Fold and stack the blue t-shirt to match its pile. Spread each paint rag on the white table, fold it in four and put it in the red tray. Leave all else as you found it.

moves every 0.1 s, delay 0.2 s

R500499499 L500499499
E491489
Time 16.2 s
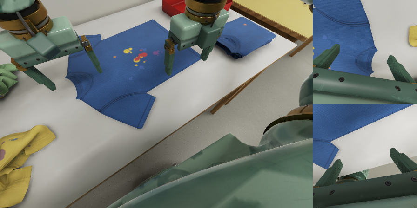C562 R522564315500600499588500548110e591524326 L448564303500600500412500453110e395520254 E472562

E471464
E445433
E427411
E426410
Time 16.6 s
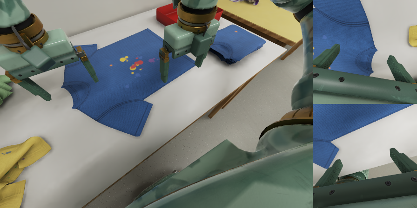C557 R517565315501600499585500553110e585525331 L443565298500600500415500447110e394521246 E468557

E442430
hold
hold
hold
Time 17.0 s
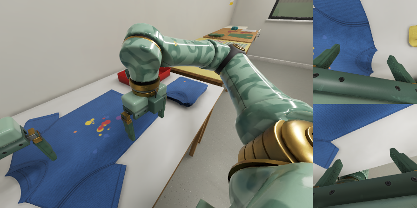C537 R493572312501600499566500575110e554532346 L427572275500600500433500425110e395528211 E452537

hold
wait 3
E506500
E524501
E551502
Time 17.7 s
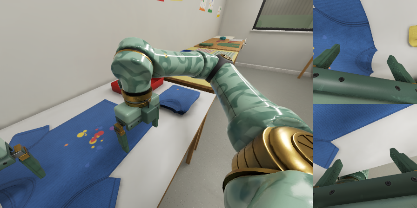C535 R490573311501600499564500577110e550533347 L426573272500600500436500423110e395529207 E450535

E582503
E611504
E635504
E652505
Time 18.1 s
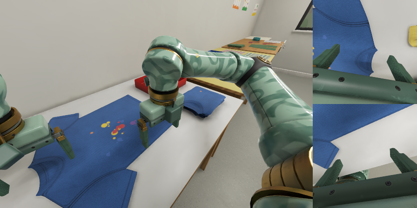C536 R515573310501600499584500555110e583533327 L442573292500600500416500446110e394529239 E467536

E661505
E661505
E652505
E637505
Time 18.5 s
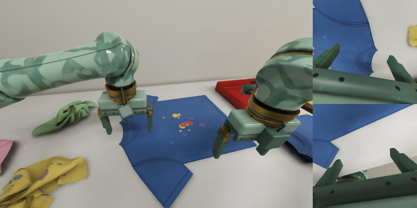C537 R559572288500600499600500499110e625532265 L488572314500600500400500502110e418528297 E501537

E614504
E585503
E552502
hold
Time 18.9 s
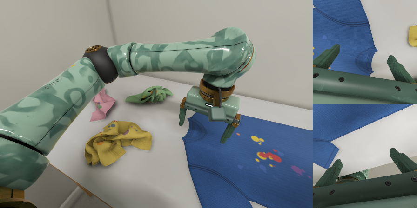C538 R582572246500600499583500444110e624532190 L537572307500600500418500557110e470528331 E534538

hold
hold
hold
hold
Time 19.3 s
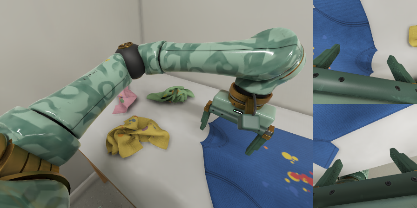C538 R584572236499600499575500434110e618532175 L547572302500600500426500567110e483528334 E542538

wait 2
R500496499 L500496499e498489498
R499489499e497488497 L499489499e494472494
R498482498501500499500e495479495 L499480498501500499500e492461490
R498476498e494475495 L498475498e492458488
R500473499e494474496 L499473499e493461488
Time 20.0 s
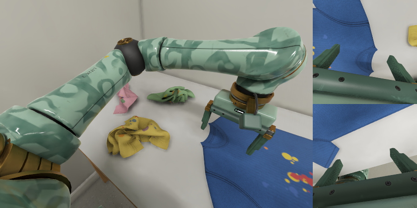C538 R585571236500600499575500434110e618530174 L548571303500600500426500567110e482520332 E542538

R500477500e494477497 L500477500e495469490
R500481500e495480496 L500481500e495475491
R500480500e494477496 L499480499e496474491
R500479500e494475496 L499479500e496474491
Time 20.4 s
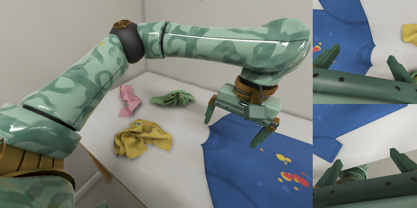C538 R587569239500600500575500434110e619529176 L551569305500600501426500567110e483516332 E542538

R499482499e495480497 L500482500e497479492
R500482500e495480497 L500482500e498478492
R500482500e495480497 L500482499e498478492
R500482500e495479498 L500482500e499478493
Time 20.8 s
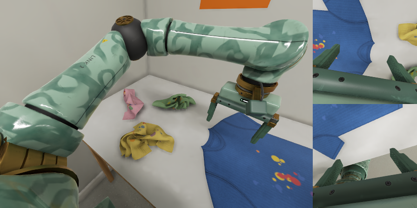C538 R590570243500600500575500434110e619528179 L554570309500600501426500567110e485514332 E542538

R500483501e495478498 L500483501e499478493
R500487500e495479498 L500488501499500500500e499481494
R500495500499500500500e497488499 Le500489495
hold
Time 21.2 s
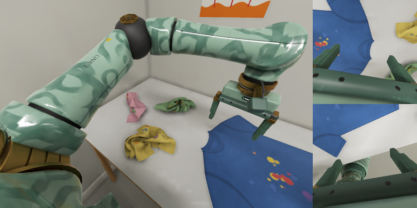C538 R594571246500600500575500434110e620528181 L557571313500600501426500567110e487513331 E542538

hold
L500499500
hold
hold
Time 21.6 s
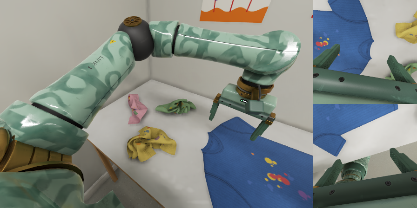C538 R595574248500600499575499434110e620528182 L558574314500600500426500567110e488514331 E542538

E487505
R500499500 E460516
E425530
E397542
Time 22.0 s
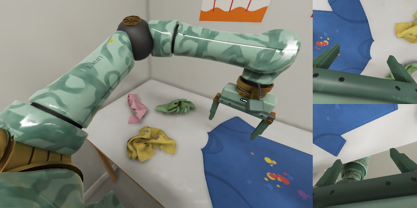C538 R595574249500600499576499435110e621528183 L557573315500600500425500566110e487514331 E541538

E382548
E384547
E405538
E440524
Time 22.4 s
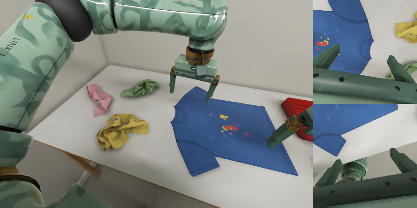C547 R580570284500600499594499467110e629525233 L521570331500600500406500533110e449511321 E520547

hold
hold
hold
hold
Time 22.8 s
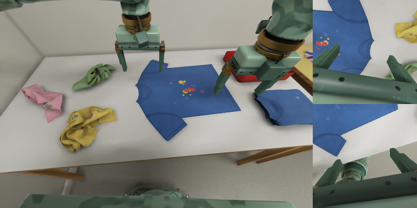C555 R559568309501600499600499500110e621522277 L487568335500600500400500501110e423508301 E501555

hold
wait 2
B502499499
B505498498
B508496497
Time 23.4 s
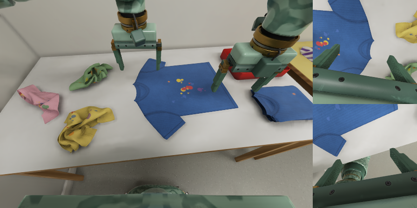C555 R558568310501600499600499501110e621522278 L486568335500600500400500500110e422508300 E500555

B512494496
B515493495
B518492493
B520491492
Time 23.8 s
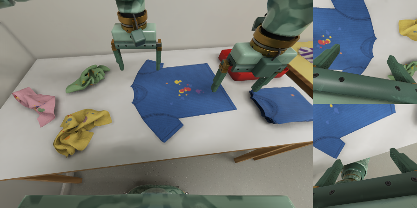C555 R558568310501600499600499501110e620522278 L486568335500600500400500500110e421508300 E500555

B522490492
B522490492
B522490492
B522490492
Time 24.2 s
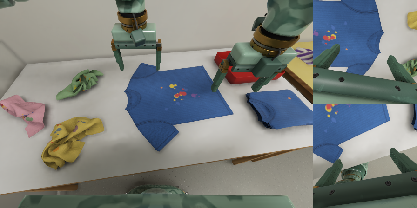C555 R558568310501600499600499501110e620522277 L486568335500600500400500500110e421508299 E500555

B521491493
B519491493
B516492494
B514494495
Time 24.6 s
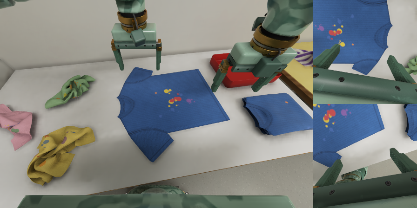C555 R558568310500600499600500501110e620522277 L486568334500600500400500500110e421508299 E500555

B510496496
B507497497
hold
hold
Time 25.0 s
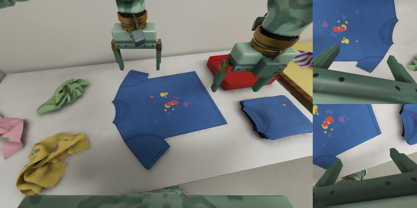C555 R558568310501600499600500501110e621522278 L486568334500600500400500500110e422508300 E500555

hold
hold
hold
R491504498500499500496 L497504503500499500496
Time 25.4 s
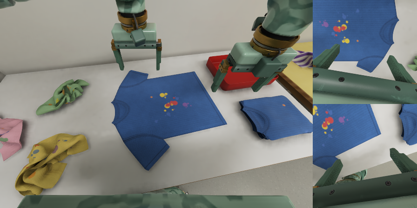C555 R558568310501600499600499501110e621522278 L486568335500600500400500500110e422508301 E500555

R480510496500499500489 L493510505500498500489
R469515495500498500500 L489515509500498500500
R463518495500497500493 L487518511500498500493
R460520494500497500500 L486520512500497500500
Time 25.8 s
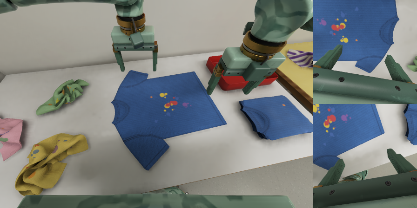C555 R552571309501600499600499502099e618523281 L484571336500600500400500498099e421510301 E500555

R459520493500497501493 L485520512500497500493
R460520493501497501500 L485520512500497500500
R460520493501497501493 L486520512501497500493
R460520493500497500500 L487520512501497500500
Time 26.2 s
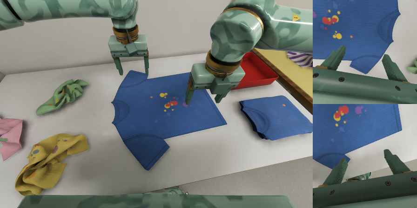C555 R535579307501600499600499507085e606527292 L478579342500600499400500494085e418515302 E500555

R460520493500497500493 L487519512500497500493
R460520493500497501500 L486519512500496500500
R461520494501497501493e463517513 L486520512501497500493
R461520494501497501500e462518510 L486520512501497500500
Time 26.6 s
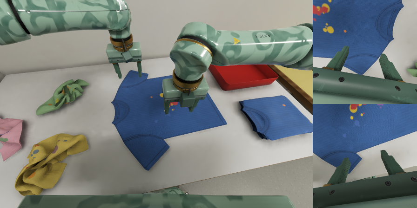C555 R517588304501600499599499511071e590532302 L472588347500600499401500489071e416522303 E500555

R460520494500497501493 L486520512500497500493
R461520494500497500500 L486519512500497500500
R461520494501497500493 L487519511500497500493
R461520494501497501500 L487519512501497500500
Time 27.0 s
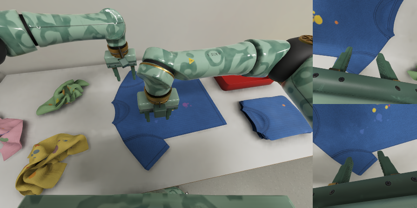C555 R500598301501600499599500516057e573539307 L466598353500600499401500485057e415528303 E500555

R461520494500497501493 L487520512501497500493
R461519494501497501500e462516496 L487520512500497500500
R462519494501497501497e462516493 L487519511500497500497
R470515496e470511493 L489515509
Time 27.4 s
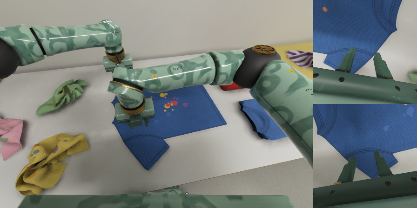C555 R482607298501600499598500520043e555544307 L460607358500600500402500480043e415534303 E500555

R479510498501498500500e480507494 L493509506501498501500
R490505499e490504497 L497504502
R497501499500500501500
hold
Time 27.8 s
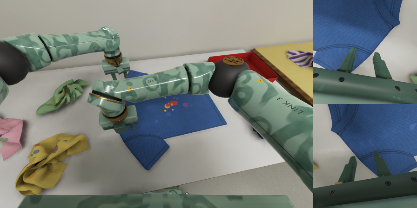C555 R471613297501600500597499523040e542549304 L456613362500600500403500477040e417539304 E500555

L500499500
hold
R500500500 L500500499
R500504500 L500504499
R499508500 L500508499
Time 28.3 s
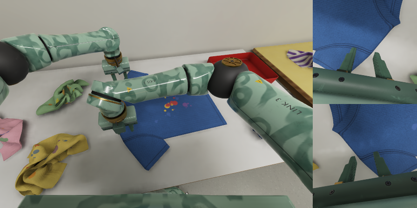C555 R470613296500600500597500523040e541550304 L456613362500600500403500477040e417539304 E500555

R498512499 L500512500
R498515499 L500514500
R499516499 L500516500
R500516500 L500516499
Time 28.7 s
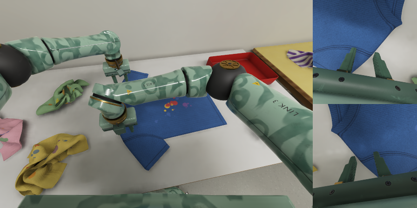C555 R470617296500600500597500523040e541553303 L455617362500600500403500477040e417542304 E500555

R500513500 L500512500
R500508500 L500508499
L500504499
R500501499
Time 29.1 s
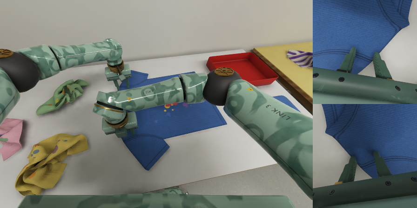C555 R470623296500600500597500523040e540556302 L456623362500600500403500477040e418545304 E500555

hold
hold
hold
R500501499500500500494 L500502500500500500494
hold
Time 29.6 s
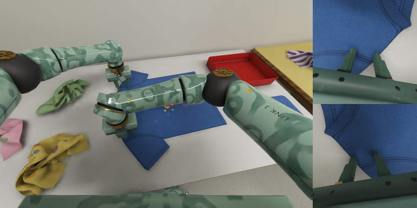C555 R469624297500600500597500523040e540556302 L456624362500600500403500477040e419546304 E500555

hold
R500502500
R500501500500500500494 L499501499500500500494
hold
hold
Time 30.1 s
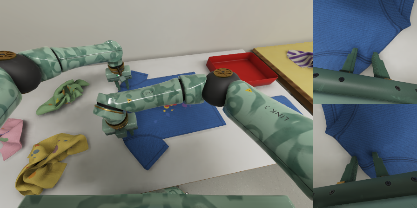C555 R469624297500600500597500523034e540556302 L456624362500600500403500477034e419546304 E500555

R500501500500500500494 L499502500500500500495
hold
hold
hold
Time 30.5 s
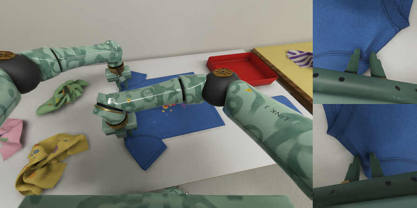C555 R469624297500600500597500523022e540556302 L456624362500600500403501477023e418546304 E500555

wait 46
R500502500500500500495 L499502499500500501494
hold
R500501499500500500497
hold
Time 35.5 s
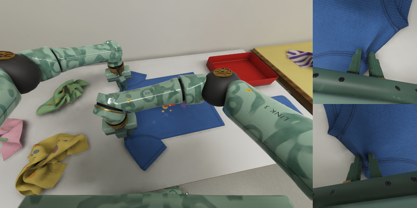C555 R469624297500600500597500523018e540556302 L456624362500600500403500477018e418546304 E500555

hold
R500502500499500500496 L500502500499500500494
hold
hold
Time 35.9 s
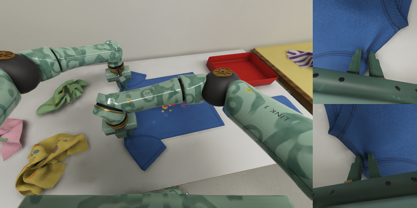C555 R469624297500600500597499523011e540556302 L456624362500600500403500477012e418546304 E500555

hold
R500501500500500501496 L499502500500500500496
hold
R501502500500500500500
hold
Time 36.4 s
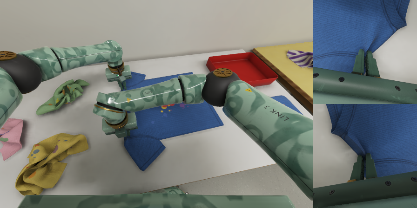C555 R469623297500600500597500523006e540556302 L456624362500600500403500477006e419546304 E500555

L499502500500500501495
hold
hold
L499502499500500500500
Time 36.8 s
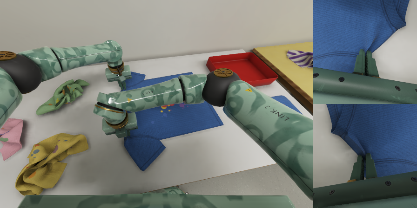C555 R469624297500600500597500523006e540556302 L456624362500600500403500477004e419546304 E500555

hold
hold
hold
hold
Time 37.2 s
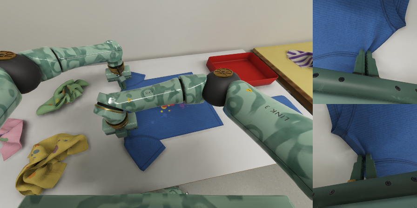C555 R469624297500600500597500523006e540556302 L456624362500600500403500477004e419546304 E500555

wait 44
R501493499 L499492500
R500482499 L500482499
R500471499500500500495 L500470499
R500464499e501481504 L500463498
R500461499e502480504 L500459498501500500500
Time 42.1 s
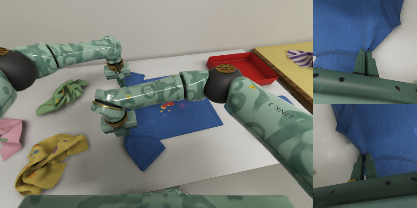C555 R469618296500600500597500523006e540553303 L456619361500600500403500477004e417544304 E500555

R499462498500501501500 L500461498
R498461498500501502500 L499460498501501500500e493474497
R497461497500501502500 L498461497502501501500
R496460496500501502500 L497460497502501501500
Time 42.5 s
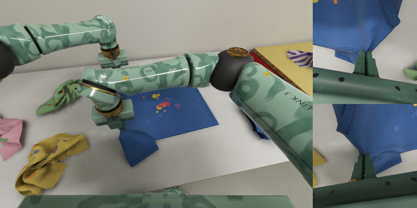C555 R469601296499600500597501522004e541544305 L456601361500600501403500477004e414534303 E500555

R495461496500501502500 L497460497502501500500
R495461496500500502500 L496461497502501500500
R495461496500500502500e497481498 L496461497502501501500
R495461496500501502500 L496460497
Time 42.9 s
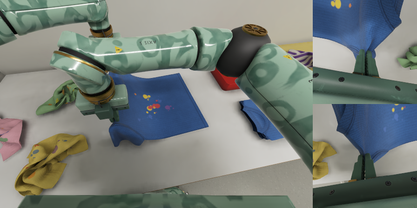C555 R468584295496600501598504521004e541534305 L454584360500600505402501479004e410524301 E500555

R494461495500501503500 L496460496502501501500
R494461495500501503500 L496461496
R495461496500501502500 L496460497502501500500
R495462496500501503500 L497461497503500500500
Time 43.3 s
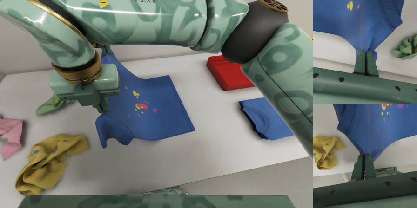C555 R465567294492600501598508520004e540525304 L452567359498600508402500480004e409515298 E500555

R495461496501500504500 L497461497504500501500
R495460496501500504500e499481494 L497461497503500501500
R495460496500501504500e497481493 L496460497503501501500e502490497
R495462497500501503500e497480492 L495461497503501501500e504479491
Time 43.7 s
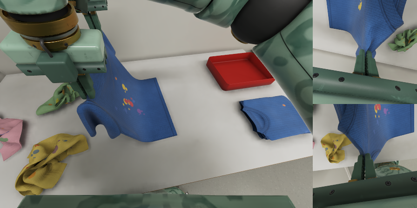C555 R463550292487599502597512520004e539514301 L451550358498599512402500480004e408506294 E500555

R495461497500500503500 L495461496504500501500e503476488
R495461495501500504500 L496460496504500501500e505480490
R495461496501500504500 L496461497503500501500
R495461496500500504500 L495461497503500501500
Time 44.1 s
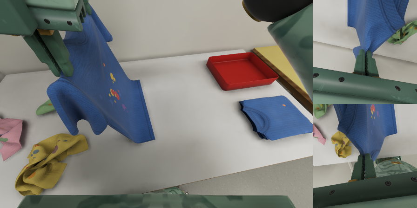C555 R461533291483598502597517519004e537505298 L449533356497598517402500481004e409498291 E500555

R495461496500501504500 L495461496504501501500
R494461496501501504500 L495461496504501500500
R494463496501500504500 L495462496503500500500
R496471497500500503500 L496470497503500501500
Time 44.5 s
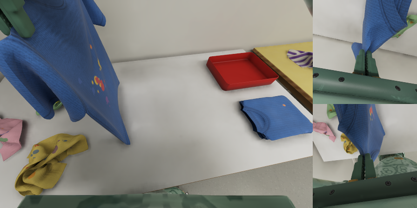C555 R459515290477597503596522518004e536495291 L447515355496597522402500482004e412490287 E500555

R498479498500500502500 L498479498
R499490499 L499490499
R499496499
hold
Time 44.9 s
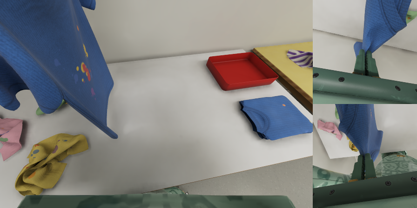C555 R457504289474596504595525519004e533487285 L445504354496597525402500482004e416485284 E500555

hold
R501500499
R501500499500500501500
hold
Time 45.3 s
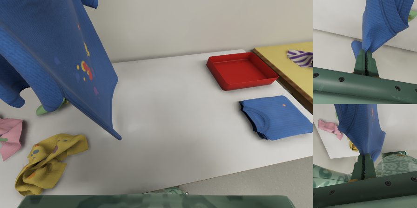C555 R457504289474596504595525519004e533487284 L445504354496597525402500482004e417485284 E500555

L501499499
hold
hold
hold
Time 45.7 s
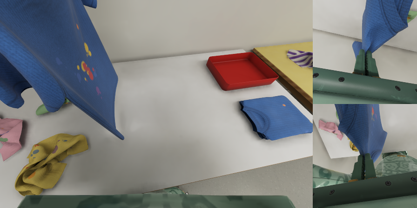C555 R457504289473596504595526519004e534487285 L445504354496597525402500482004e417485284 E500555

hold
hold
hold
hold
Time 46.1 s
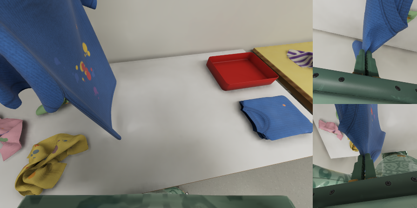C555 R457504289473596504595526519004e534487285 L445504354495597525402500482004e417485284 E500555

hold
hold
hold
hold
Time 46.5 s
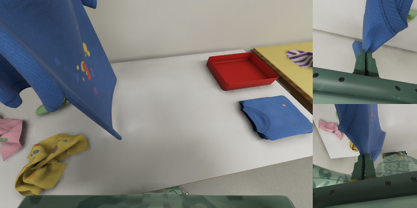C555 R457504289473596504595526519004e534487285 L445504354496597525402500482004e417485284 E500555

hold
hold
hold
hold
hold
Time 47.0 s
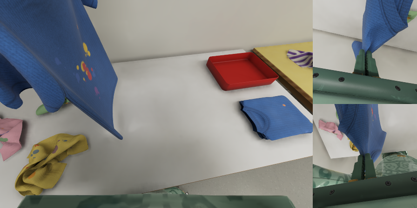C555 R457504289473596504595526519004e534487285 L445504354496597525402500482004e417485284 E500555

hold
hold
hold
R502508500500500499500 L502508500
R505517501499500498500e504512512 L505517500
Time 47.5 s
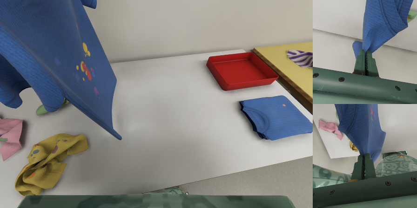C555 R457504289473596504595526519004e534487285 L445504354496597525402500482004e417485284 E500555

R510524502499500497500e508516516 L510524502499500500500
R515526502499500496500 L515526503498500499500
R522525503499500496500 L522525503497500499500
R526521504499500496500 L526521503497500500500
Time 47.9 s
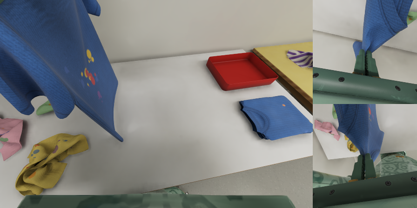C555 R459510289476597503595523519004e536491289 L447510354495597524402500482004e415487285 E500555

R530520504499500496500 L530520504497500500500
R532519505498500496500 L532519505498500499500
R532519505498500496500 L532519506498500499500
R530520504499500496500e524514511 L531520505498500499500
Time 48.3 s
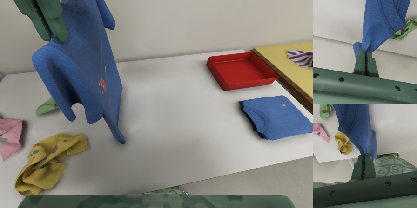C555 R470521291481598502597518518004e545496295 L458521356496598520402499482004e420490290 E500555

R529521504500500496500e523516510 L529521504498501499500
R528521505500500496500 L527521504498500499500
R527521505499500495500 L527522505498500500500
R527521504499500495500 L527522505499500500500
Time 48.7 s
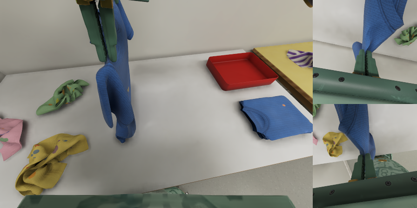C555 R483530294487599501597513518004e556503301 L471530359497599516402500482004e429494295 E500555

R528523504499500496500 L527523504499500499500
R527522504500500496500 L527522504498500499500
R526523504500500495500 L527523504e525519509
R525522504500500496500 L525522504499500500500e524521508
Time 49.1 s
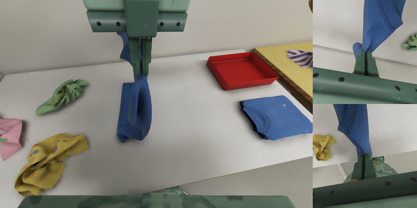C555 R495540296493600500598507518004e566508303 L483540361498599513402500482004e439500299 E500555

R520518503499500497500 L519518503499500500500e521515504
R513512502500500497500 L513512502
R506505500 L507506500
R502501499 L502501499500500499500
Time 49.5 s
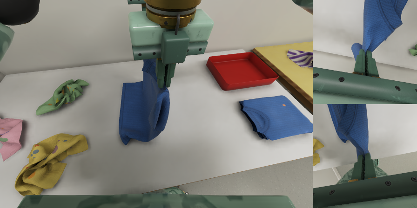C555 R506550298498600500598502518004e575513303 L494550363498599510402500482004e450508302 E500555

hold
hold
hold
hold
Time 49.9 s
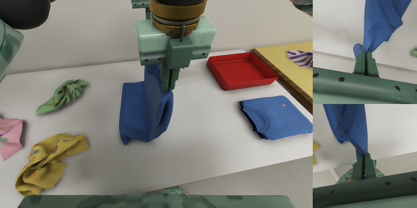C555 R507551298500600500598500518004e577513303 L496551363498599510402500482004e451509302 E500555

R499499499
R499498499
hold
hold
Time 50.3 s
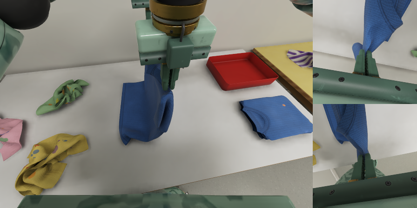C555 R507551298500600500598500518004e576513303 L496551363498599510402500482004e451509302 E500555

hold
hold
hold
hold
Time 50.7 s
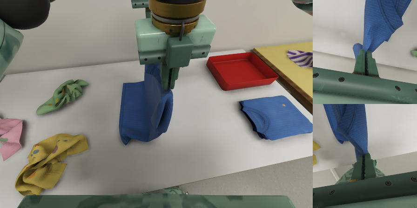C555 R507551298500600500598500518004e576513303 L496551363498599510402500482004e451509302 E500555

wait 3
R499500499 L498500499 B500499500
R498500498 L497500499 B501498500
R496499498 L496499498 B501497499
R495499498 L495499498 B502496499
R494500496 L493499497 B502494499
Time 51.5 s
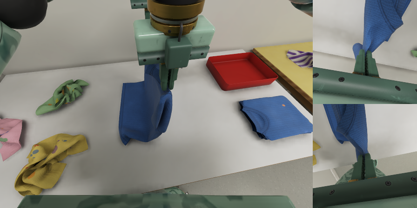C555 R507551298500600500598500518004e576513303 L495551363498599510402500482004e450509302 E500555

R493500496 L492499497 B503493499
R492499497 L491499497 B503492499
R490499496e489504503 L490499496 B503492498
R489500495e488504503 L488499496 B503491498
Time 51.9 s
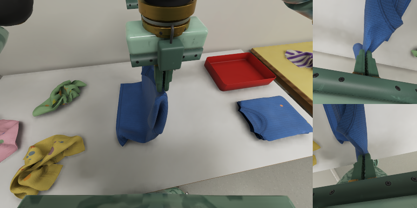C555 R504551297500600500598500518004e573513303 L492551362498599510402500482004e445508302 E500555

R488500495500499500500 L487499495500499500500 B504489498
R488499496 L487499495 B505488498
R488499495 L486499495 B505488498
R486500494 L484500495 B505488497
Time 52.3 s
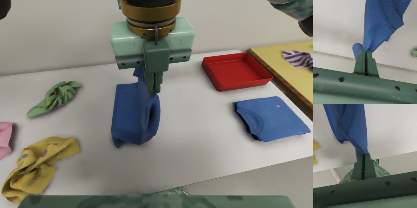C555 R499551295500600500598500519004e567513304 L486551360498599510402501481004e438507302 E500555

R484500493500499500500 L483500494 B505487497
R485500494 L484499493500499500500 B505486497
R485500494 L484499493 B505485498
R484499493 L483499493 B506485497
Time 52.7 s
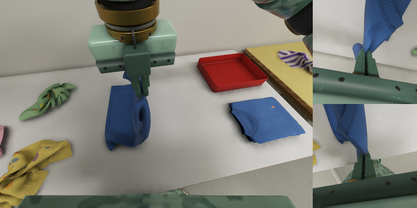C555 R492551293500600500598500520004e561512304 L480551358499599510402501481004e430506301 E500555

R483499493500499500500 L481499493 B506485497
R483500493 L481499494500499501500 B506484497
R483500493 L482499493 B506484497
R484499493 L482499493 B506484497
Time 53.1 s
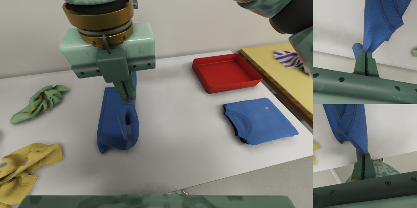C555 R485551290500600500598500521004e553512303 L472551355498599510402500480004e421505299 E500555

R483500493500499500500 L481500493499499500500 B506485497
R483500493e482502497 L481500493 B506485497
R483500493 L482499493 B506485497
R484499493 L483499493 B505484497
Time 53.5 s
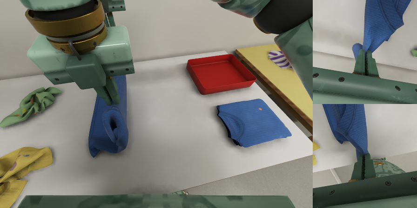C555 R478551287501600500598499522004e546511302 L463551352498599510402500478004e413505296 E500555

R485500493500499501500 L483500493500499500500 B505485497
R485500493 L484499493 B506486498
R485500493 L484499494 B506486498
R486499494 L484499494 B505487498
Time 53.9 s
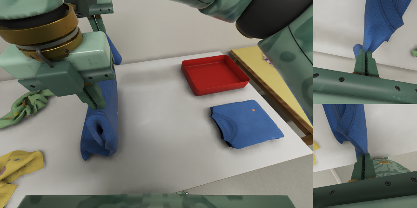C555 R470551285500600500597500523004e538512301 L456552349498599510403500477004e406505293 E500555

R488499494 L486499494 B504488497
R488499494501499500500 L487499494500499500500 B504488497
R488500494 L488500495 B504489498
R489500495 L489499495 B504490499
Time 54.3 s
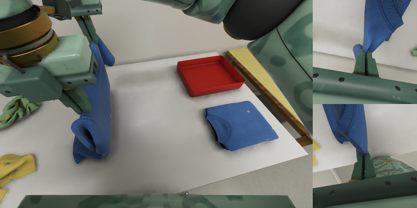C555 R465551282500600500597500523004e533511299 L449552347498600510403500477004e400506290 E500555

R490500496 L489499495 B504491498
R492499496 L490499496 B503492498
R494499496 L493500497 B502493499
R494499496 L494499497 B502494499
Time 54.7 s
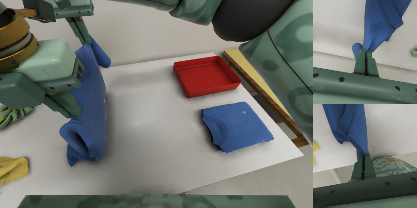C555 R460551281500600500597500524004e528510296 L444552345498600510403500476004e396506287 E500555

R495500497500499500500 L494499497 B502496499
R496500498 L495499498 B502497499
L497500498501499500500 B501497500
R499499499
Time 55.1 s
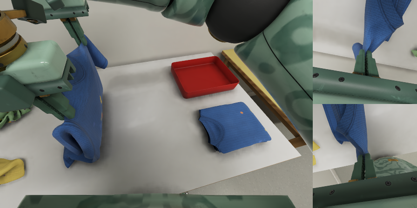C555 R457551279500600500597500524004e526510295 L441551344498600509403500476004e394507286 E500555

hold
hold
hold
L500499500
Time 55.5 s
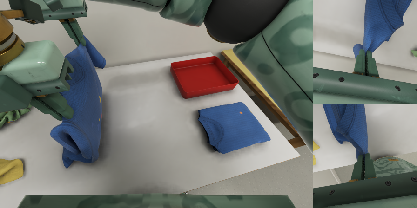C555 R457551279500600500597500524004e525510295 L441552344498599510403500476004e394507285 E500555

hold
hold
hold
hold
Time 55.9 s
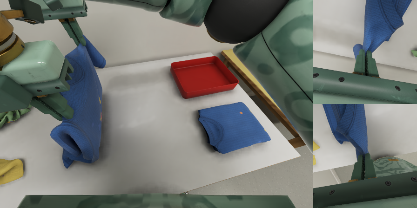C555 R457551279500600500597500524004e525510295 L441551344498599510403500476004e394507285 E500555

hold
hold
hold
hold
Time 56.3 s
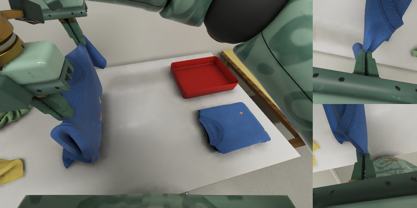C555 R457551279500600500597500524004e525510295 L441551344498599510403500476004e394507285 E500555

R501500500 L501500500
R507504501 L508504501
R515510503 L515509503
R524515505 L523515505499500500500
R529519506 L529520507
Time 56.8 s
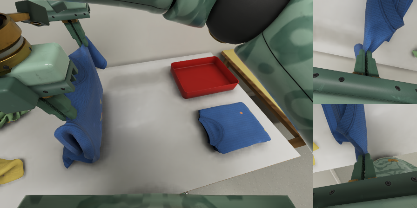C555 R459553280500600500597500524004e527511296 L443553344498599510403500476004e395507286 E500555

R530522507 L531522507499500499500
R530523507 L530522507
R529523506e528521512 L528522507
R529523506 L528523506499501500500
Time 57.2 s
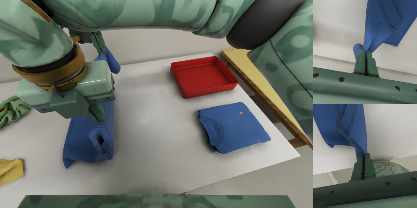C555 R471562283499600500597501524004e537516302 L455562347498600508403500476004e402509293 E500555

R528523506 L528523506
R527524506 L527524506
R527525506 L527525506500500499500
R526525506499500499500 L526524506499500499500
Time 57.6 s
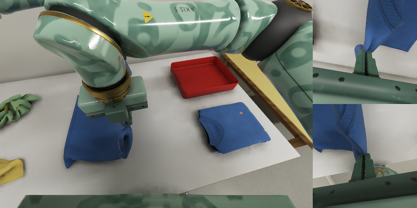C555 R483573286499600501597500524004e550525306 L468572350498600507403500476004e412514299 E500555

R525525506 L525525506
R525526506 L525526506499500500500
R525526505e527519499 L525526506499500499500
R525527505 L524527505499500499500
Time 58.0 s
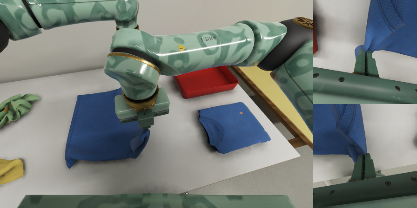C555 R495584289500600500597500524004e562532308 L479584353499600505403500476004e422521304 E500555

R524528506 L523528505499500499500
R523528506 L523528505499500500500
R523529505 L523529505499500500500
R522529505 L522529505499500499500
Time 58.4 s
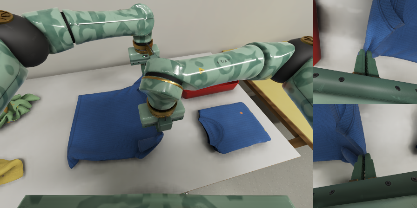C555 R505596291500600500597500524004e574540306 L489596356500600502403500476004e434529307 E500555

R521529505 L521530505
R521530505e522518490 L521530505
R521530505 L520530505500500500500
R520529504 L519529504
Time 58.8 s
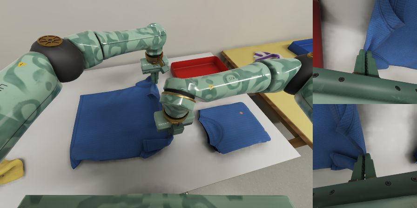C555 R515610294500600500597500524004e584546303 L499610358500600500403500476004e448540307 E500555

R515523503 L515524503
R510515502 L510515502
R505508500 L505508501
R502503500
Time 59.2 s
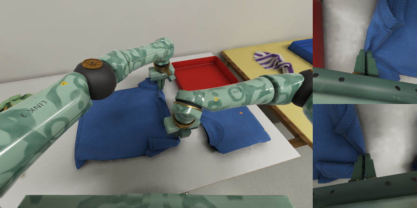C555 R522622295500600500597500524004e593553299 L507622360500600500403500476004e468551301 E500555

hold
hold
hold
hold
hold
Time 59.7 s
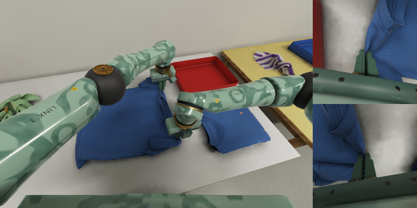C555 R523622296500600500597500524004e594554298 L507622360500600500403500476004e470551300 E500555

R500500500500500500511 L501500500500500500511
hold
L500499500
hold
R499499499501500500515 L499499500500500500515
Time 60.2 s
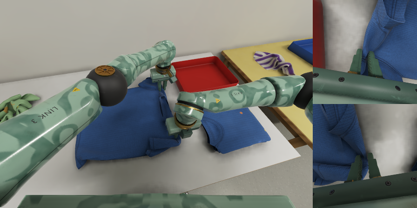C555 R523622295500600500597500524015e594554298 L507623360500600500403500476015e471551299 E500555

L500499500
R500499500500500500500
L500499499
hold
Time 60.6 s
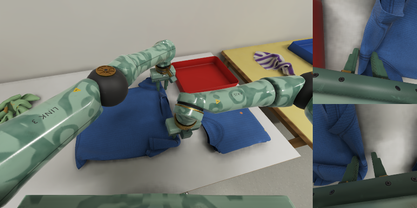C555 R523622295500600500597500524030e594554298 L507622360500600500403500476030e472551299 E500555

hold
hold
hold
hold
hold
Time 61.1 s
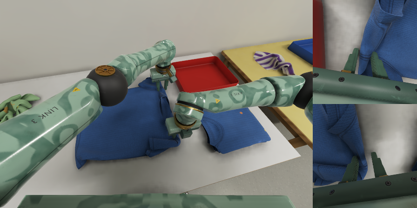C555 R523622296500600500597500524030e594553298 L507622360500600500403500476030e472551299 E500555

hold
R499487499500500500504 L500487500500500500505
R499474499500500500510 L499474500500500500510
R498466499 L497465499
R499463499 L496462497
R499463500e500481502 L489463495e467473511
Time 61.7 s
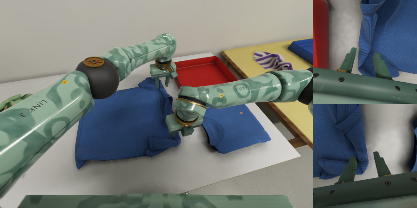C555 R523615295500600500597500524040e594550299 L507615360500600500403500476040e467548302 E500555

R500466501 L479466493e458472509
R500470503 L467470490e450474507
R500472504 L460472488
R500475505 L455475486
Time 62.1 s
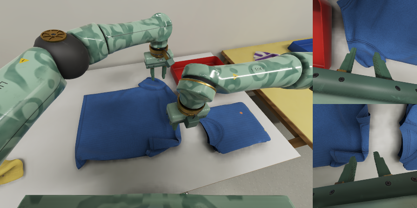C555 R523600296500600500597500524040e594541300 L500600358500600500403500476040e452537307 E500555

R500478506 L451477485500500500500
R501481506 L450481484
R501485506 L452486485
R502489506 L453490487
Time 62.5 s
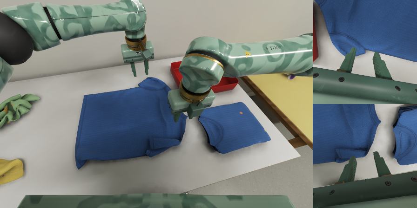C555 R523589299500600500597500524040e595534300 L481589352500600501403500476040e428527306 E500555

R502492506 L455492488
R503493506 L456494489
R503494506 L456494489
R504494507 L455495488
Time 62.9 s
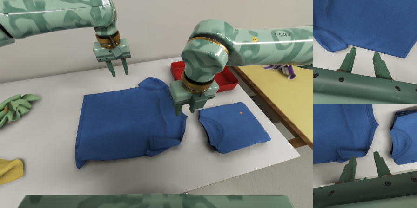C555 R524585301500600500597500524040e595531300 L461585346500600501403501476040e408524300 E500555

R504494507 L455495488
R505495507 L454496489
R506496508 L453496489
R506497508 L454497489
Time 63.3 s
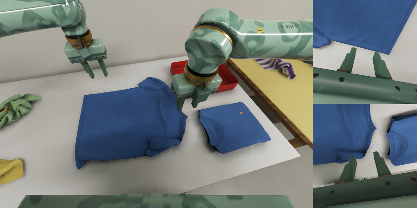C555 R525582305500600500597500524040e597529299 L441582341500600501403500476040e392524290 E500555

R506498508 L455498489
R505499506 L464499491
R504499504 L475499494
L487499497
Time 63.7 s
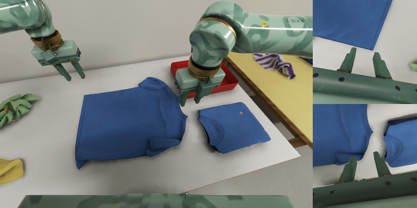C555 R528581308500600500597500524040e599528298 L421582337500600500403501476040e380525279 E500555

hold
R500500500
hold
hold
hold
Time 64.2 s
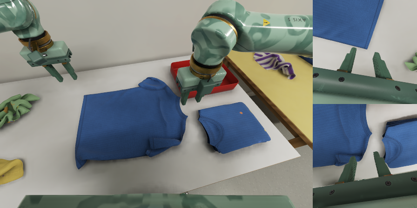C555 R529581309500600500597500524040e599527297 L417581336500600500403500476040e377526275 E500555

B500501504
B502504517
B504509535
B505513550
B505516559
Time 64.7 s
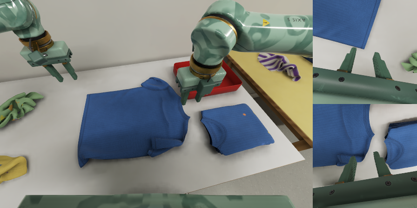C555 R528582309500600500597500524040e600528296 L416581336500600500403500476040e378526277 E500555

B506517562
B506515558
B504513549
B503509535
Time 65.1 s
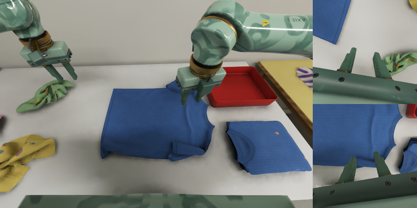C555 R529581309500600500597500524040e602528295 L417581336500600500403500476040e380526277 E500555

B502504517
hold
hold
hold
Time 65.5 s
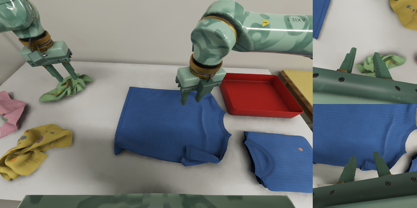C555 R529581309500600500597500524040e600527297 L417582336500600500403500476040e377526275 E500555

R499499499
hold
hold
R502502503500504500500 L504502501500504500500
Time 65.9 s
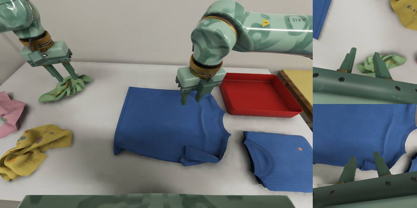C555 R529581309500600500597500524040e600528297 L417581336500600500403500476040e377526275 E500555

R504504508500508500500 L507504503500508500500
R507506513500512500500 L511507505500512500500
R508508516500515500500 L515509506500515500500
R508509516500516500500 L515509507500516500500
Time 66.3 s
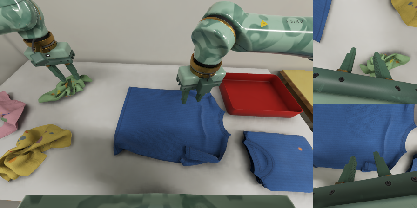C555 R530583312500600500599500516040e600528297 L419583337500600500401500484040e378526276 E500555

R508509516501516500500 L515509507500516500500
R508508517501517500500 L515509506501517500500
R508508517500517500500 L515509506501517500500
R509508516500516500500 L515510506500516500500
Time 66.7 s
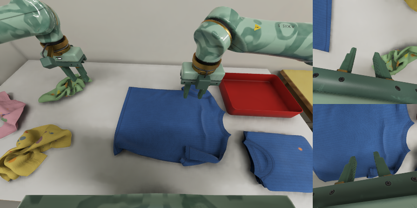C555 R533587319500600500600500492040e601531296 L425587340500600500400500508040e382529281 E500555

R509508516501516500500 L514510507500516500500
R508508516501516501500 L515509507500516500500
R508509517500516501500 L515509507500516500500
R508509517500516500500 L515509506500516500500
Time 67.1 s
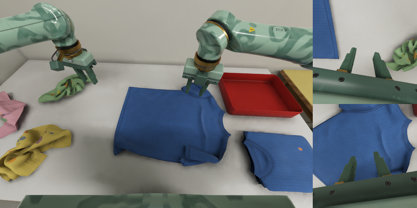C555 R537591327500600500594500467040e602534296 L432592343500600500406500533040e386532286 E500555

R508508516501516500500 L514509506501516500500
R508508516501516500500 L514509506501516500500
R508508516500516500500 L515509507500516500500
R508508516500516500500 L515509507500516500500
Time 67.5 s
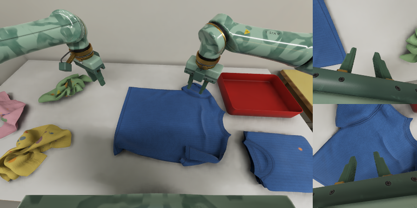C555 R540595334500600500583500445040e602537296 L438596346500600500417500555040e391536290 E500555

R508508517501516500500 L515509507500516500500
R508508517501516500500 L515509506501516500500
R508509516501516500500 L515509506501516500500
R508509516500516500500 L515510507500516500500
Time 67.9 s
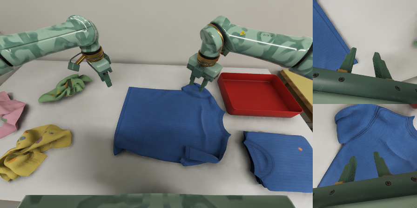C555 R544599342500600500567500426040e600540297 L445600349500600499433500574040e397539294 E500555

R508508517500517500500e494510502 L515510507500516500500
R508508517501517500500 L514509506500516500500
R508508516501516500500 L514508506501516500500
R508508516501516500500 L515509506501516500500
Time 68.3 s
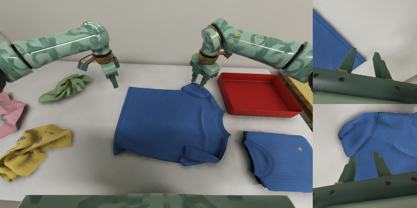C555 R547603349500600499546499411040e598543298 L451605352500600499453500588040e403543298 E500555

R508508516500516500500 L515510507500516500500
R509508517500516500500 L515510507500517500500
R508508516501516500500 L515509506500516500500
R508508516501516500500 L515509506501516500500
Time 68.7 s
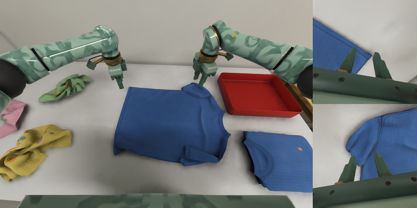C555 R551607357500600499523499403040e594546299 L458609356500600499476501597040e410547301 E500555

R508508516501515500500 L514509506501516500500
R506506512501512500500 L511506505500512500500
R504504508501509500500 L507504503500508500500
R502501504 L504502501
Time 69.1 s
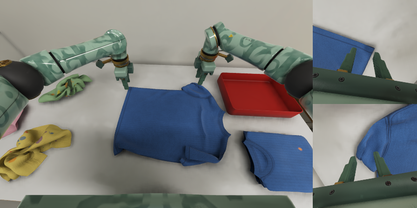C555 R554611364500600500500500400040e590548301 L464613358500600500500500600040e417551303 E500555

R501500501500501500500 L501500500501501500500
hold
L500500499500500500500
hold
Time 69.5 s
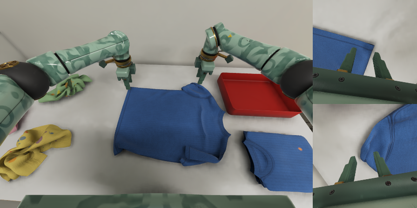C555 R555612365500600500494500400040e588549302 L465614359500600500505500600040e420552303 E500555

R499503500 L500503499
R497508500 L500506500
R496514501 L500511499
R496517501 L500514499
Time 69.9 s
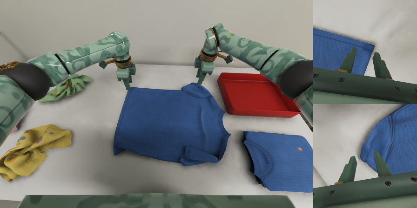C555 R555613366500600500494500400040e587549302 L465615359500600500505500600040e420552303 E500555

R496518501 L500515499
R495517501 L500514499
R496513501 L500511499
R498509500 L500508499
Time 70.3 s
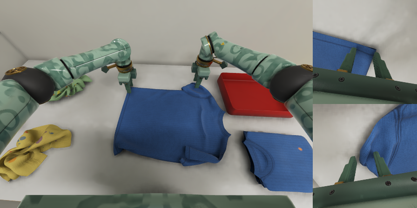C555 R553620366500600500494500400040e584553302 L465621359500600500505500600040e421555303 E500555

R499504500
hold
hold
hold
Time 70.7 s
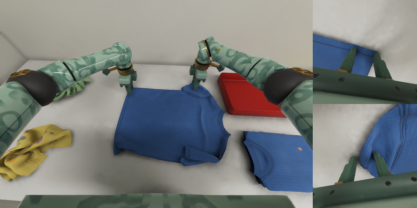C555 R552624367500600500494500400040e582555302 L465624359500600500505500600040e422557302 E500555

R500500498500500500497 L500501498500500500496
R500501498500500500493 L500501497500500500490
R500501497 L500501497
R499501497500500500495 L500501497500500500497
R500501497 L500501497
R500501498500500500495 L500501497500500500496
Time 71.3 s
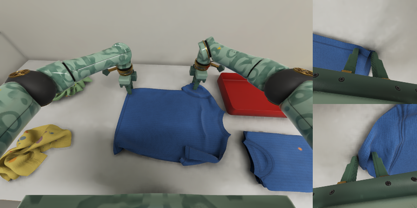C555 R552624366500600500494500400033e582555302 L466624358500600500505500600030e421557302 E500555

R500501497 L499501497
R500501497500500500496 L499501497500500500495
R500501497 L500501497
R500501497500500500495 L500501497500500500496
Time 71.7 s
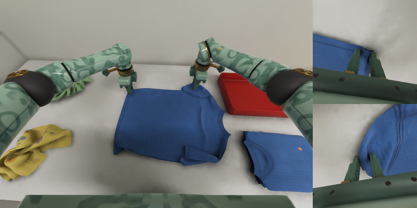C555 R552624365500600500494500400023e584555302 L466624357500600500505500600023e420557302 E500555

R500501497 L500501497
R500501497500500500496 L499501497500500500496
R500501497 L499501496
R500501497500500499497 L499502497500500500497
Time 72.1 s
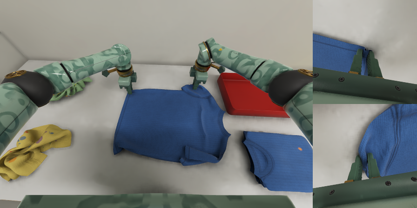C555 R552624364500600500494500400014e585556301 L466624356500600500505500600013e420557302 E500555

R500501497 L500501497
R500501497500500500500 L500501497
R500501497 L499501497
R500501497 L499501497
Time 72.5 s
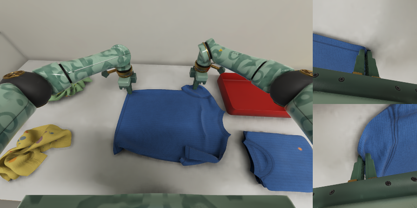C555 R552624363500600500494500400005e586556301 L465624355500600500506500600004e419557301 E500555

hold
hold
hold
hold
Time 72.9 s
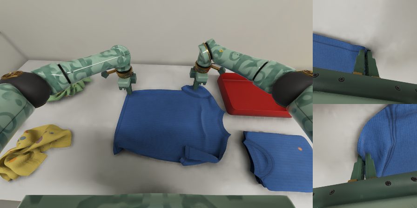C555 R552624362500600500494500400005e587556301 L465624355500600500506500600004e418557301 E500555

hold
R500494498501500500500 L500498498501500500500
R500487497502500500500 L500494498502500500500
R499480494504500500500 L500490497504500500500
R499476491505500500500e518494494 L500488496505500500500
R499475489505500500500 L500488495505500500500e488491498
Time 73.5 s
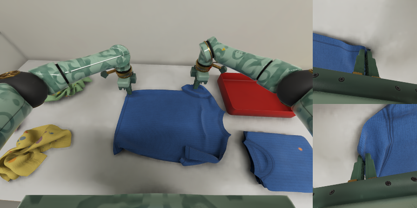C555 R552620361500600502494502400005e589555300 L465622354500600502506498600004e417557301 E500555

R500478487504500500500 L499489495504500500500
R499480483504500500500 L499490493504500500500
R498481480504500499500 L500490491505500499500
R498484478504500499500 L500491490505500499500
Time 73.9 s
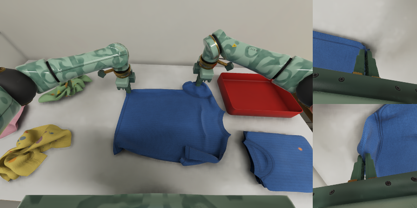C555 R552610356500599510494510401005e597551297 L465618352500600509506491599004e412554300 E500555

R499488476504500500500 L500493490504500500500
R499491475504500500500 L500495490504500500500
R499492474504500500500 L500496489504500500500
R498495474504499500500 L499497488504500500500
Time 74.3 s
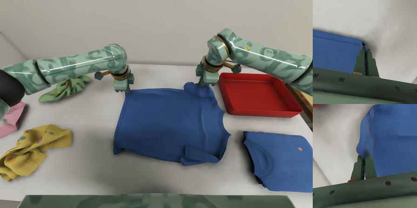C555 R551604346501599517494517402005e605549292 L465614348500599517506483598004e406552298 E500555

R498498474504500500500 L499498488504500500500
R498501473503500500500 L500500489504500500500
R498504473504500500500 L500501489505500500500
R498506474504500500500 L500502489505500500500
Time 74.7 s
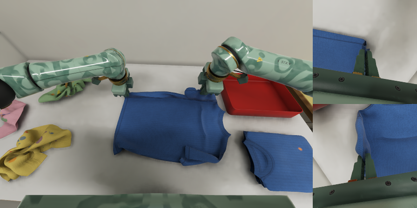C555 R550602335501597524494524403005e612549288 L465613343500597523505477597004e402552296 E500555

R499507475504500500500 L499502489504500500500
R499511477504500499500 L500503490504500500500
R499515478504500499500 L500505490505500500500
R499518480505500500500 L500507492505500500500
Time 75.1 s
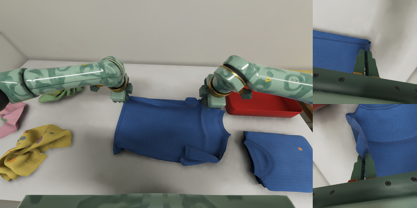C555 R550605323502595531494531405005e616551282 L465614338500595531506469595004e398553293 E500555

R499519484505500500500e503503496 L500508493505500500500
R499520488505500500500e499483506 L500508495505500500500
R499520491505499499500e492462518 L499508496505500500500
R498518493504499500500e483455524 L499507497504500500500
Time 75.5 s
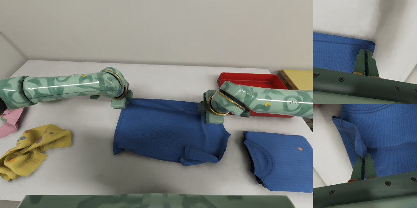C555 R549613316502593537494537407005e618553280 L465617335500593537505463593004e397556292 E500555

R501514496502500500500e477455524 L500506498503500500500
R505509498501501499500e483469516
Re492488506 L500501499
hold
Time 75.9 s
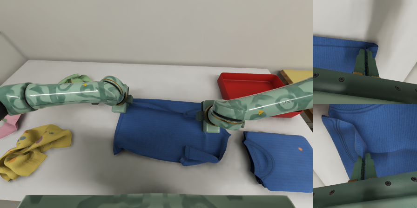C555 R549620314502591542495543410005e612536289 L465620334501591542506458591004e396558290 E500555

hold
hold
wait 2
R500500499
hold
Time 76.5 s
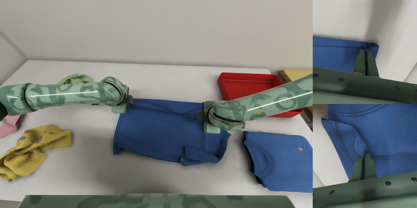C555 R549620314502591542495542410005e610533291 L465620334501591542506458591004e396559290 E500555

R500500500
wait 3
R500500499500500500503 L500499499500500500504
R500500499500500500513 L500499499500500499513
R500499497e497495502 L500499498
R500498496500500500511e495492503 L500498496501500500512
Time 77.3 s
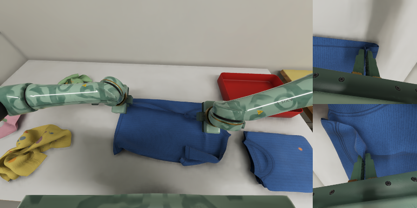C555 R549620314502591542495542410006e610533291 L465620334501591542506458591006e396559290 E500555

R499497495e496491503 L500498494501500500500
R499496492500500500508e493489504 L500497492500500499508
R499495486498500500500e496490502 L499496487497500499500
R499493481495500500503e499492499 L498494481495500500503
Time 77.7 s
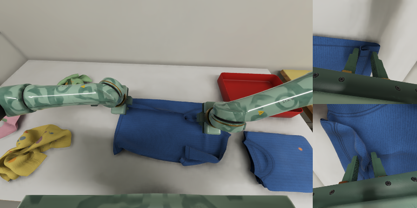C555 R549620312502591542495542409029e608530292 L465620333501591543505457590029e395559289 E500555

R500489479492500500500 L498491476493500501500
R502484481490500501500 L497486475490500501500
R506478488489501501500e517489483 L495478480488500500500
R509473493489501500500e522490479 L493472487488500500500
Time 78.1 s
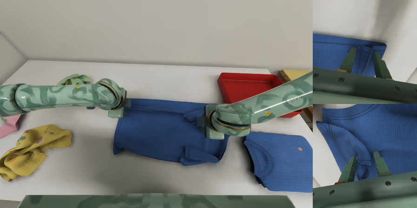C555 R549616304502594534495534406040e609524290 L464617324502594534505465594040e393555289 E500555

R512471496488500501500e521488476 L490468491488500501500
R514471497489500501500e521493475 L488468493489500501500
R515473498491500501500e518496477 L486471495491500501500
R518476499493500500500 L484474496493500500500
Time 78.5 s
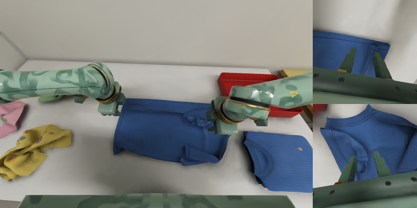C555 R553606301501598520494520402040e616520282 L461606318501598520505480598040e391547289 E500555

R521478501495500500500 L481478498494500500500
R523479501495500500500 L478479499494500501500
R526481501494500500500 L476480500494500501500
R528482502494501500500e514506477 L475482501495500501500
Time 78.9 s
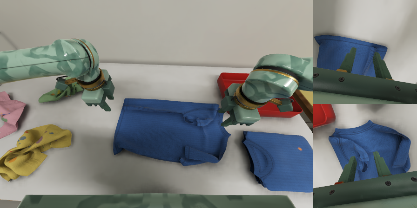C555 R560595301500600509494509401040e625518272 L454595317501600509505491599040e386539286 E500555

R523487502496501499500e510509484 L479487501496500500500
R517492502497500499500e507505489 L484491500497500500500
R509496501e502499495 L491496500
hold
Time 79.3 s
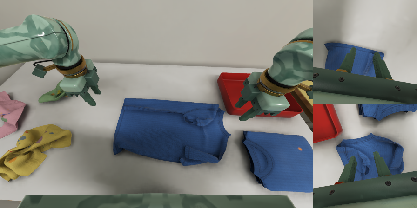C555 R571588302499600501494501400040e630520262 L444588317500600501505499600040e381535281 E500555

R500499500 L500500500
hold
B499500500
B491502497
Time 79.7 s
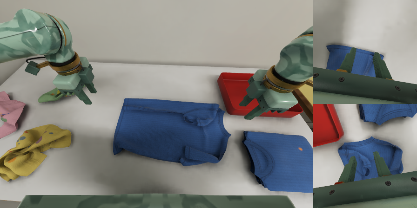C555 R573586302500600500494500400040e631520260 L442586317500600500505500600040e380534279 E500555

B477506492
B462510487
B454512484
B453512484
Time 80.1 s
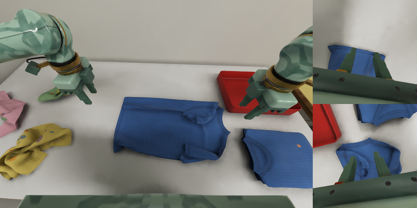C555 R573587302500600499494499400040e631519259 L442587317500600500505500600040e380534278 E500555

B459510487
B473507491
B489503496
hold
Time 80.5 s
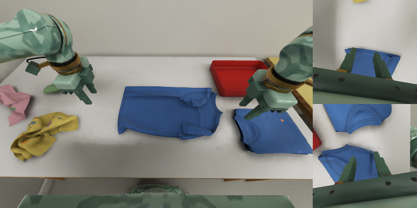C555 R573586303500600500494500400040e631520261 L442586318500600500505500600040e380534280 E500555

hold
hold
hold
hold
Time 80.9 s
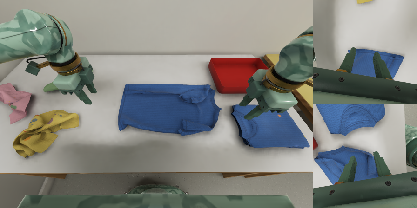C555 R573587302500600500494500400040e631519260 L442587317500600500505500600040e380534279 E500555

hold
R494504508 L504504498
R486508516500499500503 L509508495500499500500
R479513525 L513513493
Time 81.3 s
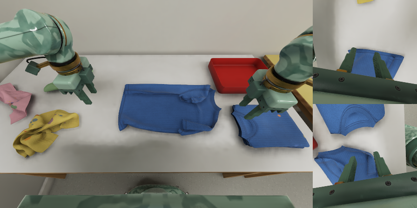C555 R573586302500600500494500400040e631519260 L442586317500600500505500600040e380534279 E500555

R474516532500498500500 L516517491500499500500
R472518534 L517518490500498500500
R471517534501498500504 L518517490
R472517533 L518517490500499500500
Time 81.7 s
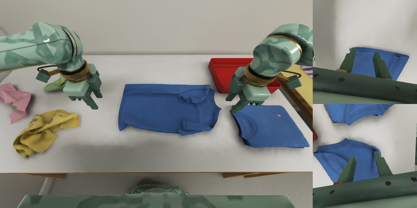C555 R565592313500600499496499400043e623518274 L447592314500600500504500600040e382536282 E500555

R472517534501498501500 L518518490500498499500
R472518535501498501500 L517518490500498499500
R473516533501499500503 L516517491
R478513527501499500500 L513514492500499500500
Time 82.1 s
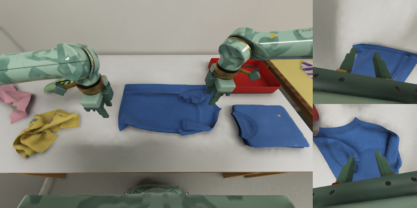C555 R553600327500600499499499400047e609521290 L455600310500600500501500600040e387540286 E500555

R485509518 L510509494
R493504509
R498500503 L501500499
hold
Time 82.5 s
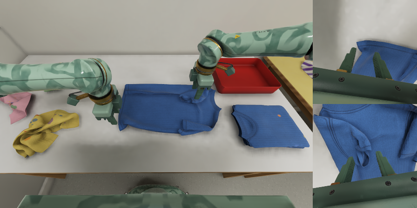C555 R543606339501600499500499400050e597526298 L461606307500600500500500600040e391544289 E500555

hold
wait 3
R501499499
hold
hold
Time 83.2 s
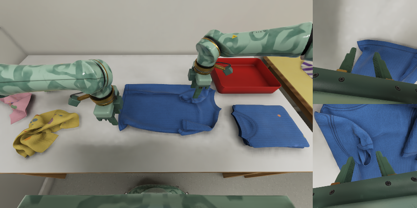C555 R543606340500600500500500400050e596526299 L461606307500600500500500600040e391544290 E500555

hold
R501500506498499500492
R502501514495499500477
R504504519493500500500
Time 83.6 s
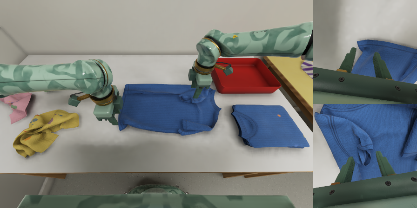C555 R543606340500600499500499400050e596526299 L461606307500600500500500600040e391544290 E500555

R504507521491500500485
R504510518490500500500
R503511514490500500488
R502512507491500500500
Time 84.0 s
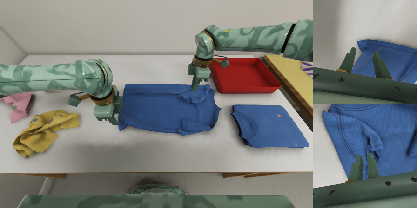C555 R545609348500599487501487401012e589529302 L461606307500600500500500600040e391544290 E500555

R501514503492500499500
R501518499493500499500
R500520496495500500500
R499514490498500500500
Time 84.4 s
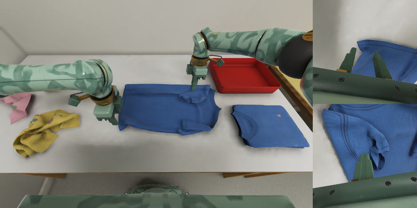C555 R545615351500596473501473404000e578536306 L461606307500600500500500600040e391544290 E500555

R498506484
R498502480502500500500
R497501478503500500500
R496501478504500500500
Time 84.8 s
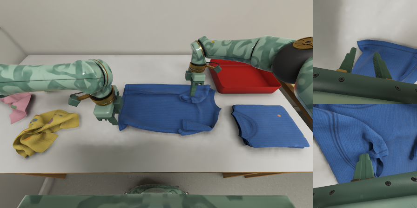C555 R545620346500595470501470405000e577539306 L461606307500600500500500600040e391544290 E500555

R496500479506500500500
R497501479507500501500
R498501479506500501500e518492493
R499501479506500500500
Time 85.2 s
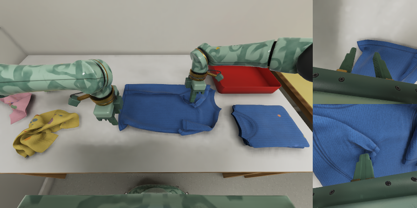C555 R543621337501597478501478403000e587536303 L461606307500600500500500600040e391544290 E500555

R499501479506500500500
R499501479506500500500
R499500480506500500510
R498495483505500500500
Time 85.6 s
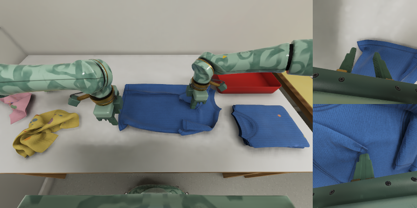C555 R543621328500599487501487401000e595533300 L461606307500600500500500600040e391544290 E500555

R496490485504500500509
R494485486504500500500
R492482486504500500509
R492481487503500500500
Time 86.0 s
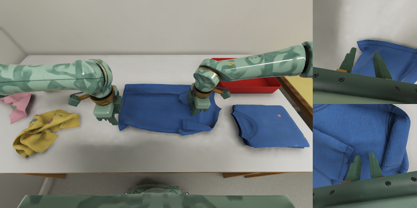C555 R541619321500600495501495400019e599531297 L461606307500600500500500600040e391544290 E500555

R492483487502500500509
R491485487
R490486486500500500509
R489485486
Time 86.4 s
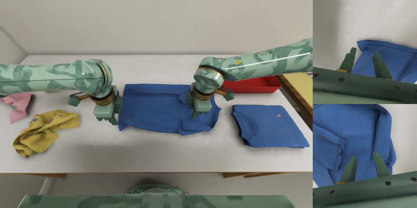C555 R538611315500600500501500400037e601526296 L461606307500600500500500600040e391544290 E500555

R488486487500500500504
R490489490
R493493493
R497496496
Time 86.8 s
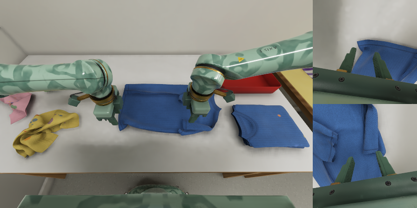C555 R533605309500600501501501400050e599523297 L461606307500600500500500600040e391544290 E500555

hold
hold
R500500500
hold
hold
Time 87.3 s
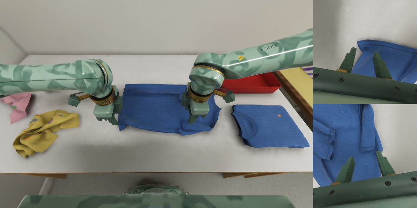C555 R532604308500600500501500400050e598522297 L461606307500600500500500600040e391544290 E500555

R500503500 L500506498
R501508500 L499513497
R501513500 L498519497
R501516501 L498522496500500500497
R501518501 L499522496
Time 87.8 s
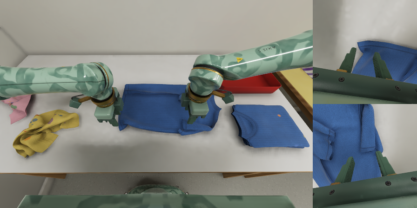C555 R532605308500600500501500400050e598523297 L461609307500600500500500600040e391546289 E500555

R501520500 L500520498
R500521499 L500518499
R500520500 L500516499
R500516500 L500511499
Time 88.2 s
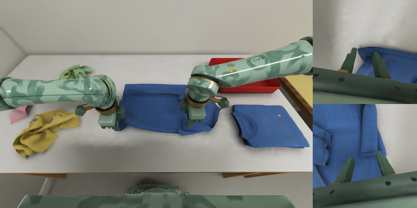C555 R532613309500600500501500400050e597528299 L460618305500600500500500600037e391552288 E500555

R500512499 L500506500
R500506500
hold
hold
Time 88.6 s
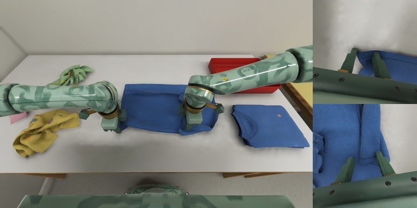C555 R532621309500600500501500400050e595533300 L460623305500600500500500600037e391555287 E500555

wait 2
R500499500500500500495 L500502500500500500497
R500498500500500500490 L500501501500500500493
R500498500 L500501501
R500498500500500500495 L500501501499500500497
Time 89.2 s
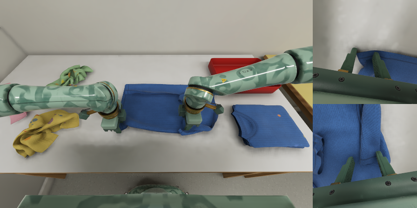C555 R532621309500600500501500400045e595533300 L460624306500600501500499600034e391555287 E500555

L500501502
R500499500500500500495 L500501502500500500496
L499501502
R500500501500500500494 L499501501500500500496
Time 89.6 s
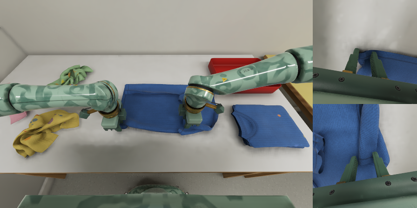C555 R532621309500600500501500400035e596532300 L460623306500600500500500600027e391555288 E500555

L500501501
R500499500500500500496 L500501501499500500496
R500499500 L500501502
R500500500500500500494 L500501502500500500497
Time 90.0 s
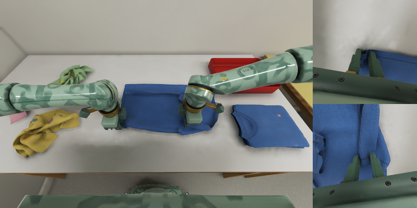C555 R532621309500600500501500400024e596533300 L460623307500600500500500600019e391555288 E500555

R500500500 L500501502
R500500500500500500496 L500501502500500500497
hold
R500499500500500500497 L499501501500500500497
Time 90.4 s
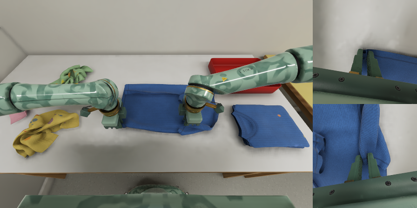C555 R532621309500600500501500400014e596532300 L460623308500600500500500600012e392555288 E500555

L499501502
R500500501500500500495 L500501502
L500501502
hold
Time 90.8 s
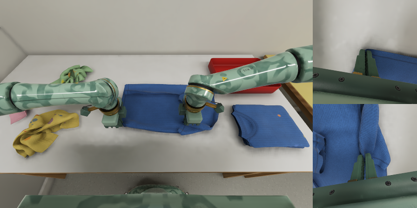C555 R532620310500600500501500400003e596532300 L460623309500600500500500600003e392555288 E500555

L500501501
hold
hold
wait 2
R500493500 L499499500
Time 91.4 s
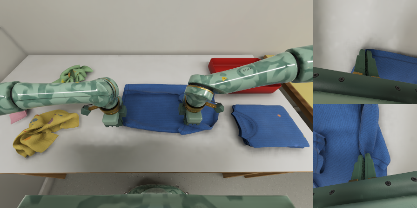C555 R532621310500600500501500400003e596532300 L460623310500600500500500600003e392555288 E500555

R501486500 L499497500
R502480500 L500494500
R503475500 L500491501
R504473501 L500491501
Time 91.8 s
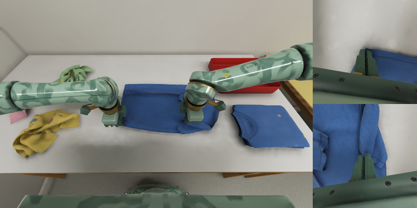C555 R533617310500600500501500400003e596531299 L460623309500600500500500600003e392555288 E500555

R505473503 L500491501
R506474504 L500491502
R506475506 L500491504499500500500
R507477511498501500500 L499491506497500500500
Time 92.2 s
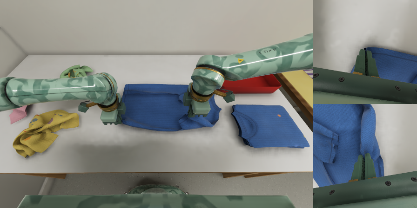C555 R535605311500600500501500400003e599524297 L460619310500600500500500600003e392553288 E500555

R507481515497501500500 L499491508495500500500
R506487519496500500500 L499492510494500500500
R506491522496500500500 L499494511494500500500
R504496524496500500500 L498497512494500500500
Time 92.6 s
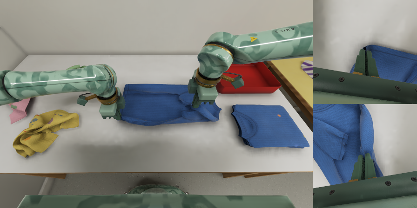C555 R538596316500600497500497400003e602519294 L460615313500600495500505600003e392550290 E500555

R503500525496500500500 L499498512494500500500
R503504525497500500500 L499498511494500500500
R503505525497500500500 L500498511494500500500
R502506523496500500500 L500499510495500500500
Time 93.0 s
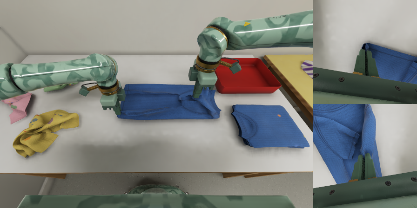C555 R539595327500600490500490400003e599519296 L459614319500599485500515599003e395549292 E500555

R502507522496500499500 L500500509495500500500
R501510521496500499500 L500502508495500500500
R501513521496500500500 L500503508496500500500
R501516520496500500500 L500505508496500500500
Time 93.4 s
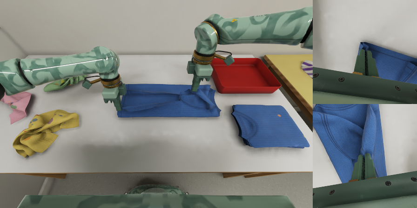C555 R540599338500599484500484401003e592521300 L459614323500597477500523597003e399548295 E500555

R501518518496500500500 L500506508495500500500
R500519516496500500500 L500506507495500500500
R500520515496500500500 L500506507496500500500
R500521513496500500500 L500506506496500500500
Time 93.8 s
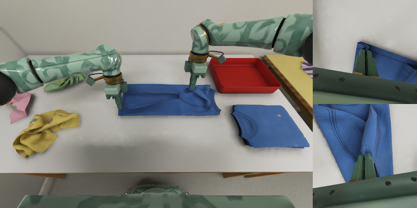C555 R540607347500597476500476403003e580530305 L459617327500595469500531595003e405550298 E500555

R500521511496500499500 L500507505496500500500
R500517508497499499500 L500506504497500500500
R500512505 L500504502498500500500
R500505502500500500500 L500502501
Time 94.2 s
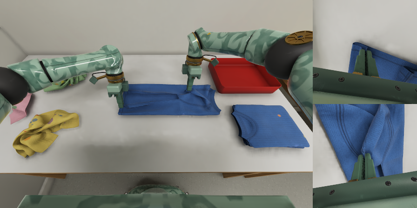C555 R540616351500595470500470405003e572537307 L459619330501593464500536593003e408552299 E500555

L500500500
R500499499
hold
hold
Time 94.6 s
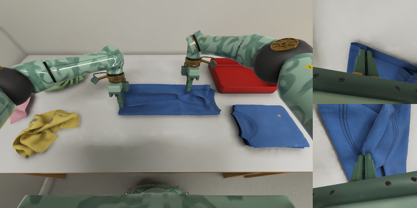C555 R540618353501595470501470405003e568541307 L459620330501593463500537593003e410553300 E500555

R500499500499500500500
hold
R501501497501500500500
R503502494503500500500 L501500499502500500500
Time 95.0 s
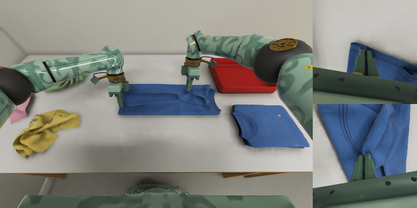C555 R540618353500595469501469405003e567541307 L459620330500593463500537593003e410552300 E500555

R503501494503500501500 L501500499503500500500
hold
R500499498 L500500500
hold
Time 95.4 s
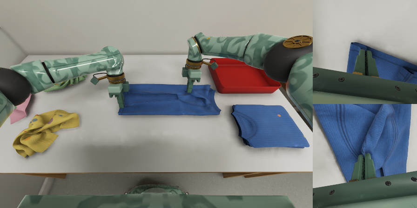C555 R541619351500596473501473404003e573539307 L459620330500594466500534594003e409553299 E500555

hold
R500499499500500500510 L500499499501500500505
R500499500501500500505 L500499500
R500498501502500500504 L500498501502500500512
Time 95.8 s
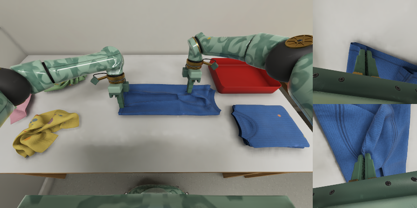C555 R541618351500596472501472404005e573539307 L459620330500594466500534594004e409553299 E500555

R501497502503500500500 L500497503504500500500
R501497504504500500510 L500497504505500500510
R502498507504500500500 L501499506505500500500
R504499510505500500500 L501500510507500500500
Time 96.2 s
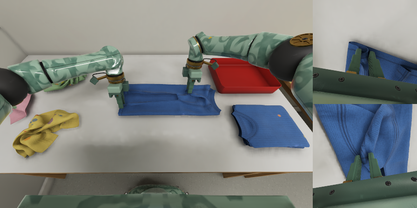C555 R541618352500597476501476403028e575538306 L459620331501595470500530595029e408552299 E500555

R508500519509500500500 L501501518510500500500
R512500527513500500500 L500501526513499501500
R513500528513499500500 L500500527512499500500
R513497523511498500505 L499498523510498500505
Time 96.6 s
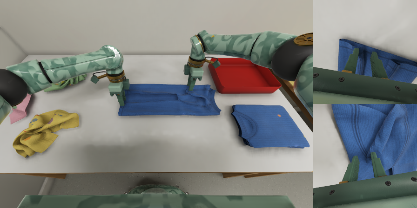C555 R544618358500599487501487401028e576538306 L460620338500598482500518598028e408552299 E500555

R514490510507496500500 L497491514507496500500
R514483496503493500504 L495483505505494500504
R516476487501492500500 L494476501504492501500
R518473484500492500503 L492474501503492501500
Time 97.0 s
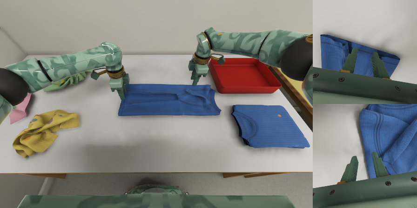C555 R550615365500600500505500400037e580537305 L459618346501600495495505600038e408552298 E500555

R519474483499492500500 L492474502502492500500
R518477483499492499500 L492477501502491500500
R517479482499492499500 L492479501501491500500
R517481481499491500500e521483486 L491480502500491500503
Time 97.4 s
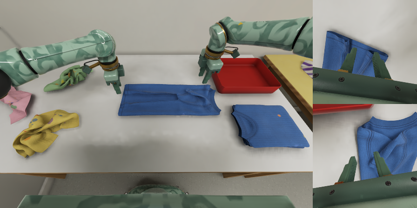C555 R557604359500600501518501402040e592528301 L455607347500600499482501598038e403546298 E500555

R517483481499490500500e521484484 L491481502500491500500
R517484480499490500500e520486484 L491482502500491500500
R517485478499491500500 L490483503500490500500
R517486476499491500500 L490483503500490500500
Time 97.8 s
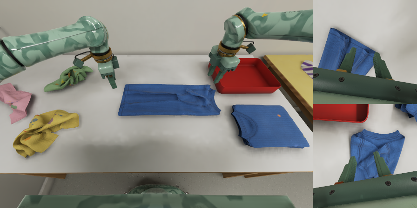C555 R565597352500600501532501405040e602521295 L452599348500600500469500595041e401541297 E500555

R517487475500491500500 L490483504500491500500
R516488476500491499500 L490485504500491500500
R513491481499493499500 L492489503500493500500
R509494486499495500500 L494492502500495500500
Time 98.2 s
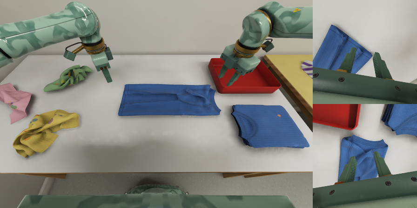C555 R572591341500600501545501411040e612516286 L447592350500600500455500589041e399536296 E500555

R505497492
L499498500500499500500
hold
R499500500
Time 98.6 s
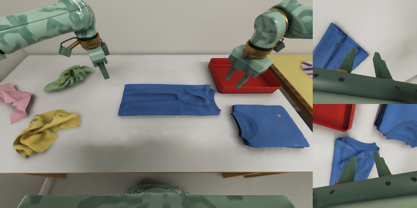C555 R576588336500600500550500414040e617515280 L445589351500600500449500586041e398534295 E500555

hold
hold
B501497500
L500500499 B503488500
B507474501
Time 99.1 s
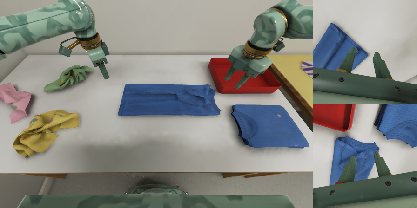C555 R575589337500600500550500413040e617515280 L445589351500600500449500586041e398534295 E500555

B510462502
B513452502
B514446501
B516442502
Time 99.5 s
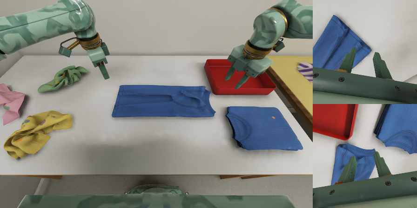C555 R576588337500600500550500413040e617515280 L445589351501600500449500586041e398534295 E500555

B515443502
B514445502
B513452501
B510462501
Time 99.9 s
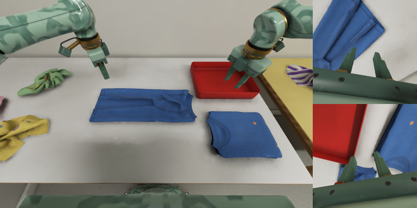C555 R575589336500600500550500413040e616515280 L445589351500600500449500586041e398534295 E500555

B507474501
B504487501
hold
hold
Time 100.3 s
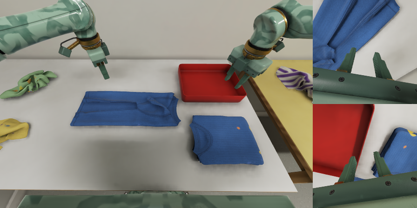C555 R575589336500600500550500413040e616515280 L445589351500600500449500586041e397534295 E500555

hold
hold
R498500496500498500500 L505499499500504500500
R493500491500496500500 L509500499500508500500
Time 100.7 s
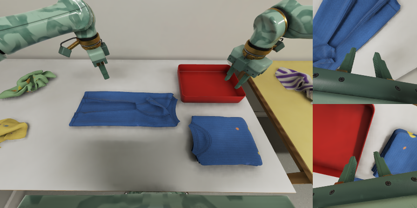C555 R575589337500600500550500413040e617515280 L445589351500600500449500586041e398534295 E500555

R490499487501494500500 L513500499500513500500
R488500485501493500500 L516500499500516500500
R487500485500493500500 L518499499499517500500
R486500485500493500500 L519500499499517500500
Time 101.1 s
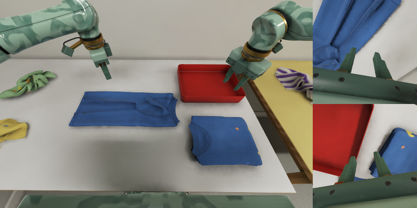C555 R573589333500600501555501416040e617515279 L449589351500600500460500592041e400534297 E500555

R485500485500492500500 L519500499500517500500
R485501486500492500500 L519500498500517499500
R485501486500492500500 L518500498500517499500
R485501487500492500500 L519501499500517500500
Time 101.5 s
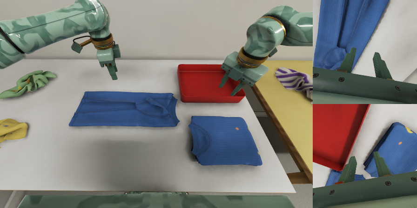C555 R567589327500600501564501423040e618514279 L457589350500600499485501599041e406536300 E500555

R485501488501493500500 L519501499500517500500
R485501488501493500500 L519501499500517500500
R484501489500492500500 L519501499500517500500
R484502490500492500500 L520501499499516500500
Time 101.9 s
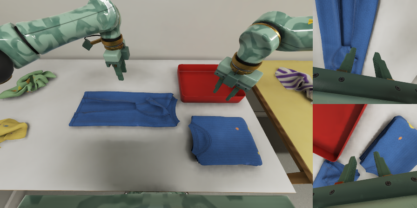C555 R560590321500600502573501432040e616513280 L466590350501600498514502599041e413538303 E500555

R484502490500492500500 L520501499499516499500
R484502491500493500500 L520501498500517499500
R484502492501493500500 L519502498500517500500
R483502493501492500500 L520502499500517500500
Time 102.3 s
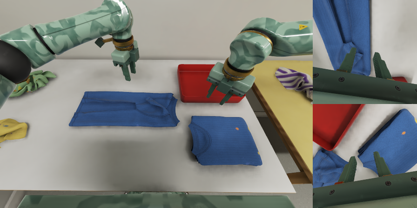C555 R553590317500600503580501440040e613513283 L474590350500600497536503593041e419539304 E500555

R483503494500491500500 L520502499500517500500
R483503494500491500500 L520503499500517499500
R482504494501491500500 L521504499500517499500
R482506495501491500500 L521505498500517499500
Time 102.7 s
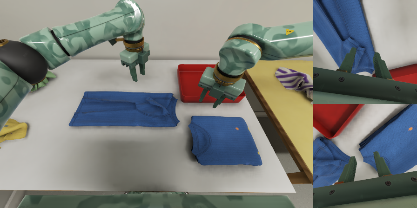C555 R546592314500600503587502450040e609513286 L482591349500600496559503581041e426541306 E500555

R482507496500491500500 L521506498500517499500
R482508496500490499500 L521508499499517499500
R481510496501490499500 L521510499499517499500
R481510497501491500500 L521511499500517499500
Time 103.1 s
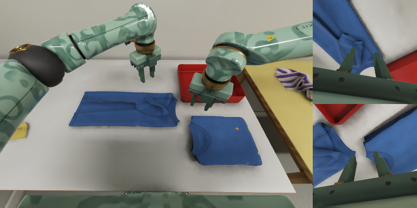C555 R539594312500600504593502463040e603513291 L492594349500600496578503563041e435544307 E500555

R481511497501491500500e481502511 L522511498500516499500
R480512497501490500500 L522512498500516499500
R479512497501490500500 L522513499500517499500
R479513498501491499500 L523513499500517499500
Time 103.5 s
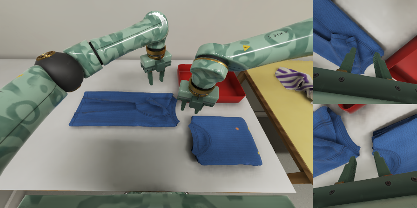C555 R530599311500600505597501477040e595514297 L501599349500600494591502541041e445548306 E500555

R480514499501491499500 L523513499500517499500
R480513499500491500500 L522514499500517499500
R484510500500493500500 L517511499500513499500
R489507500501495500500 L512507499500509499500
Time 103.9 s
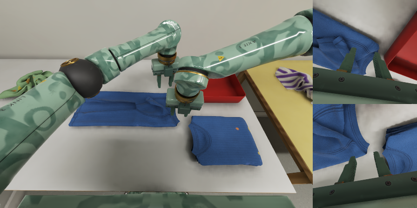C555 R520605310501600507600500493040e583518302 L512605348500600493599501513041e460551303 E500555

R494504500501497500500 L505503499
hold
hold
hold
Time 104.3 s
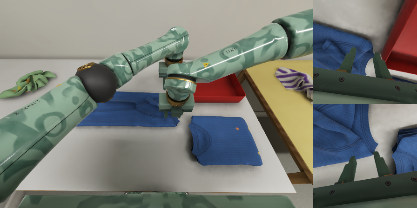C555 R516608310500600507600500499040e579519304 L516608348500600493600500501041e465552302 E500555

R500503499 L500503500
R500507499 L500508500
R500512499 L500513500
R500515499 L499515500
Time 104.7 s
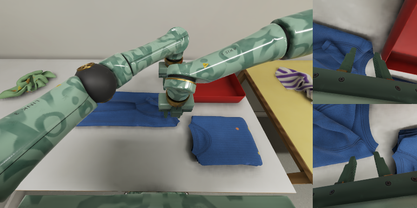C555 R516609310500600507600500499040e579520304 L516609348500600493600500502041e464552302 E500555

R500517499 L499516500
R500517499 L499516500
R500516499 L500516499
R500515499 L500515499
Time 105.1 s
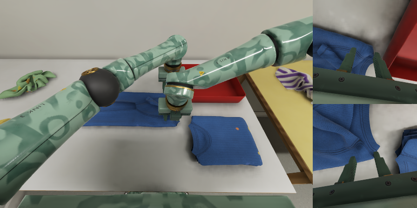C555 R516616310500600507600500499040e578525305 L516616348500600493600500502041e466555300 E500555

R500512499 L499512500
R500508500 L499509500
R500504500 L500504500
hold
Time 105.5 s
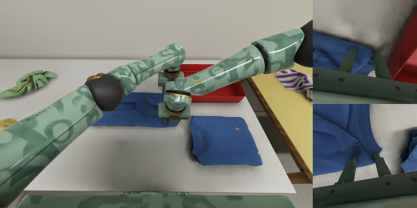C555 R516622310500600507600500499040e577528306 L516622348500600493600500502041e468557299 E500555

hold
R499501500500500500494 L499501500500500500494
R498501499500500500490 L498501499500500500490
R498501499 L498501499
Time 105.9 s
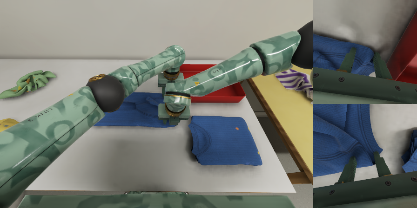C555 R516623310500600507600500499040e577529306 L516623349500600493600500501041e469557299 E500555

R498501500500500500495 L498501500500500500494
R497501500 L497501500
R497501500500500499495 L497501500500500499495
R497501500 L496501500
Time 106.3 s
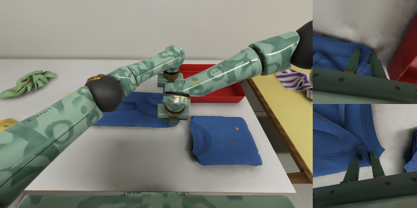C555 R515623310499600507600501499025e576529306 L515623349499600493600501501025e467558299 E500555

R498501500500500500495 L497501499500500500495
R498501499 L497501499
R498501499500500500495 L497501500500500500495
R497501500 L496501500
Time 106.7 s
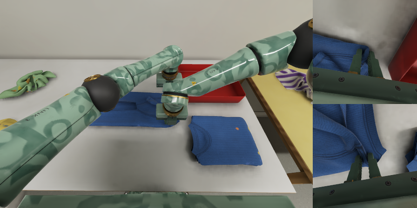C555 R514623310500600507600500499015e575529306 L514623349500600494600500501015e465559300 E500555

R497501500500500500497 L496501500499500500497
L497501499
R498501499 L497501499
R497501499 L496501500
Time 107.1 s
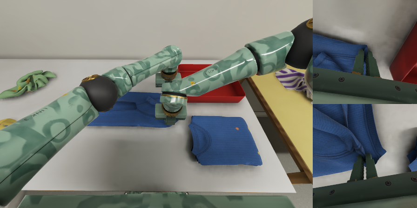C555 R513623310500600507600500499007e574530306 L513623349500600493600500501007e464559300 E500555

R497501499
L498501500
hold
hold
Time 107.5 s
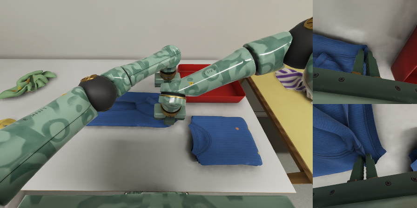C555 R512623310500600507600500499007e574530307 L512623349500600493600500501007e463559300 E500555

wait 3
R498494500 L498493499
R496485499 L496484499
R493475499500500500495 L494475500500500500495
R491468499 L493469500e485485507
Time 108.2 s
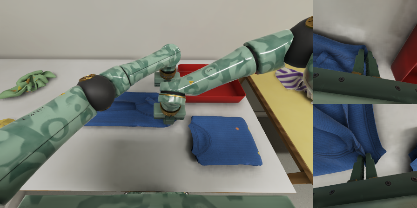C555 R512621310500600507600500499006e573529306 L511621348500600493600500501007e462559300 E500555

R489467500 L490467499
R487468500 L487467499
R485470499 L485469500500500500500
R483470500 L483470500
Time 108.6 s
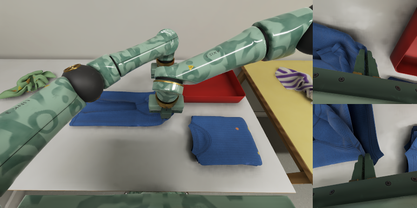C555 R507608310500600507600500499002e572521306 L508608348500600493600500501004e455554304 E500555

R480471500 L480471500
R478474500 L478474500
R475477500 L476476501
R474479500 L475479501
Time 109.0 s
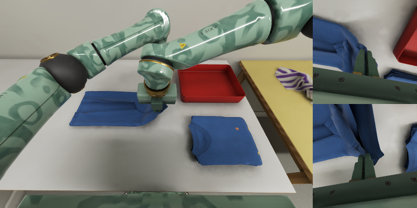C555 R500595310500600507600500499002e567514304 L500595349500600494600500501004e445549306 E500555

R479485500 L479484500
R485490500 L485490499
R492495500 L493495500
R498498500 L498499500
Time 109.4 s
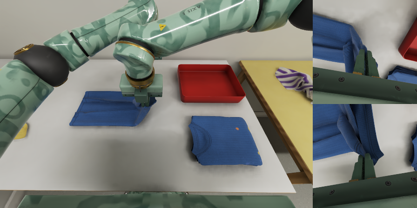C555 R490588310500600507600500499002e559510304 L490587349500600493600500501004e436544307 E500555

hold
hold
L500499499
hold
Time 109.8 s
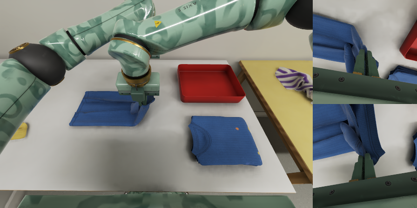C555 R489587310500600507600500499002e557509303 L489587349500600493600500501004e434543307 E500555

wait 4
B500503500
B500512500
B501525500
B501536500
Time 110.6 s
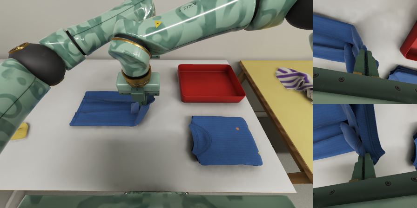C555 R489587310500600507600501499002e557509303 L489587349499600493600501501004e434543307 E500555

B501546500
B501552500
B501555500
B501555500
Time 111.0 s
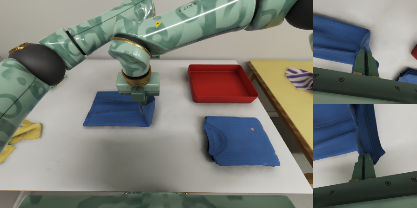C555 R489587310500600507600500499002e560510303 L489587349500600493600500501004e437543307 E500555

B501551500
B501544500
B501535499
B501522500
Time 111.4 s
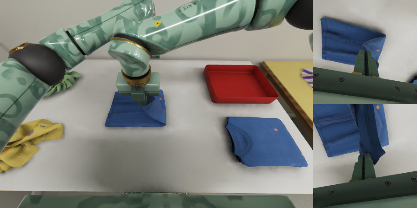C555 R489587310500600507600500499002e560509303 L489587349500600493600500501004e437543307 E500555

B500510500
hold
hold
hold
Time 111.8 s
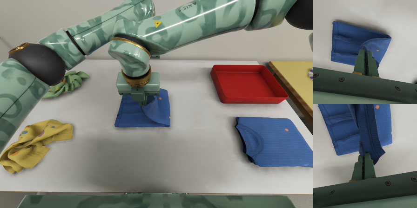C555 R489587310500600507600500499002e558509303 L489587349500600493600500501004e435543307 E500555

hold
hold
hold
hold
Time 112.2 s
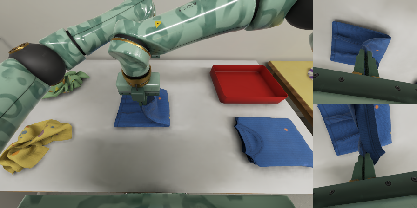C555 R489587310500600507600500499002e557509303 L489587349500600493600500501004e435543307 E500555

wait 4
R499500499 L499500499
R495503499500500499500 L495503500500500499500
R490506499500500498500 L490506500500500498500
R485511499500500497500 L485511500500500497500
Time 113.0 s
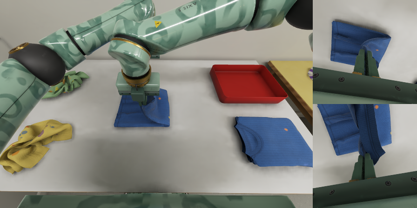C555 R489587310500600507600500499002e557510303 L489587349500600493600500501004e434543307 E500555

R483514500500500497500 L482514500500500496500
R483516500500500497500 L482516500500500496500
R483517499501500497500 L483517500500500496500
R484518499501500497500 L485519500500499497500
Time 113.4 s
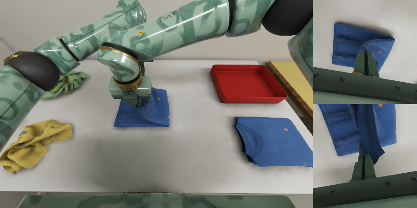C555 R483591310504600507600496499002e549512303 L483591349504600493600496501004e428548305 E500555

R486520499500500496500 L486520499500500497500
R488520500500500496500 L487520499500500496500
R489521500501500497500 L488521500500500496500
R490522500501500497500 L490523500500500496500
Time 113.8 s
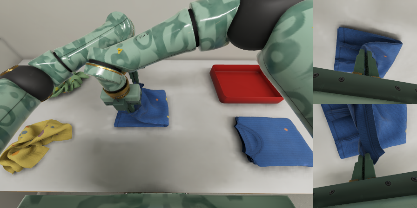C555 R476600310510599506600490499002e537518302 L476600349509599493600491501004e421555302 E500555

R491522500500500496500 L491523500500499496500
R492522500500500496500e482522495 L492523499501499496500
R493522499501500496500e484524495 L493522499501500495500
R496518499501500497500e488520496 L496517500500500496500
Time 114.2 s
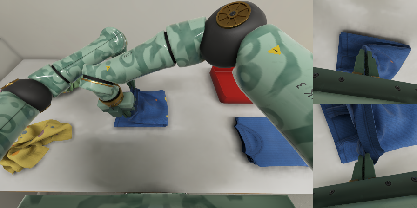C555 R471610310515599506599485499002e528525300 L472610349515599493599485502004e416562299 E500555

R498512499500500498500e493516498 L498512500500500498500
R499506500500500499500e495507498 L500506499
Re498502499 L500502499
hold
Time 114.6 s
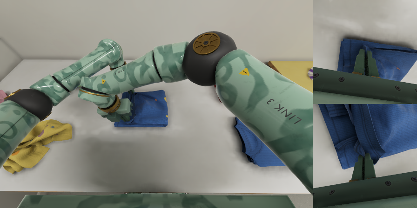C555 R469618310520598507598480499002e524534298 L469618349520598493598480502004e414568296 E500555

hold
hold
L500499500500500499500
hold
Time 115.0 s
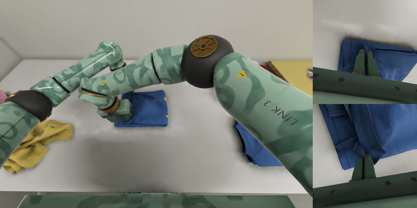C555 R469618310520598507598480499002e523535298 L469618349520598493598480502004e414568295 E500555

hold
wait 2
R500499499500500500510 L500499499500500501510
R499499499500500501513 L499499499500500502511
R498499499500500502500e505503502 L498498499500500503500
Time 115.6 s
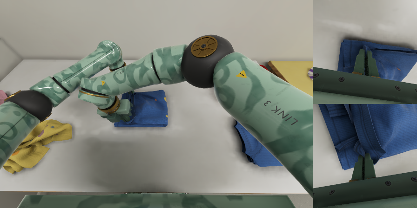C555 R469618310520598507598480499002e523535298 L469618349521598493598479502004e414568295 E500555

R496499499500500503510e506506503 L497498499500500503511
R494499499500500504500e503503502 L495499499500500503500
R493499500500500504503 L492499500500500503500
R489500499500500505500 L488500499500500505500
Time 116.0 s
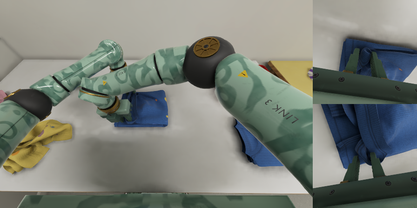C555 R468618310517598507598483499025e524536299 L468618349517598493599483502026e414567296 E500555

R485501499500500507500 L485501499500500507500
R481501499500499508500 L481501499500501508500
R480500499500499508500 L479500499500501508503
R483499499500500506500 L484498499500500506500
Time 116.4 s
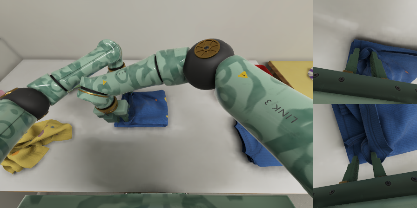C555 R463618310510599507600490499028e525537299 L463618349510599493600490502026e413566296 E500555

R488498499500500504500 L489497500500500504500
L494498500
L498499500500500501500
R500499500
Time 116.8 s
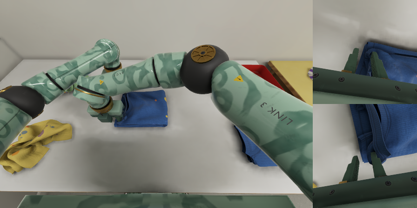C555 R456618310501600507600499499028e523539298 L456618349501600493600499501029e411564296 E500555

hold
hold
hold
R500492499501500500506 L498492499500500500505
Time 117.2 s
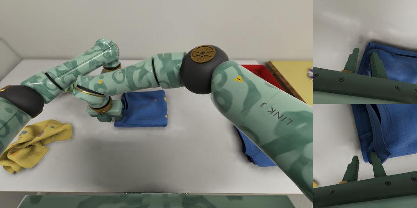C555 R456618310500600507600500499028e523539298 L456618349500600493600500501029e411564296 E500555

R501483498501500500517 L495483500500500500516
R503474497500500500500 L492473500
R505469495499500500503 L491468501500500500503
R507467493 L489467502
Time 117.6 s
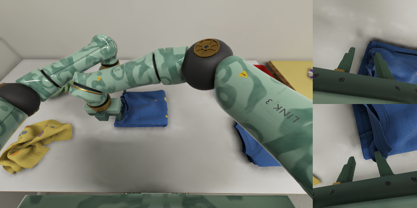C555 R456611309500600507600500500045e525534299 L454611349500600493600500501045e409560296 E500555

R509469490500500500500 L489469501
R509476491 L491476501
R507484492 L494483501
R504492496 L497491500
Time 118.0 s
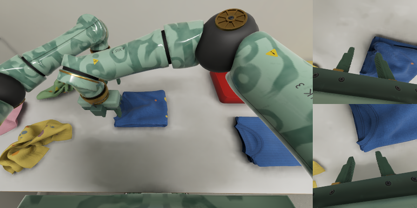C555 R459599306500600507600500500048e528527300 L449599350500600493600500501048e406554297 E500555

L499497500500500500503
R500499499
hold
L500500499
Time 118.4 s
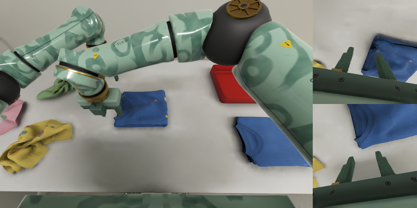C555 R461596305500600507600500500048e530523301 L448596350500600493600500501051e405551297 E500555

hold
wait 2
B500504500
B500514500
B500525499
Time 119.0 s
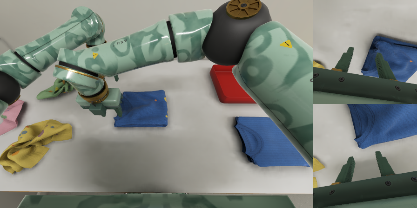C555 R460596305500600507600500500048e530523301 L448596350500600493600500501051e404551297 E500555

B500532499
B500529499
B500518499
hold
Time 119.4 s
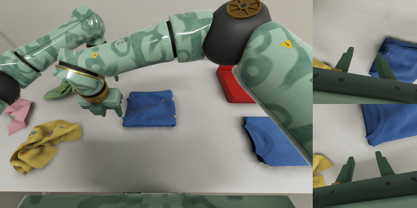C555 R461596305500600507600500500048e533523301 L449596350500600493600500501051e407551297 E500555

hold
hold
hold
hold
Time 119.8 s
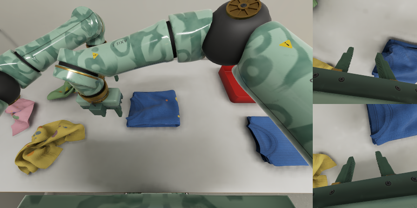C555 R461596305500600507600500500048e530523301 L448596350500600493600500501051e404551297 E500555

hold
hold
R504501501500500499500 L509501499500500499500
R509504503500500498503 L518504499500500498500
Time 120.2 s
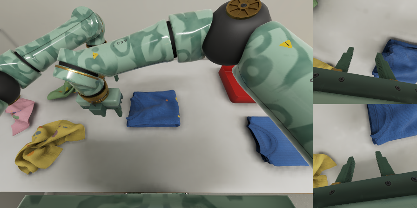C555 R461596305500600507600500500048e530523301 L448596350500600493600500501051e405551297 E500555

R513507504500500497500 L526507498500500497500
R515509505500500497500 L530509498500500497500
R515511505500500496500 L530511498500500496500
R514513505500500496500 L528513498500499496500
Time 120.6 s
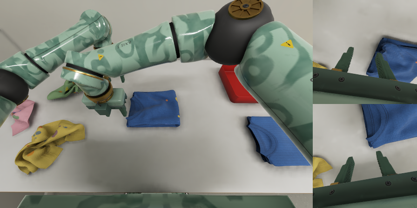C555 R465599306503600507600497500051e532523301 L457599350503600493600497501051e408553298 E500555

R511514504500501496500 L524514498500499496500
R510515503500501496500 L521515498500500496500
R509516502500500496500 L517516499501500496500
R507517502500500496500 L513517499501500496500
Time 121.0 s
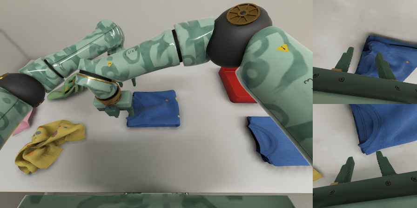C555 R470605309509599507600491499051e533525302 L468605349509599492600491502051e415557300 E500555

R504518501500500497500 L509518499500500496500
R503519501501500497500 L505519500500500497500
R502521500 L502521500
R500522500 L501522499
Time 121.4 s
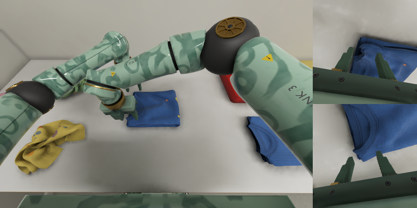C555 R473613309515599507599485499051e532529302 L474613349515599492599486502051e418563299 E500555

R500519499 L500519499
R500513499 L500514499
R500506500
L500501500
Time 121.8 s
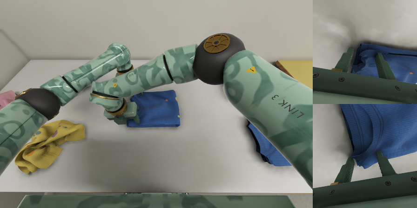C555 R473622309516598507599484499051e529535301 L474622349515599493599485502051e419568297 E500555

L500500500
hold
L500500499
R500501499 L500501499
R500502500500500500496 L500501499500500500496
R501501500 L501501499500500499500
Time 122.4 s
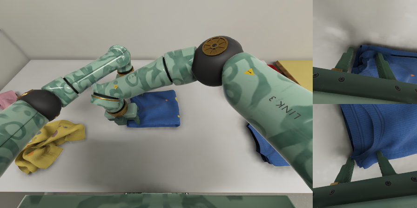C555 R473623309516598507599484499051e529536301 L474623349515599493599485502051e420569297 E500555

R502501500500500499495 L502501500500500499495
R503501500500500498500 L503501500500500498500
R504501500500500498494 L504501500500500498494
R504501500 L504501500
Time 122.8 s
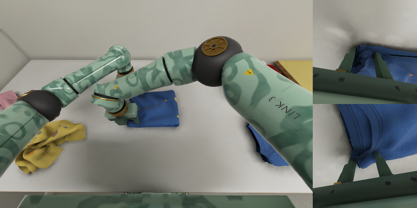C555 R474623310517598507599483499042e529537301 L474623349516598493599484502043e420569297 E500555

R504500500500500499495 L504501500500500499495
R504500500500500498500 L504501500500500498500
R503500500500500498495 L504500500500500498494
R503500500 L504500500500500498500
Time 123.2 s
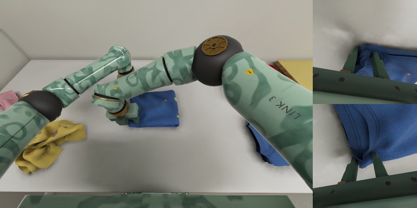C555 R475623310519598507598481499032e529536301 L476623349518598493598482502032e420570297 E500555

R504500500500500499495 L503500500500500499495
R504500500500500498500e502505501 L503500500500500499500
R503500500500500498494 L503500500500500498495
R503500500 L503500500
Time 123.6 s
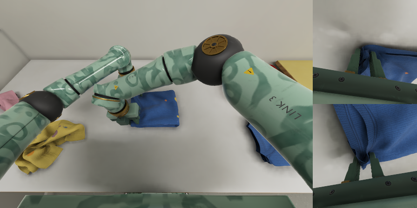C555 R476623310521598507598479499022e529536301 L477623349521598493598480502022e420570297 E500555

R503500500500500499495 L503501500500500499494
R504500500500500498500 L503500500500500499500
R503501500 L503501500500500499500
R502501500
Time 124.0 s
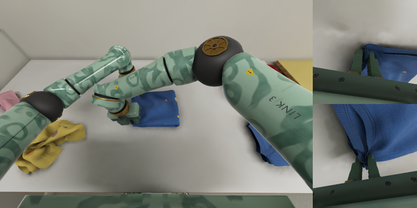C555 R478622310523597507597477499013e529536301 L478622349523597493597477502012e421570297 E500555

hold
hold
R501500499500500500495 L500501499500499500496
hold
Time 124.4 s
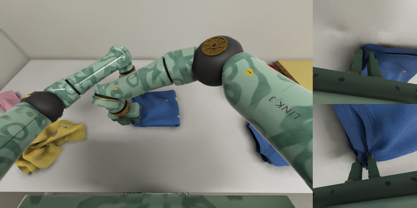C555 R478622310524597507597476499013e529536301 L479622349524597493597476502012e421570297 E500555

L500501500
hold
hold
hold
hold
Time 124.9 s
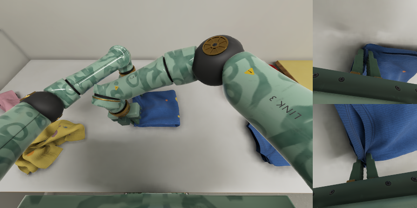C555 R478622309524597507597476499008e529536301 L479622349524597493597476503009e421571297 E500555

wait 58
R501496500499500501500 L501496500501500501500
R503491500499500503500 L503491500501501503500
R505486500500500505500 L504485500500501505500
R506482499500500506500 L506481499500500506500
R505480499500500505500 L506479499500500505500
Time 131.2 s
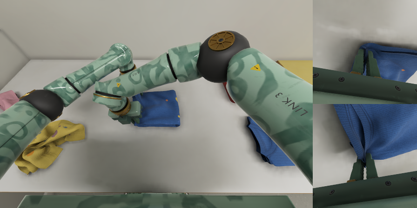C555 R479619309521598507598479499007e531535302 L480619349521598493598479502008e421569297 E500555

R506480499500500504500 L506479500500500505500
R506479500500500504500 L507480500500500505500
R507480500500500504500 L507480499500500504500
R506484499500500504500 L505484499500500503500
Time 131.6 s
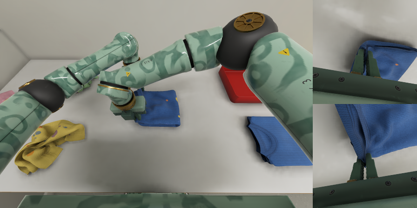C555 R482611309514599507599486499007e540529304 L482611349513599493599487502008e424563301 E500555

R503490499 L503489500500500502500
R501495500 L502495500
R501498499499500500500
L500499499
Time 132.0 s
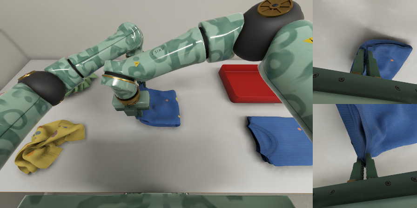C555 R483605309509599507600491499007e546525306 L484605349509599493600491502008e427558303 E500555

R500500499
hold
hold
R500500500
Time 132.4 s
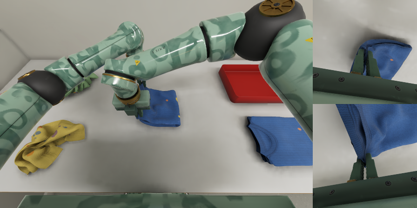C555 R484605309509599506600491499007e546524306 L484605349509599493600491502008e427558303 E500555

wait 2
R503495499500500501500 L503494500500500501500
R506489499 L506488500500500502500
R510483499500500502500 L510482499500500503500
R513479499500500503500 L512479498500501503500
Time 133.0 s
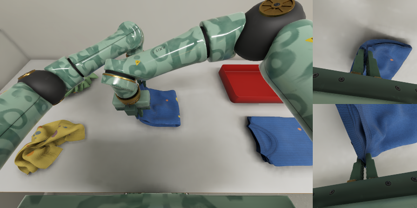C555 R484604309508599506600492499007e547524306 L485604349509599493600492502008e428557303 E500555

R514477499500500503500 L514477499500501503500
R514477499500500503500 L514477499500500503500
R514477499500500503500 L514477499500500503500
R515478499500500503500 L514478499500500503500
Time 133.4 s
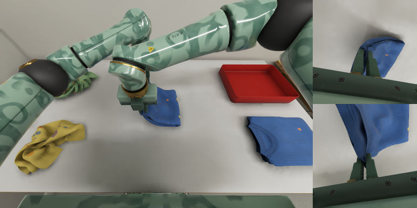C555 R489596309505600507600495499007e555519306 L490596349504600493600496501008e433551306 E500555

R515479499 L514478500
R516479500e519491496 L515478500500500501500
R516478500500500500500 L516479499
R516479499 L517479499
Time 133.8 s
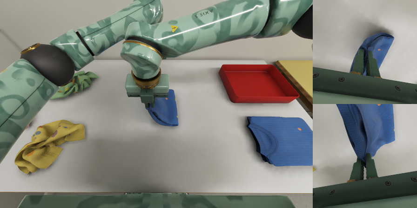C555 R495586309500600507600500499007e565513304 L496586349500600493600500502008e440543307 E500555

R516479499 L517479499
R516479499 L517479499
R517479499 L517479499
R517479499 L517479499
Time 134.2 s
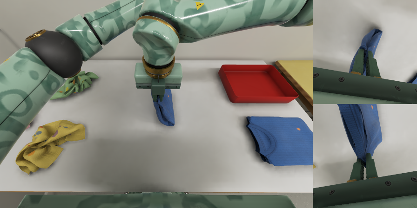C555 R503578310500600507600500500007e573509302 L503578349500600493600500502008e449536307 E500555

R517479499 L517479499
R517478499 L517478499
R517479499 L517478500
R516480499 L516480500
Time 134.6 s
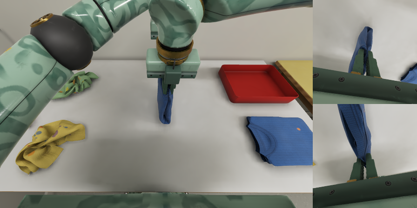C555 R510569310500600507600500500007e581504298 L510569349500600493600500502008e459529305 E500555

R513483500 L513484499
R509488500 L509489499
L504494499
R501498499
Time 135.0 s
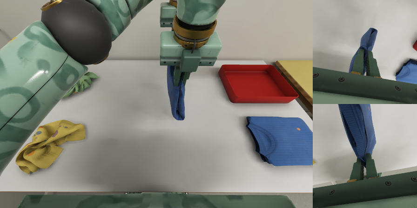C555 R517560310500600507600500500007e587500294 L517560349500600493600500502008e471522300 E500555

L499499500
hold
hold
hold
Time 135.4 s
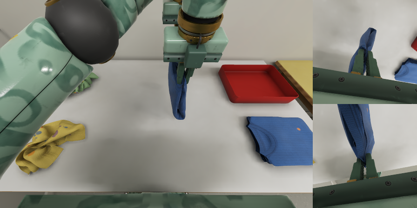C555 R518559310500600507600500500007e589499293 L518559349500600493600500502008e474521298 E500555

hold
hold
hold
hold
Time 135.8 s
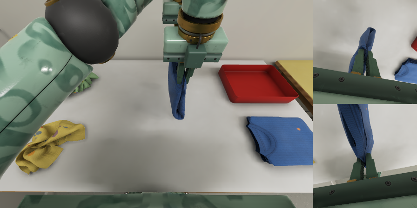C555 R518559310500600507600500500007e588499293 L518559349500600493600500502008e474521298 E500555

B500499500
B499496500
B497491500
B496486500
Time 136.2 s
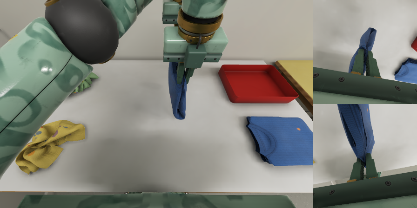C555 R518559310500600507600500500007e589499293 L518559349500600493600500502008e474521298 E500555

B495482500
B493478500
B492474500
B491470500
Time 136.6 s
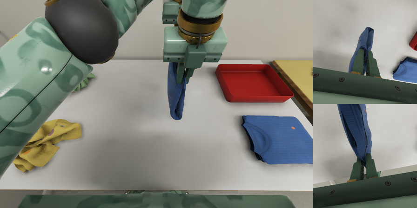C555 R518559310500600507600500500007e588499293 L518559349500600493600500502008e474521298 E500555

B490465500
B489462500
B488459499
B486456499
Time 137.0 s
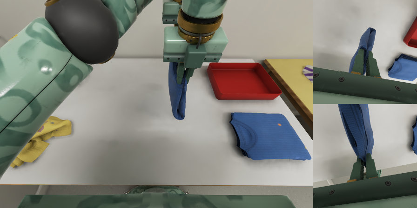C555 R518559310500600507600500500007e591499292 L518559349500600493600500502008e476521297 E500555

B486454500
B486452500
B485451500
B484449500
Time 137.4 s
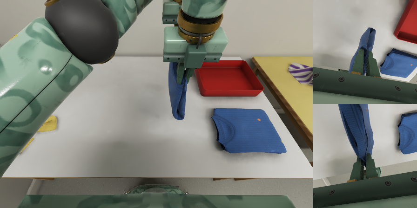C555 R518559310500600507600500500007e588499293 L518559349500600493600500502008e474521298 E500555

B484448499
B485447499
B485447500
B484448500
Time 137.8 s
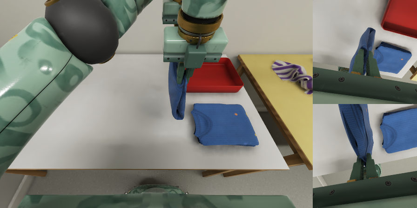C555 R518559310500600507600500500007e589499293 L518559349500600493600500502008e474521298 E500555

B484448500
B485449499
B485451499
B486453500
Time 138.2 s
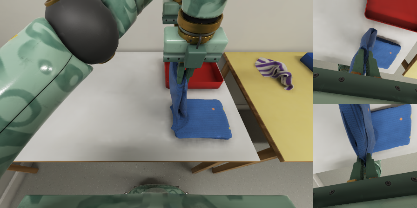C555 R518559310500600507600500500007e589499293 L518559349500600493600500502008e474521298 E500555

B487455500
B487457500
B488461500
B489463500
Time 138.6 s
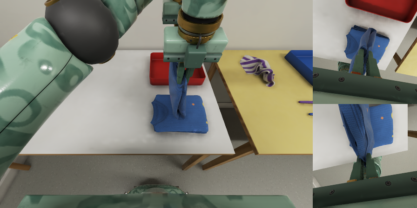C555 R518559310500600507600500500007e591499292 L518559349500600493600500502008e476521297 E500555

B490468499
B491472499
B493475500
B494479500
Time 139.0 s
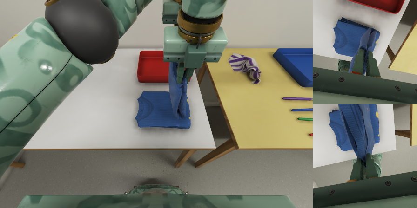C555 R518559310500600507600500500007e588499293 L518559349500600493600500502008e474521298 E500555

B495484500
B497488500
B498493500
hold
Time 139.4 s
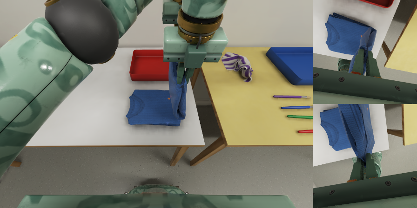C555 R518559310500600507600500500007e588499293 L518559349500600493600500502008e474521298 E500555

hold
hold
hold
hold
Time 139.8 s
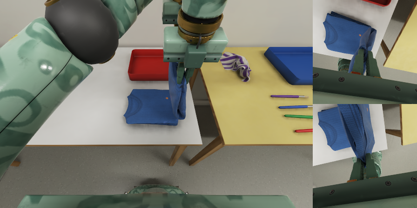C555 R518559310500600507600500500007e588499293 L518559349500600493600500502008e474521298 E500555

hold
hold
hold
hold
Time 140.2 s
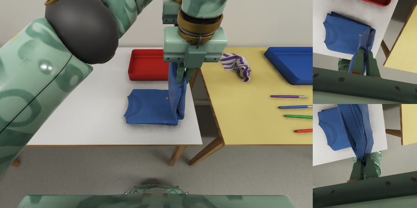C555 R518559310500600507600500500007e588499293 L518559349500600493600500502008e474521298 E500555

hold
hold
hold
hold
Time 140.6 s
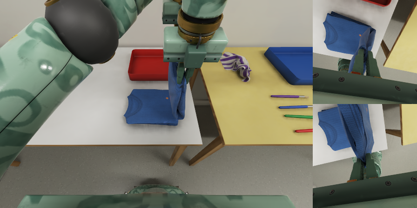C555 R518559310500600507600500500007e588499293 L518559349500600493600500502008e474521298 E500555

hold
hold
hold
hold
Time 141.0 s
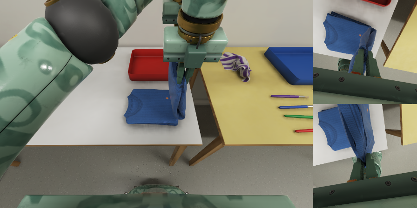C555 R518559310500600507600500500007e588499293 L518559349500600493600500502008e474521298 E500555

hold
hold
R499505500 L498505499
R497512500 L496512500
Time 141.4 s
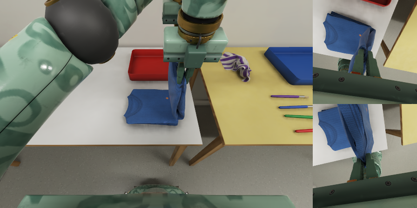C555 R518559310500600507600500500007e588499293 L518559349500600493600500502008e474521298 E500555

R494518501 L493518501
R491519501500499500500 L490519501500499499500
R487518500500499499500 L487518500500500498500
R484516500500500498500 L484516500500500497500
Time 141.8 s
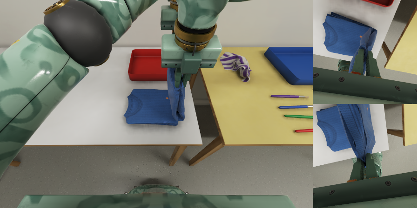C555 R517564310500600507600500500007e587501295 L517564349500600493600501502008e469525301 E500555

R481515500500500497500 L481514500499500497500
R480514499501500497500 L479513499499500497500
R480514499501500497500 L479513499500500497500
R480514499500500498500 L480514499
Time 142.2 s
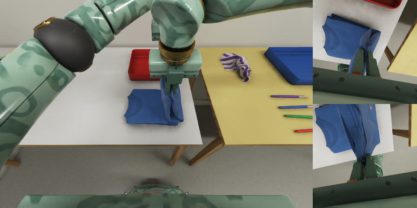C555 R510571310503600507600497500007e579504299 L510571350503600493600497502008e456532306 E500555

R480514499500500498500 L480515499500500498500
R480514499 L480515499500500498500
R480514500500500498500 L481514500500500498500
R481515500500500498500 L482514499500500498500
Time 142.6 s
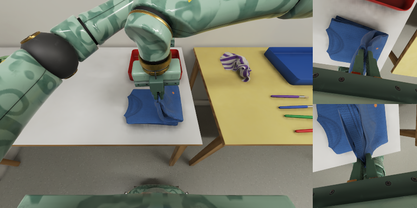C555 R501578310507599507600493500007e567507302 L501578349507600493600493502008e443539307 E500555

R482516499501500498500 L482515499500500498500
R483516499 L483516500499500498500
R484517499500500498500 L483517500499499498500
R484517500500500497500 L484518499500499497500
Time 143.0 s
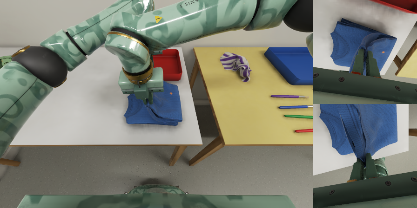C555 R492586310511599507599489500007e554512304 L492585349511599493599489502008e432547306 E500555

R484518500500500497500 L484519499500500497500
R485519499501500498500 L485519499500500497500
R487520499501500498500 L487520500500500497500
R489520500500500497500 L488520500
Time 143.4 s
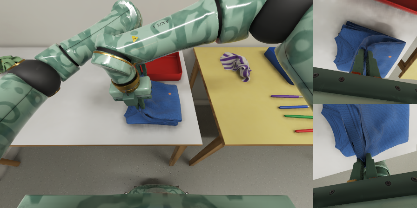C555 R486593310515599507599485500007e546516304 L486593349514599493599486503008e426552304 E500555

R490520500500500497500 L489521499500500498500
R491521500 L491521499501500497500
R492522499501500498500 L492522500501500497500
R493522499501500498500 L493523500500500497500
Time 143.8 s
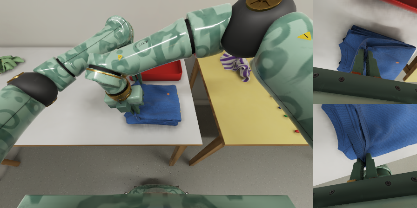C555 R481602310519598507598481500007e537522303 L480602349518598493598482503008e421559301 E500555

R495517500500500498500 L495518499
R497512500 L497512499500500499500
R499506499 L498507500
hold
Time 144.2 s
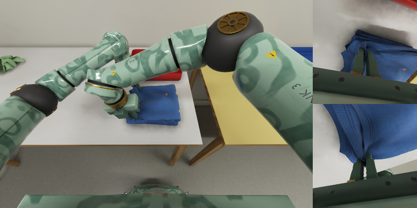C555 R478611310522597507598478499007e531528302 L477611349522597493597478503008e419566298 E500555

R501502500
hold
hold
hold
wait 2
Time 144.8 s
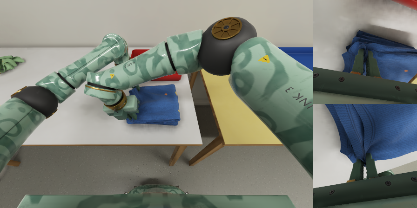C555 R477612310522597507597478499008e530529302 L477612350523597493597477503008e418567298 E500555

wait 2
R501501500500500500497 L500501500500500501497
R500500500500500501507 L499500500500500502507
R498499500500500502500 L497500500500500503500
R497499500500500503512 L496500500500500503515
R496497500500500504500 L496497500500500504500
R495497499500499504510 L496496499500500504510
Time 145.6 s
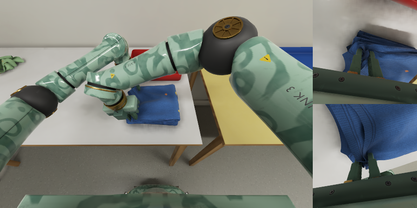C555 R476612310521597507598479499015e530529302 L476612349521598493598479503016e418566298 E500555

R495497499500499505500 L495496499501500505500
R493497500500500506506 L492497500501500506505
R491498500499500506500 L491498500500500506500
R488499499499500507500 L488499500500500507500
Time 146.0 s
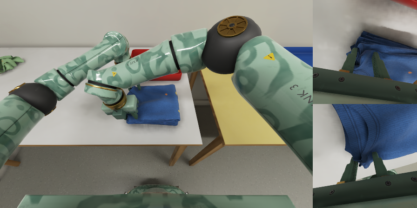C555 R474611310514599508599486500040e533529303 L474611349514599494599487502040e418564299 E500555

R483500499500500507500 L483499499500500507500
R479500499501499507500 L479499499500500507500
R478499499 L478499499
R480497500500500502500 L480498500499500502500
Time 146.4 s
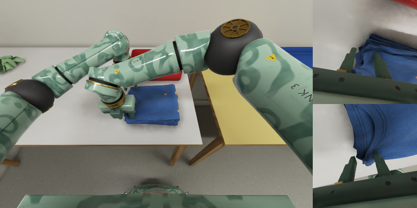C555 R468611310504600507600496500040e533532303 L467611349504600493600497502040e416561299 E500555

R484497500 L485497500
R490498499500500501500 L490497499
R495498499 L495498499
hold
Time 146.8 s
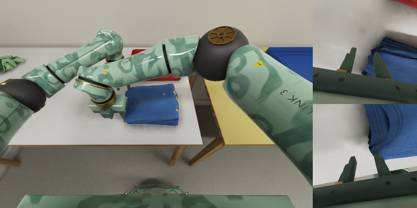C555 R460610310501600507600499500040e528533300 L460610349501600493600500503040e412560298 E500555

hold
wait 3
R501499500
hold
hold
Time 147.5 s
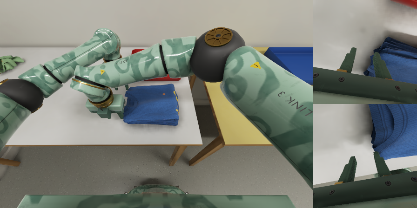C555 R459610310500600507600500500040e527533300 L459610349501600493600500503040e412560298 E500555

hold
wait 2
R503488497 L496488500501499500500
R505476495499500500500e509487503 L492475501501497501500
R508468494e513484504 L489467502501494501500
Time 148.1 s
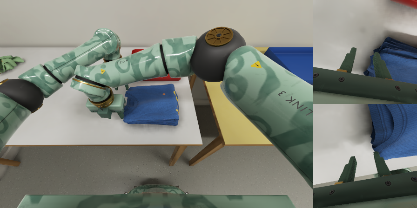C555 R459609310500600507600500500040e527533300 L459609349501600493600500503040e412560298 E500555

R510467494499500500500e513480503 L487466502502492500500
R510471494498500500500 L485471503501488500500
R509477494 L486477502500485500500
R509481496 L486481502501484501500
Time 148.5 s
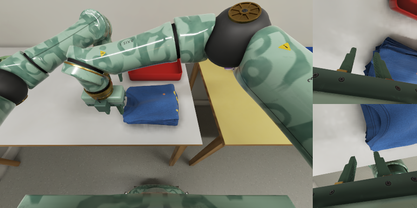C555 R463596308500600506600500500040e532525302 L453596350501600495599500513040e407553298 E500555

R510482496499500499500 L486481503501484501500
R509483495 L486482503501484500500
R509484495499500500500 L487484502500483500500
R509486496 L486485502500483501500
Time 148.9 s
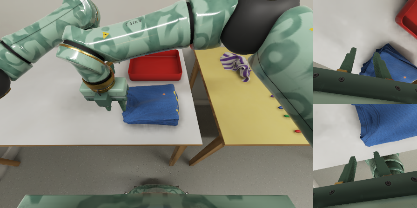C555 R467587306500600504600500501040e537519302 L447587352501600497593501537040e403546298 E500555

R509487497499500500500 L487486503501484501500
R510488497498500500500 L487488503501484500500
R509489496 L486489502501484500500
R509491497 L487491502501484501500
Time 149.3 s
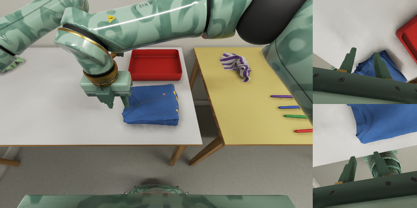C555 R472581304500600502600500501040e543514303 L440581353501600498579500561040e399539296 E500555

R508492497499500500500 L487492502501483501500
R508494497 L488494502501483500500
R508496498499500499500 L488496502501485500500
R507498498 L490497502500488501500
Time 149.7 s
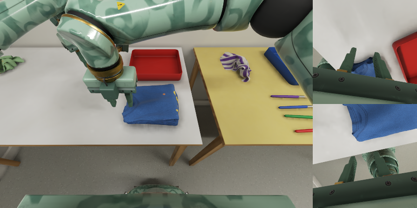C555 R475577304499600501600501501040e546512303 L435578354501600499563500577040e397537295 E500555

R505499499 L494498501500491501500
L498499500
hold
hold
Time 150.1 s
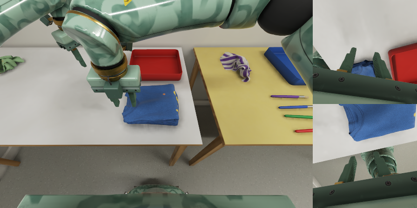C555 R477577303500600501600500501040e548511303 L432577355500600500550500587040e396535294 E500555

R510499500 L499499497500497500500
R522497502 L497497494500493500500
R534496504 L496495491500490500500
R542495505499500500500 L495495489500488500500
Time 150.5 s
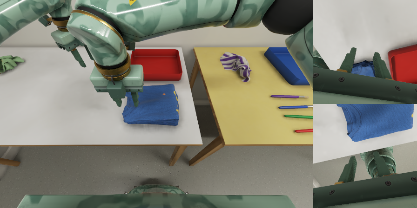C555 R480577303500600501600500501040e550511303 L431577354500600500547500588040e395535293 E500555

R545495505 L495495488500486500500
R545495505 L495495488500486500500
R544494505 L495495488500487499500
R545494505 L494495488500486499500
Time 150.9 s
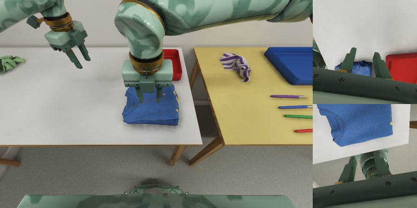C555 R498575306500600500600500501040e567509303 L429575350500600500529500596040e391532290 E500555

R545495505 L494494488500486500500
R545495506 L494495488499487500500
R545494506 L495495488499487500500
R545495506 L495495488500486500500
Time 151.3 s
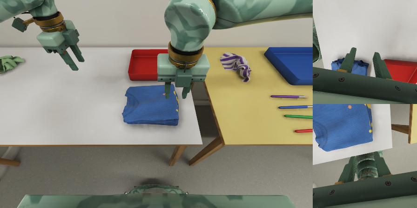C555 R517573308500600500600500501040e586508299 L427573345500600500508500600040e386530286 E500555

R546494506 L494495488500486500500
R545494505 L494495488500487500500
R545495505 L494495488499487500500
R545495506 L494495488499486500500
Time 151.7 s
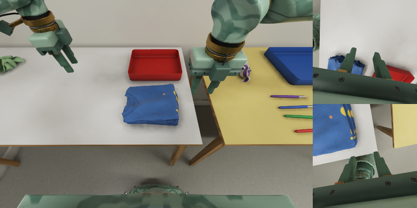C555 R537570311500600500600500501040e603508289 L424571340500600500488500599040e383528282 E500555

R545494506 L495495488500486500500
R546494506 L495495488500486500500
R546495505 L494495488500487500500
R543495505 L494495489500488500500
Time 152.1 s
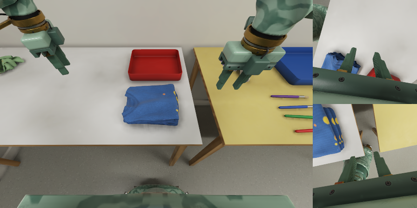C555 R556568313499600500600501501040e617510278 L422569335500600500467500594040e379526278 E500555

R535496505 L496496491500490500500
R524497503 L497497493499493500500
R512498502 L498499496499496500500
R504499501 L499499499
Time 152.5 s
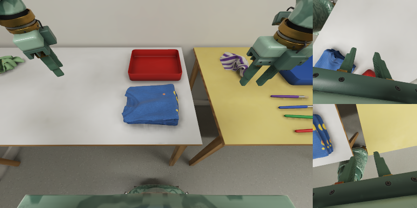C555 R573567316499600500600501501040e625513267 L420567331500600500452500587040e376524274 E500555

hold
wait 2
B500502500
B501507500
B501512500
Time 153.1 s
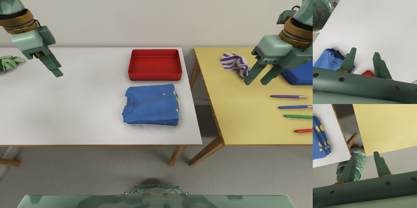C555 R575567316500600500600500501040e626513266 L419567330500600500450500586040e376524273 E500555

B502517500
B502522500
B503528500
B503532500
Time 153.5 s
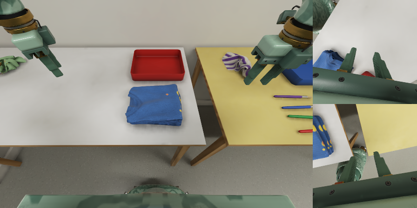C555 R575567316500600500600500501040e626513266 L419567330500600500450500586040e376524273 E500555

B504537500
B504541500
B505544500
B505549500
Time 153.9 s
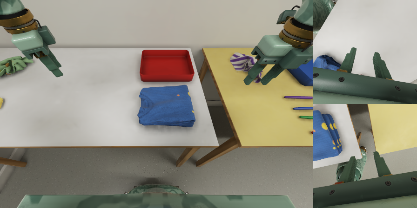C555 R575567316500600500600500501040e626513266 L419567330500600500450500586040e376524273 E500555

B506552500
B506556500
B506558500
B506562500
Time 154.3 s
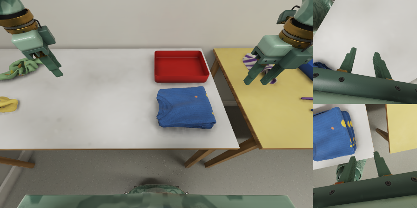C555 R575567316500600500600500501040e626513266 L419567330500600500450500586040e376524273 E500555

B507563500
B507566500
B507566500
B507569500
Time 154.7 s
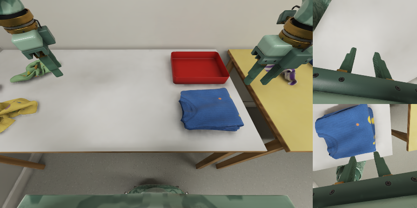C555 R575567316500600500600500501040e626513266 L419567330500600500450500586040e376524273 E500555

B507568500
B507570500
B507569500
B508570500
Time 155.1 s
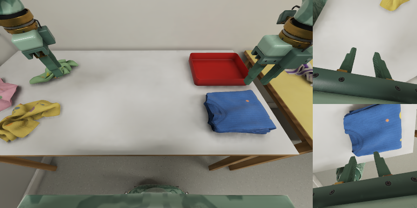C555 R575567316500600500600500501040e626513266 L419567330500600500450500586040e376524273 E500555

B508569500
B507568501
B507567501
B507564500
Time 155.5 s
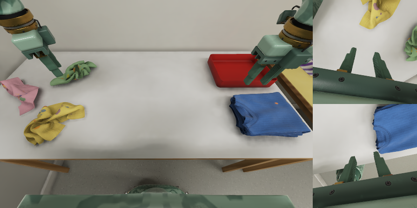C555 R575567316500600500600500501040e627513266 L419567330500600500450500586040e376524273 E500555

B506561500
B506560500
R500499499 B506557500
B506553500
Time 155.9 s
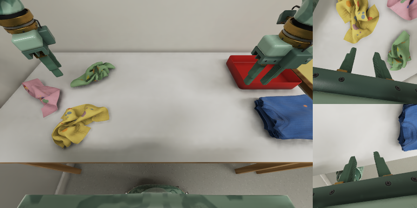C555 R575567316500600500600500501040e626513266 L419567330500600500450500586040e376524273 E500555

B505550500
B505547500
B505543500
B504539500
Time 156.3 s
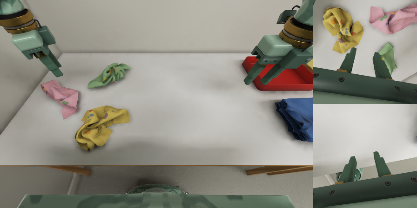C555 R575567316500600500600500501040e626513266 L419567330500600500450500586040e376524273 E500555

B503534500
B503529500
B503524500
B502520500
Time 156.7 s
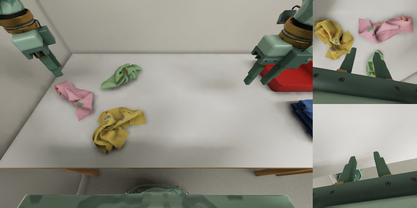C555 R575567316500600500600500501040e627513266 L419567330500600500450500586040e376524273 E500555

B502515500
B501510500
B500505500
hold
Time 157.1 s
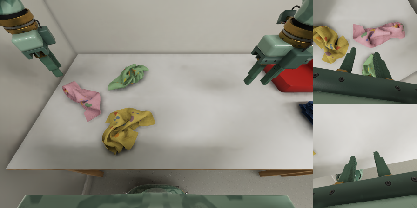C555 R575567316500600500600500501040e627513266 L419567330500600500450500586040e376524273 E500555

hold
hold
hold
hold
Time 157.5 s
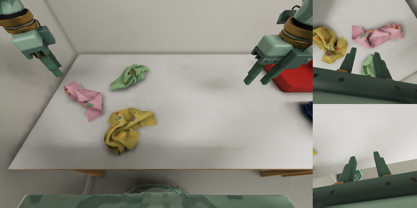C555 R575567316500600500600500501040e626513266 L419567330500600500450500586040e376524273 E500555

B500494500
B500482500
B500469500
B500460500
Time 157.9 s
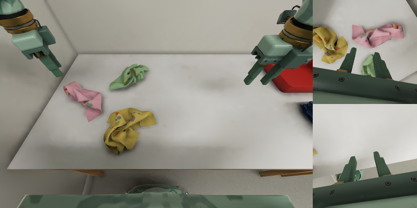C555 R575566316500600500600500501040e626513266 L420567330500600500450500586040e376524273 E500555

B500460500
B500467500
B500481500
hold
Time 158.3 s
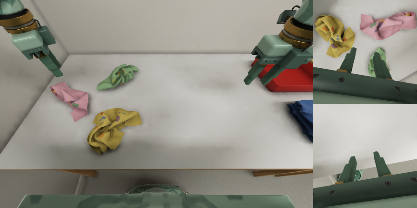C555 R575567316500600500600500501040e624513266 L419567330500600500450500586040e373524273 E500555

hold
hold
hold
hold
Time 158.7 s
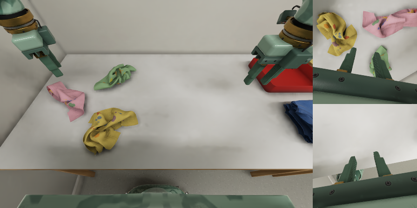C555 R575566316500600500600500501040e627513266 L419567330500600500450500586040e377524273 E500555

hold
hold
hold
hold
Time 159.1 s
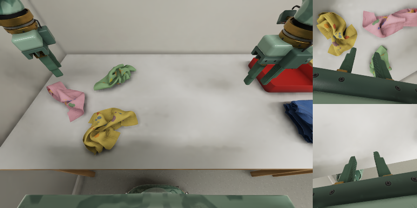C555 R575567316500600500600500501040e626513266 L419567330500600500450500586040e376524273 E500555

R493503499500502500500 L501503498500496500500
R484507499500504500500 L501507497500491500500
R475510499500505500500 L501510496500487500500
R470513498500506500500 L503512495500485500500
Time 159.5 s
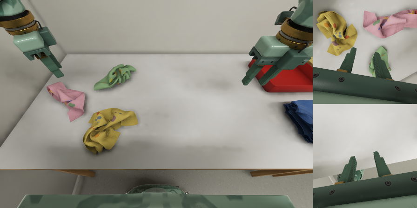C555 R573568316500600500600500499040e626513267 L420568330500600500446500584040e376524273 E500555

R468514498500507500500 L503514494500484500500
R468514498500508501500 L503514494500483500500
R467513498501507501500 L503514494500483500500
R468514498501507501500 L503513494500483500500
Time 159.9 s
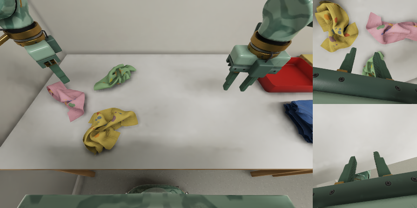C555 R560573315501600500599499489040e620513275 L421574328500600500428500569040e375525272 E500555

R468514499500507501500 L503513494500482500500
R468514499500508501500 L504514494500483499500
R468514498500508500500 L503514494500483499500
R467514498500507500497 L503514494500483500500
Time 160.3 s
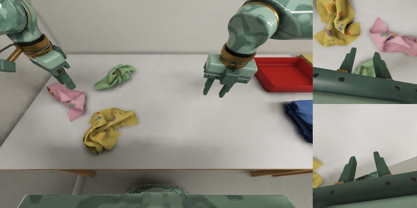C555 R546580315500600500598500478040e612515285 L422580325500600500412500548040e374526271 E500555

R468514498501507501497 L503513494500483500500
R468514498501507501500 L503513494500483500500
R468514498500507501500 L503513494500483500500
R468514498500507501500 L503514494500483500497
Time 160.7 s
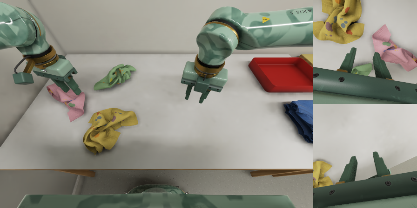C555 R532586314500600500594500467037e601518294 L423586323500600500403500524040e374528270 E500555

R468514499500507500500 L503514494501484500500
R468513498500507500500 L504514494500484500500
R468514498501507501500 L503514494500483500500
R468514498501507501500 L503513494500483500500
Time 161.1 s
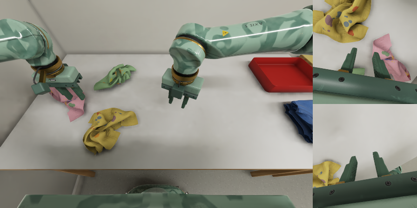C555 R517592313501600499590499456037e588522302 L425592320500600500400500498037e373530270 E500555

R469513498500507501500 L503513494500483500500
R468514498500508500500 L504513494500483499500
R468514499501507500500 L504513494501483500500
R468514498501507501500 L503514494501483500500
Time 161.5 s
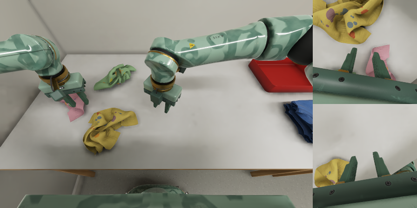C555 R503598313500600500585500447037e575527306 L426599318500600500404500472037e373531270 E500555

R468514498500507501500 L503514494500483500500
R468513498500507501500 L503513494500483500500
R468514498501507501500 L503513494500483500500
R470513498501507500500 L503513494500484499500
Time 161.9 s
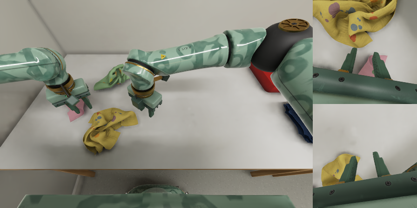C555 R489605312500600499578499437037e561533308 L428605316500600500415500448037e373533271 E500555

R477510499500506500500 L503510496500487499500
R483506499500504501500 L502507497500491500500
R492503499
L500500499500499500500
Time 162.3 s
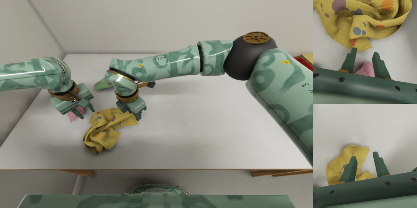C555 R478610312501600499572499430037e548538307 L429610314500600500428500430037e374535271 E500555

R500500500501500500500
hold
R500500500 L500501500
R500504500 L500505500
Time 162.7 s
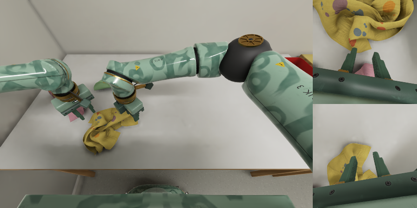C555 R476611312500600500571500430037e546539306 L429611313500600500430500429037e374535271 E500555

R500509501500499500497 L500510500500501500500
R500515501500498500500 L499515500500502500500
R500519501500498500500 L498519500501502500497
R500521502500498500500 L499520501501502500500
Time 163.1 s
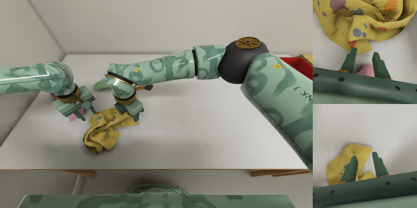C555 R476614312500600500572500430034e545540306 L429614314500600500429500430037e374536272 E500555

R500520502500497500500 L499520501500502500500e504506505
R500515501 L499516500500502500500
R500510500 L499510500
R500505500 L500504500500501500500
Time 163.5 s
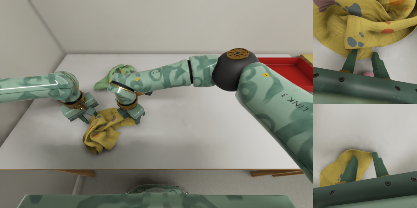C555 R476623313500600500574499433034e544545305 L428623314500600500427500432034e375540273 E500555

hold
hold
L500501499
hold
R500501500500499500495 L500501499500500500495
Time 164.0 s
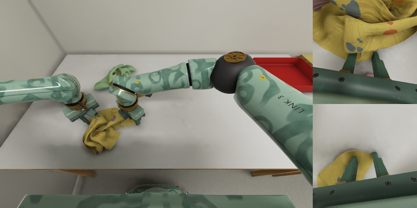C555 R476625313500600500574500433034e544547305 L428624315500600500426500433034e375541274 E500555

hold
R499501501500500500495 L501501500500500500495
hold
R499502501501500500495 L501501500499500501496
L501501501
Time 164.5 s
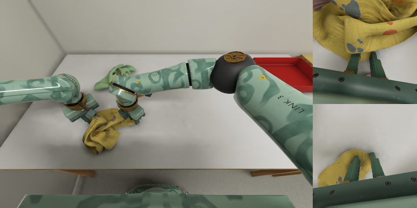C555 R476625313500600500575499434024e543547305 L428624315500600500426501433024e375541273 E500555

R499502501500500500495 L501501501500500500495
hold
R499502501500500501495 L501501500500500500495
hold
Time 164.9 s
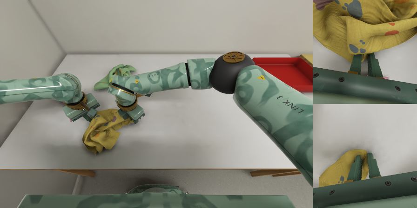C555 R475625314500600500575500434015e543547305 L428624315500600500426500433015e376541274 E500555

R500502501500501500497 L501501501500500500497
R499502501
R499502501500500500495 L501502501
R499502501
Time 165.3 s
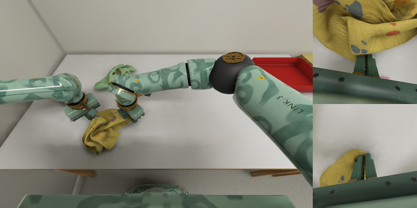C555 R475625314500600500575500433005e543547305 L429624315500600500426500433004e376541274 E500555

hold
R500502501 L501501500
hold
hold
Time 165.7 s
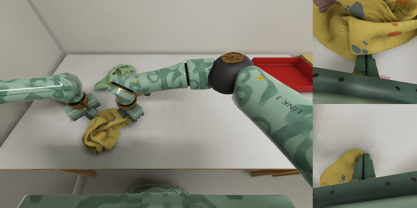C555 R474625314500600500575500433002e542547305 L429624316500600501426500433004e376541275 E500555

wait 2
R501493500501499500500 L500493500499502500500
R501483500501497500500 L500484500499504500500
R503473500500496500500 L501473500500507500500
R505467499499495500500 L502466499500509500500
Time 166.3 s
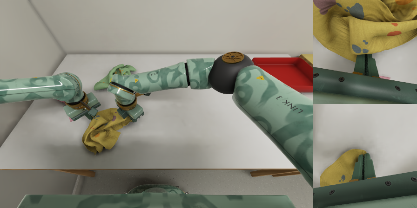C555 R475624314500600500575500434002e543546305 L429623315500600500425500434004e376540275 E500555

R507466499499493499500 L503465499500512500500
R509467500500490499500 L505467500500514500500
R512468500500489500500 L507468500500515501500
R515467500500489500500 L509467500500515501500
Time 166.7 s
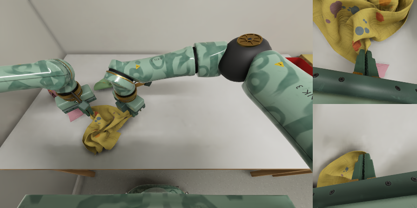C555 R477609314500600500581500442002e547534307 L430609316500600500415500447003e375534273 E500555

R517468500499488499500 L511468500500515500495
R519469501499488499500 L512469500500515500500
R520470501500489500500e522482499 L513470500499515500500
R522470501500489500500 L515470500499516500500
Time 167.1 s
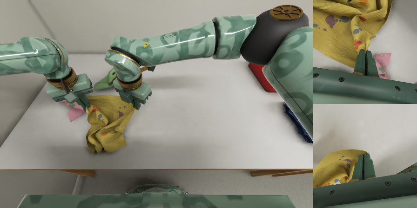C555 R483596315500600500589500455002e553526307 L434596316500600501406500465003e376529274 E500555

R523471501499489499500 L515470500500516500500
R522471501499489499500 L515471500500515500500
R522471501500488499500 L515472500500516500500
R522472501500488499500 L515472500500516500500
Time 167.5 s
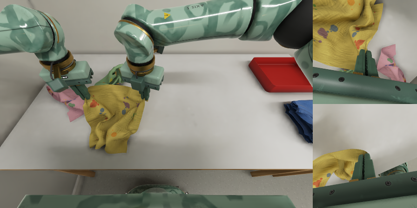C555 R493581315500600500596500473002e565515305 L440581316500600500400500491003e380522277 E500555

R522473500500489500500 L516473499500516500500
R522473500500488500500 L517474499500517500500
R523473500500488499500 L518473500500517500500
R523474500500489499500 L518474500500516500500
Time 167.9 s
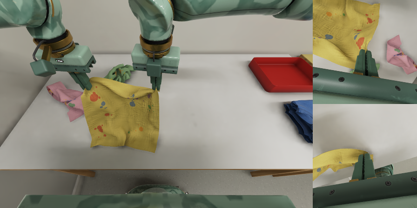C555 R502571316500600500599500488002e572509302 L446571316500600500401500512003e383517280 E500555

R524474500499488500500 L519475499500517500500
R525475500499488500500 L520475499500517501500
R526475499500488499500 L522475500500517500500
R526476500500488499500 L523476499500517500500
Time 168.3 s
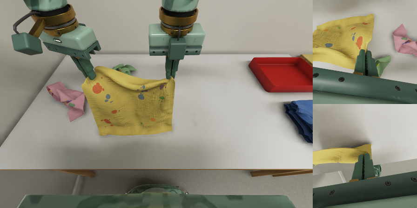C555 R513558316499600500600501509002e584501296 L456558316500600500409500540003e392509285 E500555

R526476500500488499500 L522476499500516500500
R526477499500489499500 L522477499500516500500
R521482499500491500500 L519482499500513500500
R515488499500493500500 L513488499500509500500
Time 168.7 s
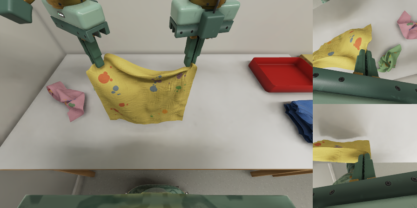C555 R523549316500600500597500525002e591497291 L464549316500600500419500559003e398504288 E500555

R507494500 L506494500500505500500
R502498500
hold
hold
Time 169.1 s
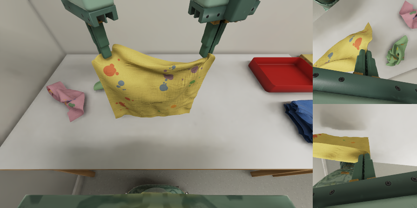C555 R530543316499600500594500535002e595495287 L470543316500600500429500570003e404501290 E500555

hold
hold
hold
hold
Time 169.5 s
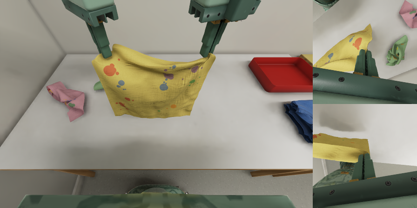C555 R530543316500600500594500534002e595495287 L470543316500600500429500570003e404501290 E500555

hold
hold
hold
hold
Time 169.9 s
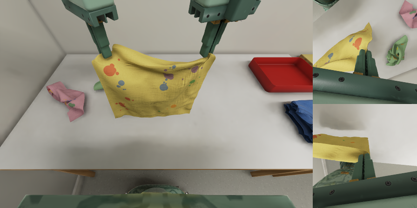C555 R530543316500600500594500534002e595495287 L470543316500600500429500570003e404501290 E500555

hold
hold
hold
B502493500
B504481500
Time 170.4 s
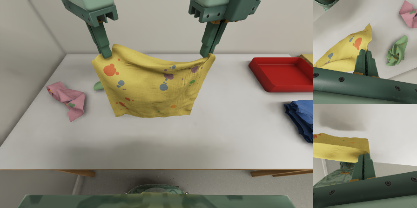C555 R530543316500600500594500534002e595495287 L470543316500600500429500570003e404501290 E500555

B507467500
B510456500
B512448501
B513442501
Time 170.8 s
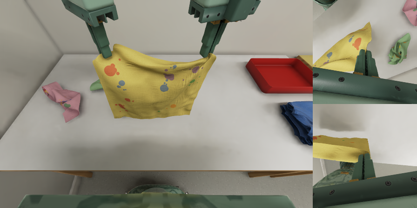C555 R530543316500600500594500534002e596495287 L470543316500600500429500570003e405501290 E500555

B514441501
R500499499 B514442500
B512447500
B510454500
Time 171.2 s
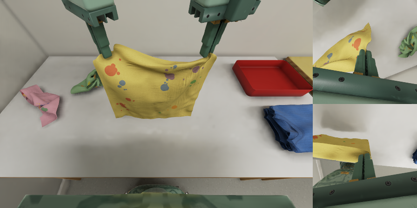C555 R530543316500600500594500534002e595495287 L470543316500600500429500570003e404501290 E500555

B508464500
B505476500
B502489500
hold
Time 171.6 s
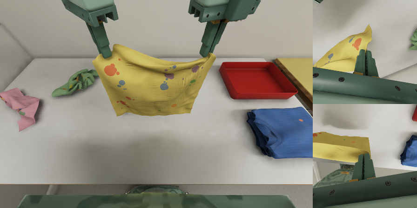C555 R530543316499600500594501534002e595495287 L470543316499600500429500570003e403501290 E500555

hold
hold
hold
hold
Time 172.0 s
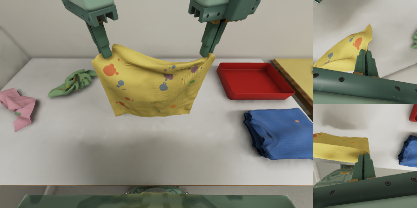C555 R530543316500600500594500534002e596495287 L470543316500600500429500570003e404501290 E500555

hold
hold
hold
hold
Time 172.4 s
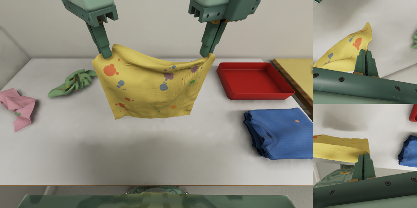C555 R530543316500600500594500534002e595495287 L470543316500600500429500570003e404501290 E500555

hold
hold
hold
hold
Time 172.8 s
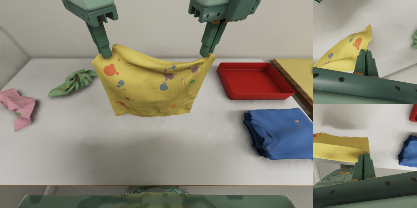C555 R530543316500600500594500534002e595495287 L470543316500600500429500570003e404501290 E500555

hold
hold
hold
hold
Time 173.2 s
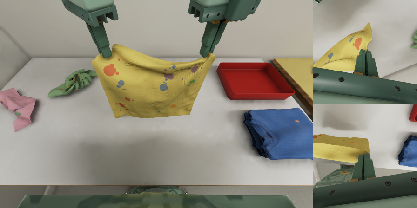C555 R530543316500600500594500534002e595495287 L470543316500600500429500570003e404501290 E500555

hold
hold
hold
hold
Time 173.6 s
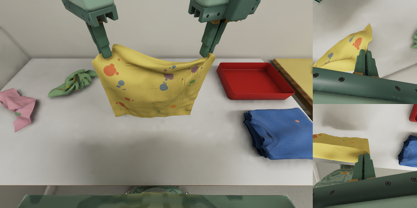C555 R530543316500600500594500534002e595495287 L470543316500600500429500570003e404501290 E500555

hold
hold
hold
hold
hold
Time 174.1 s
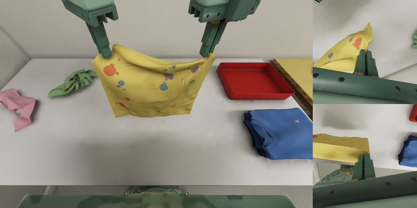C555 R530543316500600500594500534002e595495287 L470543316500600500429500570003e404501290 E500555

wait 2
R501500490 L500500490500501500500
R503502480500501500500 L500502480500502500500
R504506472 L499506472500502500500
R505510468500502500500 L498510469500503500500
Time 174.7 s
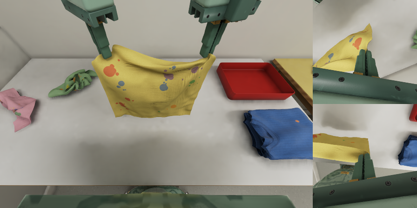C555 R530543315500600500594500534002e596495286 L470543315500600500429500571003e403501289 E500555

R505514471499502500500 L498514472500503500500
R505517475499502500500 L498517476499503500500
R505524479499503500500 L497523479499502500500
R504529485499503500500 L496528485
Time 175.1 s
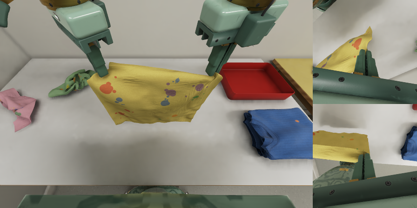C555 R532547303500600501595500532002e602497284 L469547303500600501432499573003e399502287 E500555

R502529499500503500500 L497529499
R501528513 L498528513
R502526522500501499500 L498526521
R502524526500502499500 L498524525e502525510
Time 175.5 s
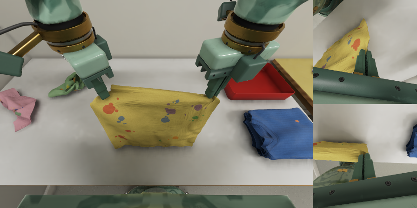C555 R534559297499600500596500527002e605503286 L468559297500600500433500574003e397508288 E500555

R501521527 L499522527e502522509
R501521527500502500500 L499521528e504519508
R502520528501502500500 L499520528e503518507
R502521529501502499500 L499521529e504519507
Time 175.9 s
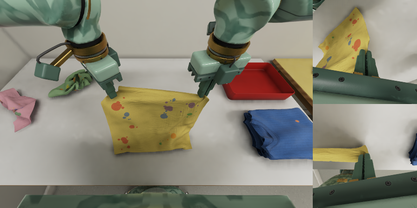C555 R534570307499600500597501525002e603509290 L468570307500600499433501574003e397517292 E500555

R502522528500502499500 L498522528e506519507
R501522527501503499500 L498522527
R502522525 L499522526
R502523525501502499500 L498523526
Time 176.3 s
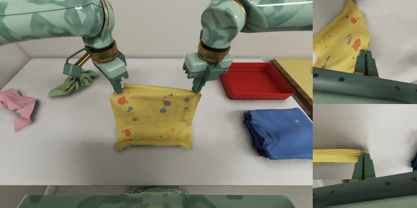C555 R534580320499600499598501521002e599515294 L468580320500600499433501574003e400528296 E500555

R502524525500502500500 L498525525
R502524525501502500500 L498525524
R502525524501502499500 L498524524
R502525524501503499500 L498524524
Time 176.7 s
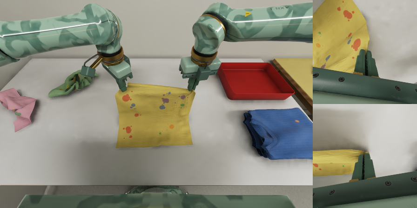C555 R534589330499600499598501517002e597520297 L468589330500600499433501575003e403534298 E500555

R502524524 L498525524
R502524524501502499500 L498525524
R502524525501503499500 L498525525
R502525525 L498525525
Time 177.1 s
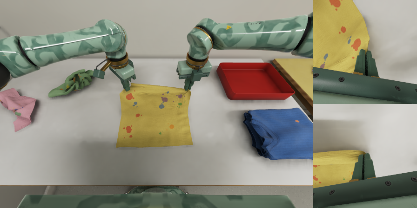C555 R534600340499600500599501514002e592527301 L468600340501600499433501575003e408541300 E500555

R502525525501502499500 L498525524
R502524524501502499500 L498525523
R502525524501503500500 L498526523
R502524523501503500500 L498525523
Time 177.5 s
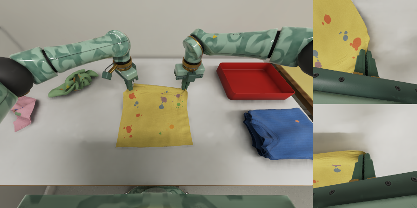C555 R533611350499600500599501510002e585534304 L468611350501600499433501575003e414548302 E500555

R502519518501503499500 L498520518
R502513513 L497513512
R502506507 L497507506
L498502502
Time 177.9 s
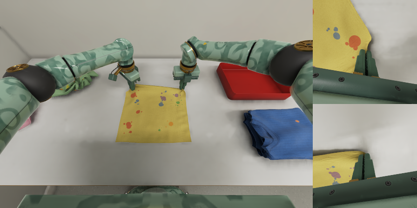C555 R533621359499600500600501506002e576542306 L468621359500600499433501575003e423554303 E500555

hold
hold
R502499500500500499510 L498500500500499501510
R502499500500500499506 L498499500500499501506
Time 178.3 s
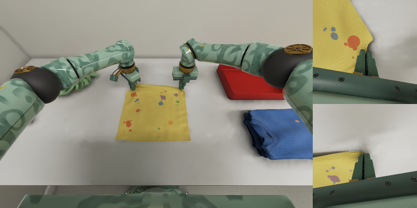C555 R533623361499600500600501506002e574543306 L468623361500600500433500575003e425555303 E500555

R502499501 L499499500500500500500
hold
hold
hold
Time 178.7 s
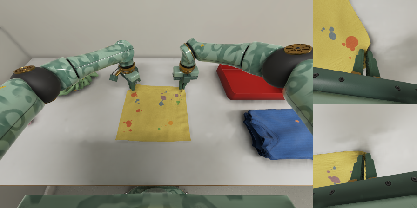C555 R534623361500600500600500506006e574543306 L468623361500600500433500574007e425555303 E500555

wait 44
R500499499500500500513 L500499500500500500512
R501499500
R502499501500501500520 L500499501500500500518
R503499501 L499499503
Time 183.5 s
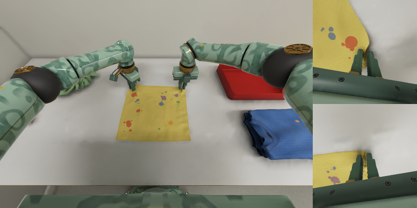C555 R534623361500600500600500506019e574543306 L468623361500600500433500574019e425555303 E500555

R504498502 L497498505
R508497506 L493497508
R510496509 L490496510
R507497506 L493497507
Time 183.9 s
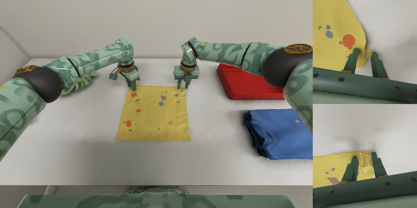C555 R536623362500600500600500505030e574543306 L467623363500600500433500574030e426555304 E500555

L497498502500500500503
hold
hold
hold
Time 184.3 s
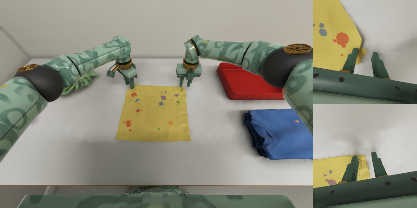C555 R538622364500600500600500505030e574543306 L464622365500600500433500574033e428555304 E500555

hold
hold
hold
R499499499
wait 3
R500493500500503500500 L499493499500502500500
R500486499500508501500 L498486499500504500500
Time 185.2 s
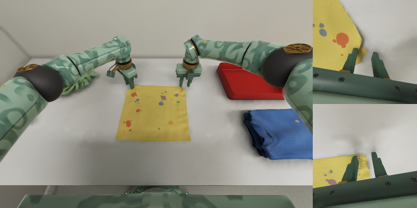C555 R538622364500600500600500505030e574543306 L464622365500600500433500574033e427555304 E500555

R501481497500512501500 L497480498501506500500
R501479496500515500500 L497479496500507500500
R500481495500516500500 L497481495500507500500
R500486493500516500500 L498486493500508500500
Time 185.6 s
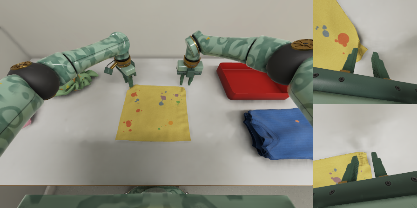C555 R538616364500600500600500491030e577539306 L463615365500600500438500579033e424551304 E500555

R500490489500516500500 L499490489500508500500
R499491486500517501500 L499491485500507500500
R499492482500517501500 L499492481500507500500
R498493478500516500500 L499493477500508500500
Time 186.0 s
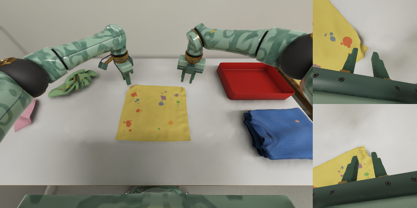C555 R538610361500600500595500470030e580536305 L463610362500600500447500585033e420550303 E500555

R498494474500516500500 L499494474499508500500
R498495472500516500500 L498494472499507500500
R498496471499516501500 L498495471500507500500
R497496470499517501500 L498496469500508500500
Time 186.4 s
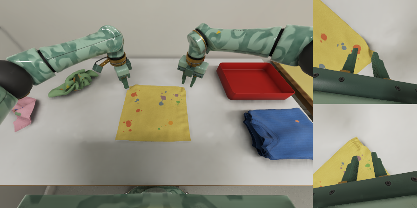C555 R537607352500600501585500447030e587533303 L462607352500600500457500590033e411549301 E500555

R497497470500517500500 L499497468499508500500
R497498470500516500500 L499498469499507501500
R497499470499516501500 L499500470499507501500
R497500471499516501500 L499500471499507500500
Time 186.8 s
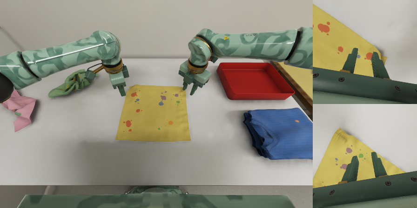C555 R536606339500600501569500428030e594532300 L462606339500600501467499595033e403548297 E500555

R497502471500516500500 L499501470499507500500
R497503470500517500500 L500503469500507500500
R497504469499517500500 L500505469500507500500
R497506468499516500500 L500505469499507500500
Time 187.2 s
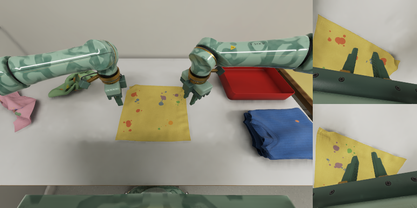C555 R535606326500600501550501413030e599533298 L461606326500600500478500598033e397548293 E500555

R496507467500516501500 L500506468499507500500
R496508466500516501500 L501508466500507500500
R497510466499516500500 L501510465500507500500
R496510466499516500500 L500510467499507500500
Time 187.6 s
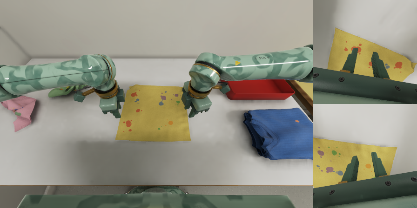C555 R534608313500600501526501404030e602536296 L461608313500600500489500599033e393549290 E500555

R497508472500513500500 L500508473499506500500
R498506481500509500500 L501505481500504500500
R499504490 L501503490
hold
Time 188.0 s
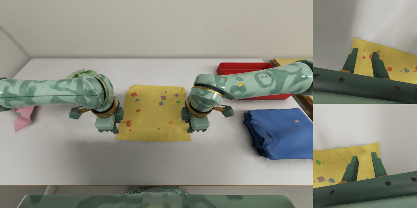C555 R532612298500600501502501400030e602542296 L462612298500600500499500600033e390553287 E500555

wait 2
R500499499
hold
R500501500 L500502500
R501506499 L499506499
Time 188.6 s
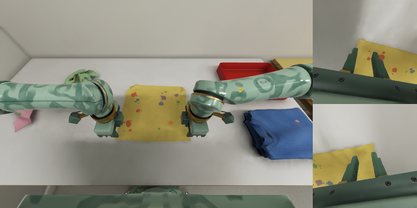C555 R532613296500600500500500400030e602543295 L462613297500600500500500600033e390553287 E500555

R502511498 L499510499
R503514498 L499514498
R503516498 L499517498
R503517498 L499517499
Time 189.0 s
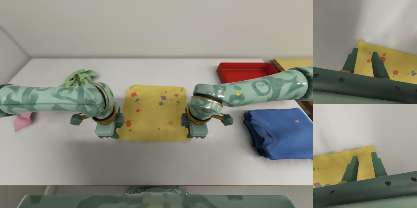C555 R533617296500600500500500400030e602544295 L461616296500600500500500600033e390555286 E500555

R502516498 L499515499
R501511499 L499511499
R501506498 L499506499
R501503499 L500502499
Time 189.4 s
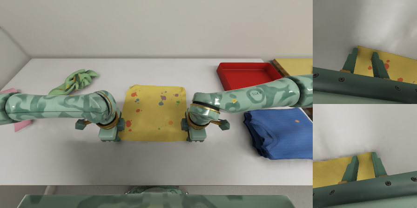C555 R534624296500600500500500400030e603549294 L461624296500600500500500600033e390560284 E500555

L500501499500500500497
hold
hold
hold
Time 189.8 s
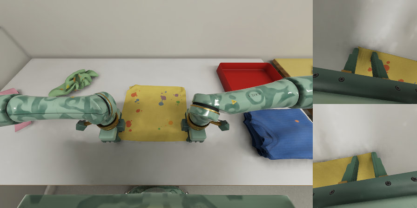C555 R534624296500600500500500400030e603549294 L461624296500600500500500600030e390560284 E500555

hold
R500503500500500500497 L500501501500500500497
R500502501500500500492 L500501502500500500492
R501502503 L500501503
R501501503500500500495 L500501503500500500496
R500501503 L500501503
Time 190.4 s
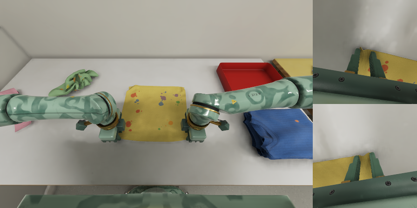C555 R534624296499600500500500400023e603549294 L461624296500600500500500600022e390560285 E500555

R500501503501500499496 L500501503500500500495
R500501504 L500501503
R500501503500500500496 L500501503500500500496
R500501503 L500501503
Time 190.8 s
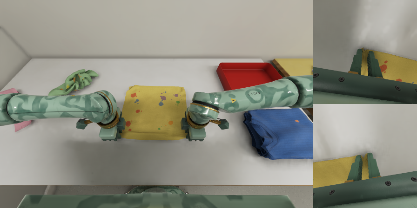C555 R534624297500600500500500400014e603549294 L461624297500600500500500600014e390560285 E500555

R501501503500500500497 L500501503500500500497
R500501503 L500501503
R500501503500500500495 L500501503
R500501503 L500501503
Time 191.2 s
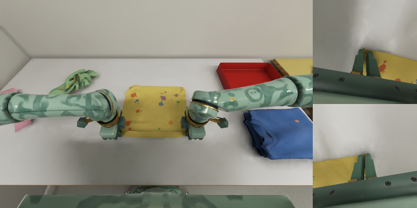C555 R534624298500600500500500400004e603548294 L461624298500600500500500600008e390560285 E500555

R501501503
L499501502
hold
L500501500
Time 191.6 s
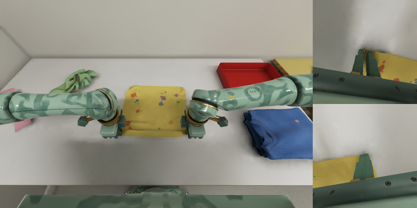C555 R534624299500600500501500400000e603548295 L461624299500600500500500600008e390560285 E500555

hold
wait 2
R500498500 L500498500
R500495500500501500527 L501495500
R500491500 L501493500
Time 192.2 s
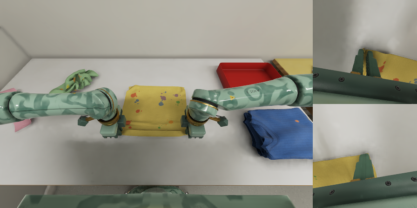C555 R534624299500600500501500400000e603548294 L461624300500600500500500600008e390560285 E500555

R499488500500500500540 L500492499500500501495
R498490501501500500519 L500493499
R499493501
R500496500 L500499500
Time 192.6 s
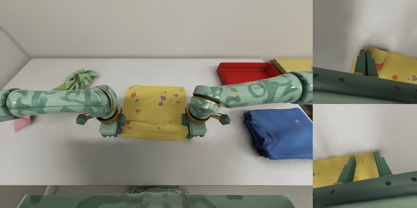C555 R534620299499600500500500400046e603546294 L461621299500600500500500600002e391558286 E500555

hold
hold
R500500500
hold
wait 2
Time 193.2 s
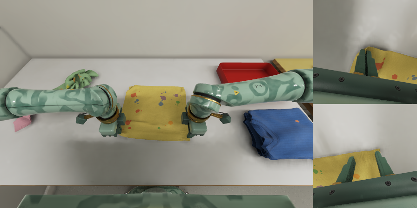C555 R533619300499600500500500400046e603545295 L461621300499600500500500600002e391557286 E500555

hold
R500505497499500500500
R500511494
R500513493
R501512494499499500500
R500507496
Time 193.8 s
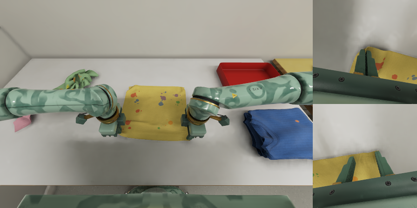C555 R533622298500600499500499400046e603547294 L461621299499600500500500600002e391557286 E500555

R500502498500500500500
hold
hold
R500502500500500500495
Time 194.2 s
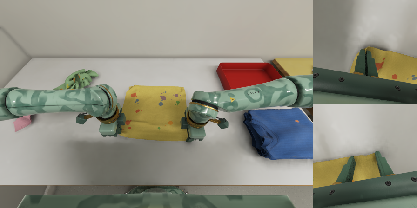C555 R534624297500600499500499400046e603549294 L461621300499600500500500600002e391557286 E500555

R500502501500500500490
hold
R501502502500500500496
R501502503
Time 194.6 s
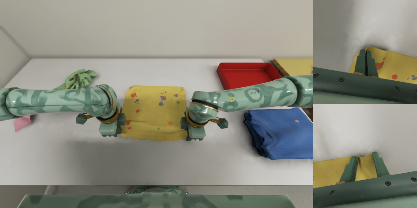C555 R533624297500600499500499400036e603549294 L461621300499600500500500600002e391558286 E500555

R500502503500500500495
R500502502
R500502502500500499496
R501502503
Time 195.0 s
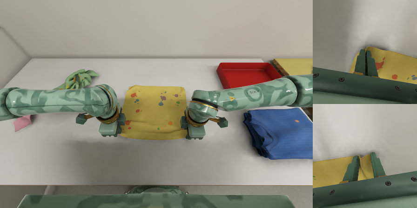C555 R533624298499600499500499400027e603549294 L461621300499600500500500600002e391557286 E500555

R501502503500500500495
hold
R500502502500501500495
R500502502
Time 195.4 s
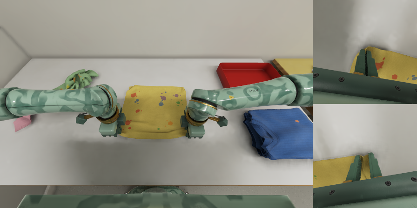C555 R534624299500600499501499400018e602548295 L461621300500600500500500600002e391557286 E500555

R501502502500500500496
R501502502
R501502502500500500497
R500502503
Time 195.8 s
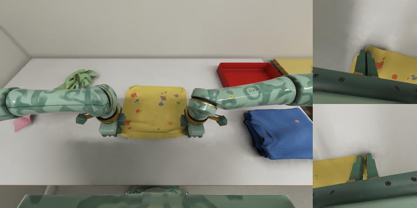C555 R534624300500600499500499400009e602548295 L461621300500600500500500600002e391557286 E500555

R500502503500500500495
hold
R501502502
R501502502
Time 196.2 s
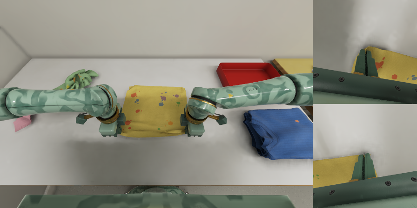C555 R533624300499600499501499400002e602548295 L461621300499600500500500600002e391557286 E500555

hold
hold
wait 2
R501494502 L500492501
R501485504 L500483503
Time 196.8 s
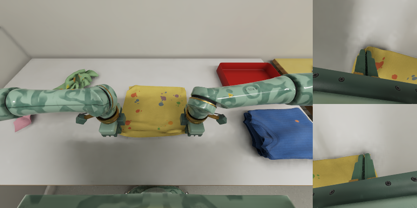C555 R533624301499600499501499400002e602548295 L461621300499600500500500600002e391557286 E500555

R500475506499501500500 L500476507499500500500
R500471509 L500473510498500500500
R501471513499500500500 L501473515498500500500
R501474517498500500500 L501474519498500500500
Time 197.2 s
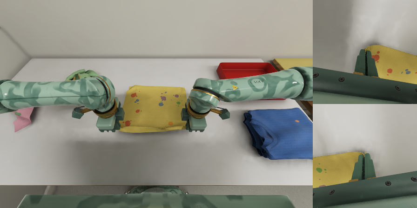C555 R534616303499600498500498400002e603545295 L461613302500600499500501600002e390553287 E500555

R501478520 L501477522498500500500
R500481523499500499500 L501480526
R501484526499500499500 L501484529499500500500
R501487527499500500500 L501488530499500500500
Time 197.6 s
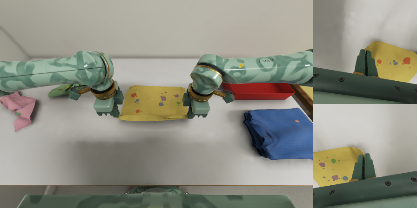C555 R534606311499600496500496400002e603538295 L461602311500600496500504600002e392546291 E500555

R501490527499500500500 L502491531499500500500
R501492528499500500500 L501493531499500500500
R501495529499500500500 L501496532
R501499528499500500500 L501499532500500500500e516505509
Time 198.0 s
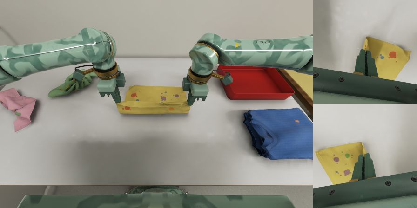C555 R534600324500600494500494400002e598533298 L462597326500600493500507600002e398542295 E500555

R502503528499500500500 L501503532499500500500
R501505528499500500500 L501507532
R501507528 L501510531499500500500
R501508526499500500500 L501512529
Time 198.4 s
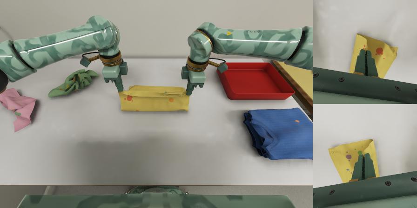C555 R535601335500600491500491400002e594533300 L462598338500600491500509600002e404543298 E500555

R501512525 L501515528500500501500
R501516524499500500500 L501519526499500501500
R501520520 L501523522
R501522516499500500500 L500526519500499500500
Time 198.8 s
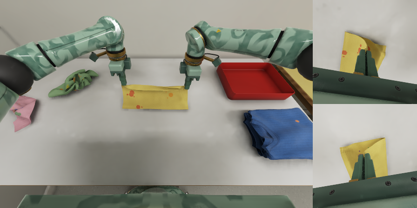C555 R535606347499599489500489401002e587535303 L463604351500599489500511599002e414547302 E500555

R500524512 L500529514499499500500
R500524510499500500500 L500530511
R500521506 L501526507
R500515503 L500518503500500500500
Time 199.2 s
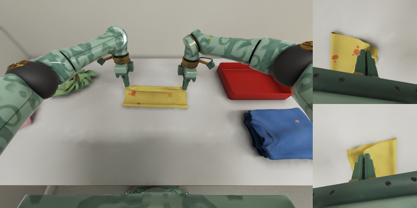C555 R535616354499599487500487401002e579541306 L463615359500599486500514599002e425552304 E500555

R500507500 L500509500
hold
hold
hold
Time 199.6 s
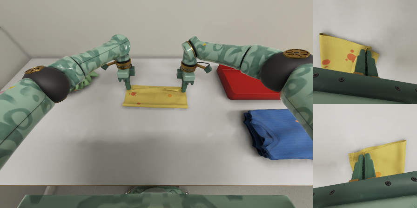C555 R535622355499599487500487401002e575546306 L463622361500599486500514599002e431556304 E500555

R500500500
hold
L499500500
hold
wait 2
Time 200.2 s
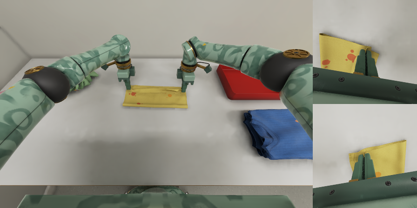C555 R535622355499599487500487401002e575546306 L463622361500599486500514599002e431556304 E500555

R500500500501500500510 L500500500501500500510
R500500501502500500518 L500500501502500500518
R500500503503500500500 L500501503503500500500
R500499506504500499506 L500500506505500500506
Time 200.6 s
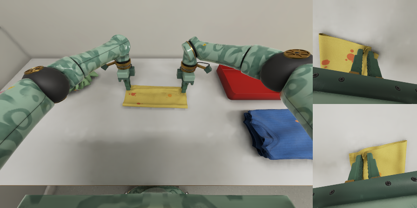C555 R535622356499599488500488401020e575546306 L463622361500599488500512599020e430556304 E500555

R500500512506500499500 L500500511506500500500
R500500519507500500500 L500500517507500500500
R500500528508500500500 L501500523508500500500
R500497533508499500503 L500498525508501500504
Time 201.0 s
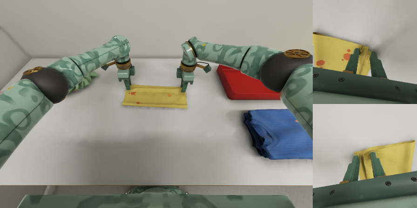C555 R535622360500600495500495400026e575546306 L463622365500600494500506600026e430556304 E500555

R500491521505496500500 L499492517506504500500
R501484503502493500505 L498484505502507500505
R503475490499491500500 L498474498499509500500
R504470483498490499503 L499469494498510500500
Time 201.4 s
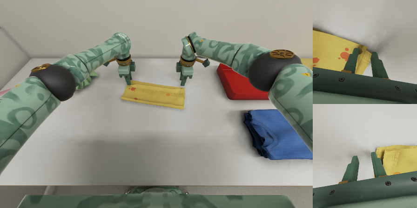C555 R535620370500600503504503400034e568547306 L463620373500600503504497600035e435555305 E500555

R504472480498488499500 L498471493497512500500
R504476479499486499500 L497476493497514500504
R504480479500484500500 L499480492498516500500
R504482478501483499504 L499482492498517500500
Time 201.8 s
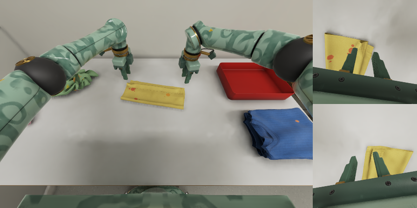C555 R537607362500600502523502403037e580536305 L462607371500600499523501597039e430549306 E500555

R505484477501483499500 L499483491497517499500
R505485477501484499500 L498485491497516499504
R504487476501484499500 L498487490498516500500e492493500
R504489475502484499500 L499489490498516500500e492493499
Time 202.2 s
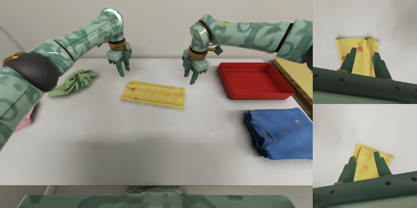C555 R539601354500600504544504410041e588532303 L461601368501600496544503590043e428548306 E500555

R503493479501487500500 L499492492498513499500
R502497486500491500503 L499496494499509499500
R501498493500495500500 L499498497499504500500
hold
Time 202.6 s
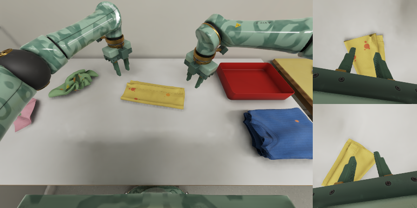C555 R540597345500600507562506422041e596528299 L461597364500600494562505578043e424546305 E500555

hold
hold
hold
hold
L501504500501496500503
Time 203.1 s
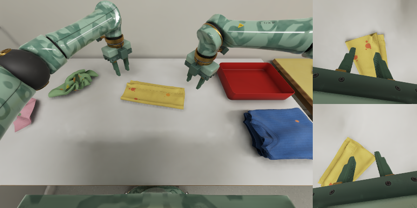C555 R540597344500600507565506424044e597527298 L461597364500600493564505577043e424545305 E500555

L502509501501492500500
L502514502502488501500
L503516503502485501500
L503517503502484500500
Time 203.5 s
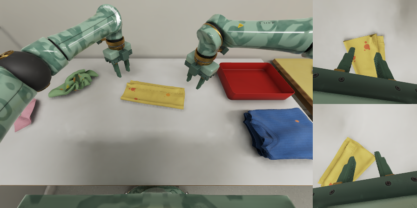C555 R540597344500600507564506424044e597527298 L461600364500600495555505583046e424547305 E500555

L503518503503483500504
L502518503503483501500
L502517503502484501500
L502514502502488500500
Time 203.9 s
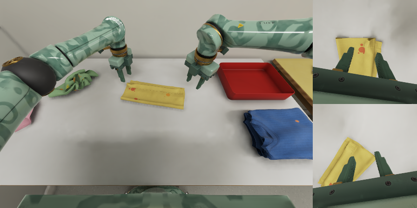C555 R540597344500600507564506424044e597527298 L462607366500600498535502593050e425550305 E500555

L502509501502492500500
L501504500501495500500
hold
hold
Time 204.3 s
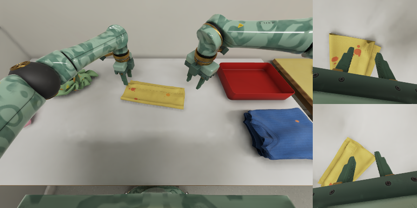C555 R540597344500600507564506424044e597527298 L463613367500600500519500598050e426553304 E500555

hold
hold
hold
L500498499
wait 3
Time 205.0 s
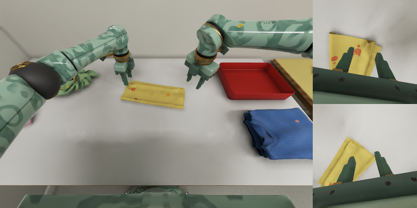C555 R540597344500600507564506424044e597527298 L463613367500600500519500598050e426553304 E500555

L498503501500500500496
L496507502500500500488
L496511503
L496513503500500500494
L497515502
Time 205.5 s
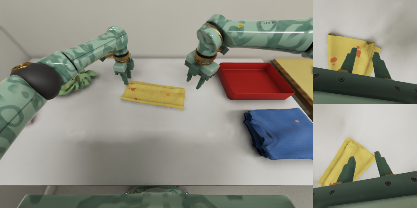C555 R540597344500600507564506424044e597527298 L462614367500600500519500598038e427553304 E500555

L498514501
L499511500
L500508500
hold
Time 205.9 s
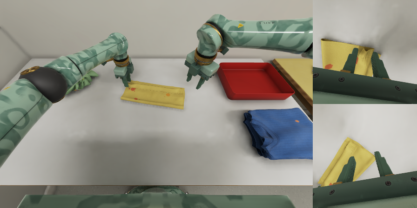C555 R540597344500600507564506424044e597527298 L461621368500600500518500598032e429556304 E500555

hold
hold
hold
L500499499500500500496
hold
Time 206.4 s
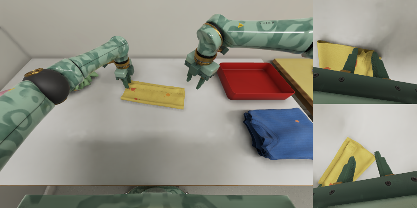C555 R540597344500600507564506424044e597527298 L461623368500600500519500598032e430557304 E500555

L500500500
hold
L501499500500500500495
L500499499
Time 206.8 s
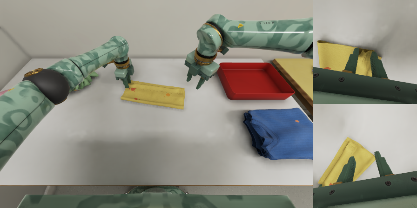C555 R540597344500600507564506424044e597527298 L461623369500600500519500598028e430557304 E500555

L500499499500500500495
hold
hold
hold
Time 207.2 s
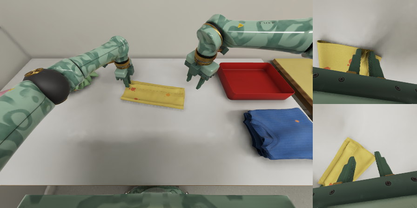C555 R540597344500600507564506424044e597527298 L461623368500600500519500598018e430557304 E500555

L500499500500500500496
hold
hold
hold
L500500499501500500496
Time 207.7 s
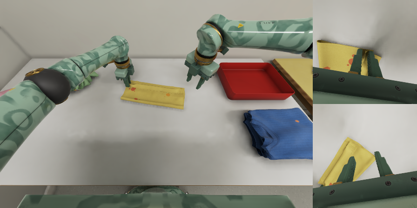C555 R540597344500600507564506424044e597527298 L461623369500600500519500598014e431557304 E500555

hold
hold
L500499500
hold
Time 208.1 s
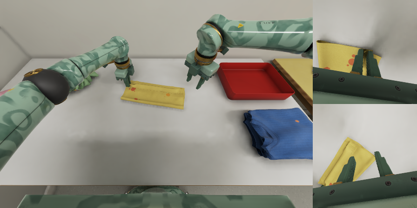C555 R540597344500600507564506424044e597527298 L461623369500600500519500598010e430557304 E500555

hold
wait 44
L500499499500500500497
hold
hold
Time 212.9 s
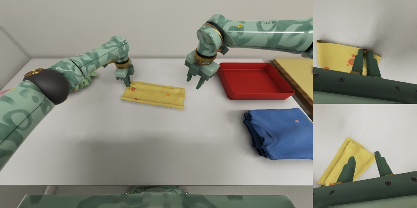C555 R540597344500600507564506424044e597527298 L461623369500600500519500598010e430557304 E500555

L500500500500500500504
L500500500500500500495
hold
hold
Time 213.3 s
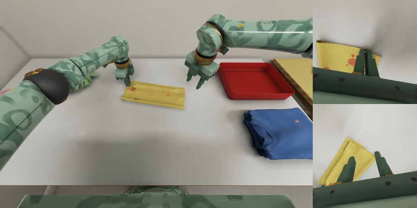C555 R540597344500600507564506424044e597527298 L461623369500600500519500598005e430557304 E500555

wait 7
L500495499
L500491499
L500487500
L500484501
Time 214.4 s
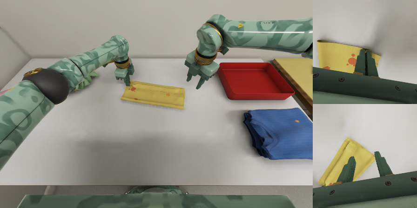C555 R540597344500600507564506424044e597527298 L461622369500600500519500598002e430557304 E500555

L500482502501501500500
L500483503502500500500
L501484505503500500500
L502484507504500500500
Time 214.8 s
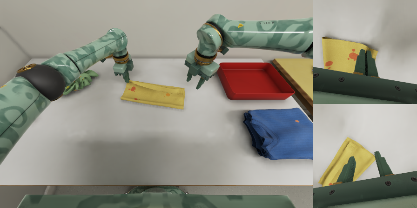C555 R540597344500600507564506424044e597527298 L461614370500600502519498598002e428554304 E500555

L502485508504500500500
L502486509505500500500
L502489508504500500500
L501493506503500500500
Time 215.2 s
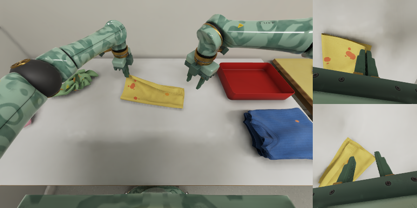C555 R540597344500600507564506424044e597527298 L462609373500600507519493598002e428551305 E500555

L501497503
L500499501
hold
hold
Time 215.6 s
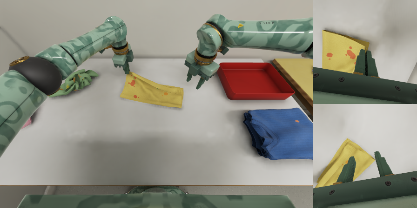C555 R540597344500600507564506424044e597527298 L463607375500599510519490598002e428550305 E500555

hold
R499502501500504500500
R497505504499508500500
R495508506499512500500
R494510507499515501497
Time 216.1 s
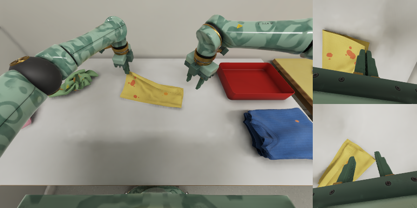C555 R540598344500600507561505421044e597527298 L462607375500599510519490598002e429550305 E500555

R494510507499517501500
R494510507500517501500
R494511507500516501500
R493511508499516501500
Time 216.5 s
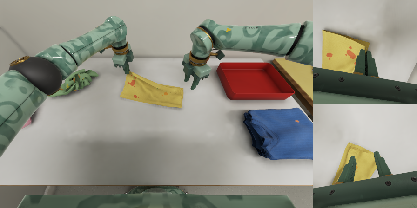C555 R538602348501600504541504409041e593531301 L462607375500599510519490598002e429550305 E500555

R494510508499517501500e489513505
R494510507499517501500
R494511507499516501500
R493511508500516500500
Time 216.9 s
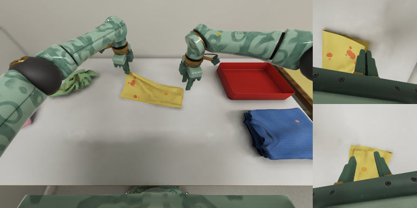C555 R535607351500600502517502401041e588535303 L462607375500599510519490598002e429550305 E500555

R494510508500516500500
R494509507499516501500
R495508505499513501500
R497505504500509501500
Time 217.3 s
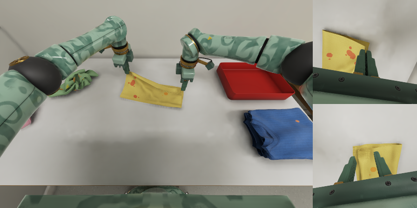C555 R532612355501600501492501400041e582540305 L462606375500599510519490598002e428550305 E500555

R498502502
hold
hold
R499504498500501500497
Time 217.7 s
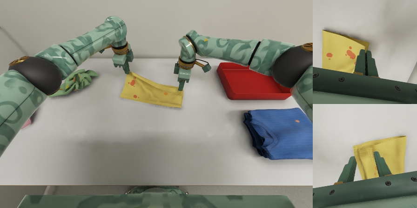C555 R531614356499600500481500402041e579542305 L462606375500599510519490598002e428550305 E500555

R497510496500502500495
R497515496500502500500
R498517497501502500500
R499516498
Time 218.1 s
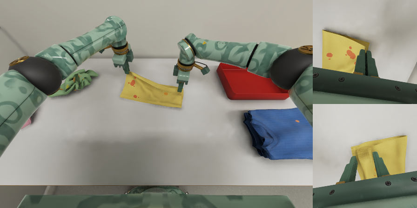C555 R530617355499600500479500402036e579544305 L462606375500599510519490598002e428550305 E500555

R499511499
hold
R500501499
R500499499
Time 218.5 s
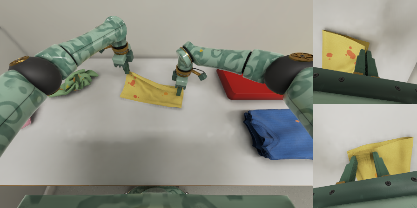C555 R530623355500600500478500403036e578547305 L462606375500599510519490598002e428550305 E500555

hold
R500499500500500500495
hold
R500500501500500500492
R501500502
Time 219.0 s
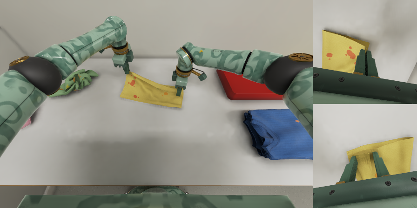C555 R530623355500600500478500403034e578548305 L462606375500599510519490598002e428550305 E500555

R501500502500500500496
hold
R500499501500500500495
R500499502
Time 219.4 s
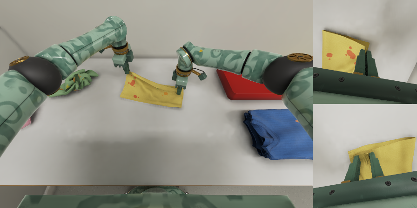C555 R530623356500600500478500403022e577548305 L462606375500599510519490598002e428550305 E500555

R501499502500500500496
R501499502
R501499502500500500496
R501499502
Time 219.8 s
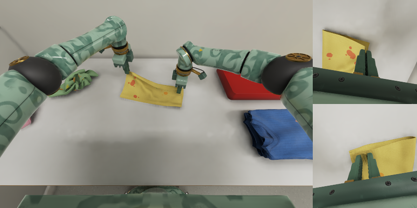C555 R530623356499600500478500402014e577548305 L462606375500599510519490598002e428550305 E500555

R500499502500500500497
R500500502
R501500501500500500495
R501500501
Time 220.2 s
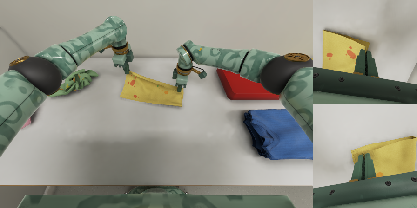C555 R530623358499600500478500403003e576548305 L462606375500599510519490598002e428550305 E500555

R501499501
R500500501
hold
hold
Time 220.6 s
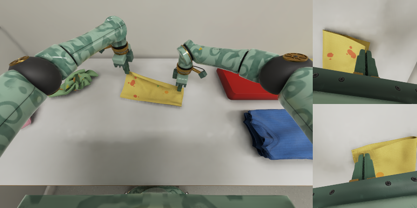C555 R531623358499600500478499403001e575548305 L462606375500599510519490598002e428550305 E500555

hold
hold
R500495499
R500489500
R500484500501500500500
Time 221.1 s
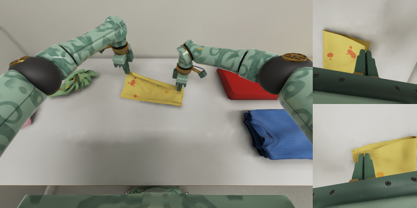C555 R531623359499600500478499403001e575548305 L462606375500599510519490598002e428550305 E500555

R500481500
R501480501502500500500
R502480502503500500500
R502484502503500500500
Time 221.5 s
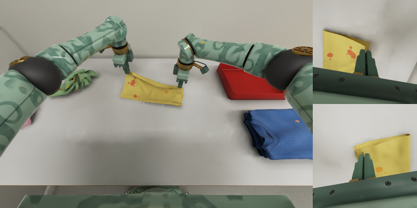C555 R531616359499600501478501402001e577544306 L462606375500599510519490598002e428550305 E500555

R501489502502500500500
R500494501
R500497500501500499500
hold
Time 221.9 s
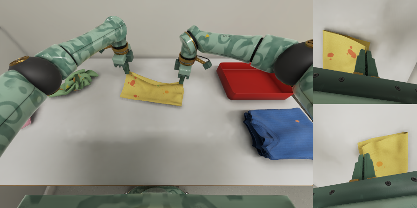C555 R531610360499600505478504403001e579540305 L462606375500599510519490598002e428550305 E500555

hold
R499495496499503500500 L499495495499497500500
R499490491497506500500 L498491490496494500500e495492500
R498484485496508500500 L496487485494492500500
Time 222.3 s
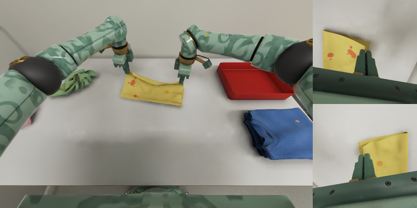C555 R531609359500600505476504403001e579540305 L462606374500600510517491598002e428550305 E500555

R497482481495510500500 L496485481493489500500
R497482479494511500500 L496486479492488500500
R497485479493511500500 L496487479491488500500
R497487479494511500500 L496490477492488500500
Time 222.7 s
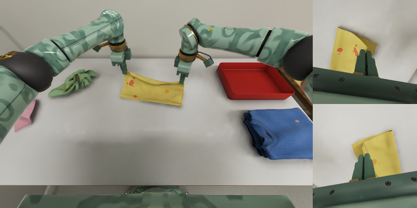C555 R530603352501600497463498407001e581536305 L461600367499600500502500600002e424546305 E500555

R496490478495511500500 L495492477493489500500
R496491477495511499500 L495493477494489501500
R496492476495511499500 L495493476495488501500
R496493476496511499500 L495495475495488502500
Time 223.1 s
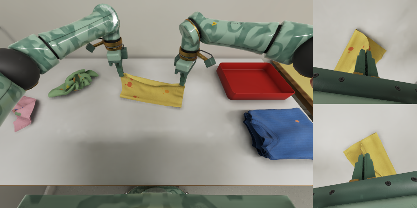C555 R529598344500600490450492414001e584534304 L459597359500600491487509599002e419544304 E500555

R496494476496510499500 L495495474495489502500
R496495475495510498500e506504498 L495495473495489501500
R496496475495510498500 L495497474495489501500
R496498480496508499500 L496498479496491501500
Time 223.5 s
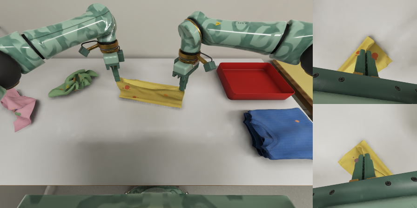C555 R527595334500599484437488424001e586533303 L457595348499599484470515594002e411541302 E500555

R497499486497506500500 L498498485497494501500
R499500492 L499499492
hold
hold
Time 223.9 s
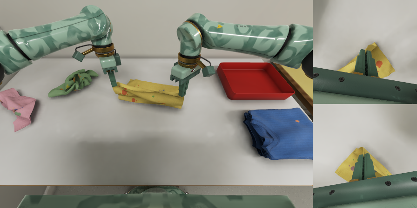C555 R526594326500598479428485432001e588534303 L455594340500598479460519590002e405539299 E500555

R500499500
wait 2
L500500499500499500500
R500500497 L500500497
R499500493499500500500 L498500493498498500500
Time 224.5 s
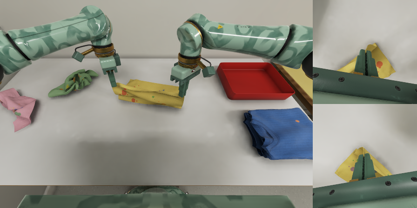C555 R526594326500598479428485432001e589535303 L455594340500598479460519590002e405539299 E500555

R498501487497499500500 L497501488497497501500
R496502481495497501500 L496502482496496502500
R496503478494497501500 L495502478494495502500
R496502477494497501500 L495502477494494501500
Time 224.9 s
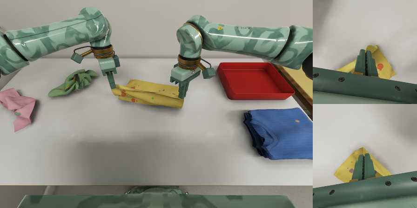C555 R525595323500597477429484432001e589535303 L454595337500597477457521588002e403539298 E500555

R496503477494497501500 L495502478494494501500
R496503477494497501500 L494502478494494502500
R497502479494497501500 L495502480494495502500
R498501484495497501500 L497501484495496501500
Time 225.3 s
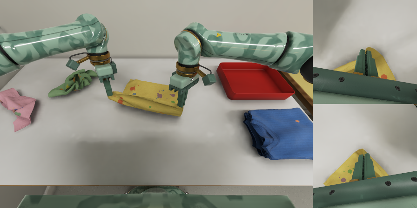C555 R524596313500595468433476430001e590538302 L452596327500595468448527581002e398538295 E500555

R498501490 L498500490
R499500495 L499500495499499500500
hold
hold
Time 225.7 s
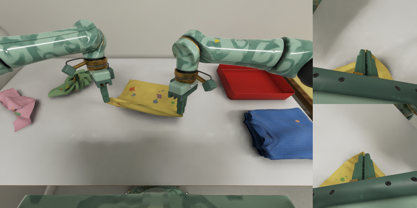C555 R523597307500593463436471429001e590539302 L451597321500593463444531577002e396538294 E500555

hold
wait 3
B501500500
R500500499 B505499500
B509498500
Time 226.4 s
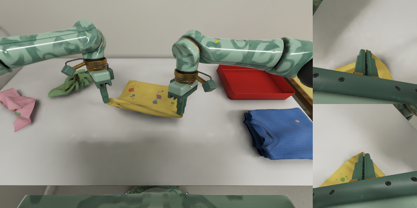C555 R523597307500593463436471429001e590539302 L451597321500593463444531577002e396538294 E500555

R501500500499500500500 B513498500
B516497500
B518497500
R500500500 B520496501
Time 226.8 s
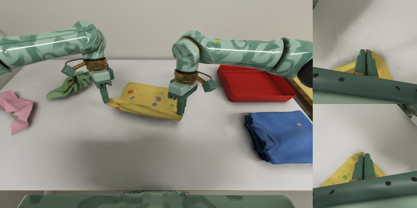C555 R523597306500593462436471429001e589539301 L451597321500593463444531577002e396538293 E500555

B521496500
B519496500
B518497500
B515497500
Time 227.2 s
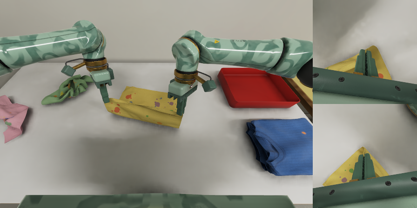C555 R523597307500593462436471429001e589539301 L451597320500593463444531577002e396538293 E500555

B512498500
B508499500
B504499500
hold
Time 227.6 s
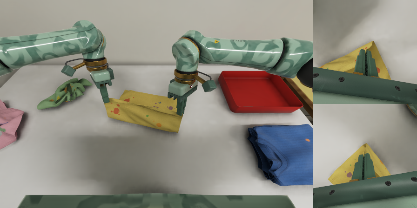C555 R522597306500593462436471429001e589539301 L451597320500593463444531577002e396538293 E500555

hold
hold
hold
hold
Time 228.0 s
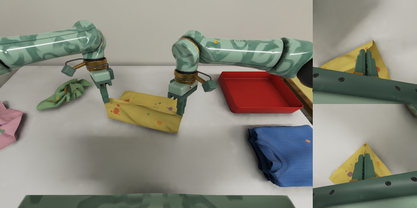C555 R523597307500593462436471429001e589539302 L451597321500593463444531577002e396538294 E500555

R502499506499499501500 L502499506500502500500
R504500513499499503500 L503500513500504500500
R505501519498498504500 L505501520500506500500
R506502523497497505500 L506502524500507501500
R506503524497497505500 L506503524500508501500
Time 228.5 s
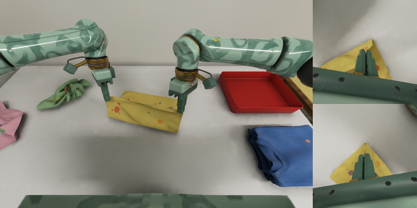C555 R523597310498592462437469429001e590539302 L451597323499593463447531579002e399538296 E500555

R506504523498497506500 L505505523500508500500
R505506521498497505500 L505507522500508499500
R505508521498496504500 L505508521500507499500
R504512520498495503500 L505512521500507498500
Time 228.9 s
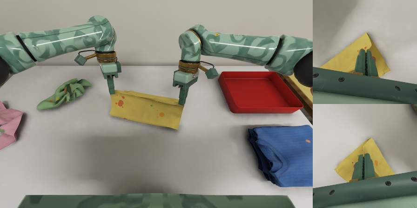C555 R526598320493590457443461428001e588539303 L454598334495592462456532584002e409539301 E500555

R504515519498495503500 L505516520500508497500
R504518517498496503500 L504518518501508497500
R504520516498496503500 L504520516501507497500
R503520515498496503500 L503521515500506498500
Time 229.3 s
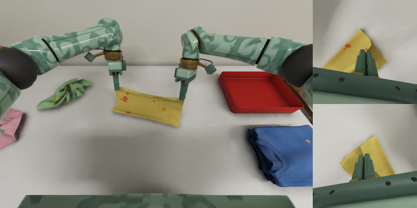C555 R528604329491588453450455426001e582541304 L456604343493592462466534588002e420544304 E500555

R503520513498496502500 L503521514500505498500
R503522511499496502500 L503522513501505498500
R502522511499497501500 L502522511501504499500
R501517508499498501500 L502518509501503499500
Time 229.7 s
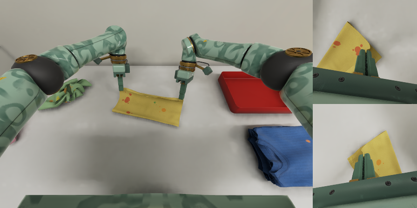C555 R529613335490585449457450425001e573546306 L457613350493592462476536590002e432550306 E500555

R501512504 L501513504e539503497
R501506501 L500506501501501500500e522501497
hold
R499500500500499500500
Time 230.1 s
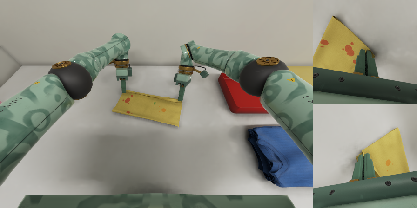C555 R530621339490584447460448425001e564551306 L458621354494592462480536591002e449553305 E500555

hold
hold
hold
R500499499500500500510 L500500500500500500510
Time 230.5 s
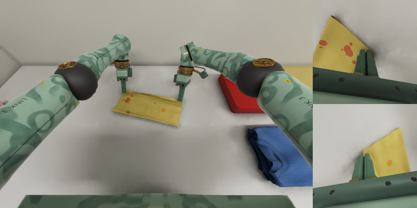C555 R530622339490584447461448424001e563552306 L458621354493593463481535592002e451553305 E500555

R500498500501500500506 L500499501501501500506e486501501
R500497501503500500507 L500498501502501499512
R500496502504500499500 L500497502504500499500
R501495503505500499504 L501497502505500499505
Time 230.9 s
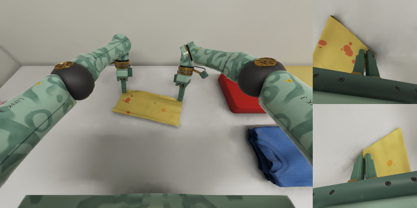C555 R530621339490585448461449424007e563551306 L458621354493593464482534592006e448553305 E500555

R501497506508499499500 L501497504507501498500
R502498509511498499503 L502497507509503497500
R502498511513497499500 L502496510511504497500
R503497511514497499500 L502495510512505497505
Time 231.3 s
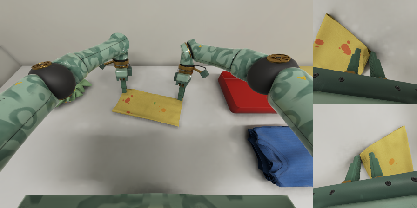C555 R530620342492590457461457418024e568549306 L458620356495596473483526595022e436554305 E500555

R503493508515495498500 L501492508511507497500
R502488504514493498506 L500489504510508497503
R502482502513492499500 L499484501510508497500
R502479500512492499500 L499480500509509497500
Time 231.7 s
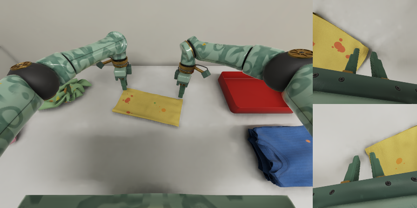C555 R531618346497597477466477409030e576546305 L459618360497599489493511599030e425553304 E500555

R503479497509490499500 L498480498505509498500
R504482494505488499504 L497482496502510499505
R505483491503487500500 L496483495500510500500
R506483487502487501500 L495483493500509500500
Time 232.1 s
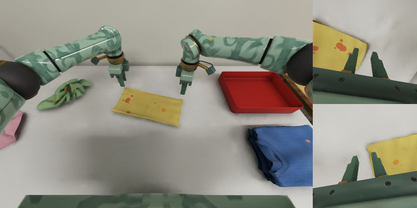C555 R532610346500600492479493403034e584539304 L458610360500600500507500600035e415551302 E500555

R507484482502487500500 L495483491500509500500
R508484479502487500505 L494484489500510500504
R509484477502487500500 L493485488500509500500
R510486475501487500500 L492485488500509500500
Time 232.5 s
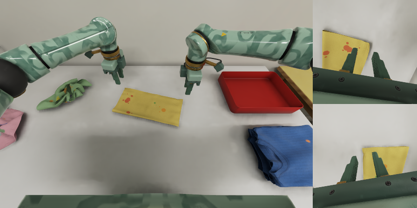C555 R535603339501600497499497400039e591534302 L456603357500600500521500598039e410547301 E500555

R509489478501490500500 L494488489499507500500
R506492484501493501500 L495492492499505500500
R503496492 L498496496
L499498499500501500500
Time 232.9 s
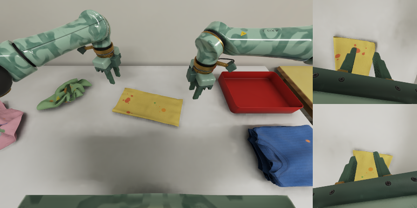C555 R539597330500600500516500401039e600529297 L453597352500600500533500594039e405545299 E500555

hold
L500500499
hold
B500501499
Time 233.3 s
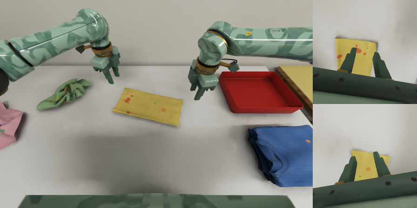C555 R539597329500600500517500402039e602529296 L453596351500600500535500594039e404544298 E500555

B500509489
B499521472
B499531459
B499533458
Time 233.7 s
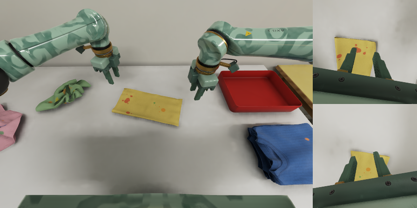C555 R539597329499600500517500402039e601529297 L453597351500600500534500594039e403544297 E500555

B499524469
hold
hold
hold
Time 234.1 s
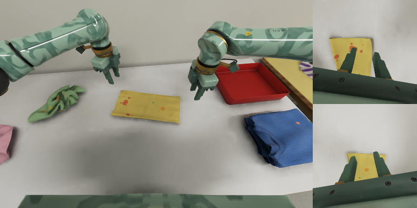C555 R540596329500600500517500401039e603529296 L453597351500600500534500594039e405544298 E500555

hold
hold
L500499500
hold
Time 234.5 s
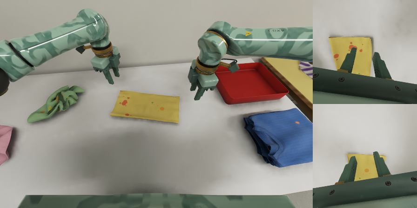C555 R539597329500600500517500401039e602529296 L453597351500600500534500594039e404544298 E500555

hold
hold
B500502500
B499511500
B498523501
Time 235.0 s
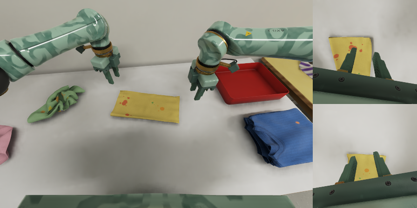C555 R539597329500600500517500401039e602529296 L453597351500600500534500594039e404544298 E500555

B497530501
B497527501
B498516501
hold
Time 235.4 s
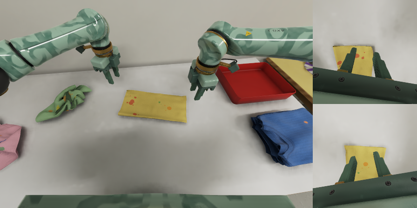C555 R539596329500600500517500402039e604529296 L453597351500600500534500594039e406544298 E500555

hold
hold
hold
hold
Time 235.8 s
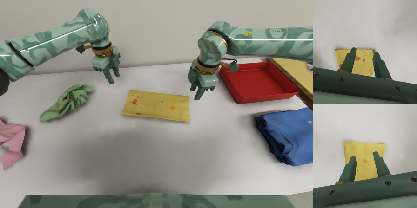C555 R539597329500600500517500401039e601529296 L453596351500600500534500594039e403544298 E500555

hold
R493500499500496500500 L501500500500503500500
R483500499500492500500 L501500499500506500500
R474500499500488500500 L502501499500509500500
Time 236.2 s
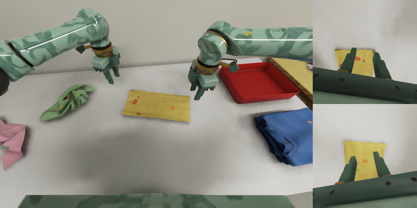C555 R539597329500600500518500402039e602529296 L453597351500600500535500594039e404544298 E500555

R469500498500485500497 L503502500500512500497
R468500498500484500500 L503503500500513500500
R467501498500484500500 L503503500500513500500
R468501498500484500500 L503503500500513500500
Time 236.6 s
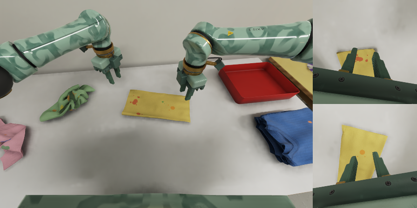C555 R527597328500600500537500407036e594528300 L454597351500600500549500587036e405545298 E500555

R468502498501483500496 L504503500500513500497
R469502498501483500500 L504504500500512500500
R469502497500484500500 L504504500501512500500
R469502497500484500500 L504504500501513500500
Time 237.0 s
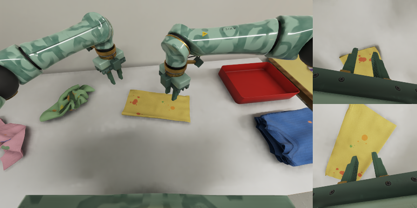C555 R513598328500600500559500419032e582528305 L456599352500600500565500576033e406548299 E500555

R470502497500484500500 L504505500500513500497
R471503498501485499500 L505505500499513499500
R472504498502486498497 L506505500499514499500
R472505498502487498500 L505506500498515498500
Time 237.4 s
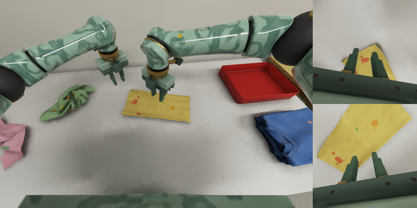C555 R498599327501600500578499438032e565528307 L458602352501600499580500560030e408551299 E500555

R472506498503488498500 L505507499497516497500
R472507498503489497500 L506507499497516497500
R473508498503489497500 L507508500498516497500
R473510497503488497500 L507509500498516497500
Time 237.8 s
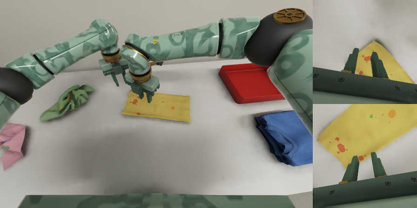C555 R488602326504600503588498452029e555529307 L460604352503600495591499542030e410553300 E500555

R474511497503488497500 L506509500497516498500
R474511497503489497500 L506509500497516498500
R475513497503489497500 L507510501497515497500
R475513497503488497500 L507510501498515497500
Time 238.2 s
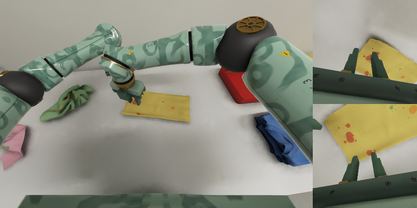C555 R476607325508599508595495468029e541531305 L462608352505599490598497518030e415556300 E500555

R476513497503488498500 L507510500498515498500
R480511497502491498500 L506508500498512498500
R487507498501494499500 L505506500499509498500
R494503499501497500500
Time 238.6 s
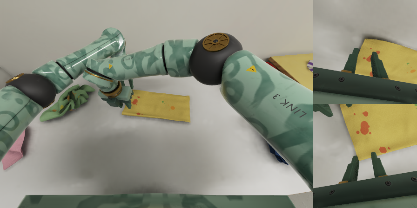C555 R465613324510599514599492485029e525536299 L466613353507598484600492495030e422559301 E500555

hold
hold
hold
R500504500 L500505500
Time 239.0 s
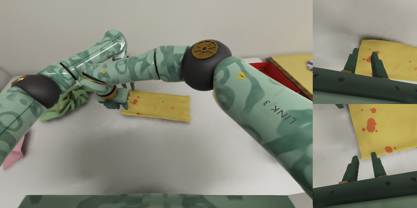C555 R463614324510598515599492488029e523537298 L466614353507598484599491491030e422560301 E500555

R500510500500500500503 L500510500500500500503
R500516500 L501516499
R500519500e499518498 L501519499
R501517499e500518499 L501517499
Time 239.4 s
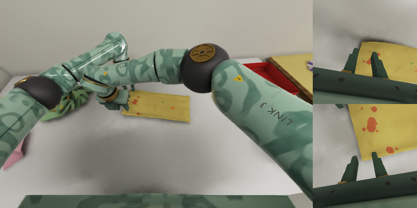C555 R463617324510598514599492488032e523538298 L466617353507598484599491491033e423561301 E500555

R501511499e500512499 L501511500
R501505500 L500505500
hold
hold
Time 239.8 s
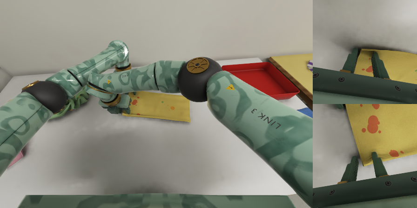C555 R463624324510598514599491488032e523545297 L467624353507598484599491491033e425565300 E500555

hold
R499500500
R500501500
hold
R500501499
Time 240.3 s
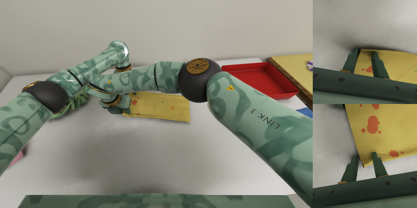C555 R463624324510598515599492488032e523545297 L467624353507598484599492491033e425564301 E500555

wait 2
R501501499500500499495 L501501499500500500495
R502502499500500499491 L502501499500500500490
R503502499 L503501499
R504502500500500500495 L503501499500500500495
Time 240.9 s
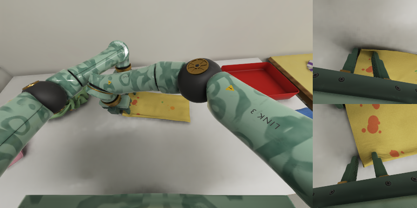C555 R463624324510598515599492488026e523545297 L467624353507598484599492491033e425564301 E500555

R504502499 L504501499
R504502500499500499495 L504501499499500499496
R504502500499500499500
R503502499500500500496 L503501500500500500495
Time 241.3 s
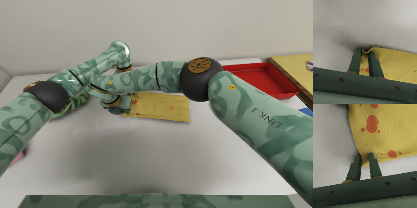C555 R464624324510598515599492488018e524545298 L468624353506599484599492491018e426565301 E500555

R504501499 L504501499
R504502499500500500496 L503501499500500500497
R503502499 L503501500
R503502499500500500495 L502501500
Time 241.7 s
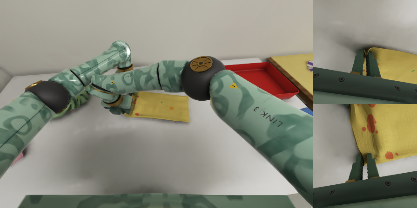C555 R465624324510598515599492488011e525545299 L469624353507598484599492491009e427565301 E500555

L503501499
R503502499
hold
L501501500
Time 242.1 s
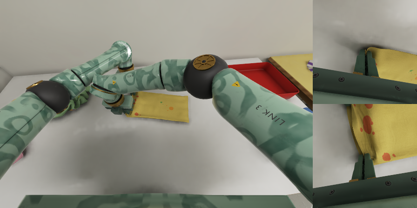C555 R466624324510598515599492488002e526544299 L470624353507598483599492491003e427565301 E500555

R501502500
hold
hold
R502496500 L500495500500500501500
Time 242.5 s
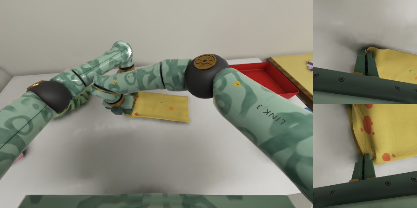C555 R466624324510598515599492488002e527544300 L470624353507598483599492491003e428565301 E500555

R503489499500500502500 L502489500500500503500
R504481499500500504500 L504481499501500504500
R506476498500500505500 L507476498501501505500
R510474498500499506500 L509474498501501506500
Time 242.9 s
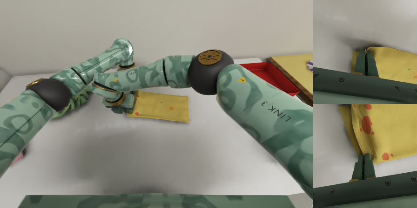C555 R467621323508599515599494488002e528542300 L471621352504599483599494491003e428563301 E500555

R513476498500499507500 L512476498501500507500
R514478498500499507500e533491509 L515478498501500507500
R516480497501500507500 L516479498500501507500
R518483497501500507500 L518481497500501508500
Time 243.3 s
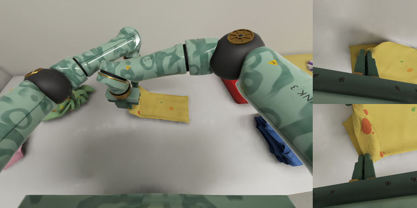C555 R472610323498599516599504489002e539536305 L475610352495599485599504490003e431557304 E500555

R519484497500499507500 L520483497501501508500
R517488497500499506500 L517487497501501506500
R512493498500500504500 L512492498500500504500
R505496499500500502500 L506496499500500502500
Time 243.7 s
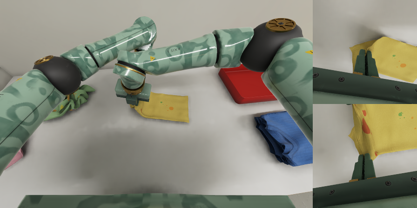C555 R479602322487598517598515490002e554532307 L483602351484598486598515489003e441550306 E500555

hold
R500500499
hold
hold
hold
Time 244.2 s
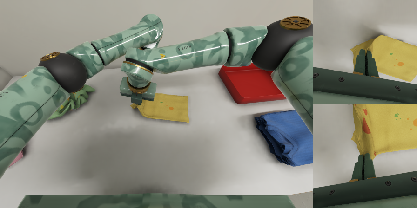C555 R482601322485597517598517490002e560532308 L485601351481597486598518489003e445548306 E500555

hold
R500500500
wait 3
R496503500500500499500 L495503500500500498500
R490507500500500497500 L490507501500500496500
R485511501500501495500 L485511501499499495500
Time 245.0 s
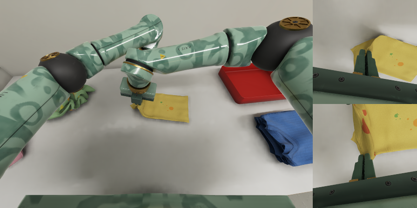C555 R482601322485597517598517490002e560532308 L485601351481597486598517489003e445548306 E500555

R483514502500501494500 L482514502499499494500
R483516502500500493500 L483516501500499493500
R484517501499500493500 L484518501500500493500
R485517501499501494500 L485519501499500493500
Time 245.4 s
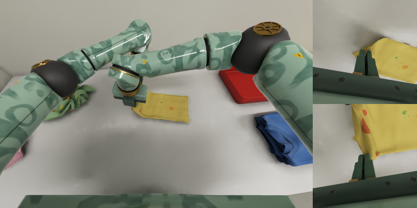C555 R475607323493598517599509489002e550534307 L478607352489598485599509490003e438552306 E500555

R487519501500501494500 L487520501499499493500
R489521501500500494500 L489521501499499494500
R491522501500500494500 L491522501500500494500
R494517501500500495500 L495518500500500495500
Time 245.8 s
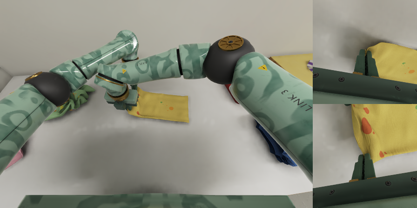C555 R469616323504599515599498488002e536538304 L472615352500599484600498490003e430559303 E500555

R497511500500500497500 L497512500500500497500
L499506500500500498500
R500501499
hold
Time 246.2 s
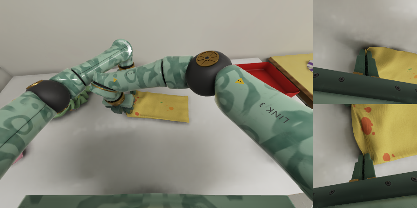C555 R467623323510598514599492488002e527543300 L470623353506598483599492490003e427564301 E500555

hold
R500500500500500499500 L498499500500500500505
L497499500500500500514
R500500499 L497498500
L497497500500500500511
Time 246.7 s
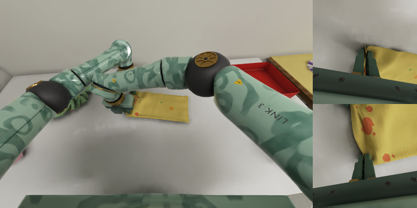C555 R467623323510598514599491488002e527543300 L470623353507598483599491490017e427565301 E500555

L497496500
L498495499500500499511
L498491499500500498500
L498488498500499498505
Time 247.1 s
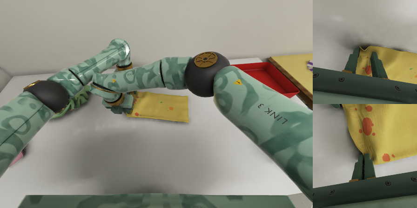C555 R467623323511598514599491488002e527543299 L468622353507598483599491490039e426564301 E500555

L499489498
L500492499499500499500
L500495500
hold
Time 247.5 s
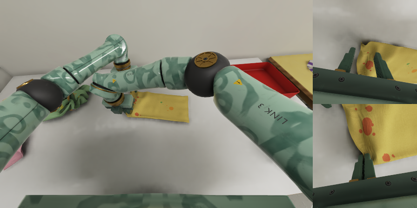C555 R467623323511598514599491488002e527543300 L468617352510598483599489491044e423563301 E500555

hold
hold
R501500500505500501500 L501503497505500500500
R501500500510500502500 L501507496509500501497
R501500499512499502500 L500509495511500501500
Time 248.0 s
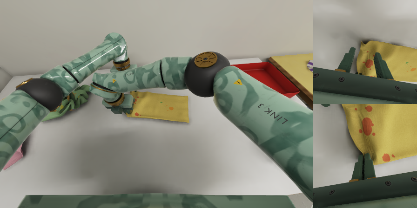C555 R467623323510598515599491488002e526543299 L468617352510598484599488491044e423562301 E500555

R500499499511499502500 L500508496510499501500
R500499499507499501500 L500505497506499500500
R500500499502500500500 L500501499502500500500
R500500500
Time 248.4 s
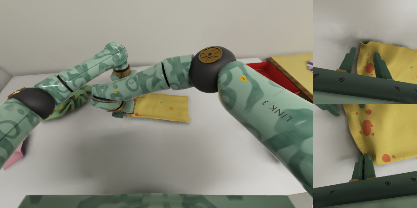C555 R467623323507595531599497488002e529541301 L468621351509600498599491490041e416567297 E500555

hold
hold
hold
L500507499
L500513499
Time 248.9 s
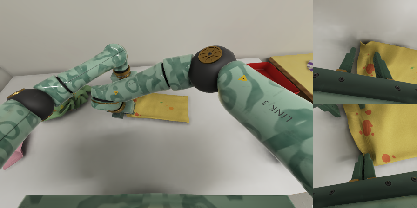C555 R467623323507595532599497488002e528541301 L468621351509600499599491490041e416568296 E500555

L500510500
L500503500
hold
hold
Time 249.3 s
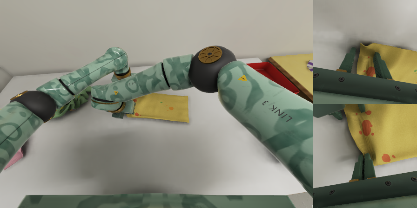C555 R467623324507594532599497488002e528541301 L468624351508600499599492490041e416569296 E500555

L501502500500500500497
L502502500500500500493
L503502499
L503502499500500499495
L504502499
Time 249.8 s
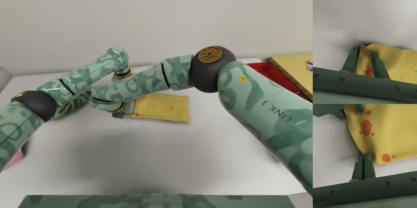C555 R467623323507595532599497488002e528541301 L468624351508600499599492490034e417569296 E500555

L504502499500500499496
L505502499
L505502499500501499495
hold
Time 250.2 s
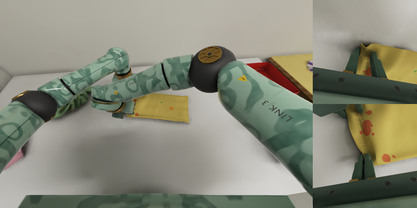C555 R467623323507595532599496488002e529541301 L469624351508600499599492490026e417569296 E500555

L504502499500500499495
L505502499
L505502499500500499495
L505502499
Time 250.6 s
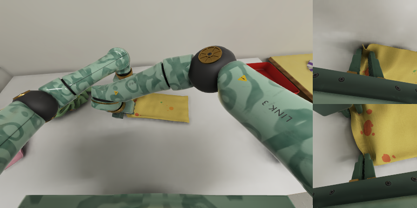C555 R467623323507595532599496488002e528541301 L469624351508600499599492490017e418569296 E500555

L504502499500500499497
L504502499
L504502499500500499497
L505502499
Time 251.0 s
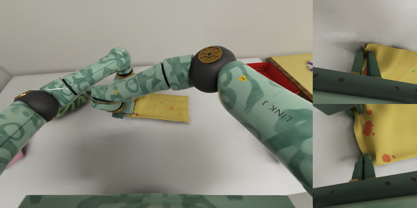C555 R467623323507595532599496488002e529541301 L470624350508600499599492490010e418569297 E500555

L503502499500500500495
L502502499
L502502499
hold
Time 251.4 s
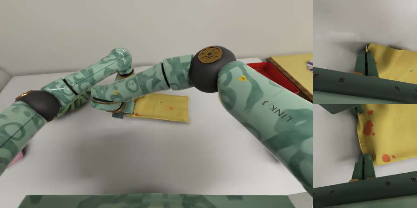C555 R467623323507595532599497488002e528541301 L472624350508600499599492490003e419569297 E500555

hold
hold
hold
hold
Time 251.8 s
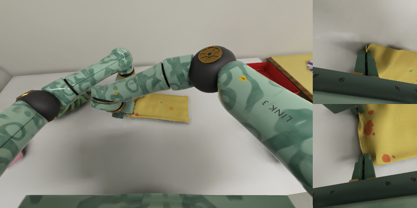C555 R467623323507595532599497488002e528541301 L472624350508600500599492490003e419569297 E500555

hold
R501497500 L501498499499500501500
R501494500499500500500 L501493499498500502500
R502491499498500500500 L502487500498500503500
R503489499498500500500 L503483499499501504500
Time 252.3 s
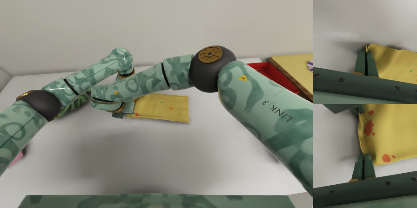C555 R467622323507595532599497488002e529540301 L472624350508600499599492490003e419569297 E500555

R504487499498500502500e510496505 L504482499499500504500
R504486499499500503500 L504483499499500504500
R506485499500499503500 L506484499500500504500
R507485498500499503500 L507484499501500504500
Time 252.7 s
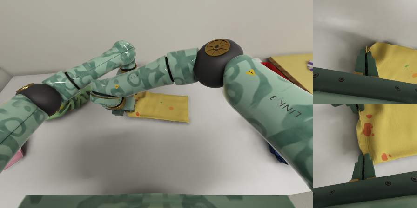C555 R468618323506595529599498488002e531538302 L473618350503600497599497490003e422565300 E500555

R506488498500500503500 L506487499500500504500
R504491499500500502500 L504492499
R502495500 L502496499500500501500
R501498500
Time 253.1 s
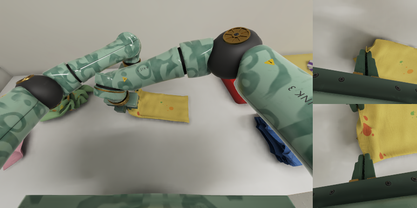C555 R471612323501596529599502489002e538534304 L476611350497600497599503490003e425560302 E500555

hold
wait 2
R500500499
R502497499500500501500 L502497499500500501500
R506493498501500503500 L504492499501500503500
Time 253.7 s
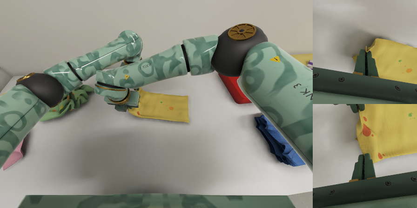C555 R471610323500596529599503489002e539533305 L476610350496600497599503490003e425559302 E500555

R511488498501499504500 L508487499501500505500
R515484498500499506500 L512484498501501506500
R516485498500499506500 L513485498500501506500
R514490498500499504500 L510489499500500505500
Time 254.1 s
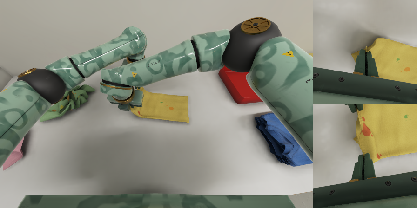C555 R475607322496595530599508490002e543531306 L479607349491600498599508490003e428557303 E500555

R508495498500500502500 L506494499
R503498499500500501500
hold
hold
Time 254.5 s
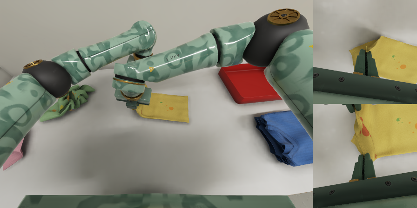C555 R479603322490595530599513490002e553529307 L483603349486599498598514490003e433552305 E500555

hold
B500497500
B499488500
B497475500
L503499499501500501500 B495463499
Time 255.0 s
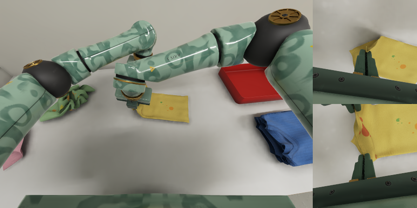C555 R480603322490595530599513491002e554529307 L483603349486599498599514490003e434552305 E500555

B494454499
R501499499 B494448499
B494449499
B494451499
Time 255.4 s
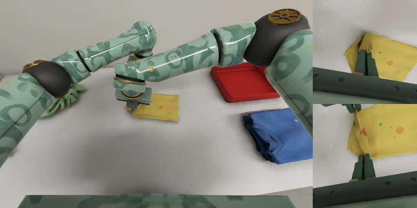C555 R480603322490595530599513490002e556529307 L482603349486599499598514490003e436552305 E500555

B495458499
B496466499
B497479500
hold
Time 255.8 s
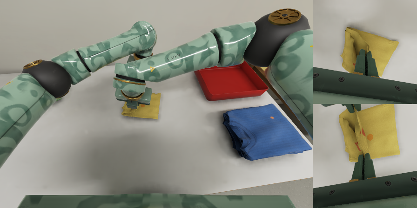C555 R479603322490595530599514491002e553529307 L482603349486599499598514490003e433552305 E500555

hold
hold
hold
hold
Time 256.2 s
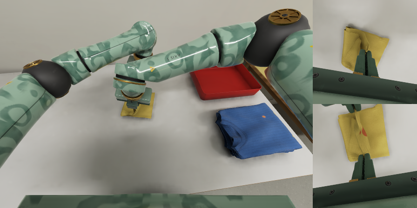C555 R480603322490595530599514491002e554529307 L483603349486599499598514490003e433552305 E500555

hold
hold
R503503499500500502500 L502503499500500502500
R506507499501499505500 L504507499501500505500
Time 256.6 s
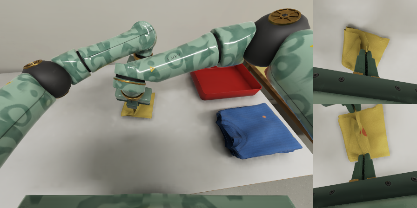C555 R480603322490595530599513491002e553529307 L482603349486599499598514490003e433552305 E500555

R509511499501498508500 L507511499501500508500
R510513498501498509500 L508513498501500509500
R510515498501498509500 L508514498501500509500
R510516498501498509500 L507515498501500509500
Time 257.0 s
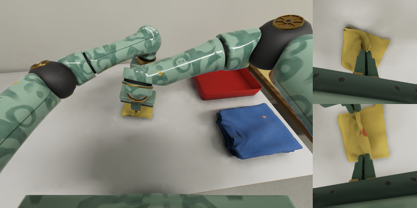C555 R482606322483594531598520492002e559532308 L484606349479598499597521490003e438553305 E500555

R509516498501498509500 L507516498501500510500
R508516498501499509500 L508516498502500509500
R507517499502499509500 L508516499502500509500
R507516499502498509500 L506517499501500508500
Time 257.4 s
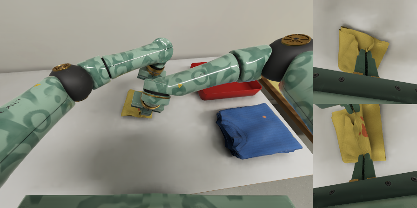C555 R486613321470590532594533495002e570540307 L487613348466594500594534490003e449555304 E500555

R506513499501499507500 L505514499501500507500
R503509499500499505500 L504509499501501505500
R501505499
hold
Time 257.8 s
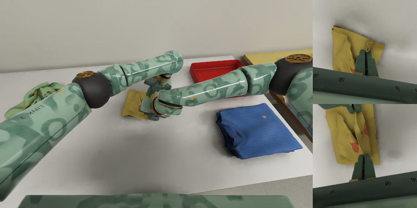C555 R489620321458585533589545497002e580550304 L490620348454589502588546491003e462558301 E500555

hold
hold
R500498500500500499510 L501499500500499499510
R500497500500501497514 L501498499500499498514
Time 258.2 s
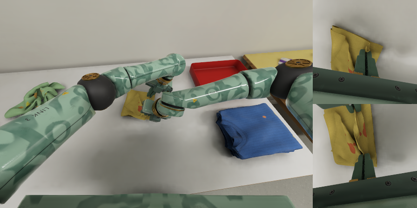C555 R489621321457584533589546497002e581551304 L491621348453588502588547491003e462559301 E500555

R502497499500501496500 L502496499500500496500
R504497499500501495505 L503496499499500495505
R507496499499501493500 L506496499499500492500
R509497499498502490500 L509497499499500490500
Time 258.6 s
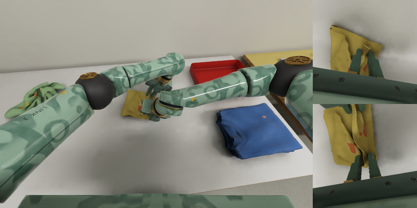C555 R490620321460586533590543497016e579549304 L491620348456590502589544491017e460558301 E500555

R511496499499502487500 L511497498499500487500
R512495499499502485507 L512497498498500485506
R509490499498502485500 L509491498498500485500
R505485499498503486500 L506485499498500486500
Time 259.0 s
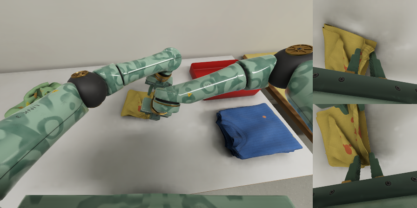C555 R493619320474591532595530494021e575542306 L495619347470595500595530491022e455558303 E500555

R502483498499502489500 L503482499499500489500
R501485499499501493500 L502485499499500493500
R501491499 L501491499
R501497500500500499503 L500497500500499499503
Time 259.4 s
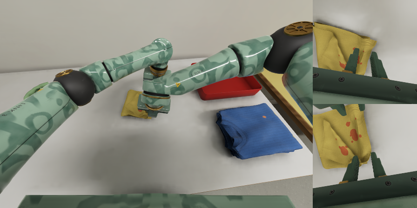C555 R496614320493595530599510491028e566533308 L498614347489599498599510490028e446558304 E500555

L500499500
hold
R500499499
hold
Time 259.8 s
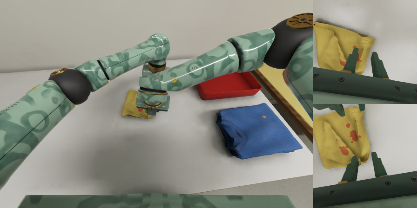C555 R496611320496595530599507490031e565530307 L498611347493600497599507491031e445557304 E500555

hold
R506494497498500499500 L493495502500501499500
R513489493495501499503 L485490506501501498503
R519483490493501499500 L477485510501500497500
R524479488491500498500 L473482512501500497500
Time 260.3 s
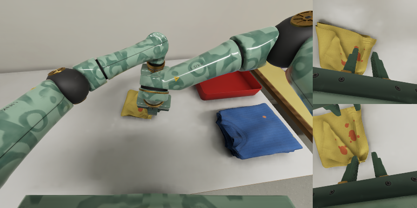C555 R498610319497596528599506490033e565530307 L496610348494600498599506490032e443557304 E500555

R526477487490500498500 L471481513501500497500
R525478487490500498500 L471481513501500497500
R521482490492500498500 L476485510501500498500
R514487493495500498503 L485490506501500499503
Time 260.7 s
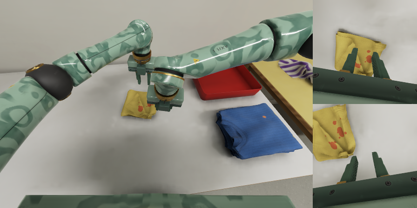C555 R508601314499599515599503489034e576524305 L484603353498600499600502490034e433555305 E500555

R507494496 L493495503
L497498501
L499499500
hold
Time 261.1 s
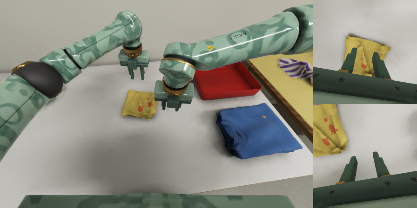C555 R514596312501600509599500489037e582520303 L478599356500600500600500490037e428553305 E500555

R500499499
hold
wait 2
L497504491500499500500
L493508482500498500500
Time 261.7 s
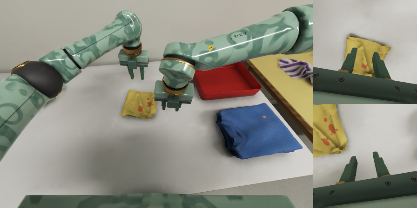C555 R514596312501600509599500489037e581520303 L478599356500600500600500490037e428552305 E500555

L489512474500497499500
L487515468500497499500
L486517465499496500500
L486516466499496500500
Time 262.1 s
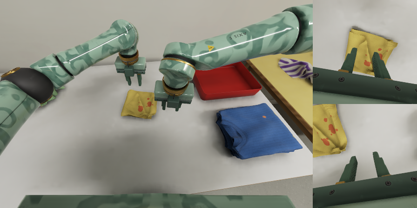C555 R514596312501600509599500489037e581520303 L475603348500600501600500494037e421555302 E500555

L490513473
L493509481499498500500
L496504490
hold
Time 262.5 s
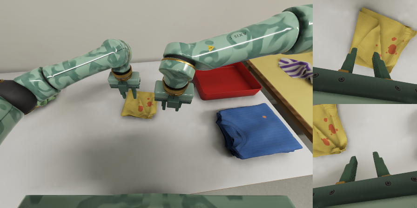C555 R514596312501600509599500489037e582520303 L470609335500600501600500498037e409560297 E500555

hold
hold
L500500499
L499501498
L497504497
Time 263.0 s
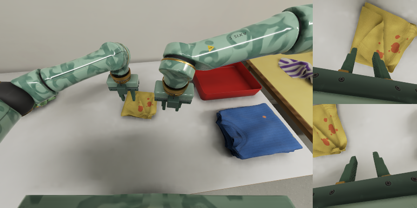C555 R514596312501600509599500489037e581520303 L469610333500600500600500499037e407561296 E500555

L496507495501499500500
L494511494
L494513494500499500503
L495513495500498500500
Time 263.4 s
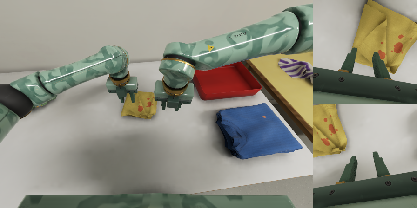C555 R514596312501600509599500489037e581520303 L468613332500600501600500500037e406562295 E500555

L497514496
L498514498
L500512499
L500509499500499500500
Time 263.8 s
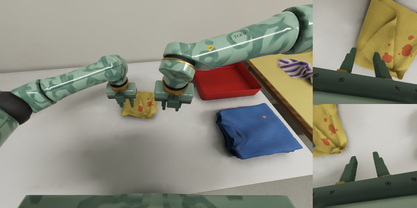C555 R514596312501600509599500489037e581520303 L466619330500600500600500502040e404565292 E500555

L500505499
L500502499
hold
hold
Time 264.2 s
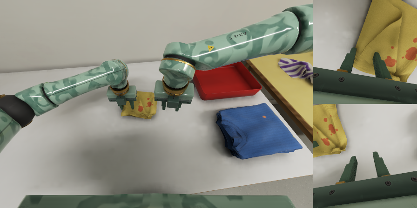C555 R514596312501600509599500489037e581520303 L466622330500600500600500503040e404568291 E500555

L500499500
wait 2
L501499500
hold
L500500500
hold
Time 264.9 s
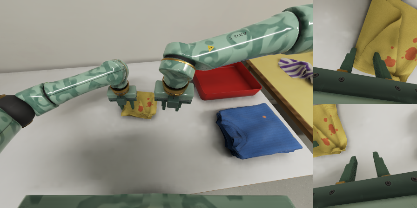C555 R514596312501600509599500489037e581520303 L466622330500600500600500503040e404568291 E500555

hold
L501500500500500500496
L502500500500500500490
L502500499
L502500499500500500497
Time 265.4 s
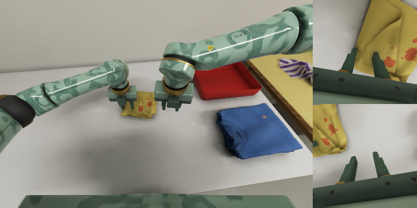C555 R514596312501600509599500489037e581520303 L466623330500600500600500503030e405568291 E500555

L503499500
L503499500500500500496
hold
L502500499500500500495
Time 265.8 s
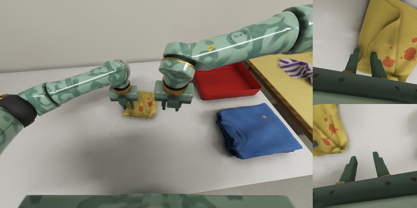C555 R514596312501600509599500489037e581520303 L467622330500600500600500503023e406568292 E500555

L503500499
L503500500500500500495
L502500500
L502500499500500500496
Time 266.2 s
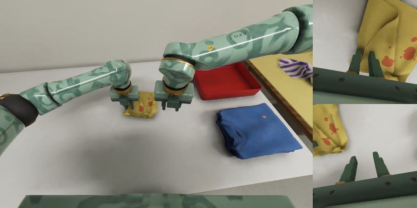C555 R514596312501600509599500489037e581520303 L468623330500600500600500503013e406568292 E500555

L502500499
L502501499500500500497
L502501500
L502502499
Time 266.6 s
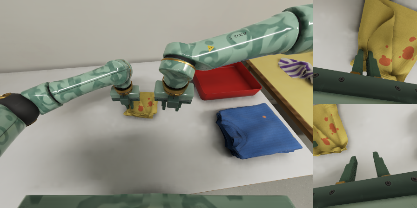C555 R514596312501600509599500489037e581520303 L469622330500600500600500503004e407568293 E500555

L502501499
L503501499
hold
hold
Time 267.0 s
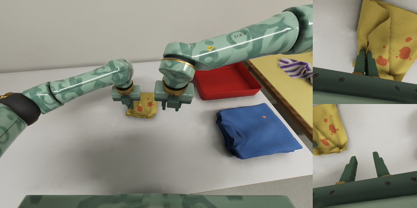C555 R514596312501600509599500489037e581520303 L470622330500600500600500503004e408568293 E500555

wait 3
L500498500
L501494500
L501489501500500501500
L502486501500501502500
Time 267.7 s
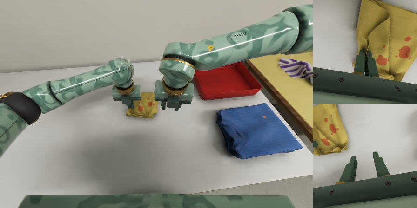C555 R514596312501600509599500489037e581520303 L470621330500600500600500503004e408567293 E500555

L504486501500501504500
L504486502499500506500
L504489502499499505500
L503492501500500503500
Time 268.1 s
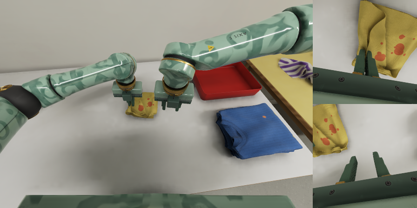C555 R514596312501600509599500489037e581520303 L471616331496600500600504502004e410564296 E500555

L502496500
hold
hold
hold
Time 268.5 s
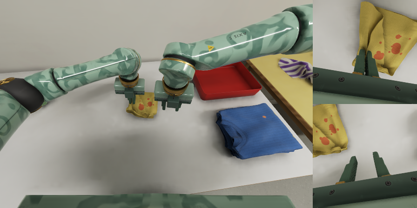C555 R514596312501600509599500489037e581520303 L473613332492600499600508502004e413560298 E500555

L498502499500500499500
L497505498500500498500
L496508497500500496500
L495510497501500495500
L495512498501500496500
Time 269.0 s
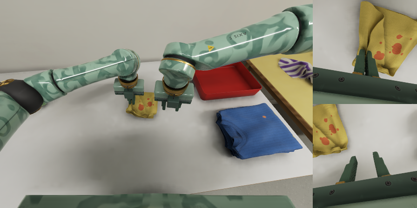C555 R514596312501600509599500489037e581520303 L472615331493600499600507502004e412561298 E500555

L496512499500500497500
L497510499500500498500
L498506499
L500503499
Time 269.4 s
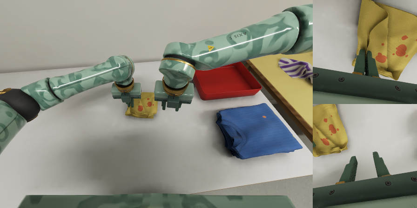C555 R514596312501600509599500489037e582520303 L470620331499600500600501502004e408566294 E500555

hold
hold
hold
L498499499500500500504
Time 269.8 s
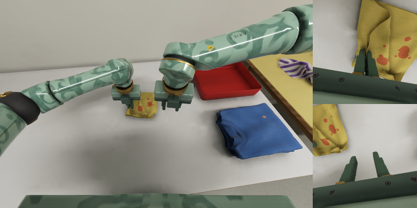C555 R514596312501600509599500489037e581520303 L470621330500600500600500502004e408567293 E500555

L496499499500500500510
L494500500
L494500499500500500508
L495499499
L496499499500500500509
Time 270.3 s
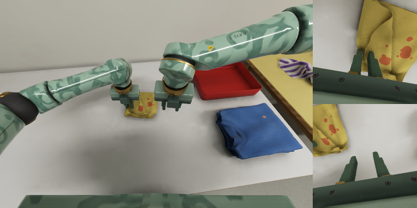C555 R514596312501600509599500489037e581520303 L468621330500600500600500502014e406567293 E500555

L497500500
L497500500500499500505
L498499500
L500498499
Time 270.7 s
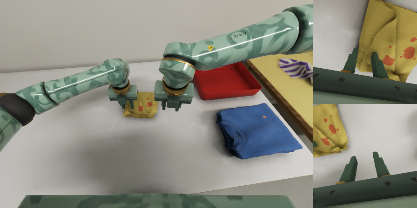C555 R514596312501600509599500489037e581520303 L466621330500600500600500502031e405567292 E500555

L501494500
L501490500
L503486501
L503485501
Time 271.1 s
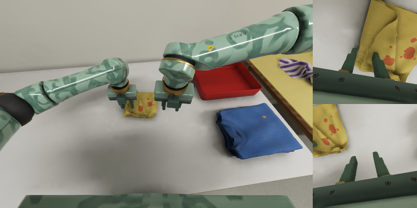C555 R514596312501600509599500489037e581520303 L466620330500600500600500503036e405566292 E500555

L503487500
L503490500
L502494500
hold
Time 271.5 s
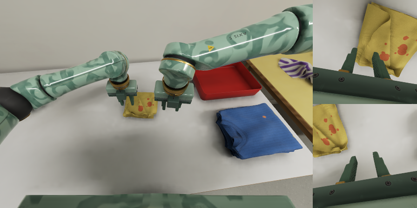C555 R514596312501600509599500489037e581520303 L467615331500600500600500503036e405563294 E500555

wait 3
L500500499
hold
hold
L502502498500500500494
L503505496500500500492
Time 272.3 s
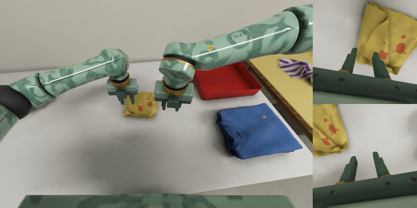C555 R514596312501600509599500489037e581520303 L468613331500600500600500503036e405562294 E500555

L502508497
L501510499
L500510499
L500507499
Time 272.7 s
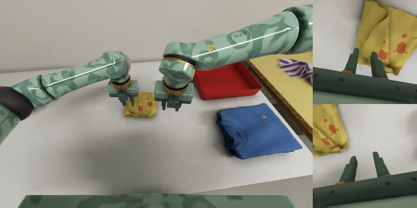C555 R514596312501600509599500489037e581520303 L468616330500600500600500503028e406563294 E500555

L500503500
hold
hold
hold
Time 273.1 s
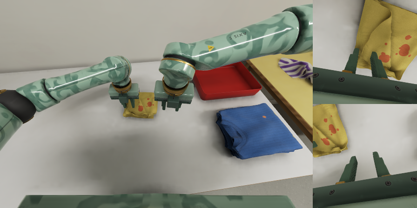C555 R514596312501600509599500489037e581520303 L468619330500600500600500503028e406565293 E500555

L499500499500500500496
L498500499500500500491
L498499499
L498499500500500500495
L498499500
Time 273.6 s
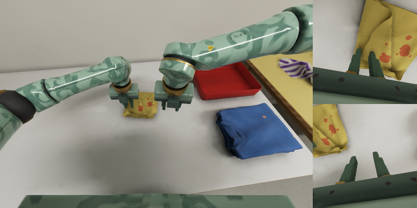C555 R514596312501600509599500489037e581520303 L468619330500600500600500503019e406565293 E500555

L497500499500500500496
L497500499
L498499500500500500497
L498499500
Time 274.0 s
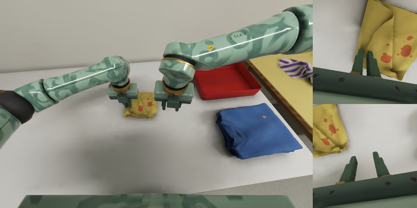C555 R514596312501600509599500489037e581520303 L467619330500600500600500503010e405565293 E500555

L498499500500500500495
L498500499
L498500499
hold
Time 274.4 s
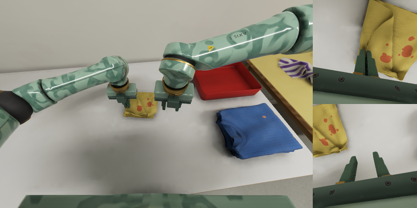C555 R514596312501600509599500489037e581520303 L466619330500600500600500503003e404565292 E500555

hold
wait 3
L501496500
L502493500
L504490500
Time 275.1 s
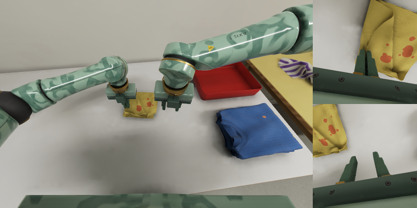C555 R514596312501600509599500489037e581520303 L466619330500600500600500503003e404565292 E500555

L505489501
L505489502500500502500
L505489502500500504500
L507488502500500505500
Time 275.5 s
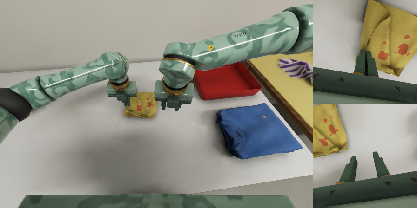C555 R514596312501600509599500489037e581520303 L467615330500600500600500503003e405563294 E500555

L507489502500500504500
L505492501499500503500
L504494501499500502500
hold
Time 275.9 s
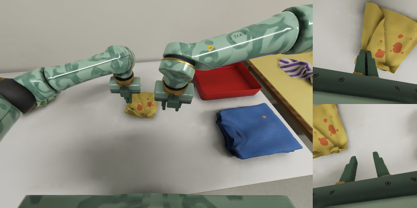C555 R514596312501600509599500489037e581520303 L470611331494600500600506502003e409558297 E500555

hold
hold
hold
L501507500
L503514500
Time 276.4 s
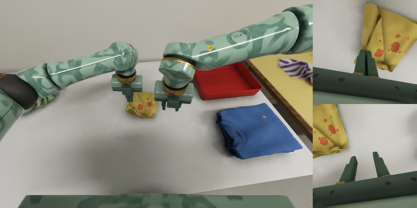C555 R514596312501600509599500489037e581520303 L471610332492600499600508502003e411557299 E500555

L502510500
hold
L500500499
hold
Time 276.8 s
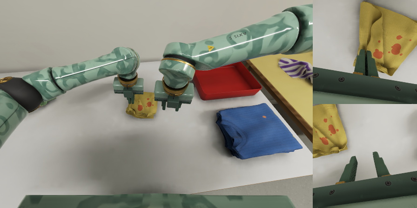C555 R514596312501600509599500489037e581520303 L471613332492600499600508502003e412560298 E500555

hold
L500499500500500501514
hold
hold
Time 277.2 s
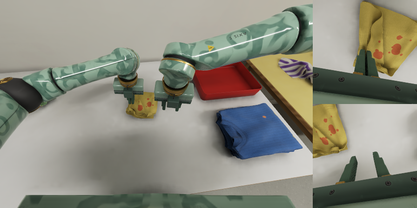C555 R514596312501600509599500489037e581520303 L471614332492600499600508502003e412560298 E500555

hold
hold
hold
R497503508499500500500 L499499499500500499500
R494506517 L498498498501500498503
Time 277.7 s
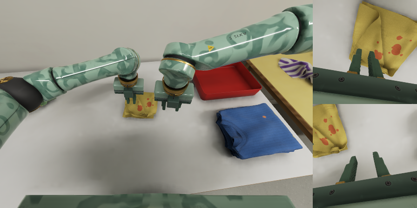C555 R514596312501600509599500489037e581520303 L471614332491600499600509502017e412559298 E500555

R490510525498500500500 L496498498
R488512531498500501500 L495498498500500498503
R488512533498500501500 L496498498500500498500
R488512534498500500500 L496498498500500498500
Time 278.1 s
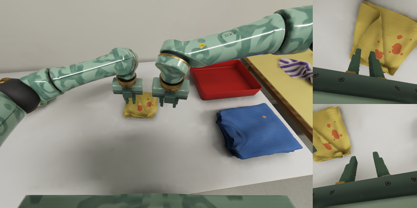C555 R511599319501600507599500489037e578522305 L471613331493600499600507502020e411560298 E500555

R487513534499499500500 L495497498500500498500
R487513534499499500500 L495498498500500497505
R487512534499500501500 L495498498
R488512533499500501500 L495498498501500498500
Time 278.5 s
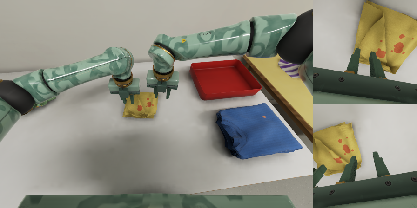C555 R506605333501600503599500490037e569528307 L469612331496600499600504502023e407560296 E500555

R490510526499499500500 L497498498501500498500
R493506517 L498499498
R496502509
R499500503 L500499499
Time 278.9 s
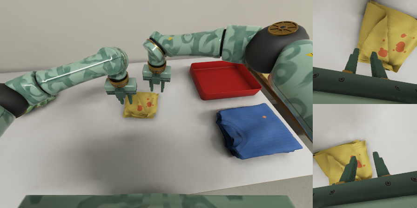C555 R500611347500600500600500490037e557534308 L467612330500600500600500502028e404560294 E500555

hold
hold
R500503499
R501507500
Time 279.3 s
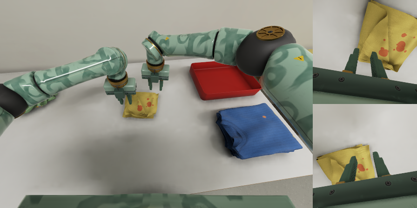C555 R500611349500600500600500491037e554535308 L466612330500600500600500502028e404560294 E500555

R502511500 L500501500
R501514500 L500503500
R501514501 L500505499
R501513500 L500506499
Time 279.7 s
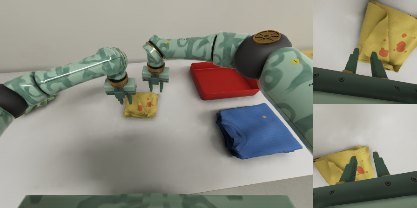C555 R500615349500600500600500491037e554537307 L466612330500600500600500502028e404560294 E500555

R501512499 L500508499
R500511500 L500510499e502510497
R500509500 L500510500
R500505500 L500508500
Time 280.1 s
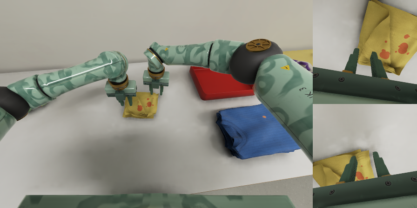C555 R500621349500600500600500490037e553541307 L466615330500600500600500502028e404562293 E500555

R500502500
hold
hold
hold
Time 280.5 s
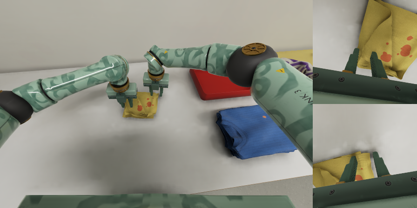C555 R500623350500600500600500490037e553543307 L466618330500600500600500502028e405565292 E500555

hold
R501499499 L500500499
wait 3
R499499500500500500494 L499499500500500500497
R498499500500500500490
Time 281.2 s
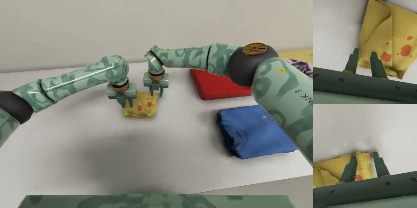C555 R500623350500600500600500490037e553543307 L466618330500600500600500502028e404565292 E500555

R497500500 L499499500500500500497
R498500500500500500495 L499500499500500500493
R498499499 L498500499
R498499499500500500496 L498499499500500500497
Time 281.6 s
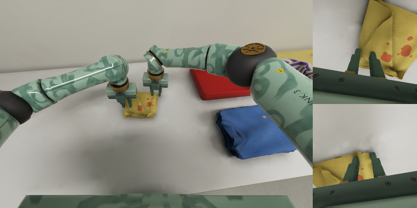C555 R500623350500600500600500490027e552543307 L466618330500600500600500502022e404565292 E500555

R497499499
R497500500500500500495 L499500500500500500496
R498500500 L498500500
R498500500500500500497 L498499499500500500497
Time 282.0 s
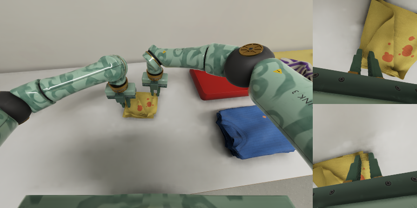C555 R499623350500600500600500490018e551543307 L465618330500600500600500502015e404565292 E500555

R498499500 L499499499
R498499499500500500497 L499500500500500500497
R498499499 L498500500
R498499500500500500495
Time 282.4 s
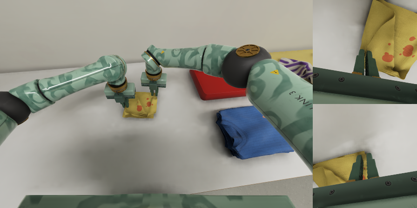C555 R498623350500600500600500491010e550544307 L465618330500600500600500502005e403565292 E500555

R498500500 L498499499
R498500500
hold
hold
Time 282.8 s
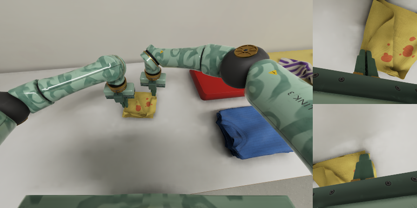C555 R497623350500600500600500490000e549544306 L464618330500600500600500502002e403565291 E500555

hold
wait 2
R500495499500501500500 L501496499
R500491499500502500500 L501491499500499500500
R500487499500502500500 L502487499500498500500
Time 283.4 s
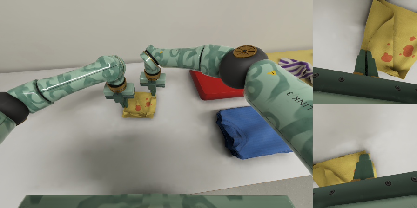C555 R496623350500600500600500490000e548544306 L464618330500600500600500502002e403565291 E500555

R500484498500503500500 L502485499500497500500
R500482497500504501500 L501485499500497500500
R501483497500506501500 L500486500500496500500
R502483497500507500500 L500487499500496500500
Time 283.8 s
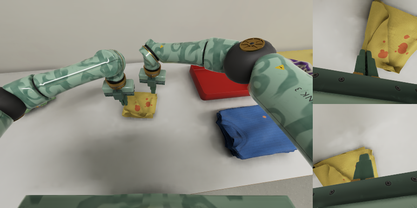C555 R496617350500600500599500486000e550540307 L464613330500600500600500506002e402562293 E500555

R502484497500506500500 L499488499500496500500
R502486497500505500500 L499491499500497500500
R501491497500504500500 L499494500
R500495499 L500497500500499500500
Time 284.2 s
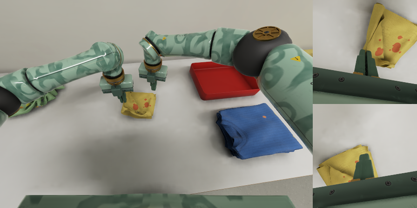C555 R497610349500600500597500477000e553535307 L464607330500600500599500512002e402558294 E500555

hold
hold
hold
R502501499500504500510
R505502499500508500508
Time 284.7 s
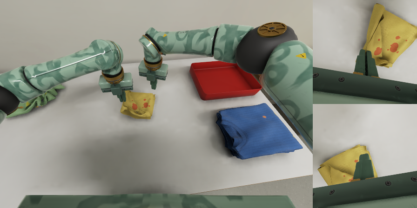C555 R497609348500600500597500475000e554534307 L464606330500600500599500513002e401557294 E500555

R507502499500512500500
R507503500500515500505
R507503500500517500500
R507503500500517501505e508507501
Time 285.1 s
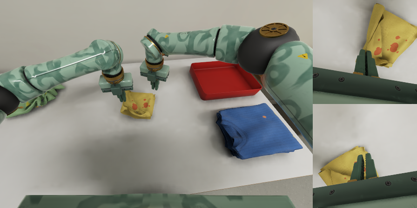C555 R499610348500600500592500461008e556534308 L464606330500600500599500513002e401557294 E500555

R506504499500516501500
R505504499500517500504
R503503499500517500500
R502503499500516500504
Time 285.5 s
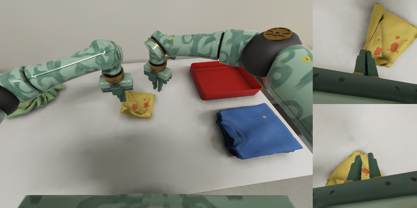C555 R502611348500600500582500442016e558536308 L464606330500600500599500513002e401557294 E500555

R501503499501516500500
R500503499501516500504
R500503498500517501500
R500503497500517501504
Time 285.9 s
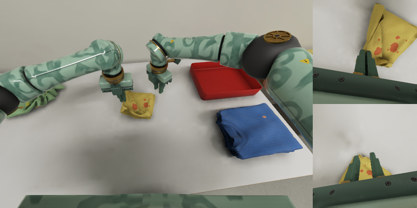C555 R503613348500600500564500423024e559538308 L464606330500600500599500513002e401557294 E500555

R499503497500516500500
R499503497500516500504
R499503497500516500500
R499504497500516500504
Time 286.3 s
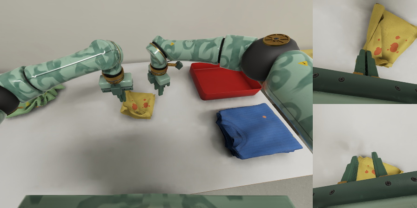C555 R503614347500600500543500410032e559539308 L464606330500600500599500513002e401557294 E500555

R498504496500517500500
R497505496500517501503
R495506495501516501500
R492506495501516500500
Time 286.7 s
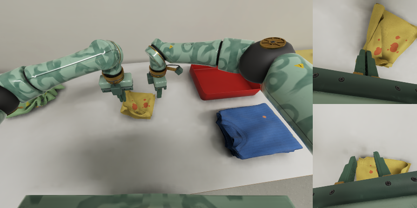C555 R502616346500600500518499402040e559541308 L464606330500600500599500513002e401557294 E500555

R490505495500513500500
R492504496500508500500
R496502498500504500500
R499500499
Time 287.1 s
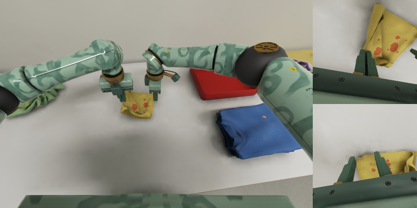C555 R499619344500600500496500400043e557543307 L464606330500600500599500513002e401557294 E500555

hold
hold
R502507499
R503514498
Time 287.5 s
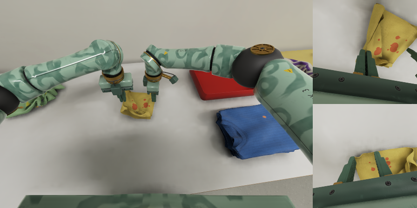C555 R498620344500600500492500400043e556544307 L464606330500600500599500513002e401557294 E500555

R502510498
R501503499
hold
hold
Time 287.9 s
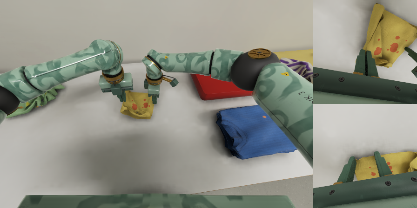C555 R499624343500600500492500400043e557546307 L464606330500600500599500513002e401557294 E500555

R500500500500500500497
hold
R500500499500500500497
hold
R500499499500500500497
hold
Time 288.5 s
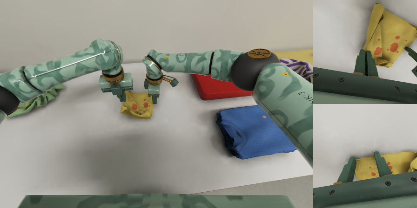C555 R499624343500600500492500400043e557546307 L464606330500600500599500513002e401557294 E500555

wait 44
R500500500500500500495
hold
hold
hold
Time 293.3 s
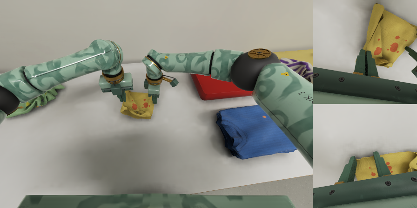C555 R499624343500600500492500400035e556546307 L464606330500600500599500513002e401557294 E500555

R500500499501500500496
hold
R501499500500500500500
R501499500
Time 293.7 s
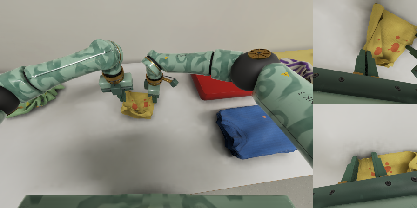C555 R499624343500600500492500400031e557546307 L464606330500600500599500513002e401557294 E500555

hold
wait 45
R500500499500500500495
hold
hold
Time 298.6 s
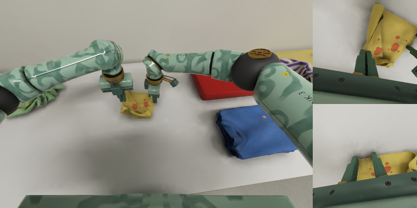C555 R499624343500600500492500400027e557546307 L464606330500600500599500513002e401557294 E500555

hold
R500499500500500500496
hold
hold
hold
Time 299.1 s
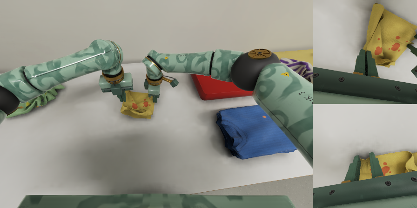C555 R499624343500600500492500400022e557546307 L464606330500600500599500513002e401557294 E500555

R500500499500500500495
hold
hold
hold
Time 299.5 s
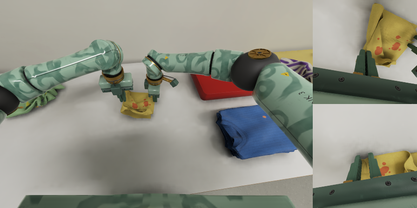C555 R499624343500600500492500400017e557546307 L464606330500600500599500513002e401557294 E500555

R500499499500500500496
hold
hold
hold
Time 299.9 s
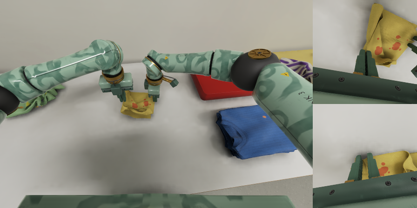C555 R499624343500600500492500400013e557546307 L464606330500600500599500513002e401557294 E500555

R500499500500500500496
hold
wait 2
R500500499500500500497
hold
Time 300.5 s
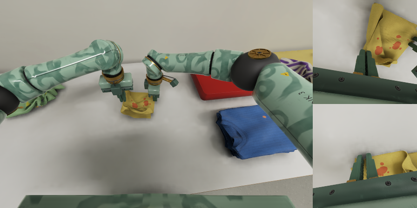C555 R499624343500600500492500400008e557546307 L464606330500600500599500513002e401557294 E500555

R500500499500500500505
hold
R500500500501500500495
R500499500
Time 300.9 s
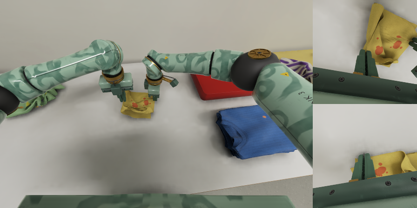C555 R499624343500600500492500400005e557546307 L464606330500600500599500513002e401557294 E500555

R500499499500500500500
hold
hold
hold
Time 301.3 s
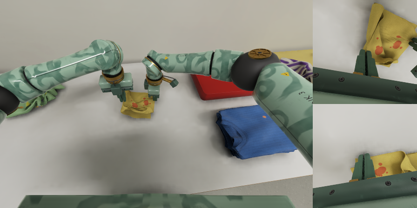C555 R499624343500600500492500400002e557546307 L464606330500600500599500513002e401557294 E500555

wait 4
R501490500500502500500 L499493500500499500500
R501479499500504500500 L498487500500497500500
R501468498500505500500 L498480500500496500500
R501462497500506500500 L497475500500495500500
R502460497500507500500 L496472500500495500500
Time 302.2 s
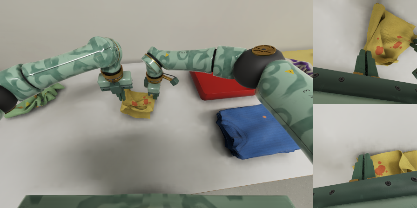C555 R499620343500600500489500401002e558544307 L464604330500600500599500515002e401555294 E500555

R502461497500508500500 L496472500500494500500
R502461496499511500500 L495471499500493500500
R502462496499515500500 L495470498500492500500
R502462495500517500500 L495469498500491500500
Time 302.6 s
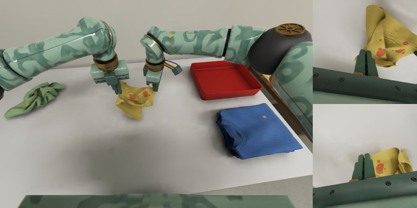C555 R500603342500600501479501402002e561533308 L462592330500600500597500522002e399546295 E500555

R503463493500517500500 L494469498500491500500
R503464492500517500500e507484497 L494468497500491500500
R503464492500517500500 L494468496499491500500
R503464492500517500500 L494469496499491500500
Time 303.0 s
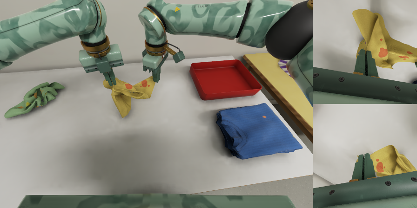C555 R501586340500600500456500410002e564524307 L460579330500600501594500535002e397536295 E500555

R503464493500517501500 L494469497500491500500
R502464493500517501500 L494469497500490500500
R503465493499516500500 L495470497500489500500
R503464494499517500500 L495470497500488500500
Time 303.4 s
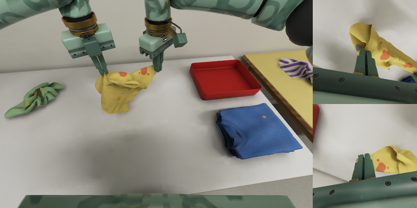C555 R502570337500600501434500425002e566516305 L457566328500600500588500547002e395525293 E500555

R502465494500517500500 L495471497500489500500
R502464493500517500500 L495471497500489500500
R502466493500516500500 L496472497500489500500
R502473495500513500500 L497478497500491500500
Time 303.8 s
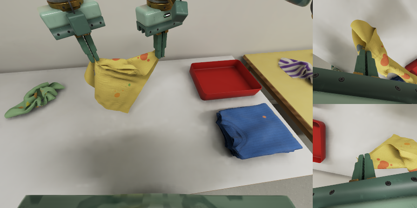C555 R503555335500600500417500444002e567507302 L455553327500600500579500562002e395515290 E500555

R501481497500509500500 L498485498500494500500
R501491498 L499493499
R500497499 L500497500500499500500
R500500499500501500500
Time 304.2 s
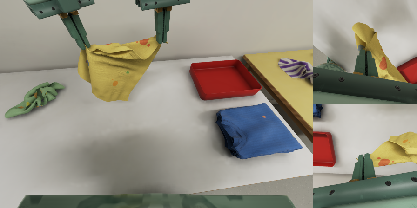C555 R504543333500600500408500461002e566501300 L453543326500600500570500572002e395508287 E500555

hold
hold
L500500499
hold
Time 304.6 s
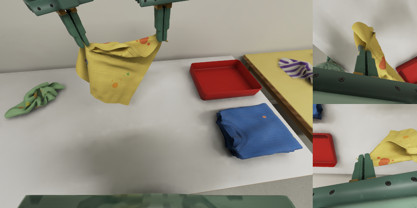C555 R504542333500600500407500462002e566500299 L453543327500600500569500572002e395507287 E500555

hold
hold
hold
hold
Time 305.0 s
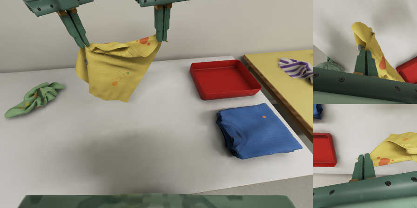C555 R504542333500600500407500462002e566500299 L453543326500600500569500572002e395507287 E500555

L498499499500500500509
L495499499
L492499498
L490500498
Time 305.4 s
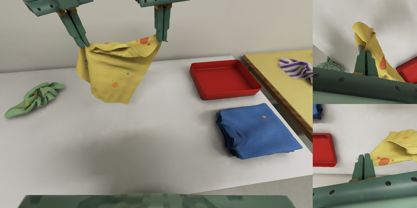C555 R504543333500600500407500462002e566500299 L453543326500600500569500572003e395507287 E500555

L489500498
L490499498
L493499498
R501499500 L495499499500500501500
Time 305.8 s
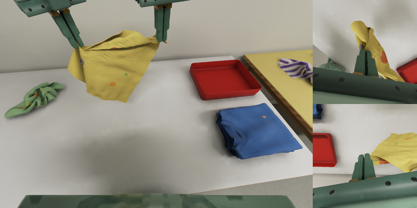C555 R504542333500600500408500462002e566500299 L449543326501600500569499572003e392508285 E500555

L497500499
hold
hold
hold
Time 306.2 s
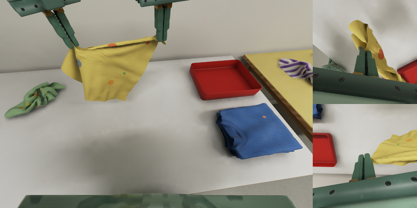C555 R504542333500600500408500462002e566500299 L446543326500600500569500572003e391508284 E500555

hold
hold
hold
hold
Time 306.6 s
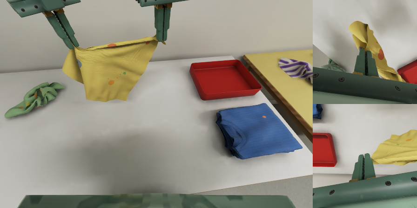C555 R504542333500600500408500462002e566500299 L446543326500600500569500572003e391508284 E500555

hold
hold
hold
hold
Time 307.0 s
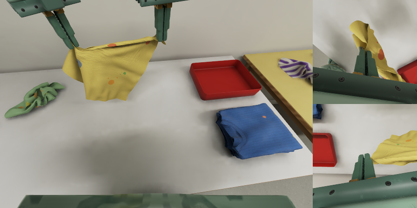C555 R504542333500600500408500462002e566500299 L446543326500600500569500572003e391508284 E500555

hold
hold
hold
hold
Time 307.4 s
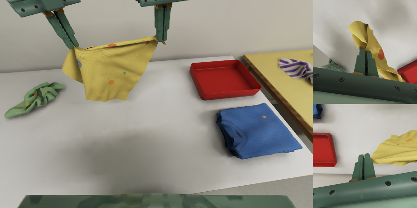C555 R504542333500600500408500462002e566500299 L446543326500600500569500572003e391508284 E500555

hold
hold
hold
hold
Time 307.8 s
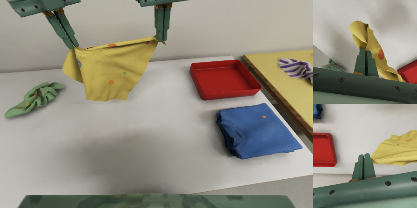C555 R504542333500600500408500462002e566500299 L446543326500600500569500572003e391508284 E500555

L499499499
L498499499
L496499499
L495499499
L495500499500500500509
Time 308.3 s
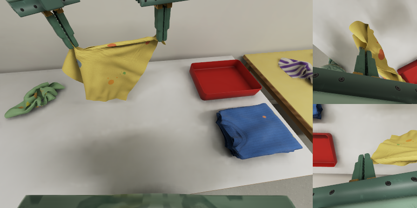C555 R504542333500600500408500462002e566500299 L446543326500600500569500572003e391508284 E500555

L495500498
hold
L498499499500500501497
hold
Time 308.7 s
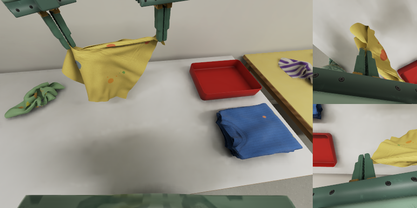C555 R504542333500600500408499462002e566500299 L444543325500600500569500572002e389509282 E500555

hold
L500500499500500500509
hold
hold
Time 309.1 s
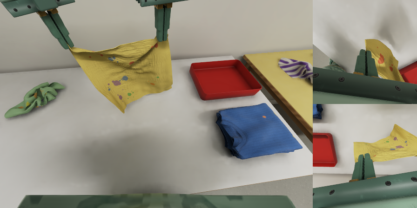C555 R504542333500600500407500462002e566500299 L443543325500600500569500572002e389508282 E500555

hold
hold
hold
hold
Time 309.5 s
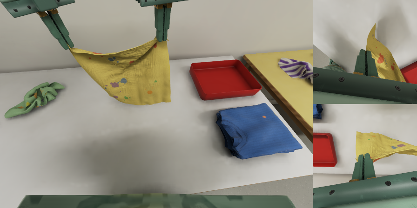C555 R504542333500600500407500462002e566500299 L443543325500600500569500572002e389509282 E500555

hold
hold
hold
hold
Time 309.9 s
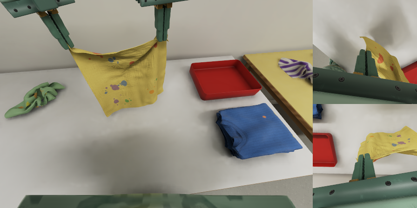C555 R504542333500600500408500462002e566500299 L443543325500600500569500572002e389509282 E500555

hold
hold
hold
hold
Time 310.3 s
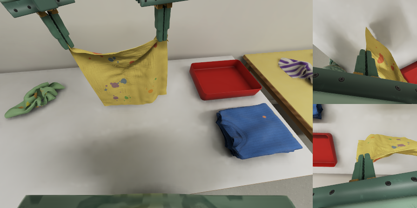C555 R504542333500600500407500462002e566500299 L443543325500600500569500572002e389509282 E500555

hold
hold
hold
hold
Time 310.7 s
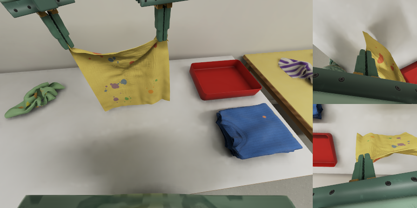C555 R504542333500600500407500462002e566500299 L443543325500600500569500572002e389509282 E500555

hold
hold
hold
hold
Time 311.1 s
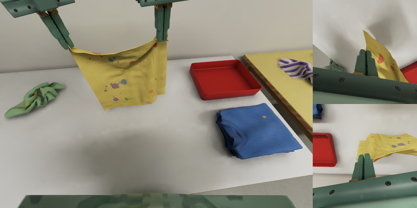C555 R504542333500600500407500462002e566500299 L443543325500600500569500572002e389509282 E500555

hold
hold
hold
hold
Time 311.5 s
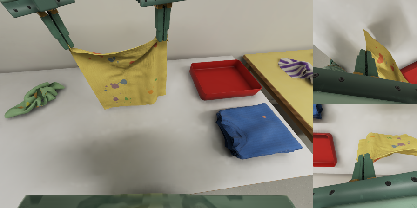C555 R504542333500600500407500462002e566500299 L443543325500600500569500572002e389509282 E500555

hold
hold
hold
hold
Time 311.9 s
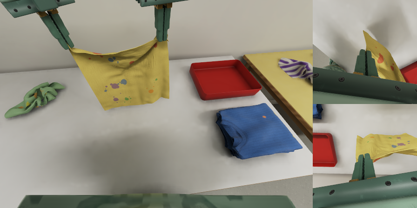C555 R504542333500600500407500462002e566500299 L443543325500600500569500572002e389509282 E500555

hold
hold
hold
hold
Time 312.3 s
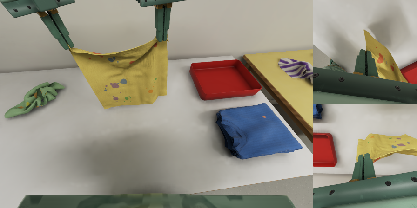C555 R504542333500600500407500462002e566500299 L443543325500600500569500572002e389509282 E500555

hold
hold
hold
hold
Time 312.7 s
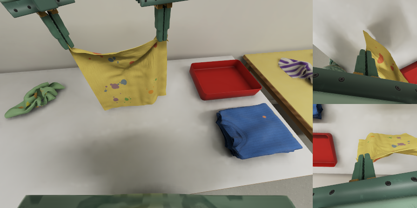C555 R504542333500600500407500462002e566500299 L443543325500600500569500572002e389509282 E500555

hold
hold
hold
hold
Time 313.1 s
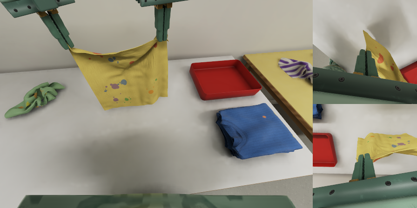C555 R504542333500600500407500462002e566500299 L443543325500600500569500572002e389509282 E500555

hold
hold
hold
hold
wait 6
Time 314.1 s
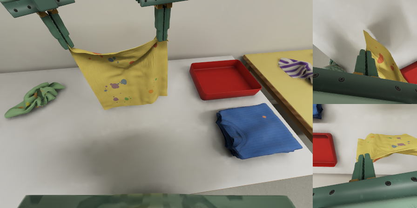C555 R504542333500600500407500462002e566500299 L443543325500600500569500572002e389509282 E500555

hold
hold
R503499504502501500500 L502499507501500500490
R507499510504502500500 L505499516503500500500
R511500516505502500500 L509500524505501500500
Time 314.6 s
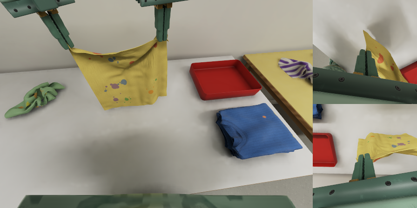C555 R504542333500600500407500462002e566500299 L443543325500600500569500572002e389509282 E500555

R513500521506503500500 L512500529507502500500e514510516
R514500523507503500500 L513500531507502500500
R514500523507503500500 L512500531507501500500
R515500523507504500500 L512501530508501500500
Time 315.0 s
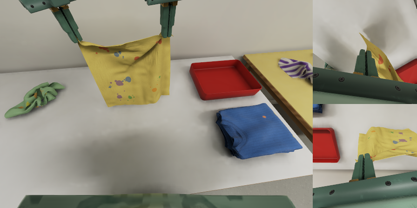C555 R508542339500600507406502465002e568501299 L447543335500600506570496571002e394511288 E500555

R514501524507504501500 L513501530508501500500
R514503525507504501500 L513503530508501500500
R514505526508504501500 L513506530508501500500
R514507526508504501500 L513508529508501500500
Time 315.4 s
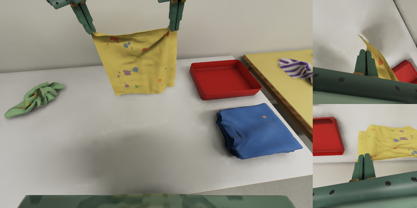C555 R514543350500599517405505471002e571502300 L452543348500599516571489569002e402514294 E500555

R513510525507504501500 L513510528508501500500
R511509520506503501500 L510508522507501500500
R507506514505503500500 L507506515505500500500
R504502507 L504503507503500500500
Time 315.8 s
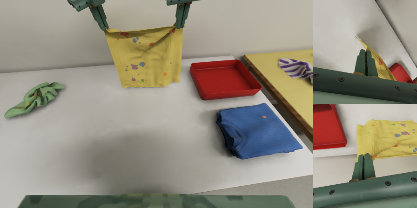C555 R520547362500596527403506477002e574506301 L458547361500597526572482567002e409519299 E500555

hold
R500499499
hold
hold
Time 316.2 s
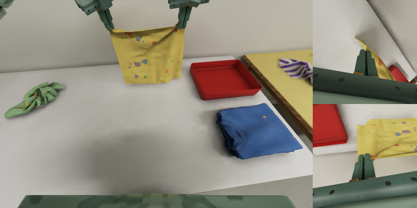C555 R522549366500595531402507480002e575507301 L460549366499595531573479565002e412522301 E500555

hold
hold
R500500498 L500500498
R500504494499500500500 L500504495
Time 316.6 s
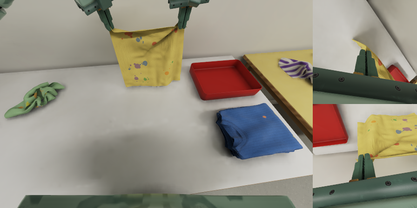C555 R522549366500595531402507480002e575507301 L460549365499595531573479565002e412522301 E500555

R500509490498500501500 L500509490499500499500
R500515485497500500500 L500514484497500499500
R500518481496500500500 L500518480496500500500
R500519479496500500500 L500519479496500500500
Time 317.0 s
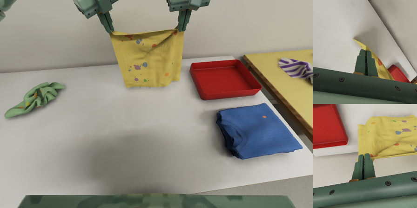C555 R522551363500595530402506479002e576508301 L460551363500595530573479566002e410523300 E500555

R500520478496500500500 L500519479496500500500
R500520479496500500500 L500520479496500500500
R500520479496500500500 L500520479496500500500
R500520479496500500500e509514501 L500520479496500500500
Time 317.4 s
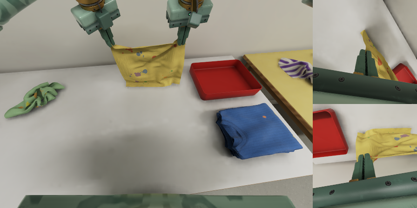C555 R522559355500597525402505479002e581512301 L460559355500597525573483567002e405526298 E500555

R500520479496500500500 L500520479496500500500
R500520479496500500500 L500519479496501500500
R501520479496500500500 L500519480496500500500
R501520479496500500500 L501520480496500500500
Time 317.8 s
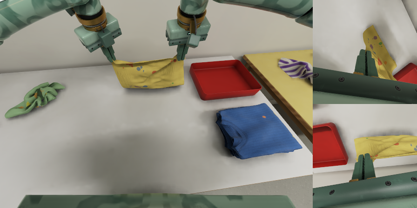C555 R522568346500598519402504479002e585517302 L460569346500598519573487568002e400530297 E500555

R500520479496500500500 L500520479496500500500
R500520480496501500500 L500519479496500500500
R500520479496501500500 L500519479496500500500
R500520479496500500500 L500520479496500500500
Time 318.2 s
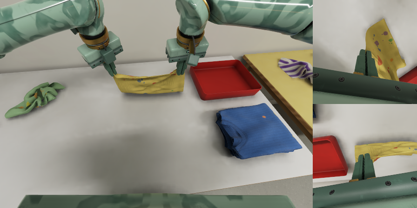C555 R522577337500599514402503478002e588522302 L460578337500599514573491568002e397534295 E500555

R500520479496500500500 L500520480497500500500
R500519480496500500500 L500520480497500500500
R500519480496500500500 L500519479496500500500
R500520479497500500500 L500520479496500500500
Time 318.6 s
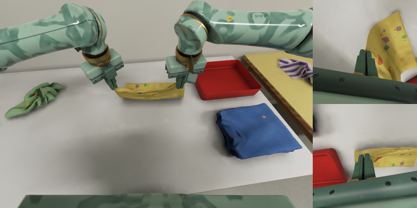C555 R522586328500600508402502479002e590528302 L460587328500600508573494569002e394538293 E500555

R500520479497500500500 L500520479496500500500
R500520479496500500500 L500520479496500500500
R500520480497500500500 L500519480497500500500
R500520480 L500519480
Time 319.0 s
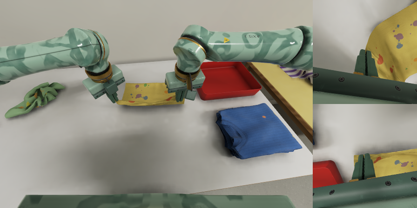C555 R522595319500600503402501479002e592533301 L460596319500600503573498569002e392542291 E500555

R500520480 L500520480e496517494
R500520480 L500520480
R501520480499500500500 L500520481
R501520481 L500520480
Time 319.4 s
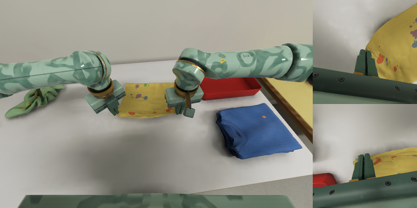C555 R522605309500600500402500478002e593541301 L460606309500600500573500569002e390550288 E500555

R500519480 L500519480
R500518479 L501518480
R500518479 L501518478
R500517478 L500516478
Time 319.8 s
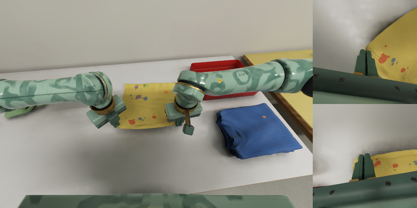C555 R522613302500600500402500478002e593545300 L460613302500600500573500569002e389554286 E500555

R500515477 L499514477
R500510481 L500510481
R500507486 L500507486
L500503493
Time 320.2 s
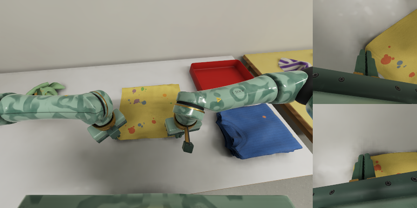C555 R522620293500600500402500478002e593551299 L460620292500600500573500569002e388559283 E500555

R500501498 L500501498
hold
hold
hold
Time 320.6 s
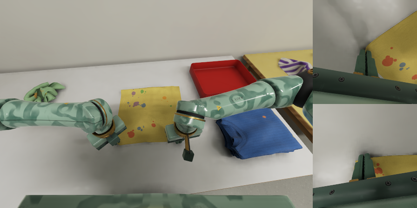C555 R522622289500600500402500478002e592553299 L460623289500600500573500569002e388561282 E500555

R503500499500500500512 L499500499500500500512
R505500500500500500528 L498500498500500500526
R506500500 L497500497
R507500500500500500512 L497499497500500500506
R506498500 L497498498
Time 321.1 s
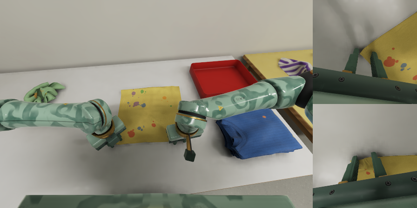C555 R524622289500600500402500478030e593553299 L459623288500600500573500569028e388561282 E500555

R505495499 L498495499
R503490499 L499490500
R501486500 L500486501
R500489500 L500490501
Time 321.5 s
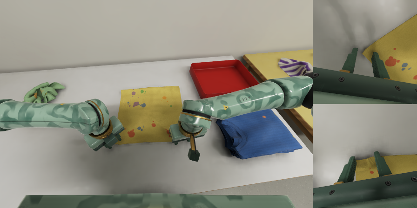C555 R526621289500600500402500478042e596552297 L458621288500600500573500569034e387560281 E500555

R500496499500500500503 L500497500500500500503
hold
hold
hold
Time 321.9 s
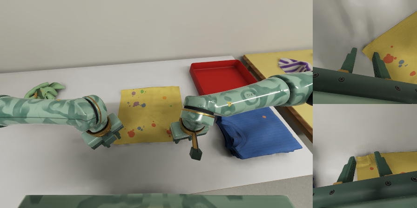C555 R526618289500600500402500478045e597550298 L458618288500600500573500569037e386558282 E500555

hold
R498490501500504500500 L498491504500497500500
R495480502500509500500 L496481509500494500503
R492472503500513500500 L495474514500490500500
R490469504500516500500 L495472517500487500500
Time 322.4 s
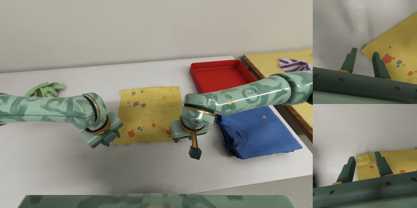C555 R526615289500600500402500483045e596549298 L458615289500600500570500571037e386557282 E500555

R489475504500517500500 L495477520500487500500
R487484503500517500500 L495485521500489500500
R485488502500517500500 L496490523500490500500
R484491501500517500500 L497493523500491500503
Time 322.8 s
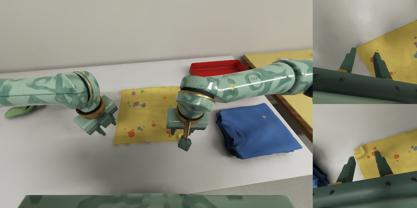C555 R521604291500600500400500506045e593545300 L456605297500600500557500582040e384548283 E500555

R482492501500518501500 L497494524500491500500
R480493500501517501500 L496494525500491500500
R479494500501517500500 L497495525500491500500
R478495500500517500500 L497495525501491500500
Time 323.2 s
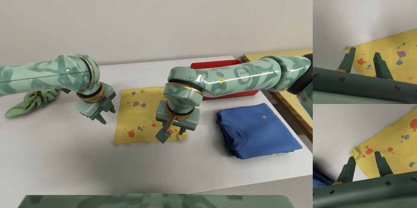C555 R514600292500600500405500532045e586546303 L454602308500600500544500590043e385545284 E500555

R477496501500517500500 L498496525501491500500
R477497501500517500500 L498497524500491500500
R476498501500517501500 L498498523500491500500
R475498501501517501500 L499498522501491500500
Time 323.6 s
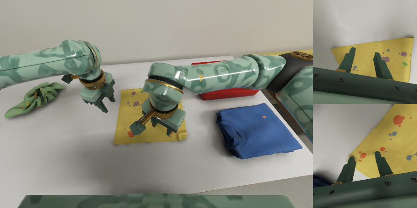C555 R504598292501600500417501556045e575547306 L453601319500600500531500595043e387544287 E500555

R474500501501517500500 L500499522501492500500
R474501501500517500500 L500500521501492500500
R472502502500517501500 L500502520500492500500
R471503502500517501500 L500503520500493500500
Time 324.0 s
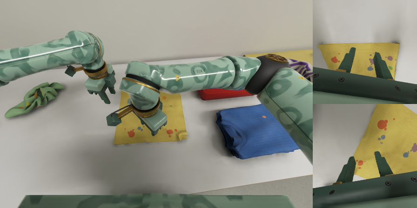C555 R493598293501600500434500575045e564549307 L452600329500600500519500598043e391543290 E500555

R469505502501517501500 L500503519501493500500
R468506502501517501500e471502496 L501504518501492500500
R467508502501517500500e469499495 L501505518500492500500
R466509503500517500500e468502493 L502506518500493500500
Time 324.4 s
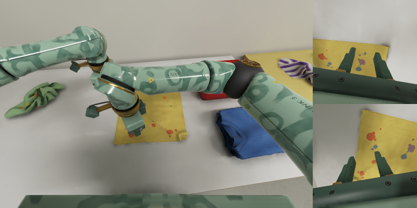C555 R480600294500600500456500590045e552552305 L452602338500600500507500600043e395544293 E500555

R465510503500517501500 L502507518501493500500
R465510503501516501500 L502507517501492500500
R472508502501513501500 L502505512501494500500
R481506501501509501500 L501504508501496500500
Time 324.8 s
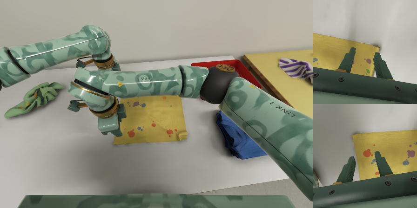C555 R465604295501600499481501598045e538553302 L453605346500600500496500600043e400545296 E500555

R491503500 L501502504
hold
R500500500 L500499499500500500500
hold
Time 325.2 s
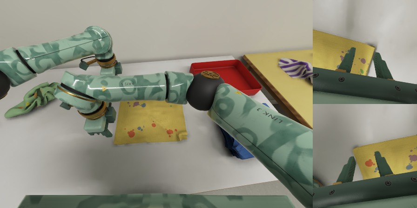C555 R458606296500600500492500600045e529555298 L453606349500600500491500600043e403546297 E500555

R500502499500501500500 L500502499
R499513496 L501513496500502500500
R498525493500502500500 L502525491500503500500
R497530492 L502531490500503500500
R497528492500502500500 L502529491500503500500
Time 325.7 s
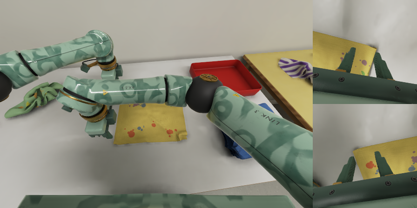C555 R457610295500600500493500600045e529557298 L454610348500600500492500600043e403548297 E500555

R499518495 L502517494
L501505497
hold
hold
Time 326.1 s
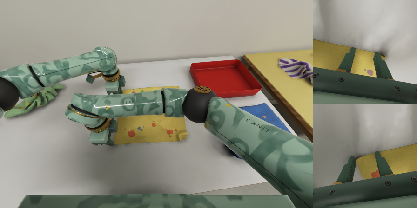C555 R457620292501600500496500600045e528564295 L455620345500600500496500600043e403554295 E500555

R500506499 L500506499
R500512500 L500512498
R500509500 L501509498
hold
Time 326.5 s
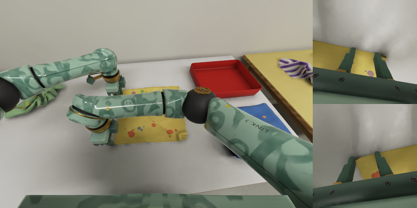C555 R457622292500600500496500600045e528564295 L454622345500600500496500600043e403555295 E500555

R500500499500500501497
R500500499500500501496 L500500500
hold
R501499500500500500503
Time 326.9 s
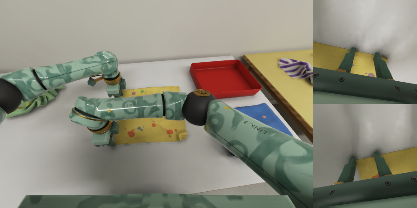C555 R456624292500600500496500600041e528566294 L455624344500600500496500600043e403556295 E500555

hold
R500500500
hold
hold
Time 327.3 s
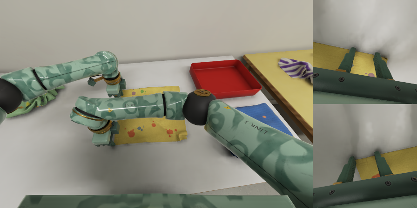C555 R457624292500600500496500600044e529566294 L455624344500600500496500600043e403556295 E500555

L500501499
hold
hold
R500500499501500500496 L500502500500500500497
R500500500 L500502499
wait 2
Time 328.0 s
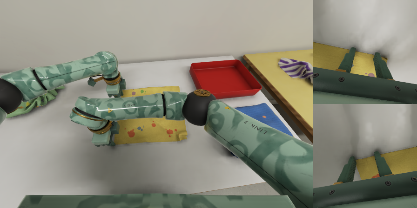C555 R457624292500600500496500600040e528566294 L455624345500600500496500600040e403556295 E500555

hold
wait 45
R500500500500500500495 L500501499500500500495
hold
R500500501 L500502498
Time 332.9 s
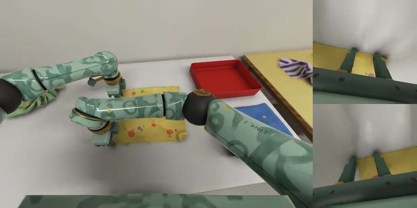C555 R457624292500600500496500600040e528566294 L455624344500600500496500600040e403556295 E500555

hold
hold
R500500500500500500496 L500502499500501500496
hold
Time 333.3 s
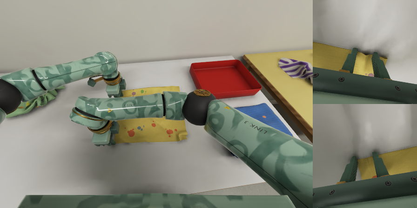C555 R456624293500600500496500600035e528566294 L455624344500600500495500600035e403556295 E500555

hold
hold
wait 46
R500500500500500500495 L500502499500500501496
R500500501 L500502498
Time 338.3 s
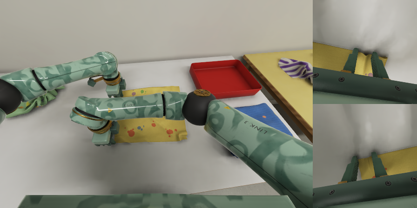C555 R456624293500600500496500600031e528566294 L455624344501600500496500600031e403556295 E500555

hold
hold
R500500500500500500496 L500502499500500500495
L500502498
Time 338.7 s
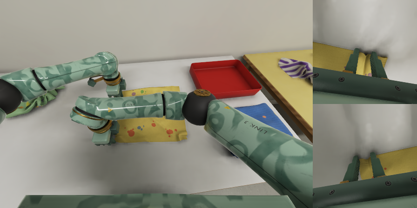C555 R456624293500600500496500600026e528566294 L455624344500600500496500600027e403556295 E500555

R500500500
hold
R500500500500500500495 L500502499500500500496
hold
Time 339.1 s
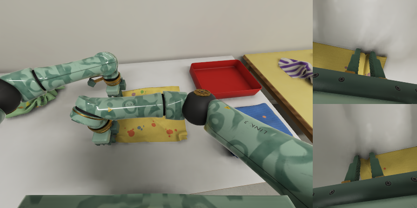C555 R456624293500600500496500600022e528566294 L455624344500600500496500600022e402556295 E500555

R500500500 L499502499
R500500500500500500496 L499502499500500500495
L500502499
R500500499500500500497 L500502499
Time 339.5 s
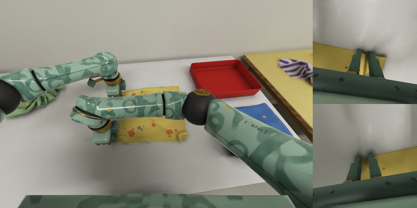C555 R456624294500600500496500600014e528566294 L455624343500600500496500600013e402556295 E500555

hold
hold
R500500499499500500497 L500502499500500500496
R500500500
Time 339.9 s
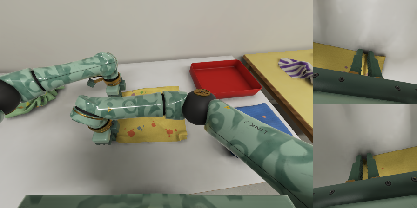C555 R456624294500600501496499600011e528566294 L455624343500600500496500600013e402556295 E500555

hold
hold
R500500500500500500497 L500502499500500501497
hold
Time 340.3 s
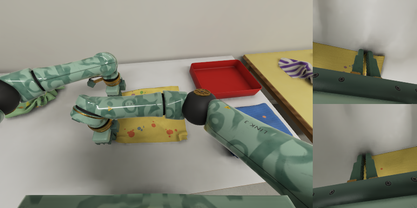C555 R456624294500600500496500600007e528565294 L455624343501600500496500600009e402556295 E500555

R500501499500500500505 L500501500500500500504
L500501499500500500495
R500500499499500500495
hold
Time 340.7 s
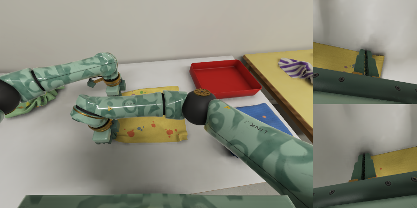C555 R456624294500600501496499600004e528565294 L455624343500600500496500600004e402556295 E500555

hold
hold
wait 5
R503494499 L503495500
R506487499 L506487500
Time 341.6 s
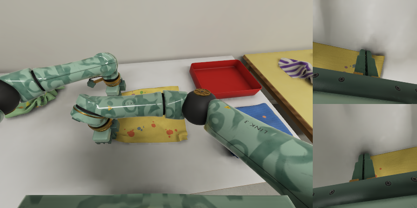C555 R456624294500600500496500600001e528565294 L455624342500600500496500600002e402556295 E500555

R511479499 L511478500
R514475499 L515473500
R516474500 L517472501
R518475499 L519473501
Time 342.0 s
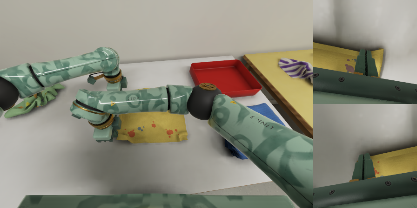C555 R460617295500600500496500600001e531563297 L458618342500600500496500600002e403553296 E500555

R520475499 L521474501
R521476500 L521475501
R522477500 L522476501
R522478500 L523476501
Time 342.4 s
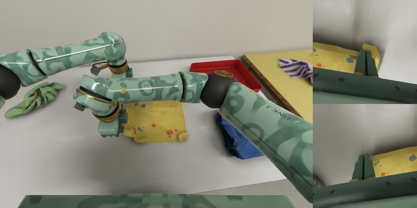C555 R468606295499600500496499600001e538557301 L466606343500600500496500600002e407547299 E500555

R523478499 L524477501
R523479499 L524477501
R524480500499501499500 L524478501
R524480500 L525479501
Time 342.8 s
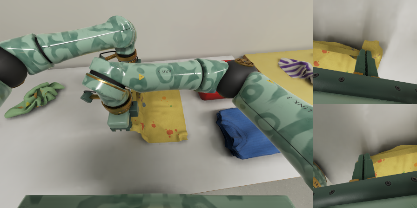C555 R478596295499600501496499600001e547551305 L476597343500600499496501600002e415541303 E500555

R525480499 L526479501
R525481499 L526480501
R520486500 L521485501
R514491500 L515489501
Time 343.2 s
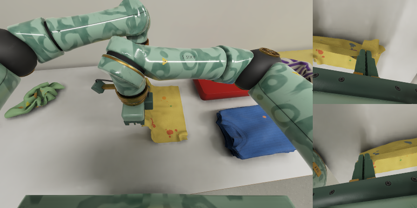C555 R490586296500600500496500600001e559545307 L488587343500600499496501600002e426534306 E500555

R507496499 L507494500
hold
hold
hold
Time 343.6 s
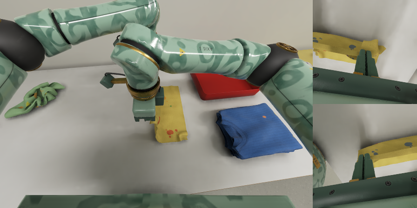C555 R494584296500600500496500600001e563543307 L492584343500600500496500600002e430532307 E500555

hold
hold
hold
hold
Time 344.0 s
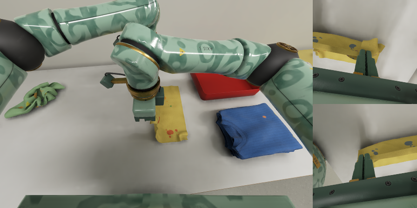C555 R494584296500600500496500600001e563543307 L492584343500600500496500600002e430532307 E500555

hold
hold
hold
hold
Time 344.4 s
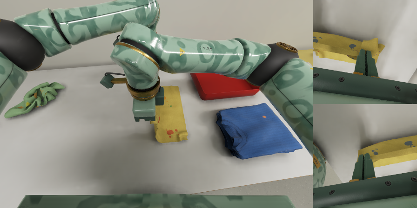C555 R494584296500600500496500600001e563543307 L492584343500600500496500600002e430532307 E500555

R499500499
R498500499 L499499500 B500499500
R496500499 L497499500 B500496501
R494500499 L495499500501501500500 B501494501
R492500498 L494499500 B501492501
R490500498 L492500500 B501490502
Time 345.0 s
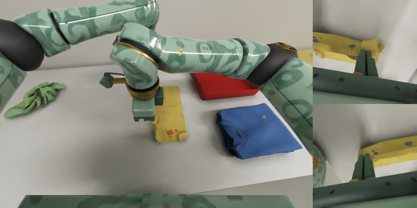C555 R494584296500600500496500600001e563543307 L492584343500600500496500600002e430532307 E500555

R489500498500501500500 L490500499500500500500 B501488503
R488500498 L489499499500501500500 B501487503
R487500498 L489499500 B501486503
R486500498500501500500 L488499499 B501485503
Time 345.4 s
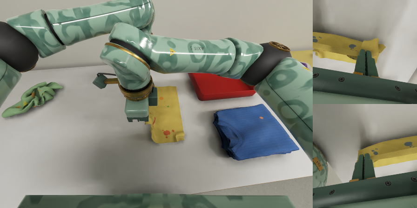C555 R490584295500600500497500600001e559543307 L488584343500600500497500600002e426532306 E500555

R486501498 L487499499 B502484503
R487501498 L488499499501501500500 B502485503
R486500498 L488500500 B501485503
R486500498500501500500 L488499500500501500500 B501486503
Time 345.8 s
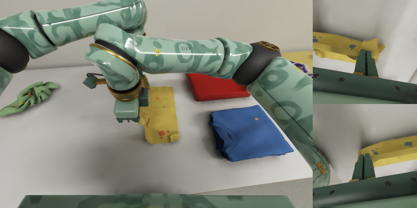C555 R484584295501600500498500600001e553542307 L483584343500600500498500600002e421532305 E500555

R488500498 L489499499 B501487503
R490500499 L491499500 B501489503
R490500498 L492500500 B501490502
R492500498500501501500 L493499500 B501492501
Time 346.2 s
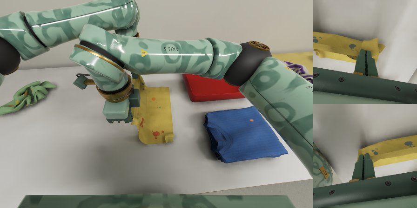C555 R479584295501600500499500600001e548542307 L478584342500600500499500600002e417533304 E500555

R494500498 L495499500 B500495501
B500497501
hold
hold
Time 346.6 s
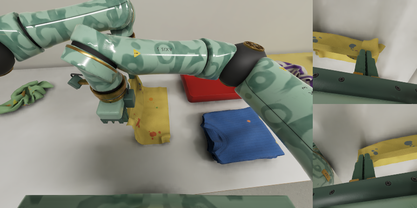C555 R476584294500600500499500600001e545542306 L475584342500600499499501600002e414533303 E500555

R499501499
hold
hold
R499500499
hold
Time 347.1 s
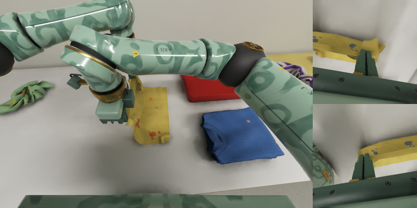C555 R476584294500600500499500600001e545542306 L475584342500600499499501600002e414533303 E500555

hold
R506502499500500501500 L506501499500500501500
R512505499500500503500 L512504499500500503500
R518508499500500505500 L519507500501500505500
R521510499499500506500 L522509500501500506500
R521512499499500506500 L522511500501500506500
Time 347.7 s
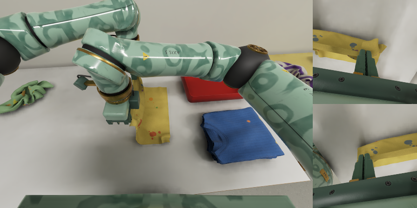C555 R479585294497600501499499600001e549544306 L479586342497600499499501600002e417533304 E500555

R520513499500500506500 L521512500501500506500
R519514499500500506500 L520513499500500506500
R519515499499500506500 L519514499500500506500
R518517499499500506500 L517515500501500506500
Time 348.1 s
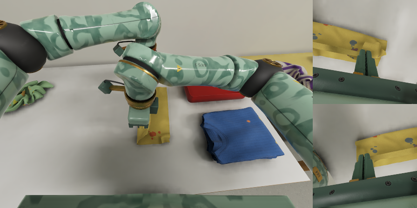C555 R489591294487599501499499600001e562552306 L488591342488599500499500600002e430533307 E500555

R517518499500500506500 L516517500501500506500
R515519499500500505500 L516519500500500506500
R515521500500500506500 L516521500500501506500
R514522500500500506500 L514521500501501506500
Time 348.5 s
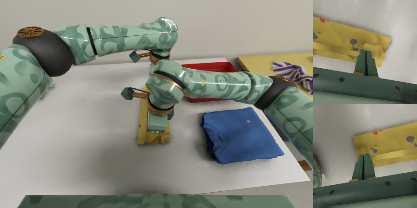C555 R496598294478598500500500600001e576561302 L496598342479598499499500600002e443536307 E500555

R512522499500500506500 L512522499501500506500
R510522499500500506500 L510522499501500506500
R509523499500500506500 L509523500500500506500
R508524500500500506500 L508523501500500506500
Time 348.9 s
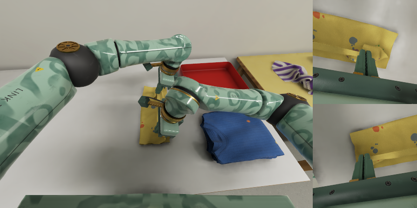C555 R502609294468595500499500600001e590572292 L502609342468595499499500600002e459544305 E500555

R507523500500500506500 L507523500501500506500
R505519499500500504500 L504519500501500505500
R503513499500500503500 L502512500501500503500
R501507499 L501506499
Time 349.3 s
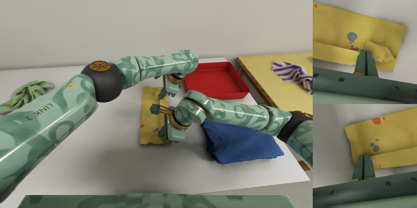C555 R505618294461592500500500600001e596578285 L505618342461592499499501600002e469549300 E500555

hold
L500500500
hold
hold
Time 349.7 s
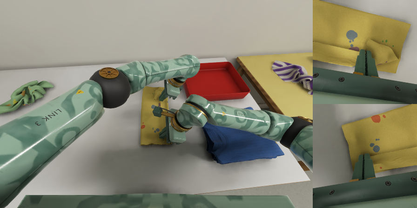C555 R506621294459591500499499600001e598580282 L505621342459591500499500600002e473552298 E500555

hold
R497492500 L497491500
R494483500 L494483500
R490475499 L491475500
R487470499 L488470499
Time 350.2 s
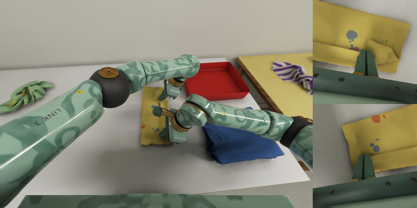C555 R505620294459591500500500600001e597579283 L505620342459591500499500600002e472551299 E500555

R485469499 L485469499
R484470499 L484470500
R483472499 L483471500
R482474499 L481472500
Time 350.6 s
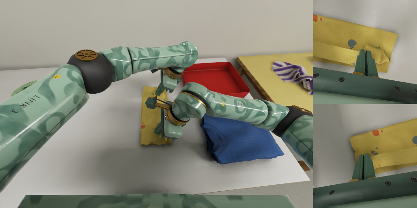C555 R500608294460591500500499600001e592575289 L500608342460591500499500600002e462544304 E500555

R479474499 L479473499
R477474499 L477473499
R475475498 L474474500
R473477499 L472476500
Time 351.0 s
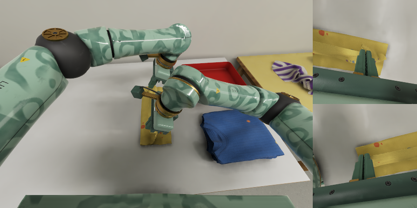C555 R492596294460591500500499600001e582569297 L492596342460591500499500600002e452535306 E500555

R472484499 L471483500
R470491498 L470490500
R468500499 L467498500
R466506499 L465505500
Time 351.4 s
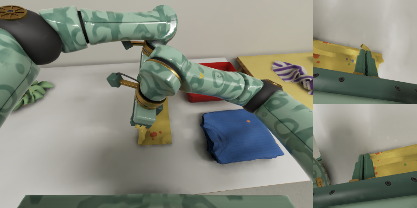C555 R481587294460591500500500600001e569564302 L481587342460591500499500600002e440527307 E500555

R468510499 L467510500
R473514499 L472514500
R480521499 L479520500
R487526499 L486524500
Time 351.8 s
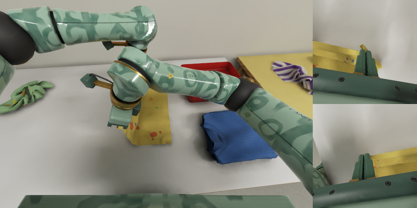C555 R467589294460592500500500600001e555563302 L467589342460591499499500600002e427528306 E500555

R493524499 L492522500
R497519499 L496517500
R499511499 L499509500
L500503500
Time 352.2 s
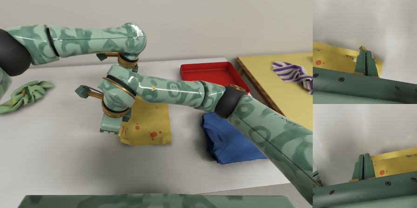C555 R460598294460591500500500600001e551568300 L460598342459591499499501600002e421535305 E500555

hold
hold
hold
hold
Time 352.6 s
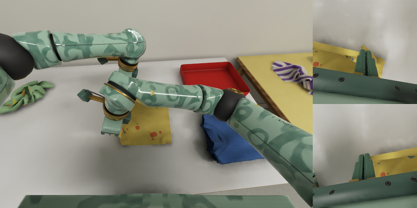C555 R460601294459591500500500600001e551570299 L460601342459591499499500600002e421537305 E500555

hold
R508501499 L507499500
R516501499 L515499500
R524501499 L524500500
R528502499 L528501500
R529502499 L529502500
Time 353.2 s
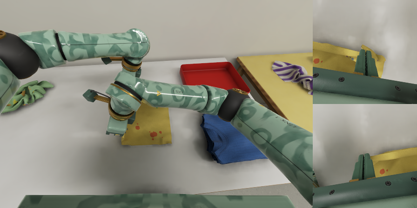C555 R464601294459591500500500600001e554570299 L464601342459591499499500600002e424536306 E500555

R529503499 L529503500
R528507499 L528506500
R528510499 L528509500
R527513500 L527512500
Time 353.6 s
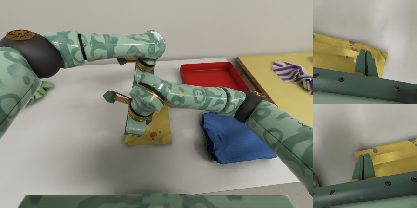C555 R477602294459591500500499600001e566572298 L476602342459591499499501600002e436537307 E500555

R526516500 L525515500
R524518499 L524518500
R523519499 L523519499
R521520500 L520519500
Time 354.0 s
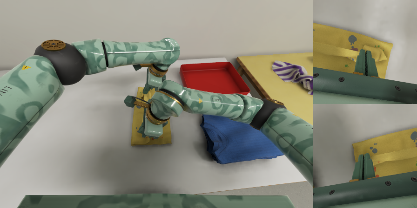C555 R488609294459591500500500600001e578575294 L488609342459591499499501600002e448542307 E500555

R519521500e521505487 L518520500
R514518499 L514517499
R509513499 L509512499
R504506499 L504506500
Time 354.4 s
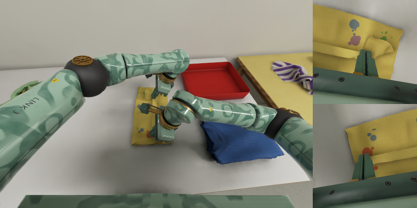C555 R497618295459591500500500600001e589579288 L497617342459591499499501600002e459549304 E500555

L501502500
hold
hold
hold
hold
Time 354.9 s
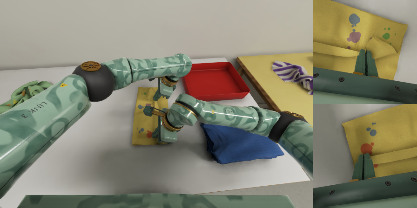C555 R499620294459591500500500600001e591580286 L498620342459591500499500600002e463551302 E500555

R499500500
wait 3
R502500499 L502500500
R504501499 L505501500
R507501499 L508501499
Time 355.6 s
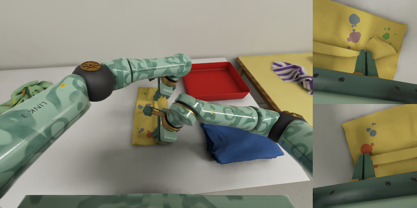C555 R498620295459591500500500600001e591580286 L498620342459591500499500600002e463551302 E500555

R508501499 L508501500
R507502499 L506501500
R505502499 L505501500
hold
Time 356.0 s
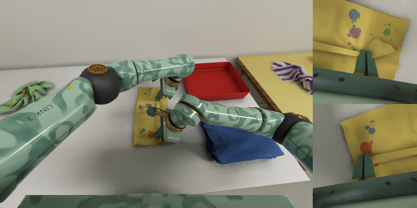C555 R501621295459591500500500600001e594580285 L501621342459591499499500600002e467552301 E500555

hold
hold
hold
R501499499500500500510 L501500500500500500510
R502499499500500500519 L502500500500500500518
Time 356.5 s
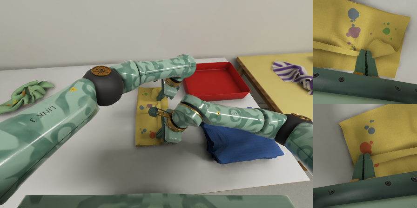C555 R502621294459591500500500600001e595580284 L502621342459591500499500600002e469552300 E500555

R503499500500500499500 L503499499500500499500
R504499500500500498506 L504498499500500498506
R506498500500500496500 L505498500500500496500
R509497500500500494500 L508498500500500493500
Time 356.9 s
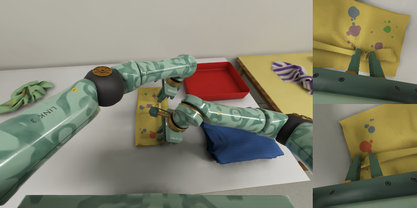C555 R503621294460592500499500600026e595579284 L503621342460592499499500600026e469553300 E500555

R512497500500500491500 L512497499500500491500
R514497500500500489504 L515496499500500489504
R516495500500500488500 L516494500501500489500
R515491500500500488504 L515491500501500489504
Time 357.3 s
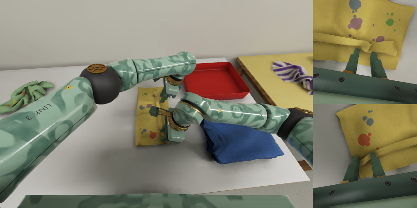C555 R508620294470595500499500600030e595576287 L508620342470596499499500600030e467552301 E500555

R511485499500500488500 L511485500500500488500
R507480499500500489500 L507481500500500489500
R503486500500500493500 L503486499500500493500
R501495500
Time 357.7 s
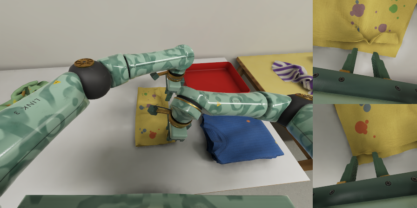C555 R513615294487599500499500600034e592568293 L513615342487599500499500600034e461550303 E500555

hold
hold
hold
hold
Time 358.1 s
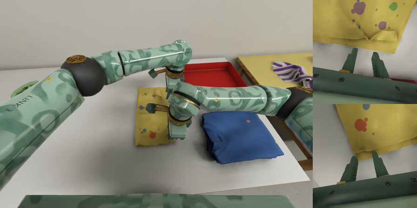C555 R514613295491600500499500600034e590565296 L514613342491600500499500600034e457549304 E500555

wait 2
R500496503500500499496 L491494502500500499503
R499493507500500497490 L480488505500500497507
R496492514500500496500 L470484508500500496500
R495492519500500495493 L463484509500500495503
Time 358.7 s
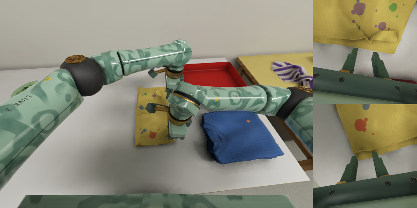C555 R514612296492600500499500600024e589563297 L511611343492600500499500600041e452548306 E500555

R494494524500500495500 L459488509500500495500
R492496528500500497493 L457493509
R488498533501500498500 L453498509499500499500
R485500538501500499497 L450500509
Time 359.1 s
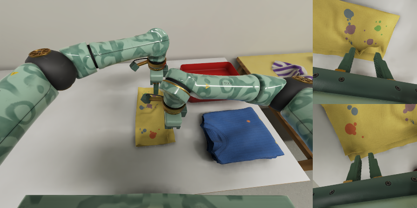C555 R512609303499600500499500600017e584559300 L497606346499600501499499600044e437546307 E500555

R481501543 L451502509
R480501545501500501495 L455502509500500500500
R481502544 L463503507
R482505542501500500500 L472503506
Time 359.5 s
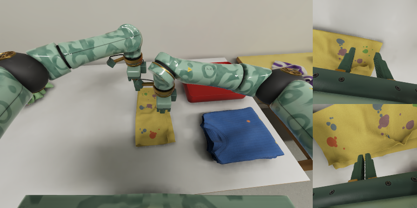C555 R506610320501600499499501600004e575556304 L476606351500600500499500600044e421547304 E500555

R483511540 L480505506
R485516537 L485508505
R489515528 L491508503
R493512520 L496505502
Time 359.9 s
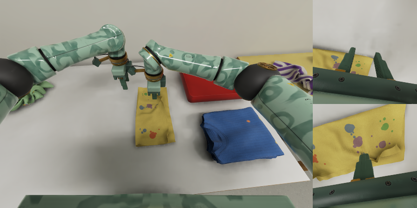C555 R497614340501600499499501600000e557555305 L462608354500600500499500600044e412549301 E500555

R496507510 L499502500
hold
hold
hold
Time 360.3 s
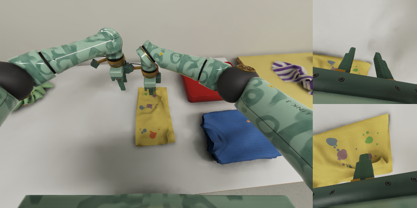C555 R494618348500600499499501600000e550555304 L460610355500600500499500600044e412550301 E500555

R501504501 L505500501
R503508503 L510501501
R506508504 L513502501
R510505504 L513501501
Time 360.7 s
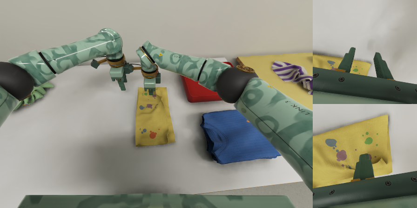C555 R494619348500600500499500600000e551556304 L461610355500600500499500600044e413550301 E500555

R516502505 L512501501
R519500505 L510501501
R520500506 L509501501
R519500506 L509500501
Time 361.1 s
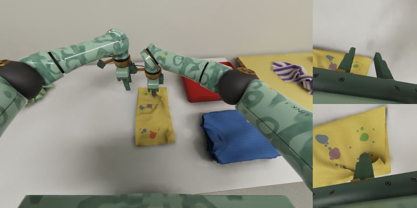C555 R498621350500600500499500600000e553557304 L466611356500600500499500600044e417551303 E500555

R519499506 L509500501
R519498506 L510501501
R519497506 L511501501
R518496505500500500514 L513501501
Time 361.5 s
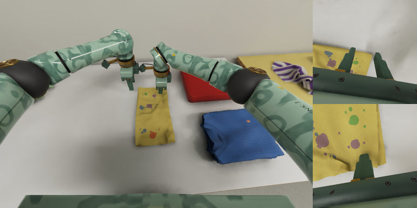C555 R508622353500600500499500600000e561557305 L471612357500600500499500600044e422551304 E500555

R512493504 L511501501
R505489503500500500529 L509501501
R500484503 L506500501
R497481502500500500508 L505500500
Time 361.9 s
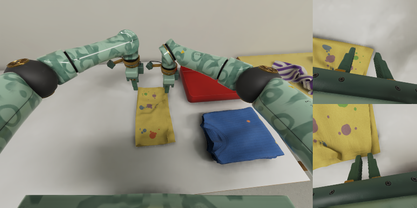C555 R514620355500600500499500600014e564556305 L475613357500600500499500600044e426551305 E500555

R497483501 L503500500
R497486500 L501500500
R498492499
hold
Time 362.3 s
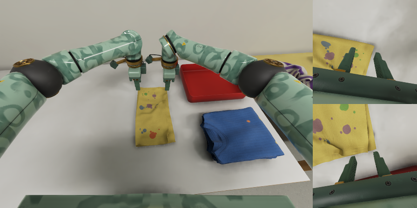C555 R513613357500600500499500600039e564552306 L478613358500600500499500600044e428551305 E500555

hold
hold
R495515497500497500504 L500513497500497500500
R491528495500495500500 L500524494500495500500
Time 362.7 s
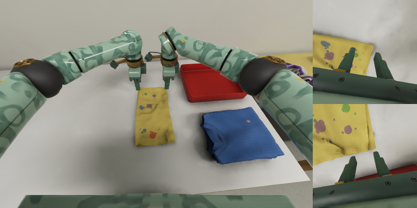C555 R513611356500600500499500600039e564550306 L478613358500600500499500600044e428552305 E500555

R493521496500496500500 L500519495500496500500
R497506498
hold
hold
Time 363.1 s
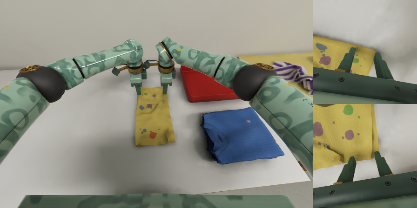C555 R510619355500600500494500600043e562555305 L478620356500600500494500600044e428555304 E500555

hold
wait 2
R500508500 L500507500
R500517500 L500514500e503504500
R500513500 L500511499
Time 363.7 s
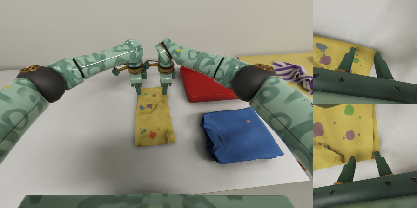C555 R510619355500600500494500600043e561555305 L478620356500600500494500600044e428555304 E500555

hold
hold
hold
R500501499
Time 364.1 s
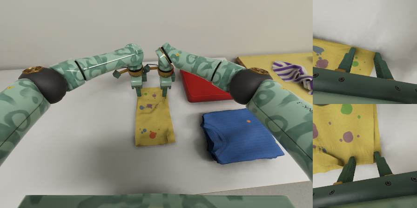C555 R510624355500600500494500600043e560557305 L478624356500600500494500600044e429556304 E500555

R500501499
R500501500
hold
hold
R500501499500500500496 L500501499500500500496
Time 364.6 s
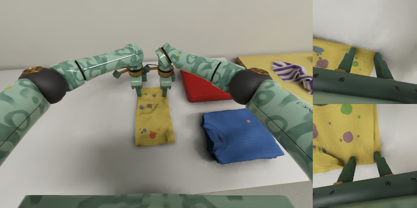C555 R510624355500600500494500600043e560557305 L478624356500600500494500600044e429556304 E500555

R500502499500500500490 L500501499500500500490
R501502499 L500502498
R501502499
hold
hold
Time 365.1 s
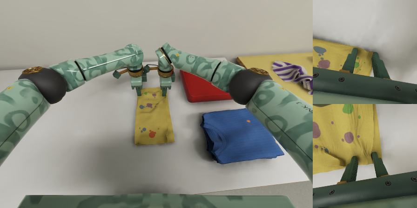C555 R510624355500600500494500600033e560557305 L478624356500600501494499600034e429556304 E500555

R500502499501500500497 L500502499499500500497
hold
L500502498500500500497
hold
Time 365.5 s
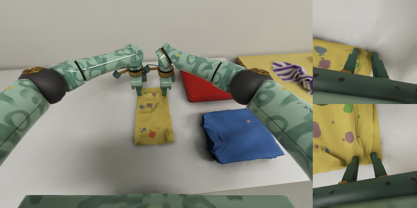C555 R510624355500600500494500600030e561558305 L478624356500600500494500600032e429556304 E500555

hold
hold
R500502499500500500496 L500502499499500500497
hold
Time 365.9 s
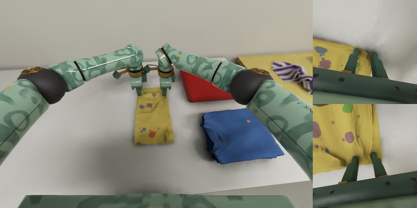C555 R510624355500600500494500600030e561558305 L478624356500600501494499600029e428556304 E500555

R501502499 L500502499
hold
R500503499500500500496 L500502499500500501496
L500502498
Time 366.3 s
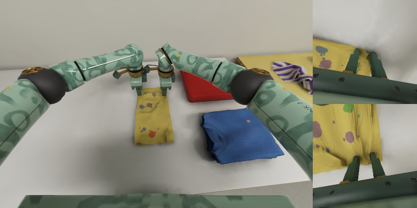C555 R510624354500600500494500600026e561558305 L478624356501600500494500600026e428556304 E500555

hold
R500502499
hold
hold
hold
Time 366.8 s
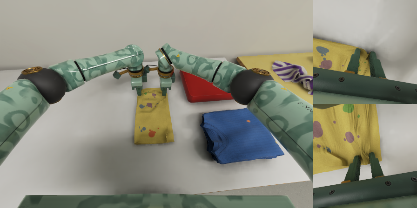C555 R510624354500600500493500600022e561558305 L478624355500600501494499600022e428556304 E500555

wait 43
R501502499500501500495 L500502499499500500495
hold
L499502498
hold
R500502499500500499496 L499502499500500500496
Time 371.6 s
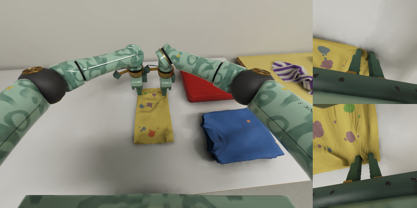C555 R510624354500600500494500600017e561558305 L478624355500600500494500600018e428556304 E500555

L500502499
R500503499500500500500 L500502499500500500497
hold
hold
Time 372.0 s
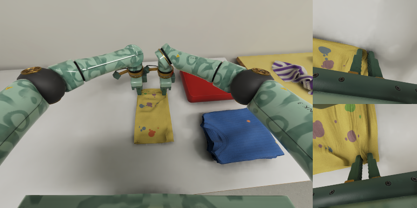C555 R510624354500600500494500600013e561558305 L478624355500600500494500600012e428556304 E500555

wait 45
R500502499500500500496 L500502499499500500497
L500502499499500500507
R501503499 L499502499500500500490
hold
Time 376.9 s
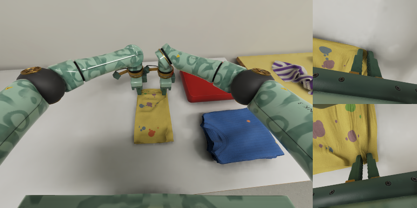C555 R510624354500600500494500600009e561558305 L478624355500600500494500600009e428556304 E500555

R501502499500500500497 L499503499500500501505
L499503499500500501505
hold
L500502499500500500497
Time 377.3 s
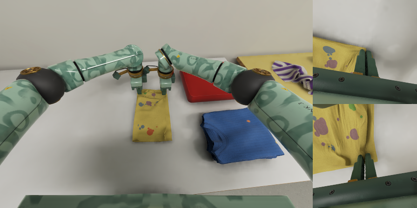C555 R510624354500600500494500600005e562558305 L478624355500600500494500600003e428556304 E500555

hold
R501502499500500500496 L499502499499500500505
L499502499499500500495
hold
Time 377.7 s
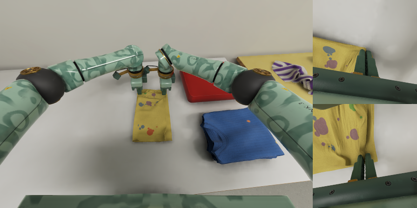C555 R510624353500600500494500600005e562558305 L478624355500600501494499600003e427556304 E500555

L499502498
R501503499
hold
hold
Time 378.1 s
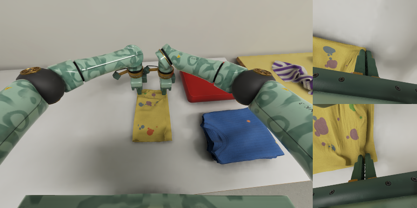C555 R510624353499600500494499600004e562558305 L478624354501600500494500600003e427556304 E500555

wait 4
R501497498500500499500 L500496498500500501500
R501490496 L500489496501500501500
R500482493502500500500 L500482493502501500500
R500478489502499500500 L499477490502500500500
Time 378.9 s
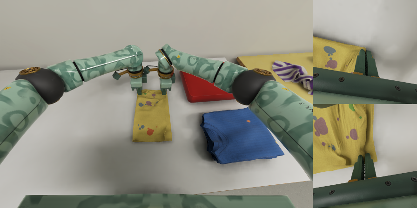C555 R510623353500600500494500600004e563558305 L478623354500600500493500600003e427556304 E500555

R501478488503498499500 L500477487503500500500
R500479486505498499500 L500478486505501500500
R500481484506498499500 L500481483505501501500
R501483483505498499500 L500482481505500501500
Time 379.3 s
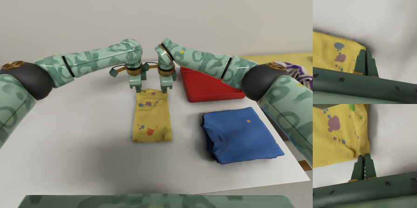C555 R510615349500600504492496600004e568554305 L478614350500600504494496600003e421551303 E500555

R501486481505497499500 L500485480505500500500
R500488480506497499500 L500486479506500500500
R500490479506497499500 L500488478506501500500
R500490478506497499500 L500489477507501501500
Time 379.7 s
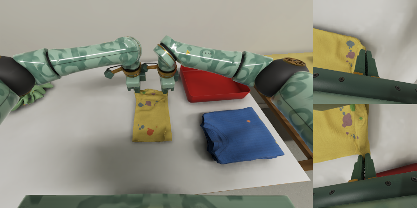C555 R510607342501599513488487598004e575550305 L478607342500599513495487599003e414547302 E500555

R501492477507497499500e508488500 L500492476506500501500
R501494477507497498500 L500494475506500500500
R500498477506497498500 L500497476506501500500
R500501477506498498500 L500501476507501501500
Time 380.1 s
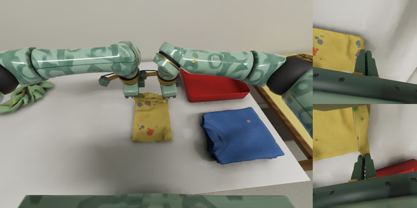C555 R510603332502597524484477596004e580547305 L478602332500597523495477597003e409544300 E500555

R501504477506498498500 L501504475507500501500
R501505477507497498500 L501506475506500501500
R500507477507497498500 L500508476506500500500
R500508478506497498500 L500509477506500500500
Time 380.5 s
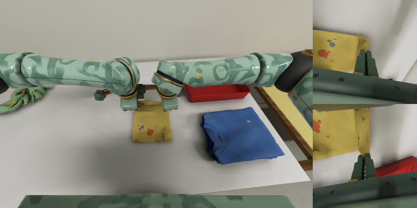C555 R511603322503594533480468593004e580545305 L478602322500594533496467594003e407543300 E500555

R500510480505497499500e492497502 L500511479506501501500
R501513481505498499500e488489504 L501514480505501501500
R501516483505498498500e482483505 L501517481505500500500
R501518485504499498500e478482505 L500520483504500500500
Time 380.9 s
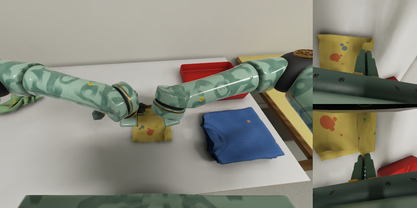C555 R511607313503591542475460588004e578545305 L479606312500591542497458591003e408545300 E500555

R501519487502499499500e480487504 L499521486503500501500
R501520489e482494502 L500522488
R501517493e487498501 L500518492
R500512495e491500501 L499512494
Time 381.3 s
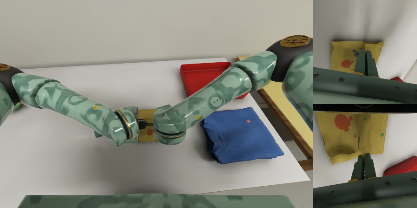C555 R511615306504588547472455585004e570539307 L479615305499588547497453588003e412552300 E500555

L499506497
hold
R501500500 L500500500
L500500500500500500500
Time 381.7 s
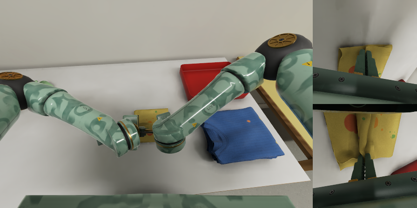C555 R511620304504588547472456585004e565538308 L479620302499588547498453588003e412557299 E500555

hold
hold
R501499499498500503510 L500499499497500500510
R501499498494500506522 L500498499494500500523
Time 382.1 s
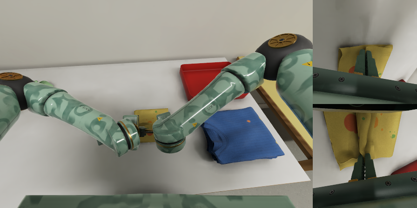C555 R511620304504588547472456585004e566538308 L479620302499588547498453588003e412557299 E500555

R500498499490500505500 L500498500490500500500
R499498500487501501514 L499498500487500500515
R499498500485501499500 L499498500486500500500
R500499500485500500510 L500498500485500500510
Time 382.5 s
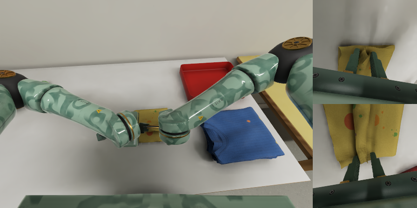C555 R511620304499593537475464590038e573540307 L479620302499593536498464593039e410555299 E500555

R500500500485500501500 L501499500485500500500
R500500499486500500500 L501500499486500500500
R500500493489500500500 L500500493489500499500
R500501486492500500500 L500501486492500499500
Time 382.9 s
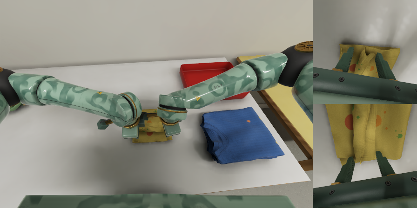C555 R511620304500599515475486596050e578541306 L479620302499599515498485599051e408552299 E500555

R501501481495500500500 L500500481495500500500
R500500480497500500500 L500500480497500500500
R500499479497500500500e498500500 L500499479497500500500
R500498480497500500500 L500498479496500500500
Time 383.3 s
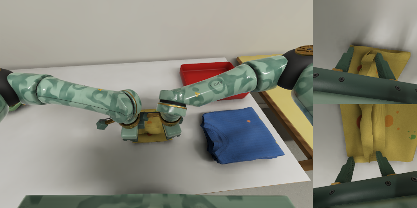C555 R511620298500600504475496597050e579543305 L479620296500600504497496600051e408552299 E500555

R501494482498500500500 L501495482
R501489485 L501489485
R500477491499500500500 L500477492
R499469496 L500469497
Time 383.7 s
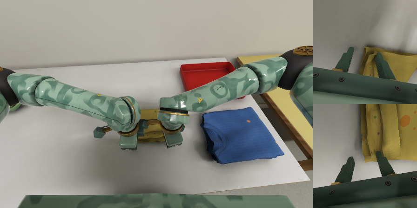C555 R511618289500600501475499597050e579543305 L479618287500600500497500600051e408551299 E500555

R500478499 L500478499
hold
hold
hold
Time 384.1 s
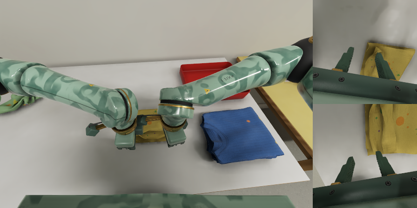C555 R511609288500600500475500597050e580538306 L479609287500600500497500600051e409544301 E500555

hold
R496497507500501500500 L492493502
R492494515500502500500 L482487505500499500496
R488492522500503500500 L472482507
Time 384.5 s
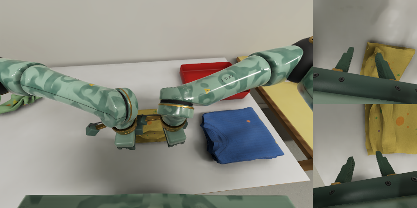C555 R511609289500600500475500597050e579538305 L479609287500600500497500600051e409544301 E500555

R485492527501504500500 L465479508500498500500e462487478
R485493528501505500500 L463478508e460488473
R486496527501505500500 L462480508500498501496
R486498526501504500500 L461482508500498501500
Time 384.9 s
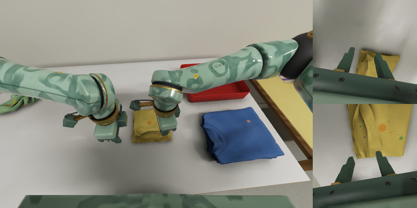C555 R506606299500600500480500598050e576536306 L466601290501600500495500600047e396538294 E500555

R486501525503503501500 L460484508500497500500
R487504525504503501500 L459484508500497500500
R488507524504504501500 L459485508500498501500
R488511523504504501500 L459487508500498501500
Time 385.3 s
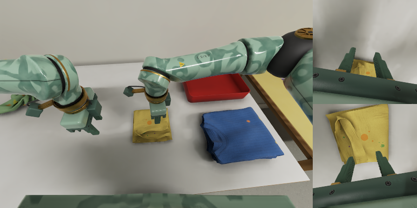C555 R499606312500600503487497599050e569537307 L447592294501600500491500600043e376533275 E500555

R489513521504504500500 L459488507500497501497
R492511516503503500500 L467491505
R494508510 L477494504500498501500
R498504505501501501500 L489497502
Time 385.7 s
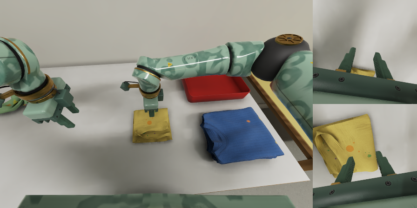C555 R495611320500600507492493599050e565539308 L431587297501600500488500599040e369533262 E500555

hold
R500499500501500500500 L500500500500500500500
hold
hold
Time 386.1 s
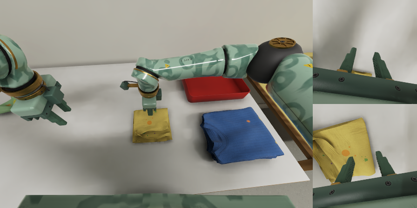C555 R494613322499600508493492599050e563541308 L427587298500600500487500599040e367533257 E500555

hold
R500506498495500500500 L501499499
R499513498490500499500
R499516498488500499500
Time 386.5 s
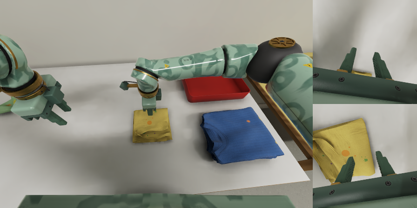C555 R493613322499600508493492599050e563541308 L427587298500600500487500599040e367533257 E500555

R500514498489500499500
R500507498494500500500
R500502499498500500500
hold
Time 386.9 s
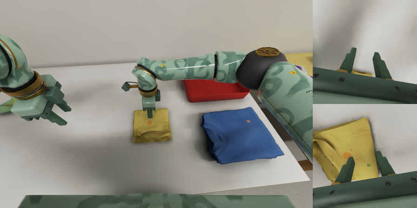C555 R493619322501600491493509599050e560546307 L427587298500600500487500599040e367533257 E500555

hold
R500507500
R500514500
R500511500
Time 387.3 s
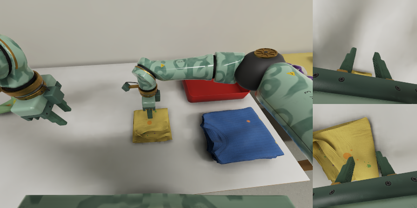C555 R493620321501600490493510599050e559546307 L427587298500600500487500599040e367533257 E500555

hold
R500499499500500500497
hold
hold
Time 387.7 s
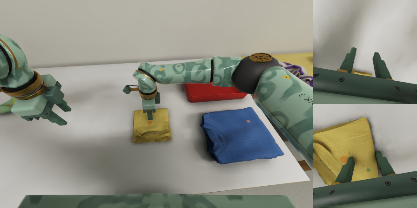C555 R493624322501600490493510599047e559549307 L427587298500600500487500599040e367533257 E500555

hold
hold
R500500500
R500501500
hold
R501501499
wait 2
R501501499500500500496
R501502498499500500490
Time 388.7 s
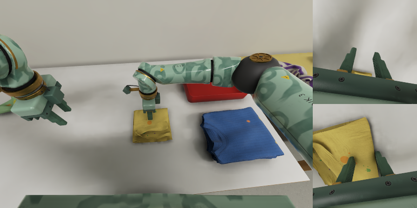C555 R493624322501600491493509599047e559549307 L427587298500600500487500599040e367533257 E500555

R501502497498500499500
R500501497498500499496
hold
R500501497498500500495
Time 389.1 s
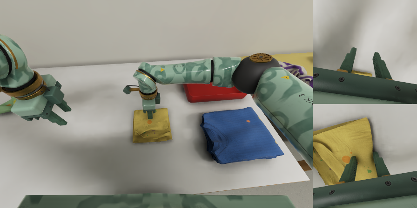C555 R493624321501599490493510599037e559549307 L427587298500600500487500599040e367533257 E500555

R500501496
R501501496498500500495
R501501496497500500500
R500501497498500499495
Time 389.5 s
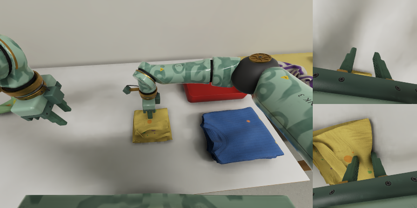C555 R493624320501599488493512599024e559549307 L427587298500600500487500599040e367533257 E500555

R500501497498500499500
R500501497498500500495
R500501496498500500500
R501501497499500500495
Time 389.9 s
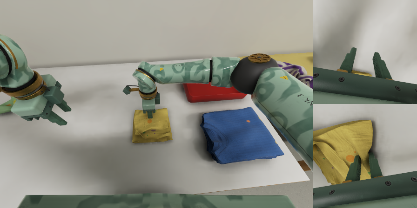C555 R493624320502599486493514599019e558549307 L427587298500600500487500599040e367533257 E500555

R500501497498500500500
R500501498498500500497
R500501498
R501501498499500499500
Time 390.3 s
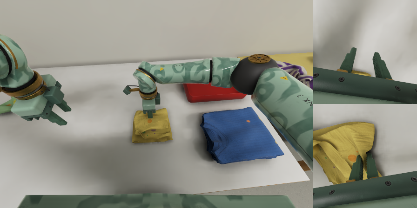C555 R493624319501599483493517598009e558549307 L427587298500600500487500599040e367533257 E500555

R501501497
R501501498499500500500
hold
R500501499499500500500
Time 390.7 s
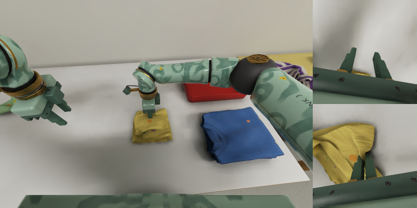C555 R493624318502598482493519598005e558549307 L427587298500600500487500599040e367533257 E500555

hold
hold
hold
R501494496502500500500
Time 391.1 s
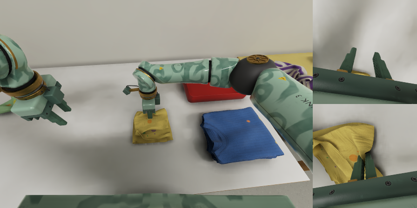C555 R493624318502598480493520598005e557550306 L427587298500600500487500599040e367533257 E500555

R501486492504500500500
R501477491505500501500
R502470491506500501500
R502467495506499500500
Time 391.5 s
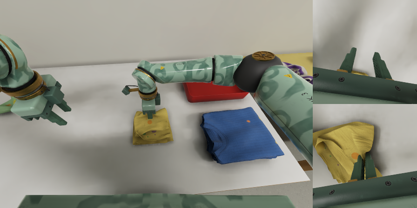C555 R494618315501599485493515599005e560546307 L427587298500600500487500599040e367533257 E500555

R502466498505498500500
R503465501504498501500
R504464501504498501500
R505466502504497500500
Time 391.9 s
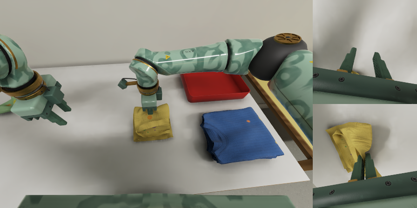C555 R494605314501600493491507599005e563539308 L427587298500600500487500599040e367533257 E500555

R505468502504497500500
R507472503503494500500
R510475506502491500500
R514477511500489500500
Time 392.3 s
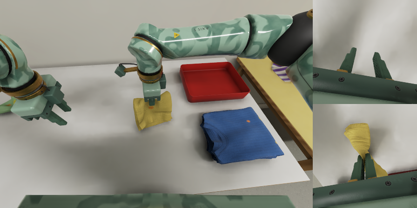C555 R497591316500600499486501599005e567529307 L427587298500600500487500599040e367533257 E500555

R519478515500488500500
R523480519500487500500
R525483521500488499500
R521487518500490499500
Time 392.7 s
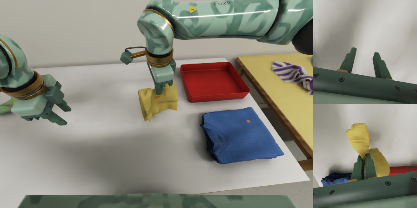C555 R504581321500600500470500595005e573521306 L427587298500600500487500599040e367533257 E500555

R515492513500493500500
R508496507500497500500
hold
hold
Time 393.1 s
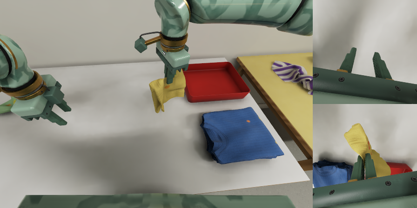C555 R511577328500600500457500590005e579517304 L427587298500600500487500599040e367533257 E500555

hold
hold
hold
hold
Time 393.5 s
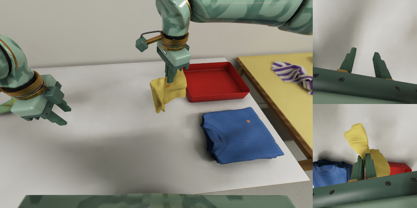C555 R512576328500600500457500590005e579517303 L427587298500600500487500599040e367533257 E500555

hold
hold
hold
hold
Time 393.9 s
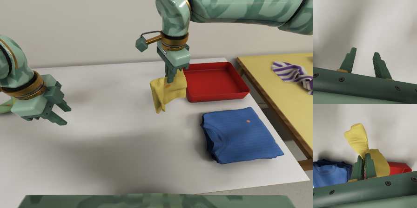C555 R512576328500600500457500590005e579517303 L427587298500600500487500599040e367533257 E500555

hold
hold
hold
hold
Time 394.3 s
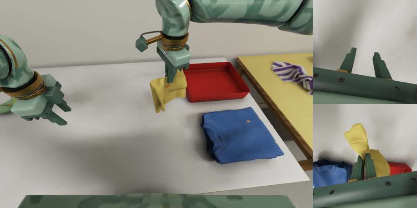C555 R512576328500600500457500590005e579517303 L427587298500600500487500599040e367533257 E500555

hold
hold
hold
hold
hold
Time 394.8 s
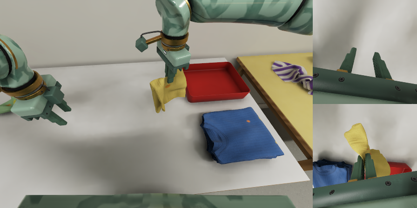C555 R512576328500600500457500590005e579517303 L427587298500600500487500599040e367533257 E500555

R508497505500497500500
R517493511500493500500
R525490516500490500500
R530489520500488499500
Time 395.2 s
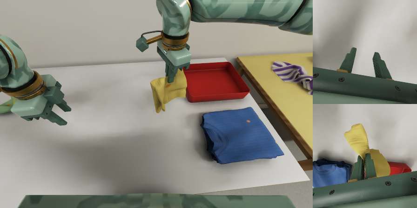C555 R513576329500600500456500590004e580517303 L427587298500600500487500599040e367533257 E500555

R533489522500486499500
R534489522500486500500
R535491521500487500500
R534493521501487499500
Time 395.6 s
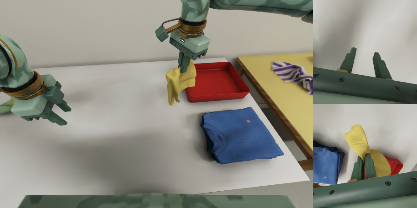C555 R525572338500600500440500580004e586514300 L427587298500600500487500599040e367533257 E500555

R534495521501486499500
R533497521500485499500
R534498521500484499500
R534499521500483499500
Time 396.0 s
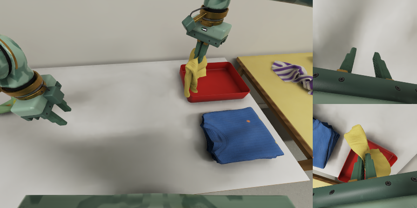C555 R540569347500600500425500567004e592512297 L427587298500600500487500599040e367533257 E500555

R535500522500483500500
R536500522501483500500
R536500521501483499500
R535500520500483499500
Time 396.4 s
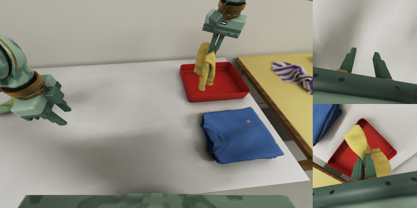C555 R555569357500600499411500546004e594513297 L427587298500600500487500599040e367533257 E500555

R533500518500483499500
R534501517501483499500
R534503515501484499500
R534507513500486499500
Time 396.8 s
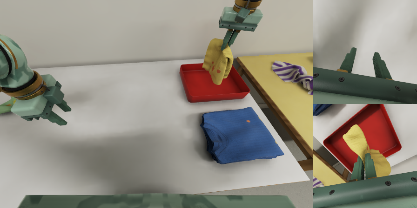C555 R572570367500600500402500519004e593515298 L427587298500600500487500599040e367533257 E500555

R532514511500488499500
R531521509500490499500
R525519507500492500500
R517514504501494500500
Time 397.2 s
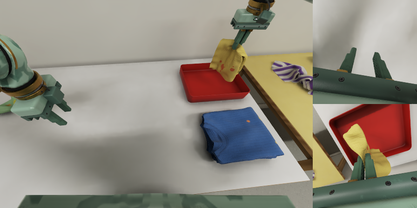C555 R585573372500600500400500501004e590519300 L427587298500600500487500599040e367533257 E500555

R508507502
hold
R500499500
hold
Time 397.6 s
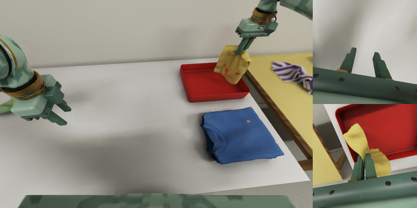C555 R592580374500600500400500492004e589524302 L427587298500600500487500599040e367533257 E500555

hold
hold
hold
hold
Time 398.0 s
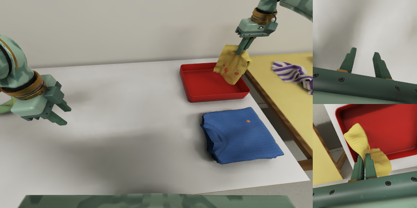C555 R593580374500600500400500492004e589524302 L427587298500600500487500599040e367533257 E500555

hold
hold
hold
hold
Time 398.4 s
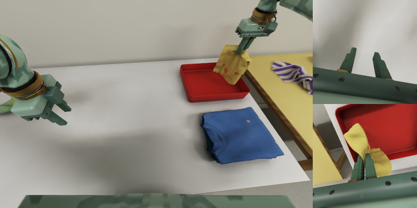C555 R593580374500600500400500492004e589524302 L427587298500600500487500599040e367533257 E500555

hold
R499505499500500499500
R497512499500500497500
R494518499500500496500
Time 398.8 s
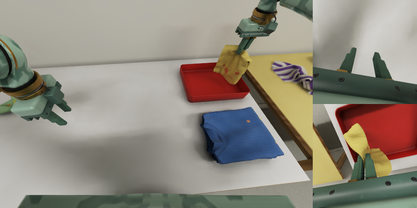C555 R593580374500600500400500492004e589524302 L427587298500600500487500599040e367533257 E500555

R491520499500500496500
R488520499501500496500
R485519499501500496500
R483518498500499497500
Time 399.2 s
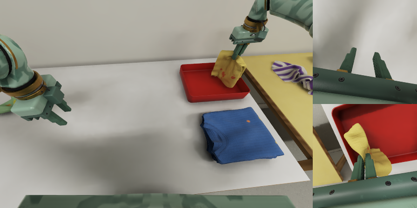C555 R589588374506600500400506493004e590527302 L427587298500600500487500599040e367533257 E500555

R481518498500499497500
R482518498501500498500
R482518498501500498500
R482517498500500498500
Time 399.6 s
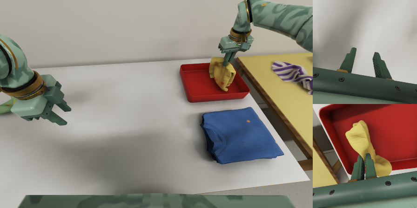C555 R583596373511599501401511492004e588529302 L427587298500600500487500599040e367533257 E500555

R482516498500500498500
R482517498500500497500
R481517498501500497500
R482516498501500498500
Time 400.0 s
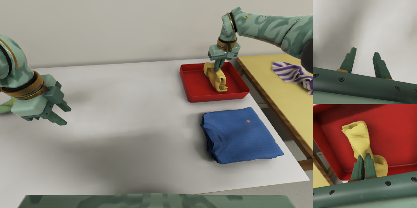C555 R575603373514599501401514492004e585532304 L427587298500600500487500599040e367533257 E500555

R481516498500500498500
R481516499500500497500
R481516498501500497500
R481516498
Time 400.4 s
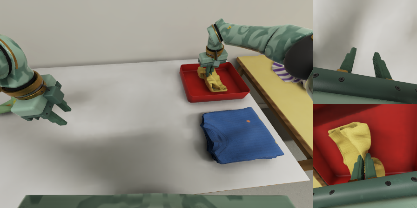C555 R566612372518598502402518492004e578538306 L427587298500600500487500599040e367533257 E500555

R482515498
R485512498
R489507498
R495503499
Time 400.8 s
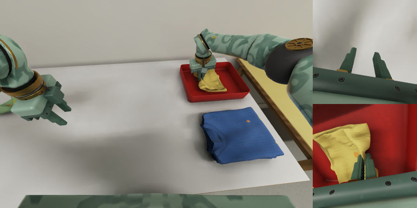C555 R559618371521598502402521493004e573541307 L427587298500600500487500599040e367533257 E500555

hold
hold
hold
R498500499500500501509
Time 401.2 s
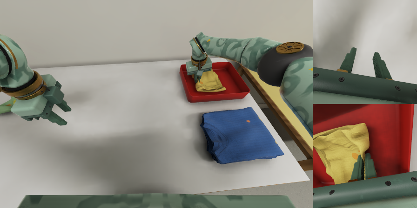C555 R556621371520598502402521493004e571542307 L427587298500600500487500599040e367533257 E500555

R496500499500500502523
R495499499499500503500
R495498499499500504514
R494498499500500505500
R494497499500500506504
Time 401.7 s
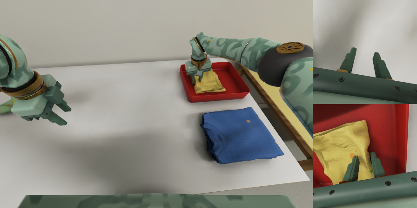C555 R554621371518598502402518493027e571543307 L427587298500600500487500599040e367533257 E500555

R494495499499500507500
R495492499499500507500
R497480499500500507500
R499471499500499507500
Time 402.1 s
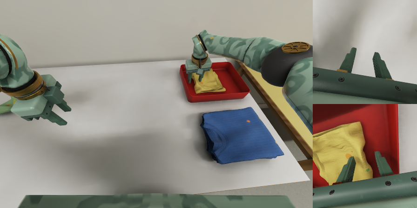C555 R552619370509600501401509492046e573542306 L427587298500600500487500599040e367533257 E500555

R500478499
hold
hold
hold
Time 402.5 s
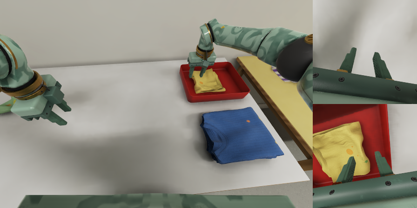C555 R551610370500600501400500492046e578537306 L427587298500600500487500599040e367533257 E500555

hold
hold
R499489499
R499478498500498500497
R497471497500497500500
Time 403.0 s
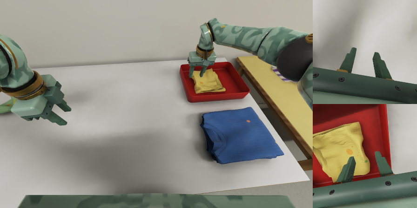C555 R551610370500600500400500492046e578537306 L427587298500600500487500599040e367533257 E500555

R494470495499496500500
R491473492499494500500
R488478490500491500500
R484483486500490500500
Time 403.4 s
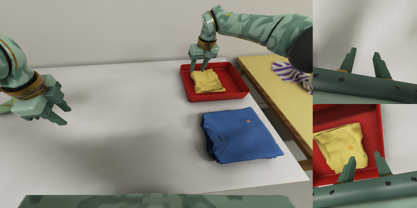C555 R549599369500600500401500488043e580531305 L427587298500600500487500599040e367533257 E500555

R480485483500491500500
R474486478499491500500
R470488475499491500497
R467492472500491500500
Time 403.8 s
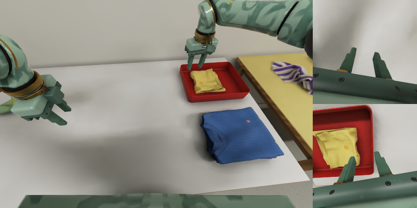C555 R542591364500600501403501474043e582524304 L427587298500600500487500599040e367533257 E500555

R465494471500491500500
R470496474499493501500
R478498481499496501500
R489499490499498500500
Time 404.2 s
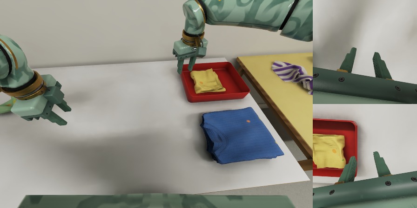C555 R528587352501600501408501461040e581520304 L427587298500600500487500599040e367533257 E500555

R497499497500499500500
R500500500
hold
hold
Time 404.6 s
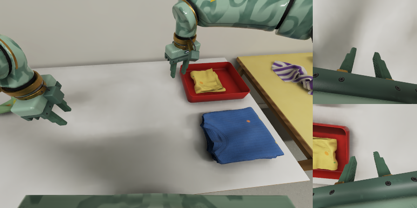C555 R522586347500600500410501457040e579519304 L427587298500600500487500599040e367533257 E500555

hold
B500502500
B500507501
B500515503
B500524504
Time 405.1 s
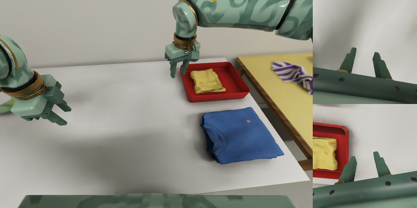C555 R522587347500600500410500457040e579520304 L427586298500600500487500599040e367533257 E500555

B501532505
B501538506
B501544506
R500499499 B501549507
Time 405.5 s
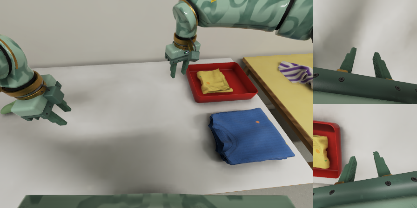C555 R522587347500600500410500457040e579520304 L427586298500600500487500599040e366533257 E500555

B500553508
B500556509
B501558509
B501558509
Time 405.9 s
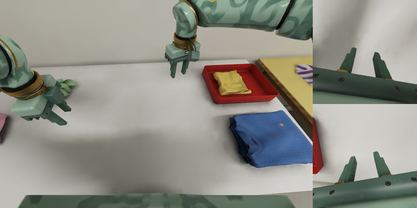C555 R523587347500600500410500457040e579520304 L427587298500600500487500599040e367533257 E500555

B501558509
B501556509
B500551508
B500548508
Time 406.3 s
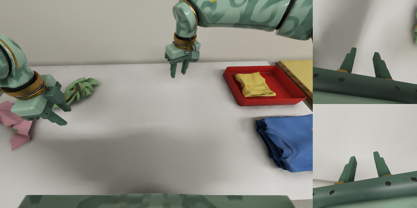C555 R522587347500600500410500457040e579520304 L427587298500600500487500599040e367533257 E500555

B501543507
B501537506
B500530505
B500523503
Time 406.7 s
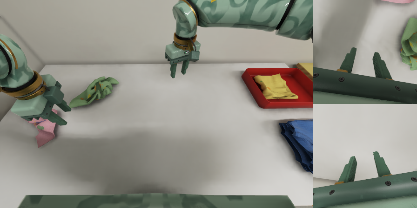C555 R523586347500600500410501457040e578520304 L427587298500600500487500599040e366533257 E500555

B500514502
B500506501
hold
hold
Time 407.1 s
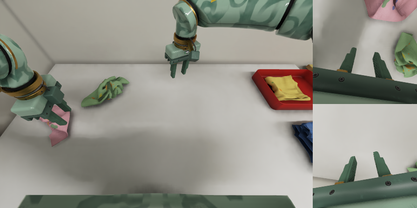C555 R523586347500600500410500457040e580520304 L427587298500600500487500599040e367533257 E500555

hold
hold
hold
hold
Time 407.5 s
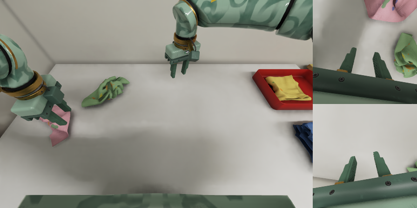C555 R523587347500600500410500457040e579520304 L427587298500600500487500599040e367533257 E500555

L496501507500496500500
L491504516500492500500
L487508525500488500500
L484510530500485500497
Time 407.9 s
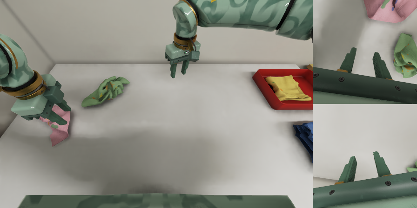C555 R522587347500600500410500457040e579520304 L426587299500600500485500599040e367533257 E500555

L483511533500484500500
L483513533501484500500
L484514533501484500500
L484515532501484500500
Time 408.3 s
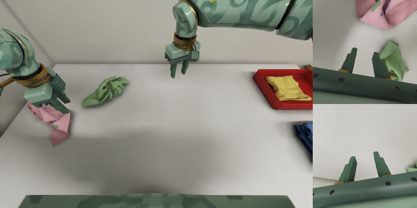C555 R523587347500600500410500457040e579520304 L420591311500600499465501594037e368534261 E500555

L485517532501483500500
L485519532501483501500
L486521531500484501500
L487521529500485500500
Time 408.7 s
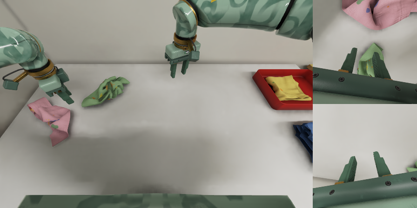C555 R523587347500600500410500457040e579520304 L413598326501600500443501582037e371537267 E500555

L490517523501487500500
L493512516501491500500
L496506508501495500500
hold
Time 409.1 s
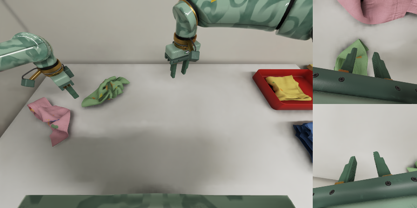C555 R523587347500600500410500457040e579520304 L407607338500600499426501567037e376540274 E500555

hold
hold
L501501499501504500500
L502502498501508501500
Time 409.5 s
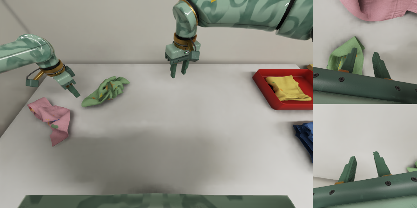C555 R523587347500600500410500457040e579520304 L406609340500600500423500564037e377541275 E500555

L504504496501512501500
L505505496501515501500
L504506496501516501500
L504505496501516500503
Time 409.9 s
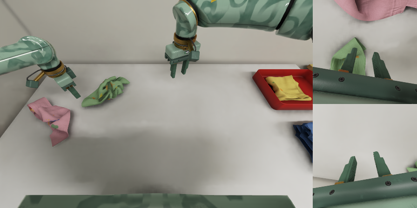C555 R523587347500600500410500457040e579520304 L407610340499600501431499572037e377542275 E500555

L505505496501515500500e498500497
L505506495501515501500
L505505496501516501500
L504506496501516501500
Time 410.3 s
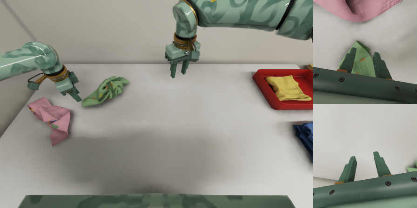C555 R523587347500600500410500457040e579520304 L409612338499600503450497586040e376543274 E500555

L504506496501516500500
L504505496501515500500
L504504496501512500500
L503502498501508501500
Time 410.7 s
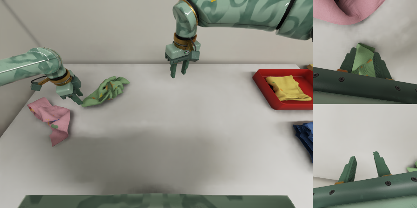C555 R523586347500600500410500457040e579520304 L411615336499600505475495597040e376545273 E500555

L501501499
L500500499500501500500
hold
hold
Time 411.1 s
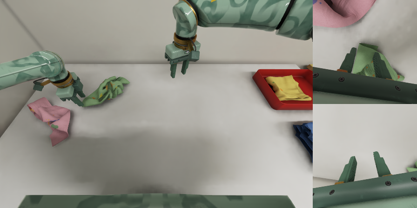C555 R523586347500600500410500457040e579520304 L412616336499600506485494599040e375545273 E500555

L501503499
L501508499
L500513500
L499515500
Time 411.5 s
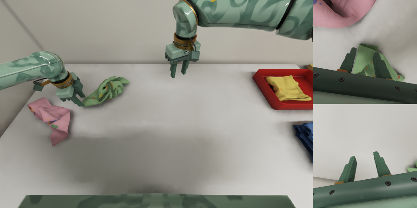C555 R523586347500600500410500457040e579520304 L412617336499600506485494599040e375545272 E500555

L500512500
L501508500
hold
L500501499
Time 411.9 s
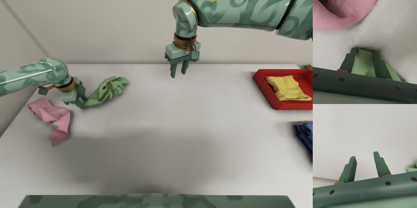C555 R523586347500600500410500457040e579520304 L412623336499600505485495599040e376548273 E500555

hold
hold
L500501499
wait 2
L500501500500500500496
L500501501501500500492
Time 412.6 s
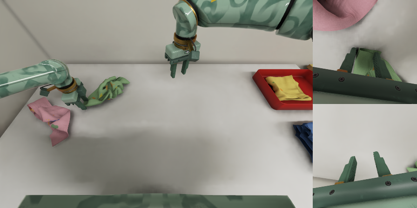C555 R523586347500600500410500457040e579520304 L412624336499600506485494599040e376549273 E500555

hold
L500501501501500500495
hold
L499501502501500500495
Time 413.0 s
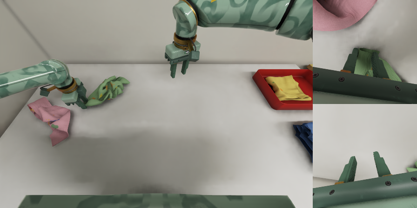C555 R523586347500600500410500457040e579520304 L412624336499600506485494599032e376549273 E500555

L499501502502500500500
L500501501502500501496
L500501501
L500501502501500500495
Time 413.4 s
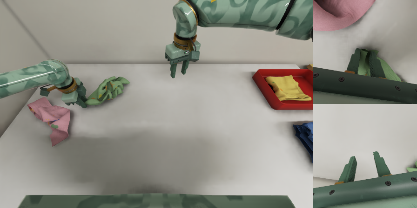C555 R522586347500600500410500457040e579520304 L412624337499600508485492599022e376549273 E500555

hold
L500501501501500500496
L500501501
L500501501501500500497
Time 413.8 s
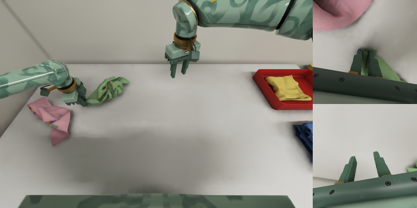C555 R522586347500600500410500457040e579520304 L412624337499600509485490598014e376549273 E500555

hold
L500501501501500500495
L499501501501500500495
L499501501501500501500
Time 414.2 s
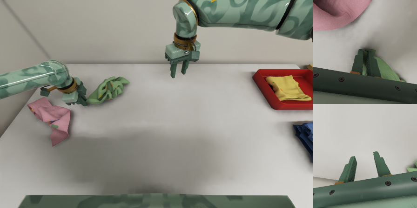C555 R522586347500600500410500457040e579520304 L412624338499599511485489598010e376549273 E500555

hold
hold
L500501500500500500490
hold
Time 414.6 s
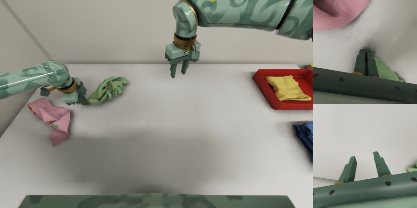C555 R522586347500600500410500457040e579520304 L412624338498599512485488598004e376549273 E500555

hold
L501492501
L503481503499500499500
L505469504498500499500
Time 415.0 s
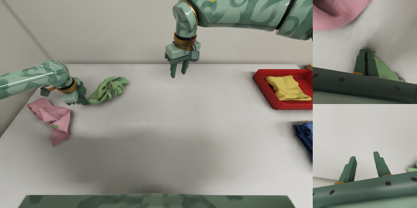C555 R522586347500600500410500457040e579520304 L412624338498599512485488598003e376549272 E500555

L507462504497500499500
L509459504497501499500e504481509
L510460504497501499500
L510459504
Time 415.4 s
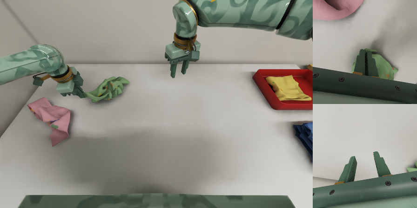C555 R523586347500600500410500457040e579520304 L415608340500600509486491599003e377542275 E500555

L510460503501501500500
L512460503
L514460503501501500500
L515461502501501500500
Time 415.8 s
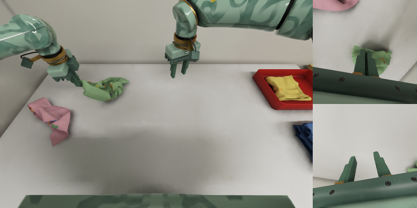C555 R523587347500600500410500457040e579520304 L419592342500600509487491599003e378537277 E500555

L515461502502501500500
L516462501
L517462501502500500500
L518461501502501500500
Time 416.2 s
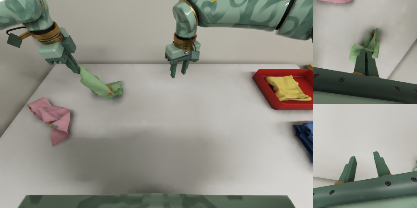C555 R523587347500600500410500457040e579520304 L425575343500599511488489599003e380529280 E500555

L517462500502501500500
L518463499502501500500
L519463498502501500500
L519464497502502500500
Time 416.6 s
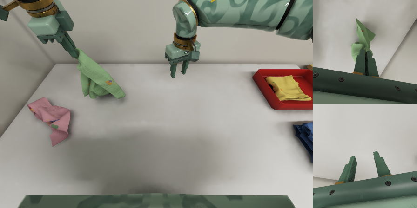C555 R523587347500600500410500457040e579520304 L433559344500599514489486598003e385521283 E500555

L519465496502502500500
L521464496503502501500
L523464496503502501500
L523465495503502500500
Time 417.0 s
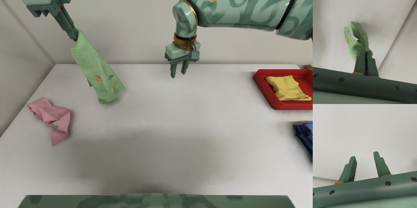C555 R523587347500600500410500457040e579520304 L441543342500599517492483598003e390511285 E500555

L523466494503501500500
L524466493503502500500
L524467493503502500500
L520474494
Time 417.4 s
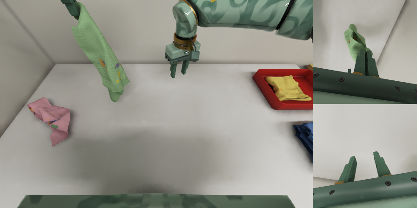C555 R523587347500600500410500457040e579520304 L451528341499598521494479598003e398501285 E500555

L514483495501501500500
L506491497
L501497499
hold
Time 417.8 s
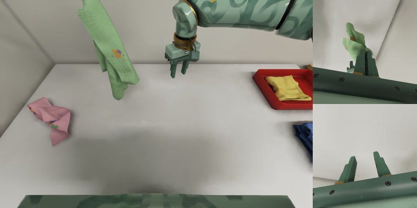C555 R522587347500600500410500457040e579520304 L459518338500597524496476597003e406492285 E500555

L500500500501500500500
hold
hold
hold
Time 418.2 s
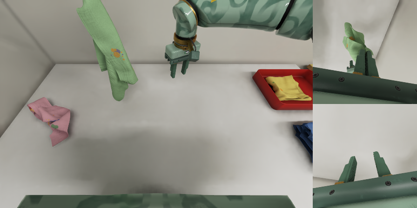C555 R522587347500600500410500457040e579520304 L459518339500597524496476597003e406492285 E500555

hold
hold
hold
hold
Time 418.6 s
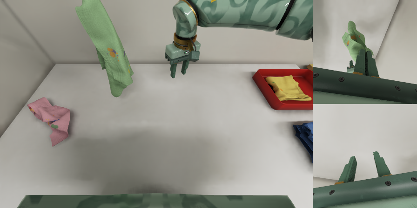C555 R523587347500600500410500457040e579520304 L459518339500597524496476597003e405492285 E500555

hold
hold
hold
hold
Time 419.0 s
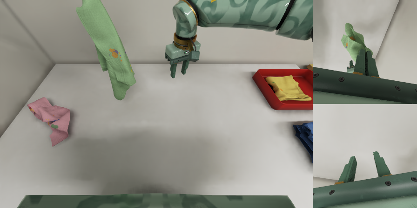C555 R523587347500600500410500457040e579520304 L459518339500597524496476597003e405492285 E500555

hold
hold
hold
hold
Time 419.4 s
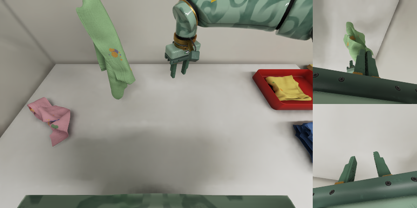C555 R523587347500600500410500457040e579520304 L459518339500597524496476597003e405492285 E500555

hold
hold
hold
hold
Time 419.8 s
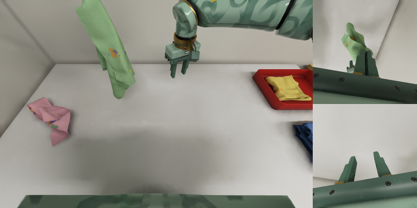C555 R523587347500600500410500457040e579520304 L459518339500597524496476597003e405492285 E500555

hold
hold
hold
hold
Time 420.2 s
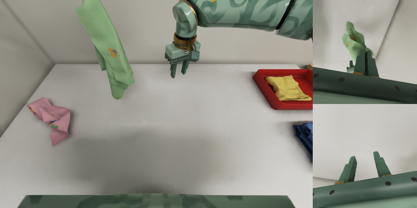C555 R523587347500600500410500457040e579520304 L459518339500597524496476597003e405492285 E500555

hold
hold
hold
hold
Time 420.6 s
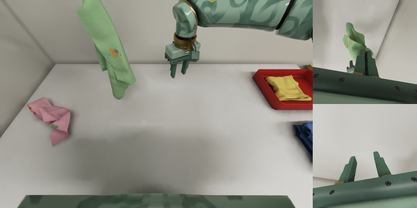C555 R523587347500600500410500457040e579520304 L459518339500597524496476597003e405492285 E500555

hold
hold
hold
hold
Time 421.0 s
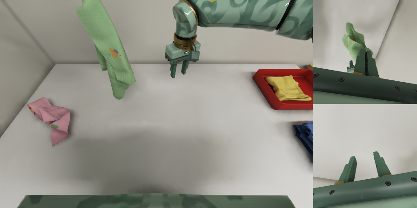C555 R523587347500600500410500457040e579520304 L459518339500597524496476597003e405492285 E500555

hold
hold
hold
B500496499
B499487498
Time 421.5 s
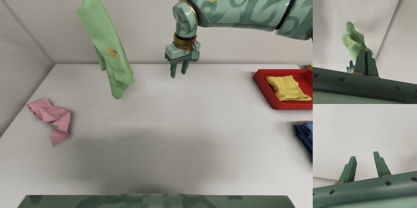C555 R523587347500600500410500457040e579520304 L459518339500597524496476597003e405492285 E500555

B499477496
B498467493
B497458492
B497451491
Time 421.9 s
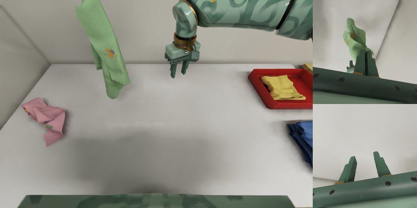C555 R523586347500600500410500457040e577520304 L459518339500597524496476597003e404493285 E500555

B497446490
B496443489
B496441488
B496442488
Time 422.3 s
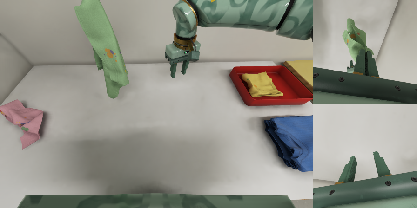C555 R523587347500600500410500457040e576520304 L459518339500597524496476597003e402492285 E500555

B496446490
B497451491
B498457492
B498466493
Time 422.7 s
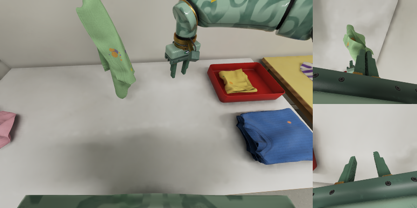C555 R522587347500600500410500457040e576520304 L459518339500597524496476597003e402492285 E500555

B498476495
B499486497
hold
hold
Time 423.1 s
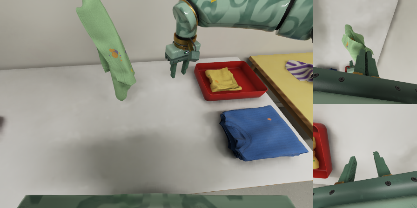C555 R522587347500600500410500457040e578520304 L459518339499597524496476597003e404492285 E500555

hold
hold
hold
hold
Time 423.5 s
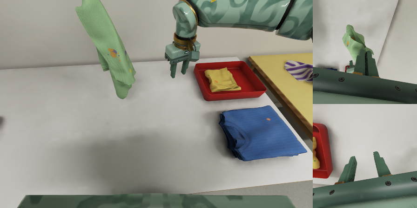C555 R523587347500600500410500457040e579520304 L459518339500597524496476597003e406493285 E500555

hold
hold
hold
hold
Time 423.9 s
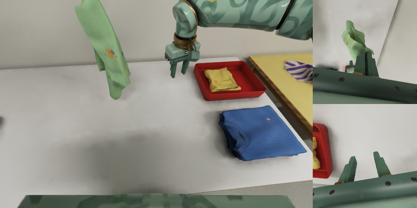C555 R523587347500600500410500457040e579520304 L459518339500597524496476597003e406492285 E500555

R500498499500498501500 L501499499500504501500
R499497499501497503500 L501499499500509502500
R499495498502495505500 L502500498500514503500
R499494497502494506500 L503500497500517504500
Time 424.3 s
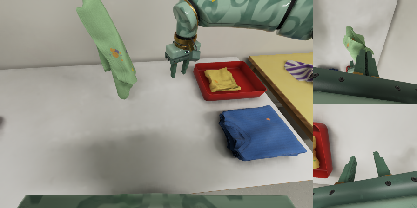C555 R523586347499600501411499455040e580520304 L459518338500597524501476597003e406493285 E500555

R499494497501494506500 L503499498501518505500
R499494497501493506500 L503499498501518505500
R499494498502493506500 L503499498500518505500
R499494498502493506500 L503500498500518505500
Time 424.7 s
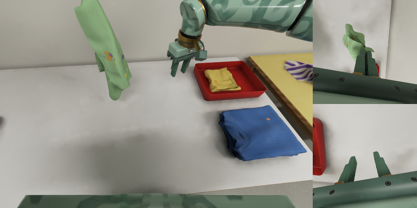C555 R522584346490599502415493448040e584520303 L460518338500597525526476593003e406494287 E500555

R499494497502494506500 L503500498500518505500
R499494497502494506500 L502499498500518504500
R498494497501493506500 L502499497500518504500
R498495497501493506500 L502500497500518505500e501499500
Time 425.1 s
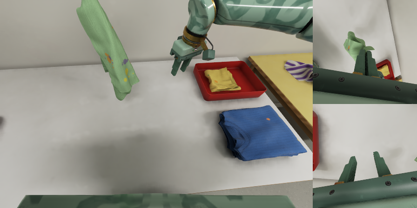C555 R522581345481598504422487439040e590521301 L461518337500597524553479583003e407496288 E500555

R498495497502493506500 L502500498500518505500
R499494496502493506500 L503499498500518504500
R499494496502494506500 L503499498500519504500e501501501
R499495497501494506500 L502499498500519505500
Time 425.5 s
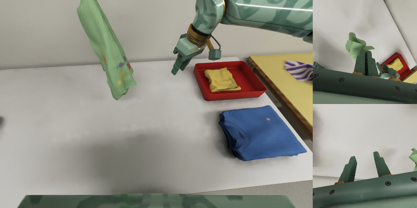C555 R521579344471596504430482431040e594523299 L462518337500597524574484565003e407497289 E500555

R499495496501493506500 L502499498500518505500e502498500
R498494496502493506500 L503499498500518504500e501497499
R498494496502493506500 L503499498500518504500
R498495496502493506500 L502500497501518505500e501499500
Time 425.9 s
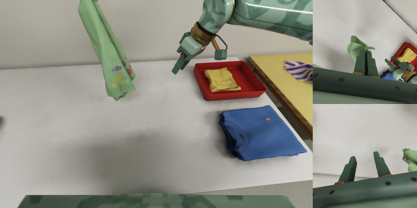C555 R520577343462593503439478424040e598525298 L463518336500597524590490542003e408497289 E500555

R499496497501494506500 L502500498500518505500
R499495496501494506500 L503499498500519505500
R498495496502494506500 L503499498500518504500e501501501
R498496496503494507500 L502499498500518504500e500497498
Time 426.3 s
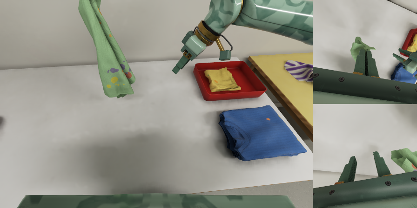C555 R520575341454589501449475418040e601527296 L464518335500597524599496515003e408497290 E500555

R498495496504495507500 L502499498500518504500
R497494497505495507500 L503499498500518505500e501500500
R497495496505495507500 L502500498500518505500e501498499
R497495497505495507500 L502499498501518504500
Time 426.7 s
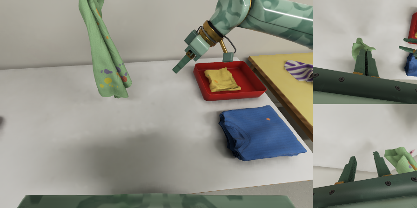C555 R519573340445584502459475413040e604530294 L466518335500597524599503488003e409497290 E500555

R496496496505495507500 L502499498501518504500e500498499
R495495496505496507500 L502500498500518505500
R496495496505496508500 L502499497500518505500
R495495496505495508500 L503500498500518504500e501501501
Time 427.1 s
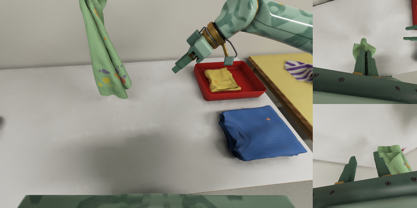C555 R517571339435576504469478408040e608534292 L467518334500597524590511458003e410496290 E500555

R494496496505495507500 L503499498500519504500
R494495496505496507500 L502499498500519505500e502500501
R495496496505496507500 L502499498500518505500e501498499
R495495496505495507500 L502499498500518505500
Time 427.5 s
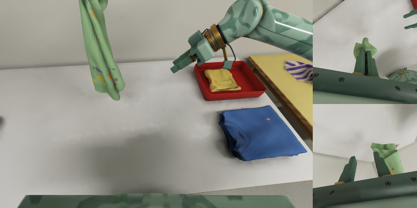C555 R515569337428569505477482404040e610537290 L468518334501597524576515437003e410496290 E500555

R494496495505495507500 L502499498500518505500e501498499
R493495496505495507500 L502500498500518504500
R493495495505495507500 L503499498500518504500e501501501
R493496495505496507500 L502500498500518505500e501498499
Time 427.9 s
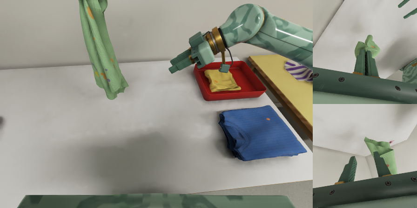C555 R512567336421561504485487402040e612541289 L468518333500597524555520419003e411496290 E500555

R493496495505496508500 L502500498500518505500e501496498
R493496495505495508500 L502499498500518504500
R493496495505495507500 L502499498500518504500
R493496496504496507500 L502500498500518504500
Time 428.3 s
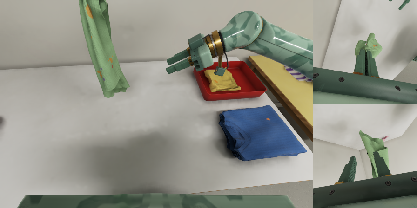C555 R509565334414551503493494400040e612545288 L469518333500597524529523407003e411495290 E500555

R495497496503496505500 L502500498500514504500
R497498496503497504500 L501499499500510503500
R498498498
R499499499
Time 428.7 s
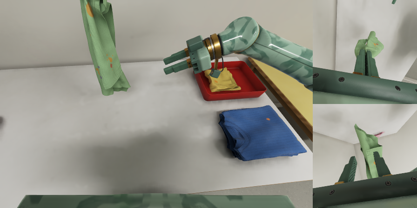C555 R507564332410544500499499400040e612549287 L470518332500597524506524403003e412497292 E500555

hold
hold
hold
hold
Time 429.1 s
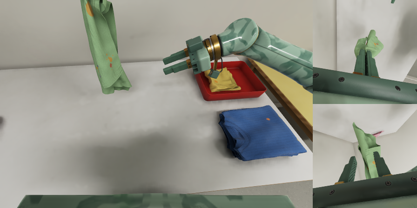C555 R507564332409542500500500400040e612550287 L470518332500597524503524403003e412497292 E500555

hold
hold
hold
hold
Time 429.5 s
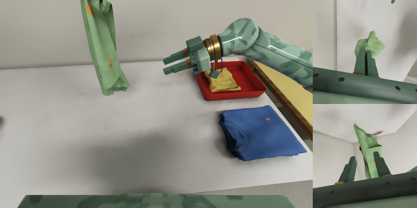C555 R507564332409542500500500400040e612550287 L470518332500597524504524403003e412497292 E500555

hold
hold
hold
hold
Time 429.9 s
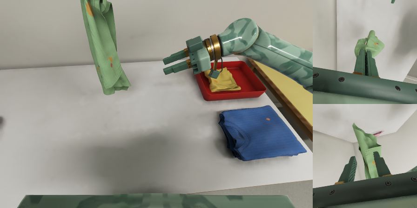C555 R507564332409543500500500400040e612550287 L470518332500597524504524403003e412497292 E500555

hold
hold
hold
hold
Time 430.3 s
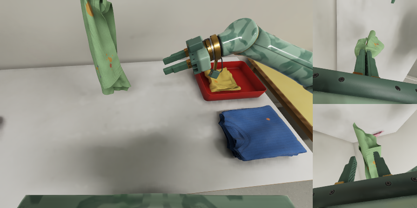C555 R507564332409543500500500400040e612550287 L470518332500597524504524403003e412497292 E500555

hold
hold
hold
hold
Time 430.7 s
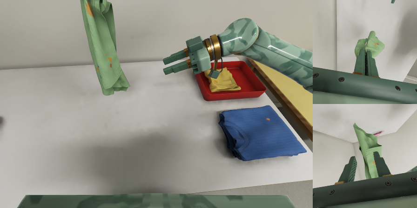C555 R507564332409543500500500400040e612550287 L470518332500597524504524403003e412497292 E500555

hold
hold
hold
hold
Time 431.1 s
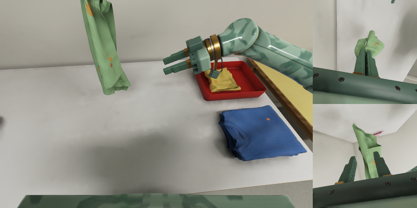C555 R507564332409542500500500400040e612550287 L470518332500597524504524403003e412497292 E500555

hold
hold
hold
hold
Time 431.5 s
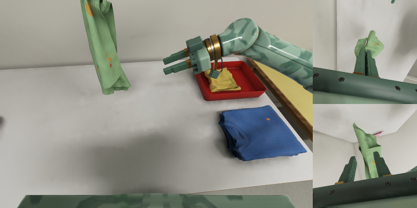C555 R507564332409543500500500400040e612550287 L470518332500597524504524403003e412497292 E500555

R504500498500500499500 L491500500
R508502496499500498500 L480500502
R512503493499501497500 L470501503499500500500
R516504491499501496497 L464502504498499500500
R519505490499500495500 L462503504
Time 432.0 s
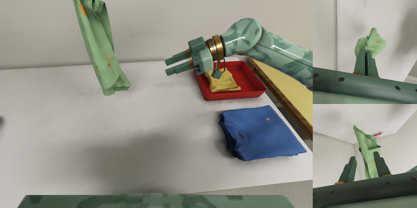C555 R509565331410544500500499400040e613550286 L465518333500597524504524403003e409498291 E500555

R522507490499500495500 L462504505499499500500
R523507489499500496500 L463505504499498500500
R524507488498500495500 L464506503499498500500
R526508488498501493500 L465508503498498500500
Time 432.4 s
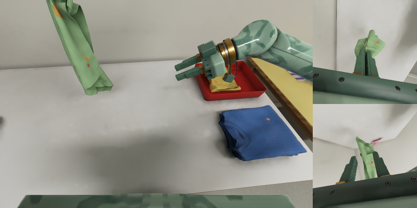C555 R518567327414550500498498400037e618548281 L448520335500598522505522403003e399502287 E500555

R529510487498502492497 L465512503498497500500
R532511486498501491500 L466516502498496500500
R533511485498501490500 L468518502498497500500
R527509488498501492500 L475517501499497500500
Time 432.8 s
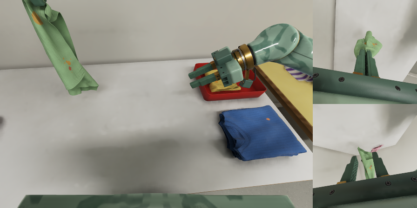C555 R530572321419559501496496400034e625545273 L433524337500598519510519402003e390508283 E500555

R519506491498501495500 L483512500499498500500
R510503495499500497500 L492506500
hold
hold
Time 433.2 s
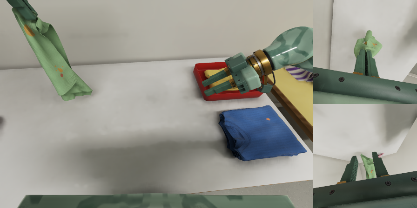C555 R541575317426567500494494400034e630542265 L423531337500599517513517402003e384514280 E500555

hold
hold
hold
hold
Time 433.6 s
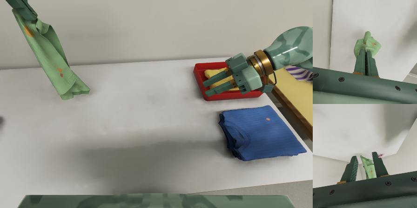C555 R541575317426567500494493400034e630542265 L423531337500599517513517402003e384514280 E500555

hold
L504504496
L510509493
L515514490499500500500
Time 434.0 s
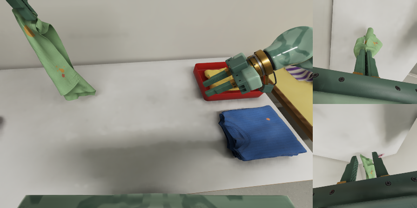C555 R540575317426567500494493400034e630542265 L423531337500599517513517402003e384514280 E500555

L518517488498500500500
L520518486498500499500
L520517486498500499500
L521517486498500500500
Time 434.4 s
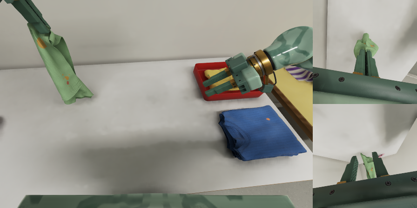C555 R540575317426567500494493400034e630542265 L430538333499599516513516402003e383517280 E500555

L521516486498500500500
L521515486
L522515486498500500500
L522515486
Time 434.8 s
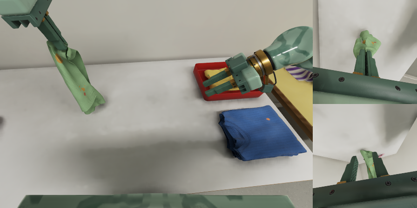C555 R540575317426567500494493400034e630542265 L439545327500599514514514402003e384519282 E500555

L522515486498500499500
L522514485
L522513485498500500500
L523513485
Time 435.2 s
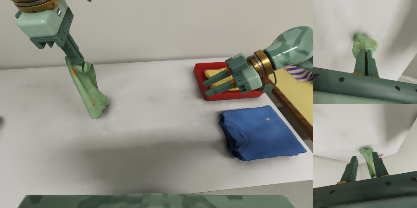C555 R540575317426567500494493400034e630542265 L449552321500599511514511402003e387521285 E500555

L524514485
L523513486499500499500
L523512486498500499500
L524512485498500500500
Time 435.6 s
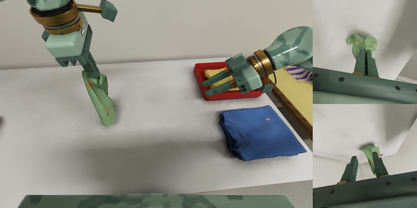C555 R540575317426567500494493400034e630542265 L460559314500600510514510401003e393522290 E500555

L523511485498501500500
L518508488
L513505492
L507502495
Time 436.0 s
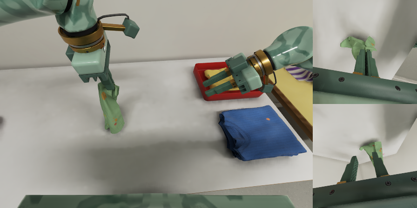C555 R540575317426567500494493400034e630542265 L469564309500600507513507401003e398523294 E500555

hold
hold
hold
hold
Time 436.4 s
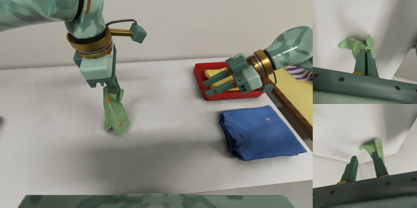C555 R540575317426567500494493400034e630542265 L472565307500600507513507401003e401523296 E500555

hold
hold
hold
hold
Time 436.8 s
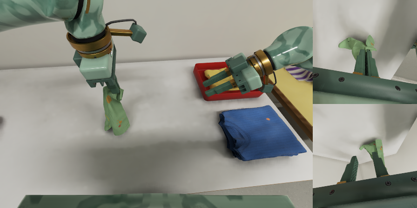C555 R540575317426567500494493400034e630542265 L472565307500600507513507401003e401523296 E500555

hold
hold
hold
hold
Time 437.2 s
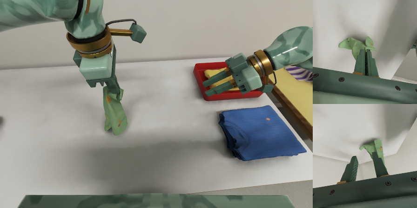C555 R540575317426567500494493400034e630542265 L472565307500600507513507401003e401523296 E500555

hold
hold
hold
R491505500501498501500
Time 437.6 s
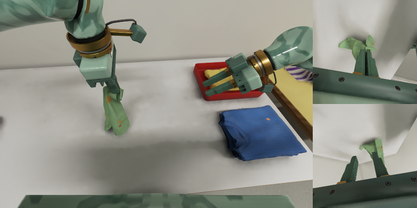C555 R540575317426567500494493400034e630542265 L472565307500600507513507401003e401523296 E500555

R480512500501496502503
R470518501501494502500e487510521
R464522501502492502500e482511526
R462523500503492502500
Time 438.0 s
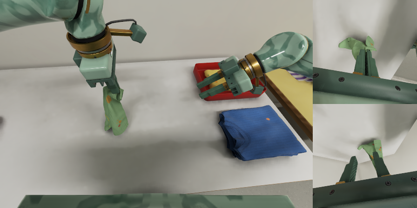C555 R535579317425566497498494400037e628544268 L472565307500600507513507401003e401523296 E500555

R461524498503492503503
R461525498502491503500
R462524498502491502500
R463524497502491502500
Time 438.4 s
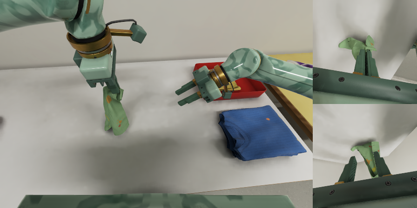C555 R518589317423563490512498401040e619550279 L472565307500600507513507401003e401523296 E500555

R463525495501491502500
R463525493500491502500
R463525491499491502503
R464526489499490502500
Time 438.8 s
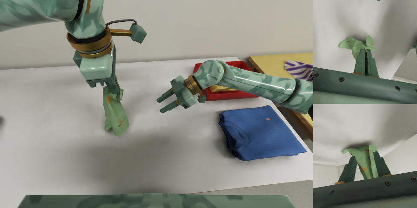C555 R501600316423560479526500403040e606559289 L472565307500600507513507401003e401523296 E500555

R466524488500491502500
R473519489500493501500
R482513493500495500500
R491507496
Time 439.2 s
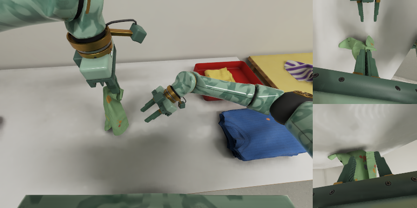C555 R486611311425558468539499408043e591567294 L472565307500600507513507401003e401523296 E500555

hold
hold
hold
hold
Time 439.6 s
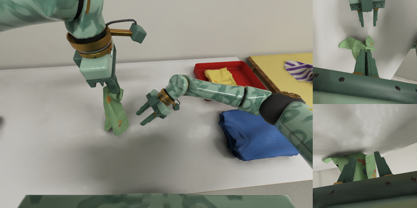C555 R483614310426558465542499409043e585569296 L472565307500600507513507401003e401523296 E500555

R496500498
R491501496
R486503493
R484503492
R483504492
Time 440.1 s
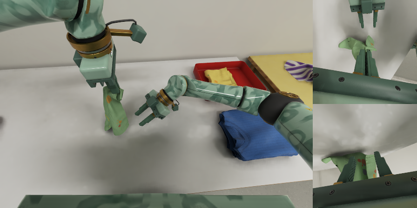C555 R481614309426558465542499409043e584570296 L472565307500600507513507401003e401523296 E500555

R482504491
R483504492501500501500
R484503492
R487503493
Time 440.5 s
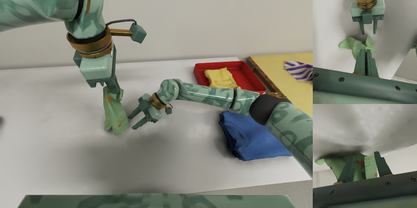C555 R473616306426558465542499409043e579572296 L472565307500600507513507401003e401523296 E500555

R491502495
R495500498
hold
hold
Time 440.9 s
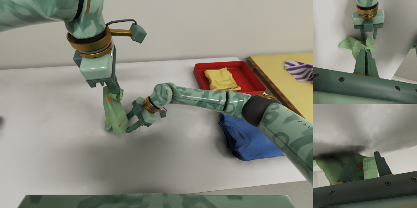C555 R468617303426557465542500409043e575573297 L472565307500600507513507401003e401523296 E500555

hold
R500500499500500500491
hold
hold
R501499499
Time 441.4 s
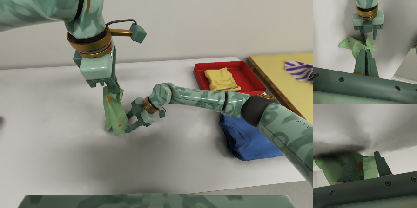C555 R467617303426557466542500409035e574573297 L472565307500600507513507401003e401523296 E500555

R501499499500500500491
hold
R500500499
hold
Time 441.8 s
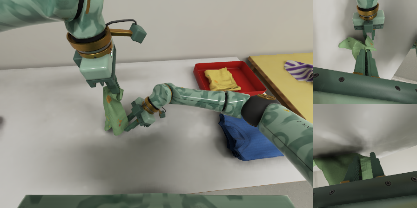C555 R468617303426557465542500409025e575573297 L472565307500600507513507401003e401523296 E500555

R500499499500500500492
R500499499
hold
R501500499
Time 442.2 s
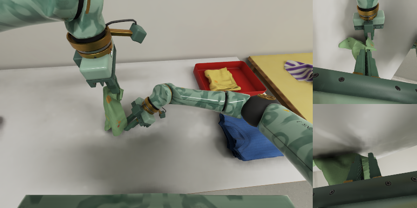C555 R468617302426557465542500409017e575573297 L472565307500600507513507401003e401523296 E500555

R501500499500500500492
hold
R500499498
hold
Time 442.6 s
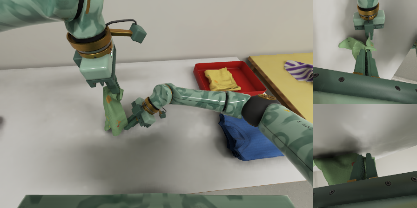C555 R468617302426557465542500409007e575573296 L472565307500600507513507401003e401523296 E500555

R500500499500500500495
hold
hold
R500499499
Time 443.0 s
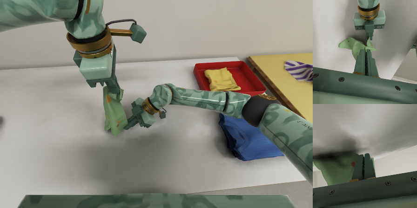C555 R468617302426557465542500409002e575574296 L472565307500600507513507401003e401523296 E500555

hold
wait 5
R508494502501502498500 L499496501499496500500
R517488505501503497500 L498493502499492500500
R525482508501505496500e524479504 L497490503500488499500
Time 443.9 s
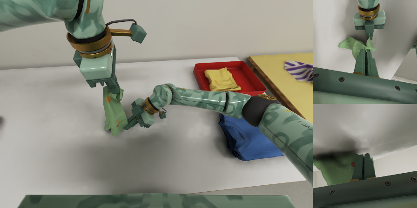C555 R468617302426557466542500409002e575574296 L472565307500600507514507401003e401523296 E500555

R529478510501506495500 L496488505500486499500
R529475510502507495500 L495486506499484499500
R528475510502507495500 L496487505499484499500
R526474509502507494500 L496488505500485499500
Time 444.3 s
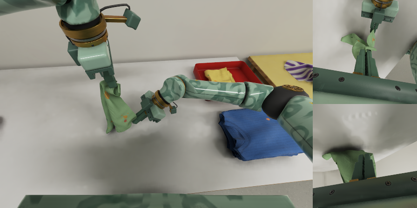C555 R479609306427563473534499406002e585565298 L470560309500600506532506405003e400519294 E500555

R524474509501506494500 L496488505500485499500
R522474508501506493500 L496488505499484499500
R520474508502506492500 L496489505499484499500
R519473508502505491500 L496489505500484499500
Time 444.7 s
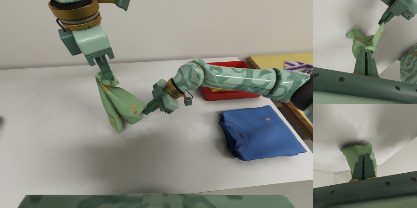C555 R491598310431570483524499403002e595555297 L468555312500600505554504416003e399513292 E500555

R518473507501505490500 L497490504500484500500
R518473506501505489500 L497490504500484500500
R517472506502505489500 L497490505500484499500
R515471505502504489500 L497490505499484499500
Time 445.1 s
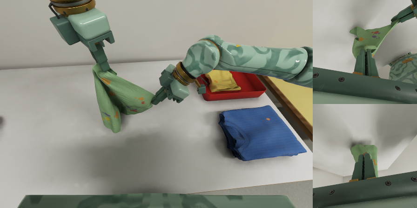C555 R499586313441580490516499401002e600542297 L467550314500600505573503431003e399508290 E500555

R514470505501504489500 L498491504499484499500
R513469505501505489500 L499491504500484499500
R512468505501504488500 L499491504500484500500
R512467505501503487500 L500491504499485500500
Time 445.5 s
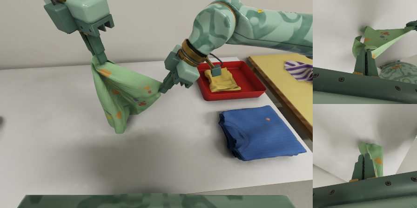C555 R506574316454589495509499400002e600529297 L466547317500600504587502451003e399504288 E500555

R511466504501503486500 L500491504499485500500
R510465504501503486500 L500492504499485500500
R510462504501503486500 L500492504499485499500
R510462504500502486500 L500492504499485499500
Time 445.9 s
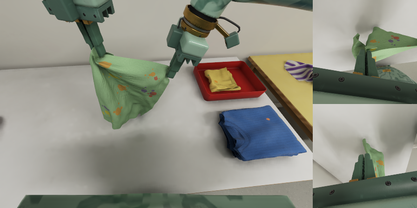C555 R511557319475597499504500400002e593510296 L465542319499600502597501475003e401499287 E500555

R508463503500502487500 L500492503499486500500
R506469502501502489500 L500494502499489500500
R504478501501502492500 L500496501500492500500
R502489500 L500498501500495500500
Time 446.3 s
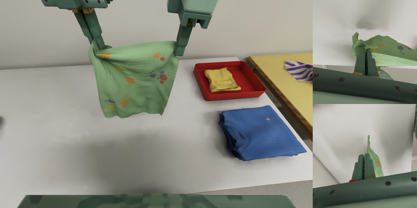C555 R515542320493600500501500400002e584495293 L465540321500600500600500495003e403496286 E500555

R500496500
hold
hold
hold
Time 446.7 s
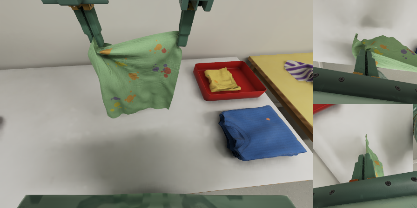C555 R515539321497600500500500400002e582493292 L465539321500600500600500500003e403495285 E500555

hold
hold
hold
hold
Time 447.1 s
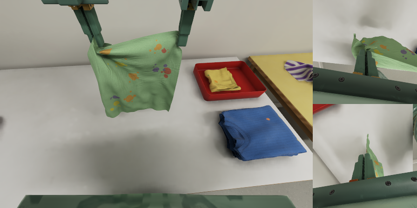C555 R515539321497600500500500400002e582493292 L465539321500600500600500500003e403495285 E500555

hold
hold
hold
hold
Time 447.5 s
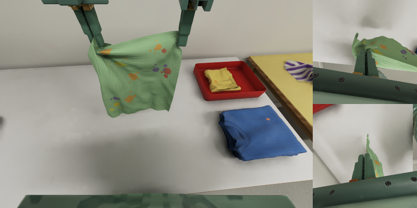C555 R515539321496600500500500400002e582493292 L465539321500600500600500500003e403495285 E500555

hold
hold
hold
hold
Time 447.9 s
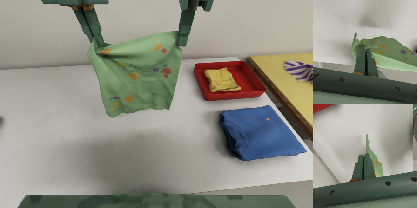C555 R515539321496600500500500400002e582493292 L465539321500600500600500500003e403495285 E500555

hold
hold
hold
R502499507501500499500 L502499506501497500500
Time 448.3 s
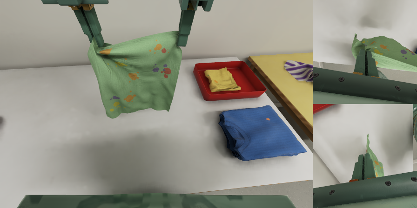C555 R515539321496600500500500400002e582493292 L465539321500600500600500500003e403495285 E500555

R504498514503500499500 L504498514502493499500
R506498522505500499500 L506498522503489499500
R508498527506500499500 L507498527504486499500
R508497529507500499500 L508498529505485499500
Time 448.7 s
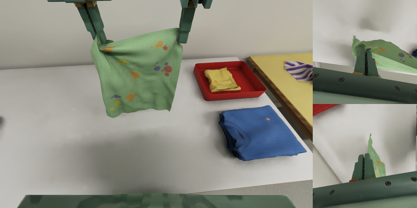C555 R516539325497600503500503400002e582493292 L467539325501600502600499507003e405495286 E500555

R507497529507500499500 L508498529505485499500
R507498529507501499500 L508498529505485499500
R508499528507501499500 L508498529506485499500e518498506
R508498529507500499500 L508499529506485498500e518497505
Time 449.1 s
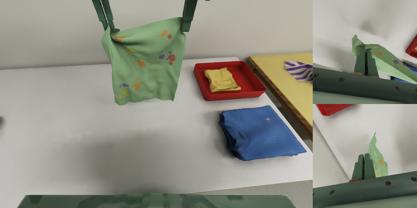C555 R519538338499599512500512401002e580492292 L470538338500600508596497529003e412495290 E500555

R507498529507500499500 L508499529505485498500e518501506
R507499529507500499500 L508499529505485497500e519503508
R507500529507500500500 L508500529505485497500
R507499529507500500500 L508499529505485497500
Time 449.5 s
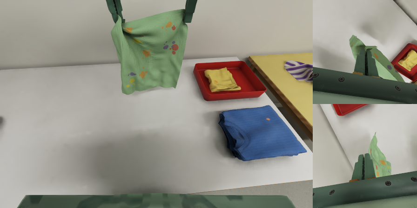C555 R523538351500598521500521402002e578494294 L473538351500599515587492549003e420494293 E500555

R508499529507500500500 L508500530505485497500
R508500529507500500500 L508501530505485496500
R507501528507500500500 L507501529505485496500
R505500522506500500500 L506501522504489498500
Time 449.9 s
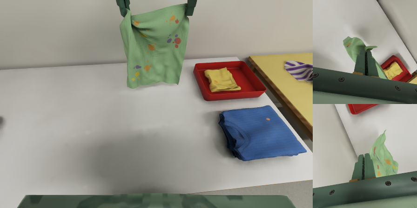C555 R526538364500595531500531405002e575496296 L476538364500598522574485566003e430497297 E500555

R504499515504500500500 L504500515503492499500
R502499507 L502499507502496499500
L501499502
hold
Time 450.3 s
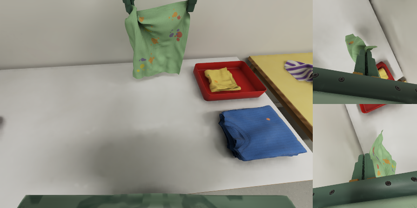C555 R528539373500593537500537407002e573499298 L478539373500596526562479576003e439501299 E500555

R500499499501500500500
R500499499
hold
hold
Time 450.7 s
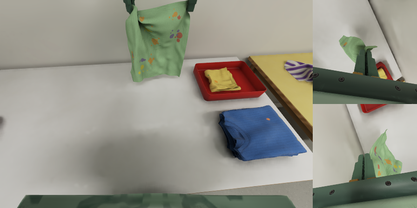C555 R528539373500593538500538407002e573499298 L479539373500596527562479575003e439501299 E500555

hold
hold
hold
hold
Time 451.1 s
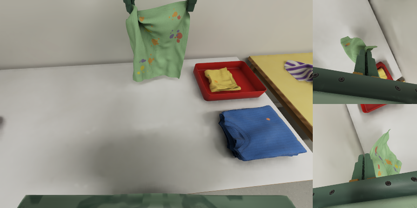C555 R528538373500593538500538407002e573499298 L479539373500596527562479575003e439501299 E500555

hold
hold
hold
hold
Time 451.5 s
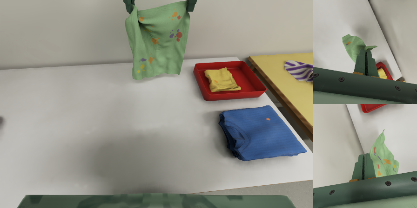C555 R528538373500593538500538407002e573499298 L479539373500596527562479575003e439501299 E500555

hold
hold
hold
hold
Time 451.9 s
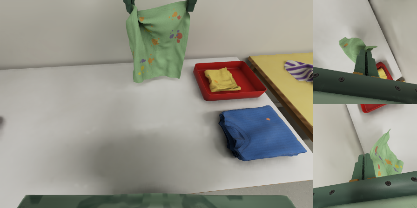C555 R528538373500593538500538407002e573499298 L479539373500596527562479575003e439501299 E500555

hold
hold
hold
hold
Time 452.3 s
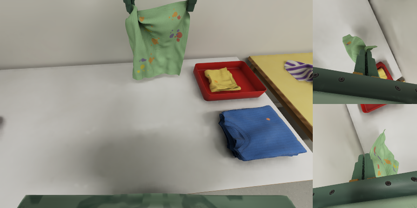C555 R528538373500593538500538407002e573499298 L479539373500596527562479575003e439501299 E500555

hold
hold
hold
hold
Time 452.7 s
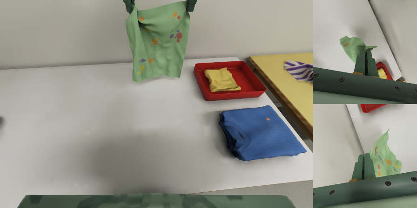C555 R528538373500593538500538407002e573499298 L479539373500596527562479575003e439501299 E500555

hold
hold
hold
hold
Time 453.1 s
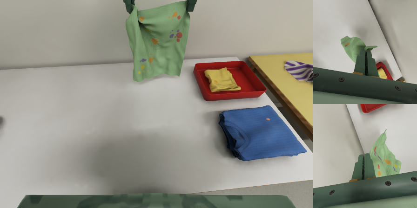C555 R528538373500593538500538407002e573499298 L479539373500596527562479575003e439501299 E500555

hold
hold
hold
hold
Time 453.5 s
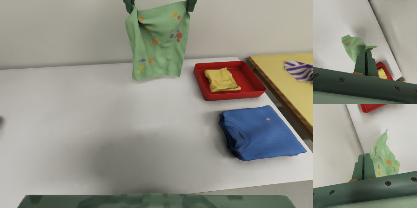C555 R528538373500593538500538407002e573499298 L479539373500596527562479575003e439501299 E500555

hold
hold
hold
hold
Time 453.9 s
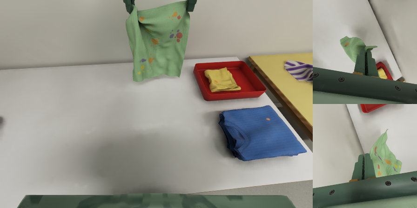C555 R528538373500593538500538407002e573499298 L479539373500596527562479575003e439501299 E500555

hold
hold
hold
hold
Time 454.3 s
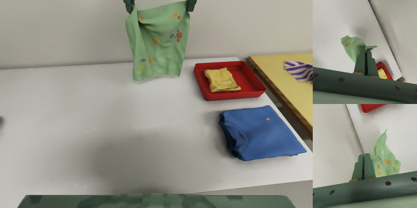C555 R528538373500593538500538407002e573499298 L479539373500596527562479575003e439501299 E500555

hold
hold
hold
hold
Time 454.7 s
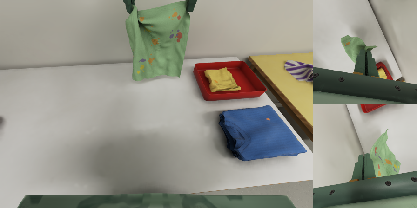C555 R528538373500593538500538407002e573499298 L479539373500596527562479575003e439501299 E500555

hold
hold
R500500498
R500504494499500500500 L500503494499499500500
R500508488 L500508487
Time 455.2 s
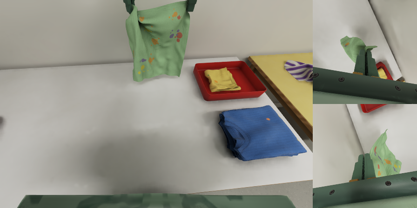C555 R528538373500593538500538407002e573499298 L479539373500596527562479575003e439501299 E500555

R500514482498500500500 L499513482499500500500e479494496
R500517478497500500500 L499517478498500499500e478495496
R500520476496500500500 L500520476497500499500e480498497
R500521477496500500500 L500520476497500500500e481499496
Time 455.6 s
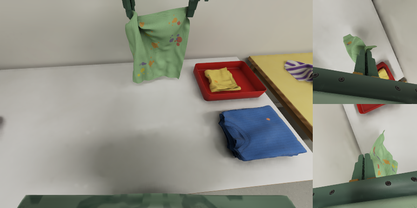C555 R528542369500593536500536407002e577499297 L479542369500597526562480576003e434499298 E500555

R500520477497500500500 L500519477e484498496
R500521477497500500500 L500520477498500500500
R500521478497500500500 L500521478497500500500
R500522479497500500500 L499522478497500500500
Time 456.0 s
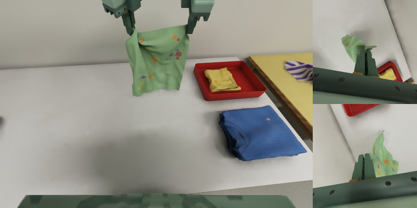C555 R528551359500595532500532405002e584501296 L479551359500597523562482576003e425498297 E500555

R500522479497500500500 L499521478498499500500
R500522478496500500500 L500521478498499500500
R500522478 L500521478498500500500
R500522478497500500500 L500522478497500500500
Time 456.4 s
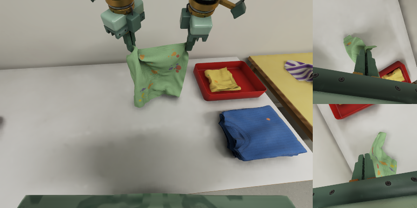C555 R528561349500596528500528404002e589505296 L479561349500598520562484577003e420499296 E500555

R500522478497500500500 L500521479
R500521479497500500500 L500521479498500500500
R500521479 L500522478
R500522478498500501500 L499522478499500500500e496503500
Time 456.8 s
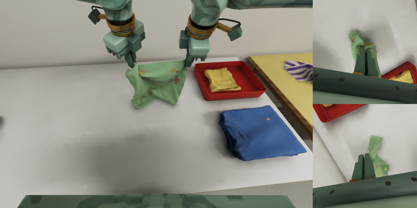C555 R528570340501597524500524403002e592509296 L479570340500599517562487578003e417502296 E500555

R500521479 L500520479499500500500e497502500
R500521478499500500500 L500520479e498504501
R500521478499500500500 L500521479499500500500e498506502
R500522479498500500500 L500521479e499505502
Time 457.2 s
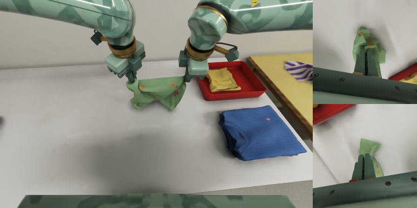C555 R528580331500598521500521402002e595513296 L478580331500599515562488578003e415504296 E500555

R500521479498500500500 L500521479499500500500
R500522478 L500522478
R499522479499500500500 L499522478499499500500
R499522479498500500500 L499521479
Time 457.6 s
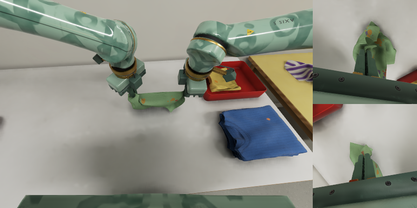C555 R528589321500598519500519402002e596518297 L478589321500599514562489578003e414506297 E500555

R500522479 L500521479499500500500
R500522479 L500522480
R500523479 L500523480
R500523481501499500500 L500523481
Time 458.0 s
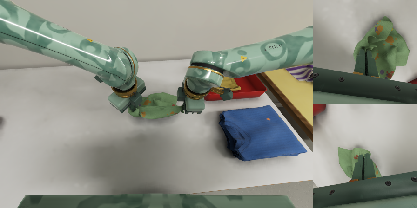C555 R528599312500598518500518402002e596523298 L478599312500599513562490578003e415509299 E500555

R500524481 L500524480501500500500
R500523480501500500500 L500523480
R500521480502500500500 L500520480501500500500
R500519479502500500500 L500519479501500500500
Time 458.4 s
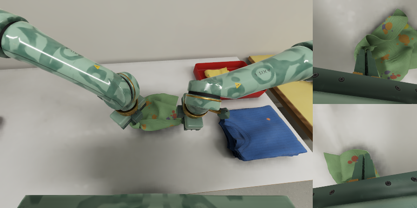C555 R528610304500598519500519402002e595530300 L478610304500599513562490578003e418515302 E500555

R500517477502500500500 L500517477
R500515476503500500500 L500515476502500500500
R500511480 L499511480
R500506485501500500500 L500506486
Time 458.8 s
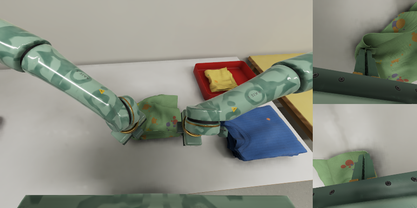C555 R528618294500598521500521402002e592536301 L478618295500599515562488578003e422522304 E500555

R500503492 L500503493
L500501497
hold
hold
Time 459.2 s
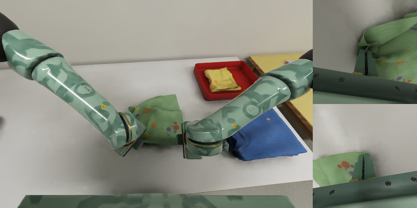C555 R528621288500597524500524403002e588540303 L478622288500599517562487577003e425525306 E500555

hold
L500500500500500500510
L499499500499500500521
L499499499498500500500
L500497500498500500508
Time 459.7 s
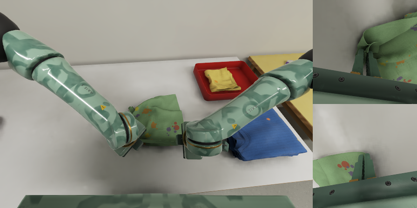C555 R528622288500597524500524403002e588540303 L478622288500599516562487577023e425525306 E500555

L500495500497500500500
L500491500496499500500
L500484500495500500500
L501479499495500500500
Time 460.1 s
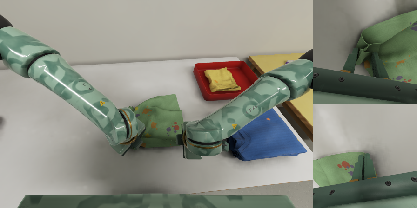C555 R528621288500597524500524403002e588540303 L478620288500599512562491578032e424524305 E500555

L501485499
L500495500499500500503
hold
hold
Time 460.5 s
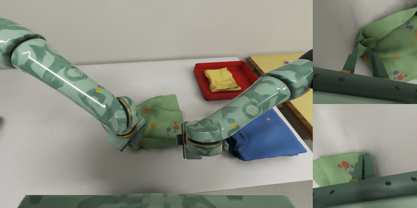C555 R528622288500597524500524403002e588540303 L478614288500600507562495578032e422518303 E500555

hold
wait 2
L492489504499496500500
L484478509497492500500
L482473511495491499500
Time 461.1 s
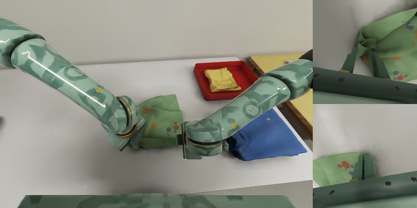C555 R528622288500597524500524403002e588540303 L478613288500600506561495579035e421518303 E500555

L483475510495492500500
L490485507497495500500
L497495502
hold
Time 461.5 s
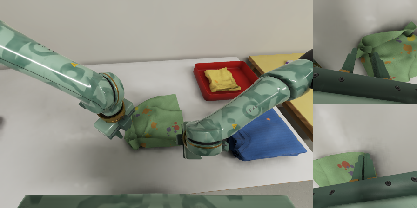C555 R528622288500597524500524403002e589540303 L471603293500600500551500586035e410510297 E500555

hold
R500500499499500500510 L500500500
R500501498497500500518
R500501497495500500500
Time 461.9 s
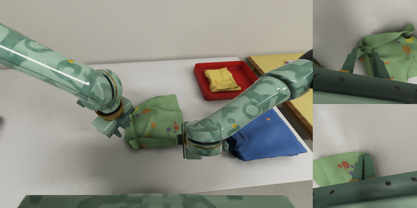C555 R528622288500597523500523403012e589540303 L470602293500600500551500586035e408510296 E500555

R500501495495500500500
R500500491494500500500
R500500488494500500504
R500499486493500500500
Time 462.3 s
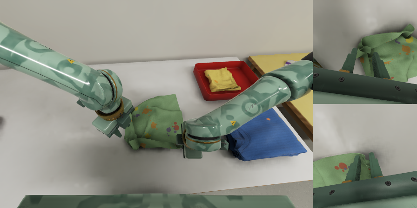C555 R528622286500599517500517401020e590541302 L470603293500600500551500586035e408510296 E500555

R500497486493500500504e501498499
R500493490494500500500
R500487494495501500504
R500477498495502500500
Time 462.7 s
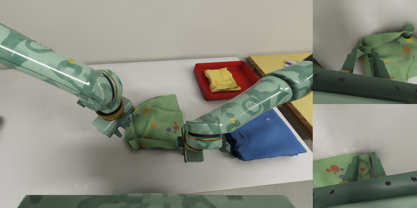C555 R528622281500600507500507400028e591541302 L470603293500600500551500586035e408510296 E500555

R500471502496503500500
R500480502497503500500
hold
hold
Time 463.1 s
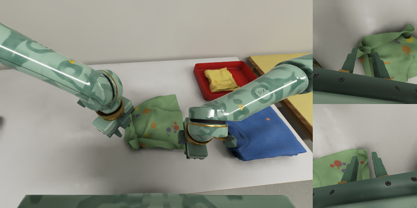C555 R528612281500600501497501400032e593536301 L470603293500600500551500586035e408510296 E500555

hold
hold
hold
R501496508500501500500 L501499499500496500500
R502491516500503500500 L503498498500492500500
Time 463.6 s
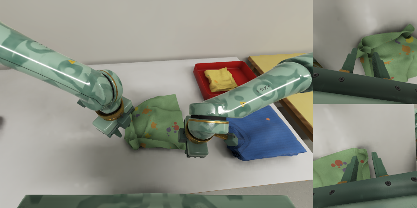C555 R528611281500600500496500400032e594535300 L470603293500600500551500586035e408510296 E500555

R503487524500505500500 L505498497500488500500
R504486529500507500500 L508498496500485500500
R503486531501507500500 L510498496500484500500
R502488531501507500503 L511498497500484500500
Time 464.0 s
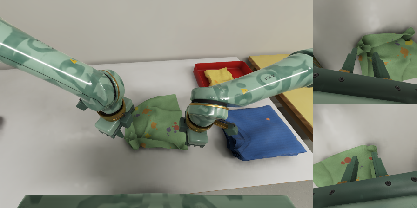C555 R529608289500600499491499400032e597532299 L472602293500600500538500593035e410509297 E500555

R502491530500506500500 L512498497500484500500
R501494530500506500500 L513498497500484500500
R500497529500507500500 L515499498500484500500
R499499529501508500500 L517500498500484500500
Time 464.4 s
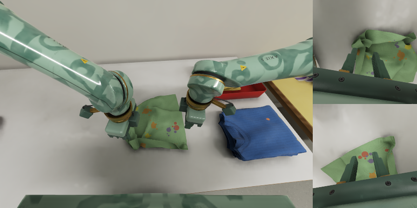C555 R530603303500600500481500402035e599529298 L477602291500600500514500599035e417506298 E500555

R498500529501508500500 L520501498500484500500
R497500529501508500500 L522501499500485499500
R496501529501508500500 L523501499500484499500
R495501528500508500500 L524501498500484500500
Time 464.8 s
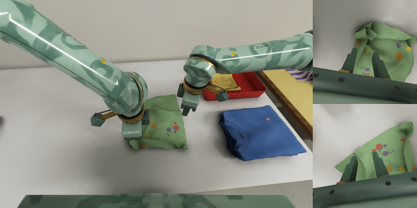C555 R529603317500600500468500405035e596529299 L486602291500600500487500599035e429504300 E500555

R495501526500508500500 L526501498500485500500
R495501526501508500500 L527501499500484499500
R494503526501508500500 L528503499500484499500
R494505525501509500500 L528505499500484500500
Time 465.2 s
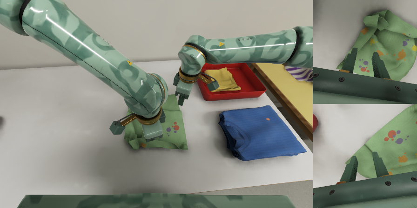C555 R527604328501600499458499409035e592530301 L496603290500600500466500594035e438503300 E500555

R494507524501509501500 L529507499500484500500
R493508524501509501500 L531508499500484499500
R492510523501508500500 L533510500500484499500
R492510521501508500500 L532511500500485500500e529514498
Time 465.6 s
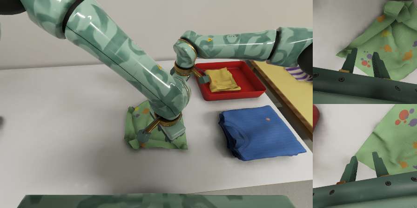C555 R524607339500600499446499416035e585533304 L509605290500600500444500583035e452504300 E500555

R494509517501507500500 L526510500501488500500e520519502
R496506511501505500500 L518507500501492499500e509518503
R497503506 L510503500500496499500e503512503
hold
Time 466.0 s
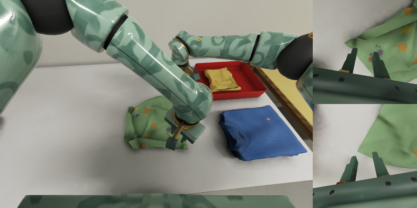C555 R521611347500600499437500422035e578536306 L521609290499600500428500570035e464509299 E500555

hold
hold
hold
hold
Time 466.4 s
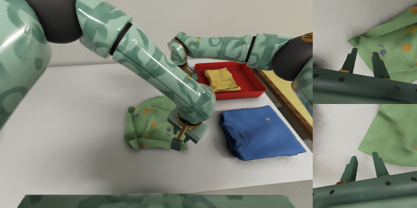C555 R521612349500600500436500423035e576538306 L522611291500600500427500568035e464513300 E500555

R501508498500498500500 L504508494500503500500e503510502
R502517496500497500500 L509517490500506500500e507524504
R503521496500497500500 L511520488500507500500e509530504
R502518497500497500500 L510517489500506500500e506528503
R501511497 L505511492e503518502
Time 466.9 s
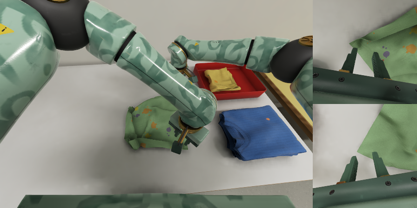C555 R521615348500600500438500422035e576540306 L524614288500600500430500571035e466518301 E500555

hold
L500500499
hold
R500501500 L500501500
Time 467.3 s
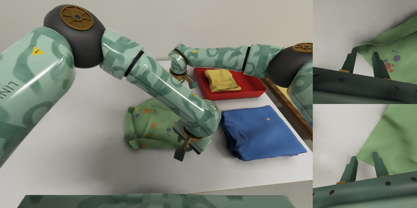C555 R522620347500600500440500420035e577543306 L527619285500600499434500575035e468526302 E500555

R500507500 L500509500e498513502
R500511499 L500516500e497523503
R500508500 L500513499e498518502
hold
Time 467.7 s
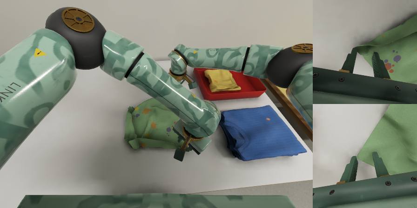C555 R522622347500600500440500420035e576543306 L527621285500600500434500575035e468528302 E500555

hold
hold
hold
R500500499
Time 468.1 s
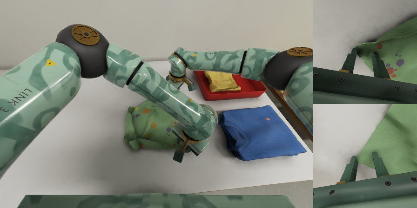C555 R522624347500600500440500420035e576545306 L527624285500600500434500575035e467532303 E500555

L500500500e498504501
L500501500e498507501
Le498505501
hold
hold
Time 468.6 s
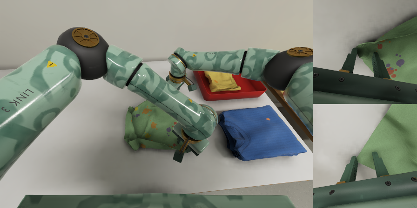C555 R522624347500600500440500420035e576545306 L527624285500600500434500575035e466534303 E500555

hold
R500500500
R500501500
hold
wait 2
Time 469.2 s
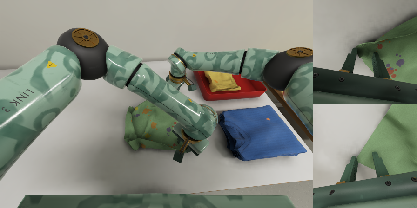C555 R522624347500600500440500420035e576545306 L527624285500600500434500575035e466534303 E500555

R499500499500500500497 L499501500501500500497e498504501
R499500499500500500492 L499501500501500500492e497507501
R499501499 L499501501500500500500
hold
hold
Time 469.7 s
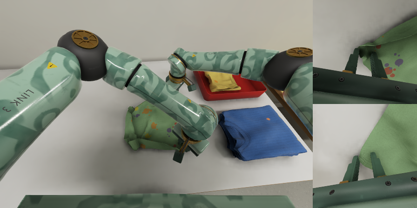C555 R522624347500600500440500420027e576545306 L527624285500600500434500575027e465535303 E500555

R500501499
R500501499500499500496 L499501501500500500496
hold
R500501499
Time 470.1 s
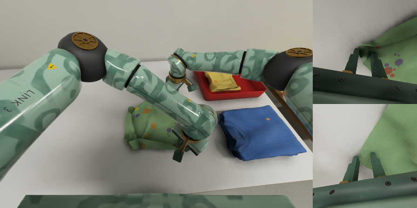C555 R522624347500600500440500420023e576545306 L527624286500600500434500575023e465536303 E500555

hold
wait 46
R500501499500500500495 L499501500500500500495
L499501501
hold
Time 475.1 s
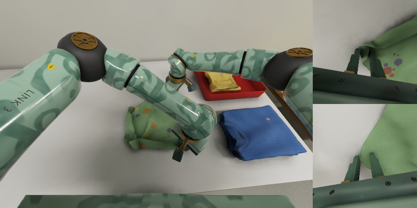C555 R522624346500600500441500420023e576545306 L527624286500600500434500575022e465536304 E500555

hold
R500501499500501500496 L499501500501500500496
hold
R499501499 L499501501
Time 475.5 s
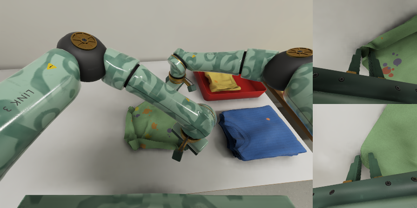C555 R522624346500600500441500420014e576545306 L527624286500600500434500575014e465536304 E500555

hold
hold
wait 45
R500501500500499500496 L499501500500500500496
R500501499
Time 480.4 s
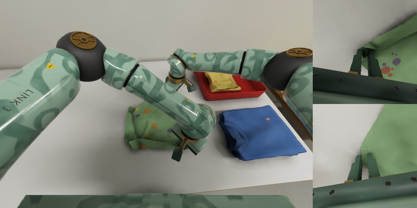C555 R521624346500600500440500420014e576545306 L526624286500600500434500575014e464536304 E500555

L499501500500500500497
R500501499500500500497
L500502500500500501505
R500501500500500500506
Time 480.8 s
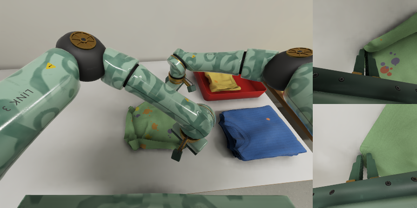C555 R521624346500600500441500420003e576545306 L526624286500600500434500576005e464536304 E500555

hold
hold
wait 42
R500501500500500500497 L500501500500500500497
L499501501
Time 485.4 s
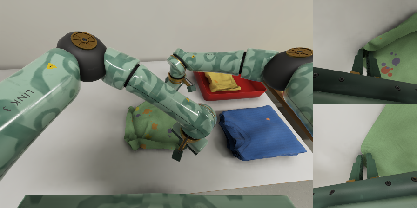C555 R521624346500600500441500420009e576545306 L526624286500600500434500576009e465536304 E500555

R500501499500500500504
L499501501500499500503
hold
hold
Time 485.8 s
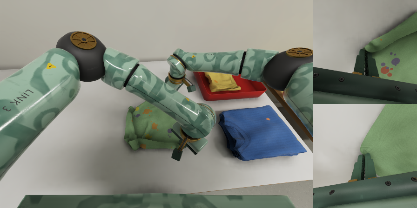C555 R521624346500600500441500420004e576545306 L526624286500600500434500575004e464536304 E500555

R500501500500500500495 L500501500500500500495
R500501499
L499501501
hold
hold
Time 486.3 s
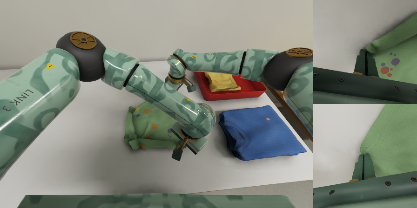C555 R521624346500600500441500420001e576545306 L526624286500600499434500575003e464536304 E500555

hold
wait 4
R498492500500501500500 L496493501501501500500
R497481501500503500500 L493482501501503500500
R496471502500504500500 L489472501500504500500
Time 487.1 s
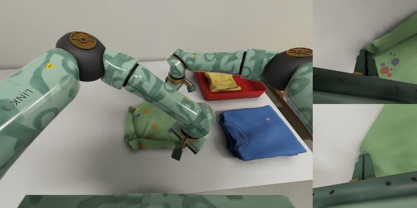C555 R521624346500600500440500420001e576545306 L526624286500600500434500575003e464536304 E500555

R496465501500506500500 L485466501500505500500
R498464500500509500500 L481465502500509500500
R500465500500512500500 L478466503500512500500
R500468500500513500500 L477469503499513501500
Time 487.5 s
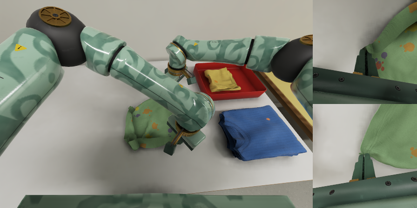C555 R519611346500600500434500425001e576539306 L520611287500600501440500580003e458527305 E500555

R500469499500513500500 L475469504499514501500
R501469499500513500500 L473469504500514501500
R501469499500514500500 L471469505500513501500
R501470499500514500500 L471470506500513501500
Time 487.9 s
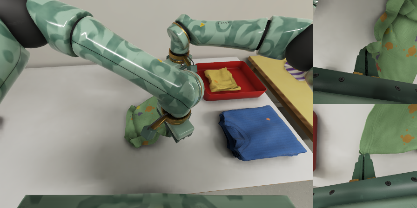C555 R520597346500600500421500438001e578531306 L510597289501600500457500590003e446518305 E500555

R501471499500513500500 L472471506500514500500
R502471499500514500500 L474472506500514501500
R502471499500515500500 L474471508500515501500
R502472498500515501500 L475471510501516501500
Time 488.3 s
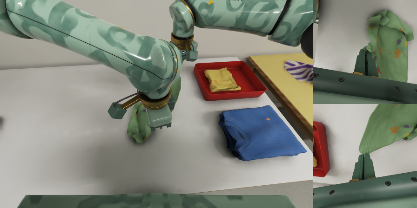C555 R520584346500600501410500456001e579524305 L498584292501600500476500597003e430511303 E500555

R502472497501516501500 L475472513501516501500
R503471495502517500500 L474472515501516501500
R503472494501517500500 L474473517501517501500
R503473494501517501500 L475473519502517501500
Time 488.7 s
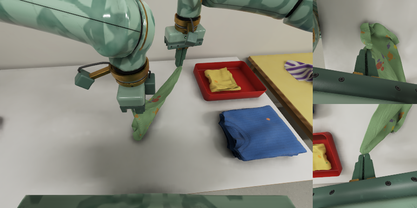C555 R521572346499600502402500479001e580517303 L487572297500600501500499600003e417507298 E500555

R504473494501517501500 L476473521502517501500
R504475493501516500500 L479475521502517502500
R502476493501516500500 L480476521501517502500
R501477493501517501500 L482477522501516501500
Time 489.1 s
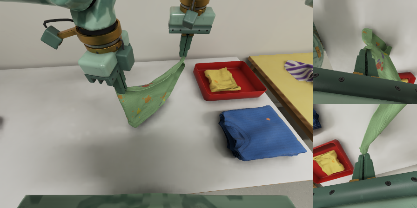C555 R523560343499600504400499504001e582511301 L476560305500600504525496597003e405506293 E500555

R500479494502517501500 L484480523502516501500
R500480494502516501500 L486481524502517501500
R500481494501516501500 L487481525502517501500
R499482495502517501500 L488482526502517502500
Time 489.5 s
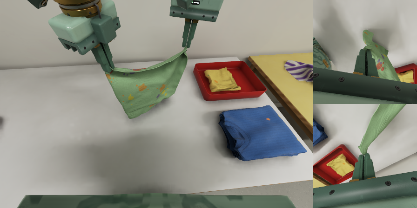C555 R523551341500600506404498529001e583506299 L468551315500600505549495587003e401506290 E500555

R498484495502517501500 L489483528503516502500
R498484494502517502500 L491484530503516501500
R498485494501515502500 L492486529502516501500e508507508
R499489495501512501500 L495489524502513501500e508508508
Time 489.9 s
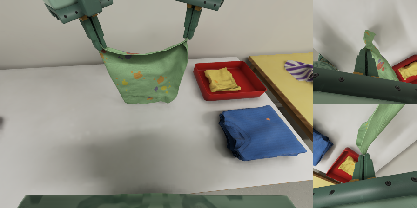C555 R523543339500600509415496552001e583502297 L463543328500600508569494572003e401507291 E500555

R499493497501509500500 L497493516502509501500
R499496498 L499497508
R499498499500501500500
R500500499 L500499499
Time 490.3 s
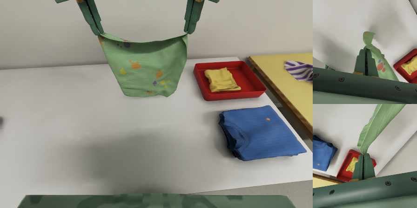C555 R522539337501599510425494566001e582500296 L461539337500600510580494559003e404510294 E500555

hold
hold
hold
hold
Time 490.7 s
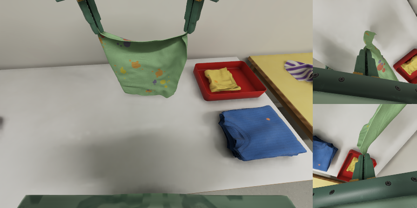C555 R522539337501599510425494566001e582500296 L461539337500599510580494559003e404510294 E500555

hold
R501499499
hold
hold
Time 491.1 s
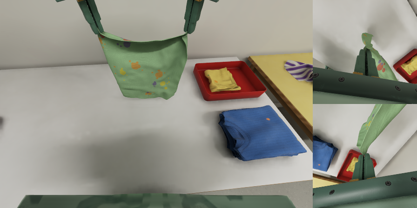C555 R522539337501599510425494566001e582500296 L461539337500599510580494559003e404510294 E500555

R500500499
hold
hold
hold
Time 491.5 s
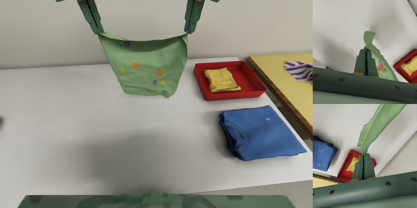C555 R522539337501599510425494566001e583500296 L461539337500599510580494559003e404510294 E500555

hold
hold
hold
hold
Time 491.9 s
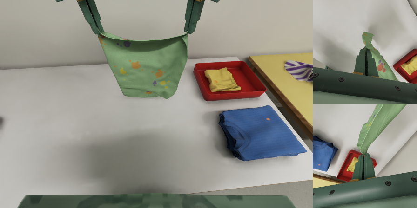C555 R522539337501599510425494566001e583500296 L461539337500599510580494559003e404510294 E500555

hold
hold
hold
hold
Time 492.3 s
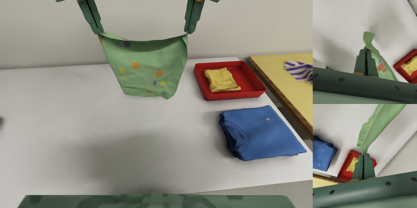C555 R522539337501599510425494566001e583500296 L461539337500599510580494559003e404510294 E500555

hold
hold
hold
hold
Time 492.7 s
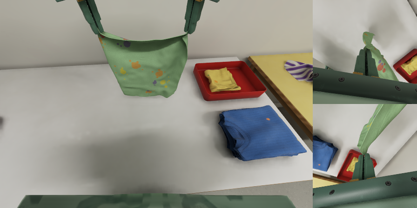C555 R522539337501599510425494566001e583500296 L461539337500599510580494559003e404510294 E500555

hold
hold
R500499505502501501500 L500500505502497500500
R501499512503502501500 L500500512503494499500
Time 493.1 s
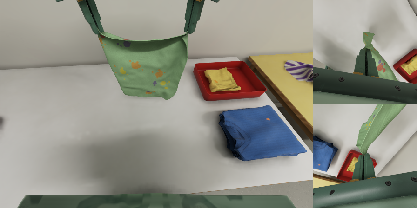C555 R522539337501599510425494566001e583500296 L461539337500599510580494559003e404510294 E500555

R502500519505502500500 L500499519505490498500
R502500524506502500500 L499499524506487497500
R502499526507503501500 L499500526507486497500
R502499527507503501500 L500500527507485497500
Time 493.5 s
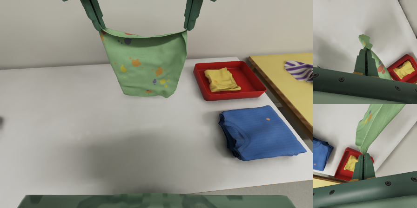C555 R523539343500599515427490567001e582500296 L461539344501599515573489568003e406510295 E500555

R502500527507502500500 L500500527507485497500
R501500527507502500500 L500500528507486497500
R501500527506502500500 L499501528507489497500
R501500528507501500500 L499501528507493498500
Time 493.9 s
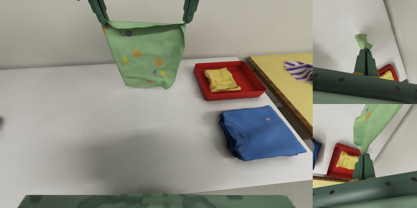C555 R523539355500597525429482568001e579502298 L461539356501597525556479580003e409512297 E500555

R500500529507501500500 L500501529507497499500
R500501530507500500500 L501501530507499500500
R501502530507500500500 L500502530507500500500
R501502530507500500500 L500502531508500500500
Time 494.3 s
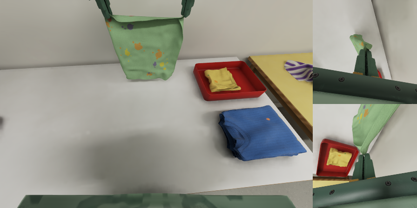C555 R524540368501594534431476568001e574504300 L461540368500594534548470583003e414515300 E500555

R500502530507500500500 L500502530508500500500
R500501529507500500500 L500502529507500500500
R500501524506500500500 L501502525506500500500
R500501517504500500500 L501501517
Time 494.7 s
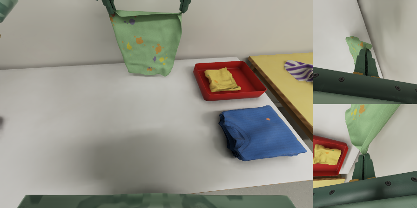C555 R524541382501591542431470565001e567507302 L461541382501590543547462580003e421518303 E500555

R500500508 L500500508
L500499502502500500500
R500499499501500500500
R500499499
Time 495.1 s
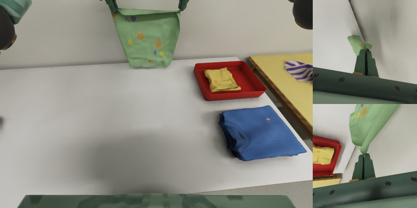C555 R524542388500589546431467564001e561510303 L461542388500589546547459578003e426519305 E500555

L500499499
hold
hold
hold
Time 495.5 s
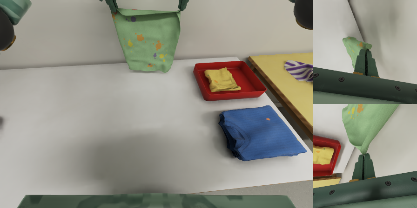C555 R524542388500588547431467564001e562510303 L461542388500588547547458578003e426520305 E500555

hold
L500498499
hold
hold
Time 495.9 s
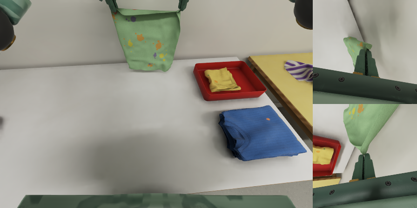C555 R524542388500588547431467564001e562510303 L461542388500588547547458578003e426520305 E500555

hold
hold
hold
hold
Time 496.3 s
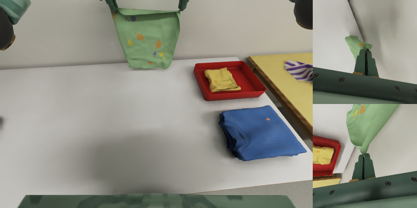C555 R524542388500588547431467564001e562510303 L461542388500588547547458578003e426520305 E500555

hold
hold
hold
hold
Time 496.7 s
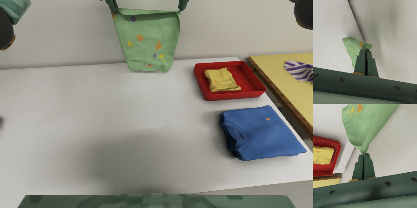C555 R524542388500588547431467564001e562510303 L461542388500588547547458578003e426520305 E500555

hold
hold
hold
hold
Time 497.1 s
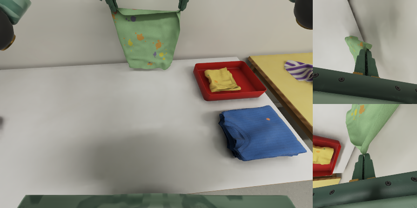C555 R524542388500588547431467564001e562510303 L461542388500588547547458578003e426520305 E500555

hold
hold
hold
hold
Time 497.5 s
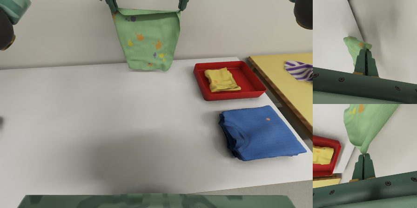C555 R524542388500588547431467564001e562510303 L461542388500588547547458578003e426520305 E500555

hold
hold
hold
hold
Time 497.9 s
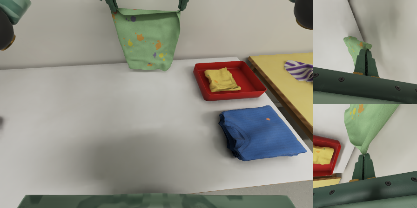C555 R524542388500588547431467564001e562510303 L461542388500588547547458578003e426520305 E500555

hold
R500505494499500500500 L500505494499501500500
R500511488497499500500 L500511488497501501500
R499517482496499500500 L500517482496502501500
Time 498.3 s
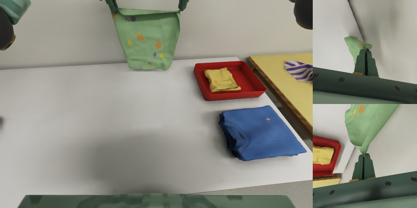C555 R524542388500588547431467564001e562510303 L461542388501588547548458578003e426520305 E500555

R499521477495499500500 L501521477495503501500
R499522474494498499500 L500521474494504502500
R500520473494498499500 L500520473494504502500
R500519473494499500500 L500519472494503501500
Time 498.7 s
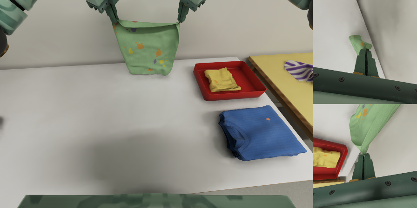C555 R523550379500591541429471564001e569511304 L461550380500591542551464578003e419524304 E500555

R500518472494500500500 L500517471494503501500
R500516471495500500500 L500516471494503501500
R500515470495500500500 L500516470494503501500
R500516471494500500500 L500516470494504501500
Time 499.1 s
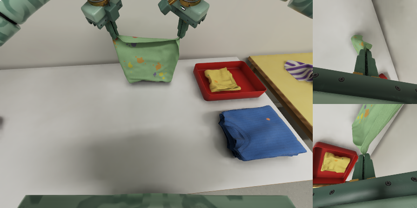C555 R523560366501594533428477566001e579514303 L461559366500594533556472578003e410528301 E500555

R499517472495500500500 L500517471495504501500
R499519473496500501500 L500518473496503501500
R500519473496500501500 L500519473496503501500
R501519474496500500500 L500519474496503501500
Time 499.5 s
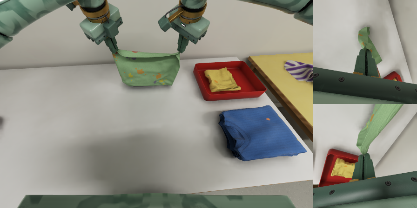C555 R523566355500596527428481567001e583516302 L461566356501596527560478577003e405530299 E500555

R500520475496500500500 L500519474496503501500
R499520475496500500500 L500521474496503501500
R500521474497500500500 L500521475497503501500
R500521474497500500500 L500521475497503500500
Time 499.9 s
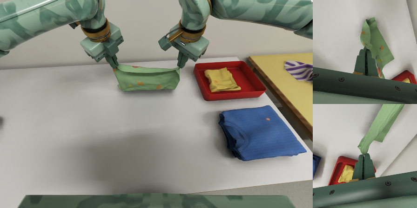C555 R523575344500598522428485568001e588520301 L461575344500597522563483575003e400533296 E500555

R500521475496500500500 L500520475497503500500
R500521475496500500500 L499521475497503501500
R500522475497500500500 L500521475496503501500
R500521475497500500500 L500521475496503501500
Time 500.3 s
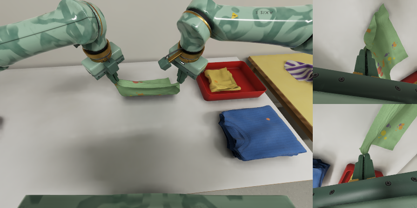C555 R523584333500598517428488568001e591525301 L461584333501598518567486573003e395537294 E500555

R500521475497500500500 L500521475497503501500
R500521476497500500500 L500521475497503500500
R500521476497500500500 L500521476497503500500
R500521475497500500500 L499521476
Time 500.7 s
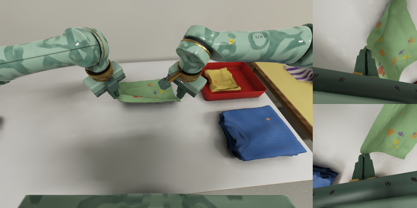C555 R523594322500599513428491569001e593531301 L461594323500599514570490571003e393542291 E500555

R500521475497500500500 L500521476498502501500
R500522476 L500521475497503501500
R500521476498500500500 L500521476497503500500
R500521475497500500500 L500521475497502500500
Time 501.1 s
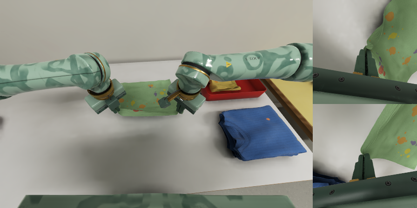C555 R523603312500600509428493569001e594537300 L461603312500599510573493568003e391547289 E500555

R500521475497500500500 L499520475497502500500
R500520475497500500500 L500520475497503501500
R500520474497500500500 L500520474497502501500
R500519473497500500500 L500519474497502500500
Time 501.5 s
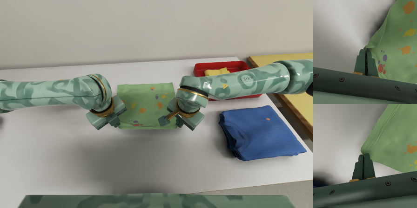C555 R523613301500600506428496569001e594544300 L461612301500600506575496566003e389553286 E500555

R500517474496500500500 L499517475497502500500
R500514479 L499513479497501500500
R500509486498500500500 L500509485498500500500
R500504492 L500505492
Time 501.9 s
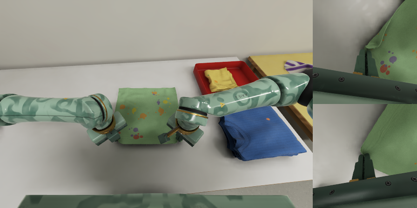C555 R523621290500600501428499570001e594551299 L461620290500600502577499564003e389559284 E500555

hold
hold
hold
hold
hold
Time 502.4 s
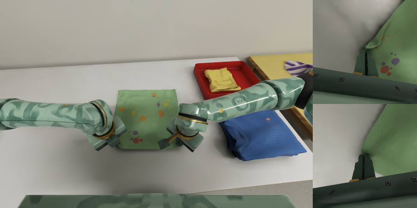C555 R523622287500600500428500569001e593554298 L461622288500600500577500564003e388561283 E500555

hold
L500500500
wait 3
R502500498500500500511 L498500498500500500510
R503501497500500500523 L497500496500500500521
R504500495 L496500495
R504499495500500499510 L496500495500501500510
R504499495 L495499495
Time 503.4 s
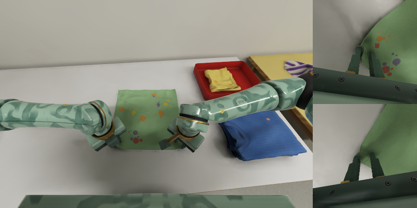C555 R524622287500600500428500569024e594554298 L460622287500600500577500564024e388561282 E500555

R504498495500500500504 L495498495500500500504
R505497495 L496497496
R505496495 L496496496
R504491496 L496491496
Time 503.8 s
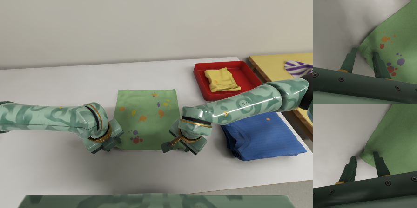C555 R526622285500600500428500570038e595554297 L458622285500600500577500564038e386560280 E500555

R502487497 L497487497
R501491498 L499490498
R501497499500500500503 L500497499500500500503
hold
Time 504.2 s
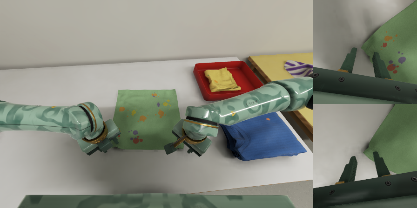C555 R527618283500600500428500570038e597552297 L456619284500600500577500564038e384558279 E500555

hold
hold
L500499500
hold
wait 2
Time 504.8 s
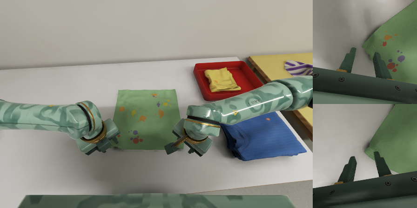C555 R528618283500600500428500570041e597551297 L456618284500600500577500564041e384557279 E500555

R497492502500502500500 L499493506500496500500
R493483504500504500503 L498485513500492500500
R489476506500506500500 L497478520500489500500
R488472507500506500500 L496474523500487500500
R490476506500505500500 L496477519500488500500
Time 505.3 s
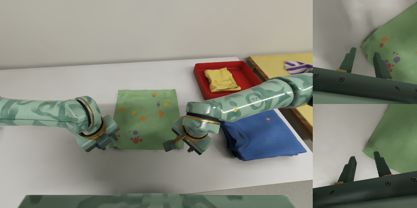C555 R526614284500600500430500572044e596550298 L456615286500600500573500568041e384555280 E500555

R493483504500504500500 L498484514500492500500
R497491502 L499493507500496500500
L500497502
hold
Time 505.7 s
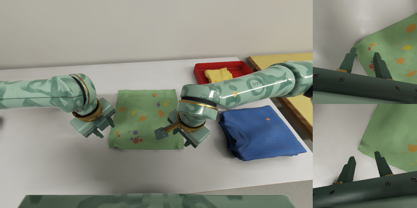C555 R522605287500600500436500577044e592545301 L454606295500600500561500579041e383548282 E500555

R500500499
R498499499500501500500 L500499501
R489496500500504500500 L498497512500496500500
R478493501500507500500 L497495525500492500503
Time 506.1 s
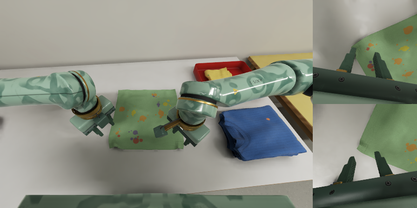C555 R522604287500600500437500577044e592545301 L454605296500600500560500580041e383547282 E500555

R467492502500511500500 L495493537500488500500
R458491503500514500500 L494492545500485500500
R455492503500515501500 L495494546500484500500
R455495502501515501500 L495496543501484500500
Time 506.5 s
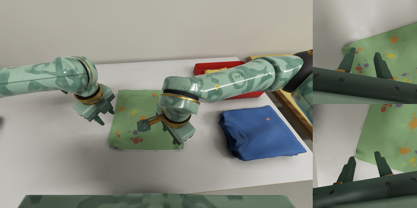C555 R511601288501600500447501585044e582545304 L452603308500600500548500588044e384545283 E500555

R455498502501514501500 L497497540501485500500
R455500503500512500500 L498499538501486500500
R454503503500511500500 L498502536501488500500
R454506503501511501500 L498504534501490500500
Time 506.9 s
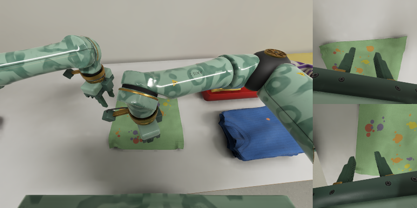C555 R491599289501600500467501594044e562547307 L451601327500600499526501596044e389544288 E500555

R456509503501511501500 L499507532501490500500
R456512503501510501500 L500510530501490500500
R455516503501510501500 L500513528500490500500
R456518502501510501500 L499514525500491500500
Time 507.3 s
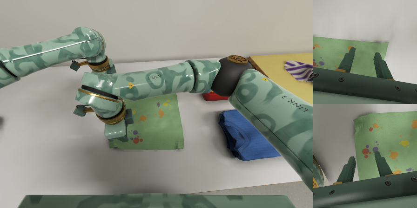C555 R468603290501600499485501599044e538550303 L450605343500600500508500600044e397545294 E500555

R465516502501508501500 L500512519501493501500
R477511502501505501500 L500508512501495501500
R489506501 L501505505501497500500
R497502501
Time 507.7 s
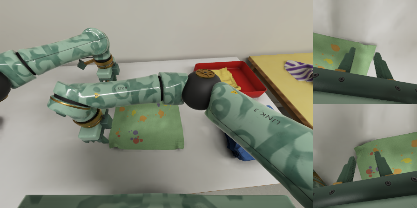C555 R454609291501600499496501600044e526553297 L450609352500600499498501600044e403547297 E500555

hold
hold
hold
hold
R500519494500498500500 L499519500500498500500
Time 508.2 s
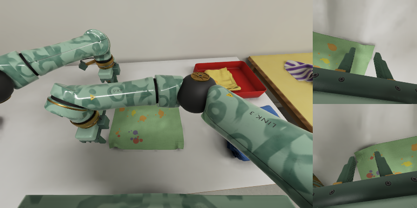C555 R452610291501600500497500600044e523554296 L450610352500600500496500600044e403548297 E500555

R500535489500495500500 L499536500500497500500
R499526491 L499528500500498500500
L500508500
hold
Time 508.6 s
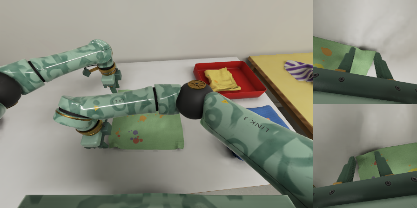C555 R452619288501600500493501600044e523558294 L450620352500600499494501600044e404553297 E500555

hold
R501508500 L500507500
R501515500 L500513500
R500511500 L500510499
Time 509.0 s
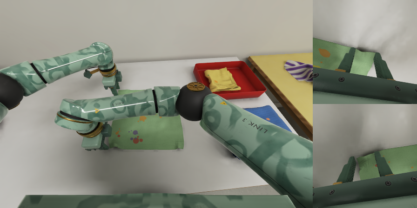C555 R452620288500600500493500600044e523559294 L449621353500600500493500600044e405554297 E500555

hold
hold
hold
R500501500500499500495 L500500499500499500496
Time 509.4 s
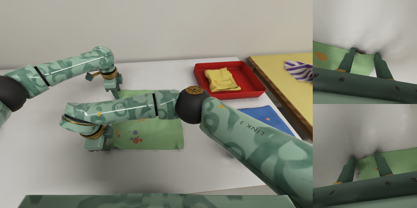C555 R452624288501600500493500600044e523562293 L449624353500600500493500600044e405556297 E500555

R500501501500499500490 L500500499500499500490
R500501502 L500500498
R500501502501500501496 L500500498500500500497
R500501502
R500501502500500500496 L500500499500500500496
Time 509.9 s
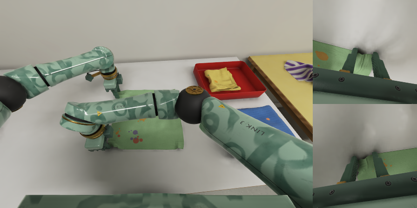C555 R452624289501600500492501600030e523562293 L449624352500600500492500600031e405556296 E500555

L500500498
R500501502500500500495 L500500498500500500495
L501500498
R500501502500500500496 L501500498500500500496
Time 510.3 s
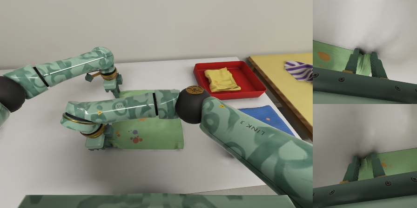C555 R452624289500600500492501600026e523562293 L449624352500600500492500600027e405556296 E500555

R500501502 L500500498
R500501502500501500495 L500500498500500500495
R500501502
R500501501501500500497 L500500499500500500497
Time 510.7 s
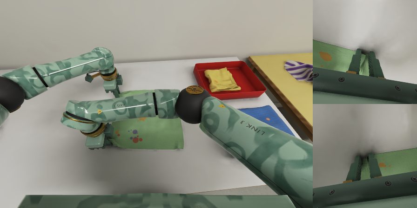C555 R452624290500600499492501600013e523561293 L450624351500600500492500600013e404556296 E500555

R500501502 L500500498
R500501502500500500497 L500500498500500500497
L500501498
R500501501500500500495 L500501499501500500495
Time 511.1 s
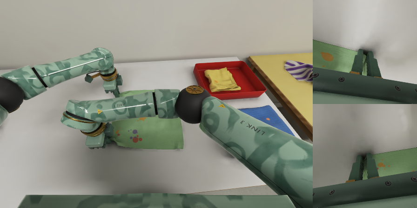C555 R452624291500600500492500600010e523561293 L450624350500600500492500600010e404556296 E500555

L500500498
R500501501
hold
hold
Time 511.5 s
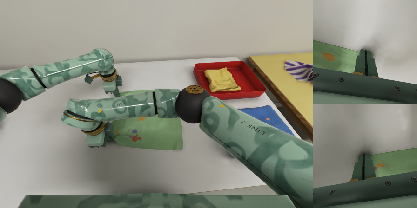C555 R452624292500600500493500600002e523561293 L450624349500600500492500600002e403556295 E500555

hold
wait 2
R503494500500500501500 L502494500500501501500
R505487500500500502500 L505486500500501502500
R508480500499501503500 L510478500500501503500
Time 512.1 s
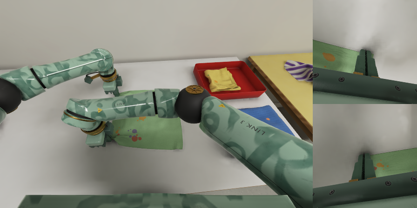C555 R452624292500600500492500600002e523561293 L450624349500600500493500600002e403556295 E500555

R510475499499501503500 L512474499500501504500
R513474500500500504500 L514473500500500505500
R515474501500500505500 L515473501499500505500
R516475502499500505500 L517475502499500505500
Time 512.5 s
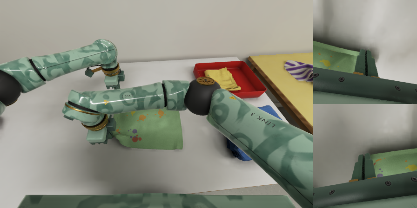C555 R456615292495600500493500600002e528558297 L454615349495600500494499600002e405551298 E500555

R517477502499500504500 L517476503500500505500
R515482502499500503500 L514481502500500504500
R510488501500500502500 L510488501500500503500
R505494500500500501500 L505494501
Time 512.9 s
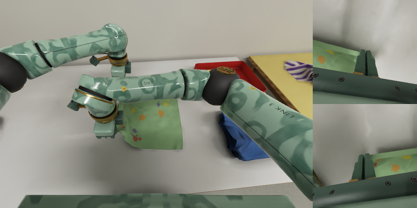C555 R463604293488599500493499600002e539555302 L461604350488599500494500600002e413544302 E500555

hold
hold
hold
hold
B500499500
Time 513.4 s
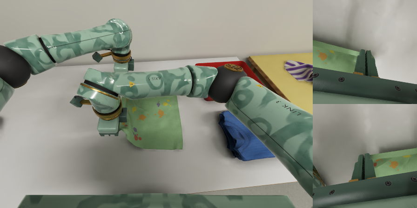C555 R465602293487599499493500600002e543554303 L463602351486599499494500600002e416541304 E500555

B499491500
B498477500
B497464500
B496455500
B496453500
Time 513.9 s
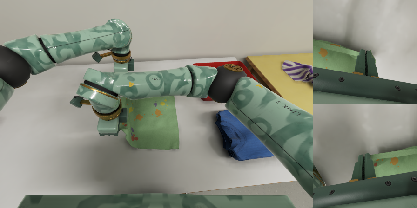C555 R465602293487599499493500600002e542554304 L463602351487599499494500600002e415541304 E500555

B497459501
B498471501
B499486500
hold
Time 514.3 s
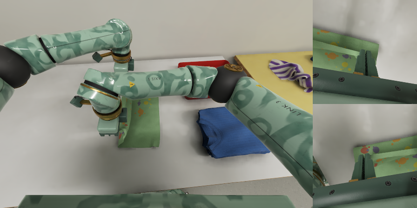C555 R464602293486599499493500600002e540554304 L462602351486599500494500600002e414541304 E500555

hold
hold
hold
hold
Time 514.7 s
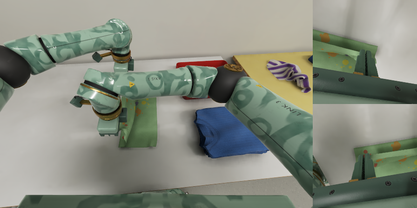C555 R465602293487599499493500600002e543554303 L463602351486599499494500600002e416541303 E500555

hold
R505501501500500502500 L505501501500500502500
R512502503500500505500 L512502502500500504500
R518504504500500507500 L519505503500500507500
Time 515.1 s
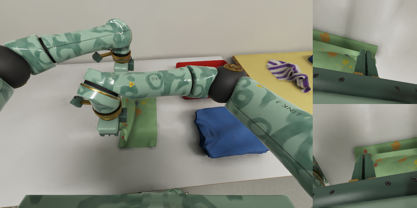C555 R465602293486599499493500600002e543554303 L463602351486599499494500600002e416541304 E500555

R520507504500500508500 L521507503500500509500
R521509503499501508500 L522508502501500509500
R521510502499501508500 L521509501501500508500
R521512501500500507500 L520512501500500506500
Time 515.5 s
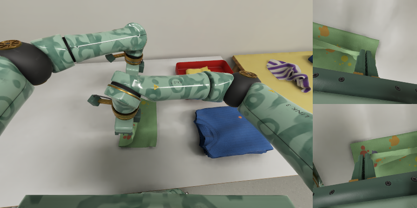C555 R472605295476597499493499600002e554559304 L471605352475597499494500600002e428542306 E500555

R520514500500500506500 L520514500500501505500
R518516500500500505500 L519516500500501505500
R518517500500500505500 L518518500500500505500
R517519500500500504500 L517519500501500504500
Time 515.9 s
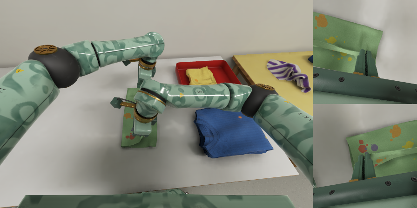C555 R482611296465594499494499600002e573569299 L481611353465594499494499600002e446546307 E500555

R515520500500500503500 L515519499501500503500
R511515500500500502500 L511515500500500503500
R507511500 L507511500
R503506500500500501500 L504506499
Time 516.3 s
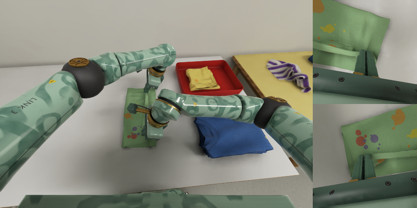C555 R488619296460592499494498600002e580574295 L486619353460592499494499600002e457550304 E500555

hold
L499500500
hold
hold
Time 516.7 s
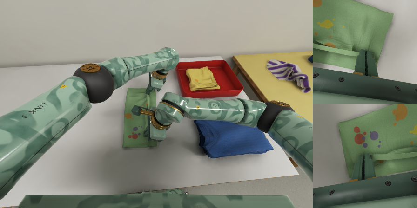C555 R490621296459591499494498600002e583576293 L488621353460591499494499600002e462553302 E500555

hold
R501500499500500500510 L500500500500500500510
R501500500500500500520 L501500500500500500520
R502500500500500499500 L503499499500500499500
R503499500500500498510 L504498499500500498510
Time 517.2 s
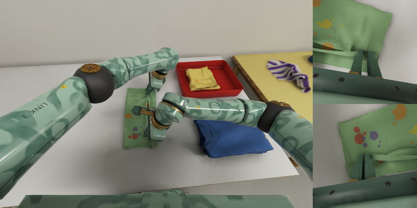C555 R490621296459591499494498600017e583576293 L488621353460591499494499600022e463553302 E500555

R505498499500500496500 L505498500501500496500
R508498499500500493506 L507499500501500494506
R511498500501500491500 L511498500500500491500
R514498501501500489500 L515497500500500489500
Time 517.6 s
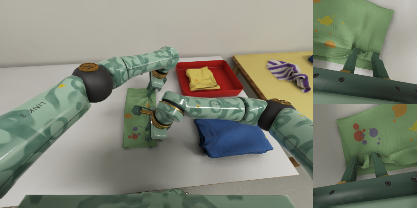C555 R492621296463593499494499600038e583575293 L490621353464593499494498600038e462552302 E500555

R516497500500500489500 L516496500500500488500
R516494500500500488504 L515493500501500488504
R512484500500500488500 L511484500501500489500
R507477499500500489500 L507477500500500489500
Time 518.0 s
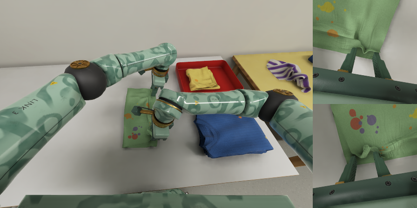C555 R498620296478598499494499600042e581569297 L496620353479598499494499600042e458552304 E500555

R503483499500500493500 L503483499500500493500
hold
hold
hold
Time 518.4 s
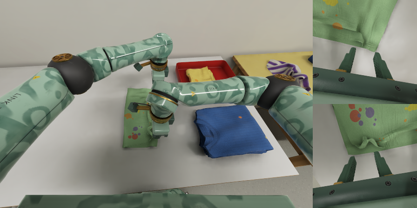C555 R501613297491600500493500600042e577560302 L499613353491600500494499600042e450549306 E500555

R495498501500501499493 L494496500500501499500
R491497502500502497481 L486493500500502497500
R487498504500503496500 L479491501500503496500
R484499505500503495489 L475491502500503495503e467494502
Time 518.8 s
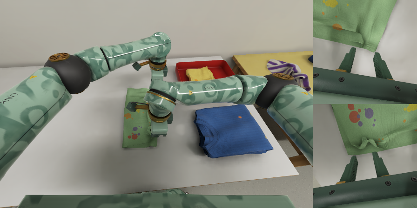C555 R499612297493600500495500600023e574559303 L496611353493600500495499600042e445548306 E500555

R482499504501503496500 L472493502500503495500
R481501503501502497495 L471496502499502497500
R480507503 L471499502499501498500
R480512502500501500495 L472500502
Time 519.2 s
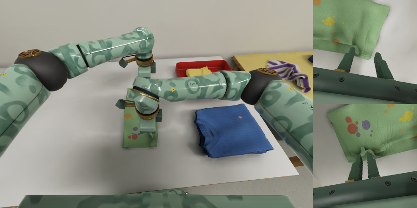C555 R492612299499600500499500600004e566557304 L486609354499600501499499600045e434547306 E500555

R484512501 L477501502
R489510501 L484501502
R495506500 L492500501
hold
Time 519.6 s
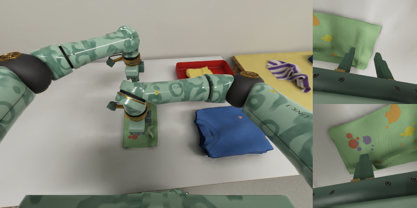C555 R485617300500600500500500600000e557560304 L475609355501600500499500600045e424547305 E500555

R500499499 L500499499
hold
R500500500
R500505499 L497501500
R502509498 L494502500
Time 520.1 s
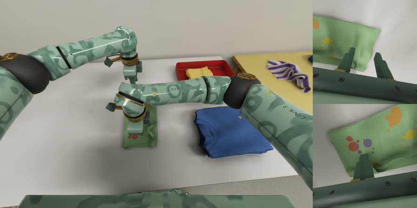C555 R484618300500600500500500600000e556561303 L474609355500600500499500600045e422548305 E500555

R505508497 L492502500
R510505496 L492501500
R515503495 L493501500
R519501494 L495501500
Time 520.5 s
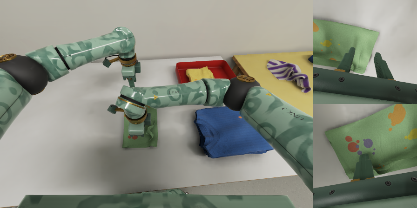C555 R485621299500600500500500600000e557562303 L472610356500600500499500600045e421548304 E500555

R520500493 L495501500
R520499493 L495501500
R518499494 L495501499
R518500494 L495501499
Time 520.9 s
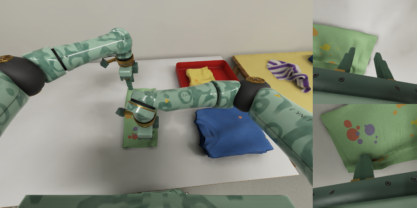C555 R492622297499600500500500600000e564563303 L469611356500600500499500600045e419549304 E500555

R519500493 L494501500
R520499493 L495502500
R519498494 L495502499
R517497495500500499510 L495501499
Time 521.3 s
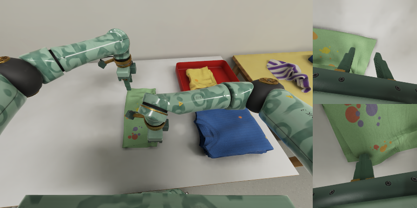C555 R501622294499600500500500600000e572563302 L466611356500600500499500600045e417549303 E500555

R513494497500500499509 L495501500
R510491500500500500507 L495501500
R507486503 L495501500
R505482504499500500512 L496500500
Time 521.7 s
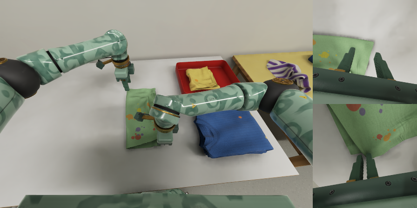C555 R508620292500600501500499600008e580561301 L464612356500600500499500600045e416550302 E500555

R503483504 L497500499
R502487504 L498500499
R501493502
hold
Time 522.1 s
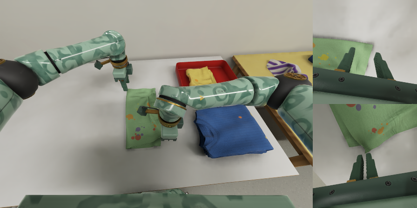C555 R510614294499600500500500600008e582558301 L463613356500600500499500600045e415550302 E500555

hold
hold
hold
R498496509500499500503
R496493520500499500507
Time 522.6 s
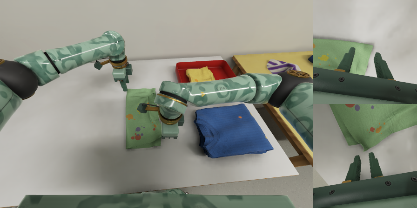C555 R511612295500600500500500600020e582557302 L462613356500600500499500600045e415550302 E500555

R495490530501499500500 L500500499501499500500
R494489536501499500505 L500500499500498500500
R493491539500499500500 L500500499500498500500
R492493540500499500504 L500500499500498500500
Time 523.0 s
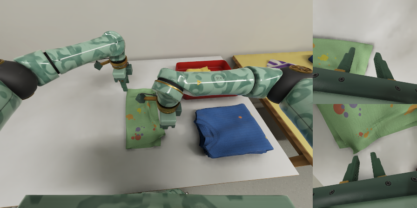C555 R508609307500600500498500600032e580553303 L462613356500600500498500600045e414550302 E500555

R492495540501499500500 L500501499500498500500
R491496540501498500500 L500500499500498500500
R491499539 L501500499500498500500
R491501539501498500505 L501500499500498500500
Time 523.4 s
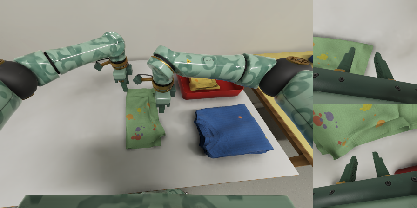C555 R505607324500600499496501600036e574549306 L462613356500600500495500600045e414550302 E500555

R491503539501498500500
R490505539501498500500 L501500499500499500500
R490508539501498500500 L501501498500499500500
R490510538501498500503 L501501498500499500500
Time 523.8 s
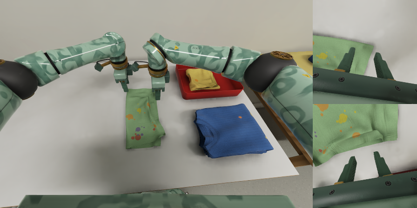C555 R501608340500600499494501600041e566548307 L463614355500600500493500600045e414550302 E500555

R492509529 L500500499500499500500
R494506520502499500500 L500499499500499500500
R497503510
hold
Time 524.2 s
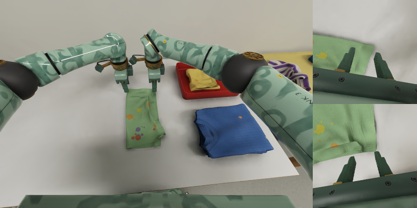C555 R497612354500600499491501600044e551548306 L463614355500600500491500600045e415550302 E500555

hold
hold
R493512494 L500511497
R488521490 L499521495
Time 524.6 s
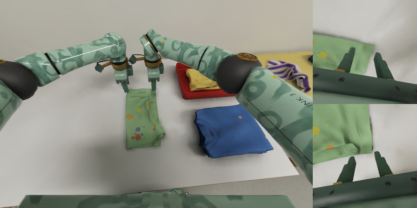C555 R497612356500600500491500600044e548548306 L463614355500600500491500600045e414550302 E500555

R490516492 L499516496
L499505499
hold
hold
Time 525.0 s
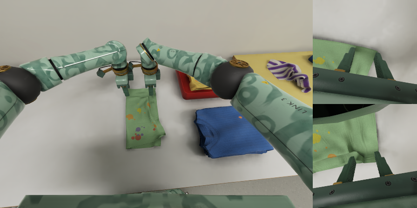C555 R493619353500600500491500600044e546552304 L463620354500600500491500600045e414553301 E500555

R500505500 L500503499
R500510500 L500507499
R500512499 L500509499
R501511499 L500508500
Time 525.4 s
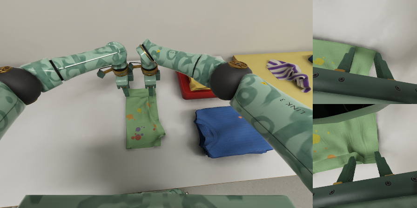C555 R493621353500600500491500600044e545553304 L463622354500600500491500600045e415554301 E500555

R501506500
L501501499500500500497
hold
hold
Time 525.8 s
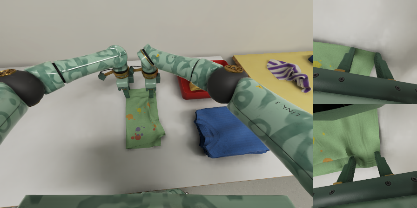C555 R493624353500600500491500600044e544555304 L463624354500600500491500600045e415556301 E500555

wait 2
R500501499
hold
L500500500500500500503
hold
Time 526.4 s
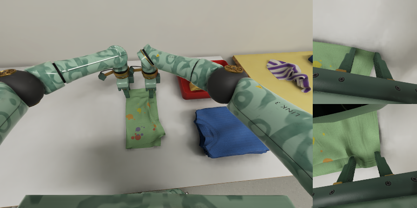C555 R493624353500600500491500600044e544555303 L463624354500600500491500600042e415556301 E500555

L500500500500500500497
hold
hold
L500500499
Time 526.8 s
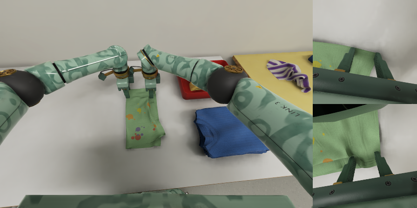C555 R493624353500600500491500600044e544555304 L463624354500600500491500600042e415556301 E500555

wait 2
R500501499500500500496 L500500499500500500497
R500501498500500500490 L500501498500500500493
R500502498
R500502498500500500497 L500502498500500500496
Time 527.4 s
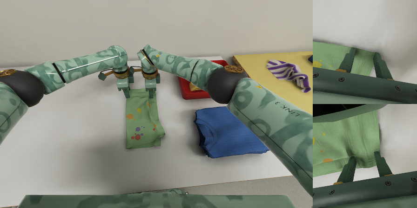C555 R493624353500600500491500600040e544555304 L463624354500600500491500600042e415556301 E500555

L500502497
R500502498500500500495 L500502497499500500495
L500502497
R501502498500500500496 L500502497500500501496
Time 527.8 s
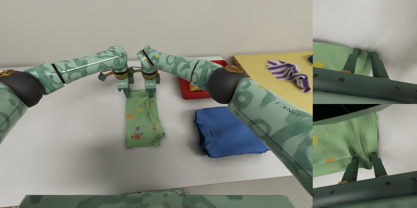C555 R493624352500600500491500600031e544555304 L463624353500600501491499600031e414556301 E500555

R501502497
R501502498500500500496 L500502498499500500495
R500502498 L499502497
R500502498500500500495 L499502497500500500496
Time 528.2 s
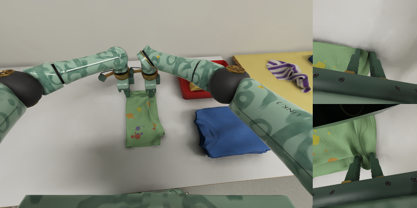C555 R493624351500600500491500600021e546555304 L463624352500600501491499600022e414556300 E500555

R501502497 L500502497
R501502497500500500496 L500502497499500500495
hold
R500502498500500500495 L499502498500500501497
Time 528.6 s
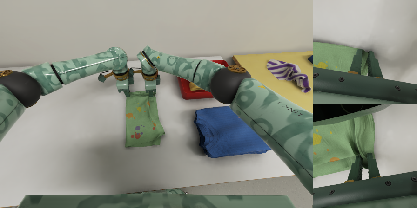C555 R493624351500600500491500600013e547555304 L463624352500600501491499600014e413556300 E500555

R500502497 L499502497
R501502497499500500495 L500502497
R501502498499500499495 L500502497499500500500
R501502498500501499495
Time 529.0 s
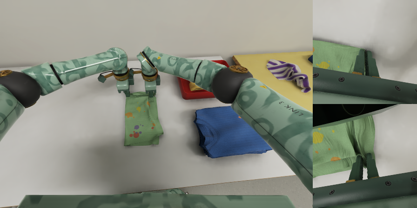C555 R493624350500600501491499600010e548555304 L463624351500600501491499600005e413556300 E500555

R501502498500501500495
hold
hold
hold
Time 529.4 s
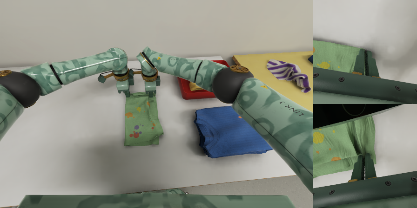C555 R493624349500600501491499600004e548555304 L463624350500600500491500600005e413556300 E500555

R501502499500500500490
hold
hold
R500502500499500499500
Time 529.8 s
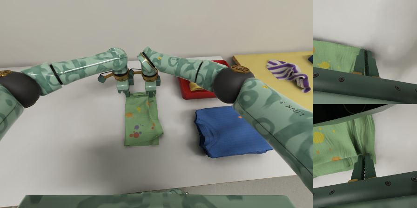C555 R493624349499600501491499600004e548555304 L463624350500600500491500600005e413556300 E500555

hold
hold
hold
hold
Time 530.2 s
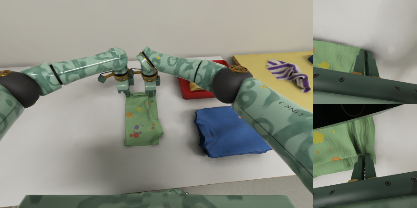C555 R493624349500600500491500600004e547555304 L463624350500600500491500600005e413556300 E500555

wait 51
R501496498501500500500 L500496497500500500500
R501489496501499500500 L500489495501500500500
R501482493501499500500 L500481492
R501477489502499500500 L500476489502500501500
R501477487504498500500 L501476487504500501500
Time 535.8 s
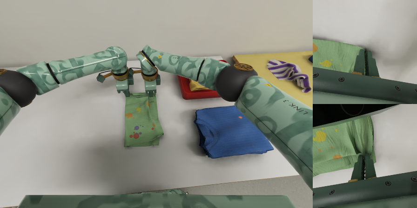C555 R493621348500600501490499600004e550554304 L463621349500600501491499600005e411555299 E500555

R502479486505497499500 L502478486505500500500
R502481484505497499500 L502480483505500500500
R502483482505497499500 L502482481505500501500
R502485481505496499500 L502484480506500501500
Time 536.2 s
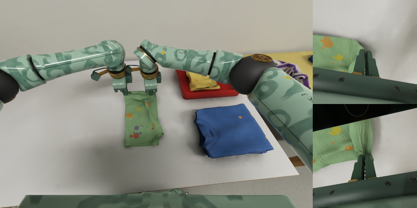C555 R494611343500600508487492599004e557549306 L464611343500600508491492599005e405549298 E500555

R502487480506496499500 L502486479506500501500
R502489478506497499500 L502488477506500501500
R502490477506496498500 L503489476506500501500
R503492477506496498500 L503492475506500501500
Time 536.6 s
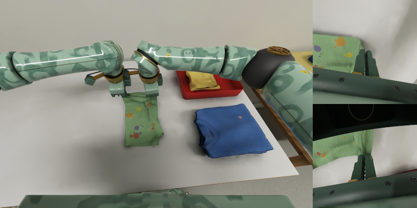C555 R495605334501599517482483597004e563545307 L465604334498599517491483598005e400545296 E500555

R503495476506496499500 L503495475506500501500
R502498476507496499500 L503497475506500501500
R502500477507497498500 L503500475506500501500
R502504476506497497500 L503504475506500500500
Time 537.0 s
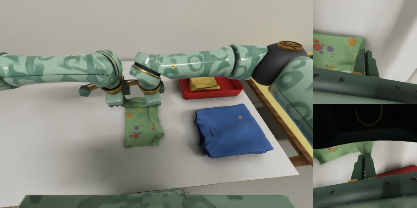C555 R496602323501596528475473593004e567542307 L466601322497596528491472596005e397542294 E500555

R502506476506496498500 L502506475506500501500
R503507477507496498500 L502508475507500501500
R503508479507496498500 L503509477507500501500
R502511479505497498500 L503512478505500501500
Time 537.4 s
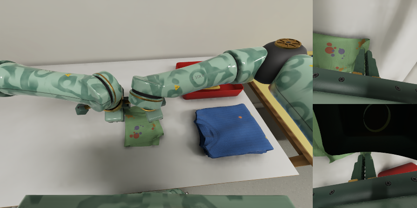C555 R497604314502593537470466589004e566541307 L467603313496593536492464593005e397542294 E500555

R502514480504497498500 L502515479504500501500
R502517482504497498500 L502518481504500501500
R501519484504498498500e483499500 L502519483504500501500
R501521486503499499500e482496500 L502521485503500500500
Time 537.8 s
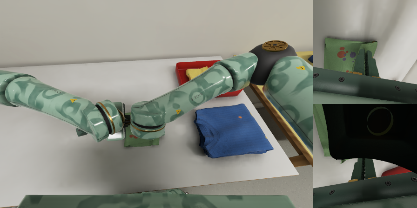C555 R498609305503590544465460584004e561542307 L468609303495590544492456589005e401546296 E500555

R501520489e486498499 L501522487
R501517492e490501499 L501519491
R501512495e494502499 L501513495
R501506498e497501500 L500507497
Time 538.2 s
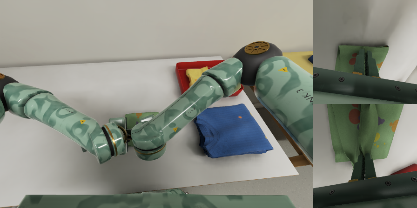C555 R499619300504588547463457583004e555542307 L469618297495588547492453588005e405555297 E500555

hold
hold
hold
hold
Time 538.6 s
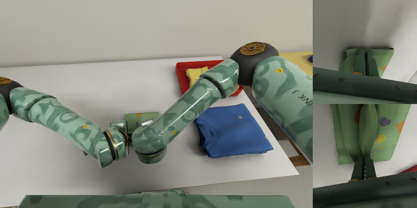C555 R499620299503588547463457583004e553542307 L469621296495588547492453588005e406557296 E500555

R501501498496500500510 L500500499496500499508
R501501497490500500518 L500500497490500498518
R501500496486500501500 L500500496486500499500
R501500494485500501506 L500499495485500499506
R501500492484500501500 L501500493484500498500
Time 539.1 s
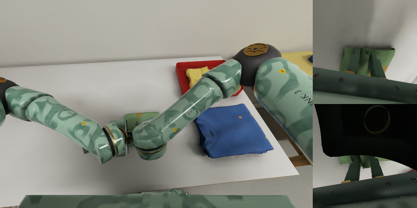C555 R499621298503592538463465586022e558544307 L469621295496593538491462592023e403555295 E500555

R500500491484500502500 L501501490484500498500
R500501489486500502500 L501501488486500499500
R501501487488500501500 L501500487488500499500
R502501485489500501500 L501500485490500499500
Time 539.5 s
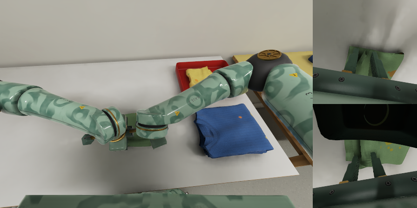C555 R499621295502598518464483592028e564548307 L469621293498598518491482598029e400553294 E500555

R502500484491500501503 L502500484491500499500
R502500483494500500500 L502500484
R501499484 L502499484498500500504
R501496485 L501495485
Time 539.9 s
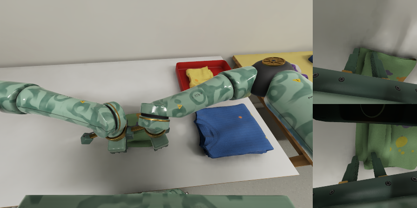C555 R500621289500600502464498593031e568551306 L470621286500600502491498600029e399553294 E500555

R501490487500500500507 L501490488500500500508
R500479493 L500479493
R500473497 L500473497
R500481499 L500481499
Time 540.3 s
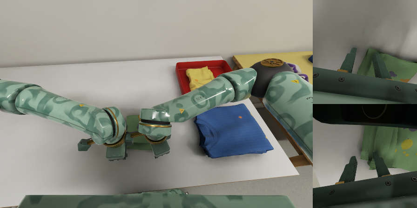C555 R500619283500600500464500593038e567551306 L470619280500600500491500600038e400552295 E500555

hold
R500499500
L500500500
R500499501 L500499501
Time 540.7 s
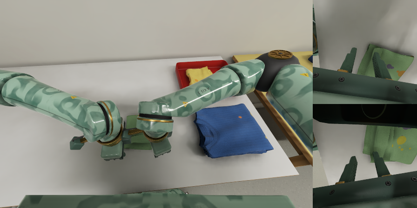C555 R500611282500600500464500593038e567547307 L470611280500600500491500600038e401546296 E500555

R498496507500502500500 L497494510
R495492515500504500504 L492488521
R492489523500506500500 L486482531
R490488528500507500500 L481479534
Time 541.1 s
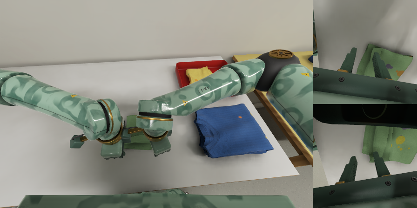C555 R500611283500600500465500594038e567546307 L470611282500600500491500600038e400545296 E500555

R490490529500508500500 L477478531
R489495527500508500503 L474479524
R488499525499507500500 L471480519
R488501524498506500500 L467480516500499500500
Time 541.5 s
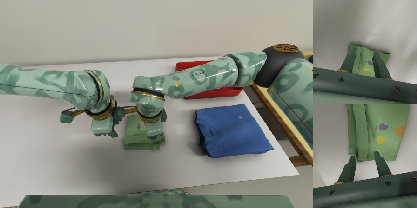C555 R496606295500600499474501597042e566544307 L462602295500600500491500600038e390538290 E500555

R488503524498505500500 L462482512500498500500
R487506523498505500503 L458483511
R486509522498506500500 L455483509500499501500
R486511520498505500500 L454485506500499501500
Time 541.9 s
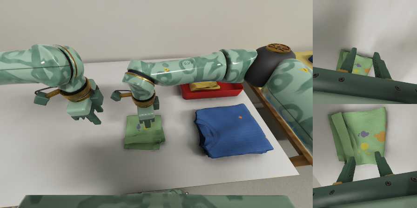C555 R491607306501600496484504599045e562544307 L447594303501600500489500599038e379533278 E500555

R489510515498504500500 L461488503
R493508510499503500500 L472492501500499500500
R497504505 L486496500
hold
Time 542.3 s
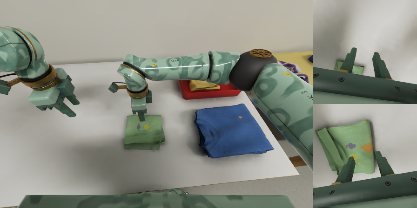C555 R485612314501600492491508599048e555547307 L429587306501600500488500599038e370532263 E500555

R500500500500500500500
hold
hold
R501510494500503500500
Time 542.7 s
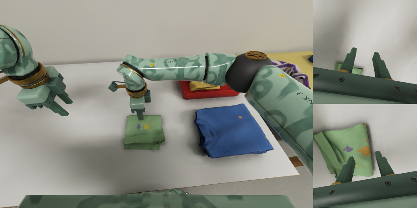C555 R484613316501600491493509599048e553548307 L425586306501600500488500599038e368532260 E500555

R501519490500506500500
R501515493
hold
hold
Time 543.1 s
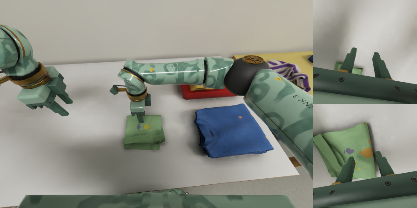C555 R484617314501600491497509600048e554551306 L425587306500600500488500599038e368532261 E500555

hold
R500505500
R500510500
R500511499
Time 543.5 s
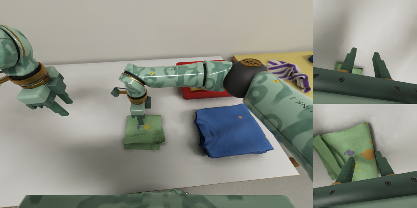C555 R484618313501600491498509600048e554552306 L425587306500600500488500599038e368532261 E500555

R501510499
R501507499
R500502500
hold
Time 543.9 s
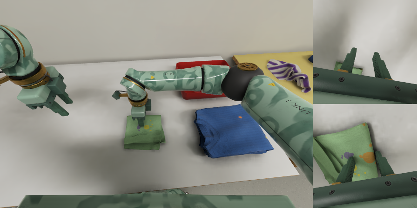C555 R485623313501600491498509600048e553554305 L425587306500600500488500599038e368532261 E500555

hold
R500501500
R500502500
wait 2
R500502499499500500496
R500502499498500500491
R500502498
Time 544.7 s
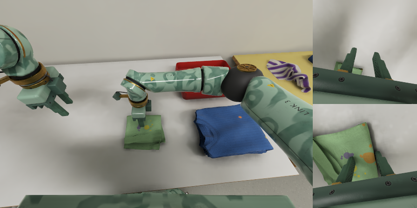C555 R485624313500600491498509600047e553555305 L425587306500600500488500599038e368532261 E500555

R500502497498500500495
R500502496
R500502496498500500495
R500502496497500500500
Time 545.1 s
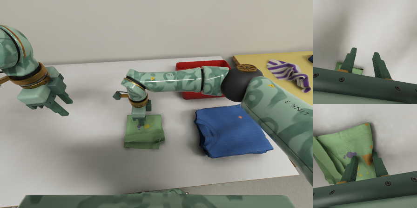C555 R485624313500599490498510599034e554555305 L425587306500600500488500599038e368532261 E500555

R500501496497500500494
hold
R500502496498500500495
hold
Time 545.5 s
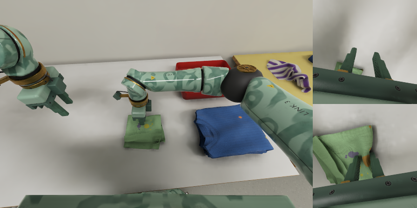C555 R485624312500599487499513599023e554555305 L425587306500600500488500599038e368532261 E500555

R500501496498500500495
R500502496497500500500
R500502497498500500495
R500502497498500499500
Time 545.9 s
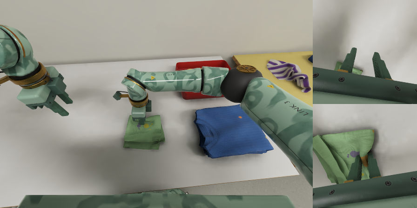C555 R485624311500599485499514599015e554556305 L425587306500600500488500599038e368532261 E500555

R500502496498500499495
R500502496498499500500
R500502497498499500495
R501502497498500500495
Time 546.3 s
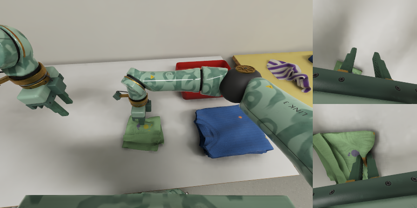C555 R484624311500598483499517598011e553556305 L425587306500600500488500599038e368532261 E500555

R501503497
hold
hold
R500503498500500500490
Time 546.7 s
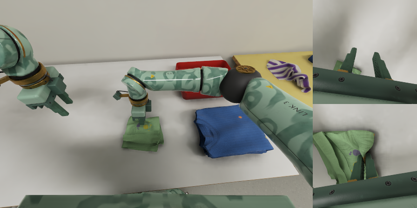C555 R484623310500598480498520598006e553556305 L425587306500600500488500599038e368532261 E500555

hold
hold
hold
R501497495502500499500
R501488492504500499500
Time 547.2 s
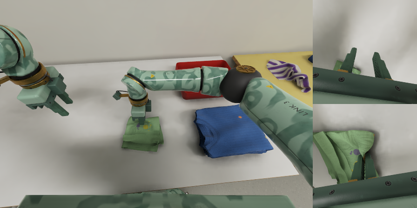C555 R484623310500598480498520598004e553556305 L425587306500600500488500599038e368532261 E500555

R500479490505500500500
R500470491506499500500
R502465495506498500500
R502463499505498500500
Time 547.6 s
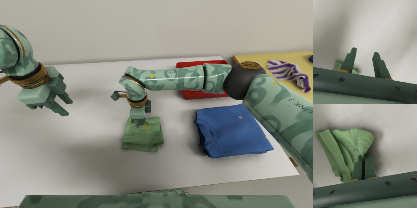C555 R485618307501599485498515599003e555553306 L425586306500600500488500599038e368532261 E500555

R502463502505497500500
R504463504505497500500
R505465506504496500500
R506468507504496500500
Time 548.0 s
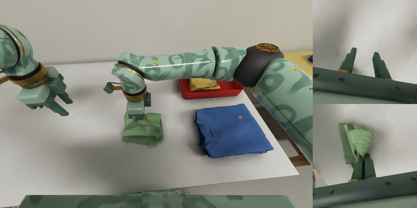C555 R485602307501600494495506600003e557542307 L425586306500600500488500599038e368532261 E500555

R509473509503493500500
R512476512501490500500
R516478516500488500500
R520480519500488500500
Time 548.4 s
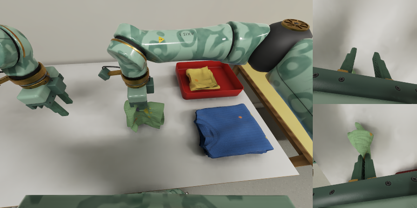C555 R488588310500600500488500599003e560532308 L425587306500600500488500599038e368532261 E500555

R524482523500488500500
R526484526500489500500
R523489522500491499500
R516494515500494499500
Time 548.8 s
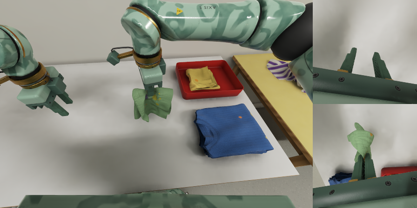C555 R497580318500600500470500595003e568525307 L425587306500600500488500599038e368532261 E500555

R508496508
R503499502501499500500
hold
R500500499
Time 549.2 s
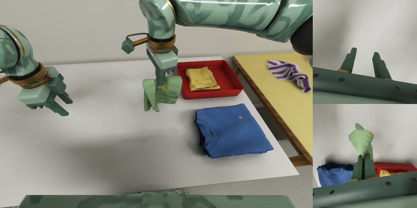C555 R504576326500600500461500592003e573522306 L425587306500600500488500599038e368532261 E500555

hold
hold
hold
hold
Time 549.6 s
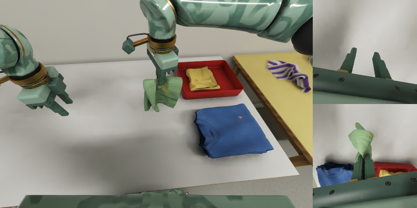C555 R504577326500600500461500592003e573522306 L425587306500600500488500599038e368532261 E500555

hold
hold
hold
hold
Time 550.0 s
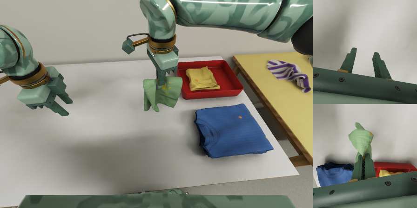C555 R504577326500600500461500592003e573522306 L425587306500600500488500599038e368532261 E500555

hold
hold
hold
hold
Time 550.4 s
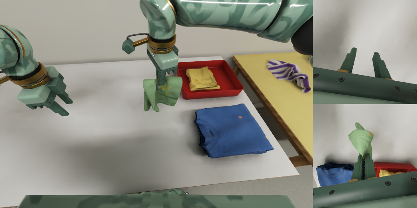C555 R504577326500600500461500592003e573522306 L425587306500600500488500599038e368532261 E500555

hold
hold
hold
hold
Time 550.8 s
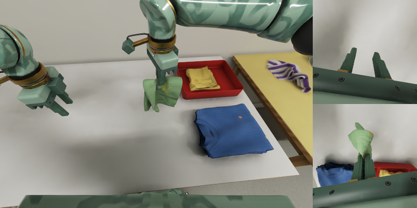C555 R504577326500600500461500592003e573522306 L425587306500600500488500599038e368532261 E500555

hold
hold
R507496505500497500500
R514493512500493500500
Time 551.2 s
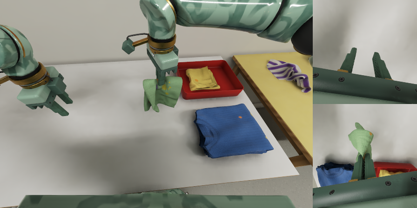C555 R504577326500600500461500592003e573522306 L425587306500600500488500599038e368532261 E500555

R522491519500490500500
R528489524500489500500
R530489525500488499500
R530490524500487499500
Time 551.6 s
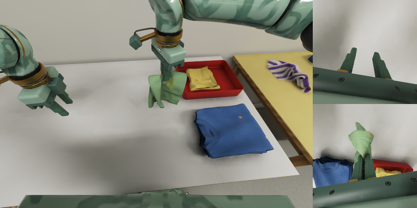C555 R509574331500600500453500588003e576520305 L425587306500600500488500599038e368532261 E500555

R531490524500487500500
R532492524500488500500
R532493523501488499500
R531495522501487499500
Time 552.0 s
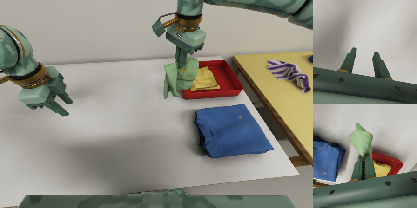C555 R522570342500600499437500578003e583516302 L425587306500600500488500599038e368532261 E500555

R532497522501486499500
R533499522502485499500
R534499522502484499500
R534499522503484499500
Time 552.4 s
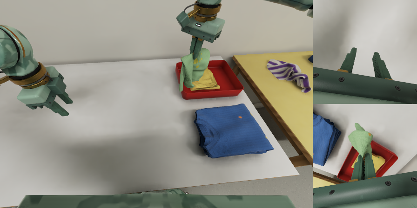C555 R536568352500600500423500564003e587515300 L425587306500600500488500599038e368532261 E500555

R534499522503484499500
R535499522502483499500
R535500520502483499500
R535500519503484499500
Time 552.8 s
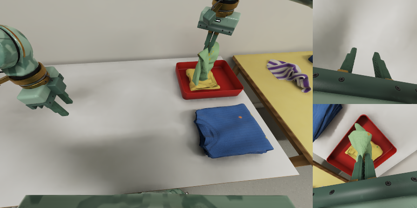C555 R551568362500600504410499544003e590515299 L425587306500600500488500599038e368532261 E500555

R535499518503484499500
R534500517503484499500
R533502515502485498500
R533506513502487498500
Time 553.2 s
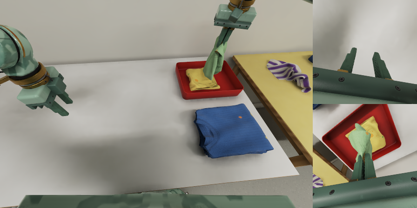C555 R566569371499600507402498521003e591516299 L425586306500600500488500599038e368532261 E500555

R533514511502489499500
R532520509502490499500
R525518507501492499500
R516512504501495499500
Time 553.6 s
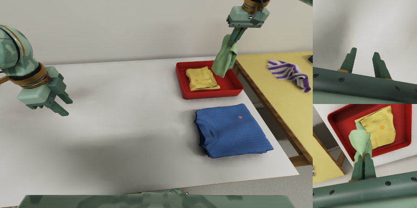C555 R581572377499600509400499501003e591520300 L425587306500600500488500599038e368532261 E500555

R508506502
hold
hold
hold
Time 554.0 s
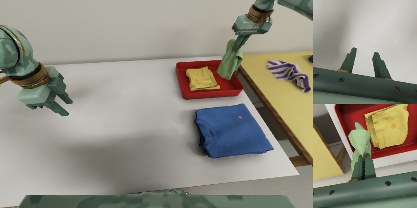C555 R589578379499599511400500493003e591524301 L425587306500600500488500599038e368532261 E500555

R500499499
hold
hold
hold
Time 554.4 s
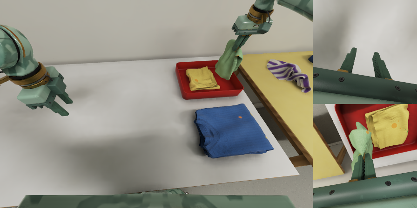C555 R589578379499599511400500493003e591524301 L425587306500600500488500599038e368532261 E500555

hold
hold
hold
hold
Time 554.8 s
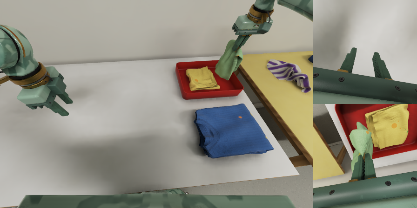C555 R589578379499599511400500493003e591524301 L425587306500600500488500599038e368532261 E500555

hold
hold
hold
R500505500500499499500
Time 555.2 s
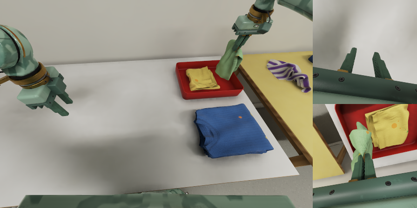C555 R589578379499599511400500493003e591524301 L425587306500600500488500599038e368532261 E500555

R499512500500499498500
R496517499500500496500
R494519499500501496500
R490519499501500496500
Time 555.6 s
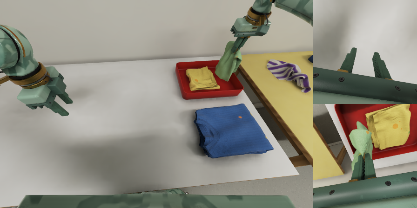C555 R589581379500599511400501492003e591525301 L425587306500600500488500599038e368532261 E500555

R487517499501500497500
R484515498501500497500
R481515498500500497500
R482515498500500497500
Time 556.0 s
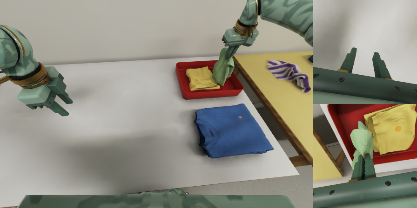C555 R584590379507599511401508493003e591529301 L425587306500600500488500599038e368532261 E500555

R483516498500500498500
R483515498500500498500
R483515498499500497500
R483515498
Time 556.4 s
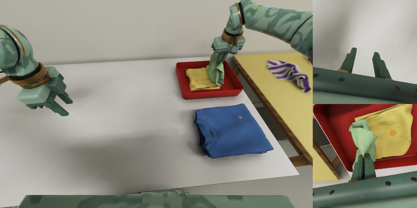C555 R577597378511599511401511493003e589531303 L425587306500600500488500599038e368532261 E500555

R483516498500500498500
R483516498500500497500
R483516498499500496500
R483515499499500497500
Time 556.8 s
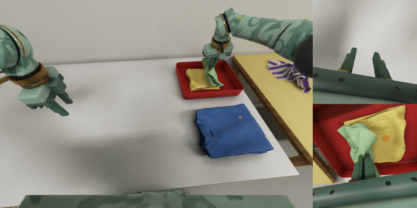C555 R569603377514598510401515494003e584534304 L425587306500600500488500599038e368532261 E500555

R483515498500500497500
R484515498500500498500
R484515498
R487511499
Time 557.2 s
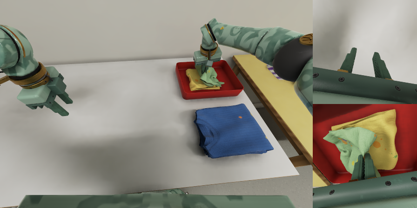C555 R562611377519598509402520494003e576538306 L425587306500600500488500599038e368532261 E500555

R490508499
hold
hold
R500499499
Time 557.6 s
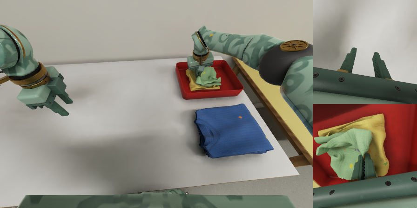C555 R556616376520598509402520494003e571542307 L425587306500600500488500599038e368532261 E500555

hold
hold
R498500500500500500511
R496501499500500502525
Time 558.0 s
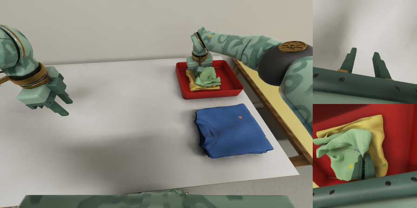C555 R556617376520598509402520494003e571542307 L425587306500600500488500599038e368532261 E500555

R494502499500500503500
R494501499500500504514
R493499499499499506500
R492497499499499507504
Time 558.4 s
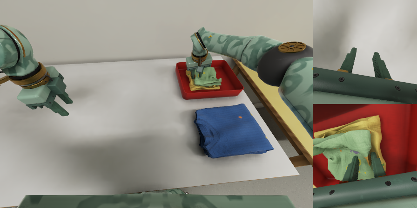C555 R554617376517598509402518494028e571543307 L425587306500600500488500599038e368532261 E500555

R492495499499500507500
R493491498499500507500
R495481498500500507500
R497473499500500506500
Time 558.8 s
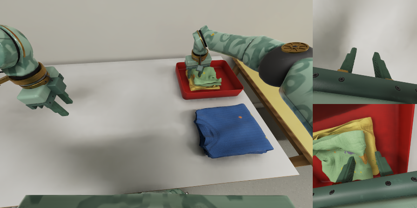C555 R551616376507600507401507493046e573542306 L425587306500600500488500599038e368532261 E500555

R499480499500500504500
hold
hold
hold
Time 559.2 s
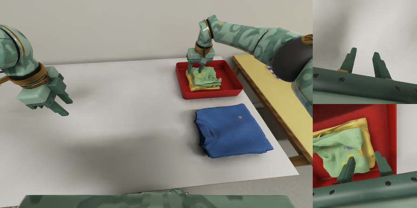C555 R549608376500600508400500493046e577538306 L425586306500600500488500599038e368532261 E500555

R499489498499498500500
R498478497498497500497
R498474497497497499500
R497476497497497499500
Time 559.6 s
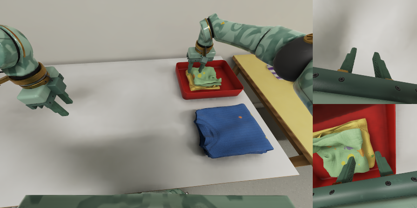C555 R549604375499600507400500491045e577535306 L425587306500600500488500599038e368532261 E500555

R498485498
R500495499
hold
hold
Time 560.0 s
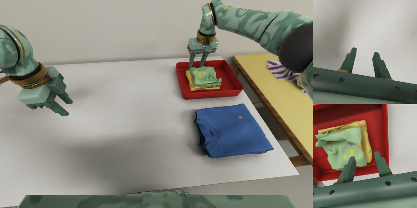C555 R548597374500600503401500488043e576532306 L425587306500600500488500599038e368532261 E500555

R492493492500496500500
R483487484499492500500
R477482476498489500500
R473481471498486499500
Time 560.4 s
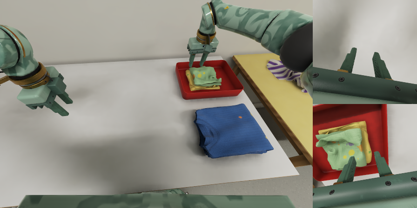C555 R547596373500600503401500485043e577531306 L425587306500600500488500599038e368532260 E500555

R473485469498484499500
R476489468498484500500
R478492468498483500500
R479494470499483500497
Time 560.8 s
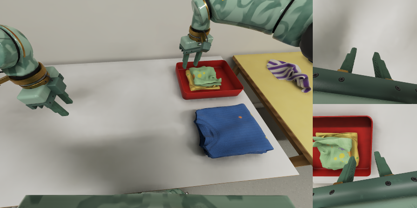C555 R536588362500600501406501466043e580524305 L425587306500600500488500599038e368532261 E500555

R480495470499484500500
R482495470499483500500
R484496469500483500500
R486498471500484500500
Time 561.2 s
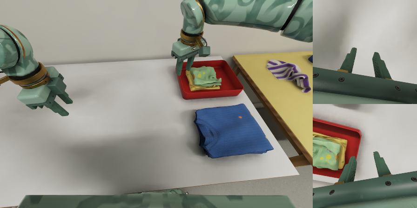C555 R527585348500600500417501444040e582521303 L425587306500600500488500599038e368532261 E500555

R490499477499487500500
R494499484499491500500
R498500492
R500500497
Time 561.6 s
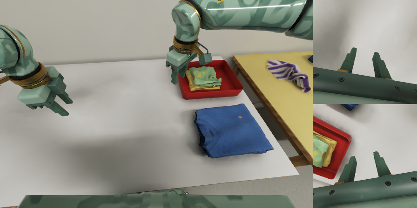C555 R521584337501600501433501426040e584518303 L425587306500600500488500599038e368532261 E500555

hold
hold
R500499500
B500504500
B500511501
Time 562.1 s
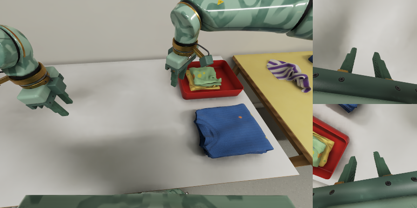C555 R521584334500600500436500423040e584518302 L425587306500600500488500599038e368532261 E500555

B500518503
B500525504
B500532505
B500538505
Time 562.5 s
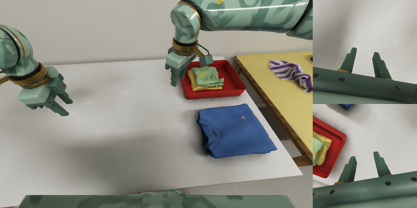C555 R520584335500600500436500423040e583518302 L425586306500600500488500599038e368532261 E500555

B500543506
B500549507
B500552508
B500555508
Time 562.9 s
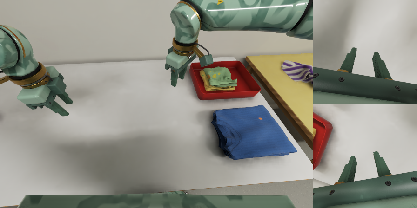C555 R520584335500600500436500423040e583518302 L425586306500600500488500599038e368532261 E500555

B500557508
B500558509
B500558509
B500558508
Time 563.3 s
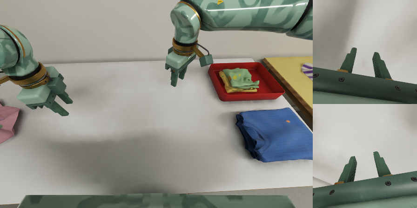C555 R521584335500600500436500423040e580518303 L425587306500600500488500599038e365532260 E500555

B500556508
B500553508
B500549507
B500545506
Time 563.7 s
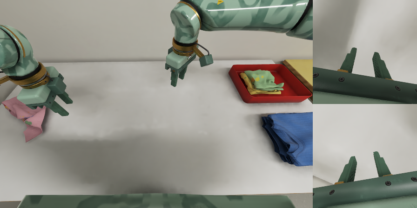C555 R521584335500600500436500423040e584518302 L425587306500600500488500599038e368532261 E500555

B500539506
B500533505
B500526504
B500520503
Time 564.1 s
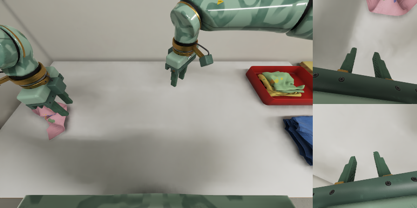C555 R521584335501600500436500423040e584518302 L425587306501600500488500599038e369532261 E500555

B501513502
hold
hold
hold
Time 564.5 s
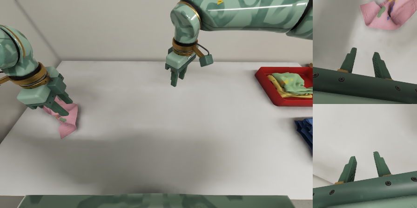C555 R521584335501600500436501423040e584518302 L425587306501600500488500599038e369532261 E500555

hold
hold
hold
hold
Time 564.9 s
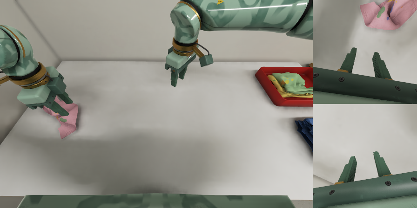C555 R520584335500600500436500423040e584518302 L425586306500600500488500599038e368532261 E500555

L492503496500502500500
L483509493500505500500
L476515491500507500500
L473519490500509501497
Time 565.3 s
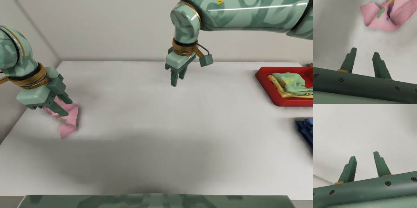C555 R520584335500600500436500423040e584518302 L424587305500600500489500599038e367533259 E500555

L473523490500509501500
L476526490501508501500
L479529491501507500500
L482530493500506500500
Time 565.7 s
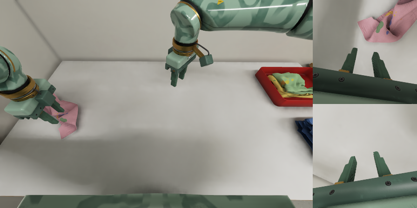C555 R521584335500600500436500423040e584518302 L413595301500600500501500600035e364536248 E500555

L487525495500504500500
L493517497500503500500
L497509498
hold
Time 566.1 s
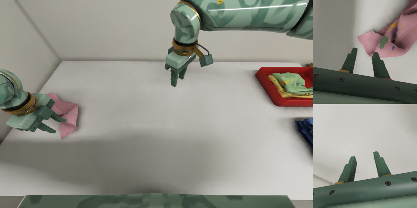C555 R521584335500600500436500423040e584518302 L405608298500600500510500600035e363538241 E500555

hold
hold
hold
L496518500500504501500
L493534500500507501500
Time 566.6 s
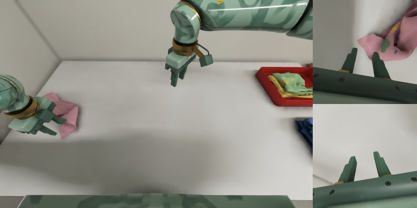C555 R521584335500600500436500423040e584518302 L404610298500600500511500599035e363538241 E500555

L495526499500505500500
hold
hold
hold
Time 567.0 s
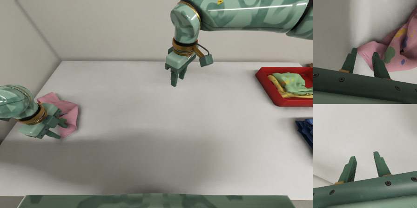C555 R521584335500600500436500423040e584518302 L402620298500600500518500598035e363540243 E500555

L500508500
L500515500
L500511499
hold
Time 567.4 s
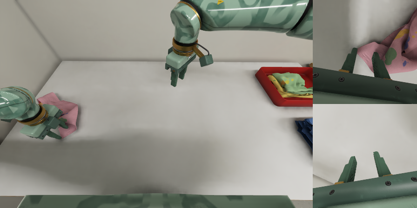C555 R521584335500600500436500423040e584518302 L402622298500600500518500598035e363540243 E500555

hold
hold
L500501500500500500495
L500501501500500500490
L500501502
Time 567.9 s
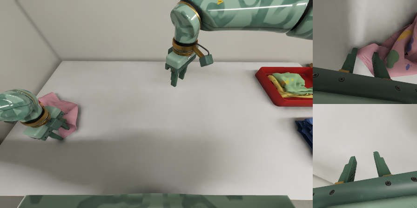C555 R520584335500600500436500423040e584518302 L402624298500600500518500598035e363541244 E500555

L500501502500500500497
L501501502
L501501502500500500495
hold
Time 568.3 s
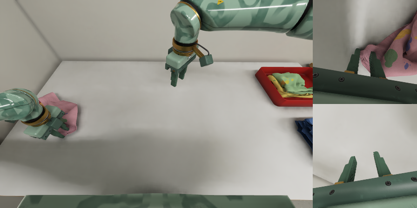C555 R520584335500600500436500423040e584518302 L402624299500600500518500598023e363541244 E500555

L500501501501500500496
L500501502
L500501502500500500496
hold
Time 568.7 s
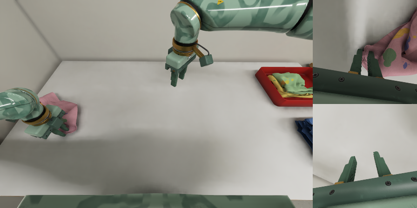C555 R520584335500600500436500423040e584518302 L403624299500600500518500598014e363541245 E500555

L501501502500500500497
hold
L501501501500500500495
L500501502
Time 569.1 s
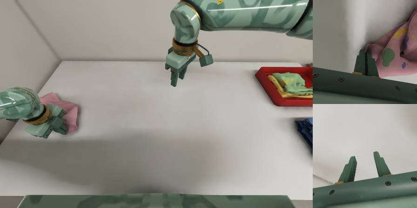C555 R520584335500600500436500423040e584518302 L403624300500600500518500598003e364542246 E500555

hold
hold
hold
hold
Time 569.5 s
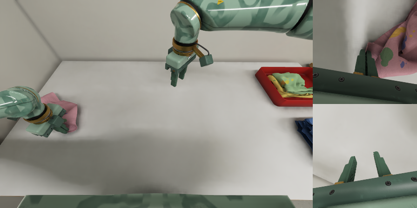C555 R520584335500600500436500423040e584518302 L403624301500600500518500598002e364542246 E500555

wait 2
L501492502501500500500
L501481505501501500500
L502469507502502500500
L503461508502502500500
L504459509502502500500
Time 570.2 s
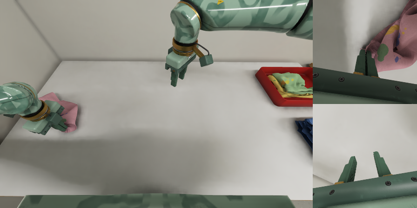C555 R521584335500600500436500423040e584518302 L403619302500600501519499598002e364541246 E500555

L505460510502502500500
L505461511502503500500
L506461512502505500500
L508461512503506500500e502490510
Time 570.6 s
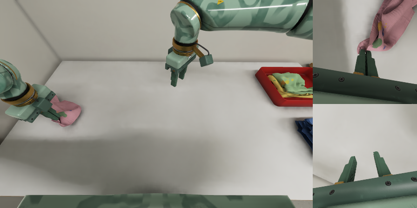C555 R521584335500600500436500423040e584518302 L405601306500600505522495597002e363538245 E500555

L510462512503506501500
L511461513502506501500
L512461514502506501500
L513461514502506501500
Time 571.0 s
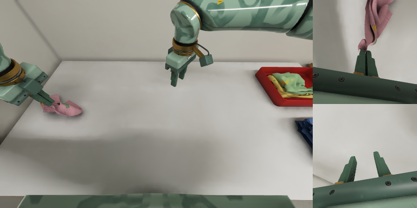C555 R520584335500600500436500423040e584518302 L409582313500600509532492594002e365533251 E500555

L514463514502505500500
L516463514503505500500
L516463513503506501500
L516464512502506501500
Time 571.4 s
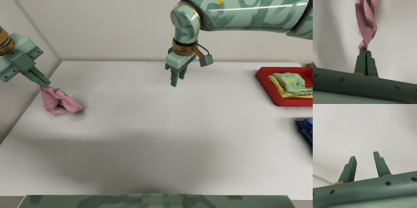C555 R521584335500600500436500423040e584518302 L414568319500599512539489592002e367529258 E500555

L517463512502506500500
L517464512503506501500
L517465511503507501500
L518466511503507501500
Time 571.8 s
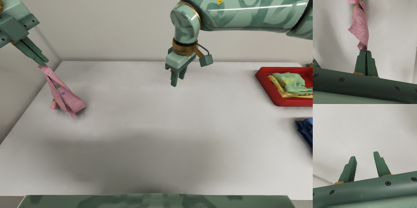C555 R520584335500600500436500423040e584518302 L421551324500599515547487587002e372522266 E500555

L520465511504507502500
L521465510504507502500
L522465510503508501500
L523466510503508501500
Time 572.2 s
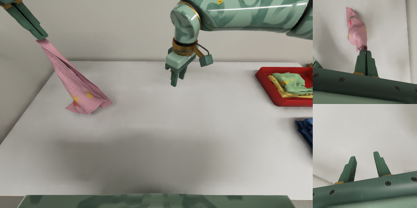C555 R521584335500600500436500423040e584518302 L429536329499598520556484581002e379513274 E500555

L525467509504507502500
L526467509504507502500
L525468508503507501500
L520475506503506501500
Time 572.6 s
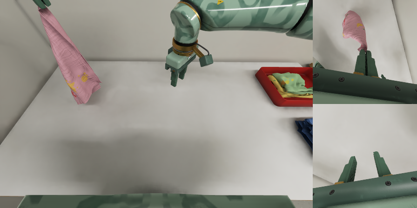C555 R521584335500600500436500423040e584518302 L440522334499597524565482574002e389503279 E500555

L514483504502504501500
L507491502
hold
hold
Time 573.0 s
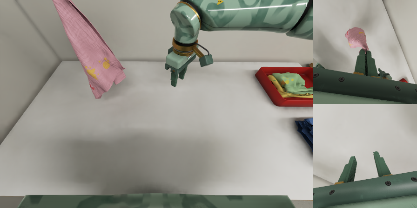C555 R520584335500600500436500423040e584518302 L448512337500596527571481568002e399496283 E500555

hold
hold
hold
hold
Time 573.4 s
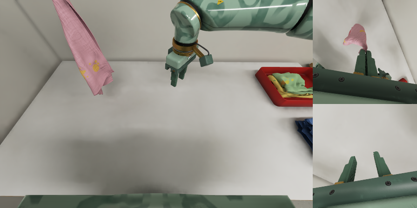C555 R520584335500600500436500423040e584518302 L448512337500596527571481568002e399496283 E500555

hold
hold
hold
hold
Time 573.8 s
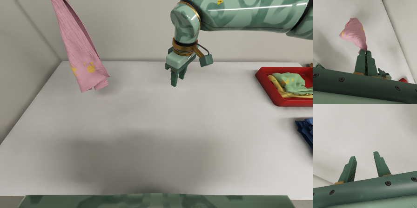C555 R520584335500600500436500423040e584518302 L448512337500596527571481568002e399496283 E500555

hold
hold
L500499499
hold
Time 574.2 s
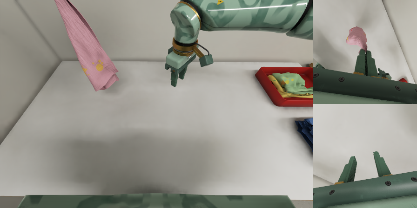C555 R521584335500600500436500423040e584518302 L448512337500596527571481568002e399496283 E500555

hold
hold
hold
hold
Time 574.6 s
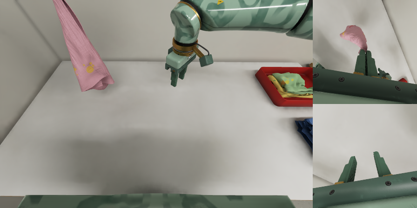C555 R520584335500600500436500423040e584518302 L448512337500596527571481568002e399496283 E500555

hold
hold
hold
hold
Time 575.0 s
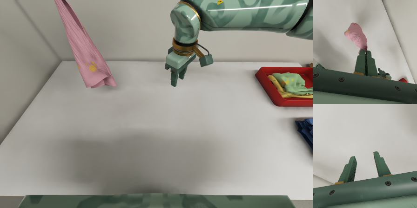C555 R520584335500600500436500423040e584518302 L448512337500596527571481568002e399496283 E500555

hold
hold
hold
hold
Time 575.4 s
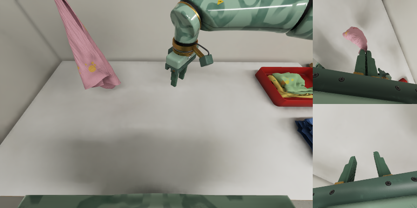C555 R520584335500600500436500423040e584518302 L448512337500596527571481568002e399496283 E500555

hold
hold
hold
hold
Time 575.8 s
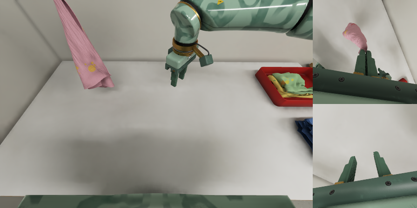C555 R520584335500600500436500423040e584518302 L448512337500596527571481568002e399496283 E500555

hold
hold
hold
hold
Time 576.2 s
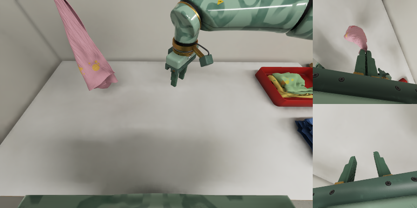C555 R520584335500600500436500423040e584518302 L448512337500596527571481568002e399496283 E500555

hold
hold
hold
hold
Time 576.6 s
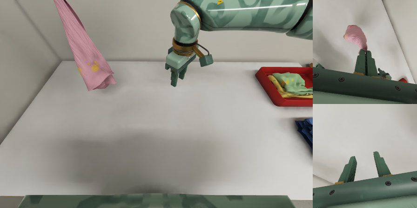C555 R520584335500600500436500423040e584518302 L448512337500596527571481568002e399496283 E500555

hold
hold
hold
hold
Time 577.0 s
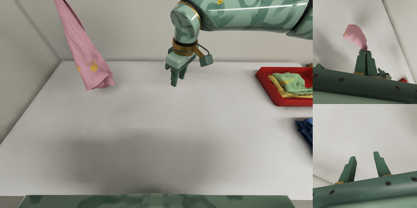C555 R520584335500600500436500423040e584518302 L448512337500596527571481568002e399496283 E500555

hold
hold
hold
hold
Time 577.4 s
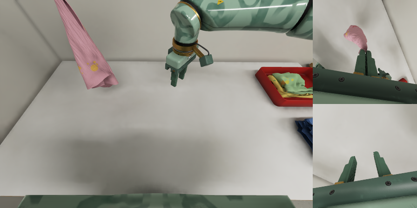C555 R520584335500600500436500423040e584518302 L448512337500596527571481568002e399496283 E500555

hold
hold
hold
hold
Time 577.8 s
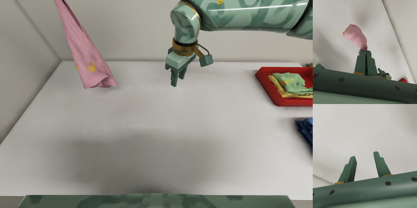C555 R520584335500600500436500423040e584518302 L448512337500596527571481568002e399496283 E500555

hold
hold
hold
B500498500
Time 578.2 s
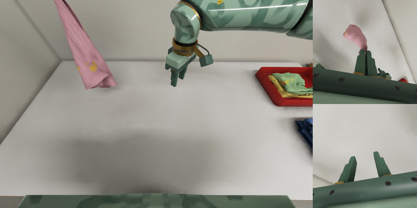C555 R520584335500600500436500423040e584518302 L448512337500596527571481568002e399496283 E500555

B500492498
B501481496
L503499499 B502470494
B502459492
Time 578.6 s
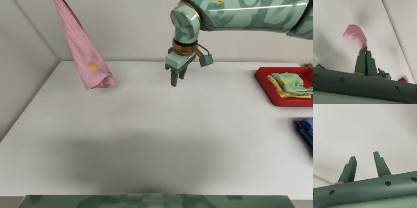C555 R521584335501600500436501423040e585518302 L448512337500596527571481568002e400496283 E500555

B501451490
B502445489
B502441488
B502439488
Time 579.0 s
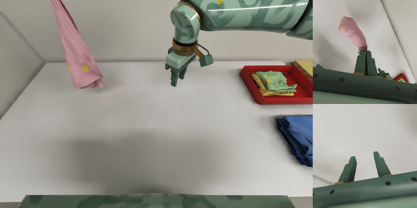C555 R521584335501600500436500423040e581518303 L448512337500596527571481568002e396496282 E500555

B502439488
B502440488
B502444488
B502450489
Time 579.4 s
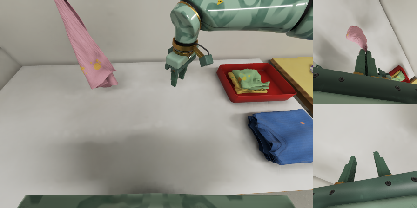C555 R520584335500600500436500423040e584518302 L448512337500596527571481568002e399496283 E500555

B502459492
B501468494
B501480496
B501491498
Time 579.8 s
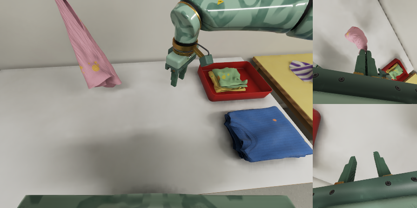C555 R520584335500600500436500423040e581518302 L448512337499596527571481568002e397496282 E500555

hold
hold
hold
hold
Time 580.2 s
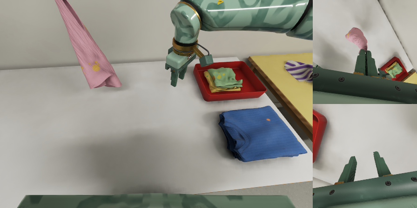C555 R521584335500600500436500423040e584518302 L448512337500596527571481568002e399496283 E500555

hold
hold
hold
hold
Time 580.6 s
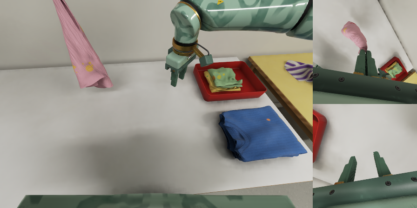C555 R520584335500600500436500423040e584518302 L448512337500596527571481568002e399496283 E500555

hold
hold
hold
R499499499501498503500
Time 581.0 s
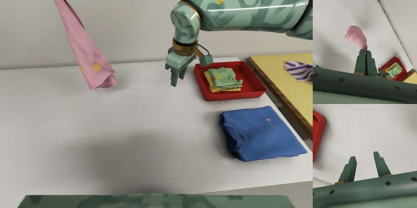C555 R520584335500600500436500423040e584518302 L448512337500596527571481568002e399496283 E500555

R498498499501496507500
R496497498501494511500
R495496498502492514500
R493496498503492515500
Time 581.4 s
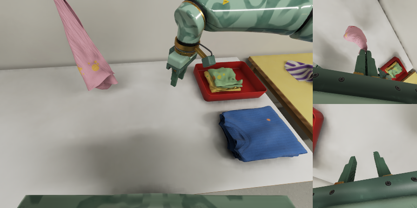C555 R520584334493600501439497421040e586519302 L448512337500596527571481568002e399496283 E500555

R493496497502492515500
R492496497502491515500
R491496497502491515500
R491497497502492515500
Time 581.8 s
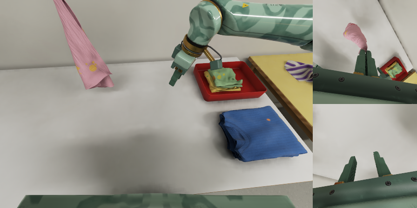C555 R517582334471596502451487414040e595525299 L448512337500596527571481568002e399496283 E500555

R491497497502492515500
R491497497503492514500
R490496497505492514500
R489496497506493514500
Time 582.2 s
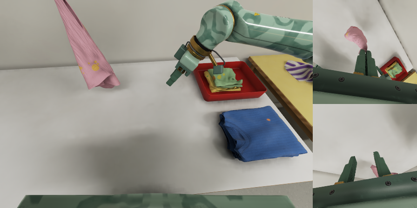C555 R513581333451587501466481408040e601533296 L448512337500596527571481568002e399496283 E500555

R488496497507493514500
R486497497507493514500
R485497497507493514500
R484496497508493513500
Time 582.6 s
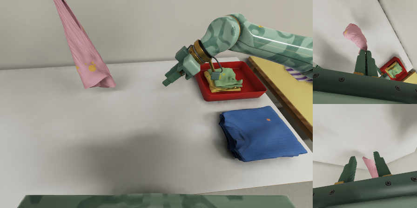C555 R508579332433575502480485403040e605540294 L448512337500596527571481568002e399496283 E500555

R482496497508493513500
R481496497507493514500
R482496497507493514500
R485497497506495511500
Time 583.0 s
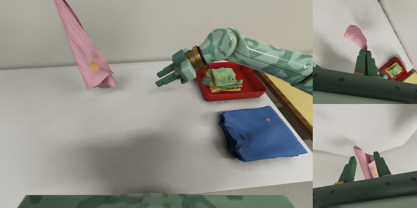C555 R501578331420560502493493401040e606548292 L448512337500596527571481568002e399496283 E500555

R489498498504497507500
R495499498502498504500
R499499499
hold
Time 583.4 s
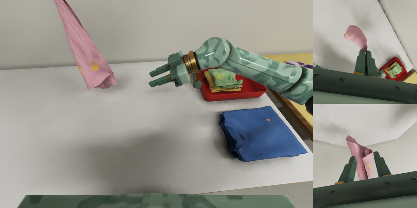C555 R495576330412547500500500400040e604556292 L448512337500596527571481568002e399496283 E500555

hold
hold
hold
hold
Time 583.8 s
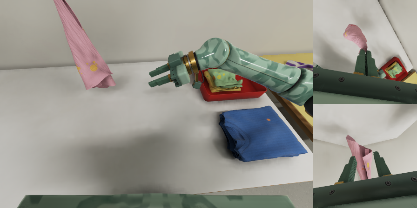C555 R495576330412547500500500400040e604557292 L448512337500596527571481568002e399496283 E500555

hold
hold
hold
hold
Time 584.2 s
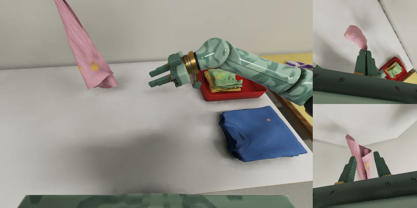C555 R495576330412547500500500400040e604557292 L448512337500596527571481568002e399496283 E500555

hold
hold
hold
hold
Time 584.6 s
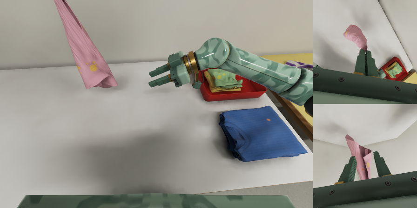C555 R495576330412547500500500400040e604556292 L448512337500596527571481568002e399496283 E500555

hold
hold
hold
hold
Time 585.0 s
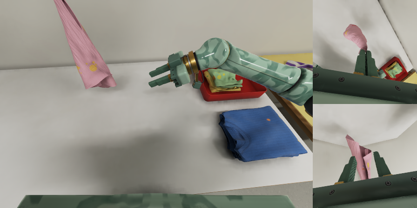C555 R495576330412547500500500400040e604556292 L448512337500596527571481568002e399496283 E500555

hold
hold
hold
hold
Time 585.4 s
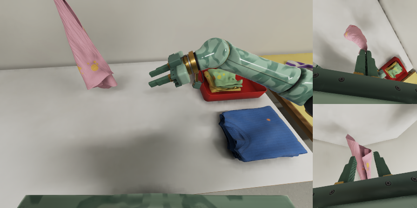C555 R495576330412547500500500400040e604556292 L448512337500596527571481568002e399496283 E500555

hold
hold
hold
hold
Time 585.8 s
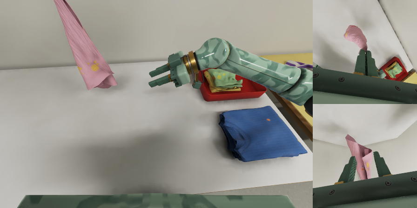C555 R495576330412547500500500400040e604556292 L448512337500596527571481568002e399496283 E500555

hold
hold
hold
hold
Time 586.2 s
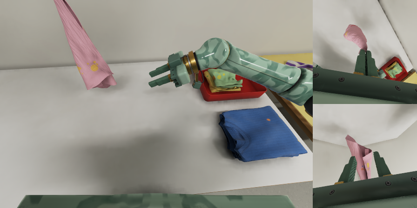C555 R495576330412547500500500400040e604556292 L448512337500596527571481568002e399496283 E500555

hold
hold
hold
hold
hold
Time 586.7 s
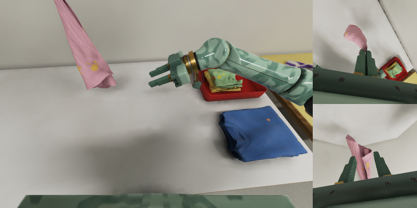C555 R495576330412547500500500400040e604556292 L448512337500596527571481568002e399496283 E500555

hold
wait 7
R499499500
R492498502500498500500
R485497504500496500500
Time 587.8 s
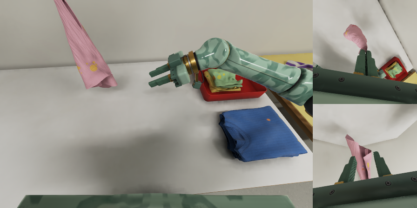C555 R495576330412547500500500400040e604556292 L448512337500596527571481568002e399496283 E500555

R477496507500494500500
R472495509500493499500
R469494510500493499500
R471494510500493500500
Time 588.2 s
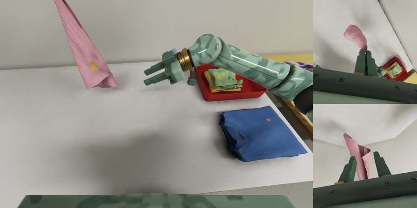C555 R489576332412547495506500400040e597556296 L448512337500596527571481568002e399496283 E500555

R477495508500494500500
R484496506501496500500
R493498502
hold
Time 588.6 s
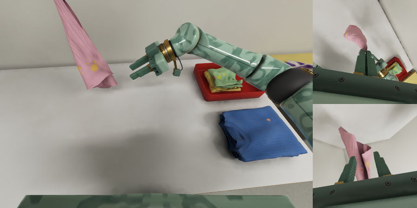C555 R476573337413547484518499402040e580554303 L448512337500596527571481568002e399496283 E500555

R500499499
hold
hold
hold
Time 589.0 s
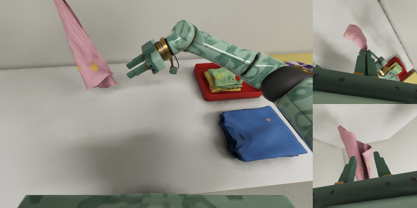C555 R475573337413547484518500402040e580554303 L448512337500596527571481568002e399496283 E500555

hold
hold
R496501501
R490503501500500500497
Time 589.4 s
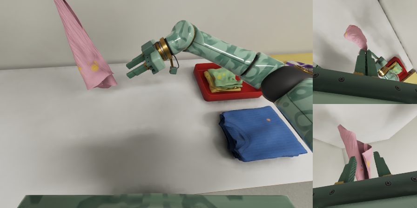C555 R475573337413547484518500402040e580554303 L448512337500596527571481568002e399496283 E500555

R484505501
R481505501500500500497
R479503501
R479501500
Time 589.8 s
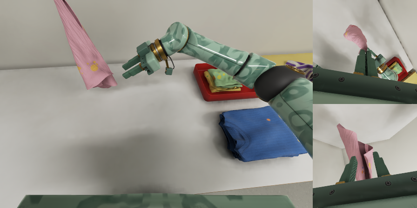C555 R470575338413547484518500402034e576554304 L448512337500596527571481568002e399496283 E500555

R479500498
R480500496
R484499496
R489499497501501500497
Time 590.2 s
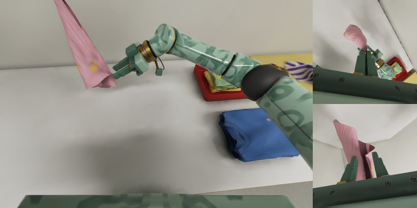C555 R460575337413547483519500402034e567555305 L448512337500596527571481568002e399496283 E500555

R495499498501500500497
R499499498500500500500
R500499499
hold
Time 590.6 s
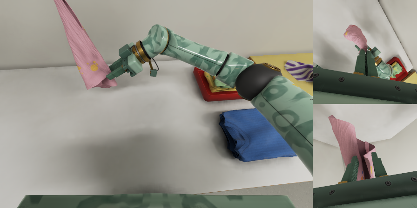C555 R456575337413547484518500402031e564554305 L448512337500596527571481568002e399496283 E500555

hold
hold
hold
R500500499500500500493
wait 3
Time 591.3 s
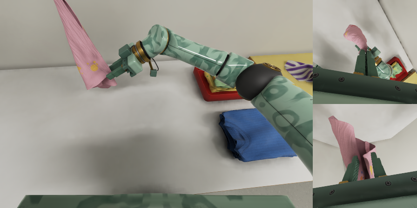C555 R456575336413547484518500402024e564554305 L448512337500596527571481568002e399496283 E500555

R500499499500500500492
hold
R500499499
hold
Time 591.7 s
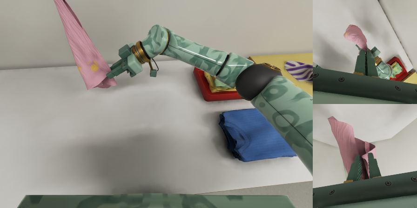C555 R456575336413547484518500402016e564554305 L448512337500596527571481568002e399496283 E500555

R500499499500500500493
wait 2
R500500499
R500500499500500500495
hold
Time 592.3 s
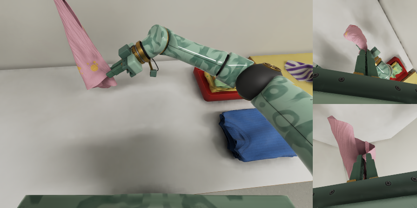C555 R456575336413547484518500402008e564554305 L448512337500596527571481568002e399496283 E500555

R501499499
hold
R500499499
hold
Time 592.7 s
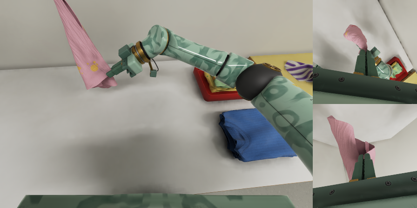C555 R456575336413547484518500402002e564554305 L448512337500596527571481568002e399496283 E500555

hold
hold
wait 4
R510500500501501497500 L501502499
R521500500501502494500 L502506499499500500500
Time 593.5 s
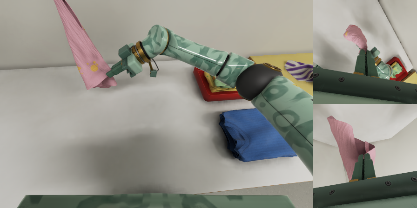C555 R456575336413547484518500402002e564554305 L448512337500596527571481568002e399496283 E500555

R532498500501503491500 L503509498498500500500e499499499
R538496501502503488500 L504511498497500500500e499499498
R541494501502503486500 L504512498497500500500
R540494500501503486500 L505513499498500500500
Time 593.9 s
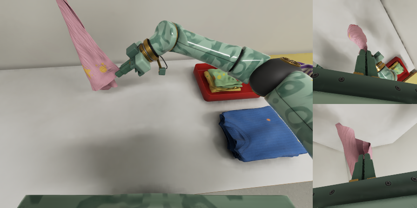C555 R467575336418556488514500401002e571551305 L448515336500597525571483569002e399496283 E500555

R541490500501503485500 L505513499498500500500
R541487499501503484500 L505512498498500500500
R542484498501503484500 L506512497498500500500
R541482498501502484500 L506512498498500500500
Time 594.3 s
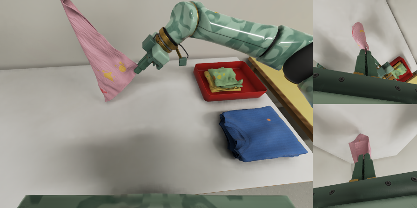C555 R484572336431573494509500400002e583539304 L451521336500598522570485569002e399497284 E500555

R538480498501502484500 L506512498498500500500
R534479498501502484500 L506512498498500500500
R530478498502503483500 L506511498
R525478498502503483500 L506510498499500499500
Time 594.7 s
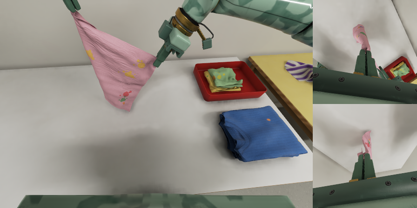C555 R501564336450586497506500400002e590525301 L453527335499598518570487570002e399500286 E500555

R522477498503502484500 L505511498498500499500
R521476499504502484500 L505511499498500500500
R519475498504502484500 L506510499498500500500
R517474498504502483500 L506510498
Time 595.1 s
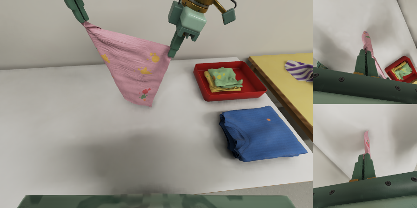C555 R512555335472596503503504400002e590511298 L456532335500599516570488570002e399502287 E500555

R515473498504502483500 L505510498499501500500
R512474498505502484500 L505509499498501500500
R508479499504502488500 L504507499
R504485499502501492500 L503505499
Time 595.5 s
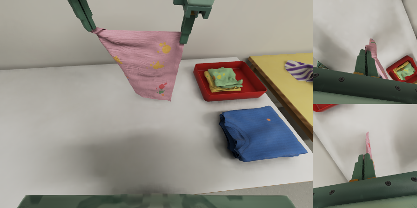C555 R519543335496600509501509400002e584497294 L458536335500599514570490570002e400504289 E500555

R502492499501501496500
hold
hold
R500499500
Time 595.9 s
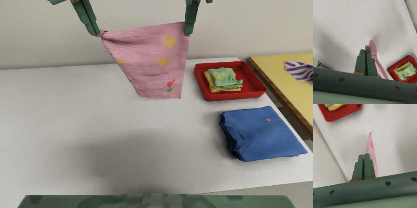C555 R521538335507599512501512401002e579490291 L459538335501599513570491570002e401505290 E500555

hold
hold
hold
hold
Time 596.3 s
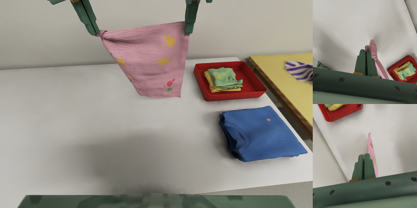C555 R521538335506599512501512401002e579490291 L459538335501599513570491570002e401505290 E500555

hold
hold
hold
hold
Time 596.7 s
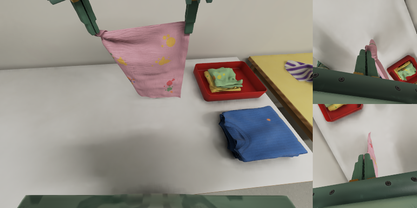C555 R521538335506599512501512401002e578490291 L459538335500599513570491570002e401505290 E500555

hold
L500500499500490499500
L500500499499479498500
L500499499499469496500
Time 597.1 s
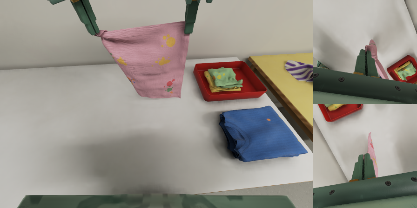C555 R521538335506599512501512401002e579490291 L459538335500599513569491572002e401505290 E500555

L500499499500461495500
L500499499500456495500
L500499499500455495500
L500499500500454494500
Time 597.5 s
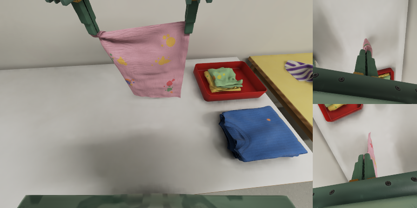C555 R521538335506599512501512401002e579490291 L459538334500599512525488596002e401501288 E500555

L500500499500454494500
L500500499500454494500
L500499499500452494500
L500499499500452494500
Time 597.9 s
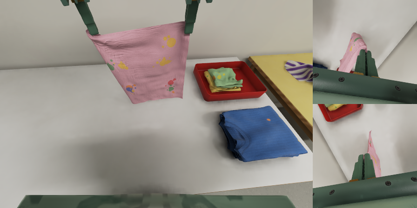C555 R521538335506599512501512401002e579490291 L459538334500599512457489590002e402494284 E500555

L500499499500453494500
L500499499500454494500e504491495
L500499500500453494500e501497498
L500500500500454494500e501499500
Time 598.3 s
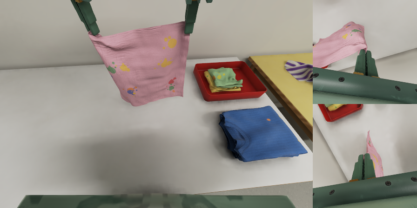C555 R521538335506599512501512401002e578490291 L459538334500599512408495538002e405488280 E500555

L500500499500454494500e500500500
L501499499500456494500e499501500
L500499499500458494500e500500500
L500499499500465495500e500500500
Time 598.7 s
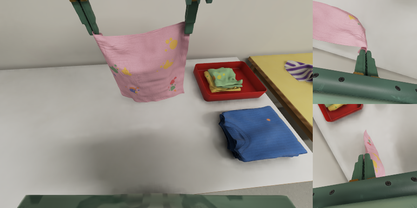C555 R521538335506599512501512401002e579490291 L459539335500599512404503471002e405487280 E500555

L500499499500474497500e500501501
L500500499500486498500
hold
hold
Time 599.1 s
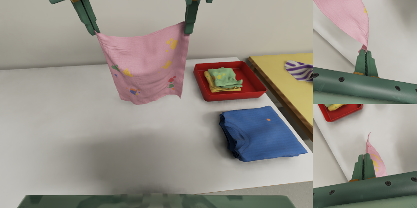C555 R521538335506599512501512401002e579490291 L459538334500599512429508430002e405487280 E500555

L500499500
hold
hold
hold
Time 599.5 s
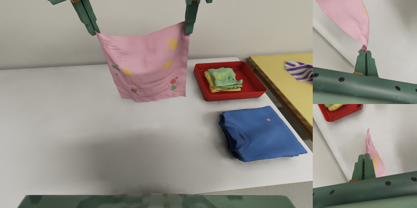C555 R521538335506599512501512401002e579490291 L459538335500599512430509430002e405487280 E500555

hold
hold
hold
hold
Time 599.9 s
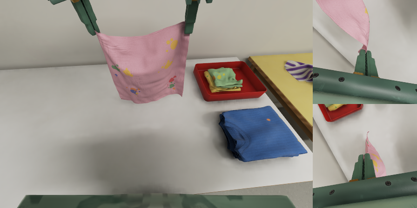C555 R521538335506599512501512401002e579490291 L459538335500599512429509430002e405487280 E500555

hold
L500499499500499500500
hold
hold
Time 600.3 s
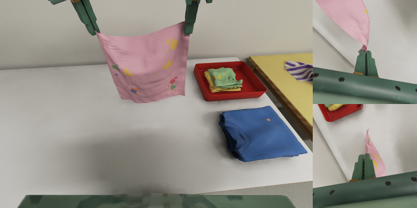C555 R521538335506599512501512401002e579490291 L459538335500599512429509430002e405487280 E500555

hold
hold
hold
hold
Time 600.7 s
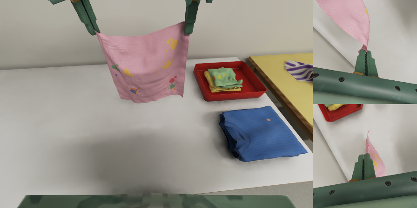C555 R521538335506599512501512401002e579490291 L459538335500599512430509429002e405487280 E500555

hold
hold
hold
hold
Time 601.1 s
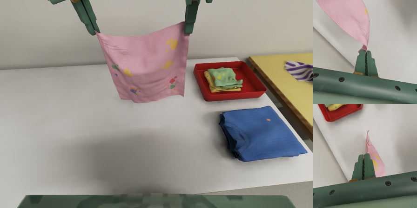C555 R521538335506599512501512401002e579490291 L459538335500599512430509429002e405487280 E500555

hold
R501500506501500500500 L499500506501500500500
R501500514503500500500 L498499514503500500500
R502500522504500500500 L498499522504500500500
R502499527505499500500 L497499527505500500500
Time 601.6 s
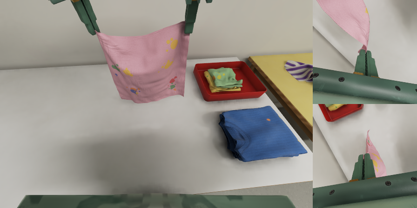C555 R521538336506599513501513401002e578490291 L459538336500599513430509429002e405487280 E500555

R502498528506499500500 L497499529506500501500
R502498529506500500500 L497499529506500500500
R502499529506500501500 L497499529506500500500
R501499529506500501500 L497499529506500500500
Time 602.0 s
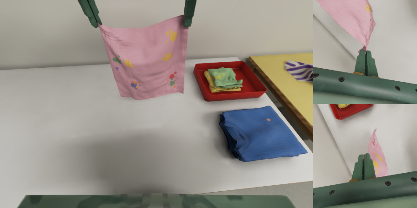C555 R522538349506598520502520402002e574492293 L458538348500598520430514430002e409490285 E500555

R501499529506500500500 L498498529506500500500
R501499529506500500500 L498498529506499500500
R501499529507499500500 L498499529507499500500
R501499529507499500500 L498499530507500500500
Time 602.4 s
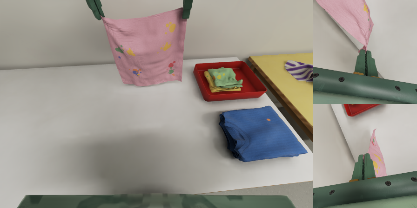C555 R522538360505596527501527404002e570494295 L457538360500596527429519432002e412493289 E500555

R501499529507500500500 L498499530507500500500
R501499529507500500500 L499500529507500500500
R501500529507500500500 L499499529507500500500
R500499528507500500500 L499499528507500500500
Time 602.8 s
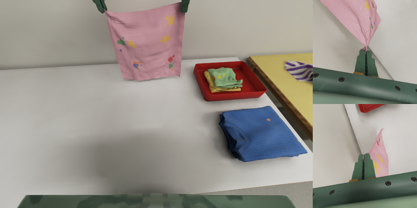C555 R523539375505593536502536407002e563499299 L456538375500593536430526434002e418498295 E500555

R500499523506500500500 L500499523506500500500
R500499516505500500500 L499499515505500500500
R500499507 L500499507
R500498501
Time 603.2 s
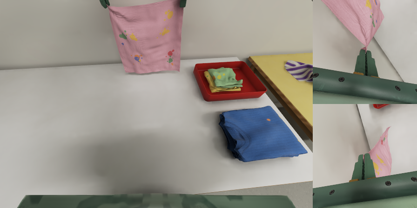C555 R523539385505590543502543410002e557503300 L455538385499590543430530436002e423501297 E500555

hold
hold
hold
hold
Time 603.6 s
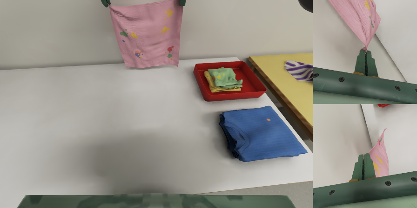C555 R523539387505589545502545411002e556504301 L455538387499589546430532437002e423502298 E500555

hold
hold
hold
L500498500
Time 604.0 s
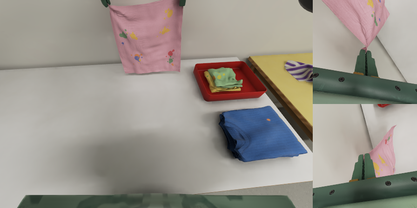C555 R523539387505589545502545411002e556504301 L455538387499589546430532437002e423502298 E500555

hold
hold
hold
hold
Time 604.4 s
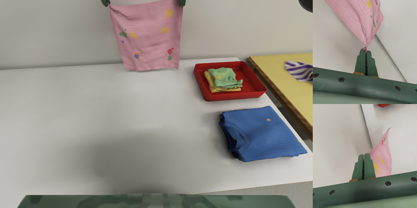C555 R523539387505589545502545411002e556504301 L455538387499589545430532437002e424502298 E500555

hold
hold
hold
hold
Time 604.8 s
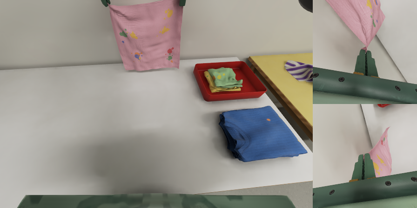C555 R523539387505589545502545411002e556504301 L455538387499589545430532437002e424502298 E500555

hold
hold
hold
hold
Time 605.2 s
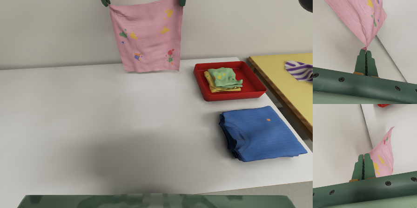C555 R523539387505589545502545411002e556504301 L455538387499589545430532437002e424502298 E500555

hold
hold
hold
hold
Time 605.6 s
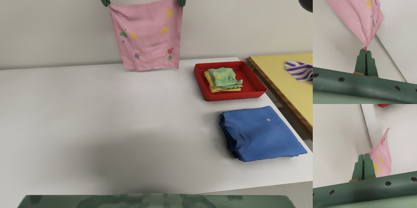C555 R523539387505589545502545411002e556504301 L455538387499589545430532437002e424502298 E500555

hold
hold
hold
hold
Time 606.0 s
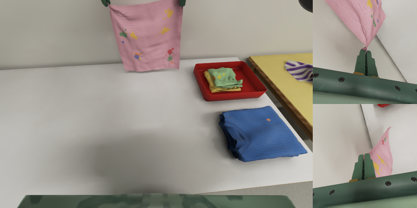C555 R523539387505589545502545411002e556504301 L455538387499589545430532437002e424502298 E500555

hold
hold
hold
hold
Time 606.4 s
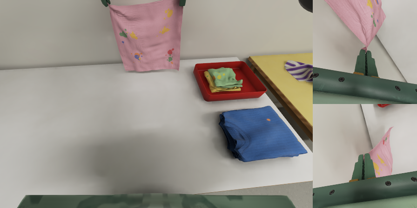C555 R523539387505589545502545411002e556504301 L455538387499589545430532437002e424502298 E500555

hold
hold
hold
hold
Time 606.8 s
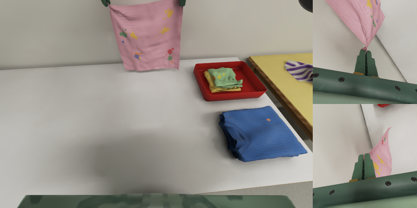C555 R523539387505589545502545411002e556504301 L455538387499589545430532437002e424502298 E500555

hold
hold
hold
hold
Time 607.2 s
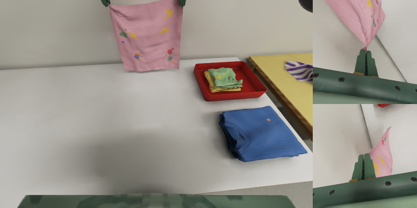C555 R523539387505589545502545411002e556504301 L455538387499589545430532437002e424502298 E500555

hold
hold
hold
R500508498 L500506498
R500517497499500500500 L500514496499500500500
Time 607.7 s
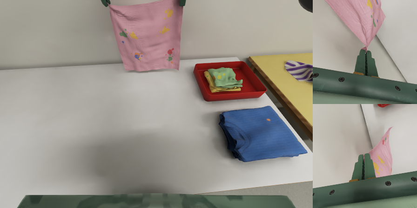C555 R523539387505589545502545411002e556504301 L455538387499589545430532437002e424502298 E500555

R501524494498500500500 L499520492498500499500
R501528491498500500500 L499523488497500499500
R500526485497500500500 L499522484497500500500
R500521481497500500500 L499519480496500500500e487497495
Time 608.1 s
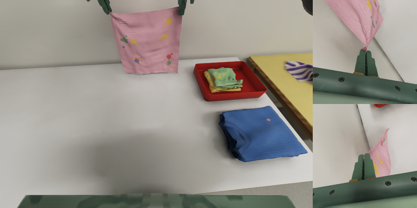C555 R523547386505590544502544410002e559505302 L455545385500590544430531436002e420503298 E500555

R501517475497500500500 L500516474495500500500
R501515470496500501500 L500514469494500500500
R500515469496500501500 L500514468494500500500
R500514471496500500500 L500514470494500500500
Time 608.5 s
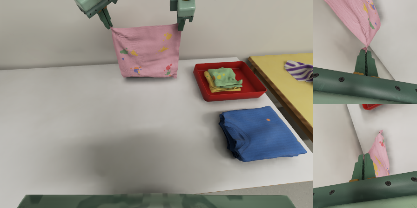C555 R523557375505592539502539408002e571506301 L455554374500593537430526434002e412503295 E500555

R500514472 L500516471494500500500
R500515473497500500500 L500516471494500500500
R500516474497500500500 L500516471495500500500
R500516474497500500500 L500516472496500500500
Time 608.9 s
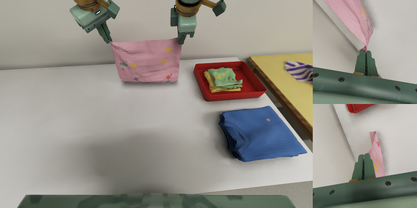C555 R523563364505593536502536407002e577506300 L455560362500595530430521432002e407503292 E500555

R500517474 L500518473496500500500
R500518475498500500500 L500518474497501500500
R500519475 L500519474498501500500
R500519475 L500520475498501500500
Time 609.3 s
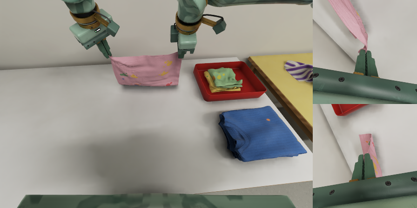C555 R523571353505594533502533406002e582507299 L455568351500597525429517431002e402503290 E500555

R500520475499500500500 L500521475498500500500
R500521475498500500500 L501521476498500500500
R500521476 L501520476498501500500
R500520476499500500500 L500521476498501500500
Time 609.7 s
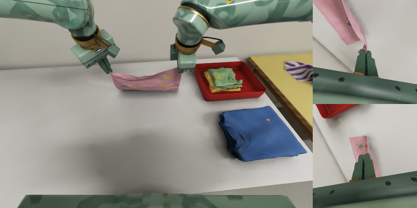C555 R523579342505595532502532405002e586510299 L455577340500597522429516432002e397505288 E500555

R500520475499500500500 L500521475497501500500
R500520475499500500500 L500521476
R500521475498500500500 L500521476498501500500
R500521475498500501500 L500521475498501500500
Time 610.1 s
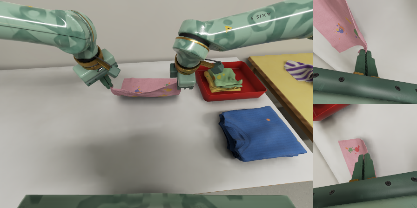C555 R523588331505595531502531405002e587513300 L455586329500598519427513432002e395508287 E500555

R500520476 L500521475497501501500
R501520476499500501500 L500521476497502501500
R501521476498500501500 L500521476497502500500
R500521476498500502500 L500522476498502500500
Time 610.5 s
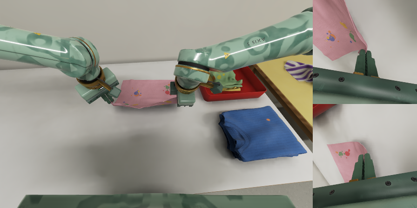C555 R524597321504596529501529404002e588518301 L455596319500599516426510433002e393511287 E500555

R500520476 L500521476498502500500
R501520476499500501500 L500521476497502500500
R500520476499499501500 L500521476497503501500
R500520476499499501500 L500521476498503501500e498520504
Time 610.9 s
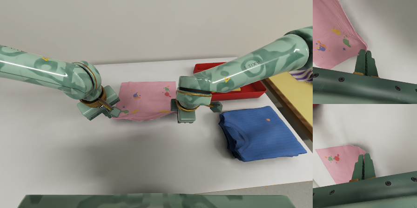C555 R524607310502596527501527404002e588524302 L455606308500599512424508435002e392516288 E500555

R500520475498500501500 L500520475497502500500e496523502
R500519474498500501500 L500519474496502500500e496524501
R500518473497500501500 L500519474495503500500e496525500
R500517474497500501500 L500518474495504500500e498523500
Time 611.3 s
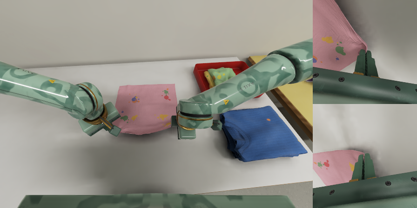C555 R524615300501597525501525403002e587530303 L455614297500600508422505438002e392524290 E500555

R500513479497500500500 L500514479495503500500
R500509485 L500509485496502500500
R500504492 L500504492
R500501497
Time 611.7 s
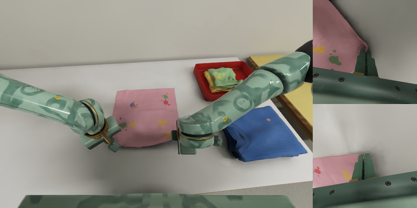C555 R524621290500598521501521402002e584537304 L455622288500600501419501441002e391533290 E500555

hold
L500500500
hold
hold
L500500500
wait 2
R500500495499500500510 L498500498499500501510
R500500490497500500522 L496499496498500500524
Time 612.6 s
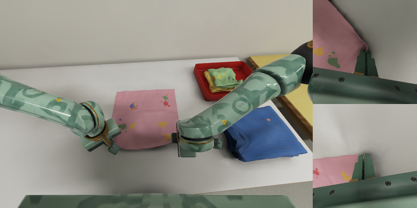C555 R524622289500598521501521402002e583538304 L455622286500600500419500442002e391534290 E500555

R500500489495500500500 L495498495497500500500
R500499490494500500500 L495498494496500500510
R500500489493500500500 L494498494496500500500
R500500487491500500504 L493497494495500500504
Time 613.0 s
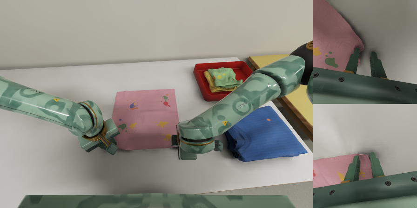C555 R524622285500599516501516401024e584539304 L454622285500600496419498442036e389534289 E500555

R500500485491500500500 L491498493494500500500
R501499485491500500500e503501499 L490498491493500500500e491502490
R500498487492500500500 L489498490493501500500e491503490
R499496489492500500508 L489498490494503500500
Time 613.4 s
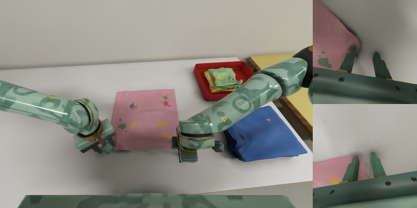C555 R524622280500600505501505400028e586541304 L451621283500599490419494442040e386533286 E500555

R500490492493500500500 L491492492494505500500
R501483495493500500508 L494485494495506499504
R500475499494501500500 L499477498496508498500
R499472501495501500500 L503474501497510498500
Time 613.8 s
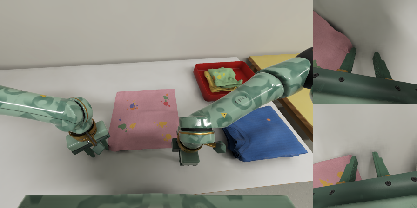C555 R524620276500600493501493400036e587540303 L446619279500598480416489447040e382533282 E500555

R500481502497500500500 L503482502
L502493501
R500499500 L501499500500500500500
hold
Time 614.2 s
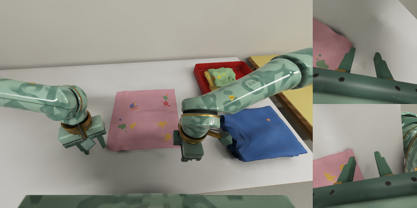C555 R524610276500599486500486401044e590534302 L447610279500597476411489457044e381527281 E500555

hold
hold
R498499502500504500500 L499498503500503500500
R495498504500508499500 L499497506501506499500
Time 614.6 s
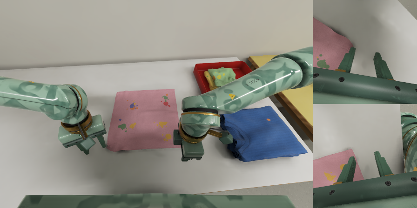C555 R524610276500599486501486401044e590534302 L447610279500597476411489457044e382527281 E500555

R492496506501513498500 L499496509502508499500
R490495508501516498500 L498495511503509499500
R490496508501517499500 L498494513503510499500
R490496508501517499500 L499495513503511499500
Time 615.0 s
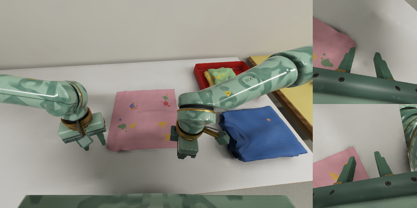C555 R521609279500599487483487402044e588535303 L446609283499598479406492467044e382526281 E500555

R489496508501516499500 L499495513503511499500
R488496508501517499500 L499495513503510499500
R489496507501517498500 L499495513502510499500
R489496507501516498500 L499496513502511499500
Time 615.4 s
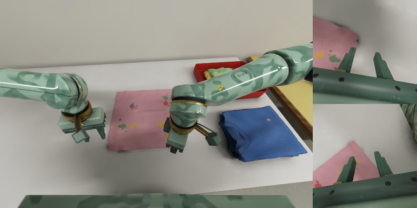C555 R516607282499599488458489410044e585536304 L446607289498599483402494482044e382525281 E500555

R489497507501516498500 L499496512503510499500
R489497507501517499500 L500496512503510498500
R489497506501517499500 L500496513503511498500
R489497505501517498500 L500497513503511499500
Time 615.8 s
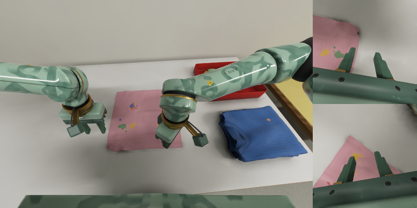C555 R512606285499599489439491421044e582537305 L445605293497599486400496496044e382525281 E500555

R488497505501517499500 L500497513503510499500
R488497505501517499500 L499497513503510499500
R488498505501517498500 L500497513503510499500
R488498504501516498500 L500498513503510499500
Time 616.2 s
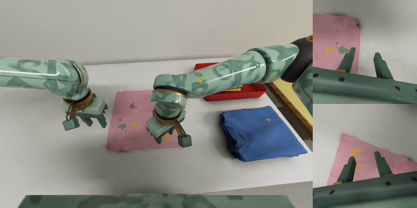C555 R507605288499600491420494440044e578539306 L445604300497600491401499512044e382525281 E500555

R488498503501516499500 L500498514503511499500
R488498503501517499500 L500498513502511499500
R488499502501517498500 L501498513502510499500
R488499502501517498500 L500499513503510498500
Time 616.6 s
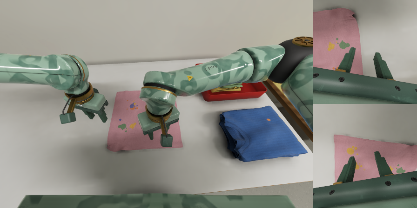C555 R502604290500600492408497462044e572540307 L445603306498600495404499528044e382526282 E500555

R488499501501517499500 L500499513503511498500
R487499500501516499500 L501499513503511499500
R487500500501516499500 L501499513502511500500
R489500500501516500500 L500499512501510500500
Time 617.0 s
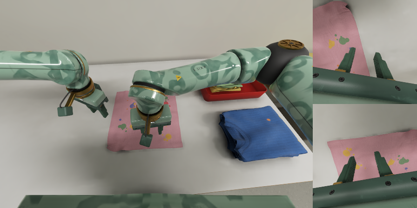C555 R496604291501600493401500487044e567542307 L445603312500600499410500543044e383527282 E500555

R493500499501510500500 L500500508501506500500
hold
hold
R501499500 L501499499500500500500
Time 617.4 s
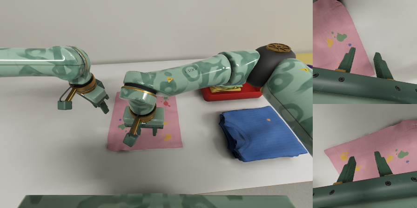C555 R492604290500600494400501505044e562544307 L445603316500600501415500553044e384528283 E500555

hold
hold
R495500499500507500500 L500500506500505500500
R489500499500514500500 L501500512500510501500
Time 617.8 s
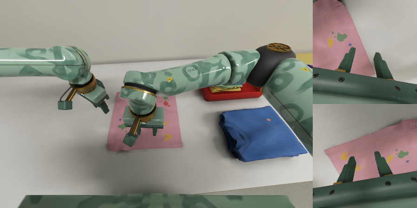C555 R492604291500600494400501505044e562543307 L446603316500600501415500553044e384528283 E500555

R487500499501517500500 L501500514500512501500
R488500499501517500500 L501500515501512500500
R488500499501517500500 L502500514501512500500
R488500498501517500500 L502500514501512501500
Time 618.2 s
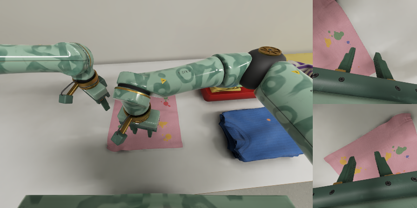C555 R488604290500600495403501525044e559545307 L446603321499600501424499565044e385529285 E500555

R488501499501517500500 L502500515501512501500
R488501498501517500500 L503501515501512500500
R487501498501517500500 L503501514501511500500
R487501498501516500500 L502501515501511500500
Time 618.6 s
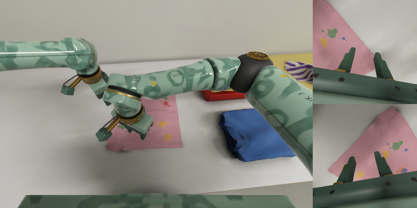C555 R483604290499600496413501549044e554548306 L447603328499600502437498578044e388530288 E500555

R487501499501517499500 L502501515501512500500
R486501498501517500500 L502502514501512501500
R486501498501517500500 L502502514501512501500
R486502498501517500500 L503502514501512500500
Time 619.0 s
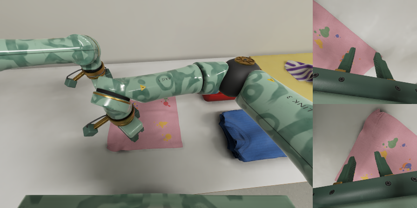C555 R477605290499600497429501570044e548550305 L448604334499600503452497588044e391532290 E500555

R484502498501517500500 L502503513501511500500
R484502498501516500500 L502503512501511501500
R484502499501516500500 L502503512501512501500
R483503499501517500500 L502503512501512500500
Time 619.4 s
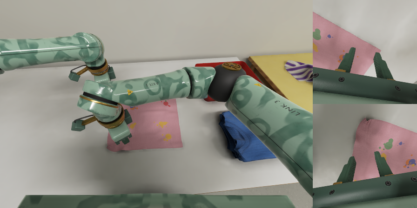C555 R470606289499600499449501586044e542553303 L449606340499600504468496595044e394535293 E500555

R481503499501517500500 L501504512501512500500
R480504498501517500500 L501505511501511500500
R479507499501516500500 L501508509499509500500
R478511499501516500500 L500511507498508500500
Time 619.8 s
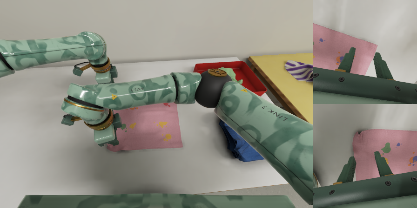C555 R462608289500600500473500596044e534555300 L449608346500600505486495599044e397537295 E500555

R480514499501513501500 L500514505497505500500
R484514500500509501500 L500514503497502500500
R492509500 L500509501
hold
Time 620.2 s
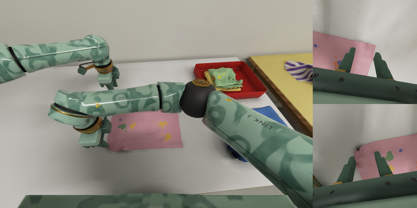C555 R453613288500600500494500600044e525558295 L449613349500600501496499600044e401541297 E500555

R500499499
hold
R500500500 L500500500
R499505499 L499504500
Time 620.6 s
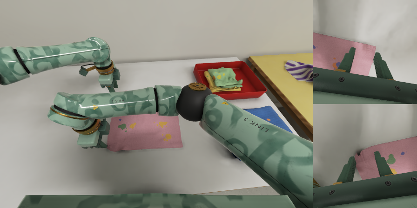C555 R452614288500600500496500600044e523560294 L449614349500600500496500600044e401542297 E500555

R499510499 L499510500
R498515498 L498516500
R497519498 L497519499
R498517498 L497516499
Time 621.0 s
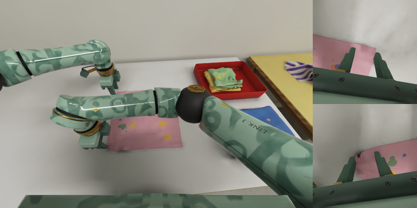C555 R452617288500600500496500600044e523561293 L449618349500600500496500600044e402544297 E500555

R499511498e499511494 L498511500
R500505499 L500505500
hold
hold
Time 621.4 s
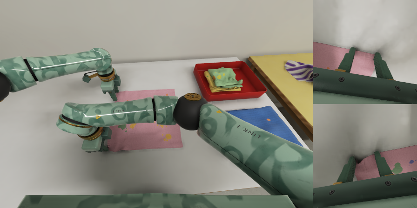C555 R451624288500600500496500600044e522566291 L448624349500600500496500600044e402548297 E500555

hold
R500501501501500500495 L500500499500500500496
R500501502501500500490 L500501498500500500490
R500501502 L500501498
R500501502500501500495e501505498 L500501498500500500496
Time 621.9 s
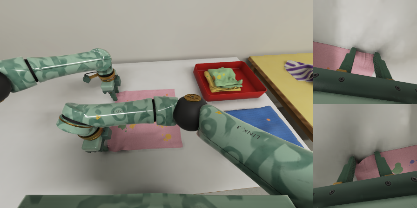C555 R451624288500600500496500600039e522566290 L448624349500600500496500600040e402548297 E500555

R500501503 L500501497
R500501502500500500495 L500501498500500500495
R500501503 L500501498
R500501502501500500495 L500501498500500500495
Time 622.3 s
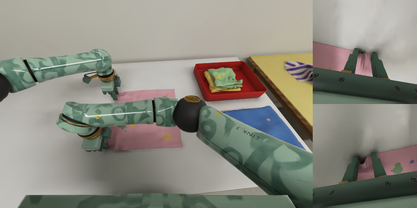C555 R450624288500600500497500600029e522567290 L448624348500600500496500600030e402548297 E500555

R500501502 L500501498
R501501502500500500495 L500501498500500500495
R501501503 L500501497
R500501503500500500496e501504498 L500501498500500500495
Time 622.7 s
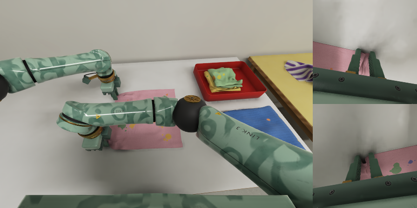C555 R450624289500600500496500600019e522567290 L448624348500600500496500600020e401548296 E500555

L499501498
R500501502500500500496 L499501498500500500497
L499501498
R501501502 L500501498500500501495
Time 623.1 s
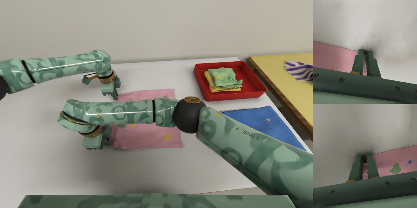C555 R450624290500600500496500600011e522568290 L448624347500600500496500600009e401548296 E500555

R501501503 L500501497
L500501498500500500500
R500501502
hold
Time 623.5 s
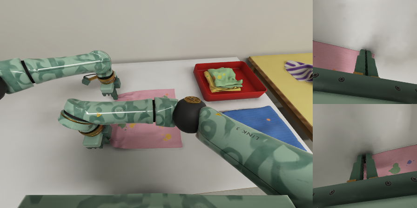C555 R450624291500600500496500600008e522568290 L448624346500600500496500600002e400548296 E500555

hold
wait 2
R502495501501500501500 L501495499500500501500
R505489501501500502500e508489510 L504489499500500502500
R508482500500500502500e511483515 L507481500500500502500
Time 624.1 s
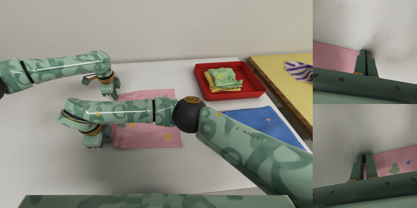C555 R450624291500600500496500600008e522567290 L448624346500600500496500600002e400548296 E500555

R509477499499500503500e513483515 L510476500500500503500e507483506
R510476500499500503500e516487513 L511476500499500503500e510482507
R512477501500500504500e518490512 L512476500499500504500
R514478500500500504500e519493511 L513477500500500504500
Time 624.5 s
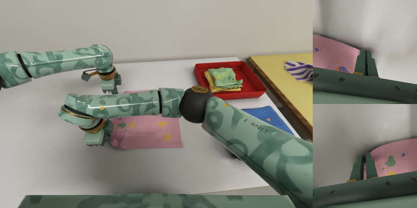C555 R453617291497600500496500600007e527562295 L451617346497600501496499600002e402543297 E500555

R514478500499500504500 L515478501500500504500
R515479501499499503500 L516478501500500504500
R515481501500499503500 L516480501500500504500
R513484501500500503500 L513484501500500503500
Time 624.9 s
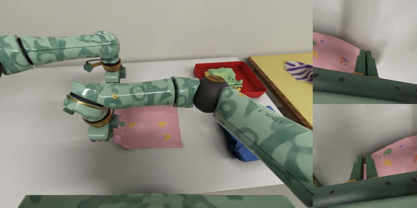C555 R459607292491600500496500600007e535558300 L456607346491600500496500600002e407536300 E500555

R510489500 L510489501499500502500
R505495500
hold
hold
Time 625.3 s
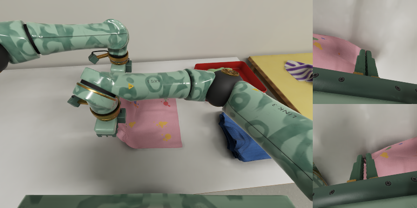C555 R465600292487599500496499600007e542556303 L462600347486599499496500600002e414531303 E500555

hold
hold
R500500499500500501500
hold
hold
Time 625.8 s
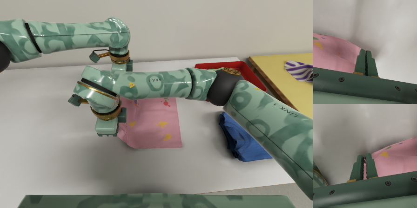C555 R465600293487599500496500600007e542556303 L462600347486599499496500600002e414531303 E500555

R500499500 B500499500
B499491500
B498477500
B497464500
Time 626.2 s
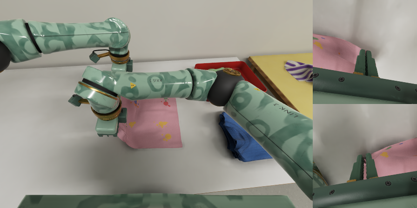C555 R465600292486599500496500600007e543556303 L462600347486599499496500600002e414531303 E500555

L504498499 B496456500
B496454500
B497460500
B498472500
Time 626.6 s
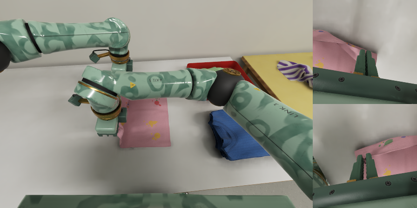C555 R465600293486599500496500600007e542556303 L462600347486599499496500600002e414531303 E500555

B499487500
hold
hold
hold
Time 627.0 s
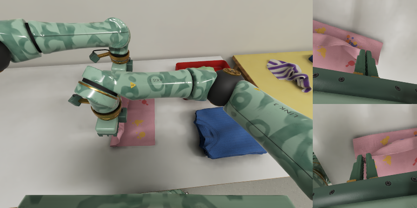C555 R465600293486599500496500600007e542556303 L462600347486599499496500600002e413531303 E500555

hold
hold
hold
hold
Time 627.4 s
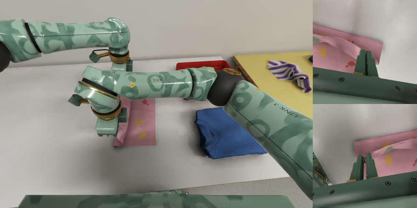C555 R465600293486599500496500600007e542556303 L462600347486599499496500600002e414531303 E500555

hold
hold
R507500501500500502500 L507500501500500502500
R514502503500500504500 L515502503500500504500
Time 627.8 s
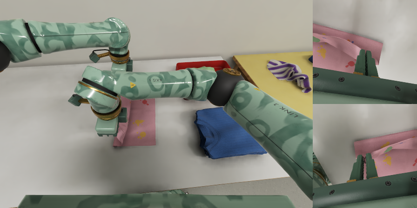C555 R465600293486599500496500600007e542556303 L462600347486599499496500600002e414531303 E500555

R522505505499500506500 L523504505500500506500
R526507505499500507500 L527506505500500507500
R527508504499500507500 L527508504500500508500
R526510503500500507500 L526510503500500508500
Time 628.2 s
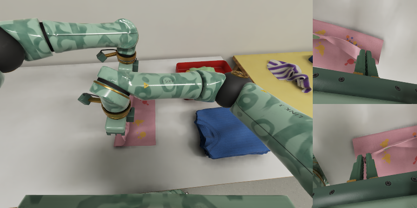C555 R470601294481598499496500600007e551560303 L468601348481598499496500600002e423531305 E500555

R525513503500499507500 L525513502500500507500
R524515502499499506500 L525515501500500506500
R523518501499500505500 L524517501501500505500
R522521500500500505500 L522520500501501505500
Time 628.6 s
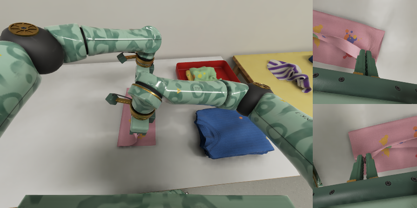C555 R482606296470595499495500600007e568568301 L479606350470595498495501600002e441535308 E500555

R520522500500500505500 L520522500500501505500
R518522500500500504500 L518523500500500504500
R514519500500500503500 L513519500500500503500
R508514500 L508513500501500502500
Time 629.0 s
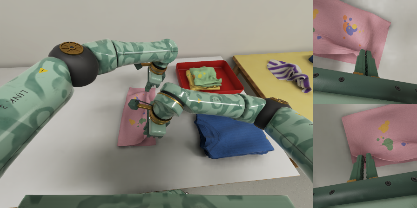C555 R491614296462593498495500600007e582575293 L489614351462593498496501600002e458543305 E500555

R504507500
L501501500
L500500499
hold
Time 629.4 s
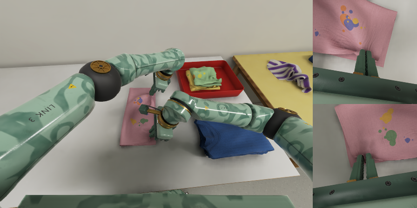C555 R496621296460592498495500600007e588579289 L493620351459591498495500600002e468549301 E500555

R500500500500500501500
hold
hold
R500499499 L497499501
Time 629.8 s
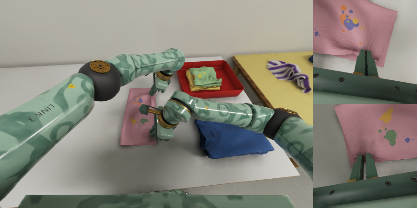C555 R496621296459591498495500600007e588579288 L493621351459591499496500600002e468549301 E500555

R500498498 L494499503
R499499499 L494500503
R498501499500500500504 L496501502500500500510
R498502499
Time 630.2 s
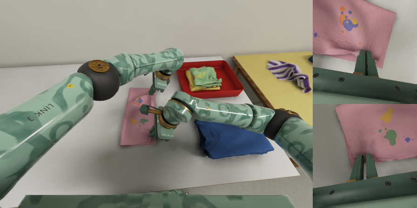C555 R496620296459591498495500600007e589579288 L492620351459591499496500600002e467549301 E500555

R500501500500500500512 L500501500500500500522
R502500500500500499500 L502500499500500499500
R504499500500500497510 L504499499500500498510
R505498500500500495500 L505498500500500496500
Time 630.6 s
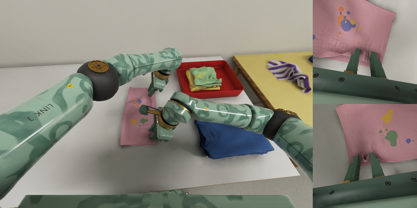C555 R495621296459591498495500600024e588579288 L491621352460591498495500600024e467550301 E500555

R507498500501500494506 L507498500500500494506
R511499500501500492500 L511498501501500491500
R515499500501500489500 L515499500501500489500
R516498500500500488500 L516498500500500489500
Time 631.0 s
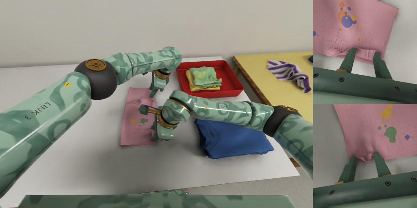C555 R498621296465594499495500600040e588577290 L493621352465594498495500600040e465549302 E500555

R516497500500501489504 L516497500500500489504
R516495500500500490500 L516494501501500490500
R514490500501500492500 L514490500501500492500
R509479500501500493500 L509479500500500493500e488484504
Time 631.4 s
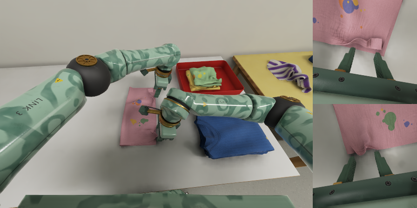C555 R504620296481598499496500600044e586571294 L500620352480598499495500600044e461548304 E500555

R504471500500500493500 L504471500500500493500
R501480499 L501480500
R499493499 L500493499
hold
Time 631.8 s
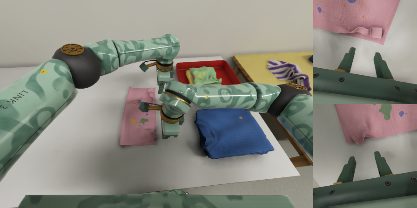C555 R509612297492600500496500600044e584563299 L504612353492600500495500600044e455542306 E500555

hold
hold
hold
R500500500
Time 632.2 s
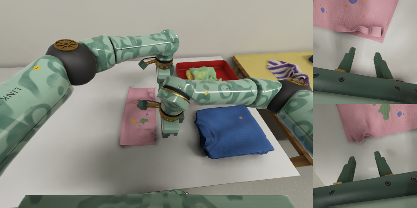C555 R508610297493600500495500600044e584562300 L504610352493600500495500600044e455541306 E500555

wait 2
R495499501500500499494 L494500500500500499494
R490500502500500499484 L488500501500500499484
R485500502500500499500 L483501502500499499500
R483501503500500498490 L480502502500498498489
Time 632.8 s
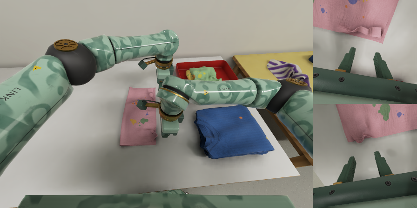C555 R508610297493600500495500600037e582561300 L503610353493600500495500600038e453541306 E500555

R482501503 L480503502
R482502503501500499492 L480504502500499499493
R481504504501501499500 L481505501500499499500
R480505504500501499497 L481506500500499499497
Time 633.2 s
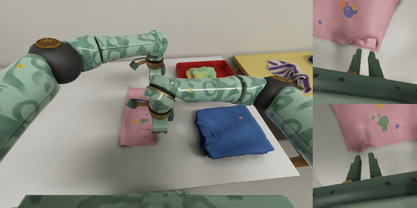C555 R500611299496600499495500600009e572561303 L494612354495600500493500600010e443541307 E500555

R480508504 L481508500
R481511504500499500495 L483511500500500500495
R486514503500499501500 L488514500
R493516501501500502500 L494515501500500501500
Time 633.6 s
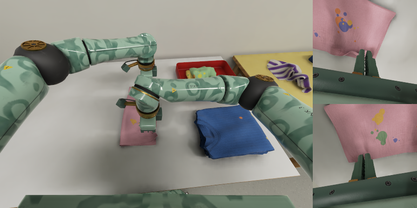C555 R492614300497600499496500600003e565562303 L487614354497600500492500600004e437543307 E500555

R500514498501500502500 L500512502500500502500
R506510495500500503500 L506508502500500502500
R512505492 L513504502500500503500
R517502490500500502500 L521502502
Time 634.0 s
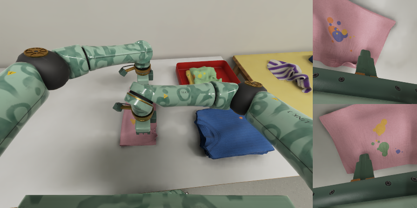C555 R488620301496600500496500600000e563566301 L484620355495600499492500600000e436546307 E500555

R519501488500500502500 L524500503500500502500
R519501487499500502500 L523499504500500502500
R518501487499500502500 L521499505
R518500488 L521499505500500501500
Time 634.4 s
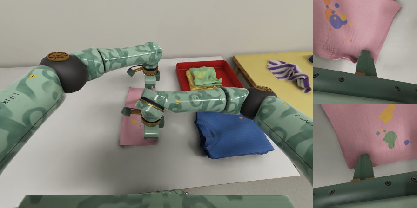C555 R495622297492600500496500600000e571569299 L492622356492600499492501600000e448548306 E500555

R517497489 L520497504
R515494491500500499510 L519494503501500500510
R510488495500500498507 L512489501501500498507
R505483499500500497500 L505485501501500497506
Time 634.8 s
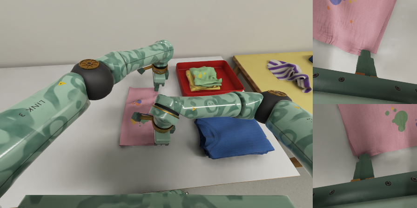C555 R503622292490599499496500600000e580570297 L501621358490600498492501600000e465550302 E500555

R502481504500500496504 L497483501501500497500
R501481507500500496500 L494483499501500497503e472485511
R501485508 L492487498500500497500e474486509
R500489507500500498500 L491491498e480492505
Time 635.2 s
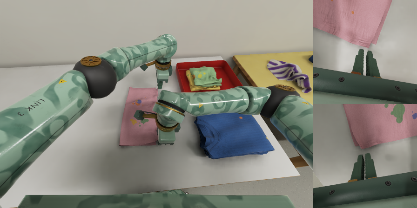C555 R506615292494600500496500600009e581565299 L504616359493600500493500600007e464547303 E500555

R500494505 L494495499
hold
L500499499
hold
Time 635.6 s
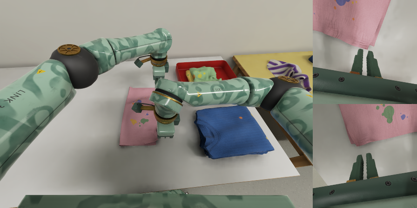C555 R506610295497600500496500600009e579561301 L501612358496600500493500600010e455543306 E500555

hold
hold
R499497507500500500505 L490497499500500499504
R498495515500500499513 L479495498500500499512
R496493524 L469494498500501498500
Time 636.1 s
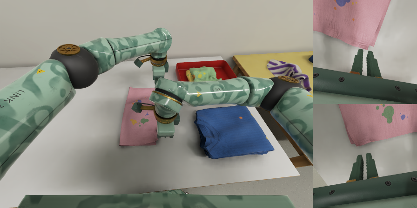C555 R506610295497600500496500600009e579561301 L500612358496600499493500600010e455543306 E500555

R496493530501500498507 L464494497500501498508
R496494533501500498500 L465494497500501498500
R495495534501500498503 L469496498500501498503
R495498534 L474498498e475495498
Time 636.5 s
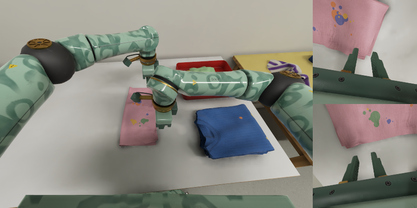C555 R505608306499600500496500600029e576556303 L487609357499600500494500600030e434541307 E500555

R494499535501500500504 L478499498500501500504
R494500535 L481500498
R493500537501500500504 L481501498500500500503
R493501537 L483501498
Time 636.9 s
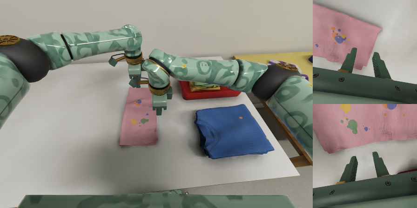C555 R502607322500600500496500600036e571553305 L476609357500600500495500600037e424539306 E500555

R493502537500500500504 L485502499500501500503
R494502536 L488502498
R493503535 L490503498
R493507534 L492505499
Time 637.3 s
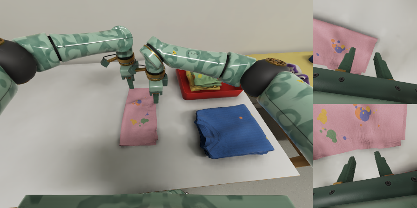C555 R499608336501600499496501600044e564551306 L469609356501600500496500600043e420540305 E500555

R493510532 L495508499
R495511524 L497509498
R496509516502500500500 L498508498
R498505508
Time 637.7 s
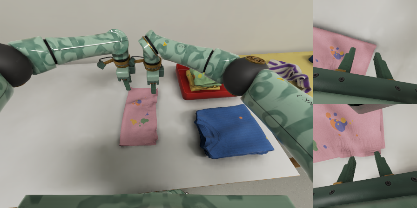C555 R496611351500600499496501600044e551550306 L466612356501600500496500600043e417541304 E500555

hold
hold
hold
hold
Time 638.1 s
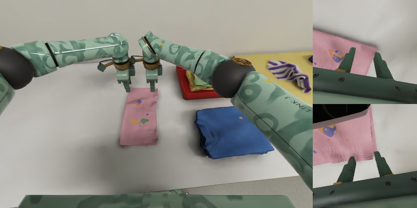C555 R495614355500600500496500600044e546551305 L465614356500600500496500600043e417542304 E500555

R500503499500501500500 L500503500
R500507499 L500507500
R500511498 L500511500500501501500
R500513497 L500513500
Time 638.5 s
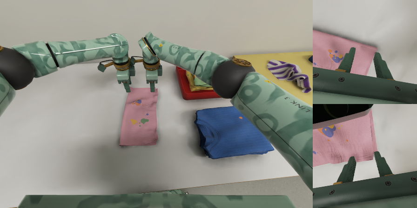C555 R495615355500600500496500600044e546551305 L465615356500600500496500600043e417543304 E500555

R500515498500501500500 L500515499500501500500
R500514498 L500514499
R500511498 L499511500
R501507499 L499507500
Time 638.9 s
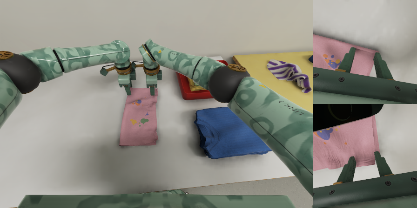C555 R495621355500600500497500600044e545554304 L465621356500600500497500600043e418546304 E500555

hold
R500501500 L499503500
hold
hold
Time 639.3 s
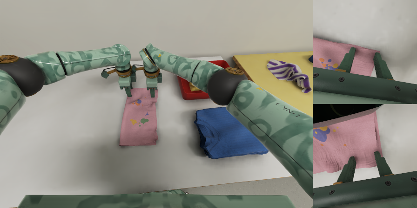C555 R495624354500600500497500600044e545556303 L465624356500600500497500600043e419548303 E500555

hold
hold
R500500499 L500501500
R500501499 L500502500
R500501500
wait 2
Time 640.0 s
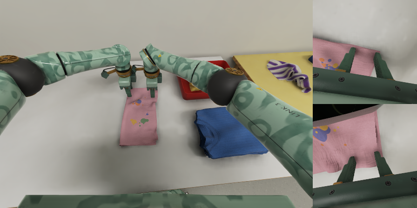C555 R495624354500600500497500600043e544556303 L465624356500600500497500600043e419549304 E500555

R500501499500500500495 L500502498500500500496
R500501498500500500490 L500502498500500500490
R500502498 L500502497
R500502498500500500496 L500502497499500500496
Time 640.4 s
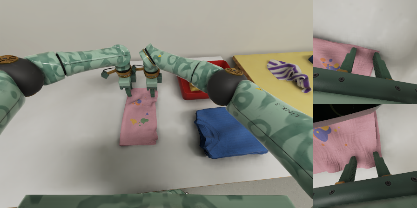C555 R495624354500600500497500600034e544556303 L465624356500600501497499600034e419549304 E500555

R500502497 L500502497
R500502497500501500494 L500503498500500500495
L499502497
R500502498500500500496 L499502497499500501495
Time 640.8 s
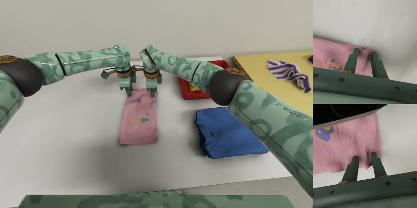C555 R495624353500600500497500600024e545557303 L465624355500600500497500600025e418548303 E500555

R500502497 L500502497
R500502497500500500495 L500502497499501500495
R500502497 L500502497
R500502497500500500495 L500503497500500500495
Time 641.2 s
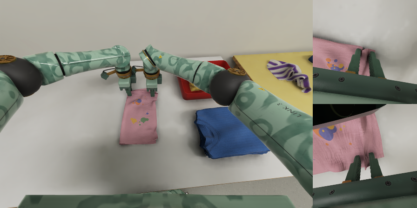C555 R495624353500600500498500600015e546557304 L465624354500600500497500600015e418548303 E500555

R500502497 L500503497
R501502497500500500497 L500502497500500500496
R501502497 L500502496499500500500
R500502497499500500495
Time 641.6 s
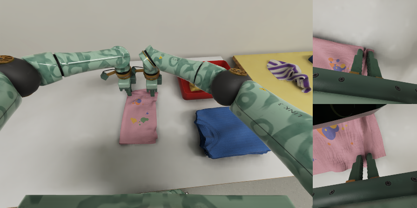C555 R495624352500600501498499600005e547557304 L465624354500600501498499600008e417548303 E500555

R500502497 L500503497
R500502497 L499503497
R500502498500500500500
hold
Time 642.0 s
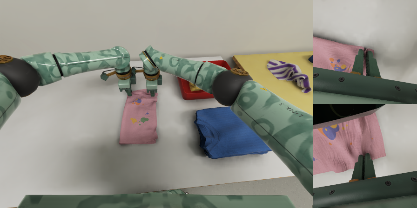C555 R495624351500600500498500600002e548557304 L465624353500600500498500600008e416548303 E500555

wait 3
R500498499499500500500
R500493500498500500514
R500491502498500500500
R499492503498500500518
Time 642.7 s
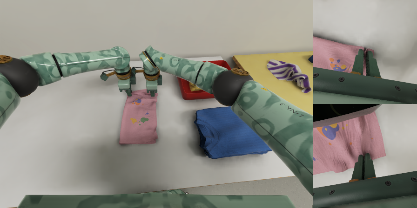C555 R495624351500600500498500600002e549557304 L465624352500600500498500600008e416548303 E500555

R499494505
R500495507499500500510
R500495506
R499496504
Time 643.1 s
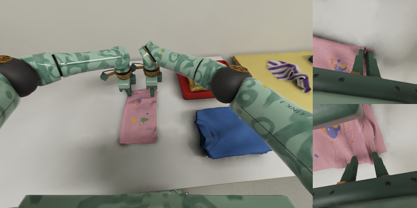C555 R495621352500600497498503600034e546555304 L465624352500600500498500600008e416548303 E500555

hold
hold
hold
R499502500500499499500
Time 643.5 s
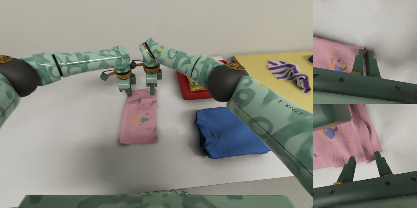C555 R495620354500600496498504600044e543553304 L465624352500600500498500600008e416548303 E500555

R498505501
R497508500501498500500
R497510500
R497509500500498500500
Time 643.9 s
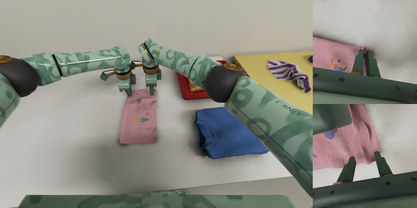C555 R495621354501600496497504600044e541554303 L465624352500600500498500600008e416548303 E500555

R497505500
R498502500
hold
R500500500
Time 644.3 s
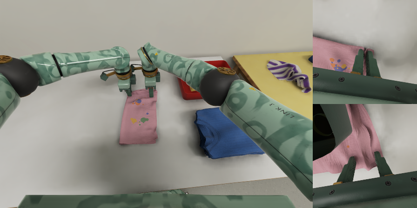C555 R493624354501600496494504600044e539555302 L465624352500600500498500600008e416548303 E500555

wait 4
R501500500
hold
hold
hold
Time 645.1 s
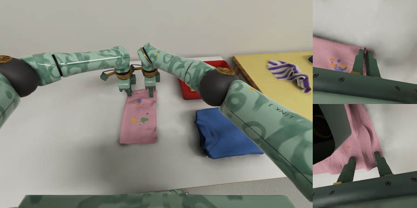C555 R493624354500600497494503600044e539555302 L465624352500600500498500600008e416548303 E500555

R500501500
hold
R500501500
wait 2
R500502499500500500495
R500502498500500500490
R500502497
R500502497499500500496
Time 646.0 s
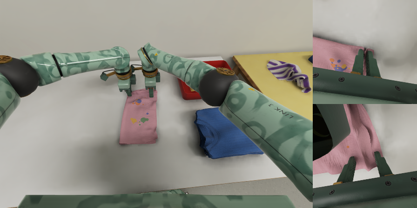C555 R493625354500600497494503600039e539555302 L465624353500600500498500600008e416548303 E500555

R501502497
R501502497499500500494
R501502496
R500502497499500500496
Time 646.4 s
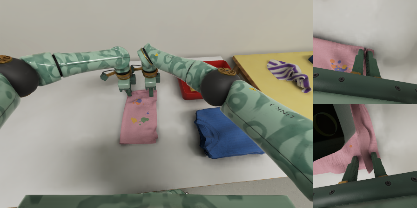C555 R493625354500600496494504600030e540556302 L465624352500600500498500600008e416548303 E500555

R500502497
R500502497499500500495
R501502496
R501502496498500500495
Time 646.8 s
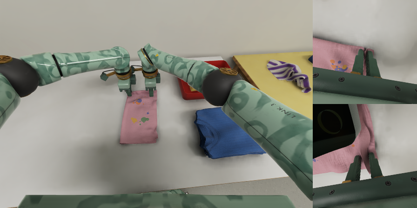C555 R494625353500600496494504600020e541556303 L465624352500600500498500600008e416548303 E500555

hold
R500502497499500500497
R500502496
R500502496499500499495
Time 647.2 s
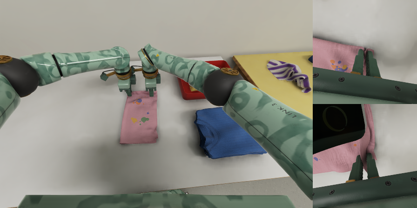C555 R494625352500600494494506600010e541556303 L465624352500600500498500600008e416548303 E500555

R501502497
R501502497499500500500
hold
hold
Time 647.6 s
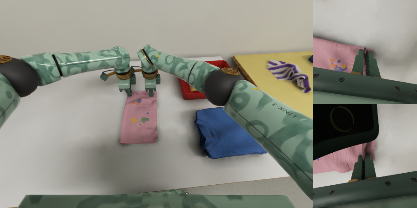C555 R494625350501600494494506600003e542556303 L465624352500600500498500600008e416548303 E500555

hold
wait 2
R500496497501500500500 L500496497500500500500
R500489496503500500500 L500489495
R500481494506499500500 L500480493501500500500e491484499
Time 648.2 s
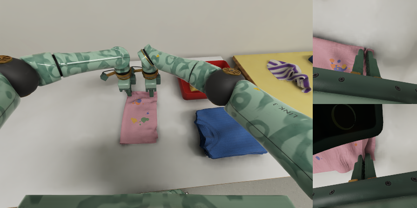C555 R494624350501600493494507600003e543556303 L465624352500600500498500600008e416548303 E500555

R500476491507498500500 L500475490502500500500
R500475488507498500500 L500474488504500500495
R500477486506497500500 L500475486505499500500
R500479484505497499500 L500477484505499500500
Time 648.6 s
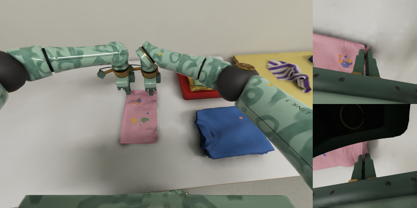C555 R494617347501600501493499600003e551554305 L465617349500600502498498600006e412542302 E500555

R500481482505497498500 L500479482505499501500
R501483481506496498500 L500482480506499500500
R501486479506496498500 L501484478506500500500
R500487478506496498500 L500486477506500500500
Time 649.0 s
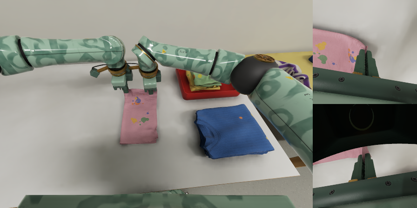C555 R494608341502599510488490599003e559549307 L465607343500599510496490599004e405535299 E500555

R500488477506496498500 L500488476506499500500
R500491476506496498500e505487501 L500490474507499500500
R500494475507496498500e502487501 L500493473507499500500
R500497475507496498500 L500497474507499500500
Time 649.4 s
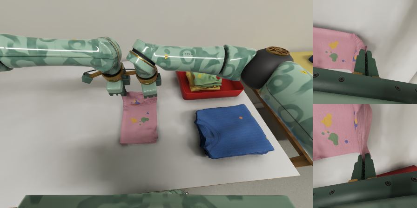C555 R494602332503598520482481596003e563545307 L465600333500598520495480598004e399531296 E500555

R501501475506496497500 L500501474506500500500
R501504475506496497500 L500505474506500500500
R500506476507495497500 L500507474507499500500
R500508477507496497500 L500509475507499501500
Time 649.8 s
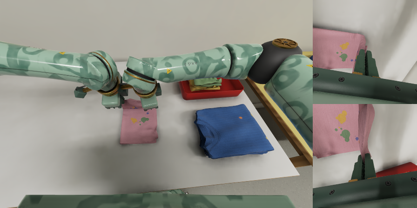C555 R494601321505595531476471593003e563541308 L465599321500595530495470595004e396529294 E500555

R501510478506496497500 L500511477507499501500
R501513479505497497500 L500514478506499500500
R500516480505497498500 L500517479505500500500
R500519482504497498500 L500520481504500500500
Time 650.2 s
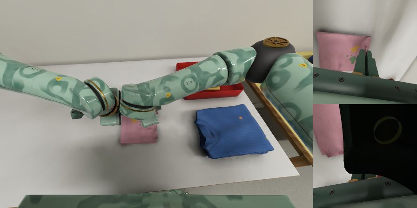C555 R495604311506591541468463587003e559541308 L465603311499592540494460591004e397531294 E500555

R501521484504498498500e484507498 L501522484504499500500
R501522487e485504498 L501524486
R500522489e488504498 L500524488501500500500
R500518492e491505498 L499519491
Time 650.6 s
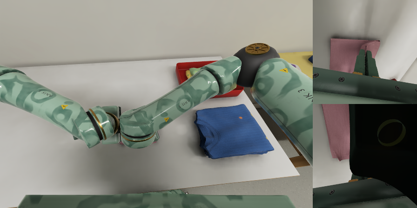C555 R495612303508588547464459584003e553543307 L466611302499589546493454588004e400539297 E500555

R500512495500499500500e495503499 L499513495
R500506498 L500507498
R501502499 L500502499
hold
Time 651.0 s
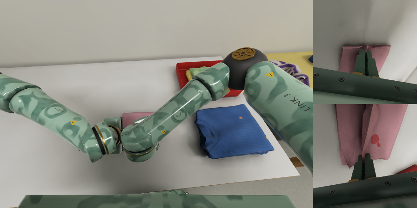C555 R495620299508588547464458583003e549545306 L466620299500588547493453588004e402547297 E500555

hold
R500500500497501505510 L500500499497500500510
R500500499493502510523 L500500499494500500523
R501499499490501507500 L500499500490500500500
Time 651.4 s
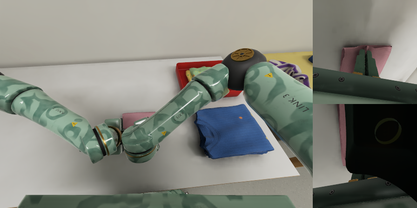C555 R495621299507588547464458583003e551546307 L466621298500589546493454588004e402547297 E500555

R500498500488500503513 L500498500487500500514
R499498500485500501500 L500498500486500500500
R500498501484500500510 L500498501485500500510
R500500500485500500500 L500499500485500500500
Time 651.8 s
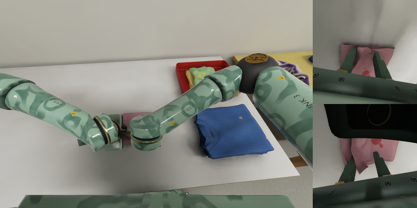C555 R495620299499594535469467589039e559549307 L465620298500594534493466594040e400544296 E500555

R500501498487500500500 L500500499486500500500
R500501493489500500500 L500501493489500500500
R501501487492500500500 L501500486492500500500
R500500482494500500500 L501500481494500500500
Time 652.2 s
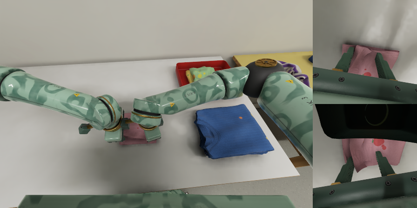C555 R495620299500599513468488594049e564552306 L465620298500599512493488599050e398540295 E500555

R500500479495500499500e497501500 L500500480495500500500
R500500479495500499500 L500499480495500500500
R500498480494500500500 L500498479494500500500
R500494482495500500500 L500495482495500500500
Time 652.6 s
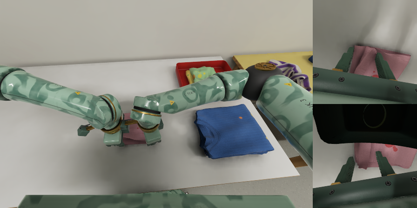C555 R495620292500600502468498595049e564554306 L466620292500600502493498600050e398540295 E500555

R501488485497500500500 L500489485497500500500
R500477491 L500476491498500500500
R500469496499500500500 L500468497
R500478499 L500478499
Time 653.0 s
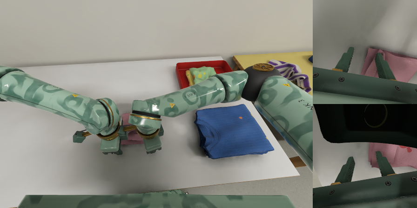C555 R495618285500600496468504595049e564554305 L466618284500600496493504600050e398539295 E500555

hold
hold
hold
R498496508500502500500 L496495508501500500500
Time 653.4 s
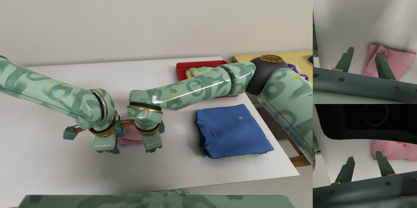C555 R495609284500600495468505595049e564550307 L466609283500600495493505600050e397532295 E500555

R495493518500504500500 L491489517502499500500
R493492526500506500500 L485485524502499500500
R491492531500507499500 L480483526503499500500
R490494531500507499500 L476482525503499500500
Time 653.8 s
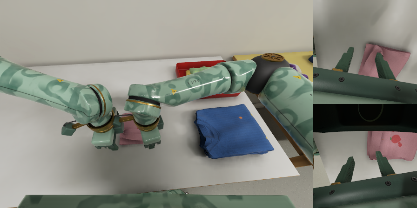C555 R494608288500600495471505596049e564549307 L464607287500600496492504600050e395530293 E500555

R489497529500506500500 L474482520502498500500
R489500528500506500500 L471482517501497500500
R488502526500505500500 L470483514501497501500
R487505524500505500500 L467483512500497501500
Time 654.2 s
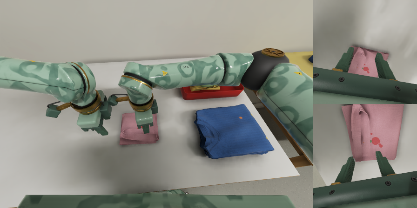C555 R490606301501600494481506598049e561546307 L454600297500600499490501600050e385526284 E500555

R488507522499505500500 L465483511500497500500
R488510520499505500500 L463484509500497500500
R487511518500505500500 L463485507500497501500
R489511514500504500500 L470488504500498501500
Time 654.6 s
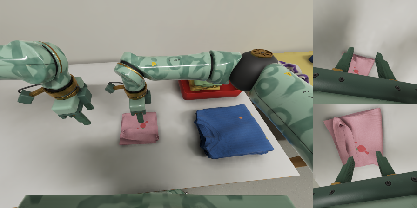C555 R484608312501600492489508599049e555547307 L439592303501600500486500599050e375524272 E500555

R493509509500503500500 L479491501
R497504504 L489495500
hold
L501500500500499500500
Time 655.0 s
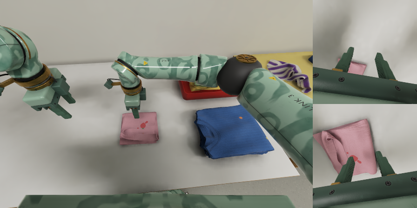C555 R480613318501600490495510599049e549549306 L426587305500600500483500599050e369526261 E500555

R500500500500500500500
hold
hold
R500510497 L500499499
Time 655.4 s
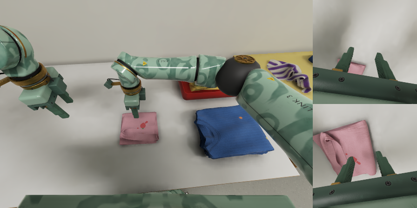C555 R479613319500600491495509599049e548549306 L426587305500600500482500598050e369526260 E500555

R500520496
R500515497
hold
R500500499
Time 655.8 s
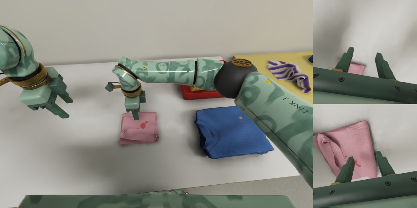C555 R479618318501600491495510599049e548552305 L426587305500600500482500598050e369526260 E500555

hold
hold
R500504499
R500509499
R500512500
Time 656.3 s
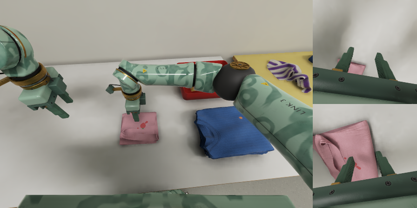C555 R479619317500600491495509599049e548553305 L426587305500600500482500598050e369526260 E500555

R500511501
R500506500
hold
hold
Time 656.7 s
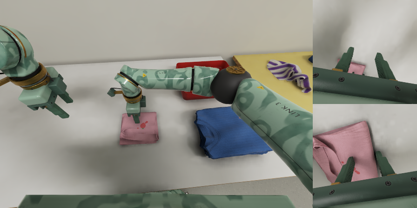C555 R479624318501600490495510599049e547556304 L426587305500600500482500598050e369526260 E500555

hold
R501501499
R501502499
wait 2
R500502499499500499494 L500500500
R501502498498500499489
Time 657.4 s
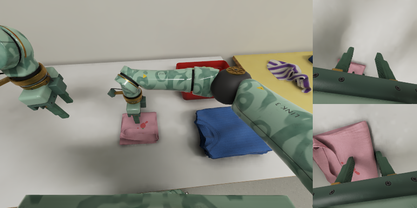C555 R479624318500600491495509599049e547556304 L426587305500600500482500598050e369526261 E500555

R500501497498500500500
R500502497498500500494
R501502496498500500500
R501501497498500500495
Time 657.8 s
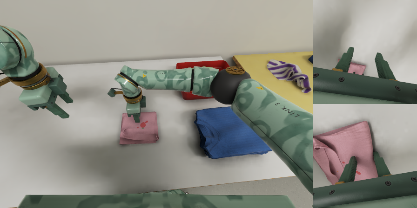C555 R479624317500599490495510599033e547556304 L425587305500600500482500598050e369526260 E500555

R501502496497500499500
R500501496498500499495
R500502496498500500500
R500501497498500500495
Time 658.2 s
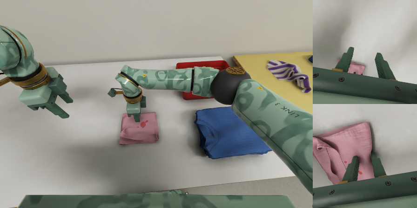C555 R479624317500599488495512599029e547556304 L425587305500600500482500598050e369526260 E500555

R500501496497500500500
R500501496498499500495
R500502496498499500500
R500501497498500500495
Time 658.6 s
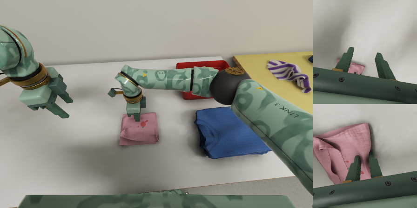C555 R479624316501599486496514599019e547556304 L425587305500600500482500598050e369526260 E500555

R500501496
R501502497498500499496
hold
R500503498499500500500
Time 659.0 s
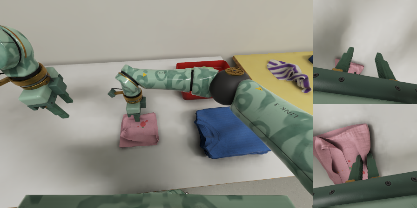C555 R479624315500599483495517598011e546557304 L425587305500600500482500598050e369526260 E500555

R500503497498500500500
R501503497
hold
hold
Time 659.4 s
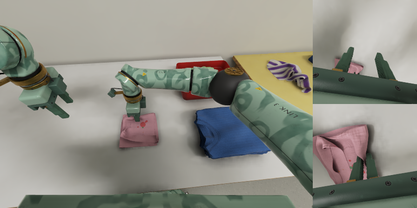C555 R479624314501598481495519598008e546557304 L425587305500600500482500598050e369526260 E500555

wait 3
R500496498501500500500
R500489497502500500500
R500482498503500500500
R500476498503499500495
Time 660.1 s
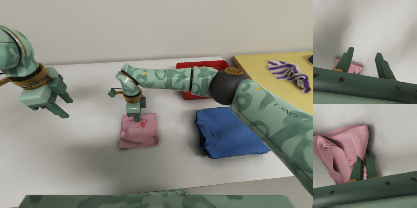C555 R479623314501598481495519598006e546556304 L425587305500600500482500598050e369526260 E500555

R500472498503499500500
R500472498503499500500
R501473499503499500500
R501472499503499500500
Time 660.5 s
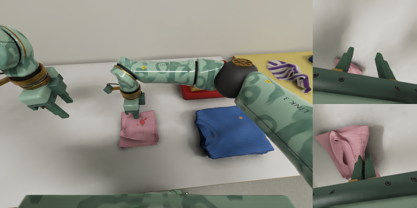C555 R479613313501599486494515599003e548550305 L425587305500600500482500598050e369526260 E500555

R501472499503499500500
R501472500504499500500
R502474500503499500500
R502474500503498501500
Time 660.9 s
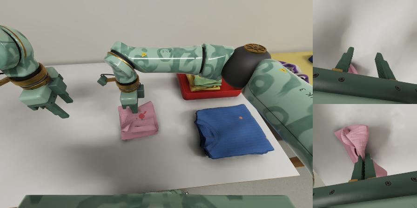C555 R479601313501600491493510599003e550542307 L425587305500600500482500598050e369526260 E500555

R504474501503497501500
R506475502502496500500
R508476505502496500500
R510476508502496500500
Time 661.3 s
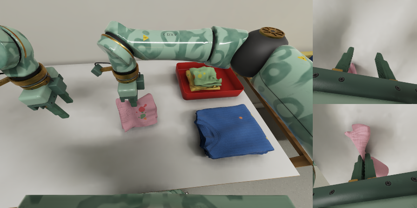C555 R481590313500600496490504599003e552535307 L425587305500600500482500598050e369526260 E500555

R512476510502496500500
R513478510502496500500
R511483508501497500500
R508488506501498500500
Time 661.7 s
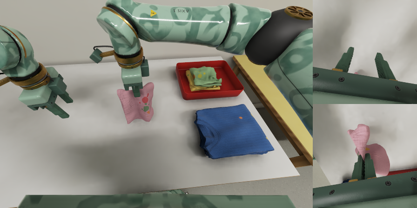C555 R485579317500600498484502599003e556527307 L425587305500600500482500598050e369526260 E500555

R504494503
hold
hold
hold
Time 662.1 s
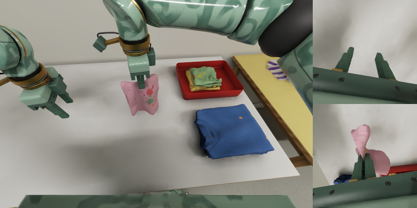C555 R488574320500600500480500598003e559523307 L425587305500600500482500598050e369526260 E500555

hold
hold
hold
hold
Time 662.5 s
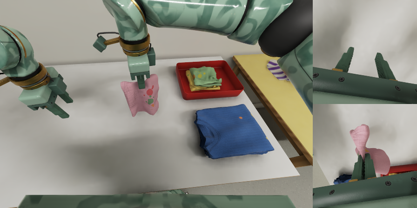C555 R488574320500600500480500598003e559523307 L425587305500600500482500598050e369526260 E500555

R500499500
hold
hold
hold
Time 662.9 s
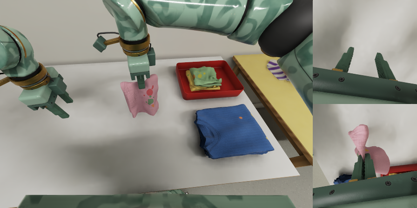C555 R488574320500600500480500598003e559523307 L425587305500600500482500598050e369526260 E500555

hold
hold
hold
hold
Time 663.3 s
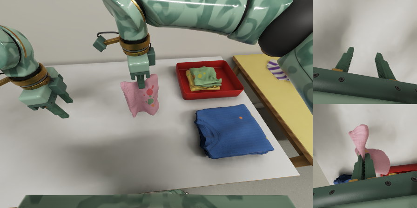C555 R488574320500600500480500598003e559523307 L425587305500600500482500598050e369526260 E500555

hold
hold
hold
hold
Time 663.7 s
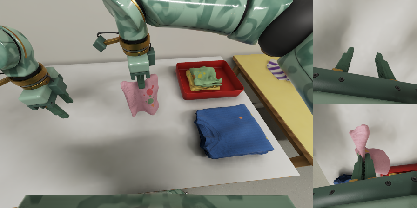C555 R488574320500600500480500598003e559523307 L425587305500600500482500598050e369526260 E500555

hold
hold
hold
hold
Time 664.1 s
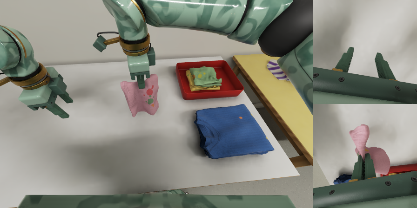C555 R488574320500600500480500598003e559523307 L425587305500600500482500598050e369526260 E500555

hold
hold
hold
hold
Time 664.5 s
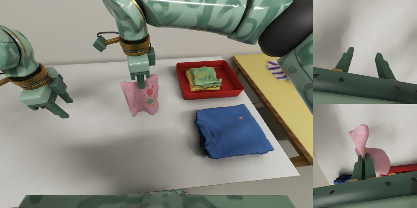C555 R488574320500600500480500598003e559523307 L425587305500600500482500598050e369526260 E500555

hold
hold
hold
hold
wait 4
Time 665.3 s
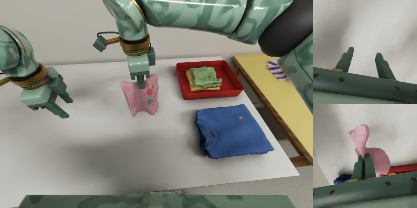C555 R488574320500600500480500598003e559523307 L425587305500600500482500598050e369526260 E500555

hold
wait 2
R508498504500497500500
R516496509500494500500
R524494515500491500500
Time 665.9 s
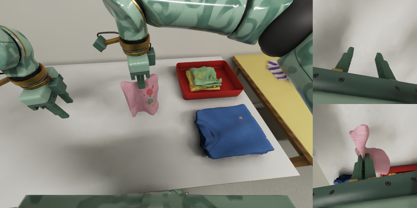C555 R489574320500600500480500598003e559523307 L425587305500600500482500598050e369526260 E500555

R529492518500488499500
R531492520500487499500
R531492519500488500500
R532492520501488500500
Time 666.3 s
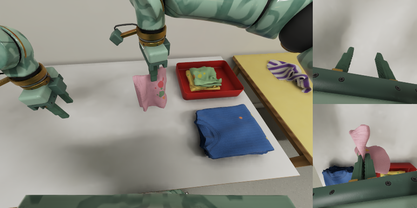C555 R499572327500600500465500594003e567521306 L425587305500600500482500598050e369526260 E500555

R532493520501487499500
R531494519500487499500
R531494520500487500500
R532494520500487500500
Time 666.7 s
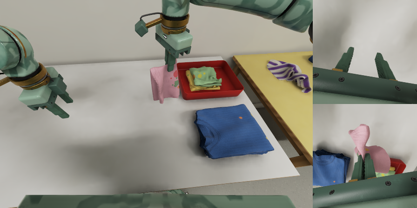C555 R513569336500600500448500586003e576518304 L425587305500600500482500598050e369526260 E500555

R532495520500488499500
R531495520500488499500
R531496520501487500500
R532497520501486500500
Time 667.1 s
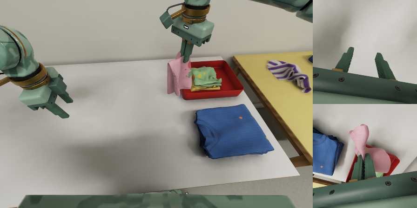C555 R527567345500600499433500574003e583515302 L425587305500600500482500598050e369526260 E500555

R532498520501485499500
R531497521502485499500
R531497522503485499500
R532498522503485499500
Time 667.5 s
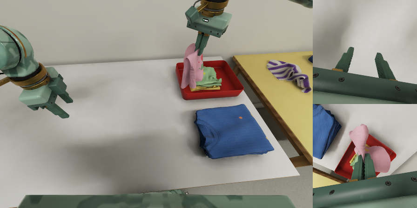C555 R540566354500600501419500558003e588514300 L425587305500600500482500598050e369526260 E500555

R532498522503484499500
R531498522502484498500
R531498522502484498500
R531498521503485499500
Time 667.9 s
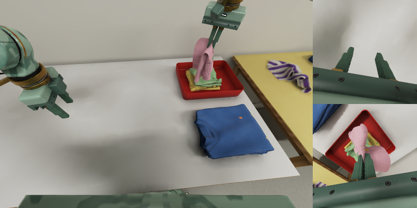C555 R554565364500600504408498538003e590514299 L425587305500600500482500598050e369526260 E500555

R531498519503485499500
R532499517502485499500
R531501516502485499500
R532505514501486499500
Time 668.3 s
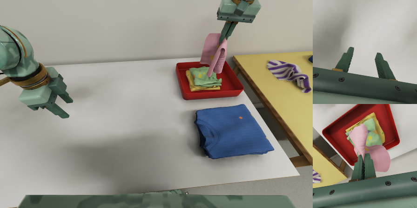C555 R569565374499600508401498514003e588516300 L425587305500600500482500598050e369526260 E500555

R531508512501488498500
R526509509501490498500
R518506506500493499500
R509503502
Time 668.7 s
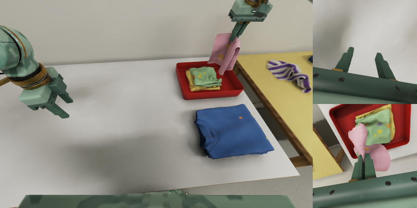C555 R581568379499600509400499497003e585519302 L425587305500600500482500598050e369526260 E500555

hold
hold
hold
hold
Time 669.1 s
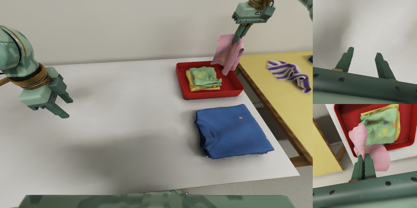C555 R585570380499600508400500493003e582521303 L425587305500600500482500598050e369526260 E500555

hold
hold
hold
hold
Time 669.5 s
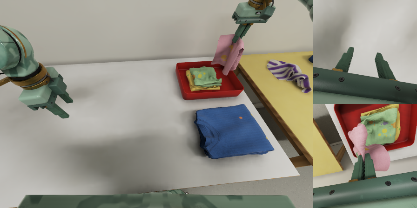C555 R585570380499600508400500493003e582521303 L425587305500600500482500598050e369526260 E500555

hold
hold
hold
hold
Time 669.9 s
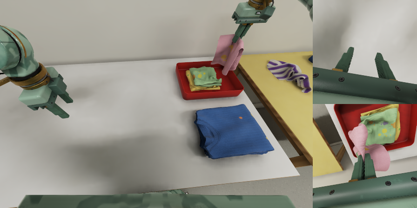C555 R585570380499600508400500493003e582521303 L425587305500600500482500598050e369526260 E500555

hold
hold
hold
hold
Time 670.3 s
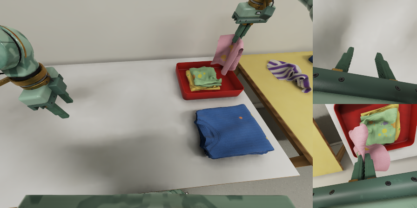C555 R585570380499600508400500493003e582521303 L425587305500600500482500598050e369526260 E500555

hold
hold
hold
hold
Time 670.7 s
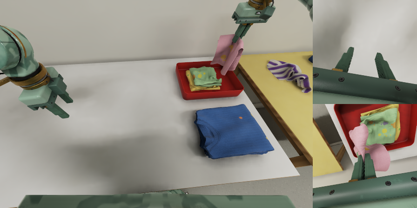C555 R585570380499600508400500493003e582521303 L425587305500600500482500598050e369526260 E500555

hold
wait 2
R506504500500499498500
R512509500501500496500
R514514500501500494500
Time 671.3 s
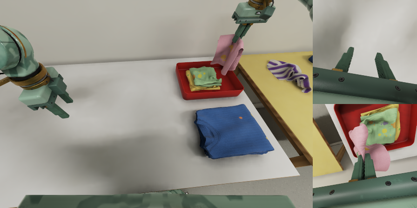C555 R585570380499600508400500493003e582521303 L425587305500600500482500598050e369526260 E500555

R514517500501500493500
R508521500500500492500
R501522500500500492500
R494520499500500493500
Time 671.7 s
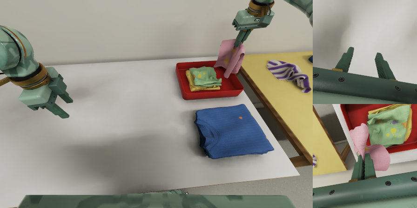C555 R590576380507599509401508493003e585523303 L425587305500600500482500598050e369526260 E500555

R490516499499501494500
R484511498499500494500
R478508498499500494500
R477508497499500495500
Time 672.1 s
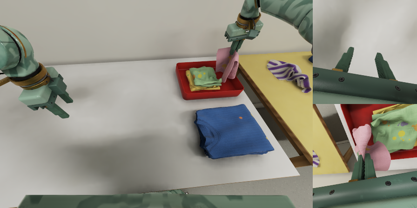C555 R589584380518598508402518493003e584527304 L425587305500600500482500598050e369526260 E500555

R477509497499500497500
R479509498499500498500
R479509498499500498500
R479511498500500498500
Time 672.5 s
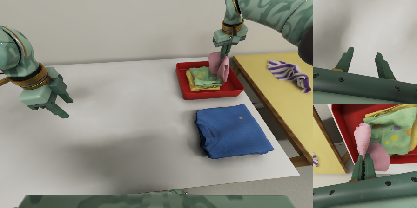C555 R579589379525597507403525493003e580527305 L425587305500600500482500598050e369526260 E500555

R480512498500500498500
R482514498499500499500
R483515498499500499500
R483516498499500499500
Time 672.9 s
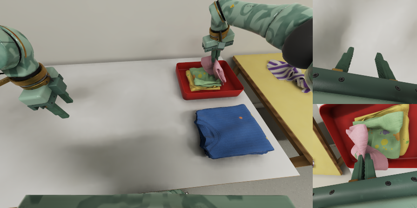C555 R569594378528596506404528493003e573531307 L425587305500600500482500598050e369526260 E500555

R484517498
R485517498499500500500
R486519498499500501500
R487520499
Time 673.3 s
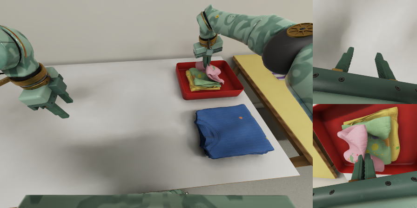C555 R563601378529596504405529493003e568535307 L425587305500600500482500598050e369526260 E500555

R488520499500500501500
R491516499500500502500
R495511499
R498505499500500501500
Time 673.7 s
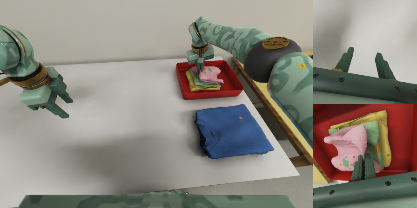C555 R557610377527596503404527493003e561541308 L425587305500600500482500598050e369526260 E500555

hold
hold
hold
hold
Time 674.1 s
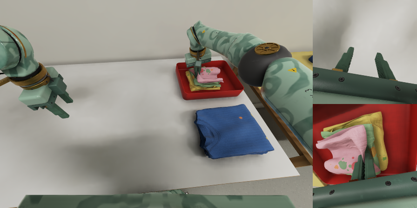C555 R555613377526597503404526493003e560543307 L425587305500600500482500598050e369526260 E500555

R498500500499500502511
R495500499499500504525
R493500499500500505500
R493498499500500506513
R491499498499500508500
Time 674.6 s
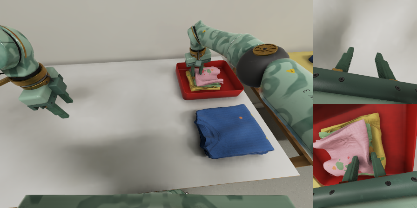C555 R554613377522598502403522493028e559544307 L426587305500600500482500598050e369526260 E500555

R489499498499500509504
R487499498499500508500
R485498498500500507500
R483498498500499506500
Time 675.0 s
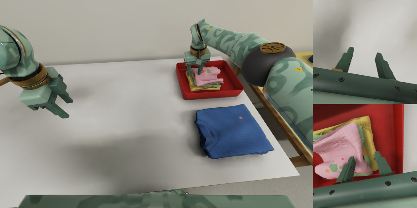C555 R550613376510599501401510493045e562543307 L425587305500600500482500598050e369526260 E500555

R484495498500500505500
R488487498499500504500
R493477499499500503500
R498466499
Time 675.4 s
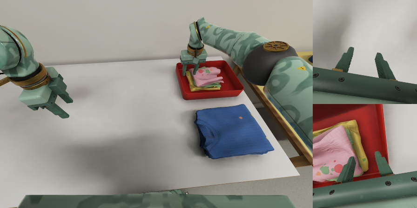C555 R542610376501600500400501492045e562542307 L425587305500600500482500598050e369526260 E500555

R502457499
R506455499500500502500
R508459499500500504500
R505475499
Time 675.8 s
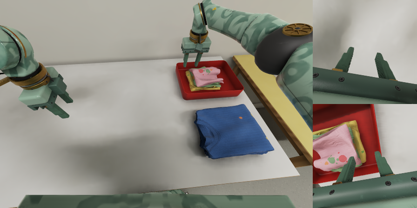C555 R542595376500600500400500492045e565534308 L425587305500600500482500598050e369526260 E500555

hold
R499499500
hold
hold
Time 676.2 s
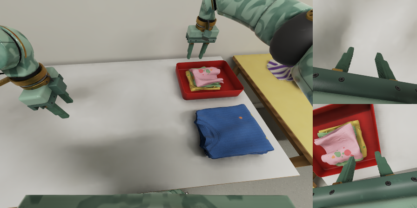C555 R544587376497600500400497492045e568528307 L425587305500600500482500598050e369526260 E500555

R508500502501500500500
R515502506503500499496
R522504509505500499500
R526505510507500499497
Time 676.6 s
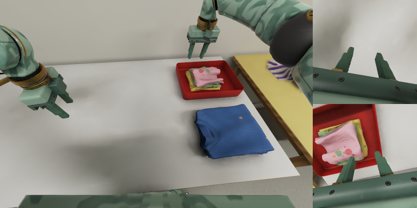C555 R547587377497600502400497492041e569529307 L425587305500600500482500598050e369526260 E500555

R527506511507500499500
R527507512507500499497
R526509513507500500500
R525511513507500500500
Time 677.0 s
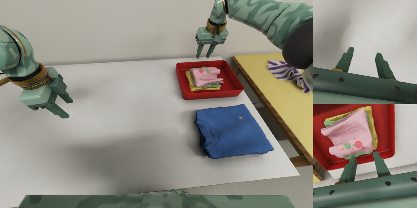C555 R557590382498599511400499492035e576530306 L425587305500600500482500598050e369526260 E500555

R520510510506500500500
R513507506504500500500
R506503503
hold
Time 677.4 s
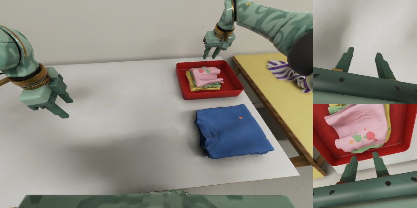C555 R567594387498598520400500492035e581534305 L425587305500600500482500598050e369526260 E500555

hold
hold
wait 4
B501497500
B505487500
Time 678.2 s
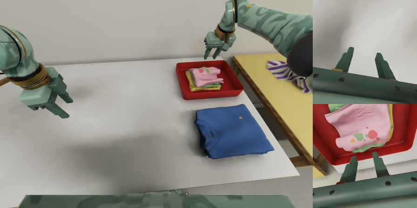C555 R567595387498598520400500492035e581534305 L425587305500600500482500598050e369526260 E500555

B510476500
B513471500
B511475500
R498498499 B507485500
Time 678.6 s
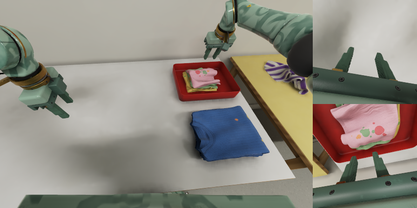C555 R567594387498598520400500492035e580534305 L426587305500600500482500598050e367526260 E500555

hold
hold
hold
hold
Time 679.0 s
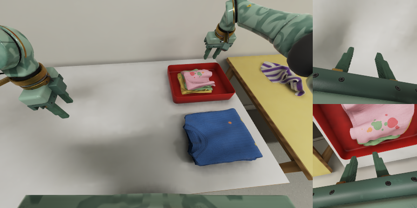C555 R567594387498598520400500492035e581534305 L425587305500600500482500598050e369526261 E500555

hold
hold
R500499499500501500500
R500500498500504500500
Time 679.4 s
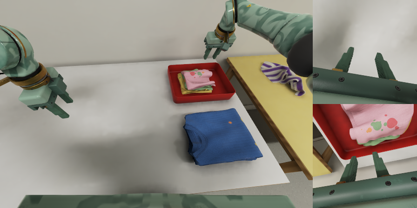C555 R567594387498598520400500492035e581534305 L425587305500600500482500598050e369526260 E500555

R500500498499508501500
R499501497499512502500
R498502495499515502500
R499502495498517502500
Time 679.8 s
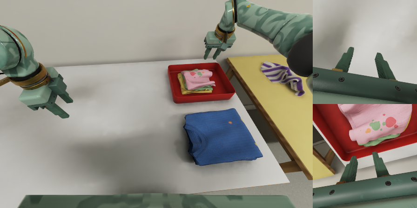C555 R567595387499598519400499501035e581534305 L425587305500600500482500598050e369526260 E500555

R500501495498517502503
R499502495498517502500
R499502495498517502500
R499502496498516502500
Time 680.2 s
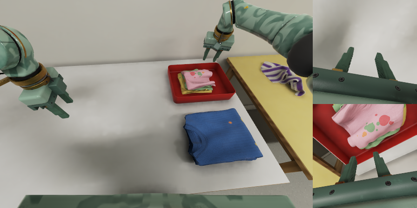C555 R567596385501599517404497526038e581534305 L425587305500600500482500598050e369526260 E500555

R498502496498516502500
R498502495498517502500
R499503495499517502503
R499503496499517502500
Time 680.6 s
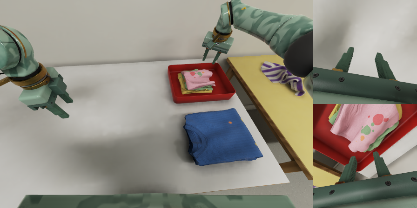C555 R566597383502599513413495549038e580534305 L425587305500600500482500598050e369526260 E500555

R499503496498516501500
R498503496498517501500
R499503496499517501500
R499502496499517501500
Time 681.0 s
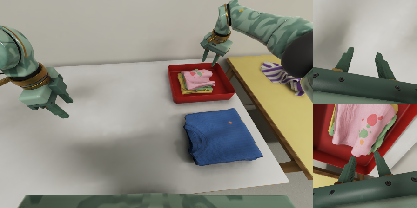C555 R566598381503599510429495570041e579535306 L425587305500600500482500598050e369526260 E500555

R499503496498517500503
R499503496498517500500
R498503496499517501500
R499503496499516501500
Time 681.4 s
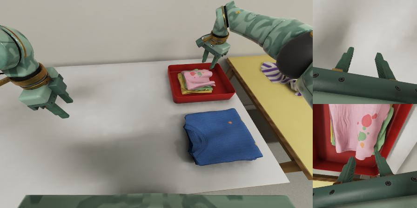C555 R565600380505600506450497586044e577536306 L425587305500600500482500598050e369526260 E500555

R500504496499516500500
R499504497499517500500
R498504497499516501500
R498503497499513501500
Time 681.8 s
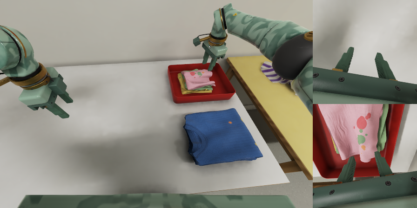C555 R565602378506600503473498596044e576537306 L425587305500600500482500598050e369526260 E500555

R500502498499509500500
R500500499
R500499499500501500500
hold
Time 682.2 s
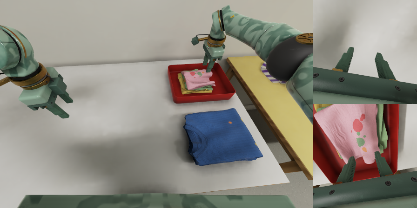C555 R564603378506600500491500600044e574538307 L425587305500600500482500598050e369526260 E500555

hold
R502504501
R505509502
R504515502
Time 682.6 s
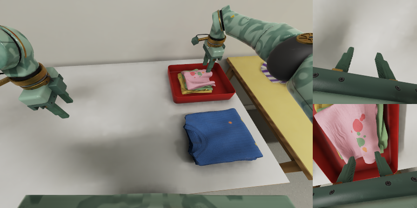C555 R564603378505600501491500600044e574538307 L425587305500600500482500598050e369526260 E500555

R504518501
R502516500
R500511500
R500505500
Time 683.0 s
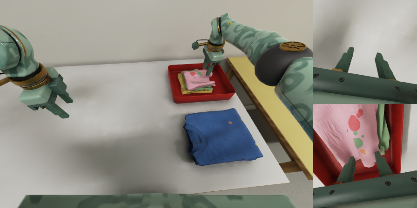C555 R566610378505600500491500600044e570543307 L425587305500600500482500598050e369526260 E500555

hold
hold
hold
R500499499500500500489
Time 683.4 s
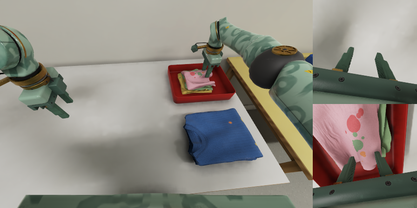C555 R566612378505600501491500600044e568545307 L425587305500600500482500598050e369526260 E500555

hold
hold
R500500500
R500500500500500500490
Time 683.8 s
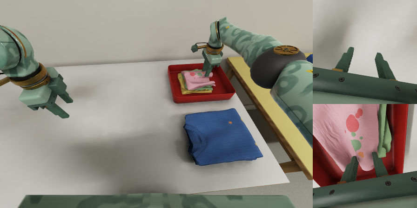C555 R566612378505600500491500600033e568545307 L425587305500600500482500598050e369526260 E500555

R500500499500500500490
R500499499500500500497
hold
hold
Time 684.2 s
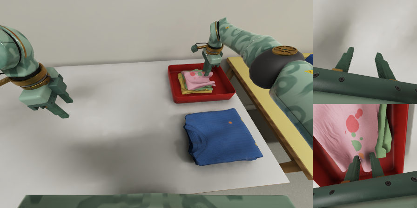C555 R566613378505600500491500600020e568545307 L425587305500600500482500598050e369526260 E500555

R500500499
R501500499500500500490
R501499499
R500499499500500500496
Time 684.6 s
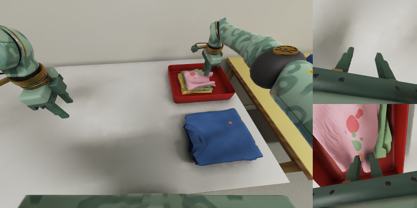C555 R566613378505600500491500600010e568545307 L425587305500600500482500598050e369526260 E500555

hold
R500500499
hold
hold
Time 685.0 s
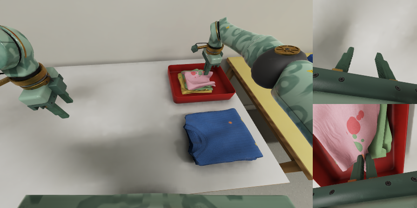C555 R566613378506600500491500600006e569544307 L425587305500600500482500598050e369526260 E500555

hold
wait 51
R501497499502500500500
R501495497505500501500
R501492494508500501500
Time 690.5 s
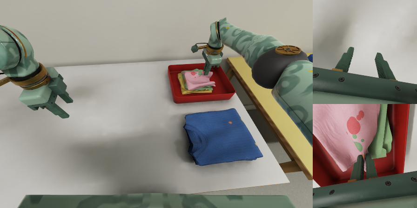C555 R566613378506600501491500600006e569544307 L425587305500600500482500598050e369526260 E500555

R500490492509499501500
R500491492510499501500
R500492493511500502500
R500493493511500502500
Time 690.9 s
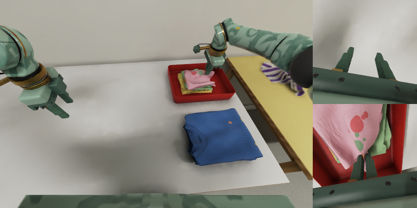C555 R566609376505599513490488599006e587540303 L425587305500600500482500598050e369526260 E500555

R500493493511499502500
R500493493511499501500
R500494493511499501500
R500495494509499501500
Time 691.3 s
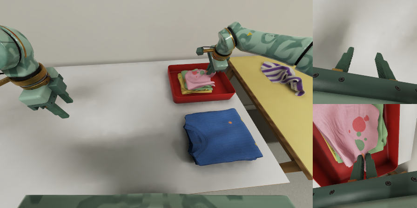C555 R567606373503595530490471595006e600539297 L425587305500600500482500598050e369526260 E500555

R500497496506500501500
hold
R500500499
hold
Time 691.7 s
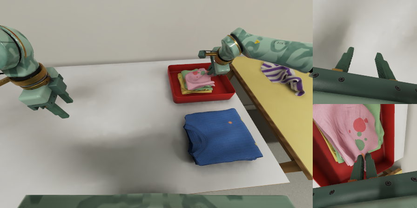C555 R567604371502591541491459591006e608539292 L425587305500600500482500598050e369526260 E500555

hold
R500500503503500500500
R499500506507499501500
R499502509510499501500
R499503512512500501500
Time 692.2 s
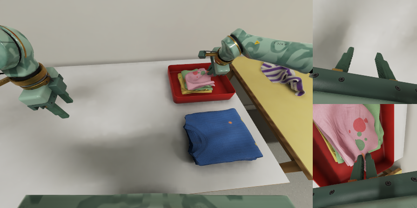C555 R567604372501590544490457590006e609540291 L425587305500600500482500598050e369526260 E500555

R498505513511500501500
R498507512510499501500
R499509510509499501500
R500511507508500501500
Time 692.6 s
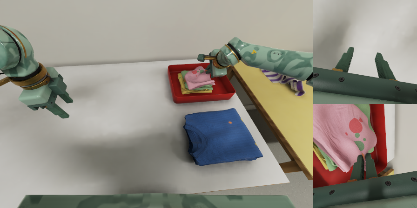C555 R566606377500582557491443582006e609545290 L425587305500600500482500598050e369526260 E500555

R500509503
R500507500
R500503499
hold
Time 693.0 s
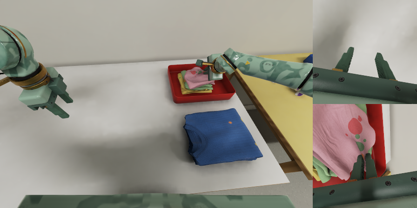C555 R566610380499577564491436576006e609548290 L425587305500600500482500598050e369526260 E500555

hold
hold
R500498500500500500508
R500497502500500500520
R499496504
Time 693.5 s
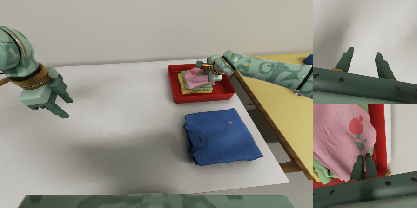C555 R566611380499577564491436576009e609549290 L425587305500600500482500598050e369526260 E500555

R499495504501500500512
R499495504
R500495505500500500508
R500495504
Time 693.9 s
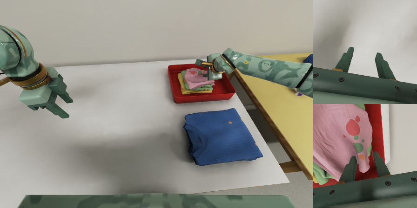C555 R566610381499576564491436576038e608549290 L425587305500600500482500598050e369526260 E500555

R500496503
hold
hold
hold
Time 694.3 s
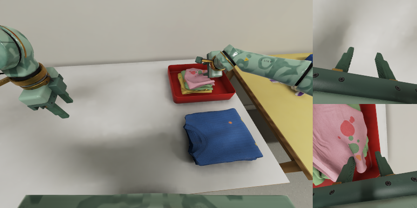C555 R566608383499577564491436576046e607548291 L425587305500600500482500598050e369526260 E500555

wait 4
R500496496497500499497
R500493491492500499493
R499490489488500499500
R498488490486501499496e492481508
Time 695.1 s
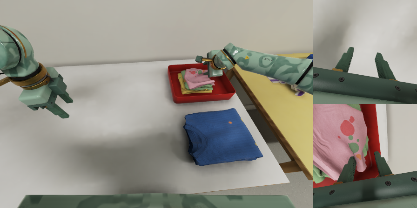C555 R566607382499579562491438578039e607547291 L425587305500600500482500598050e369526260 E500555

R496487493485501499500e486480512
R495486495484501498496
R493488497484500498500
R491490498485500499495
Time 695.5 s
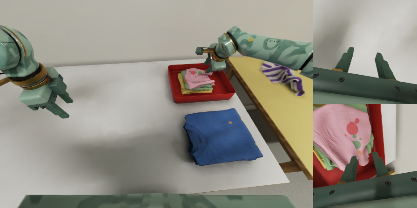C555 R564603378501590543491457590031e604540295 L425587305500600500482500598050e369526260 E500555

R490494500485501499500
R489497502485501498500
R490498502488501498500
R493499502492500499500
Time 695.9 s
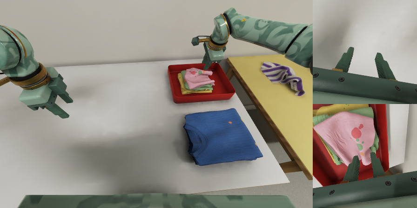C555 R560599378503598521490479597026e592535301 L425587305500600500482500598050e369526260 E500555

R497499501
R499499500499500500497
hold
hold
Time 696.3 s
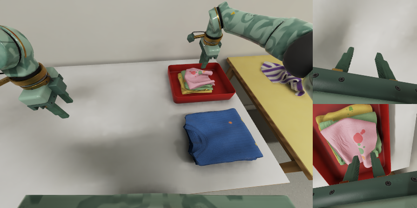C555 R558599379504599511490490599024e580535305 L425587305500600500482500598050e369526260 E500555

hold
R501500500
hold
hold
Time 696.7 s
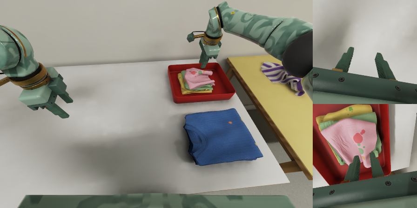C555 R558599379504599511490490599023e579535306 L425587305500600500482500598050e369526260 E500555

hold
R505500498499500500500
R511502497498500500504
R515505497496500499500
R516508496495501499500
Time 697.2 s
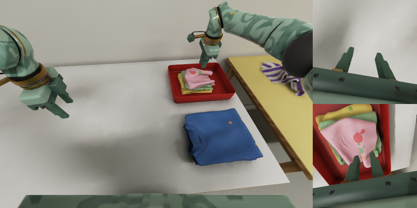C555 R559599379504599510490490599023e580535306 L425587305500600500482500598050e369526260 E500555

R512510497495501499500
R508512498496500500500
R503515498
R502518499499500500500
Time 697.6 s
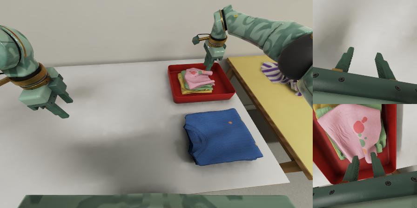C555 R565603378505600503491497600027e578537306 L425587305500600500482500598050e369526260 E500555

R501518499499500499500
R500518499
R500517500
R500517500
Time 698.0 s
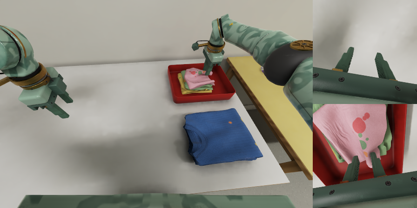C555 R566610377505600500491500600027e573542306 L425587305500600500482500598050e369526260 E500555

R500513500
R499509500
hold
R500501499
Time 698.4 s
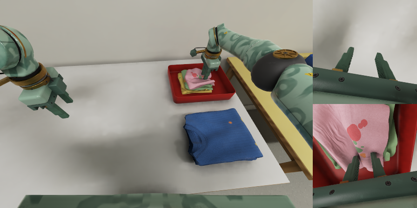C555 R566618377506600500491500600027e569547306 L425587305500600500482500598050e369526260 E500555

hold
hold
R500501500
R500503500500500500506
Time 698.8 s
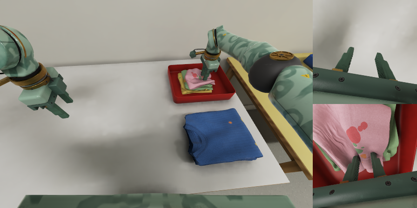C555 R566619377506600500490500600027e569548306 L425587305500600500482500598050e369526260 E500555

hold
R500501499500500500505
hold
R501500498500500500506
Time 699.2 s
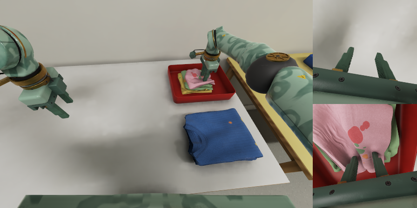C555 R566620377506600500491500600033e567548306 L425587305500600500482500598050e369526260 E500555

hold
R500499499500500500505
R500500499
R500500498500500500506
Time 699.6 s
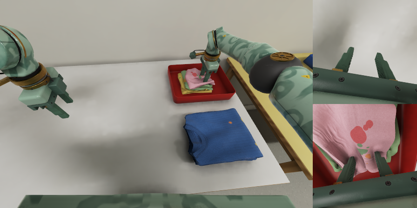C555 R566620377506600500491500600044e569548306 L425587305500600500482500598050e369526260 E500555

hold
R501499499500500500505
hold
R500500499500500500505
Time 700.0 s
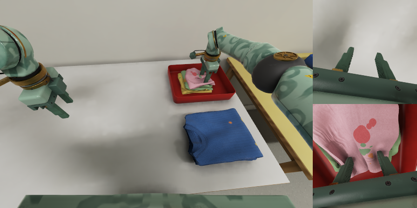C555 R566620376506600500491500600060e571548306 L425587305500600500482500598050e369526260 E500555

R500500498
R500500498500500500506
hold
R501500499500500500505
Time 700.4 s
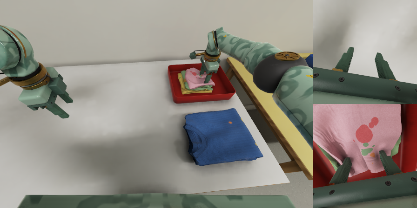C555 R566620376506600500491500600065e572548306 L425587305500600500482500598050e369526260 E500555

R501500498
R500500498500500500506
hold
R500500499
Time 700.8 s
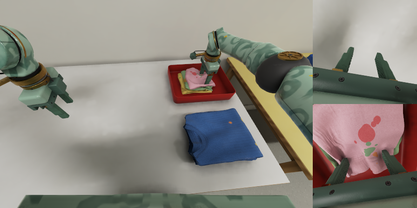C555 R566620375506600500491500600076e573547306 L425587305500600500482500598050e369526260 E500555

hold
hold
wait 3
R500495499500500501504
R500490498500500501512
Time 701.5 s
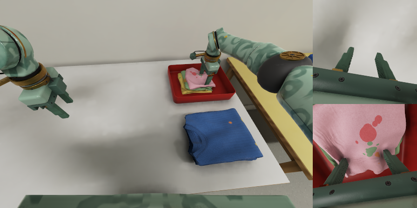C555 R566620375506600500491500600082e574547306 L425587305500600500482500598050e369526260 E500555

R500486497
R500486497500500500512
R501487496
R500488495500500500504
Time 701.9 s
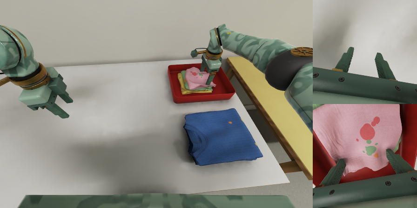C555 R566615375505600500490500600106e578544305 L425587305500600500482500598050e369526260 E500555

R501488496501500500500
R500487496502500500500
R498480498502500500500
R496472500502500500490
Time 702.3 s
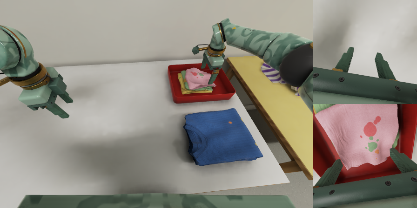C555 R566611373505600502490499600110e582541305 L425587305500600500482500598050e369526260 E500555

R494468502503500501500
R494471502504500501500
R496483501
R498494500
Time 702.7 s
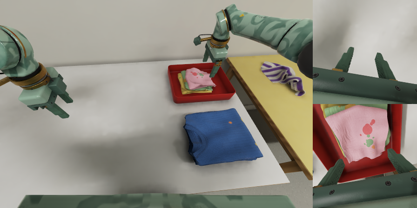C555 R564597374505600507490494599100e587533303 L425587305500600500482500598050e369526260 E500555

hold
hold
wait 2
R501502505501500500484
R502506510501500500460
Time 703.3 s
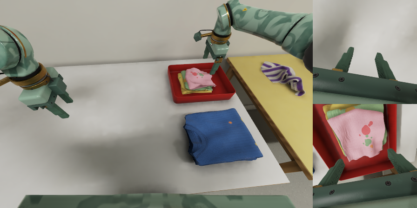C555 R563596374505600507490493599100e587532303 L425587305500600500482500598050e369526260 E500555

R502510513502500500461
R501513516502500500468
R501515516503500500500
R500517515503500500481
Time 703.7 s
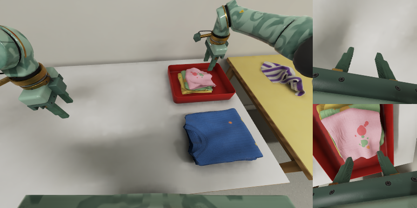C555 R564599378504600509491492599056e583534305 L425587305500600500482500598050e369526260 E500555

R500518513503500500500
R498519511503500500497
R494518506
R489517502
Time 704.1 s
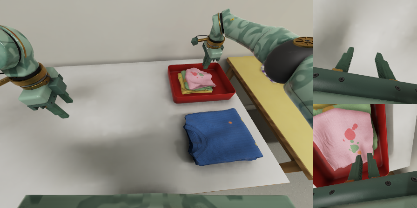C555 R564606384504599512491488599013e572541307 L425587305500600500482500598050e369526260 E500555

R484510501501500500500
R480504499
R478501498
R477500498
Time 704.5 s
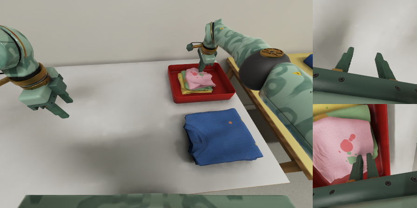C555 R560613386504599514491487599010e561546307 L425587305500600500482500598050e369526260 E500555

R476500499
R477500498
R476500498
R477499498
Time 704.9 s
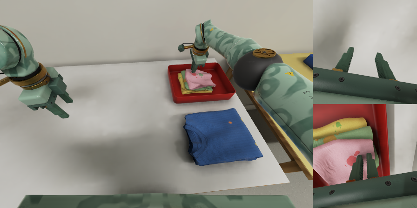C555 R550614385504599514491486599010e557546307 L425587305500600500482500598050e369526260 E500555

R479496497e490498498
R482493497500500500505e503494501
R488487496e518488503
R495480495500500500509
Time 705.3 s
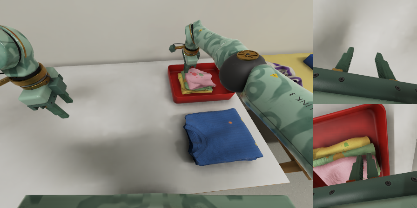C555 R540613384504599514491486599010e550547306 L426587305500600500482500598050e369526260 E500555

R502478494
R507480493499500500509
R511481492
R514481491499500500508
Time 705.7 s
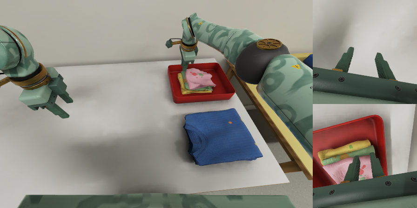C555 R537606383504599514491486599024e559540308 L425587305500600500482500598050e369526260 E500555

R516482491
R516484491499500500508
R516486491498500500500
R516487491498500500508
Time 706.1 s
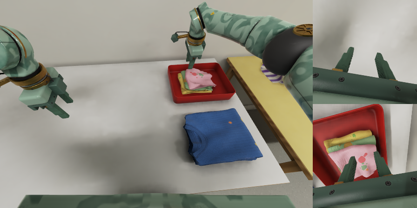C555 R542598379505599513491487599041e570534307 L425587305500600500482500598050e369526260 E500555

R518488490498500500500
R518490490498500500503
R515493492498500500500
R511495495
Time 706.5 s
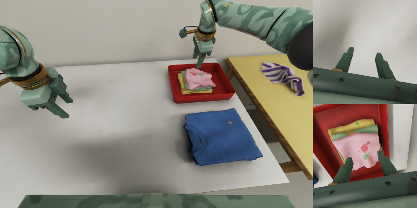C555 R551592375505599511491490599060e582529305 L425587305500600500482500598050e369526260 E500555

R505497497
hold
hold
R501500500
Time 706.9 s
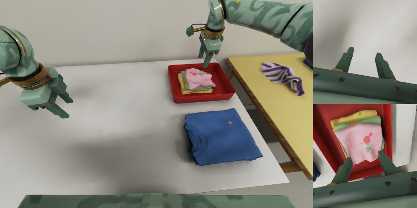C555 R554590373505599509490491599060e584528304 L425587305500600500482500598050e369526260 E500555

hold
hold
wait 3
R496493494499499501504
R492485487498499501511
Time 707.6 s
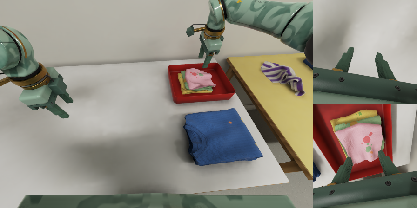C555 R555590373505599509491491599060e584528304 L425587305500600500482500598050e369526260 E500555

R488477481498499501500
R484473476498499502507
R482473473497499503500
R481476472497498502503
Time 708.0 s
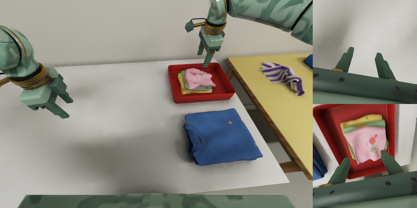C555 R550583367503600507489493599078e586524303 L425587305500600500482500598050e369526260 E500555

R480480472497498501500
R479482471498498501500
R479483471498498501500
R479485470498498501504
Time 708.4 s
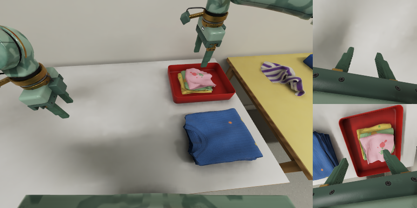C555 R542573355501600504487496599081e590517300 L425587305500600500482500598050e369526260 E500555

R477486469
R476487468499499500500
R476488468498498500500
R476490468498498500504
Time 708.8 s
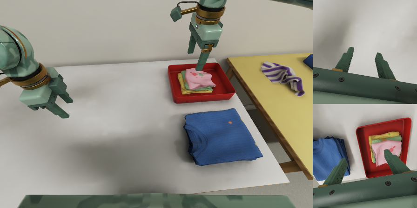C555 R533567342500600503484497599085e591513298 L425587305500600500482500598050e369526260 E500555

R474491468499498500500
R474493467499498500500
R479496474
R485498481499499500500
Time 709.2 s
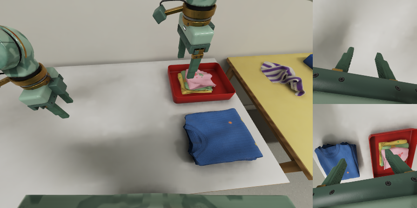C555 R522562329500600501482499598089e588510298 L425587305500600500482500598050e369526260 E500555

R493499491
R498500497
hold
hold
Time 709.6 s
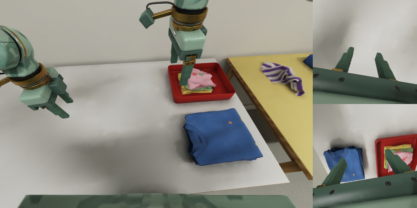C555 R517562322501600501480500598089e585509299 L425587305500600500482500598050e369526260 E500555

hold
hold
hold
hold
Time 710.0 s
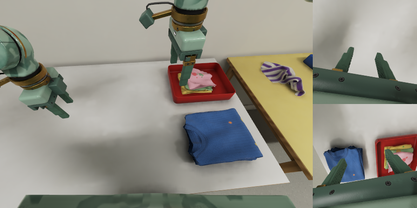C555 R517562322500600500480500598089e585509299 L425587305500600500482500598050e369526260 E500555

hold
hold
hold
hold
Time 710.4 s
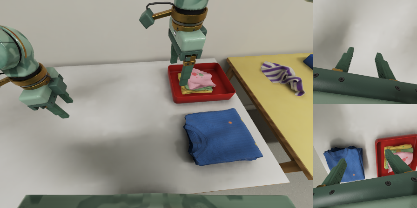C555 R517562322500600500480500598089e585509299 L425587305500600500482500598050e369526260 E500555

done
